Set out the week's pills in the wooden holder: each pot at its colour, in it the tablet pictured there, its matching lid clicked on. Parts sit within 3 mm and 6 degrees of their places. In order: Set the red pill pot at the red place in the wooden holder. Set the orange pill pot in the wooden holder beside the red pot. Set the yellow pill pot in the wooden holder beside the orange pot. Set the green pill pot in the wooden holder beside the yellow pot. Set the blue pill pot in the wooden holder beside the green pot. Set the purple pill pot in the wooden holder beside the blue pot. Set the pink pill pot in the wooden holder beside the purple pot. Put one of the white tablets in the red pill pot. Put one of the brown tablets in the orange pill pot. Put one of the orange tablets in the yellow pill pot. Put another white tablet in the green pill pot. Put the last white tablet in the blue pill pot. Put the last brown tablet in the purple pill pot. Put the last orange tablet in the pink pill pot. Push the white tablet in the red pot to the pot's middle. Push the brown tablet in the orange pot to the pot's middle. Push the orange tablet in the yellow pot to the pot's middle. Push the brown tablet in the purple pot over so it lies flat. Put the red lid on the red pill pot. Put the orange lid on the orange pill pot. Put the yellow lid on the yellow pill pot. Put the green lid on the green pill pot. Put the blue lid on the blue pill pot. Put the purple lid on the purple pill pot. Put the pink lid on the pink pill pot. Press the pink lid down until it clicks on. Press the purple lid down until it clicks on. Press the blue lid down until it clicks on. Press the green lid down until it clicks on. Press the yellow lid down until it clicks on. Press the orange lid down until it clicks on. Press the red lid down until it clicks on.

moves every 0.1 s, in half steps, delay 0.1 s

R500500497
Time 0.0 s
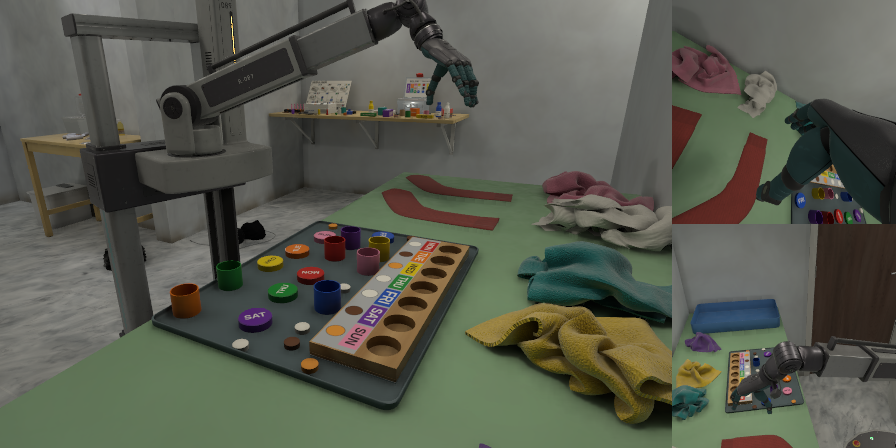C520 R567514501500600500569500428093t515490622i521603619m504605623r487605619l472601598e522472523

hold
Ri501500500r500493502l500498501
Ri502500500m501500500r500464501l501481507
Rm502500500r501441485l504457503
Ri502500500m502500500r503438464l509439482
Rr505459461l509450468
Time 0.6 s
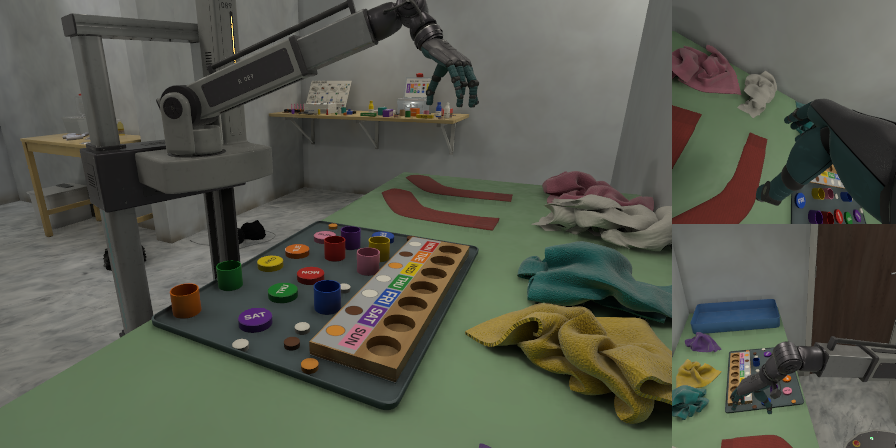C520 R567514501500600500569500428093t515490622i523603619m505605623r487573621l472583605e522472523

Rr503483471
Rr501497489l503492483
Rr500499495l502498494
Rr500499497 B500497500
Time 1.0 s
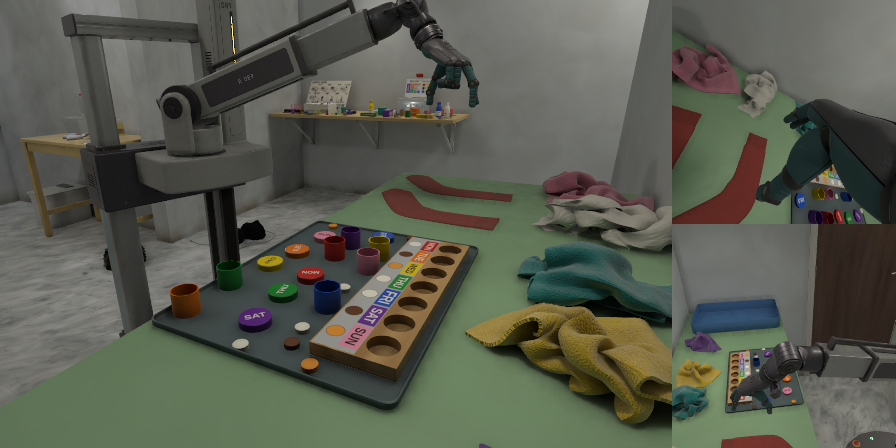C520 R567514501500600500569500428093t515490622i524603619m506605623r491532581l481533574e522472523

Rr500499497l501500498 B501489500
B501479500
B502468500
B502458500
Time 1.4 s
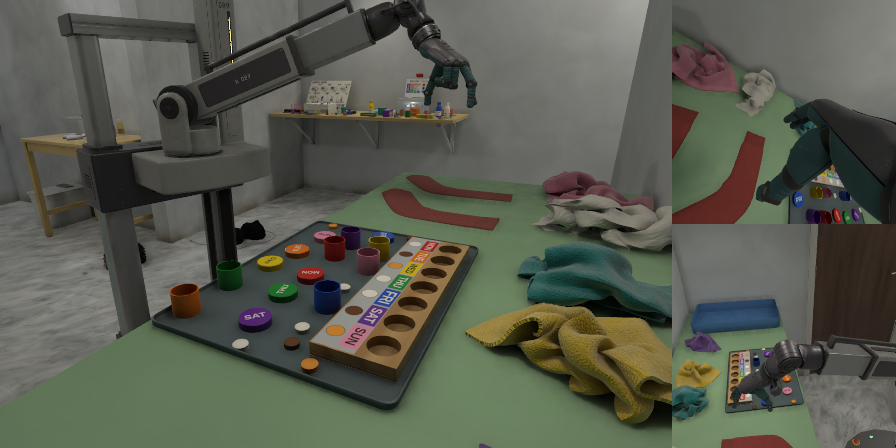C520 R565514498500600500569500428093t515490622i524603619m506605623r491532579l482533571e519472520

B503450500
B503443500
B503438500
B503434500
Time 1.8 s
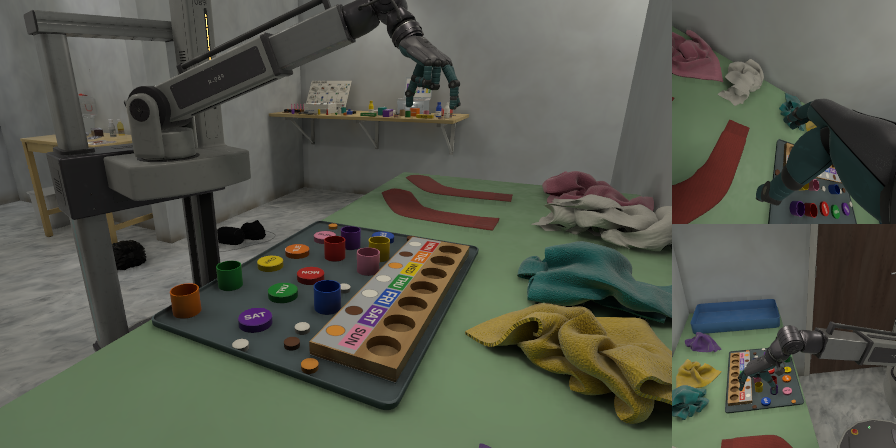C520 R550514483500600500569500428093t515490622i524603619m506605623r491532579l482533570e505472505

B504432499
B504431499
B504434500
B503438500
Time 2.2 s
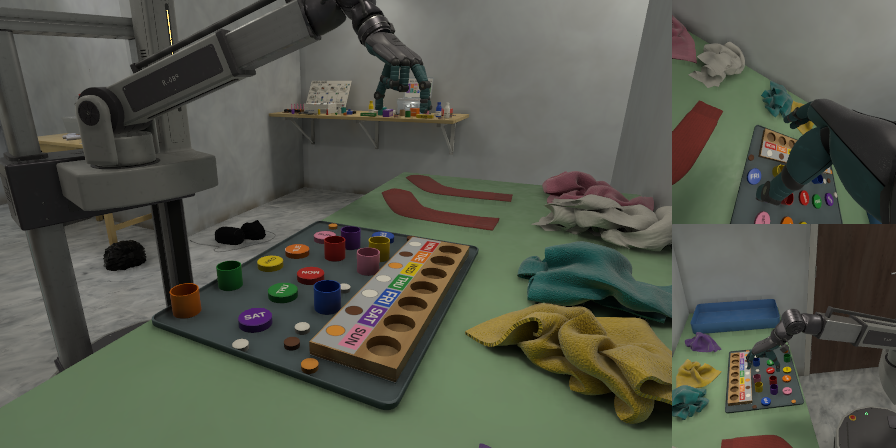C520 R531514461500600500569500428093t515490622i524603619m506605623r491532579l482533570e486472484

B503441500
B503448500
B503457500
B502466500
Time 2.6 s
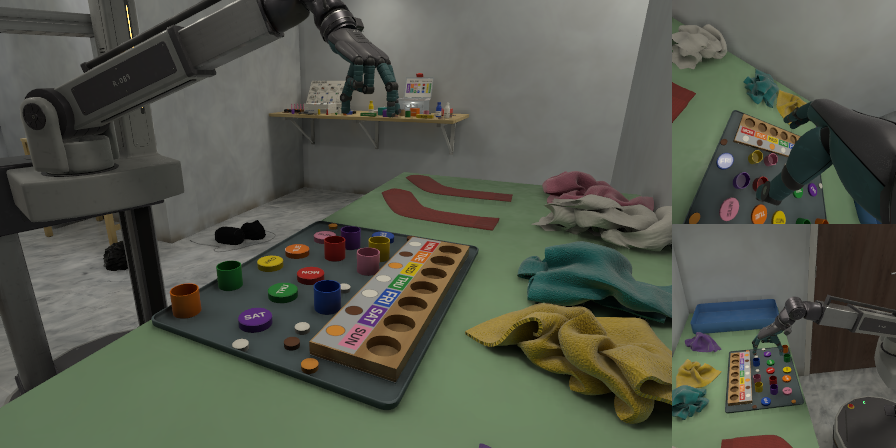C520 R514514443500600500569500428093t515490622i524603619m506605623r491532579l482533570e469472466

B501476500
R500500500 B500487500
hold
hold
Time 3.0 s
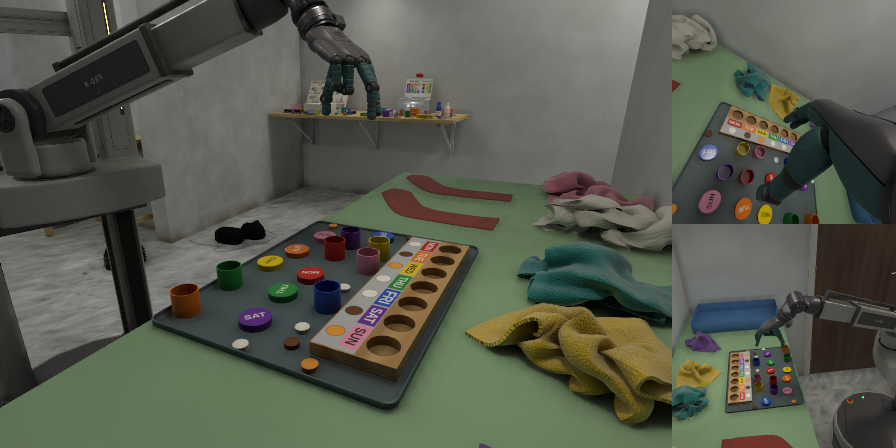C520 R506514435500600500569500428093t515490622i524603619m506605623r491532579l482533570e461472458

hold
hold
hold
R495500473501492502500t500504500i500497501m500497500
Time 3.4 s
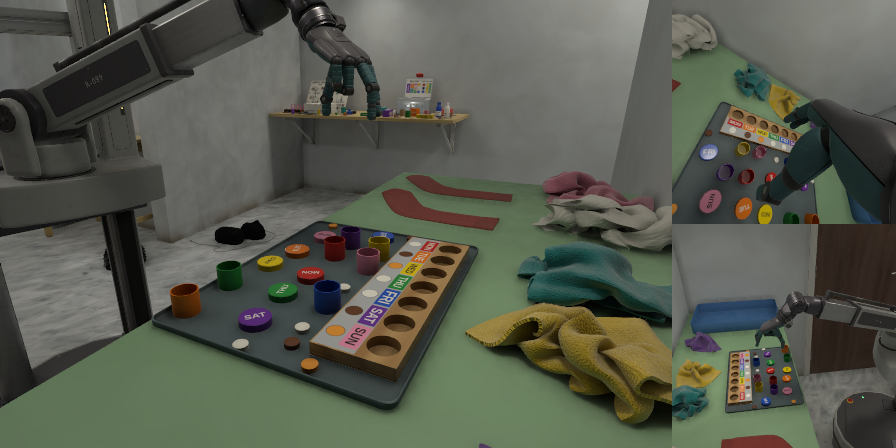C520 R506514435500600500569500428093t515490622i524603619m506605623r491532579l482533570e461472458

R493504446504482505500t500507500i500494502m500493500
R491506421505474509500t500510500i500491503m500490500
R488506408505470509500t500511500i500492502m500489500
R487506401503468510500t500511500i500491502m500489500
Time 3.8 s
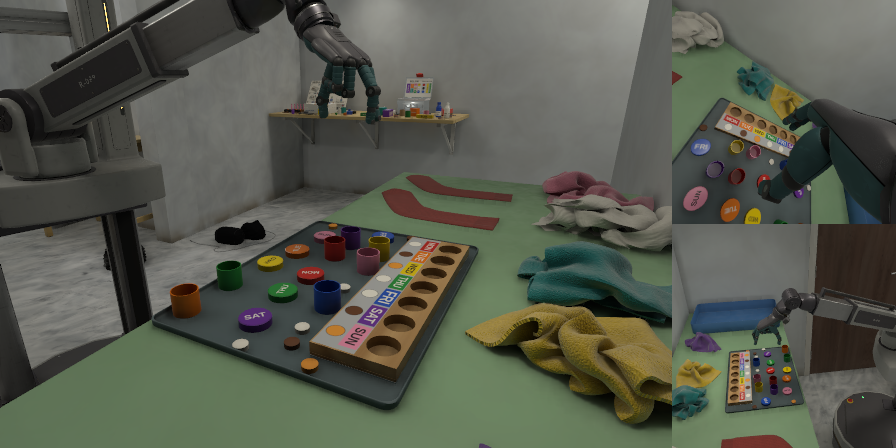C520 R505515426496600502577504436087t515497622i524598621m506599623r491532579l482533570e461472447

R485506400503468510500t500511500i500491501m500489500
R487506401503468510500t500505500i500491501m500495500
R485506402502466512500t500501500m500495500
R487506401500466513500t500499500
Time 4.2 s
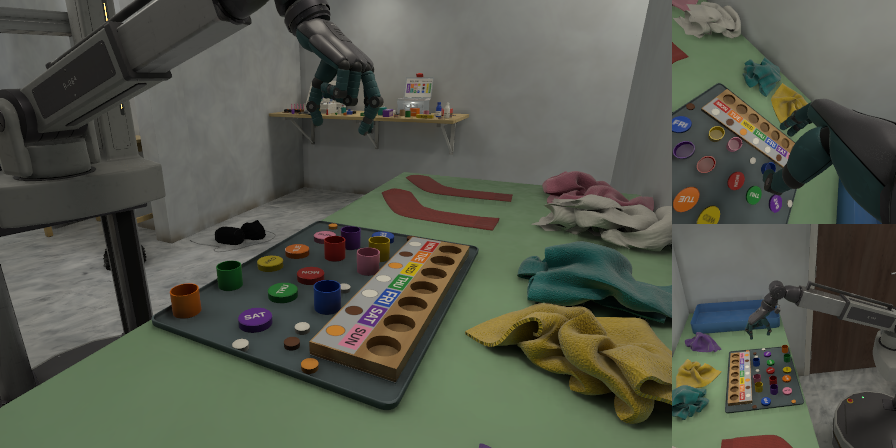C520 R502516405488599503589512457063t515509622i524587623m506586623r491532579l482533570e461471423

R486506404501468510500t500501500
R486506404501468510500t500503500
R485506405499468511500t500505500i499497500m500497500r500499499
R486506412499470511500t500501500i499500500m501500500r500500499
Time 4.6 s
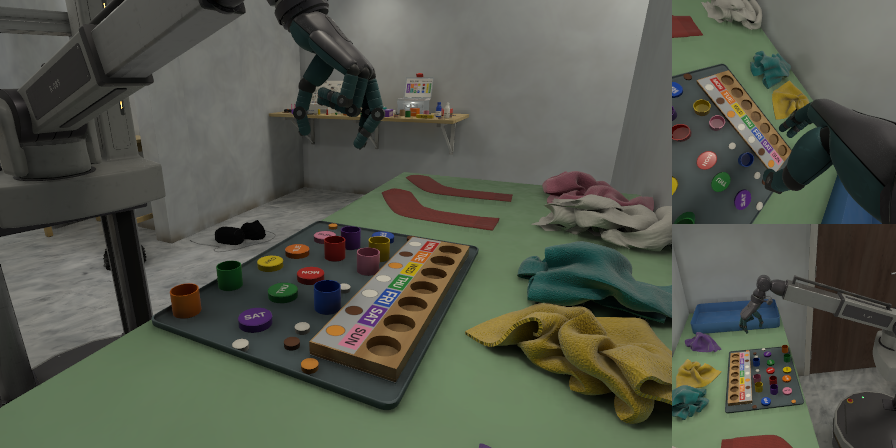C520 R499518385479598499596520480060t515509622i524584623m506584623r491532579l482533570e463470400

R489506425498474510500t500501500
R493504446498482507500i500502500m500501500
R494502463498488504500
R496500483
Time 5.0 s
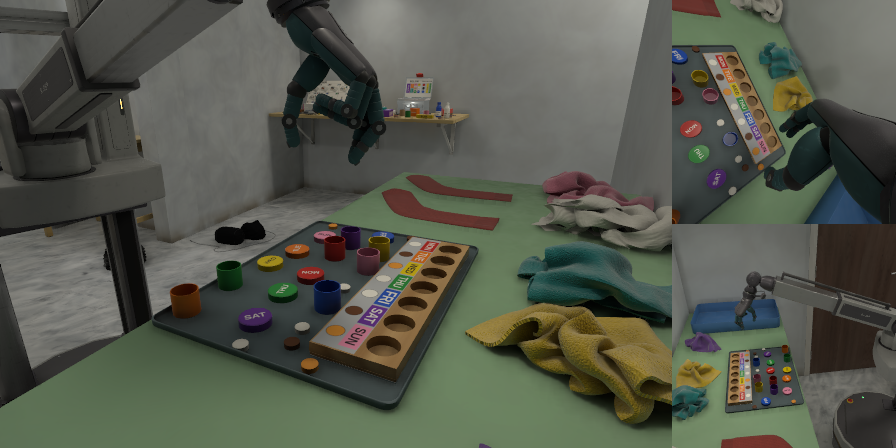C520 R497519369473596494596527498057t515511622i523584623m507584623r491532578l482533570e465470384

hold
hold
hold
hold
R500514518500504497500
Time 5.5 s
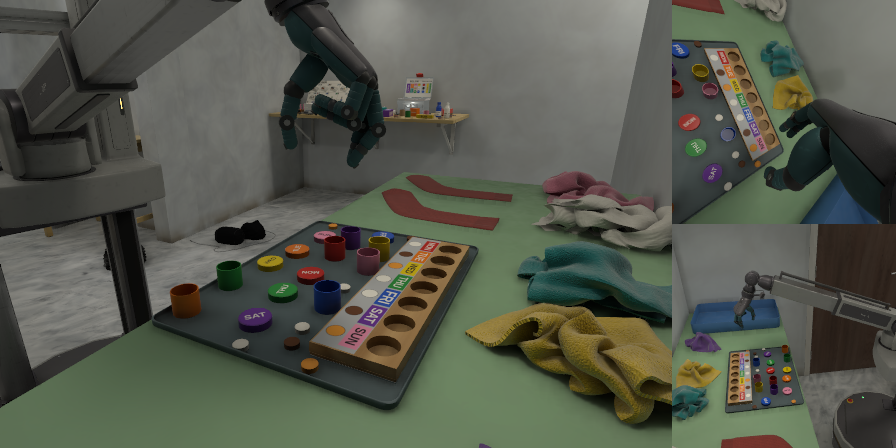C520 R497519367473596493596528500057t515512622i523584623m506584623r491532578l482533570e465470382

R501532544502510493500
R502548567502516490500
R503558581502520490500
R504560585501522489500
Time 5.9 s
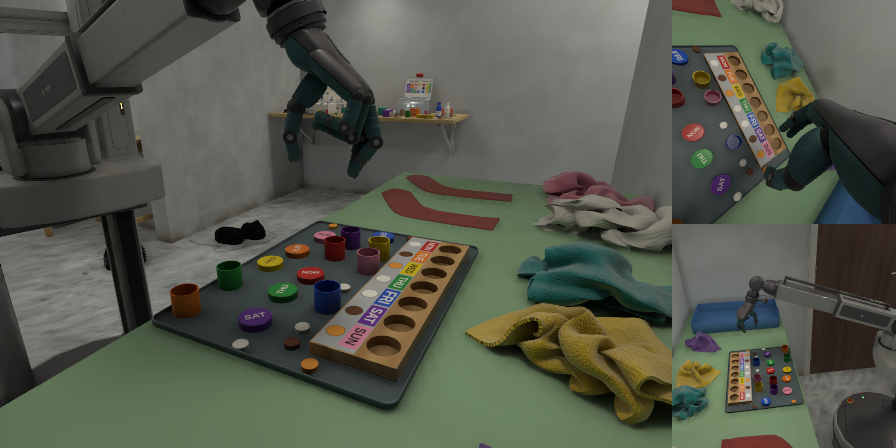C520 R497525375476597495597524494057t515512622i523584623m506584623r491532578l482533570e463476390

R504562588502522487500
R503562587502522487500
R504562585500520487500
R504562588500520487500
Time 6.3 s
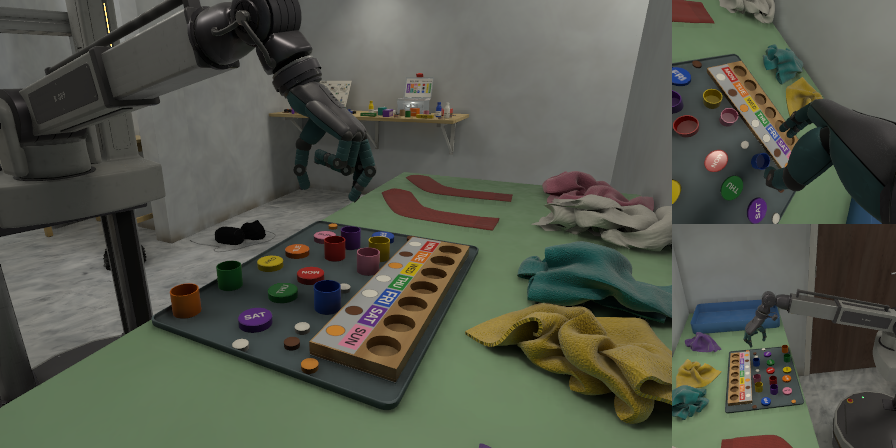C520 R498538394484599500596516479057t515512622i523584623m506584623r491532578l482533570e458489409

R503562587500520487500
R503562584500520487500
R503562584498520488500
R503556574499518490500
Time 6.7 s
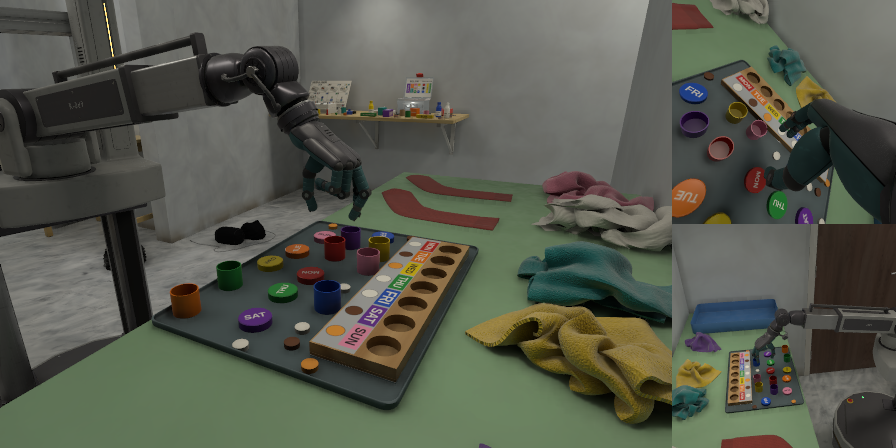C520 R499552413493600501593506464057t515512622i523584623m506584623r491532578l482533570e453503430

R502550564501516492500
R502540543500510494500
R501530523499506496500
R501516510
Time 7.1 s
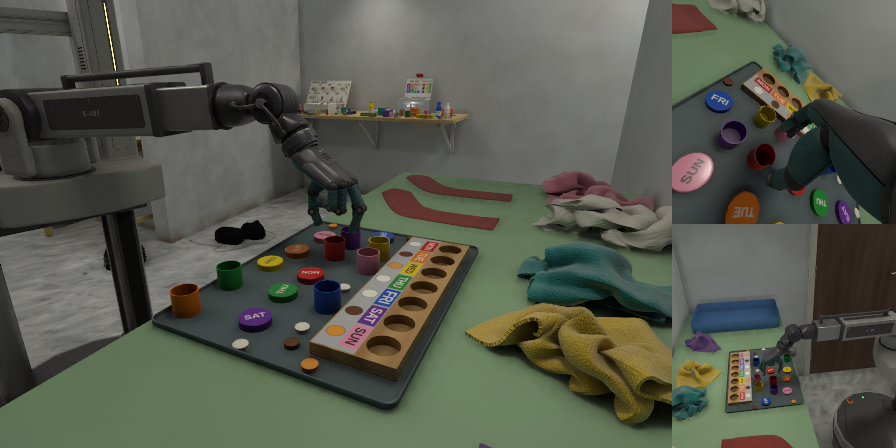C520 R500563427499600500589501454057t515512622i523584623m506584623r491532578l482533570e450513445

hold
hold
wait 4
R499500496
hold
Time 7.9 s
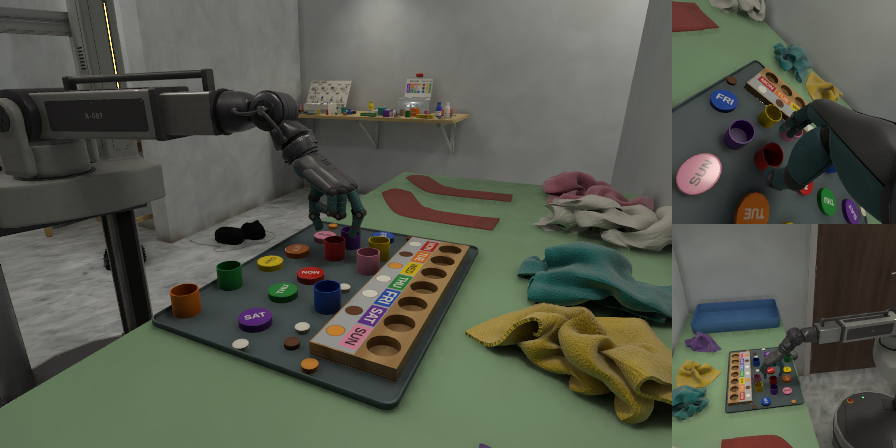C520 R500565429500600500588500453057t515512622i523584623m506584623r491532578l482533570e450515446

hold
hold
R496518495t500504500i500498500m500496500
R493534495501500502500t500508500i500494500m500493500
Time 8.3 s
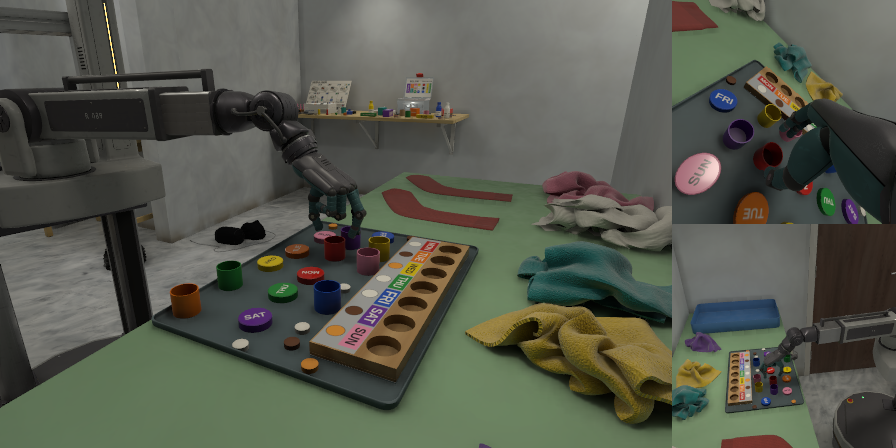C520 R500565428500600500588500453057t515512622i523584623m506584623r491532578l482533570e450515446

R496532495t500511500i500491500m500490500
R499520498t500509500i500490500m500489500
R499510498i500490500
Rt500503500m500495500
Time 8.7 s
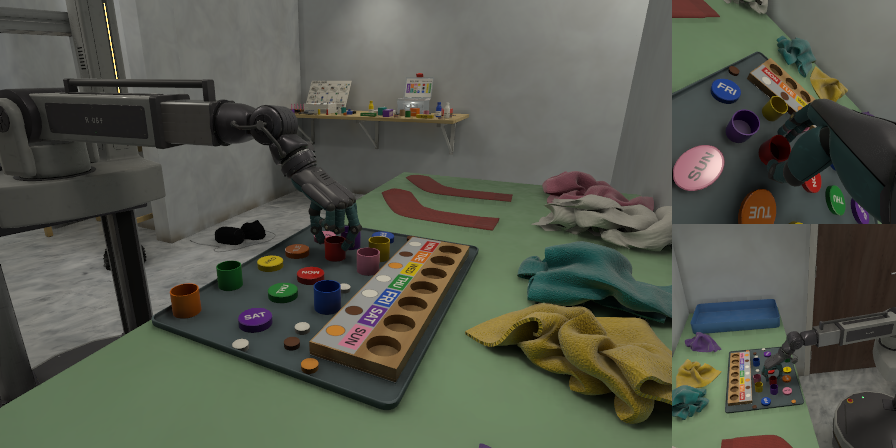C520 R499571428500600500588501453037t515522622i523575623m506572623r491532578l482533570e450520446

R500500497t500492500m500499500
Rt500499499m500497499r500499499l501500500
Rt501506497i500495499m500495498r500499496l501499497
R499496498t501517496i499489498m500489497l501499496
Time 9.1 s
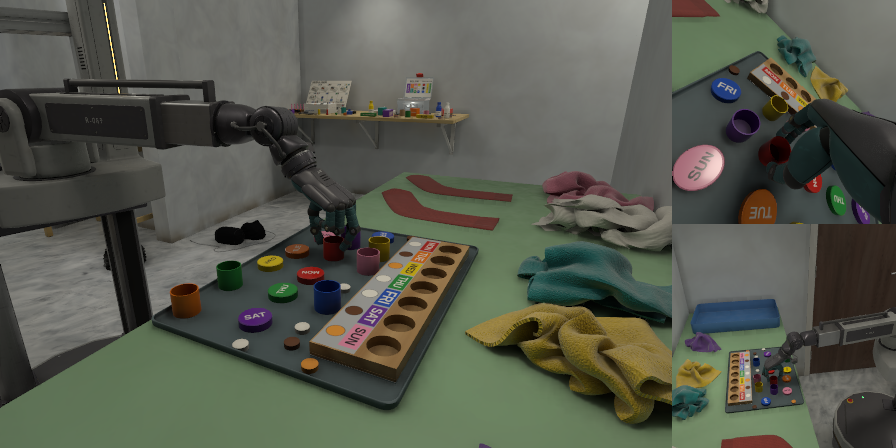C520 R499571428500600500588501453036t515519622i523570623m506569623r491531578l482533570e450520446

R500482497t501515497i499489498m500489498r500499496l502499496
R506464498i499489498m500490498r500499496l502499496
R530450495m500492498r500499496l502500496
R560446493t501516496i499492498r500499496l501499496
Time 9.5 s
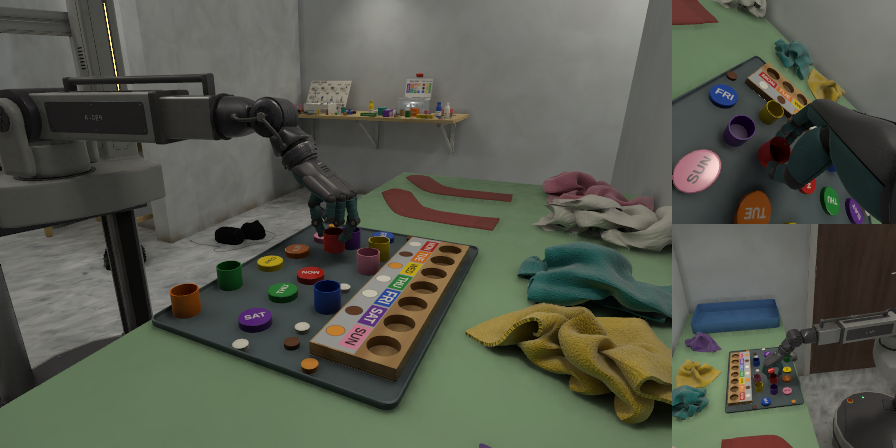C520 R500566428500600500588500453032t515519622i524567623m506566623r492530574l483531565e450517446

R586462490r500499496l501499496
R602480490r500499496l500499496
R609492489
R609498489i499492499r500499496
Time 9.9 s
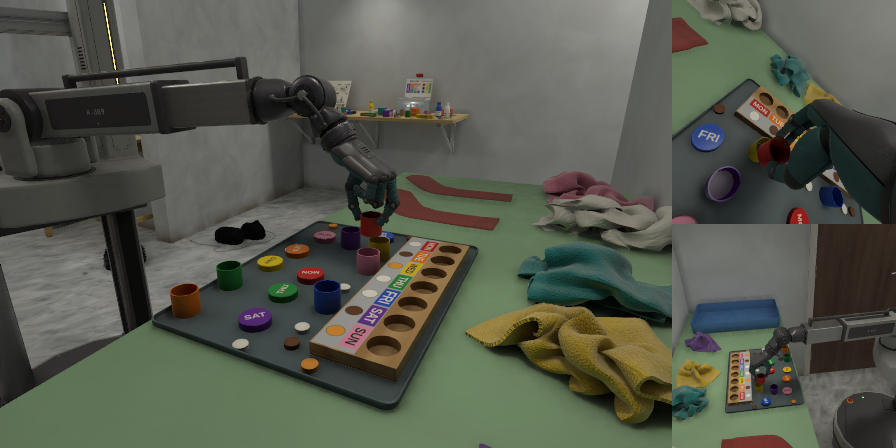C520 R519559427499600500588501453032t516520622i524567623m507566623r492529569l484530560e467510444

R609502489t501515497r500500496l500501498
R604506490
R597510491r500500496
R583516492
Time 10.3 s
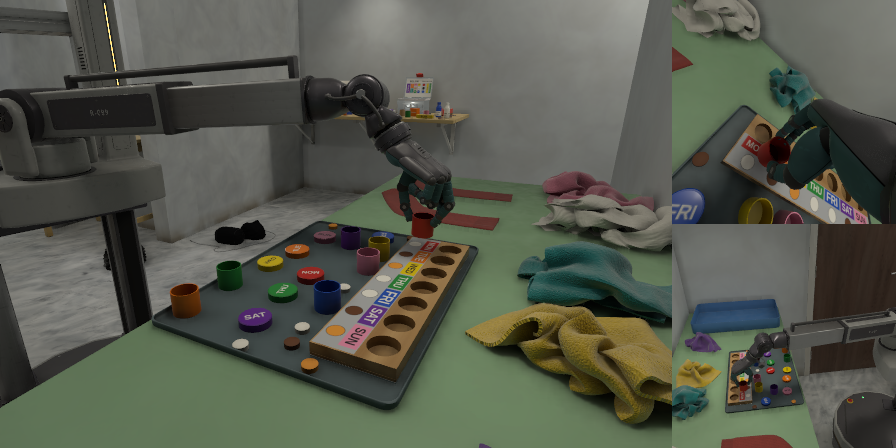C520 R542560425499600500588501453032t516519622i524567623m507566623r492529566l483531557e490510441

R553520494
R525522495
R507514496
R502506499
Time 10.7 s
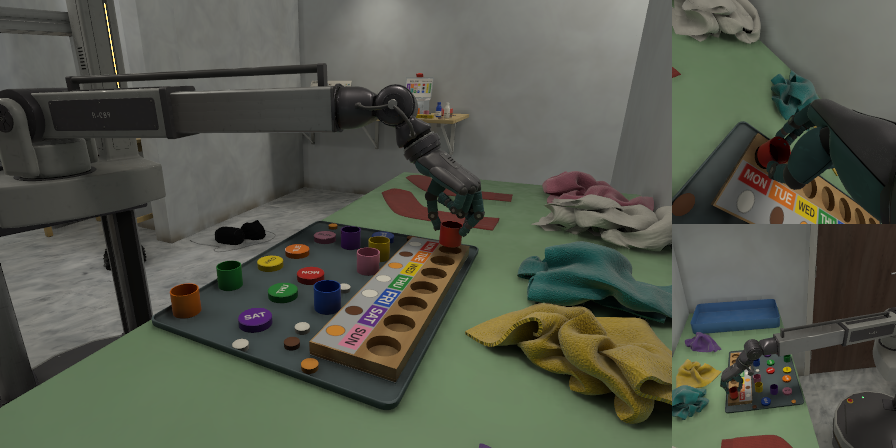C520 R552564424499600500588501453032t516519622i524567623m507566623r492528565l483531556e502513440

hold
hold
hold
R497504497499500498500
R496508498499500496500
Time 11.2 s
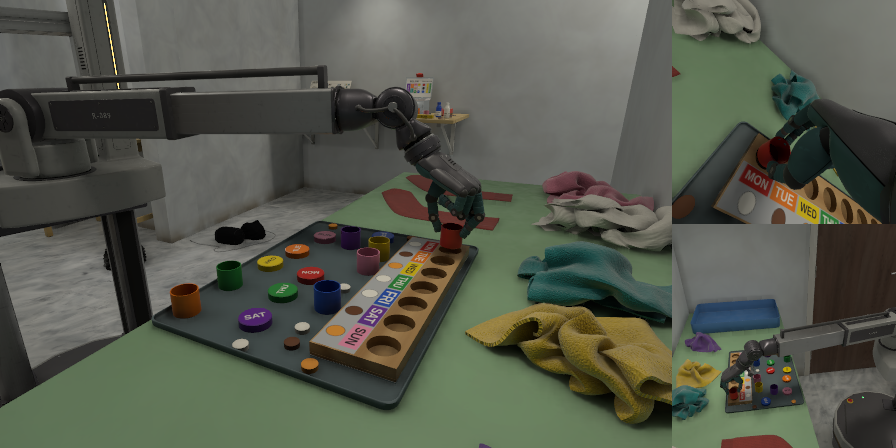C520 R553565424500600500588500453032t516519622i524567623m507566623r492528565l483531556e502514440

R496512498
R497516497
R500520497
R499522498
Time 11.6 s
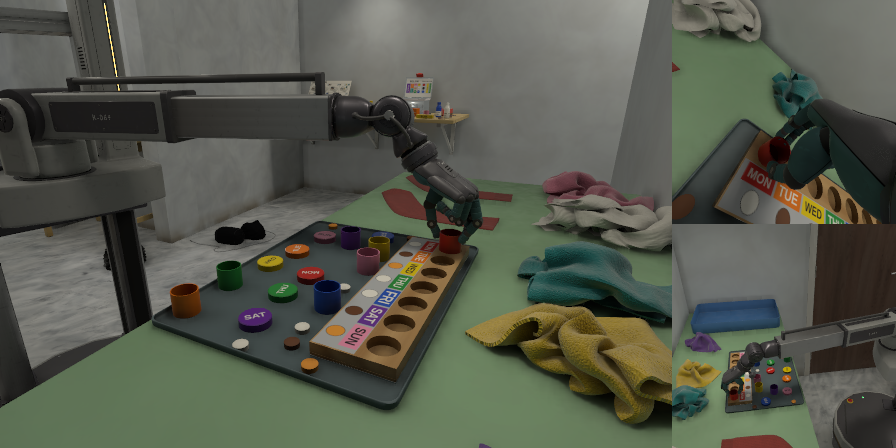C520 R552568424501600500588499453032t516519622i524567623m507566623r492528565l483531556e501517440

R499514498
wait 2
Rt501512498i499494499m499494498
Rt500504499i500498499m500498499r500500499
Rt500499500i500501500m500501500r500501500
Rr499500500
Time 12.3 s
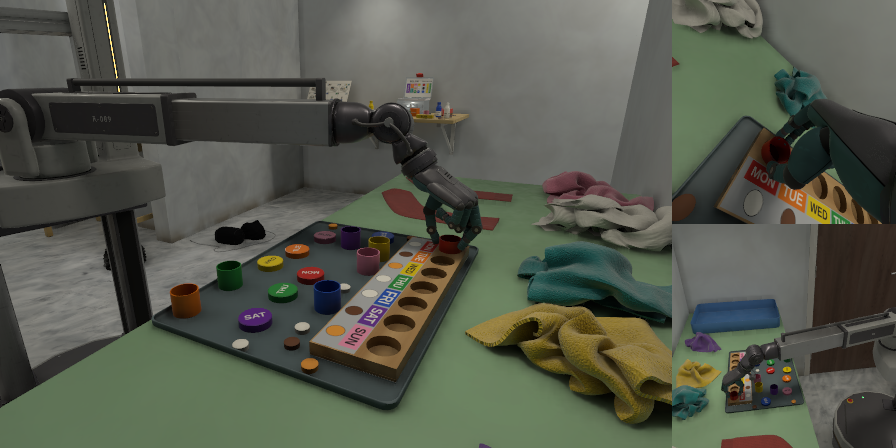C520 R552570424501600500588499453033t516519622i524568623m506566623r492528565l483531556e501520440

Rt500499500i500501500m500501500r500500499
Ri500501500m500501500r500500499
Rt500497500i500503500m500503500
Rt500494500i500508500m500508500r500500503l500499504
Rt500492500i500512500m500513500r499501506l500500505
Rt500492500i500512500m500514500l500501510
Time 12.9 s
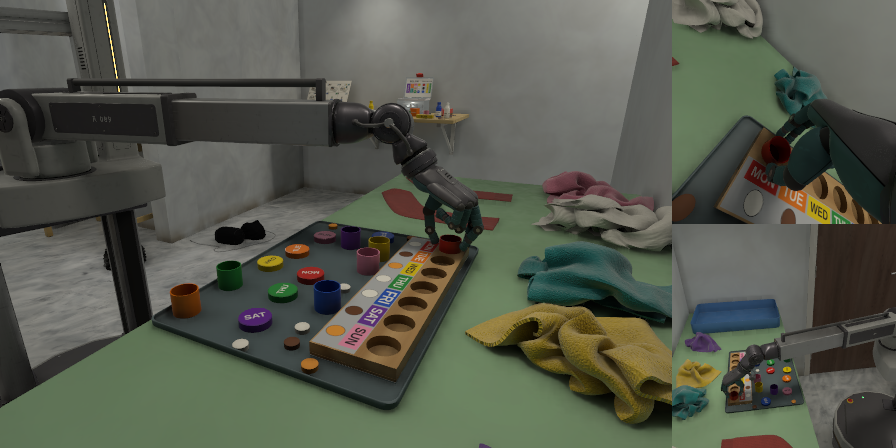C520 R552570424501600500588499453041t516515622i524572623m506571623r492529565l483531557e501520440

Rt500496500
Rr500501503l500500503
R497496497t500501500r500501503l500500505
R484482493t500502500r500501503
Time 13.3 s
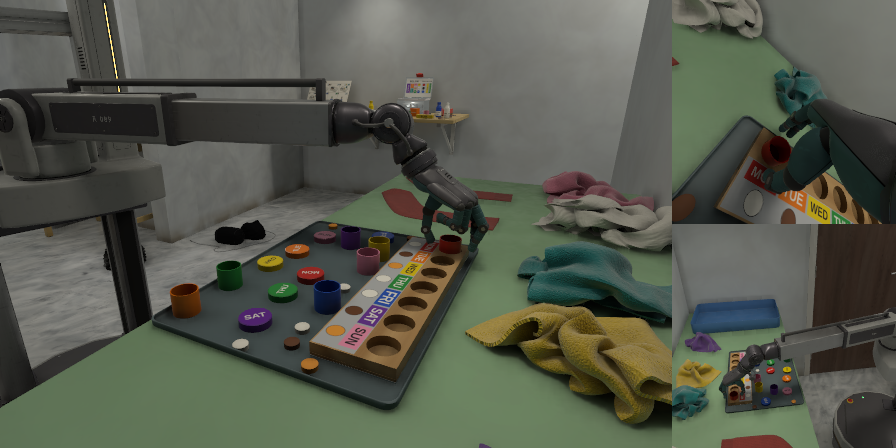C520 R552570424501600500588499453060t516508622i524584623m507584623r491530573l482531565e501520440

R467470486r500501503
R440470475r500501503
R415478465l500501502
R404486461
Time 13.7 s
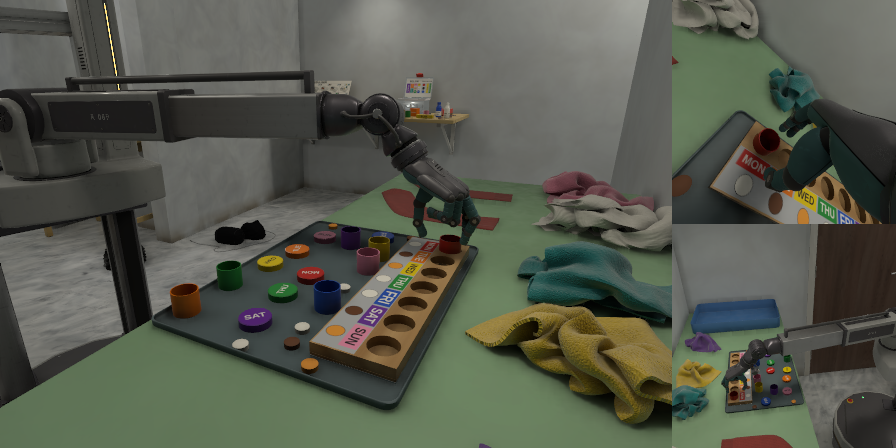C520 R545566421502600500588498453059t515510622i524584623m507584623r492531577l482531569e494516438

R403490460501500502500
R403494460l500501501
R404494461
R404494461
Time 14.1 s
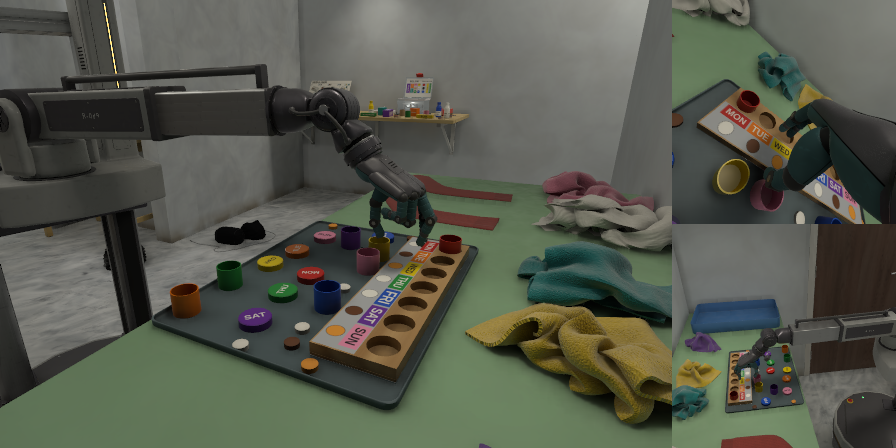C520 R525563413502600500588499453059t515511622i524584623m507584623r491532578l482532570e474514431

R404496461
R404496461500498503500
R403496460
R403496460
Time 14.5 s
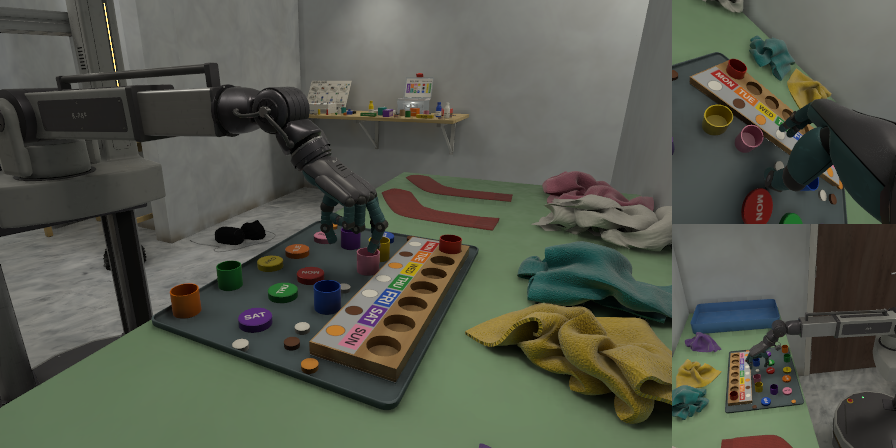C520 R504562405501600500588499453059t515511622i524584623m507584623r491532578l482532570e455513425

R401498458
R404498458
R403498460
R403498460
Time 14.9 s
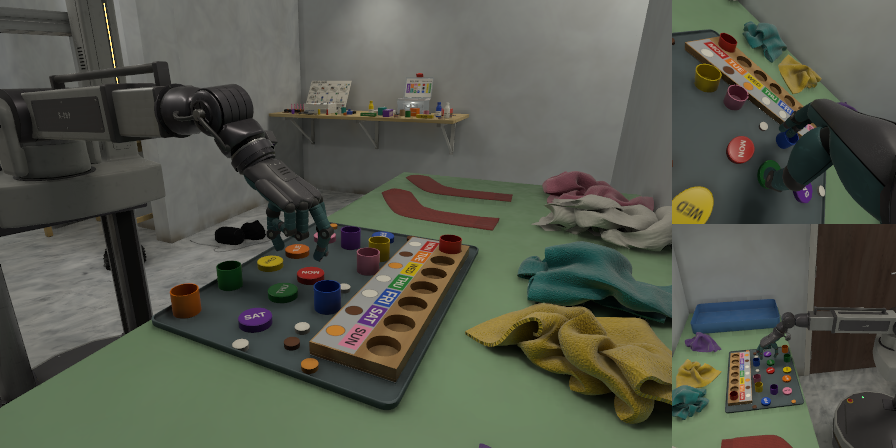C520 R484562396501600500589499454059t515511622i524584623m507584623r491532578l482532570e436513419

R404500461
R404502461500500503500
R405502460
R415504465
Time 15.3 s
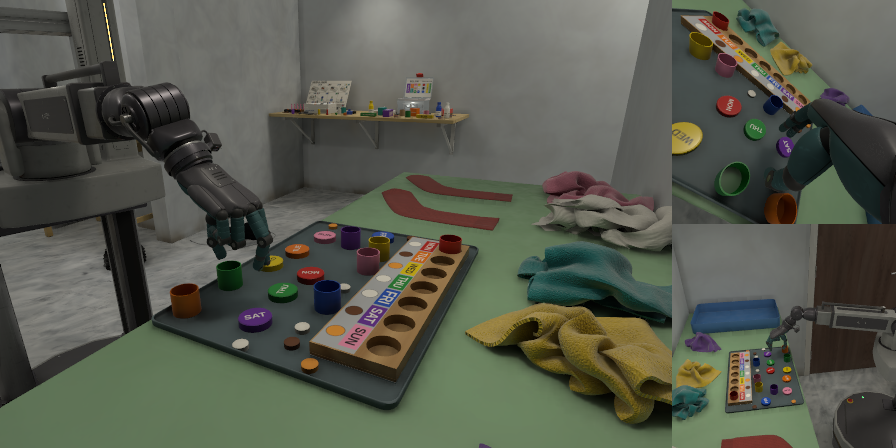C520 R463561388501600500589499454059t515511622i524584623m507584623r491532578l482532570e418513414

R427508470
R451514479
R473516486
R489512493
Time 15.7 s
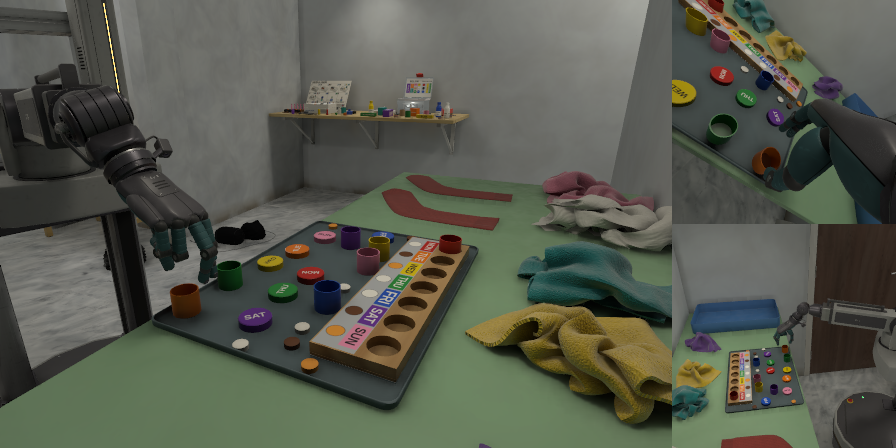C520 R447563381500600500589500454059t515511622i524584623m507584623r491532578l482532570e405514410

hold
hold
R502500499
hold
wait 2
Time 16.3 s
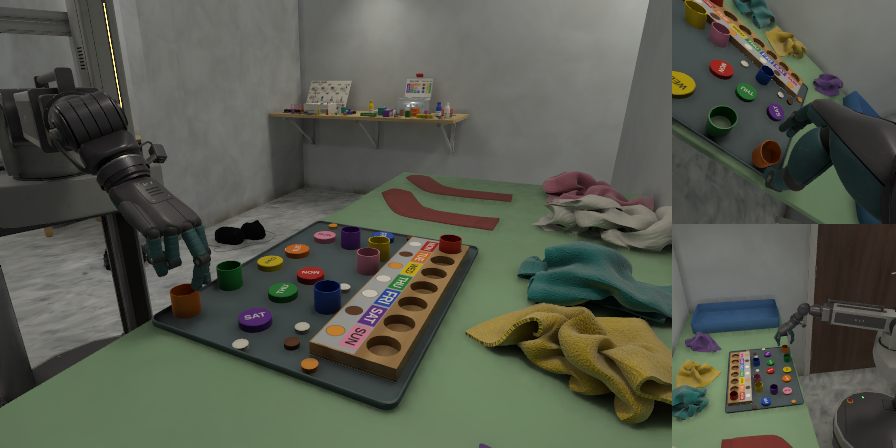C520 R446564381500600500589500454059t515511622i524584623m507584623r491532578l482532570e404515409

R502520499t500502500m500498500
R503538500t500505500i500497500m500494500
R501536502t500508500i500493500m500491500
R500522500t499511500i500490500m500489500
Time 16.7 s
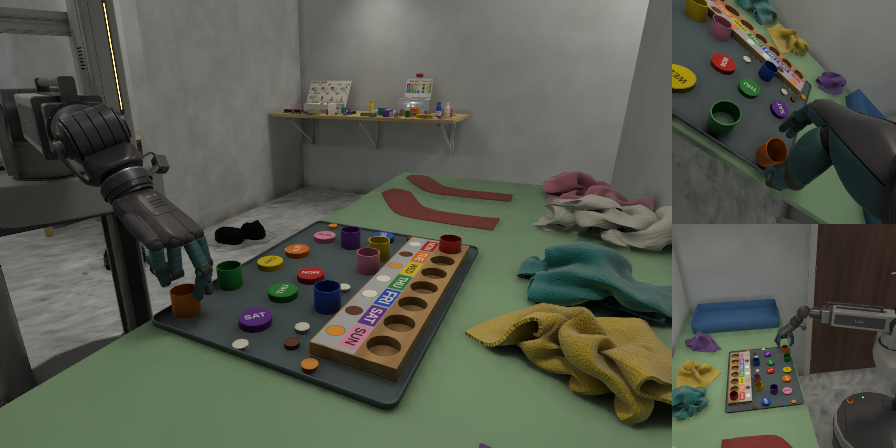C520 R446569381500600500589500454054t516513622i524583623m507581623r491532578l482532570e404518409

Ri500491500m500489500
Ri500493500m500494500
Rt500504500i500493500m500495500
Rt500496500i500497500m500497499r500499499
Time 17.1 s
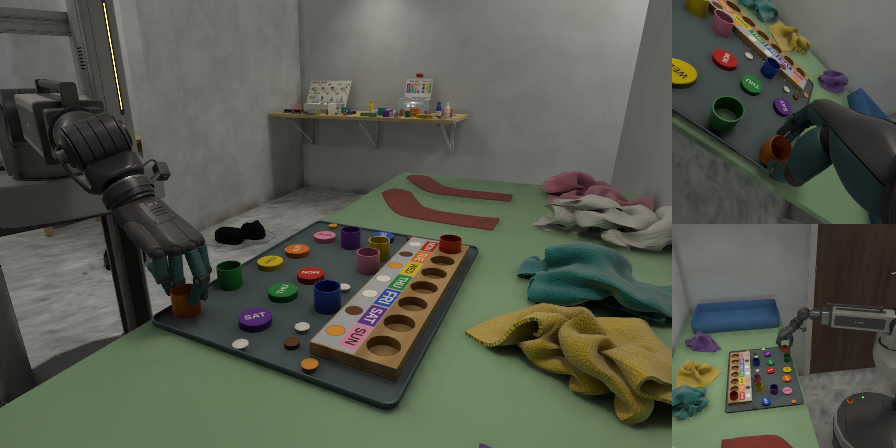C520 R446571381500600500589500454035t515521622i524572623m507571624r491532578l482532570e404520410

Rt501502498i499495499m500495498r500499496l501500498
R502498499t501505498m500495498l502499496
R506484500t501505498i500498499m500499499r500499496
R515470503t500506499m500499500r500499496l502499496
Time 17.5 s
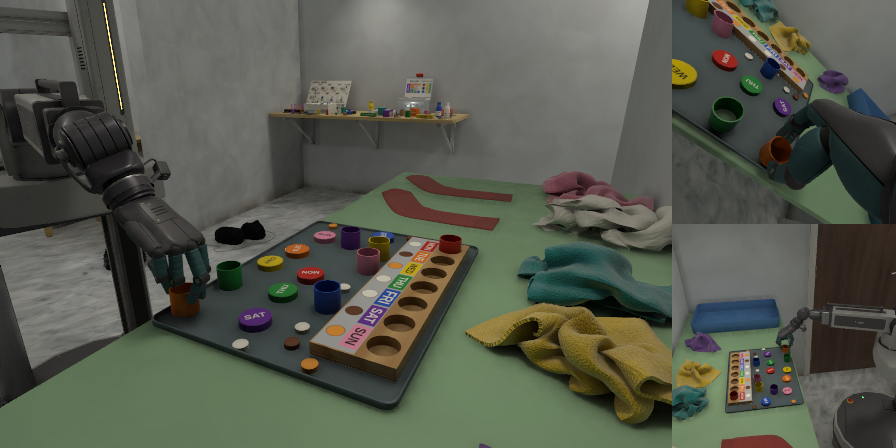C520 R447571381500600500589500454034t515520622i523569623m507569623r492531576l483532567e404520410

R544466512i500498500r500499496l501499496
R575470520t500509499i499493500m499493499r500499496l501499496
R594478527r500499496l501499496
R601484529t501509498i499492499m500492498r500499496l501500496
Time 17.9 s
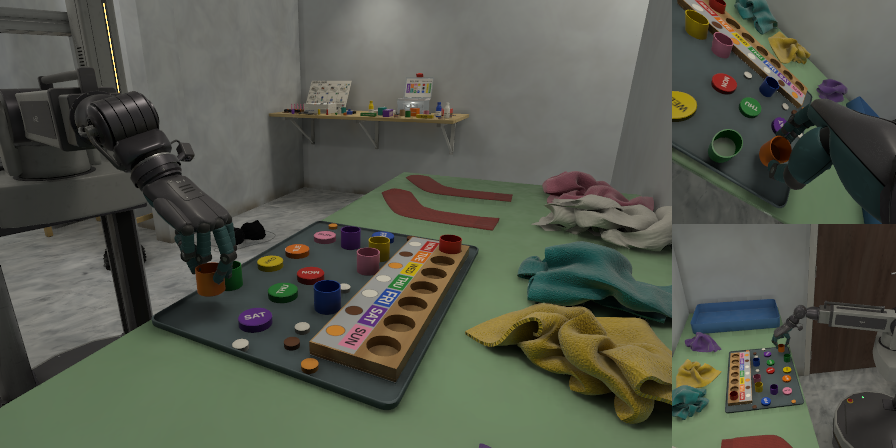C520 R458564385499600500589500454033t515520622i524569623m506569623r492530572l483530563e412515411

R605490531t501512498i499492499r500499496
R605492531r500499496
R604494530i500494499m500494499r500499496l500500498
R607494530r500500496
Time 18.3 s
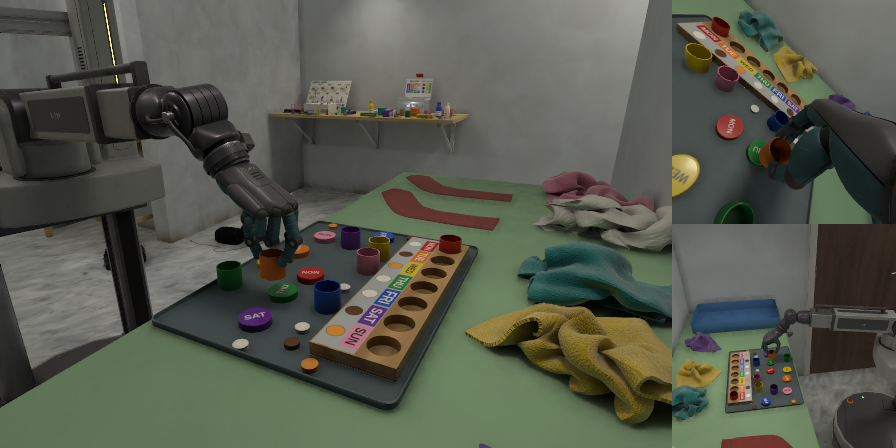C520 R480562392499600500589501454033t515520622i524567623m507567623r492528568l484530559e431513415

R607496530t501514497l500501499
R604496530t502515496i499492498m499492497r500500497
R601498529t502517496m499491497r500500497
R604498530t502514497i498493499m499492498
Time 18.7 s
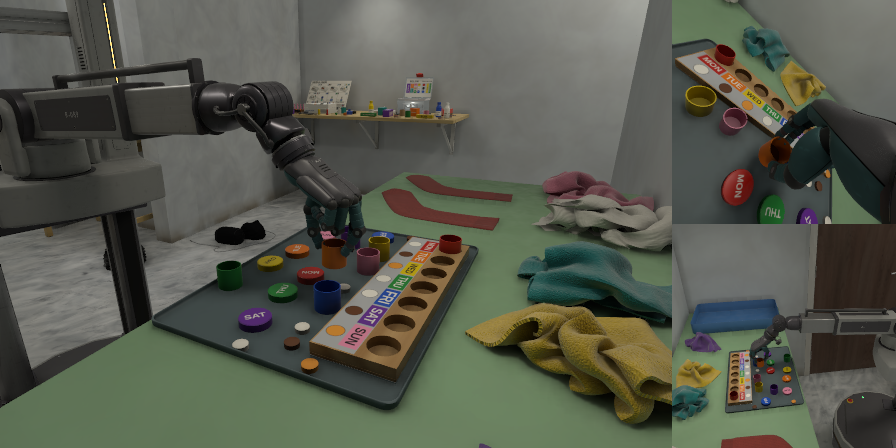C520 R503561399499600500589501454032t515520622i525567623m506567624r492528565l483531557e452512420

R605498531t502515496i498492498m500492497
R604498530t502516496
R604500530i499491498
R603502528t501515496
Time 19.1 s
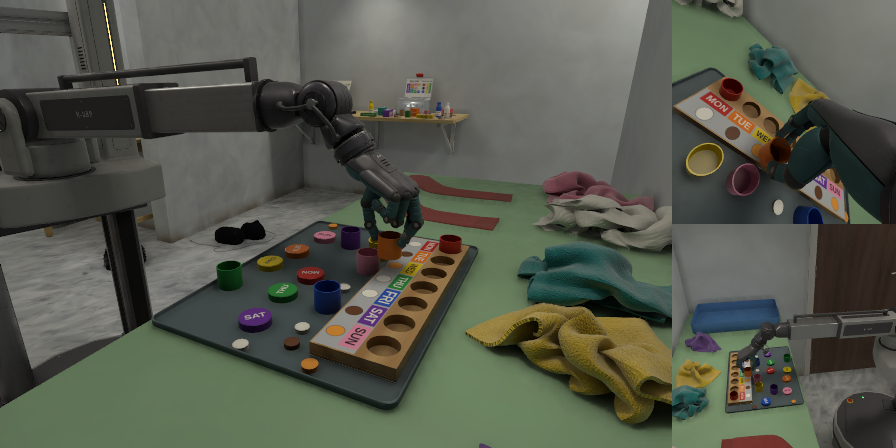C520 R525561406499600500589501454032t515520622i524567623m506567623r492528564l483531557e474511425

R593504526
R579508525
R553514516
R526518506t501511498i499494499m500494498
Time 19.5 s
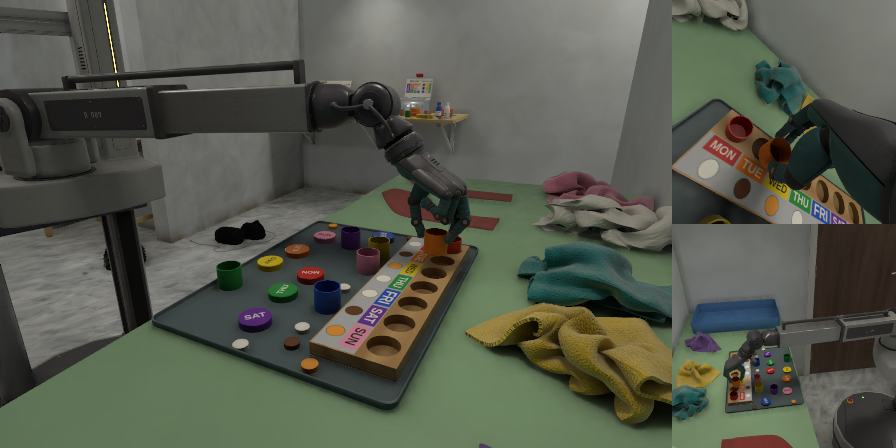C520 R544562412499600500589501454032t515520622i524567623m506567623r492528564l483531557e493512429

R508512501
Rt501512498
R499500498
hold
hold
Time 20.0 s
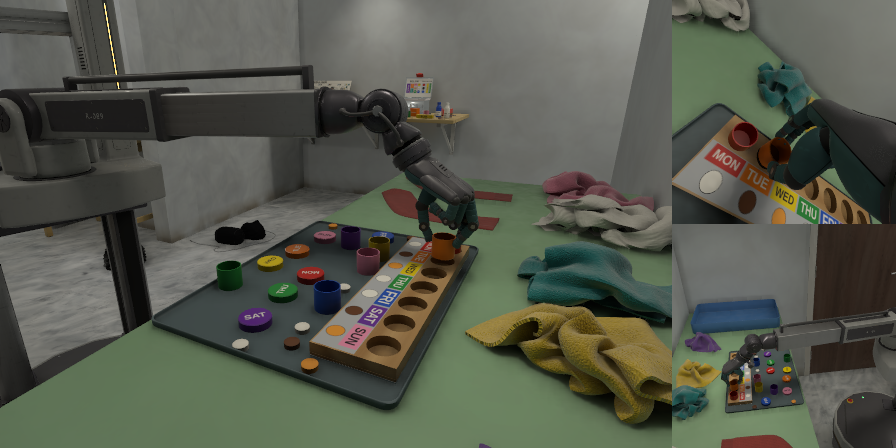C520 R546565413500600500589500454033t515519622i524567623m507567623r492528564l483531557e496514430

hold
R497502497502500499500
R499506496504500499500
R499512496
R497518497
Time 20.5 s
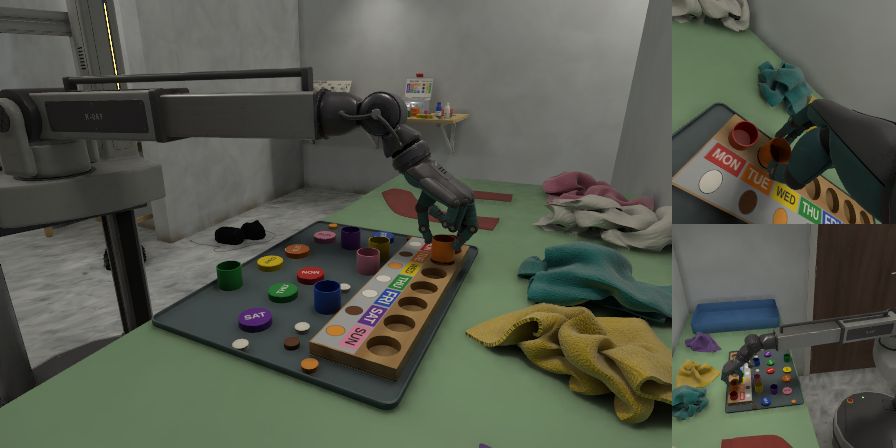C520 R546566412500600502589501454033t515519622i524567623m507567623r492528564l483531557e496515429

R499522498
R499520498
R499512498
R499504498
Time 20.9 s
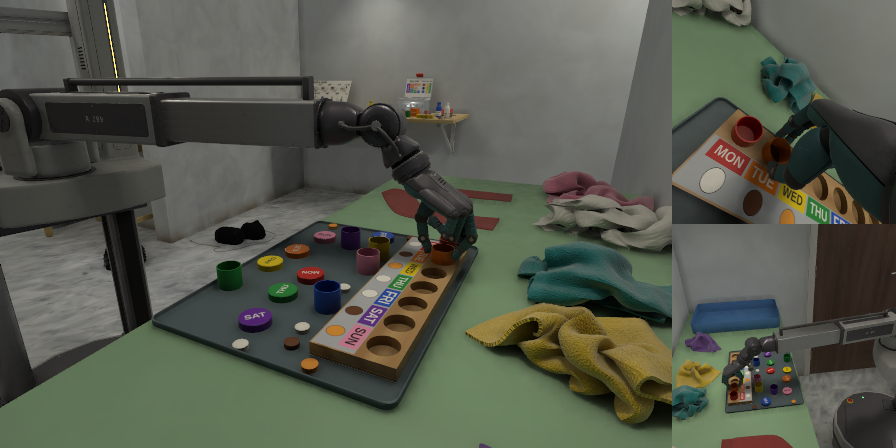C520 R546570412500600502589501454033t515519622i524567623m507567623r492528564l483531557e496519429

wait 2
Rt501506499i499497499m500497499r500500499
Rt501500500i500501500m500499500r500500501l500500501
Rt500499500m500501500r499500500l500500499
Ri500501500m500501500r500500499l500500499
Rt500499500i500501500m500501500r500500499l501500500
Rt500499500i500501500m500502500l500500501
Rt500495500i500505500m500506500r500500501
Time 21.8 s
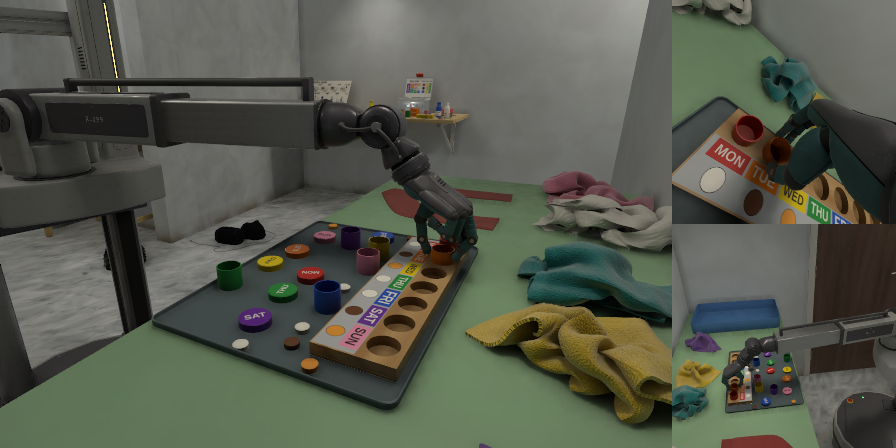C520 R546570412500600502589501454036t515517622i524569623m507569623r492528564l483531556e496519429

Rt500493500i500511500m500511500r499501505l500500506
Rt500491500i500514500m500513500r499501506l500500509
Rm500510499l500499508
Rt500497500r500502507l500501507
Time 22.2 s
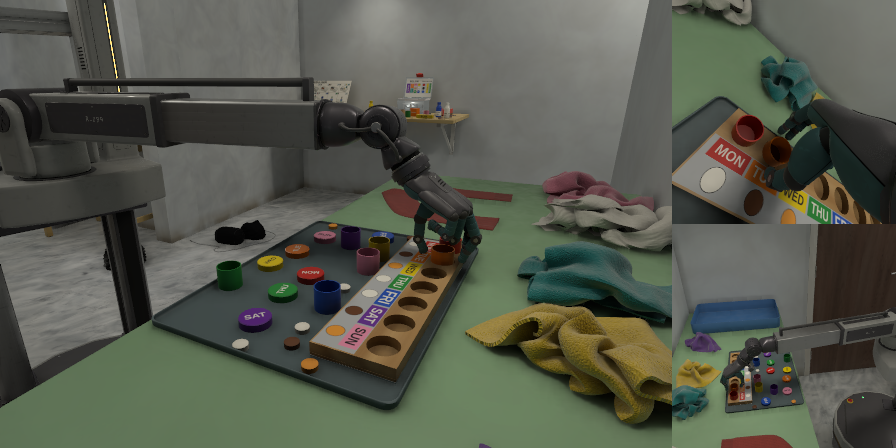C520 R546570412500600502589501454056t515510622i524580623m507581624r492529570l483531562e496519429

Rt500501500r500502506
R496492501500496500500t500502500l500502504
R490478503500488500500t500503500r500501503
R481472508500480500500l500501502
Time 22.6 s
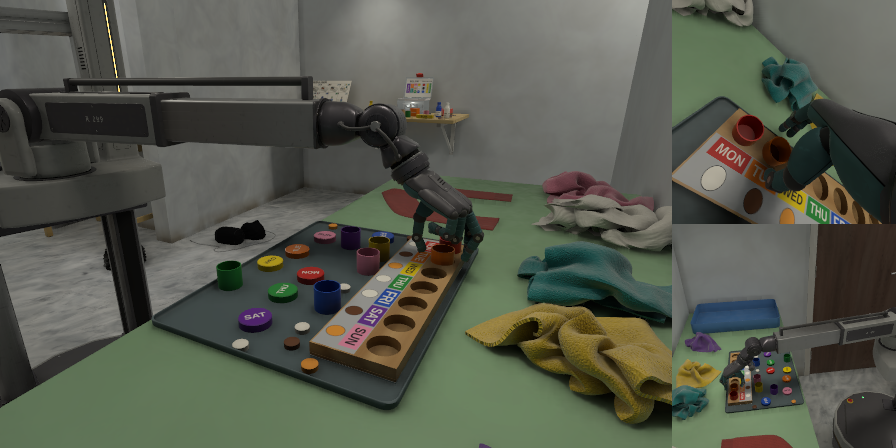C520 R545569413500600501590501456059t515510622i524584623m507584623r492531577l482532568e495519429

R472476513500470500500l500500503
R467482517500464500500
R467488517500462500500
R467490517500462500500
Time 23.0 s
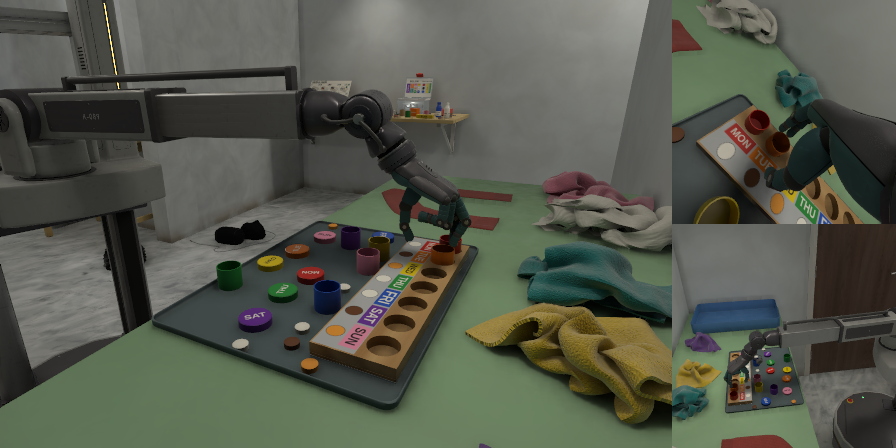C520 R540565416500600501597500477058t515511622i524584623m507584623r492532578l482532570e489515427

R466492519500462500500
R466492519502462499500
R467494517501462502500
R467494517501462502500
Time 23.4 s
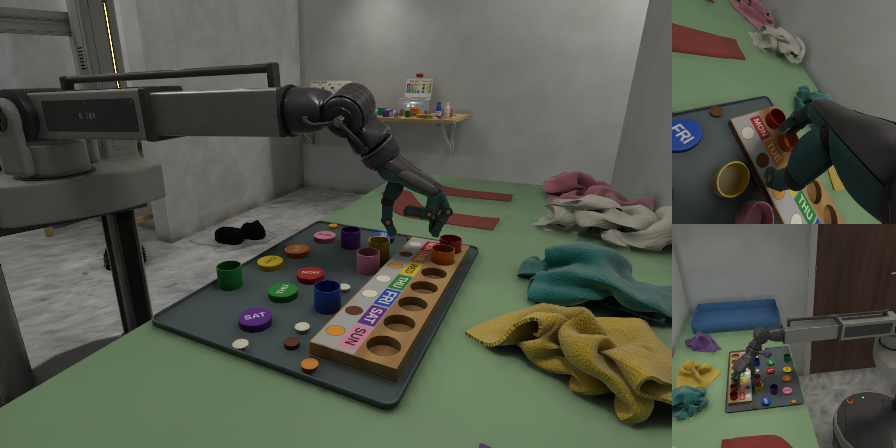C520 R533563420500600500600500505058t515511622i524584623m507584623r492532578l482532571e482513425

R467494517500462500500
R466494516500462500500
R467496517501462502500
R469498516501464502500
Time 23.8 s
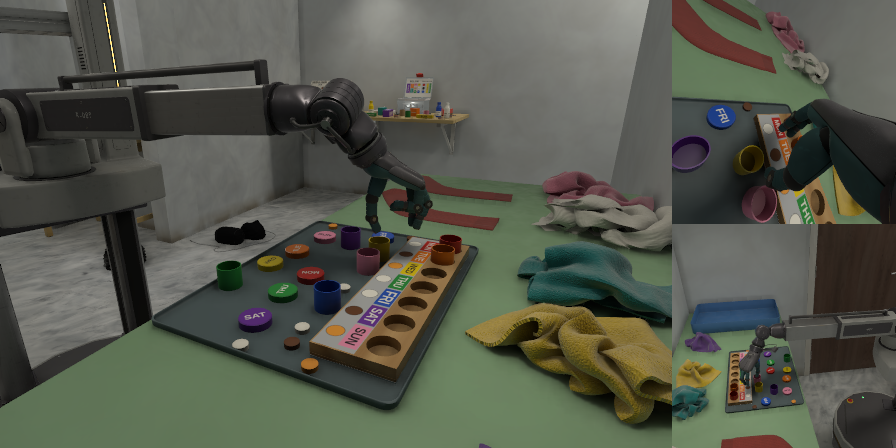C520 R526562424500600500595500532058t515511622i524584623m507584623r492532578l482532571e478512422

R470502515500468500500
R478508511500476500500
R487516506501484502500
R493516501501492502500
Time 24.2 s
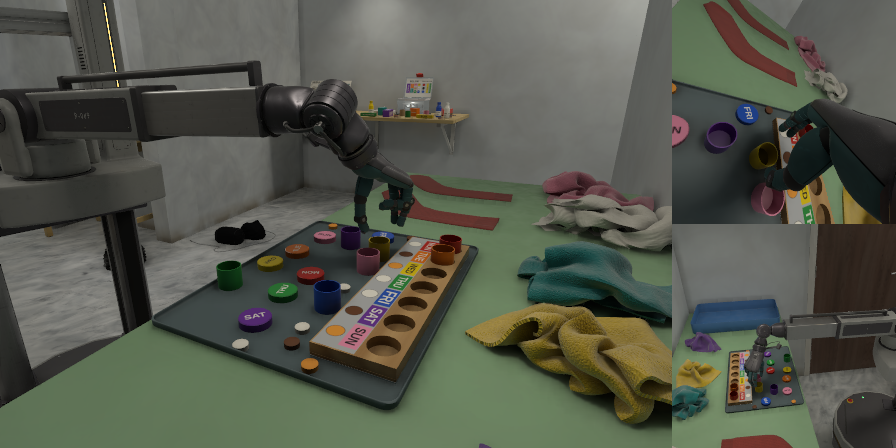C520 R520563427500600500586500552058t515511622i524584623m507584623r492532578l482532571e476513420

hold
hold
hold
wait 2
R500520500t500503500i500498500m500497500
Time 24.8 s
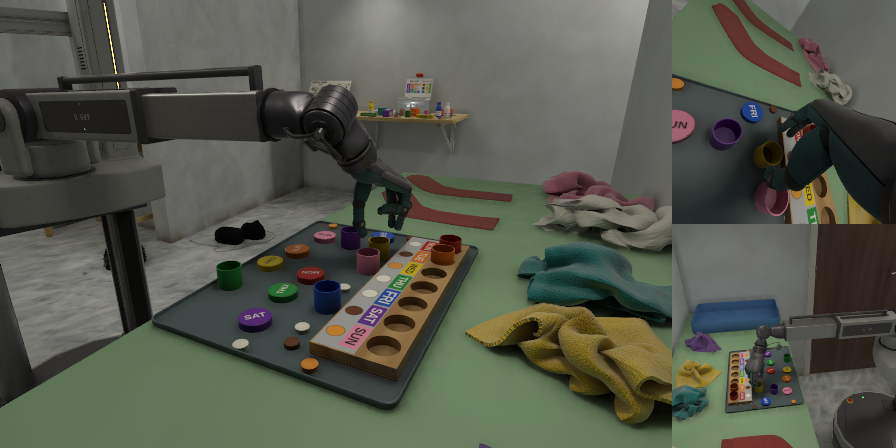C520 R520565427499600500585501553058t515511622i524584623m507584623r492532578l482532571e476515420

R500538500t500507500i500495500m500493500
R502534499t500510500i500491500m500490500
R500520497t500510500i500490500m500489500
R499510498i500490500m500489500
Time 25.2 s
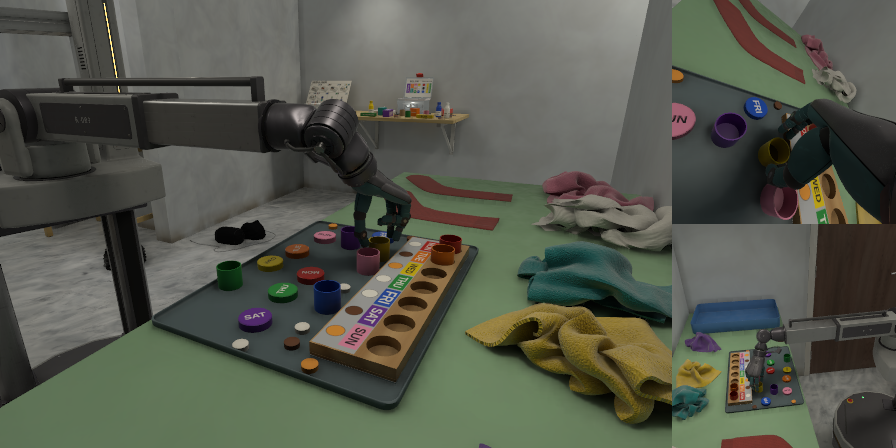C520 R520570428499600500585501553047t515517622i524579623m507578623r492532578l482532571e476519420

Rt500504500m500496500
Rt500493500i499498500m499500500
Rt501499499i499497499m499498499r500499498l500500499
Rt501506498i499495499m499495499r500499496l501499496
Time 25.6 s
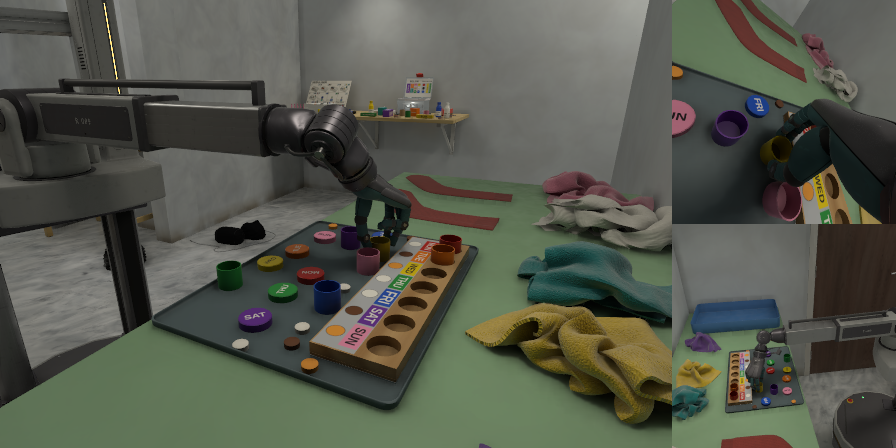C520 R520571428499600500585501553035t515521622i524571623m507571623r492532578l482532571e476520420

R499496498t501512497i499491498m500491498l502499496
R502482496502502499500t500506499i500494499m500495499r500499496l502500496
R503470492502506499500t500506499i500494500m500495499r500499496l502500496
R510470484500516500500t500509499m500495499r500499496l501499496
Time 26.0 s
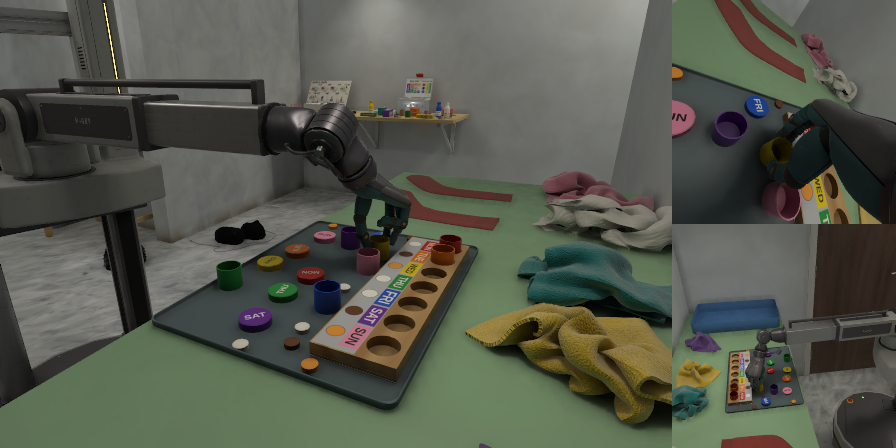C520 R520570427500600500585500553033t515520622i523567622m506568622r492531575l483531566e476519420

R516476476500526500500t501510498i499494499r500499496l501499496
R521482469500532500500t501512498i499493499m500493499r500499496l500499496
R521488466500536500500r500499496
R521492466499536498500t501513497i499493499m500493498r500499496l500500497
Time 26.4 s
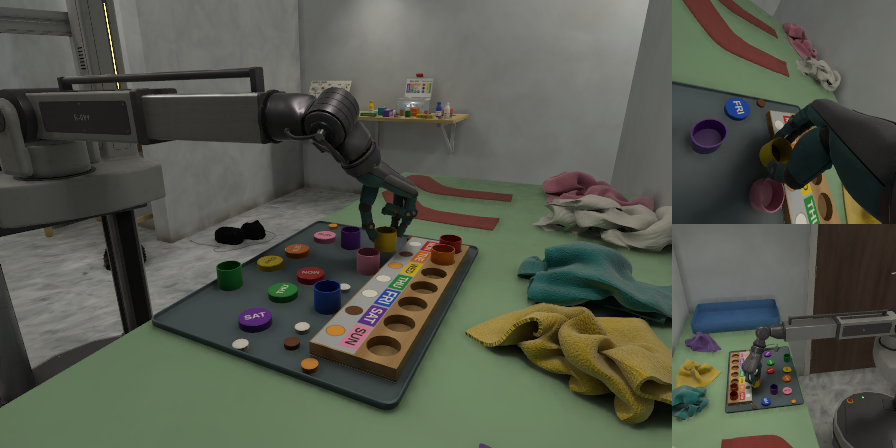C520 R523565423499600501593500538032t515520622i524567623m506568623r492529571l484530561e477515419

R522492468499534498500t501515497i499492499r500499496
R522494468500534500500t502516496i499491498m500492497r500500496
R522496468500534500500t502515497i499492499r500500496l500501499
R521496466499534498500t502516496i499492498
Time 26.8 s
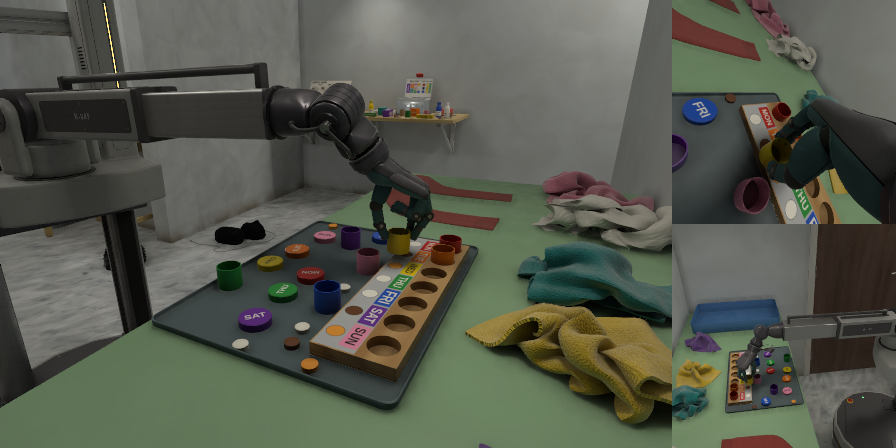C520 R528563416499600501599500513032t515520622i524566623m506567623r492528567l483530558e479514419

R521496466497536500500t501515497m500493498
R520496468500536500500t501516496m500492497r500500498l501500500
R522496468500534500500t502517496i498491498
R521498466500534500500t502515497i498493499m499493498
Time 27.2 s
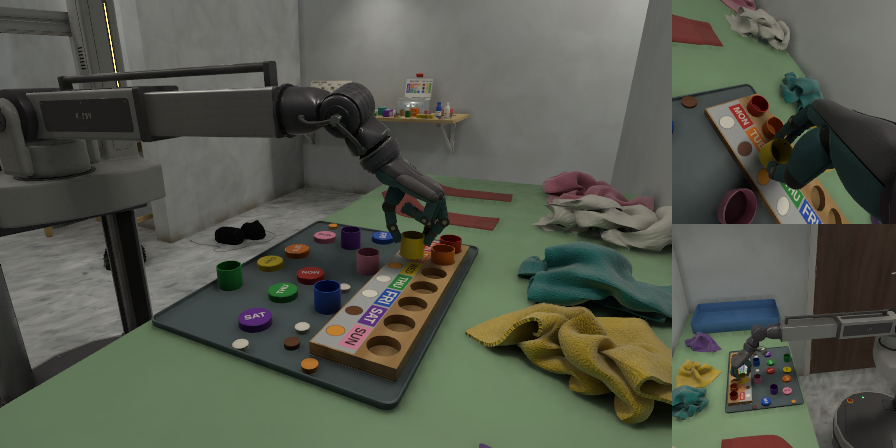C520 R533563410500600501599501487032t515520622i524566623m507567623r492528565l483531557e482513419

R521500469499534498500i498492498m499492497
R519500470497532500500t501515497m500493498
R518502474498528501500t501516496i499491498m500492497
R511508482500520500500t501515497i499492499m500493498
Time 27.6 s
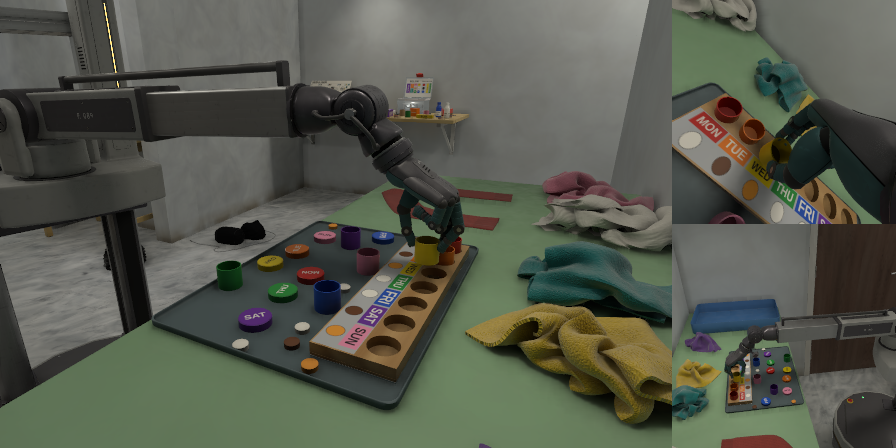C520 R538563403500600500593500463032t516520622i523566623m506567623r492528564l483531556e488513419

R507512489500510500500t501513497i499493499m500494498
R502508493500504500500
R500504497
Ri499494499
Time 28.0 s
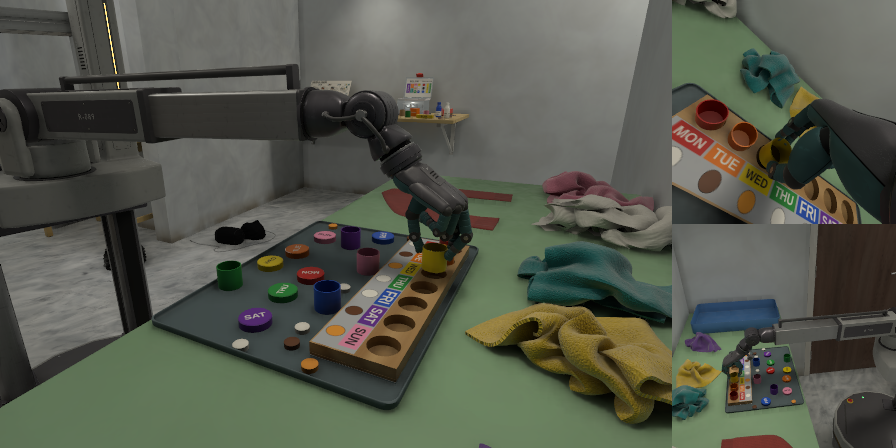C520 R540565401499600501589501454032t516519622i523566623m506567623r492528564l483531556e491514419

hold
R499498498
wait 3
R499502498
R499506498
R499512498
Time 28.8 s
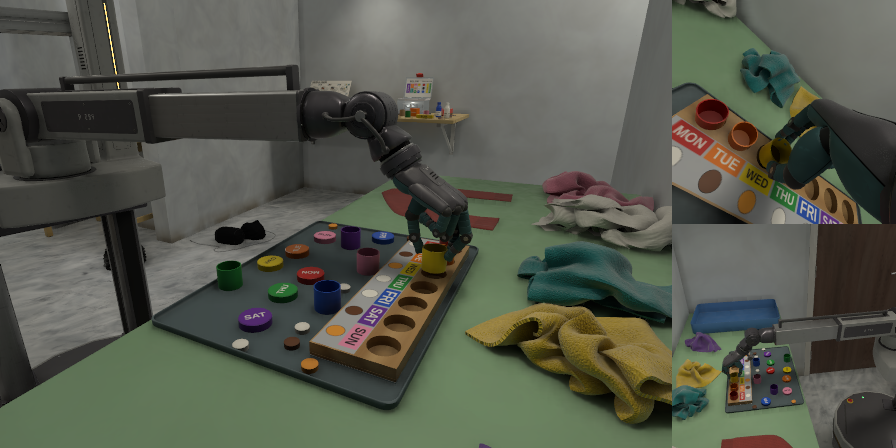C520 R540565401499600501589501454032t516519622i523566623m506567623r492528564l483531556e491515419

R499518498
R499520498
R499520498
R499514498
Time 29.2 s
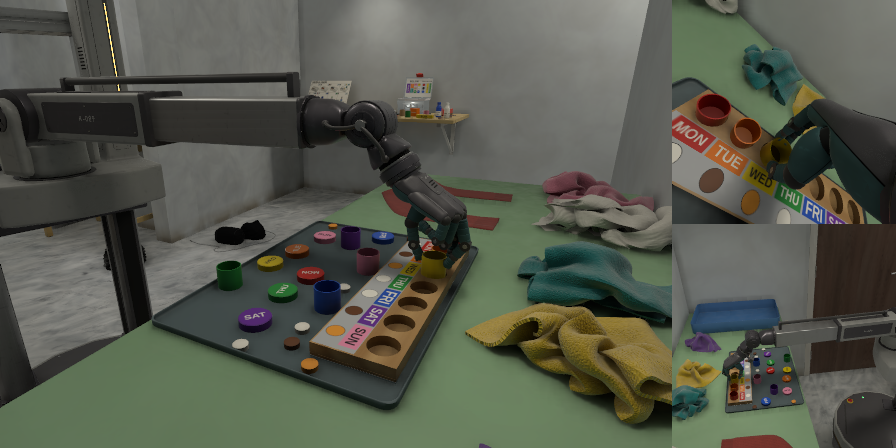C520 R540568401500600501589501454032t516519622i523566623m506567623r492528564l483531556e490518420

Rt500512498
hold
hold
Rt500507499i500497500m500497499
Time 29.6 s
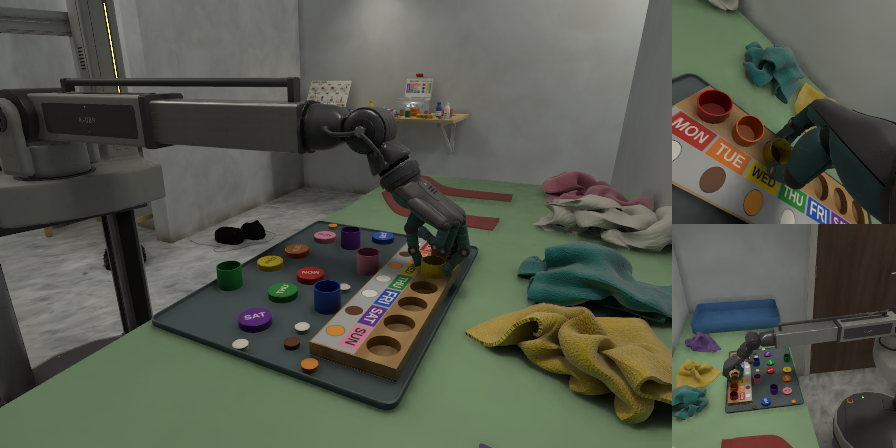C520 R540570401500600500589501454032t515519622i523566623m506567623r492528564l483531556e490519419

Rt501500500i500501500m500501500r500500499
Rr500500499
Rt501499500i500501500m500501500r499500500
Ri500501500m500501500r499500500
Rt500499500i500502500m500501500r500500499
Rt500495500i499506500m500505500r500500501l500500501
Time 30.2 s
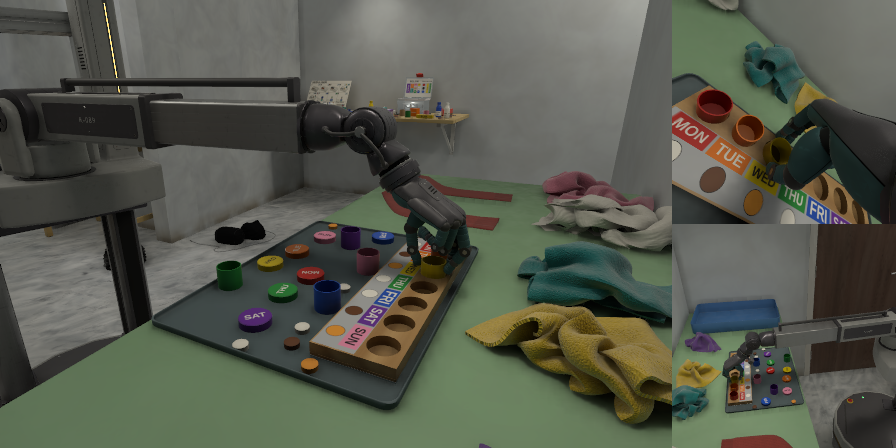C520 R540570401499600501589501454036t516517622i524567624m506569623r492528565l483531556e490519419

Rt500493500i500512500m500510500r500501505l499500505
Rt500491500i500514500m500513500r499501506l500499507
Ri500511499m500511499l500501507
Ri500506499r499502506
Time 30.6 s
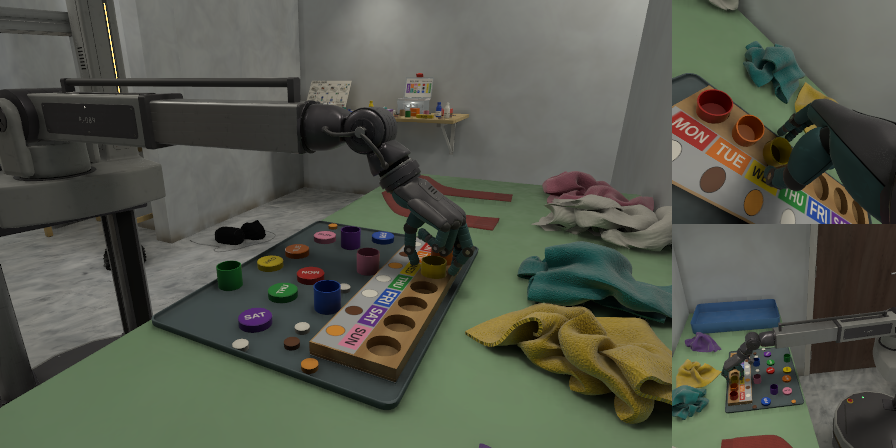C520 R540570401499600501589501454052t516511622i523578624m506578623r492529569l482530560e490519419

Rt499500500m500503500r500502505l500501503
R493488498t499502500r500502504
R480468498500498500500r500501503l500500502
R455460499500494500500t500502500r500500503l500501506
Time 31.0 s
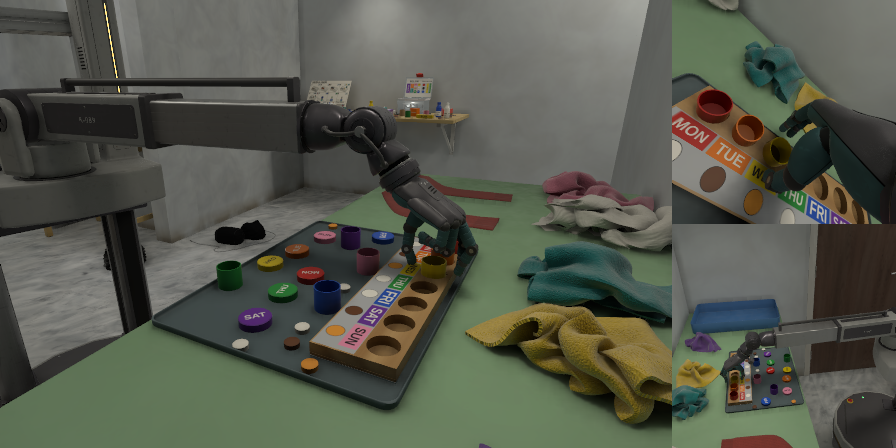C520 R539569401499600501589501454061t515509622i523584623m506584623r492531575l482531565e490519420

R423468500500490500500
R401480501500488500500
R393490501500488500500
R393494501500488500500
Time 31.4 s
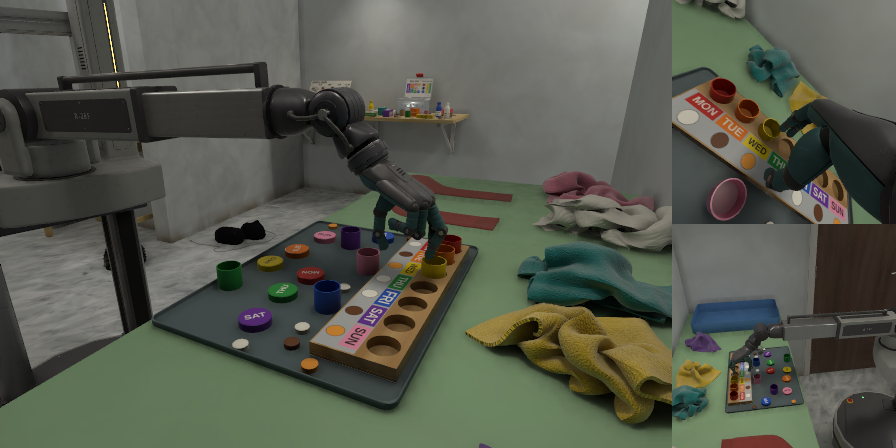C520 R525563401500600500591500459059t515510622i523584623m507584623r492531578l482532570e475513419

R393498501501488502500
R392498500501486502500
R394500499501486502500
R395500500501488502500
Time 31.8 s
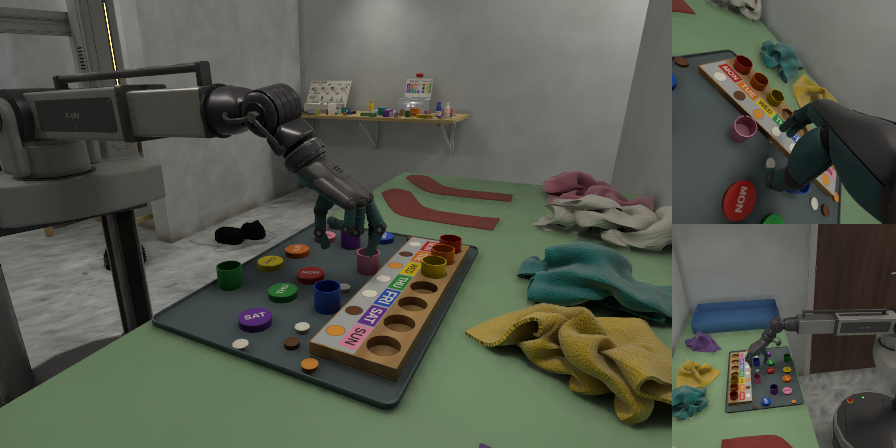C520 R502562401500600500595500468059t515510622i523584623m506584623r492531579l482532570e453513419

R393502501501488502500
R392502500500486500500
R391502498500486500500
R399504499501488502500
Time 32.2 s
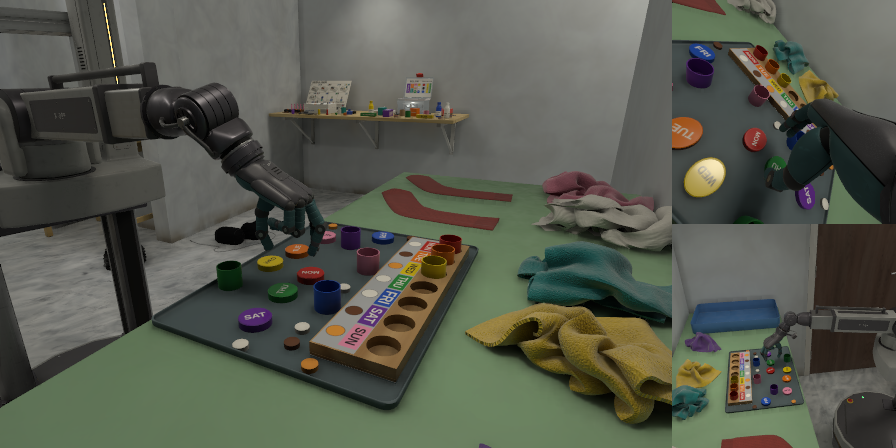C520 R479562401500600500597500478059t515510622i523584623m506584623r492531579l482532570e431513418

R411506500501490502500
R429508500501492502500
R455510499501494502500
R476510497
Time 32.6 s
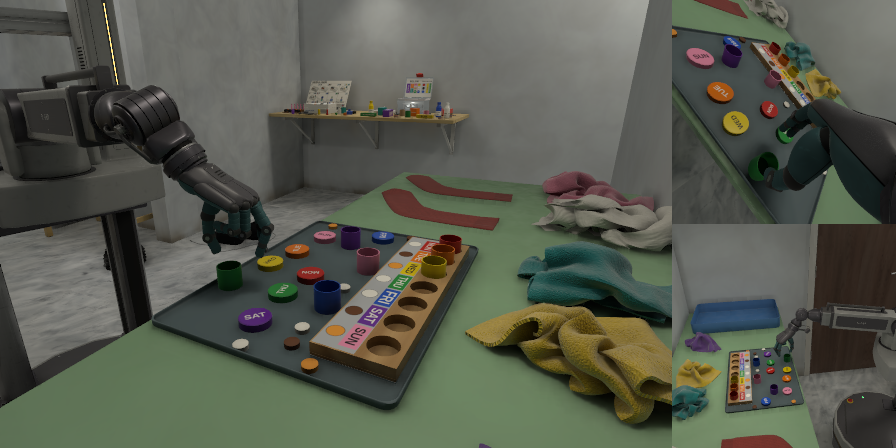C520 R460563402501600500599499485059t515510622i523584623m506584623r492531579l482532570e413514418

R492506497
hold
hold
hold
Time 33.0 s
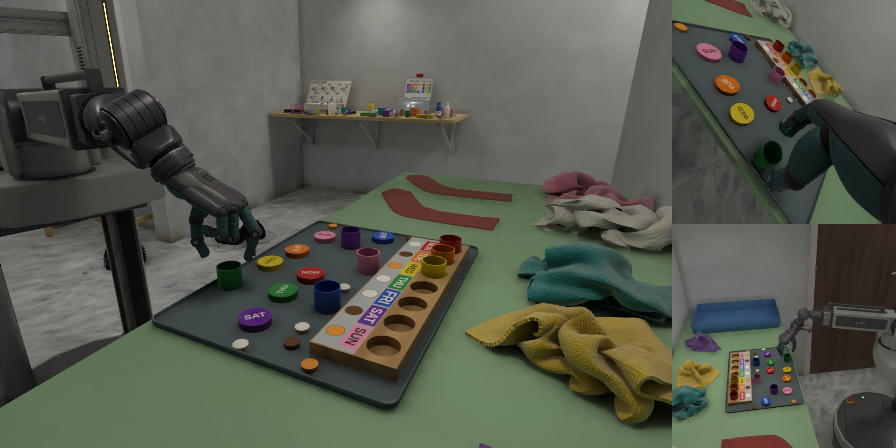C520 R457565401500600500599500487059t515510622i523584623m506584623r492531579l482532570e411515418

hold
R500520497t500504500i500495500m500496500
R500538497t500507500i500491500m500493500
R502536499t500510500i500489500m500490500
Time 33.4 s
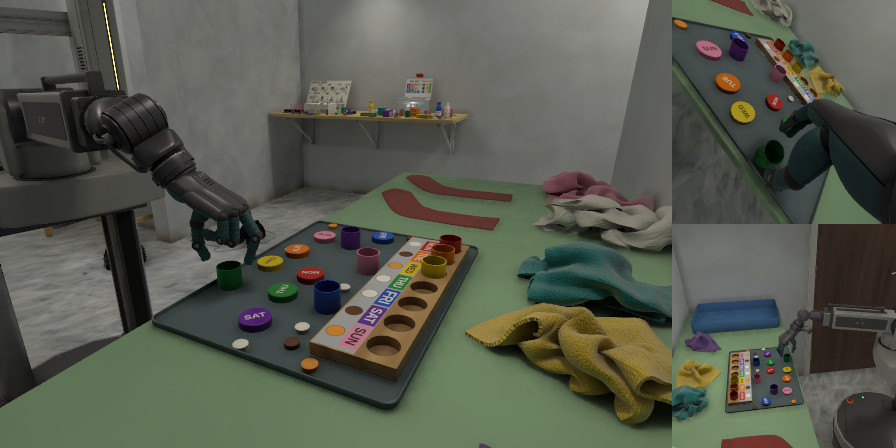C520 R457567401500600500599500487055t515512622i523582623m506583623r492531579l482532570e411516418

R502520499498500501500t500510500i500488500m500489500
R500510497i500495500m500489499
Rt500505499i500496500m500494499
Rt500495499i500499500m500499500
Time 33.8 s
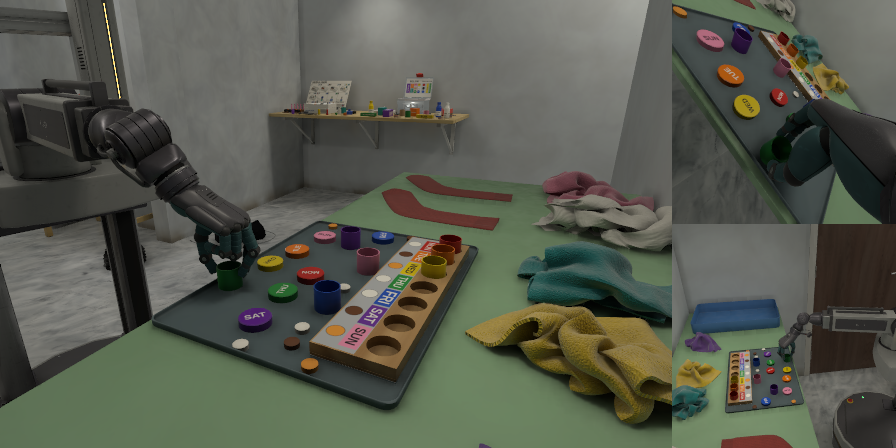C520 R457571401499600500599501487035t515521623i524571623m507571623r492531579l482532570e412520418

Rt500501498i500496499m500497499r500500497l500500499
Rt501507498i499494499m500494498r500499496l501499497
R502498499t501511498i499494499m499493498l502499496
R506484498t501512498i499493499m499492498r500499496l502499496
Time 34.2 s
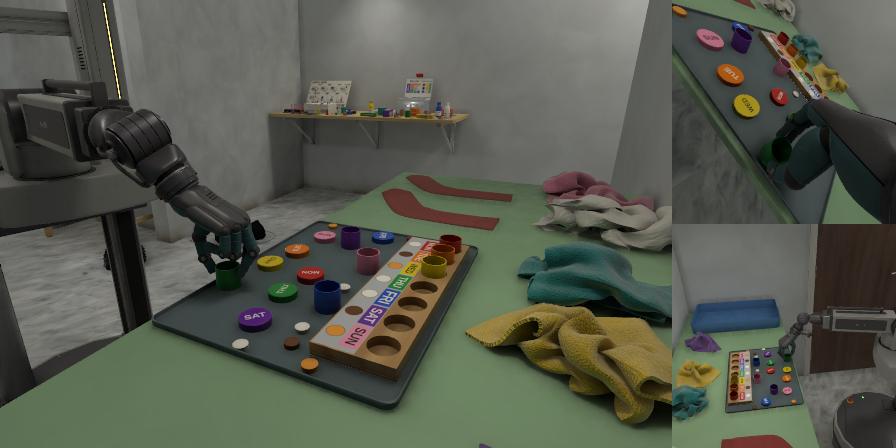C520 R457571401499600500599501486034t515520621i523569622m507569622r492531576l482531568e412520418

R516472497500502500500t501513497i500492499m499491498r500499496l502499496
R545470491502506499500t501514497i500491499r500499496l501499496
R574476485502510499500m500492498r500499496l501499496
R594482481500512500500r500499496
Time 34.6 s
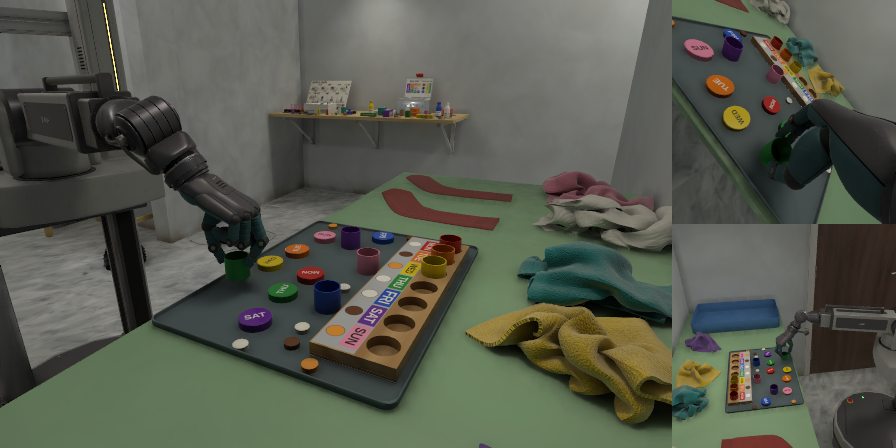C520 R464566400500600500599500484032t515520622i524567623m506567623r492530573l484530563e415517417

R598488482500514500500r500499496l500500498
R601490480500514500500r500499496l500500498
R601492480499514498500
R602494481499514498500r500499496l500501499
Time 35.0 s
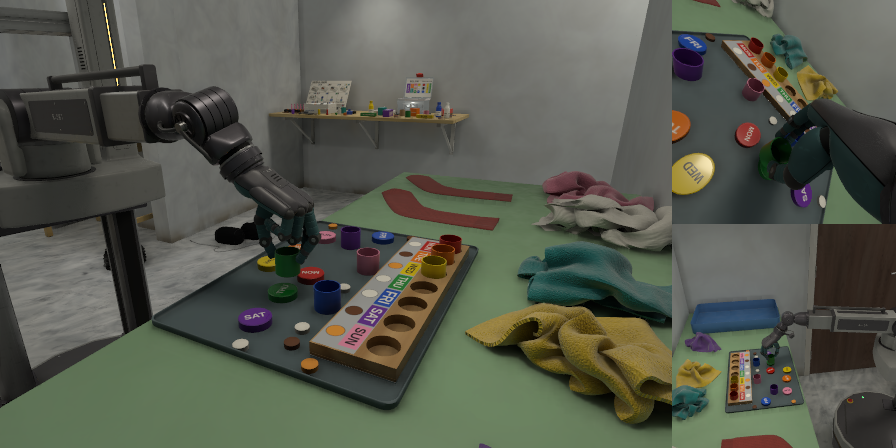C520 R485564396499600500597501474032t515520622i524567623m506567623r492528569l484530560e435514415

R599496481499512498500
R604496480499512498500
R604498480500514497500r500500497l500501499
R601498480500514497500
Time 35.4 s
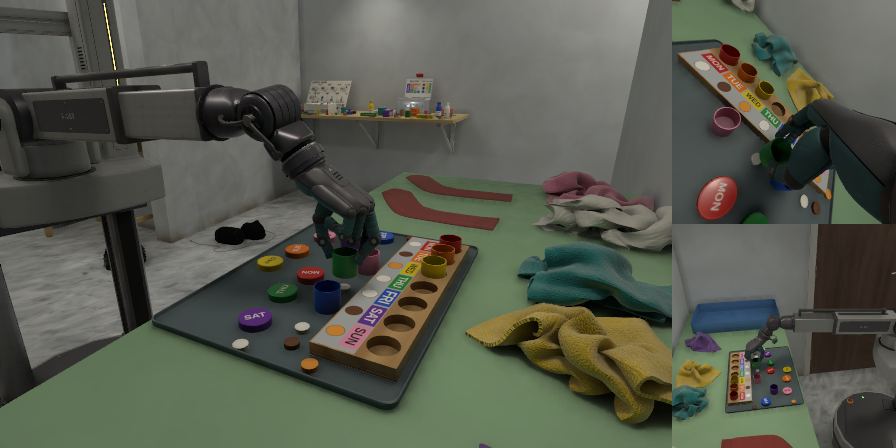C520 R507563393499600500594501465032t515520622i524567623m506567623r492528566l483530558e456513412

R598498482499514498500
R589500482500512500500
R576504485500510500500
R552508487499508498500r499501498
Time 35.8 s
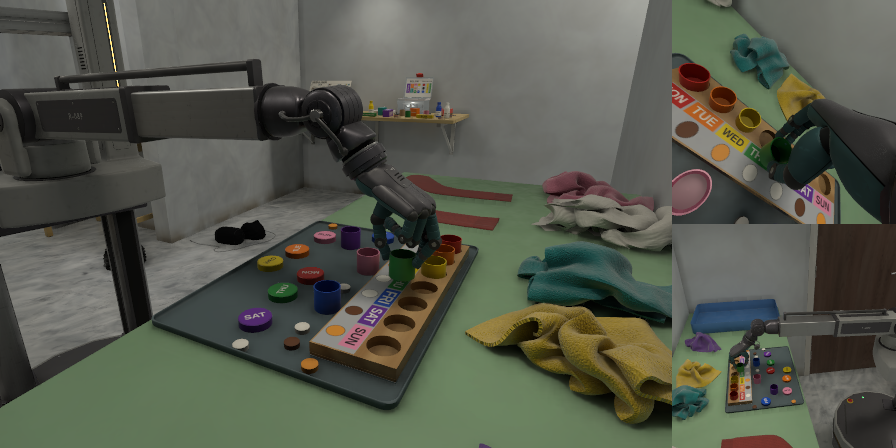C520 R527563390499600500590501456032t515520622i524567623m506567623r492528565l483531557e477513410

R530512493
R512508495
hold
R499500498
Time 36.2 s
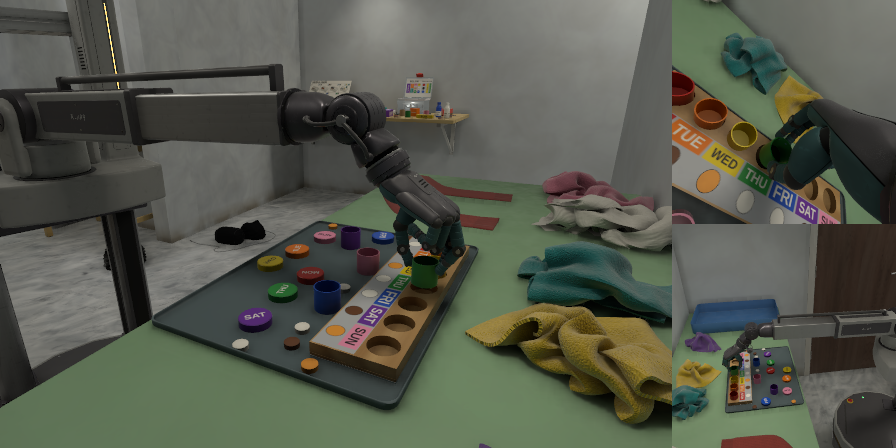C520 R534565388499600500589501454032t515520622i524567623m506567623r492528564l483531557e485514409

hold
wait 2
R498502501502500499500
R498508501503500497500
R497514500
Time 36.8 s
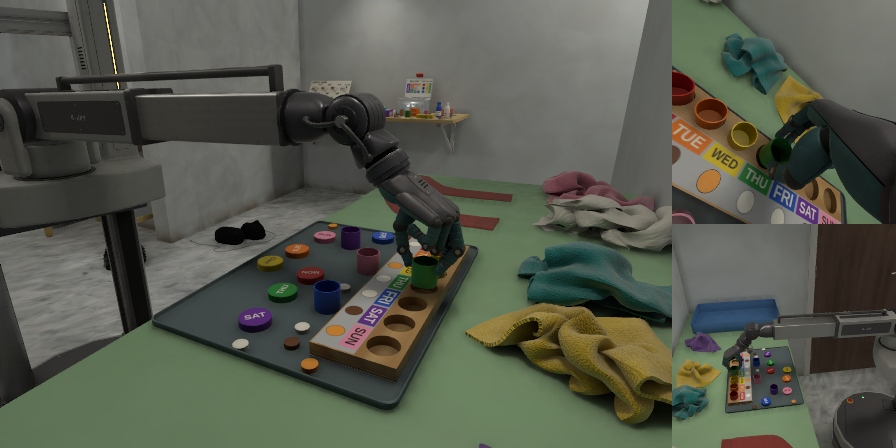C520 R533565389500600500589500454032t515520622i524567623m506567623r492528564l483531557e485515409

R499518498
R499520498
R499520498
R499514498
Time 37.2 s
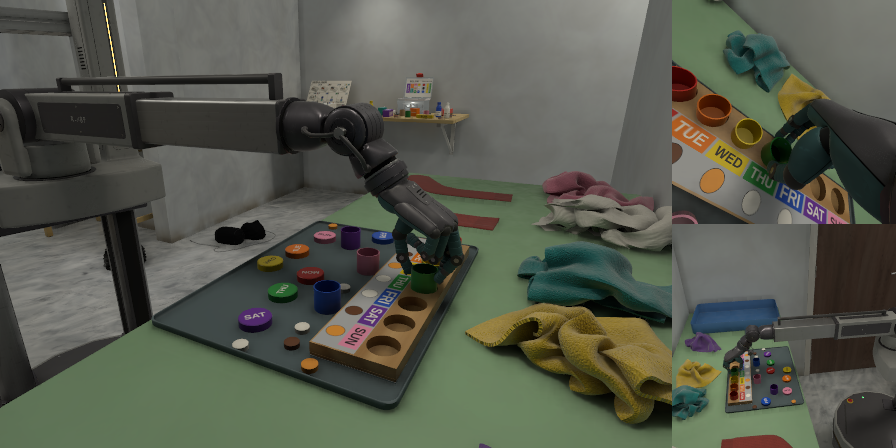C520 R533569389500600501589500454032t515520622i524567623m506567623r492528564l483531557e485518409

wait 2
Rt500511498i498494499m500495499
Rt500504500i499498500m500498500r500500499
Rt500499500i500501500m500501500r500500499
Rr499500500
Rt500499500i501501500r499500500
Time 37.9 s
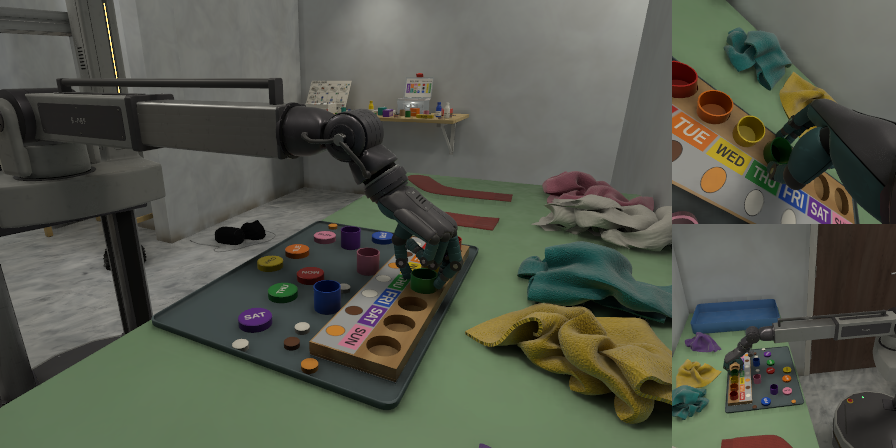C520 R533570389501600501589500454034t515519622i524567623m506568623r492528564l483531557e485520409

Ri500501500m500501500r500500499
Rt500497500i500503500m500503500r500500499
Rt500493500i500508500m500510500r500500503l500500504
Rt500491500i500513500m500513500
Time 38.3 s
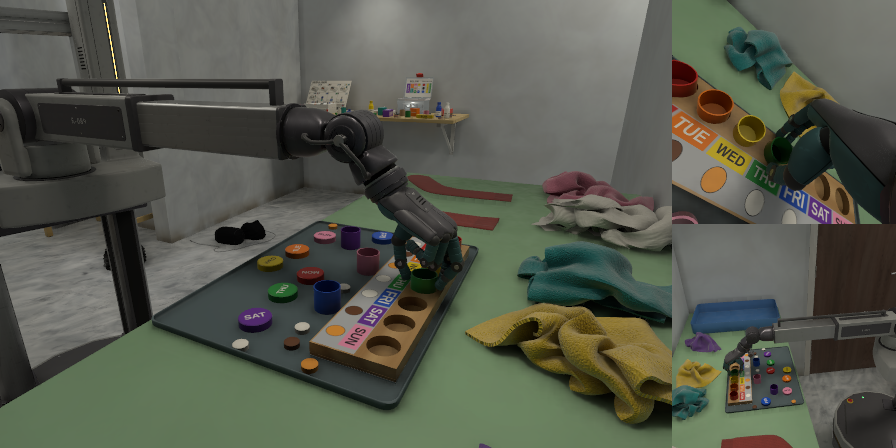C520 R533571389500600501589500454039t515516622i524570623m506571623r492528564l483531557e485520409

Rt500492500i500513500m500512500r500502509l500500509
Rt500497500
Rl500501508
R497496497501502502500t500502500r500501503l500501506
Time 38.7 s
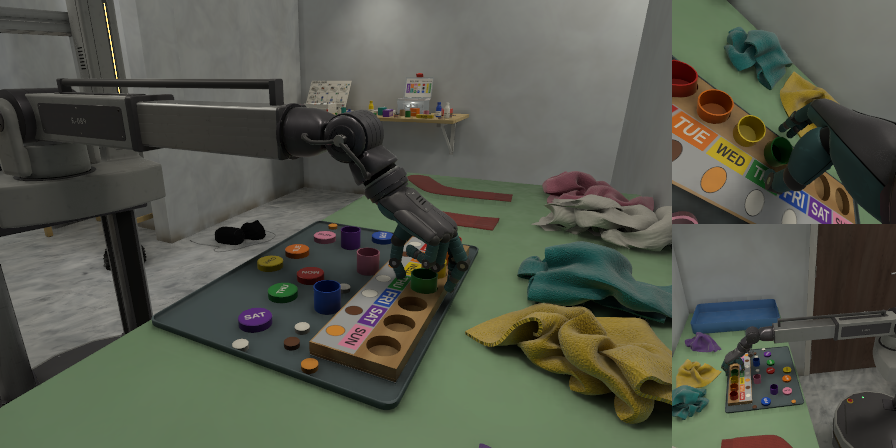C520 R533571389500600501589500454060t515508622i524584623m506584623r492530573l482531565e485520409

R492480497501506502500t500502500r499501503l500501505
R483466496500514500500r499501503l500501502
R472468495499524498500l500501502
R464480494500532500500
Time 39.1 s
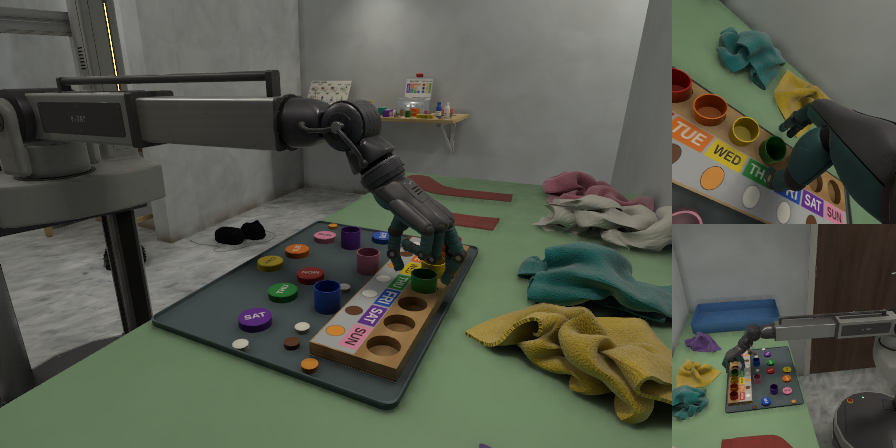C520 R531566388500600501585501447059t515511622i524584623m506584623r491531578l482532570e484517410

R459488492500536500500
R458492491500536500500
R457494492500536500500
R458496494498536501500
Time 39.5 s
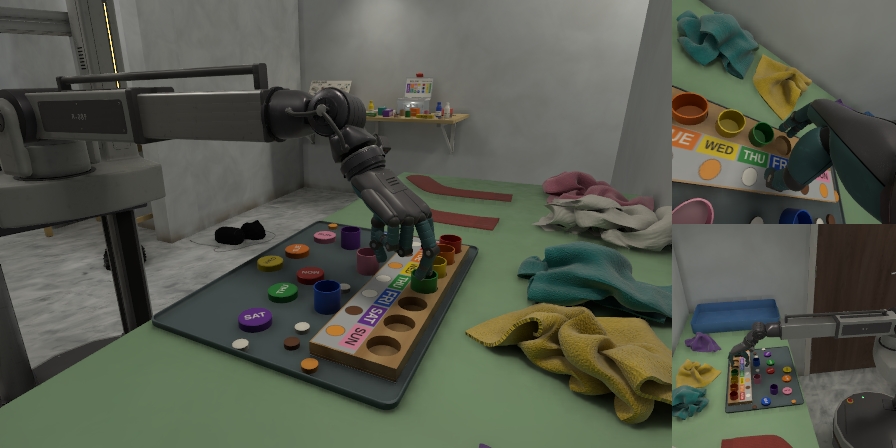C520 R523564387501600501569500427058t515511622i524584623m506584623r491532578l481532570e479514415

R459498492498536501500
R458498491500538503500
R459498492501536502500
R459498492500536500500
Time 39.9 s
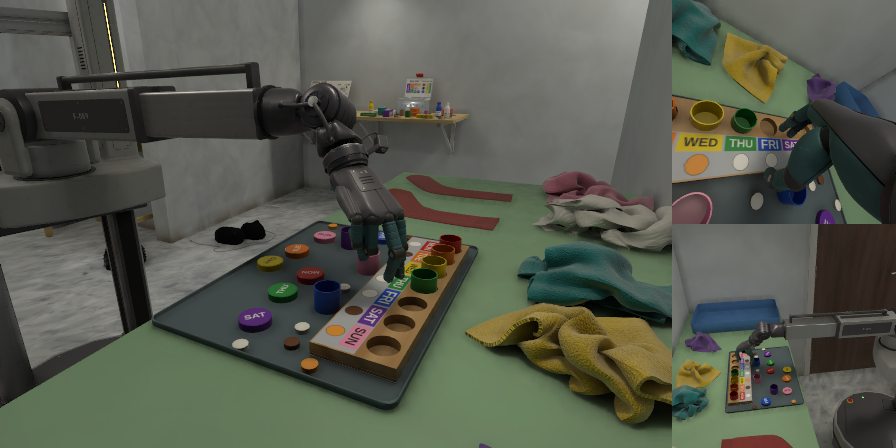C520 R514563386501600501546500411058t515511622i524584623m506584623r491532578l481532570e475513419

R459498492498536501500
R459498492500536503500
R459500492501536502500
R459502492501536502500
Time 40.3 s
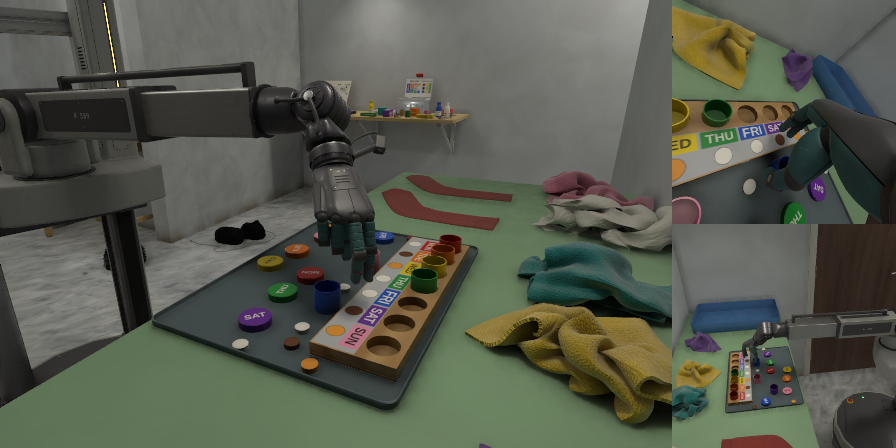C520 R505563384501600500521500402058t515511622i524584623m506584623r491532578l481532570e473513421

R462502493500532503500
R469504495498526501500
R478508495500520500500
R486510496501514502500
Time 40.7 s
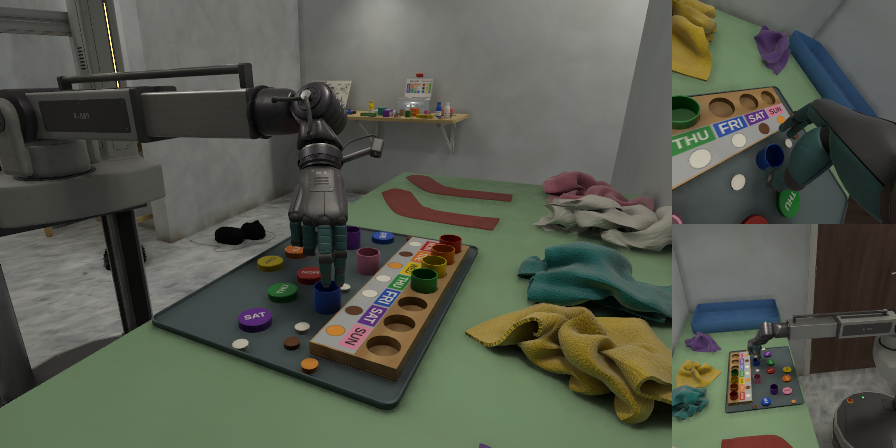C520 R498563383500600500499500400058t515511622i524584623m506584623r491532578l481532570e472514422

R493508498
hold
R499500498
hold
hold
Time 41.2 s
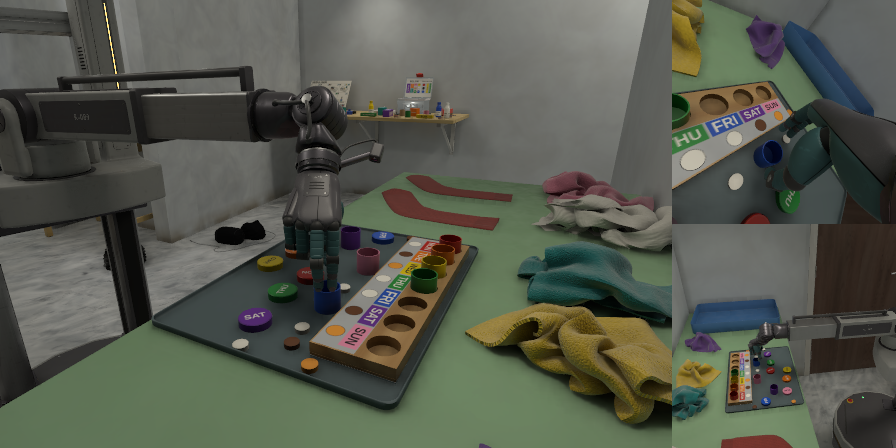C520 R497565383500600500495500400058t515511622i524584623m506584623r491532578l481532570e472515421

R497520497t500503500i500499500m500496500
R497536497t500507500i500495500m500493500
R499534498t500510500i500492500m500490500
R499522498t500510500i500491500m500489500
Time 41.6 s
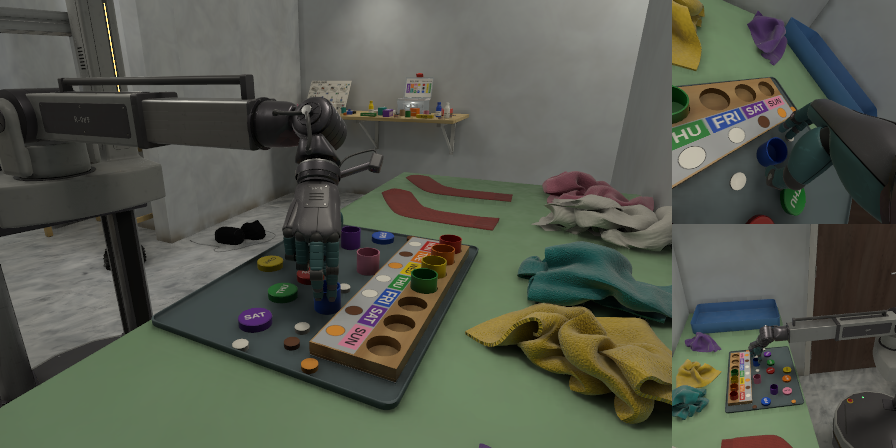C520 R497570383500600500495500400051t515515622i524581623m506579623r491532578l481532570e472518421

R499510498i500492500
Rt500504500i500492500m500494500
Rt500499500i500492500m500498500
Rt500497499i499496499m500496498r500500499l501500500
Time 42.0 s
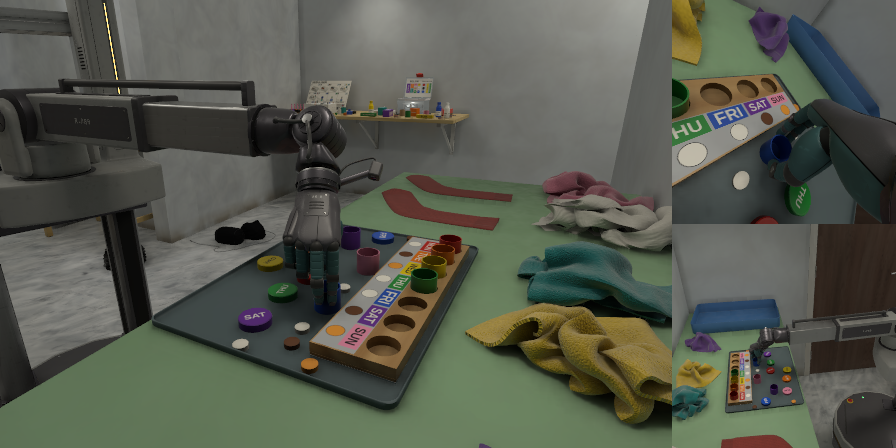C520 R496572383499600500495500400035t515522622i524572623m506571624r491532578l481532570e472521421

Rt501505498i499496499m500494498r501499496l501499497
R499498498t501510497i499496499m500494498l502499496
R502484499500496500500t501507498i500499499m500497499r500499496
R507470496500492500500t501510498i500495500m500494499r500499496l502500496
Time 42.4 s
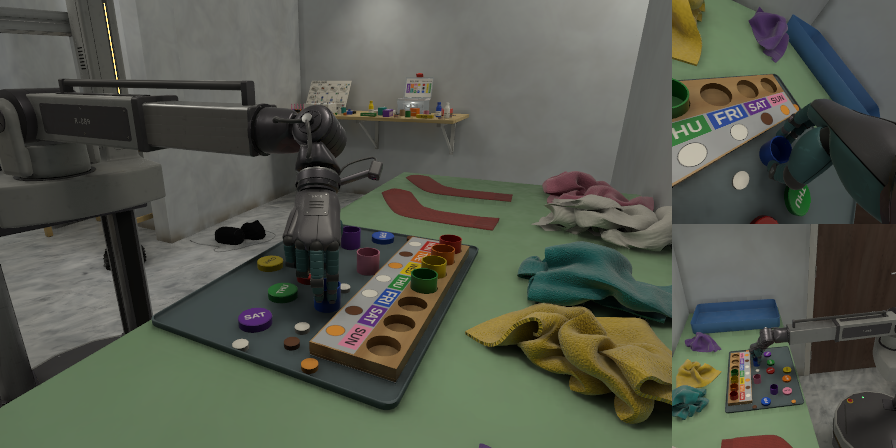C520 R496571383499600500495500400033t515521621i524569623m506568622r492531575l482531567e472520421

R516468494500482500500i499494499r500499496l502500496
R525476492500472500500t500510498m500492498r500499496
R532482491500464500500t500511498i499493499m500492498r500499496l501499496
R533488490499462498500t500512498r500499496l500499496
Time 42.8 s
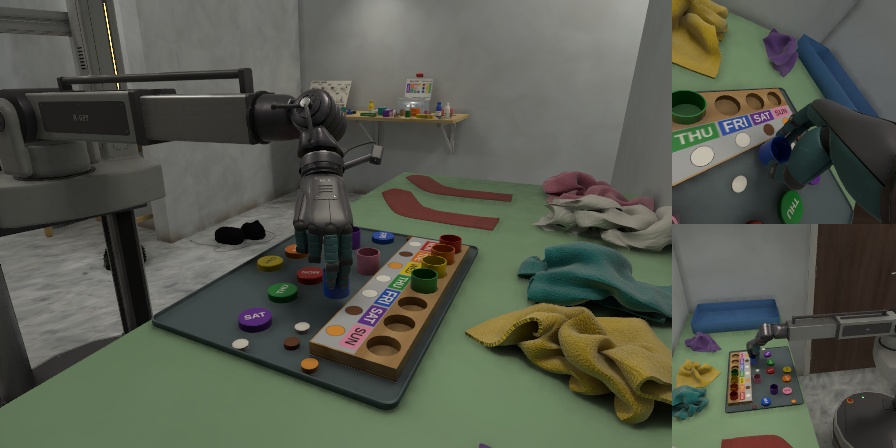C520 R501565382499600500511500401032t515520621i524568623m506567623r492530572l484531563e472516420

R533492490500462497500t500513497r500499496
R533494490502462499500t501515497m500492498r500499496l500500498
R533494490500462500500t501516497i499493499r500499496l501501498
R533496490500464500500r500500496
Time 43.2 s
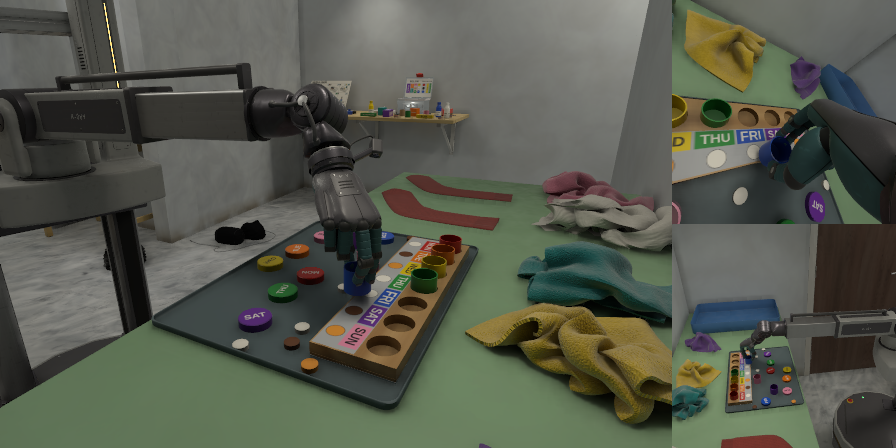C520 R508563380499600500539500408032t515520622i524568623m506567623r492528567l483530559e472514417

R535496491502464499500m500491497l500501499
R535496491500462497500
R533496490500462497500
R532498488500464500500r500500498
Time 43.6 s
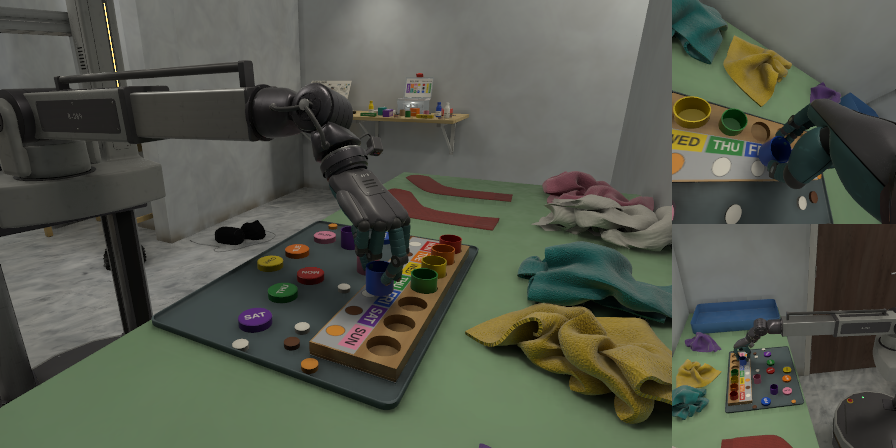C520 R516563379500600500563500422032t515521622i524568623m507567624r492529565l483531557e474513411

R533498490500464500500
R532498491502464499500
R530500493502466499500
R525504492500470500500
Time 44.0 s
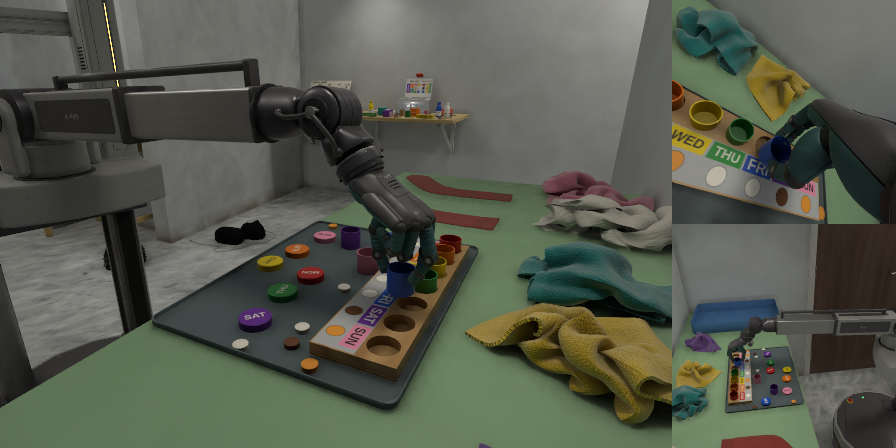C520 R523562377499600500581500441032t515521622i524568623m507567624r492528564l483531557e477513404

R519508494500478500500
R512512495502488499500
R503508497502494499500
hold
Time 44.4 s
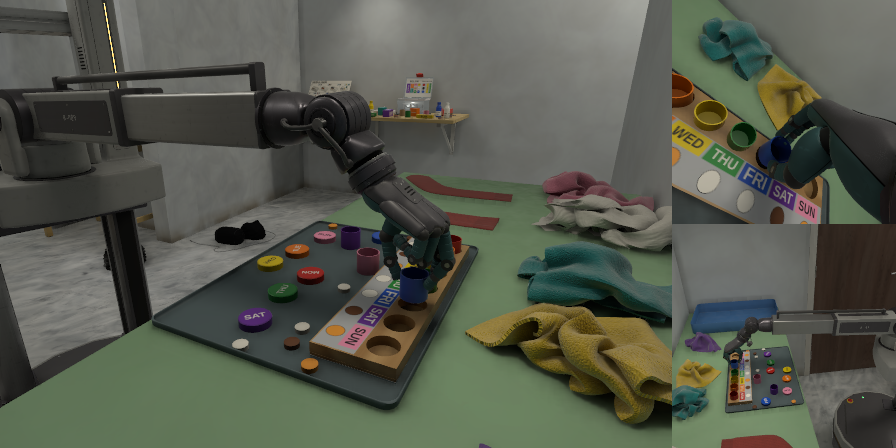C520 R527564377499600500588501453032t515521622i524568623m507567624r492528564l483531557e480514399

hold
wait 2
R499504498499500498500
R496510498t501515496m499490496l501500500
R496514498499500498500
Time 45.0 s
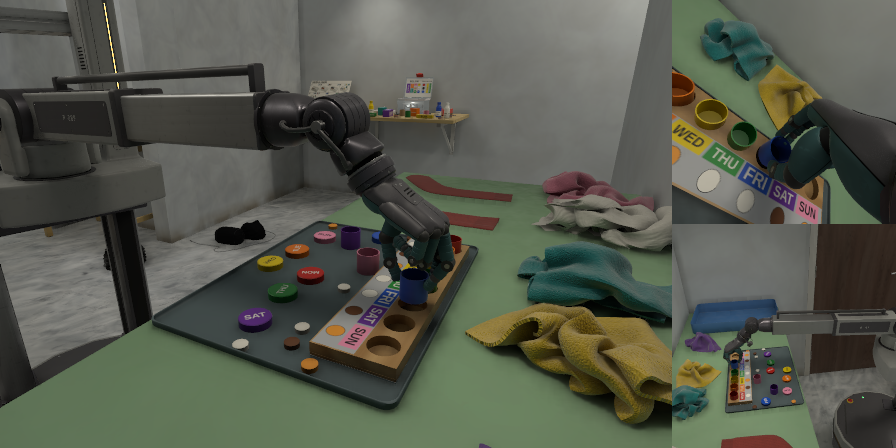C520 R527565377500600500589500454032t515521622i524568623m507567624r492528564l483531557e479515399

R497516497
R499520498t500514497
R499522498
R499514498
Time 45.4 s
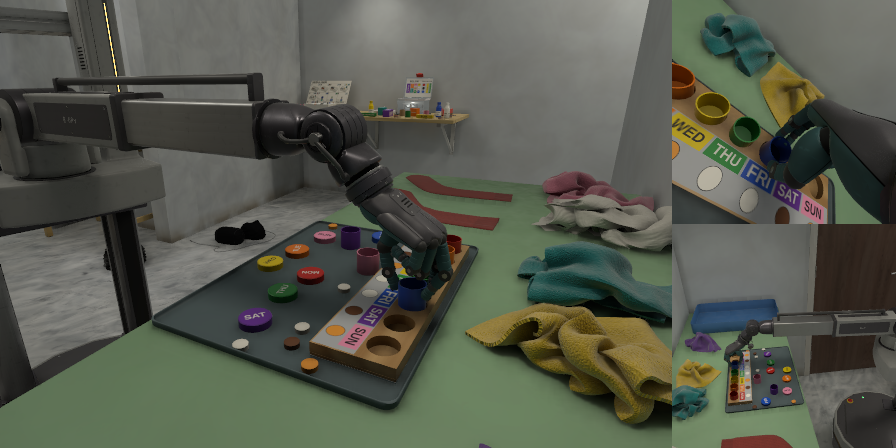C520 R527568377501600499589499454032t515520622i524568623m506567623r493528564l483531556e479518399

hold
hold
Rt500508499i500497500m500495499
Rt500499500i500499500m500499500r500500501
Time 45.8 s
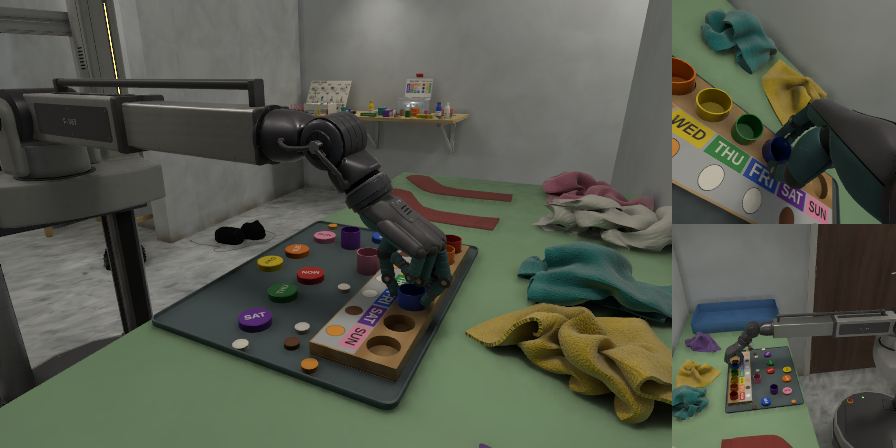C520 R527570376501600499589499454032t515520622i524568623m506567623r493528564l483531556e479520399

Ri500501500m500501500r500500501
Rt500499500r500500499
Rt500499500i500502500m500501500r500500499
Rm500501500
Rt500495500i500506500m500505500r500500501l500500501
Rt500493500i499510499m500511499r499501505l499500502
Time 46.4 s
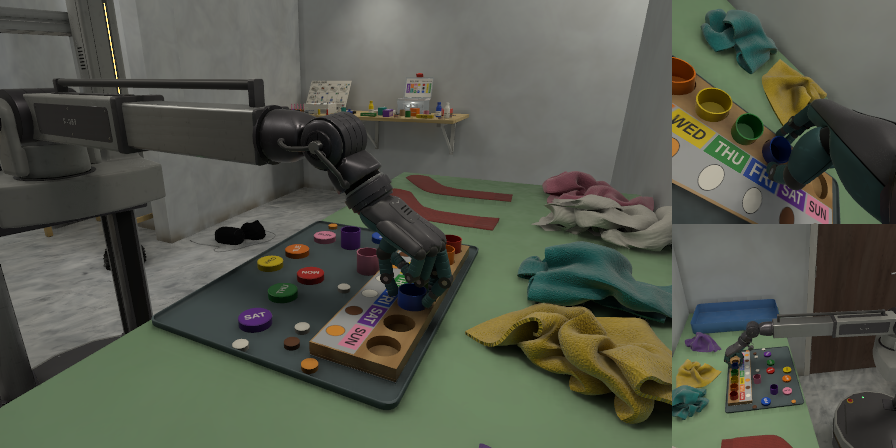C520 R527570376501600499589499454037t515518622i524570624m506569624r493528564l483531557e478520399

Rt500491500i499512499m500513499l499500508
Rt500493500i500510499m500511500r499503507l500499508
Rt500497500r500501505l500500506
Ri500502500
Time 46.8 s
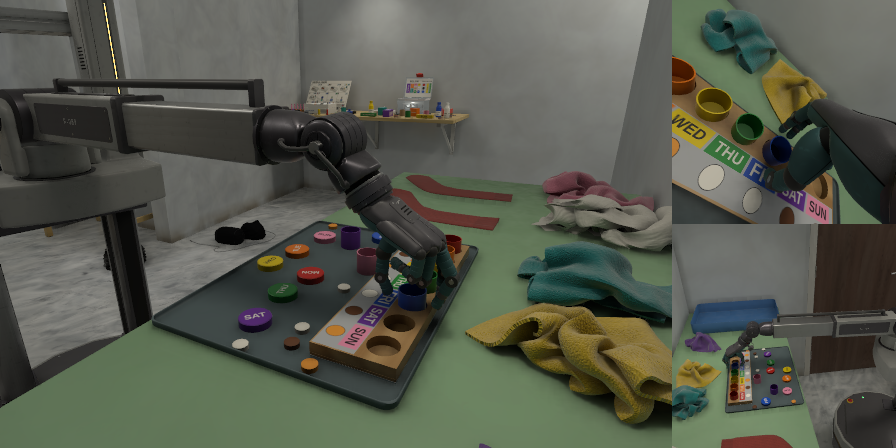C520 R527570377501600499589499454059t515509622i524583623m506583623r492530571l482530563e478520399

R498488504t500502500r499501503l500501502
R496468514r499501503l500501502
R488460539l500501502
R479468568t500501500r500500502l500501502
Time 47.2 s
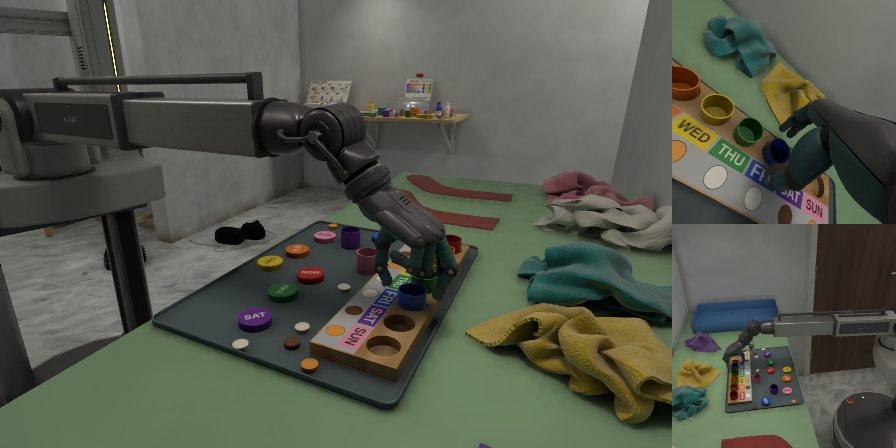C520 R526566379501600499588499453059t515510622i524584623m506584623r491531575l482531566e478517401

R473480589r500500502l500501502
R471490596l500501502
R471494598l500500503
R472496600501500502500l500500503
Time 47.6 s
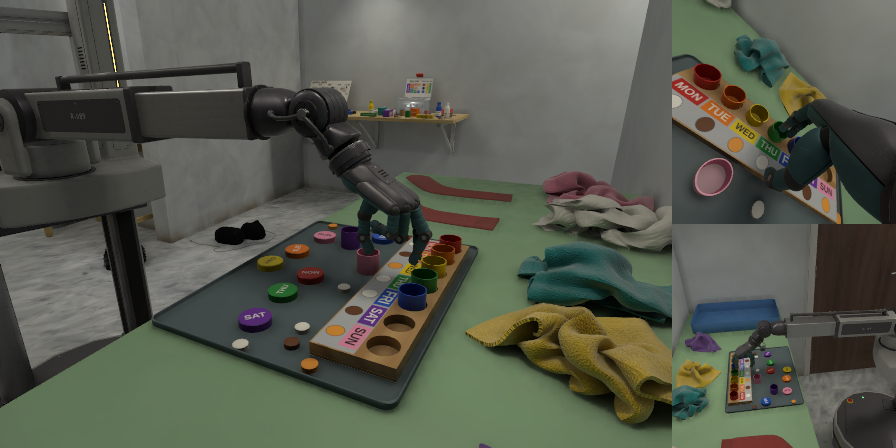C520 R520563398501600499588499453058t515511622i524584623m506584623r491531578l482532568e472513416

R472498597l500500502
R472500597
R472502597
R471502596
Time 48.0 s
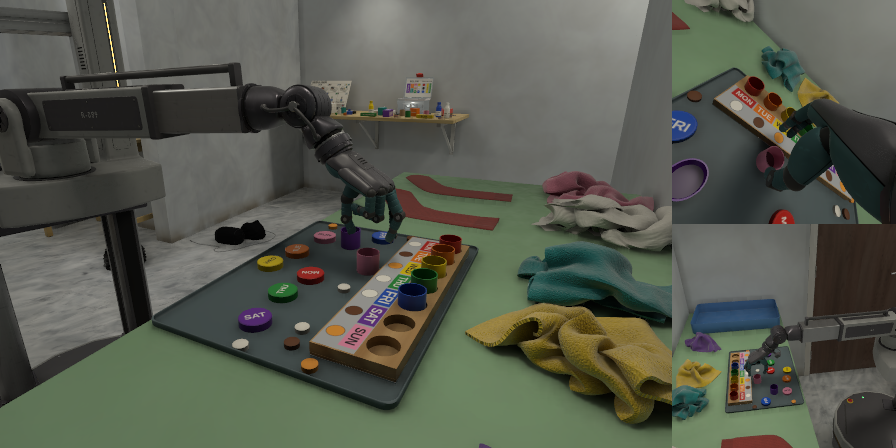C520 R514562419500600499588499453058t515511622i524584623m506584623r491531578l482532570e465513436

R474504590
R477504580
R482508562
R488512539503500500500
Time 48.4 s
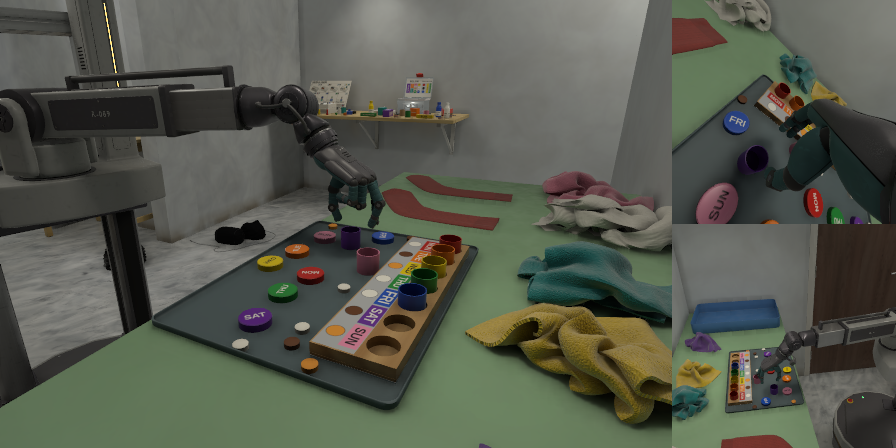C520 R509563438500600499588499453058t515511622i524584623m506584623r491531578l482532570e459514452

R494510521
hold
hold
hold
hold
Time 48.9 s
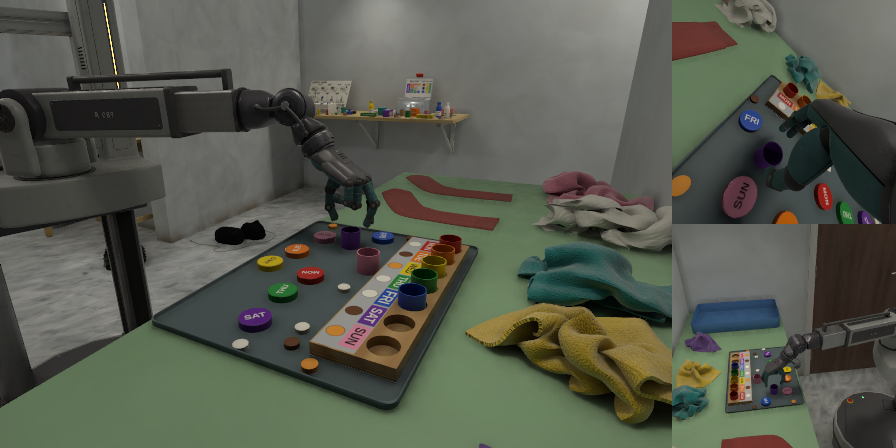C520 R507565442500600500588500453058t515511622i524584623m506584623r491531578l482532570e457515457

hold
R500520497t500504500i500497500m500496500
R499538496t500507500i500493500m500493500
R499536496t500510500i500490500m500490500
R499520498t500510500i500489500m500489500
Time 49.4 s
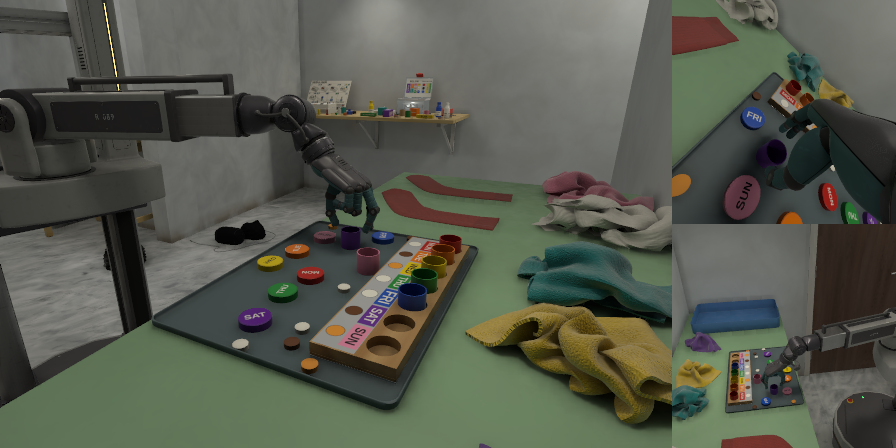C520 R507569442500600500588500453052t515514622i523581623m506581623r491531578l482532570e457518457

R499510498i500489500m500494500
Ri500494500m500494500
Rt500493500i500499500m500498499
Rt500499498i500497499m500495498r500499498l501500499
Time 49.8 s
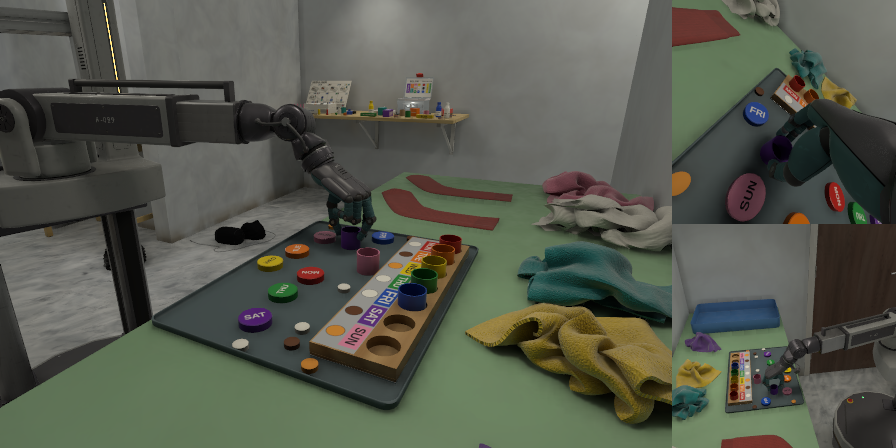C520 R507572442500600500588500453034t515522622i524571623m506572624r491531578l482532570e457521457

Rt501507498i499495499m500494498r500499496l501499496
R500496497t501514497i499490499m500491498l502499496
R499480496t501510498i499492499r500499496l502499496
R501464489r500499496l502500496
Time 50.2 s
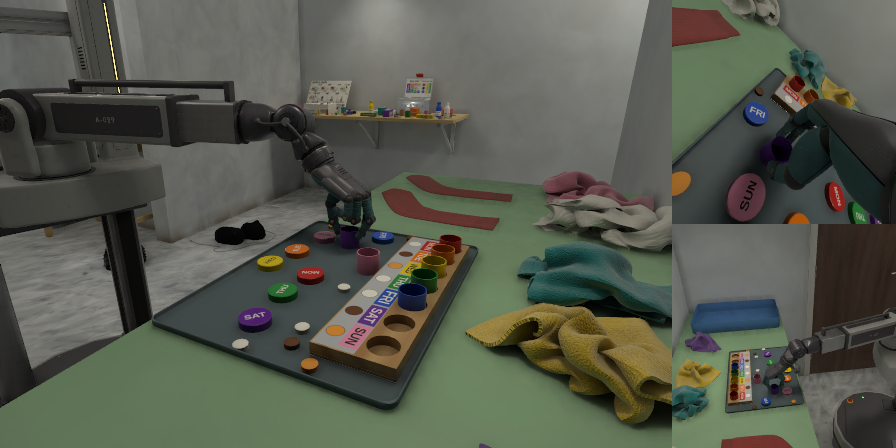C520 R507571442500600500588500453033t515520622i523568623m506568622r491531576l482531567e457521457

R505456459t500509498r500499496l501500496
R512456427t500511498i500495499r500499496l501499496
R515464403m500495499r500499496l500499496
R516476392t501513497m500494498r500499496
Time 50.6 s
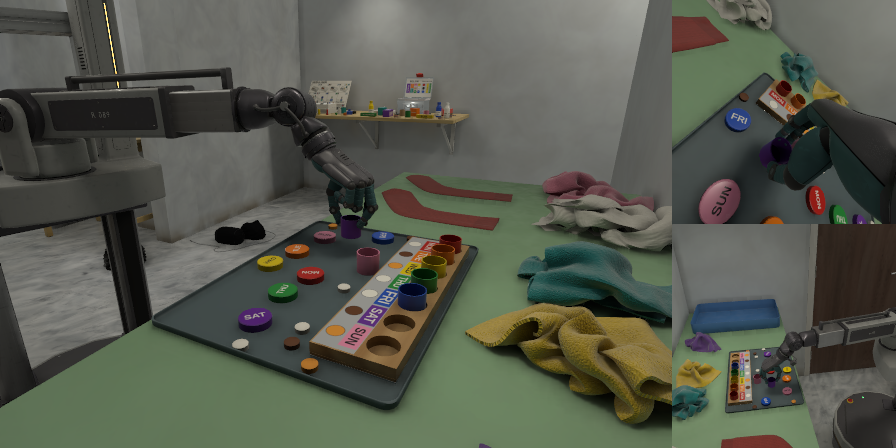C520 R509563434500600500588500453032t515519622i524566623m506566623r491529572l484531562e458514450

R518484388t501514497i499494499m500493498r500499496l500500498
R518488388t502516497i499493499r500500496l500501498
R516490386m500492497r500500496
R516492386r500500496
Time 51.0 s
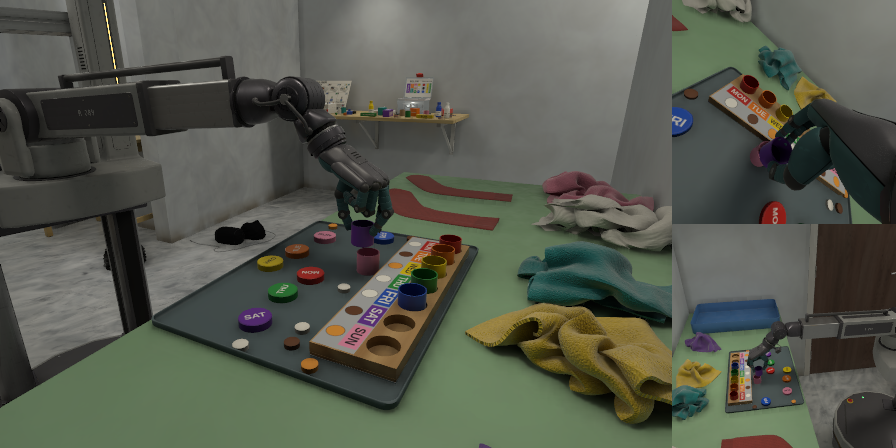C520 R513559411500600500589500453032t515520622i524566623m506567623r492528568l483530558e463510430

R518494388t501515497
R518496388
R516500386
R516504392
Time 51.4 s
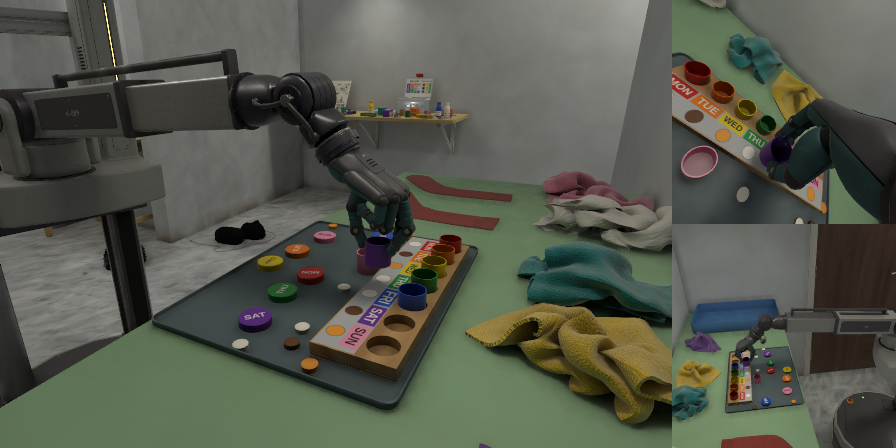C520 R517558387500600500589500453032t515520622i524566623m506567623r492528565l483531557e469509409

R515514403
R510524423
R505530451
R502528480
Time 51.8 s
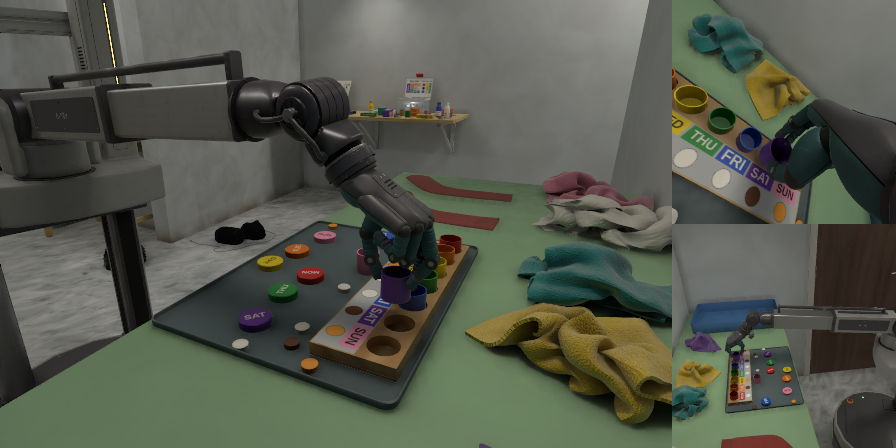C520 R520561367500600500589500454032t515520622i524566623m506567623r492528565l483531557e473511391

R499518496t501512498i499494499m500493498r500501497l501500500
Rt501510498i499495499m500494498
hold
hold
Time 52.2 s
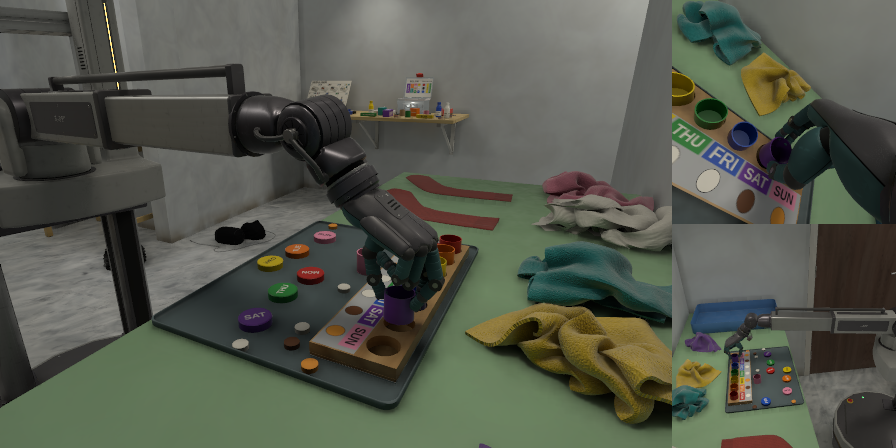C520 R521565365500600500588500453032t515519622i524566623m506567623r492529564l483531556e474515389

hold
hold
R499502498502500499500
R499508498503500497500
R499514498
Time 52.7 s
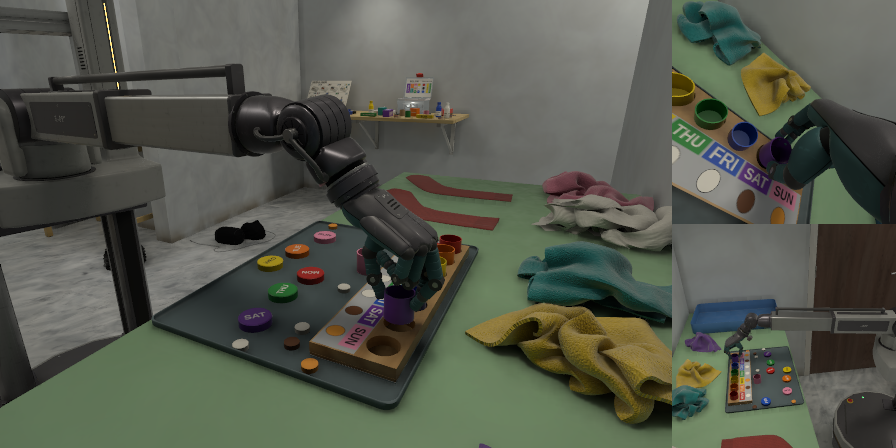C520 R521565365500600500588500453032t516519622i524566623m506567623r492529564l483531556e474515389

R499516498
R499520498
R499522498
hold
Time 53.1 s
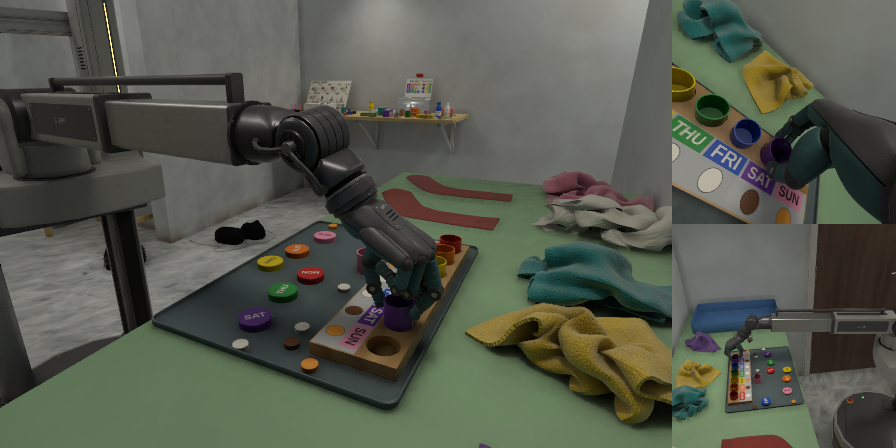C520 R521569365501600501588499453032t516519622i524566623m506567623r492529564l483531556e473518388

R500504500
hold
R499500498
Rt500508498i499496499m500495498r500500499
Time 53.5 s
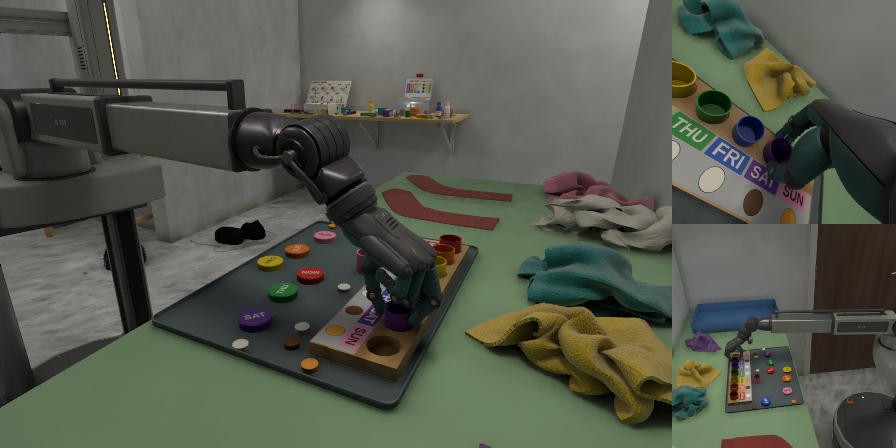C520 R521570365501600501588499453032t516519622i524566623m506567623r492529564l483531556e473520388

Rt500503500i500499500m500498500
Rt500499500i500501500m500501500r499500500l499500500
Rr500500499l499500500
Rt500499500i500501500m500501500r500500499l501500500
Rt500499500i500501500m500501500r501500500l501500500
Rt500497500i500503500m500503500
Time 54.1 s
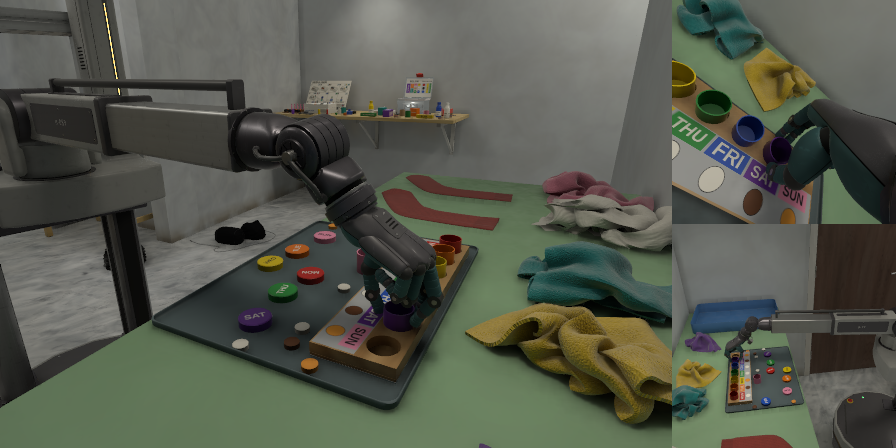C520 R521570365501600501588499453036t515517622i524568623m506568623r492529564l483531556e473520388

Rt500494500i500508500m500509500r500500503l500500502
Rt500492500i500513500m500512500r499500503l500500509
Rt500492500i500513500m500513500r499501509l500499509
Rt500496500l499501507
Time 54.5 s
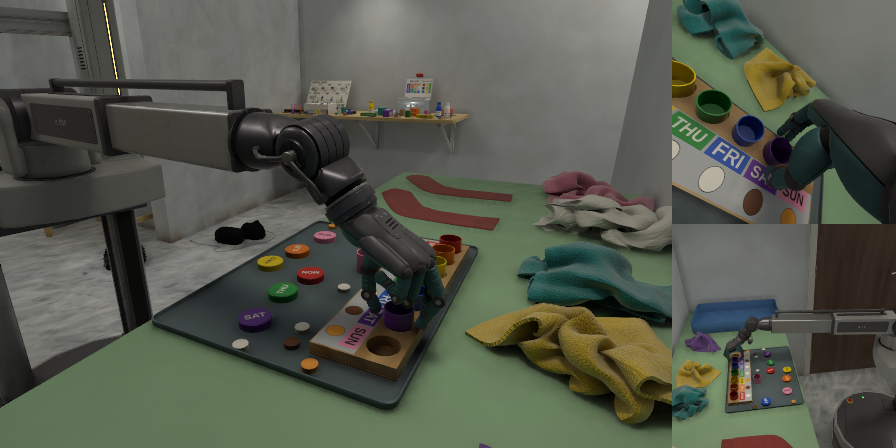C520 R521570365501600501588499453052t515511622i524578623m506578623r492529568l483531560e473520388

Rt500499500l500501504
R498496501t500502500r500501503l500501502
R498482510500494500500t500503500r500501503l500501503
R497468518500486500500r500501503
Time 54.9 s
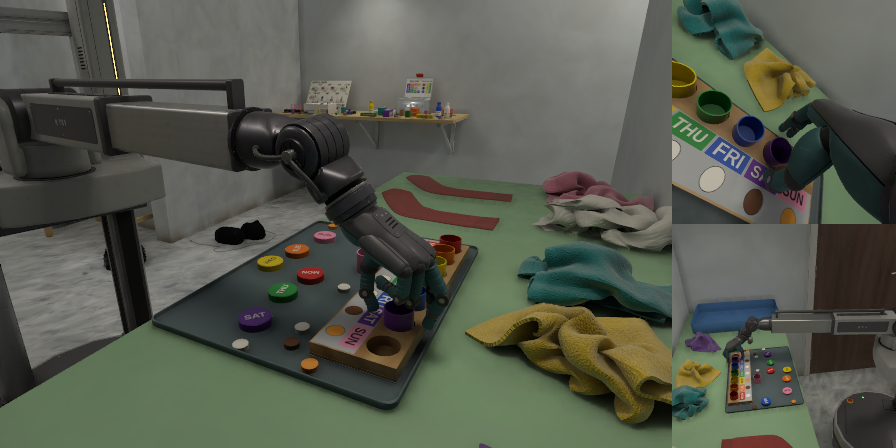C520 R521570365501600501589499454060t515509622i524584623m506584623r492530575l482531565e473520388

R494470534500474500500r499501503l500501505
R493478548500466500500
R493488553501462502500l500500502
R493492553501460502500l500500501
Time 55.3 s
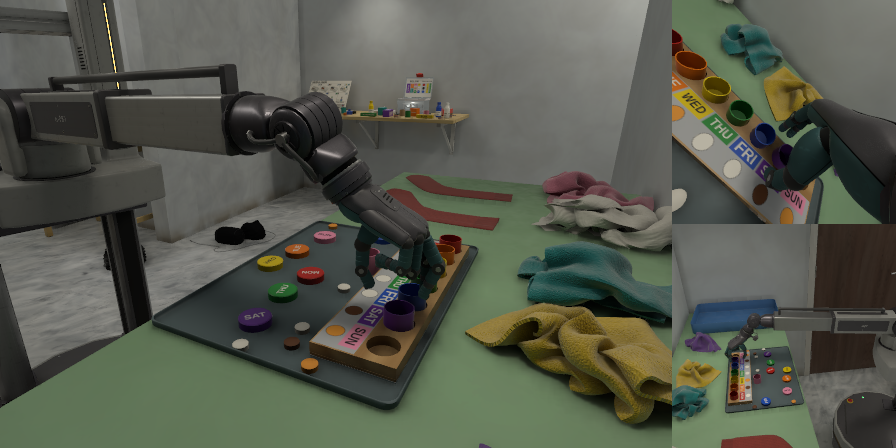C520 R520564374501600501596499473058t515511622i524584623m506584623r491531579l482532570e471515391

R492496552500460500500
R493496553500460500500
R493498553501462502500
R493498553501462502500
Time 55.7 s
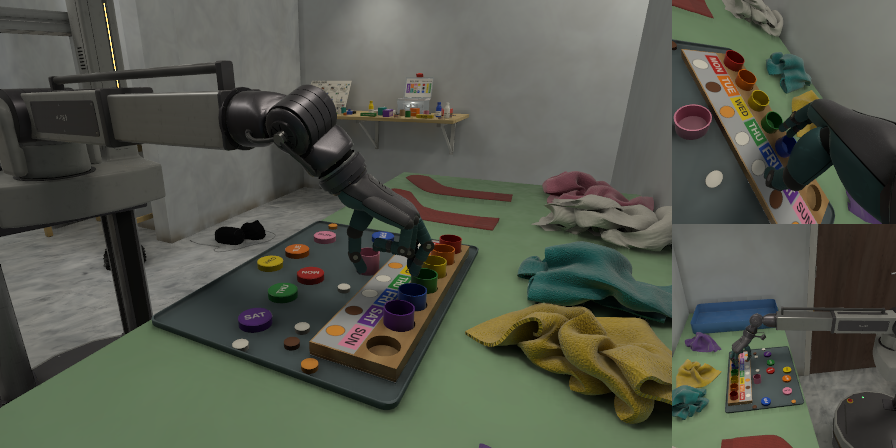C520 R518563385500600500600500501058t515511622i524584623m506584623r491531579l482532570e469514394

R493498553500462500500
R492498552500460500500
R492498552501460502500
R493498551501462502500
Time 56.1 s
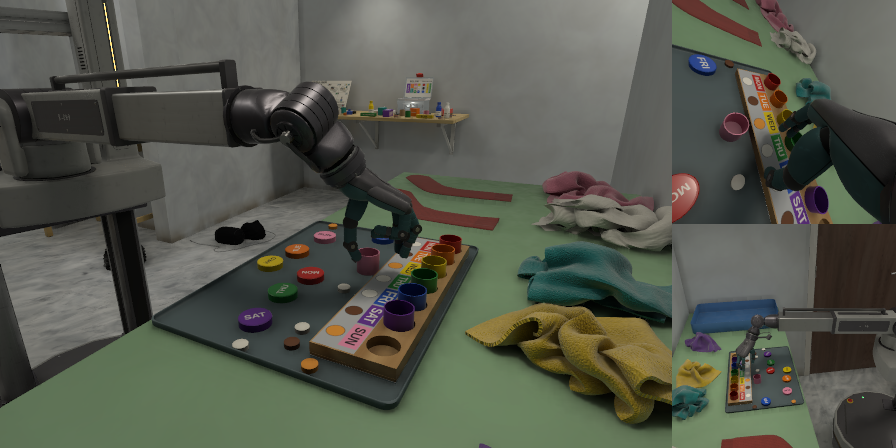C520 R516563397500600500595500530058t515511622i524584623m506584623r491531579l482532570e470513398

R494500552502462499500
R493502553502462499500
R492502546501466502500
R493502538501470502500
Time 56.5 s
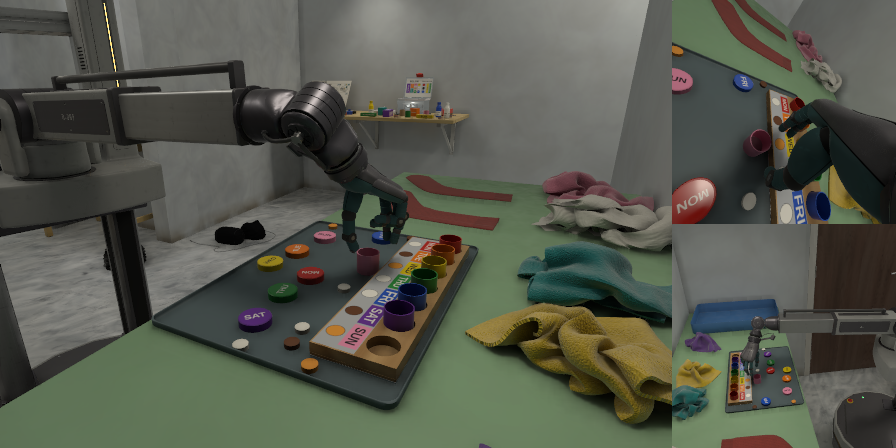C520 R515563408500600500583500555058t515511622i524584623m506584623r491531579l482532570e472513402

R496506527500478500500
R499510517500488500500
R498508507501494502500
hold
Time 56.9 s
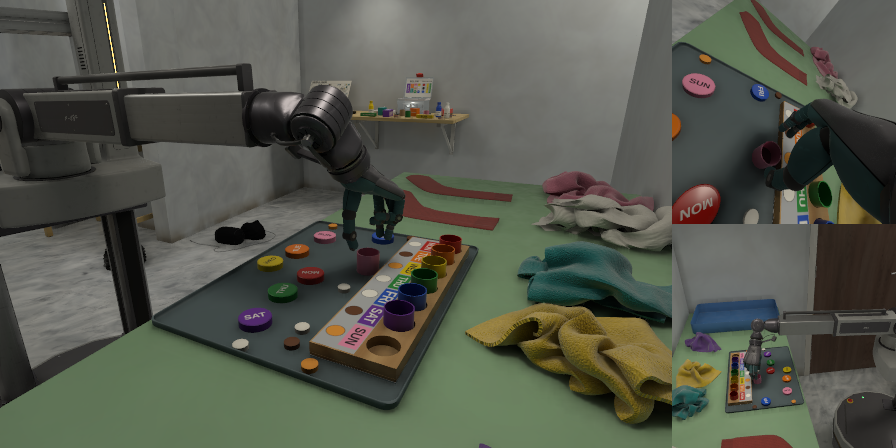C520 R514565414500600500575501567058t515511622i524584623m506584623r491531579l482532570e474514405

hold
hold
hold
R499520498t500503500i499499500m500496500
R497536497t500507500i499496500m500493500
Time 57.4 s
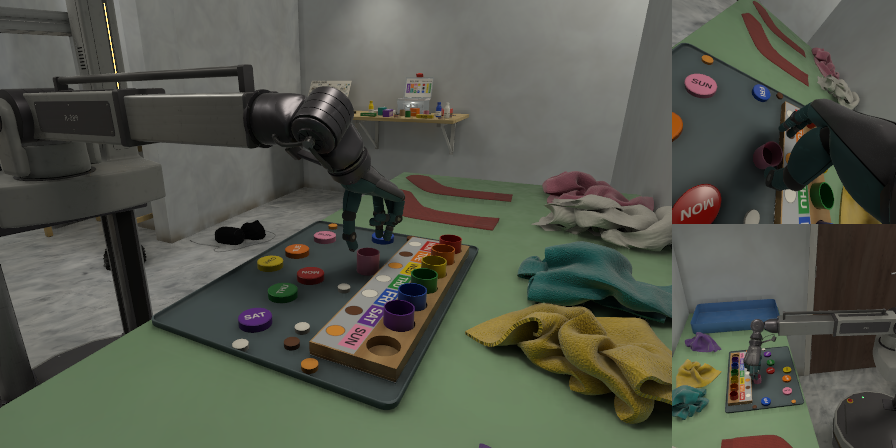C520 R514565414499600500574501567058t515511622i524584623m506584623r491531579l482532570e475515405

R497534497t500510500i500492500m500490500
R499520498t500510500i500491500m500489500
R499510498i500492500
Ri500493500m500494500
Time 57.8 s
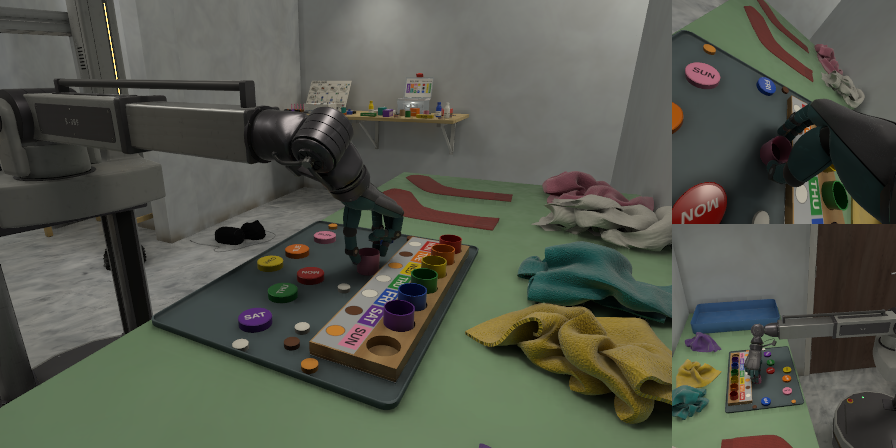C520 R514572414499600500574501567038t516521622i524576623m506573623r491531579l482532570e474520405

Rt499492500i500494500m500498500
Rt500498499i500495499m500495498r500500498
Rt500506498i499494499m500494498r501499496l501500497
R500496497t501517496i499490498m499489497l502499496
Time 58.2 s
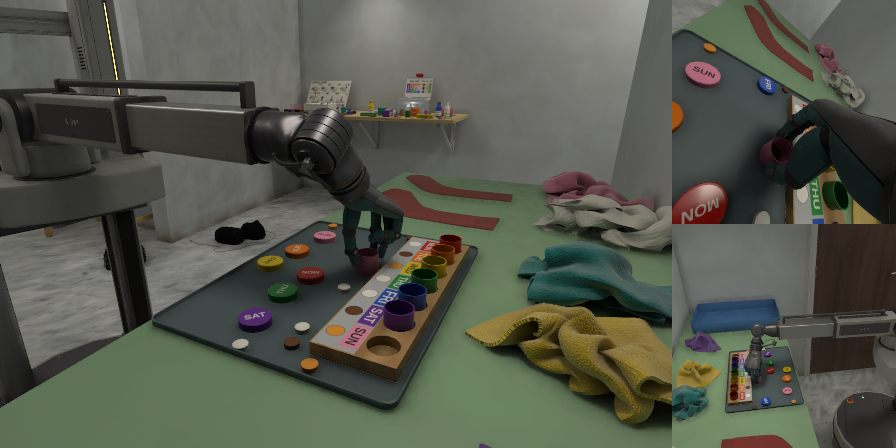C520 R514572414499600500574501567036t515518622i524568623m506569623r491531578l482532570e474521405

R499480496500502497500t501515497r500499496
R499466490500506497500m500490498r500499496l501499496
R498460470500518500500r500499496l501499496
R500464450501528502500t501515497r500499496
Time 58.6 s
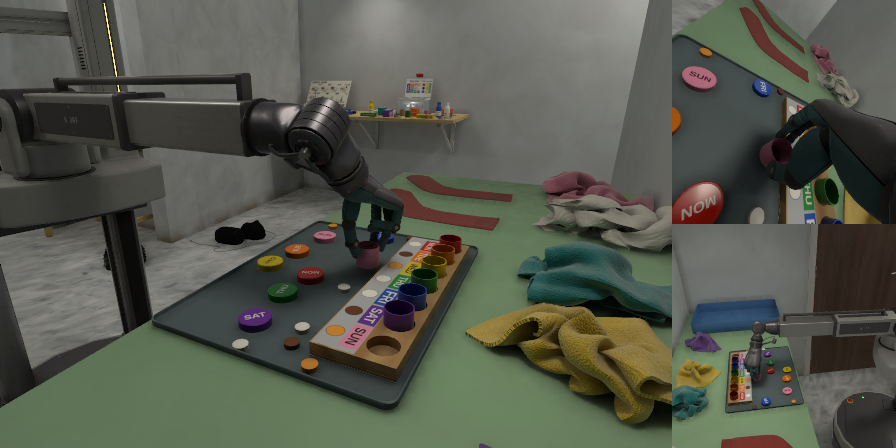C520 R514567412500600500576500564032t515519622i524566623m506567623r492530574l483531565e473518405

R499472438500534500500r500499496l501500496
R500482435500536500500r500499496l501500497
R498486433500538500500
R498486433500538500500r500499496l500500498
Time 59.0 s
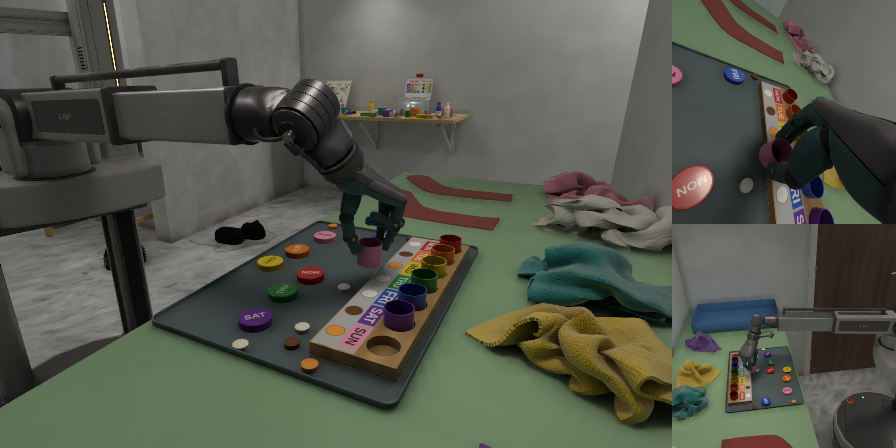C520 R514562400500600500590500543032t515519622i524566623m507567623r492529570l484530560e470512398

R498488433499536498500
R500490435499536498500r500500496l500500498
R498492433499538498500
R497492434500538500500
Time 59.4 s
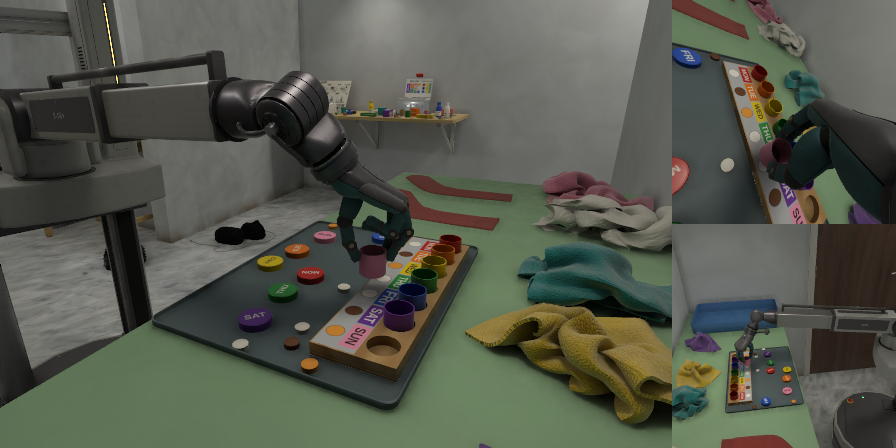C520 R514560386500600501599500517032t515519622i524566623m507567623r492528567l484530557e467510392

R498494436498538501500m499491497r500500497l500501500
R500494435498536501500
R500496435499536498500
R498496433499538498500
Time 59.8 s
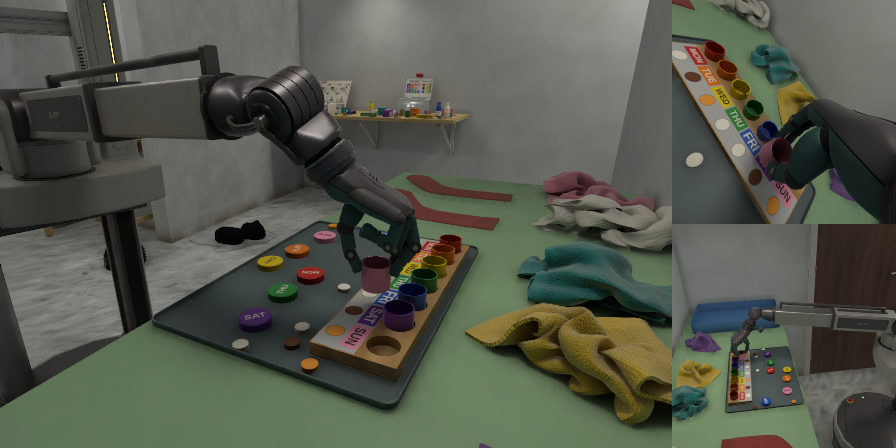C520 R514558372499600501599501489032t515519622i524566623m506567623r492528565l483531556e467509387

R498500436498538501500
R498504436498536501500
R500514442499532498500
R498522452499528498500
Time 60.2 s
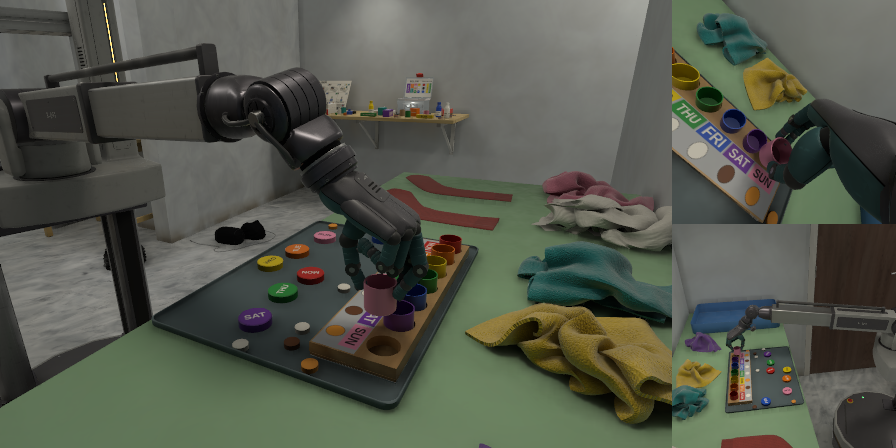C520 R514559358500600500593500463032t515519622i524566623m506567623r492528565l483531556e467509381

R500528469500518500500
R498528486498508501500
R499518496
hold
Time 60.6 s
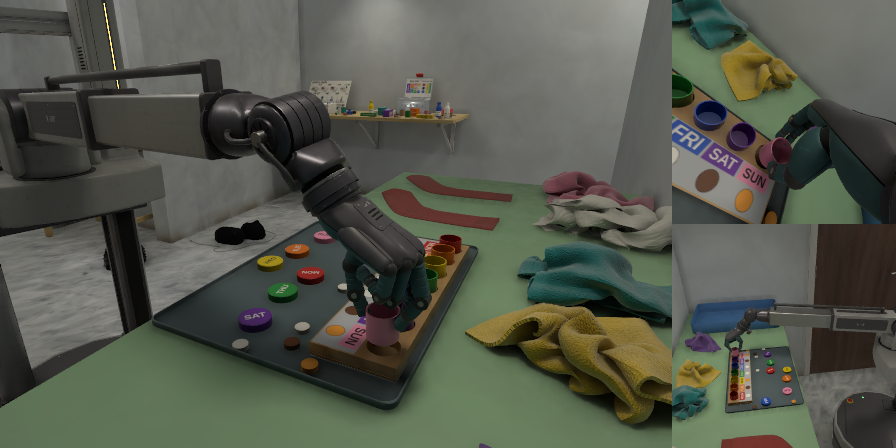C520 R514564353500600500588500453032t515519622i524566623m506567623r492528565l483531556e469514378

hold
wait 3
R500504500498500501500
R501508502495500504500
R501514502
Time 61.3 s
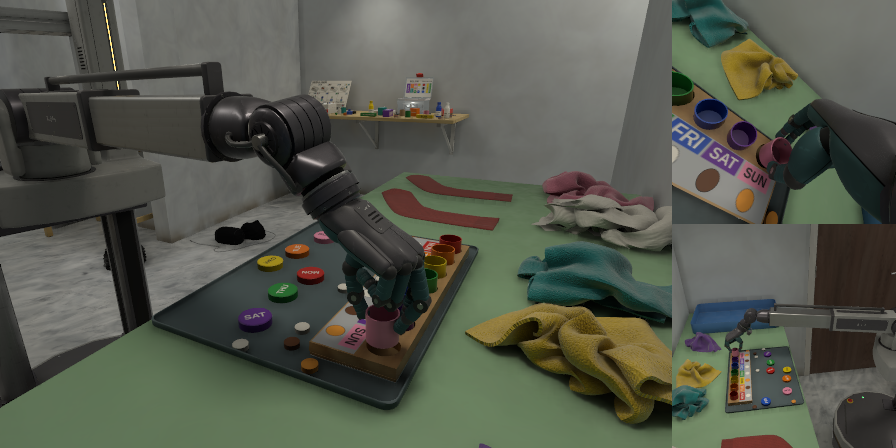C520 R514565353499600499588500453032t515519622i524566623m506567623r492528565l483531556e469515379

R500518500
R500520500
R500522500
R499514498
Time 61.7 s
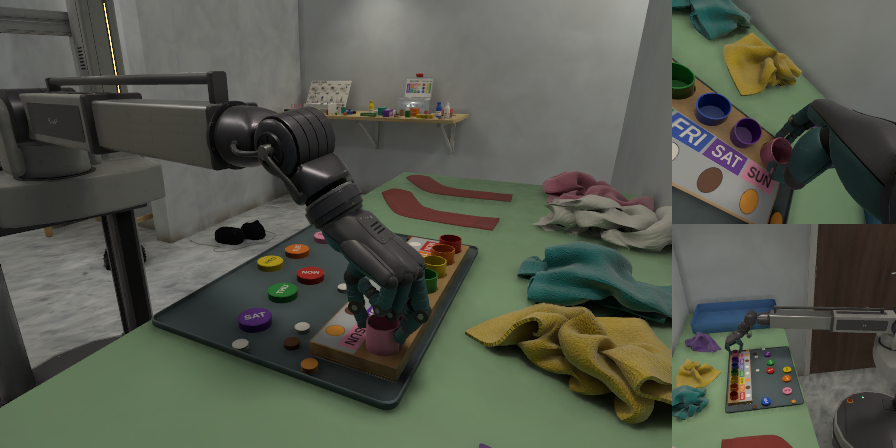C520 R515569353498600498588501453032t515519622i524566623m506567623r492528565l483531556e470518380

hold
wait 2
Rt500508498i500497499m500495498
Rt500499500i500499500m500499500r500500499
Ri500501500m500501500r500500499
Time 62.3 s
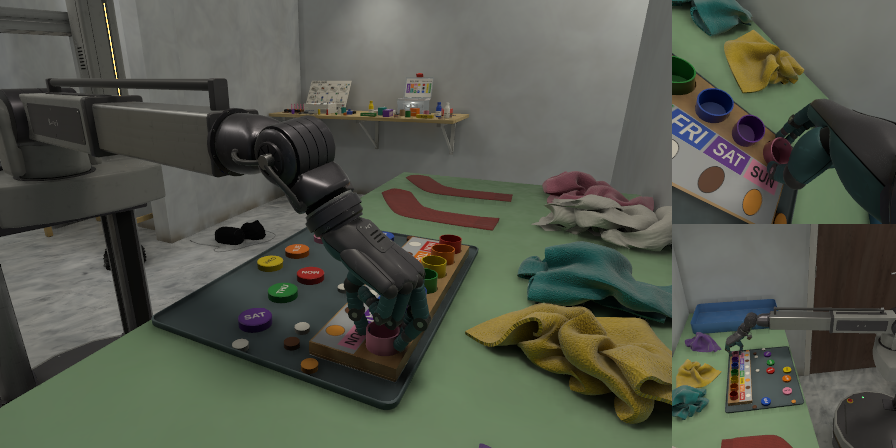C520 R515570353498600498588501453033t515519622i524566623m506567623r492528565l483531556e470519380

Rm500501500r499500500
Rt500499500i500501500m500501500r499500500
Ri500501500m500501500r500500499
Rt500495500i500505500m500505500r501500500
Rt500493500i500511500m500511499r500500504l499501504
Rt500491500i500514500m500514499r499502509l499500506
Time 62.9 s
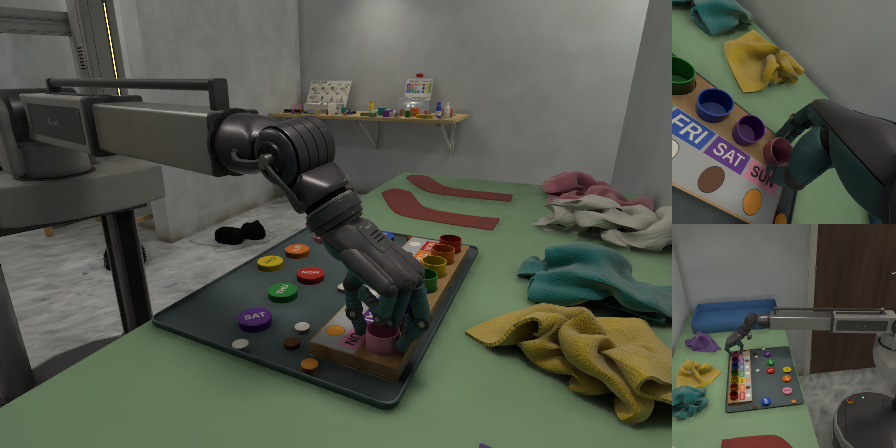C520 R514570353498600498588501453041t515515622i524570623m506571624r492528565l483531557e470519380

Rt500495500i500511500l500500510
Rt500498500m500506500r499502508l500501507
Rt500501500i500503500r500502505l500501506
R500492500t500502500r500501503l500501502
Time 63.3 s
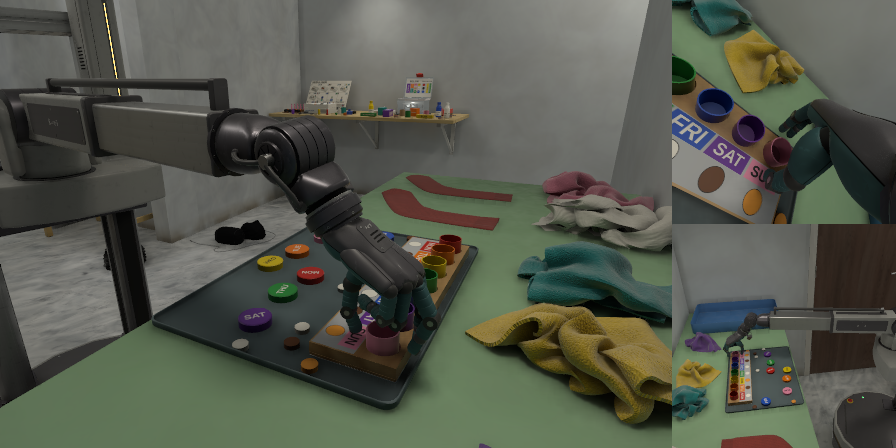C520 R514570353498600498588501453060t515509622i524583623m506584623r491530575l482532566e470519380

R500476500t500502500l500500502
R499468498r500500501l500500503
R499472498
R499482498
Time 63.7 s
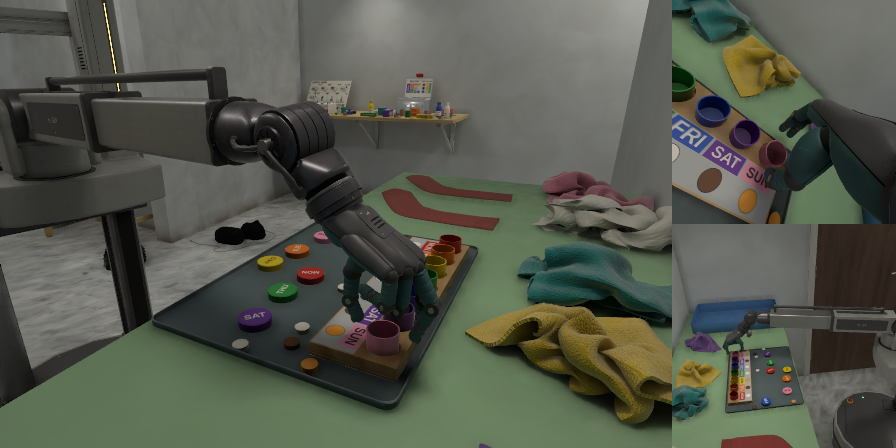C520 R514566353498600498588501453058t515511622i524584623m506584623r491531578l482532569e470516380

hold
R499498498
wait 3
Ri499501500m500499500
Rt500495501i498506500m499490498
Rt500488501i495513498m498472489
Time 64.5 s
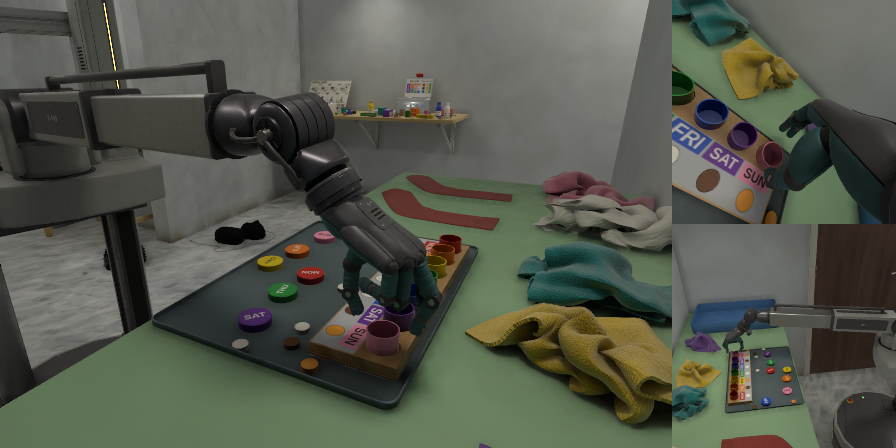C520 R514564353498600498588501453059t515511622i523585623m506584623r491531579l482532570e470514380

Rt500482500i494516496m499461476
Rt500484499i494513496m501464469
Ri496508497m502478475
Rm501491486
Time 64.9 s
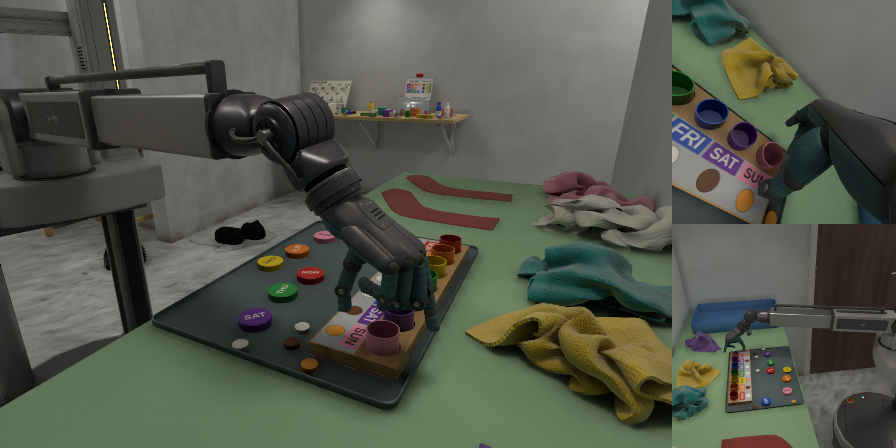C520 R514564353498600498588501453064t515493622i517601619m505542597r491531579l482532570e470514380

Rm500497494
Rm500499497
R498490504500504500500t500504500i500497501
R495472512500508500500t500507500i500494502
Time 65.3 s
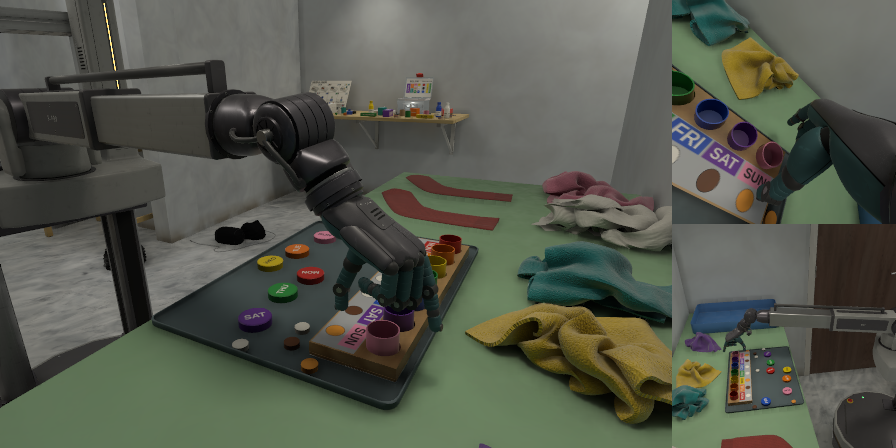C520 R514564353498600498588501453065t515490622i516603618m506537587r491531579l482532570e470514380

R491470529502516499500t500510500i499491503
R486486549500528497500t500511499i499492502
R482504560502536499500t500510496i500493502
R481516564500538500500t500511489i500492497
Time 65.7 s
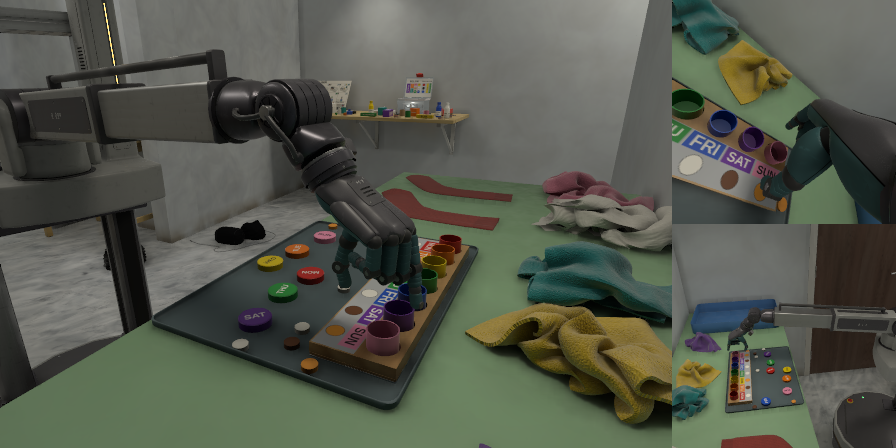C520 R512560361499600498580500439048t515502622i515594621m506536587r491531579l482532570e468510388

R482520562500536500500t500510487i500490491
R484522564502536499500t501510488i501489485
R482524562502538499500t501510492i501490486
R482526562502538499500t502510495i502490491
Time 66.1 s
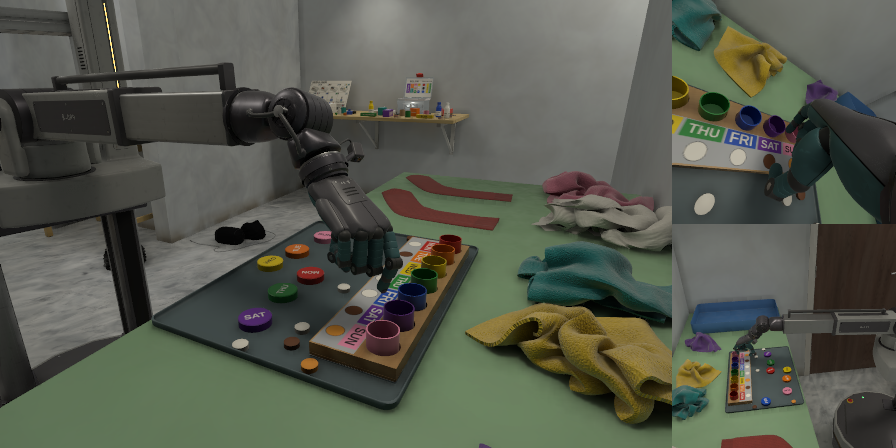C520 R508564375499600499560500420029t516515608i515582611m506536587r491531579l482532570e467514406

R482526562502536499500t501505498i502491497
R481528564500538500500t501504498i501498499
R482528560500536500500t500502499i500497500
R486528551503532500500t500502499i500498499r500500499
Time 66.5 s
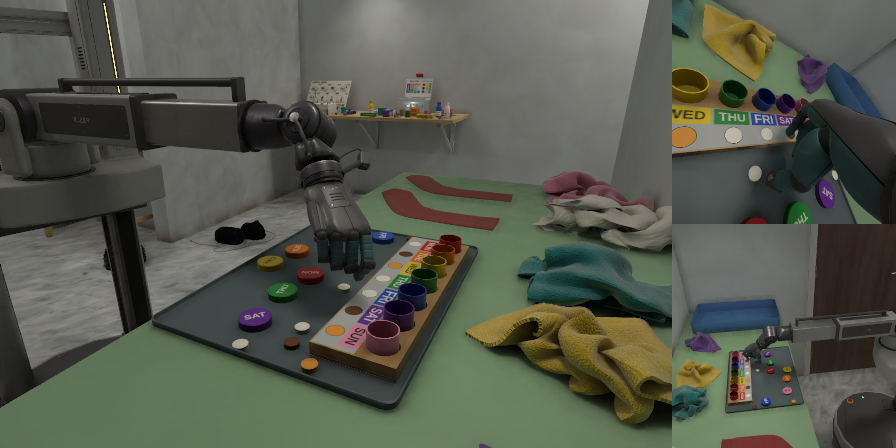C520 R504570388500600499536499407017t517523604i517574606m506536587r491531579l482532570e468519422

R488528539503524500500t500504499i500494498m500499497r500499497l501500498
R494528524501514502500t500500501i500499500m500500501r500500499l500500501
R495524510500506500500t500499500m500500501
Rt500499500
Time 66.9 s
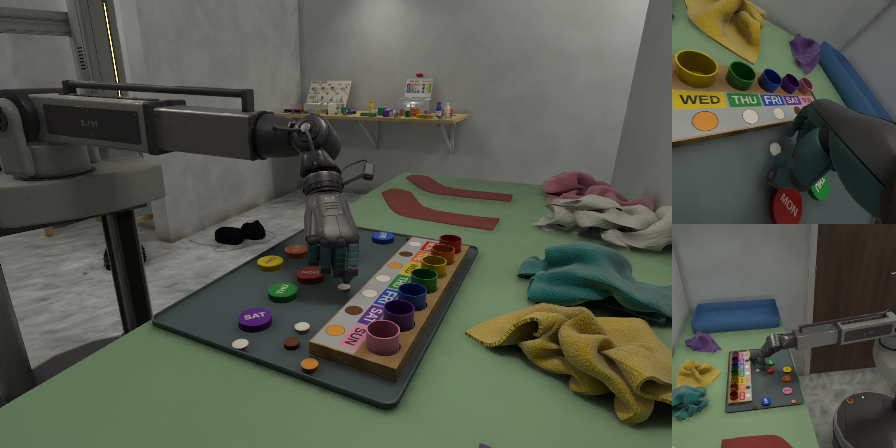C520 R502576396500600500521500402013t517525604i517570605m506536586r491531578l482532569e469524431

R500502500
hold
hold
hold
R500508497
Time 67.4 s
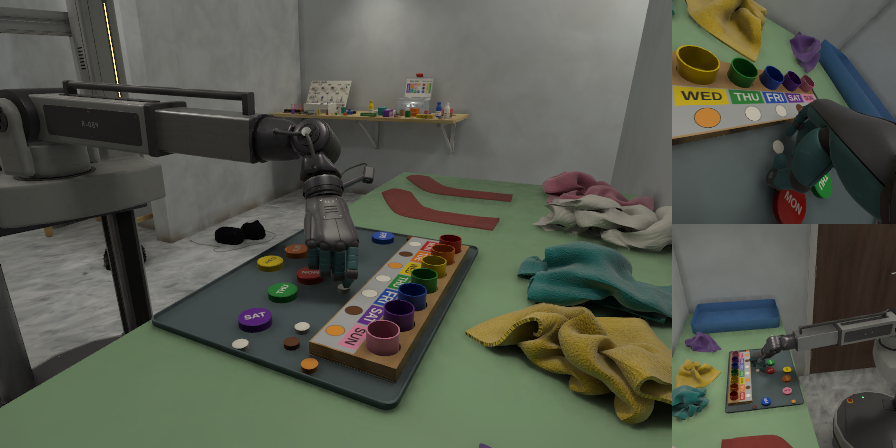C520 R502577396500600500521500402014t517524604i517571605m506536587r491531578l482532570e469525432

R500516497
R500520497
R500520497
R499514498
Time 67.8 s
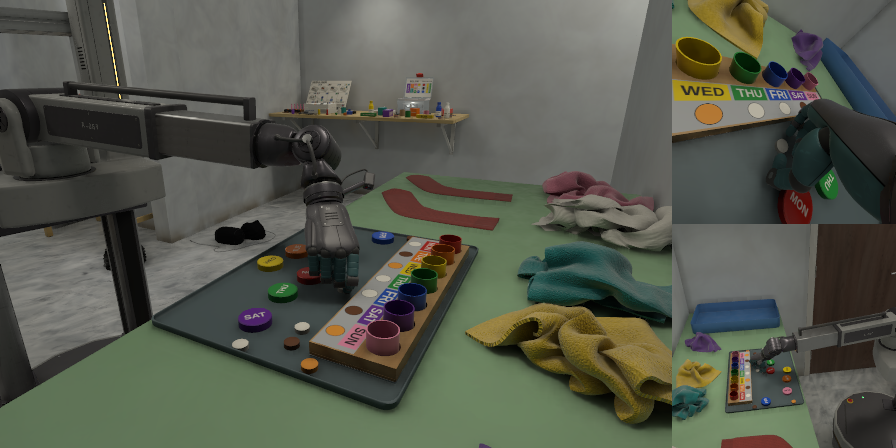C520 R502580396500600500521500402014t517524604i517571605m506536587r491531578l482532570e469528432

R499506498
R499502498501500502500
hold
hold
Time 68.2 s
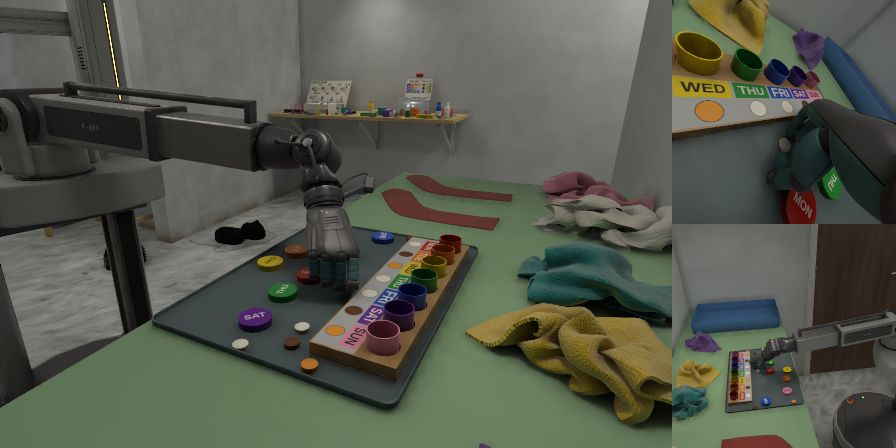C520 R502581396500600500521500402014t517524604i517571605m506536587r491531578l482532570e470529432

Rt500501500i500499500
Rt500505500i500496500
hold
Ri500496500
Ri500496500
Rt500501500i500496500
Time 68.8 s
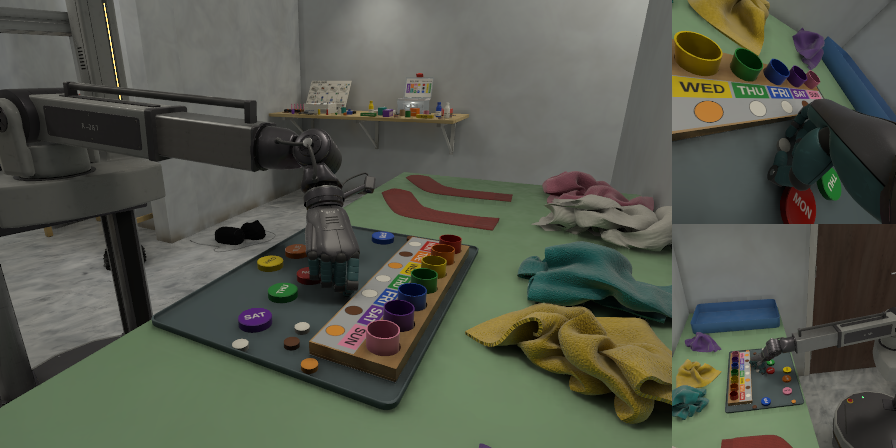C520 R502581396500600500521500402008t517529604i517569605m506536587r491531578l482532570e470529432

Rt500501500i500496500
Rt501502500i501495500
Rt501503500
Rt500503500i500495499
Ri501495499
Rt500498500i500499500
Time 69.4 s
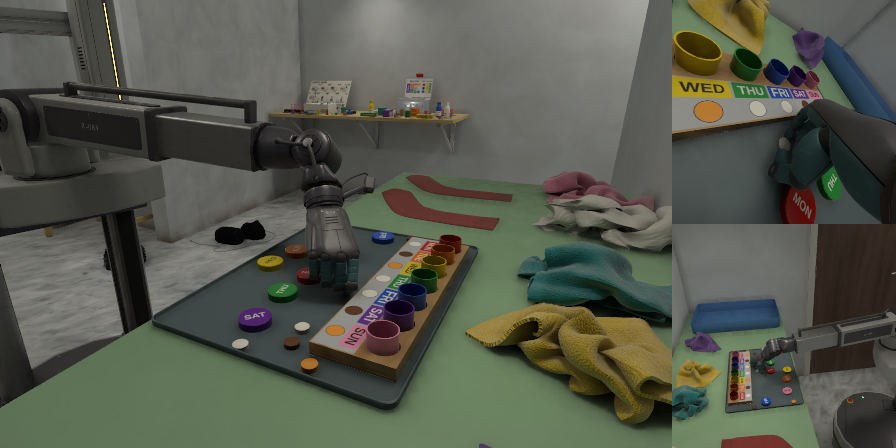C520 R502581396500600500521500402003t518532604i518564605m506536587r491531578l482532570e470529432

Rt500501499i500497499m500499497r500499498l501500499
Rt501502498m500498496r500499496l502499496
Rt501504498i501496498m500498496
Ri501496498m500498496r500499496l502499496
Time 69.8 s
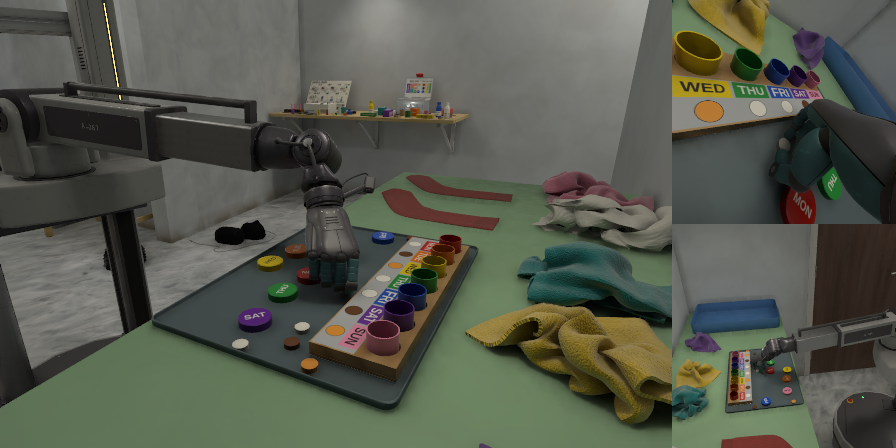C520 R502581396500600500521500402003t518532603i518563605m506535585r491531577l482531569e470529432

R499504498t500503499i501495498m500498496r500499496l501499496
R499502498m500498496r500499496
R500496500m500499496r500499496l501500497
R504486502500498500500m500499496r500499496l501500498
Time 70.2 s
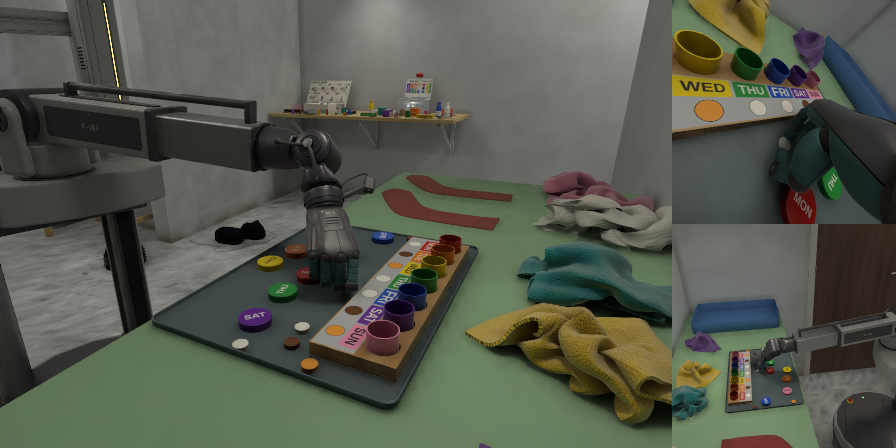C520 R502581396500600500521500402001t518532603i519563604m506533580r492530573l483530563e470529432

R511474504500494500500
R529468515500484500500t500504498i500497499m500500497r500499496l500501498
R549468527500474500500
R561470532500468500500
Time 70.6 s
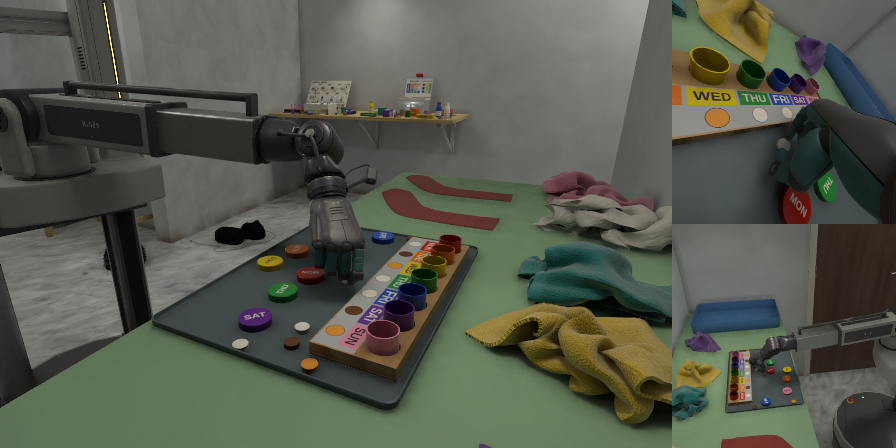C520 R505577398500600500526500404000t518532604i519562604m507532576r492529570l484530561e471525433

R565476534502466499500m500500497r500500497
R564480535502466499500
R564480535502466499500
R565482534502466499500
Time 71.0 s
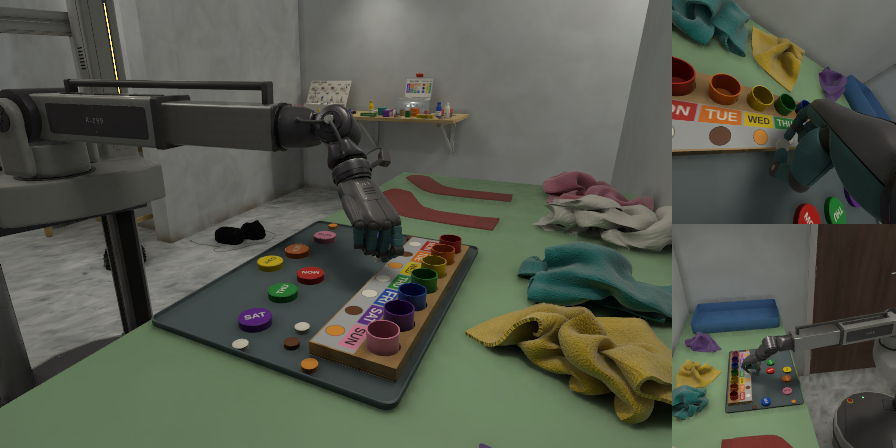C520 R519572406499600500549500413000t518533604i518562604m507532573r492528567l483531559e479521436

R567484535500466497500
R565486536499468498500
R564488535500466500500
R565488536502466499500
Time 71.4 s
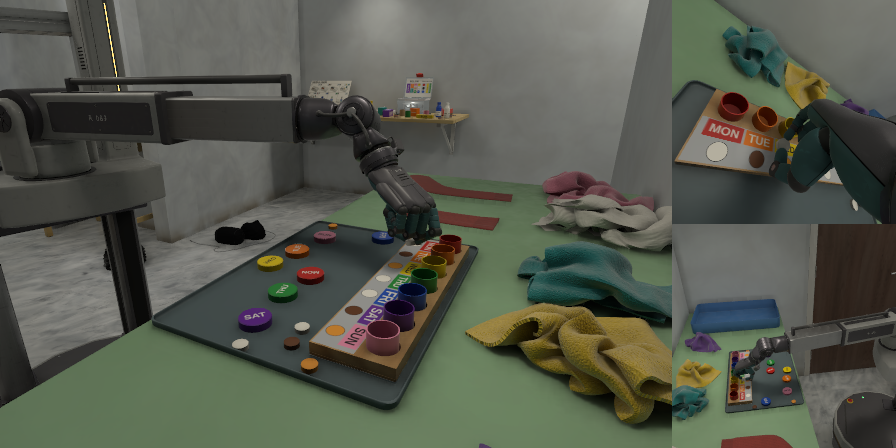C520 R533568414500600499569500427000t518533604i518562604m507532573r492528567l483531559e487518439

R564490535502466499500
R558498532502470499500
R548508525502474499500
R529516515502484499500
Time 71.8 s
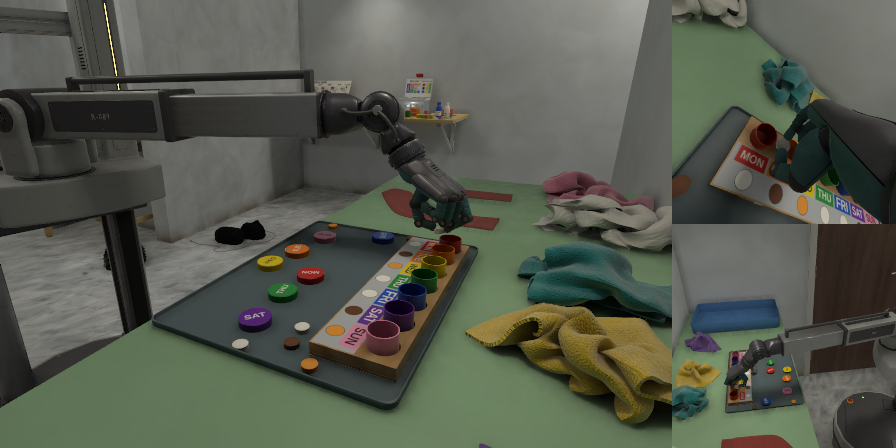C520 R547567422499600500584501446000t518533604i518562604m507532573r492528567l483531559e497516440

R514522507
R503516500
hold
R499500498500498500500
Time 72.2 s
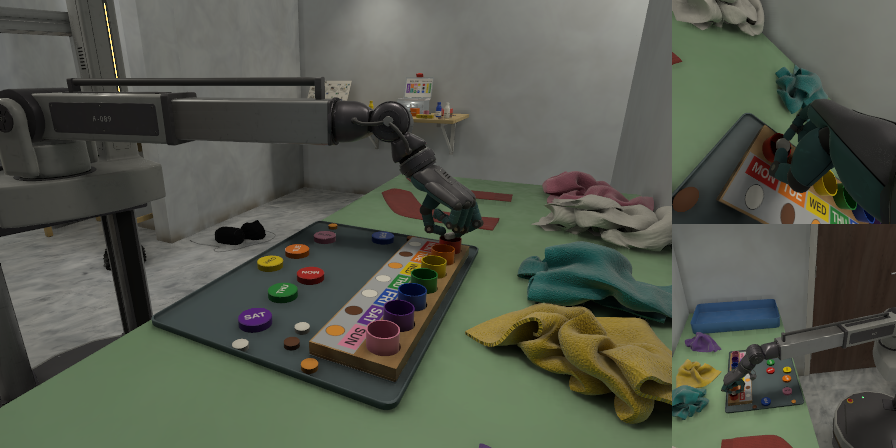C520 R551570424500600500588500453000t518533604i518562604m507532573r492528567l483531559e500519440

hold
R499500498500500500500
hold
hold
hold
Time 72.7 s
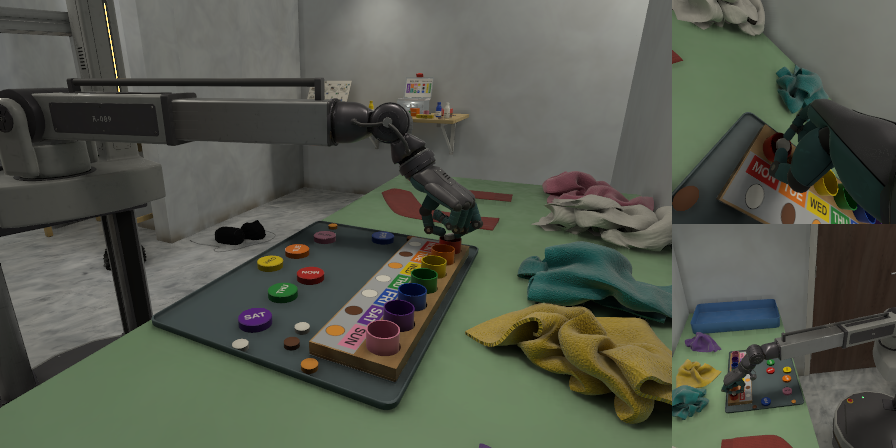C520 R551571424500600500588500453000t518533604i518562604m507532573r492528567l483531559e500520440

Rt500502498i500499500
Rt501500500i500499500r500499500
Rt500499500i500501500r500499500
Rr500501500
Rt500498500i500501500r500501500
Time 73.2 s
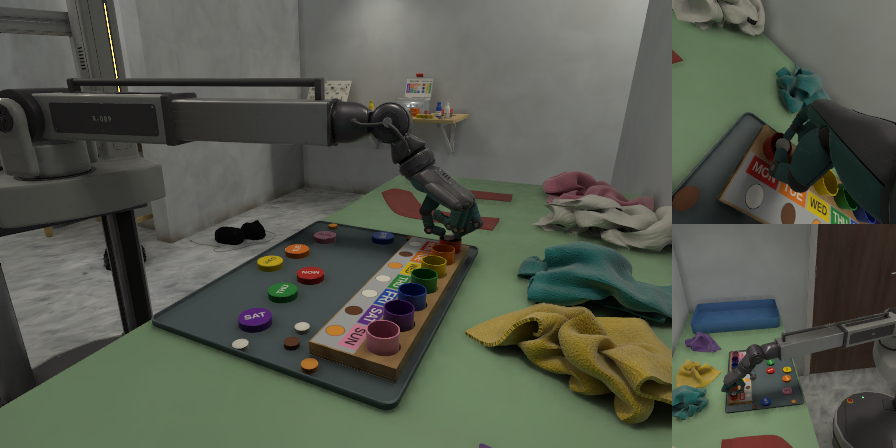C520 R551571424500600500588500453000t519532605i518563605m507532573r492528567l483531559e500520440

Rt500498500i500502500
Rt500495500i499505501m500500501
Rt499493500i499507501m500501503r500500503l499501504
Rm500502509r499501506l499501508
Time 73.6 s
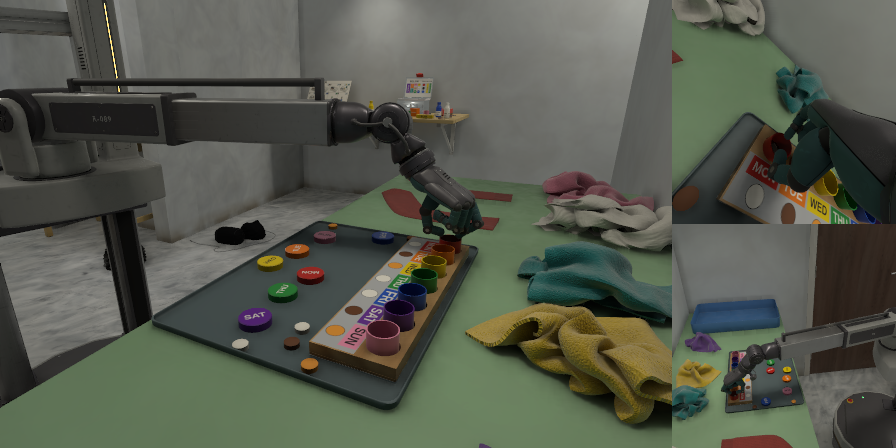C520 R551571424500600500588500453004t518529605i518565605m507532573r492529568l483531559e500520440

Rm500503509r499501506
Ri500502500m500503509r499502506
Rm500501503r500501503
R492492491500502500500m500501503r500501503l500501502
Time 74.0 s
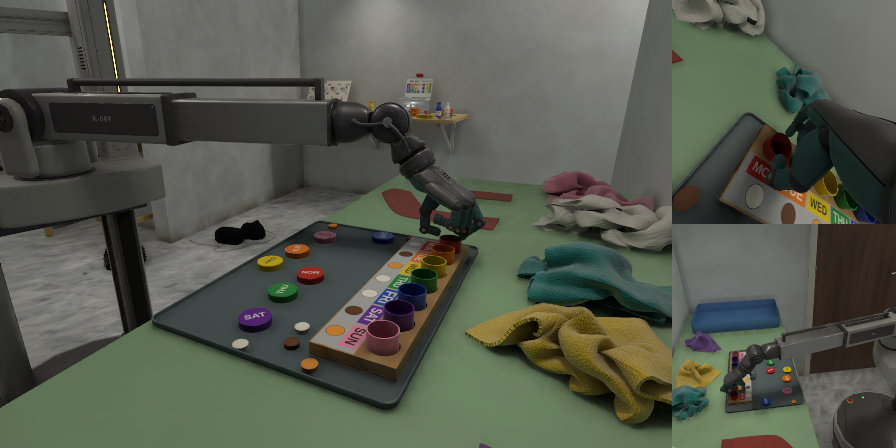C520 R551571424500600500588500453014t517524605i517571606m507535582r491530575l482532567e500520440

R479482478500506500500m500501503r500501502l500500504
R458480460500512500500
R439488441500518500500l500500501
R428498430500522500500l500500501
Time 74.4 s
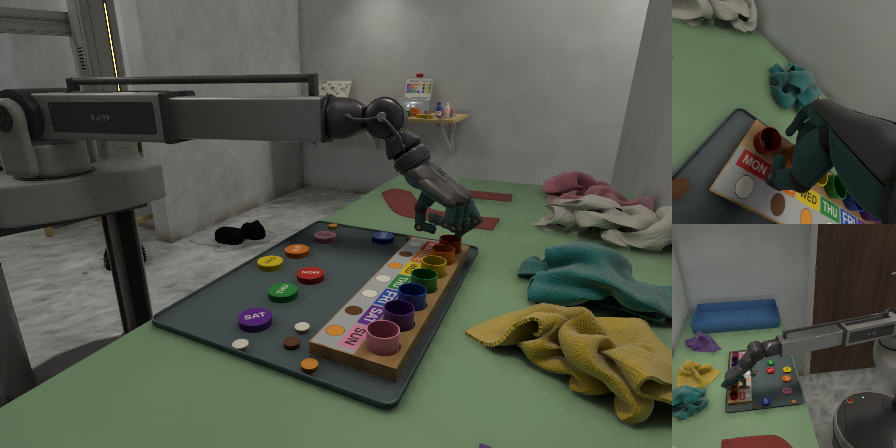C520 R546568420500600500586500449015t517524605i517572606m507536586r491531578l482532570e496517438

R424502426500524500500
R425504427500522500500
R425506427500522500500
R425508427500522500500
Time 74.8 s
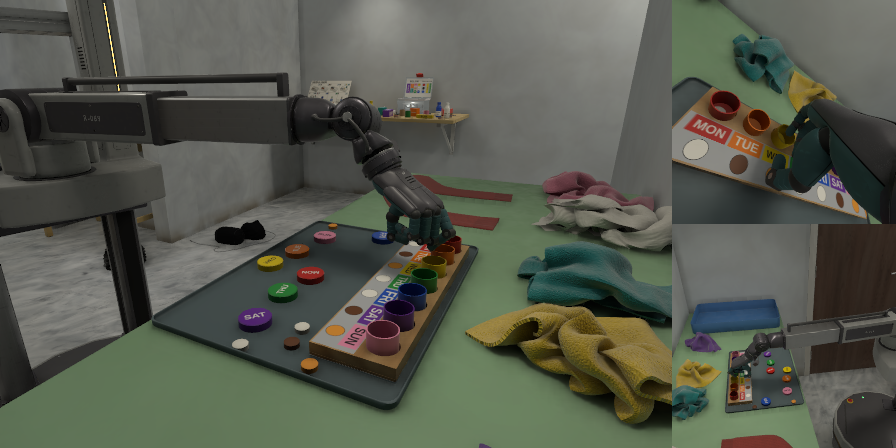C520 R531568405500600500577500436015t517524605i517572606m507536586r491531578l481532570e484517429

R425508427500522500500
R425508427498524501500
R425508427498524501500
R425510427500522503500
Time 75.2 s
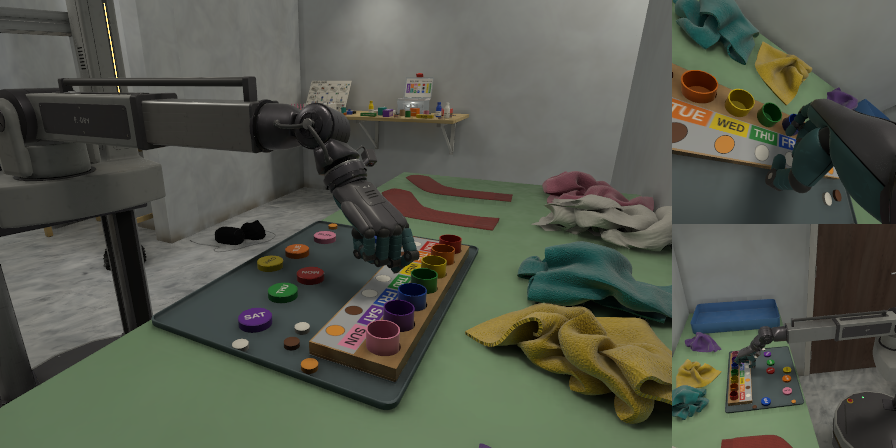C520 R515570390501600500565500424015t517524605i517572606m507536586r491531578l481532571e472519419

R425510427501522502500
R425510427500522500500
R423510429498522501500
R429512432498522501500
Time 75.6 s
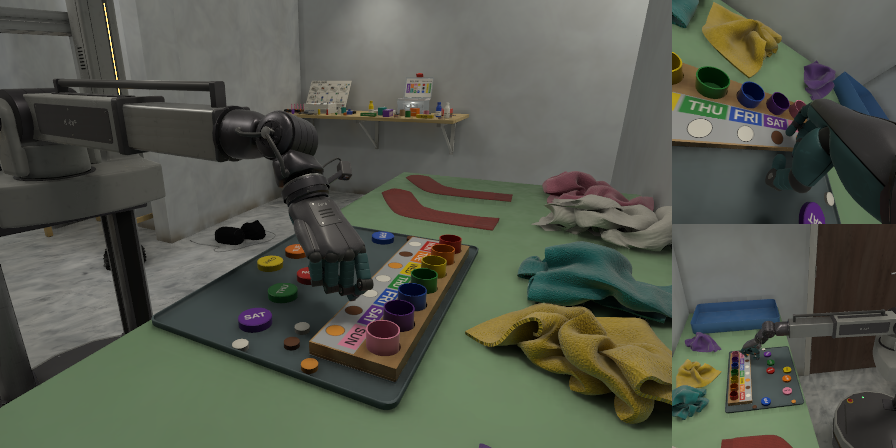C520 R500572374500600501552500414015t517524605i517572606m507536586r491531578l481532571e461521409

R438514440500520500500
R454518455500514500500
R471520472498508501500
R487518488498504501500
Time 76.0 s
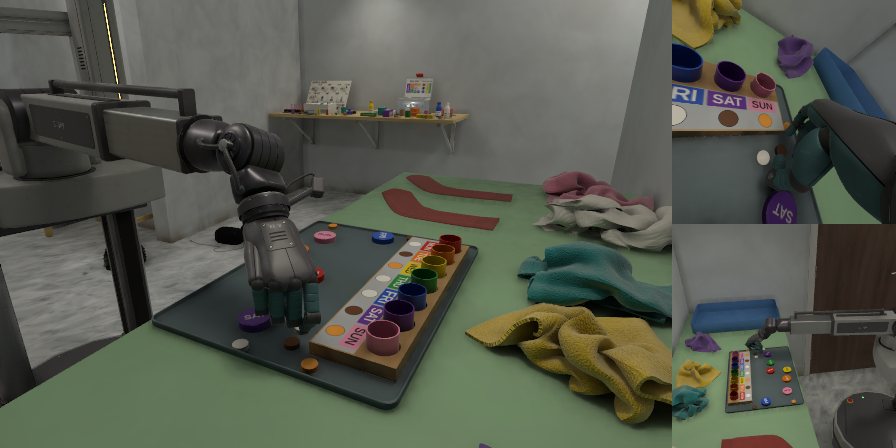C520 R487575362500600501539500408015t517524605i517572606m507536586r491531578l481532571e452523400

hold
hold
hold
hold
R500500497
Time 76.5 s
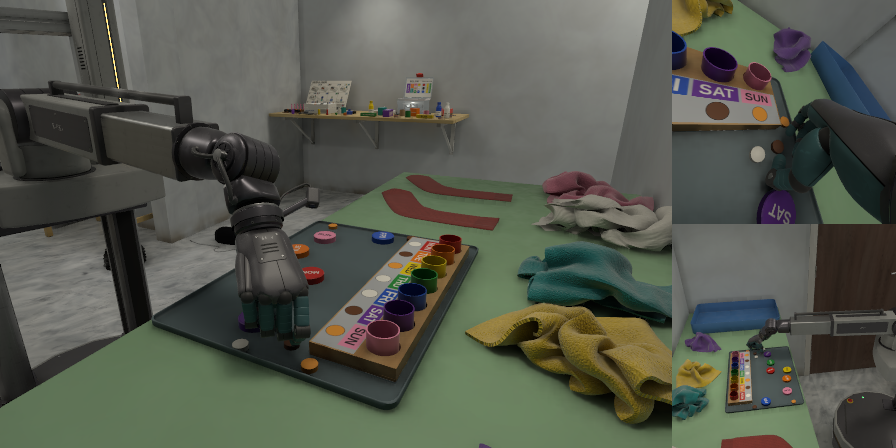C520 R485577360500600500538500407015t517524605i517572606m507536586r491531578l481532571e451525400

hold
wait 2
R500518497t500504500i500496500
R500532497t500506499i500495499
R500526497i500495499
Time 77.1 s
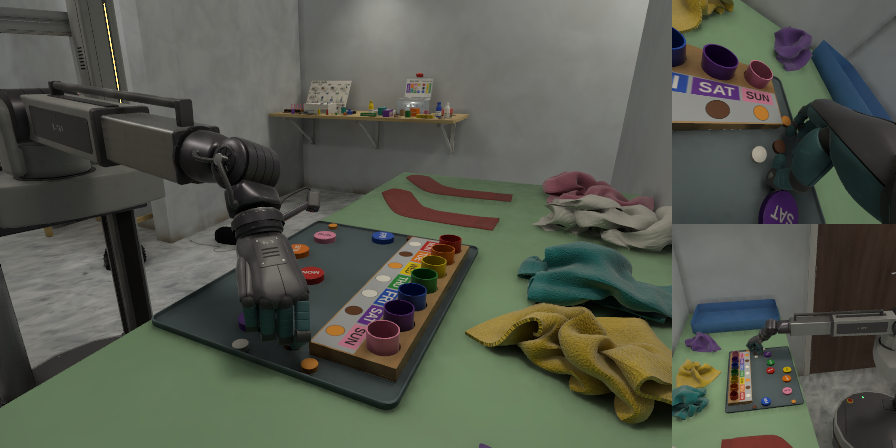C520 R485580360500600500538500407013t517525605i517570606m507536586r491531578l481532571e451527399

Ri501495499
hold
Rt500501500
Rt500502500i500496500
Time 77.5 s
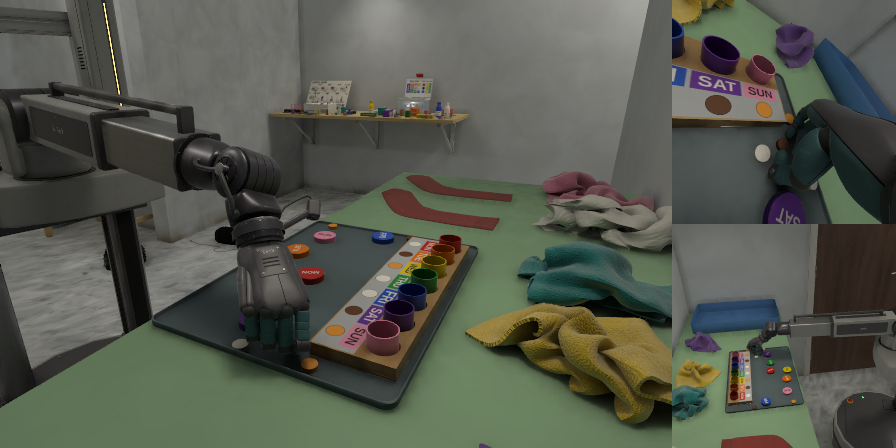C520 R485581360500600500538500407006t517530604i518566604m507536586r491531578l481532571e451529399

Ri500496500
R500500500t500503500
R500496500t500503500i500496500
R501484502t500500499i500499500
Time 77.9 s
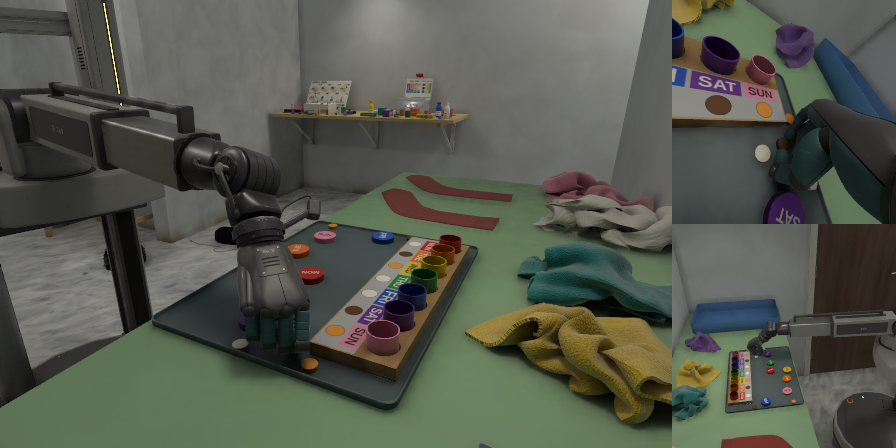C520 R485581360500600500538500407003t517532604i518564605m507536586r491531578l481532571e451529399

R506468508500498500500t501502498i501498498m500499497r500499496l501500497
R529458525500490500500t500501499i500499499m500498496l502499496
R553456544501482502500t500503500i500497499m500498496r500499496
R571466558501476502500t500502500m500498496r500499496l501500497
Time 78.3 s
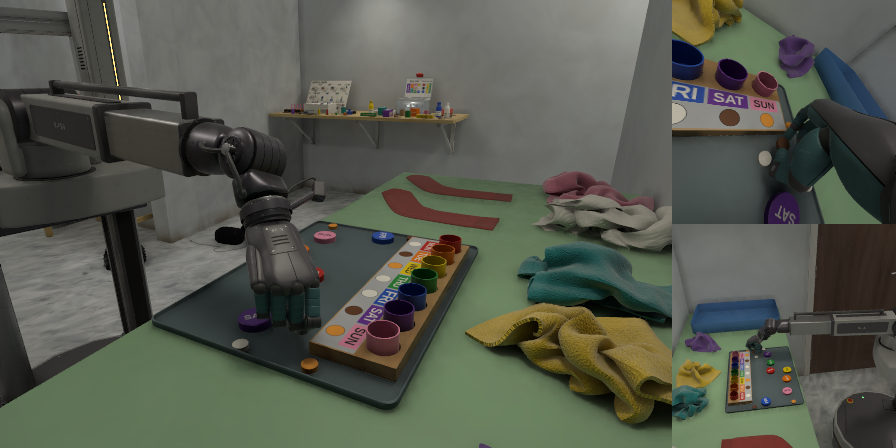C520 R489574364500600500542500409002t518532603i518563604m507535583r491531576l482531567e453524401

R578478567502474499500m500499496r500499496
R581484570502472499500r500499496l501500498
R581486570500472500500
R582488569500472500500
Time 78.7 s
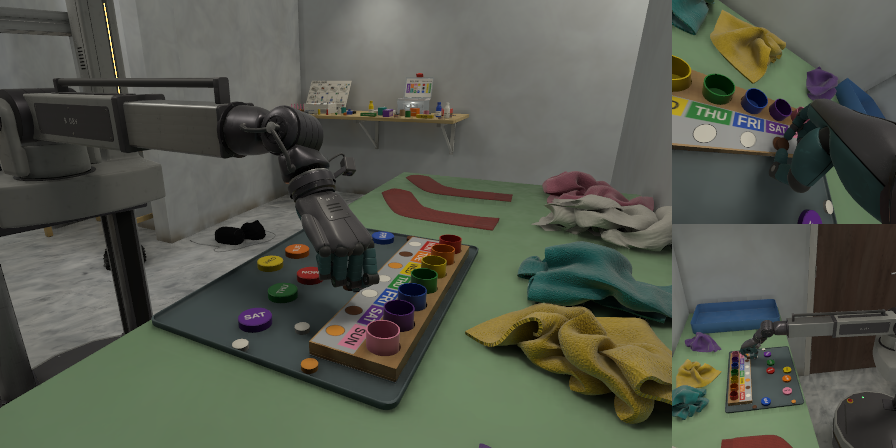C520 R506569378499600500559501419001t518532604i518563605m507534579r492530572l483531564e464519410

R584492571502472499500t500503499m500500499r500500497l501500500
R582492572502472499500i501497498
R581492570500472497500t500504498i501496498m500500498l501500499
R584494571500472497500r500500497
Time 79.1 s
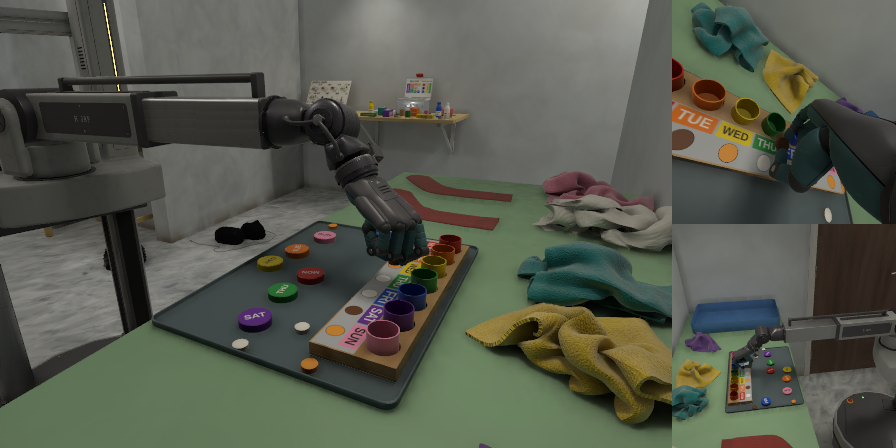C520 R524568394499600500574501433001t517532604i518563605m507534578r492530571l483531563e477517419

R581496568502472499500t500505498m500499497r500500496l501500498
R573500561502474499500i500496499m500499497
R562506555502478499500m500499497r500500496l501500498
R540514534502486499500t501505497m500500497
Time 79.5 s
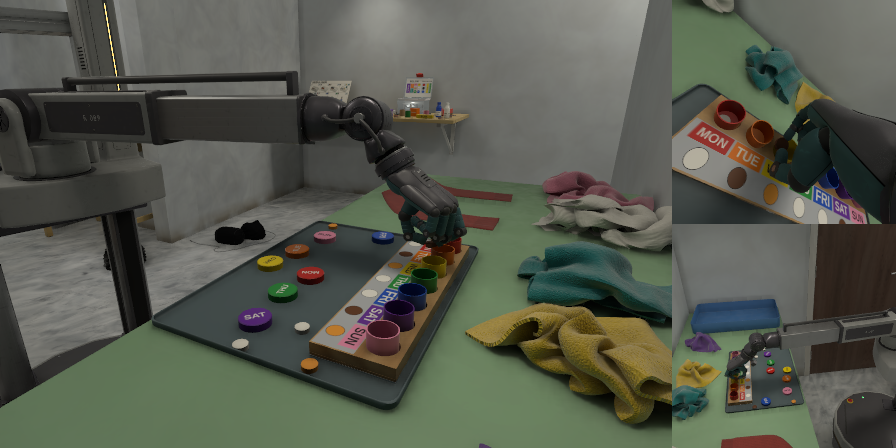C520 R540567409499600500586500449000t517532605i518562604m507533575r492529568l483531561e490517427

R521518519502492499500i501498499r500500497
R507512505t500503497i500499499m500500501r499500499l501500501
Rt500503498m500500503r499500501l500501503
Ri500497499m500500504r499500502
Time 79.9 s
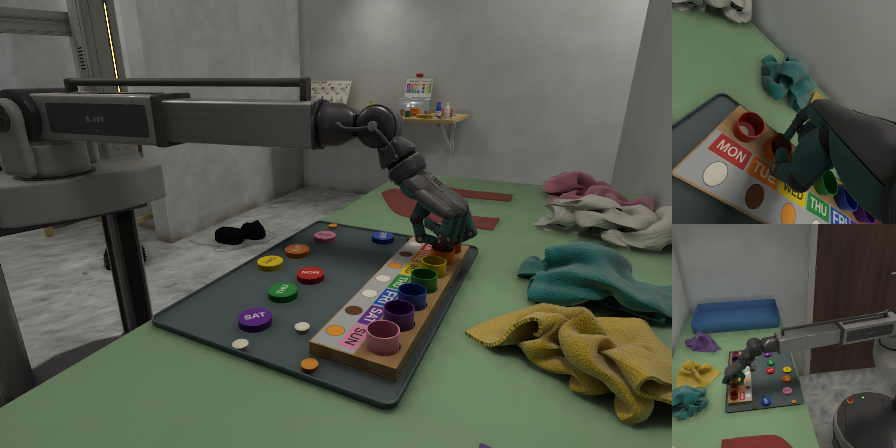C520 R544570413500600500588500453000t518533604i518563605m507533574r492529567l483531560e494519430

Rl501501503
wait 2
Rt500501499i500499499l500500501
Rt500501500i500501500l499500500
Rt500499500
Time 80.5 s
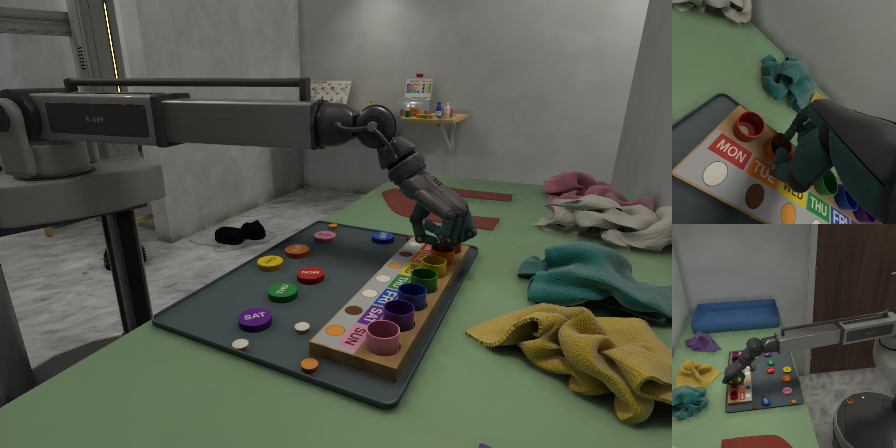C520 R544570413500600500588500453000t518533604i518563605m507533577r492530570l483531562e494519430

Ri500501500
Rt500498500i500501500
Ri500502500
Rt500495500i499505501m500501503r500501503l501500503
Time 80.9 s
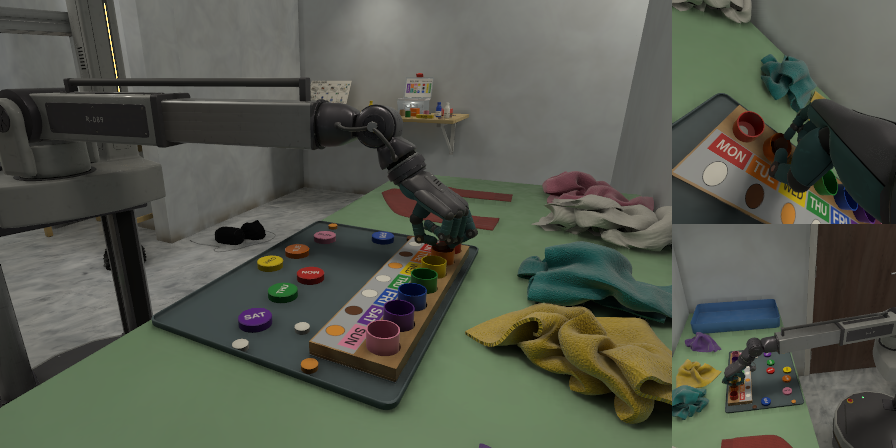C520 R544570413500600500588500453002t518532604i518564605m507533577r491529569l481531562e494519430

Rt499493500i499507501r500500504l501500504
Rm499502507r500500505l501501504
Rm499502507r500500504
Rr500501503l500501502
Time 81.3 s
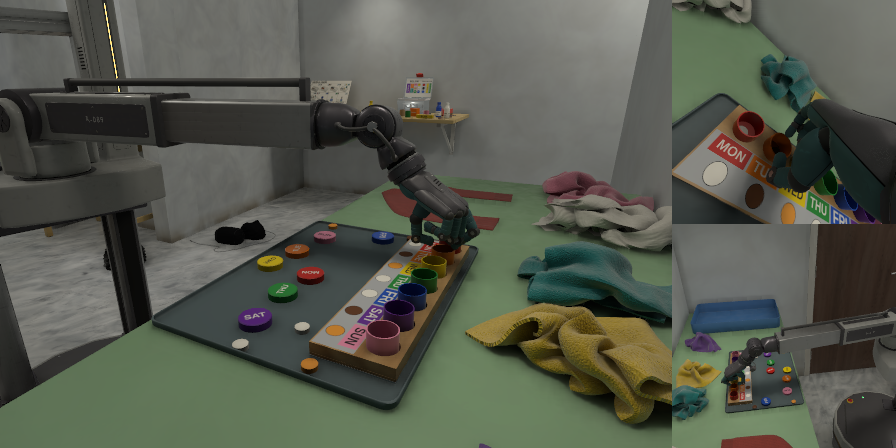C520 R544570413500600500588500453012t517525604i517570606m507534581r491530573l482531565e494519430

Rr500501502l500501502
R492494488r500501502l500501505
R481482474m500501501r500501502
R461478454l500500502
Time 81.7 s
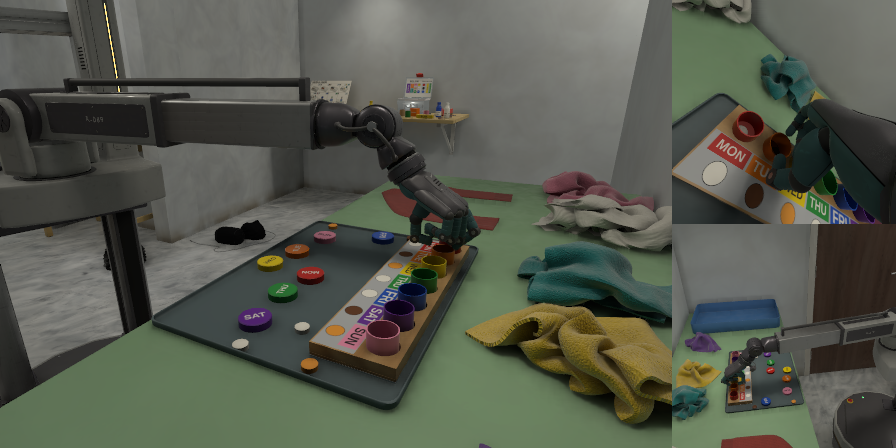C520 R544570412500600500588500453014t517524604i517572606m506535586r491531577l482532568e494519430

R444484435l500500501
R431492419l500500501
R427498415
R427502415
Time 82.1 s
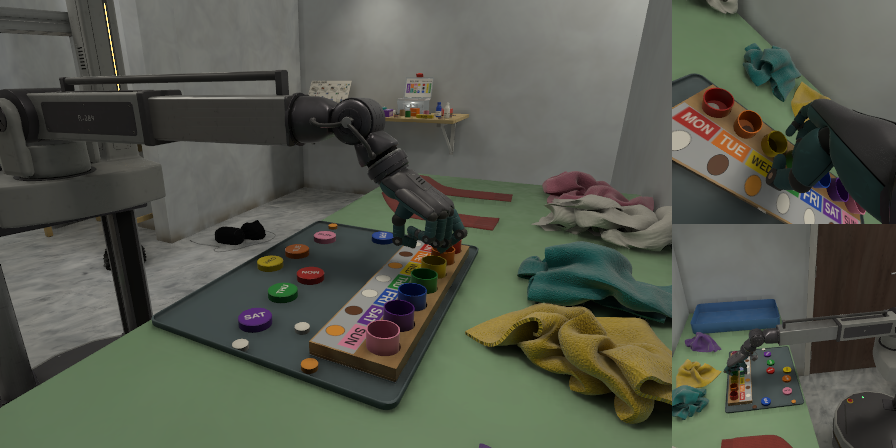C520 R533567399500600500588500453015t517524604i517572606m506536587r491531578l482532570e484516419

R432504416
R432504416
R429504416
R427506415
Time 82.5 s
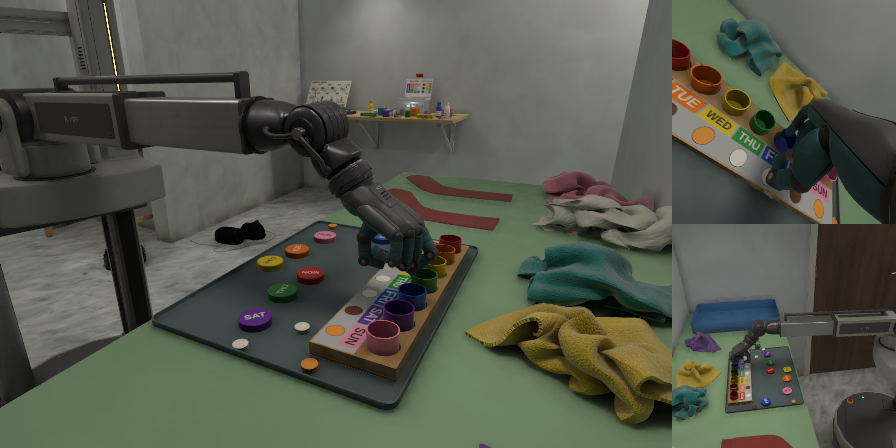C520 R519567381500600500588500453015t517524604i517572606m506536587r491531578l482532570e471517404

R429508416
R429510416
R430512418
R437518423
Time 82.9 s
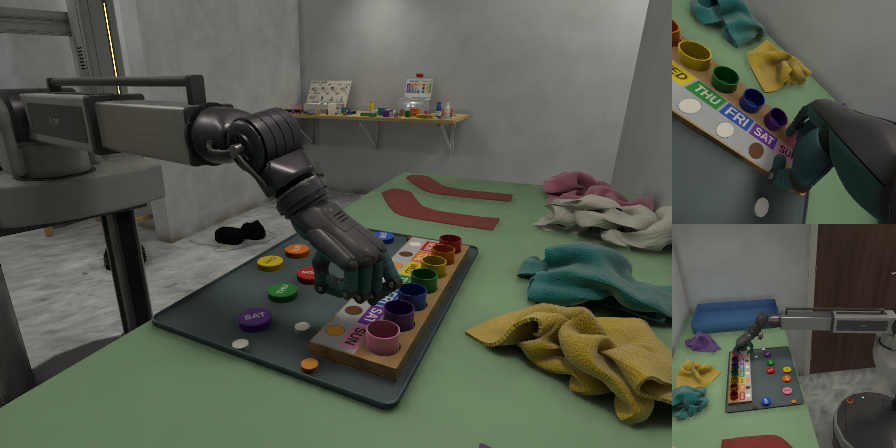C520 R504569363500600500588500453015t517524604i517572606m506536587r491531578l482532570e458518388

R444526432
R460530453
R481530477
R494526492
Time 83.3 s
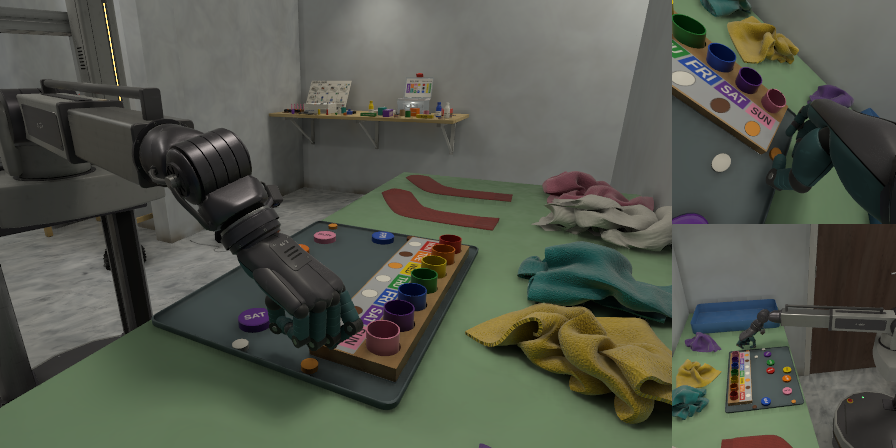C520 R492574350500600501588500453015t517524604i517572606m506536587r491531578l482532570e448523376

hold
hold
hold
hold
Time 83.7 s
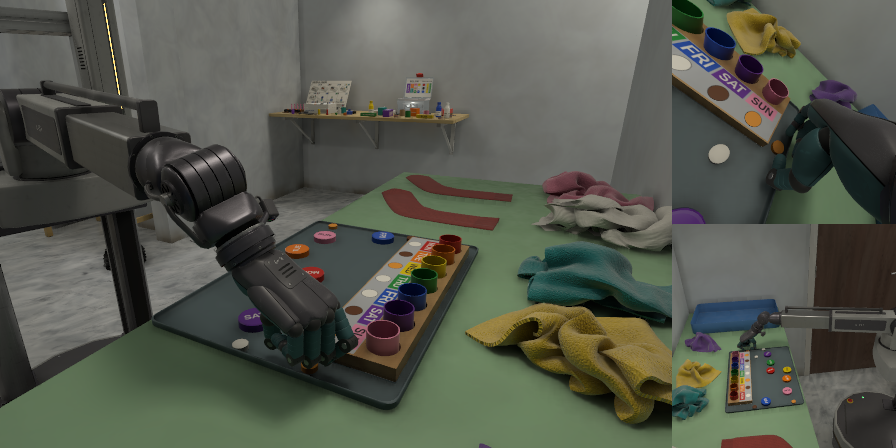C520 R492577349500600500588500453015t517524604i517572606m506536587r491531578l482532570e448526376

hold
R499500498
R499502498t500502500i500498500
R499516498t500505499i500494499
R500530500
R500524500i501495499
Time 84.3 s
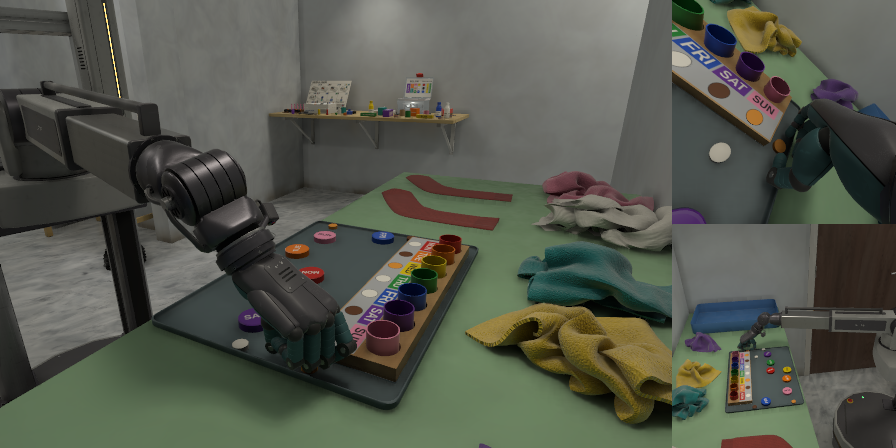C520 R492579349500600500588500453011t517527604i517568605m506536587r491531578l482532570e448527376

Ri501495499
Rt500502501
Ri500496500
Rt500503500i500496500
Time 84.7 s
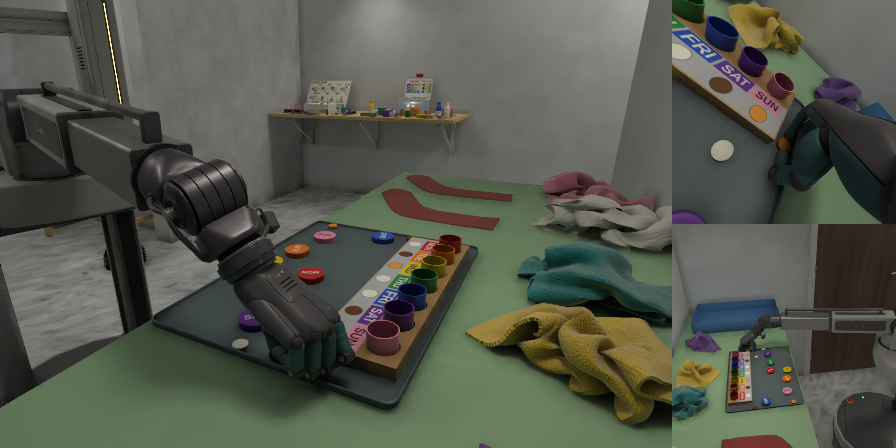C520 R492581349500600500588500453005t517530604i518564604m506536587r491531578l482532570e448529376

Rt500504500i500496500
R499500498t500500499i500499500
R499498498t501502498i501497498m500499498r500499497l501500499
R499486498i501496498m500498496r500499496l501499496
R503468503t501504499i501495498m500498496l502499496
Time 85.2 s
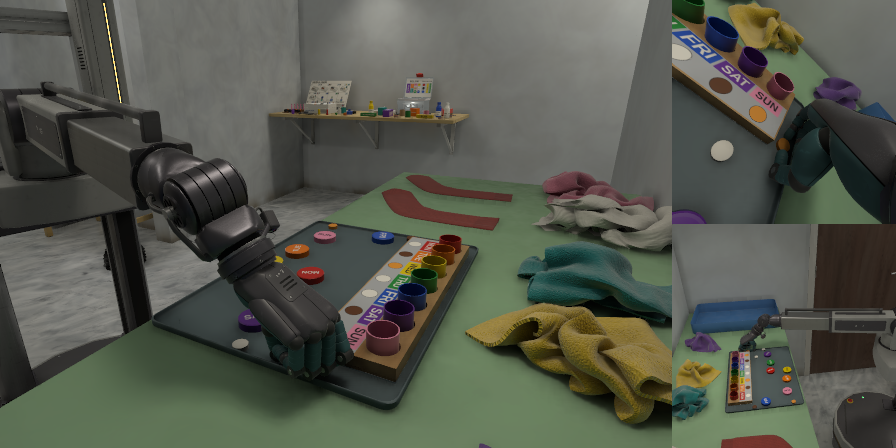C520 R492581349500600500588500453003t517531604i518562604m506536586r491531578l482532570e448529376

R513450515t500504499m500498496r500499496l502499496
R529438531m500498496r500499496l501499496
R547450549m500499496r500499496l501499496
R560468564m500499496r500499496l501499496
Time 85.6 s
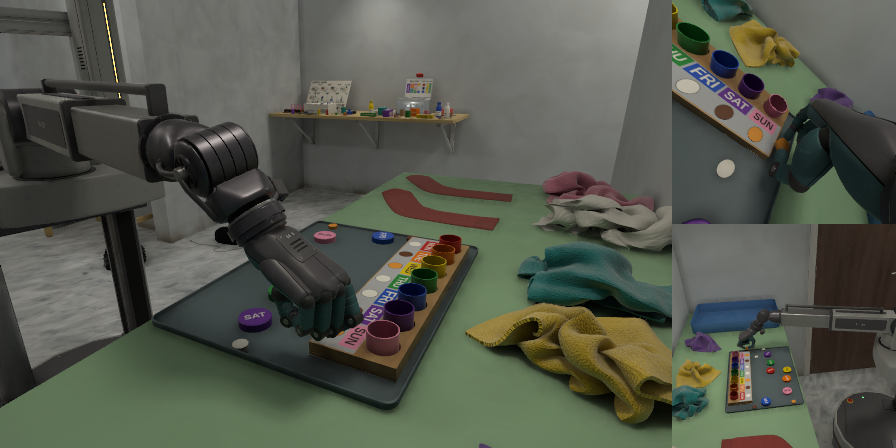C520 R496570353500600500588500453001t518532605i519562605m506533581r492530573l483531564e450521379

R567484572m501499496r500499496l501500497
R568490574m501499496r500499496
R569494575m500499496r500499496l500501499
R568498574
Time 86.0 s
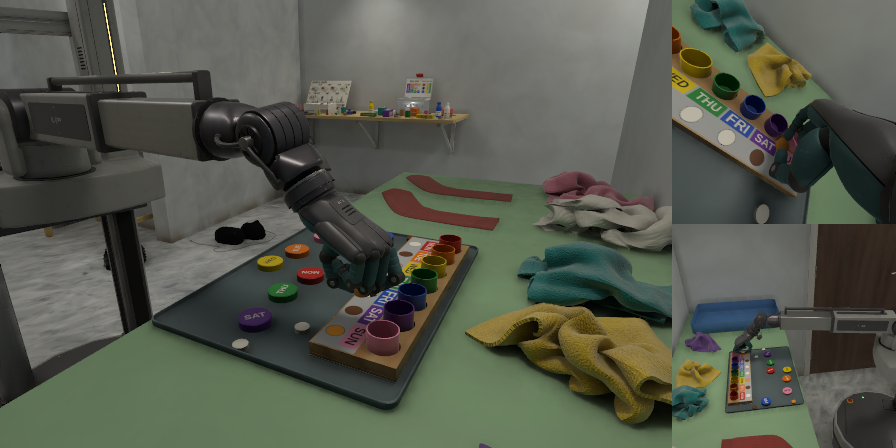C520 R510567369500600500588500453000t518532605i519562605m507532576r492529569l484530560e462517392

R567500572
R567502572m500501498r500500497l501500500
R568504574
R568504574
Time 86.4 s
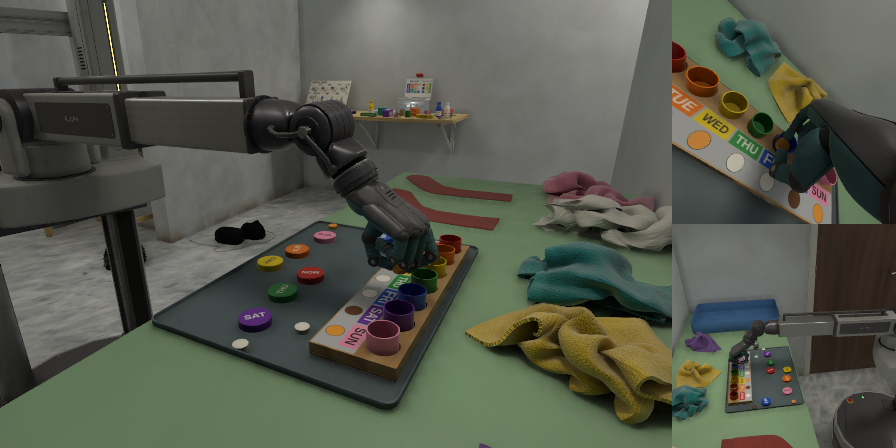C520 R524567385500600500588500453000t518532605i519562605m507532573r492528567l483531559e474517405

R560506564
R551508557
R535512538
R521514522
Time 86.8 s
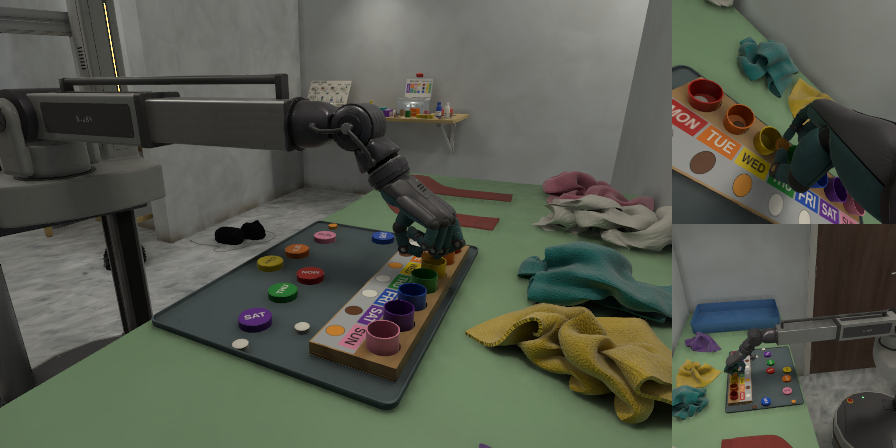C520 R536569399500600500588500453000t518532605i519562605m507533572r492528567l484531559e486518417

R508510509
hold
hold
hold
hold
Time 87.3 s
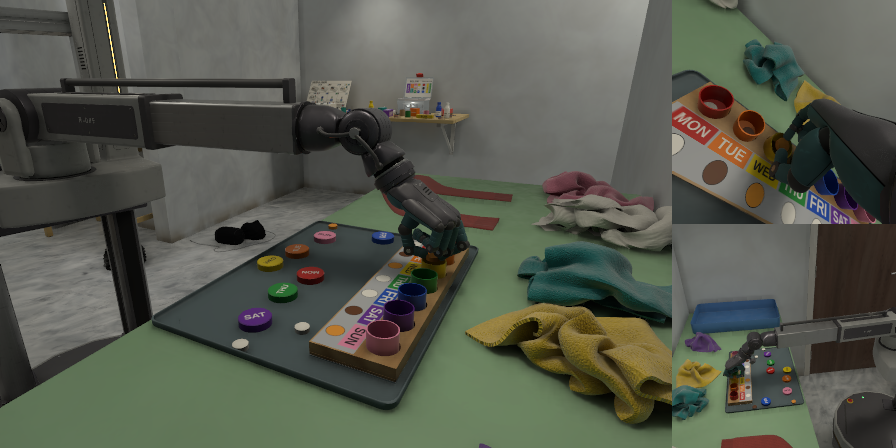C520 R538571401500600500588500453000t518532605i519562605m507533572r492528567l484531559e489520420

Rt500502499i500498499r500500499
Rt500499500i500500499r500500499l501500500
Ri500501500r499500500l499500500
Rt500499500r499500500l499500500
Rt500499500i500501501r500500499l500500501
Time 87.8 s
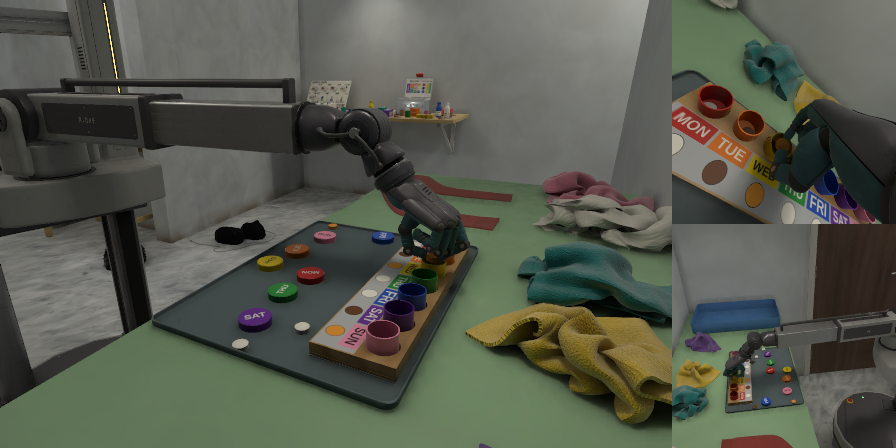C520 R538570401500600500588500453002t518531605i518563605m507533572r492528567l484531558e488520420

Rt500498500r501500500l501500500
Rt499494500i499505500m500500501l501500501
Rt500493500i499508500m500501507r500501504l500500502
Rt500495500i499507500m500502509r499501506l499501508
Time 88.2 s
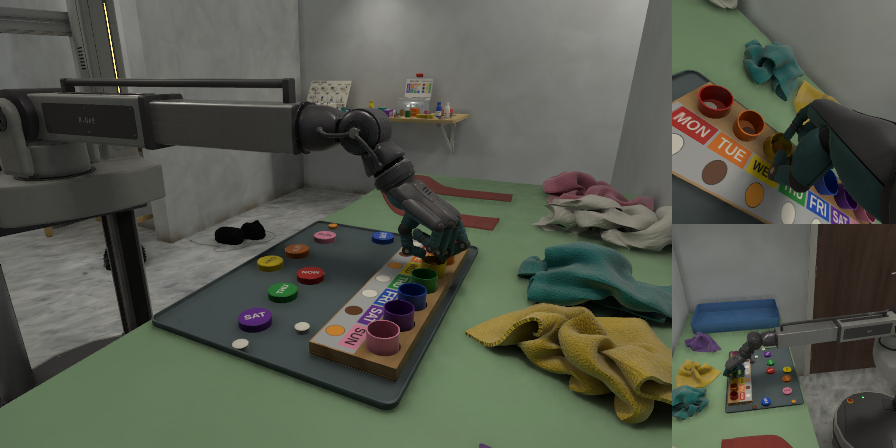C520 R538570401500600500588500453005t517529605i518565605m507533572r493528567l483531559e488520420

Rt500498499m500503509l499501508
Rm499502508r499502507l499501507
Rl500501504
R492494494500496500500m500501504
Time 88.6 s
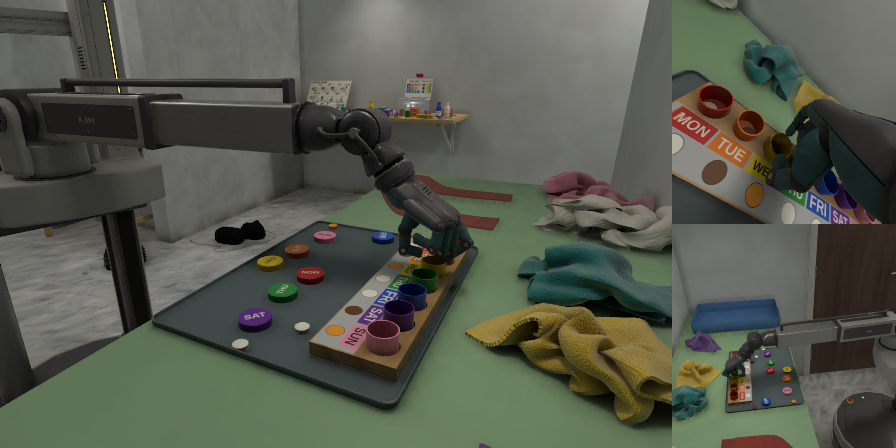C520 R538570401500600500588500453015t517524604i517572606m507535583r492530574l482531566e488520420

R479482484500490500500m500501502l500501502
R460480471500480500500l500501502
R441490461500470500500
R429500453500464500500
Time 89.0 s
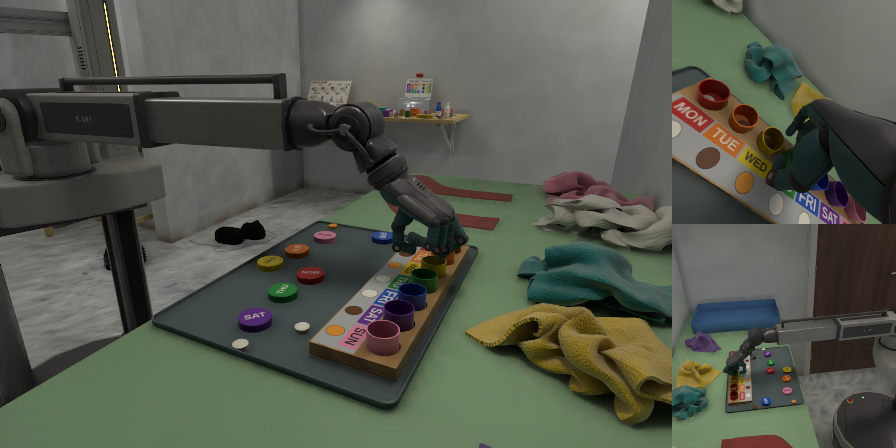C520 R534568398500600500592500460015t517524604i517572606m506536586r491531578l482532569e484517416

R426506450500464500500l500500501
R429508450500464500500
R427508452501462502500
R426510450501462502500
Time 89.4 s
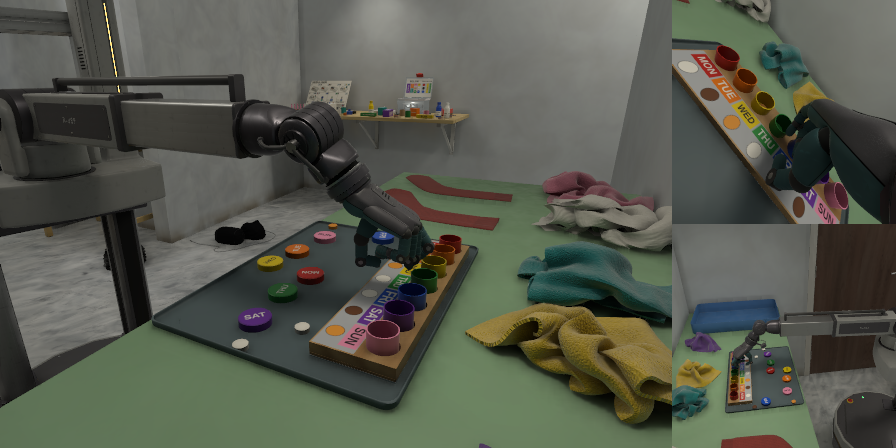C520 R519569388500600499599500485015t517524604i517572606m506536586r491531578l482532570e469518402

R426512450500464500500
R426512450500464500500
R426514450501462502500
R431514453501466502500
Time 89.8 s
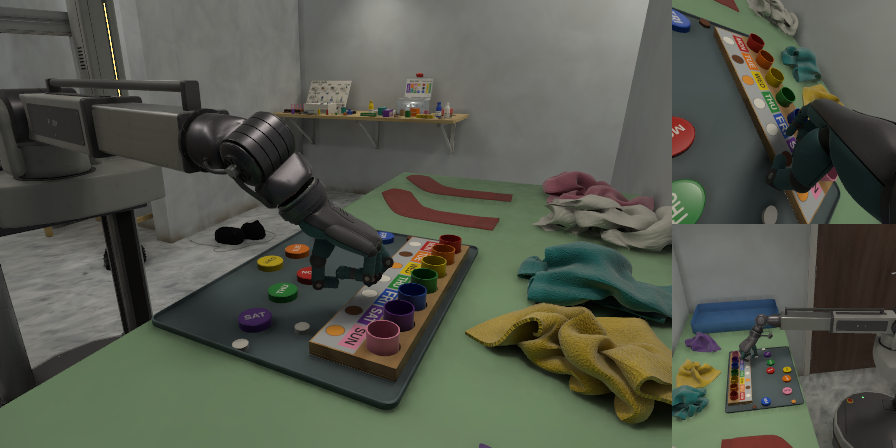C520 R503571377501600500599500513015t517524604i517572606m506536586r491531578l482532570e457520386

R438516458500470503500
R453520466500476503500
R472524479501484502500
R487520490
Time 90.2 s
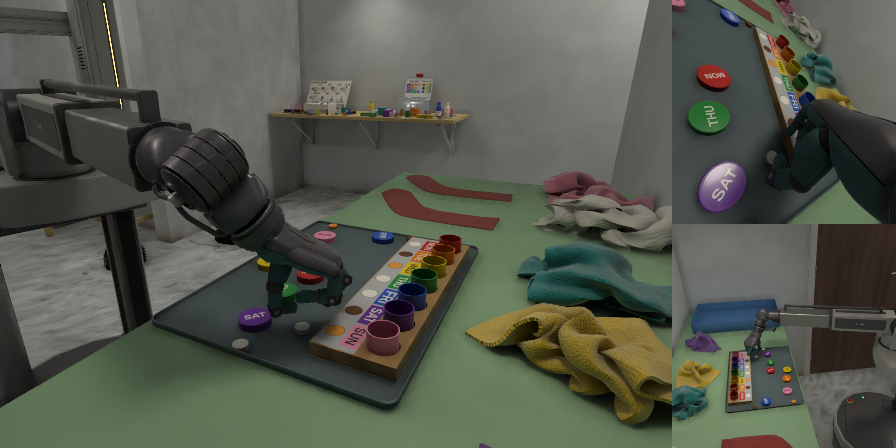C520 R490575369500600500594500535015t517524604i517572606m506536586r491531578l482532570e448523373

R495510497500498500500
hold
hold
hold
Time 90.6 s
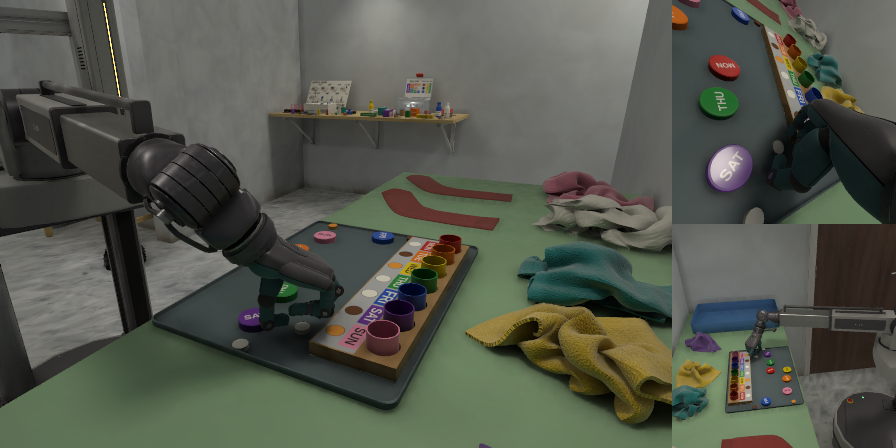C520 R489577368500600500593500538015t517524604i517572606m506536586r491531578l482532570e447526372

hold
R500516500t500503500i500496500
R500530500t500505500i500495499
R500524500i500495499
R499510498i501495499
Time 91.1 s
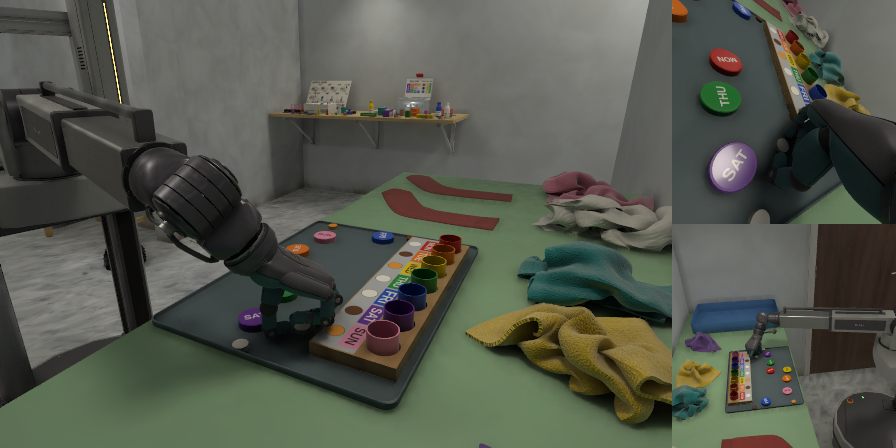C520 R489581368500600500593500538010t517527604i517568605m506536586r491531578l482532570e447528372

Rt500502500i500495500
Ri500496500
Rt500502500i500495499
Rt500503500i501495499
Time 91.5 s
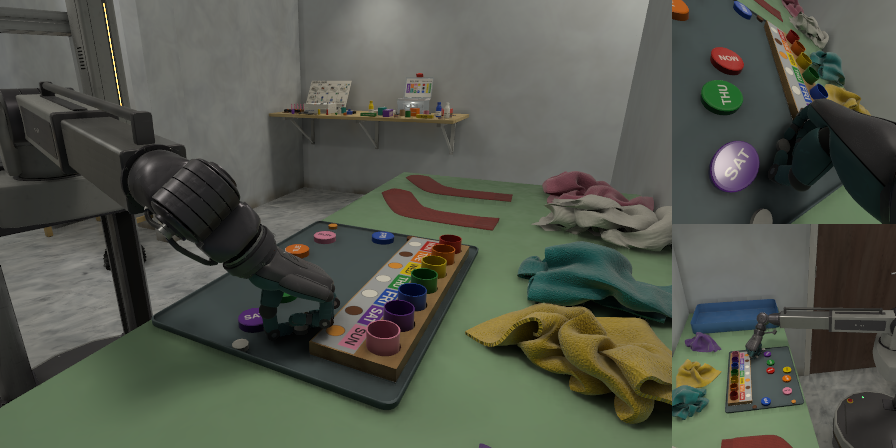C520 R489581368501600500593500538005t517530604i518563605m506536586r491531578l482532570e447529372

R502502499t500504500i500498499
R502498499t500501499
R504486499500502503500t501503498i501496498m500499496r500499496l501499497
R511474504501506502500t501502498i501496498m500498496l502499496
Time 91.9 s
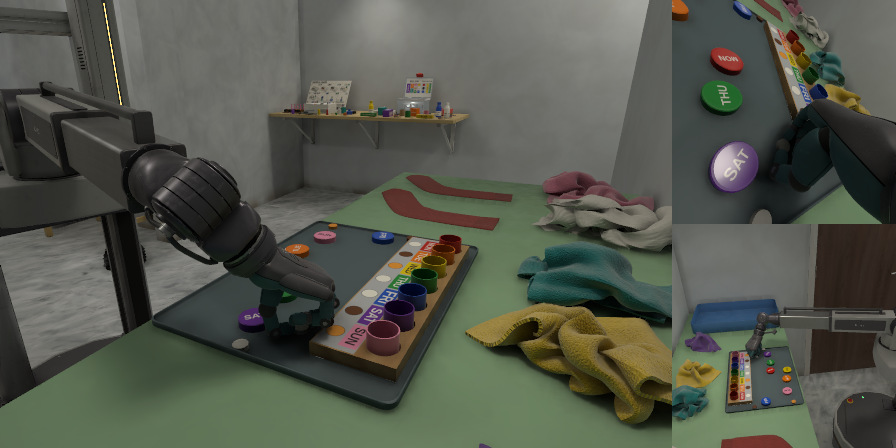C520 R489581368500600500593500538003t517531604i518562605m506536586r491531578l482532570e447529372

R528468511500516500500m500498496r500499496
R544468521500526500500m500498496r500499496l501500497
R553472526500532500500t499501499m500499496r500499496l501500498
R557476527500534500500
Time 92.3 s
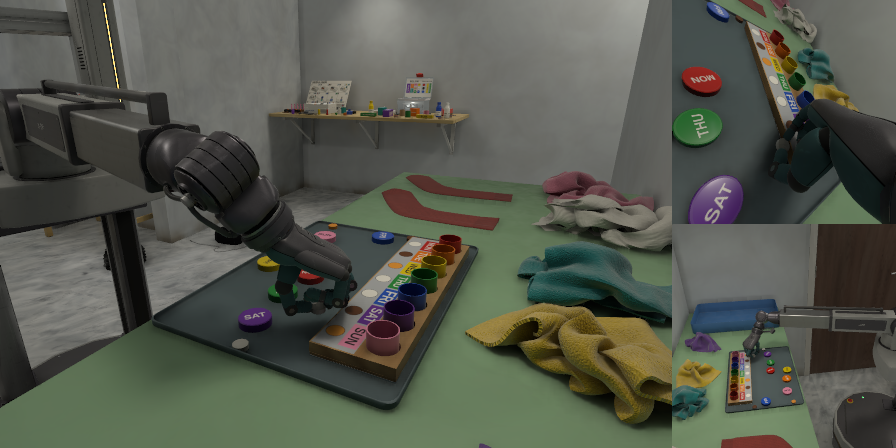C520 R496574371499600500597501525001t518531604i519562605m506534581r492530574l483531565e451523376

R559480526500534500500
R559480526499534498500
R557482527499534498500
R557484527499534498500
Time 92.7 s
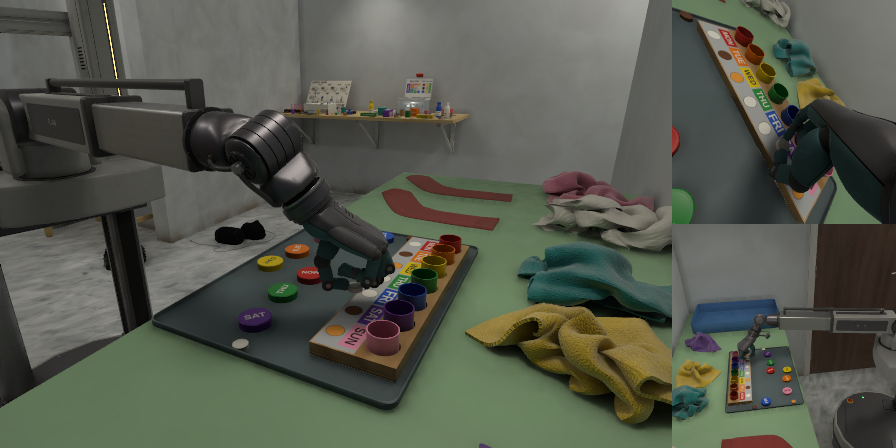C520 R508570377499600500600501499001t518531604i519562604m506533579r492529572l483531564e460519387

R559486526499534498500
R559486526499534498500
R557488527500534500500
R557492527500534500500
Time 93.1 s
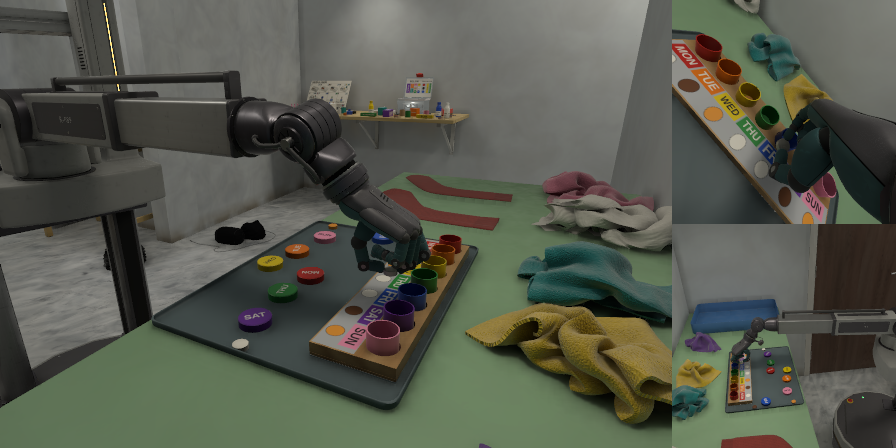C520 R521567383499600500597501474001t518531604i519562604m506533579r492529572l483531564e471517399

R552498524499530498500
R544506521500526497500
R526516512502516499500
R511524504500508500500
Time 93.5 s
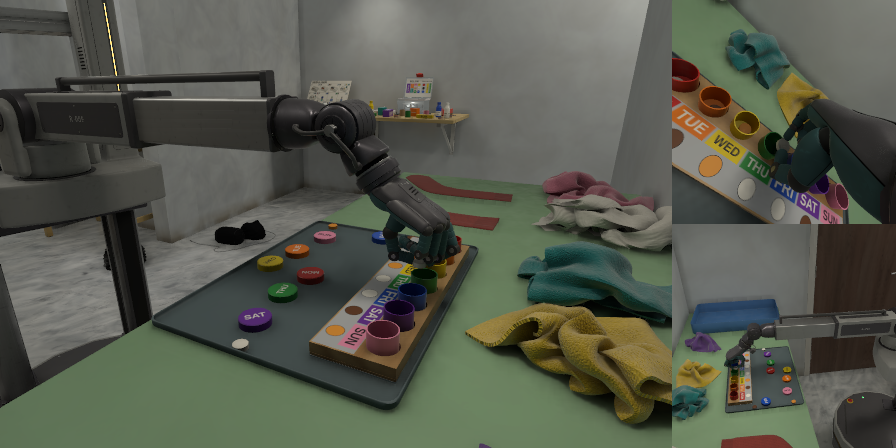C520 R531568388500600500589500455001t518531604i519562604m506533579r492529572l483531564e482517408

hold
R499506498
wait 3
R500500500i500499499
Rt499500500i500499500r500500499l499500500
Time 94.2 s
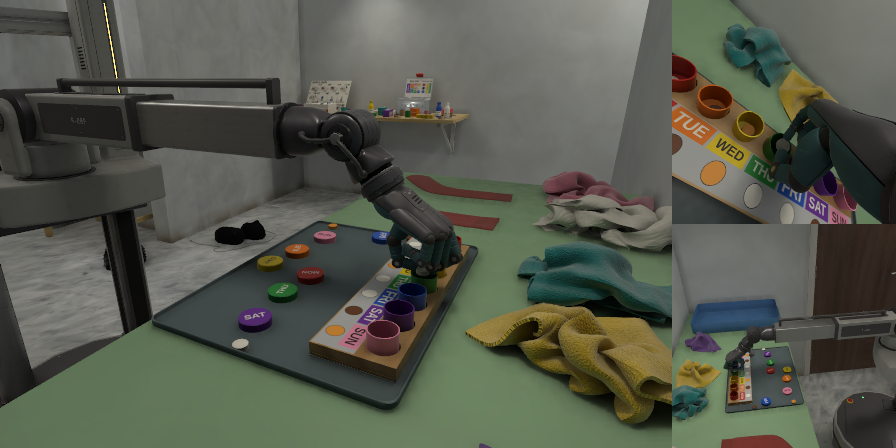C520 R532570389499600500588500453001t518531604i519562604m506533579r492529572l483531564e483519410

Rt500499500i500501500r500500499l500500501
Rr500500501l501500500
Rt500498500i500501500r500500501l501500500
Rt500498500i500501500
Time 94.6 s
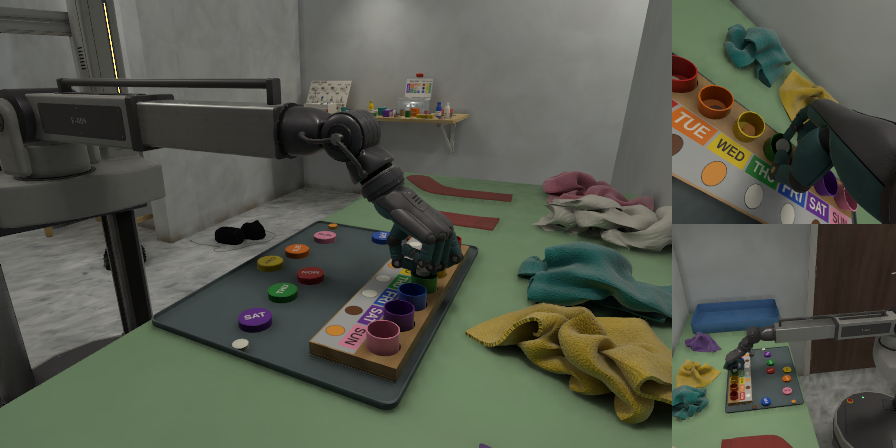C520 R532570389499600500588500453003t517531604i519563605m506533579r492529572l483531564e484520410

Rt500495501i499505501
Rt500496500i499506501m500501503r500501502l500500502
Ri499505500r500501503
Rt500500499m500501503l500500502
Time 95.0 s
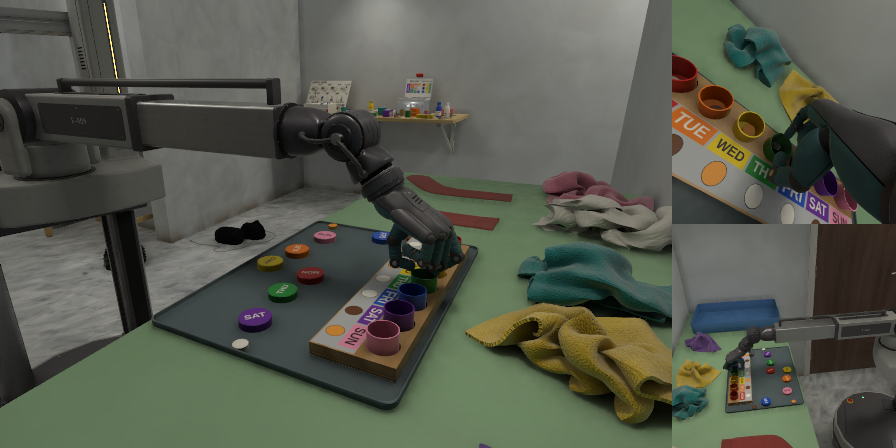C520 R532570389499600500588500453009t517526605i518567605m506534579r492529573l483531564e484520410

R489492493500502500500m500501503r500501503l500501502
R473482486500506500500m500501503l499501505
R448482476500512500500m500501503
R425492467500518500500m500501503
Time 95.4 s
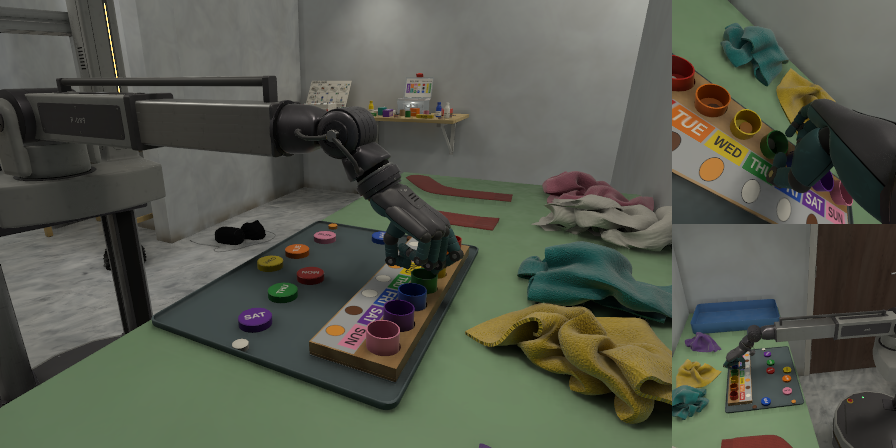C520 R529569387500600500587500451011t517526604i518569605m506535583r492531577l483532567e481518409

R410502459500522500500m500501503l500501502
R407508458500522500500
R407510456500522500500
R406510457500522500500
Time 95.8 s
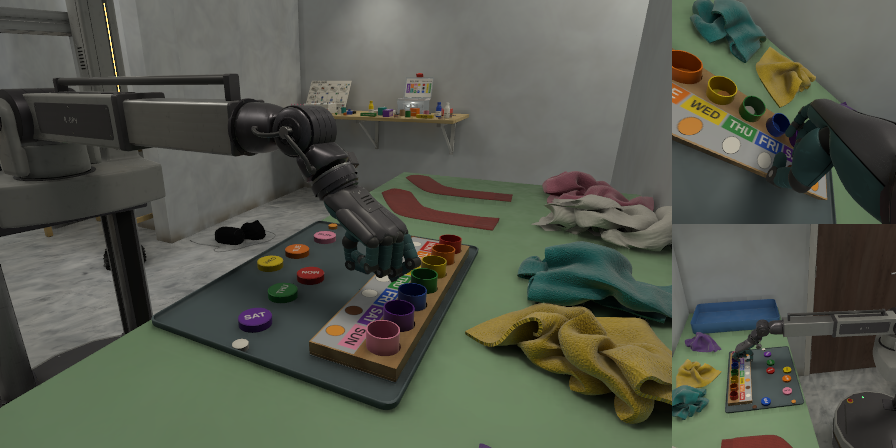C520 R512568380500600500580500439011t517526604i518570605m506536586r492531578l482532570e466518407

R406512457501522502500
R407512458501522502500
R408512457498522501500
R407512456498522501500
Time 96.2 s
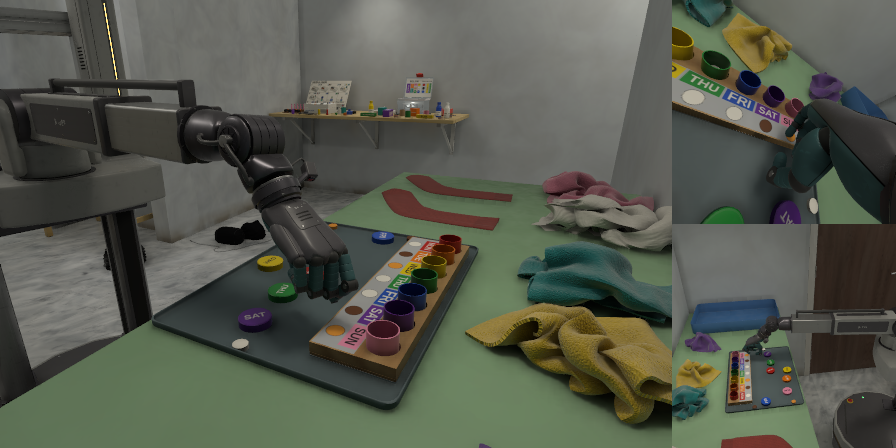C520 R492571371500600500569500427012t517526604i518570605m506536587r492531578l482532571e450520403

R414514460498520501500
R422514464501518502500
R440516472501514502500
R460516481498510501500
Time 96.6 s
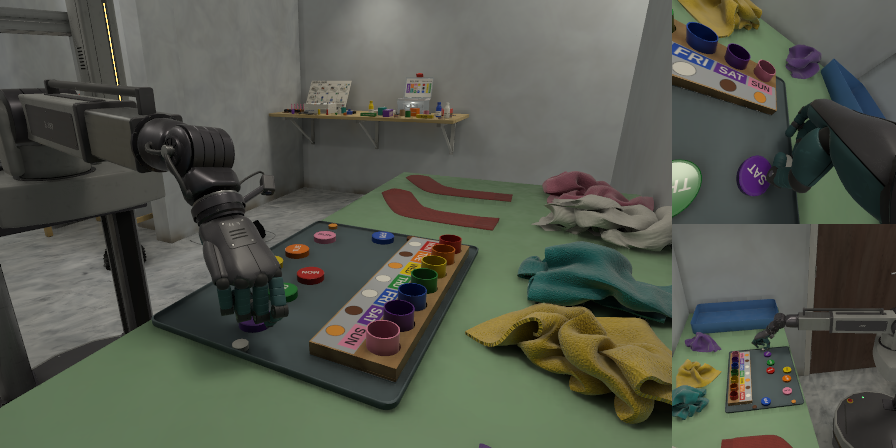C520 R474574362500600500557500418012t517526604i518570605m506536587r492531578l482532571e436523399

R481514490
R493506495
hold
hold
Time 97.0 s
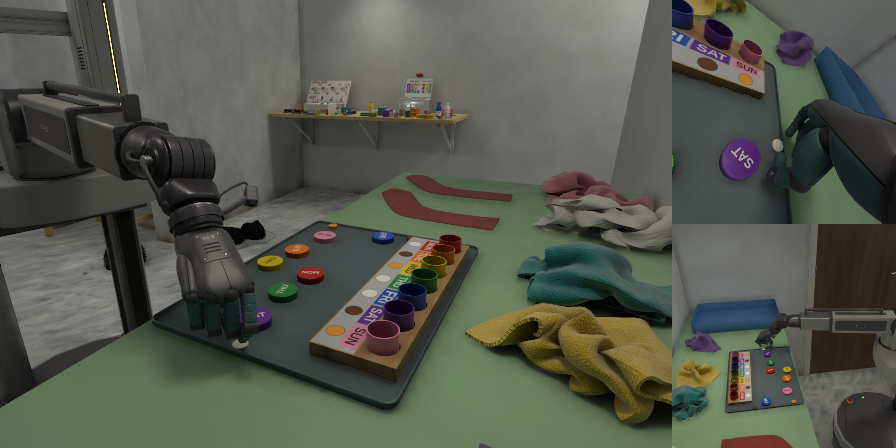C520 R469576360500600500553500415012t517526604i518570605m506536587r492531578l482532571e432525398

hold
hold
R502510499
R502518499503500500500
R502516499
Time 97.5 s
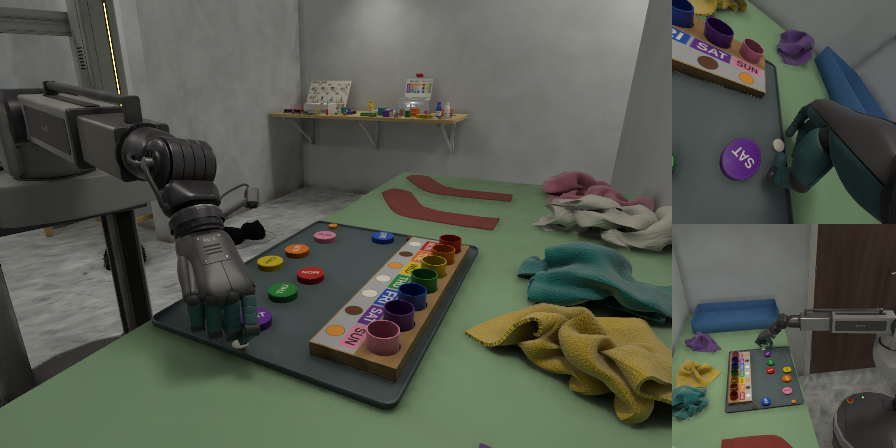C520 R469578360500600500553500415012t517526604i518570605m506536587r492531578l482532571e433525398

R499512498
R494508508
R489506515
R487506522
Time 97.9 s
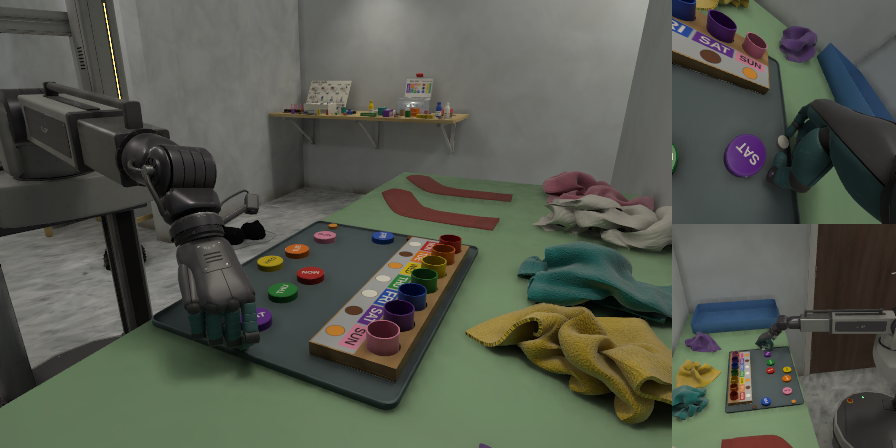C520 R468580361500600500553501415011t517526604i518569605m506536587r492531578l482532571e432527398

R485506523
R487506519
R490506513i500500501
R495506507
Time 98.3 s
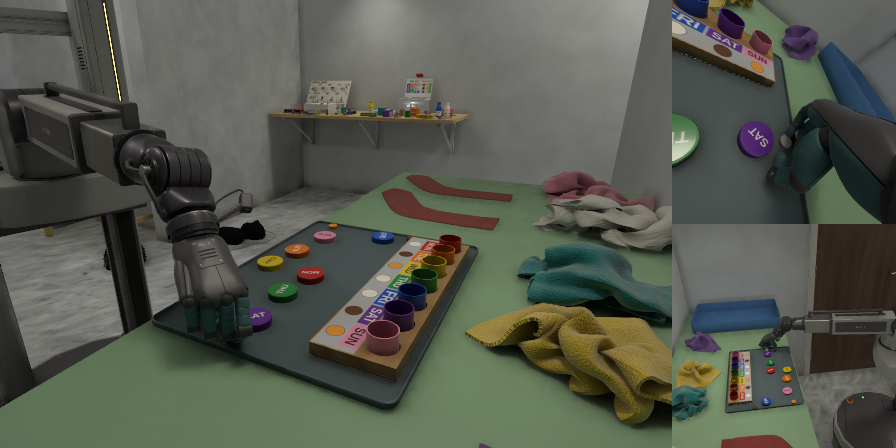C520 R465581365500600500553500415012t517526604i518570605m506536587r492531578l482532571e429528403

R498504501
hold
Ri500499500
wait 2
Rt500503500i500496500
Rt500505500i500495500
hold
Ri501495499
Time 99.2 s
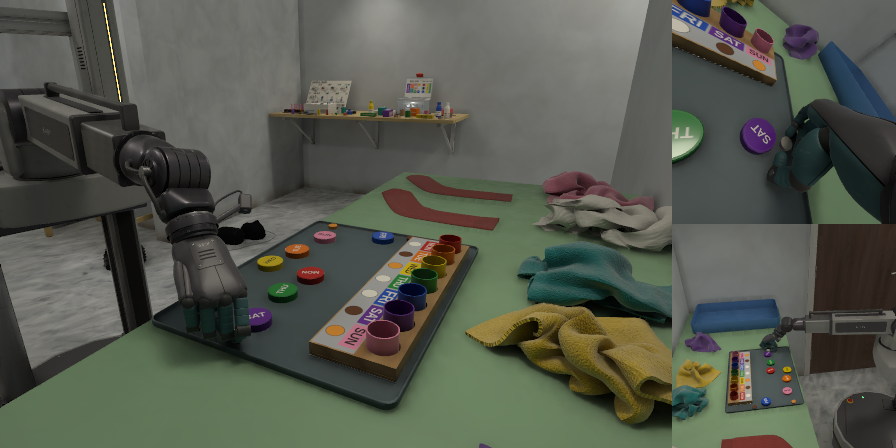C520 R465581366500600500553500415009t517528604i517568605m506536587r492531578l482532571e429529404

Ri501495499
Rt500501500i501495499
Rt500502500i500496499
Rt500498500i499500500
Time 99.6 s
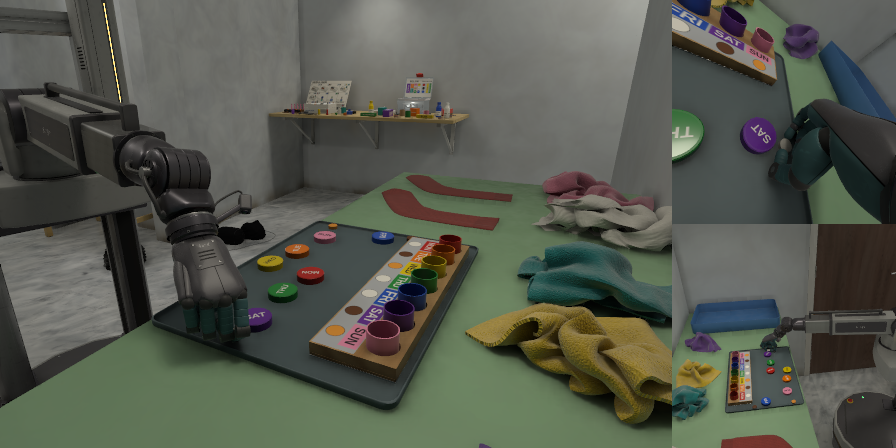C520 R465581366500600500553501415004t517531604i518564604m506536587r492531578l482532571e429529404

Rt500501499i500498499m500500498r500500498l501500499
Rt501502499i501497499m500498496r500499496l501499496
Rt501504499i501496499m500498496l502499496
Rm500498496r500499496l502499496
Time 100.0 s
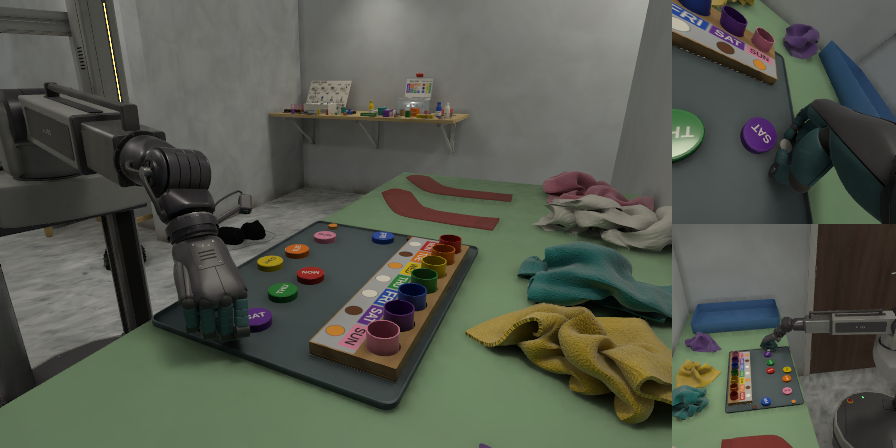C520 R465581366500600501553501415003t518531603i518563604m506536585r492531577l482532569e429529404

Rt500504499i500496499m500498496r500499496l502500496
Rm500498496r500499496l501499496
R502492499m500499496r500499496l501499496
R503478497i501496498m500499496r500499496l501500497
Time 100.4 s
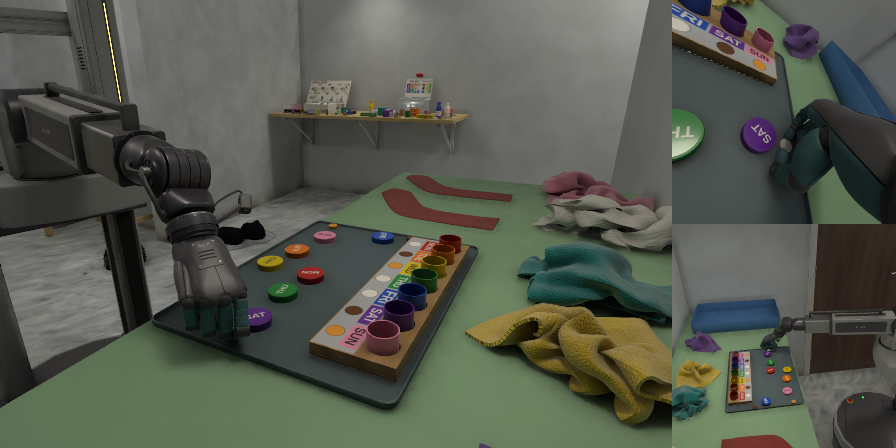C520 R465581366500600501553501415001t518532604i518562605m507533580r492530572l483531564e429529404

R518464500500496500500t500505498i501495498m500499496r500499496
R545456506500488500500
R570460511500482500500t500504497i500497499m500500497r500500497l500500499
R587472513500478500500t500503498i500499500m500501499l500500501
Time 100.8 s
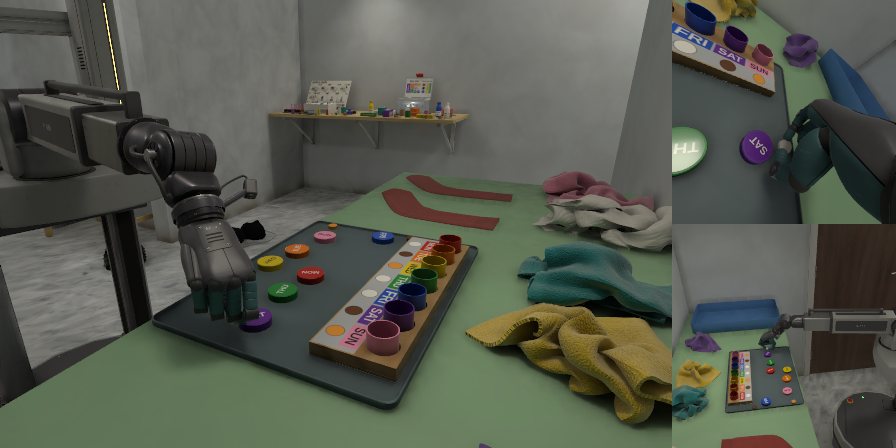C520 R470574367499600500557501418000t517532605i519561604m507532576r492529569l484531560e432523404

R597484515500476500500m500501501r499501499l500500502
R600488515499476498500m500501503r499501501l500500503
R598490514500476497500i500497499
R598492514502476499500t501503497
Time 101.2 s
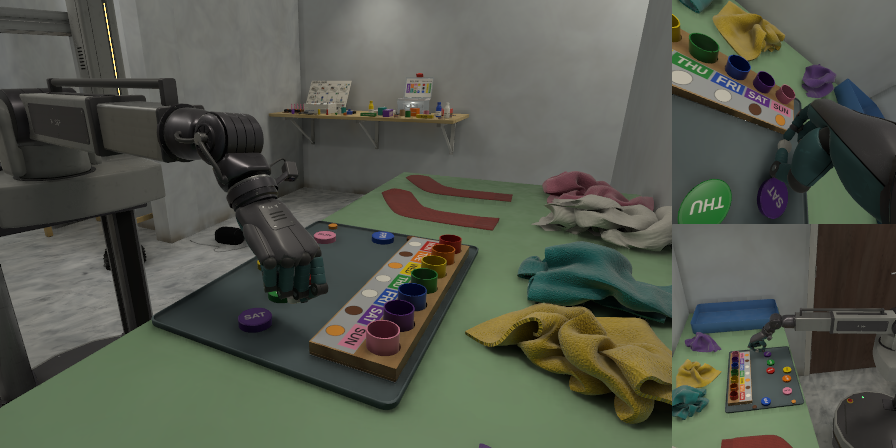C520 R489570370499600500570501428000t517533605i518562605m507533576r492529569l483531561e448519403

R598496516502476499500i501496498m500501500r500500498
R597496515502476499500t501504497m500500498r500500497l501500500
R594498515500476497500t500504497m500500497r500500496l501500499
R583500511500478497500l501500498
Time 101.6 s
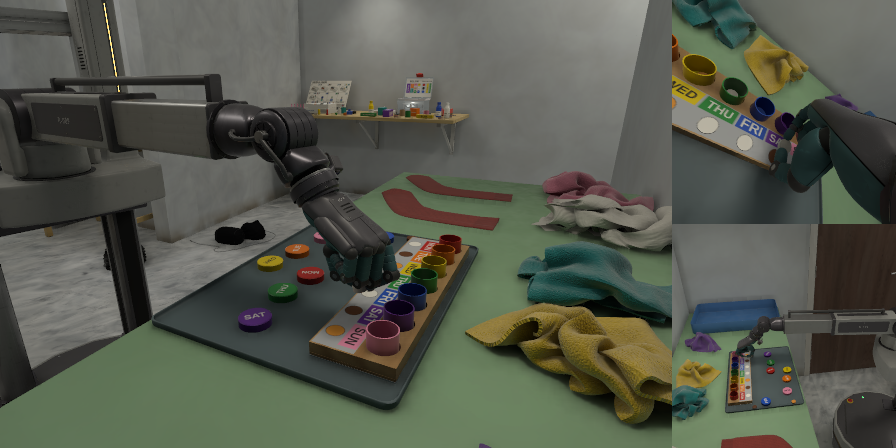C520 R510568374499600500581501442000t518533604i519562604m507533576r492530569l483531562e465518401

R563506509500484500500m500500498r500500496
R539512506500490500500
R517510501
R504506499500498497500
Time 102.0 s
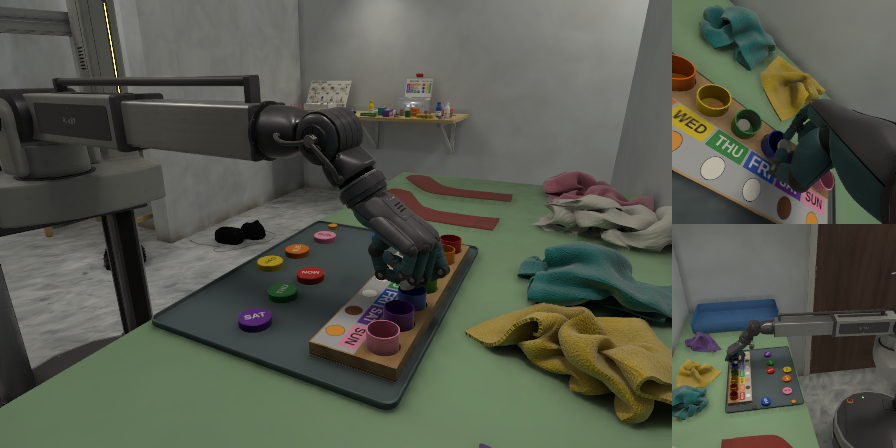C520 R525570377499600500588501452000t518533604i519562604m507533574r492529567l483531559e478519399

hold
R499500498
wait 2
Rt500502498i500498499r500500499
Rt500499500i500499500r500500501l500500501
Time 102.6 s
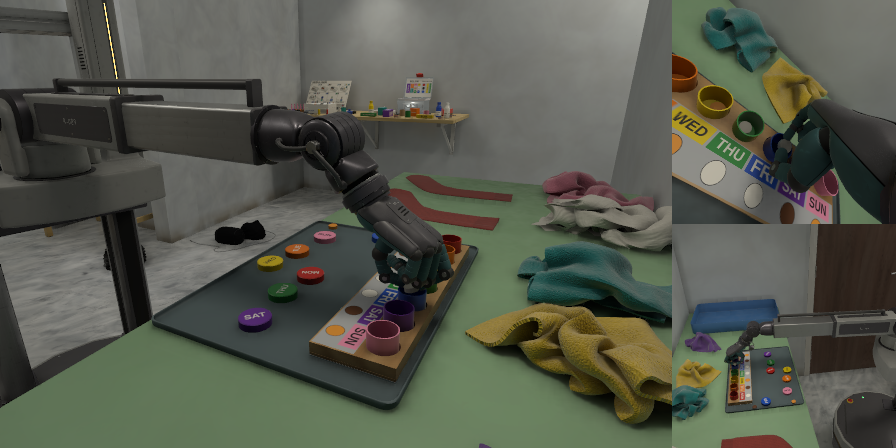C520 R525571377500600500588500453000t518533604i519562604m507533574r492529566l483531559e478520399

Ri500501500r499500500l499500500
Rt500499500r500500499l501500500
Rt500499500i500502500r500500499l501500500
Rt500498500l501500500
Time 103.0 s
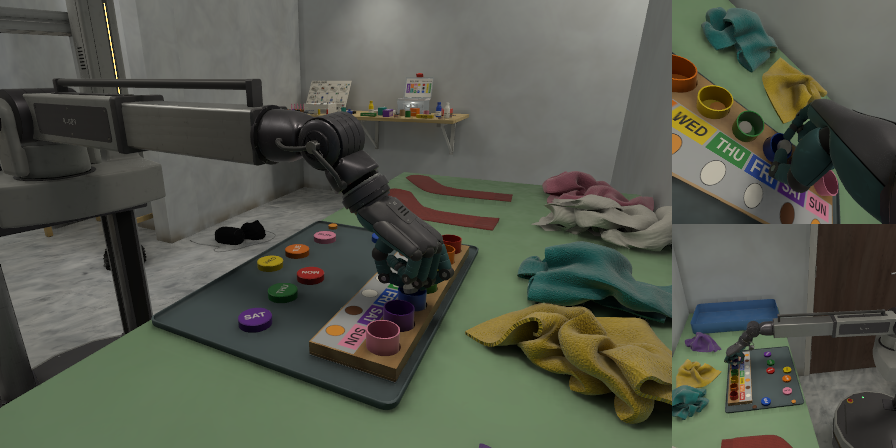C520 R525571377500600500588500453001t518532605i519563604m507533574r492529567l482530559e478520399

Rt500495500i499505501m500500502r500500501l500500502
Rt500495501i499506501m500501507r500500503
Rt500496500m500502508l500501508
Rt499498499m500503508r499500503l500501506
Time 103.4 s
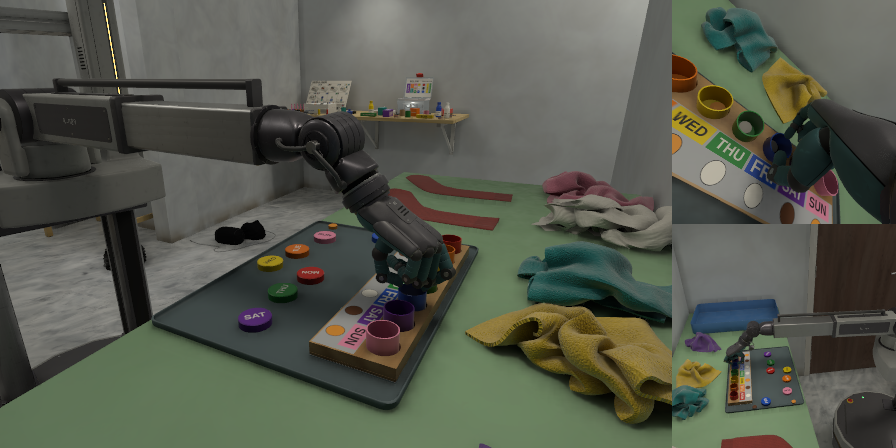C520 R525570377500600500588500453008t518528605i518567605m507533576r492529568l483530560e478520399

Rm499502507r499500503
Rr499501503l500501502
R501492507500496500500r500501503l500501502
R504482526500488500500m500501502r500501503l500501502
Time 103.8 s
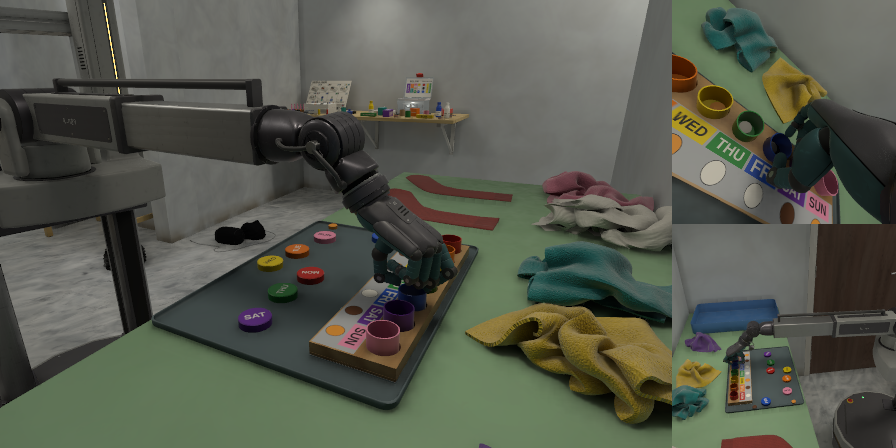C520 R525571377500600500588500453012t517526604i518570605m506536585r492530572l482531565e478520399

R507480549500480500500r500501503l500501502
R513488571500470500500r500501503l500501502
R516498584501464502500l501500504
R516502586503462500500
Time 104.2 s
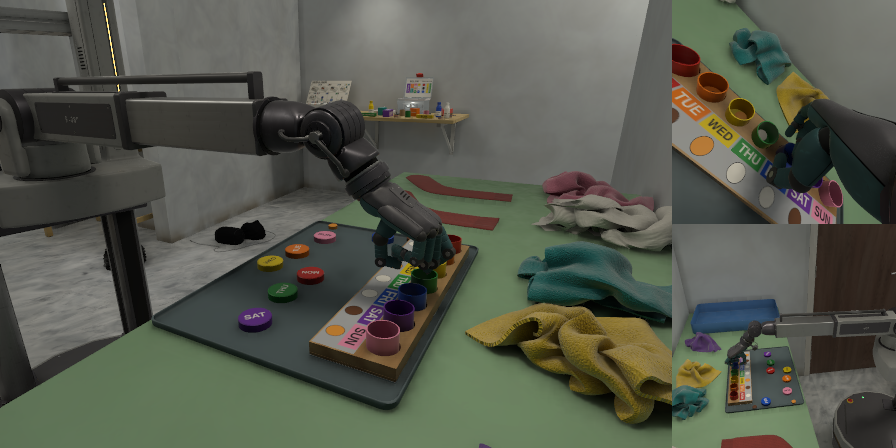C520 R527567387500600499594500466012t517526604i518570605m506536587r492531576l482532567e478517405

R516504589502460499500r500500501
R514506588502462499500
R517508588500462500500
R516508584501462502500
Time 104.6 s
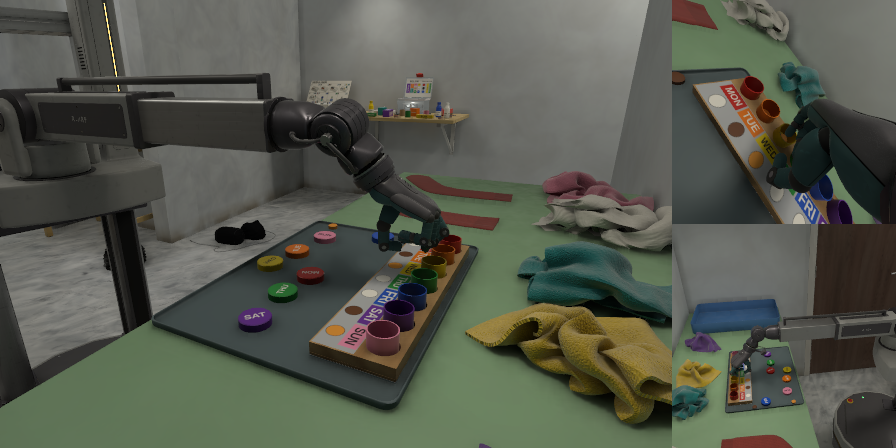C520 R530568406500600500600500494012t517526604i518570605m506536587r492531578l482532570e480518415

R517508588503460500500
R514508585503462500500
R514510588502462499500
R516510586502462499500
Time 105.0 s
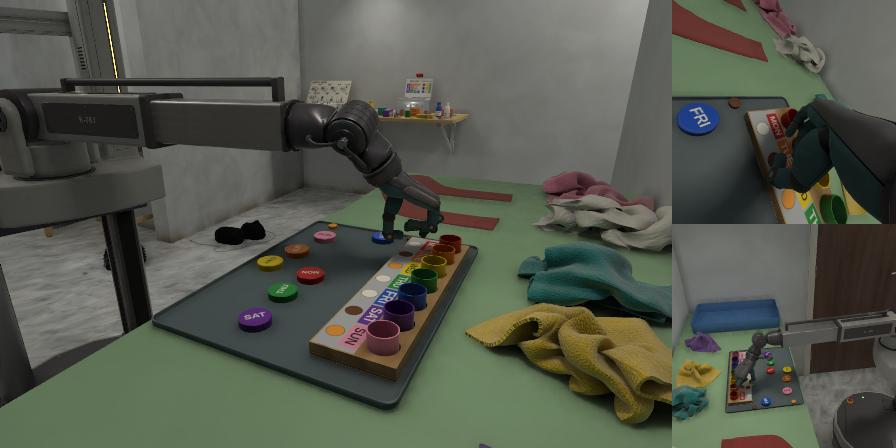C520 R534570425499600499597501522013t517526604i518570605m506536587r492531579l482532570e485519424

R516512584503464500500
R514514572501468502500
R510518555500476500500
R506520532502486499500
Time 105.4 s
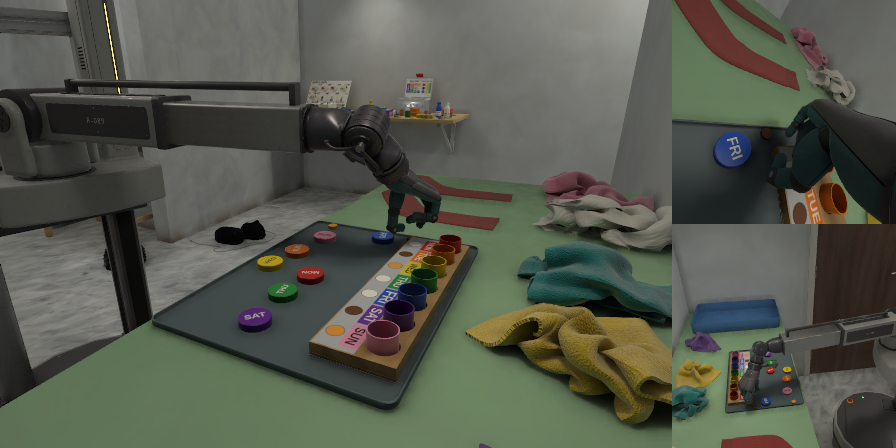C520 R537573442500600500588501547013t517526604i518570605m506536587r492531579l482532570e490522434

R503516516503492500500
R501508504
hold
hold
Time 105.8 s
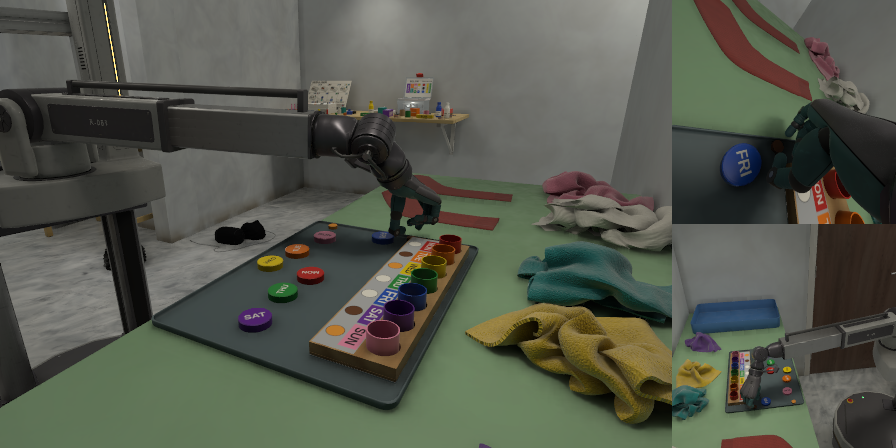C520 R538576447500600500584500554013t517526604i518570605m506536587r492531579l482532570e492525436

hold
hold
R497508497
R499518496
R499518496
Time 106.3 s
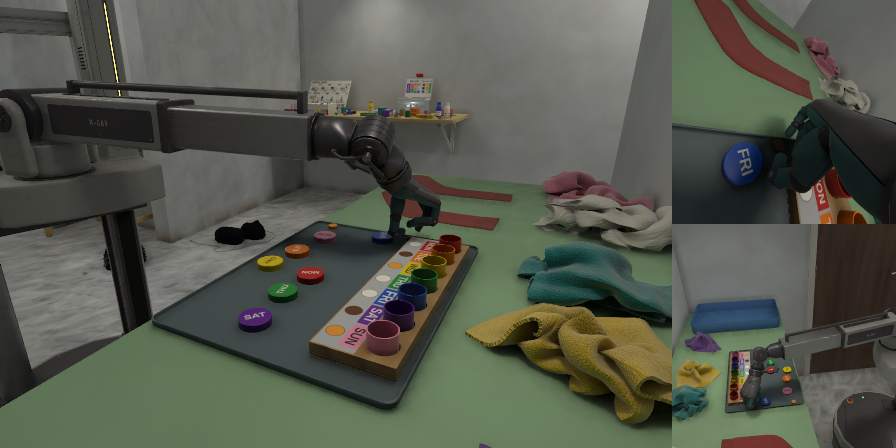C520 R537578447499600500585500553013t517526604i518570605m506536587r492531579l482532570e492525436

R497512497
R492506494
R485504489
R479508484
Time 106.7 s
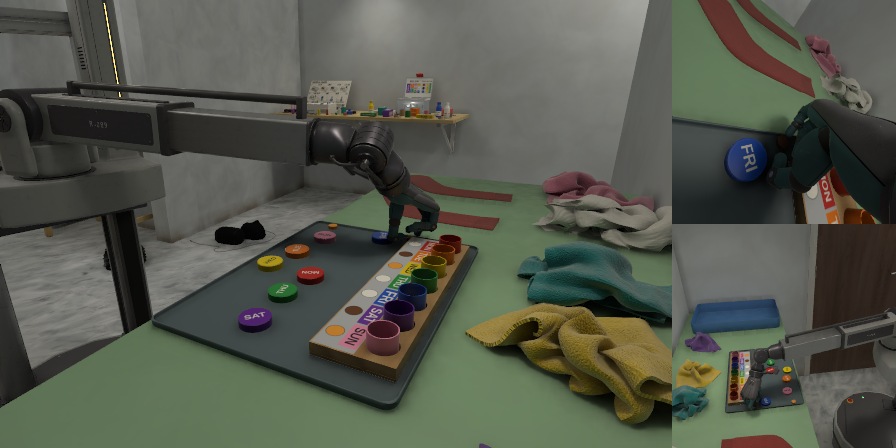C520 R537579447500600501585500553013t517526604i518571605m506537587r492531579l482532570e492527436

R477510485i499499500
R481508487i499499500
R488504492
R493502495
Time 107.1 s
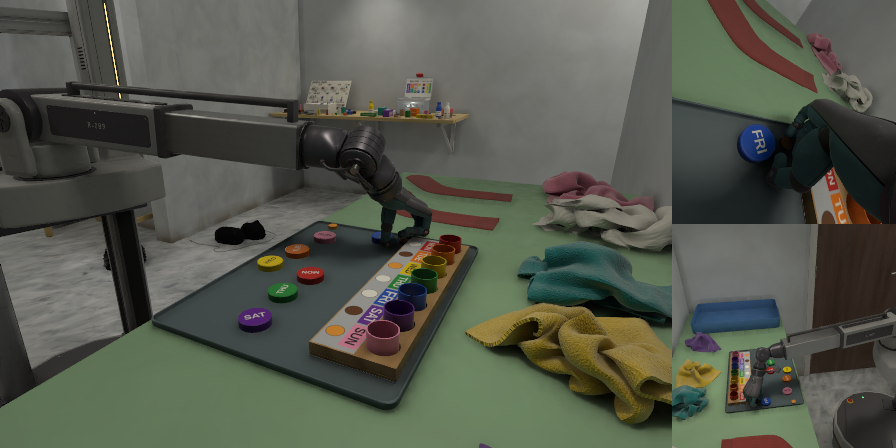C520 R533581444500600501585500553013t517526604i517570605m506537587r492531579l482532570e488529434

R497502497
Ri500499500
hold
R497502497
hold
Rt500502500i500498500
Rt501505500i501495500
hold
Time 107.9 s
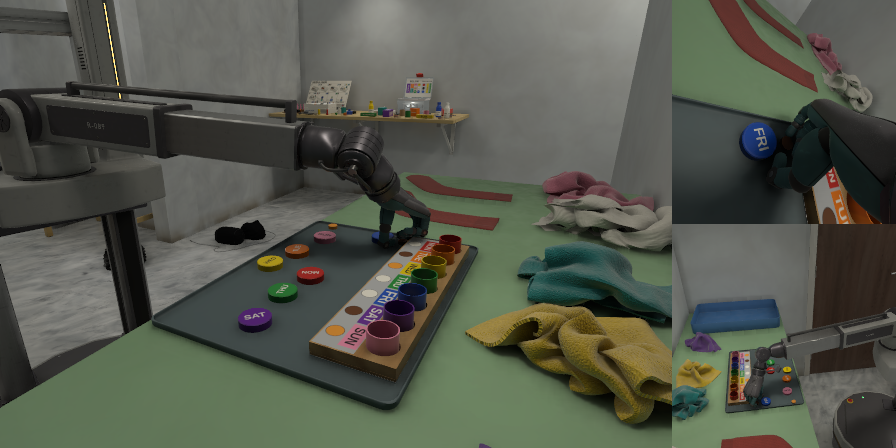C520 R532581444500600501585500553012t517526604i517570605m506537587r492531579l482532570e487529433

Rt500504500
Ri501495499
Ri500495499
Rt500501500i500495499
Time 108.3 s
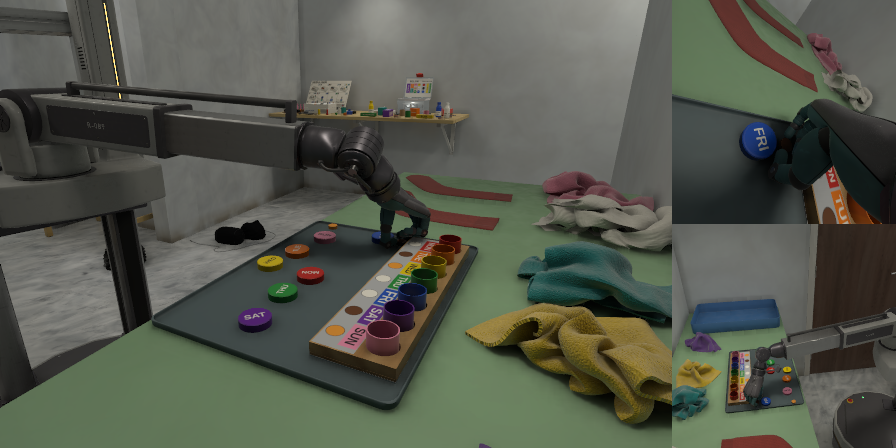C520 R532581444500600501585500553005t517531604i518565605m506537587r492531579l482532570e487529433

Rt500502500i500496499
Rt500499500i500499500
Rt500501499i500498499m500499498r500499497l500500498
Rt501502498i501497498m500498496r500499496l501499496
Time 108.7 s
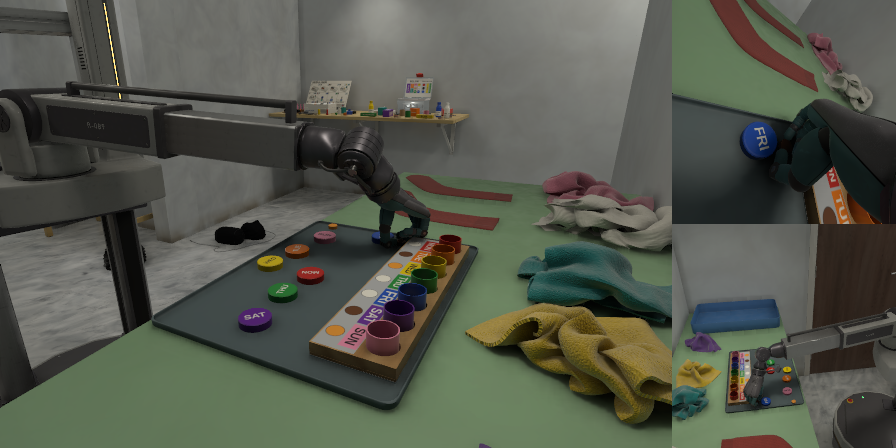C520 R532581444500600500585500553004t517531604i518563604m506537587r492531578l482532570e487529433

Rt501504498i501496498m500498496
Rm500498496r500499496l502499496
Rt500503499i500496499m500498496r500499496l501500496
R502496499t500502500i500497500m500498496r500499496
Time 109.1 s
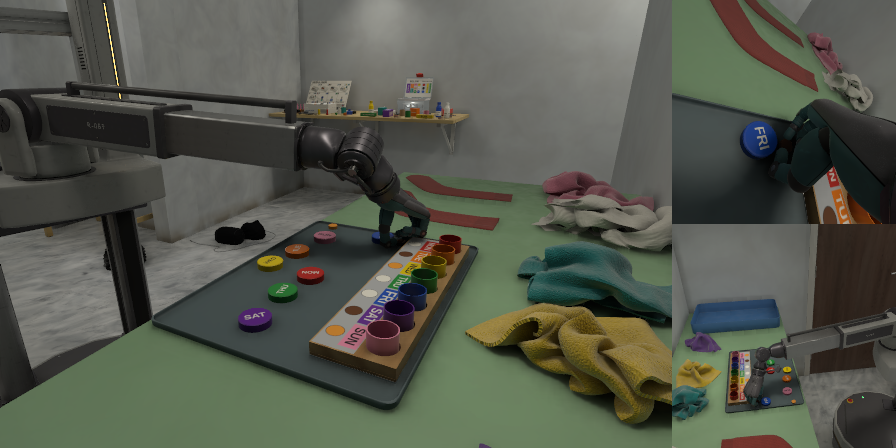C520 R532581444500600500585500553001t518532603i519562604m506534582r492530574l483531565e487529433

R500482497499502498500t500501500i500498500m500499496r500499496
R497468490499504498500r500500497
R493460464500514500500t499501498r500500497
R488458434500524500500t499503498i500497499
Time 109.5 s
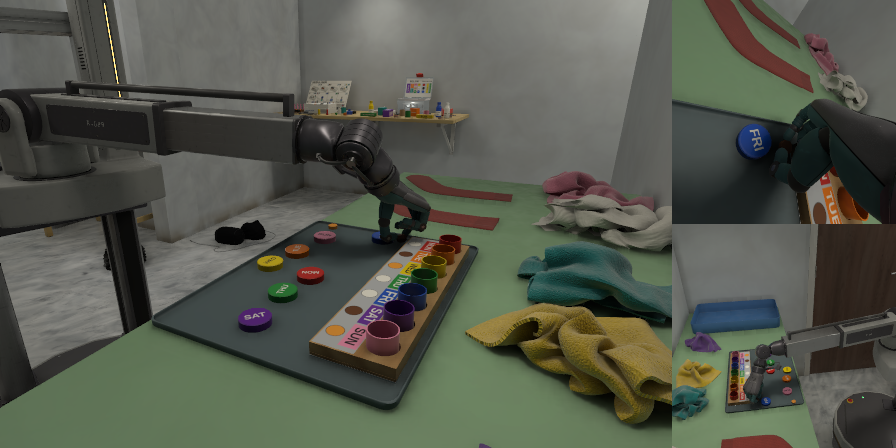C520 R532577442500600500586500551000t518532604i518562604m506533578r492529571l483531563e486526433

R484466416500532500500
R482476408500534500500
R482484405500536500500
R482486402500536500500
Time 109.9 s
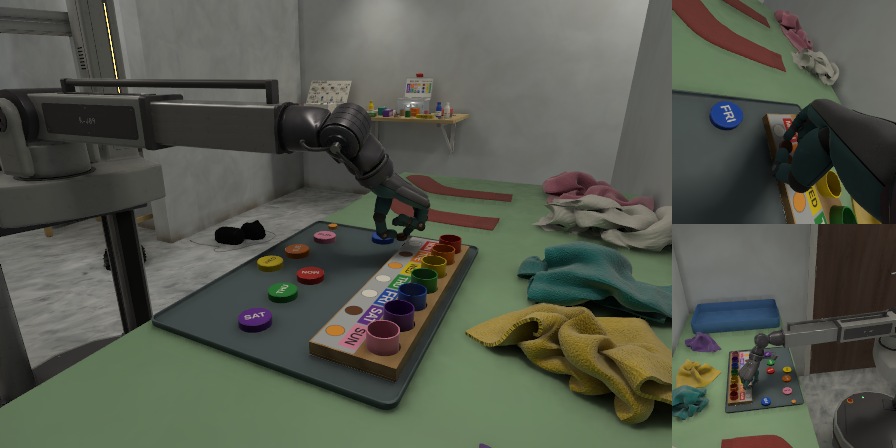C520 R529571424500600500595500530000t517533604i518562604m506533578r492529570l483531562e481520424

R482490405500536500500
R481490403500536500500
R481492403498536501500
R482494405497536500500
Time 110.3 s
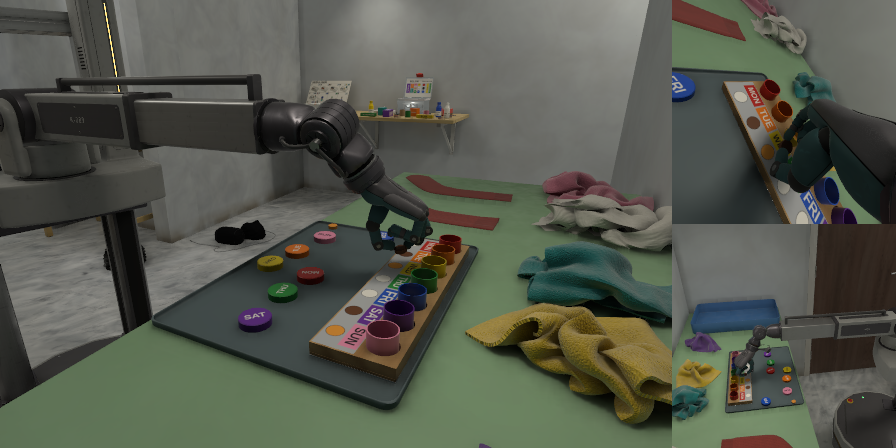C520 R525568404500600501600500504000t517533604i518562604m506533578r492529570l483531562e476518412

R484494404499538498500t501503498
R482494405500536500500i501496498m500500499r500500498
R482496405498536501500t501504498m500500498r500500497l500500499
R483498406498536501500i501495498m500500497r500500496l501500498
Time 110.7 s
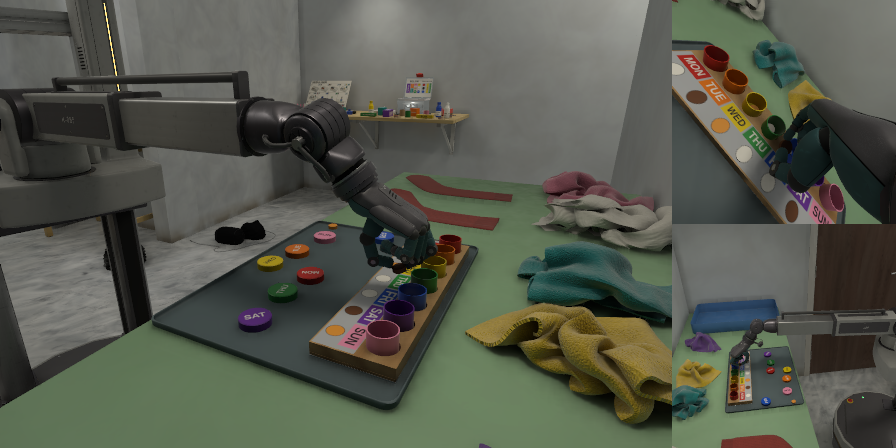C520 R522567384500600501597501477000t518533604i518562604m506533577r492530570l483531562e473517401

R484500414497532500500m500500497
R485506426499528498500t500504497m500500497r500500496l501500499
R491514452500518500500
R495518473498510501500i500497498
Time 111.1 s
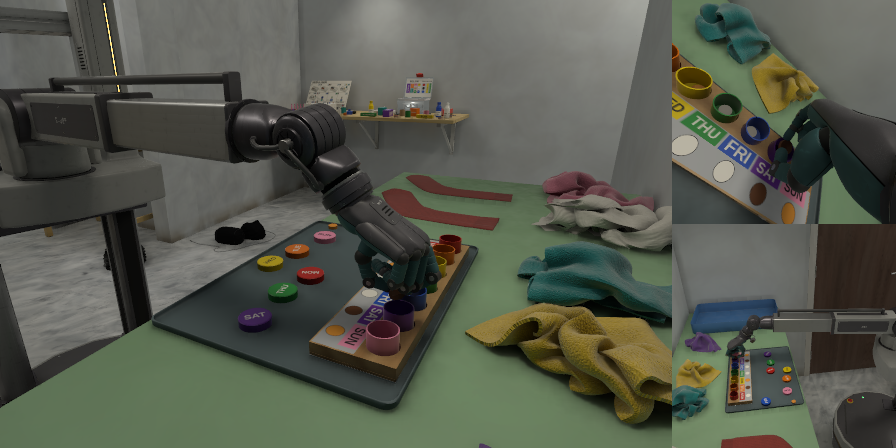C520 R519568367500600501590500456000t518533605i519561604m506533574r492529567l483531560e472517391

R498514488t499502498i500498499m500500501r499500499l500500502
Rm500500503r499500501l500500503
Rr499500502
Rt500502498m500500503l501500503
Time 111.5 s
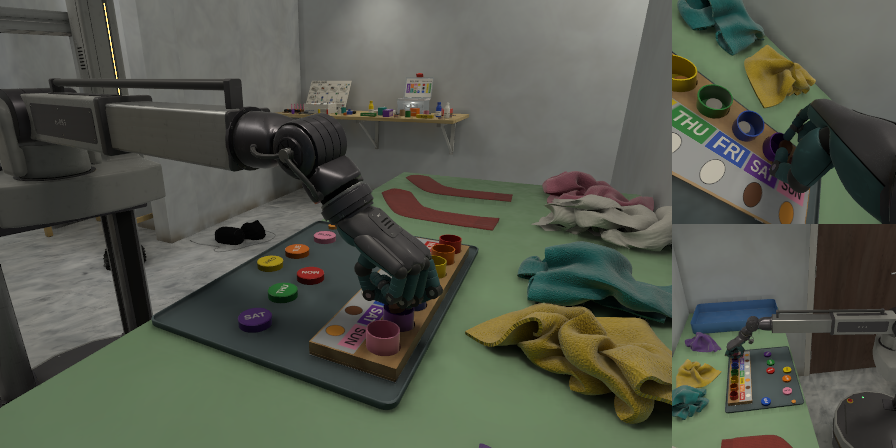C520 R519570365499600500588500453000t518533604i518562604m507533575r492529568l483531560e472520389

hold
hold
R500498503
R504498507
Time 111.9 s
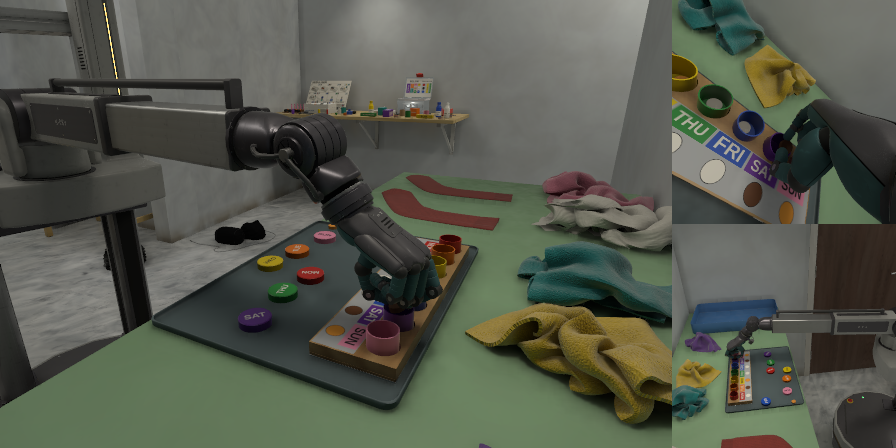C520 R519570365499600500588500453000t518533604i518562604m507533577r492529570l483531562e472520389

R502500506
hold
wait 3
Rt500501499i500498499r500501500l500500501
Rt499500500i500499500r500499500l500499500
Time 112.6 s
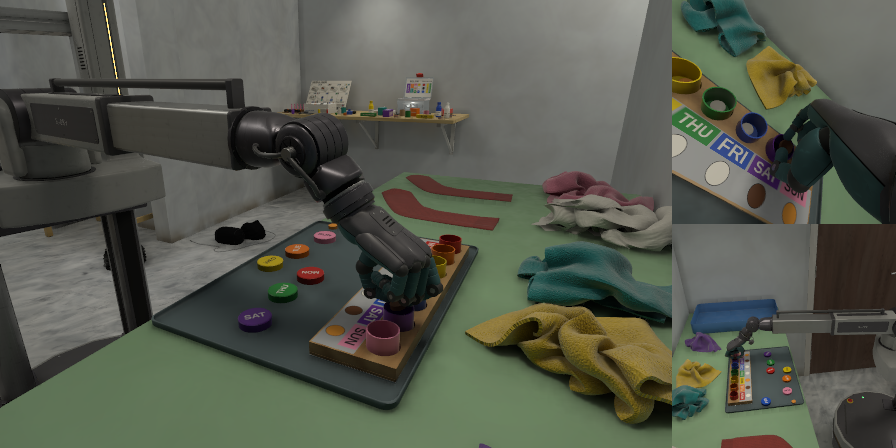C520 R519570366499600500588500453000t518533604i518562604m507533577r492529570l483531562e473520390

Rt500499500i500501500r500500499l501500500
Rt500499500r500500499l501500500
Rt501498500i500502500l500501500
Rt500498500
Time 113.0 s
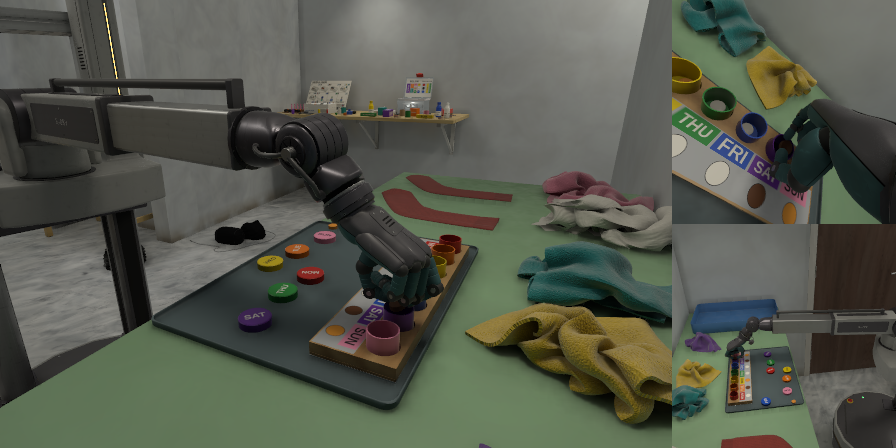C520 R519570366499600500588500453001t518532604i518563605m507533577r492529570l483530562e473520390

Rt500495500i499505501m500501503r500501503l500500502
Rt500495501i499506501m500501505r500500505l500500503
Rt500496500m500501505r499501506
Rm500501505r499501505l500502507
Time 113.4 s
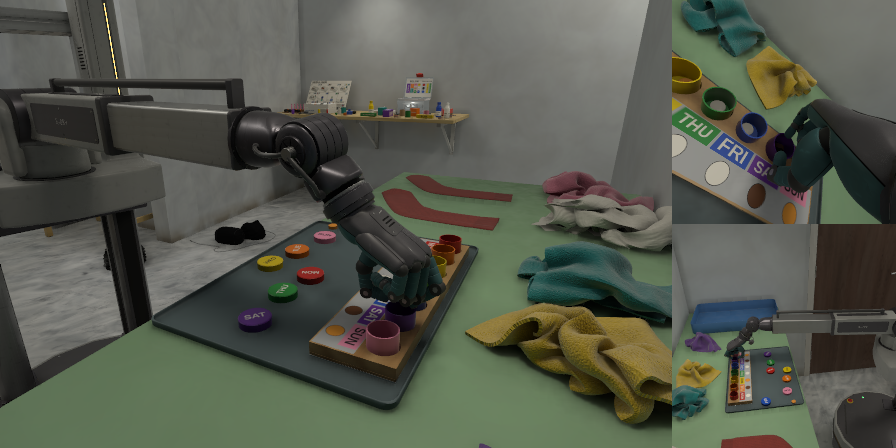C520 R519570366499600500588500453009t518527605i518568605m507534581r492530573l482530564e473520390

Rm500501503
Rm500501503r500501502
R498492510500498500500m500501502
R494482526500492500500m500501502
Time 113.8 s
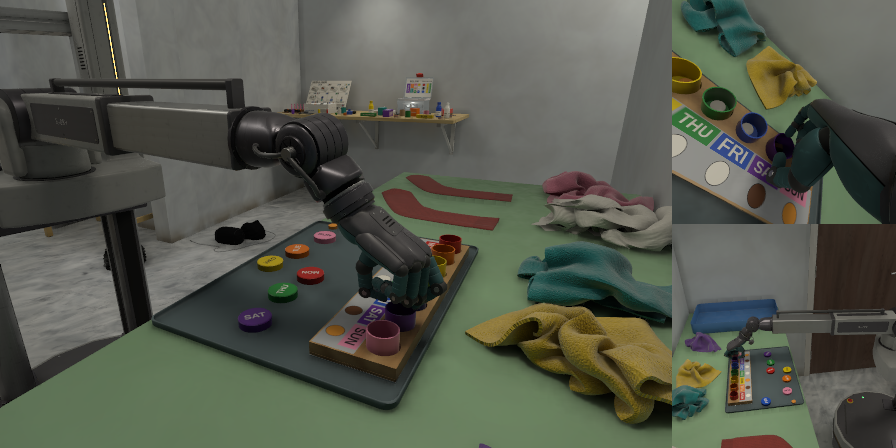C520 R519570366499600500589500453011t518526604i517570606m507535585r491531578l482532569e473520390

R487482553500482500500m500501502l500500501
R482490578502474499500
R479498596502470499500
R479502599500468500500
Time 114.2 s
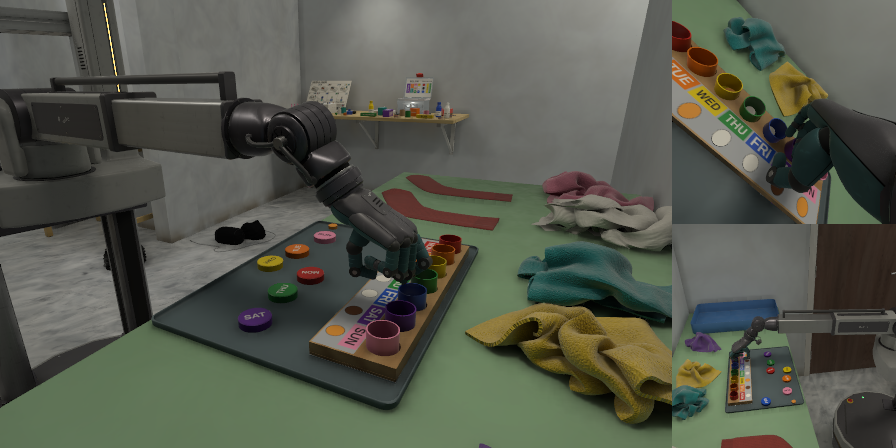C520 R516568379500600500594500467012t518526604i517570606m507536587r491532578l482532570e469517397

R479504599500468500500
R479506599503468500500
R479508599503466500500
R481508601501466502500
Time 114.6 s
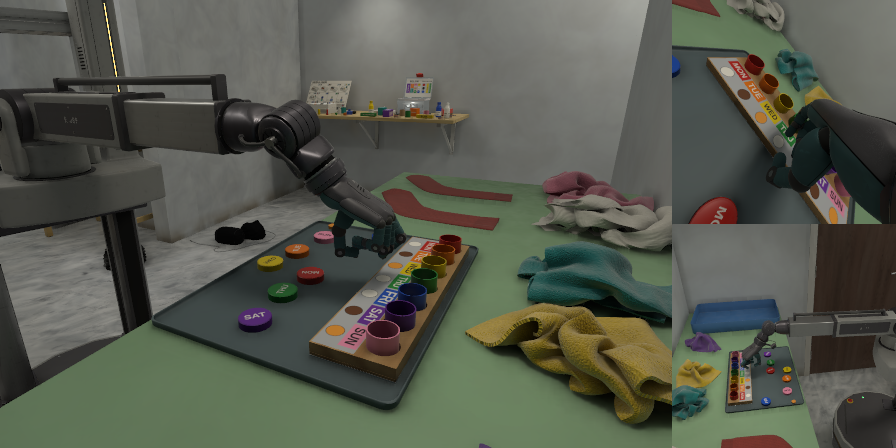C520 R512568401500600499599500490012t518526604i517570606m507536587r491532578l482532570e463518411

R479508599501468502500
R478508600503468500500
R478508598503466500500
R479508599503466500500
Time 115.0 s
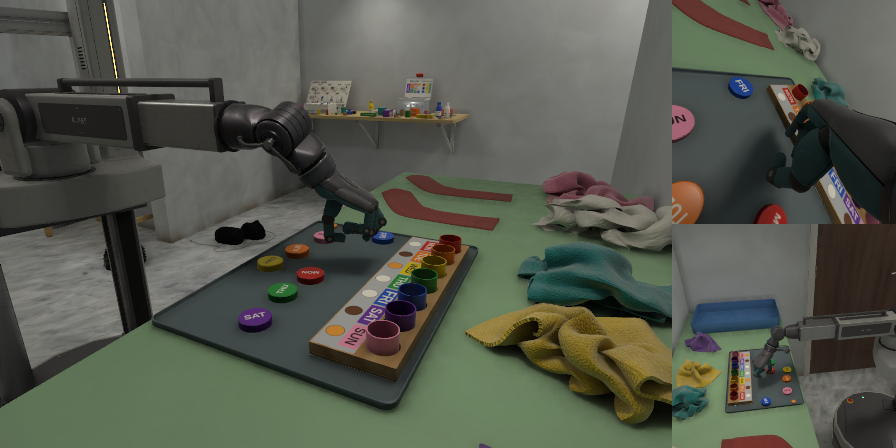C520 R507570423500600499599500514012t518526604i517570606m507536587r491532578l482532570e458519424

R479508596501468502500
R479510599501468502500
R479510599502468499500
R479510596502468499500
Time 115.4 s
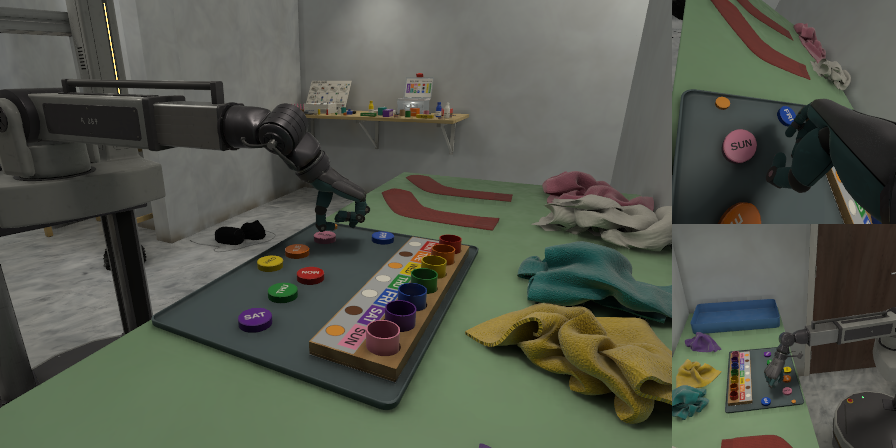C520 R503572444500600499593501537012t518526604i517570606m507536587r491532578l482532570e455521438

R481510592501468502500
R483510582501472502500
R486512564503478500500
R490514540503486500500
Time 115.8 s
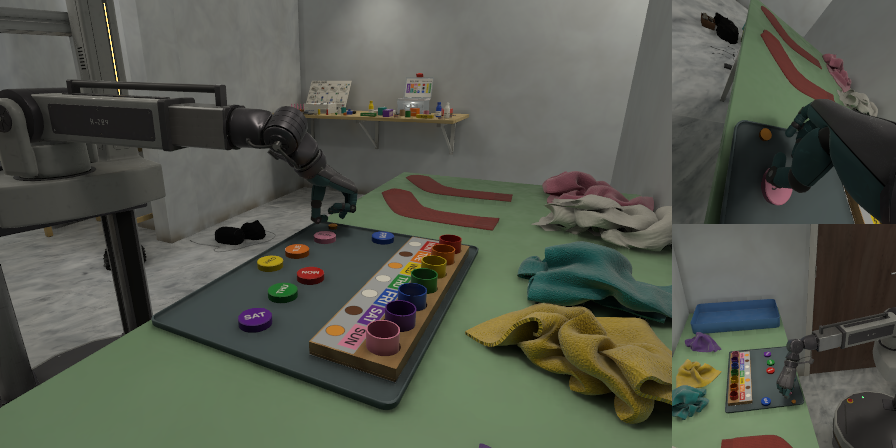C520 R498574463500600499583500556012t518526604i517570606m507536587r491532578l482532570e454523450

R494510521
R498504507
hold
hold
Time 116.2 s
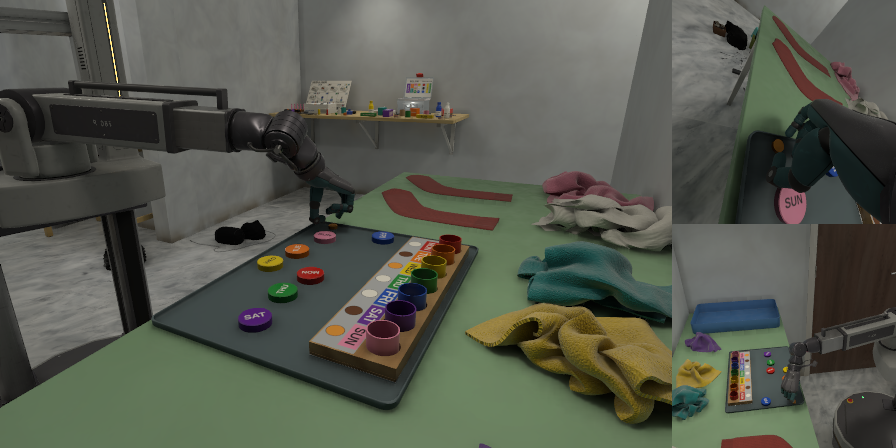C520 R497576467500600500580500560012t518526604i517570606m507536587r491532578l482532570e453524454

hold
R500500497500498500500
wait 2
R500508497
R500516497
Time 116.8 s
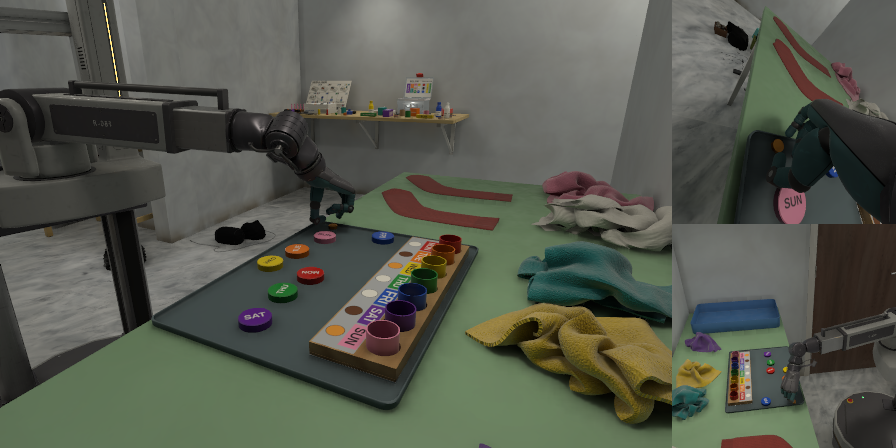C520 R497576467500600500580500560012t518526604i517570606m507536587r491532578l482532570e453524454

R500516497
R499512496
R495508494
R488506489
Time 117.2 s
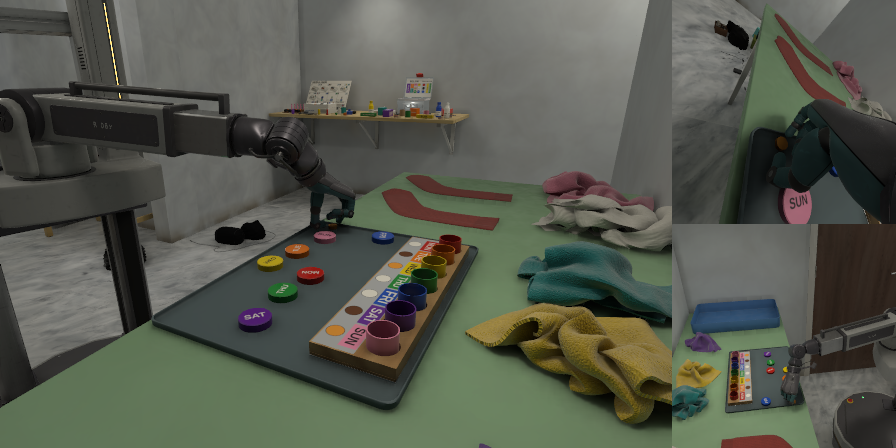C520 R498579467500600500580500560012t518526604i517570605m507536587r491532578l482532570e454527454

R484506487
R483506486i500499500
R487506488
R492502491
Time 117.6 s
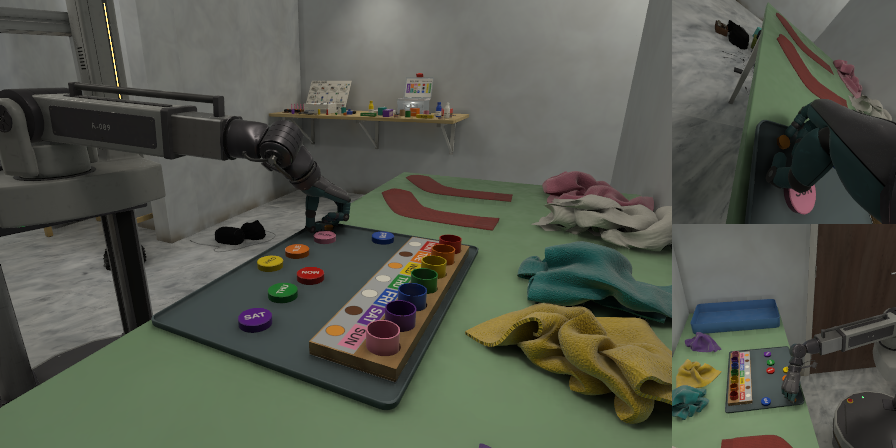C520 R495581465500600500580500560012t518526604i517570606m507536587r491532578l482532570e451528452

R495502494
hold
hold
hold
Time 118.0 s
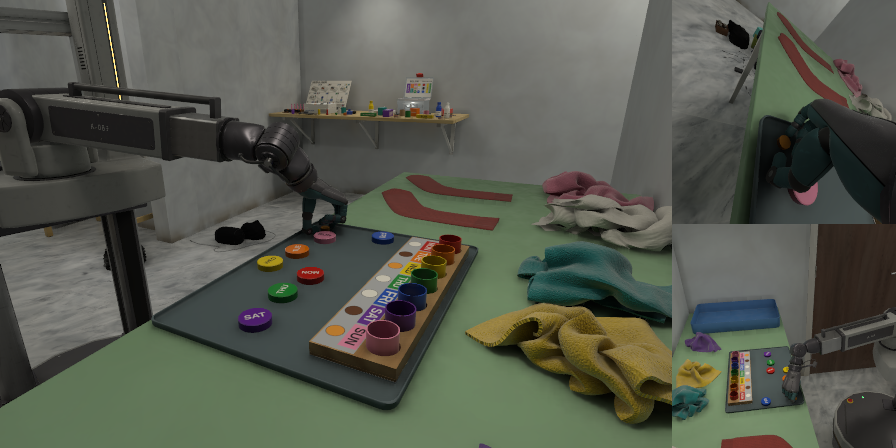C520 R493581464500600500580500560012t518526604i517570605m507536587r491532578l482532570e450528451

Rt500504500i501496500
Rt500505499i501495499
hold
Ri501495499
Ri500496500
Rt500501501i500496500
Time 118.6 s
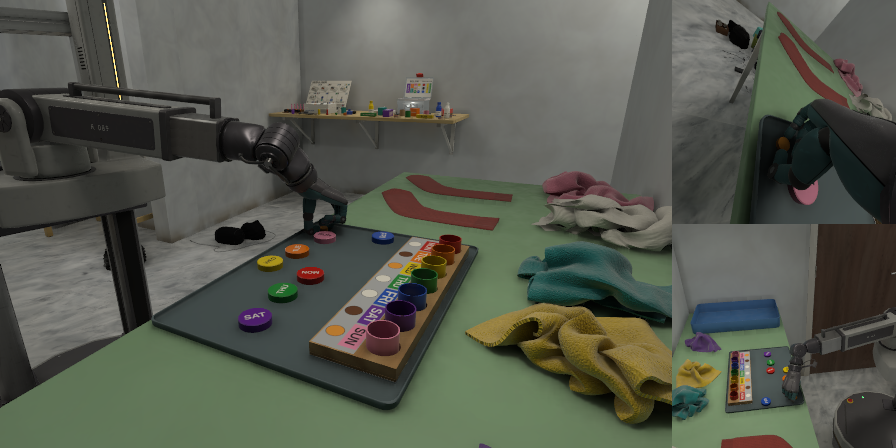C520 R493581464500600500580500560005t518531604i518565605m507536587r491532578l482532570e450528451

Rt500498500i500499500
Rt500501499i500498499m500500498r500499497l501500499
Rt500502498i500497498m500498496r500499496l501499496
Rt500504499i501496498m500498496l502499496
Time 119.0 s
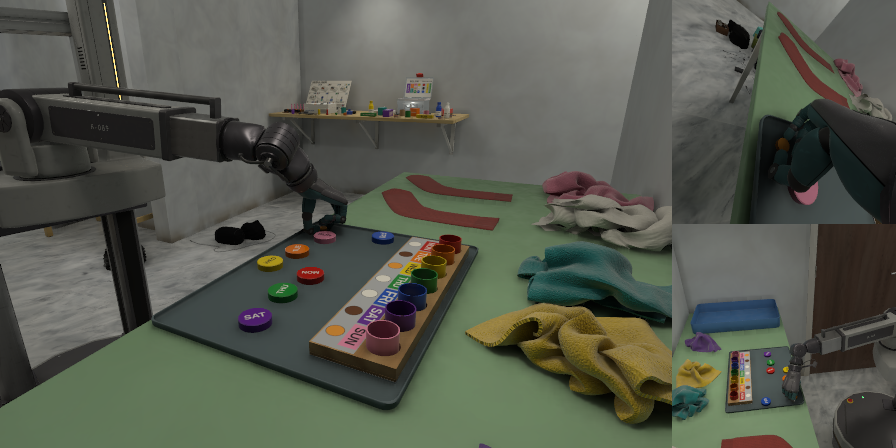C520 R493581464500600500580500560004t518530603i518563605m507536586r491531577l482532569e450528451

Rt500504499i501496498m500498496r500499496l502499496
Rm500498496r500499496l501500496
Rm500498496r500499496l501499496
Rm500499496r500499496
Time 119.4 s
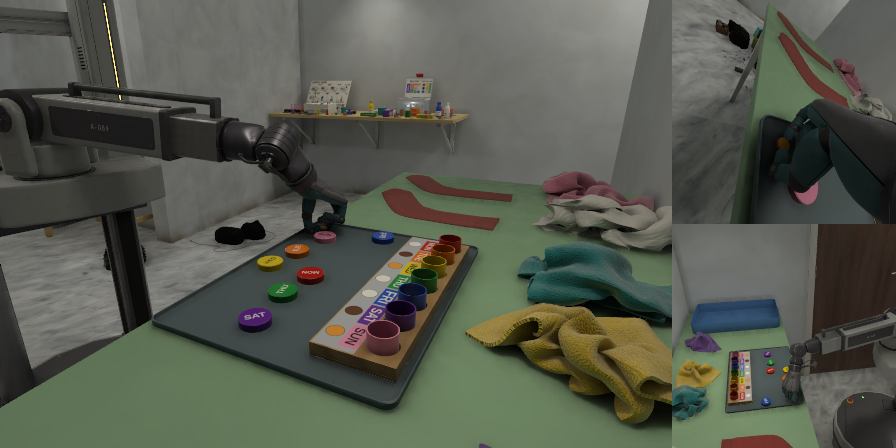C520 R493581464500600500580500560001t518532604i519562604m507533581r491530573l483531564e450528451

R502492496500502500500m500499496r500499496l501500497
R501478492
R504468471500508500500m500500497r500499496
R509468437500518500500
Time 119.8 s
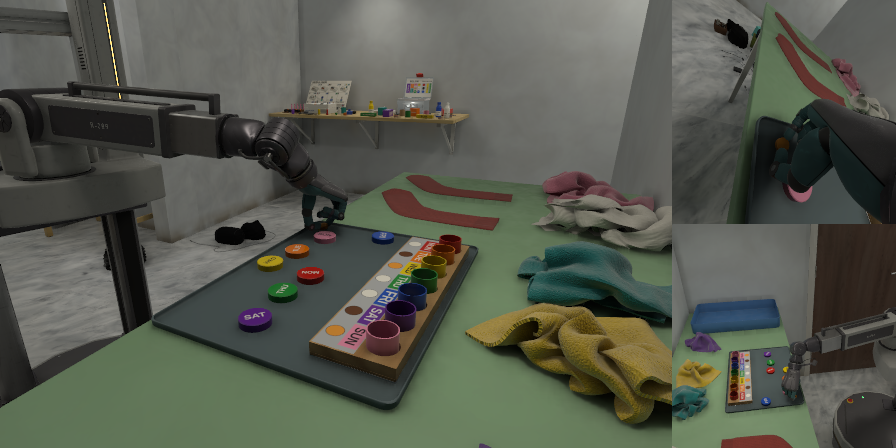C520 R494578463500600500581500559000t518532604i519562604m507532577r492529570l484531560e450527451

R514474412500526500500
R514480399500528500500m500500497r500500497
R514486396500530500500
R517490394500532500500
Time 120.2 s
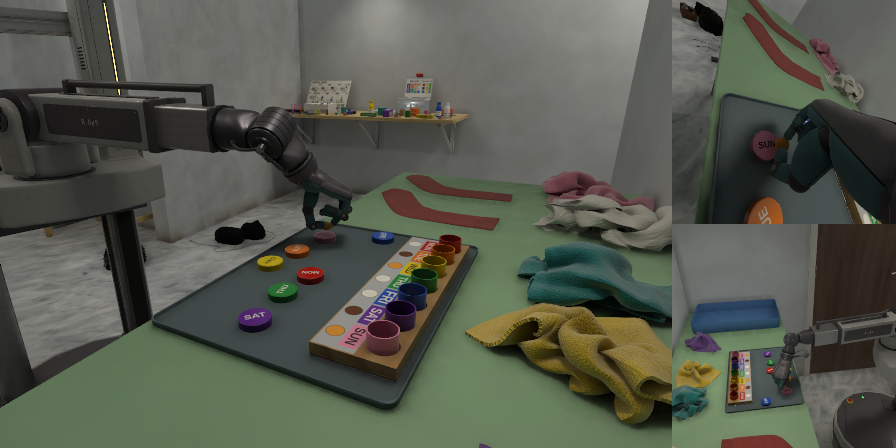C520 R497573444500600500590500543000t518532604i519562604m507532574r492528568l484531559e450522440

R517492394500530500500
R517492394500530500500
R516492392499532498500
R517492394499532498500
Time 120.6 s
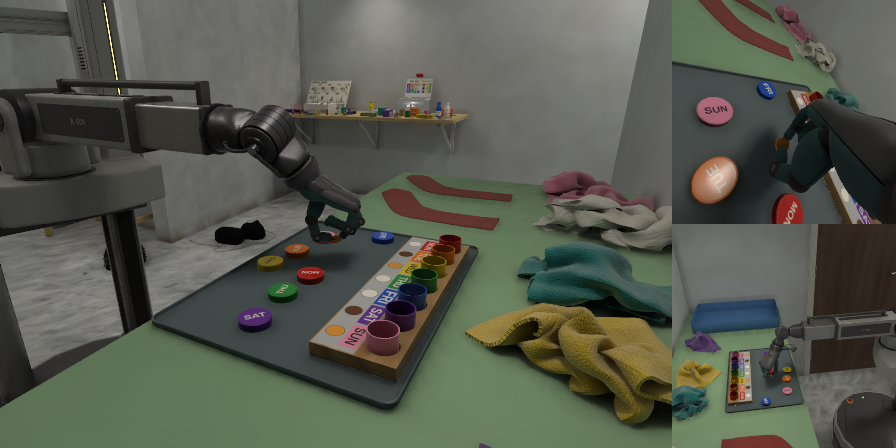C520 R501571422499600501598500522000t518533604i519562604m507532573r492529568l484531559e452520425

R516494392497530500500
R516494395497530500500
R516494395500532500500
R516496392500532500500
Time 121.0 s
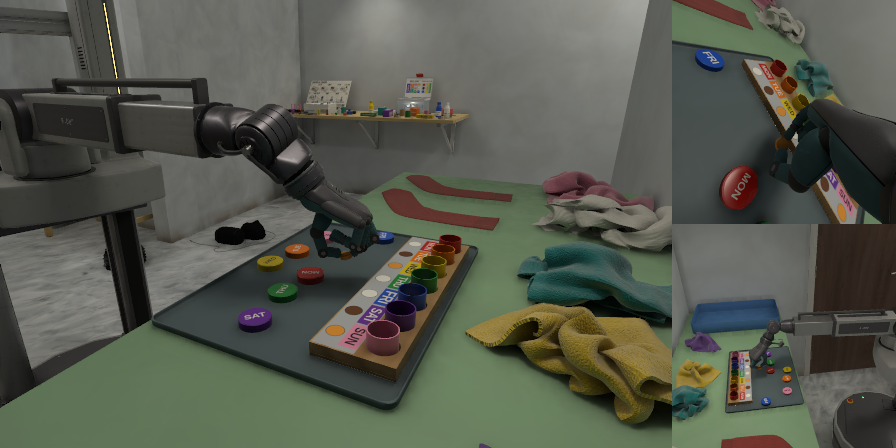C520 R504570400500600501600500499000t518533604i519562604m507532573r492529568l484531559e455519411

R517496394497532500500
R517496394497530500500
R517496394499530498500
R516498395500532500500
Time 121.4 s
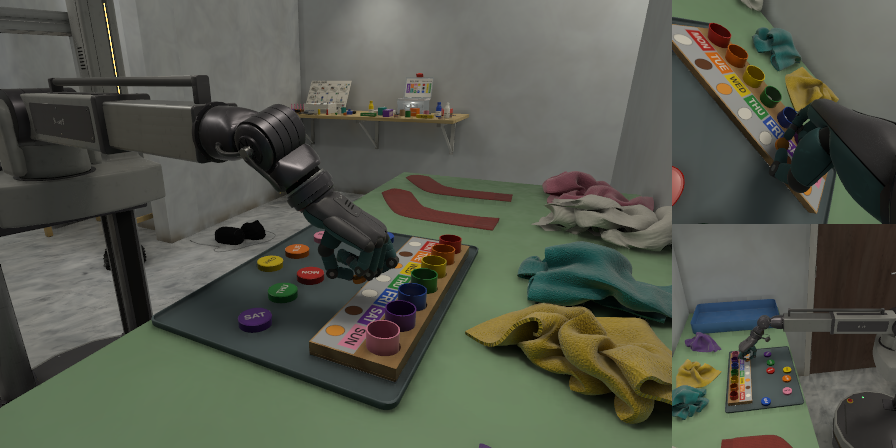C520 R508569377500600501597500477000t518533604i519562604m507532573r492529568l484531559e460518396

R515500400498530501500t500503497i500497500
R516502410497526500500
R511504430499520498500
R505510454499514498500
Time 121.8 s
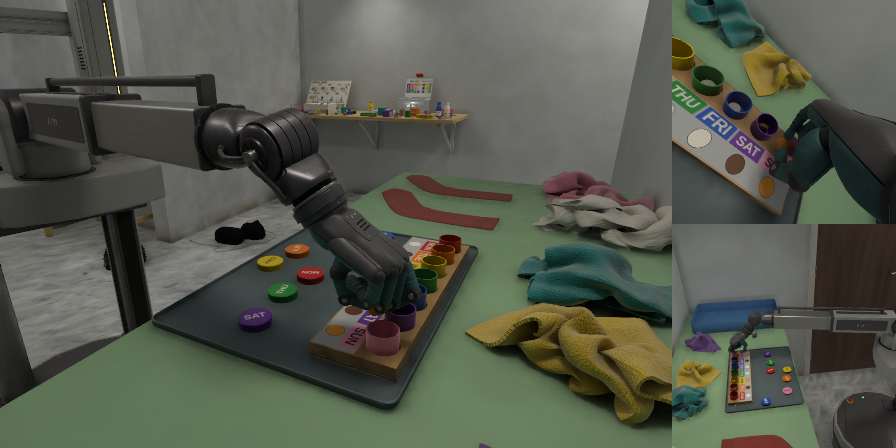C520 R512569357500600501590501457000t518533604i518563605m507532573r492529568l484531559e465518382

R503510476497508500500
hold
R502502499500500500500
hold
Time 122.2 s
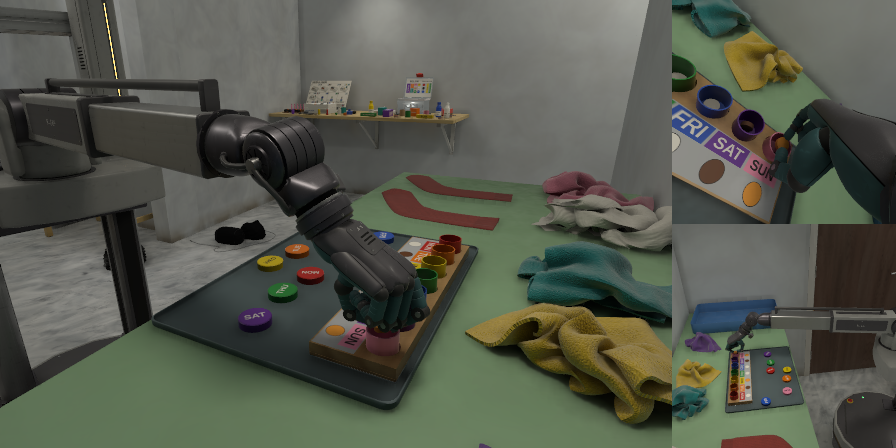C520 R513570353500600500588500453000t518533604i518563605m507532573r492529568l484531559e467520378

R499500498
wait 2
Rt500501499i501498499r500500499l500500501
Rt500500501i500501500r500500501l501500500
Rt500499500r500500499l501500500
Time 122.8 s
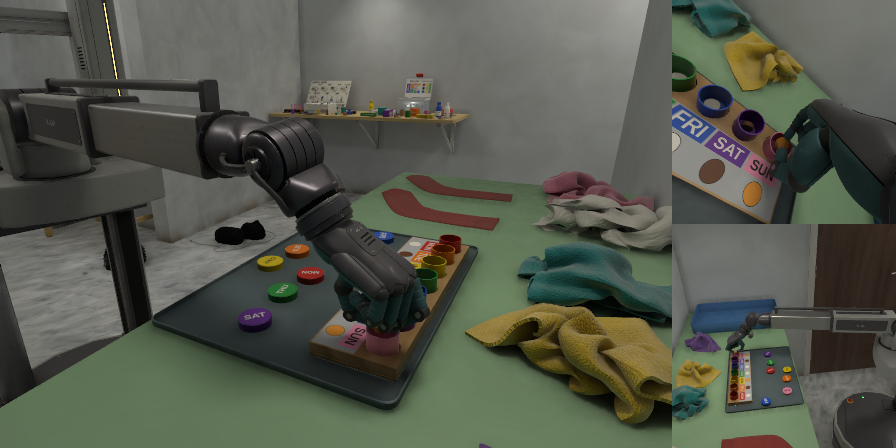C520 R513571353500600500588500453000t518533604i518563605m507532573r492529568l484531559e467520378

Rr500500499l501500500
Rt500499500i500501500r500500499l499500500
Rt500498500i500502500l500500501
Rt500495500i499505500m500500501r500500501l500500501
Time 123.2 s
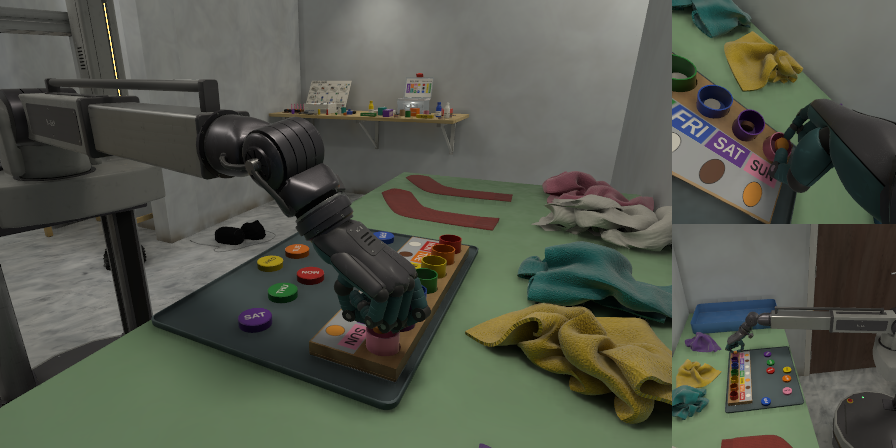C520 R513571353500600500588500453001t518532604i518564605m507532573r492529568l484531558e467520378

Rt499493500i499507500m500501507r500500503l500500504
Rm500502509l499501508
Rm500503509r500501503
Ri500501500m499503508r500501503
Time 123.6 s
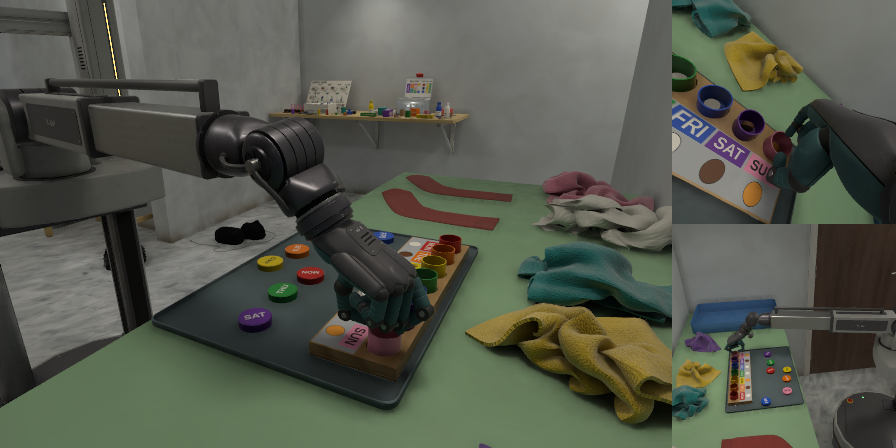C520 R513571353500600500588500453011t518525604i517571606m507533578r492529571l483530562e467520378

Rr499501503
R497490497r499501503l500501502
R495474491m500501502r499501503l500501502
R487468479l500501502
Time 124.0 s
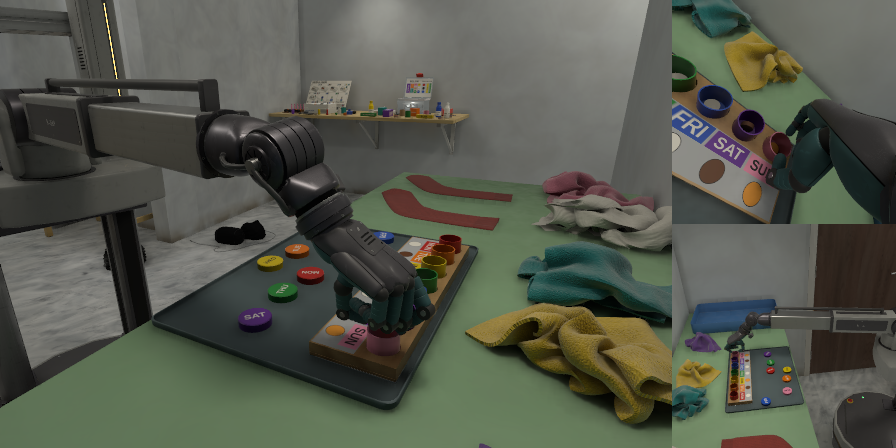C520 R512570353500600500588500453014t517524604i517572606m506536586r492530575l482531567e467519378

R479474463r500501502l500501502
R478484458
R483492467
R489498481l500500501
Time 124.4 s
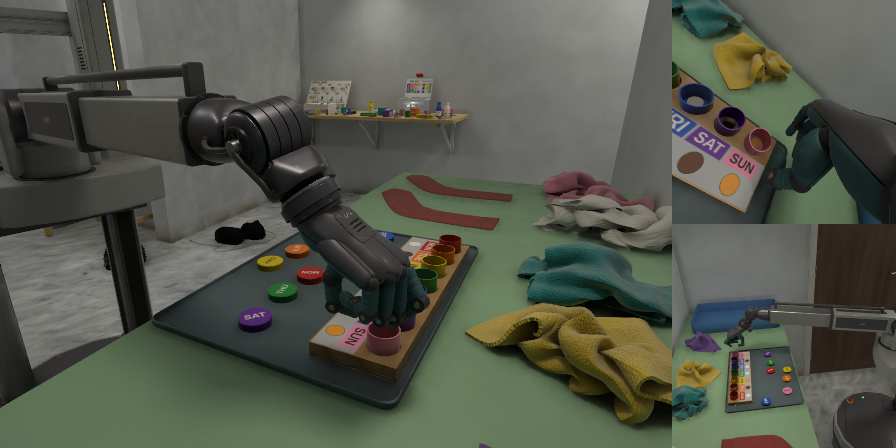C520 R509565346500600500588500453015t517524604i517572606m506536587r491531577l482533569e464515372

hold
hold
Rl501500501
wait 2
Rt504502501i500502501m500501501l500500501
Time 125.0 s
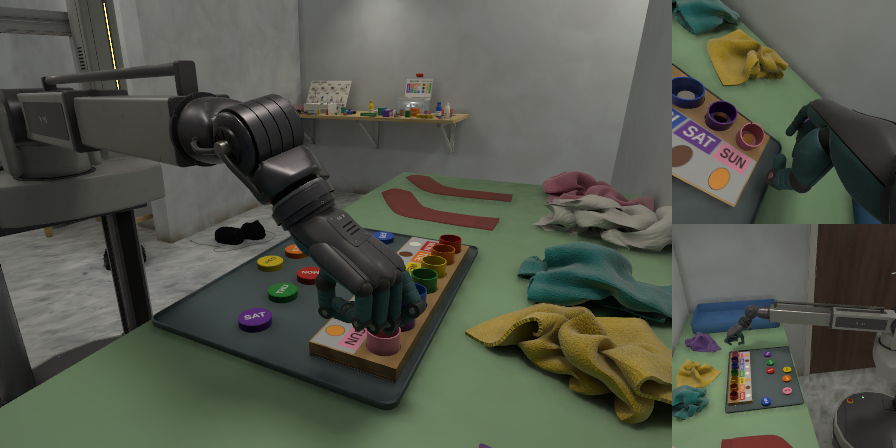C520 R508564344500600500588500453015t517524604i517572606m506536587r491531578l482532570e463514370

Rt525514503i499517506m499510516r499503505l500500502
Rt544533497i502544503m497547536r496523530l497506514
Rt546551484i507558491m497586527r491571538l487535532
Rt525559471i507548484m499596500r493593518l480573521
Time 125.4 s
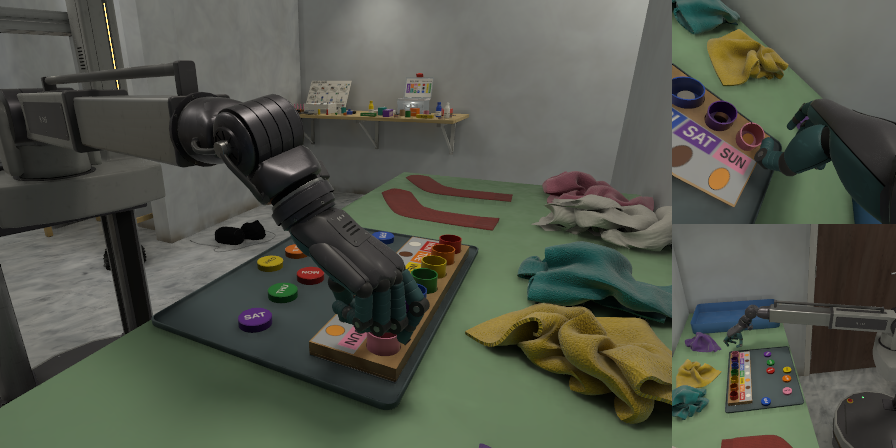C520 R508564344500600500588500453022t550543607i517600612m503559614r490541596l480535578e463514370

Rt497552470i508526485m502572477r495587487l480576500
Rt489532480i505510492m502535478r499550476l488556481
Rt491513492i503502498m501510491r500516489l497523484
Rt496499504i502495506m500482513r500497503l500506494
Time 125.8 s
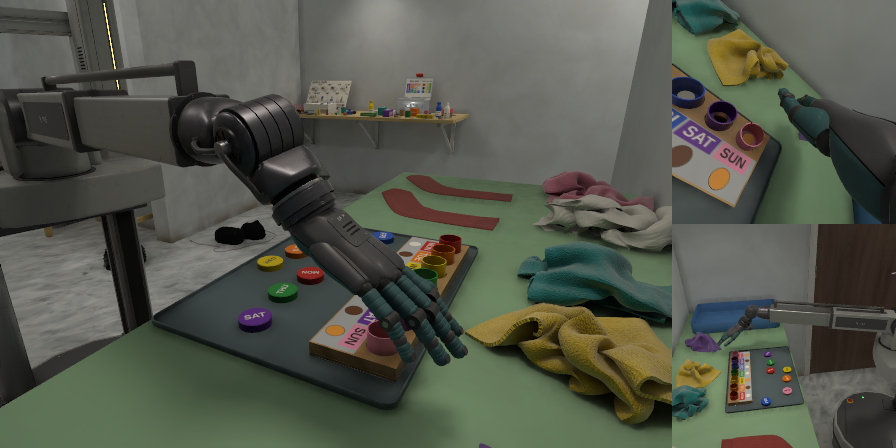C520 R508564344500600500588500453026t561601575i526637595m504647601r483637597l460615587e463514370

Rt493489514i502486513m500428522r502456522l501487510
Rt484482518i503481515m501393492r506409506l509446518
Rt477481515i502481513m501405464r508400470l518419494
Rt480486507i501486508r507429450l518428472
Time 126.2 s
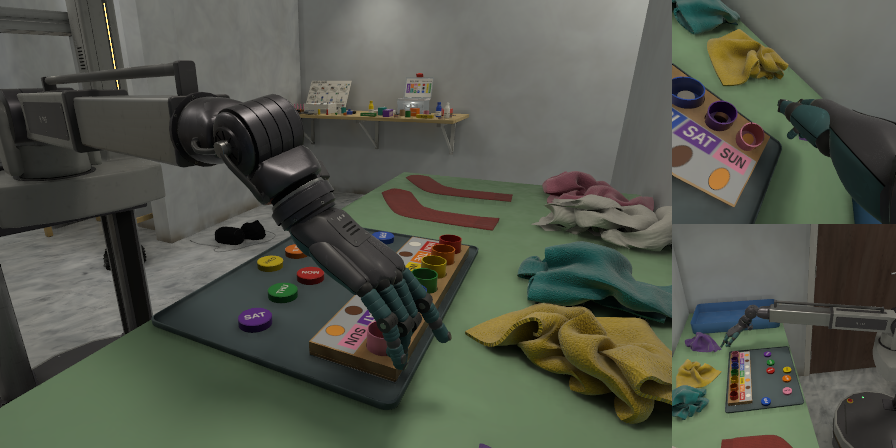C520 R508564344500600500588500453000t549589591i529622609m505561616r486574618l465587602e463514370

Rt489494501r504472458l515460463
Rt496498500i499495502m500496487
Rt499498501m500498492r500499497
R505498512t499498501r500500499
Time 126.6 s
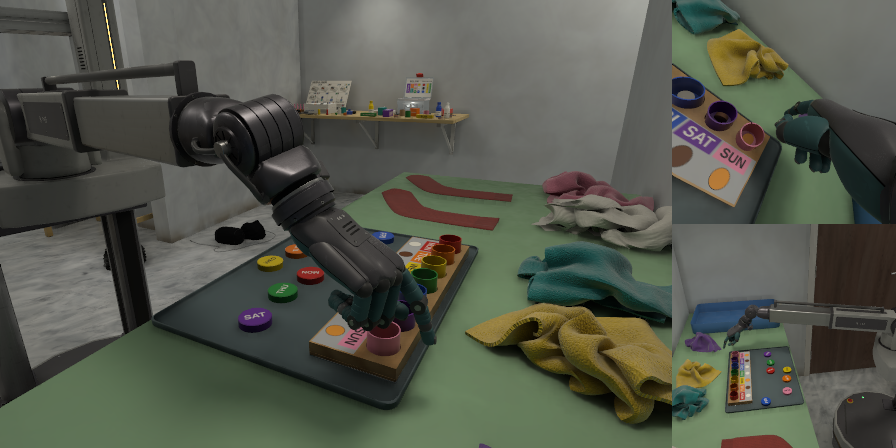C520 R508564344500600500588500453000t533580594i529611615m505529578r492526569l480529567e463514370

R513498536501500502500t500498500l502500498
R522498563501500504500m500500499
R530500585501500504500
R532500596503500503500l501500499
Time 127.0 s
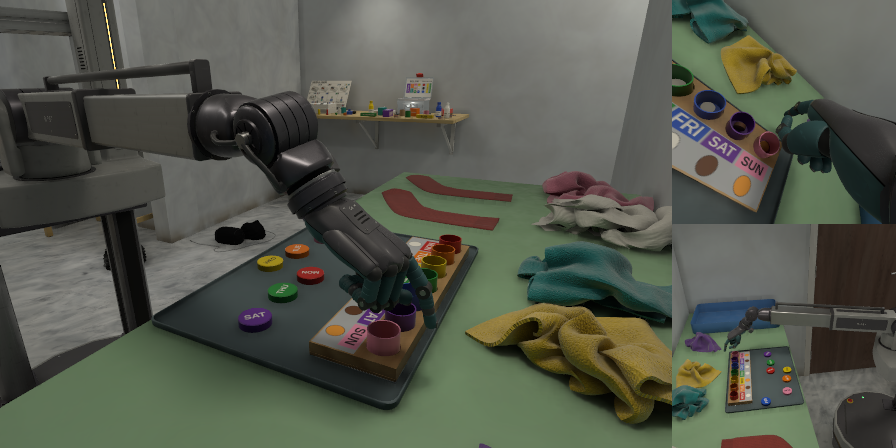C520 R511564353498600501588502453000t533578594i529610615m505529574r492526568l481528565e466514377

R533500601504500505500
R533500598502500506500
R536500601502500506500
R533500598504500505500
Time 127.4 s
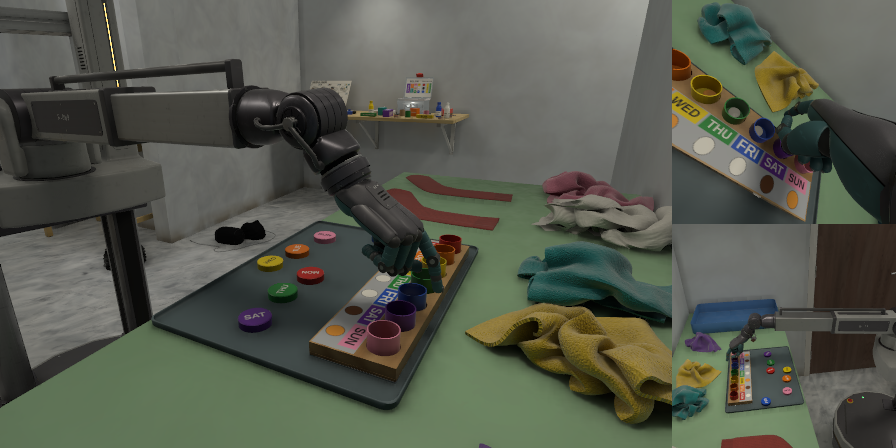C520 R518564375495600502588506453000t533578594i529610615m505529574r492526568l481528564e472513395

R532498599504500505500
R532498599504500505500
R535498599504498505500
R533500598504498505500
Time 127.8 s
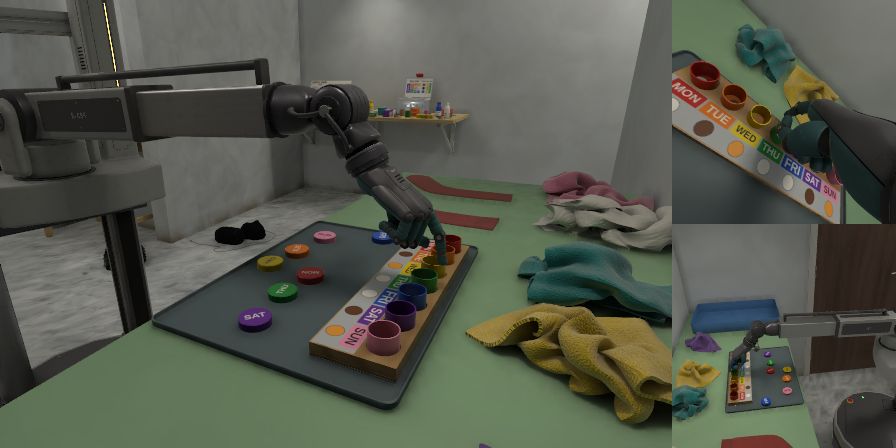C520 R525564397491600504588510453000t533578594i529610615m505529574r492526568l481528564e480512413

R533500598504500505500
R534498595504500505500
R532498593
R528500579503500503500
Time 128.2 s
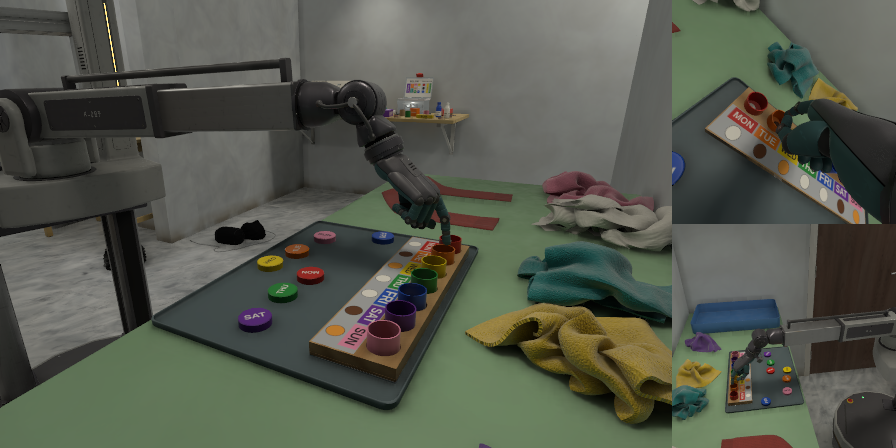C520 R532564418488599506587514453000t533578594i529610615m505529574r492526568l481528564e487511431

R519500560503500503500
R513512536
R505532515
R500542500
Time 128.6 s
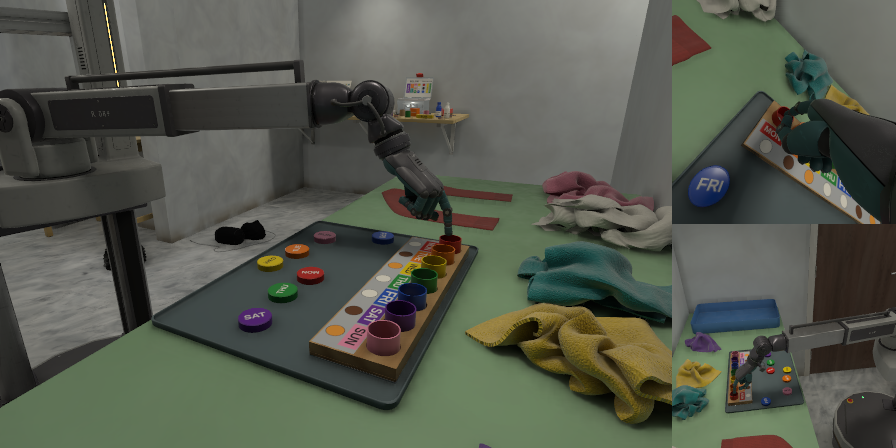C520 R536566430486599507587515453000t533578594i529610615m505529574r492526568l481528564e492512442

R500536497
R502524493
R505510488
R504486486i500501500
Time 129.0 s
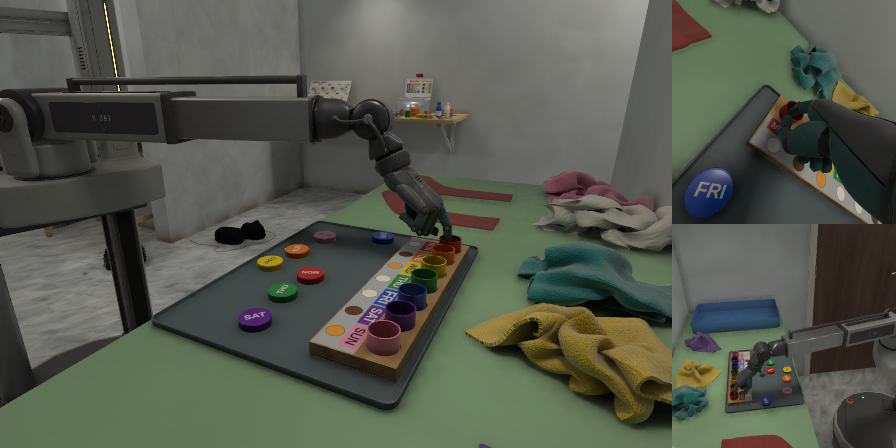C520 R536573430486599507587515454000t533578594i529610615m505529574r492526568l481528564e492518442

R502458490
R500448484i500500501
R498458467
R496476440i500499500
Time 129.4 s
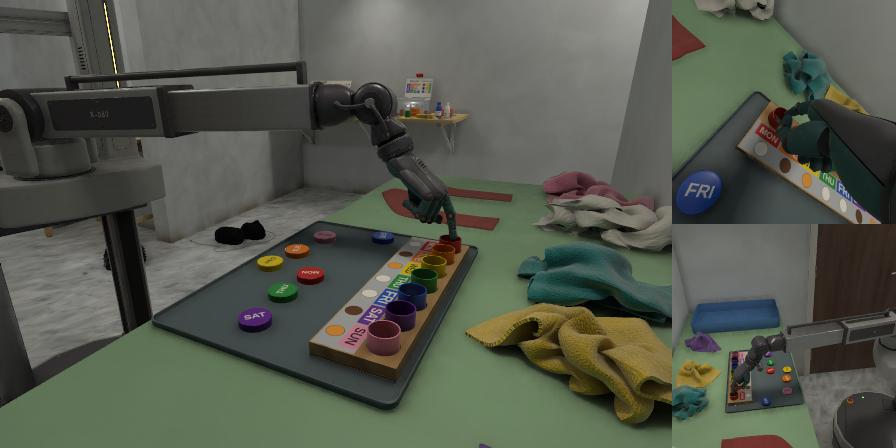C520 R536565427486599507587515454000t533578594i529611616m505529574r492526568l481528564e493513440

R495482417
R495486407
R496490415
R497494432
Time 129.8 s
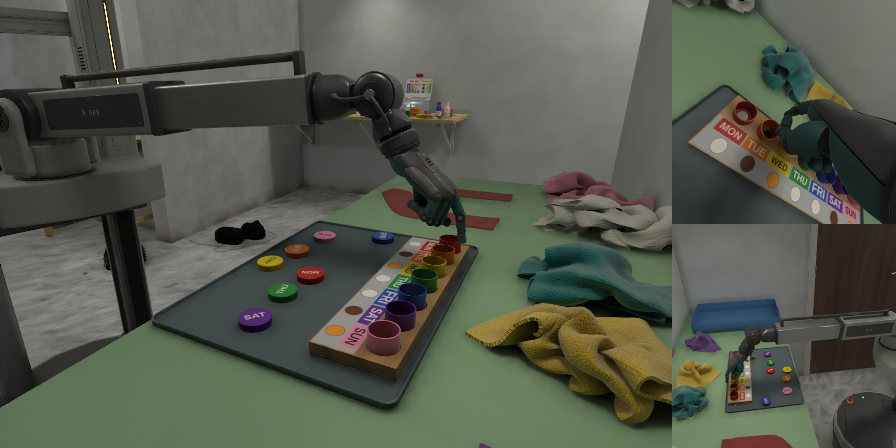C520 R536561410486599507587516454000t533578594i529610615m505529574r492526568l481528564e493509426

R497494450
R498496473
R498498488
hold
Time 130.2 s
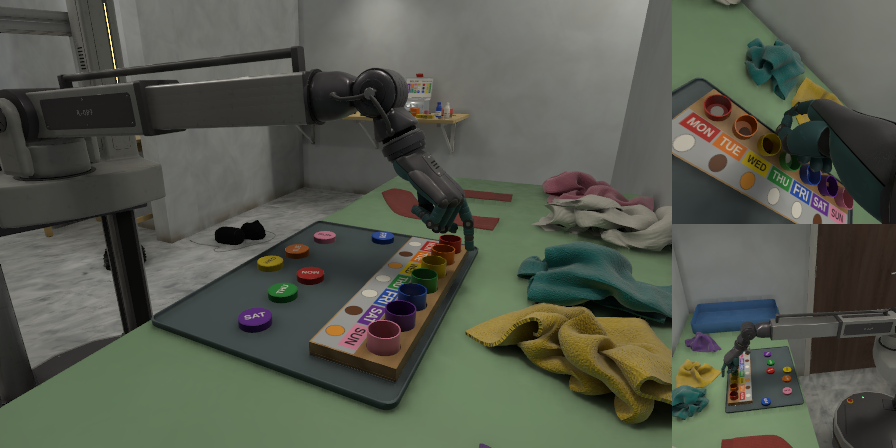C520 R536561401486599507587516454000t533578594i529610615m505529574r492526568l481528564e494508417

hold
hold
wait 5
R491504518
R483508538
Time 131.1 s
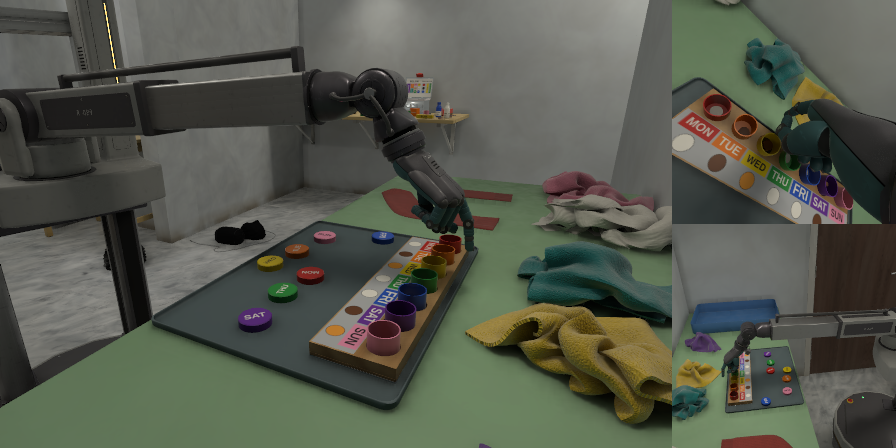C520 R536561401486599507587516454000t533578594i529610615m505529574r492526568l481528564e494508417

R474512556
R472512560
R476510552
R483512538
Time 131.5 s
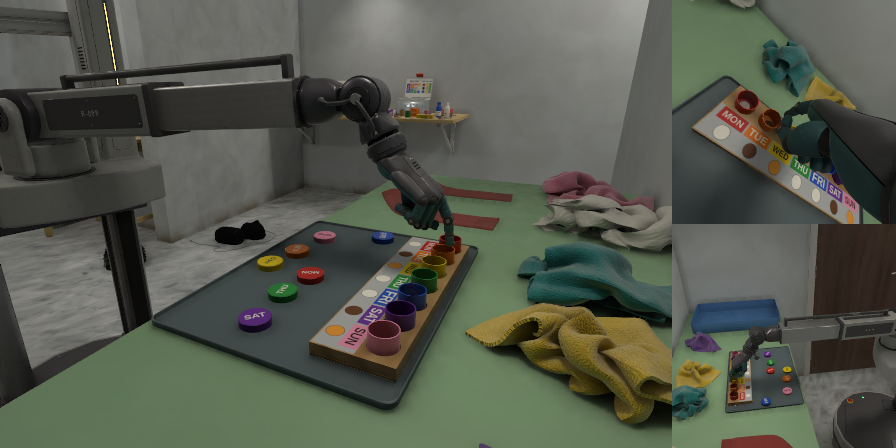C520 R530563413486599507587515454000t533578594i529610615m505529574r492526568l481528564e488510427

R491528521
R497542505
R500542497
R500530497
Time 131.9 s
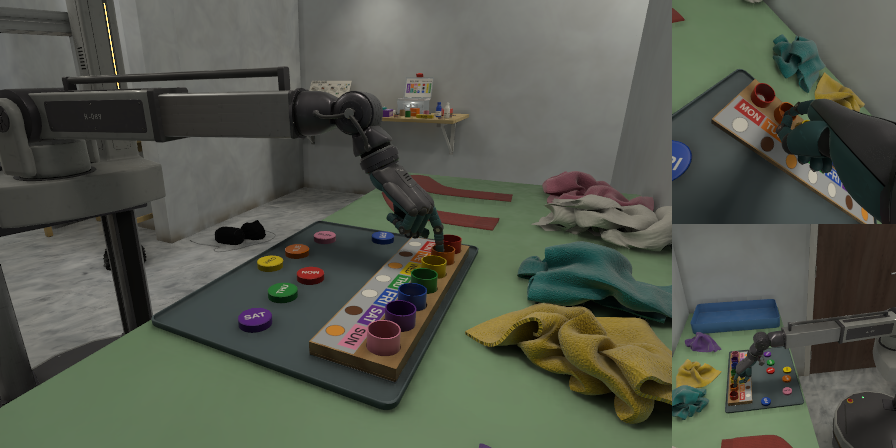C520 R529570417486599507587516454000t533578594i529610615m505529574r492526568l481528564e486515432

R507514502
R511500507i500499501
R510472505
R502450496
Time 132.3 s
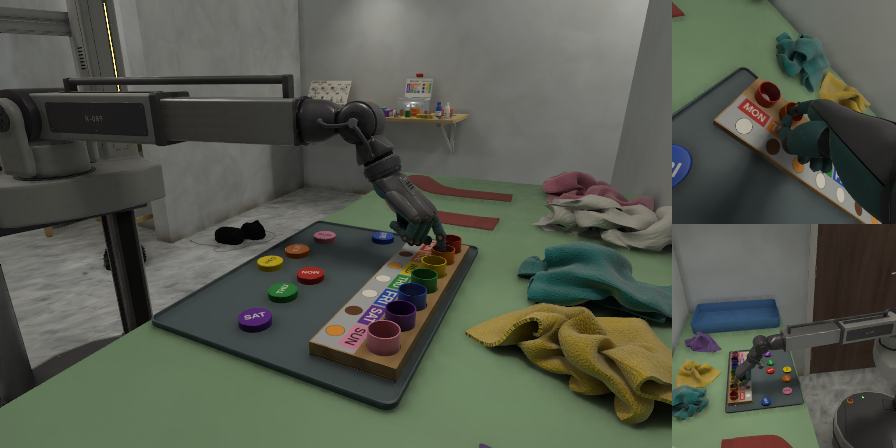C520 R530572418486599507587515454000t533578594i529610616m505529574r492526568l481528564e487518432

R489452481i500501500
R480472464
R473490452
R469498445
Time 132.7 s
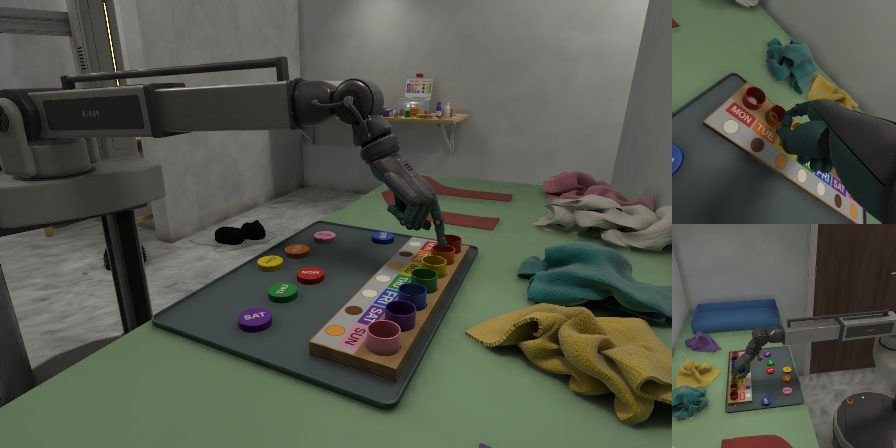C520 R528564413486599507587515454000t533578594i529610616m505529574r492526568l481528564e486511429

R474500454
R484500469
R491500484
hold
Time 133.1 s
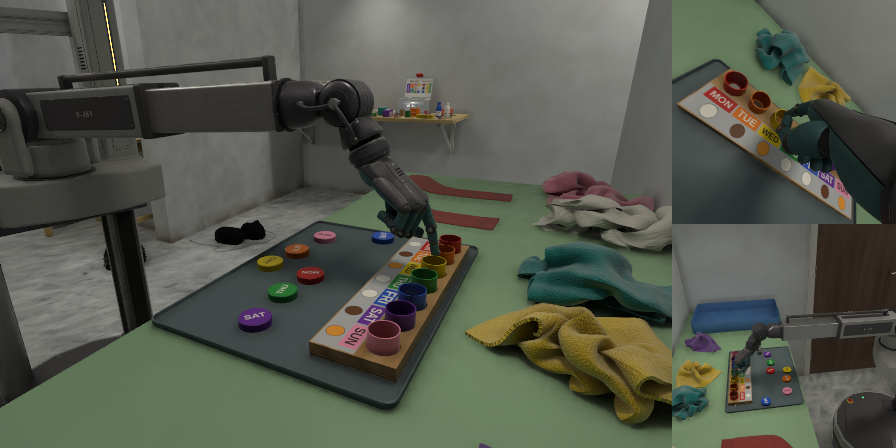C520 R524564405486599507587516454000t533578594i529611616m505529574r492526568l481528564e482511421

R499500498
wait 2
R509500513
R515500530
R522500544
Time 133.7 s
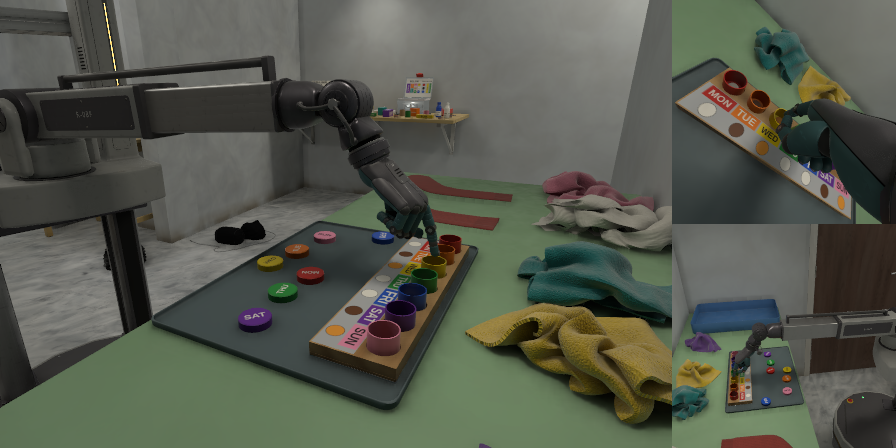C520 R524564406486599507587516454000t533578594i529611616m505529574r492526568l481528564e482511422

R525500547
R522500542
R515504530
R507522515
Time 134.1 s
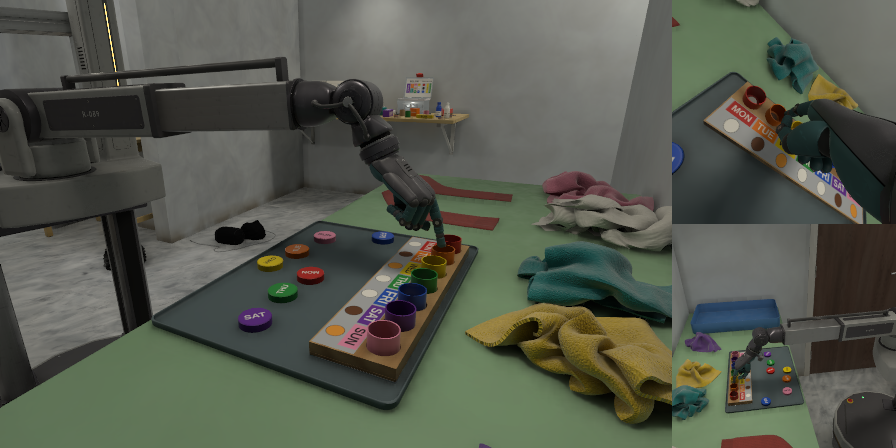C520 R529564415486599507587516453000t533578594i529611616m505529574r492526568l481528564e486511430

R503542503
R499542498
R499532498
R500516497
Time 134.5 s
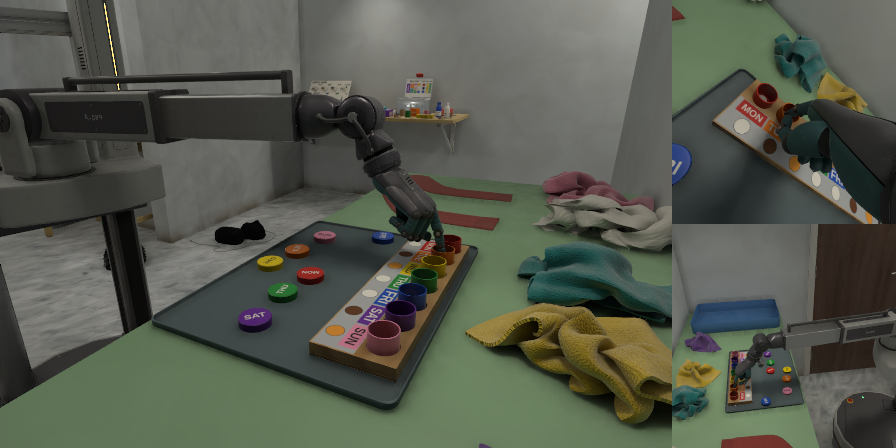C520 R530571418486599507587516454000t533578594i529611616m505529574r492526568l481528564e487517432

R499500496i500499500
R499476496501500502500
R498450494i500499500
R492452481
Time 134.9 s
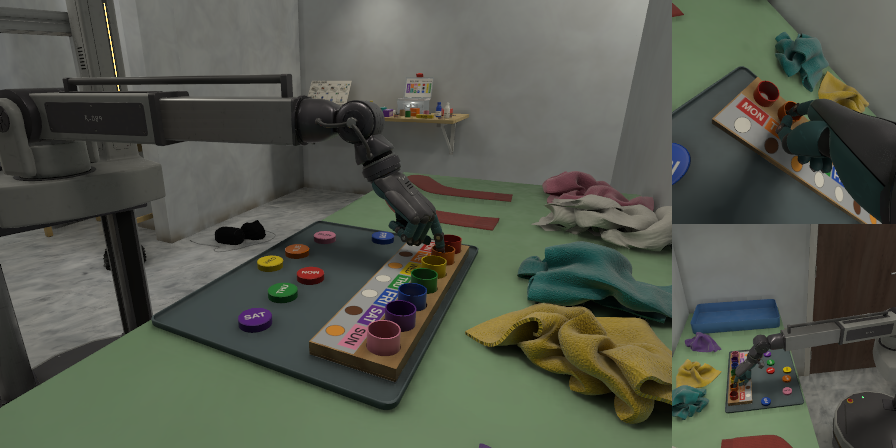C520 R530571417486599507587515454000t533578594i529610616m505529574r492526568l481528564e487517432

R483472467
R477490454
R473498447
R477500454
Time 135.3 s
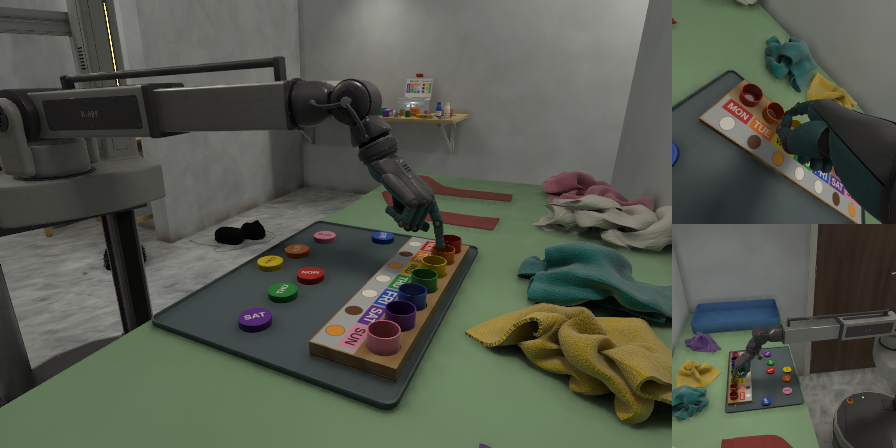C520 R527564411486599507587516454000t533578594i529610616m505529574r492526568l481528564e485511426

R484500472
R493500485
R498500494
hold
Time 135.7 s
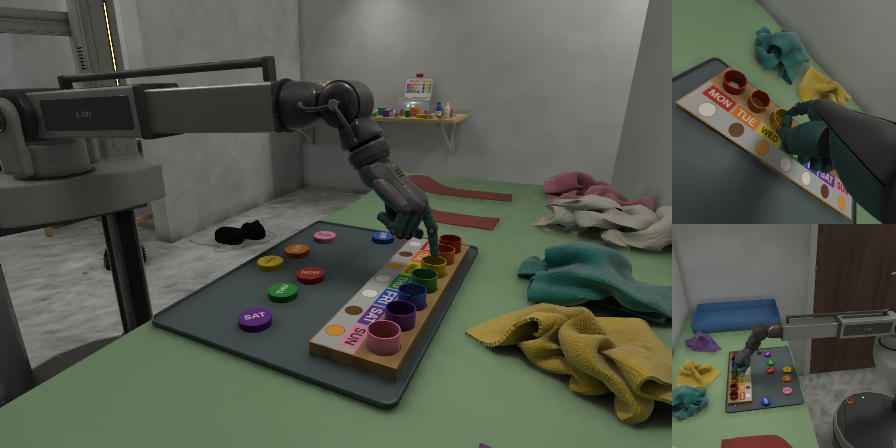C520 R523564405486599507587516454000t533578594i529610616m505529574r492526568l481528564e482511421

hold
hold
R499522498
R499542498
R499544498
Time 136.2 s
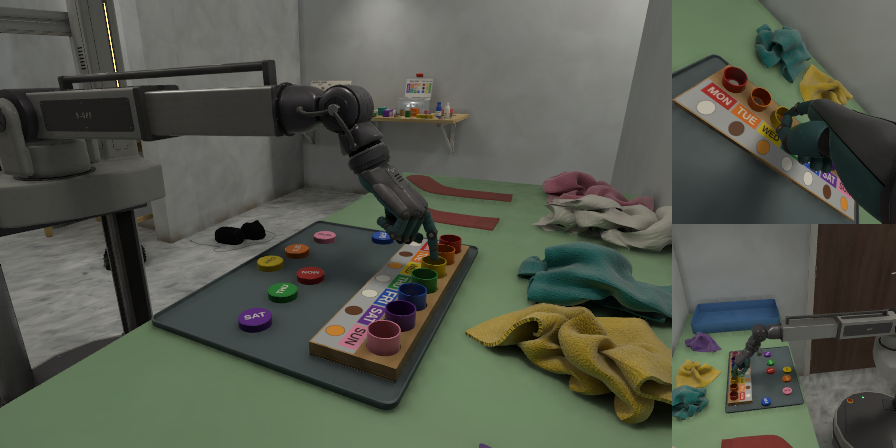C520 R523567405486599507587516454000t533578594i529610616m505529574r492526568l481528564e482513421

R499530498
R498514504
R498500510
R497474508
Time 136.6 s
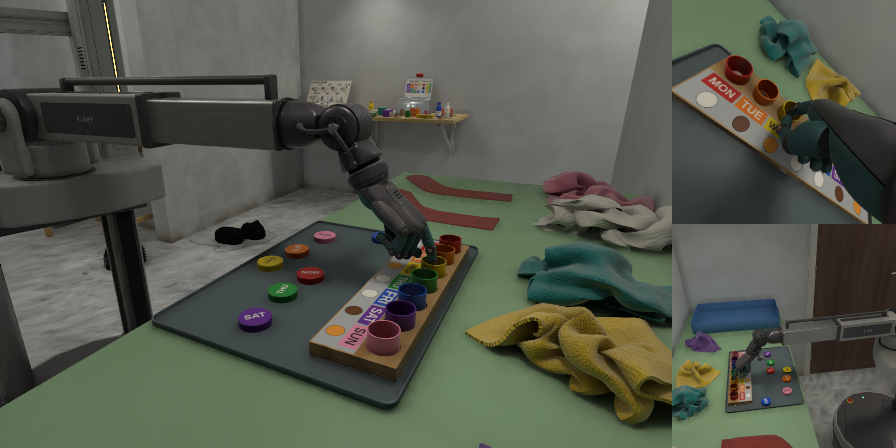C520 R523572405486599507587516454000t533578594i529611615m505529574r492526568l481528564e481518421

R497450500
R491454484
R486474468
R481490453
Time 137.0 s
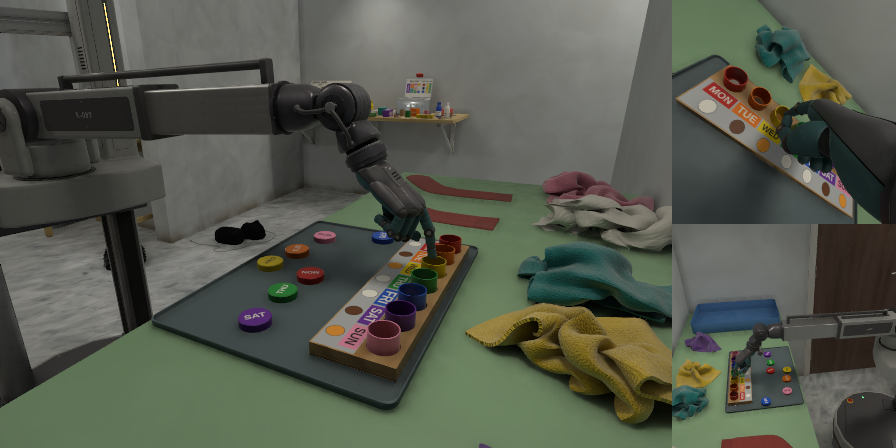C520 R522565404486599507587516454000t533578594i529610615m505529574r492526568l481528564e481512421

R477498446
R481502456
R487500469
R494500484
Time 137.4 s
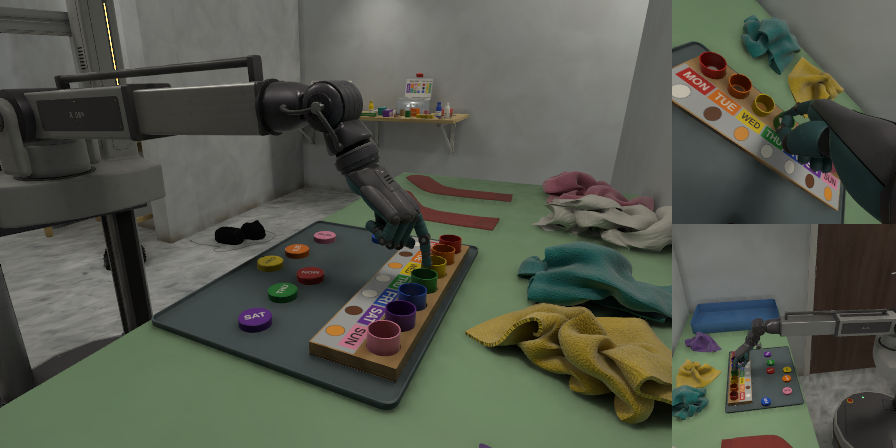C520 R518564395486599508587516454000t533578594i529610616m505529574r492526568l481528564e477511412

hold
hold
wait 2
R499522498
R499544498
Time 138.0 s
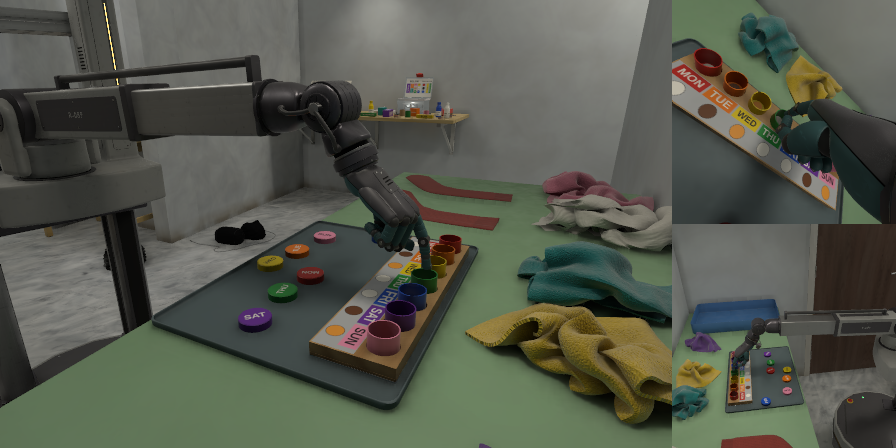C520 R518564393486599507587516454000t533578594i529610616m505529574r492526568l481528564e477511411

R499544498
R497530497
R493514498
R489500499
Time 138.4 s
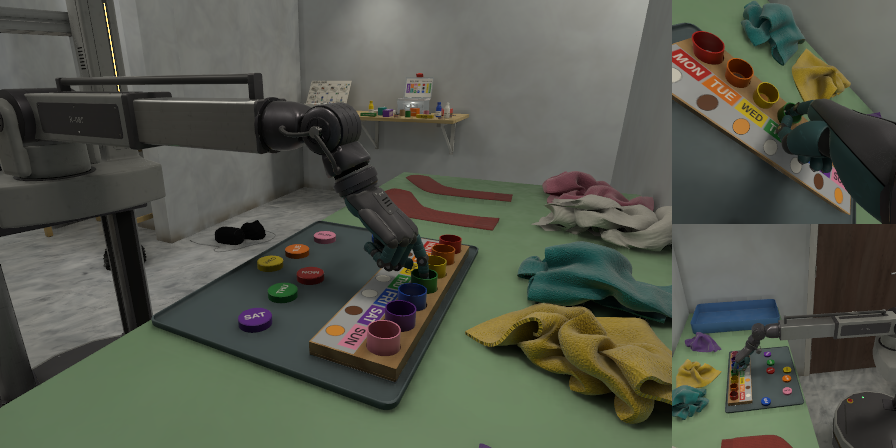C520 R518572393486599507587516454000t533578594i529610615m505529574r492526568l481528564e477518411

R492474499
R495450497
R491454484
R484474469
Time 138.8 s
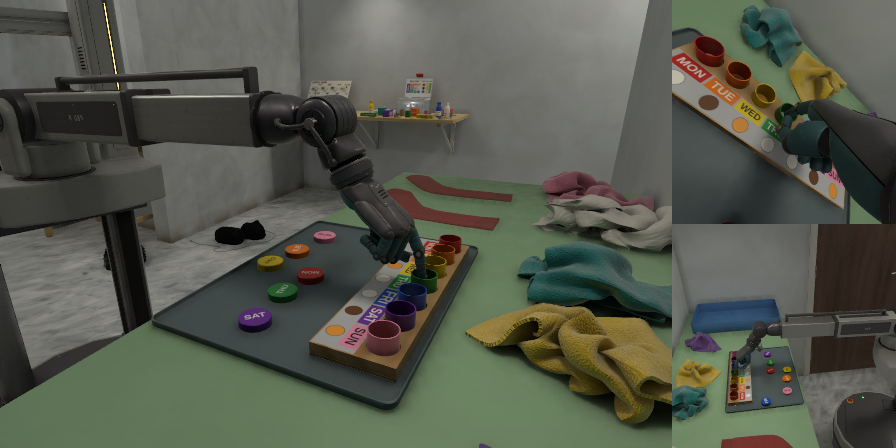C520 R516567393486599507587516454000t533578594i529610615m505529574r492526568l481528564e475514411

R481490456
R480498452
R481500459
R487500472
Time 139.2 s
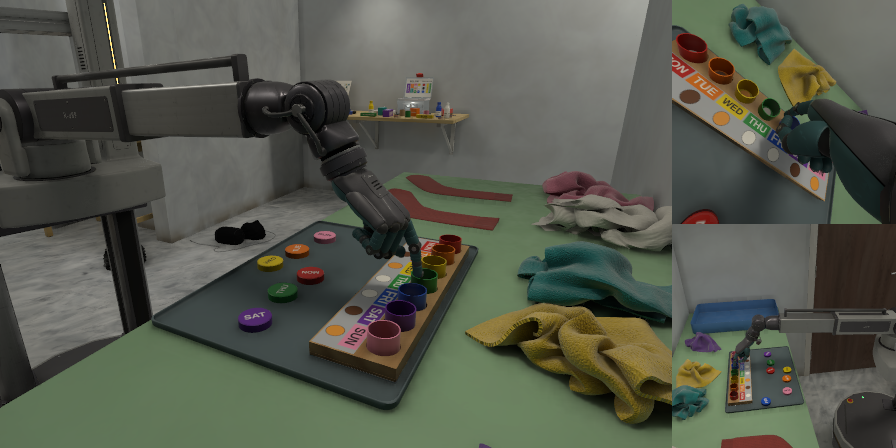C520 R513564385486599507587516454000t533578594i529610616m505529574r492526568l481528564e472511404

R493500485
hold
hold
hold
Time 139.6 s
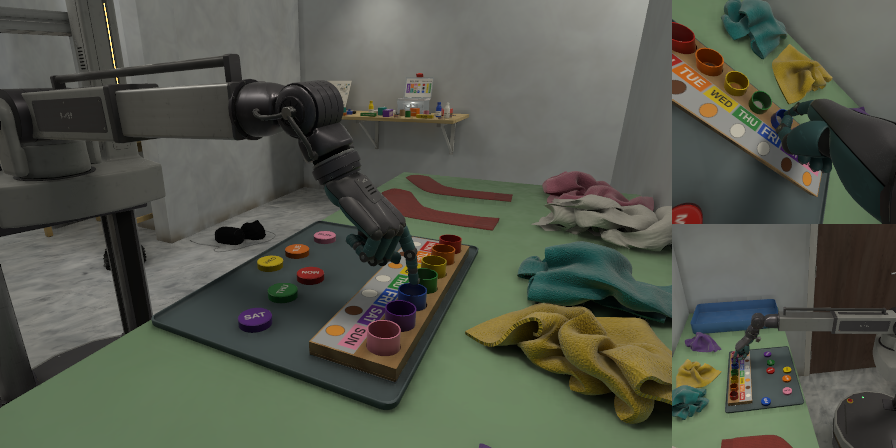C520 R511564382486599507587516454000t533578594i529610616m505529574r492526568l481528564e471511401

hold
R499522498
R499542498
R499542498
R499532498
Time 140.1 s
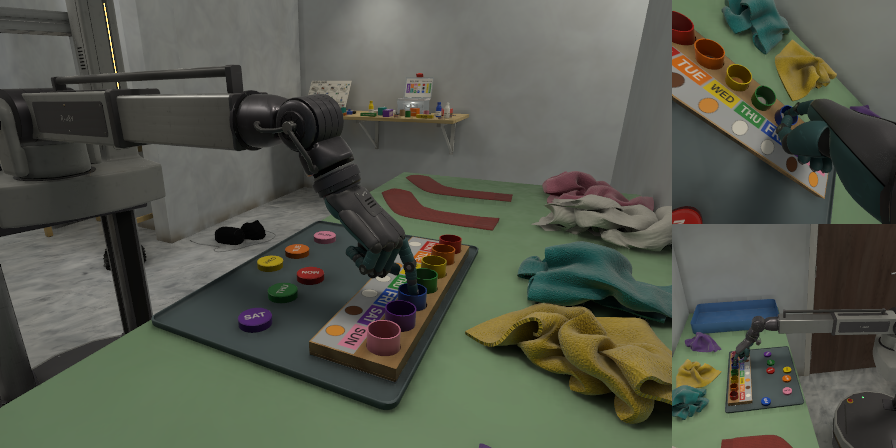C520 R511570382486599507587516454000t533578594i529610616m505529574r492526568l481528564e471515401

R496514495
R492500494
R492474494
R496450493
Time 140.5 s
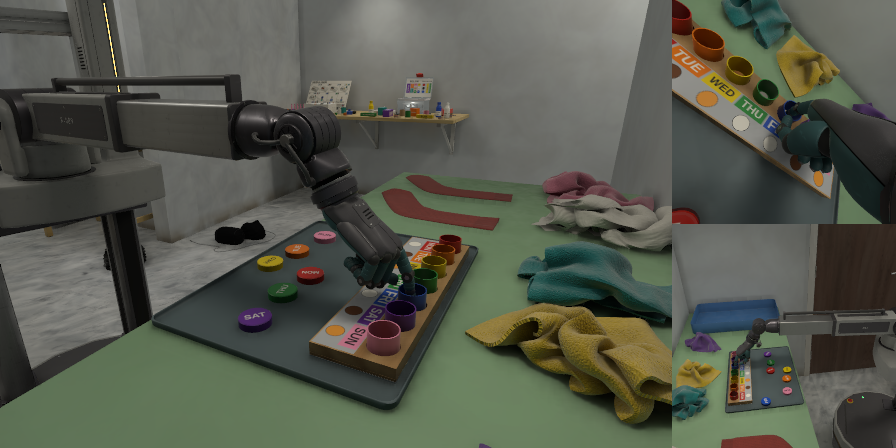C520 R510572381486599507587516454000t533578594i529611615m505529574r492526568l481528564e470518400

R499450477
R498468454
R499480428
R500486408
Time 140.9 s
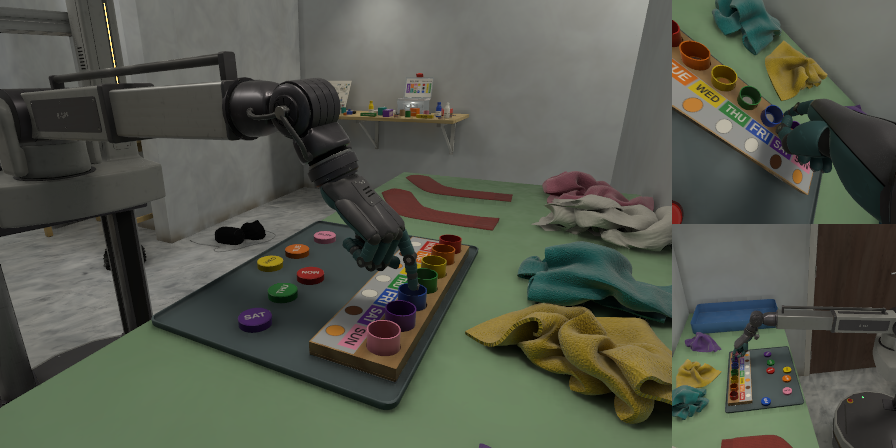C520 R510563375486599507587516454000t533578594i529610616m505529574r492526568l481528564e470511396

R500490408
R498492420
R498492442
R498494460
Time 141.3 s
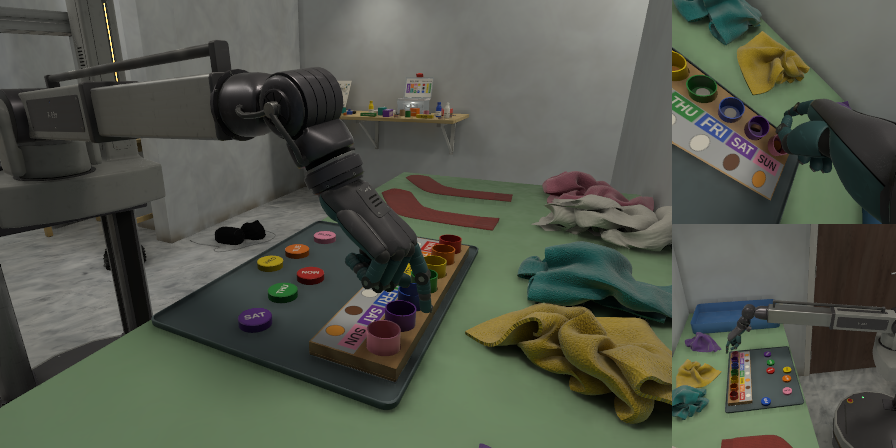C520 R510561357486599508587516454000t533578594i529610616m505529574r492526568l481528564e472508379

R499498480
hold
hold
hold
hold
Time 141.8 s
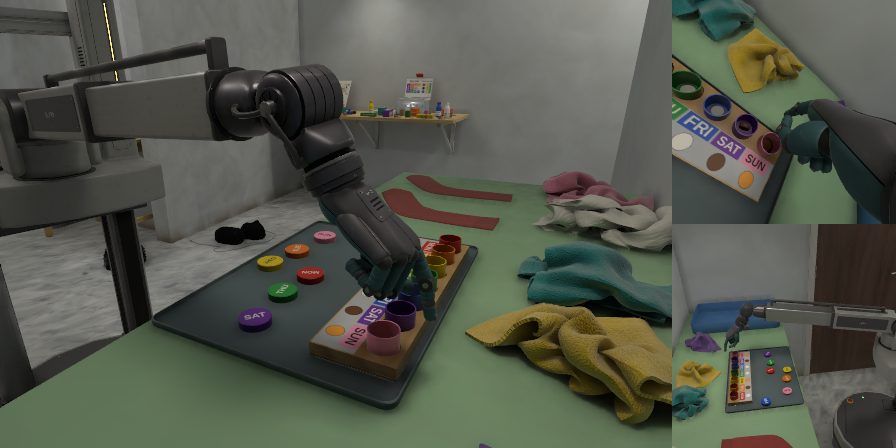C520 R510561353486599508587516454000t533578594i529610616m505529574r492526568l481528564e472508375

R493504516
R487508537
R481512555
R481514561
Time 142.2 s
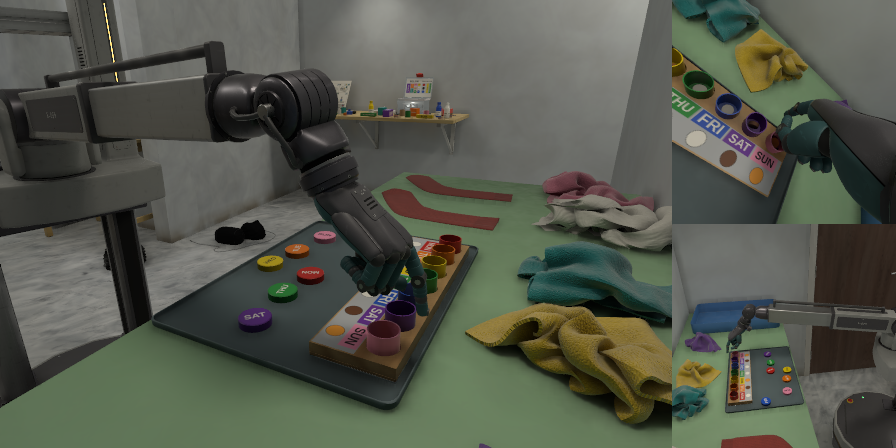C520 R509562359486599507587516454000t533578594i529610616m505529574r492526568l481528564e471509379

R484512553
R490510537500500500500
R494516518
R498524504
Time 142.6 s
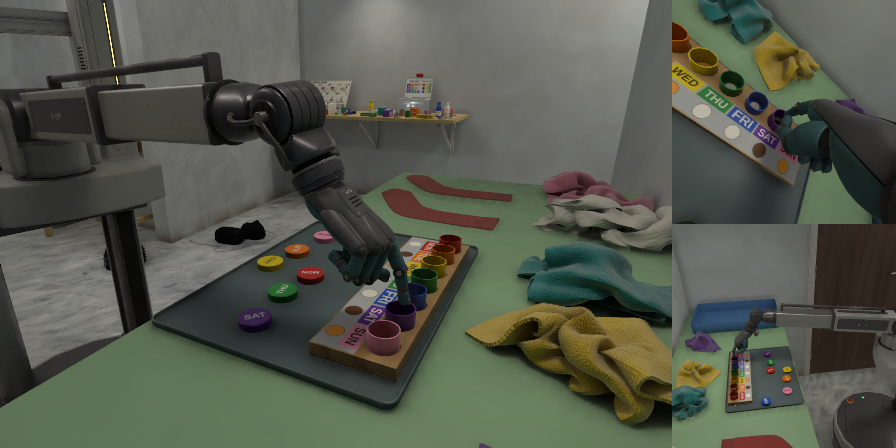C520 R506565369486599507587515454000t533578594i529610616m505529574r492526568l481528564e467511389

R499524498
R499520498
R493512501
R487506503
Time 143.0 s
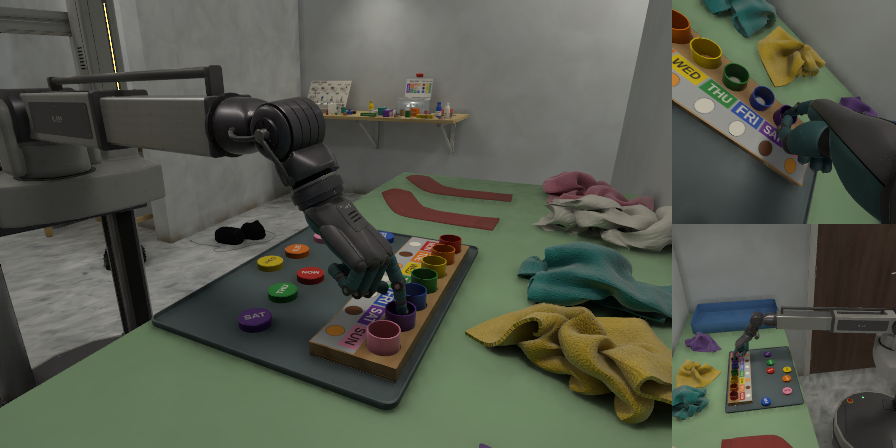C520 R505569369486599507587516454000t533578594i529610615m505529574r492526568l481528564e466515390

R485506505
R487504503
R493486501
R496468495
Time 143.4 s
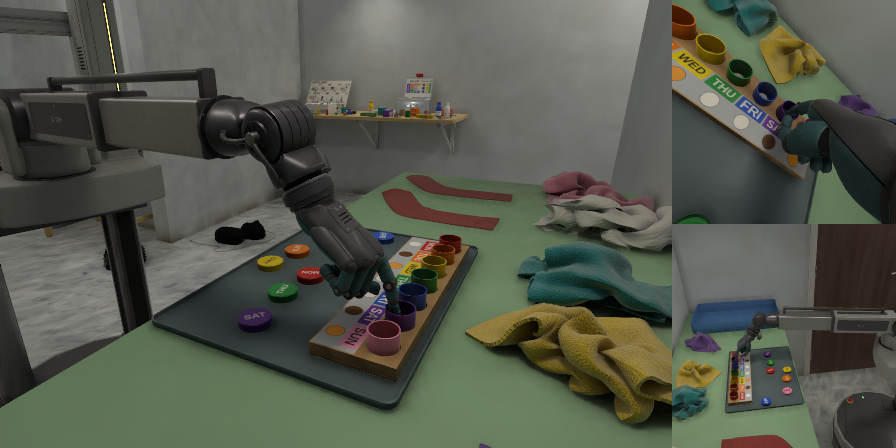C520 R503570370487599507587515454000t533578594i529611615m505529574r492526568l481528564e464516391

R493468482
R487480469
R482490455
R482496447
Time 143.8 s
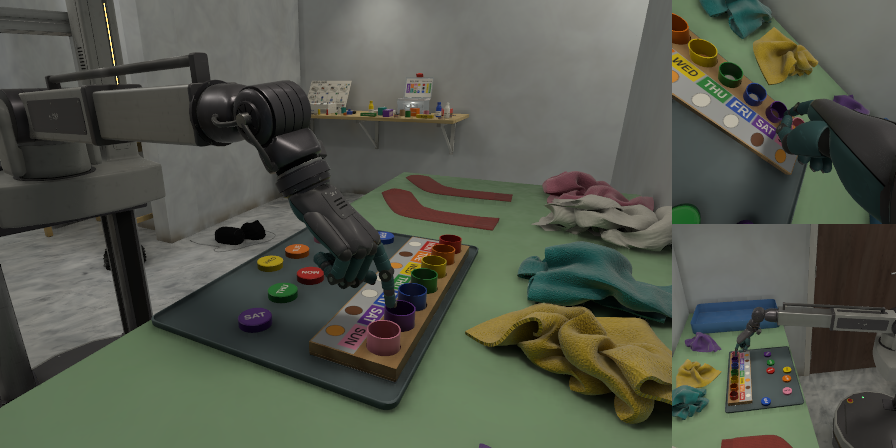C520 R501564366486599507587516454000t533578594i529610616m505529574r492526568l481528564e463511388

R484500456
R487502469
hold
R498500494
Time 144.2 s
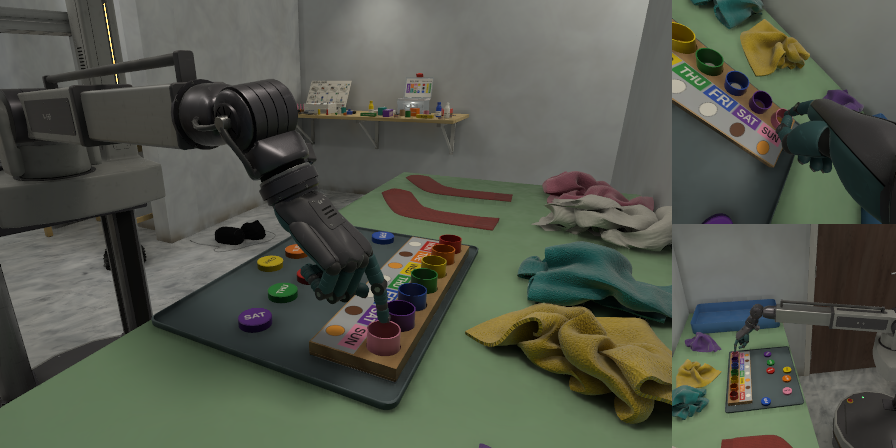C520 R498564358486599507587516454000t533578594i529610616m505529574r492526568l481528564e460511380

hold
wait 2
R508500512
R516500528
R522500542
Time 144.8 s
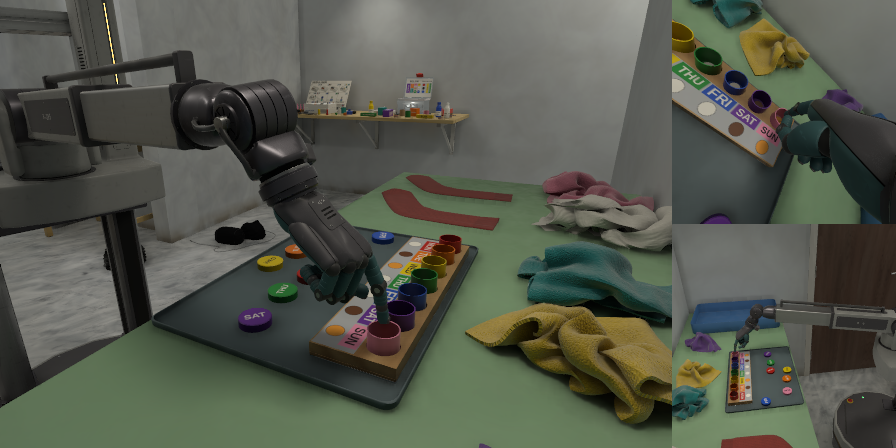C520 R499564358486599507587516454000t533578594i529610616m505529574r492526568l481528564e461511380

R525500545
R521500537
R516502528
R509522513
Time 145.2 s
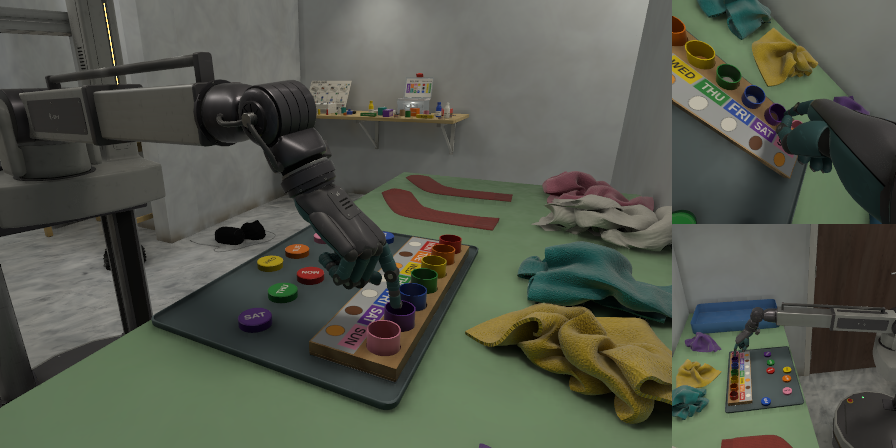C520 R503564367486599507587516454000t533578594i529610616m505529574r492526568l481528564e465511388

R503542503
R499544498
R499532498
R500516500
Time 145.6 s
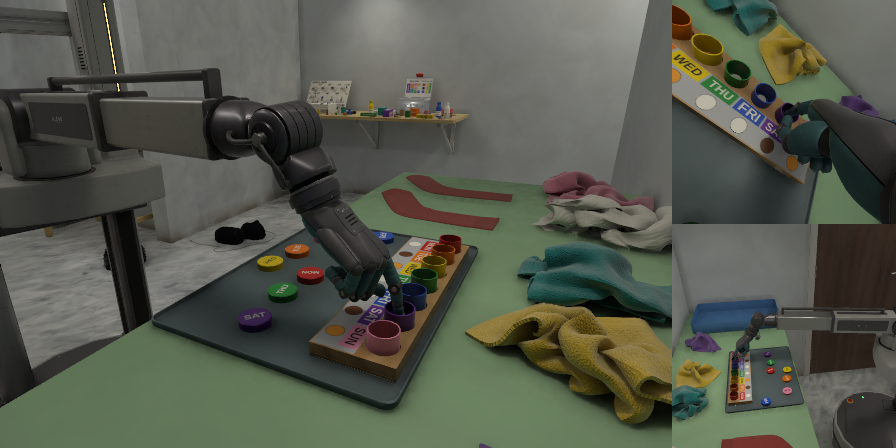C520 R505571369486599507587516454000t533578594i529610616m505529574r492526568l481528564e465517390

R501502502
R501474502
R500450497
R491452484
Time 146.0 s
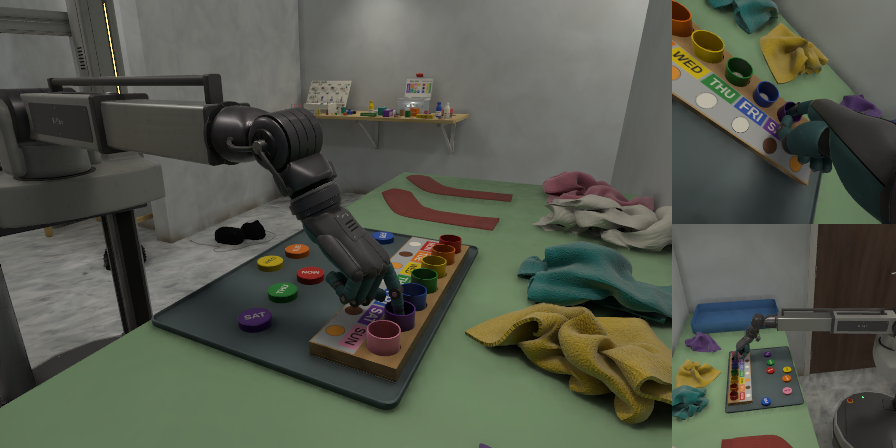C520 R505571370486599507587515454000t533578594i529611615m505529574r492526568l481528564e466517390

R481474469
R474490454
R472496448
R478500458
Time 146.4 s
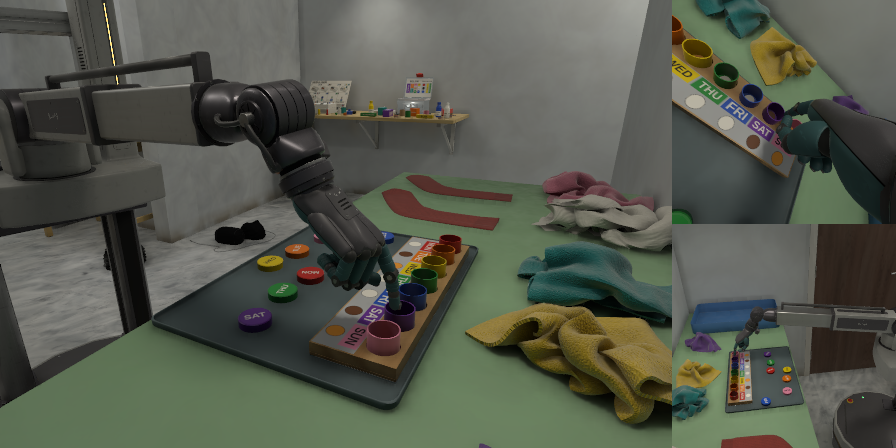C520 R502564364486599507587516454000t533578594i529610615m505529574r492526568l481528564e463511385

R484502472
R491502487
hold
hold
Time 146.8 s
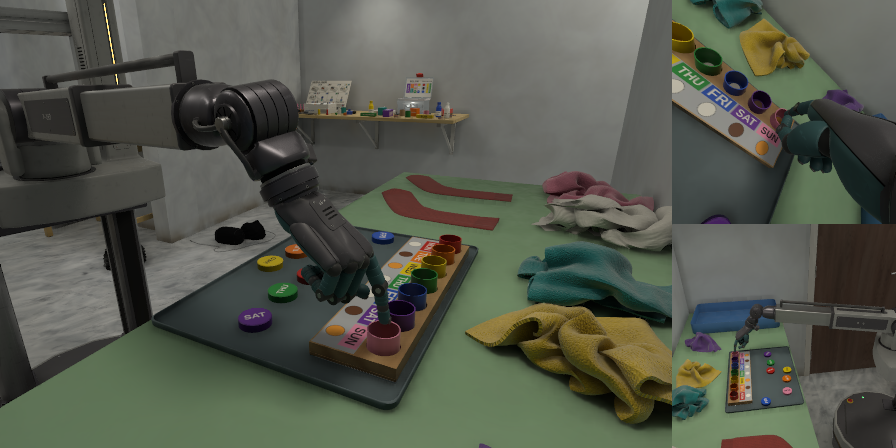C520 R498564358486599507587516454000t533578594i529610616m505529574r492526568l481528564e460511380

R499498498
hold
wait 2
R499522498
R499544498
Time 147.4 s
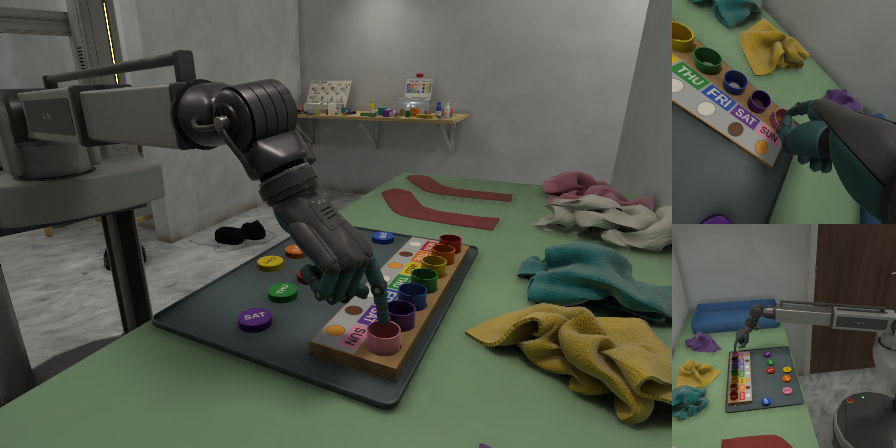C520 R498564357486599507587516454000t533578594i529610616m505529574r492526568l481528564e460511380

R500544500
R500530500
R500514500
R497500500
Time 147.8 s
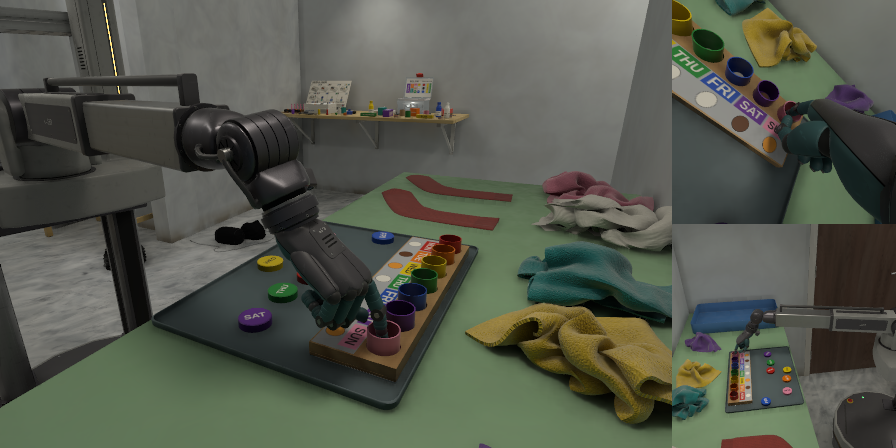C520 R498572358486599507587516454000t533578594i529611615m505529574r492526568l481528564e460518380

R497474500
R497450497
R493450485
R483466470
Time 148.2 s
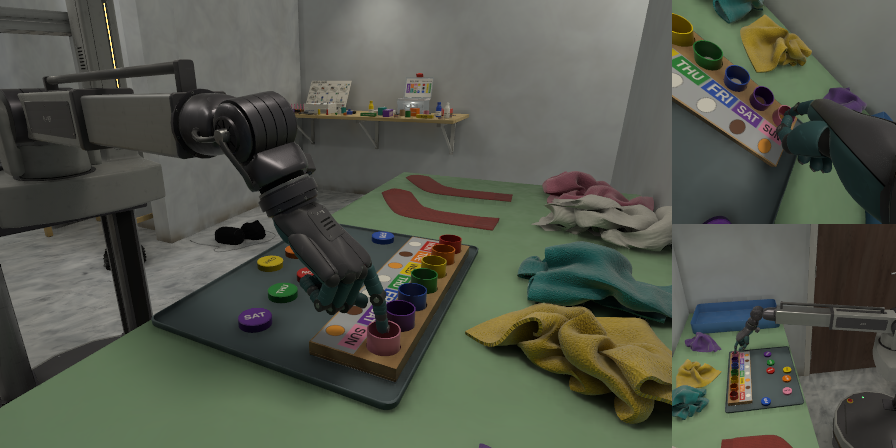C520 R498566357486599507587515454000t533578594i529610615m505529574r492526568l481528564e460514380

R477478454
R474484448
R479492457
R484496472
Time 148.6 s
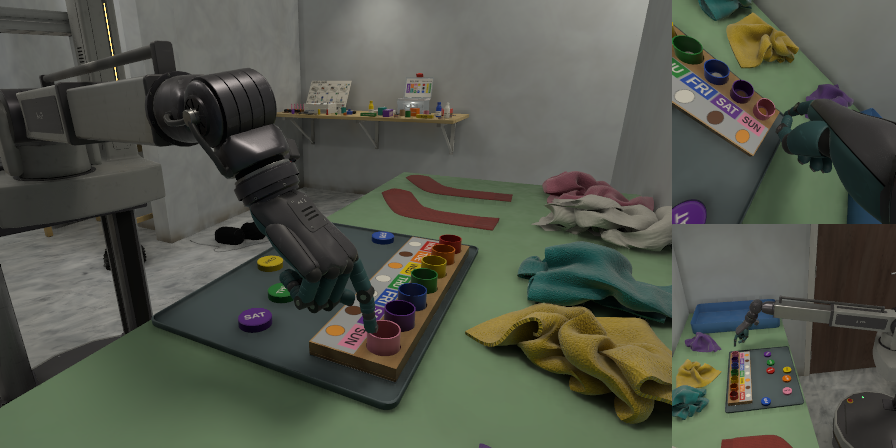C520 R493561348486599507587516454000t533578594i529610616m505529574r492526568l481528564e457509372

R493498485
hold
hold
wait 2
Rt499498502m500500501
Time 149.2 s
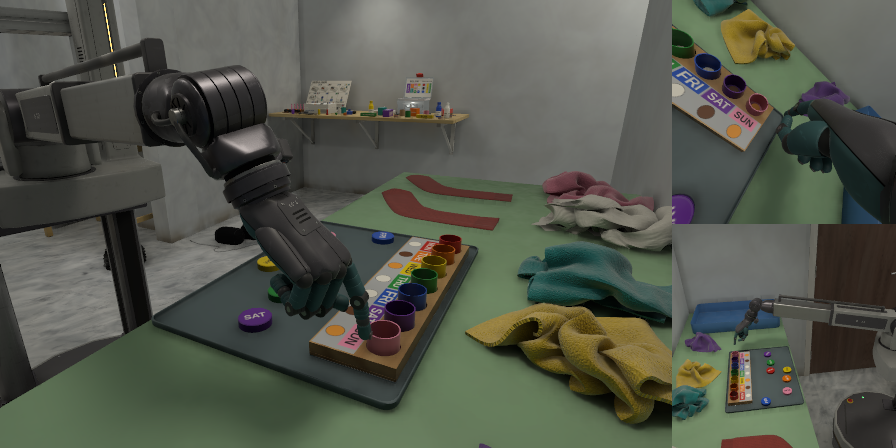C520 R492561346486599507587516454000t533578594i529610616m505529574r492526568l481528564e455508369

Rt498484515i499498501m500504513r500500501
Rt493458528i497496503m500523537r500501502l501501501
Rt488431526i496494503m500551546r499503506l501502503
Rt487434516i496495503m501569535
Rt487447502m501555515l500503505
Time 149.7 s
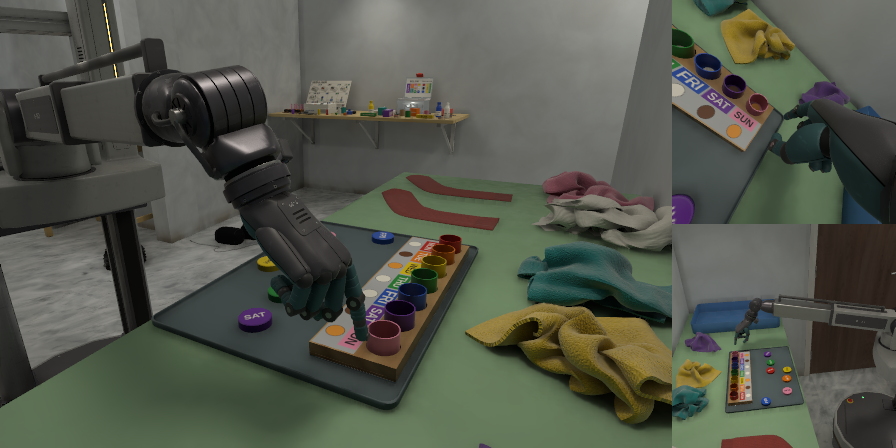C520 R492561346486599507587516454020t528543620i526607618m505548608r492527570l481529565e455508369

Rm501532502r500501502
Rm500512499r500501502
Rr500501502l502501502
R498502513t500502500i500497501m500496500r500502503
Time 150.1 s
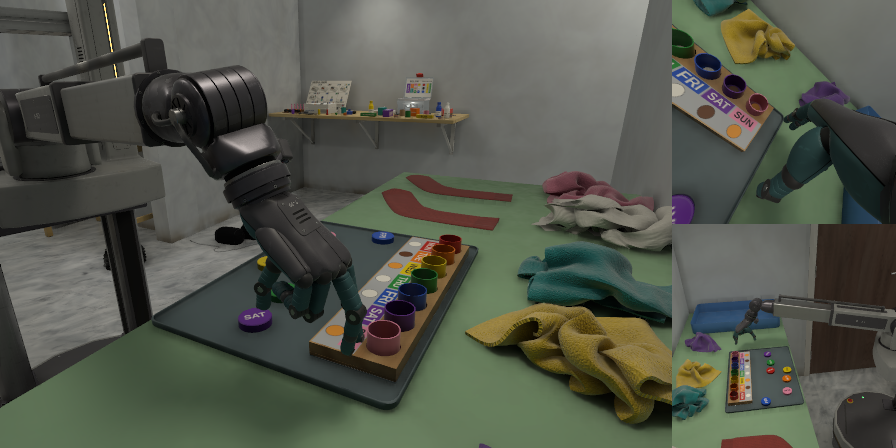C520 R492561346486599507587516454093t515491622i524604619m506603623r492529575l481532570e455508369

R497504537499500498500t500507500i500494502m500492500l501501501
R496508566497500497500t500510500i500491503m500489500
R496512588498500494500t500511500i500490503m500489500
R495516599496498493500t500511500i500489502m500490500
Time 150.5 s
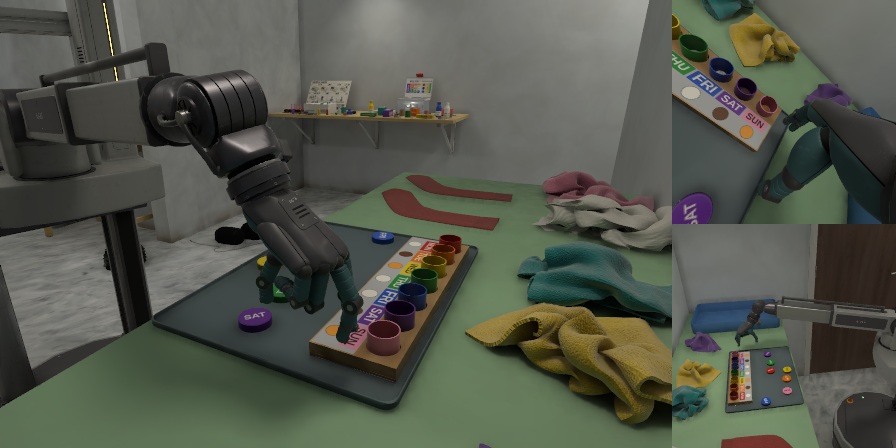C520 R492562353487599506587514453086t515496622i524598621m506597623r492531578l481532571e454509377

R494516605496500493500t500504500i500495501m500496500
R494514605496500493500t500503500i500496501m500497500
R496516603498500494500t500502500i500498500
R495518602498500494500
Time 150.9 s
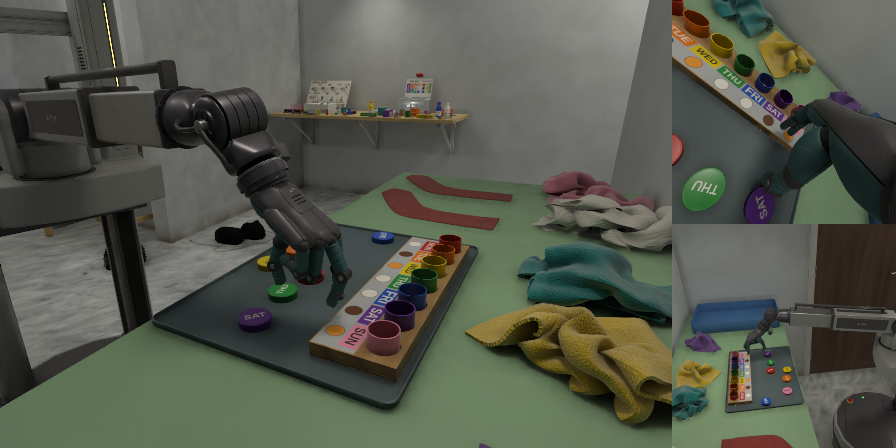C520 R491565375493600503588508453069t515505622i524589623m506589623r492531578l481532571e448514398

R495518602498500494500t500499500i500499500
R495516596498500494500t500505499i500497500m500496499r500499498l501500498
R496516585498500494500t500501500i500500501m500499500r499500500l501500500
R498516565499498496500t500503500i500499500m500499500l501500500
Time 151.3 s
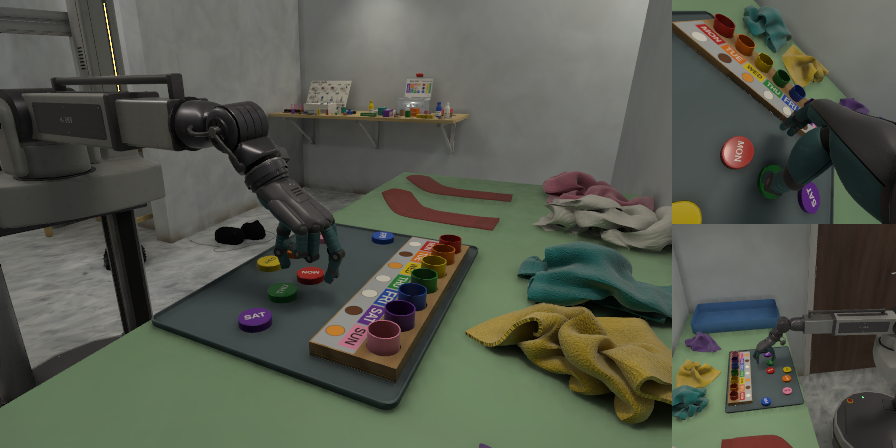C520 R489569397497600500588503453065t515507622i524587623m506587623r492531578l481532571e443518419

R498518541500498497500t500499500i500501500m500502500r500500501
R498514520
Ri500501500
hold
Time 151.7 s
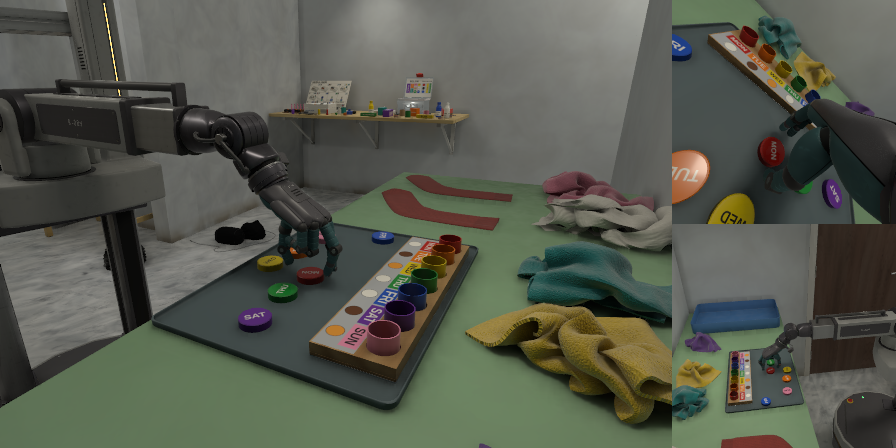C520 R489572407499600499589500454063t515508622i524586623m506587623r491531579l482532571e441521429

hold
hold
hold
R500514497t500503500i500497500m500496500
R502526496t500506500i500494500m500493500
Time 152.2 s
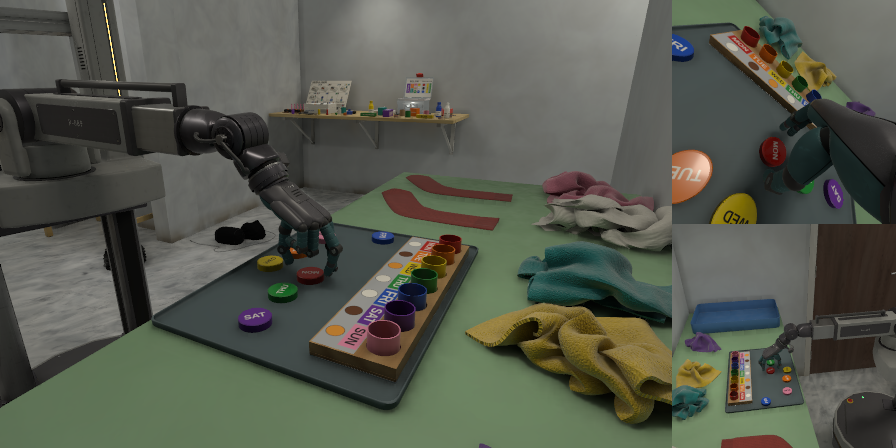C520 R489573407499600499589500454064t515508622i524587623m506587623r491531579l482532571e441521429

R500522497t500510500i500491500m500490500
R500512497t500510500i500490500m500489500
Ri500490500m500489500
Rt500506500i500496500m500495500
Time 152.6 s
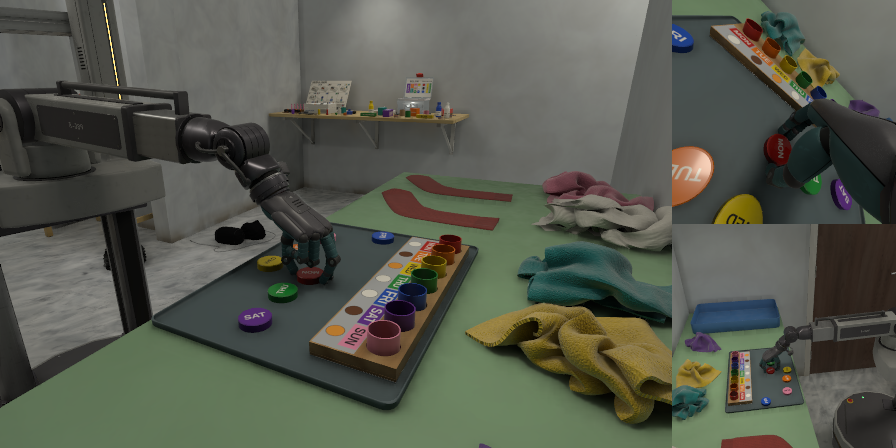C520 R489577407499600500589500454046t515516622i524577623m506576623r491531579l482532571e441525429

Rt500507500i500496500m500496500
Rt500499499m500498499r500500499
Rt500505498i499493499m500495498r500499497l501500498
R502500499t500511497i499491498m500492497r500499496l501499496
R508488501t501513498i499492499r500499496l502499496
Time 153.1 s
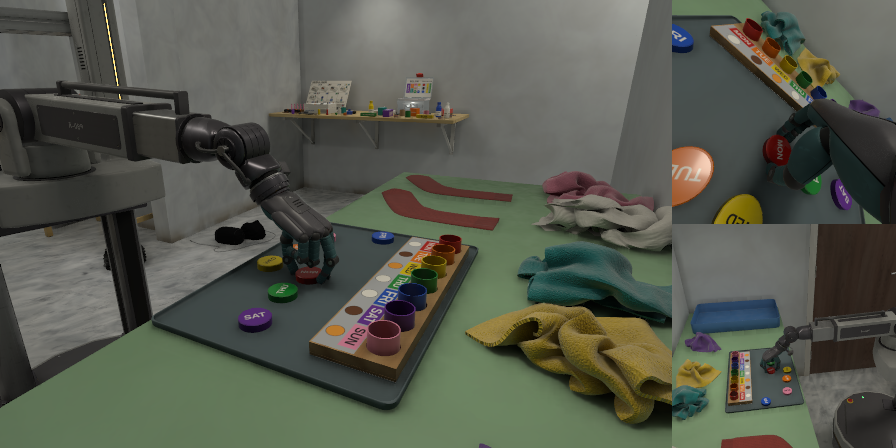C520 R489577407499600500589501454041t515516622i524572623m506572623r492531578l482532570e441525428

R520474504t501515497i499492499m500493499r500499496l502499496
R546468511t501516497m500493499r500499496l502500496
R571470516502502499500i499492499r500499496l501499496
R589472521i499491499m500492498r500499496l501499496
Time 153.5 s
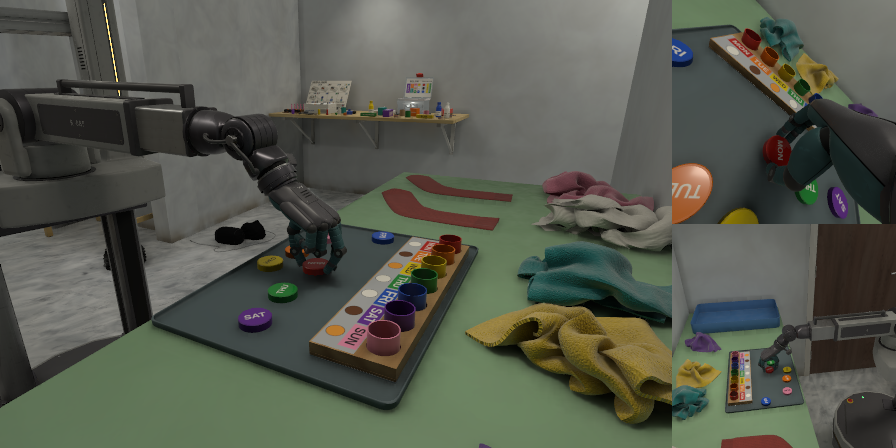C520 R494572408499600499589500454040t515517622i523571623m506571623r492530574l483531565e446521429

R593472523r500499496l500499496
R596474526
R597476525r500499496l500500498
R596478523r500499496l500501498
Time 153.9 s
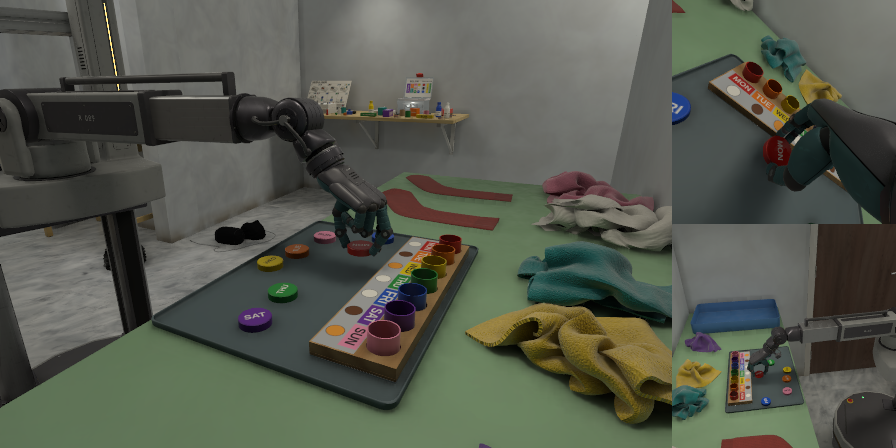C520 R514567414499600500588501453039t515517622i523571623m506571623r492529569l483530560e465516433

R596478523
R597478525
R594480525t501514497i500493498m500493498r500500497l501500499
R588484523t501512498i500493499m500494499
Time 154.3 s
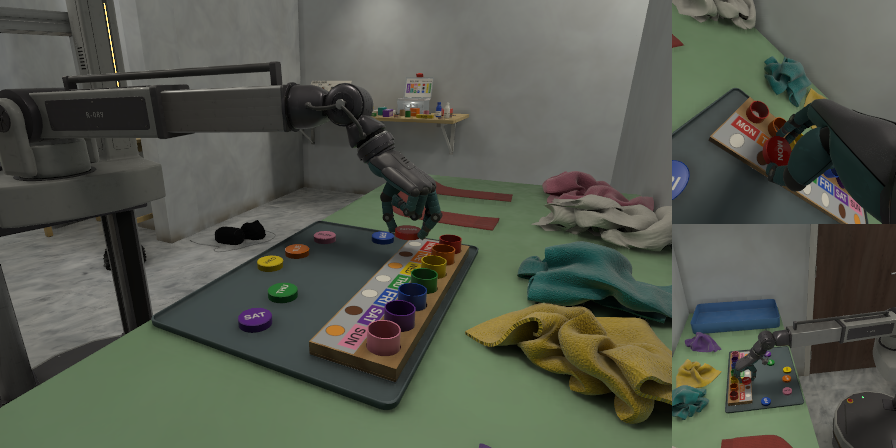C520 R535562419499600500588501453039t515517622i523571623m506571623r492528566l483531557e485512437

R572488517i500494499r500501498
R552498511r500501498
R529506507i499493499m500493498
R513506502
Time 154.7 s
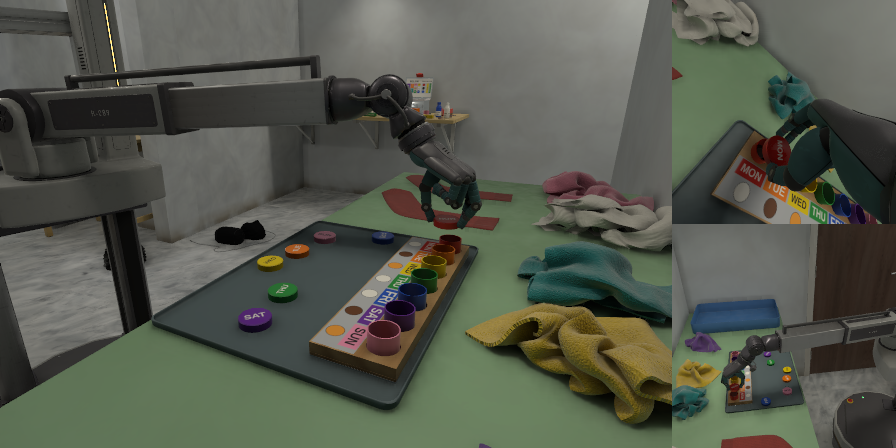C520 R551560424499600500588501453040t515517622i525571623m506571623r492528565l484531556e500510440

hold
hold
hold
hold
R499514498
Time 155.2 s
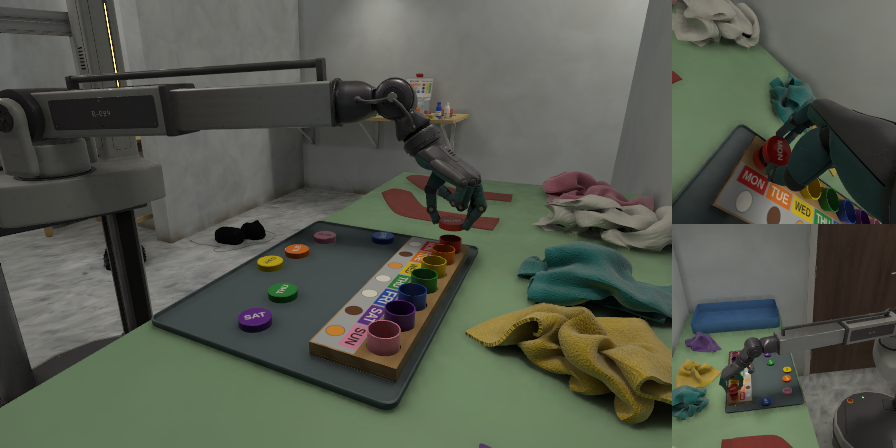C520 R552561425500600500588500453040t515516622i524571623m506571623r492528564l484531556e502511440

R497528497501500502500
R497528497
R499520498t502512498
R499516498
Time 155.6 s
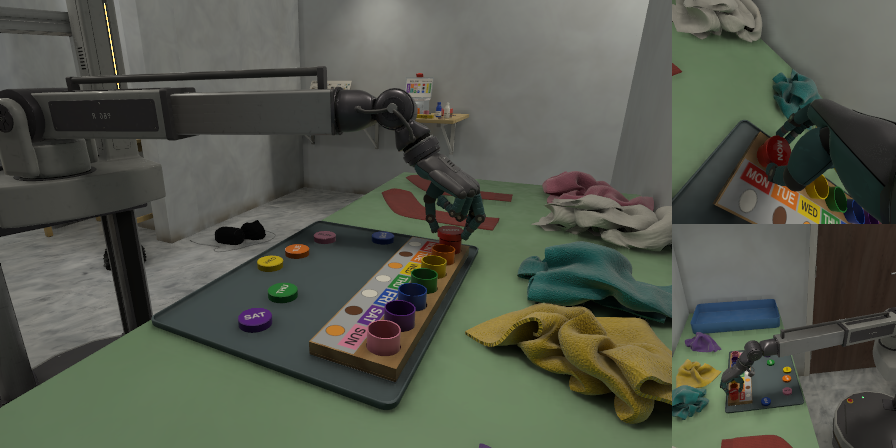C520 R552566424499600501588501453040t515516622i524571623m506571623r492528564l484531556e502515440

R499514498
R499508498
hold
hold
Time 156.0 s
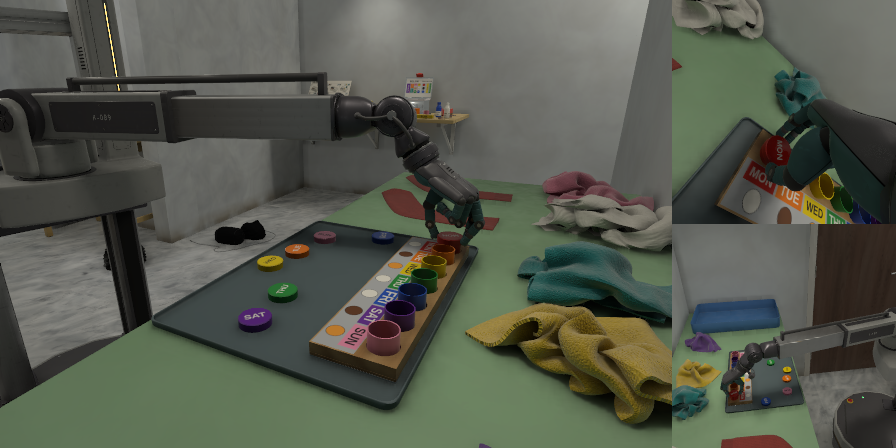C520 R552568424499600500588501453040t516516622i524571623m506571623r492528564l484531556e502517440

Rt501506499i499497499m500497499
Rt500499500i500499500m500499500r500500499
Ri500501500m500501500r500500499
Rr499500500
Rt500499500i500501500m500501500r499500500
Ri500501500m500501500r500500499
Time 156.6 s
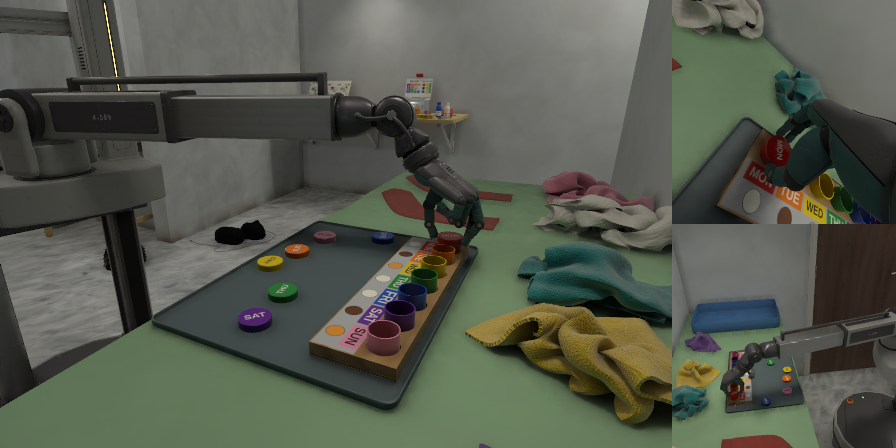C520 R552568424499600500588501453043t516514622i525573623m507573623r492528565l484531556e502517440

Rt500495500i500505500m500506500r500500501l500500501
Rt499493500i500511500m500511500r500501505l499500505
Rt499491500i499513500m500513500l500499507
Rt499494500r500501504l499501507
Rt499498500r499502507l500501505
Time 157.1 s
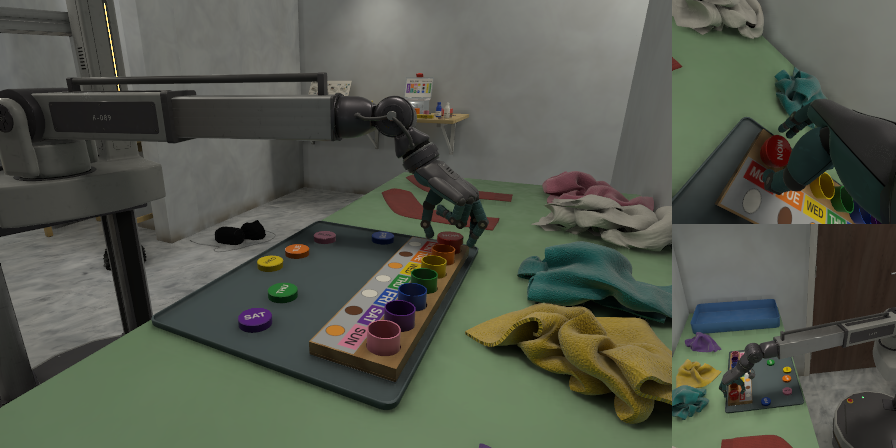C520 R552568424499600500588501453063t516506622i524584623m507584623r492529570l483530561e502517440

Rt500501500r499502506l500501503
R493488498t500503500r499502506l500500505
R482470500500502500500l500501506
R454464505500504500500
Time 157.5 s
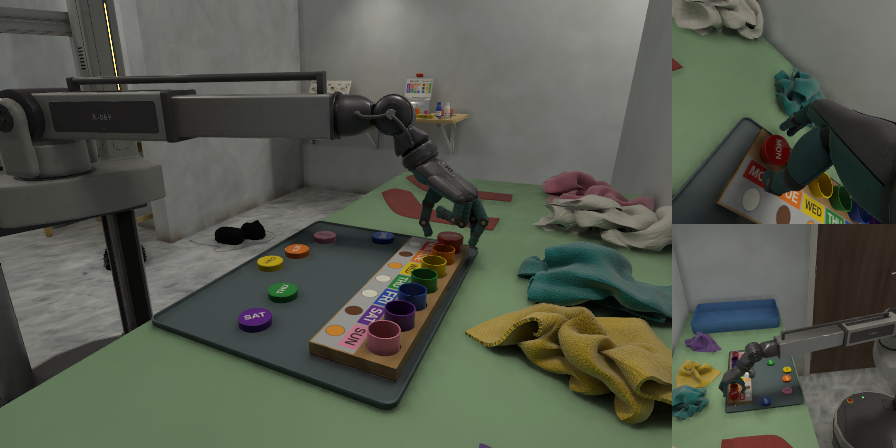C520 R551567424499600500588501453065t515507622i524587623m507587623r491531577l482531566e501517440

R421478509500508500500
R398496510500510500500
R394506511500512500500
R391510511500512500500
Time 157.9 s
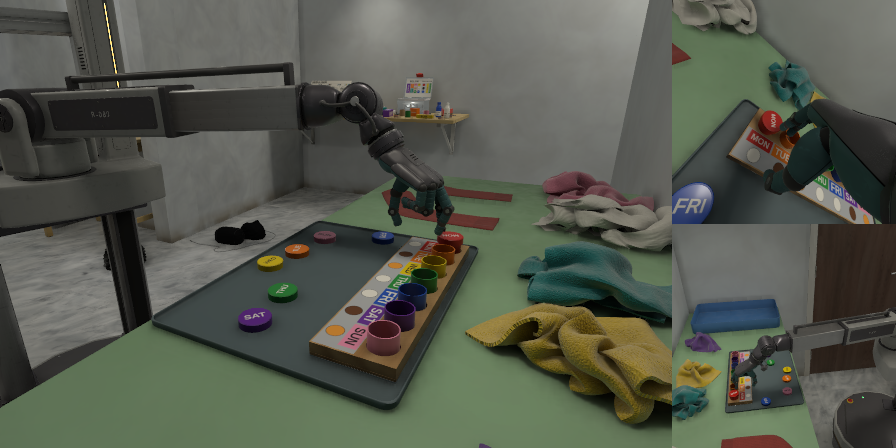C520 R534563426500600500585500448064t515508622i524587623m507587623r491532578l482532570e487513444

R391512511500512500500
R391516511500510503500
R393518513500510503500
R397516512500512500500
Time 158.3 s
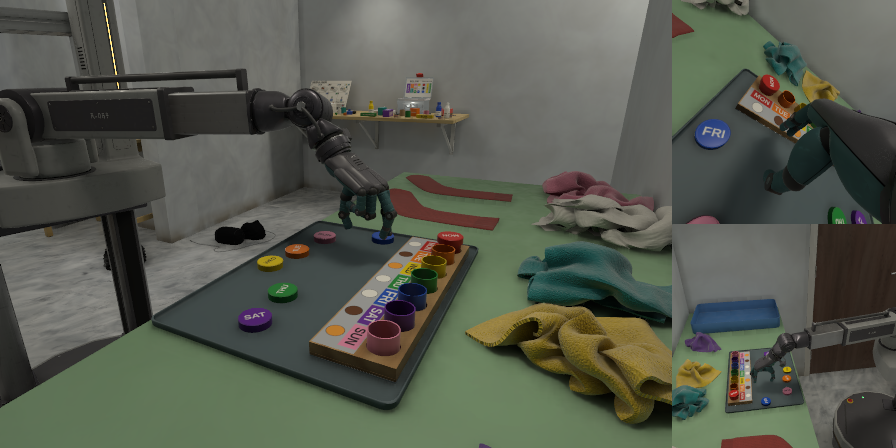C520 R511566429500600500581500441064t515508622i524587623m507587623r491532578l482532570e465515449

R394518511500512500500
R398518510501510502500
R410518508501508502500
R433518507500508503500
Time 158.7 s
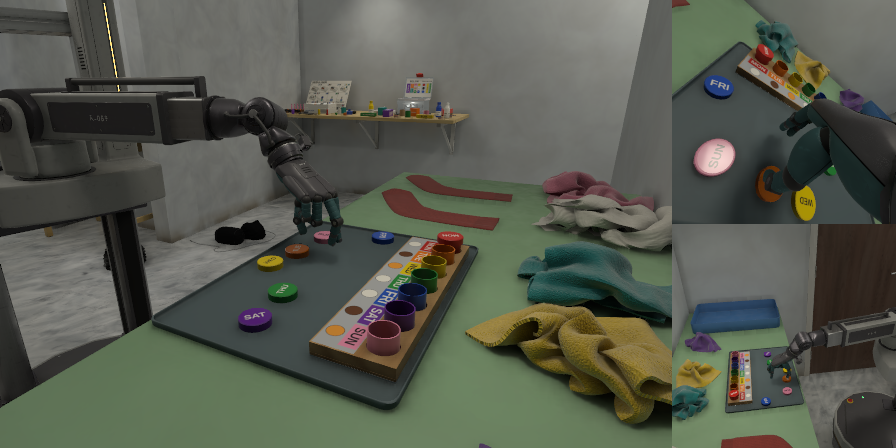C520 R489569432500600500576500435064t515508622i524587623m507587623r491532578l482532570e444518454

R457518505
R477514501500502500500
hold
hold
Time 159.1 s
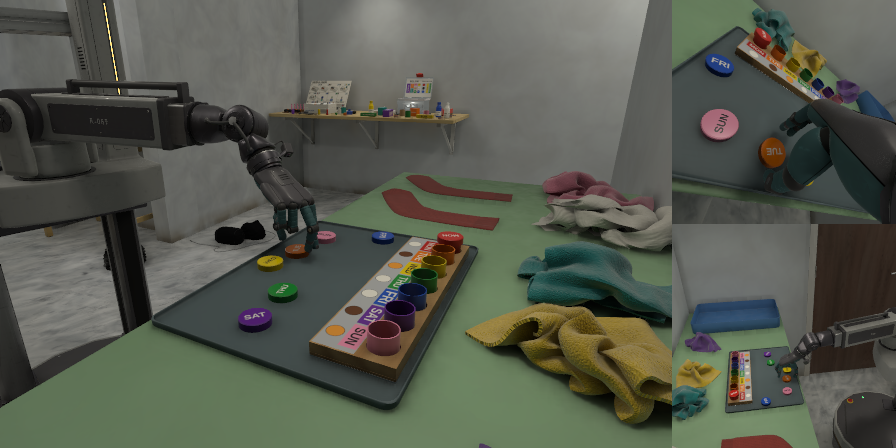C520 R481572433500600500574499432064t515508622i524587623m507587623r491532578l482532570e434521456

hold
hold
hold
R500514497t500503500m500496500
R502526499501500502500t500507500i500497500m500493500
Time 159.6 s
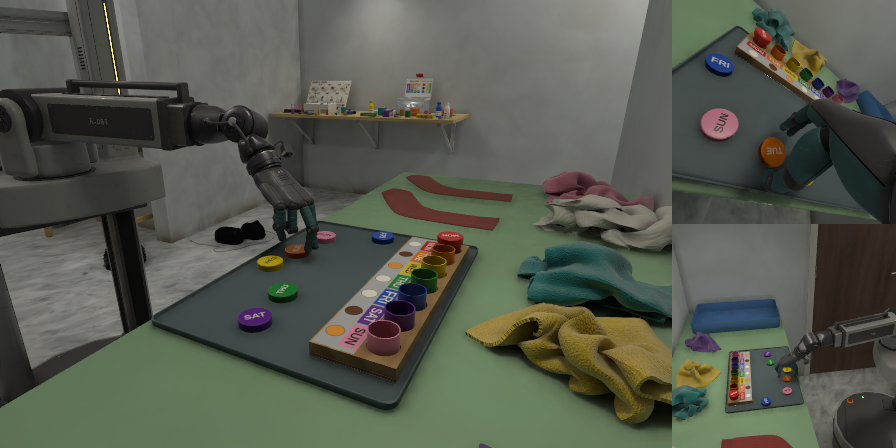C520 R481572433500600500574500432064t515508622i524587623m507587623r491532578l482532570e434521456

R502524499t500510500i500493500m500490500
Rt500510500i500491500m500489500
R499504498t500507500i500491500m500494500
Rt500505500i500492500m500494500
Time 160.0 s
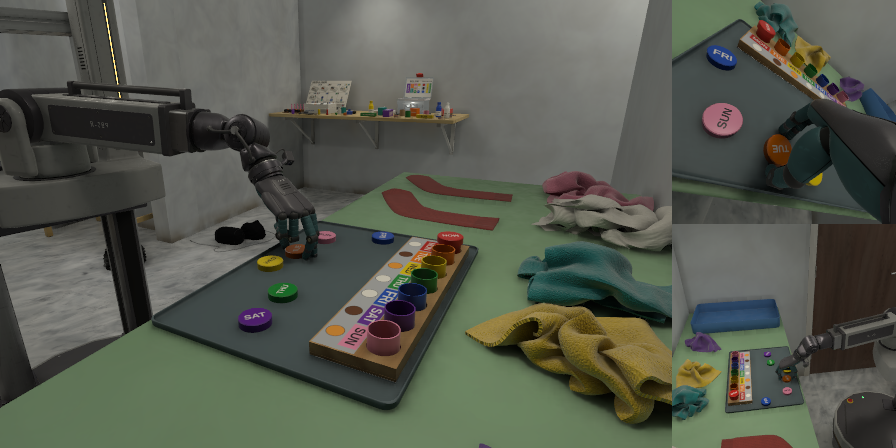C520 R482577433499600500574500432048t515516622i524581623m507578623r491532578l482532570e435524456

Rt500505500i500492500m500494500
Rt500495500i500496500m500497499
Rt500501499i500495499m500495498r500499498
R500500497t501508498i499493499m499493498r500499496l501500497
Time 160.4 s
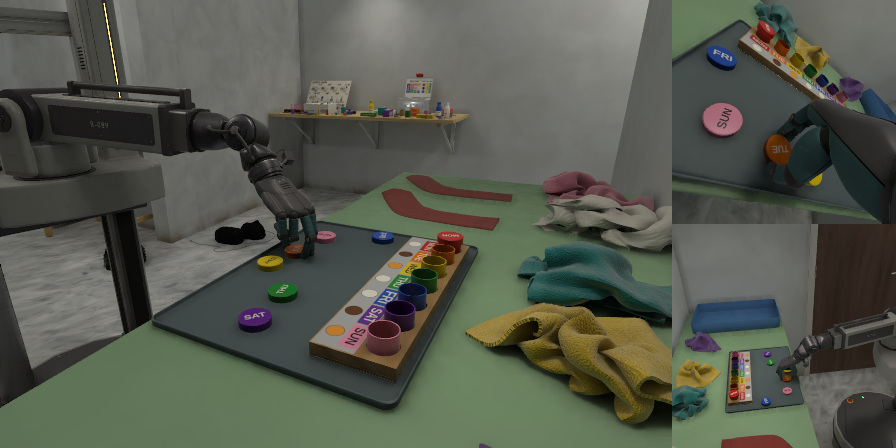C520 R482576433500600500574500432042t515517622i524574623m507574624r491532578l482532570e435525456

R509488495t501513497i499492499m499493498l501499496
R521476490500498500500t501514497i499494499m500495499r500499496l502499496
R547470481500494500500t501517497i499491499m500492499r500499496l502499496
R572468473500492500500t501516497i499490499r500499496l501500496
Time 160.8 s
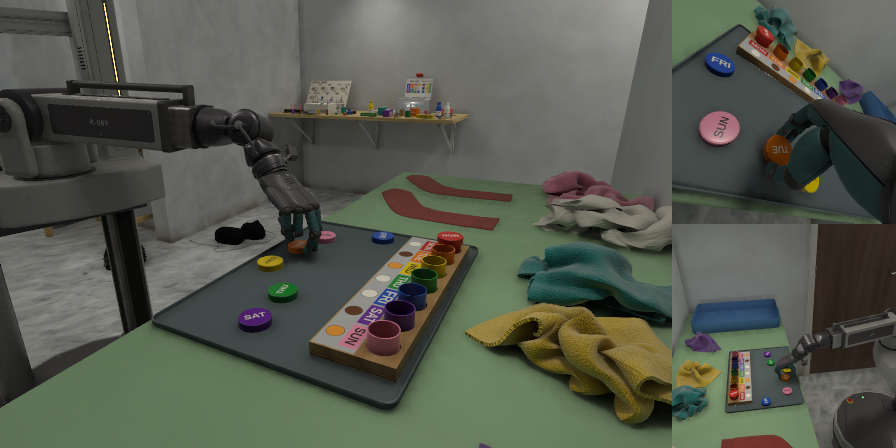C520 R485573432499600500574500433039t515518622i524572623m506572623r491531575l483531565e437523455

R591470468500490500500m500491498r500499496l501499496
R598472467500488500500r500499496l501499496
R598476467499488498500t501515497r500499496l500500497
R596476465500488497500
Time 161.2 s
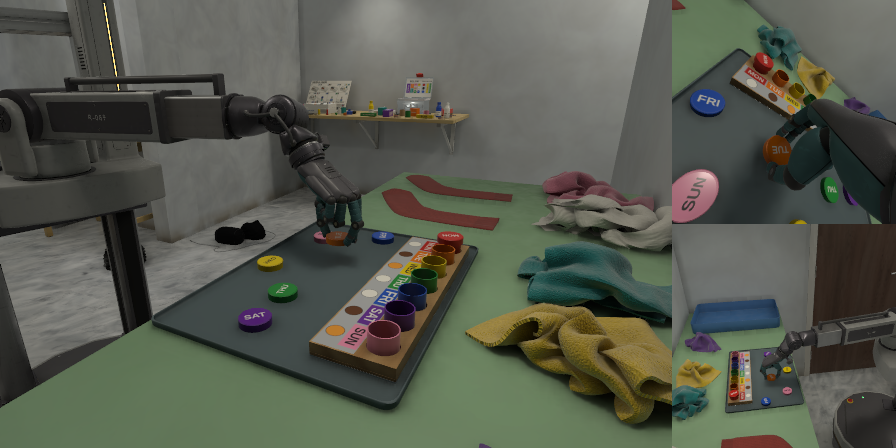C520 R504567426498600500579501439039t515518622i524571624m506572623r491529571l484530560e454517448

R598478464500488497500r500499496l500501499
R598478467502488499500r500500496l500501498
R598480467500488500500
R598480467499490498500r500500496
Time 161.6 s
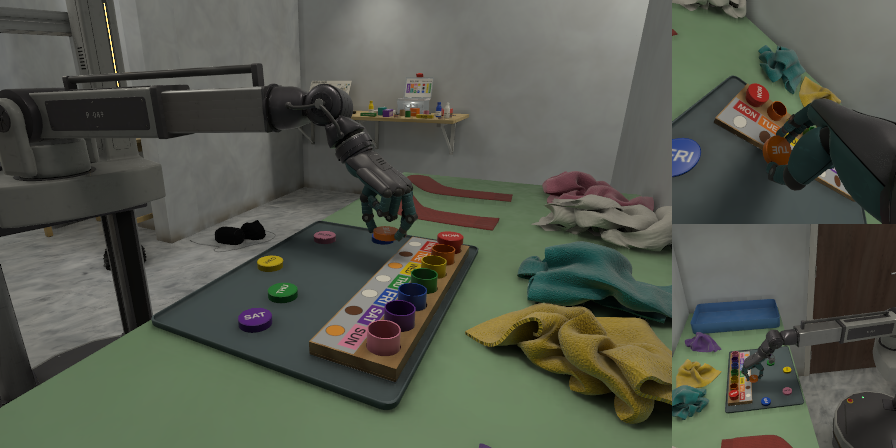C520 R525563419499600500584501447039t515518622i524571624m506572623r492529567l483531557e474513439

R588484470500490497500
R574488473500492497500
R553498479499494498500
R531506487499496498500
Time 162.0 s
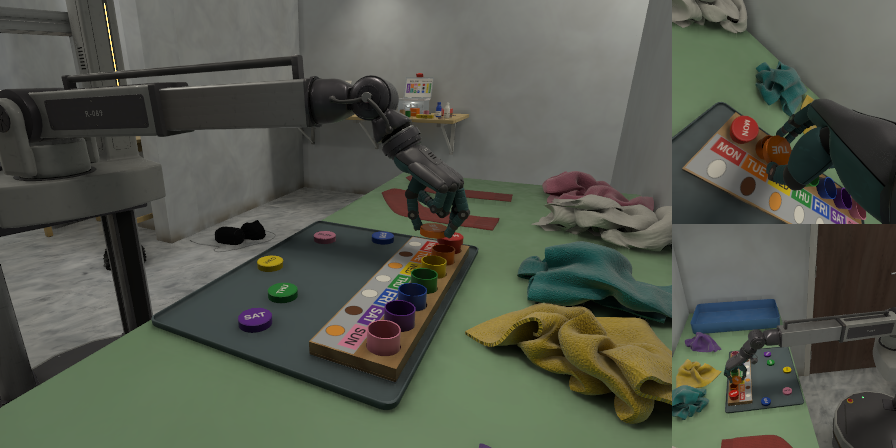C520 R543560413499600500588501452039t515518622i524571624m506572623r492528565l483531556e492510432

R513506494
hold
hold
hold
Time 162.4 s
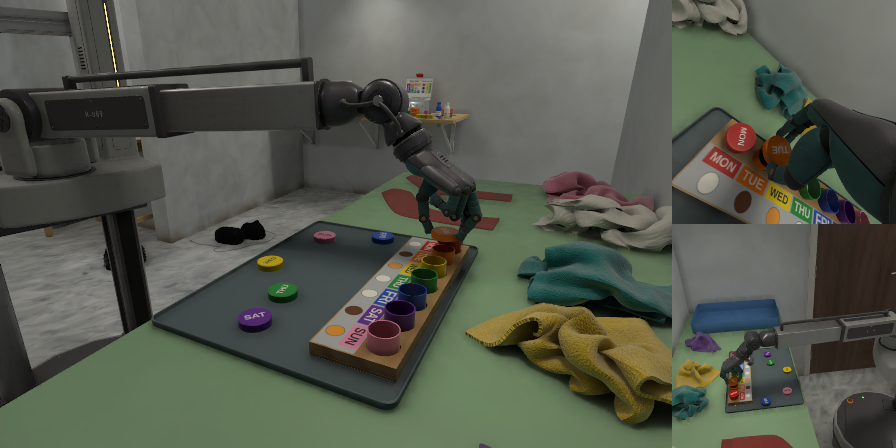C520 R546561412499600500588500453039t515518622i524571624m506572623r492528565l483531556e496511430

hold
R499514498504500499500
R496528498507500499500
R496528498506500500500
R497520497
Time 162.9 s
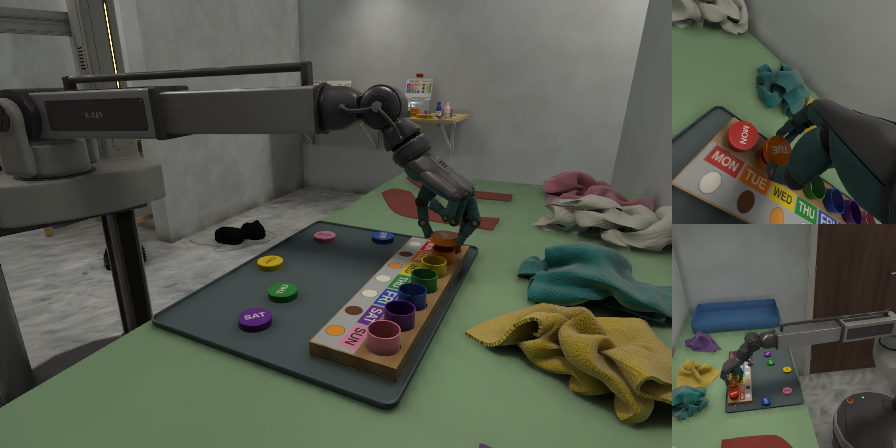C520 R546564413500600502588501453039t515518622i524571624m506572623r492528565l483531556e496514429

R499516498
R499514498
hold
hold
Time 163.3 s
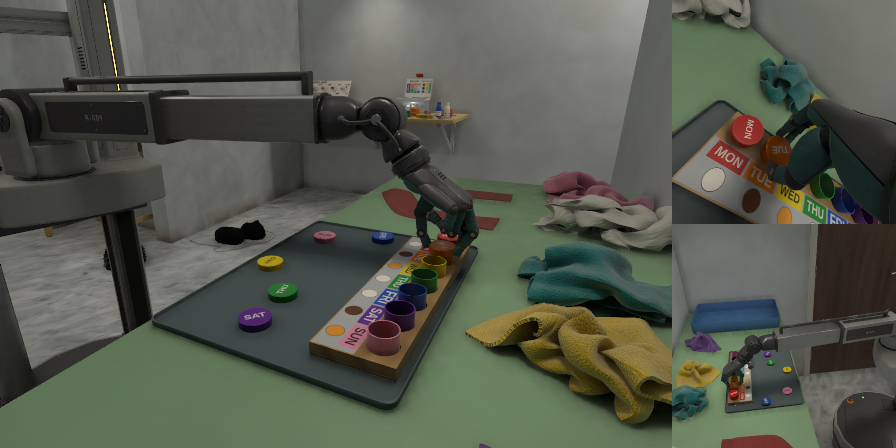C520 R546568413500600503588502453039t515518622i524571624m506572623r492528565l483531556e496517429

hold
Rt501511498i499493499m500494498
Rt500504500i500498500m500498500r500500499
Rt500499500i500501500m500501500r500501500
Rr499500500
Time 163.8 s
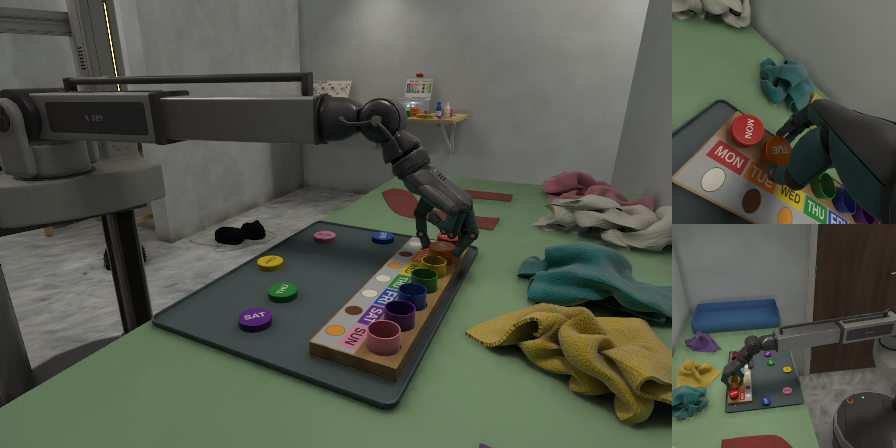C520 R546568413500600503588502453040t515517622i524572624m506572623r492528565l483531556e496517429

Ri500501500m500501500r500500499
Rt500499500i500501500m500501500r500500499
Rt500497500i500503500m500503500
Rt500494500i500507500m500508500r500500503l500499504
Rt500492499i500512499m500510499r500499505l499500505
Rt500491500i500512499m500511499r500502509l500500506
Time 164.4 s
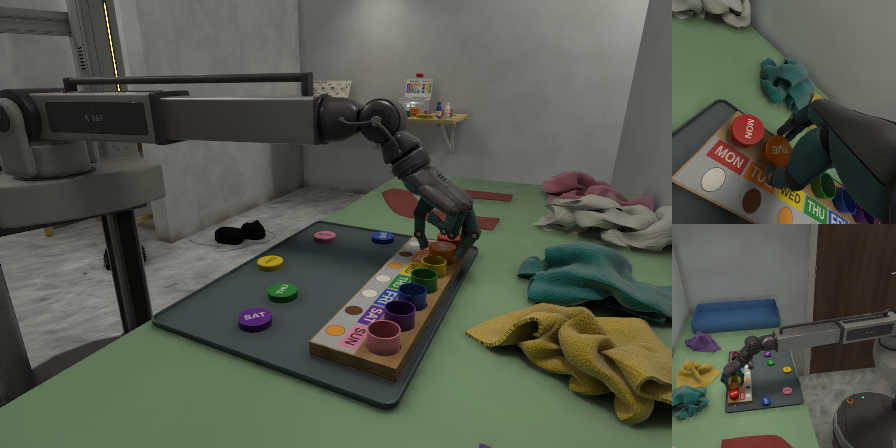C520 R546568413500600503588502453051t515512622i524577624m506578624r492529567l483531558e496517429

Rt500495500l500501509
Rt500499500m500504500r499503507l500501509
R497496500
R484480500500504500500t500502500
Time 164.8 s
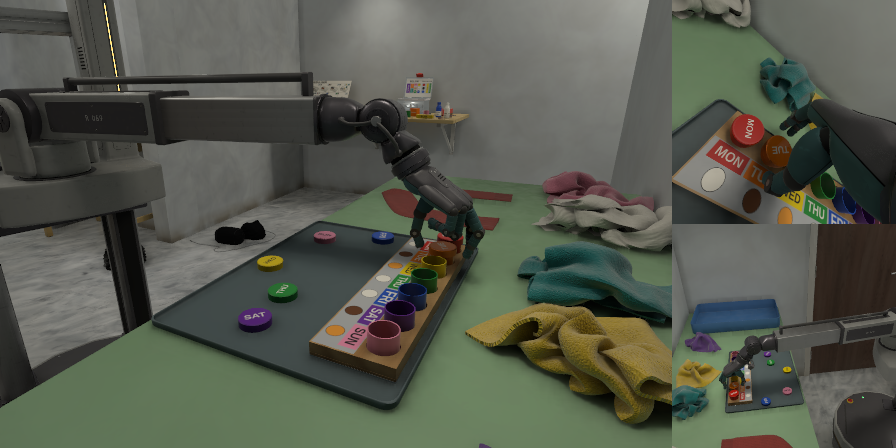C520 R546568413500600503588502453066t515506622i524587623m506587623r491531576l482531568e496517429

R467464502500512500500t500502500l500501502
R433470505500522500500
R403488509498532501500
R387502509498536501500
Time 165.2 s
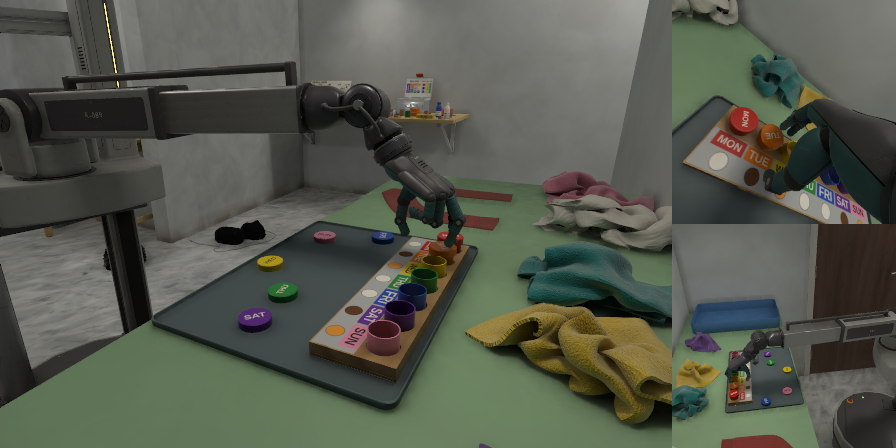C520 R535563413500600503582501443064t515508622i524587623m506587623r491532578l482532570e489513432

R386508511498538501500
R386512511498538501500l500500501
R387514509498538501500
R387516509500538503500
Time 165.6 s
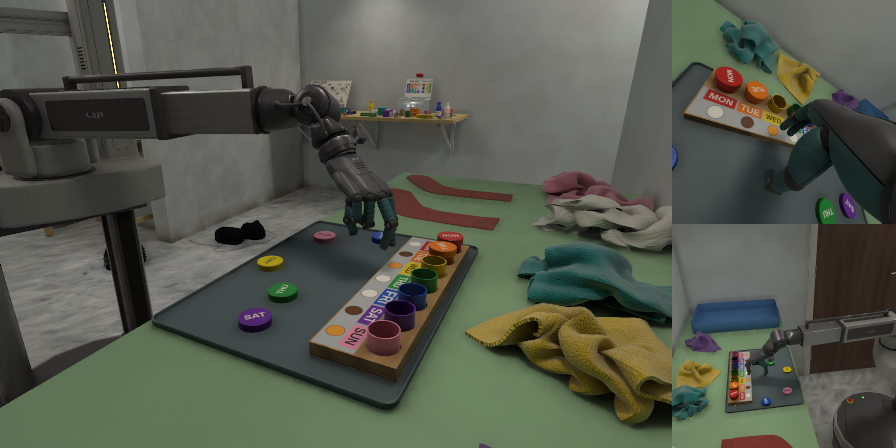C520 R511564416501600501564500423064t515508622i524587623m506587623r491532578l482532570e469514441

R387518509500538503500
R387518509500538503500
R390518510500536503500
R400518509500534503500
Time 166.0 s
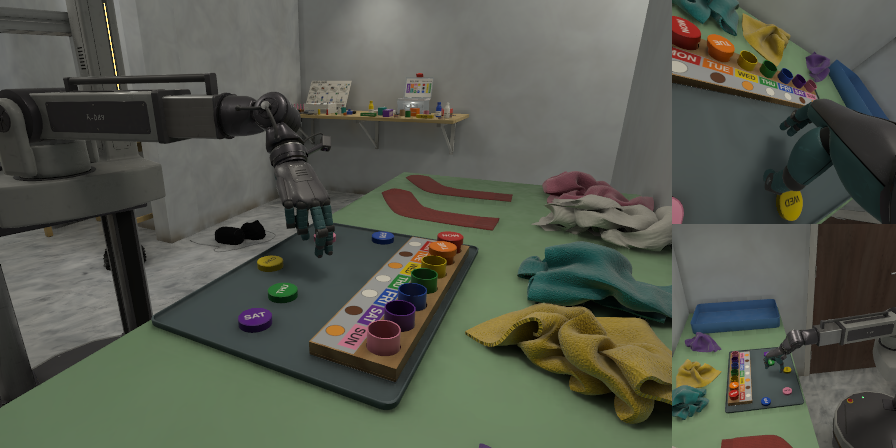C520 R487568417501600501540500408064t515508622i524587623m506587623r491532578l482532570e451517448

R414518507500530503500
R439518505500520503500
R463518503500512503500
R484512500
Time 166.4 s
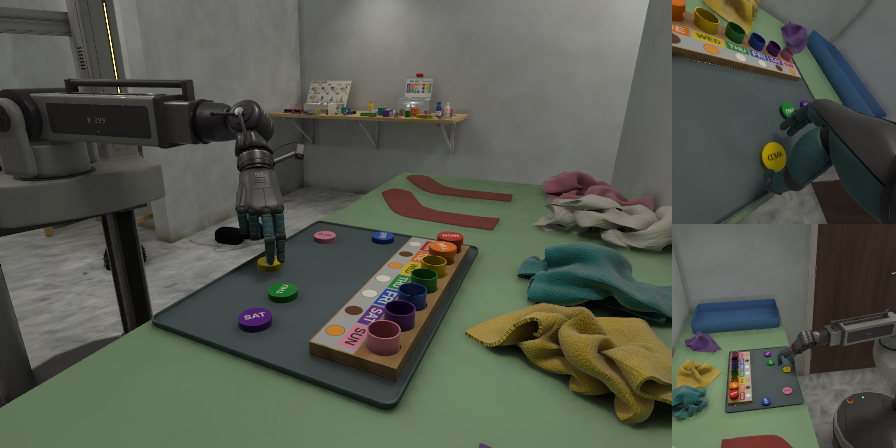C520 R471571419500600500523500403064t515508622i524587623m506587623r491532578l482532570e438520452

hold
hold
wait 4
R500502497
hold
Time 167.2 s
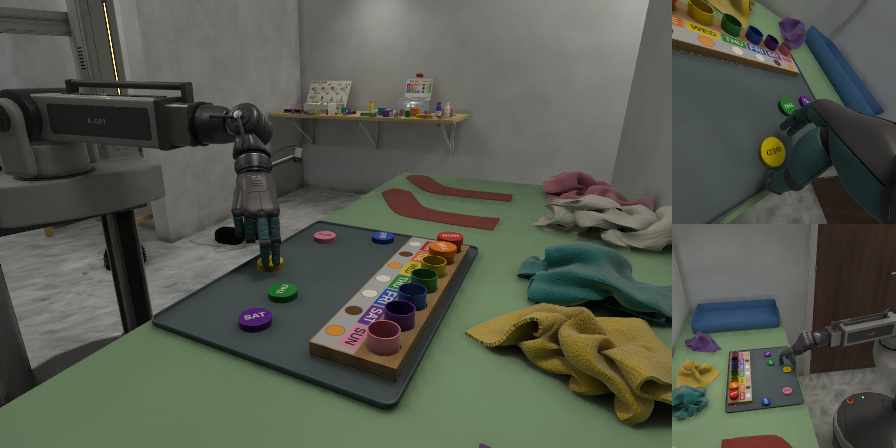C520 R470572419499600500522500402064t515508622i524587623m506587623r491532578l482532570e437521453

hold
hold
R500514497t500502500i500494500m500496500
R500526497t500506500i500491500m500493500
R500524497t500509500i500488500m500490500
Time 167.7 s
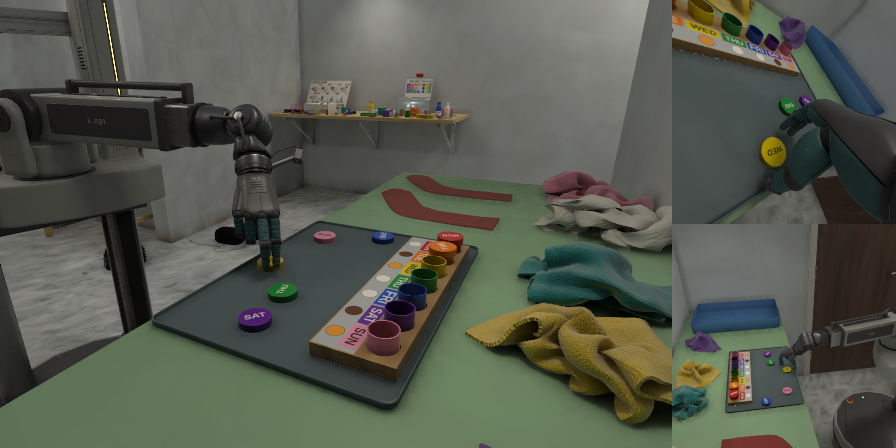C520 R471574419499600500522500402063t515509622i524587623m506587623r491532578l482532570e437522453

R500512497t500510500i500488500m500489500
Ri500495500m500489500
Rt500507500i500496500m500495500
R500502497t500508500i500497500m500496500
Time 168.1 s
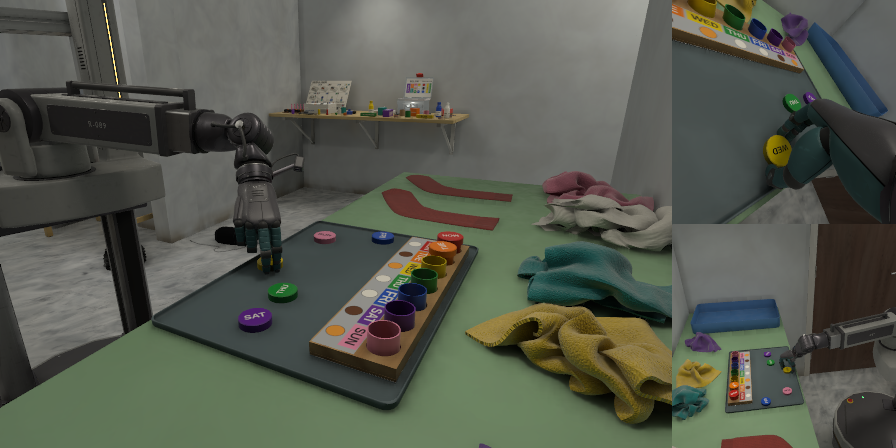C520 R471577419499600500522500402044t515515622i524573623m506574623r491532578l482532570e438525453

Rt500501499i499499500m500498499
Rt501507499i499497500m500495499r501499497l501500498
R502500496t501512497i499495499m500492497r501499496l502499496
R509488495500498500500t501514497
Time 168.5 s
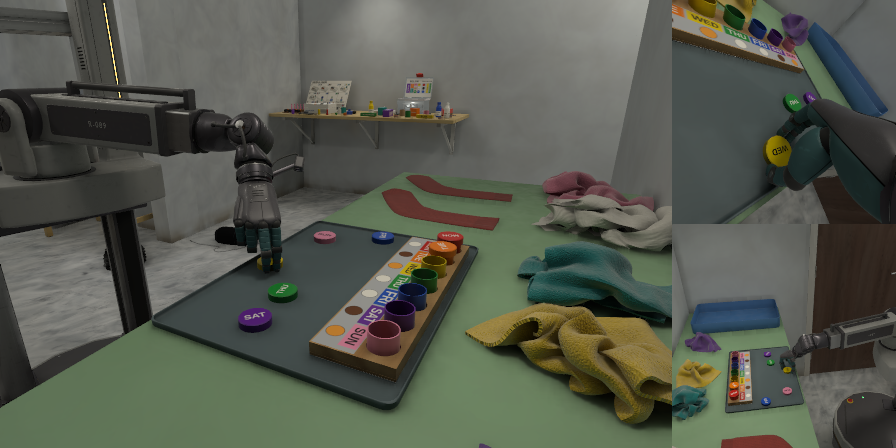C520 R471577419499600500522501402042t515515622i524572623m506572623r491532578l482532570e438525453

R523476491500492500500t501516497i500492499m500490498r500499496l502499496
R551468483500482500500r500499496l501499496
R579468475500472500500i499492499m499490498r500499496
R596472471499464498500i499493499r500499496l501499496
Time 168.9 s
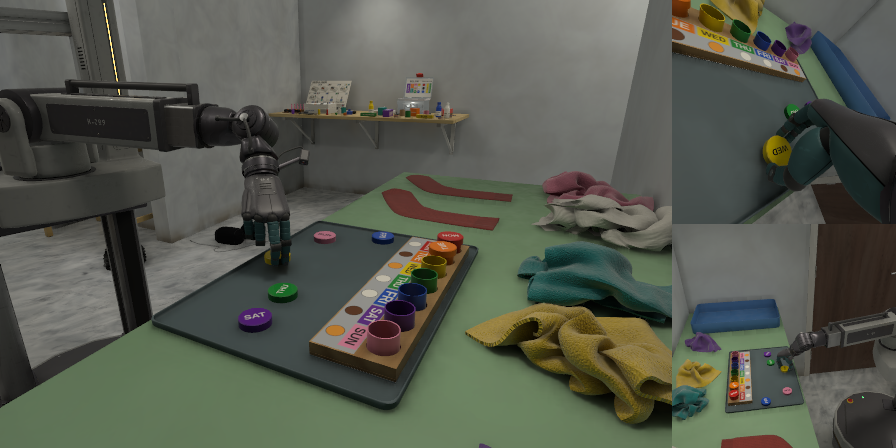C520 R476572417499600500528501404039t515517622i524571623m507571623r492530573l484531564e442521451

R602474468500462497500r500499496l501500497
R603476467502462499500
R605476466502460499500r500499496l500500498
R603476467499460498500
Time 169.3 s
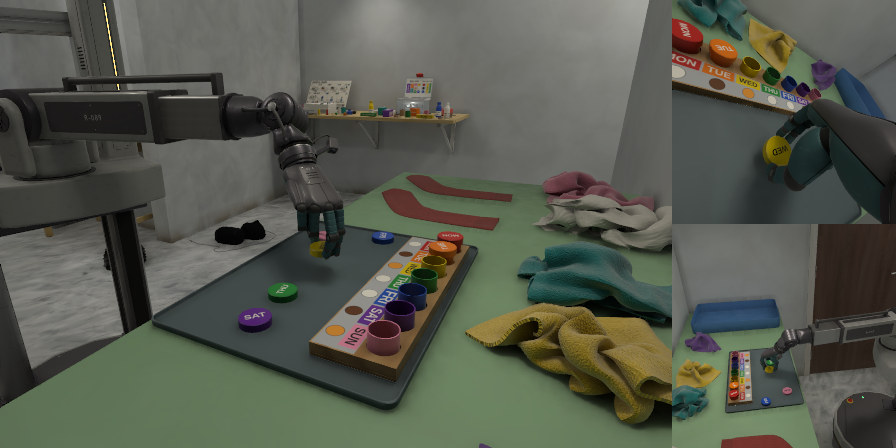C520 R498567412499600500552501415039t515516622i524570623m506571623r492529569l484530560e457516442

R606476467499462498500r500499496l500501498
R606478467500462497500
R603480467500462497500
R593484471500464497500r500500497
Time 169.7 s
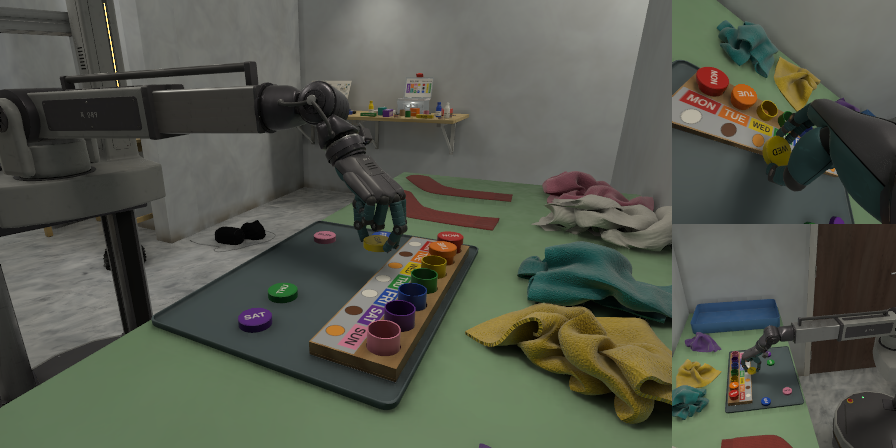C520 R520562406499600500574501433039t515516622i524570623m506571623r492528566l484531557e475512431

R580488474500470497500
R557498480500478497500
R534506487502486499500
R513506494
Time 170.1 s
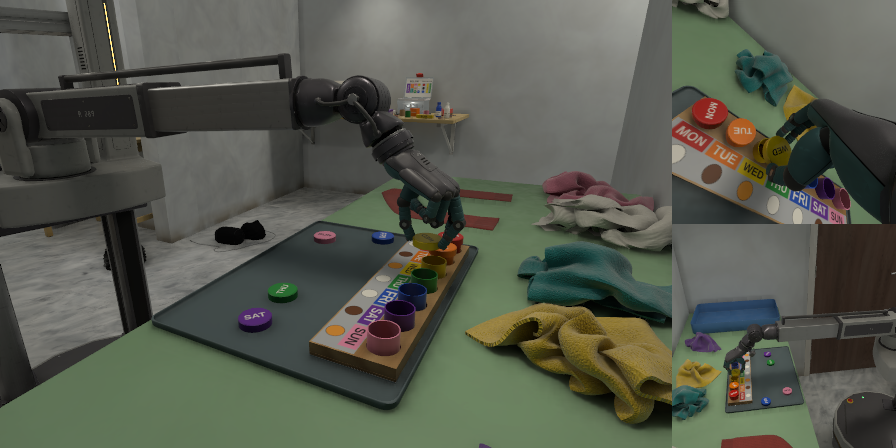C520 R538560401499600500587501451039t515516622i524570623m506571623r492528565l483531557e489510421

hold
hold
R499500498499500498500
hold
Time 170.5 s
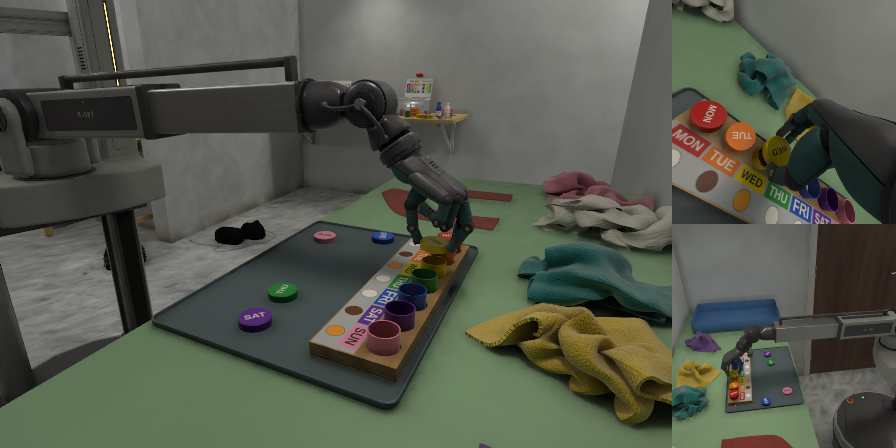C520 R539561400499600500588501453039t515516622i524570623m506571623r492528565l483531557e490511419

hold
hold
R499514498
R497528500
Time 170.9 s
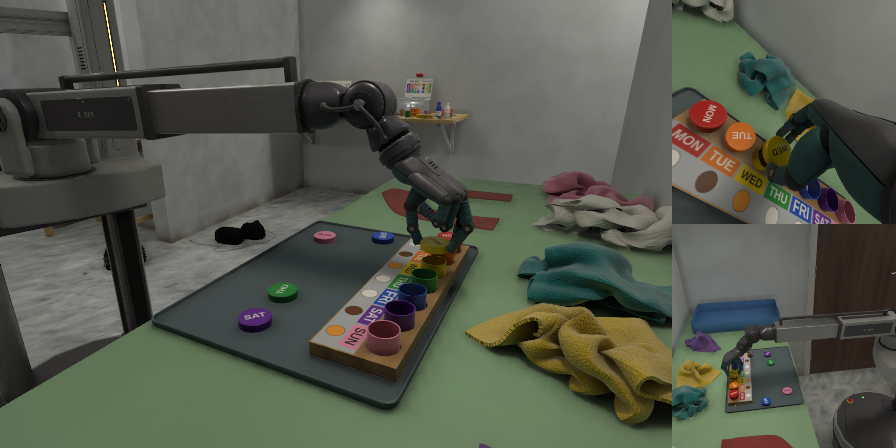C520 R539561400500600500588500453039t515516622i524570623m506571623r492528565l483531557e490511420

R500528500
R500522500
R499516498
R499514498
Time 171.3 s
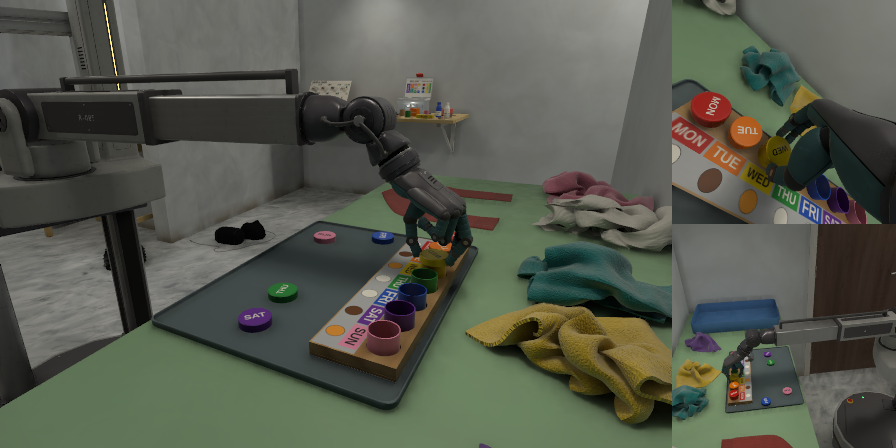C520 R539567400500600500588500453039t515516622i524570623m506571623r492528565l483531557e490516420

R499508498
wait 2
Rt500512498i499495499m500493498
Rt500504500i500498500m500498500r500500499
Rt500499500i500501500m500501500r500500499
Rr499500500
Rt500499500i500501500m500501500r499500500
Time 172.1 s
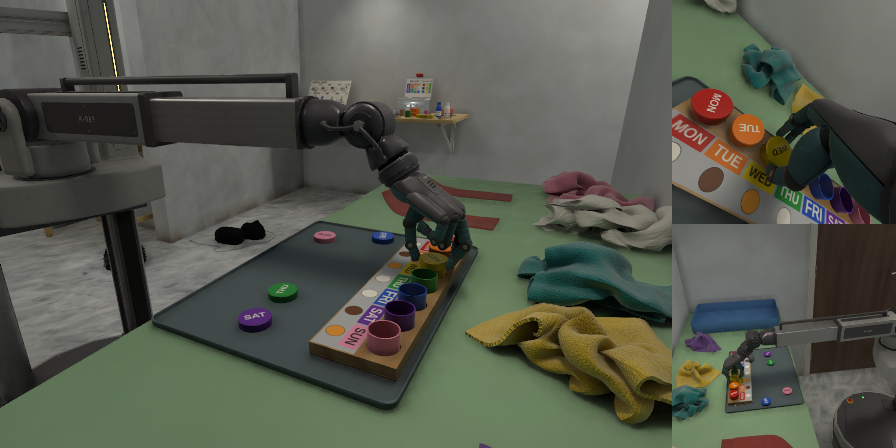C520 R539568400500600500588500453042t515515622i524572623m506572624r492528565l483531557e490518420

Ri500501500m500501500r500500499
Rt500497500i500503500m500503500r500500499
Rt500494500i500509500m500508500r500500503l500500503
Rt500492500i500512500m500512499r500500505l499500505
Rt500493500i500512500m500512499r499502508l499501510
Rt500497500r499502507l499501507
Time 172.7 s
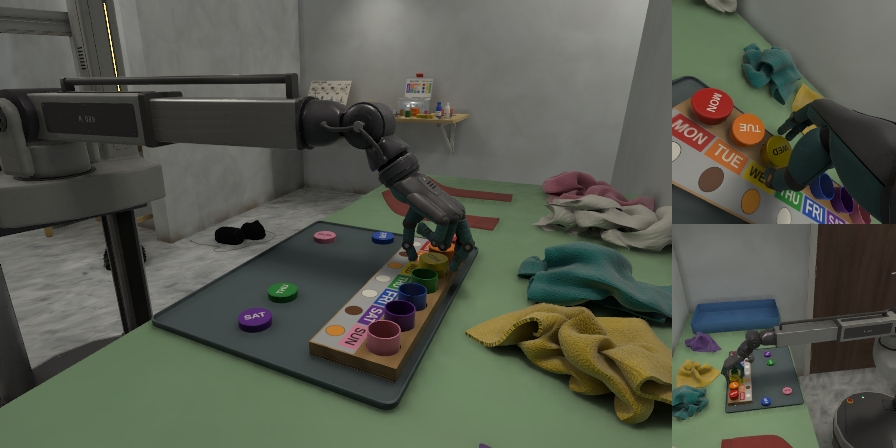C520 R539568400500600500588500453056t515509622i524580623m506580624r492528568l483531559e490518420

Rr499501504l500500504
R497496497t500502500r500501503l500501502
R486478496r500501503l500501502
R469462495l500501502
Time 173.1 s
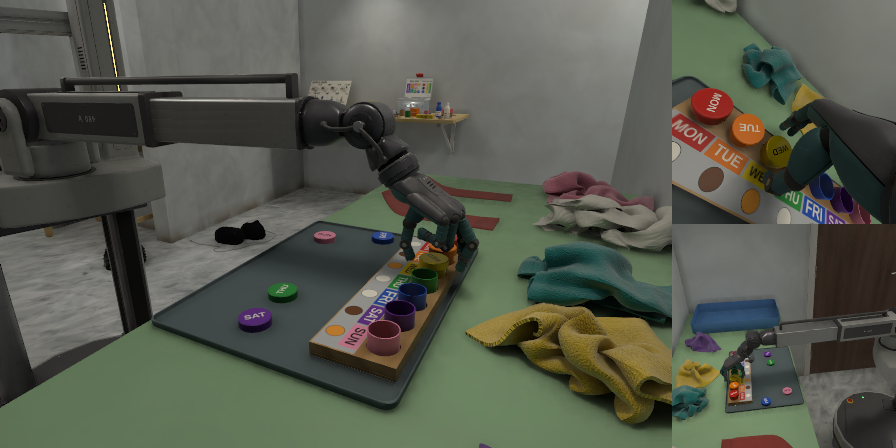C520 R539568400500600500588500453066t515506622i524587623m506587623r491530575l482531566e490518420

R438470492r500501502l500500504
R409490488
R390506486l500500503
R390512486501500502500
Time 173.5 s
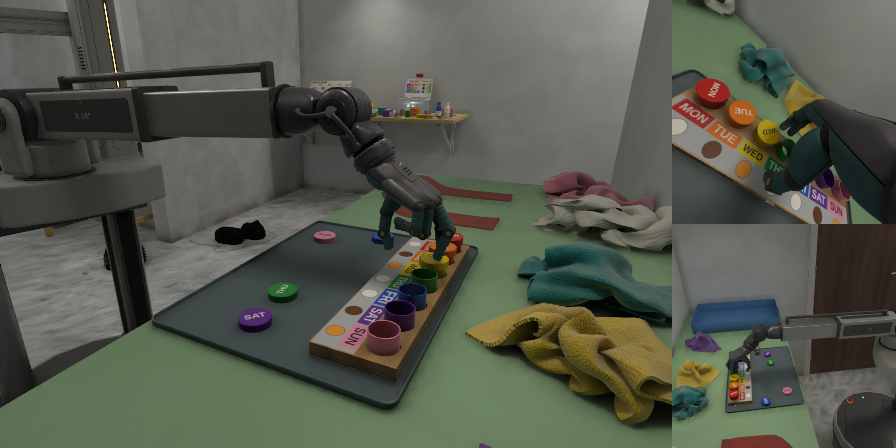C520 R527563399500600500588500453065t515508622i524587623m506587623r491531578l482532569e478513419

R393516486
R393518486
R392518484
R393518486
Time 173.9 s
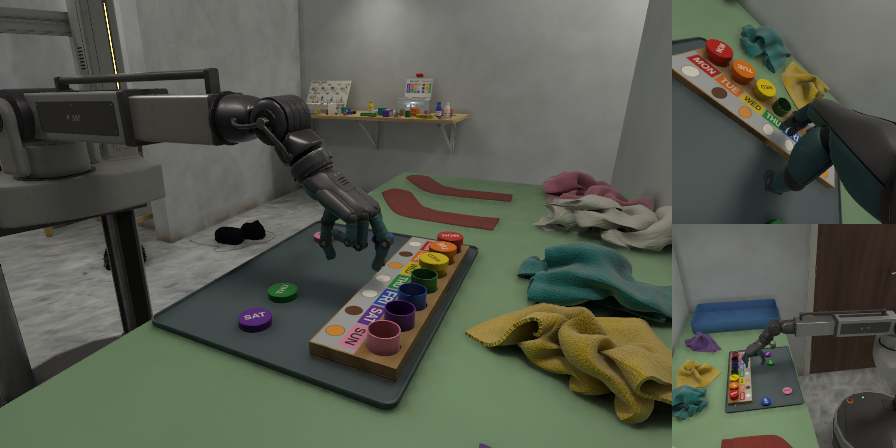C520 R504566396500600500588500453065t515508622i524587623m506587623r492531578l482532570e456516418

R403520488
R419520488
R444520490
R468518493
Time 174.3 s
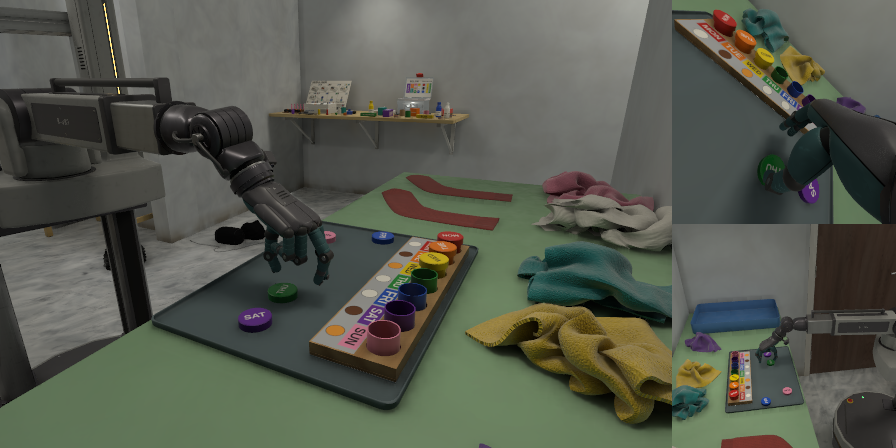C520 R484570393500600500588500453065t515508622i524587623m506587623r492531578l482532570e437519417

R486510496
R496504498
hold
hold
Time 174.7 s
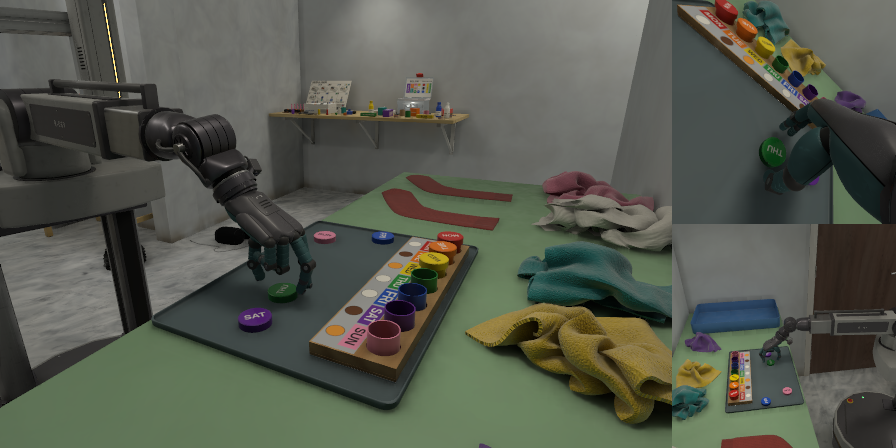C520 R479573393500600500588500453065t515508622i524587623m506587623r492531578l482532570e433521417

hold
R502514499t500504500i499497500m500496500
R502526499t500507500i499493500m500493500
R499524498t500510500i500490500m500490500
R499512498t500510500i500489500m500489500
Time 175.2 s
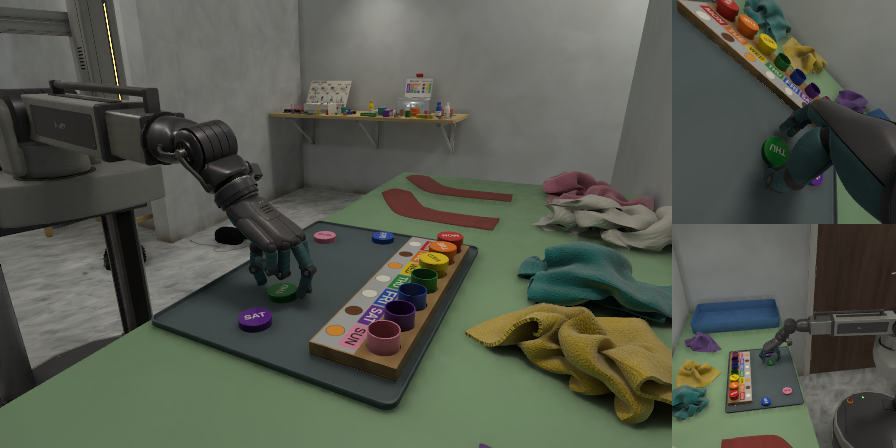C520 R480575393500600500588500453059t515510622i524584623m506584623r492531578l482532570e433524417

Ri500489500m500489500
Rt500507500i500496500m500495500
Rt500508500i500496500m500496500
Rt501500499m500499500
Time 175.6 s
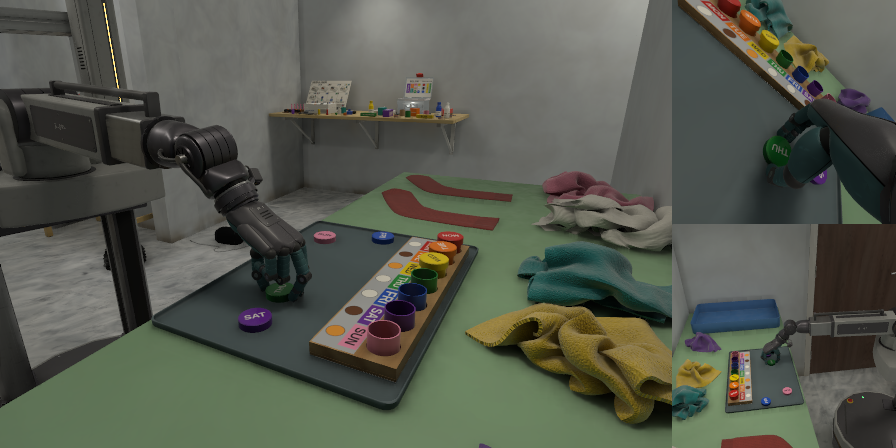C520 R479577393499600500588501453042t515516623i524572623m506573623r492531578l482532570e433525417

Rt501506498i499494499m500496499r500499497l501500498
R503502497t501512497i499492499m500493498r500499496l502499496
R509488498t501514497
R520474496t501516497i500491499m500492498r500499496l502499496
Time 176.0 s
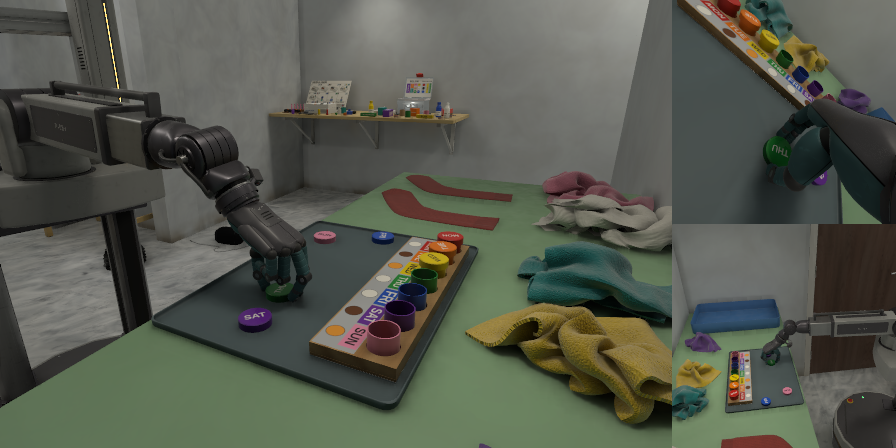C520 R480577393499600500588501453040t515516622i523570623m506571623r492530576l483531568e433525417

R546466492t501516497i499490498r500499496l501499496
R572466492m500491498r500499496l501499496
R590466492m500492498r500499496l501499496
R596468492r500499496l501500497
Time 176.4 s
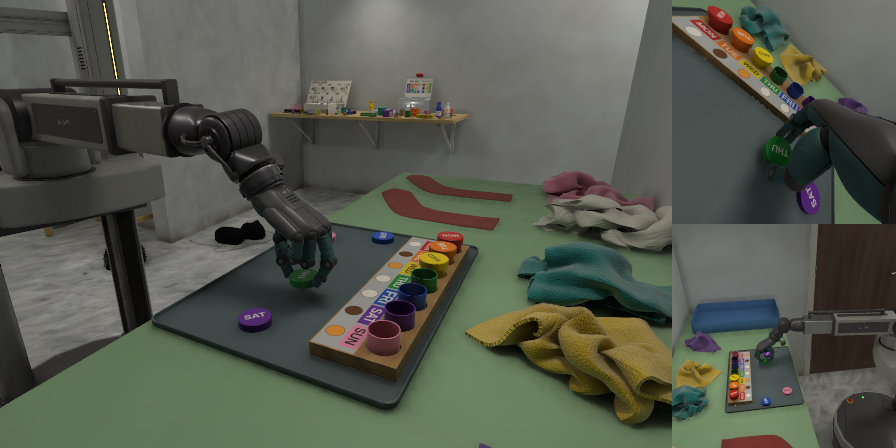C520 R491569392499600500588501453039t515516622i524570623m506570623r492529572l484530563e442520415

R599472489
R599472489i499491499r500499496l500500498
R600474491
R597476491r500499496l500501498
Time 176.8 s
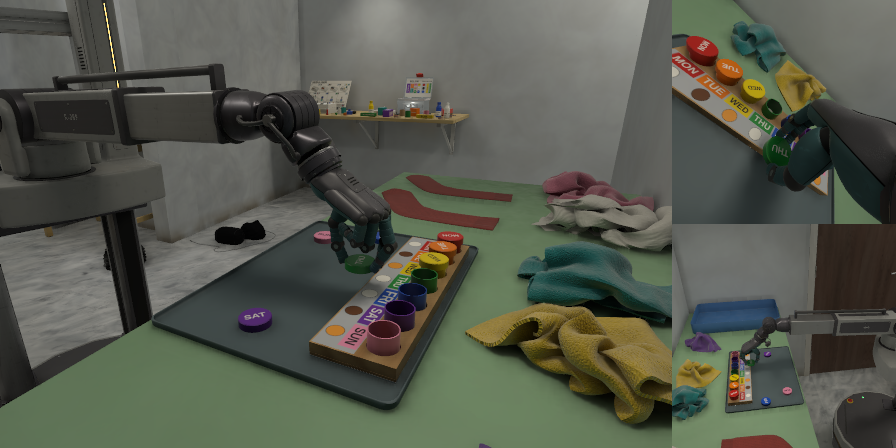C520 R513563390499600500588501453039t515516622i524570623m506570623r492528569l484530559e462514412

R589478490
R577484492
R553496494r500501498l500501499
R531506497
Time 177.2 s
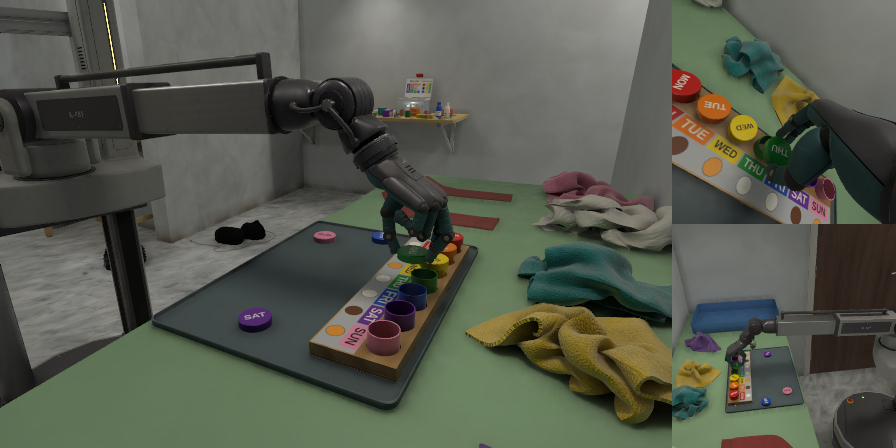C520 R531560389499600500588501453039t515516622i524570623m506570623r492528566l483531557e481510410

R512506498
Rr500501498
R499498498
hold
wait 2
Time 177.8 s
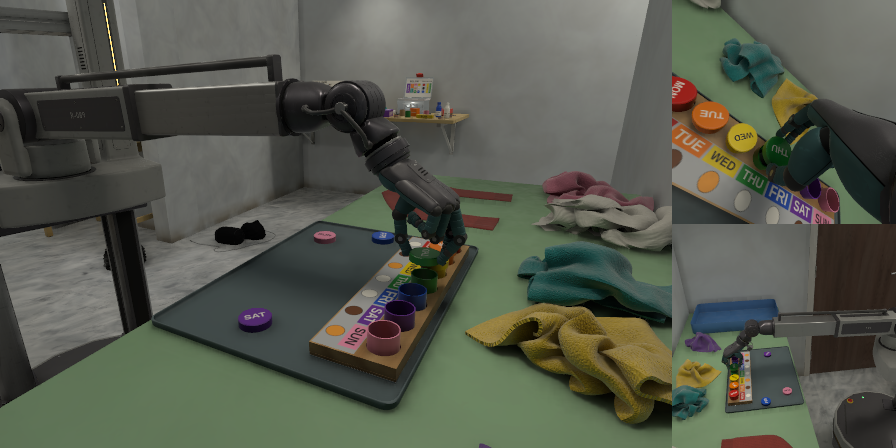C520 R533561389499600500588500453039t515516622i524570623m506570623r492529564l483532556e485511410

R499514498503500497500
R499528496507500496500
R499530496
R499522498
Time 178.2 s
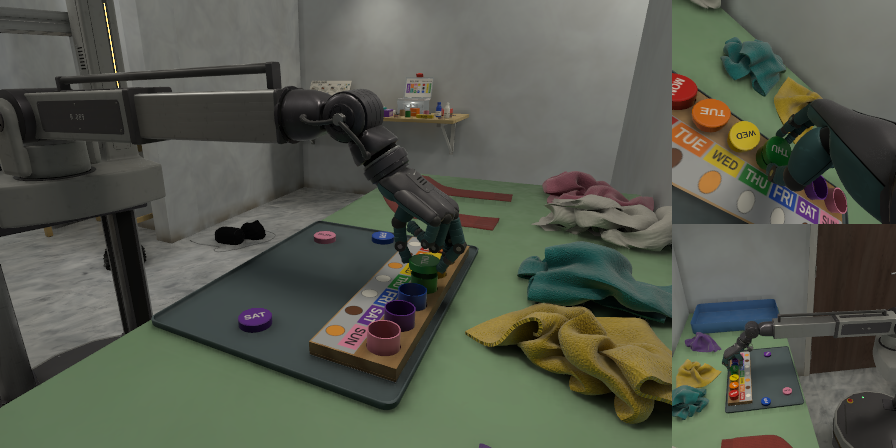C520 R533564389501600503588501453039t515516622i524570623m506570623r492529564l483532556e484514408

R499516498
R499512498
R499508498
hold
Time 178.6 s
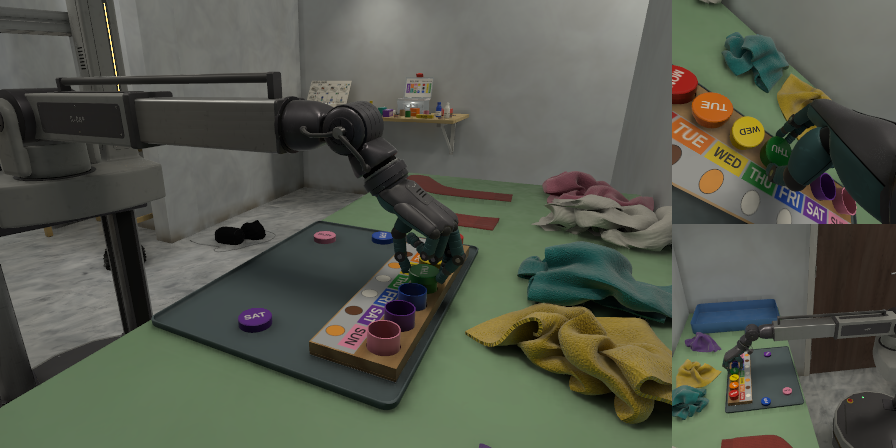C520 R533568389501600503588501453039t515516622i524570623m506570623r492529564l483532556e484517408

hold
Rt501512498i499493499m500494498
Rt500504500i500498500m500498500
Rt500499500i500501500m500501500r500500501
Rr500500501
Rt500499500i500501500m500501500r500500499
Ri500501500m500501500r500500499
Rt500497500i500503500m500504500r499500500
Rt500494500i500508500m500509500r500500503l500500502
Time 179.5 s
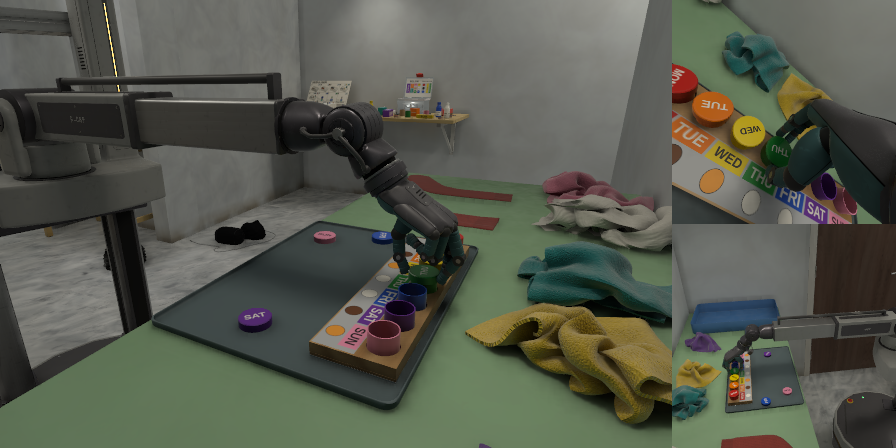C520 R533568389501600503588501453043t515514622i524572624m506572623r492529564l483531556e484518408

Rt500492500i499513500m500511500r500499506l500500508
Rt500492500i499513500m500512500r499501509l500500510
Rt500496500l500500506
Rt500499500m500504500r499502505l499501506
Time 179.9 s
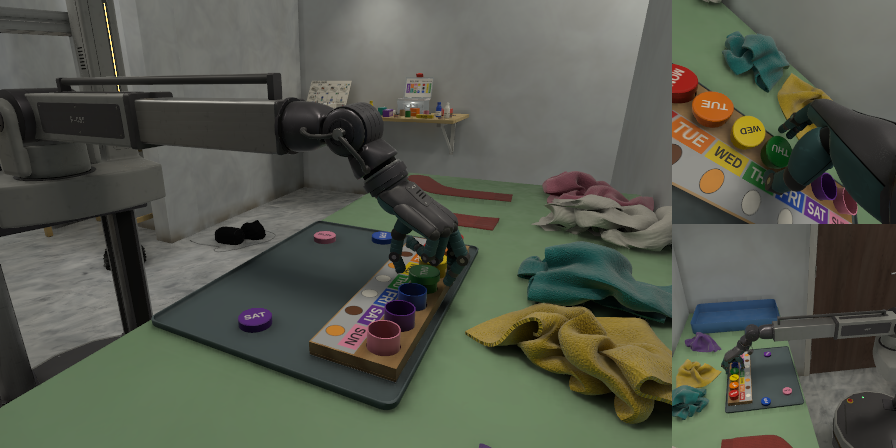C520 R533568389501600503588501453062t514506622i524584624m506583623r492529571l483531562e484518408

R499496498t500502500r500501503l500501506
R498478507t500503500r500501503l500500504
R495462522r500501502l500501503
R492466552
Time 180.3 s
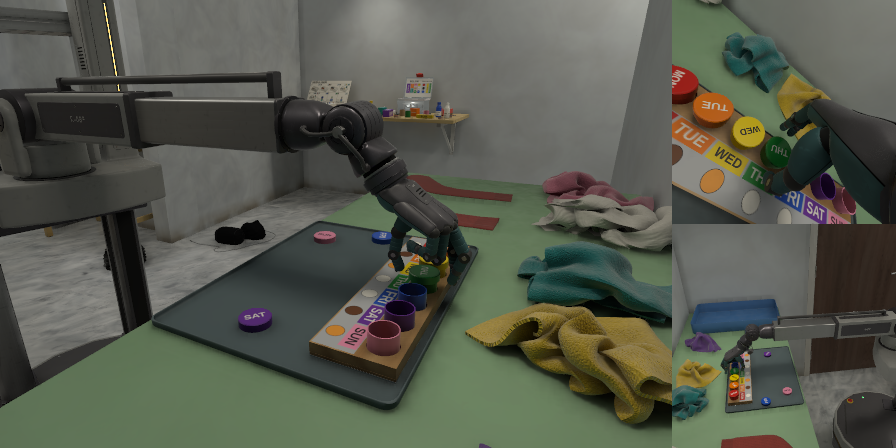C520 R533566389501600503588501453066t514506622i523587623m506587623r491531577l482532569e484516409

R488482578
R486496591498500501500
R485502594
R485506594
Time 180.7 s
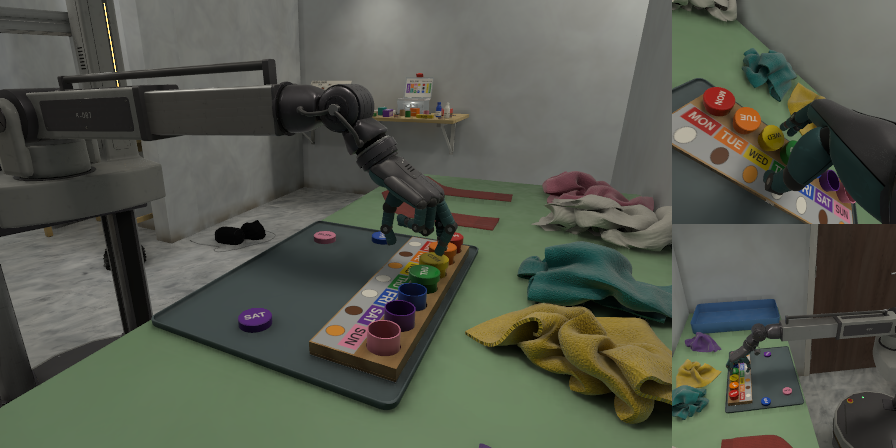C520 R531562404501600502588500453065t514508622i523587623m506587623r491531578l482532570e481512422

R485510594500500500500
R487512593498500501500
R487512593
R485514594
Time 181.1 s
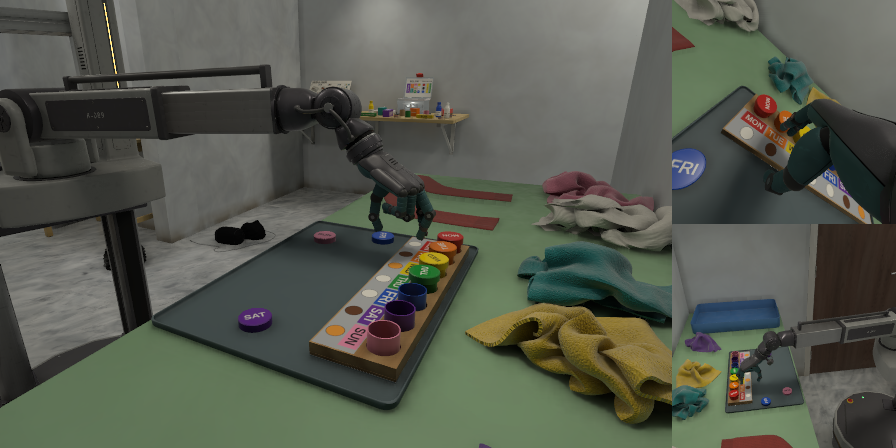C520 R528564425501600501588500453065t514508622i523587623m506587623r491531578l482532570e477514441

R486518591500500500500
R489522580
R492524565
R494526539
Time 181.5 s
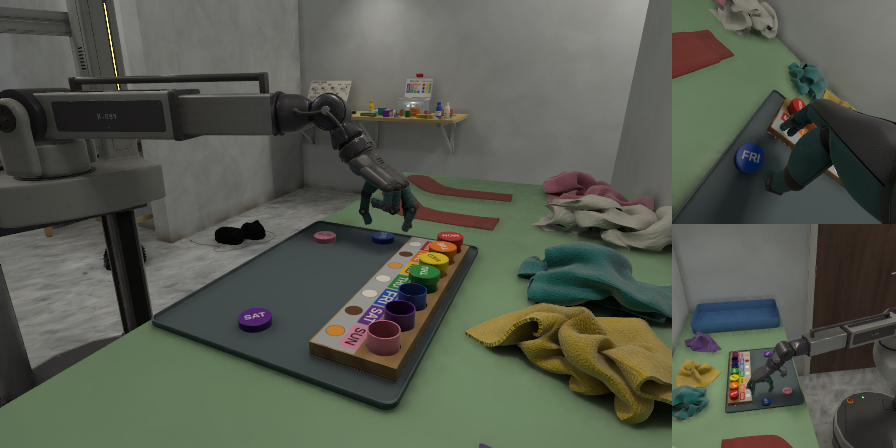C520 R525568444501600500588500453065t514508622i523587623m506587623r491531578l482532570e474517458

R497526515
R500518503
R500506500498500501500
hold
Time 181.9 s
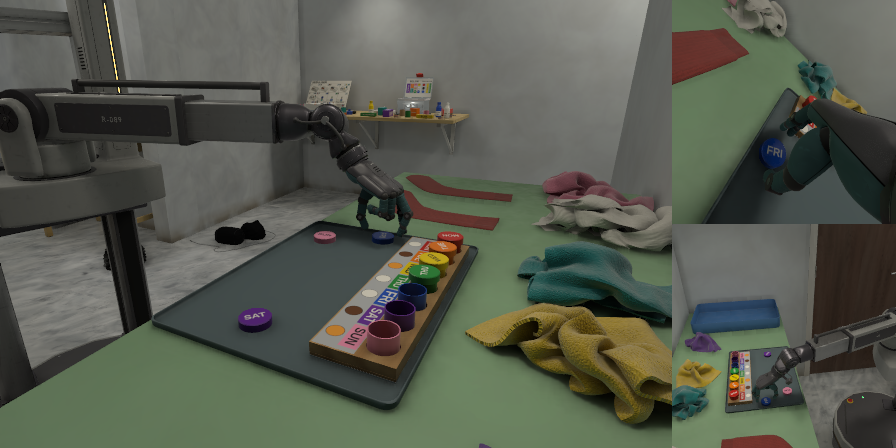C520 R524573449500600500588500453065t514508622i523587623m506587623r491531578l482532570e473522463

hold
hold
R499512498t501503500m500496500
R499524498t501507500i500497500m500493500
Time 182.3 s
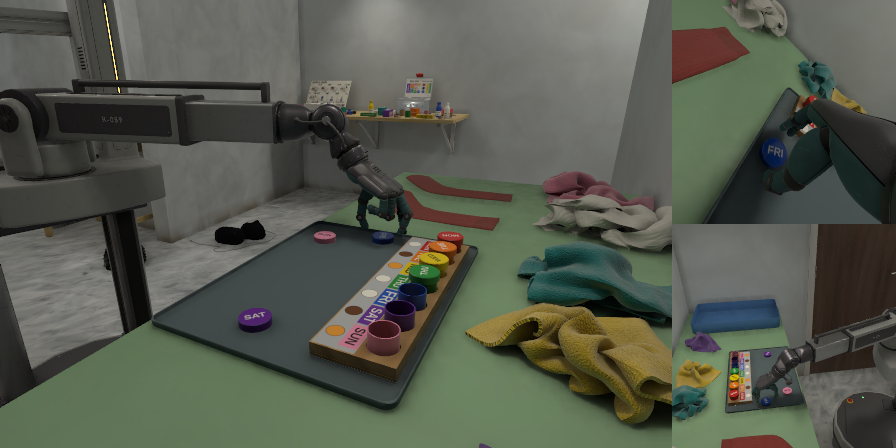C520 R524573450500600500588500453065t514508622i523587623m506587623r491531578l482532570e473522463

R499522498t500510500i500493500m500490500
R500512497t500510500i500491500m500489500
R500504497502500499500i500491500m500489500
Rt500506500i500491500m500494500
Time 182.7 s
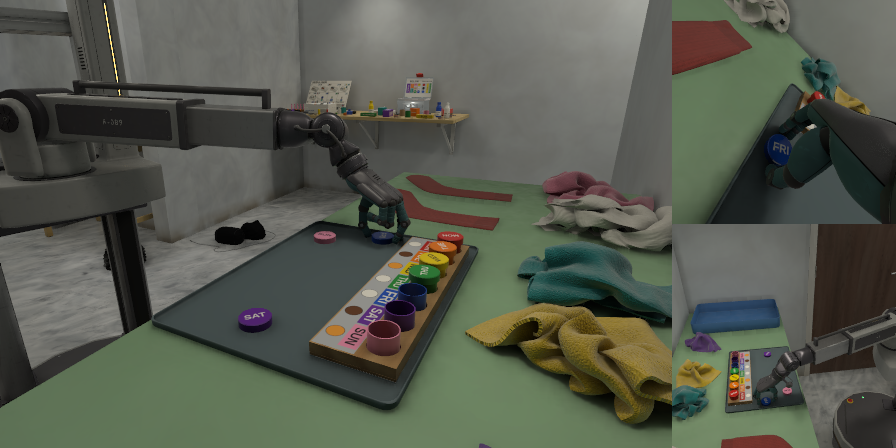C520 R524577450500600500588500453049t515515622i523581623m506577623r491531578l482532570e473525463

R500502497t500507500i500492500m500496500
Rt500499499i500497499m500498499
R500502497t500504498i500496499m500494498r500499498l501500499
R500500497t501511497i500494499m500492497r500499496l501499496
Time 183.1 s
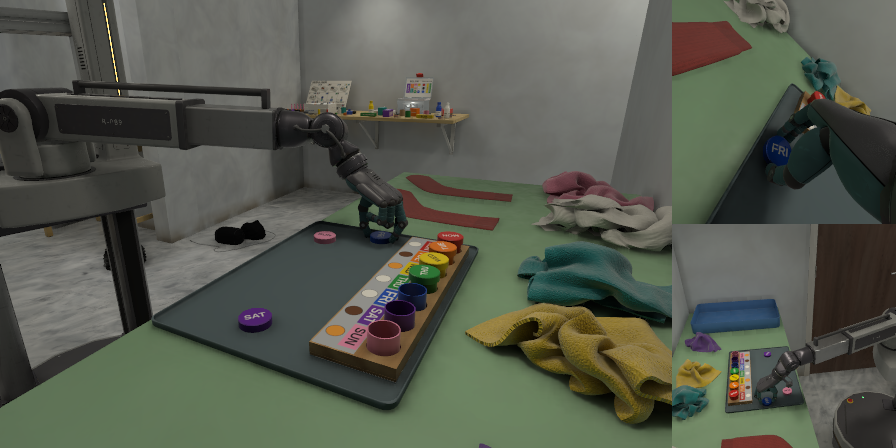C520 R524577450500600500588500453042t515516623i523573623m506572623r491531578l482532570e473525463

R499486493t501514498m500492498l502499496
R500472482t501514498i499493500m500491498r500499496l502499496
R501464455t501515497i499492499m500490498r500499496l501500496
R502466428t501516497r500499496l501499496
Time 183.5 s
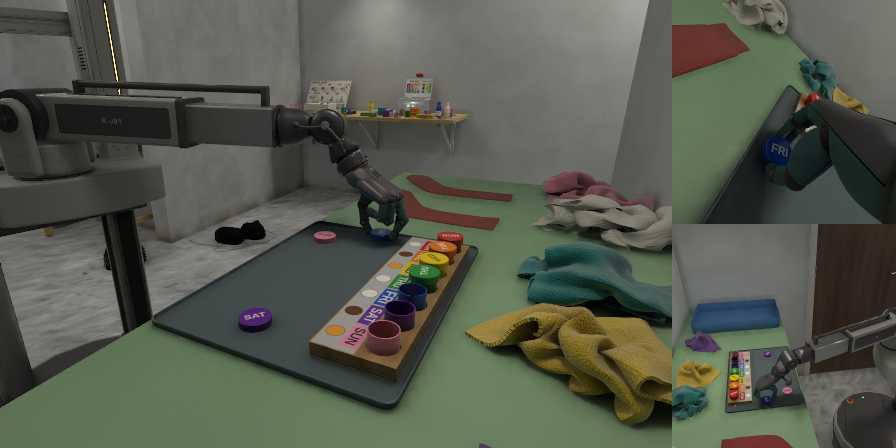C520 R524574448500600500588500453039t515516622i524571623m506570623r491530575l483531566e473523462

R502470409r500499496l501499496
R504476402r500499496l501500496
R502480401
R502480401r500499496l500500498
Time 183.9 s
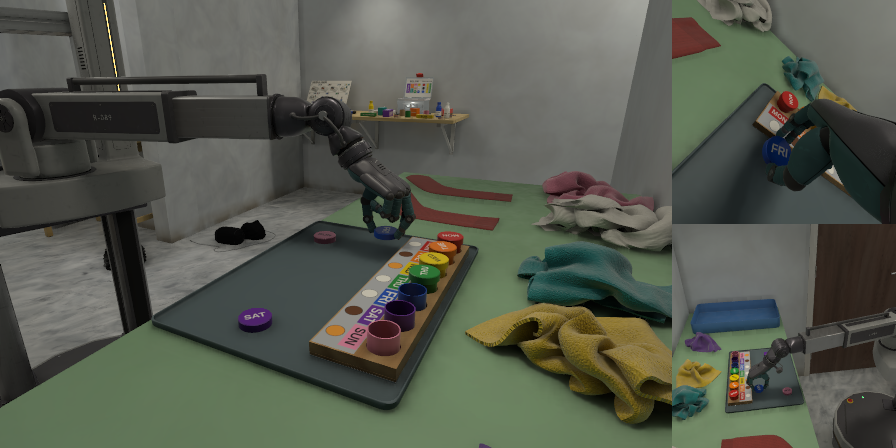C520 R525568431500600500588500453039t516516622i524570623m506570623r492529571l484531561e474517447

R502480401t500516497r500499496l500500498
R504482400
R502484401r500500496
R502484401
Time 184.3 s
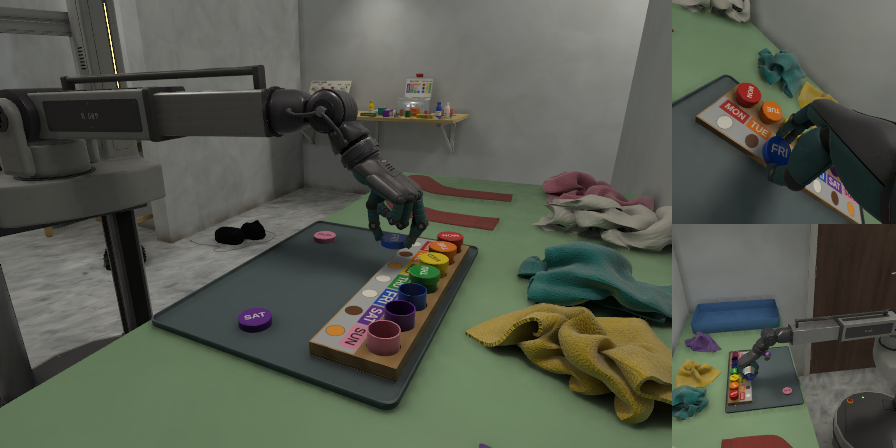C520 R526564410500600501588500453039t515516622i524570623m506570623r492528567l484531557e476514429

R501484399
R502486401
R502490409
R502492422
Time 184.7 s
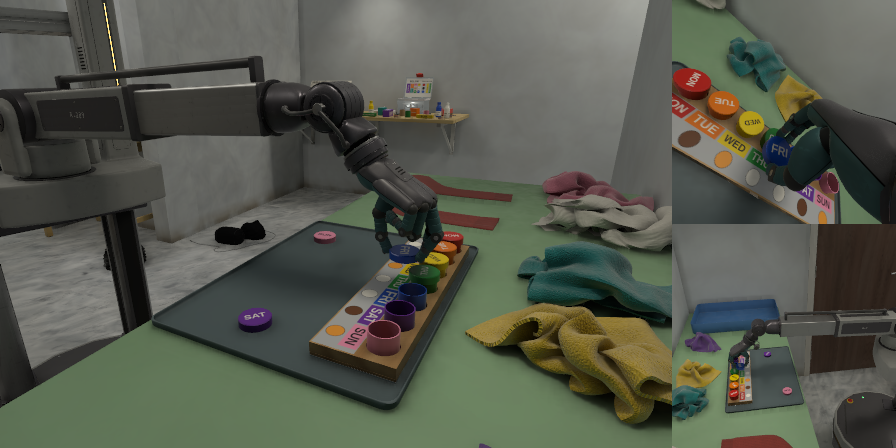C520 R527561389500600501588500453039t515516622i524570623m506570623r492528566l484531557e478511410

R500500445
R500508466
hold
R499502496
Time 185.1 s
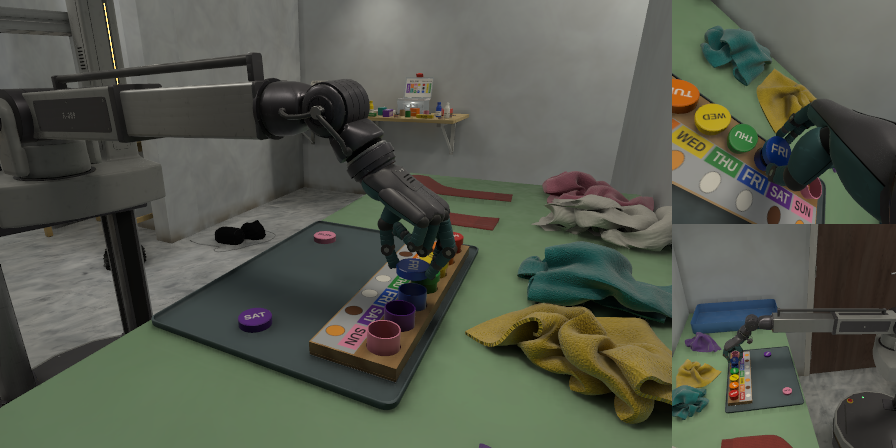C520 R527561377500600501588500453039t515516622i524570623m506570623r492528566l484531557e479511399

hold
hold
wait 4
R498498501
hold
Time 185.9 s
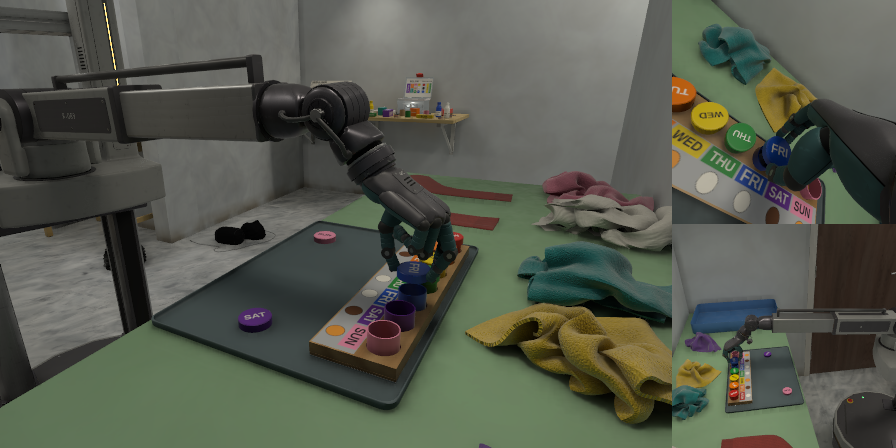C520 R527561377500600500588500453039t515516622i524570623m506570623r492528566l484531557e479512399

R499498498
Rt502516497m500490497r500501497
R499502498
R499514498
R499526498
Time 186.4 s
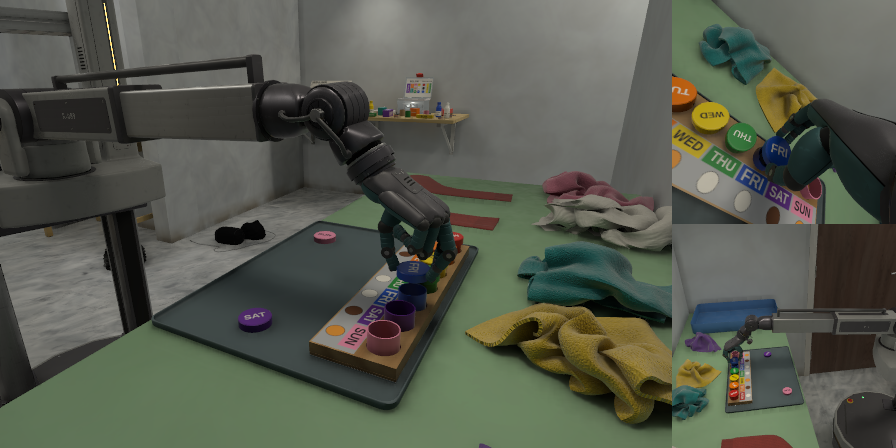C520 R527561377500600500588500453039t516516622i524570623m506570623r492529565l483531556e479512399

R499526498502500499500
R499520498
R499516498
R499514498
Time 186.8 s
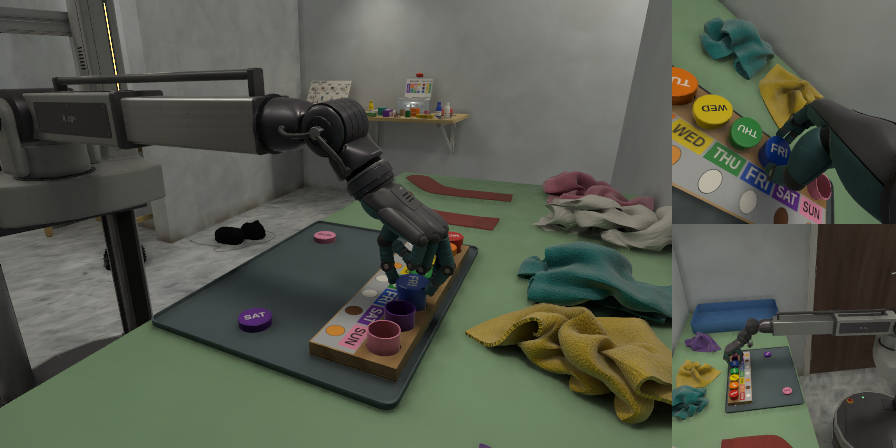C520 R527566377501600501588500453039t516516622i524570623m507569623r492529564l483531556e479516399

hold
R499502498
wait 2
Rt500508499i499497500m500495499r500500499
Rt501500500i500501500m501500500r500500501l501500500
Rt500499500m500501500r499500500l500500499
Rr500500499l499500500
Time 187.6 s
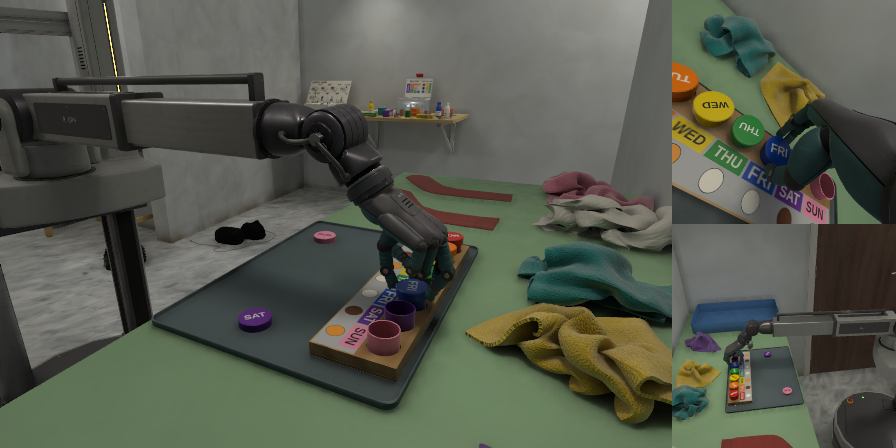C520 R527568377501600501588500453041t517515622i524571623m507570624r492529565l484531556e479518399

Rt500499500i500501500m499501500r500500499l500500501
Rt500499500m500501500l500500501
Rt500495500i500506500m500505500r500500501l501500501
Rt499493500i500511500m500511500r499501505l500499505
Rt499491500i500513500m500514499r499501506l500500509
Rt499494500i500510500m500511499l500500507
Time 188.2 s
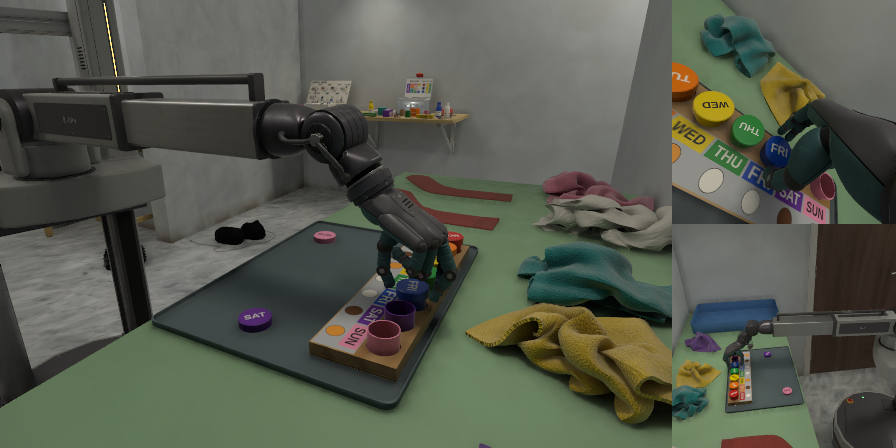C520 R527568377501600501588500453055t516509622i524580623m506579624r492529568l483530559e479518399

Rt499498500r500500506
Rt499502500r500500505l500502507
R493488498t500503500r500501504
R485468497t500503500
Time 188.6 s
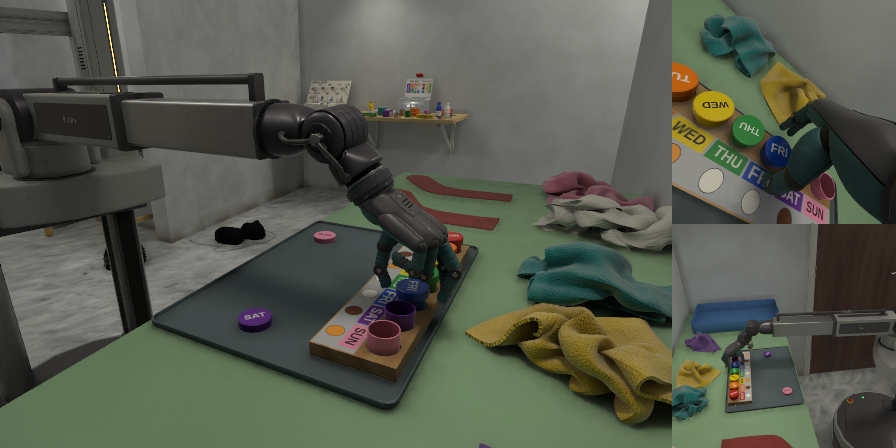C520 R527568377501600501588500453066t515506622i524587623m507587623r492530575l483531566e479518399

R459464495r500501502
R427478494l500500502
R404496492
R397506493
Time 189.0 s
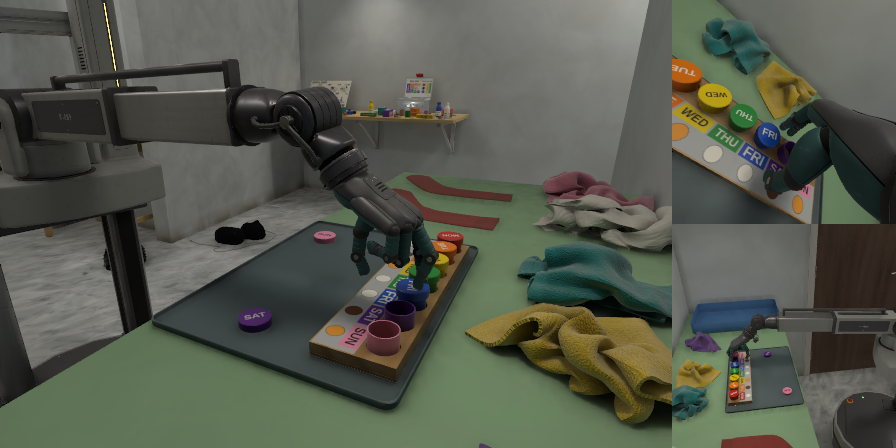C520 R516562376501600501588499453064t515508622i524587623m507587623r492531578l482532570e471513399

R397512493500500503500
R398514495
R400516493
R400520493
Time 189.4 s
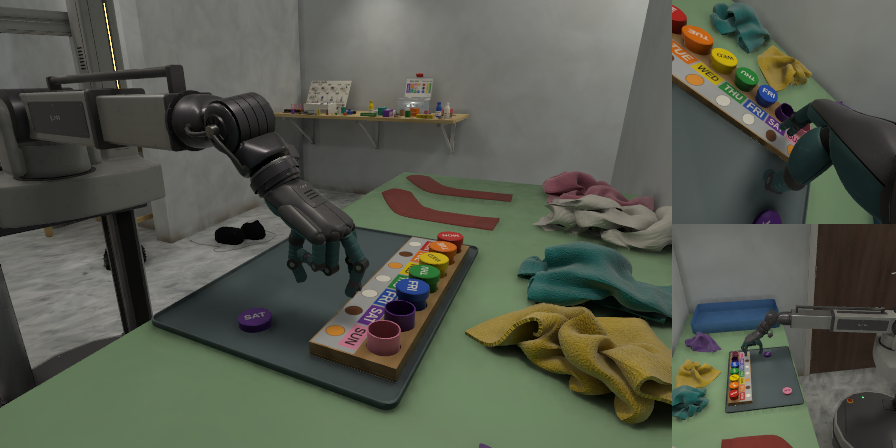C520 R494565375501600500588500453064t515508622i524587623m507587623r492531579l482532570e450515400

R407522493
R417522495
R438522495
R466524497
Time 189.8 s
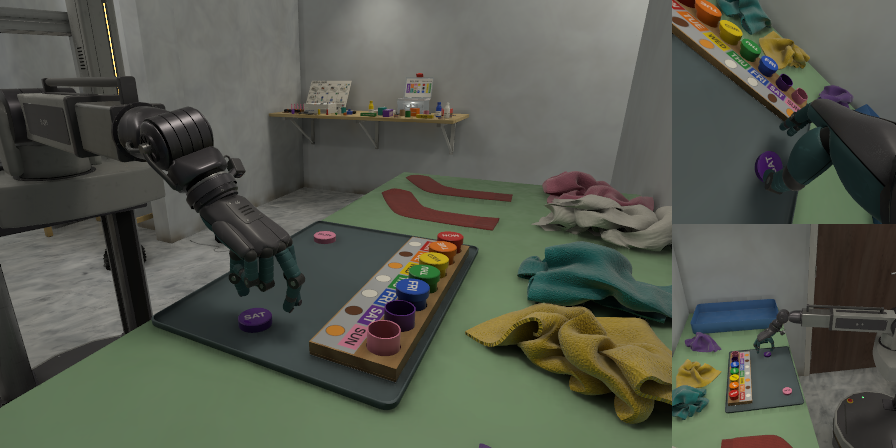C520 R475569374501600500588500453064t515508622i524587623m507587623r492531579l482532570e432518400

R485520497
R496510498
hold
hold
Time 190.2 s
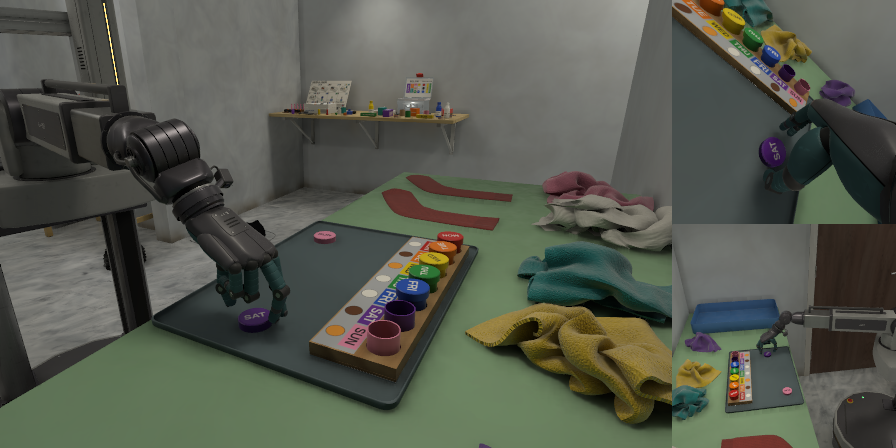C520 R472573373500600500588500453064t515508622i524587623m507587623r492531579l482532570e428522400

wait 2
R502514499t500503500i500499500m500497500
R502526499t500507500i500496500m500493500
R502524499t500510500i500492500m500490500
R500512500t500510500i500490500m500489500
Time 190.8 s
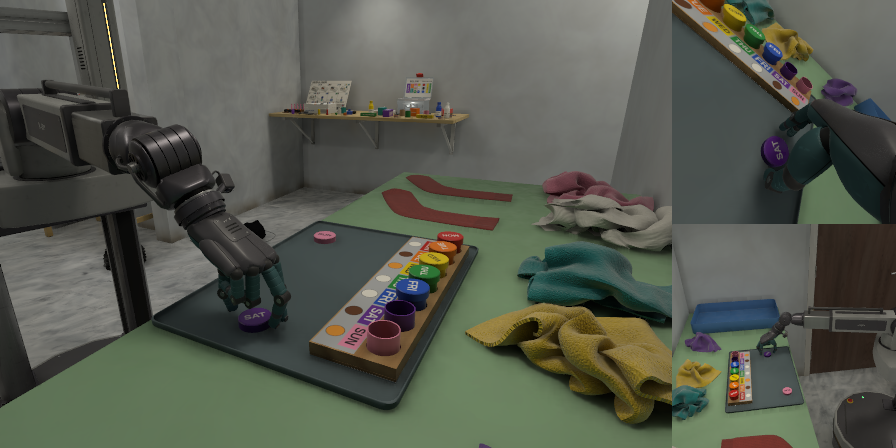C520 R472575373500600501588500453060t515510622i524586623m506584623r492531579l482532570e428524400

Ri500491500m500489500
Rt500506500i500491500m500495500
Rt500507500i500493500m500496500
Rt501501499i500496499m500498499r500500499
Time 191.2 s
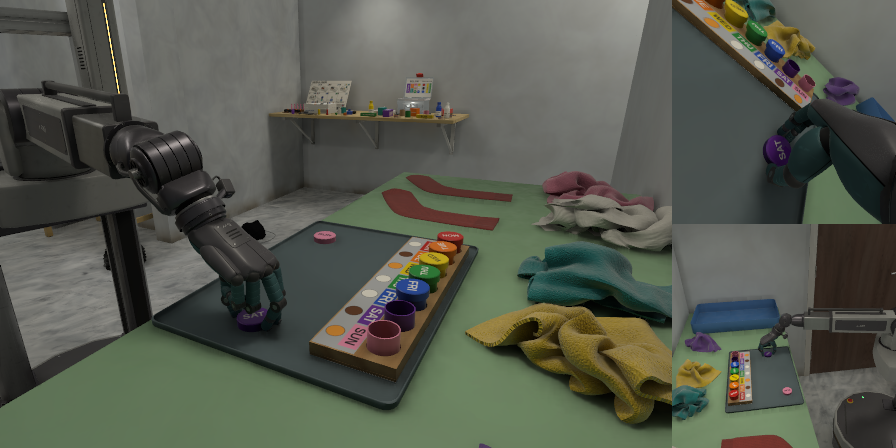C520 R472576374500600501588501453043t515516623i524575623m507573623r492531579l482532570e428525400

Rt501507498i499496499m500495498r500499496l501500497
R502500496t501512497i499494499m499493498l501499496
R507488496r500499496l502499496
R516474494t501516497i499491499m500491498r500499496l502499496
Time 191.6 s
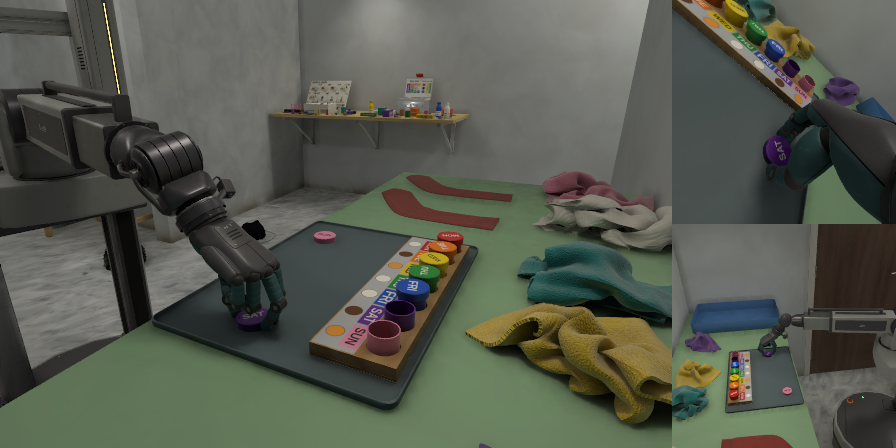C520 R472577373500600501588501453040t515516622i524572623m506572622r492530576l483532568e428525400

R540468492m500490498r500499496l501500496
R565466487i499491499r500499496l501499496
R581468481r500499496l501499496
R587470481r500499496l501500496
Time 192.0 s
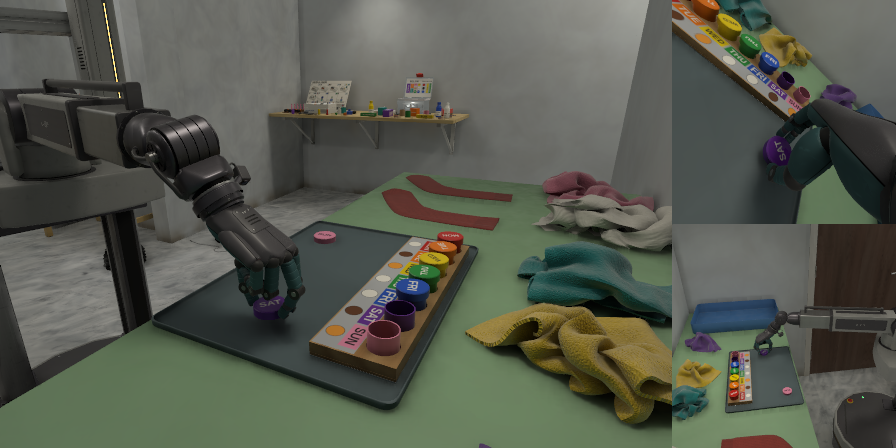C520 R481570372500600501588501453039t515517622i524571623m506571623r492529572l484531563e436520398

R589472482
R589472482r500499496
R589472482r500499496l500500499
R589476482
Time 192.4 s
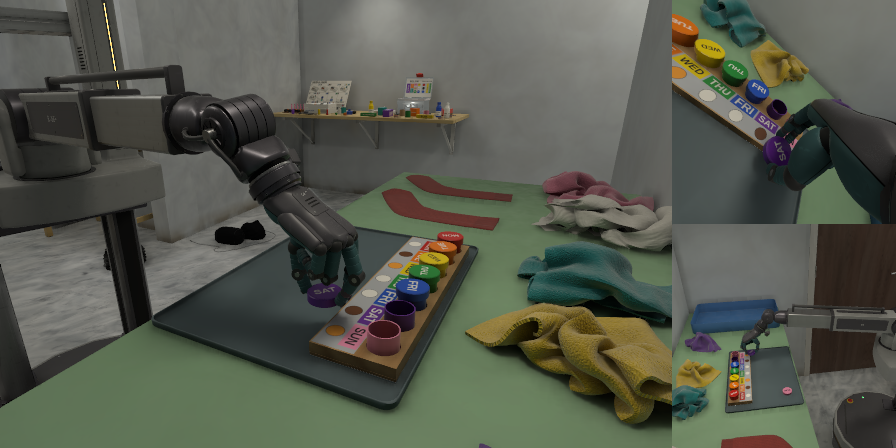C520 R500564368499600501588501453039t515516622i524570623m506571623r492528569l484531559e454514393

R581480484r500500497l500501499
R569484486
R549496490
R528506492
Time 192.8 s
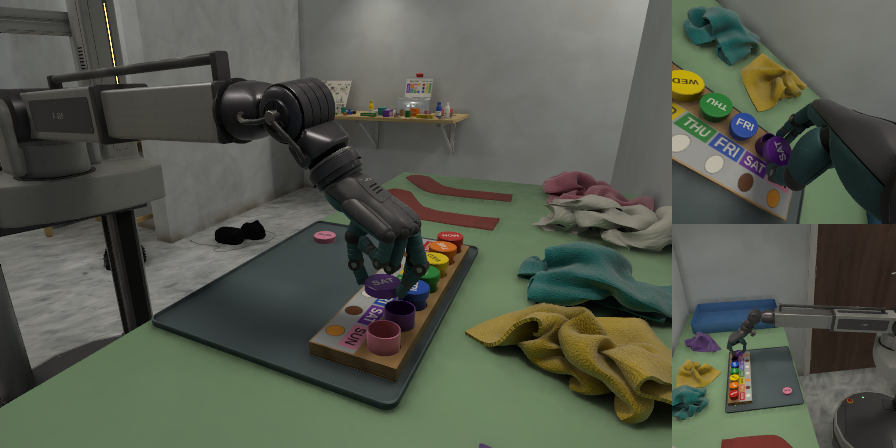C520 R517560365499600501588501453039t515516622i524570623m506571623r492528566l484531557e471510389

R510506497r500501498
hold
hold
hold
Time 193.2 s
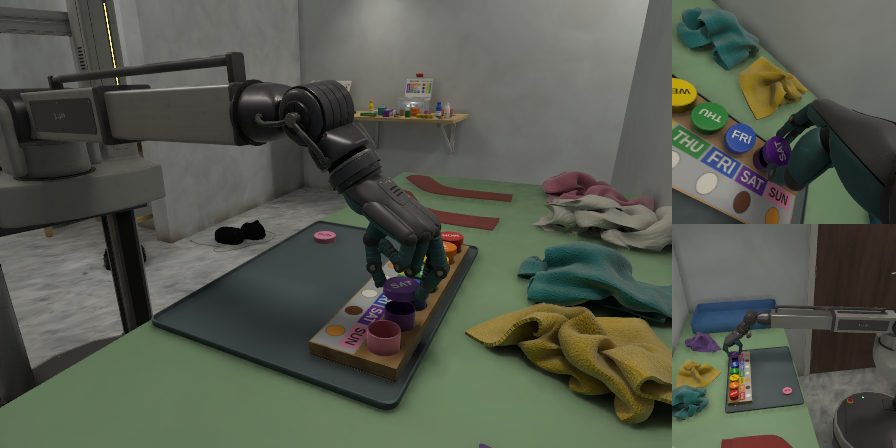C520 R521561365500600500588500453039t515516622i524570623m506571623r492528565l484531556e474511389

hold
R497514497
R497528497502500499500
R497528497
R497522500
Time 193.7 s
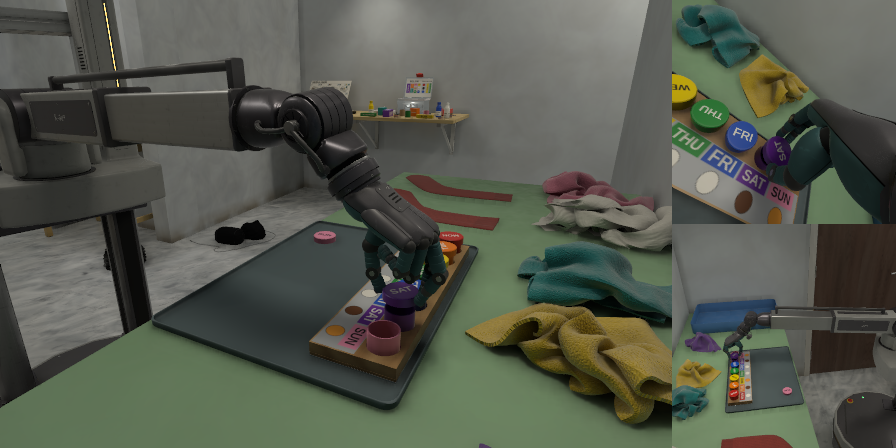C520 R521564365500600501588500453039t515516622i524570623m506571623r492529565l484531556e474514388

R499516498
R499514498
R499508498
hold
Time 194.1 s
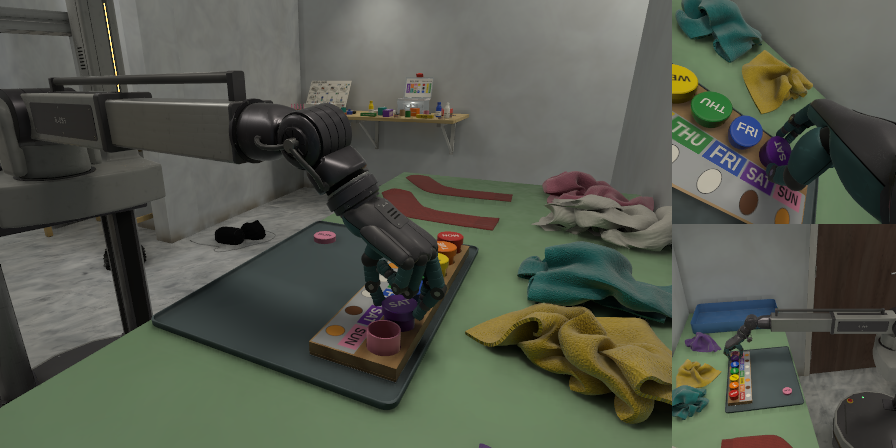C520 R521568365500600501588500453039t515516622i524570623m506571623r492529565l484531556e474517388

hold
Rt500508499i500496500m500495499
Rt500501500i500501500m501500500r500500499l500500499
Rt500499500m500501500r500500499l499500500
Rr500500501l500500501
Rt500499500i500501500m499501500r500500501l500500501
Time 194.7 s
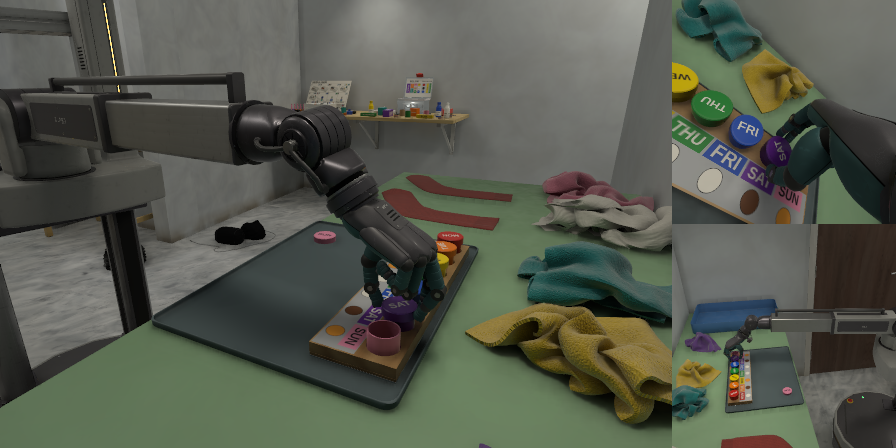C520 R521568365500600501588500453042t515515622i524572623m506572623r492529565l483531556e474518388

Rt500499500i500501500m500501500r500500501
Rt500495500i500505500m500505500
Rt500493500i500511500m500510500r499501505l500500506
Rt500491500i500513500m500513500r499501506l500500509
Rt500494500i500511500l499500510
Rt500498500r500501503l499501505
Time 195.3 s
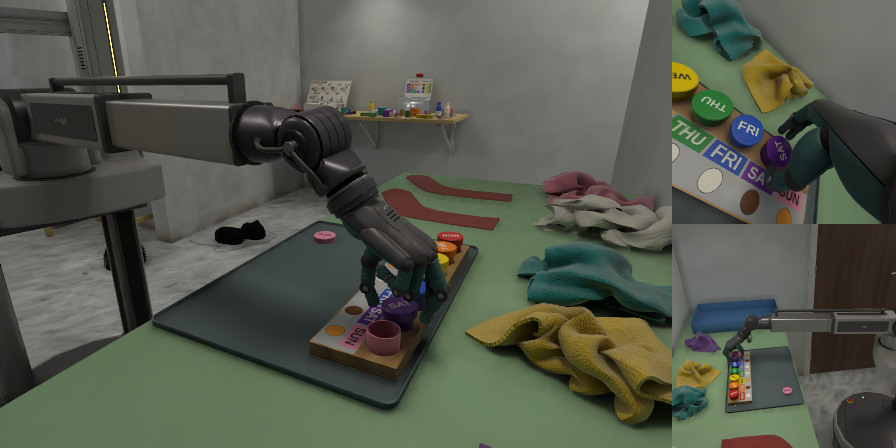C520 R521568365500600501588500453059t515508622i524582623m506582623r492529570l483531561e474518388

Rt500501500i500502500r500501503l499501504
R497490505t500503500r500501503
R493470516r500501503
R487464540r500501503l500501502
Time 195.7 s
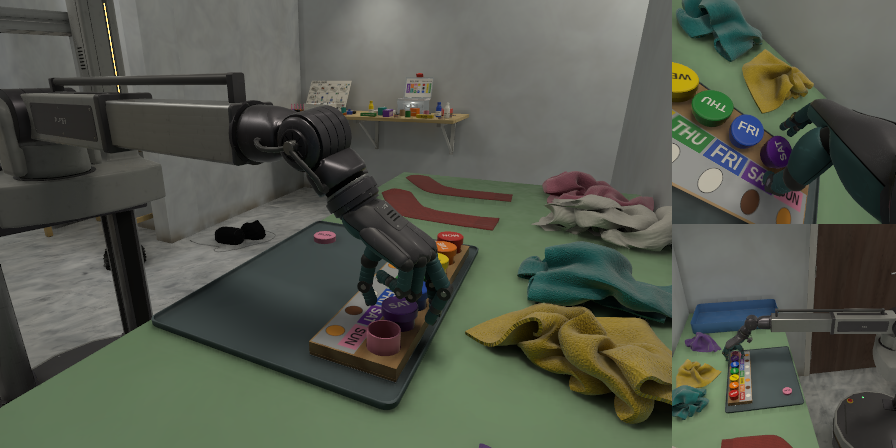C520 R521568365500600501588500453066t514506622i524587623m506587623r492530575l482532567e474517389

R479476571l501500503
R473494591
R471502598
R470506597l500500501
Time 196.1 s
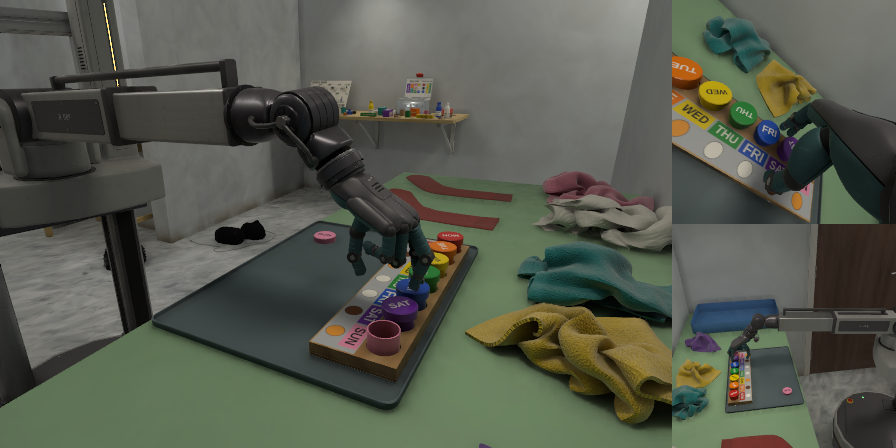C520 R517563378501600501588500453064t514508622i524587623m506587623r492531578l482532570e469513401

R470508597
R470510597
R471510598500498500500
R470510597
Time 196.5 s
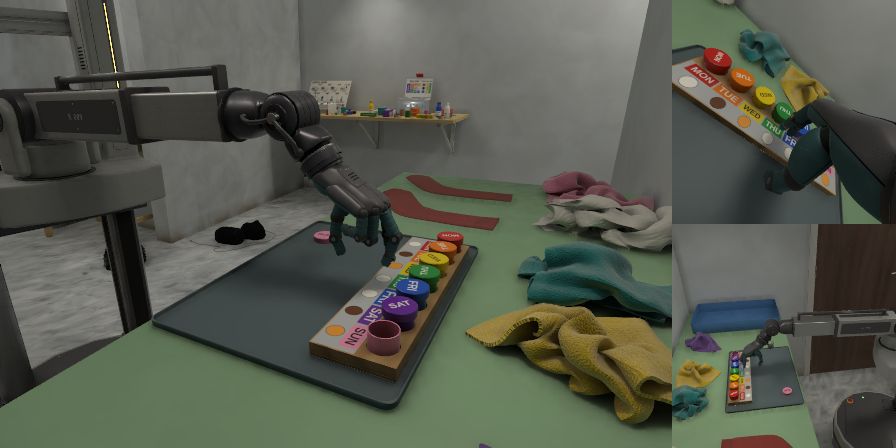C520 R510564399501600501588500453064t514508622i524587623m506587623r492531578l482532570e461514420

R471512596
R471512593501500502500
R471512596
R471512596
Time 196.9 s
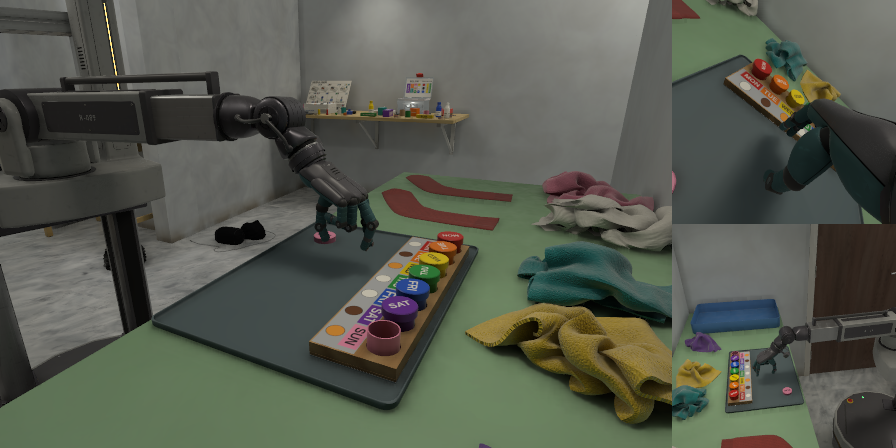C520 R503567420501600500588499453064t514508622i524587623m506587623r492531578l482532570e453517439

R471514596
R473514589
R477514578
R482514560501500502500
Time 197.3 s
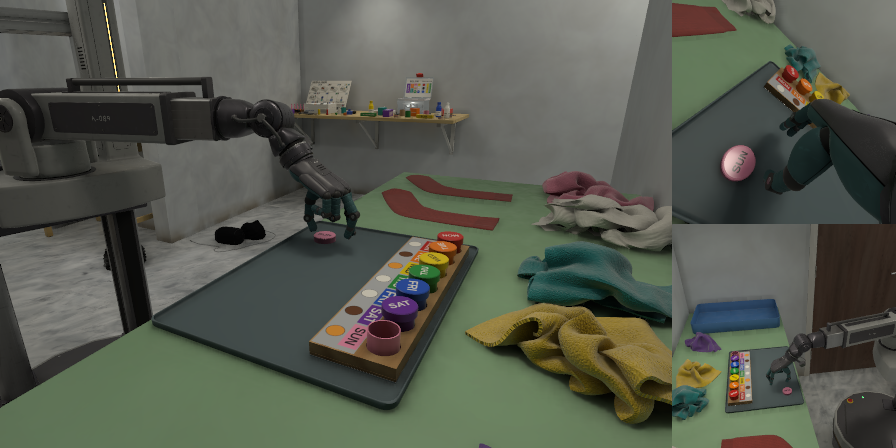C520 R497569441501600500588499453064t514508622i524587623m506587623r492531578l482532570e446519457

R486516539
R493512519
hold
hold
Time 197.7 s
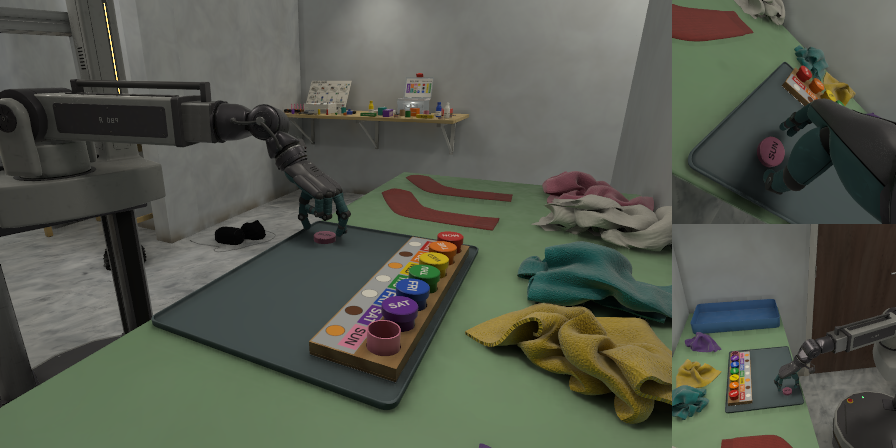C520 R494572451500600500588500453064t514508622i524587623m506587623r492531578l482532570e443521465

R500500497
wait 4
R500500497
hold
hold
R500514497t501502500i500502500m500498500
R500526497t501505500i500498500m500495500
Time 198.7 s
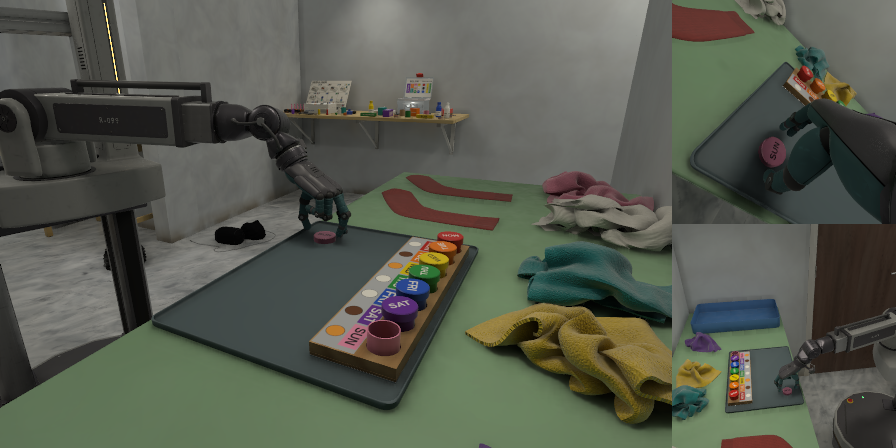C520 R494573451500600500588500453064t514508622i524587623m506587623r492531578l482532570e443521465

R500522497t500509500i500494500m500491500
R500510497t500511500i500491500m500489500
R500504497i500490500m500489500
Ri500490500m500494500
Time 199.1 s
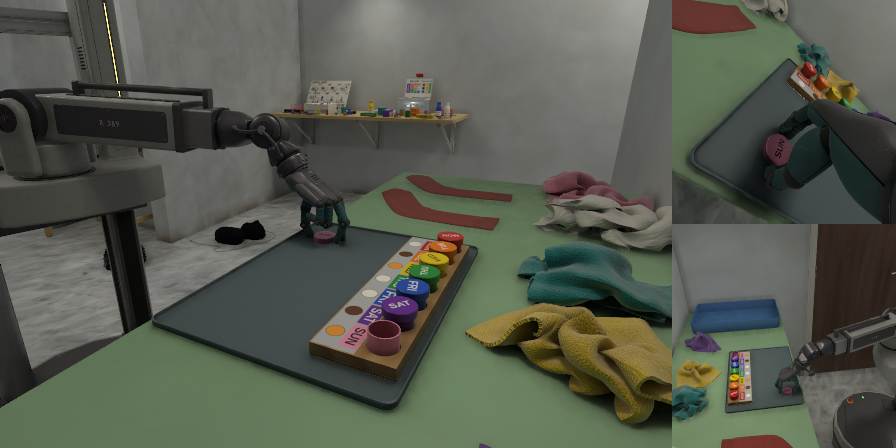C520 R494577451500600500588500453052t515513622i524582623m506579623r492531578l482532570e443525465

Rt500508500i500490500m500495500
Rt500509500i500496500
Rt500507499i500498499
R502502496t500505498i499496499m500497498r500500498
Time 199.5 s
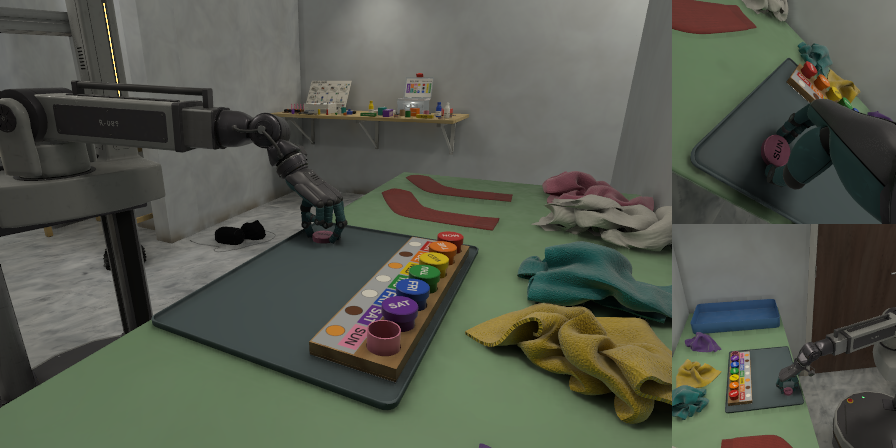C520 R494576451499600500588501453042t515515623i524572623m506571623r492531578l482532570e444524465

R502492487t501511497i499493499m500494498r500499496l501500497
R505480475t501515496i499491499m500492497l502499496
R508472448r500499496
R515472422t501513498i499491499r500499496l502499496
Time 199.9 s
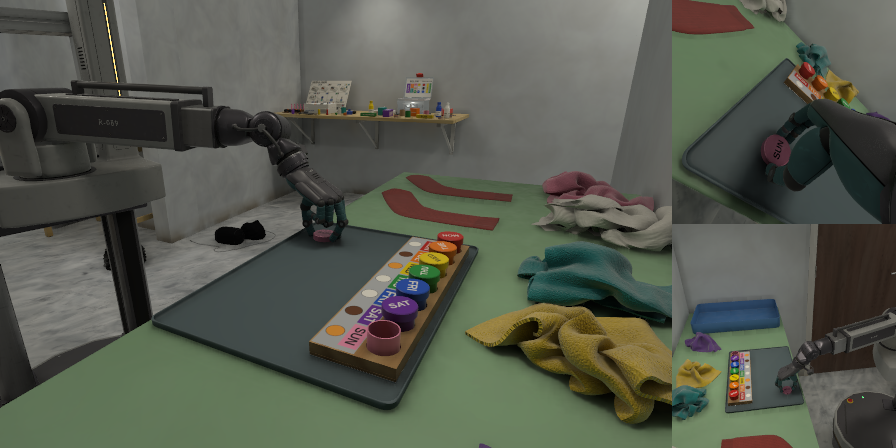C520 R495575448500600500588500453039t515516622i524571623m506569622r492531576l482532568e444523463

R519478405t500510499i499492499m500494499r500499496l501499496
R519480399t501512498i499491499r500499496l501499496
R518482398t501514498m500493499r500499496l501499496
R518484398t501517497i499491499m500493498r500499496
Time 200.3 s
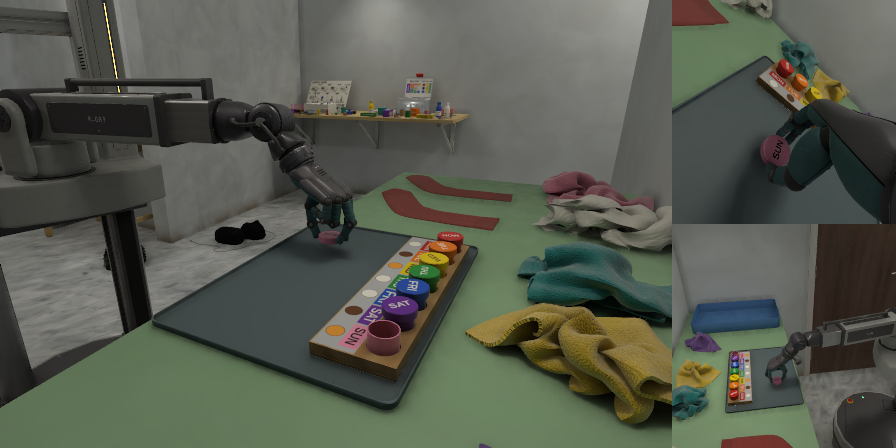C520 R499570430500600501588500453039t515516622i524571623m506569623r492530572l483530563e449519447

R520484397r500499496l500500498
R520484397r500499496l500501498
R519484399r500499496
R520484397
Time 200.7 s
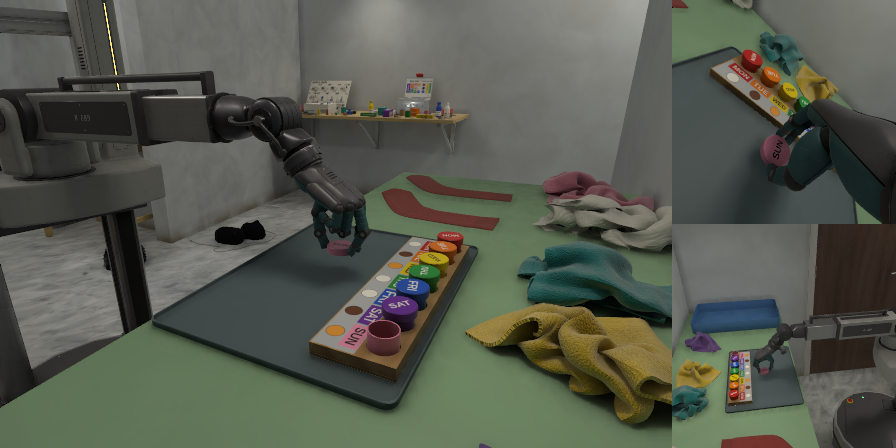C520 R503566409500600501588501453039t515516622i524570623m506569623r492529568l483530559e454516429

R520484397r500500497l500501499
R520486397
R518486398497500500500
R518486398
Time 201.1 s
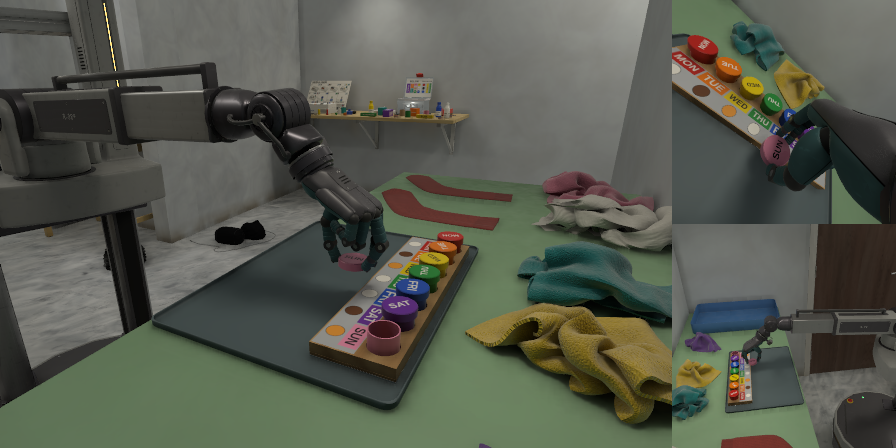C520 R508563387500600501588501453039t515516622i524570623m506569623r492528565l483531557e460513409

R518486398t502516497r500501498
R518488398
R516490408
R515494422
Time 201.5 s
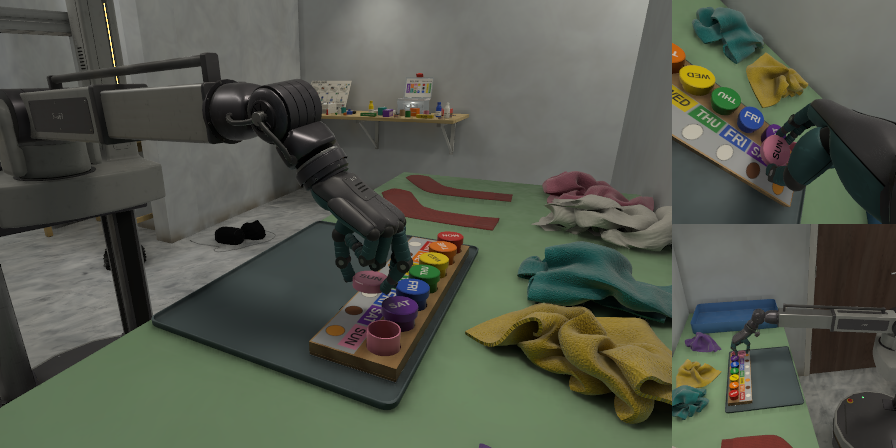C520 R512560366499600500589500454039t515516622i524570623m506568623r492529564l483531557e466511390

R510500444
R506508466
R500506484t501514497i499492498m500495498
Rt501511498i499493498m500496498
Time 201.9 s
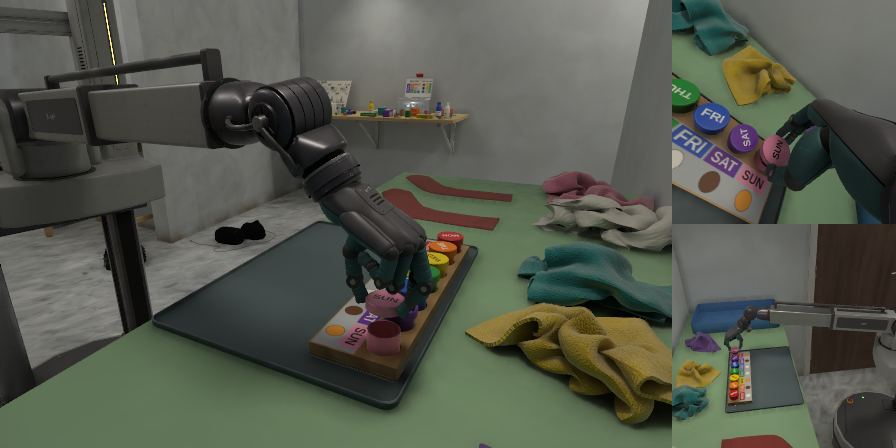C520 R515560353500600500589500454039t515516622i524570623m506568623r492529564l483531557e469511379

hold
R500500500i499493499
hold
hold
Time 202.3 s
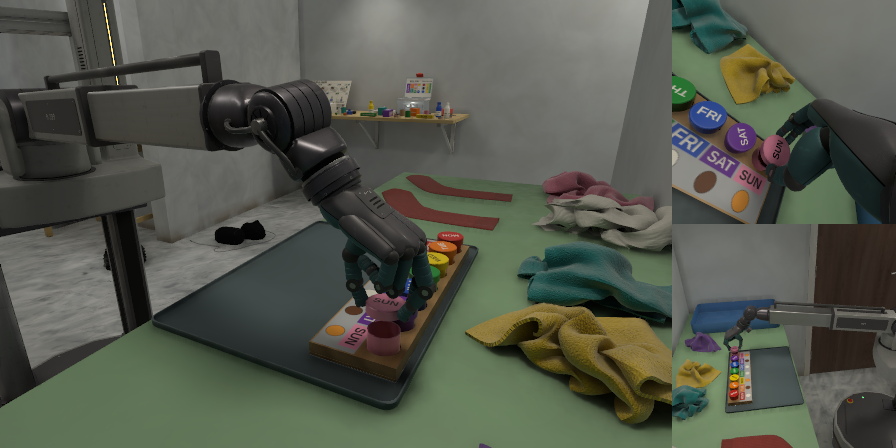C520 R515561353500600499589500453039t515516622i524571623m506569622r492529564l483531557e469511378

hold
hold
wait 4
R496514495507500499500
R494528492513500497500
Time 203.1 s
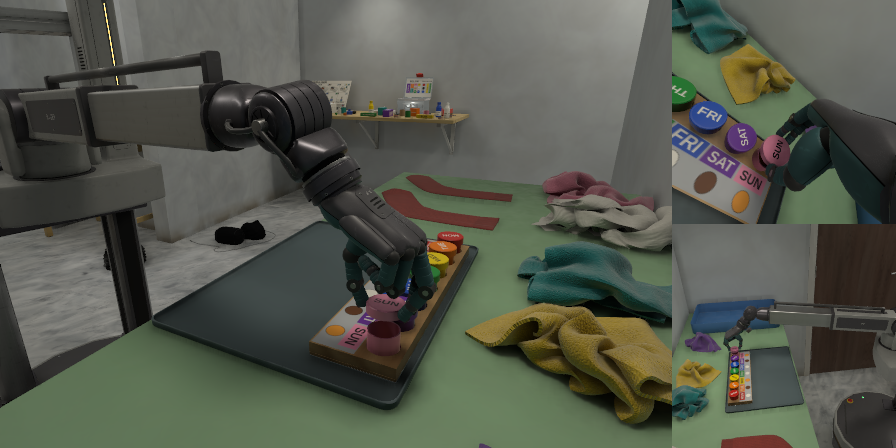C520 R515561353500600499589500453039t515516622i524571623m506569622r492529564l483531557e469511378

R496530493512500498500
R497522497
R499516498
R500514500
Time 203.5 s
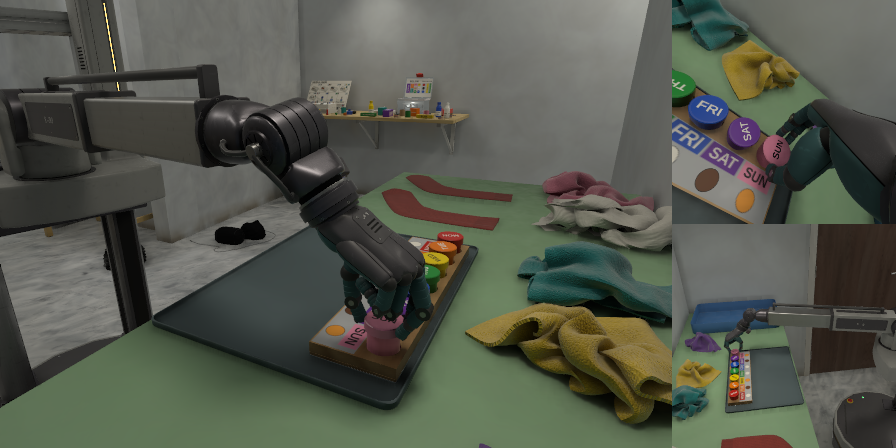C520 R514566352501600506588502453039t515516622i524571623m506569622r492529564l483531557e468516375

R500508500
hold
hold
Rt501509499i499494499m500497500
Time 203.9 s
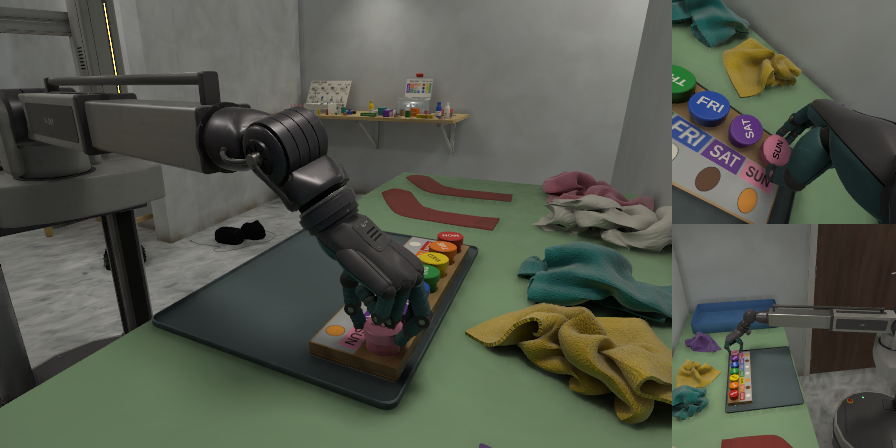C520 R514568352501600506589502454039t515516622i524571623m506569622r492529564l483531557e468517375

Rt500503500i500498500m500499500
Rt500499500i500501500m500501500r500500499
Rr500499500
Rt500499500i500501500m500501500r499500500
Ri500501500m500501500r500501500
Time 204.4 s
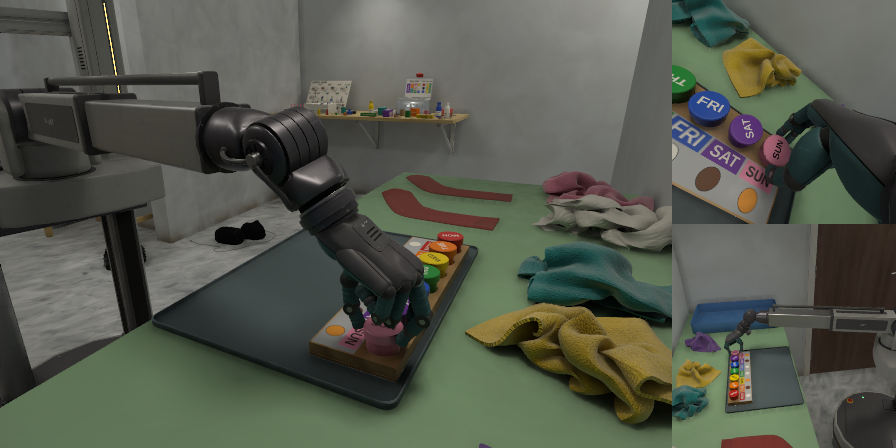C520 R514568352501600506589502454042t515514622i524572623m506570623r493529564l483531557e468517375

Rt500497500i500503500m500503500r500501500
Rt500494500i500508500m500509500r500500503l500500504
Rt500495500i499509500m500510500r499500503
Rt500499500m500508500r499499507l500500509
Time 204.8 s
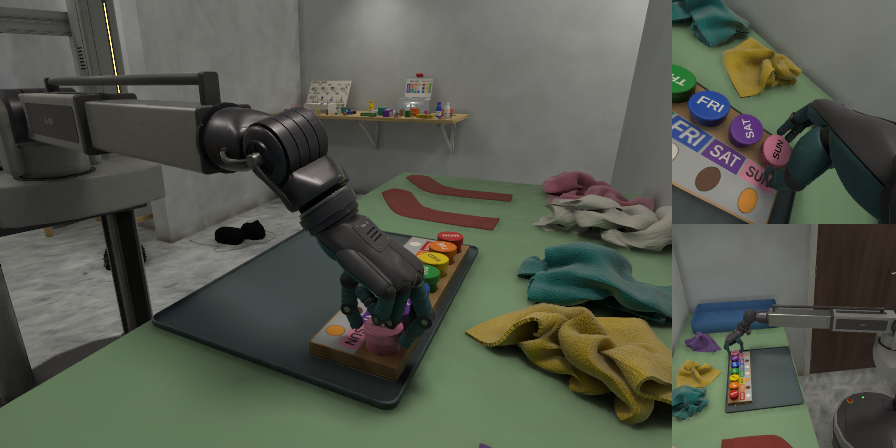C520 R514568352501600506589502454052t515510622i524577623m506576623r492529566l483531558e468517375

Rt500502500m500504500r499502508l500499507
Rt500504500l500501508
R499496498r500502505
R498478501497500500500r500501503l500502504
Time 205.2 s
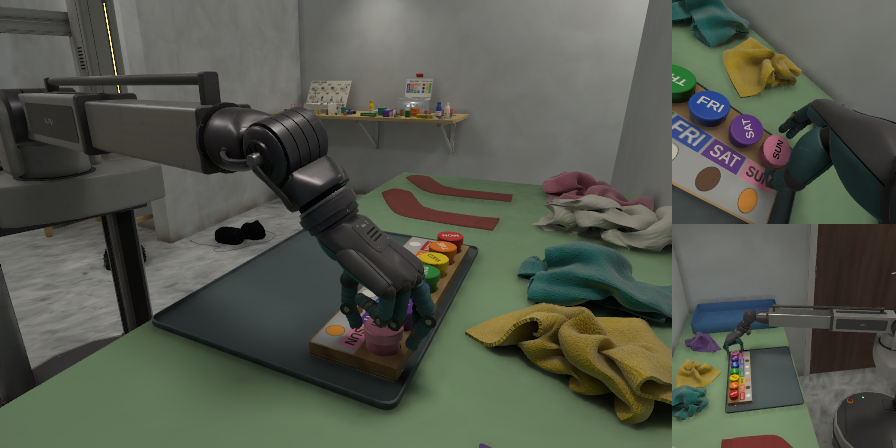C520 R514568352501600506589502454056t515511622i524582623m506582623r491531575l482531567e468517375

R497462505493500501500
R497470508491500502500t500501500l500501502
R498490507493500501500
R498500504496500501500
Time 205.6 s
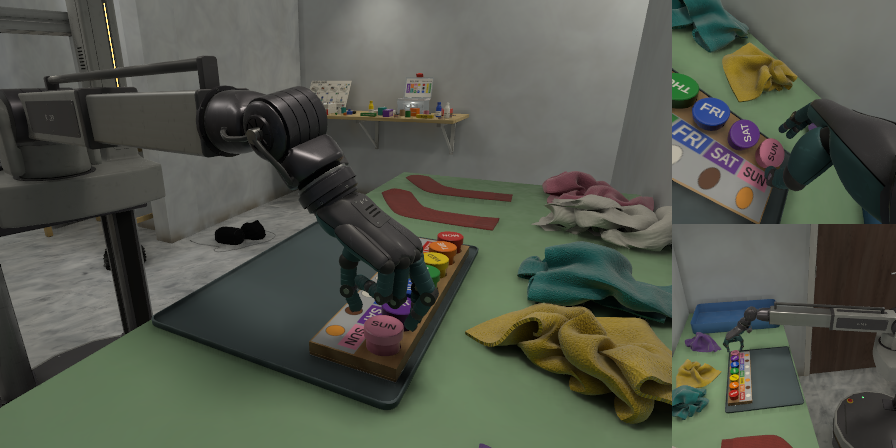C520 R514563353500600501589501453054t515513622i524582623m506582623r491531578l482532570e468513377

hold
R499500498
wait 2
Rt500503500i500499500m500497500
Rt500507500i500496500m500493500
Rt500510500i500492500m500490500
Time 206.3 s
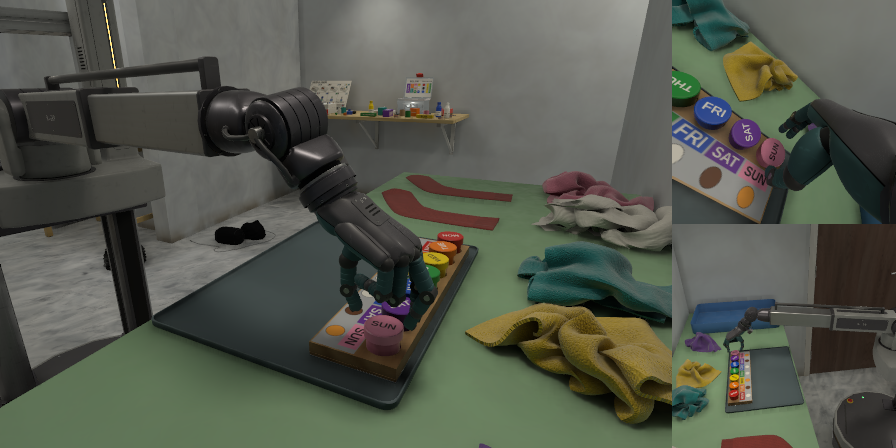C520 R514563354500600500589500453053t515513622i524582623m506581623r491531578l482532570e468513379

Rt500510500i500491500m500489500
Ri500492500m500489500
Ri500492500m500490500
Rt500504500i500492500m500495500
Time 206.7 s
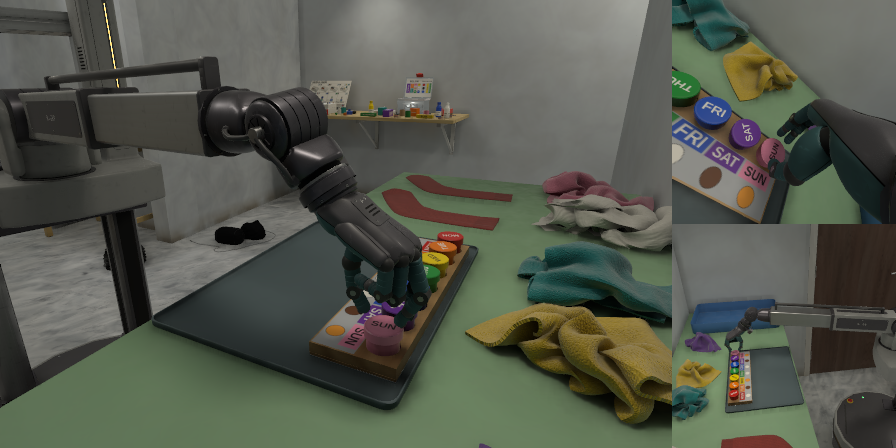C520 R514563354500600500589500453032t515524622i524573623m506569623r491531578l482532570e468513379

Ri500492500m500497500
Rt500505499i500494499
Rt500505500m500499500
Rt500505500
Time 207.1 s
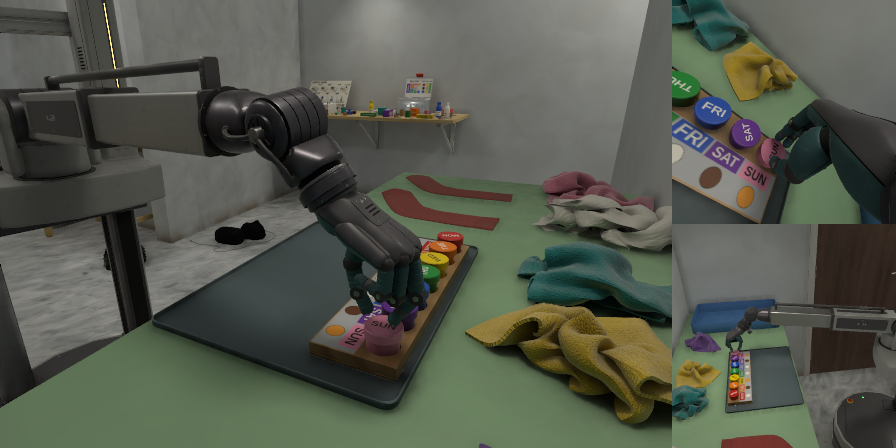C520 R514563354500600500589500453021t515528622i524563623m506563623r491531578l482532570e468513379

Rt500501500i500501500m500499500
Ri500500501r500500499l501500500
Rt500501500r499500500l500500501
Rt500502500i500502500r500500499l501500500
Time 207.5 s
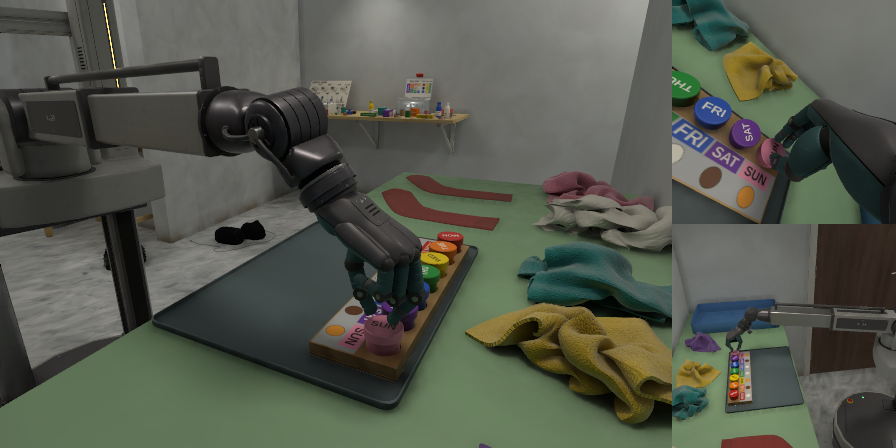C520 R514563354500600500589500453016t515531622i524563623m506562623r491531578l482532570e468513379

Rt500503500i500501500r500499498
Ri500499500r500500499l500500501
Rt499500500r500500501
Rr500500501
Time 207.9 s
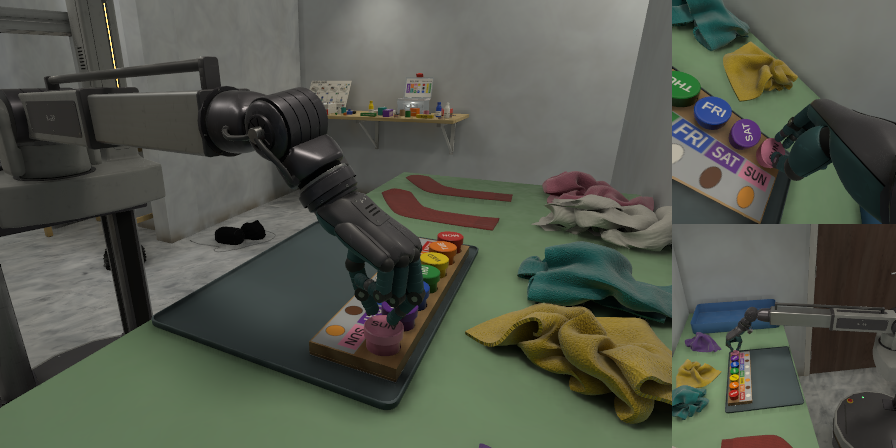C520 R514563354500600500589500453014t515534622i524563623m506562623r491531578l482532570e468513379

R499502498
R499508498
R499512498r500500499
R499512498
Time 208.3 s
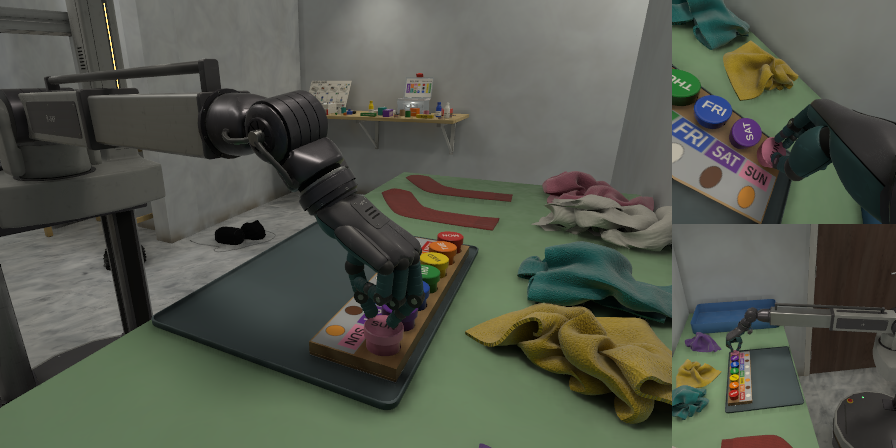C520 R514564353500600500589500453014t515533622i524562623m506562623r491531579l481532571e468514379

R499516498
R499522498
R499528498m500501500
R499532498t501500500
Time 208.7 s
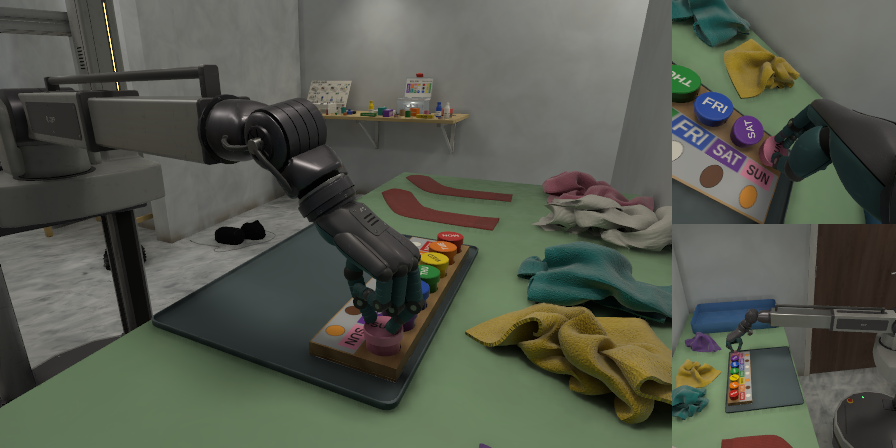C520 R513566353500600500588500453014t515533621i524562623m506562623r491531578l481532571e468516379

R500532500
Rm500501501
R502516499r500500498l501500499
R499486498m500500501r500499498
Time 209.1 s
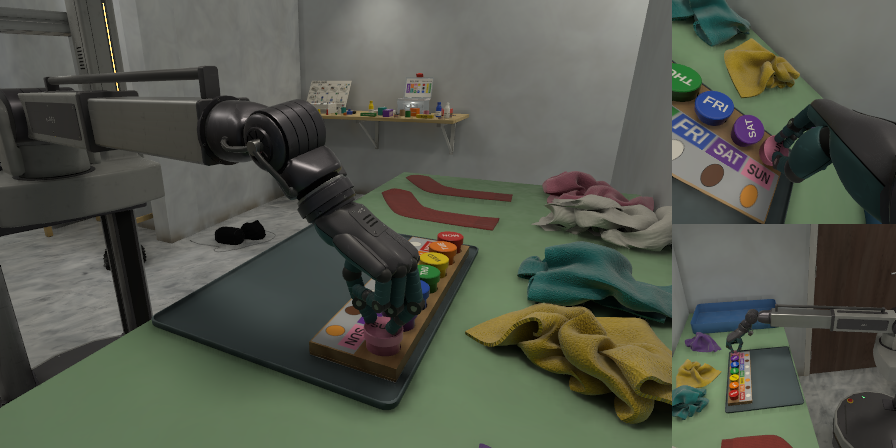C520 R513566354500600500589500453014t515533621i524562623m506563622r491531578l481532571e468516379

R508472512r500499498
R521478537r500499498l501500499
R530496553m500499500r500500501l500501501
R531510552
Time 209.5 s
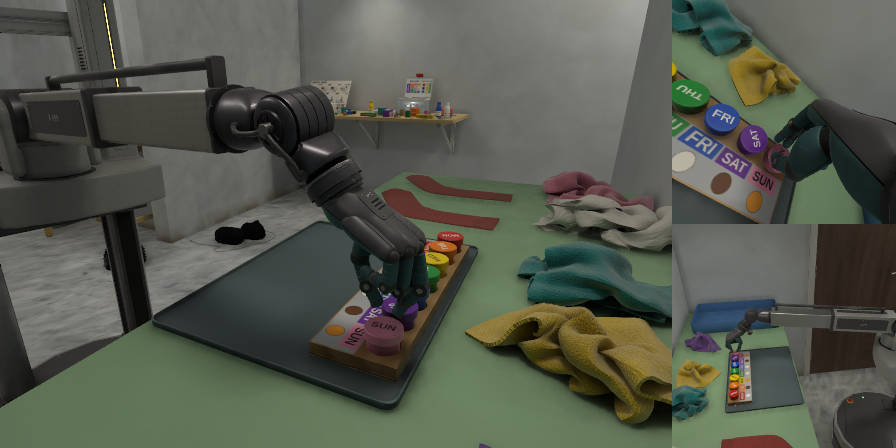C520 R516562359500600500589500454015t515533622i524562623m506563623r491531577l482532569e469513382

R523514536
R509516516
R500518503
R499522498
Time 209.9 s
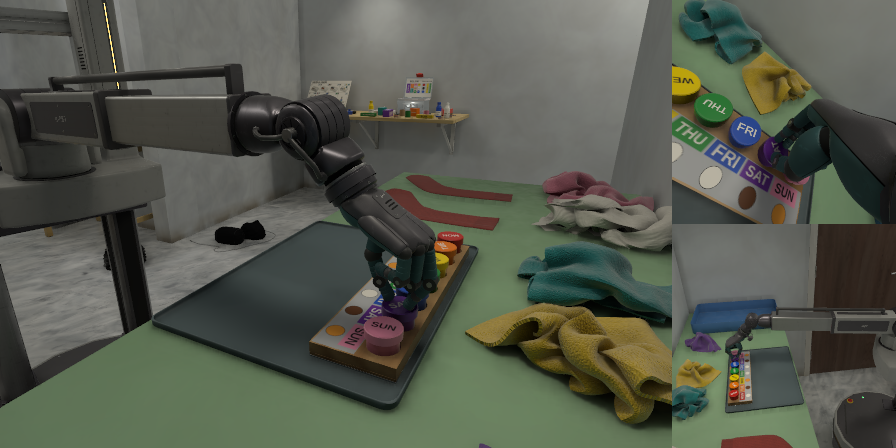C520 R520565365500600500588500453014t515533622i524562623m506562623r491531578l482533570e473515389

R499528498t499500500
R499532498
R499532498
Rr500500498l501500500
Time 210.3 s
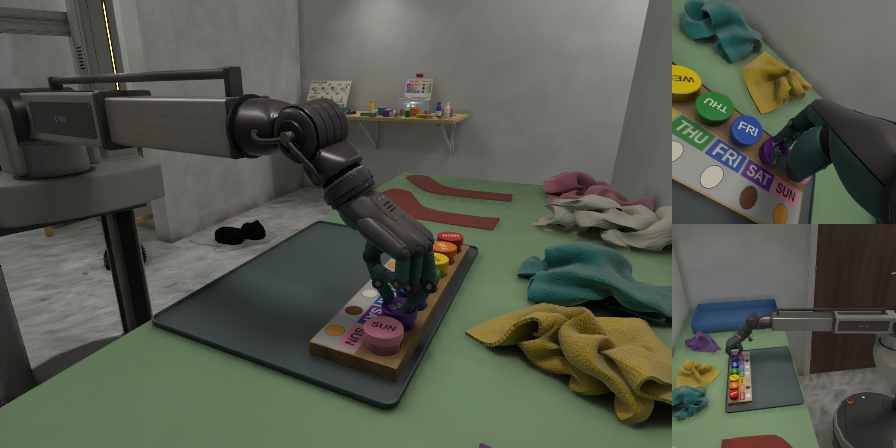C520 R520566365500600499588499453014t515533621i524562623m506562622r491531578l482533570e473516389

R499516498t500500501l501499499
R499488498
R508474512r500500498
R520476538
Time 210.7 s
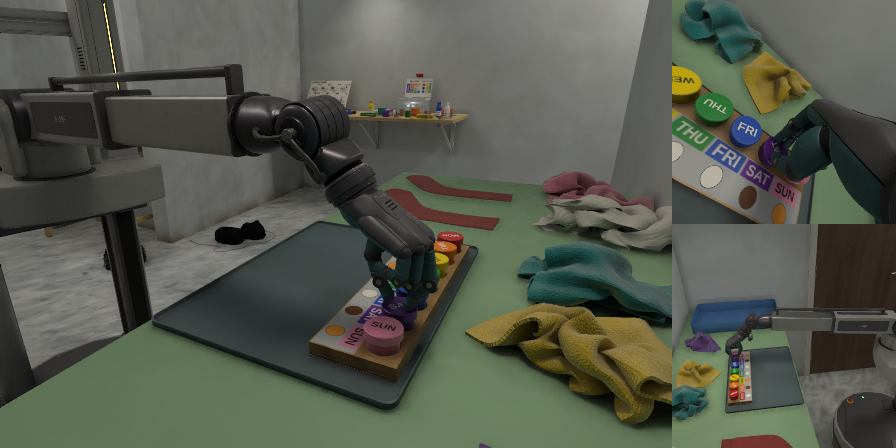C520 R520564365499600500588500453014t515533622i524562623m506562623r492531577l482532569e473515389

R528496555r500500501l500501502
R528510552
R521514537
R509514516
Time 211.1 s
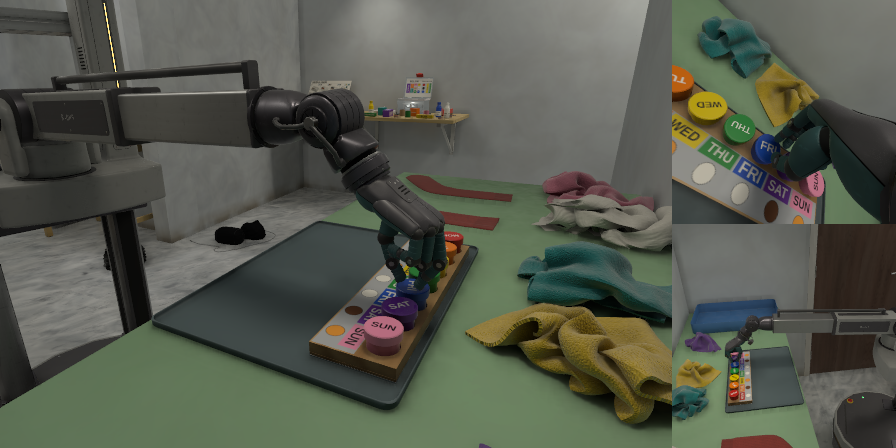C520 R526564376499600500589500453014t515533622i524562623m506562623r492531578l482532570e478513398

R501516502
R499522498
R499528498
R499532498
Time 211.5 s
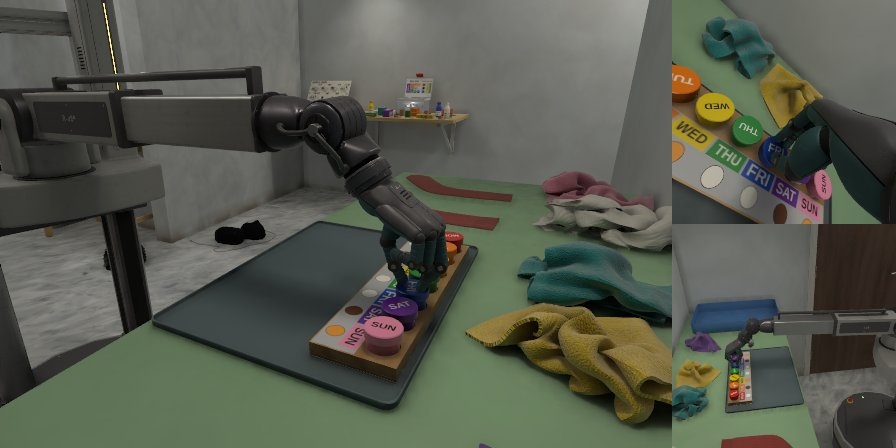C520 R526566377500600500588500453014t515533621i524562623m506562623r492531578l482532570e479516400

R499532498t499500501
Rt499499501m500501500
R499516498t500499501r500500498l501500500
R499488498l501500499
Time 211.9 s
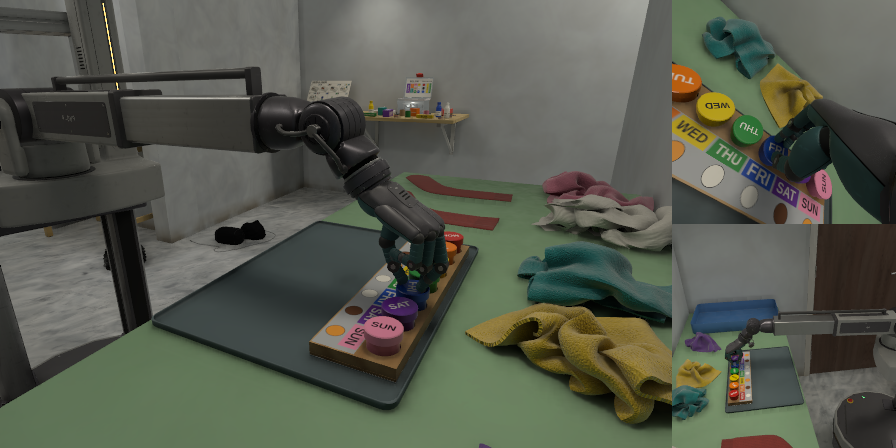C520 R526566377500600500589500453013t515534621i524562623m506563622r492531578l482532570e479516400

R508474512m500499501
R521476537m500499500r500499498
R528496555m500499500r500500501l500500502
R528510552l500500502
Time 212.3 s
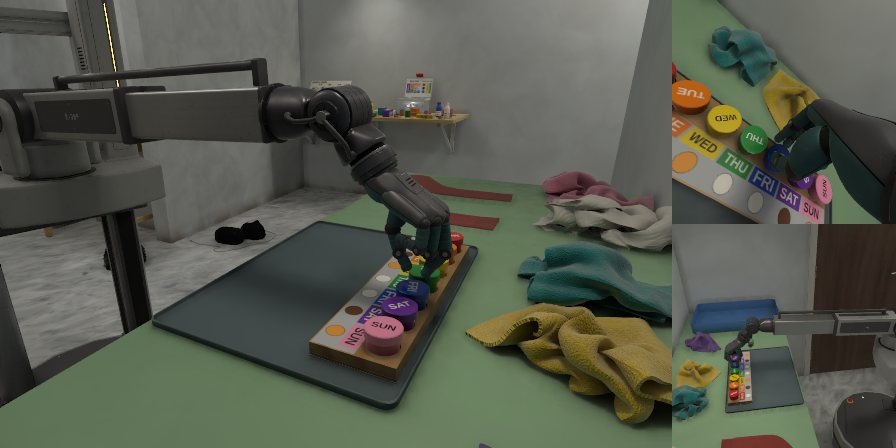C520 R529562383499600500589500453015t515533622i524562623m506563623r492531577l482532569e480513403

R521514537
R509514516
R503516503
R499522498
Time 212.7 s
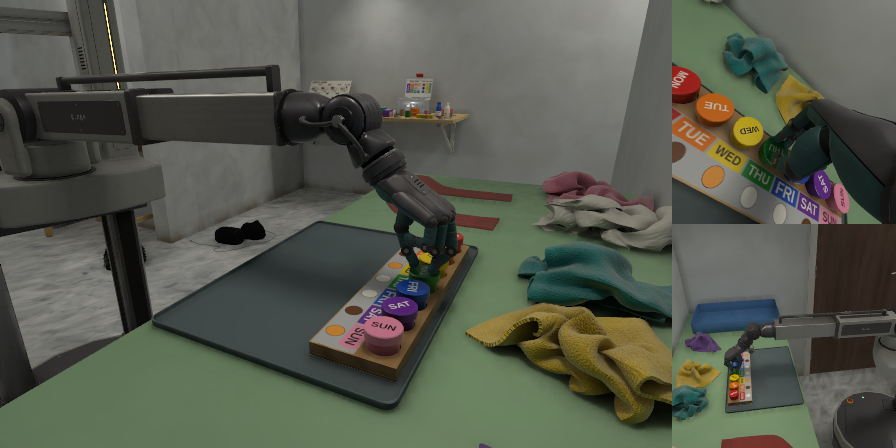C520 R532565389499600500588500453015t515533622i524562623m506562622r492531578l482532571e484515410

R499528498
R499532498m500500501
R499532498m500501501r500500499l500500499
Rr500499498l501500499
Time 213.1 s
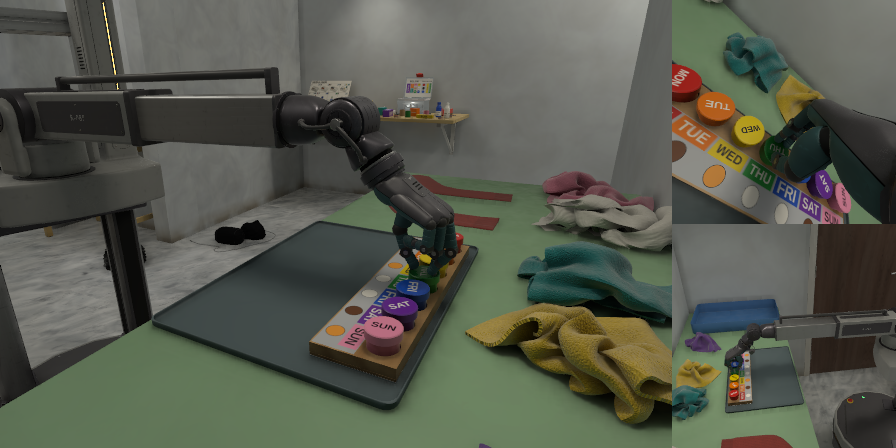C520 R532566390500600499589500453014t515533621i524562623m506563622r492531579l482532571e484516410

Rr500499497
Rt500500501l501500499
hold
R500516497
R500488497
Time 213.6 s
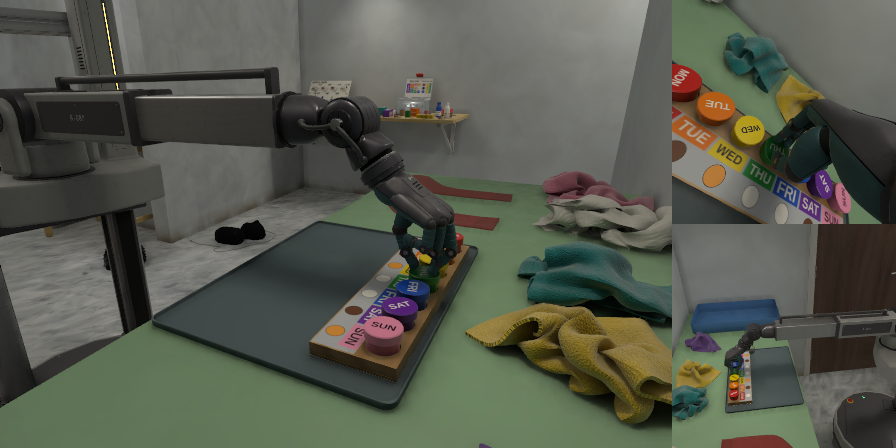C520 R532566390500600500589500454014t515533621i524562623m506563622r492531576l482532569e484516410

R508474512
R518476537
R527494553m500499500r500501502l500501502
R527510550
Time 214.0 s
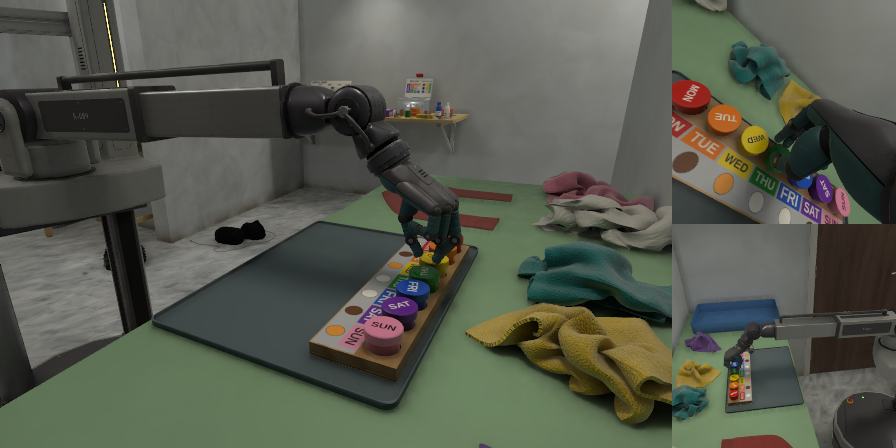C520 R535562395499600500589500453015t515533622i524562623m506564623r492531576l482532569e486512414

R520516536
R510516515m500499500
R501516502
R499520498
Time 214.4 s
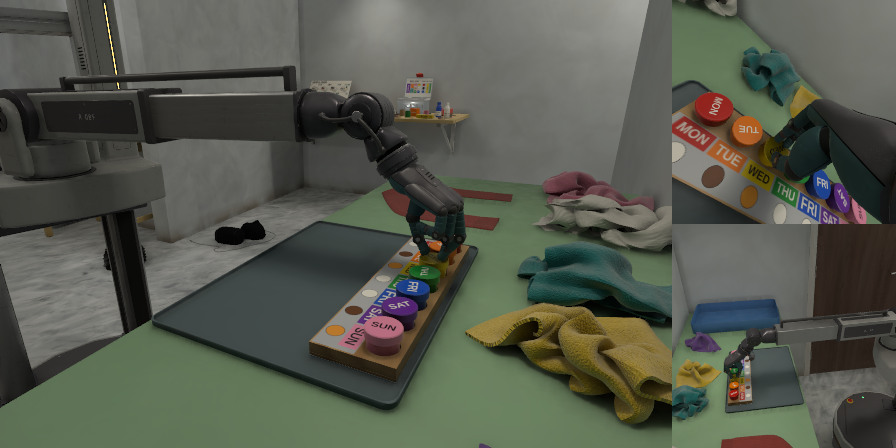C520 R539565401499600500588500453014t515533622i524562623m506562623r492532578l482533570e489515420

R499526498
R499530498
R497530497
Rt499499501
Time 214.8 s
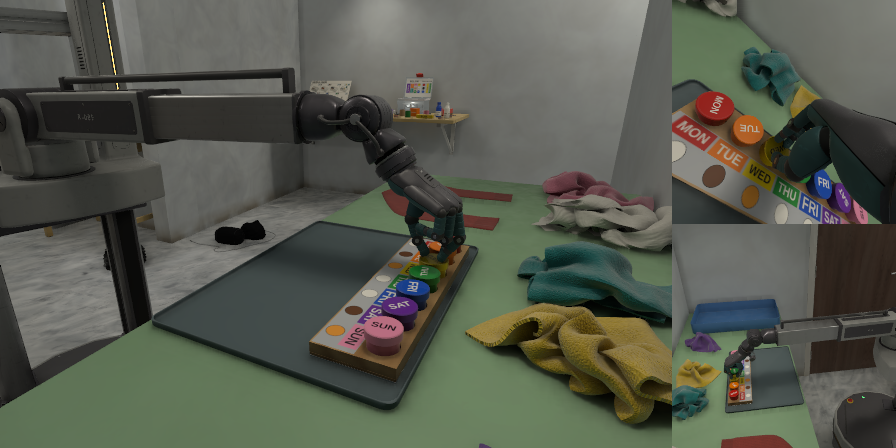C520 R538566401500600499589499454014t515534621i524562623m506563623r492532578l482533570e489516421

R499514498t500499501r500499499
R499486498r500499498l501500499
R508474512
R521478537t500501500r500499498
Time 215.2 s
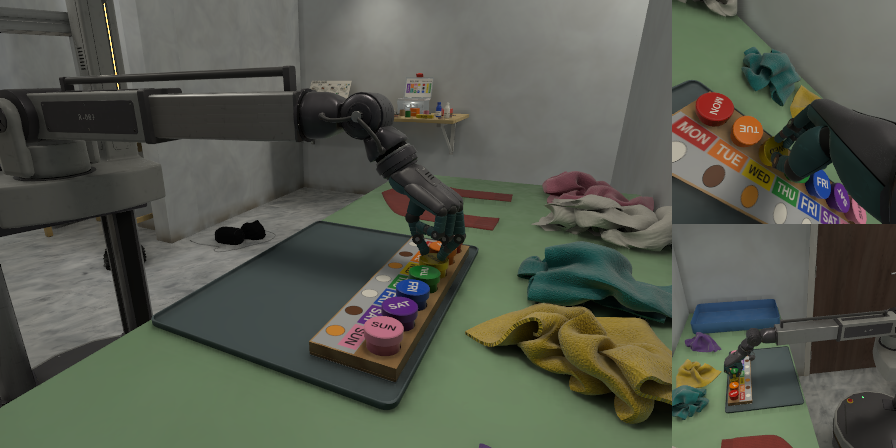C520 R539564401499600500589500453014t515533622i524562623m506562623r492531578l482532570e489515421

R528496552t499500500r499500500l500500501
R530510551
R523514536
R511514517
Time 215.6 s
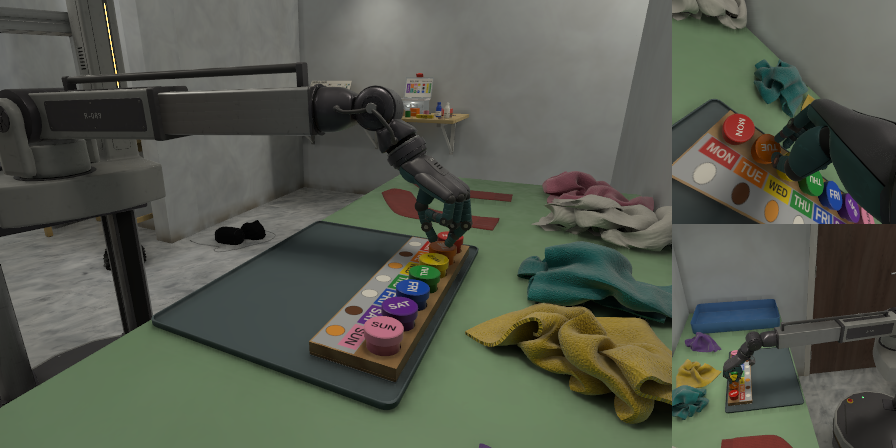C520 R544564412499600500588500453014t515533622i524562623m506562623r491531578l482532570e494513429

R501516502
R499520498
R497526500
R499530498t501500501
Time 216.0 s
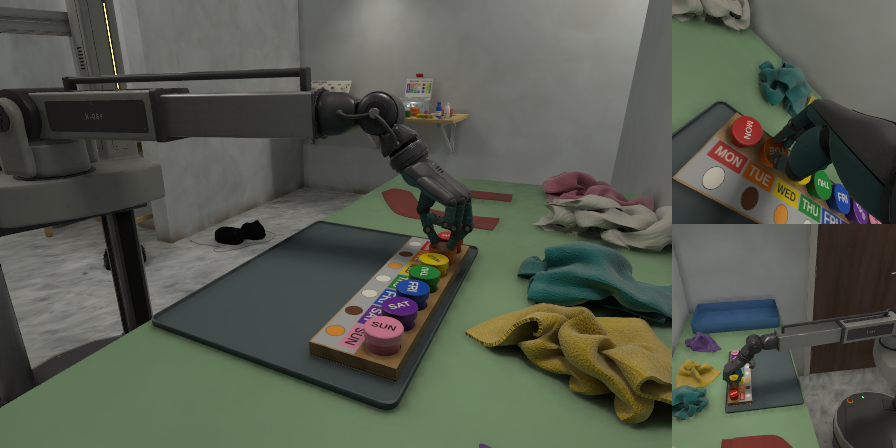C520 R545565413500600500588500453014t515533621i524562623m506562623r491531578l482532570e495515431

R499530498
Rt501499501
R500514497m501499500
R500486497
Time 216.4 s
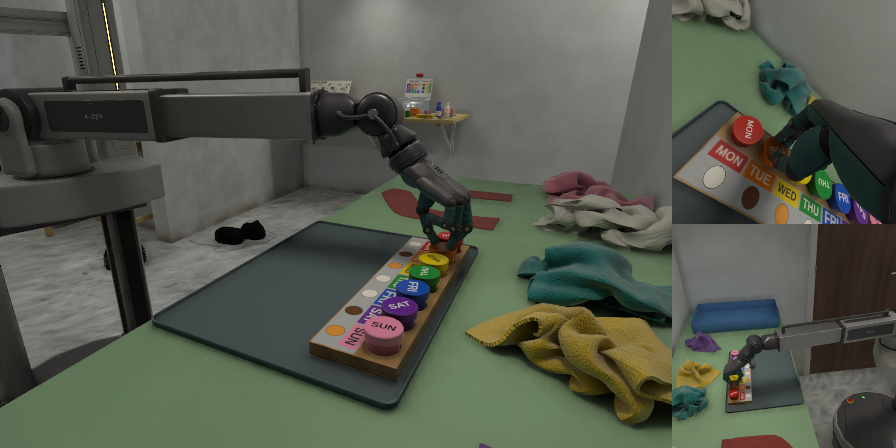C520 R545566413500600500589500454013t515534621i524562623m506563623r491531578l482532570e495516431

R508474512
R518478537
R527496553
R528510552m499500500
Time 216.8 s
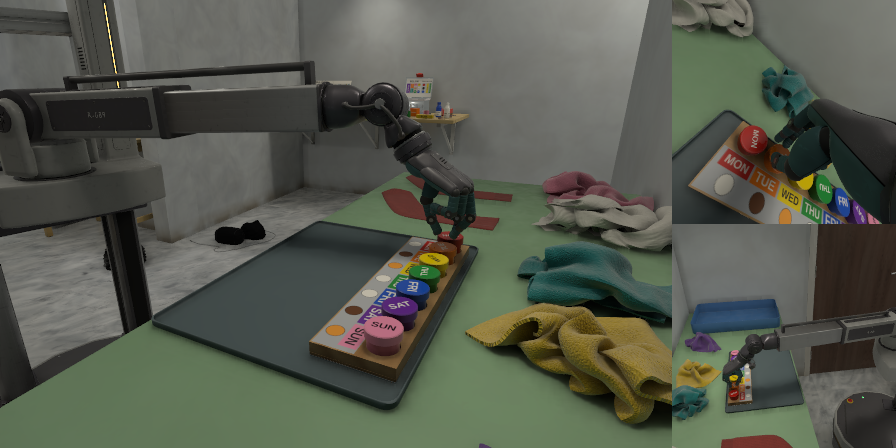C520 R548562419499600500589500453014t515533622i524562623m507562623r491531578l482532570e497513434

R521514537
R510514515
R501516502
R499520498
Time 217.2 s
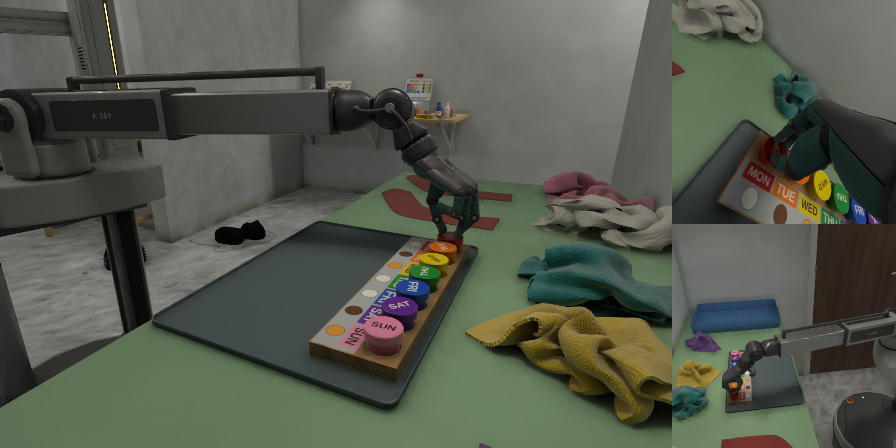C520 R551565425500600500588500453014t515533622i524562623m506562623r491531578l482532570e501515441

R499526498t499500500
R499530498
R499530498m501500501
Rm501501501
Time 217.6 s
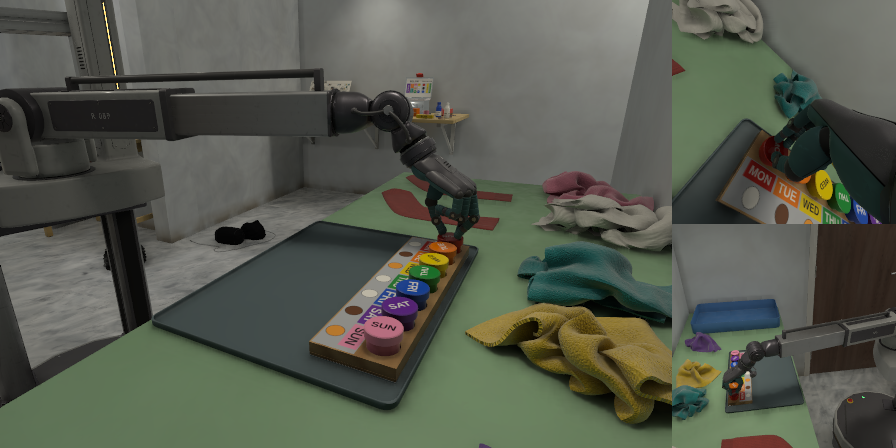C520 R551566425500600500588500453014t515534621i524562623m506563622r491531578l482532570e501516441

Rr500500499l501500500
Rr500500498l501500499
hold
R500516500t499497501i500502500m500503501
R500492500t499484503i501515501m500515502r501500500l500500501
R493470495t499474503i500524501m500523502r500500501l500500502
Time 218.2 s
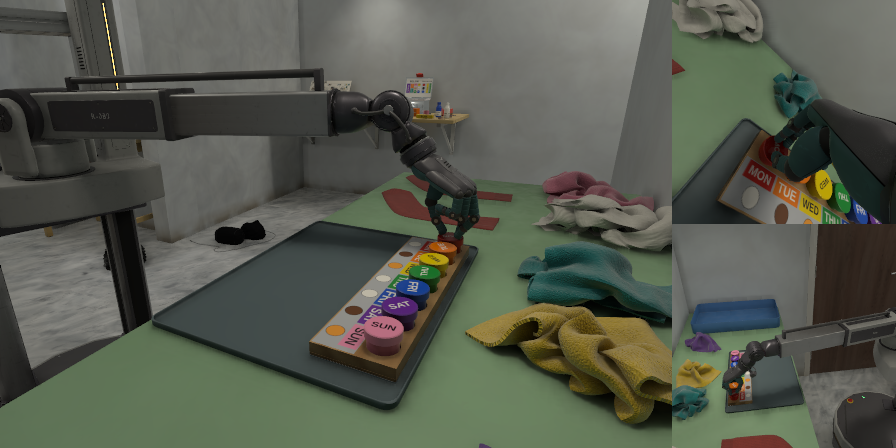C520 R551566425500600500588500453014t516534621i524562623m506563622r491531577l482532569e501516441

R480454486t500470500i500526499m500526500
R460452474t500478499i500520498m500520499
R441454461501500502500
R427456454503500503500t500495499
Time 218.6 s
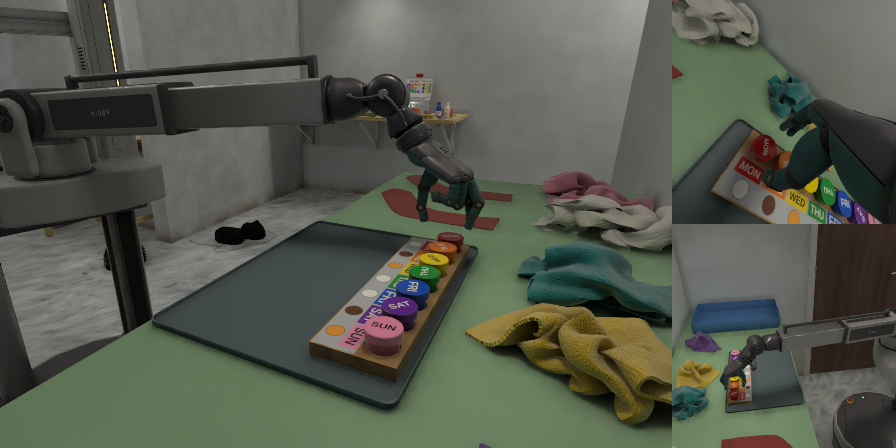C520 R547558423500600500588500453070t515505623i524589623m506590624r491531578l481532570e497509439

R423458453503500503500
R420460450
R422462451501500504500
R423464453
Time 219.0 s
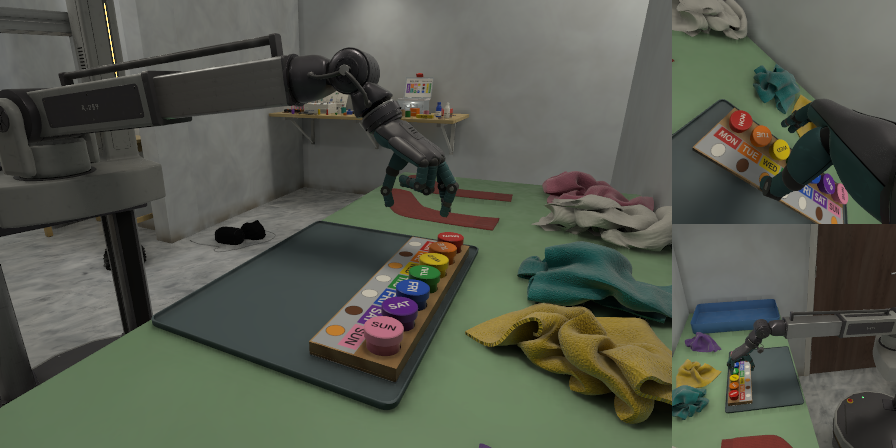C520 R531549413498600501588502453080t515500622i524594622m506595623r491531578l481532570e482501430

R423464450503500503500
R422462448503500503500
R422464451501500504500
R423464453501500504500
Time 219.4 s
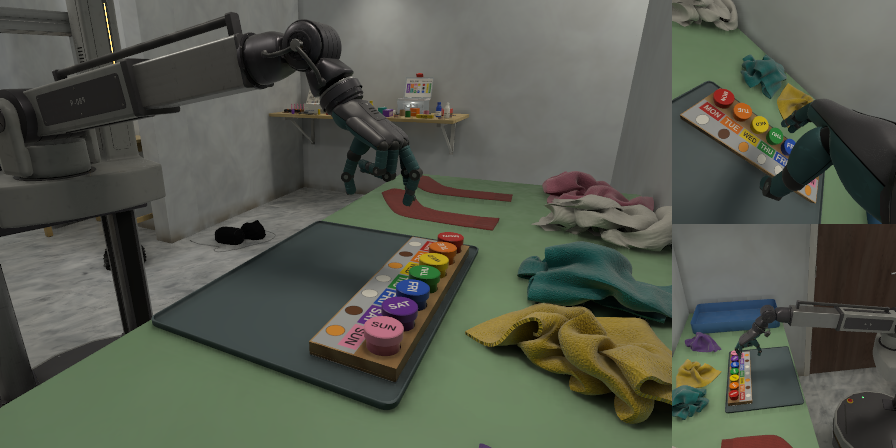C520 R515541402496600502588505454080t515500622i524594622m506595623r491531578l481532570e468494421

R422464451
R424466451503502503500
R432470458501502504500
R446476464501500504500
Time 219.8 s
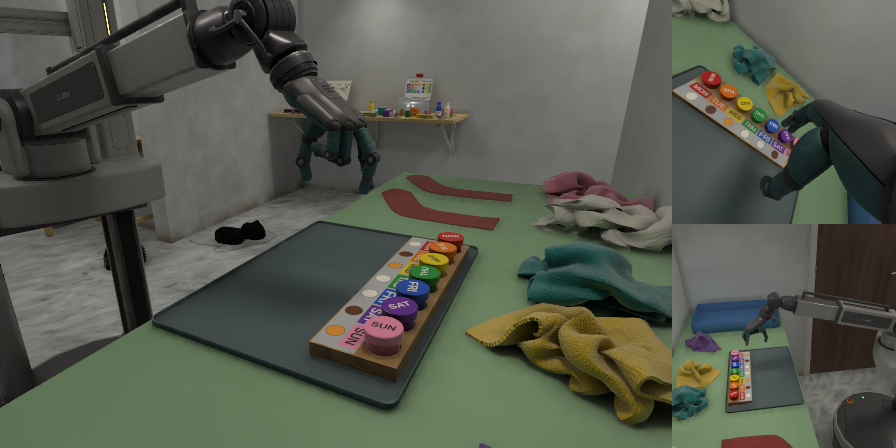C520 R499533392494600503588507453080t515500622i524594622m506595623r491531578l481532570e454487413

R464482476
R479492484
hold
R497500497
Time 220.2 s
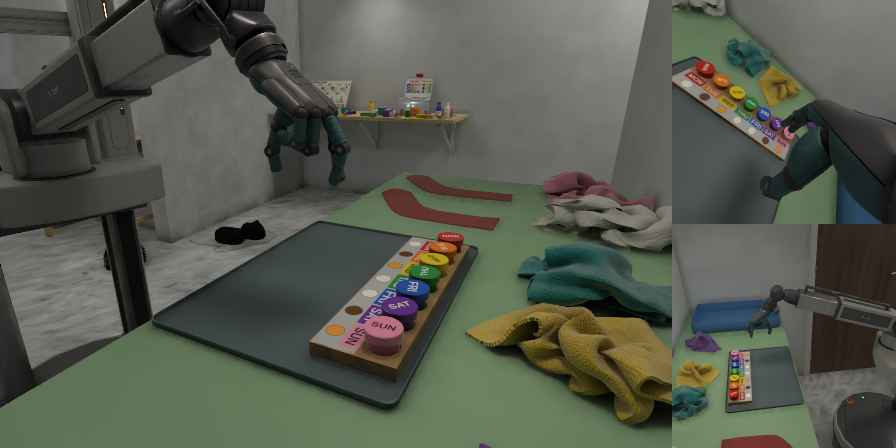C520 R490529387493600504588508453080t515500622i524594622m506595623r491531578l481532570e448483409

hold
hold
hold
hold
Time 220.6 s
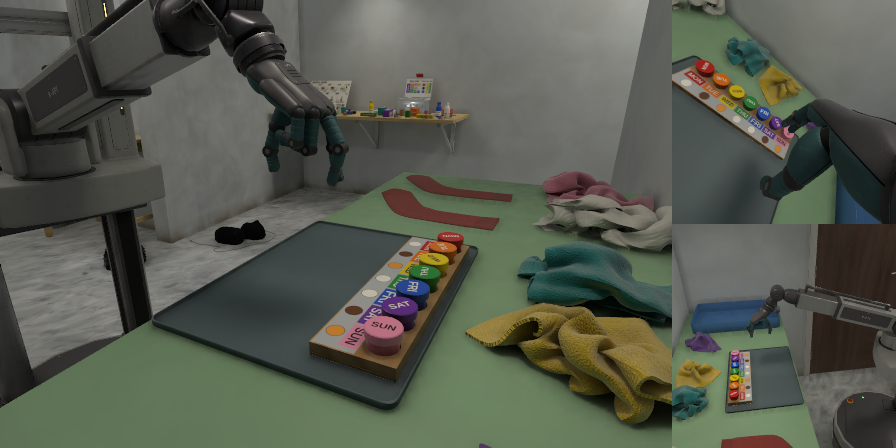C520 R490529387492600504588508453080t515500622i524594622m506595623r491531578l481532570e447483408

hold
hold
hold
hold
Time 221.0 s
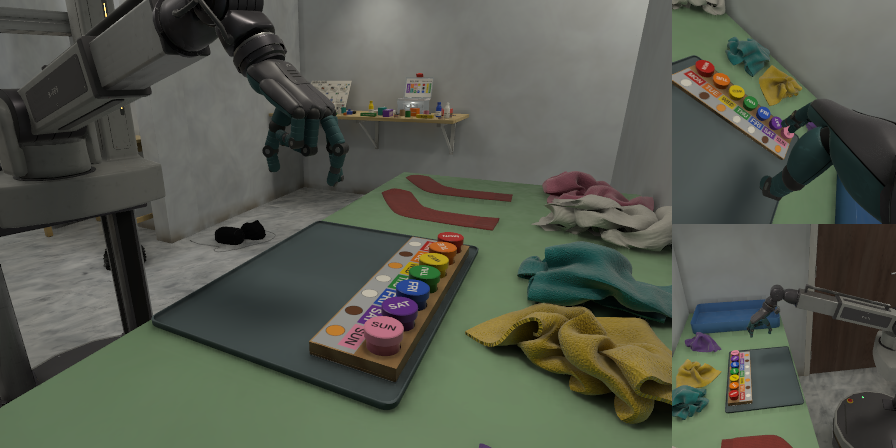C520 R490529387492600504588508453080t515500622i524594622m506595623r491531578l481532570e447483408

done
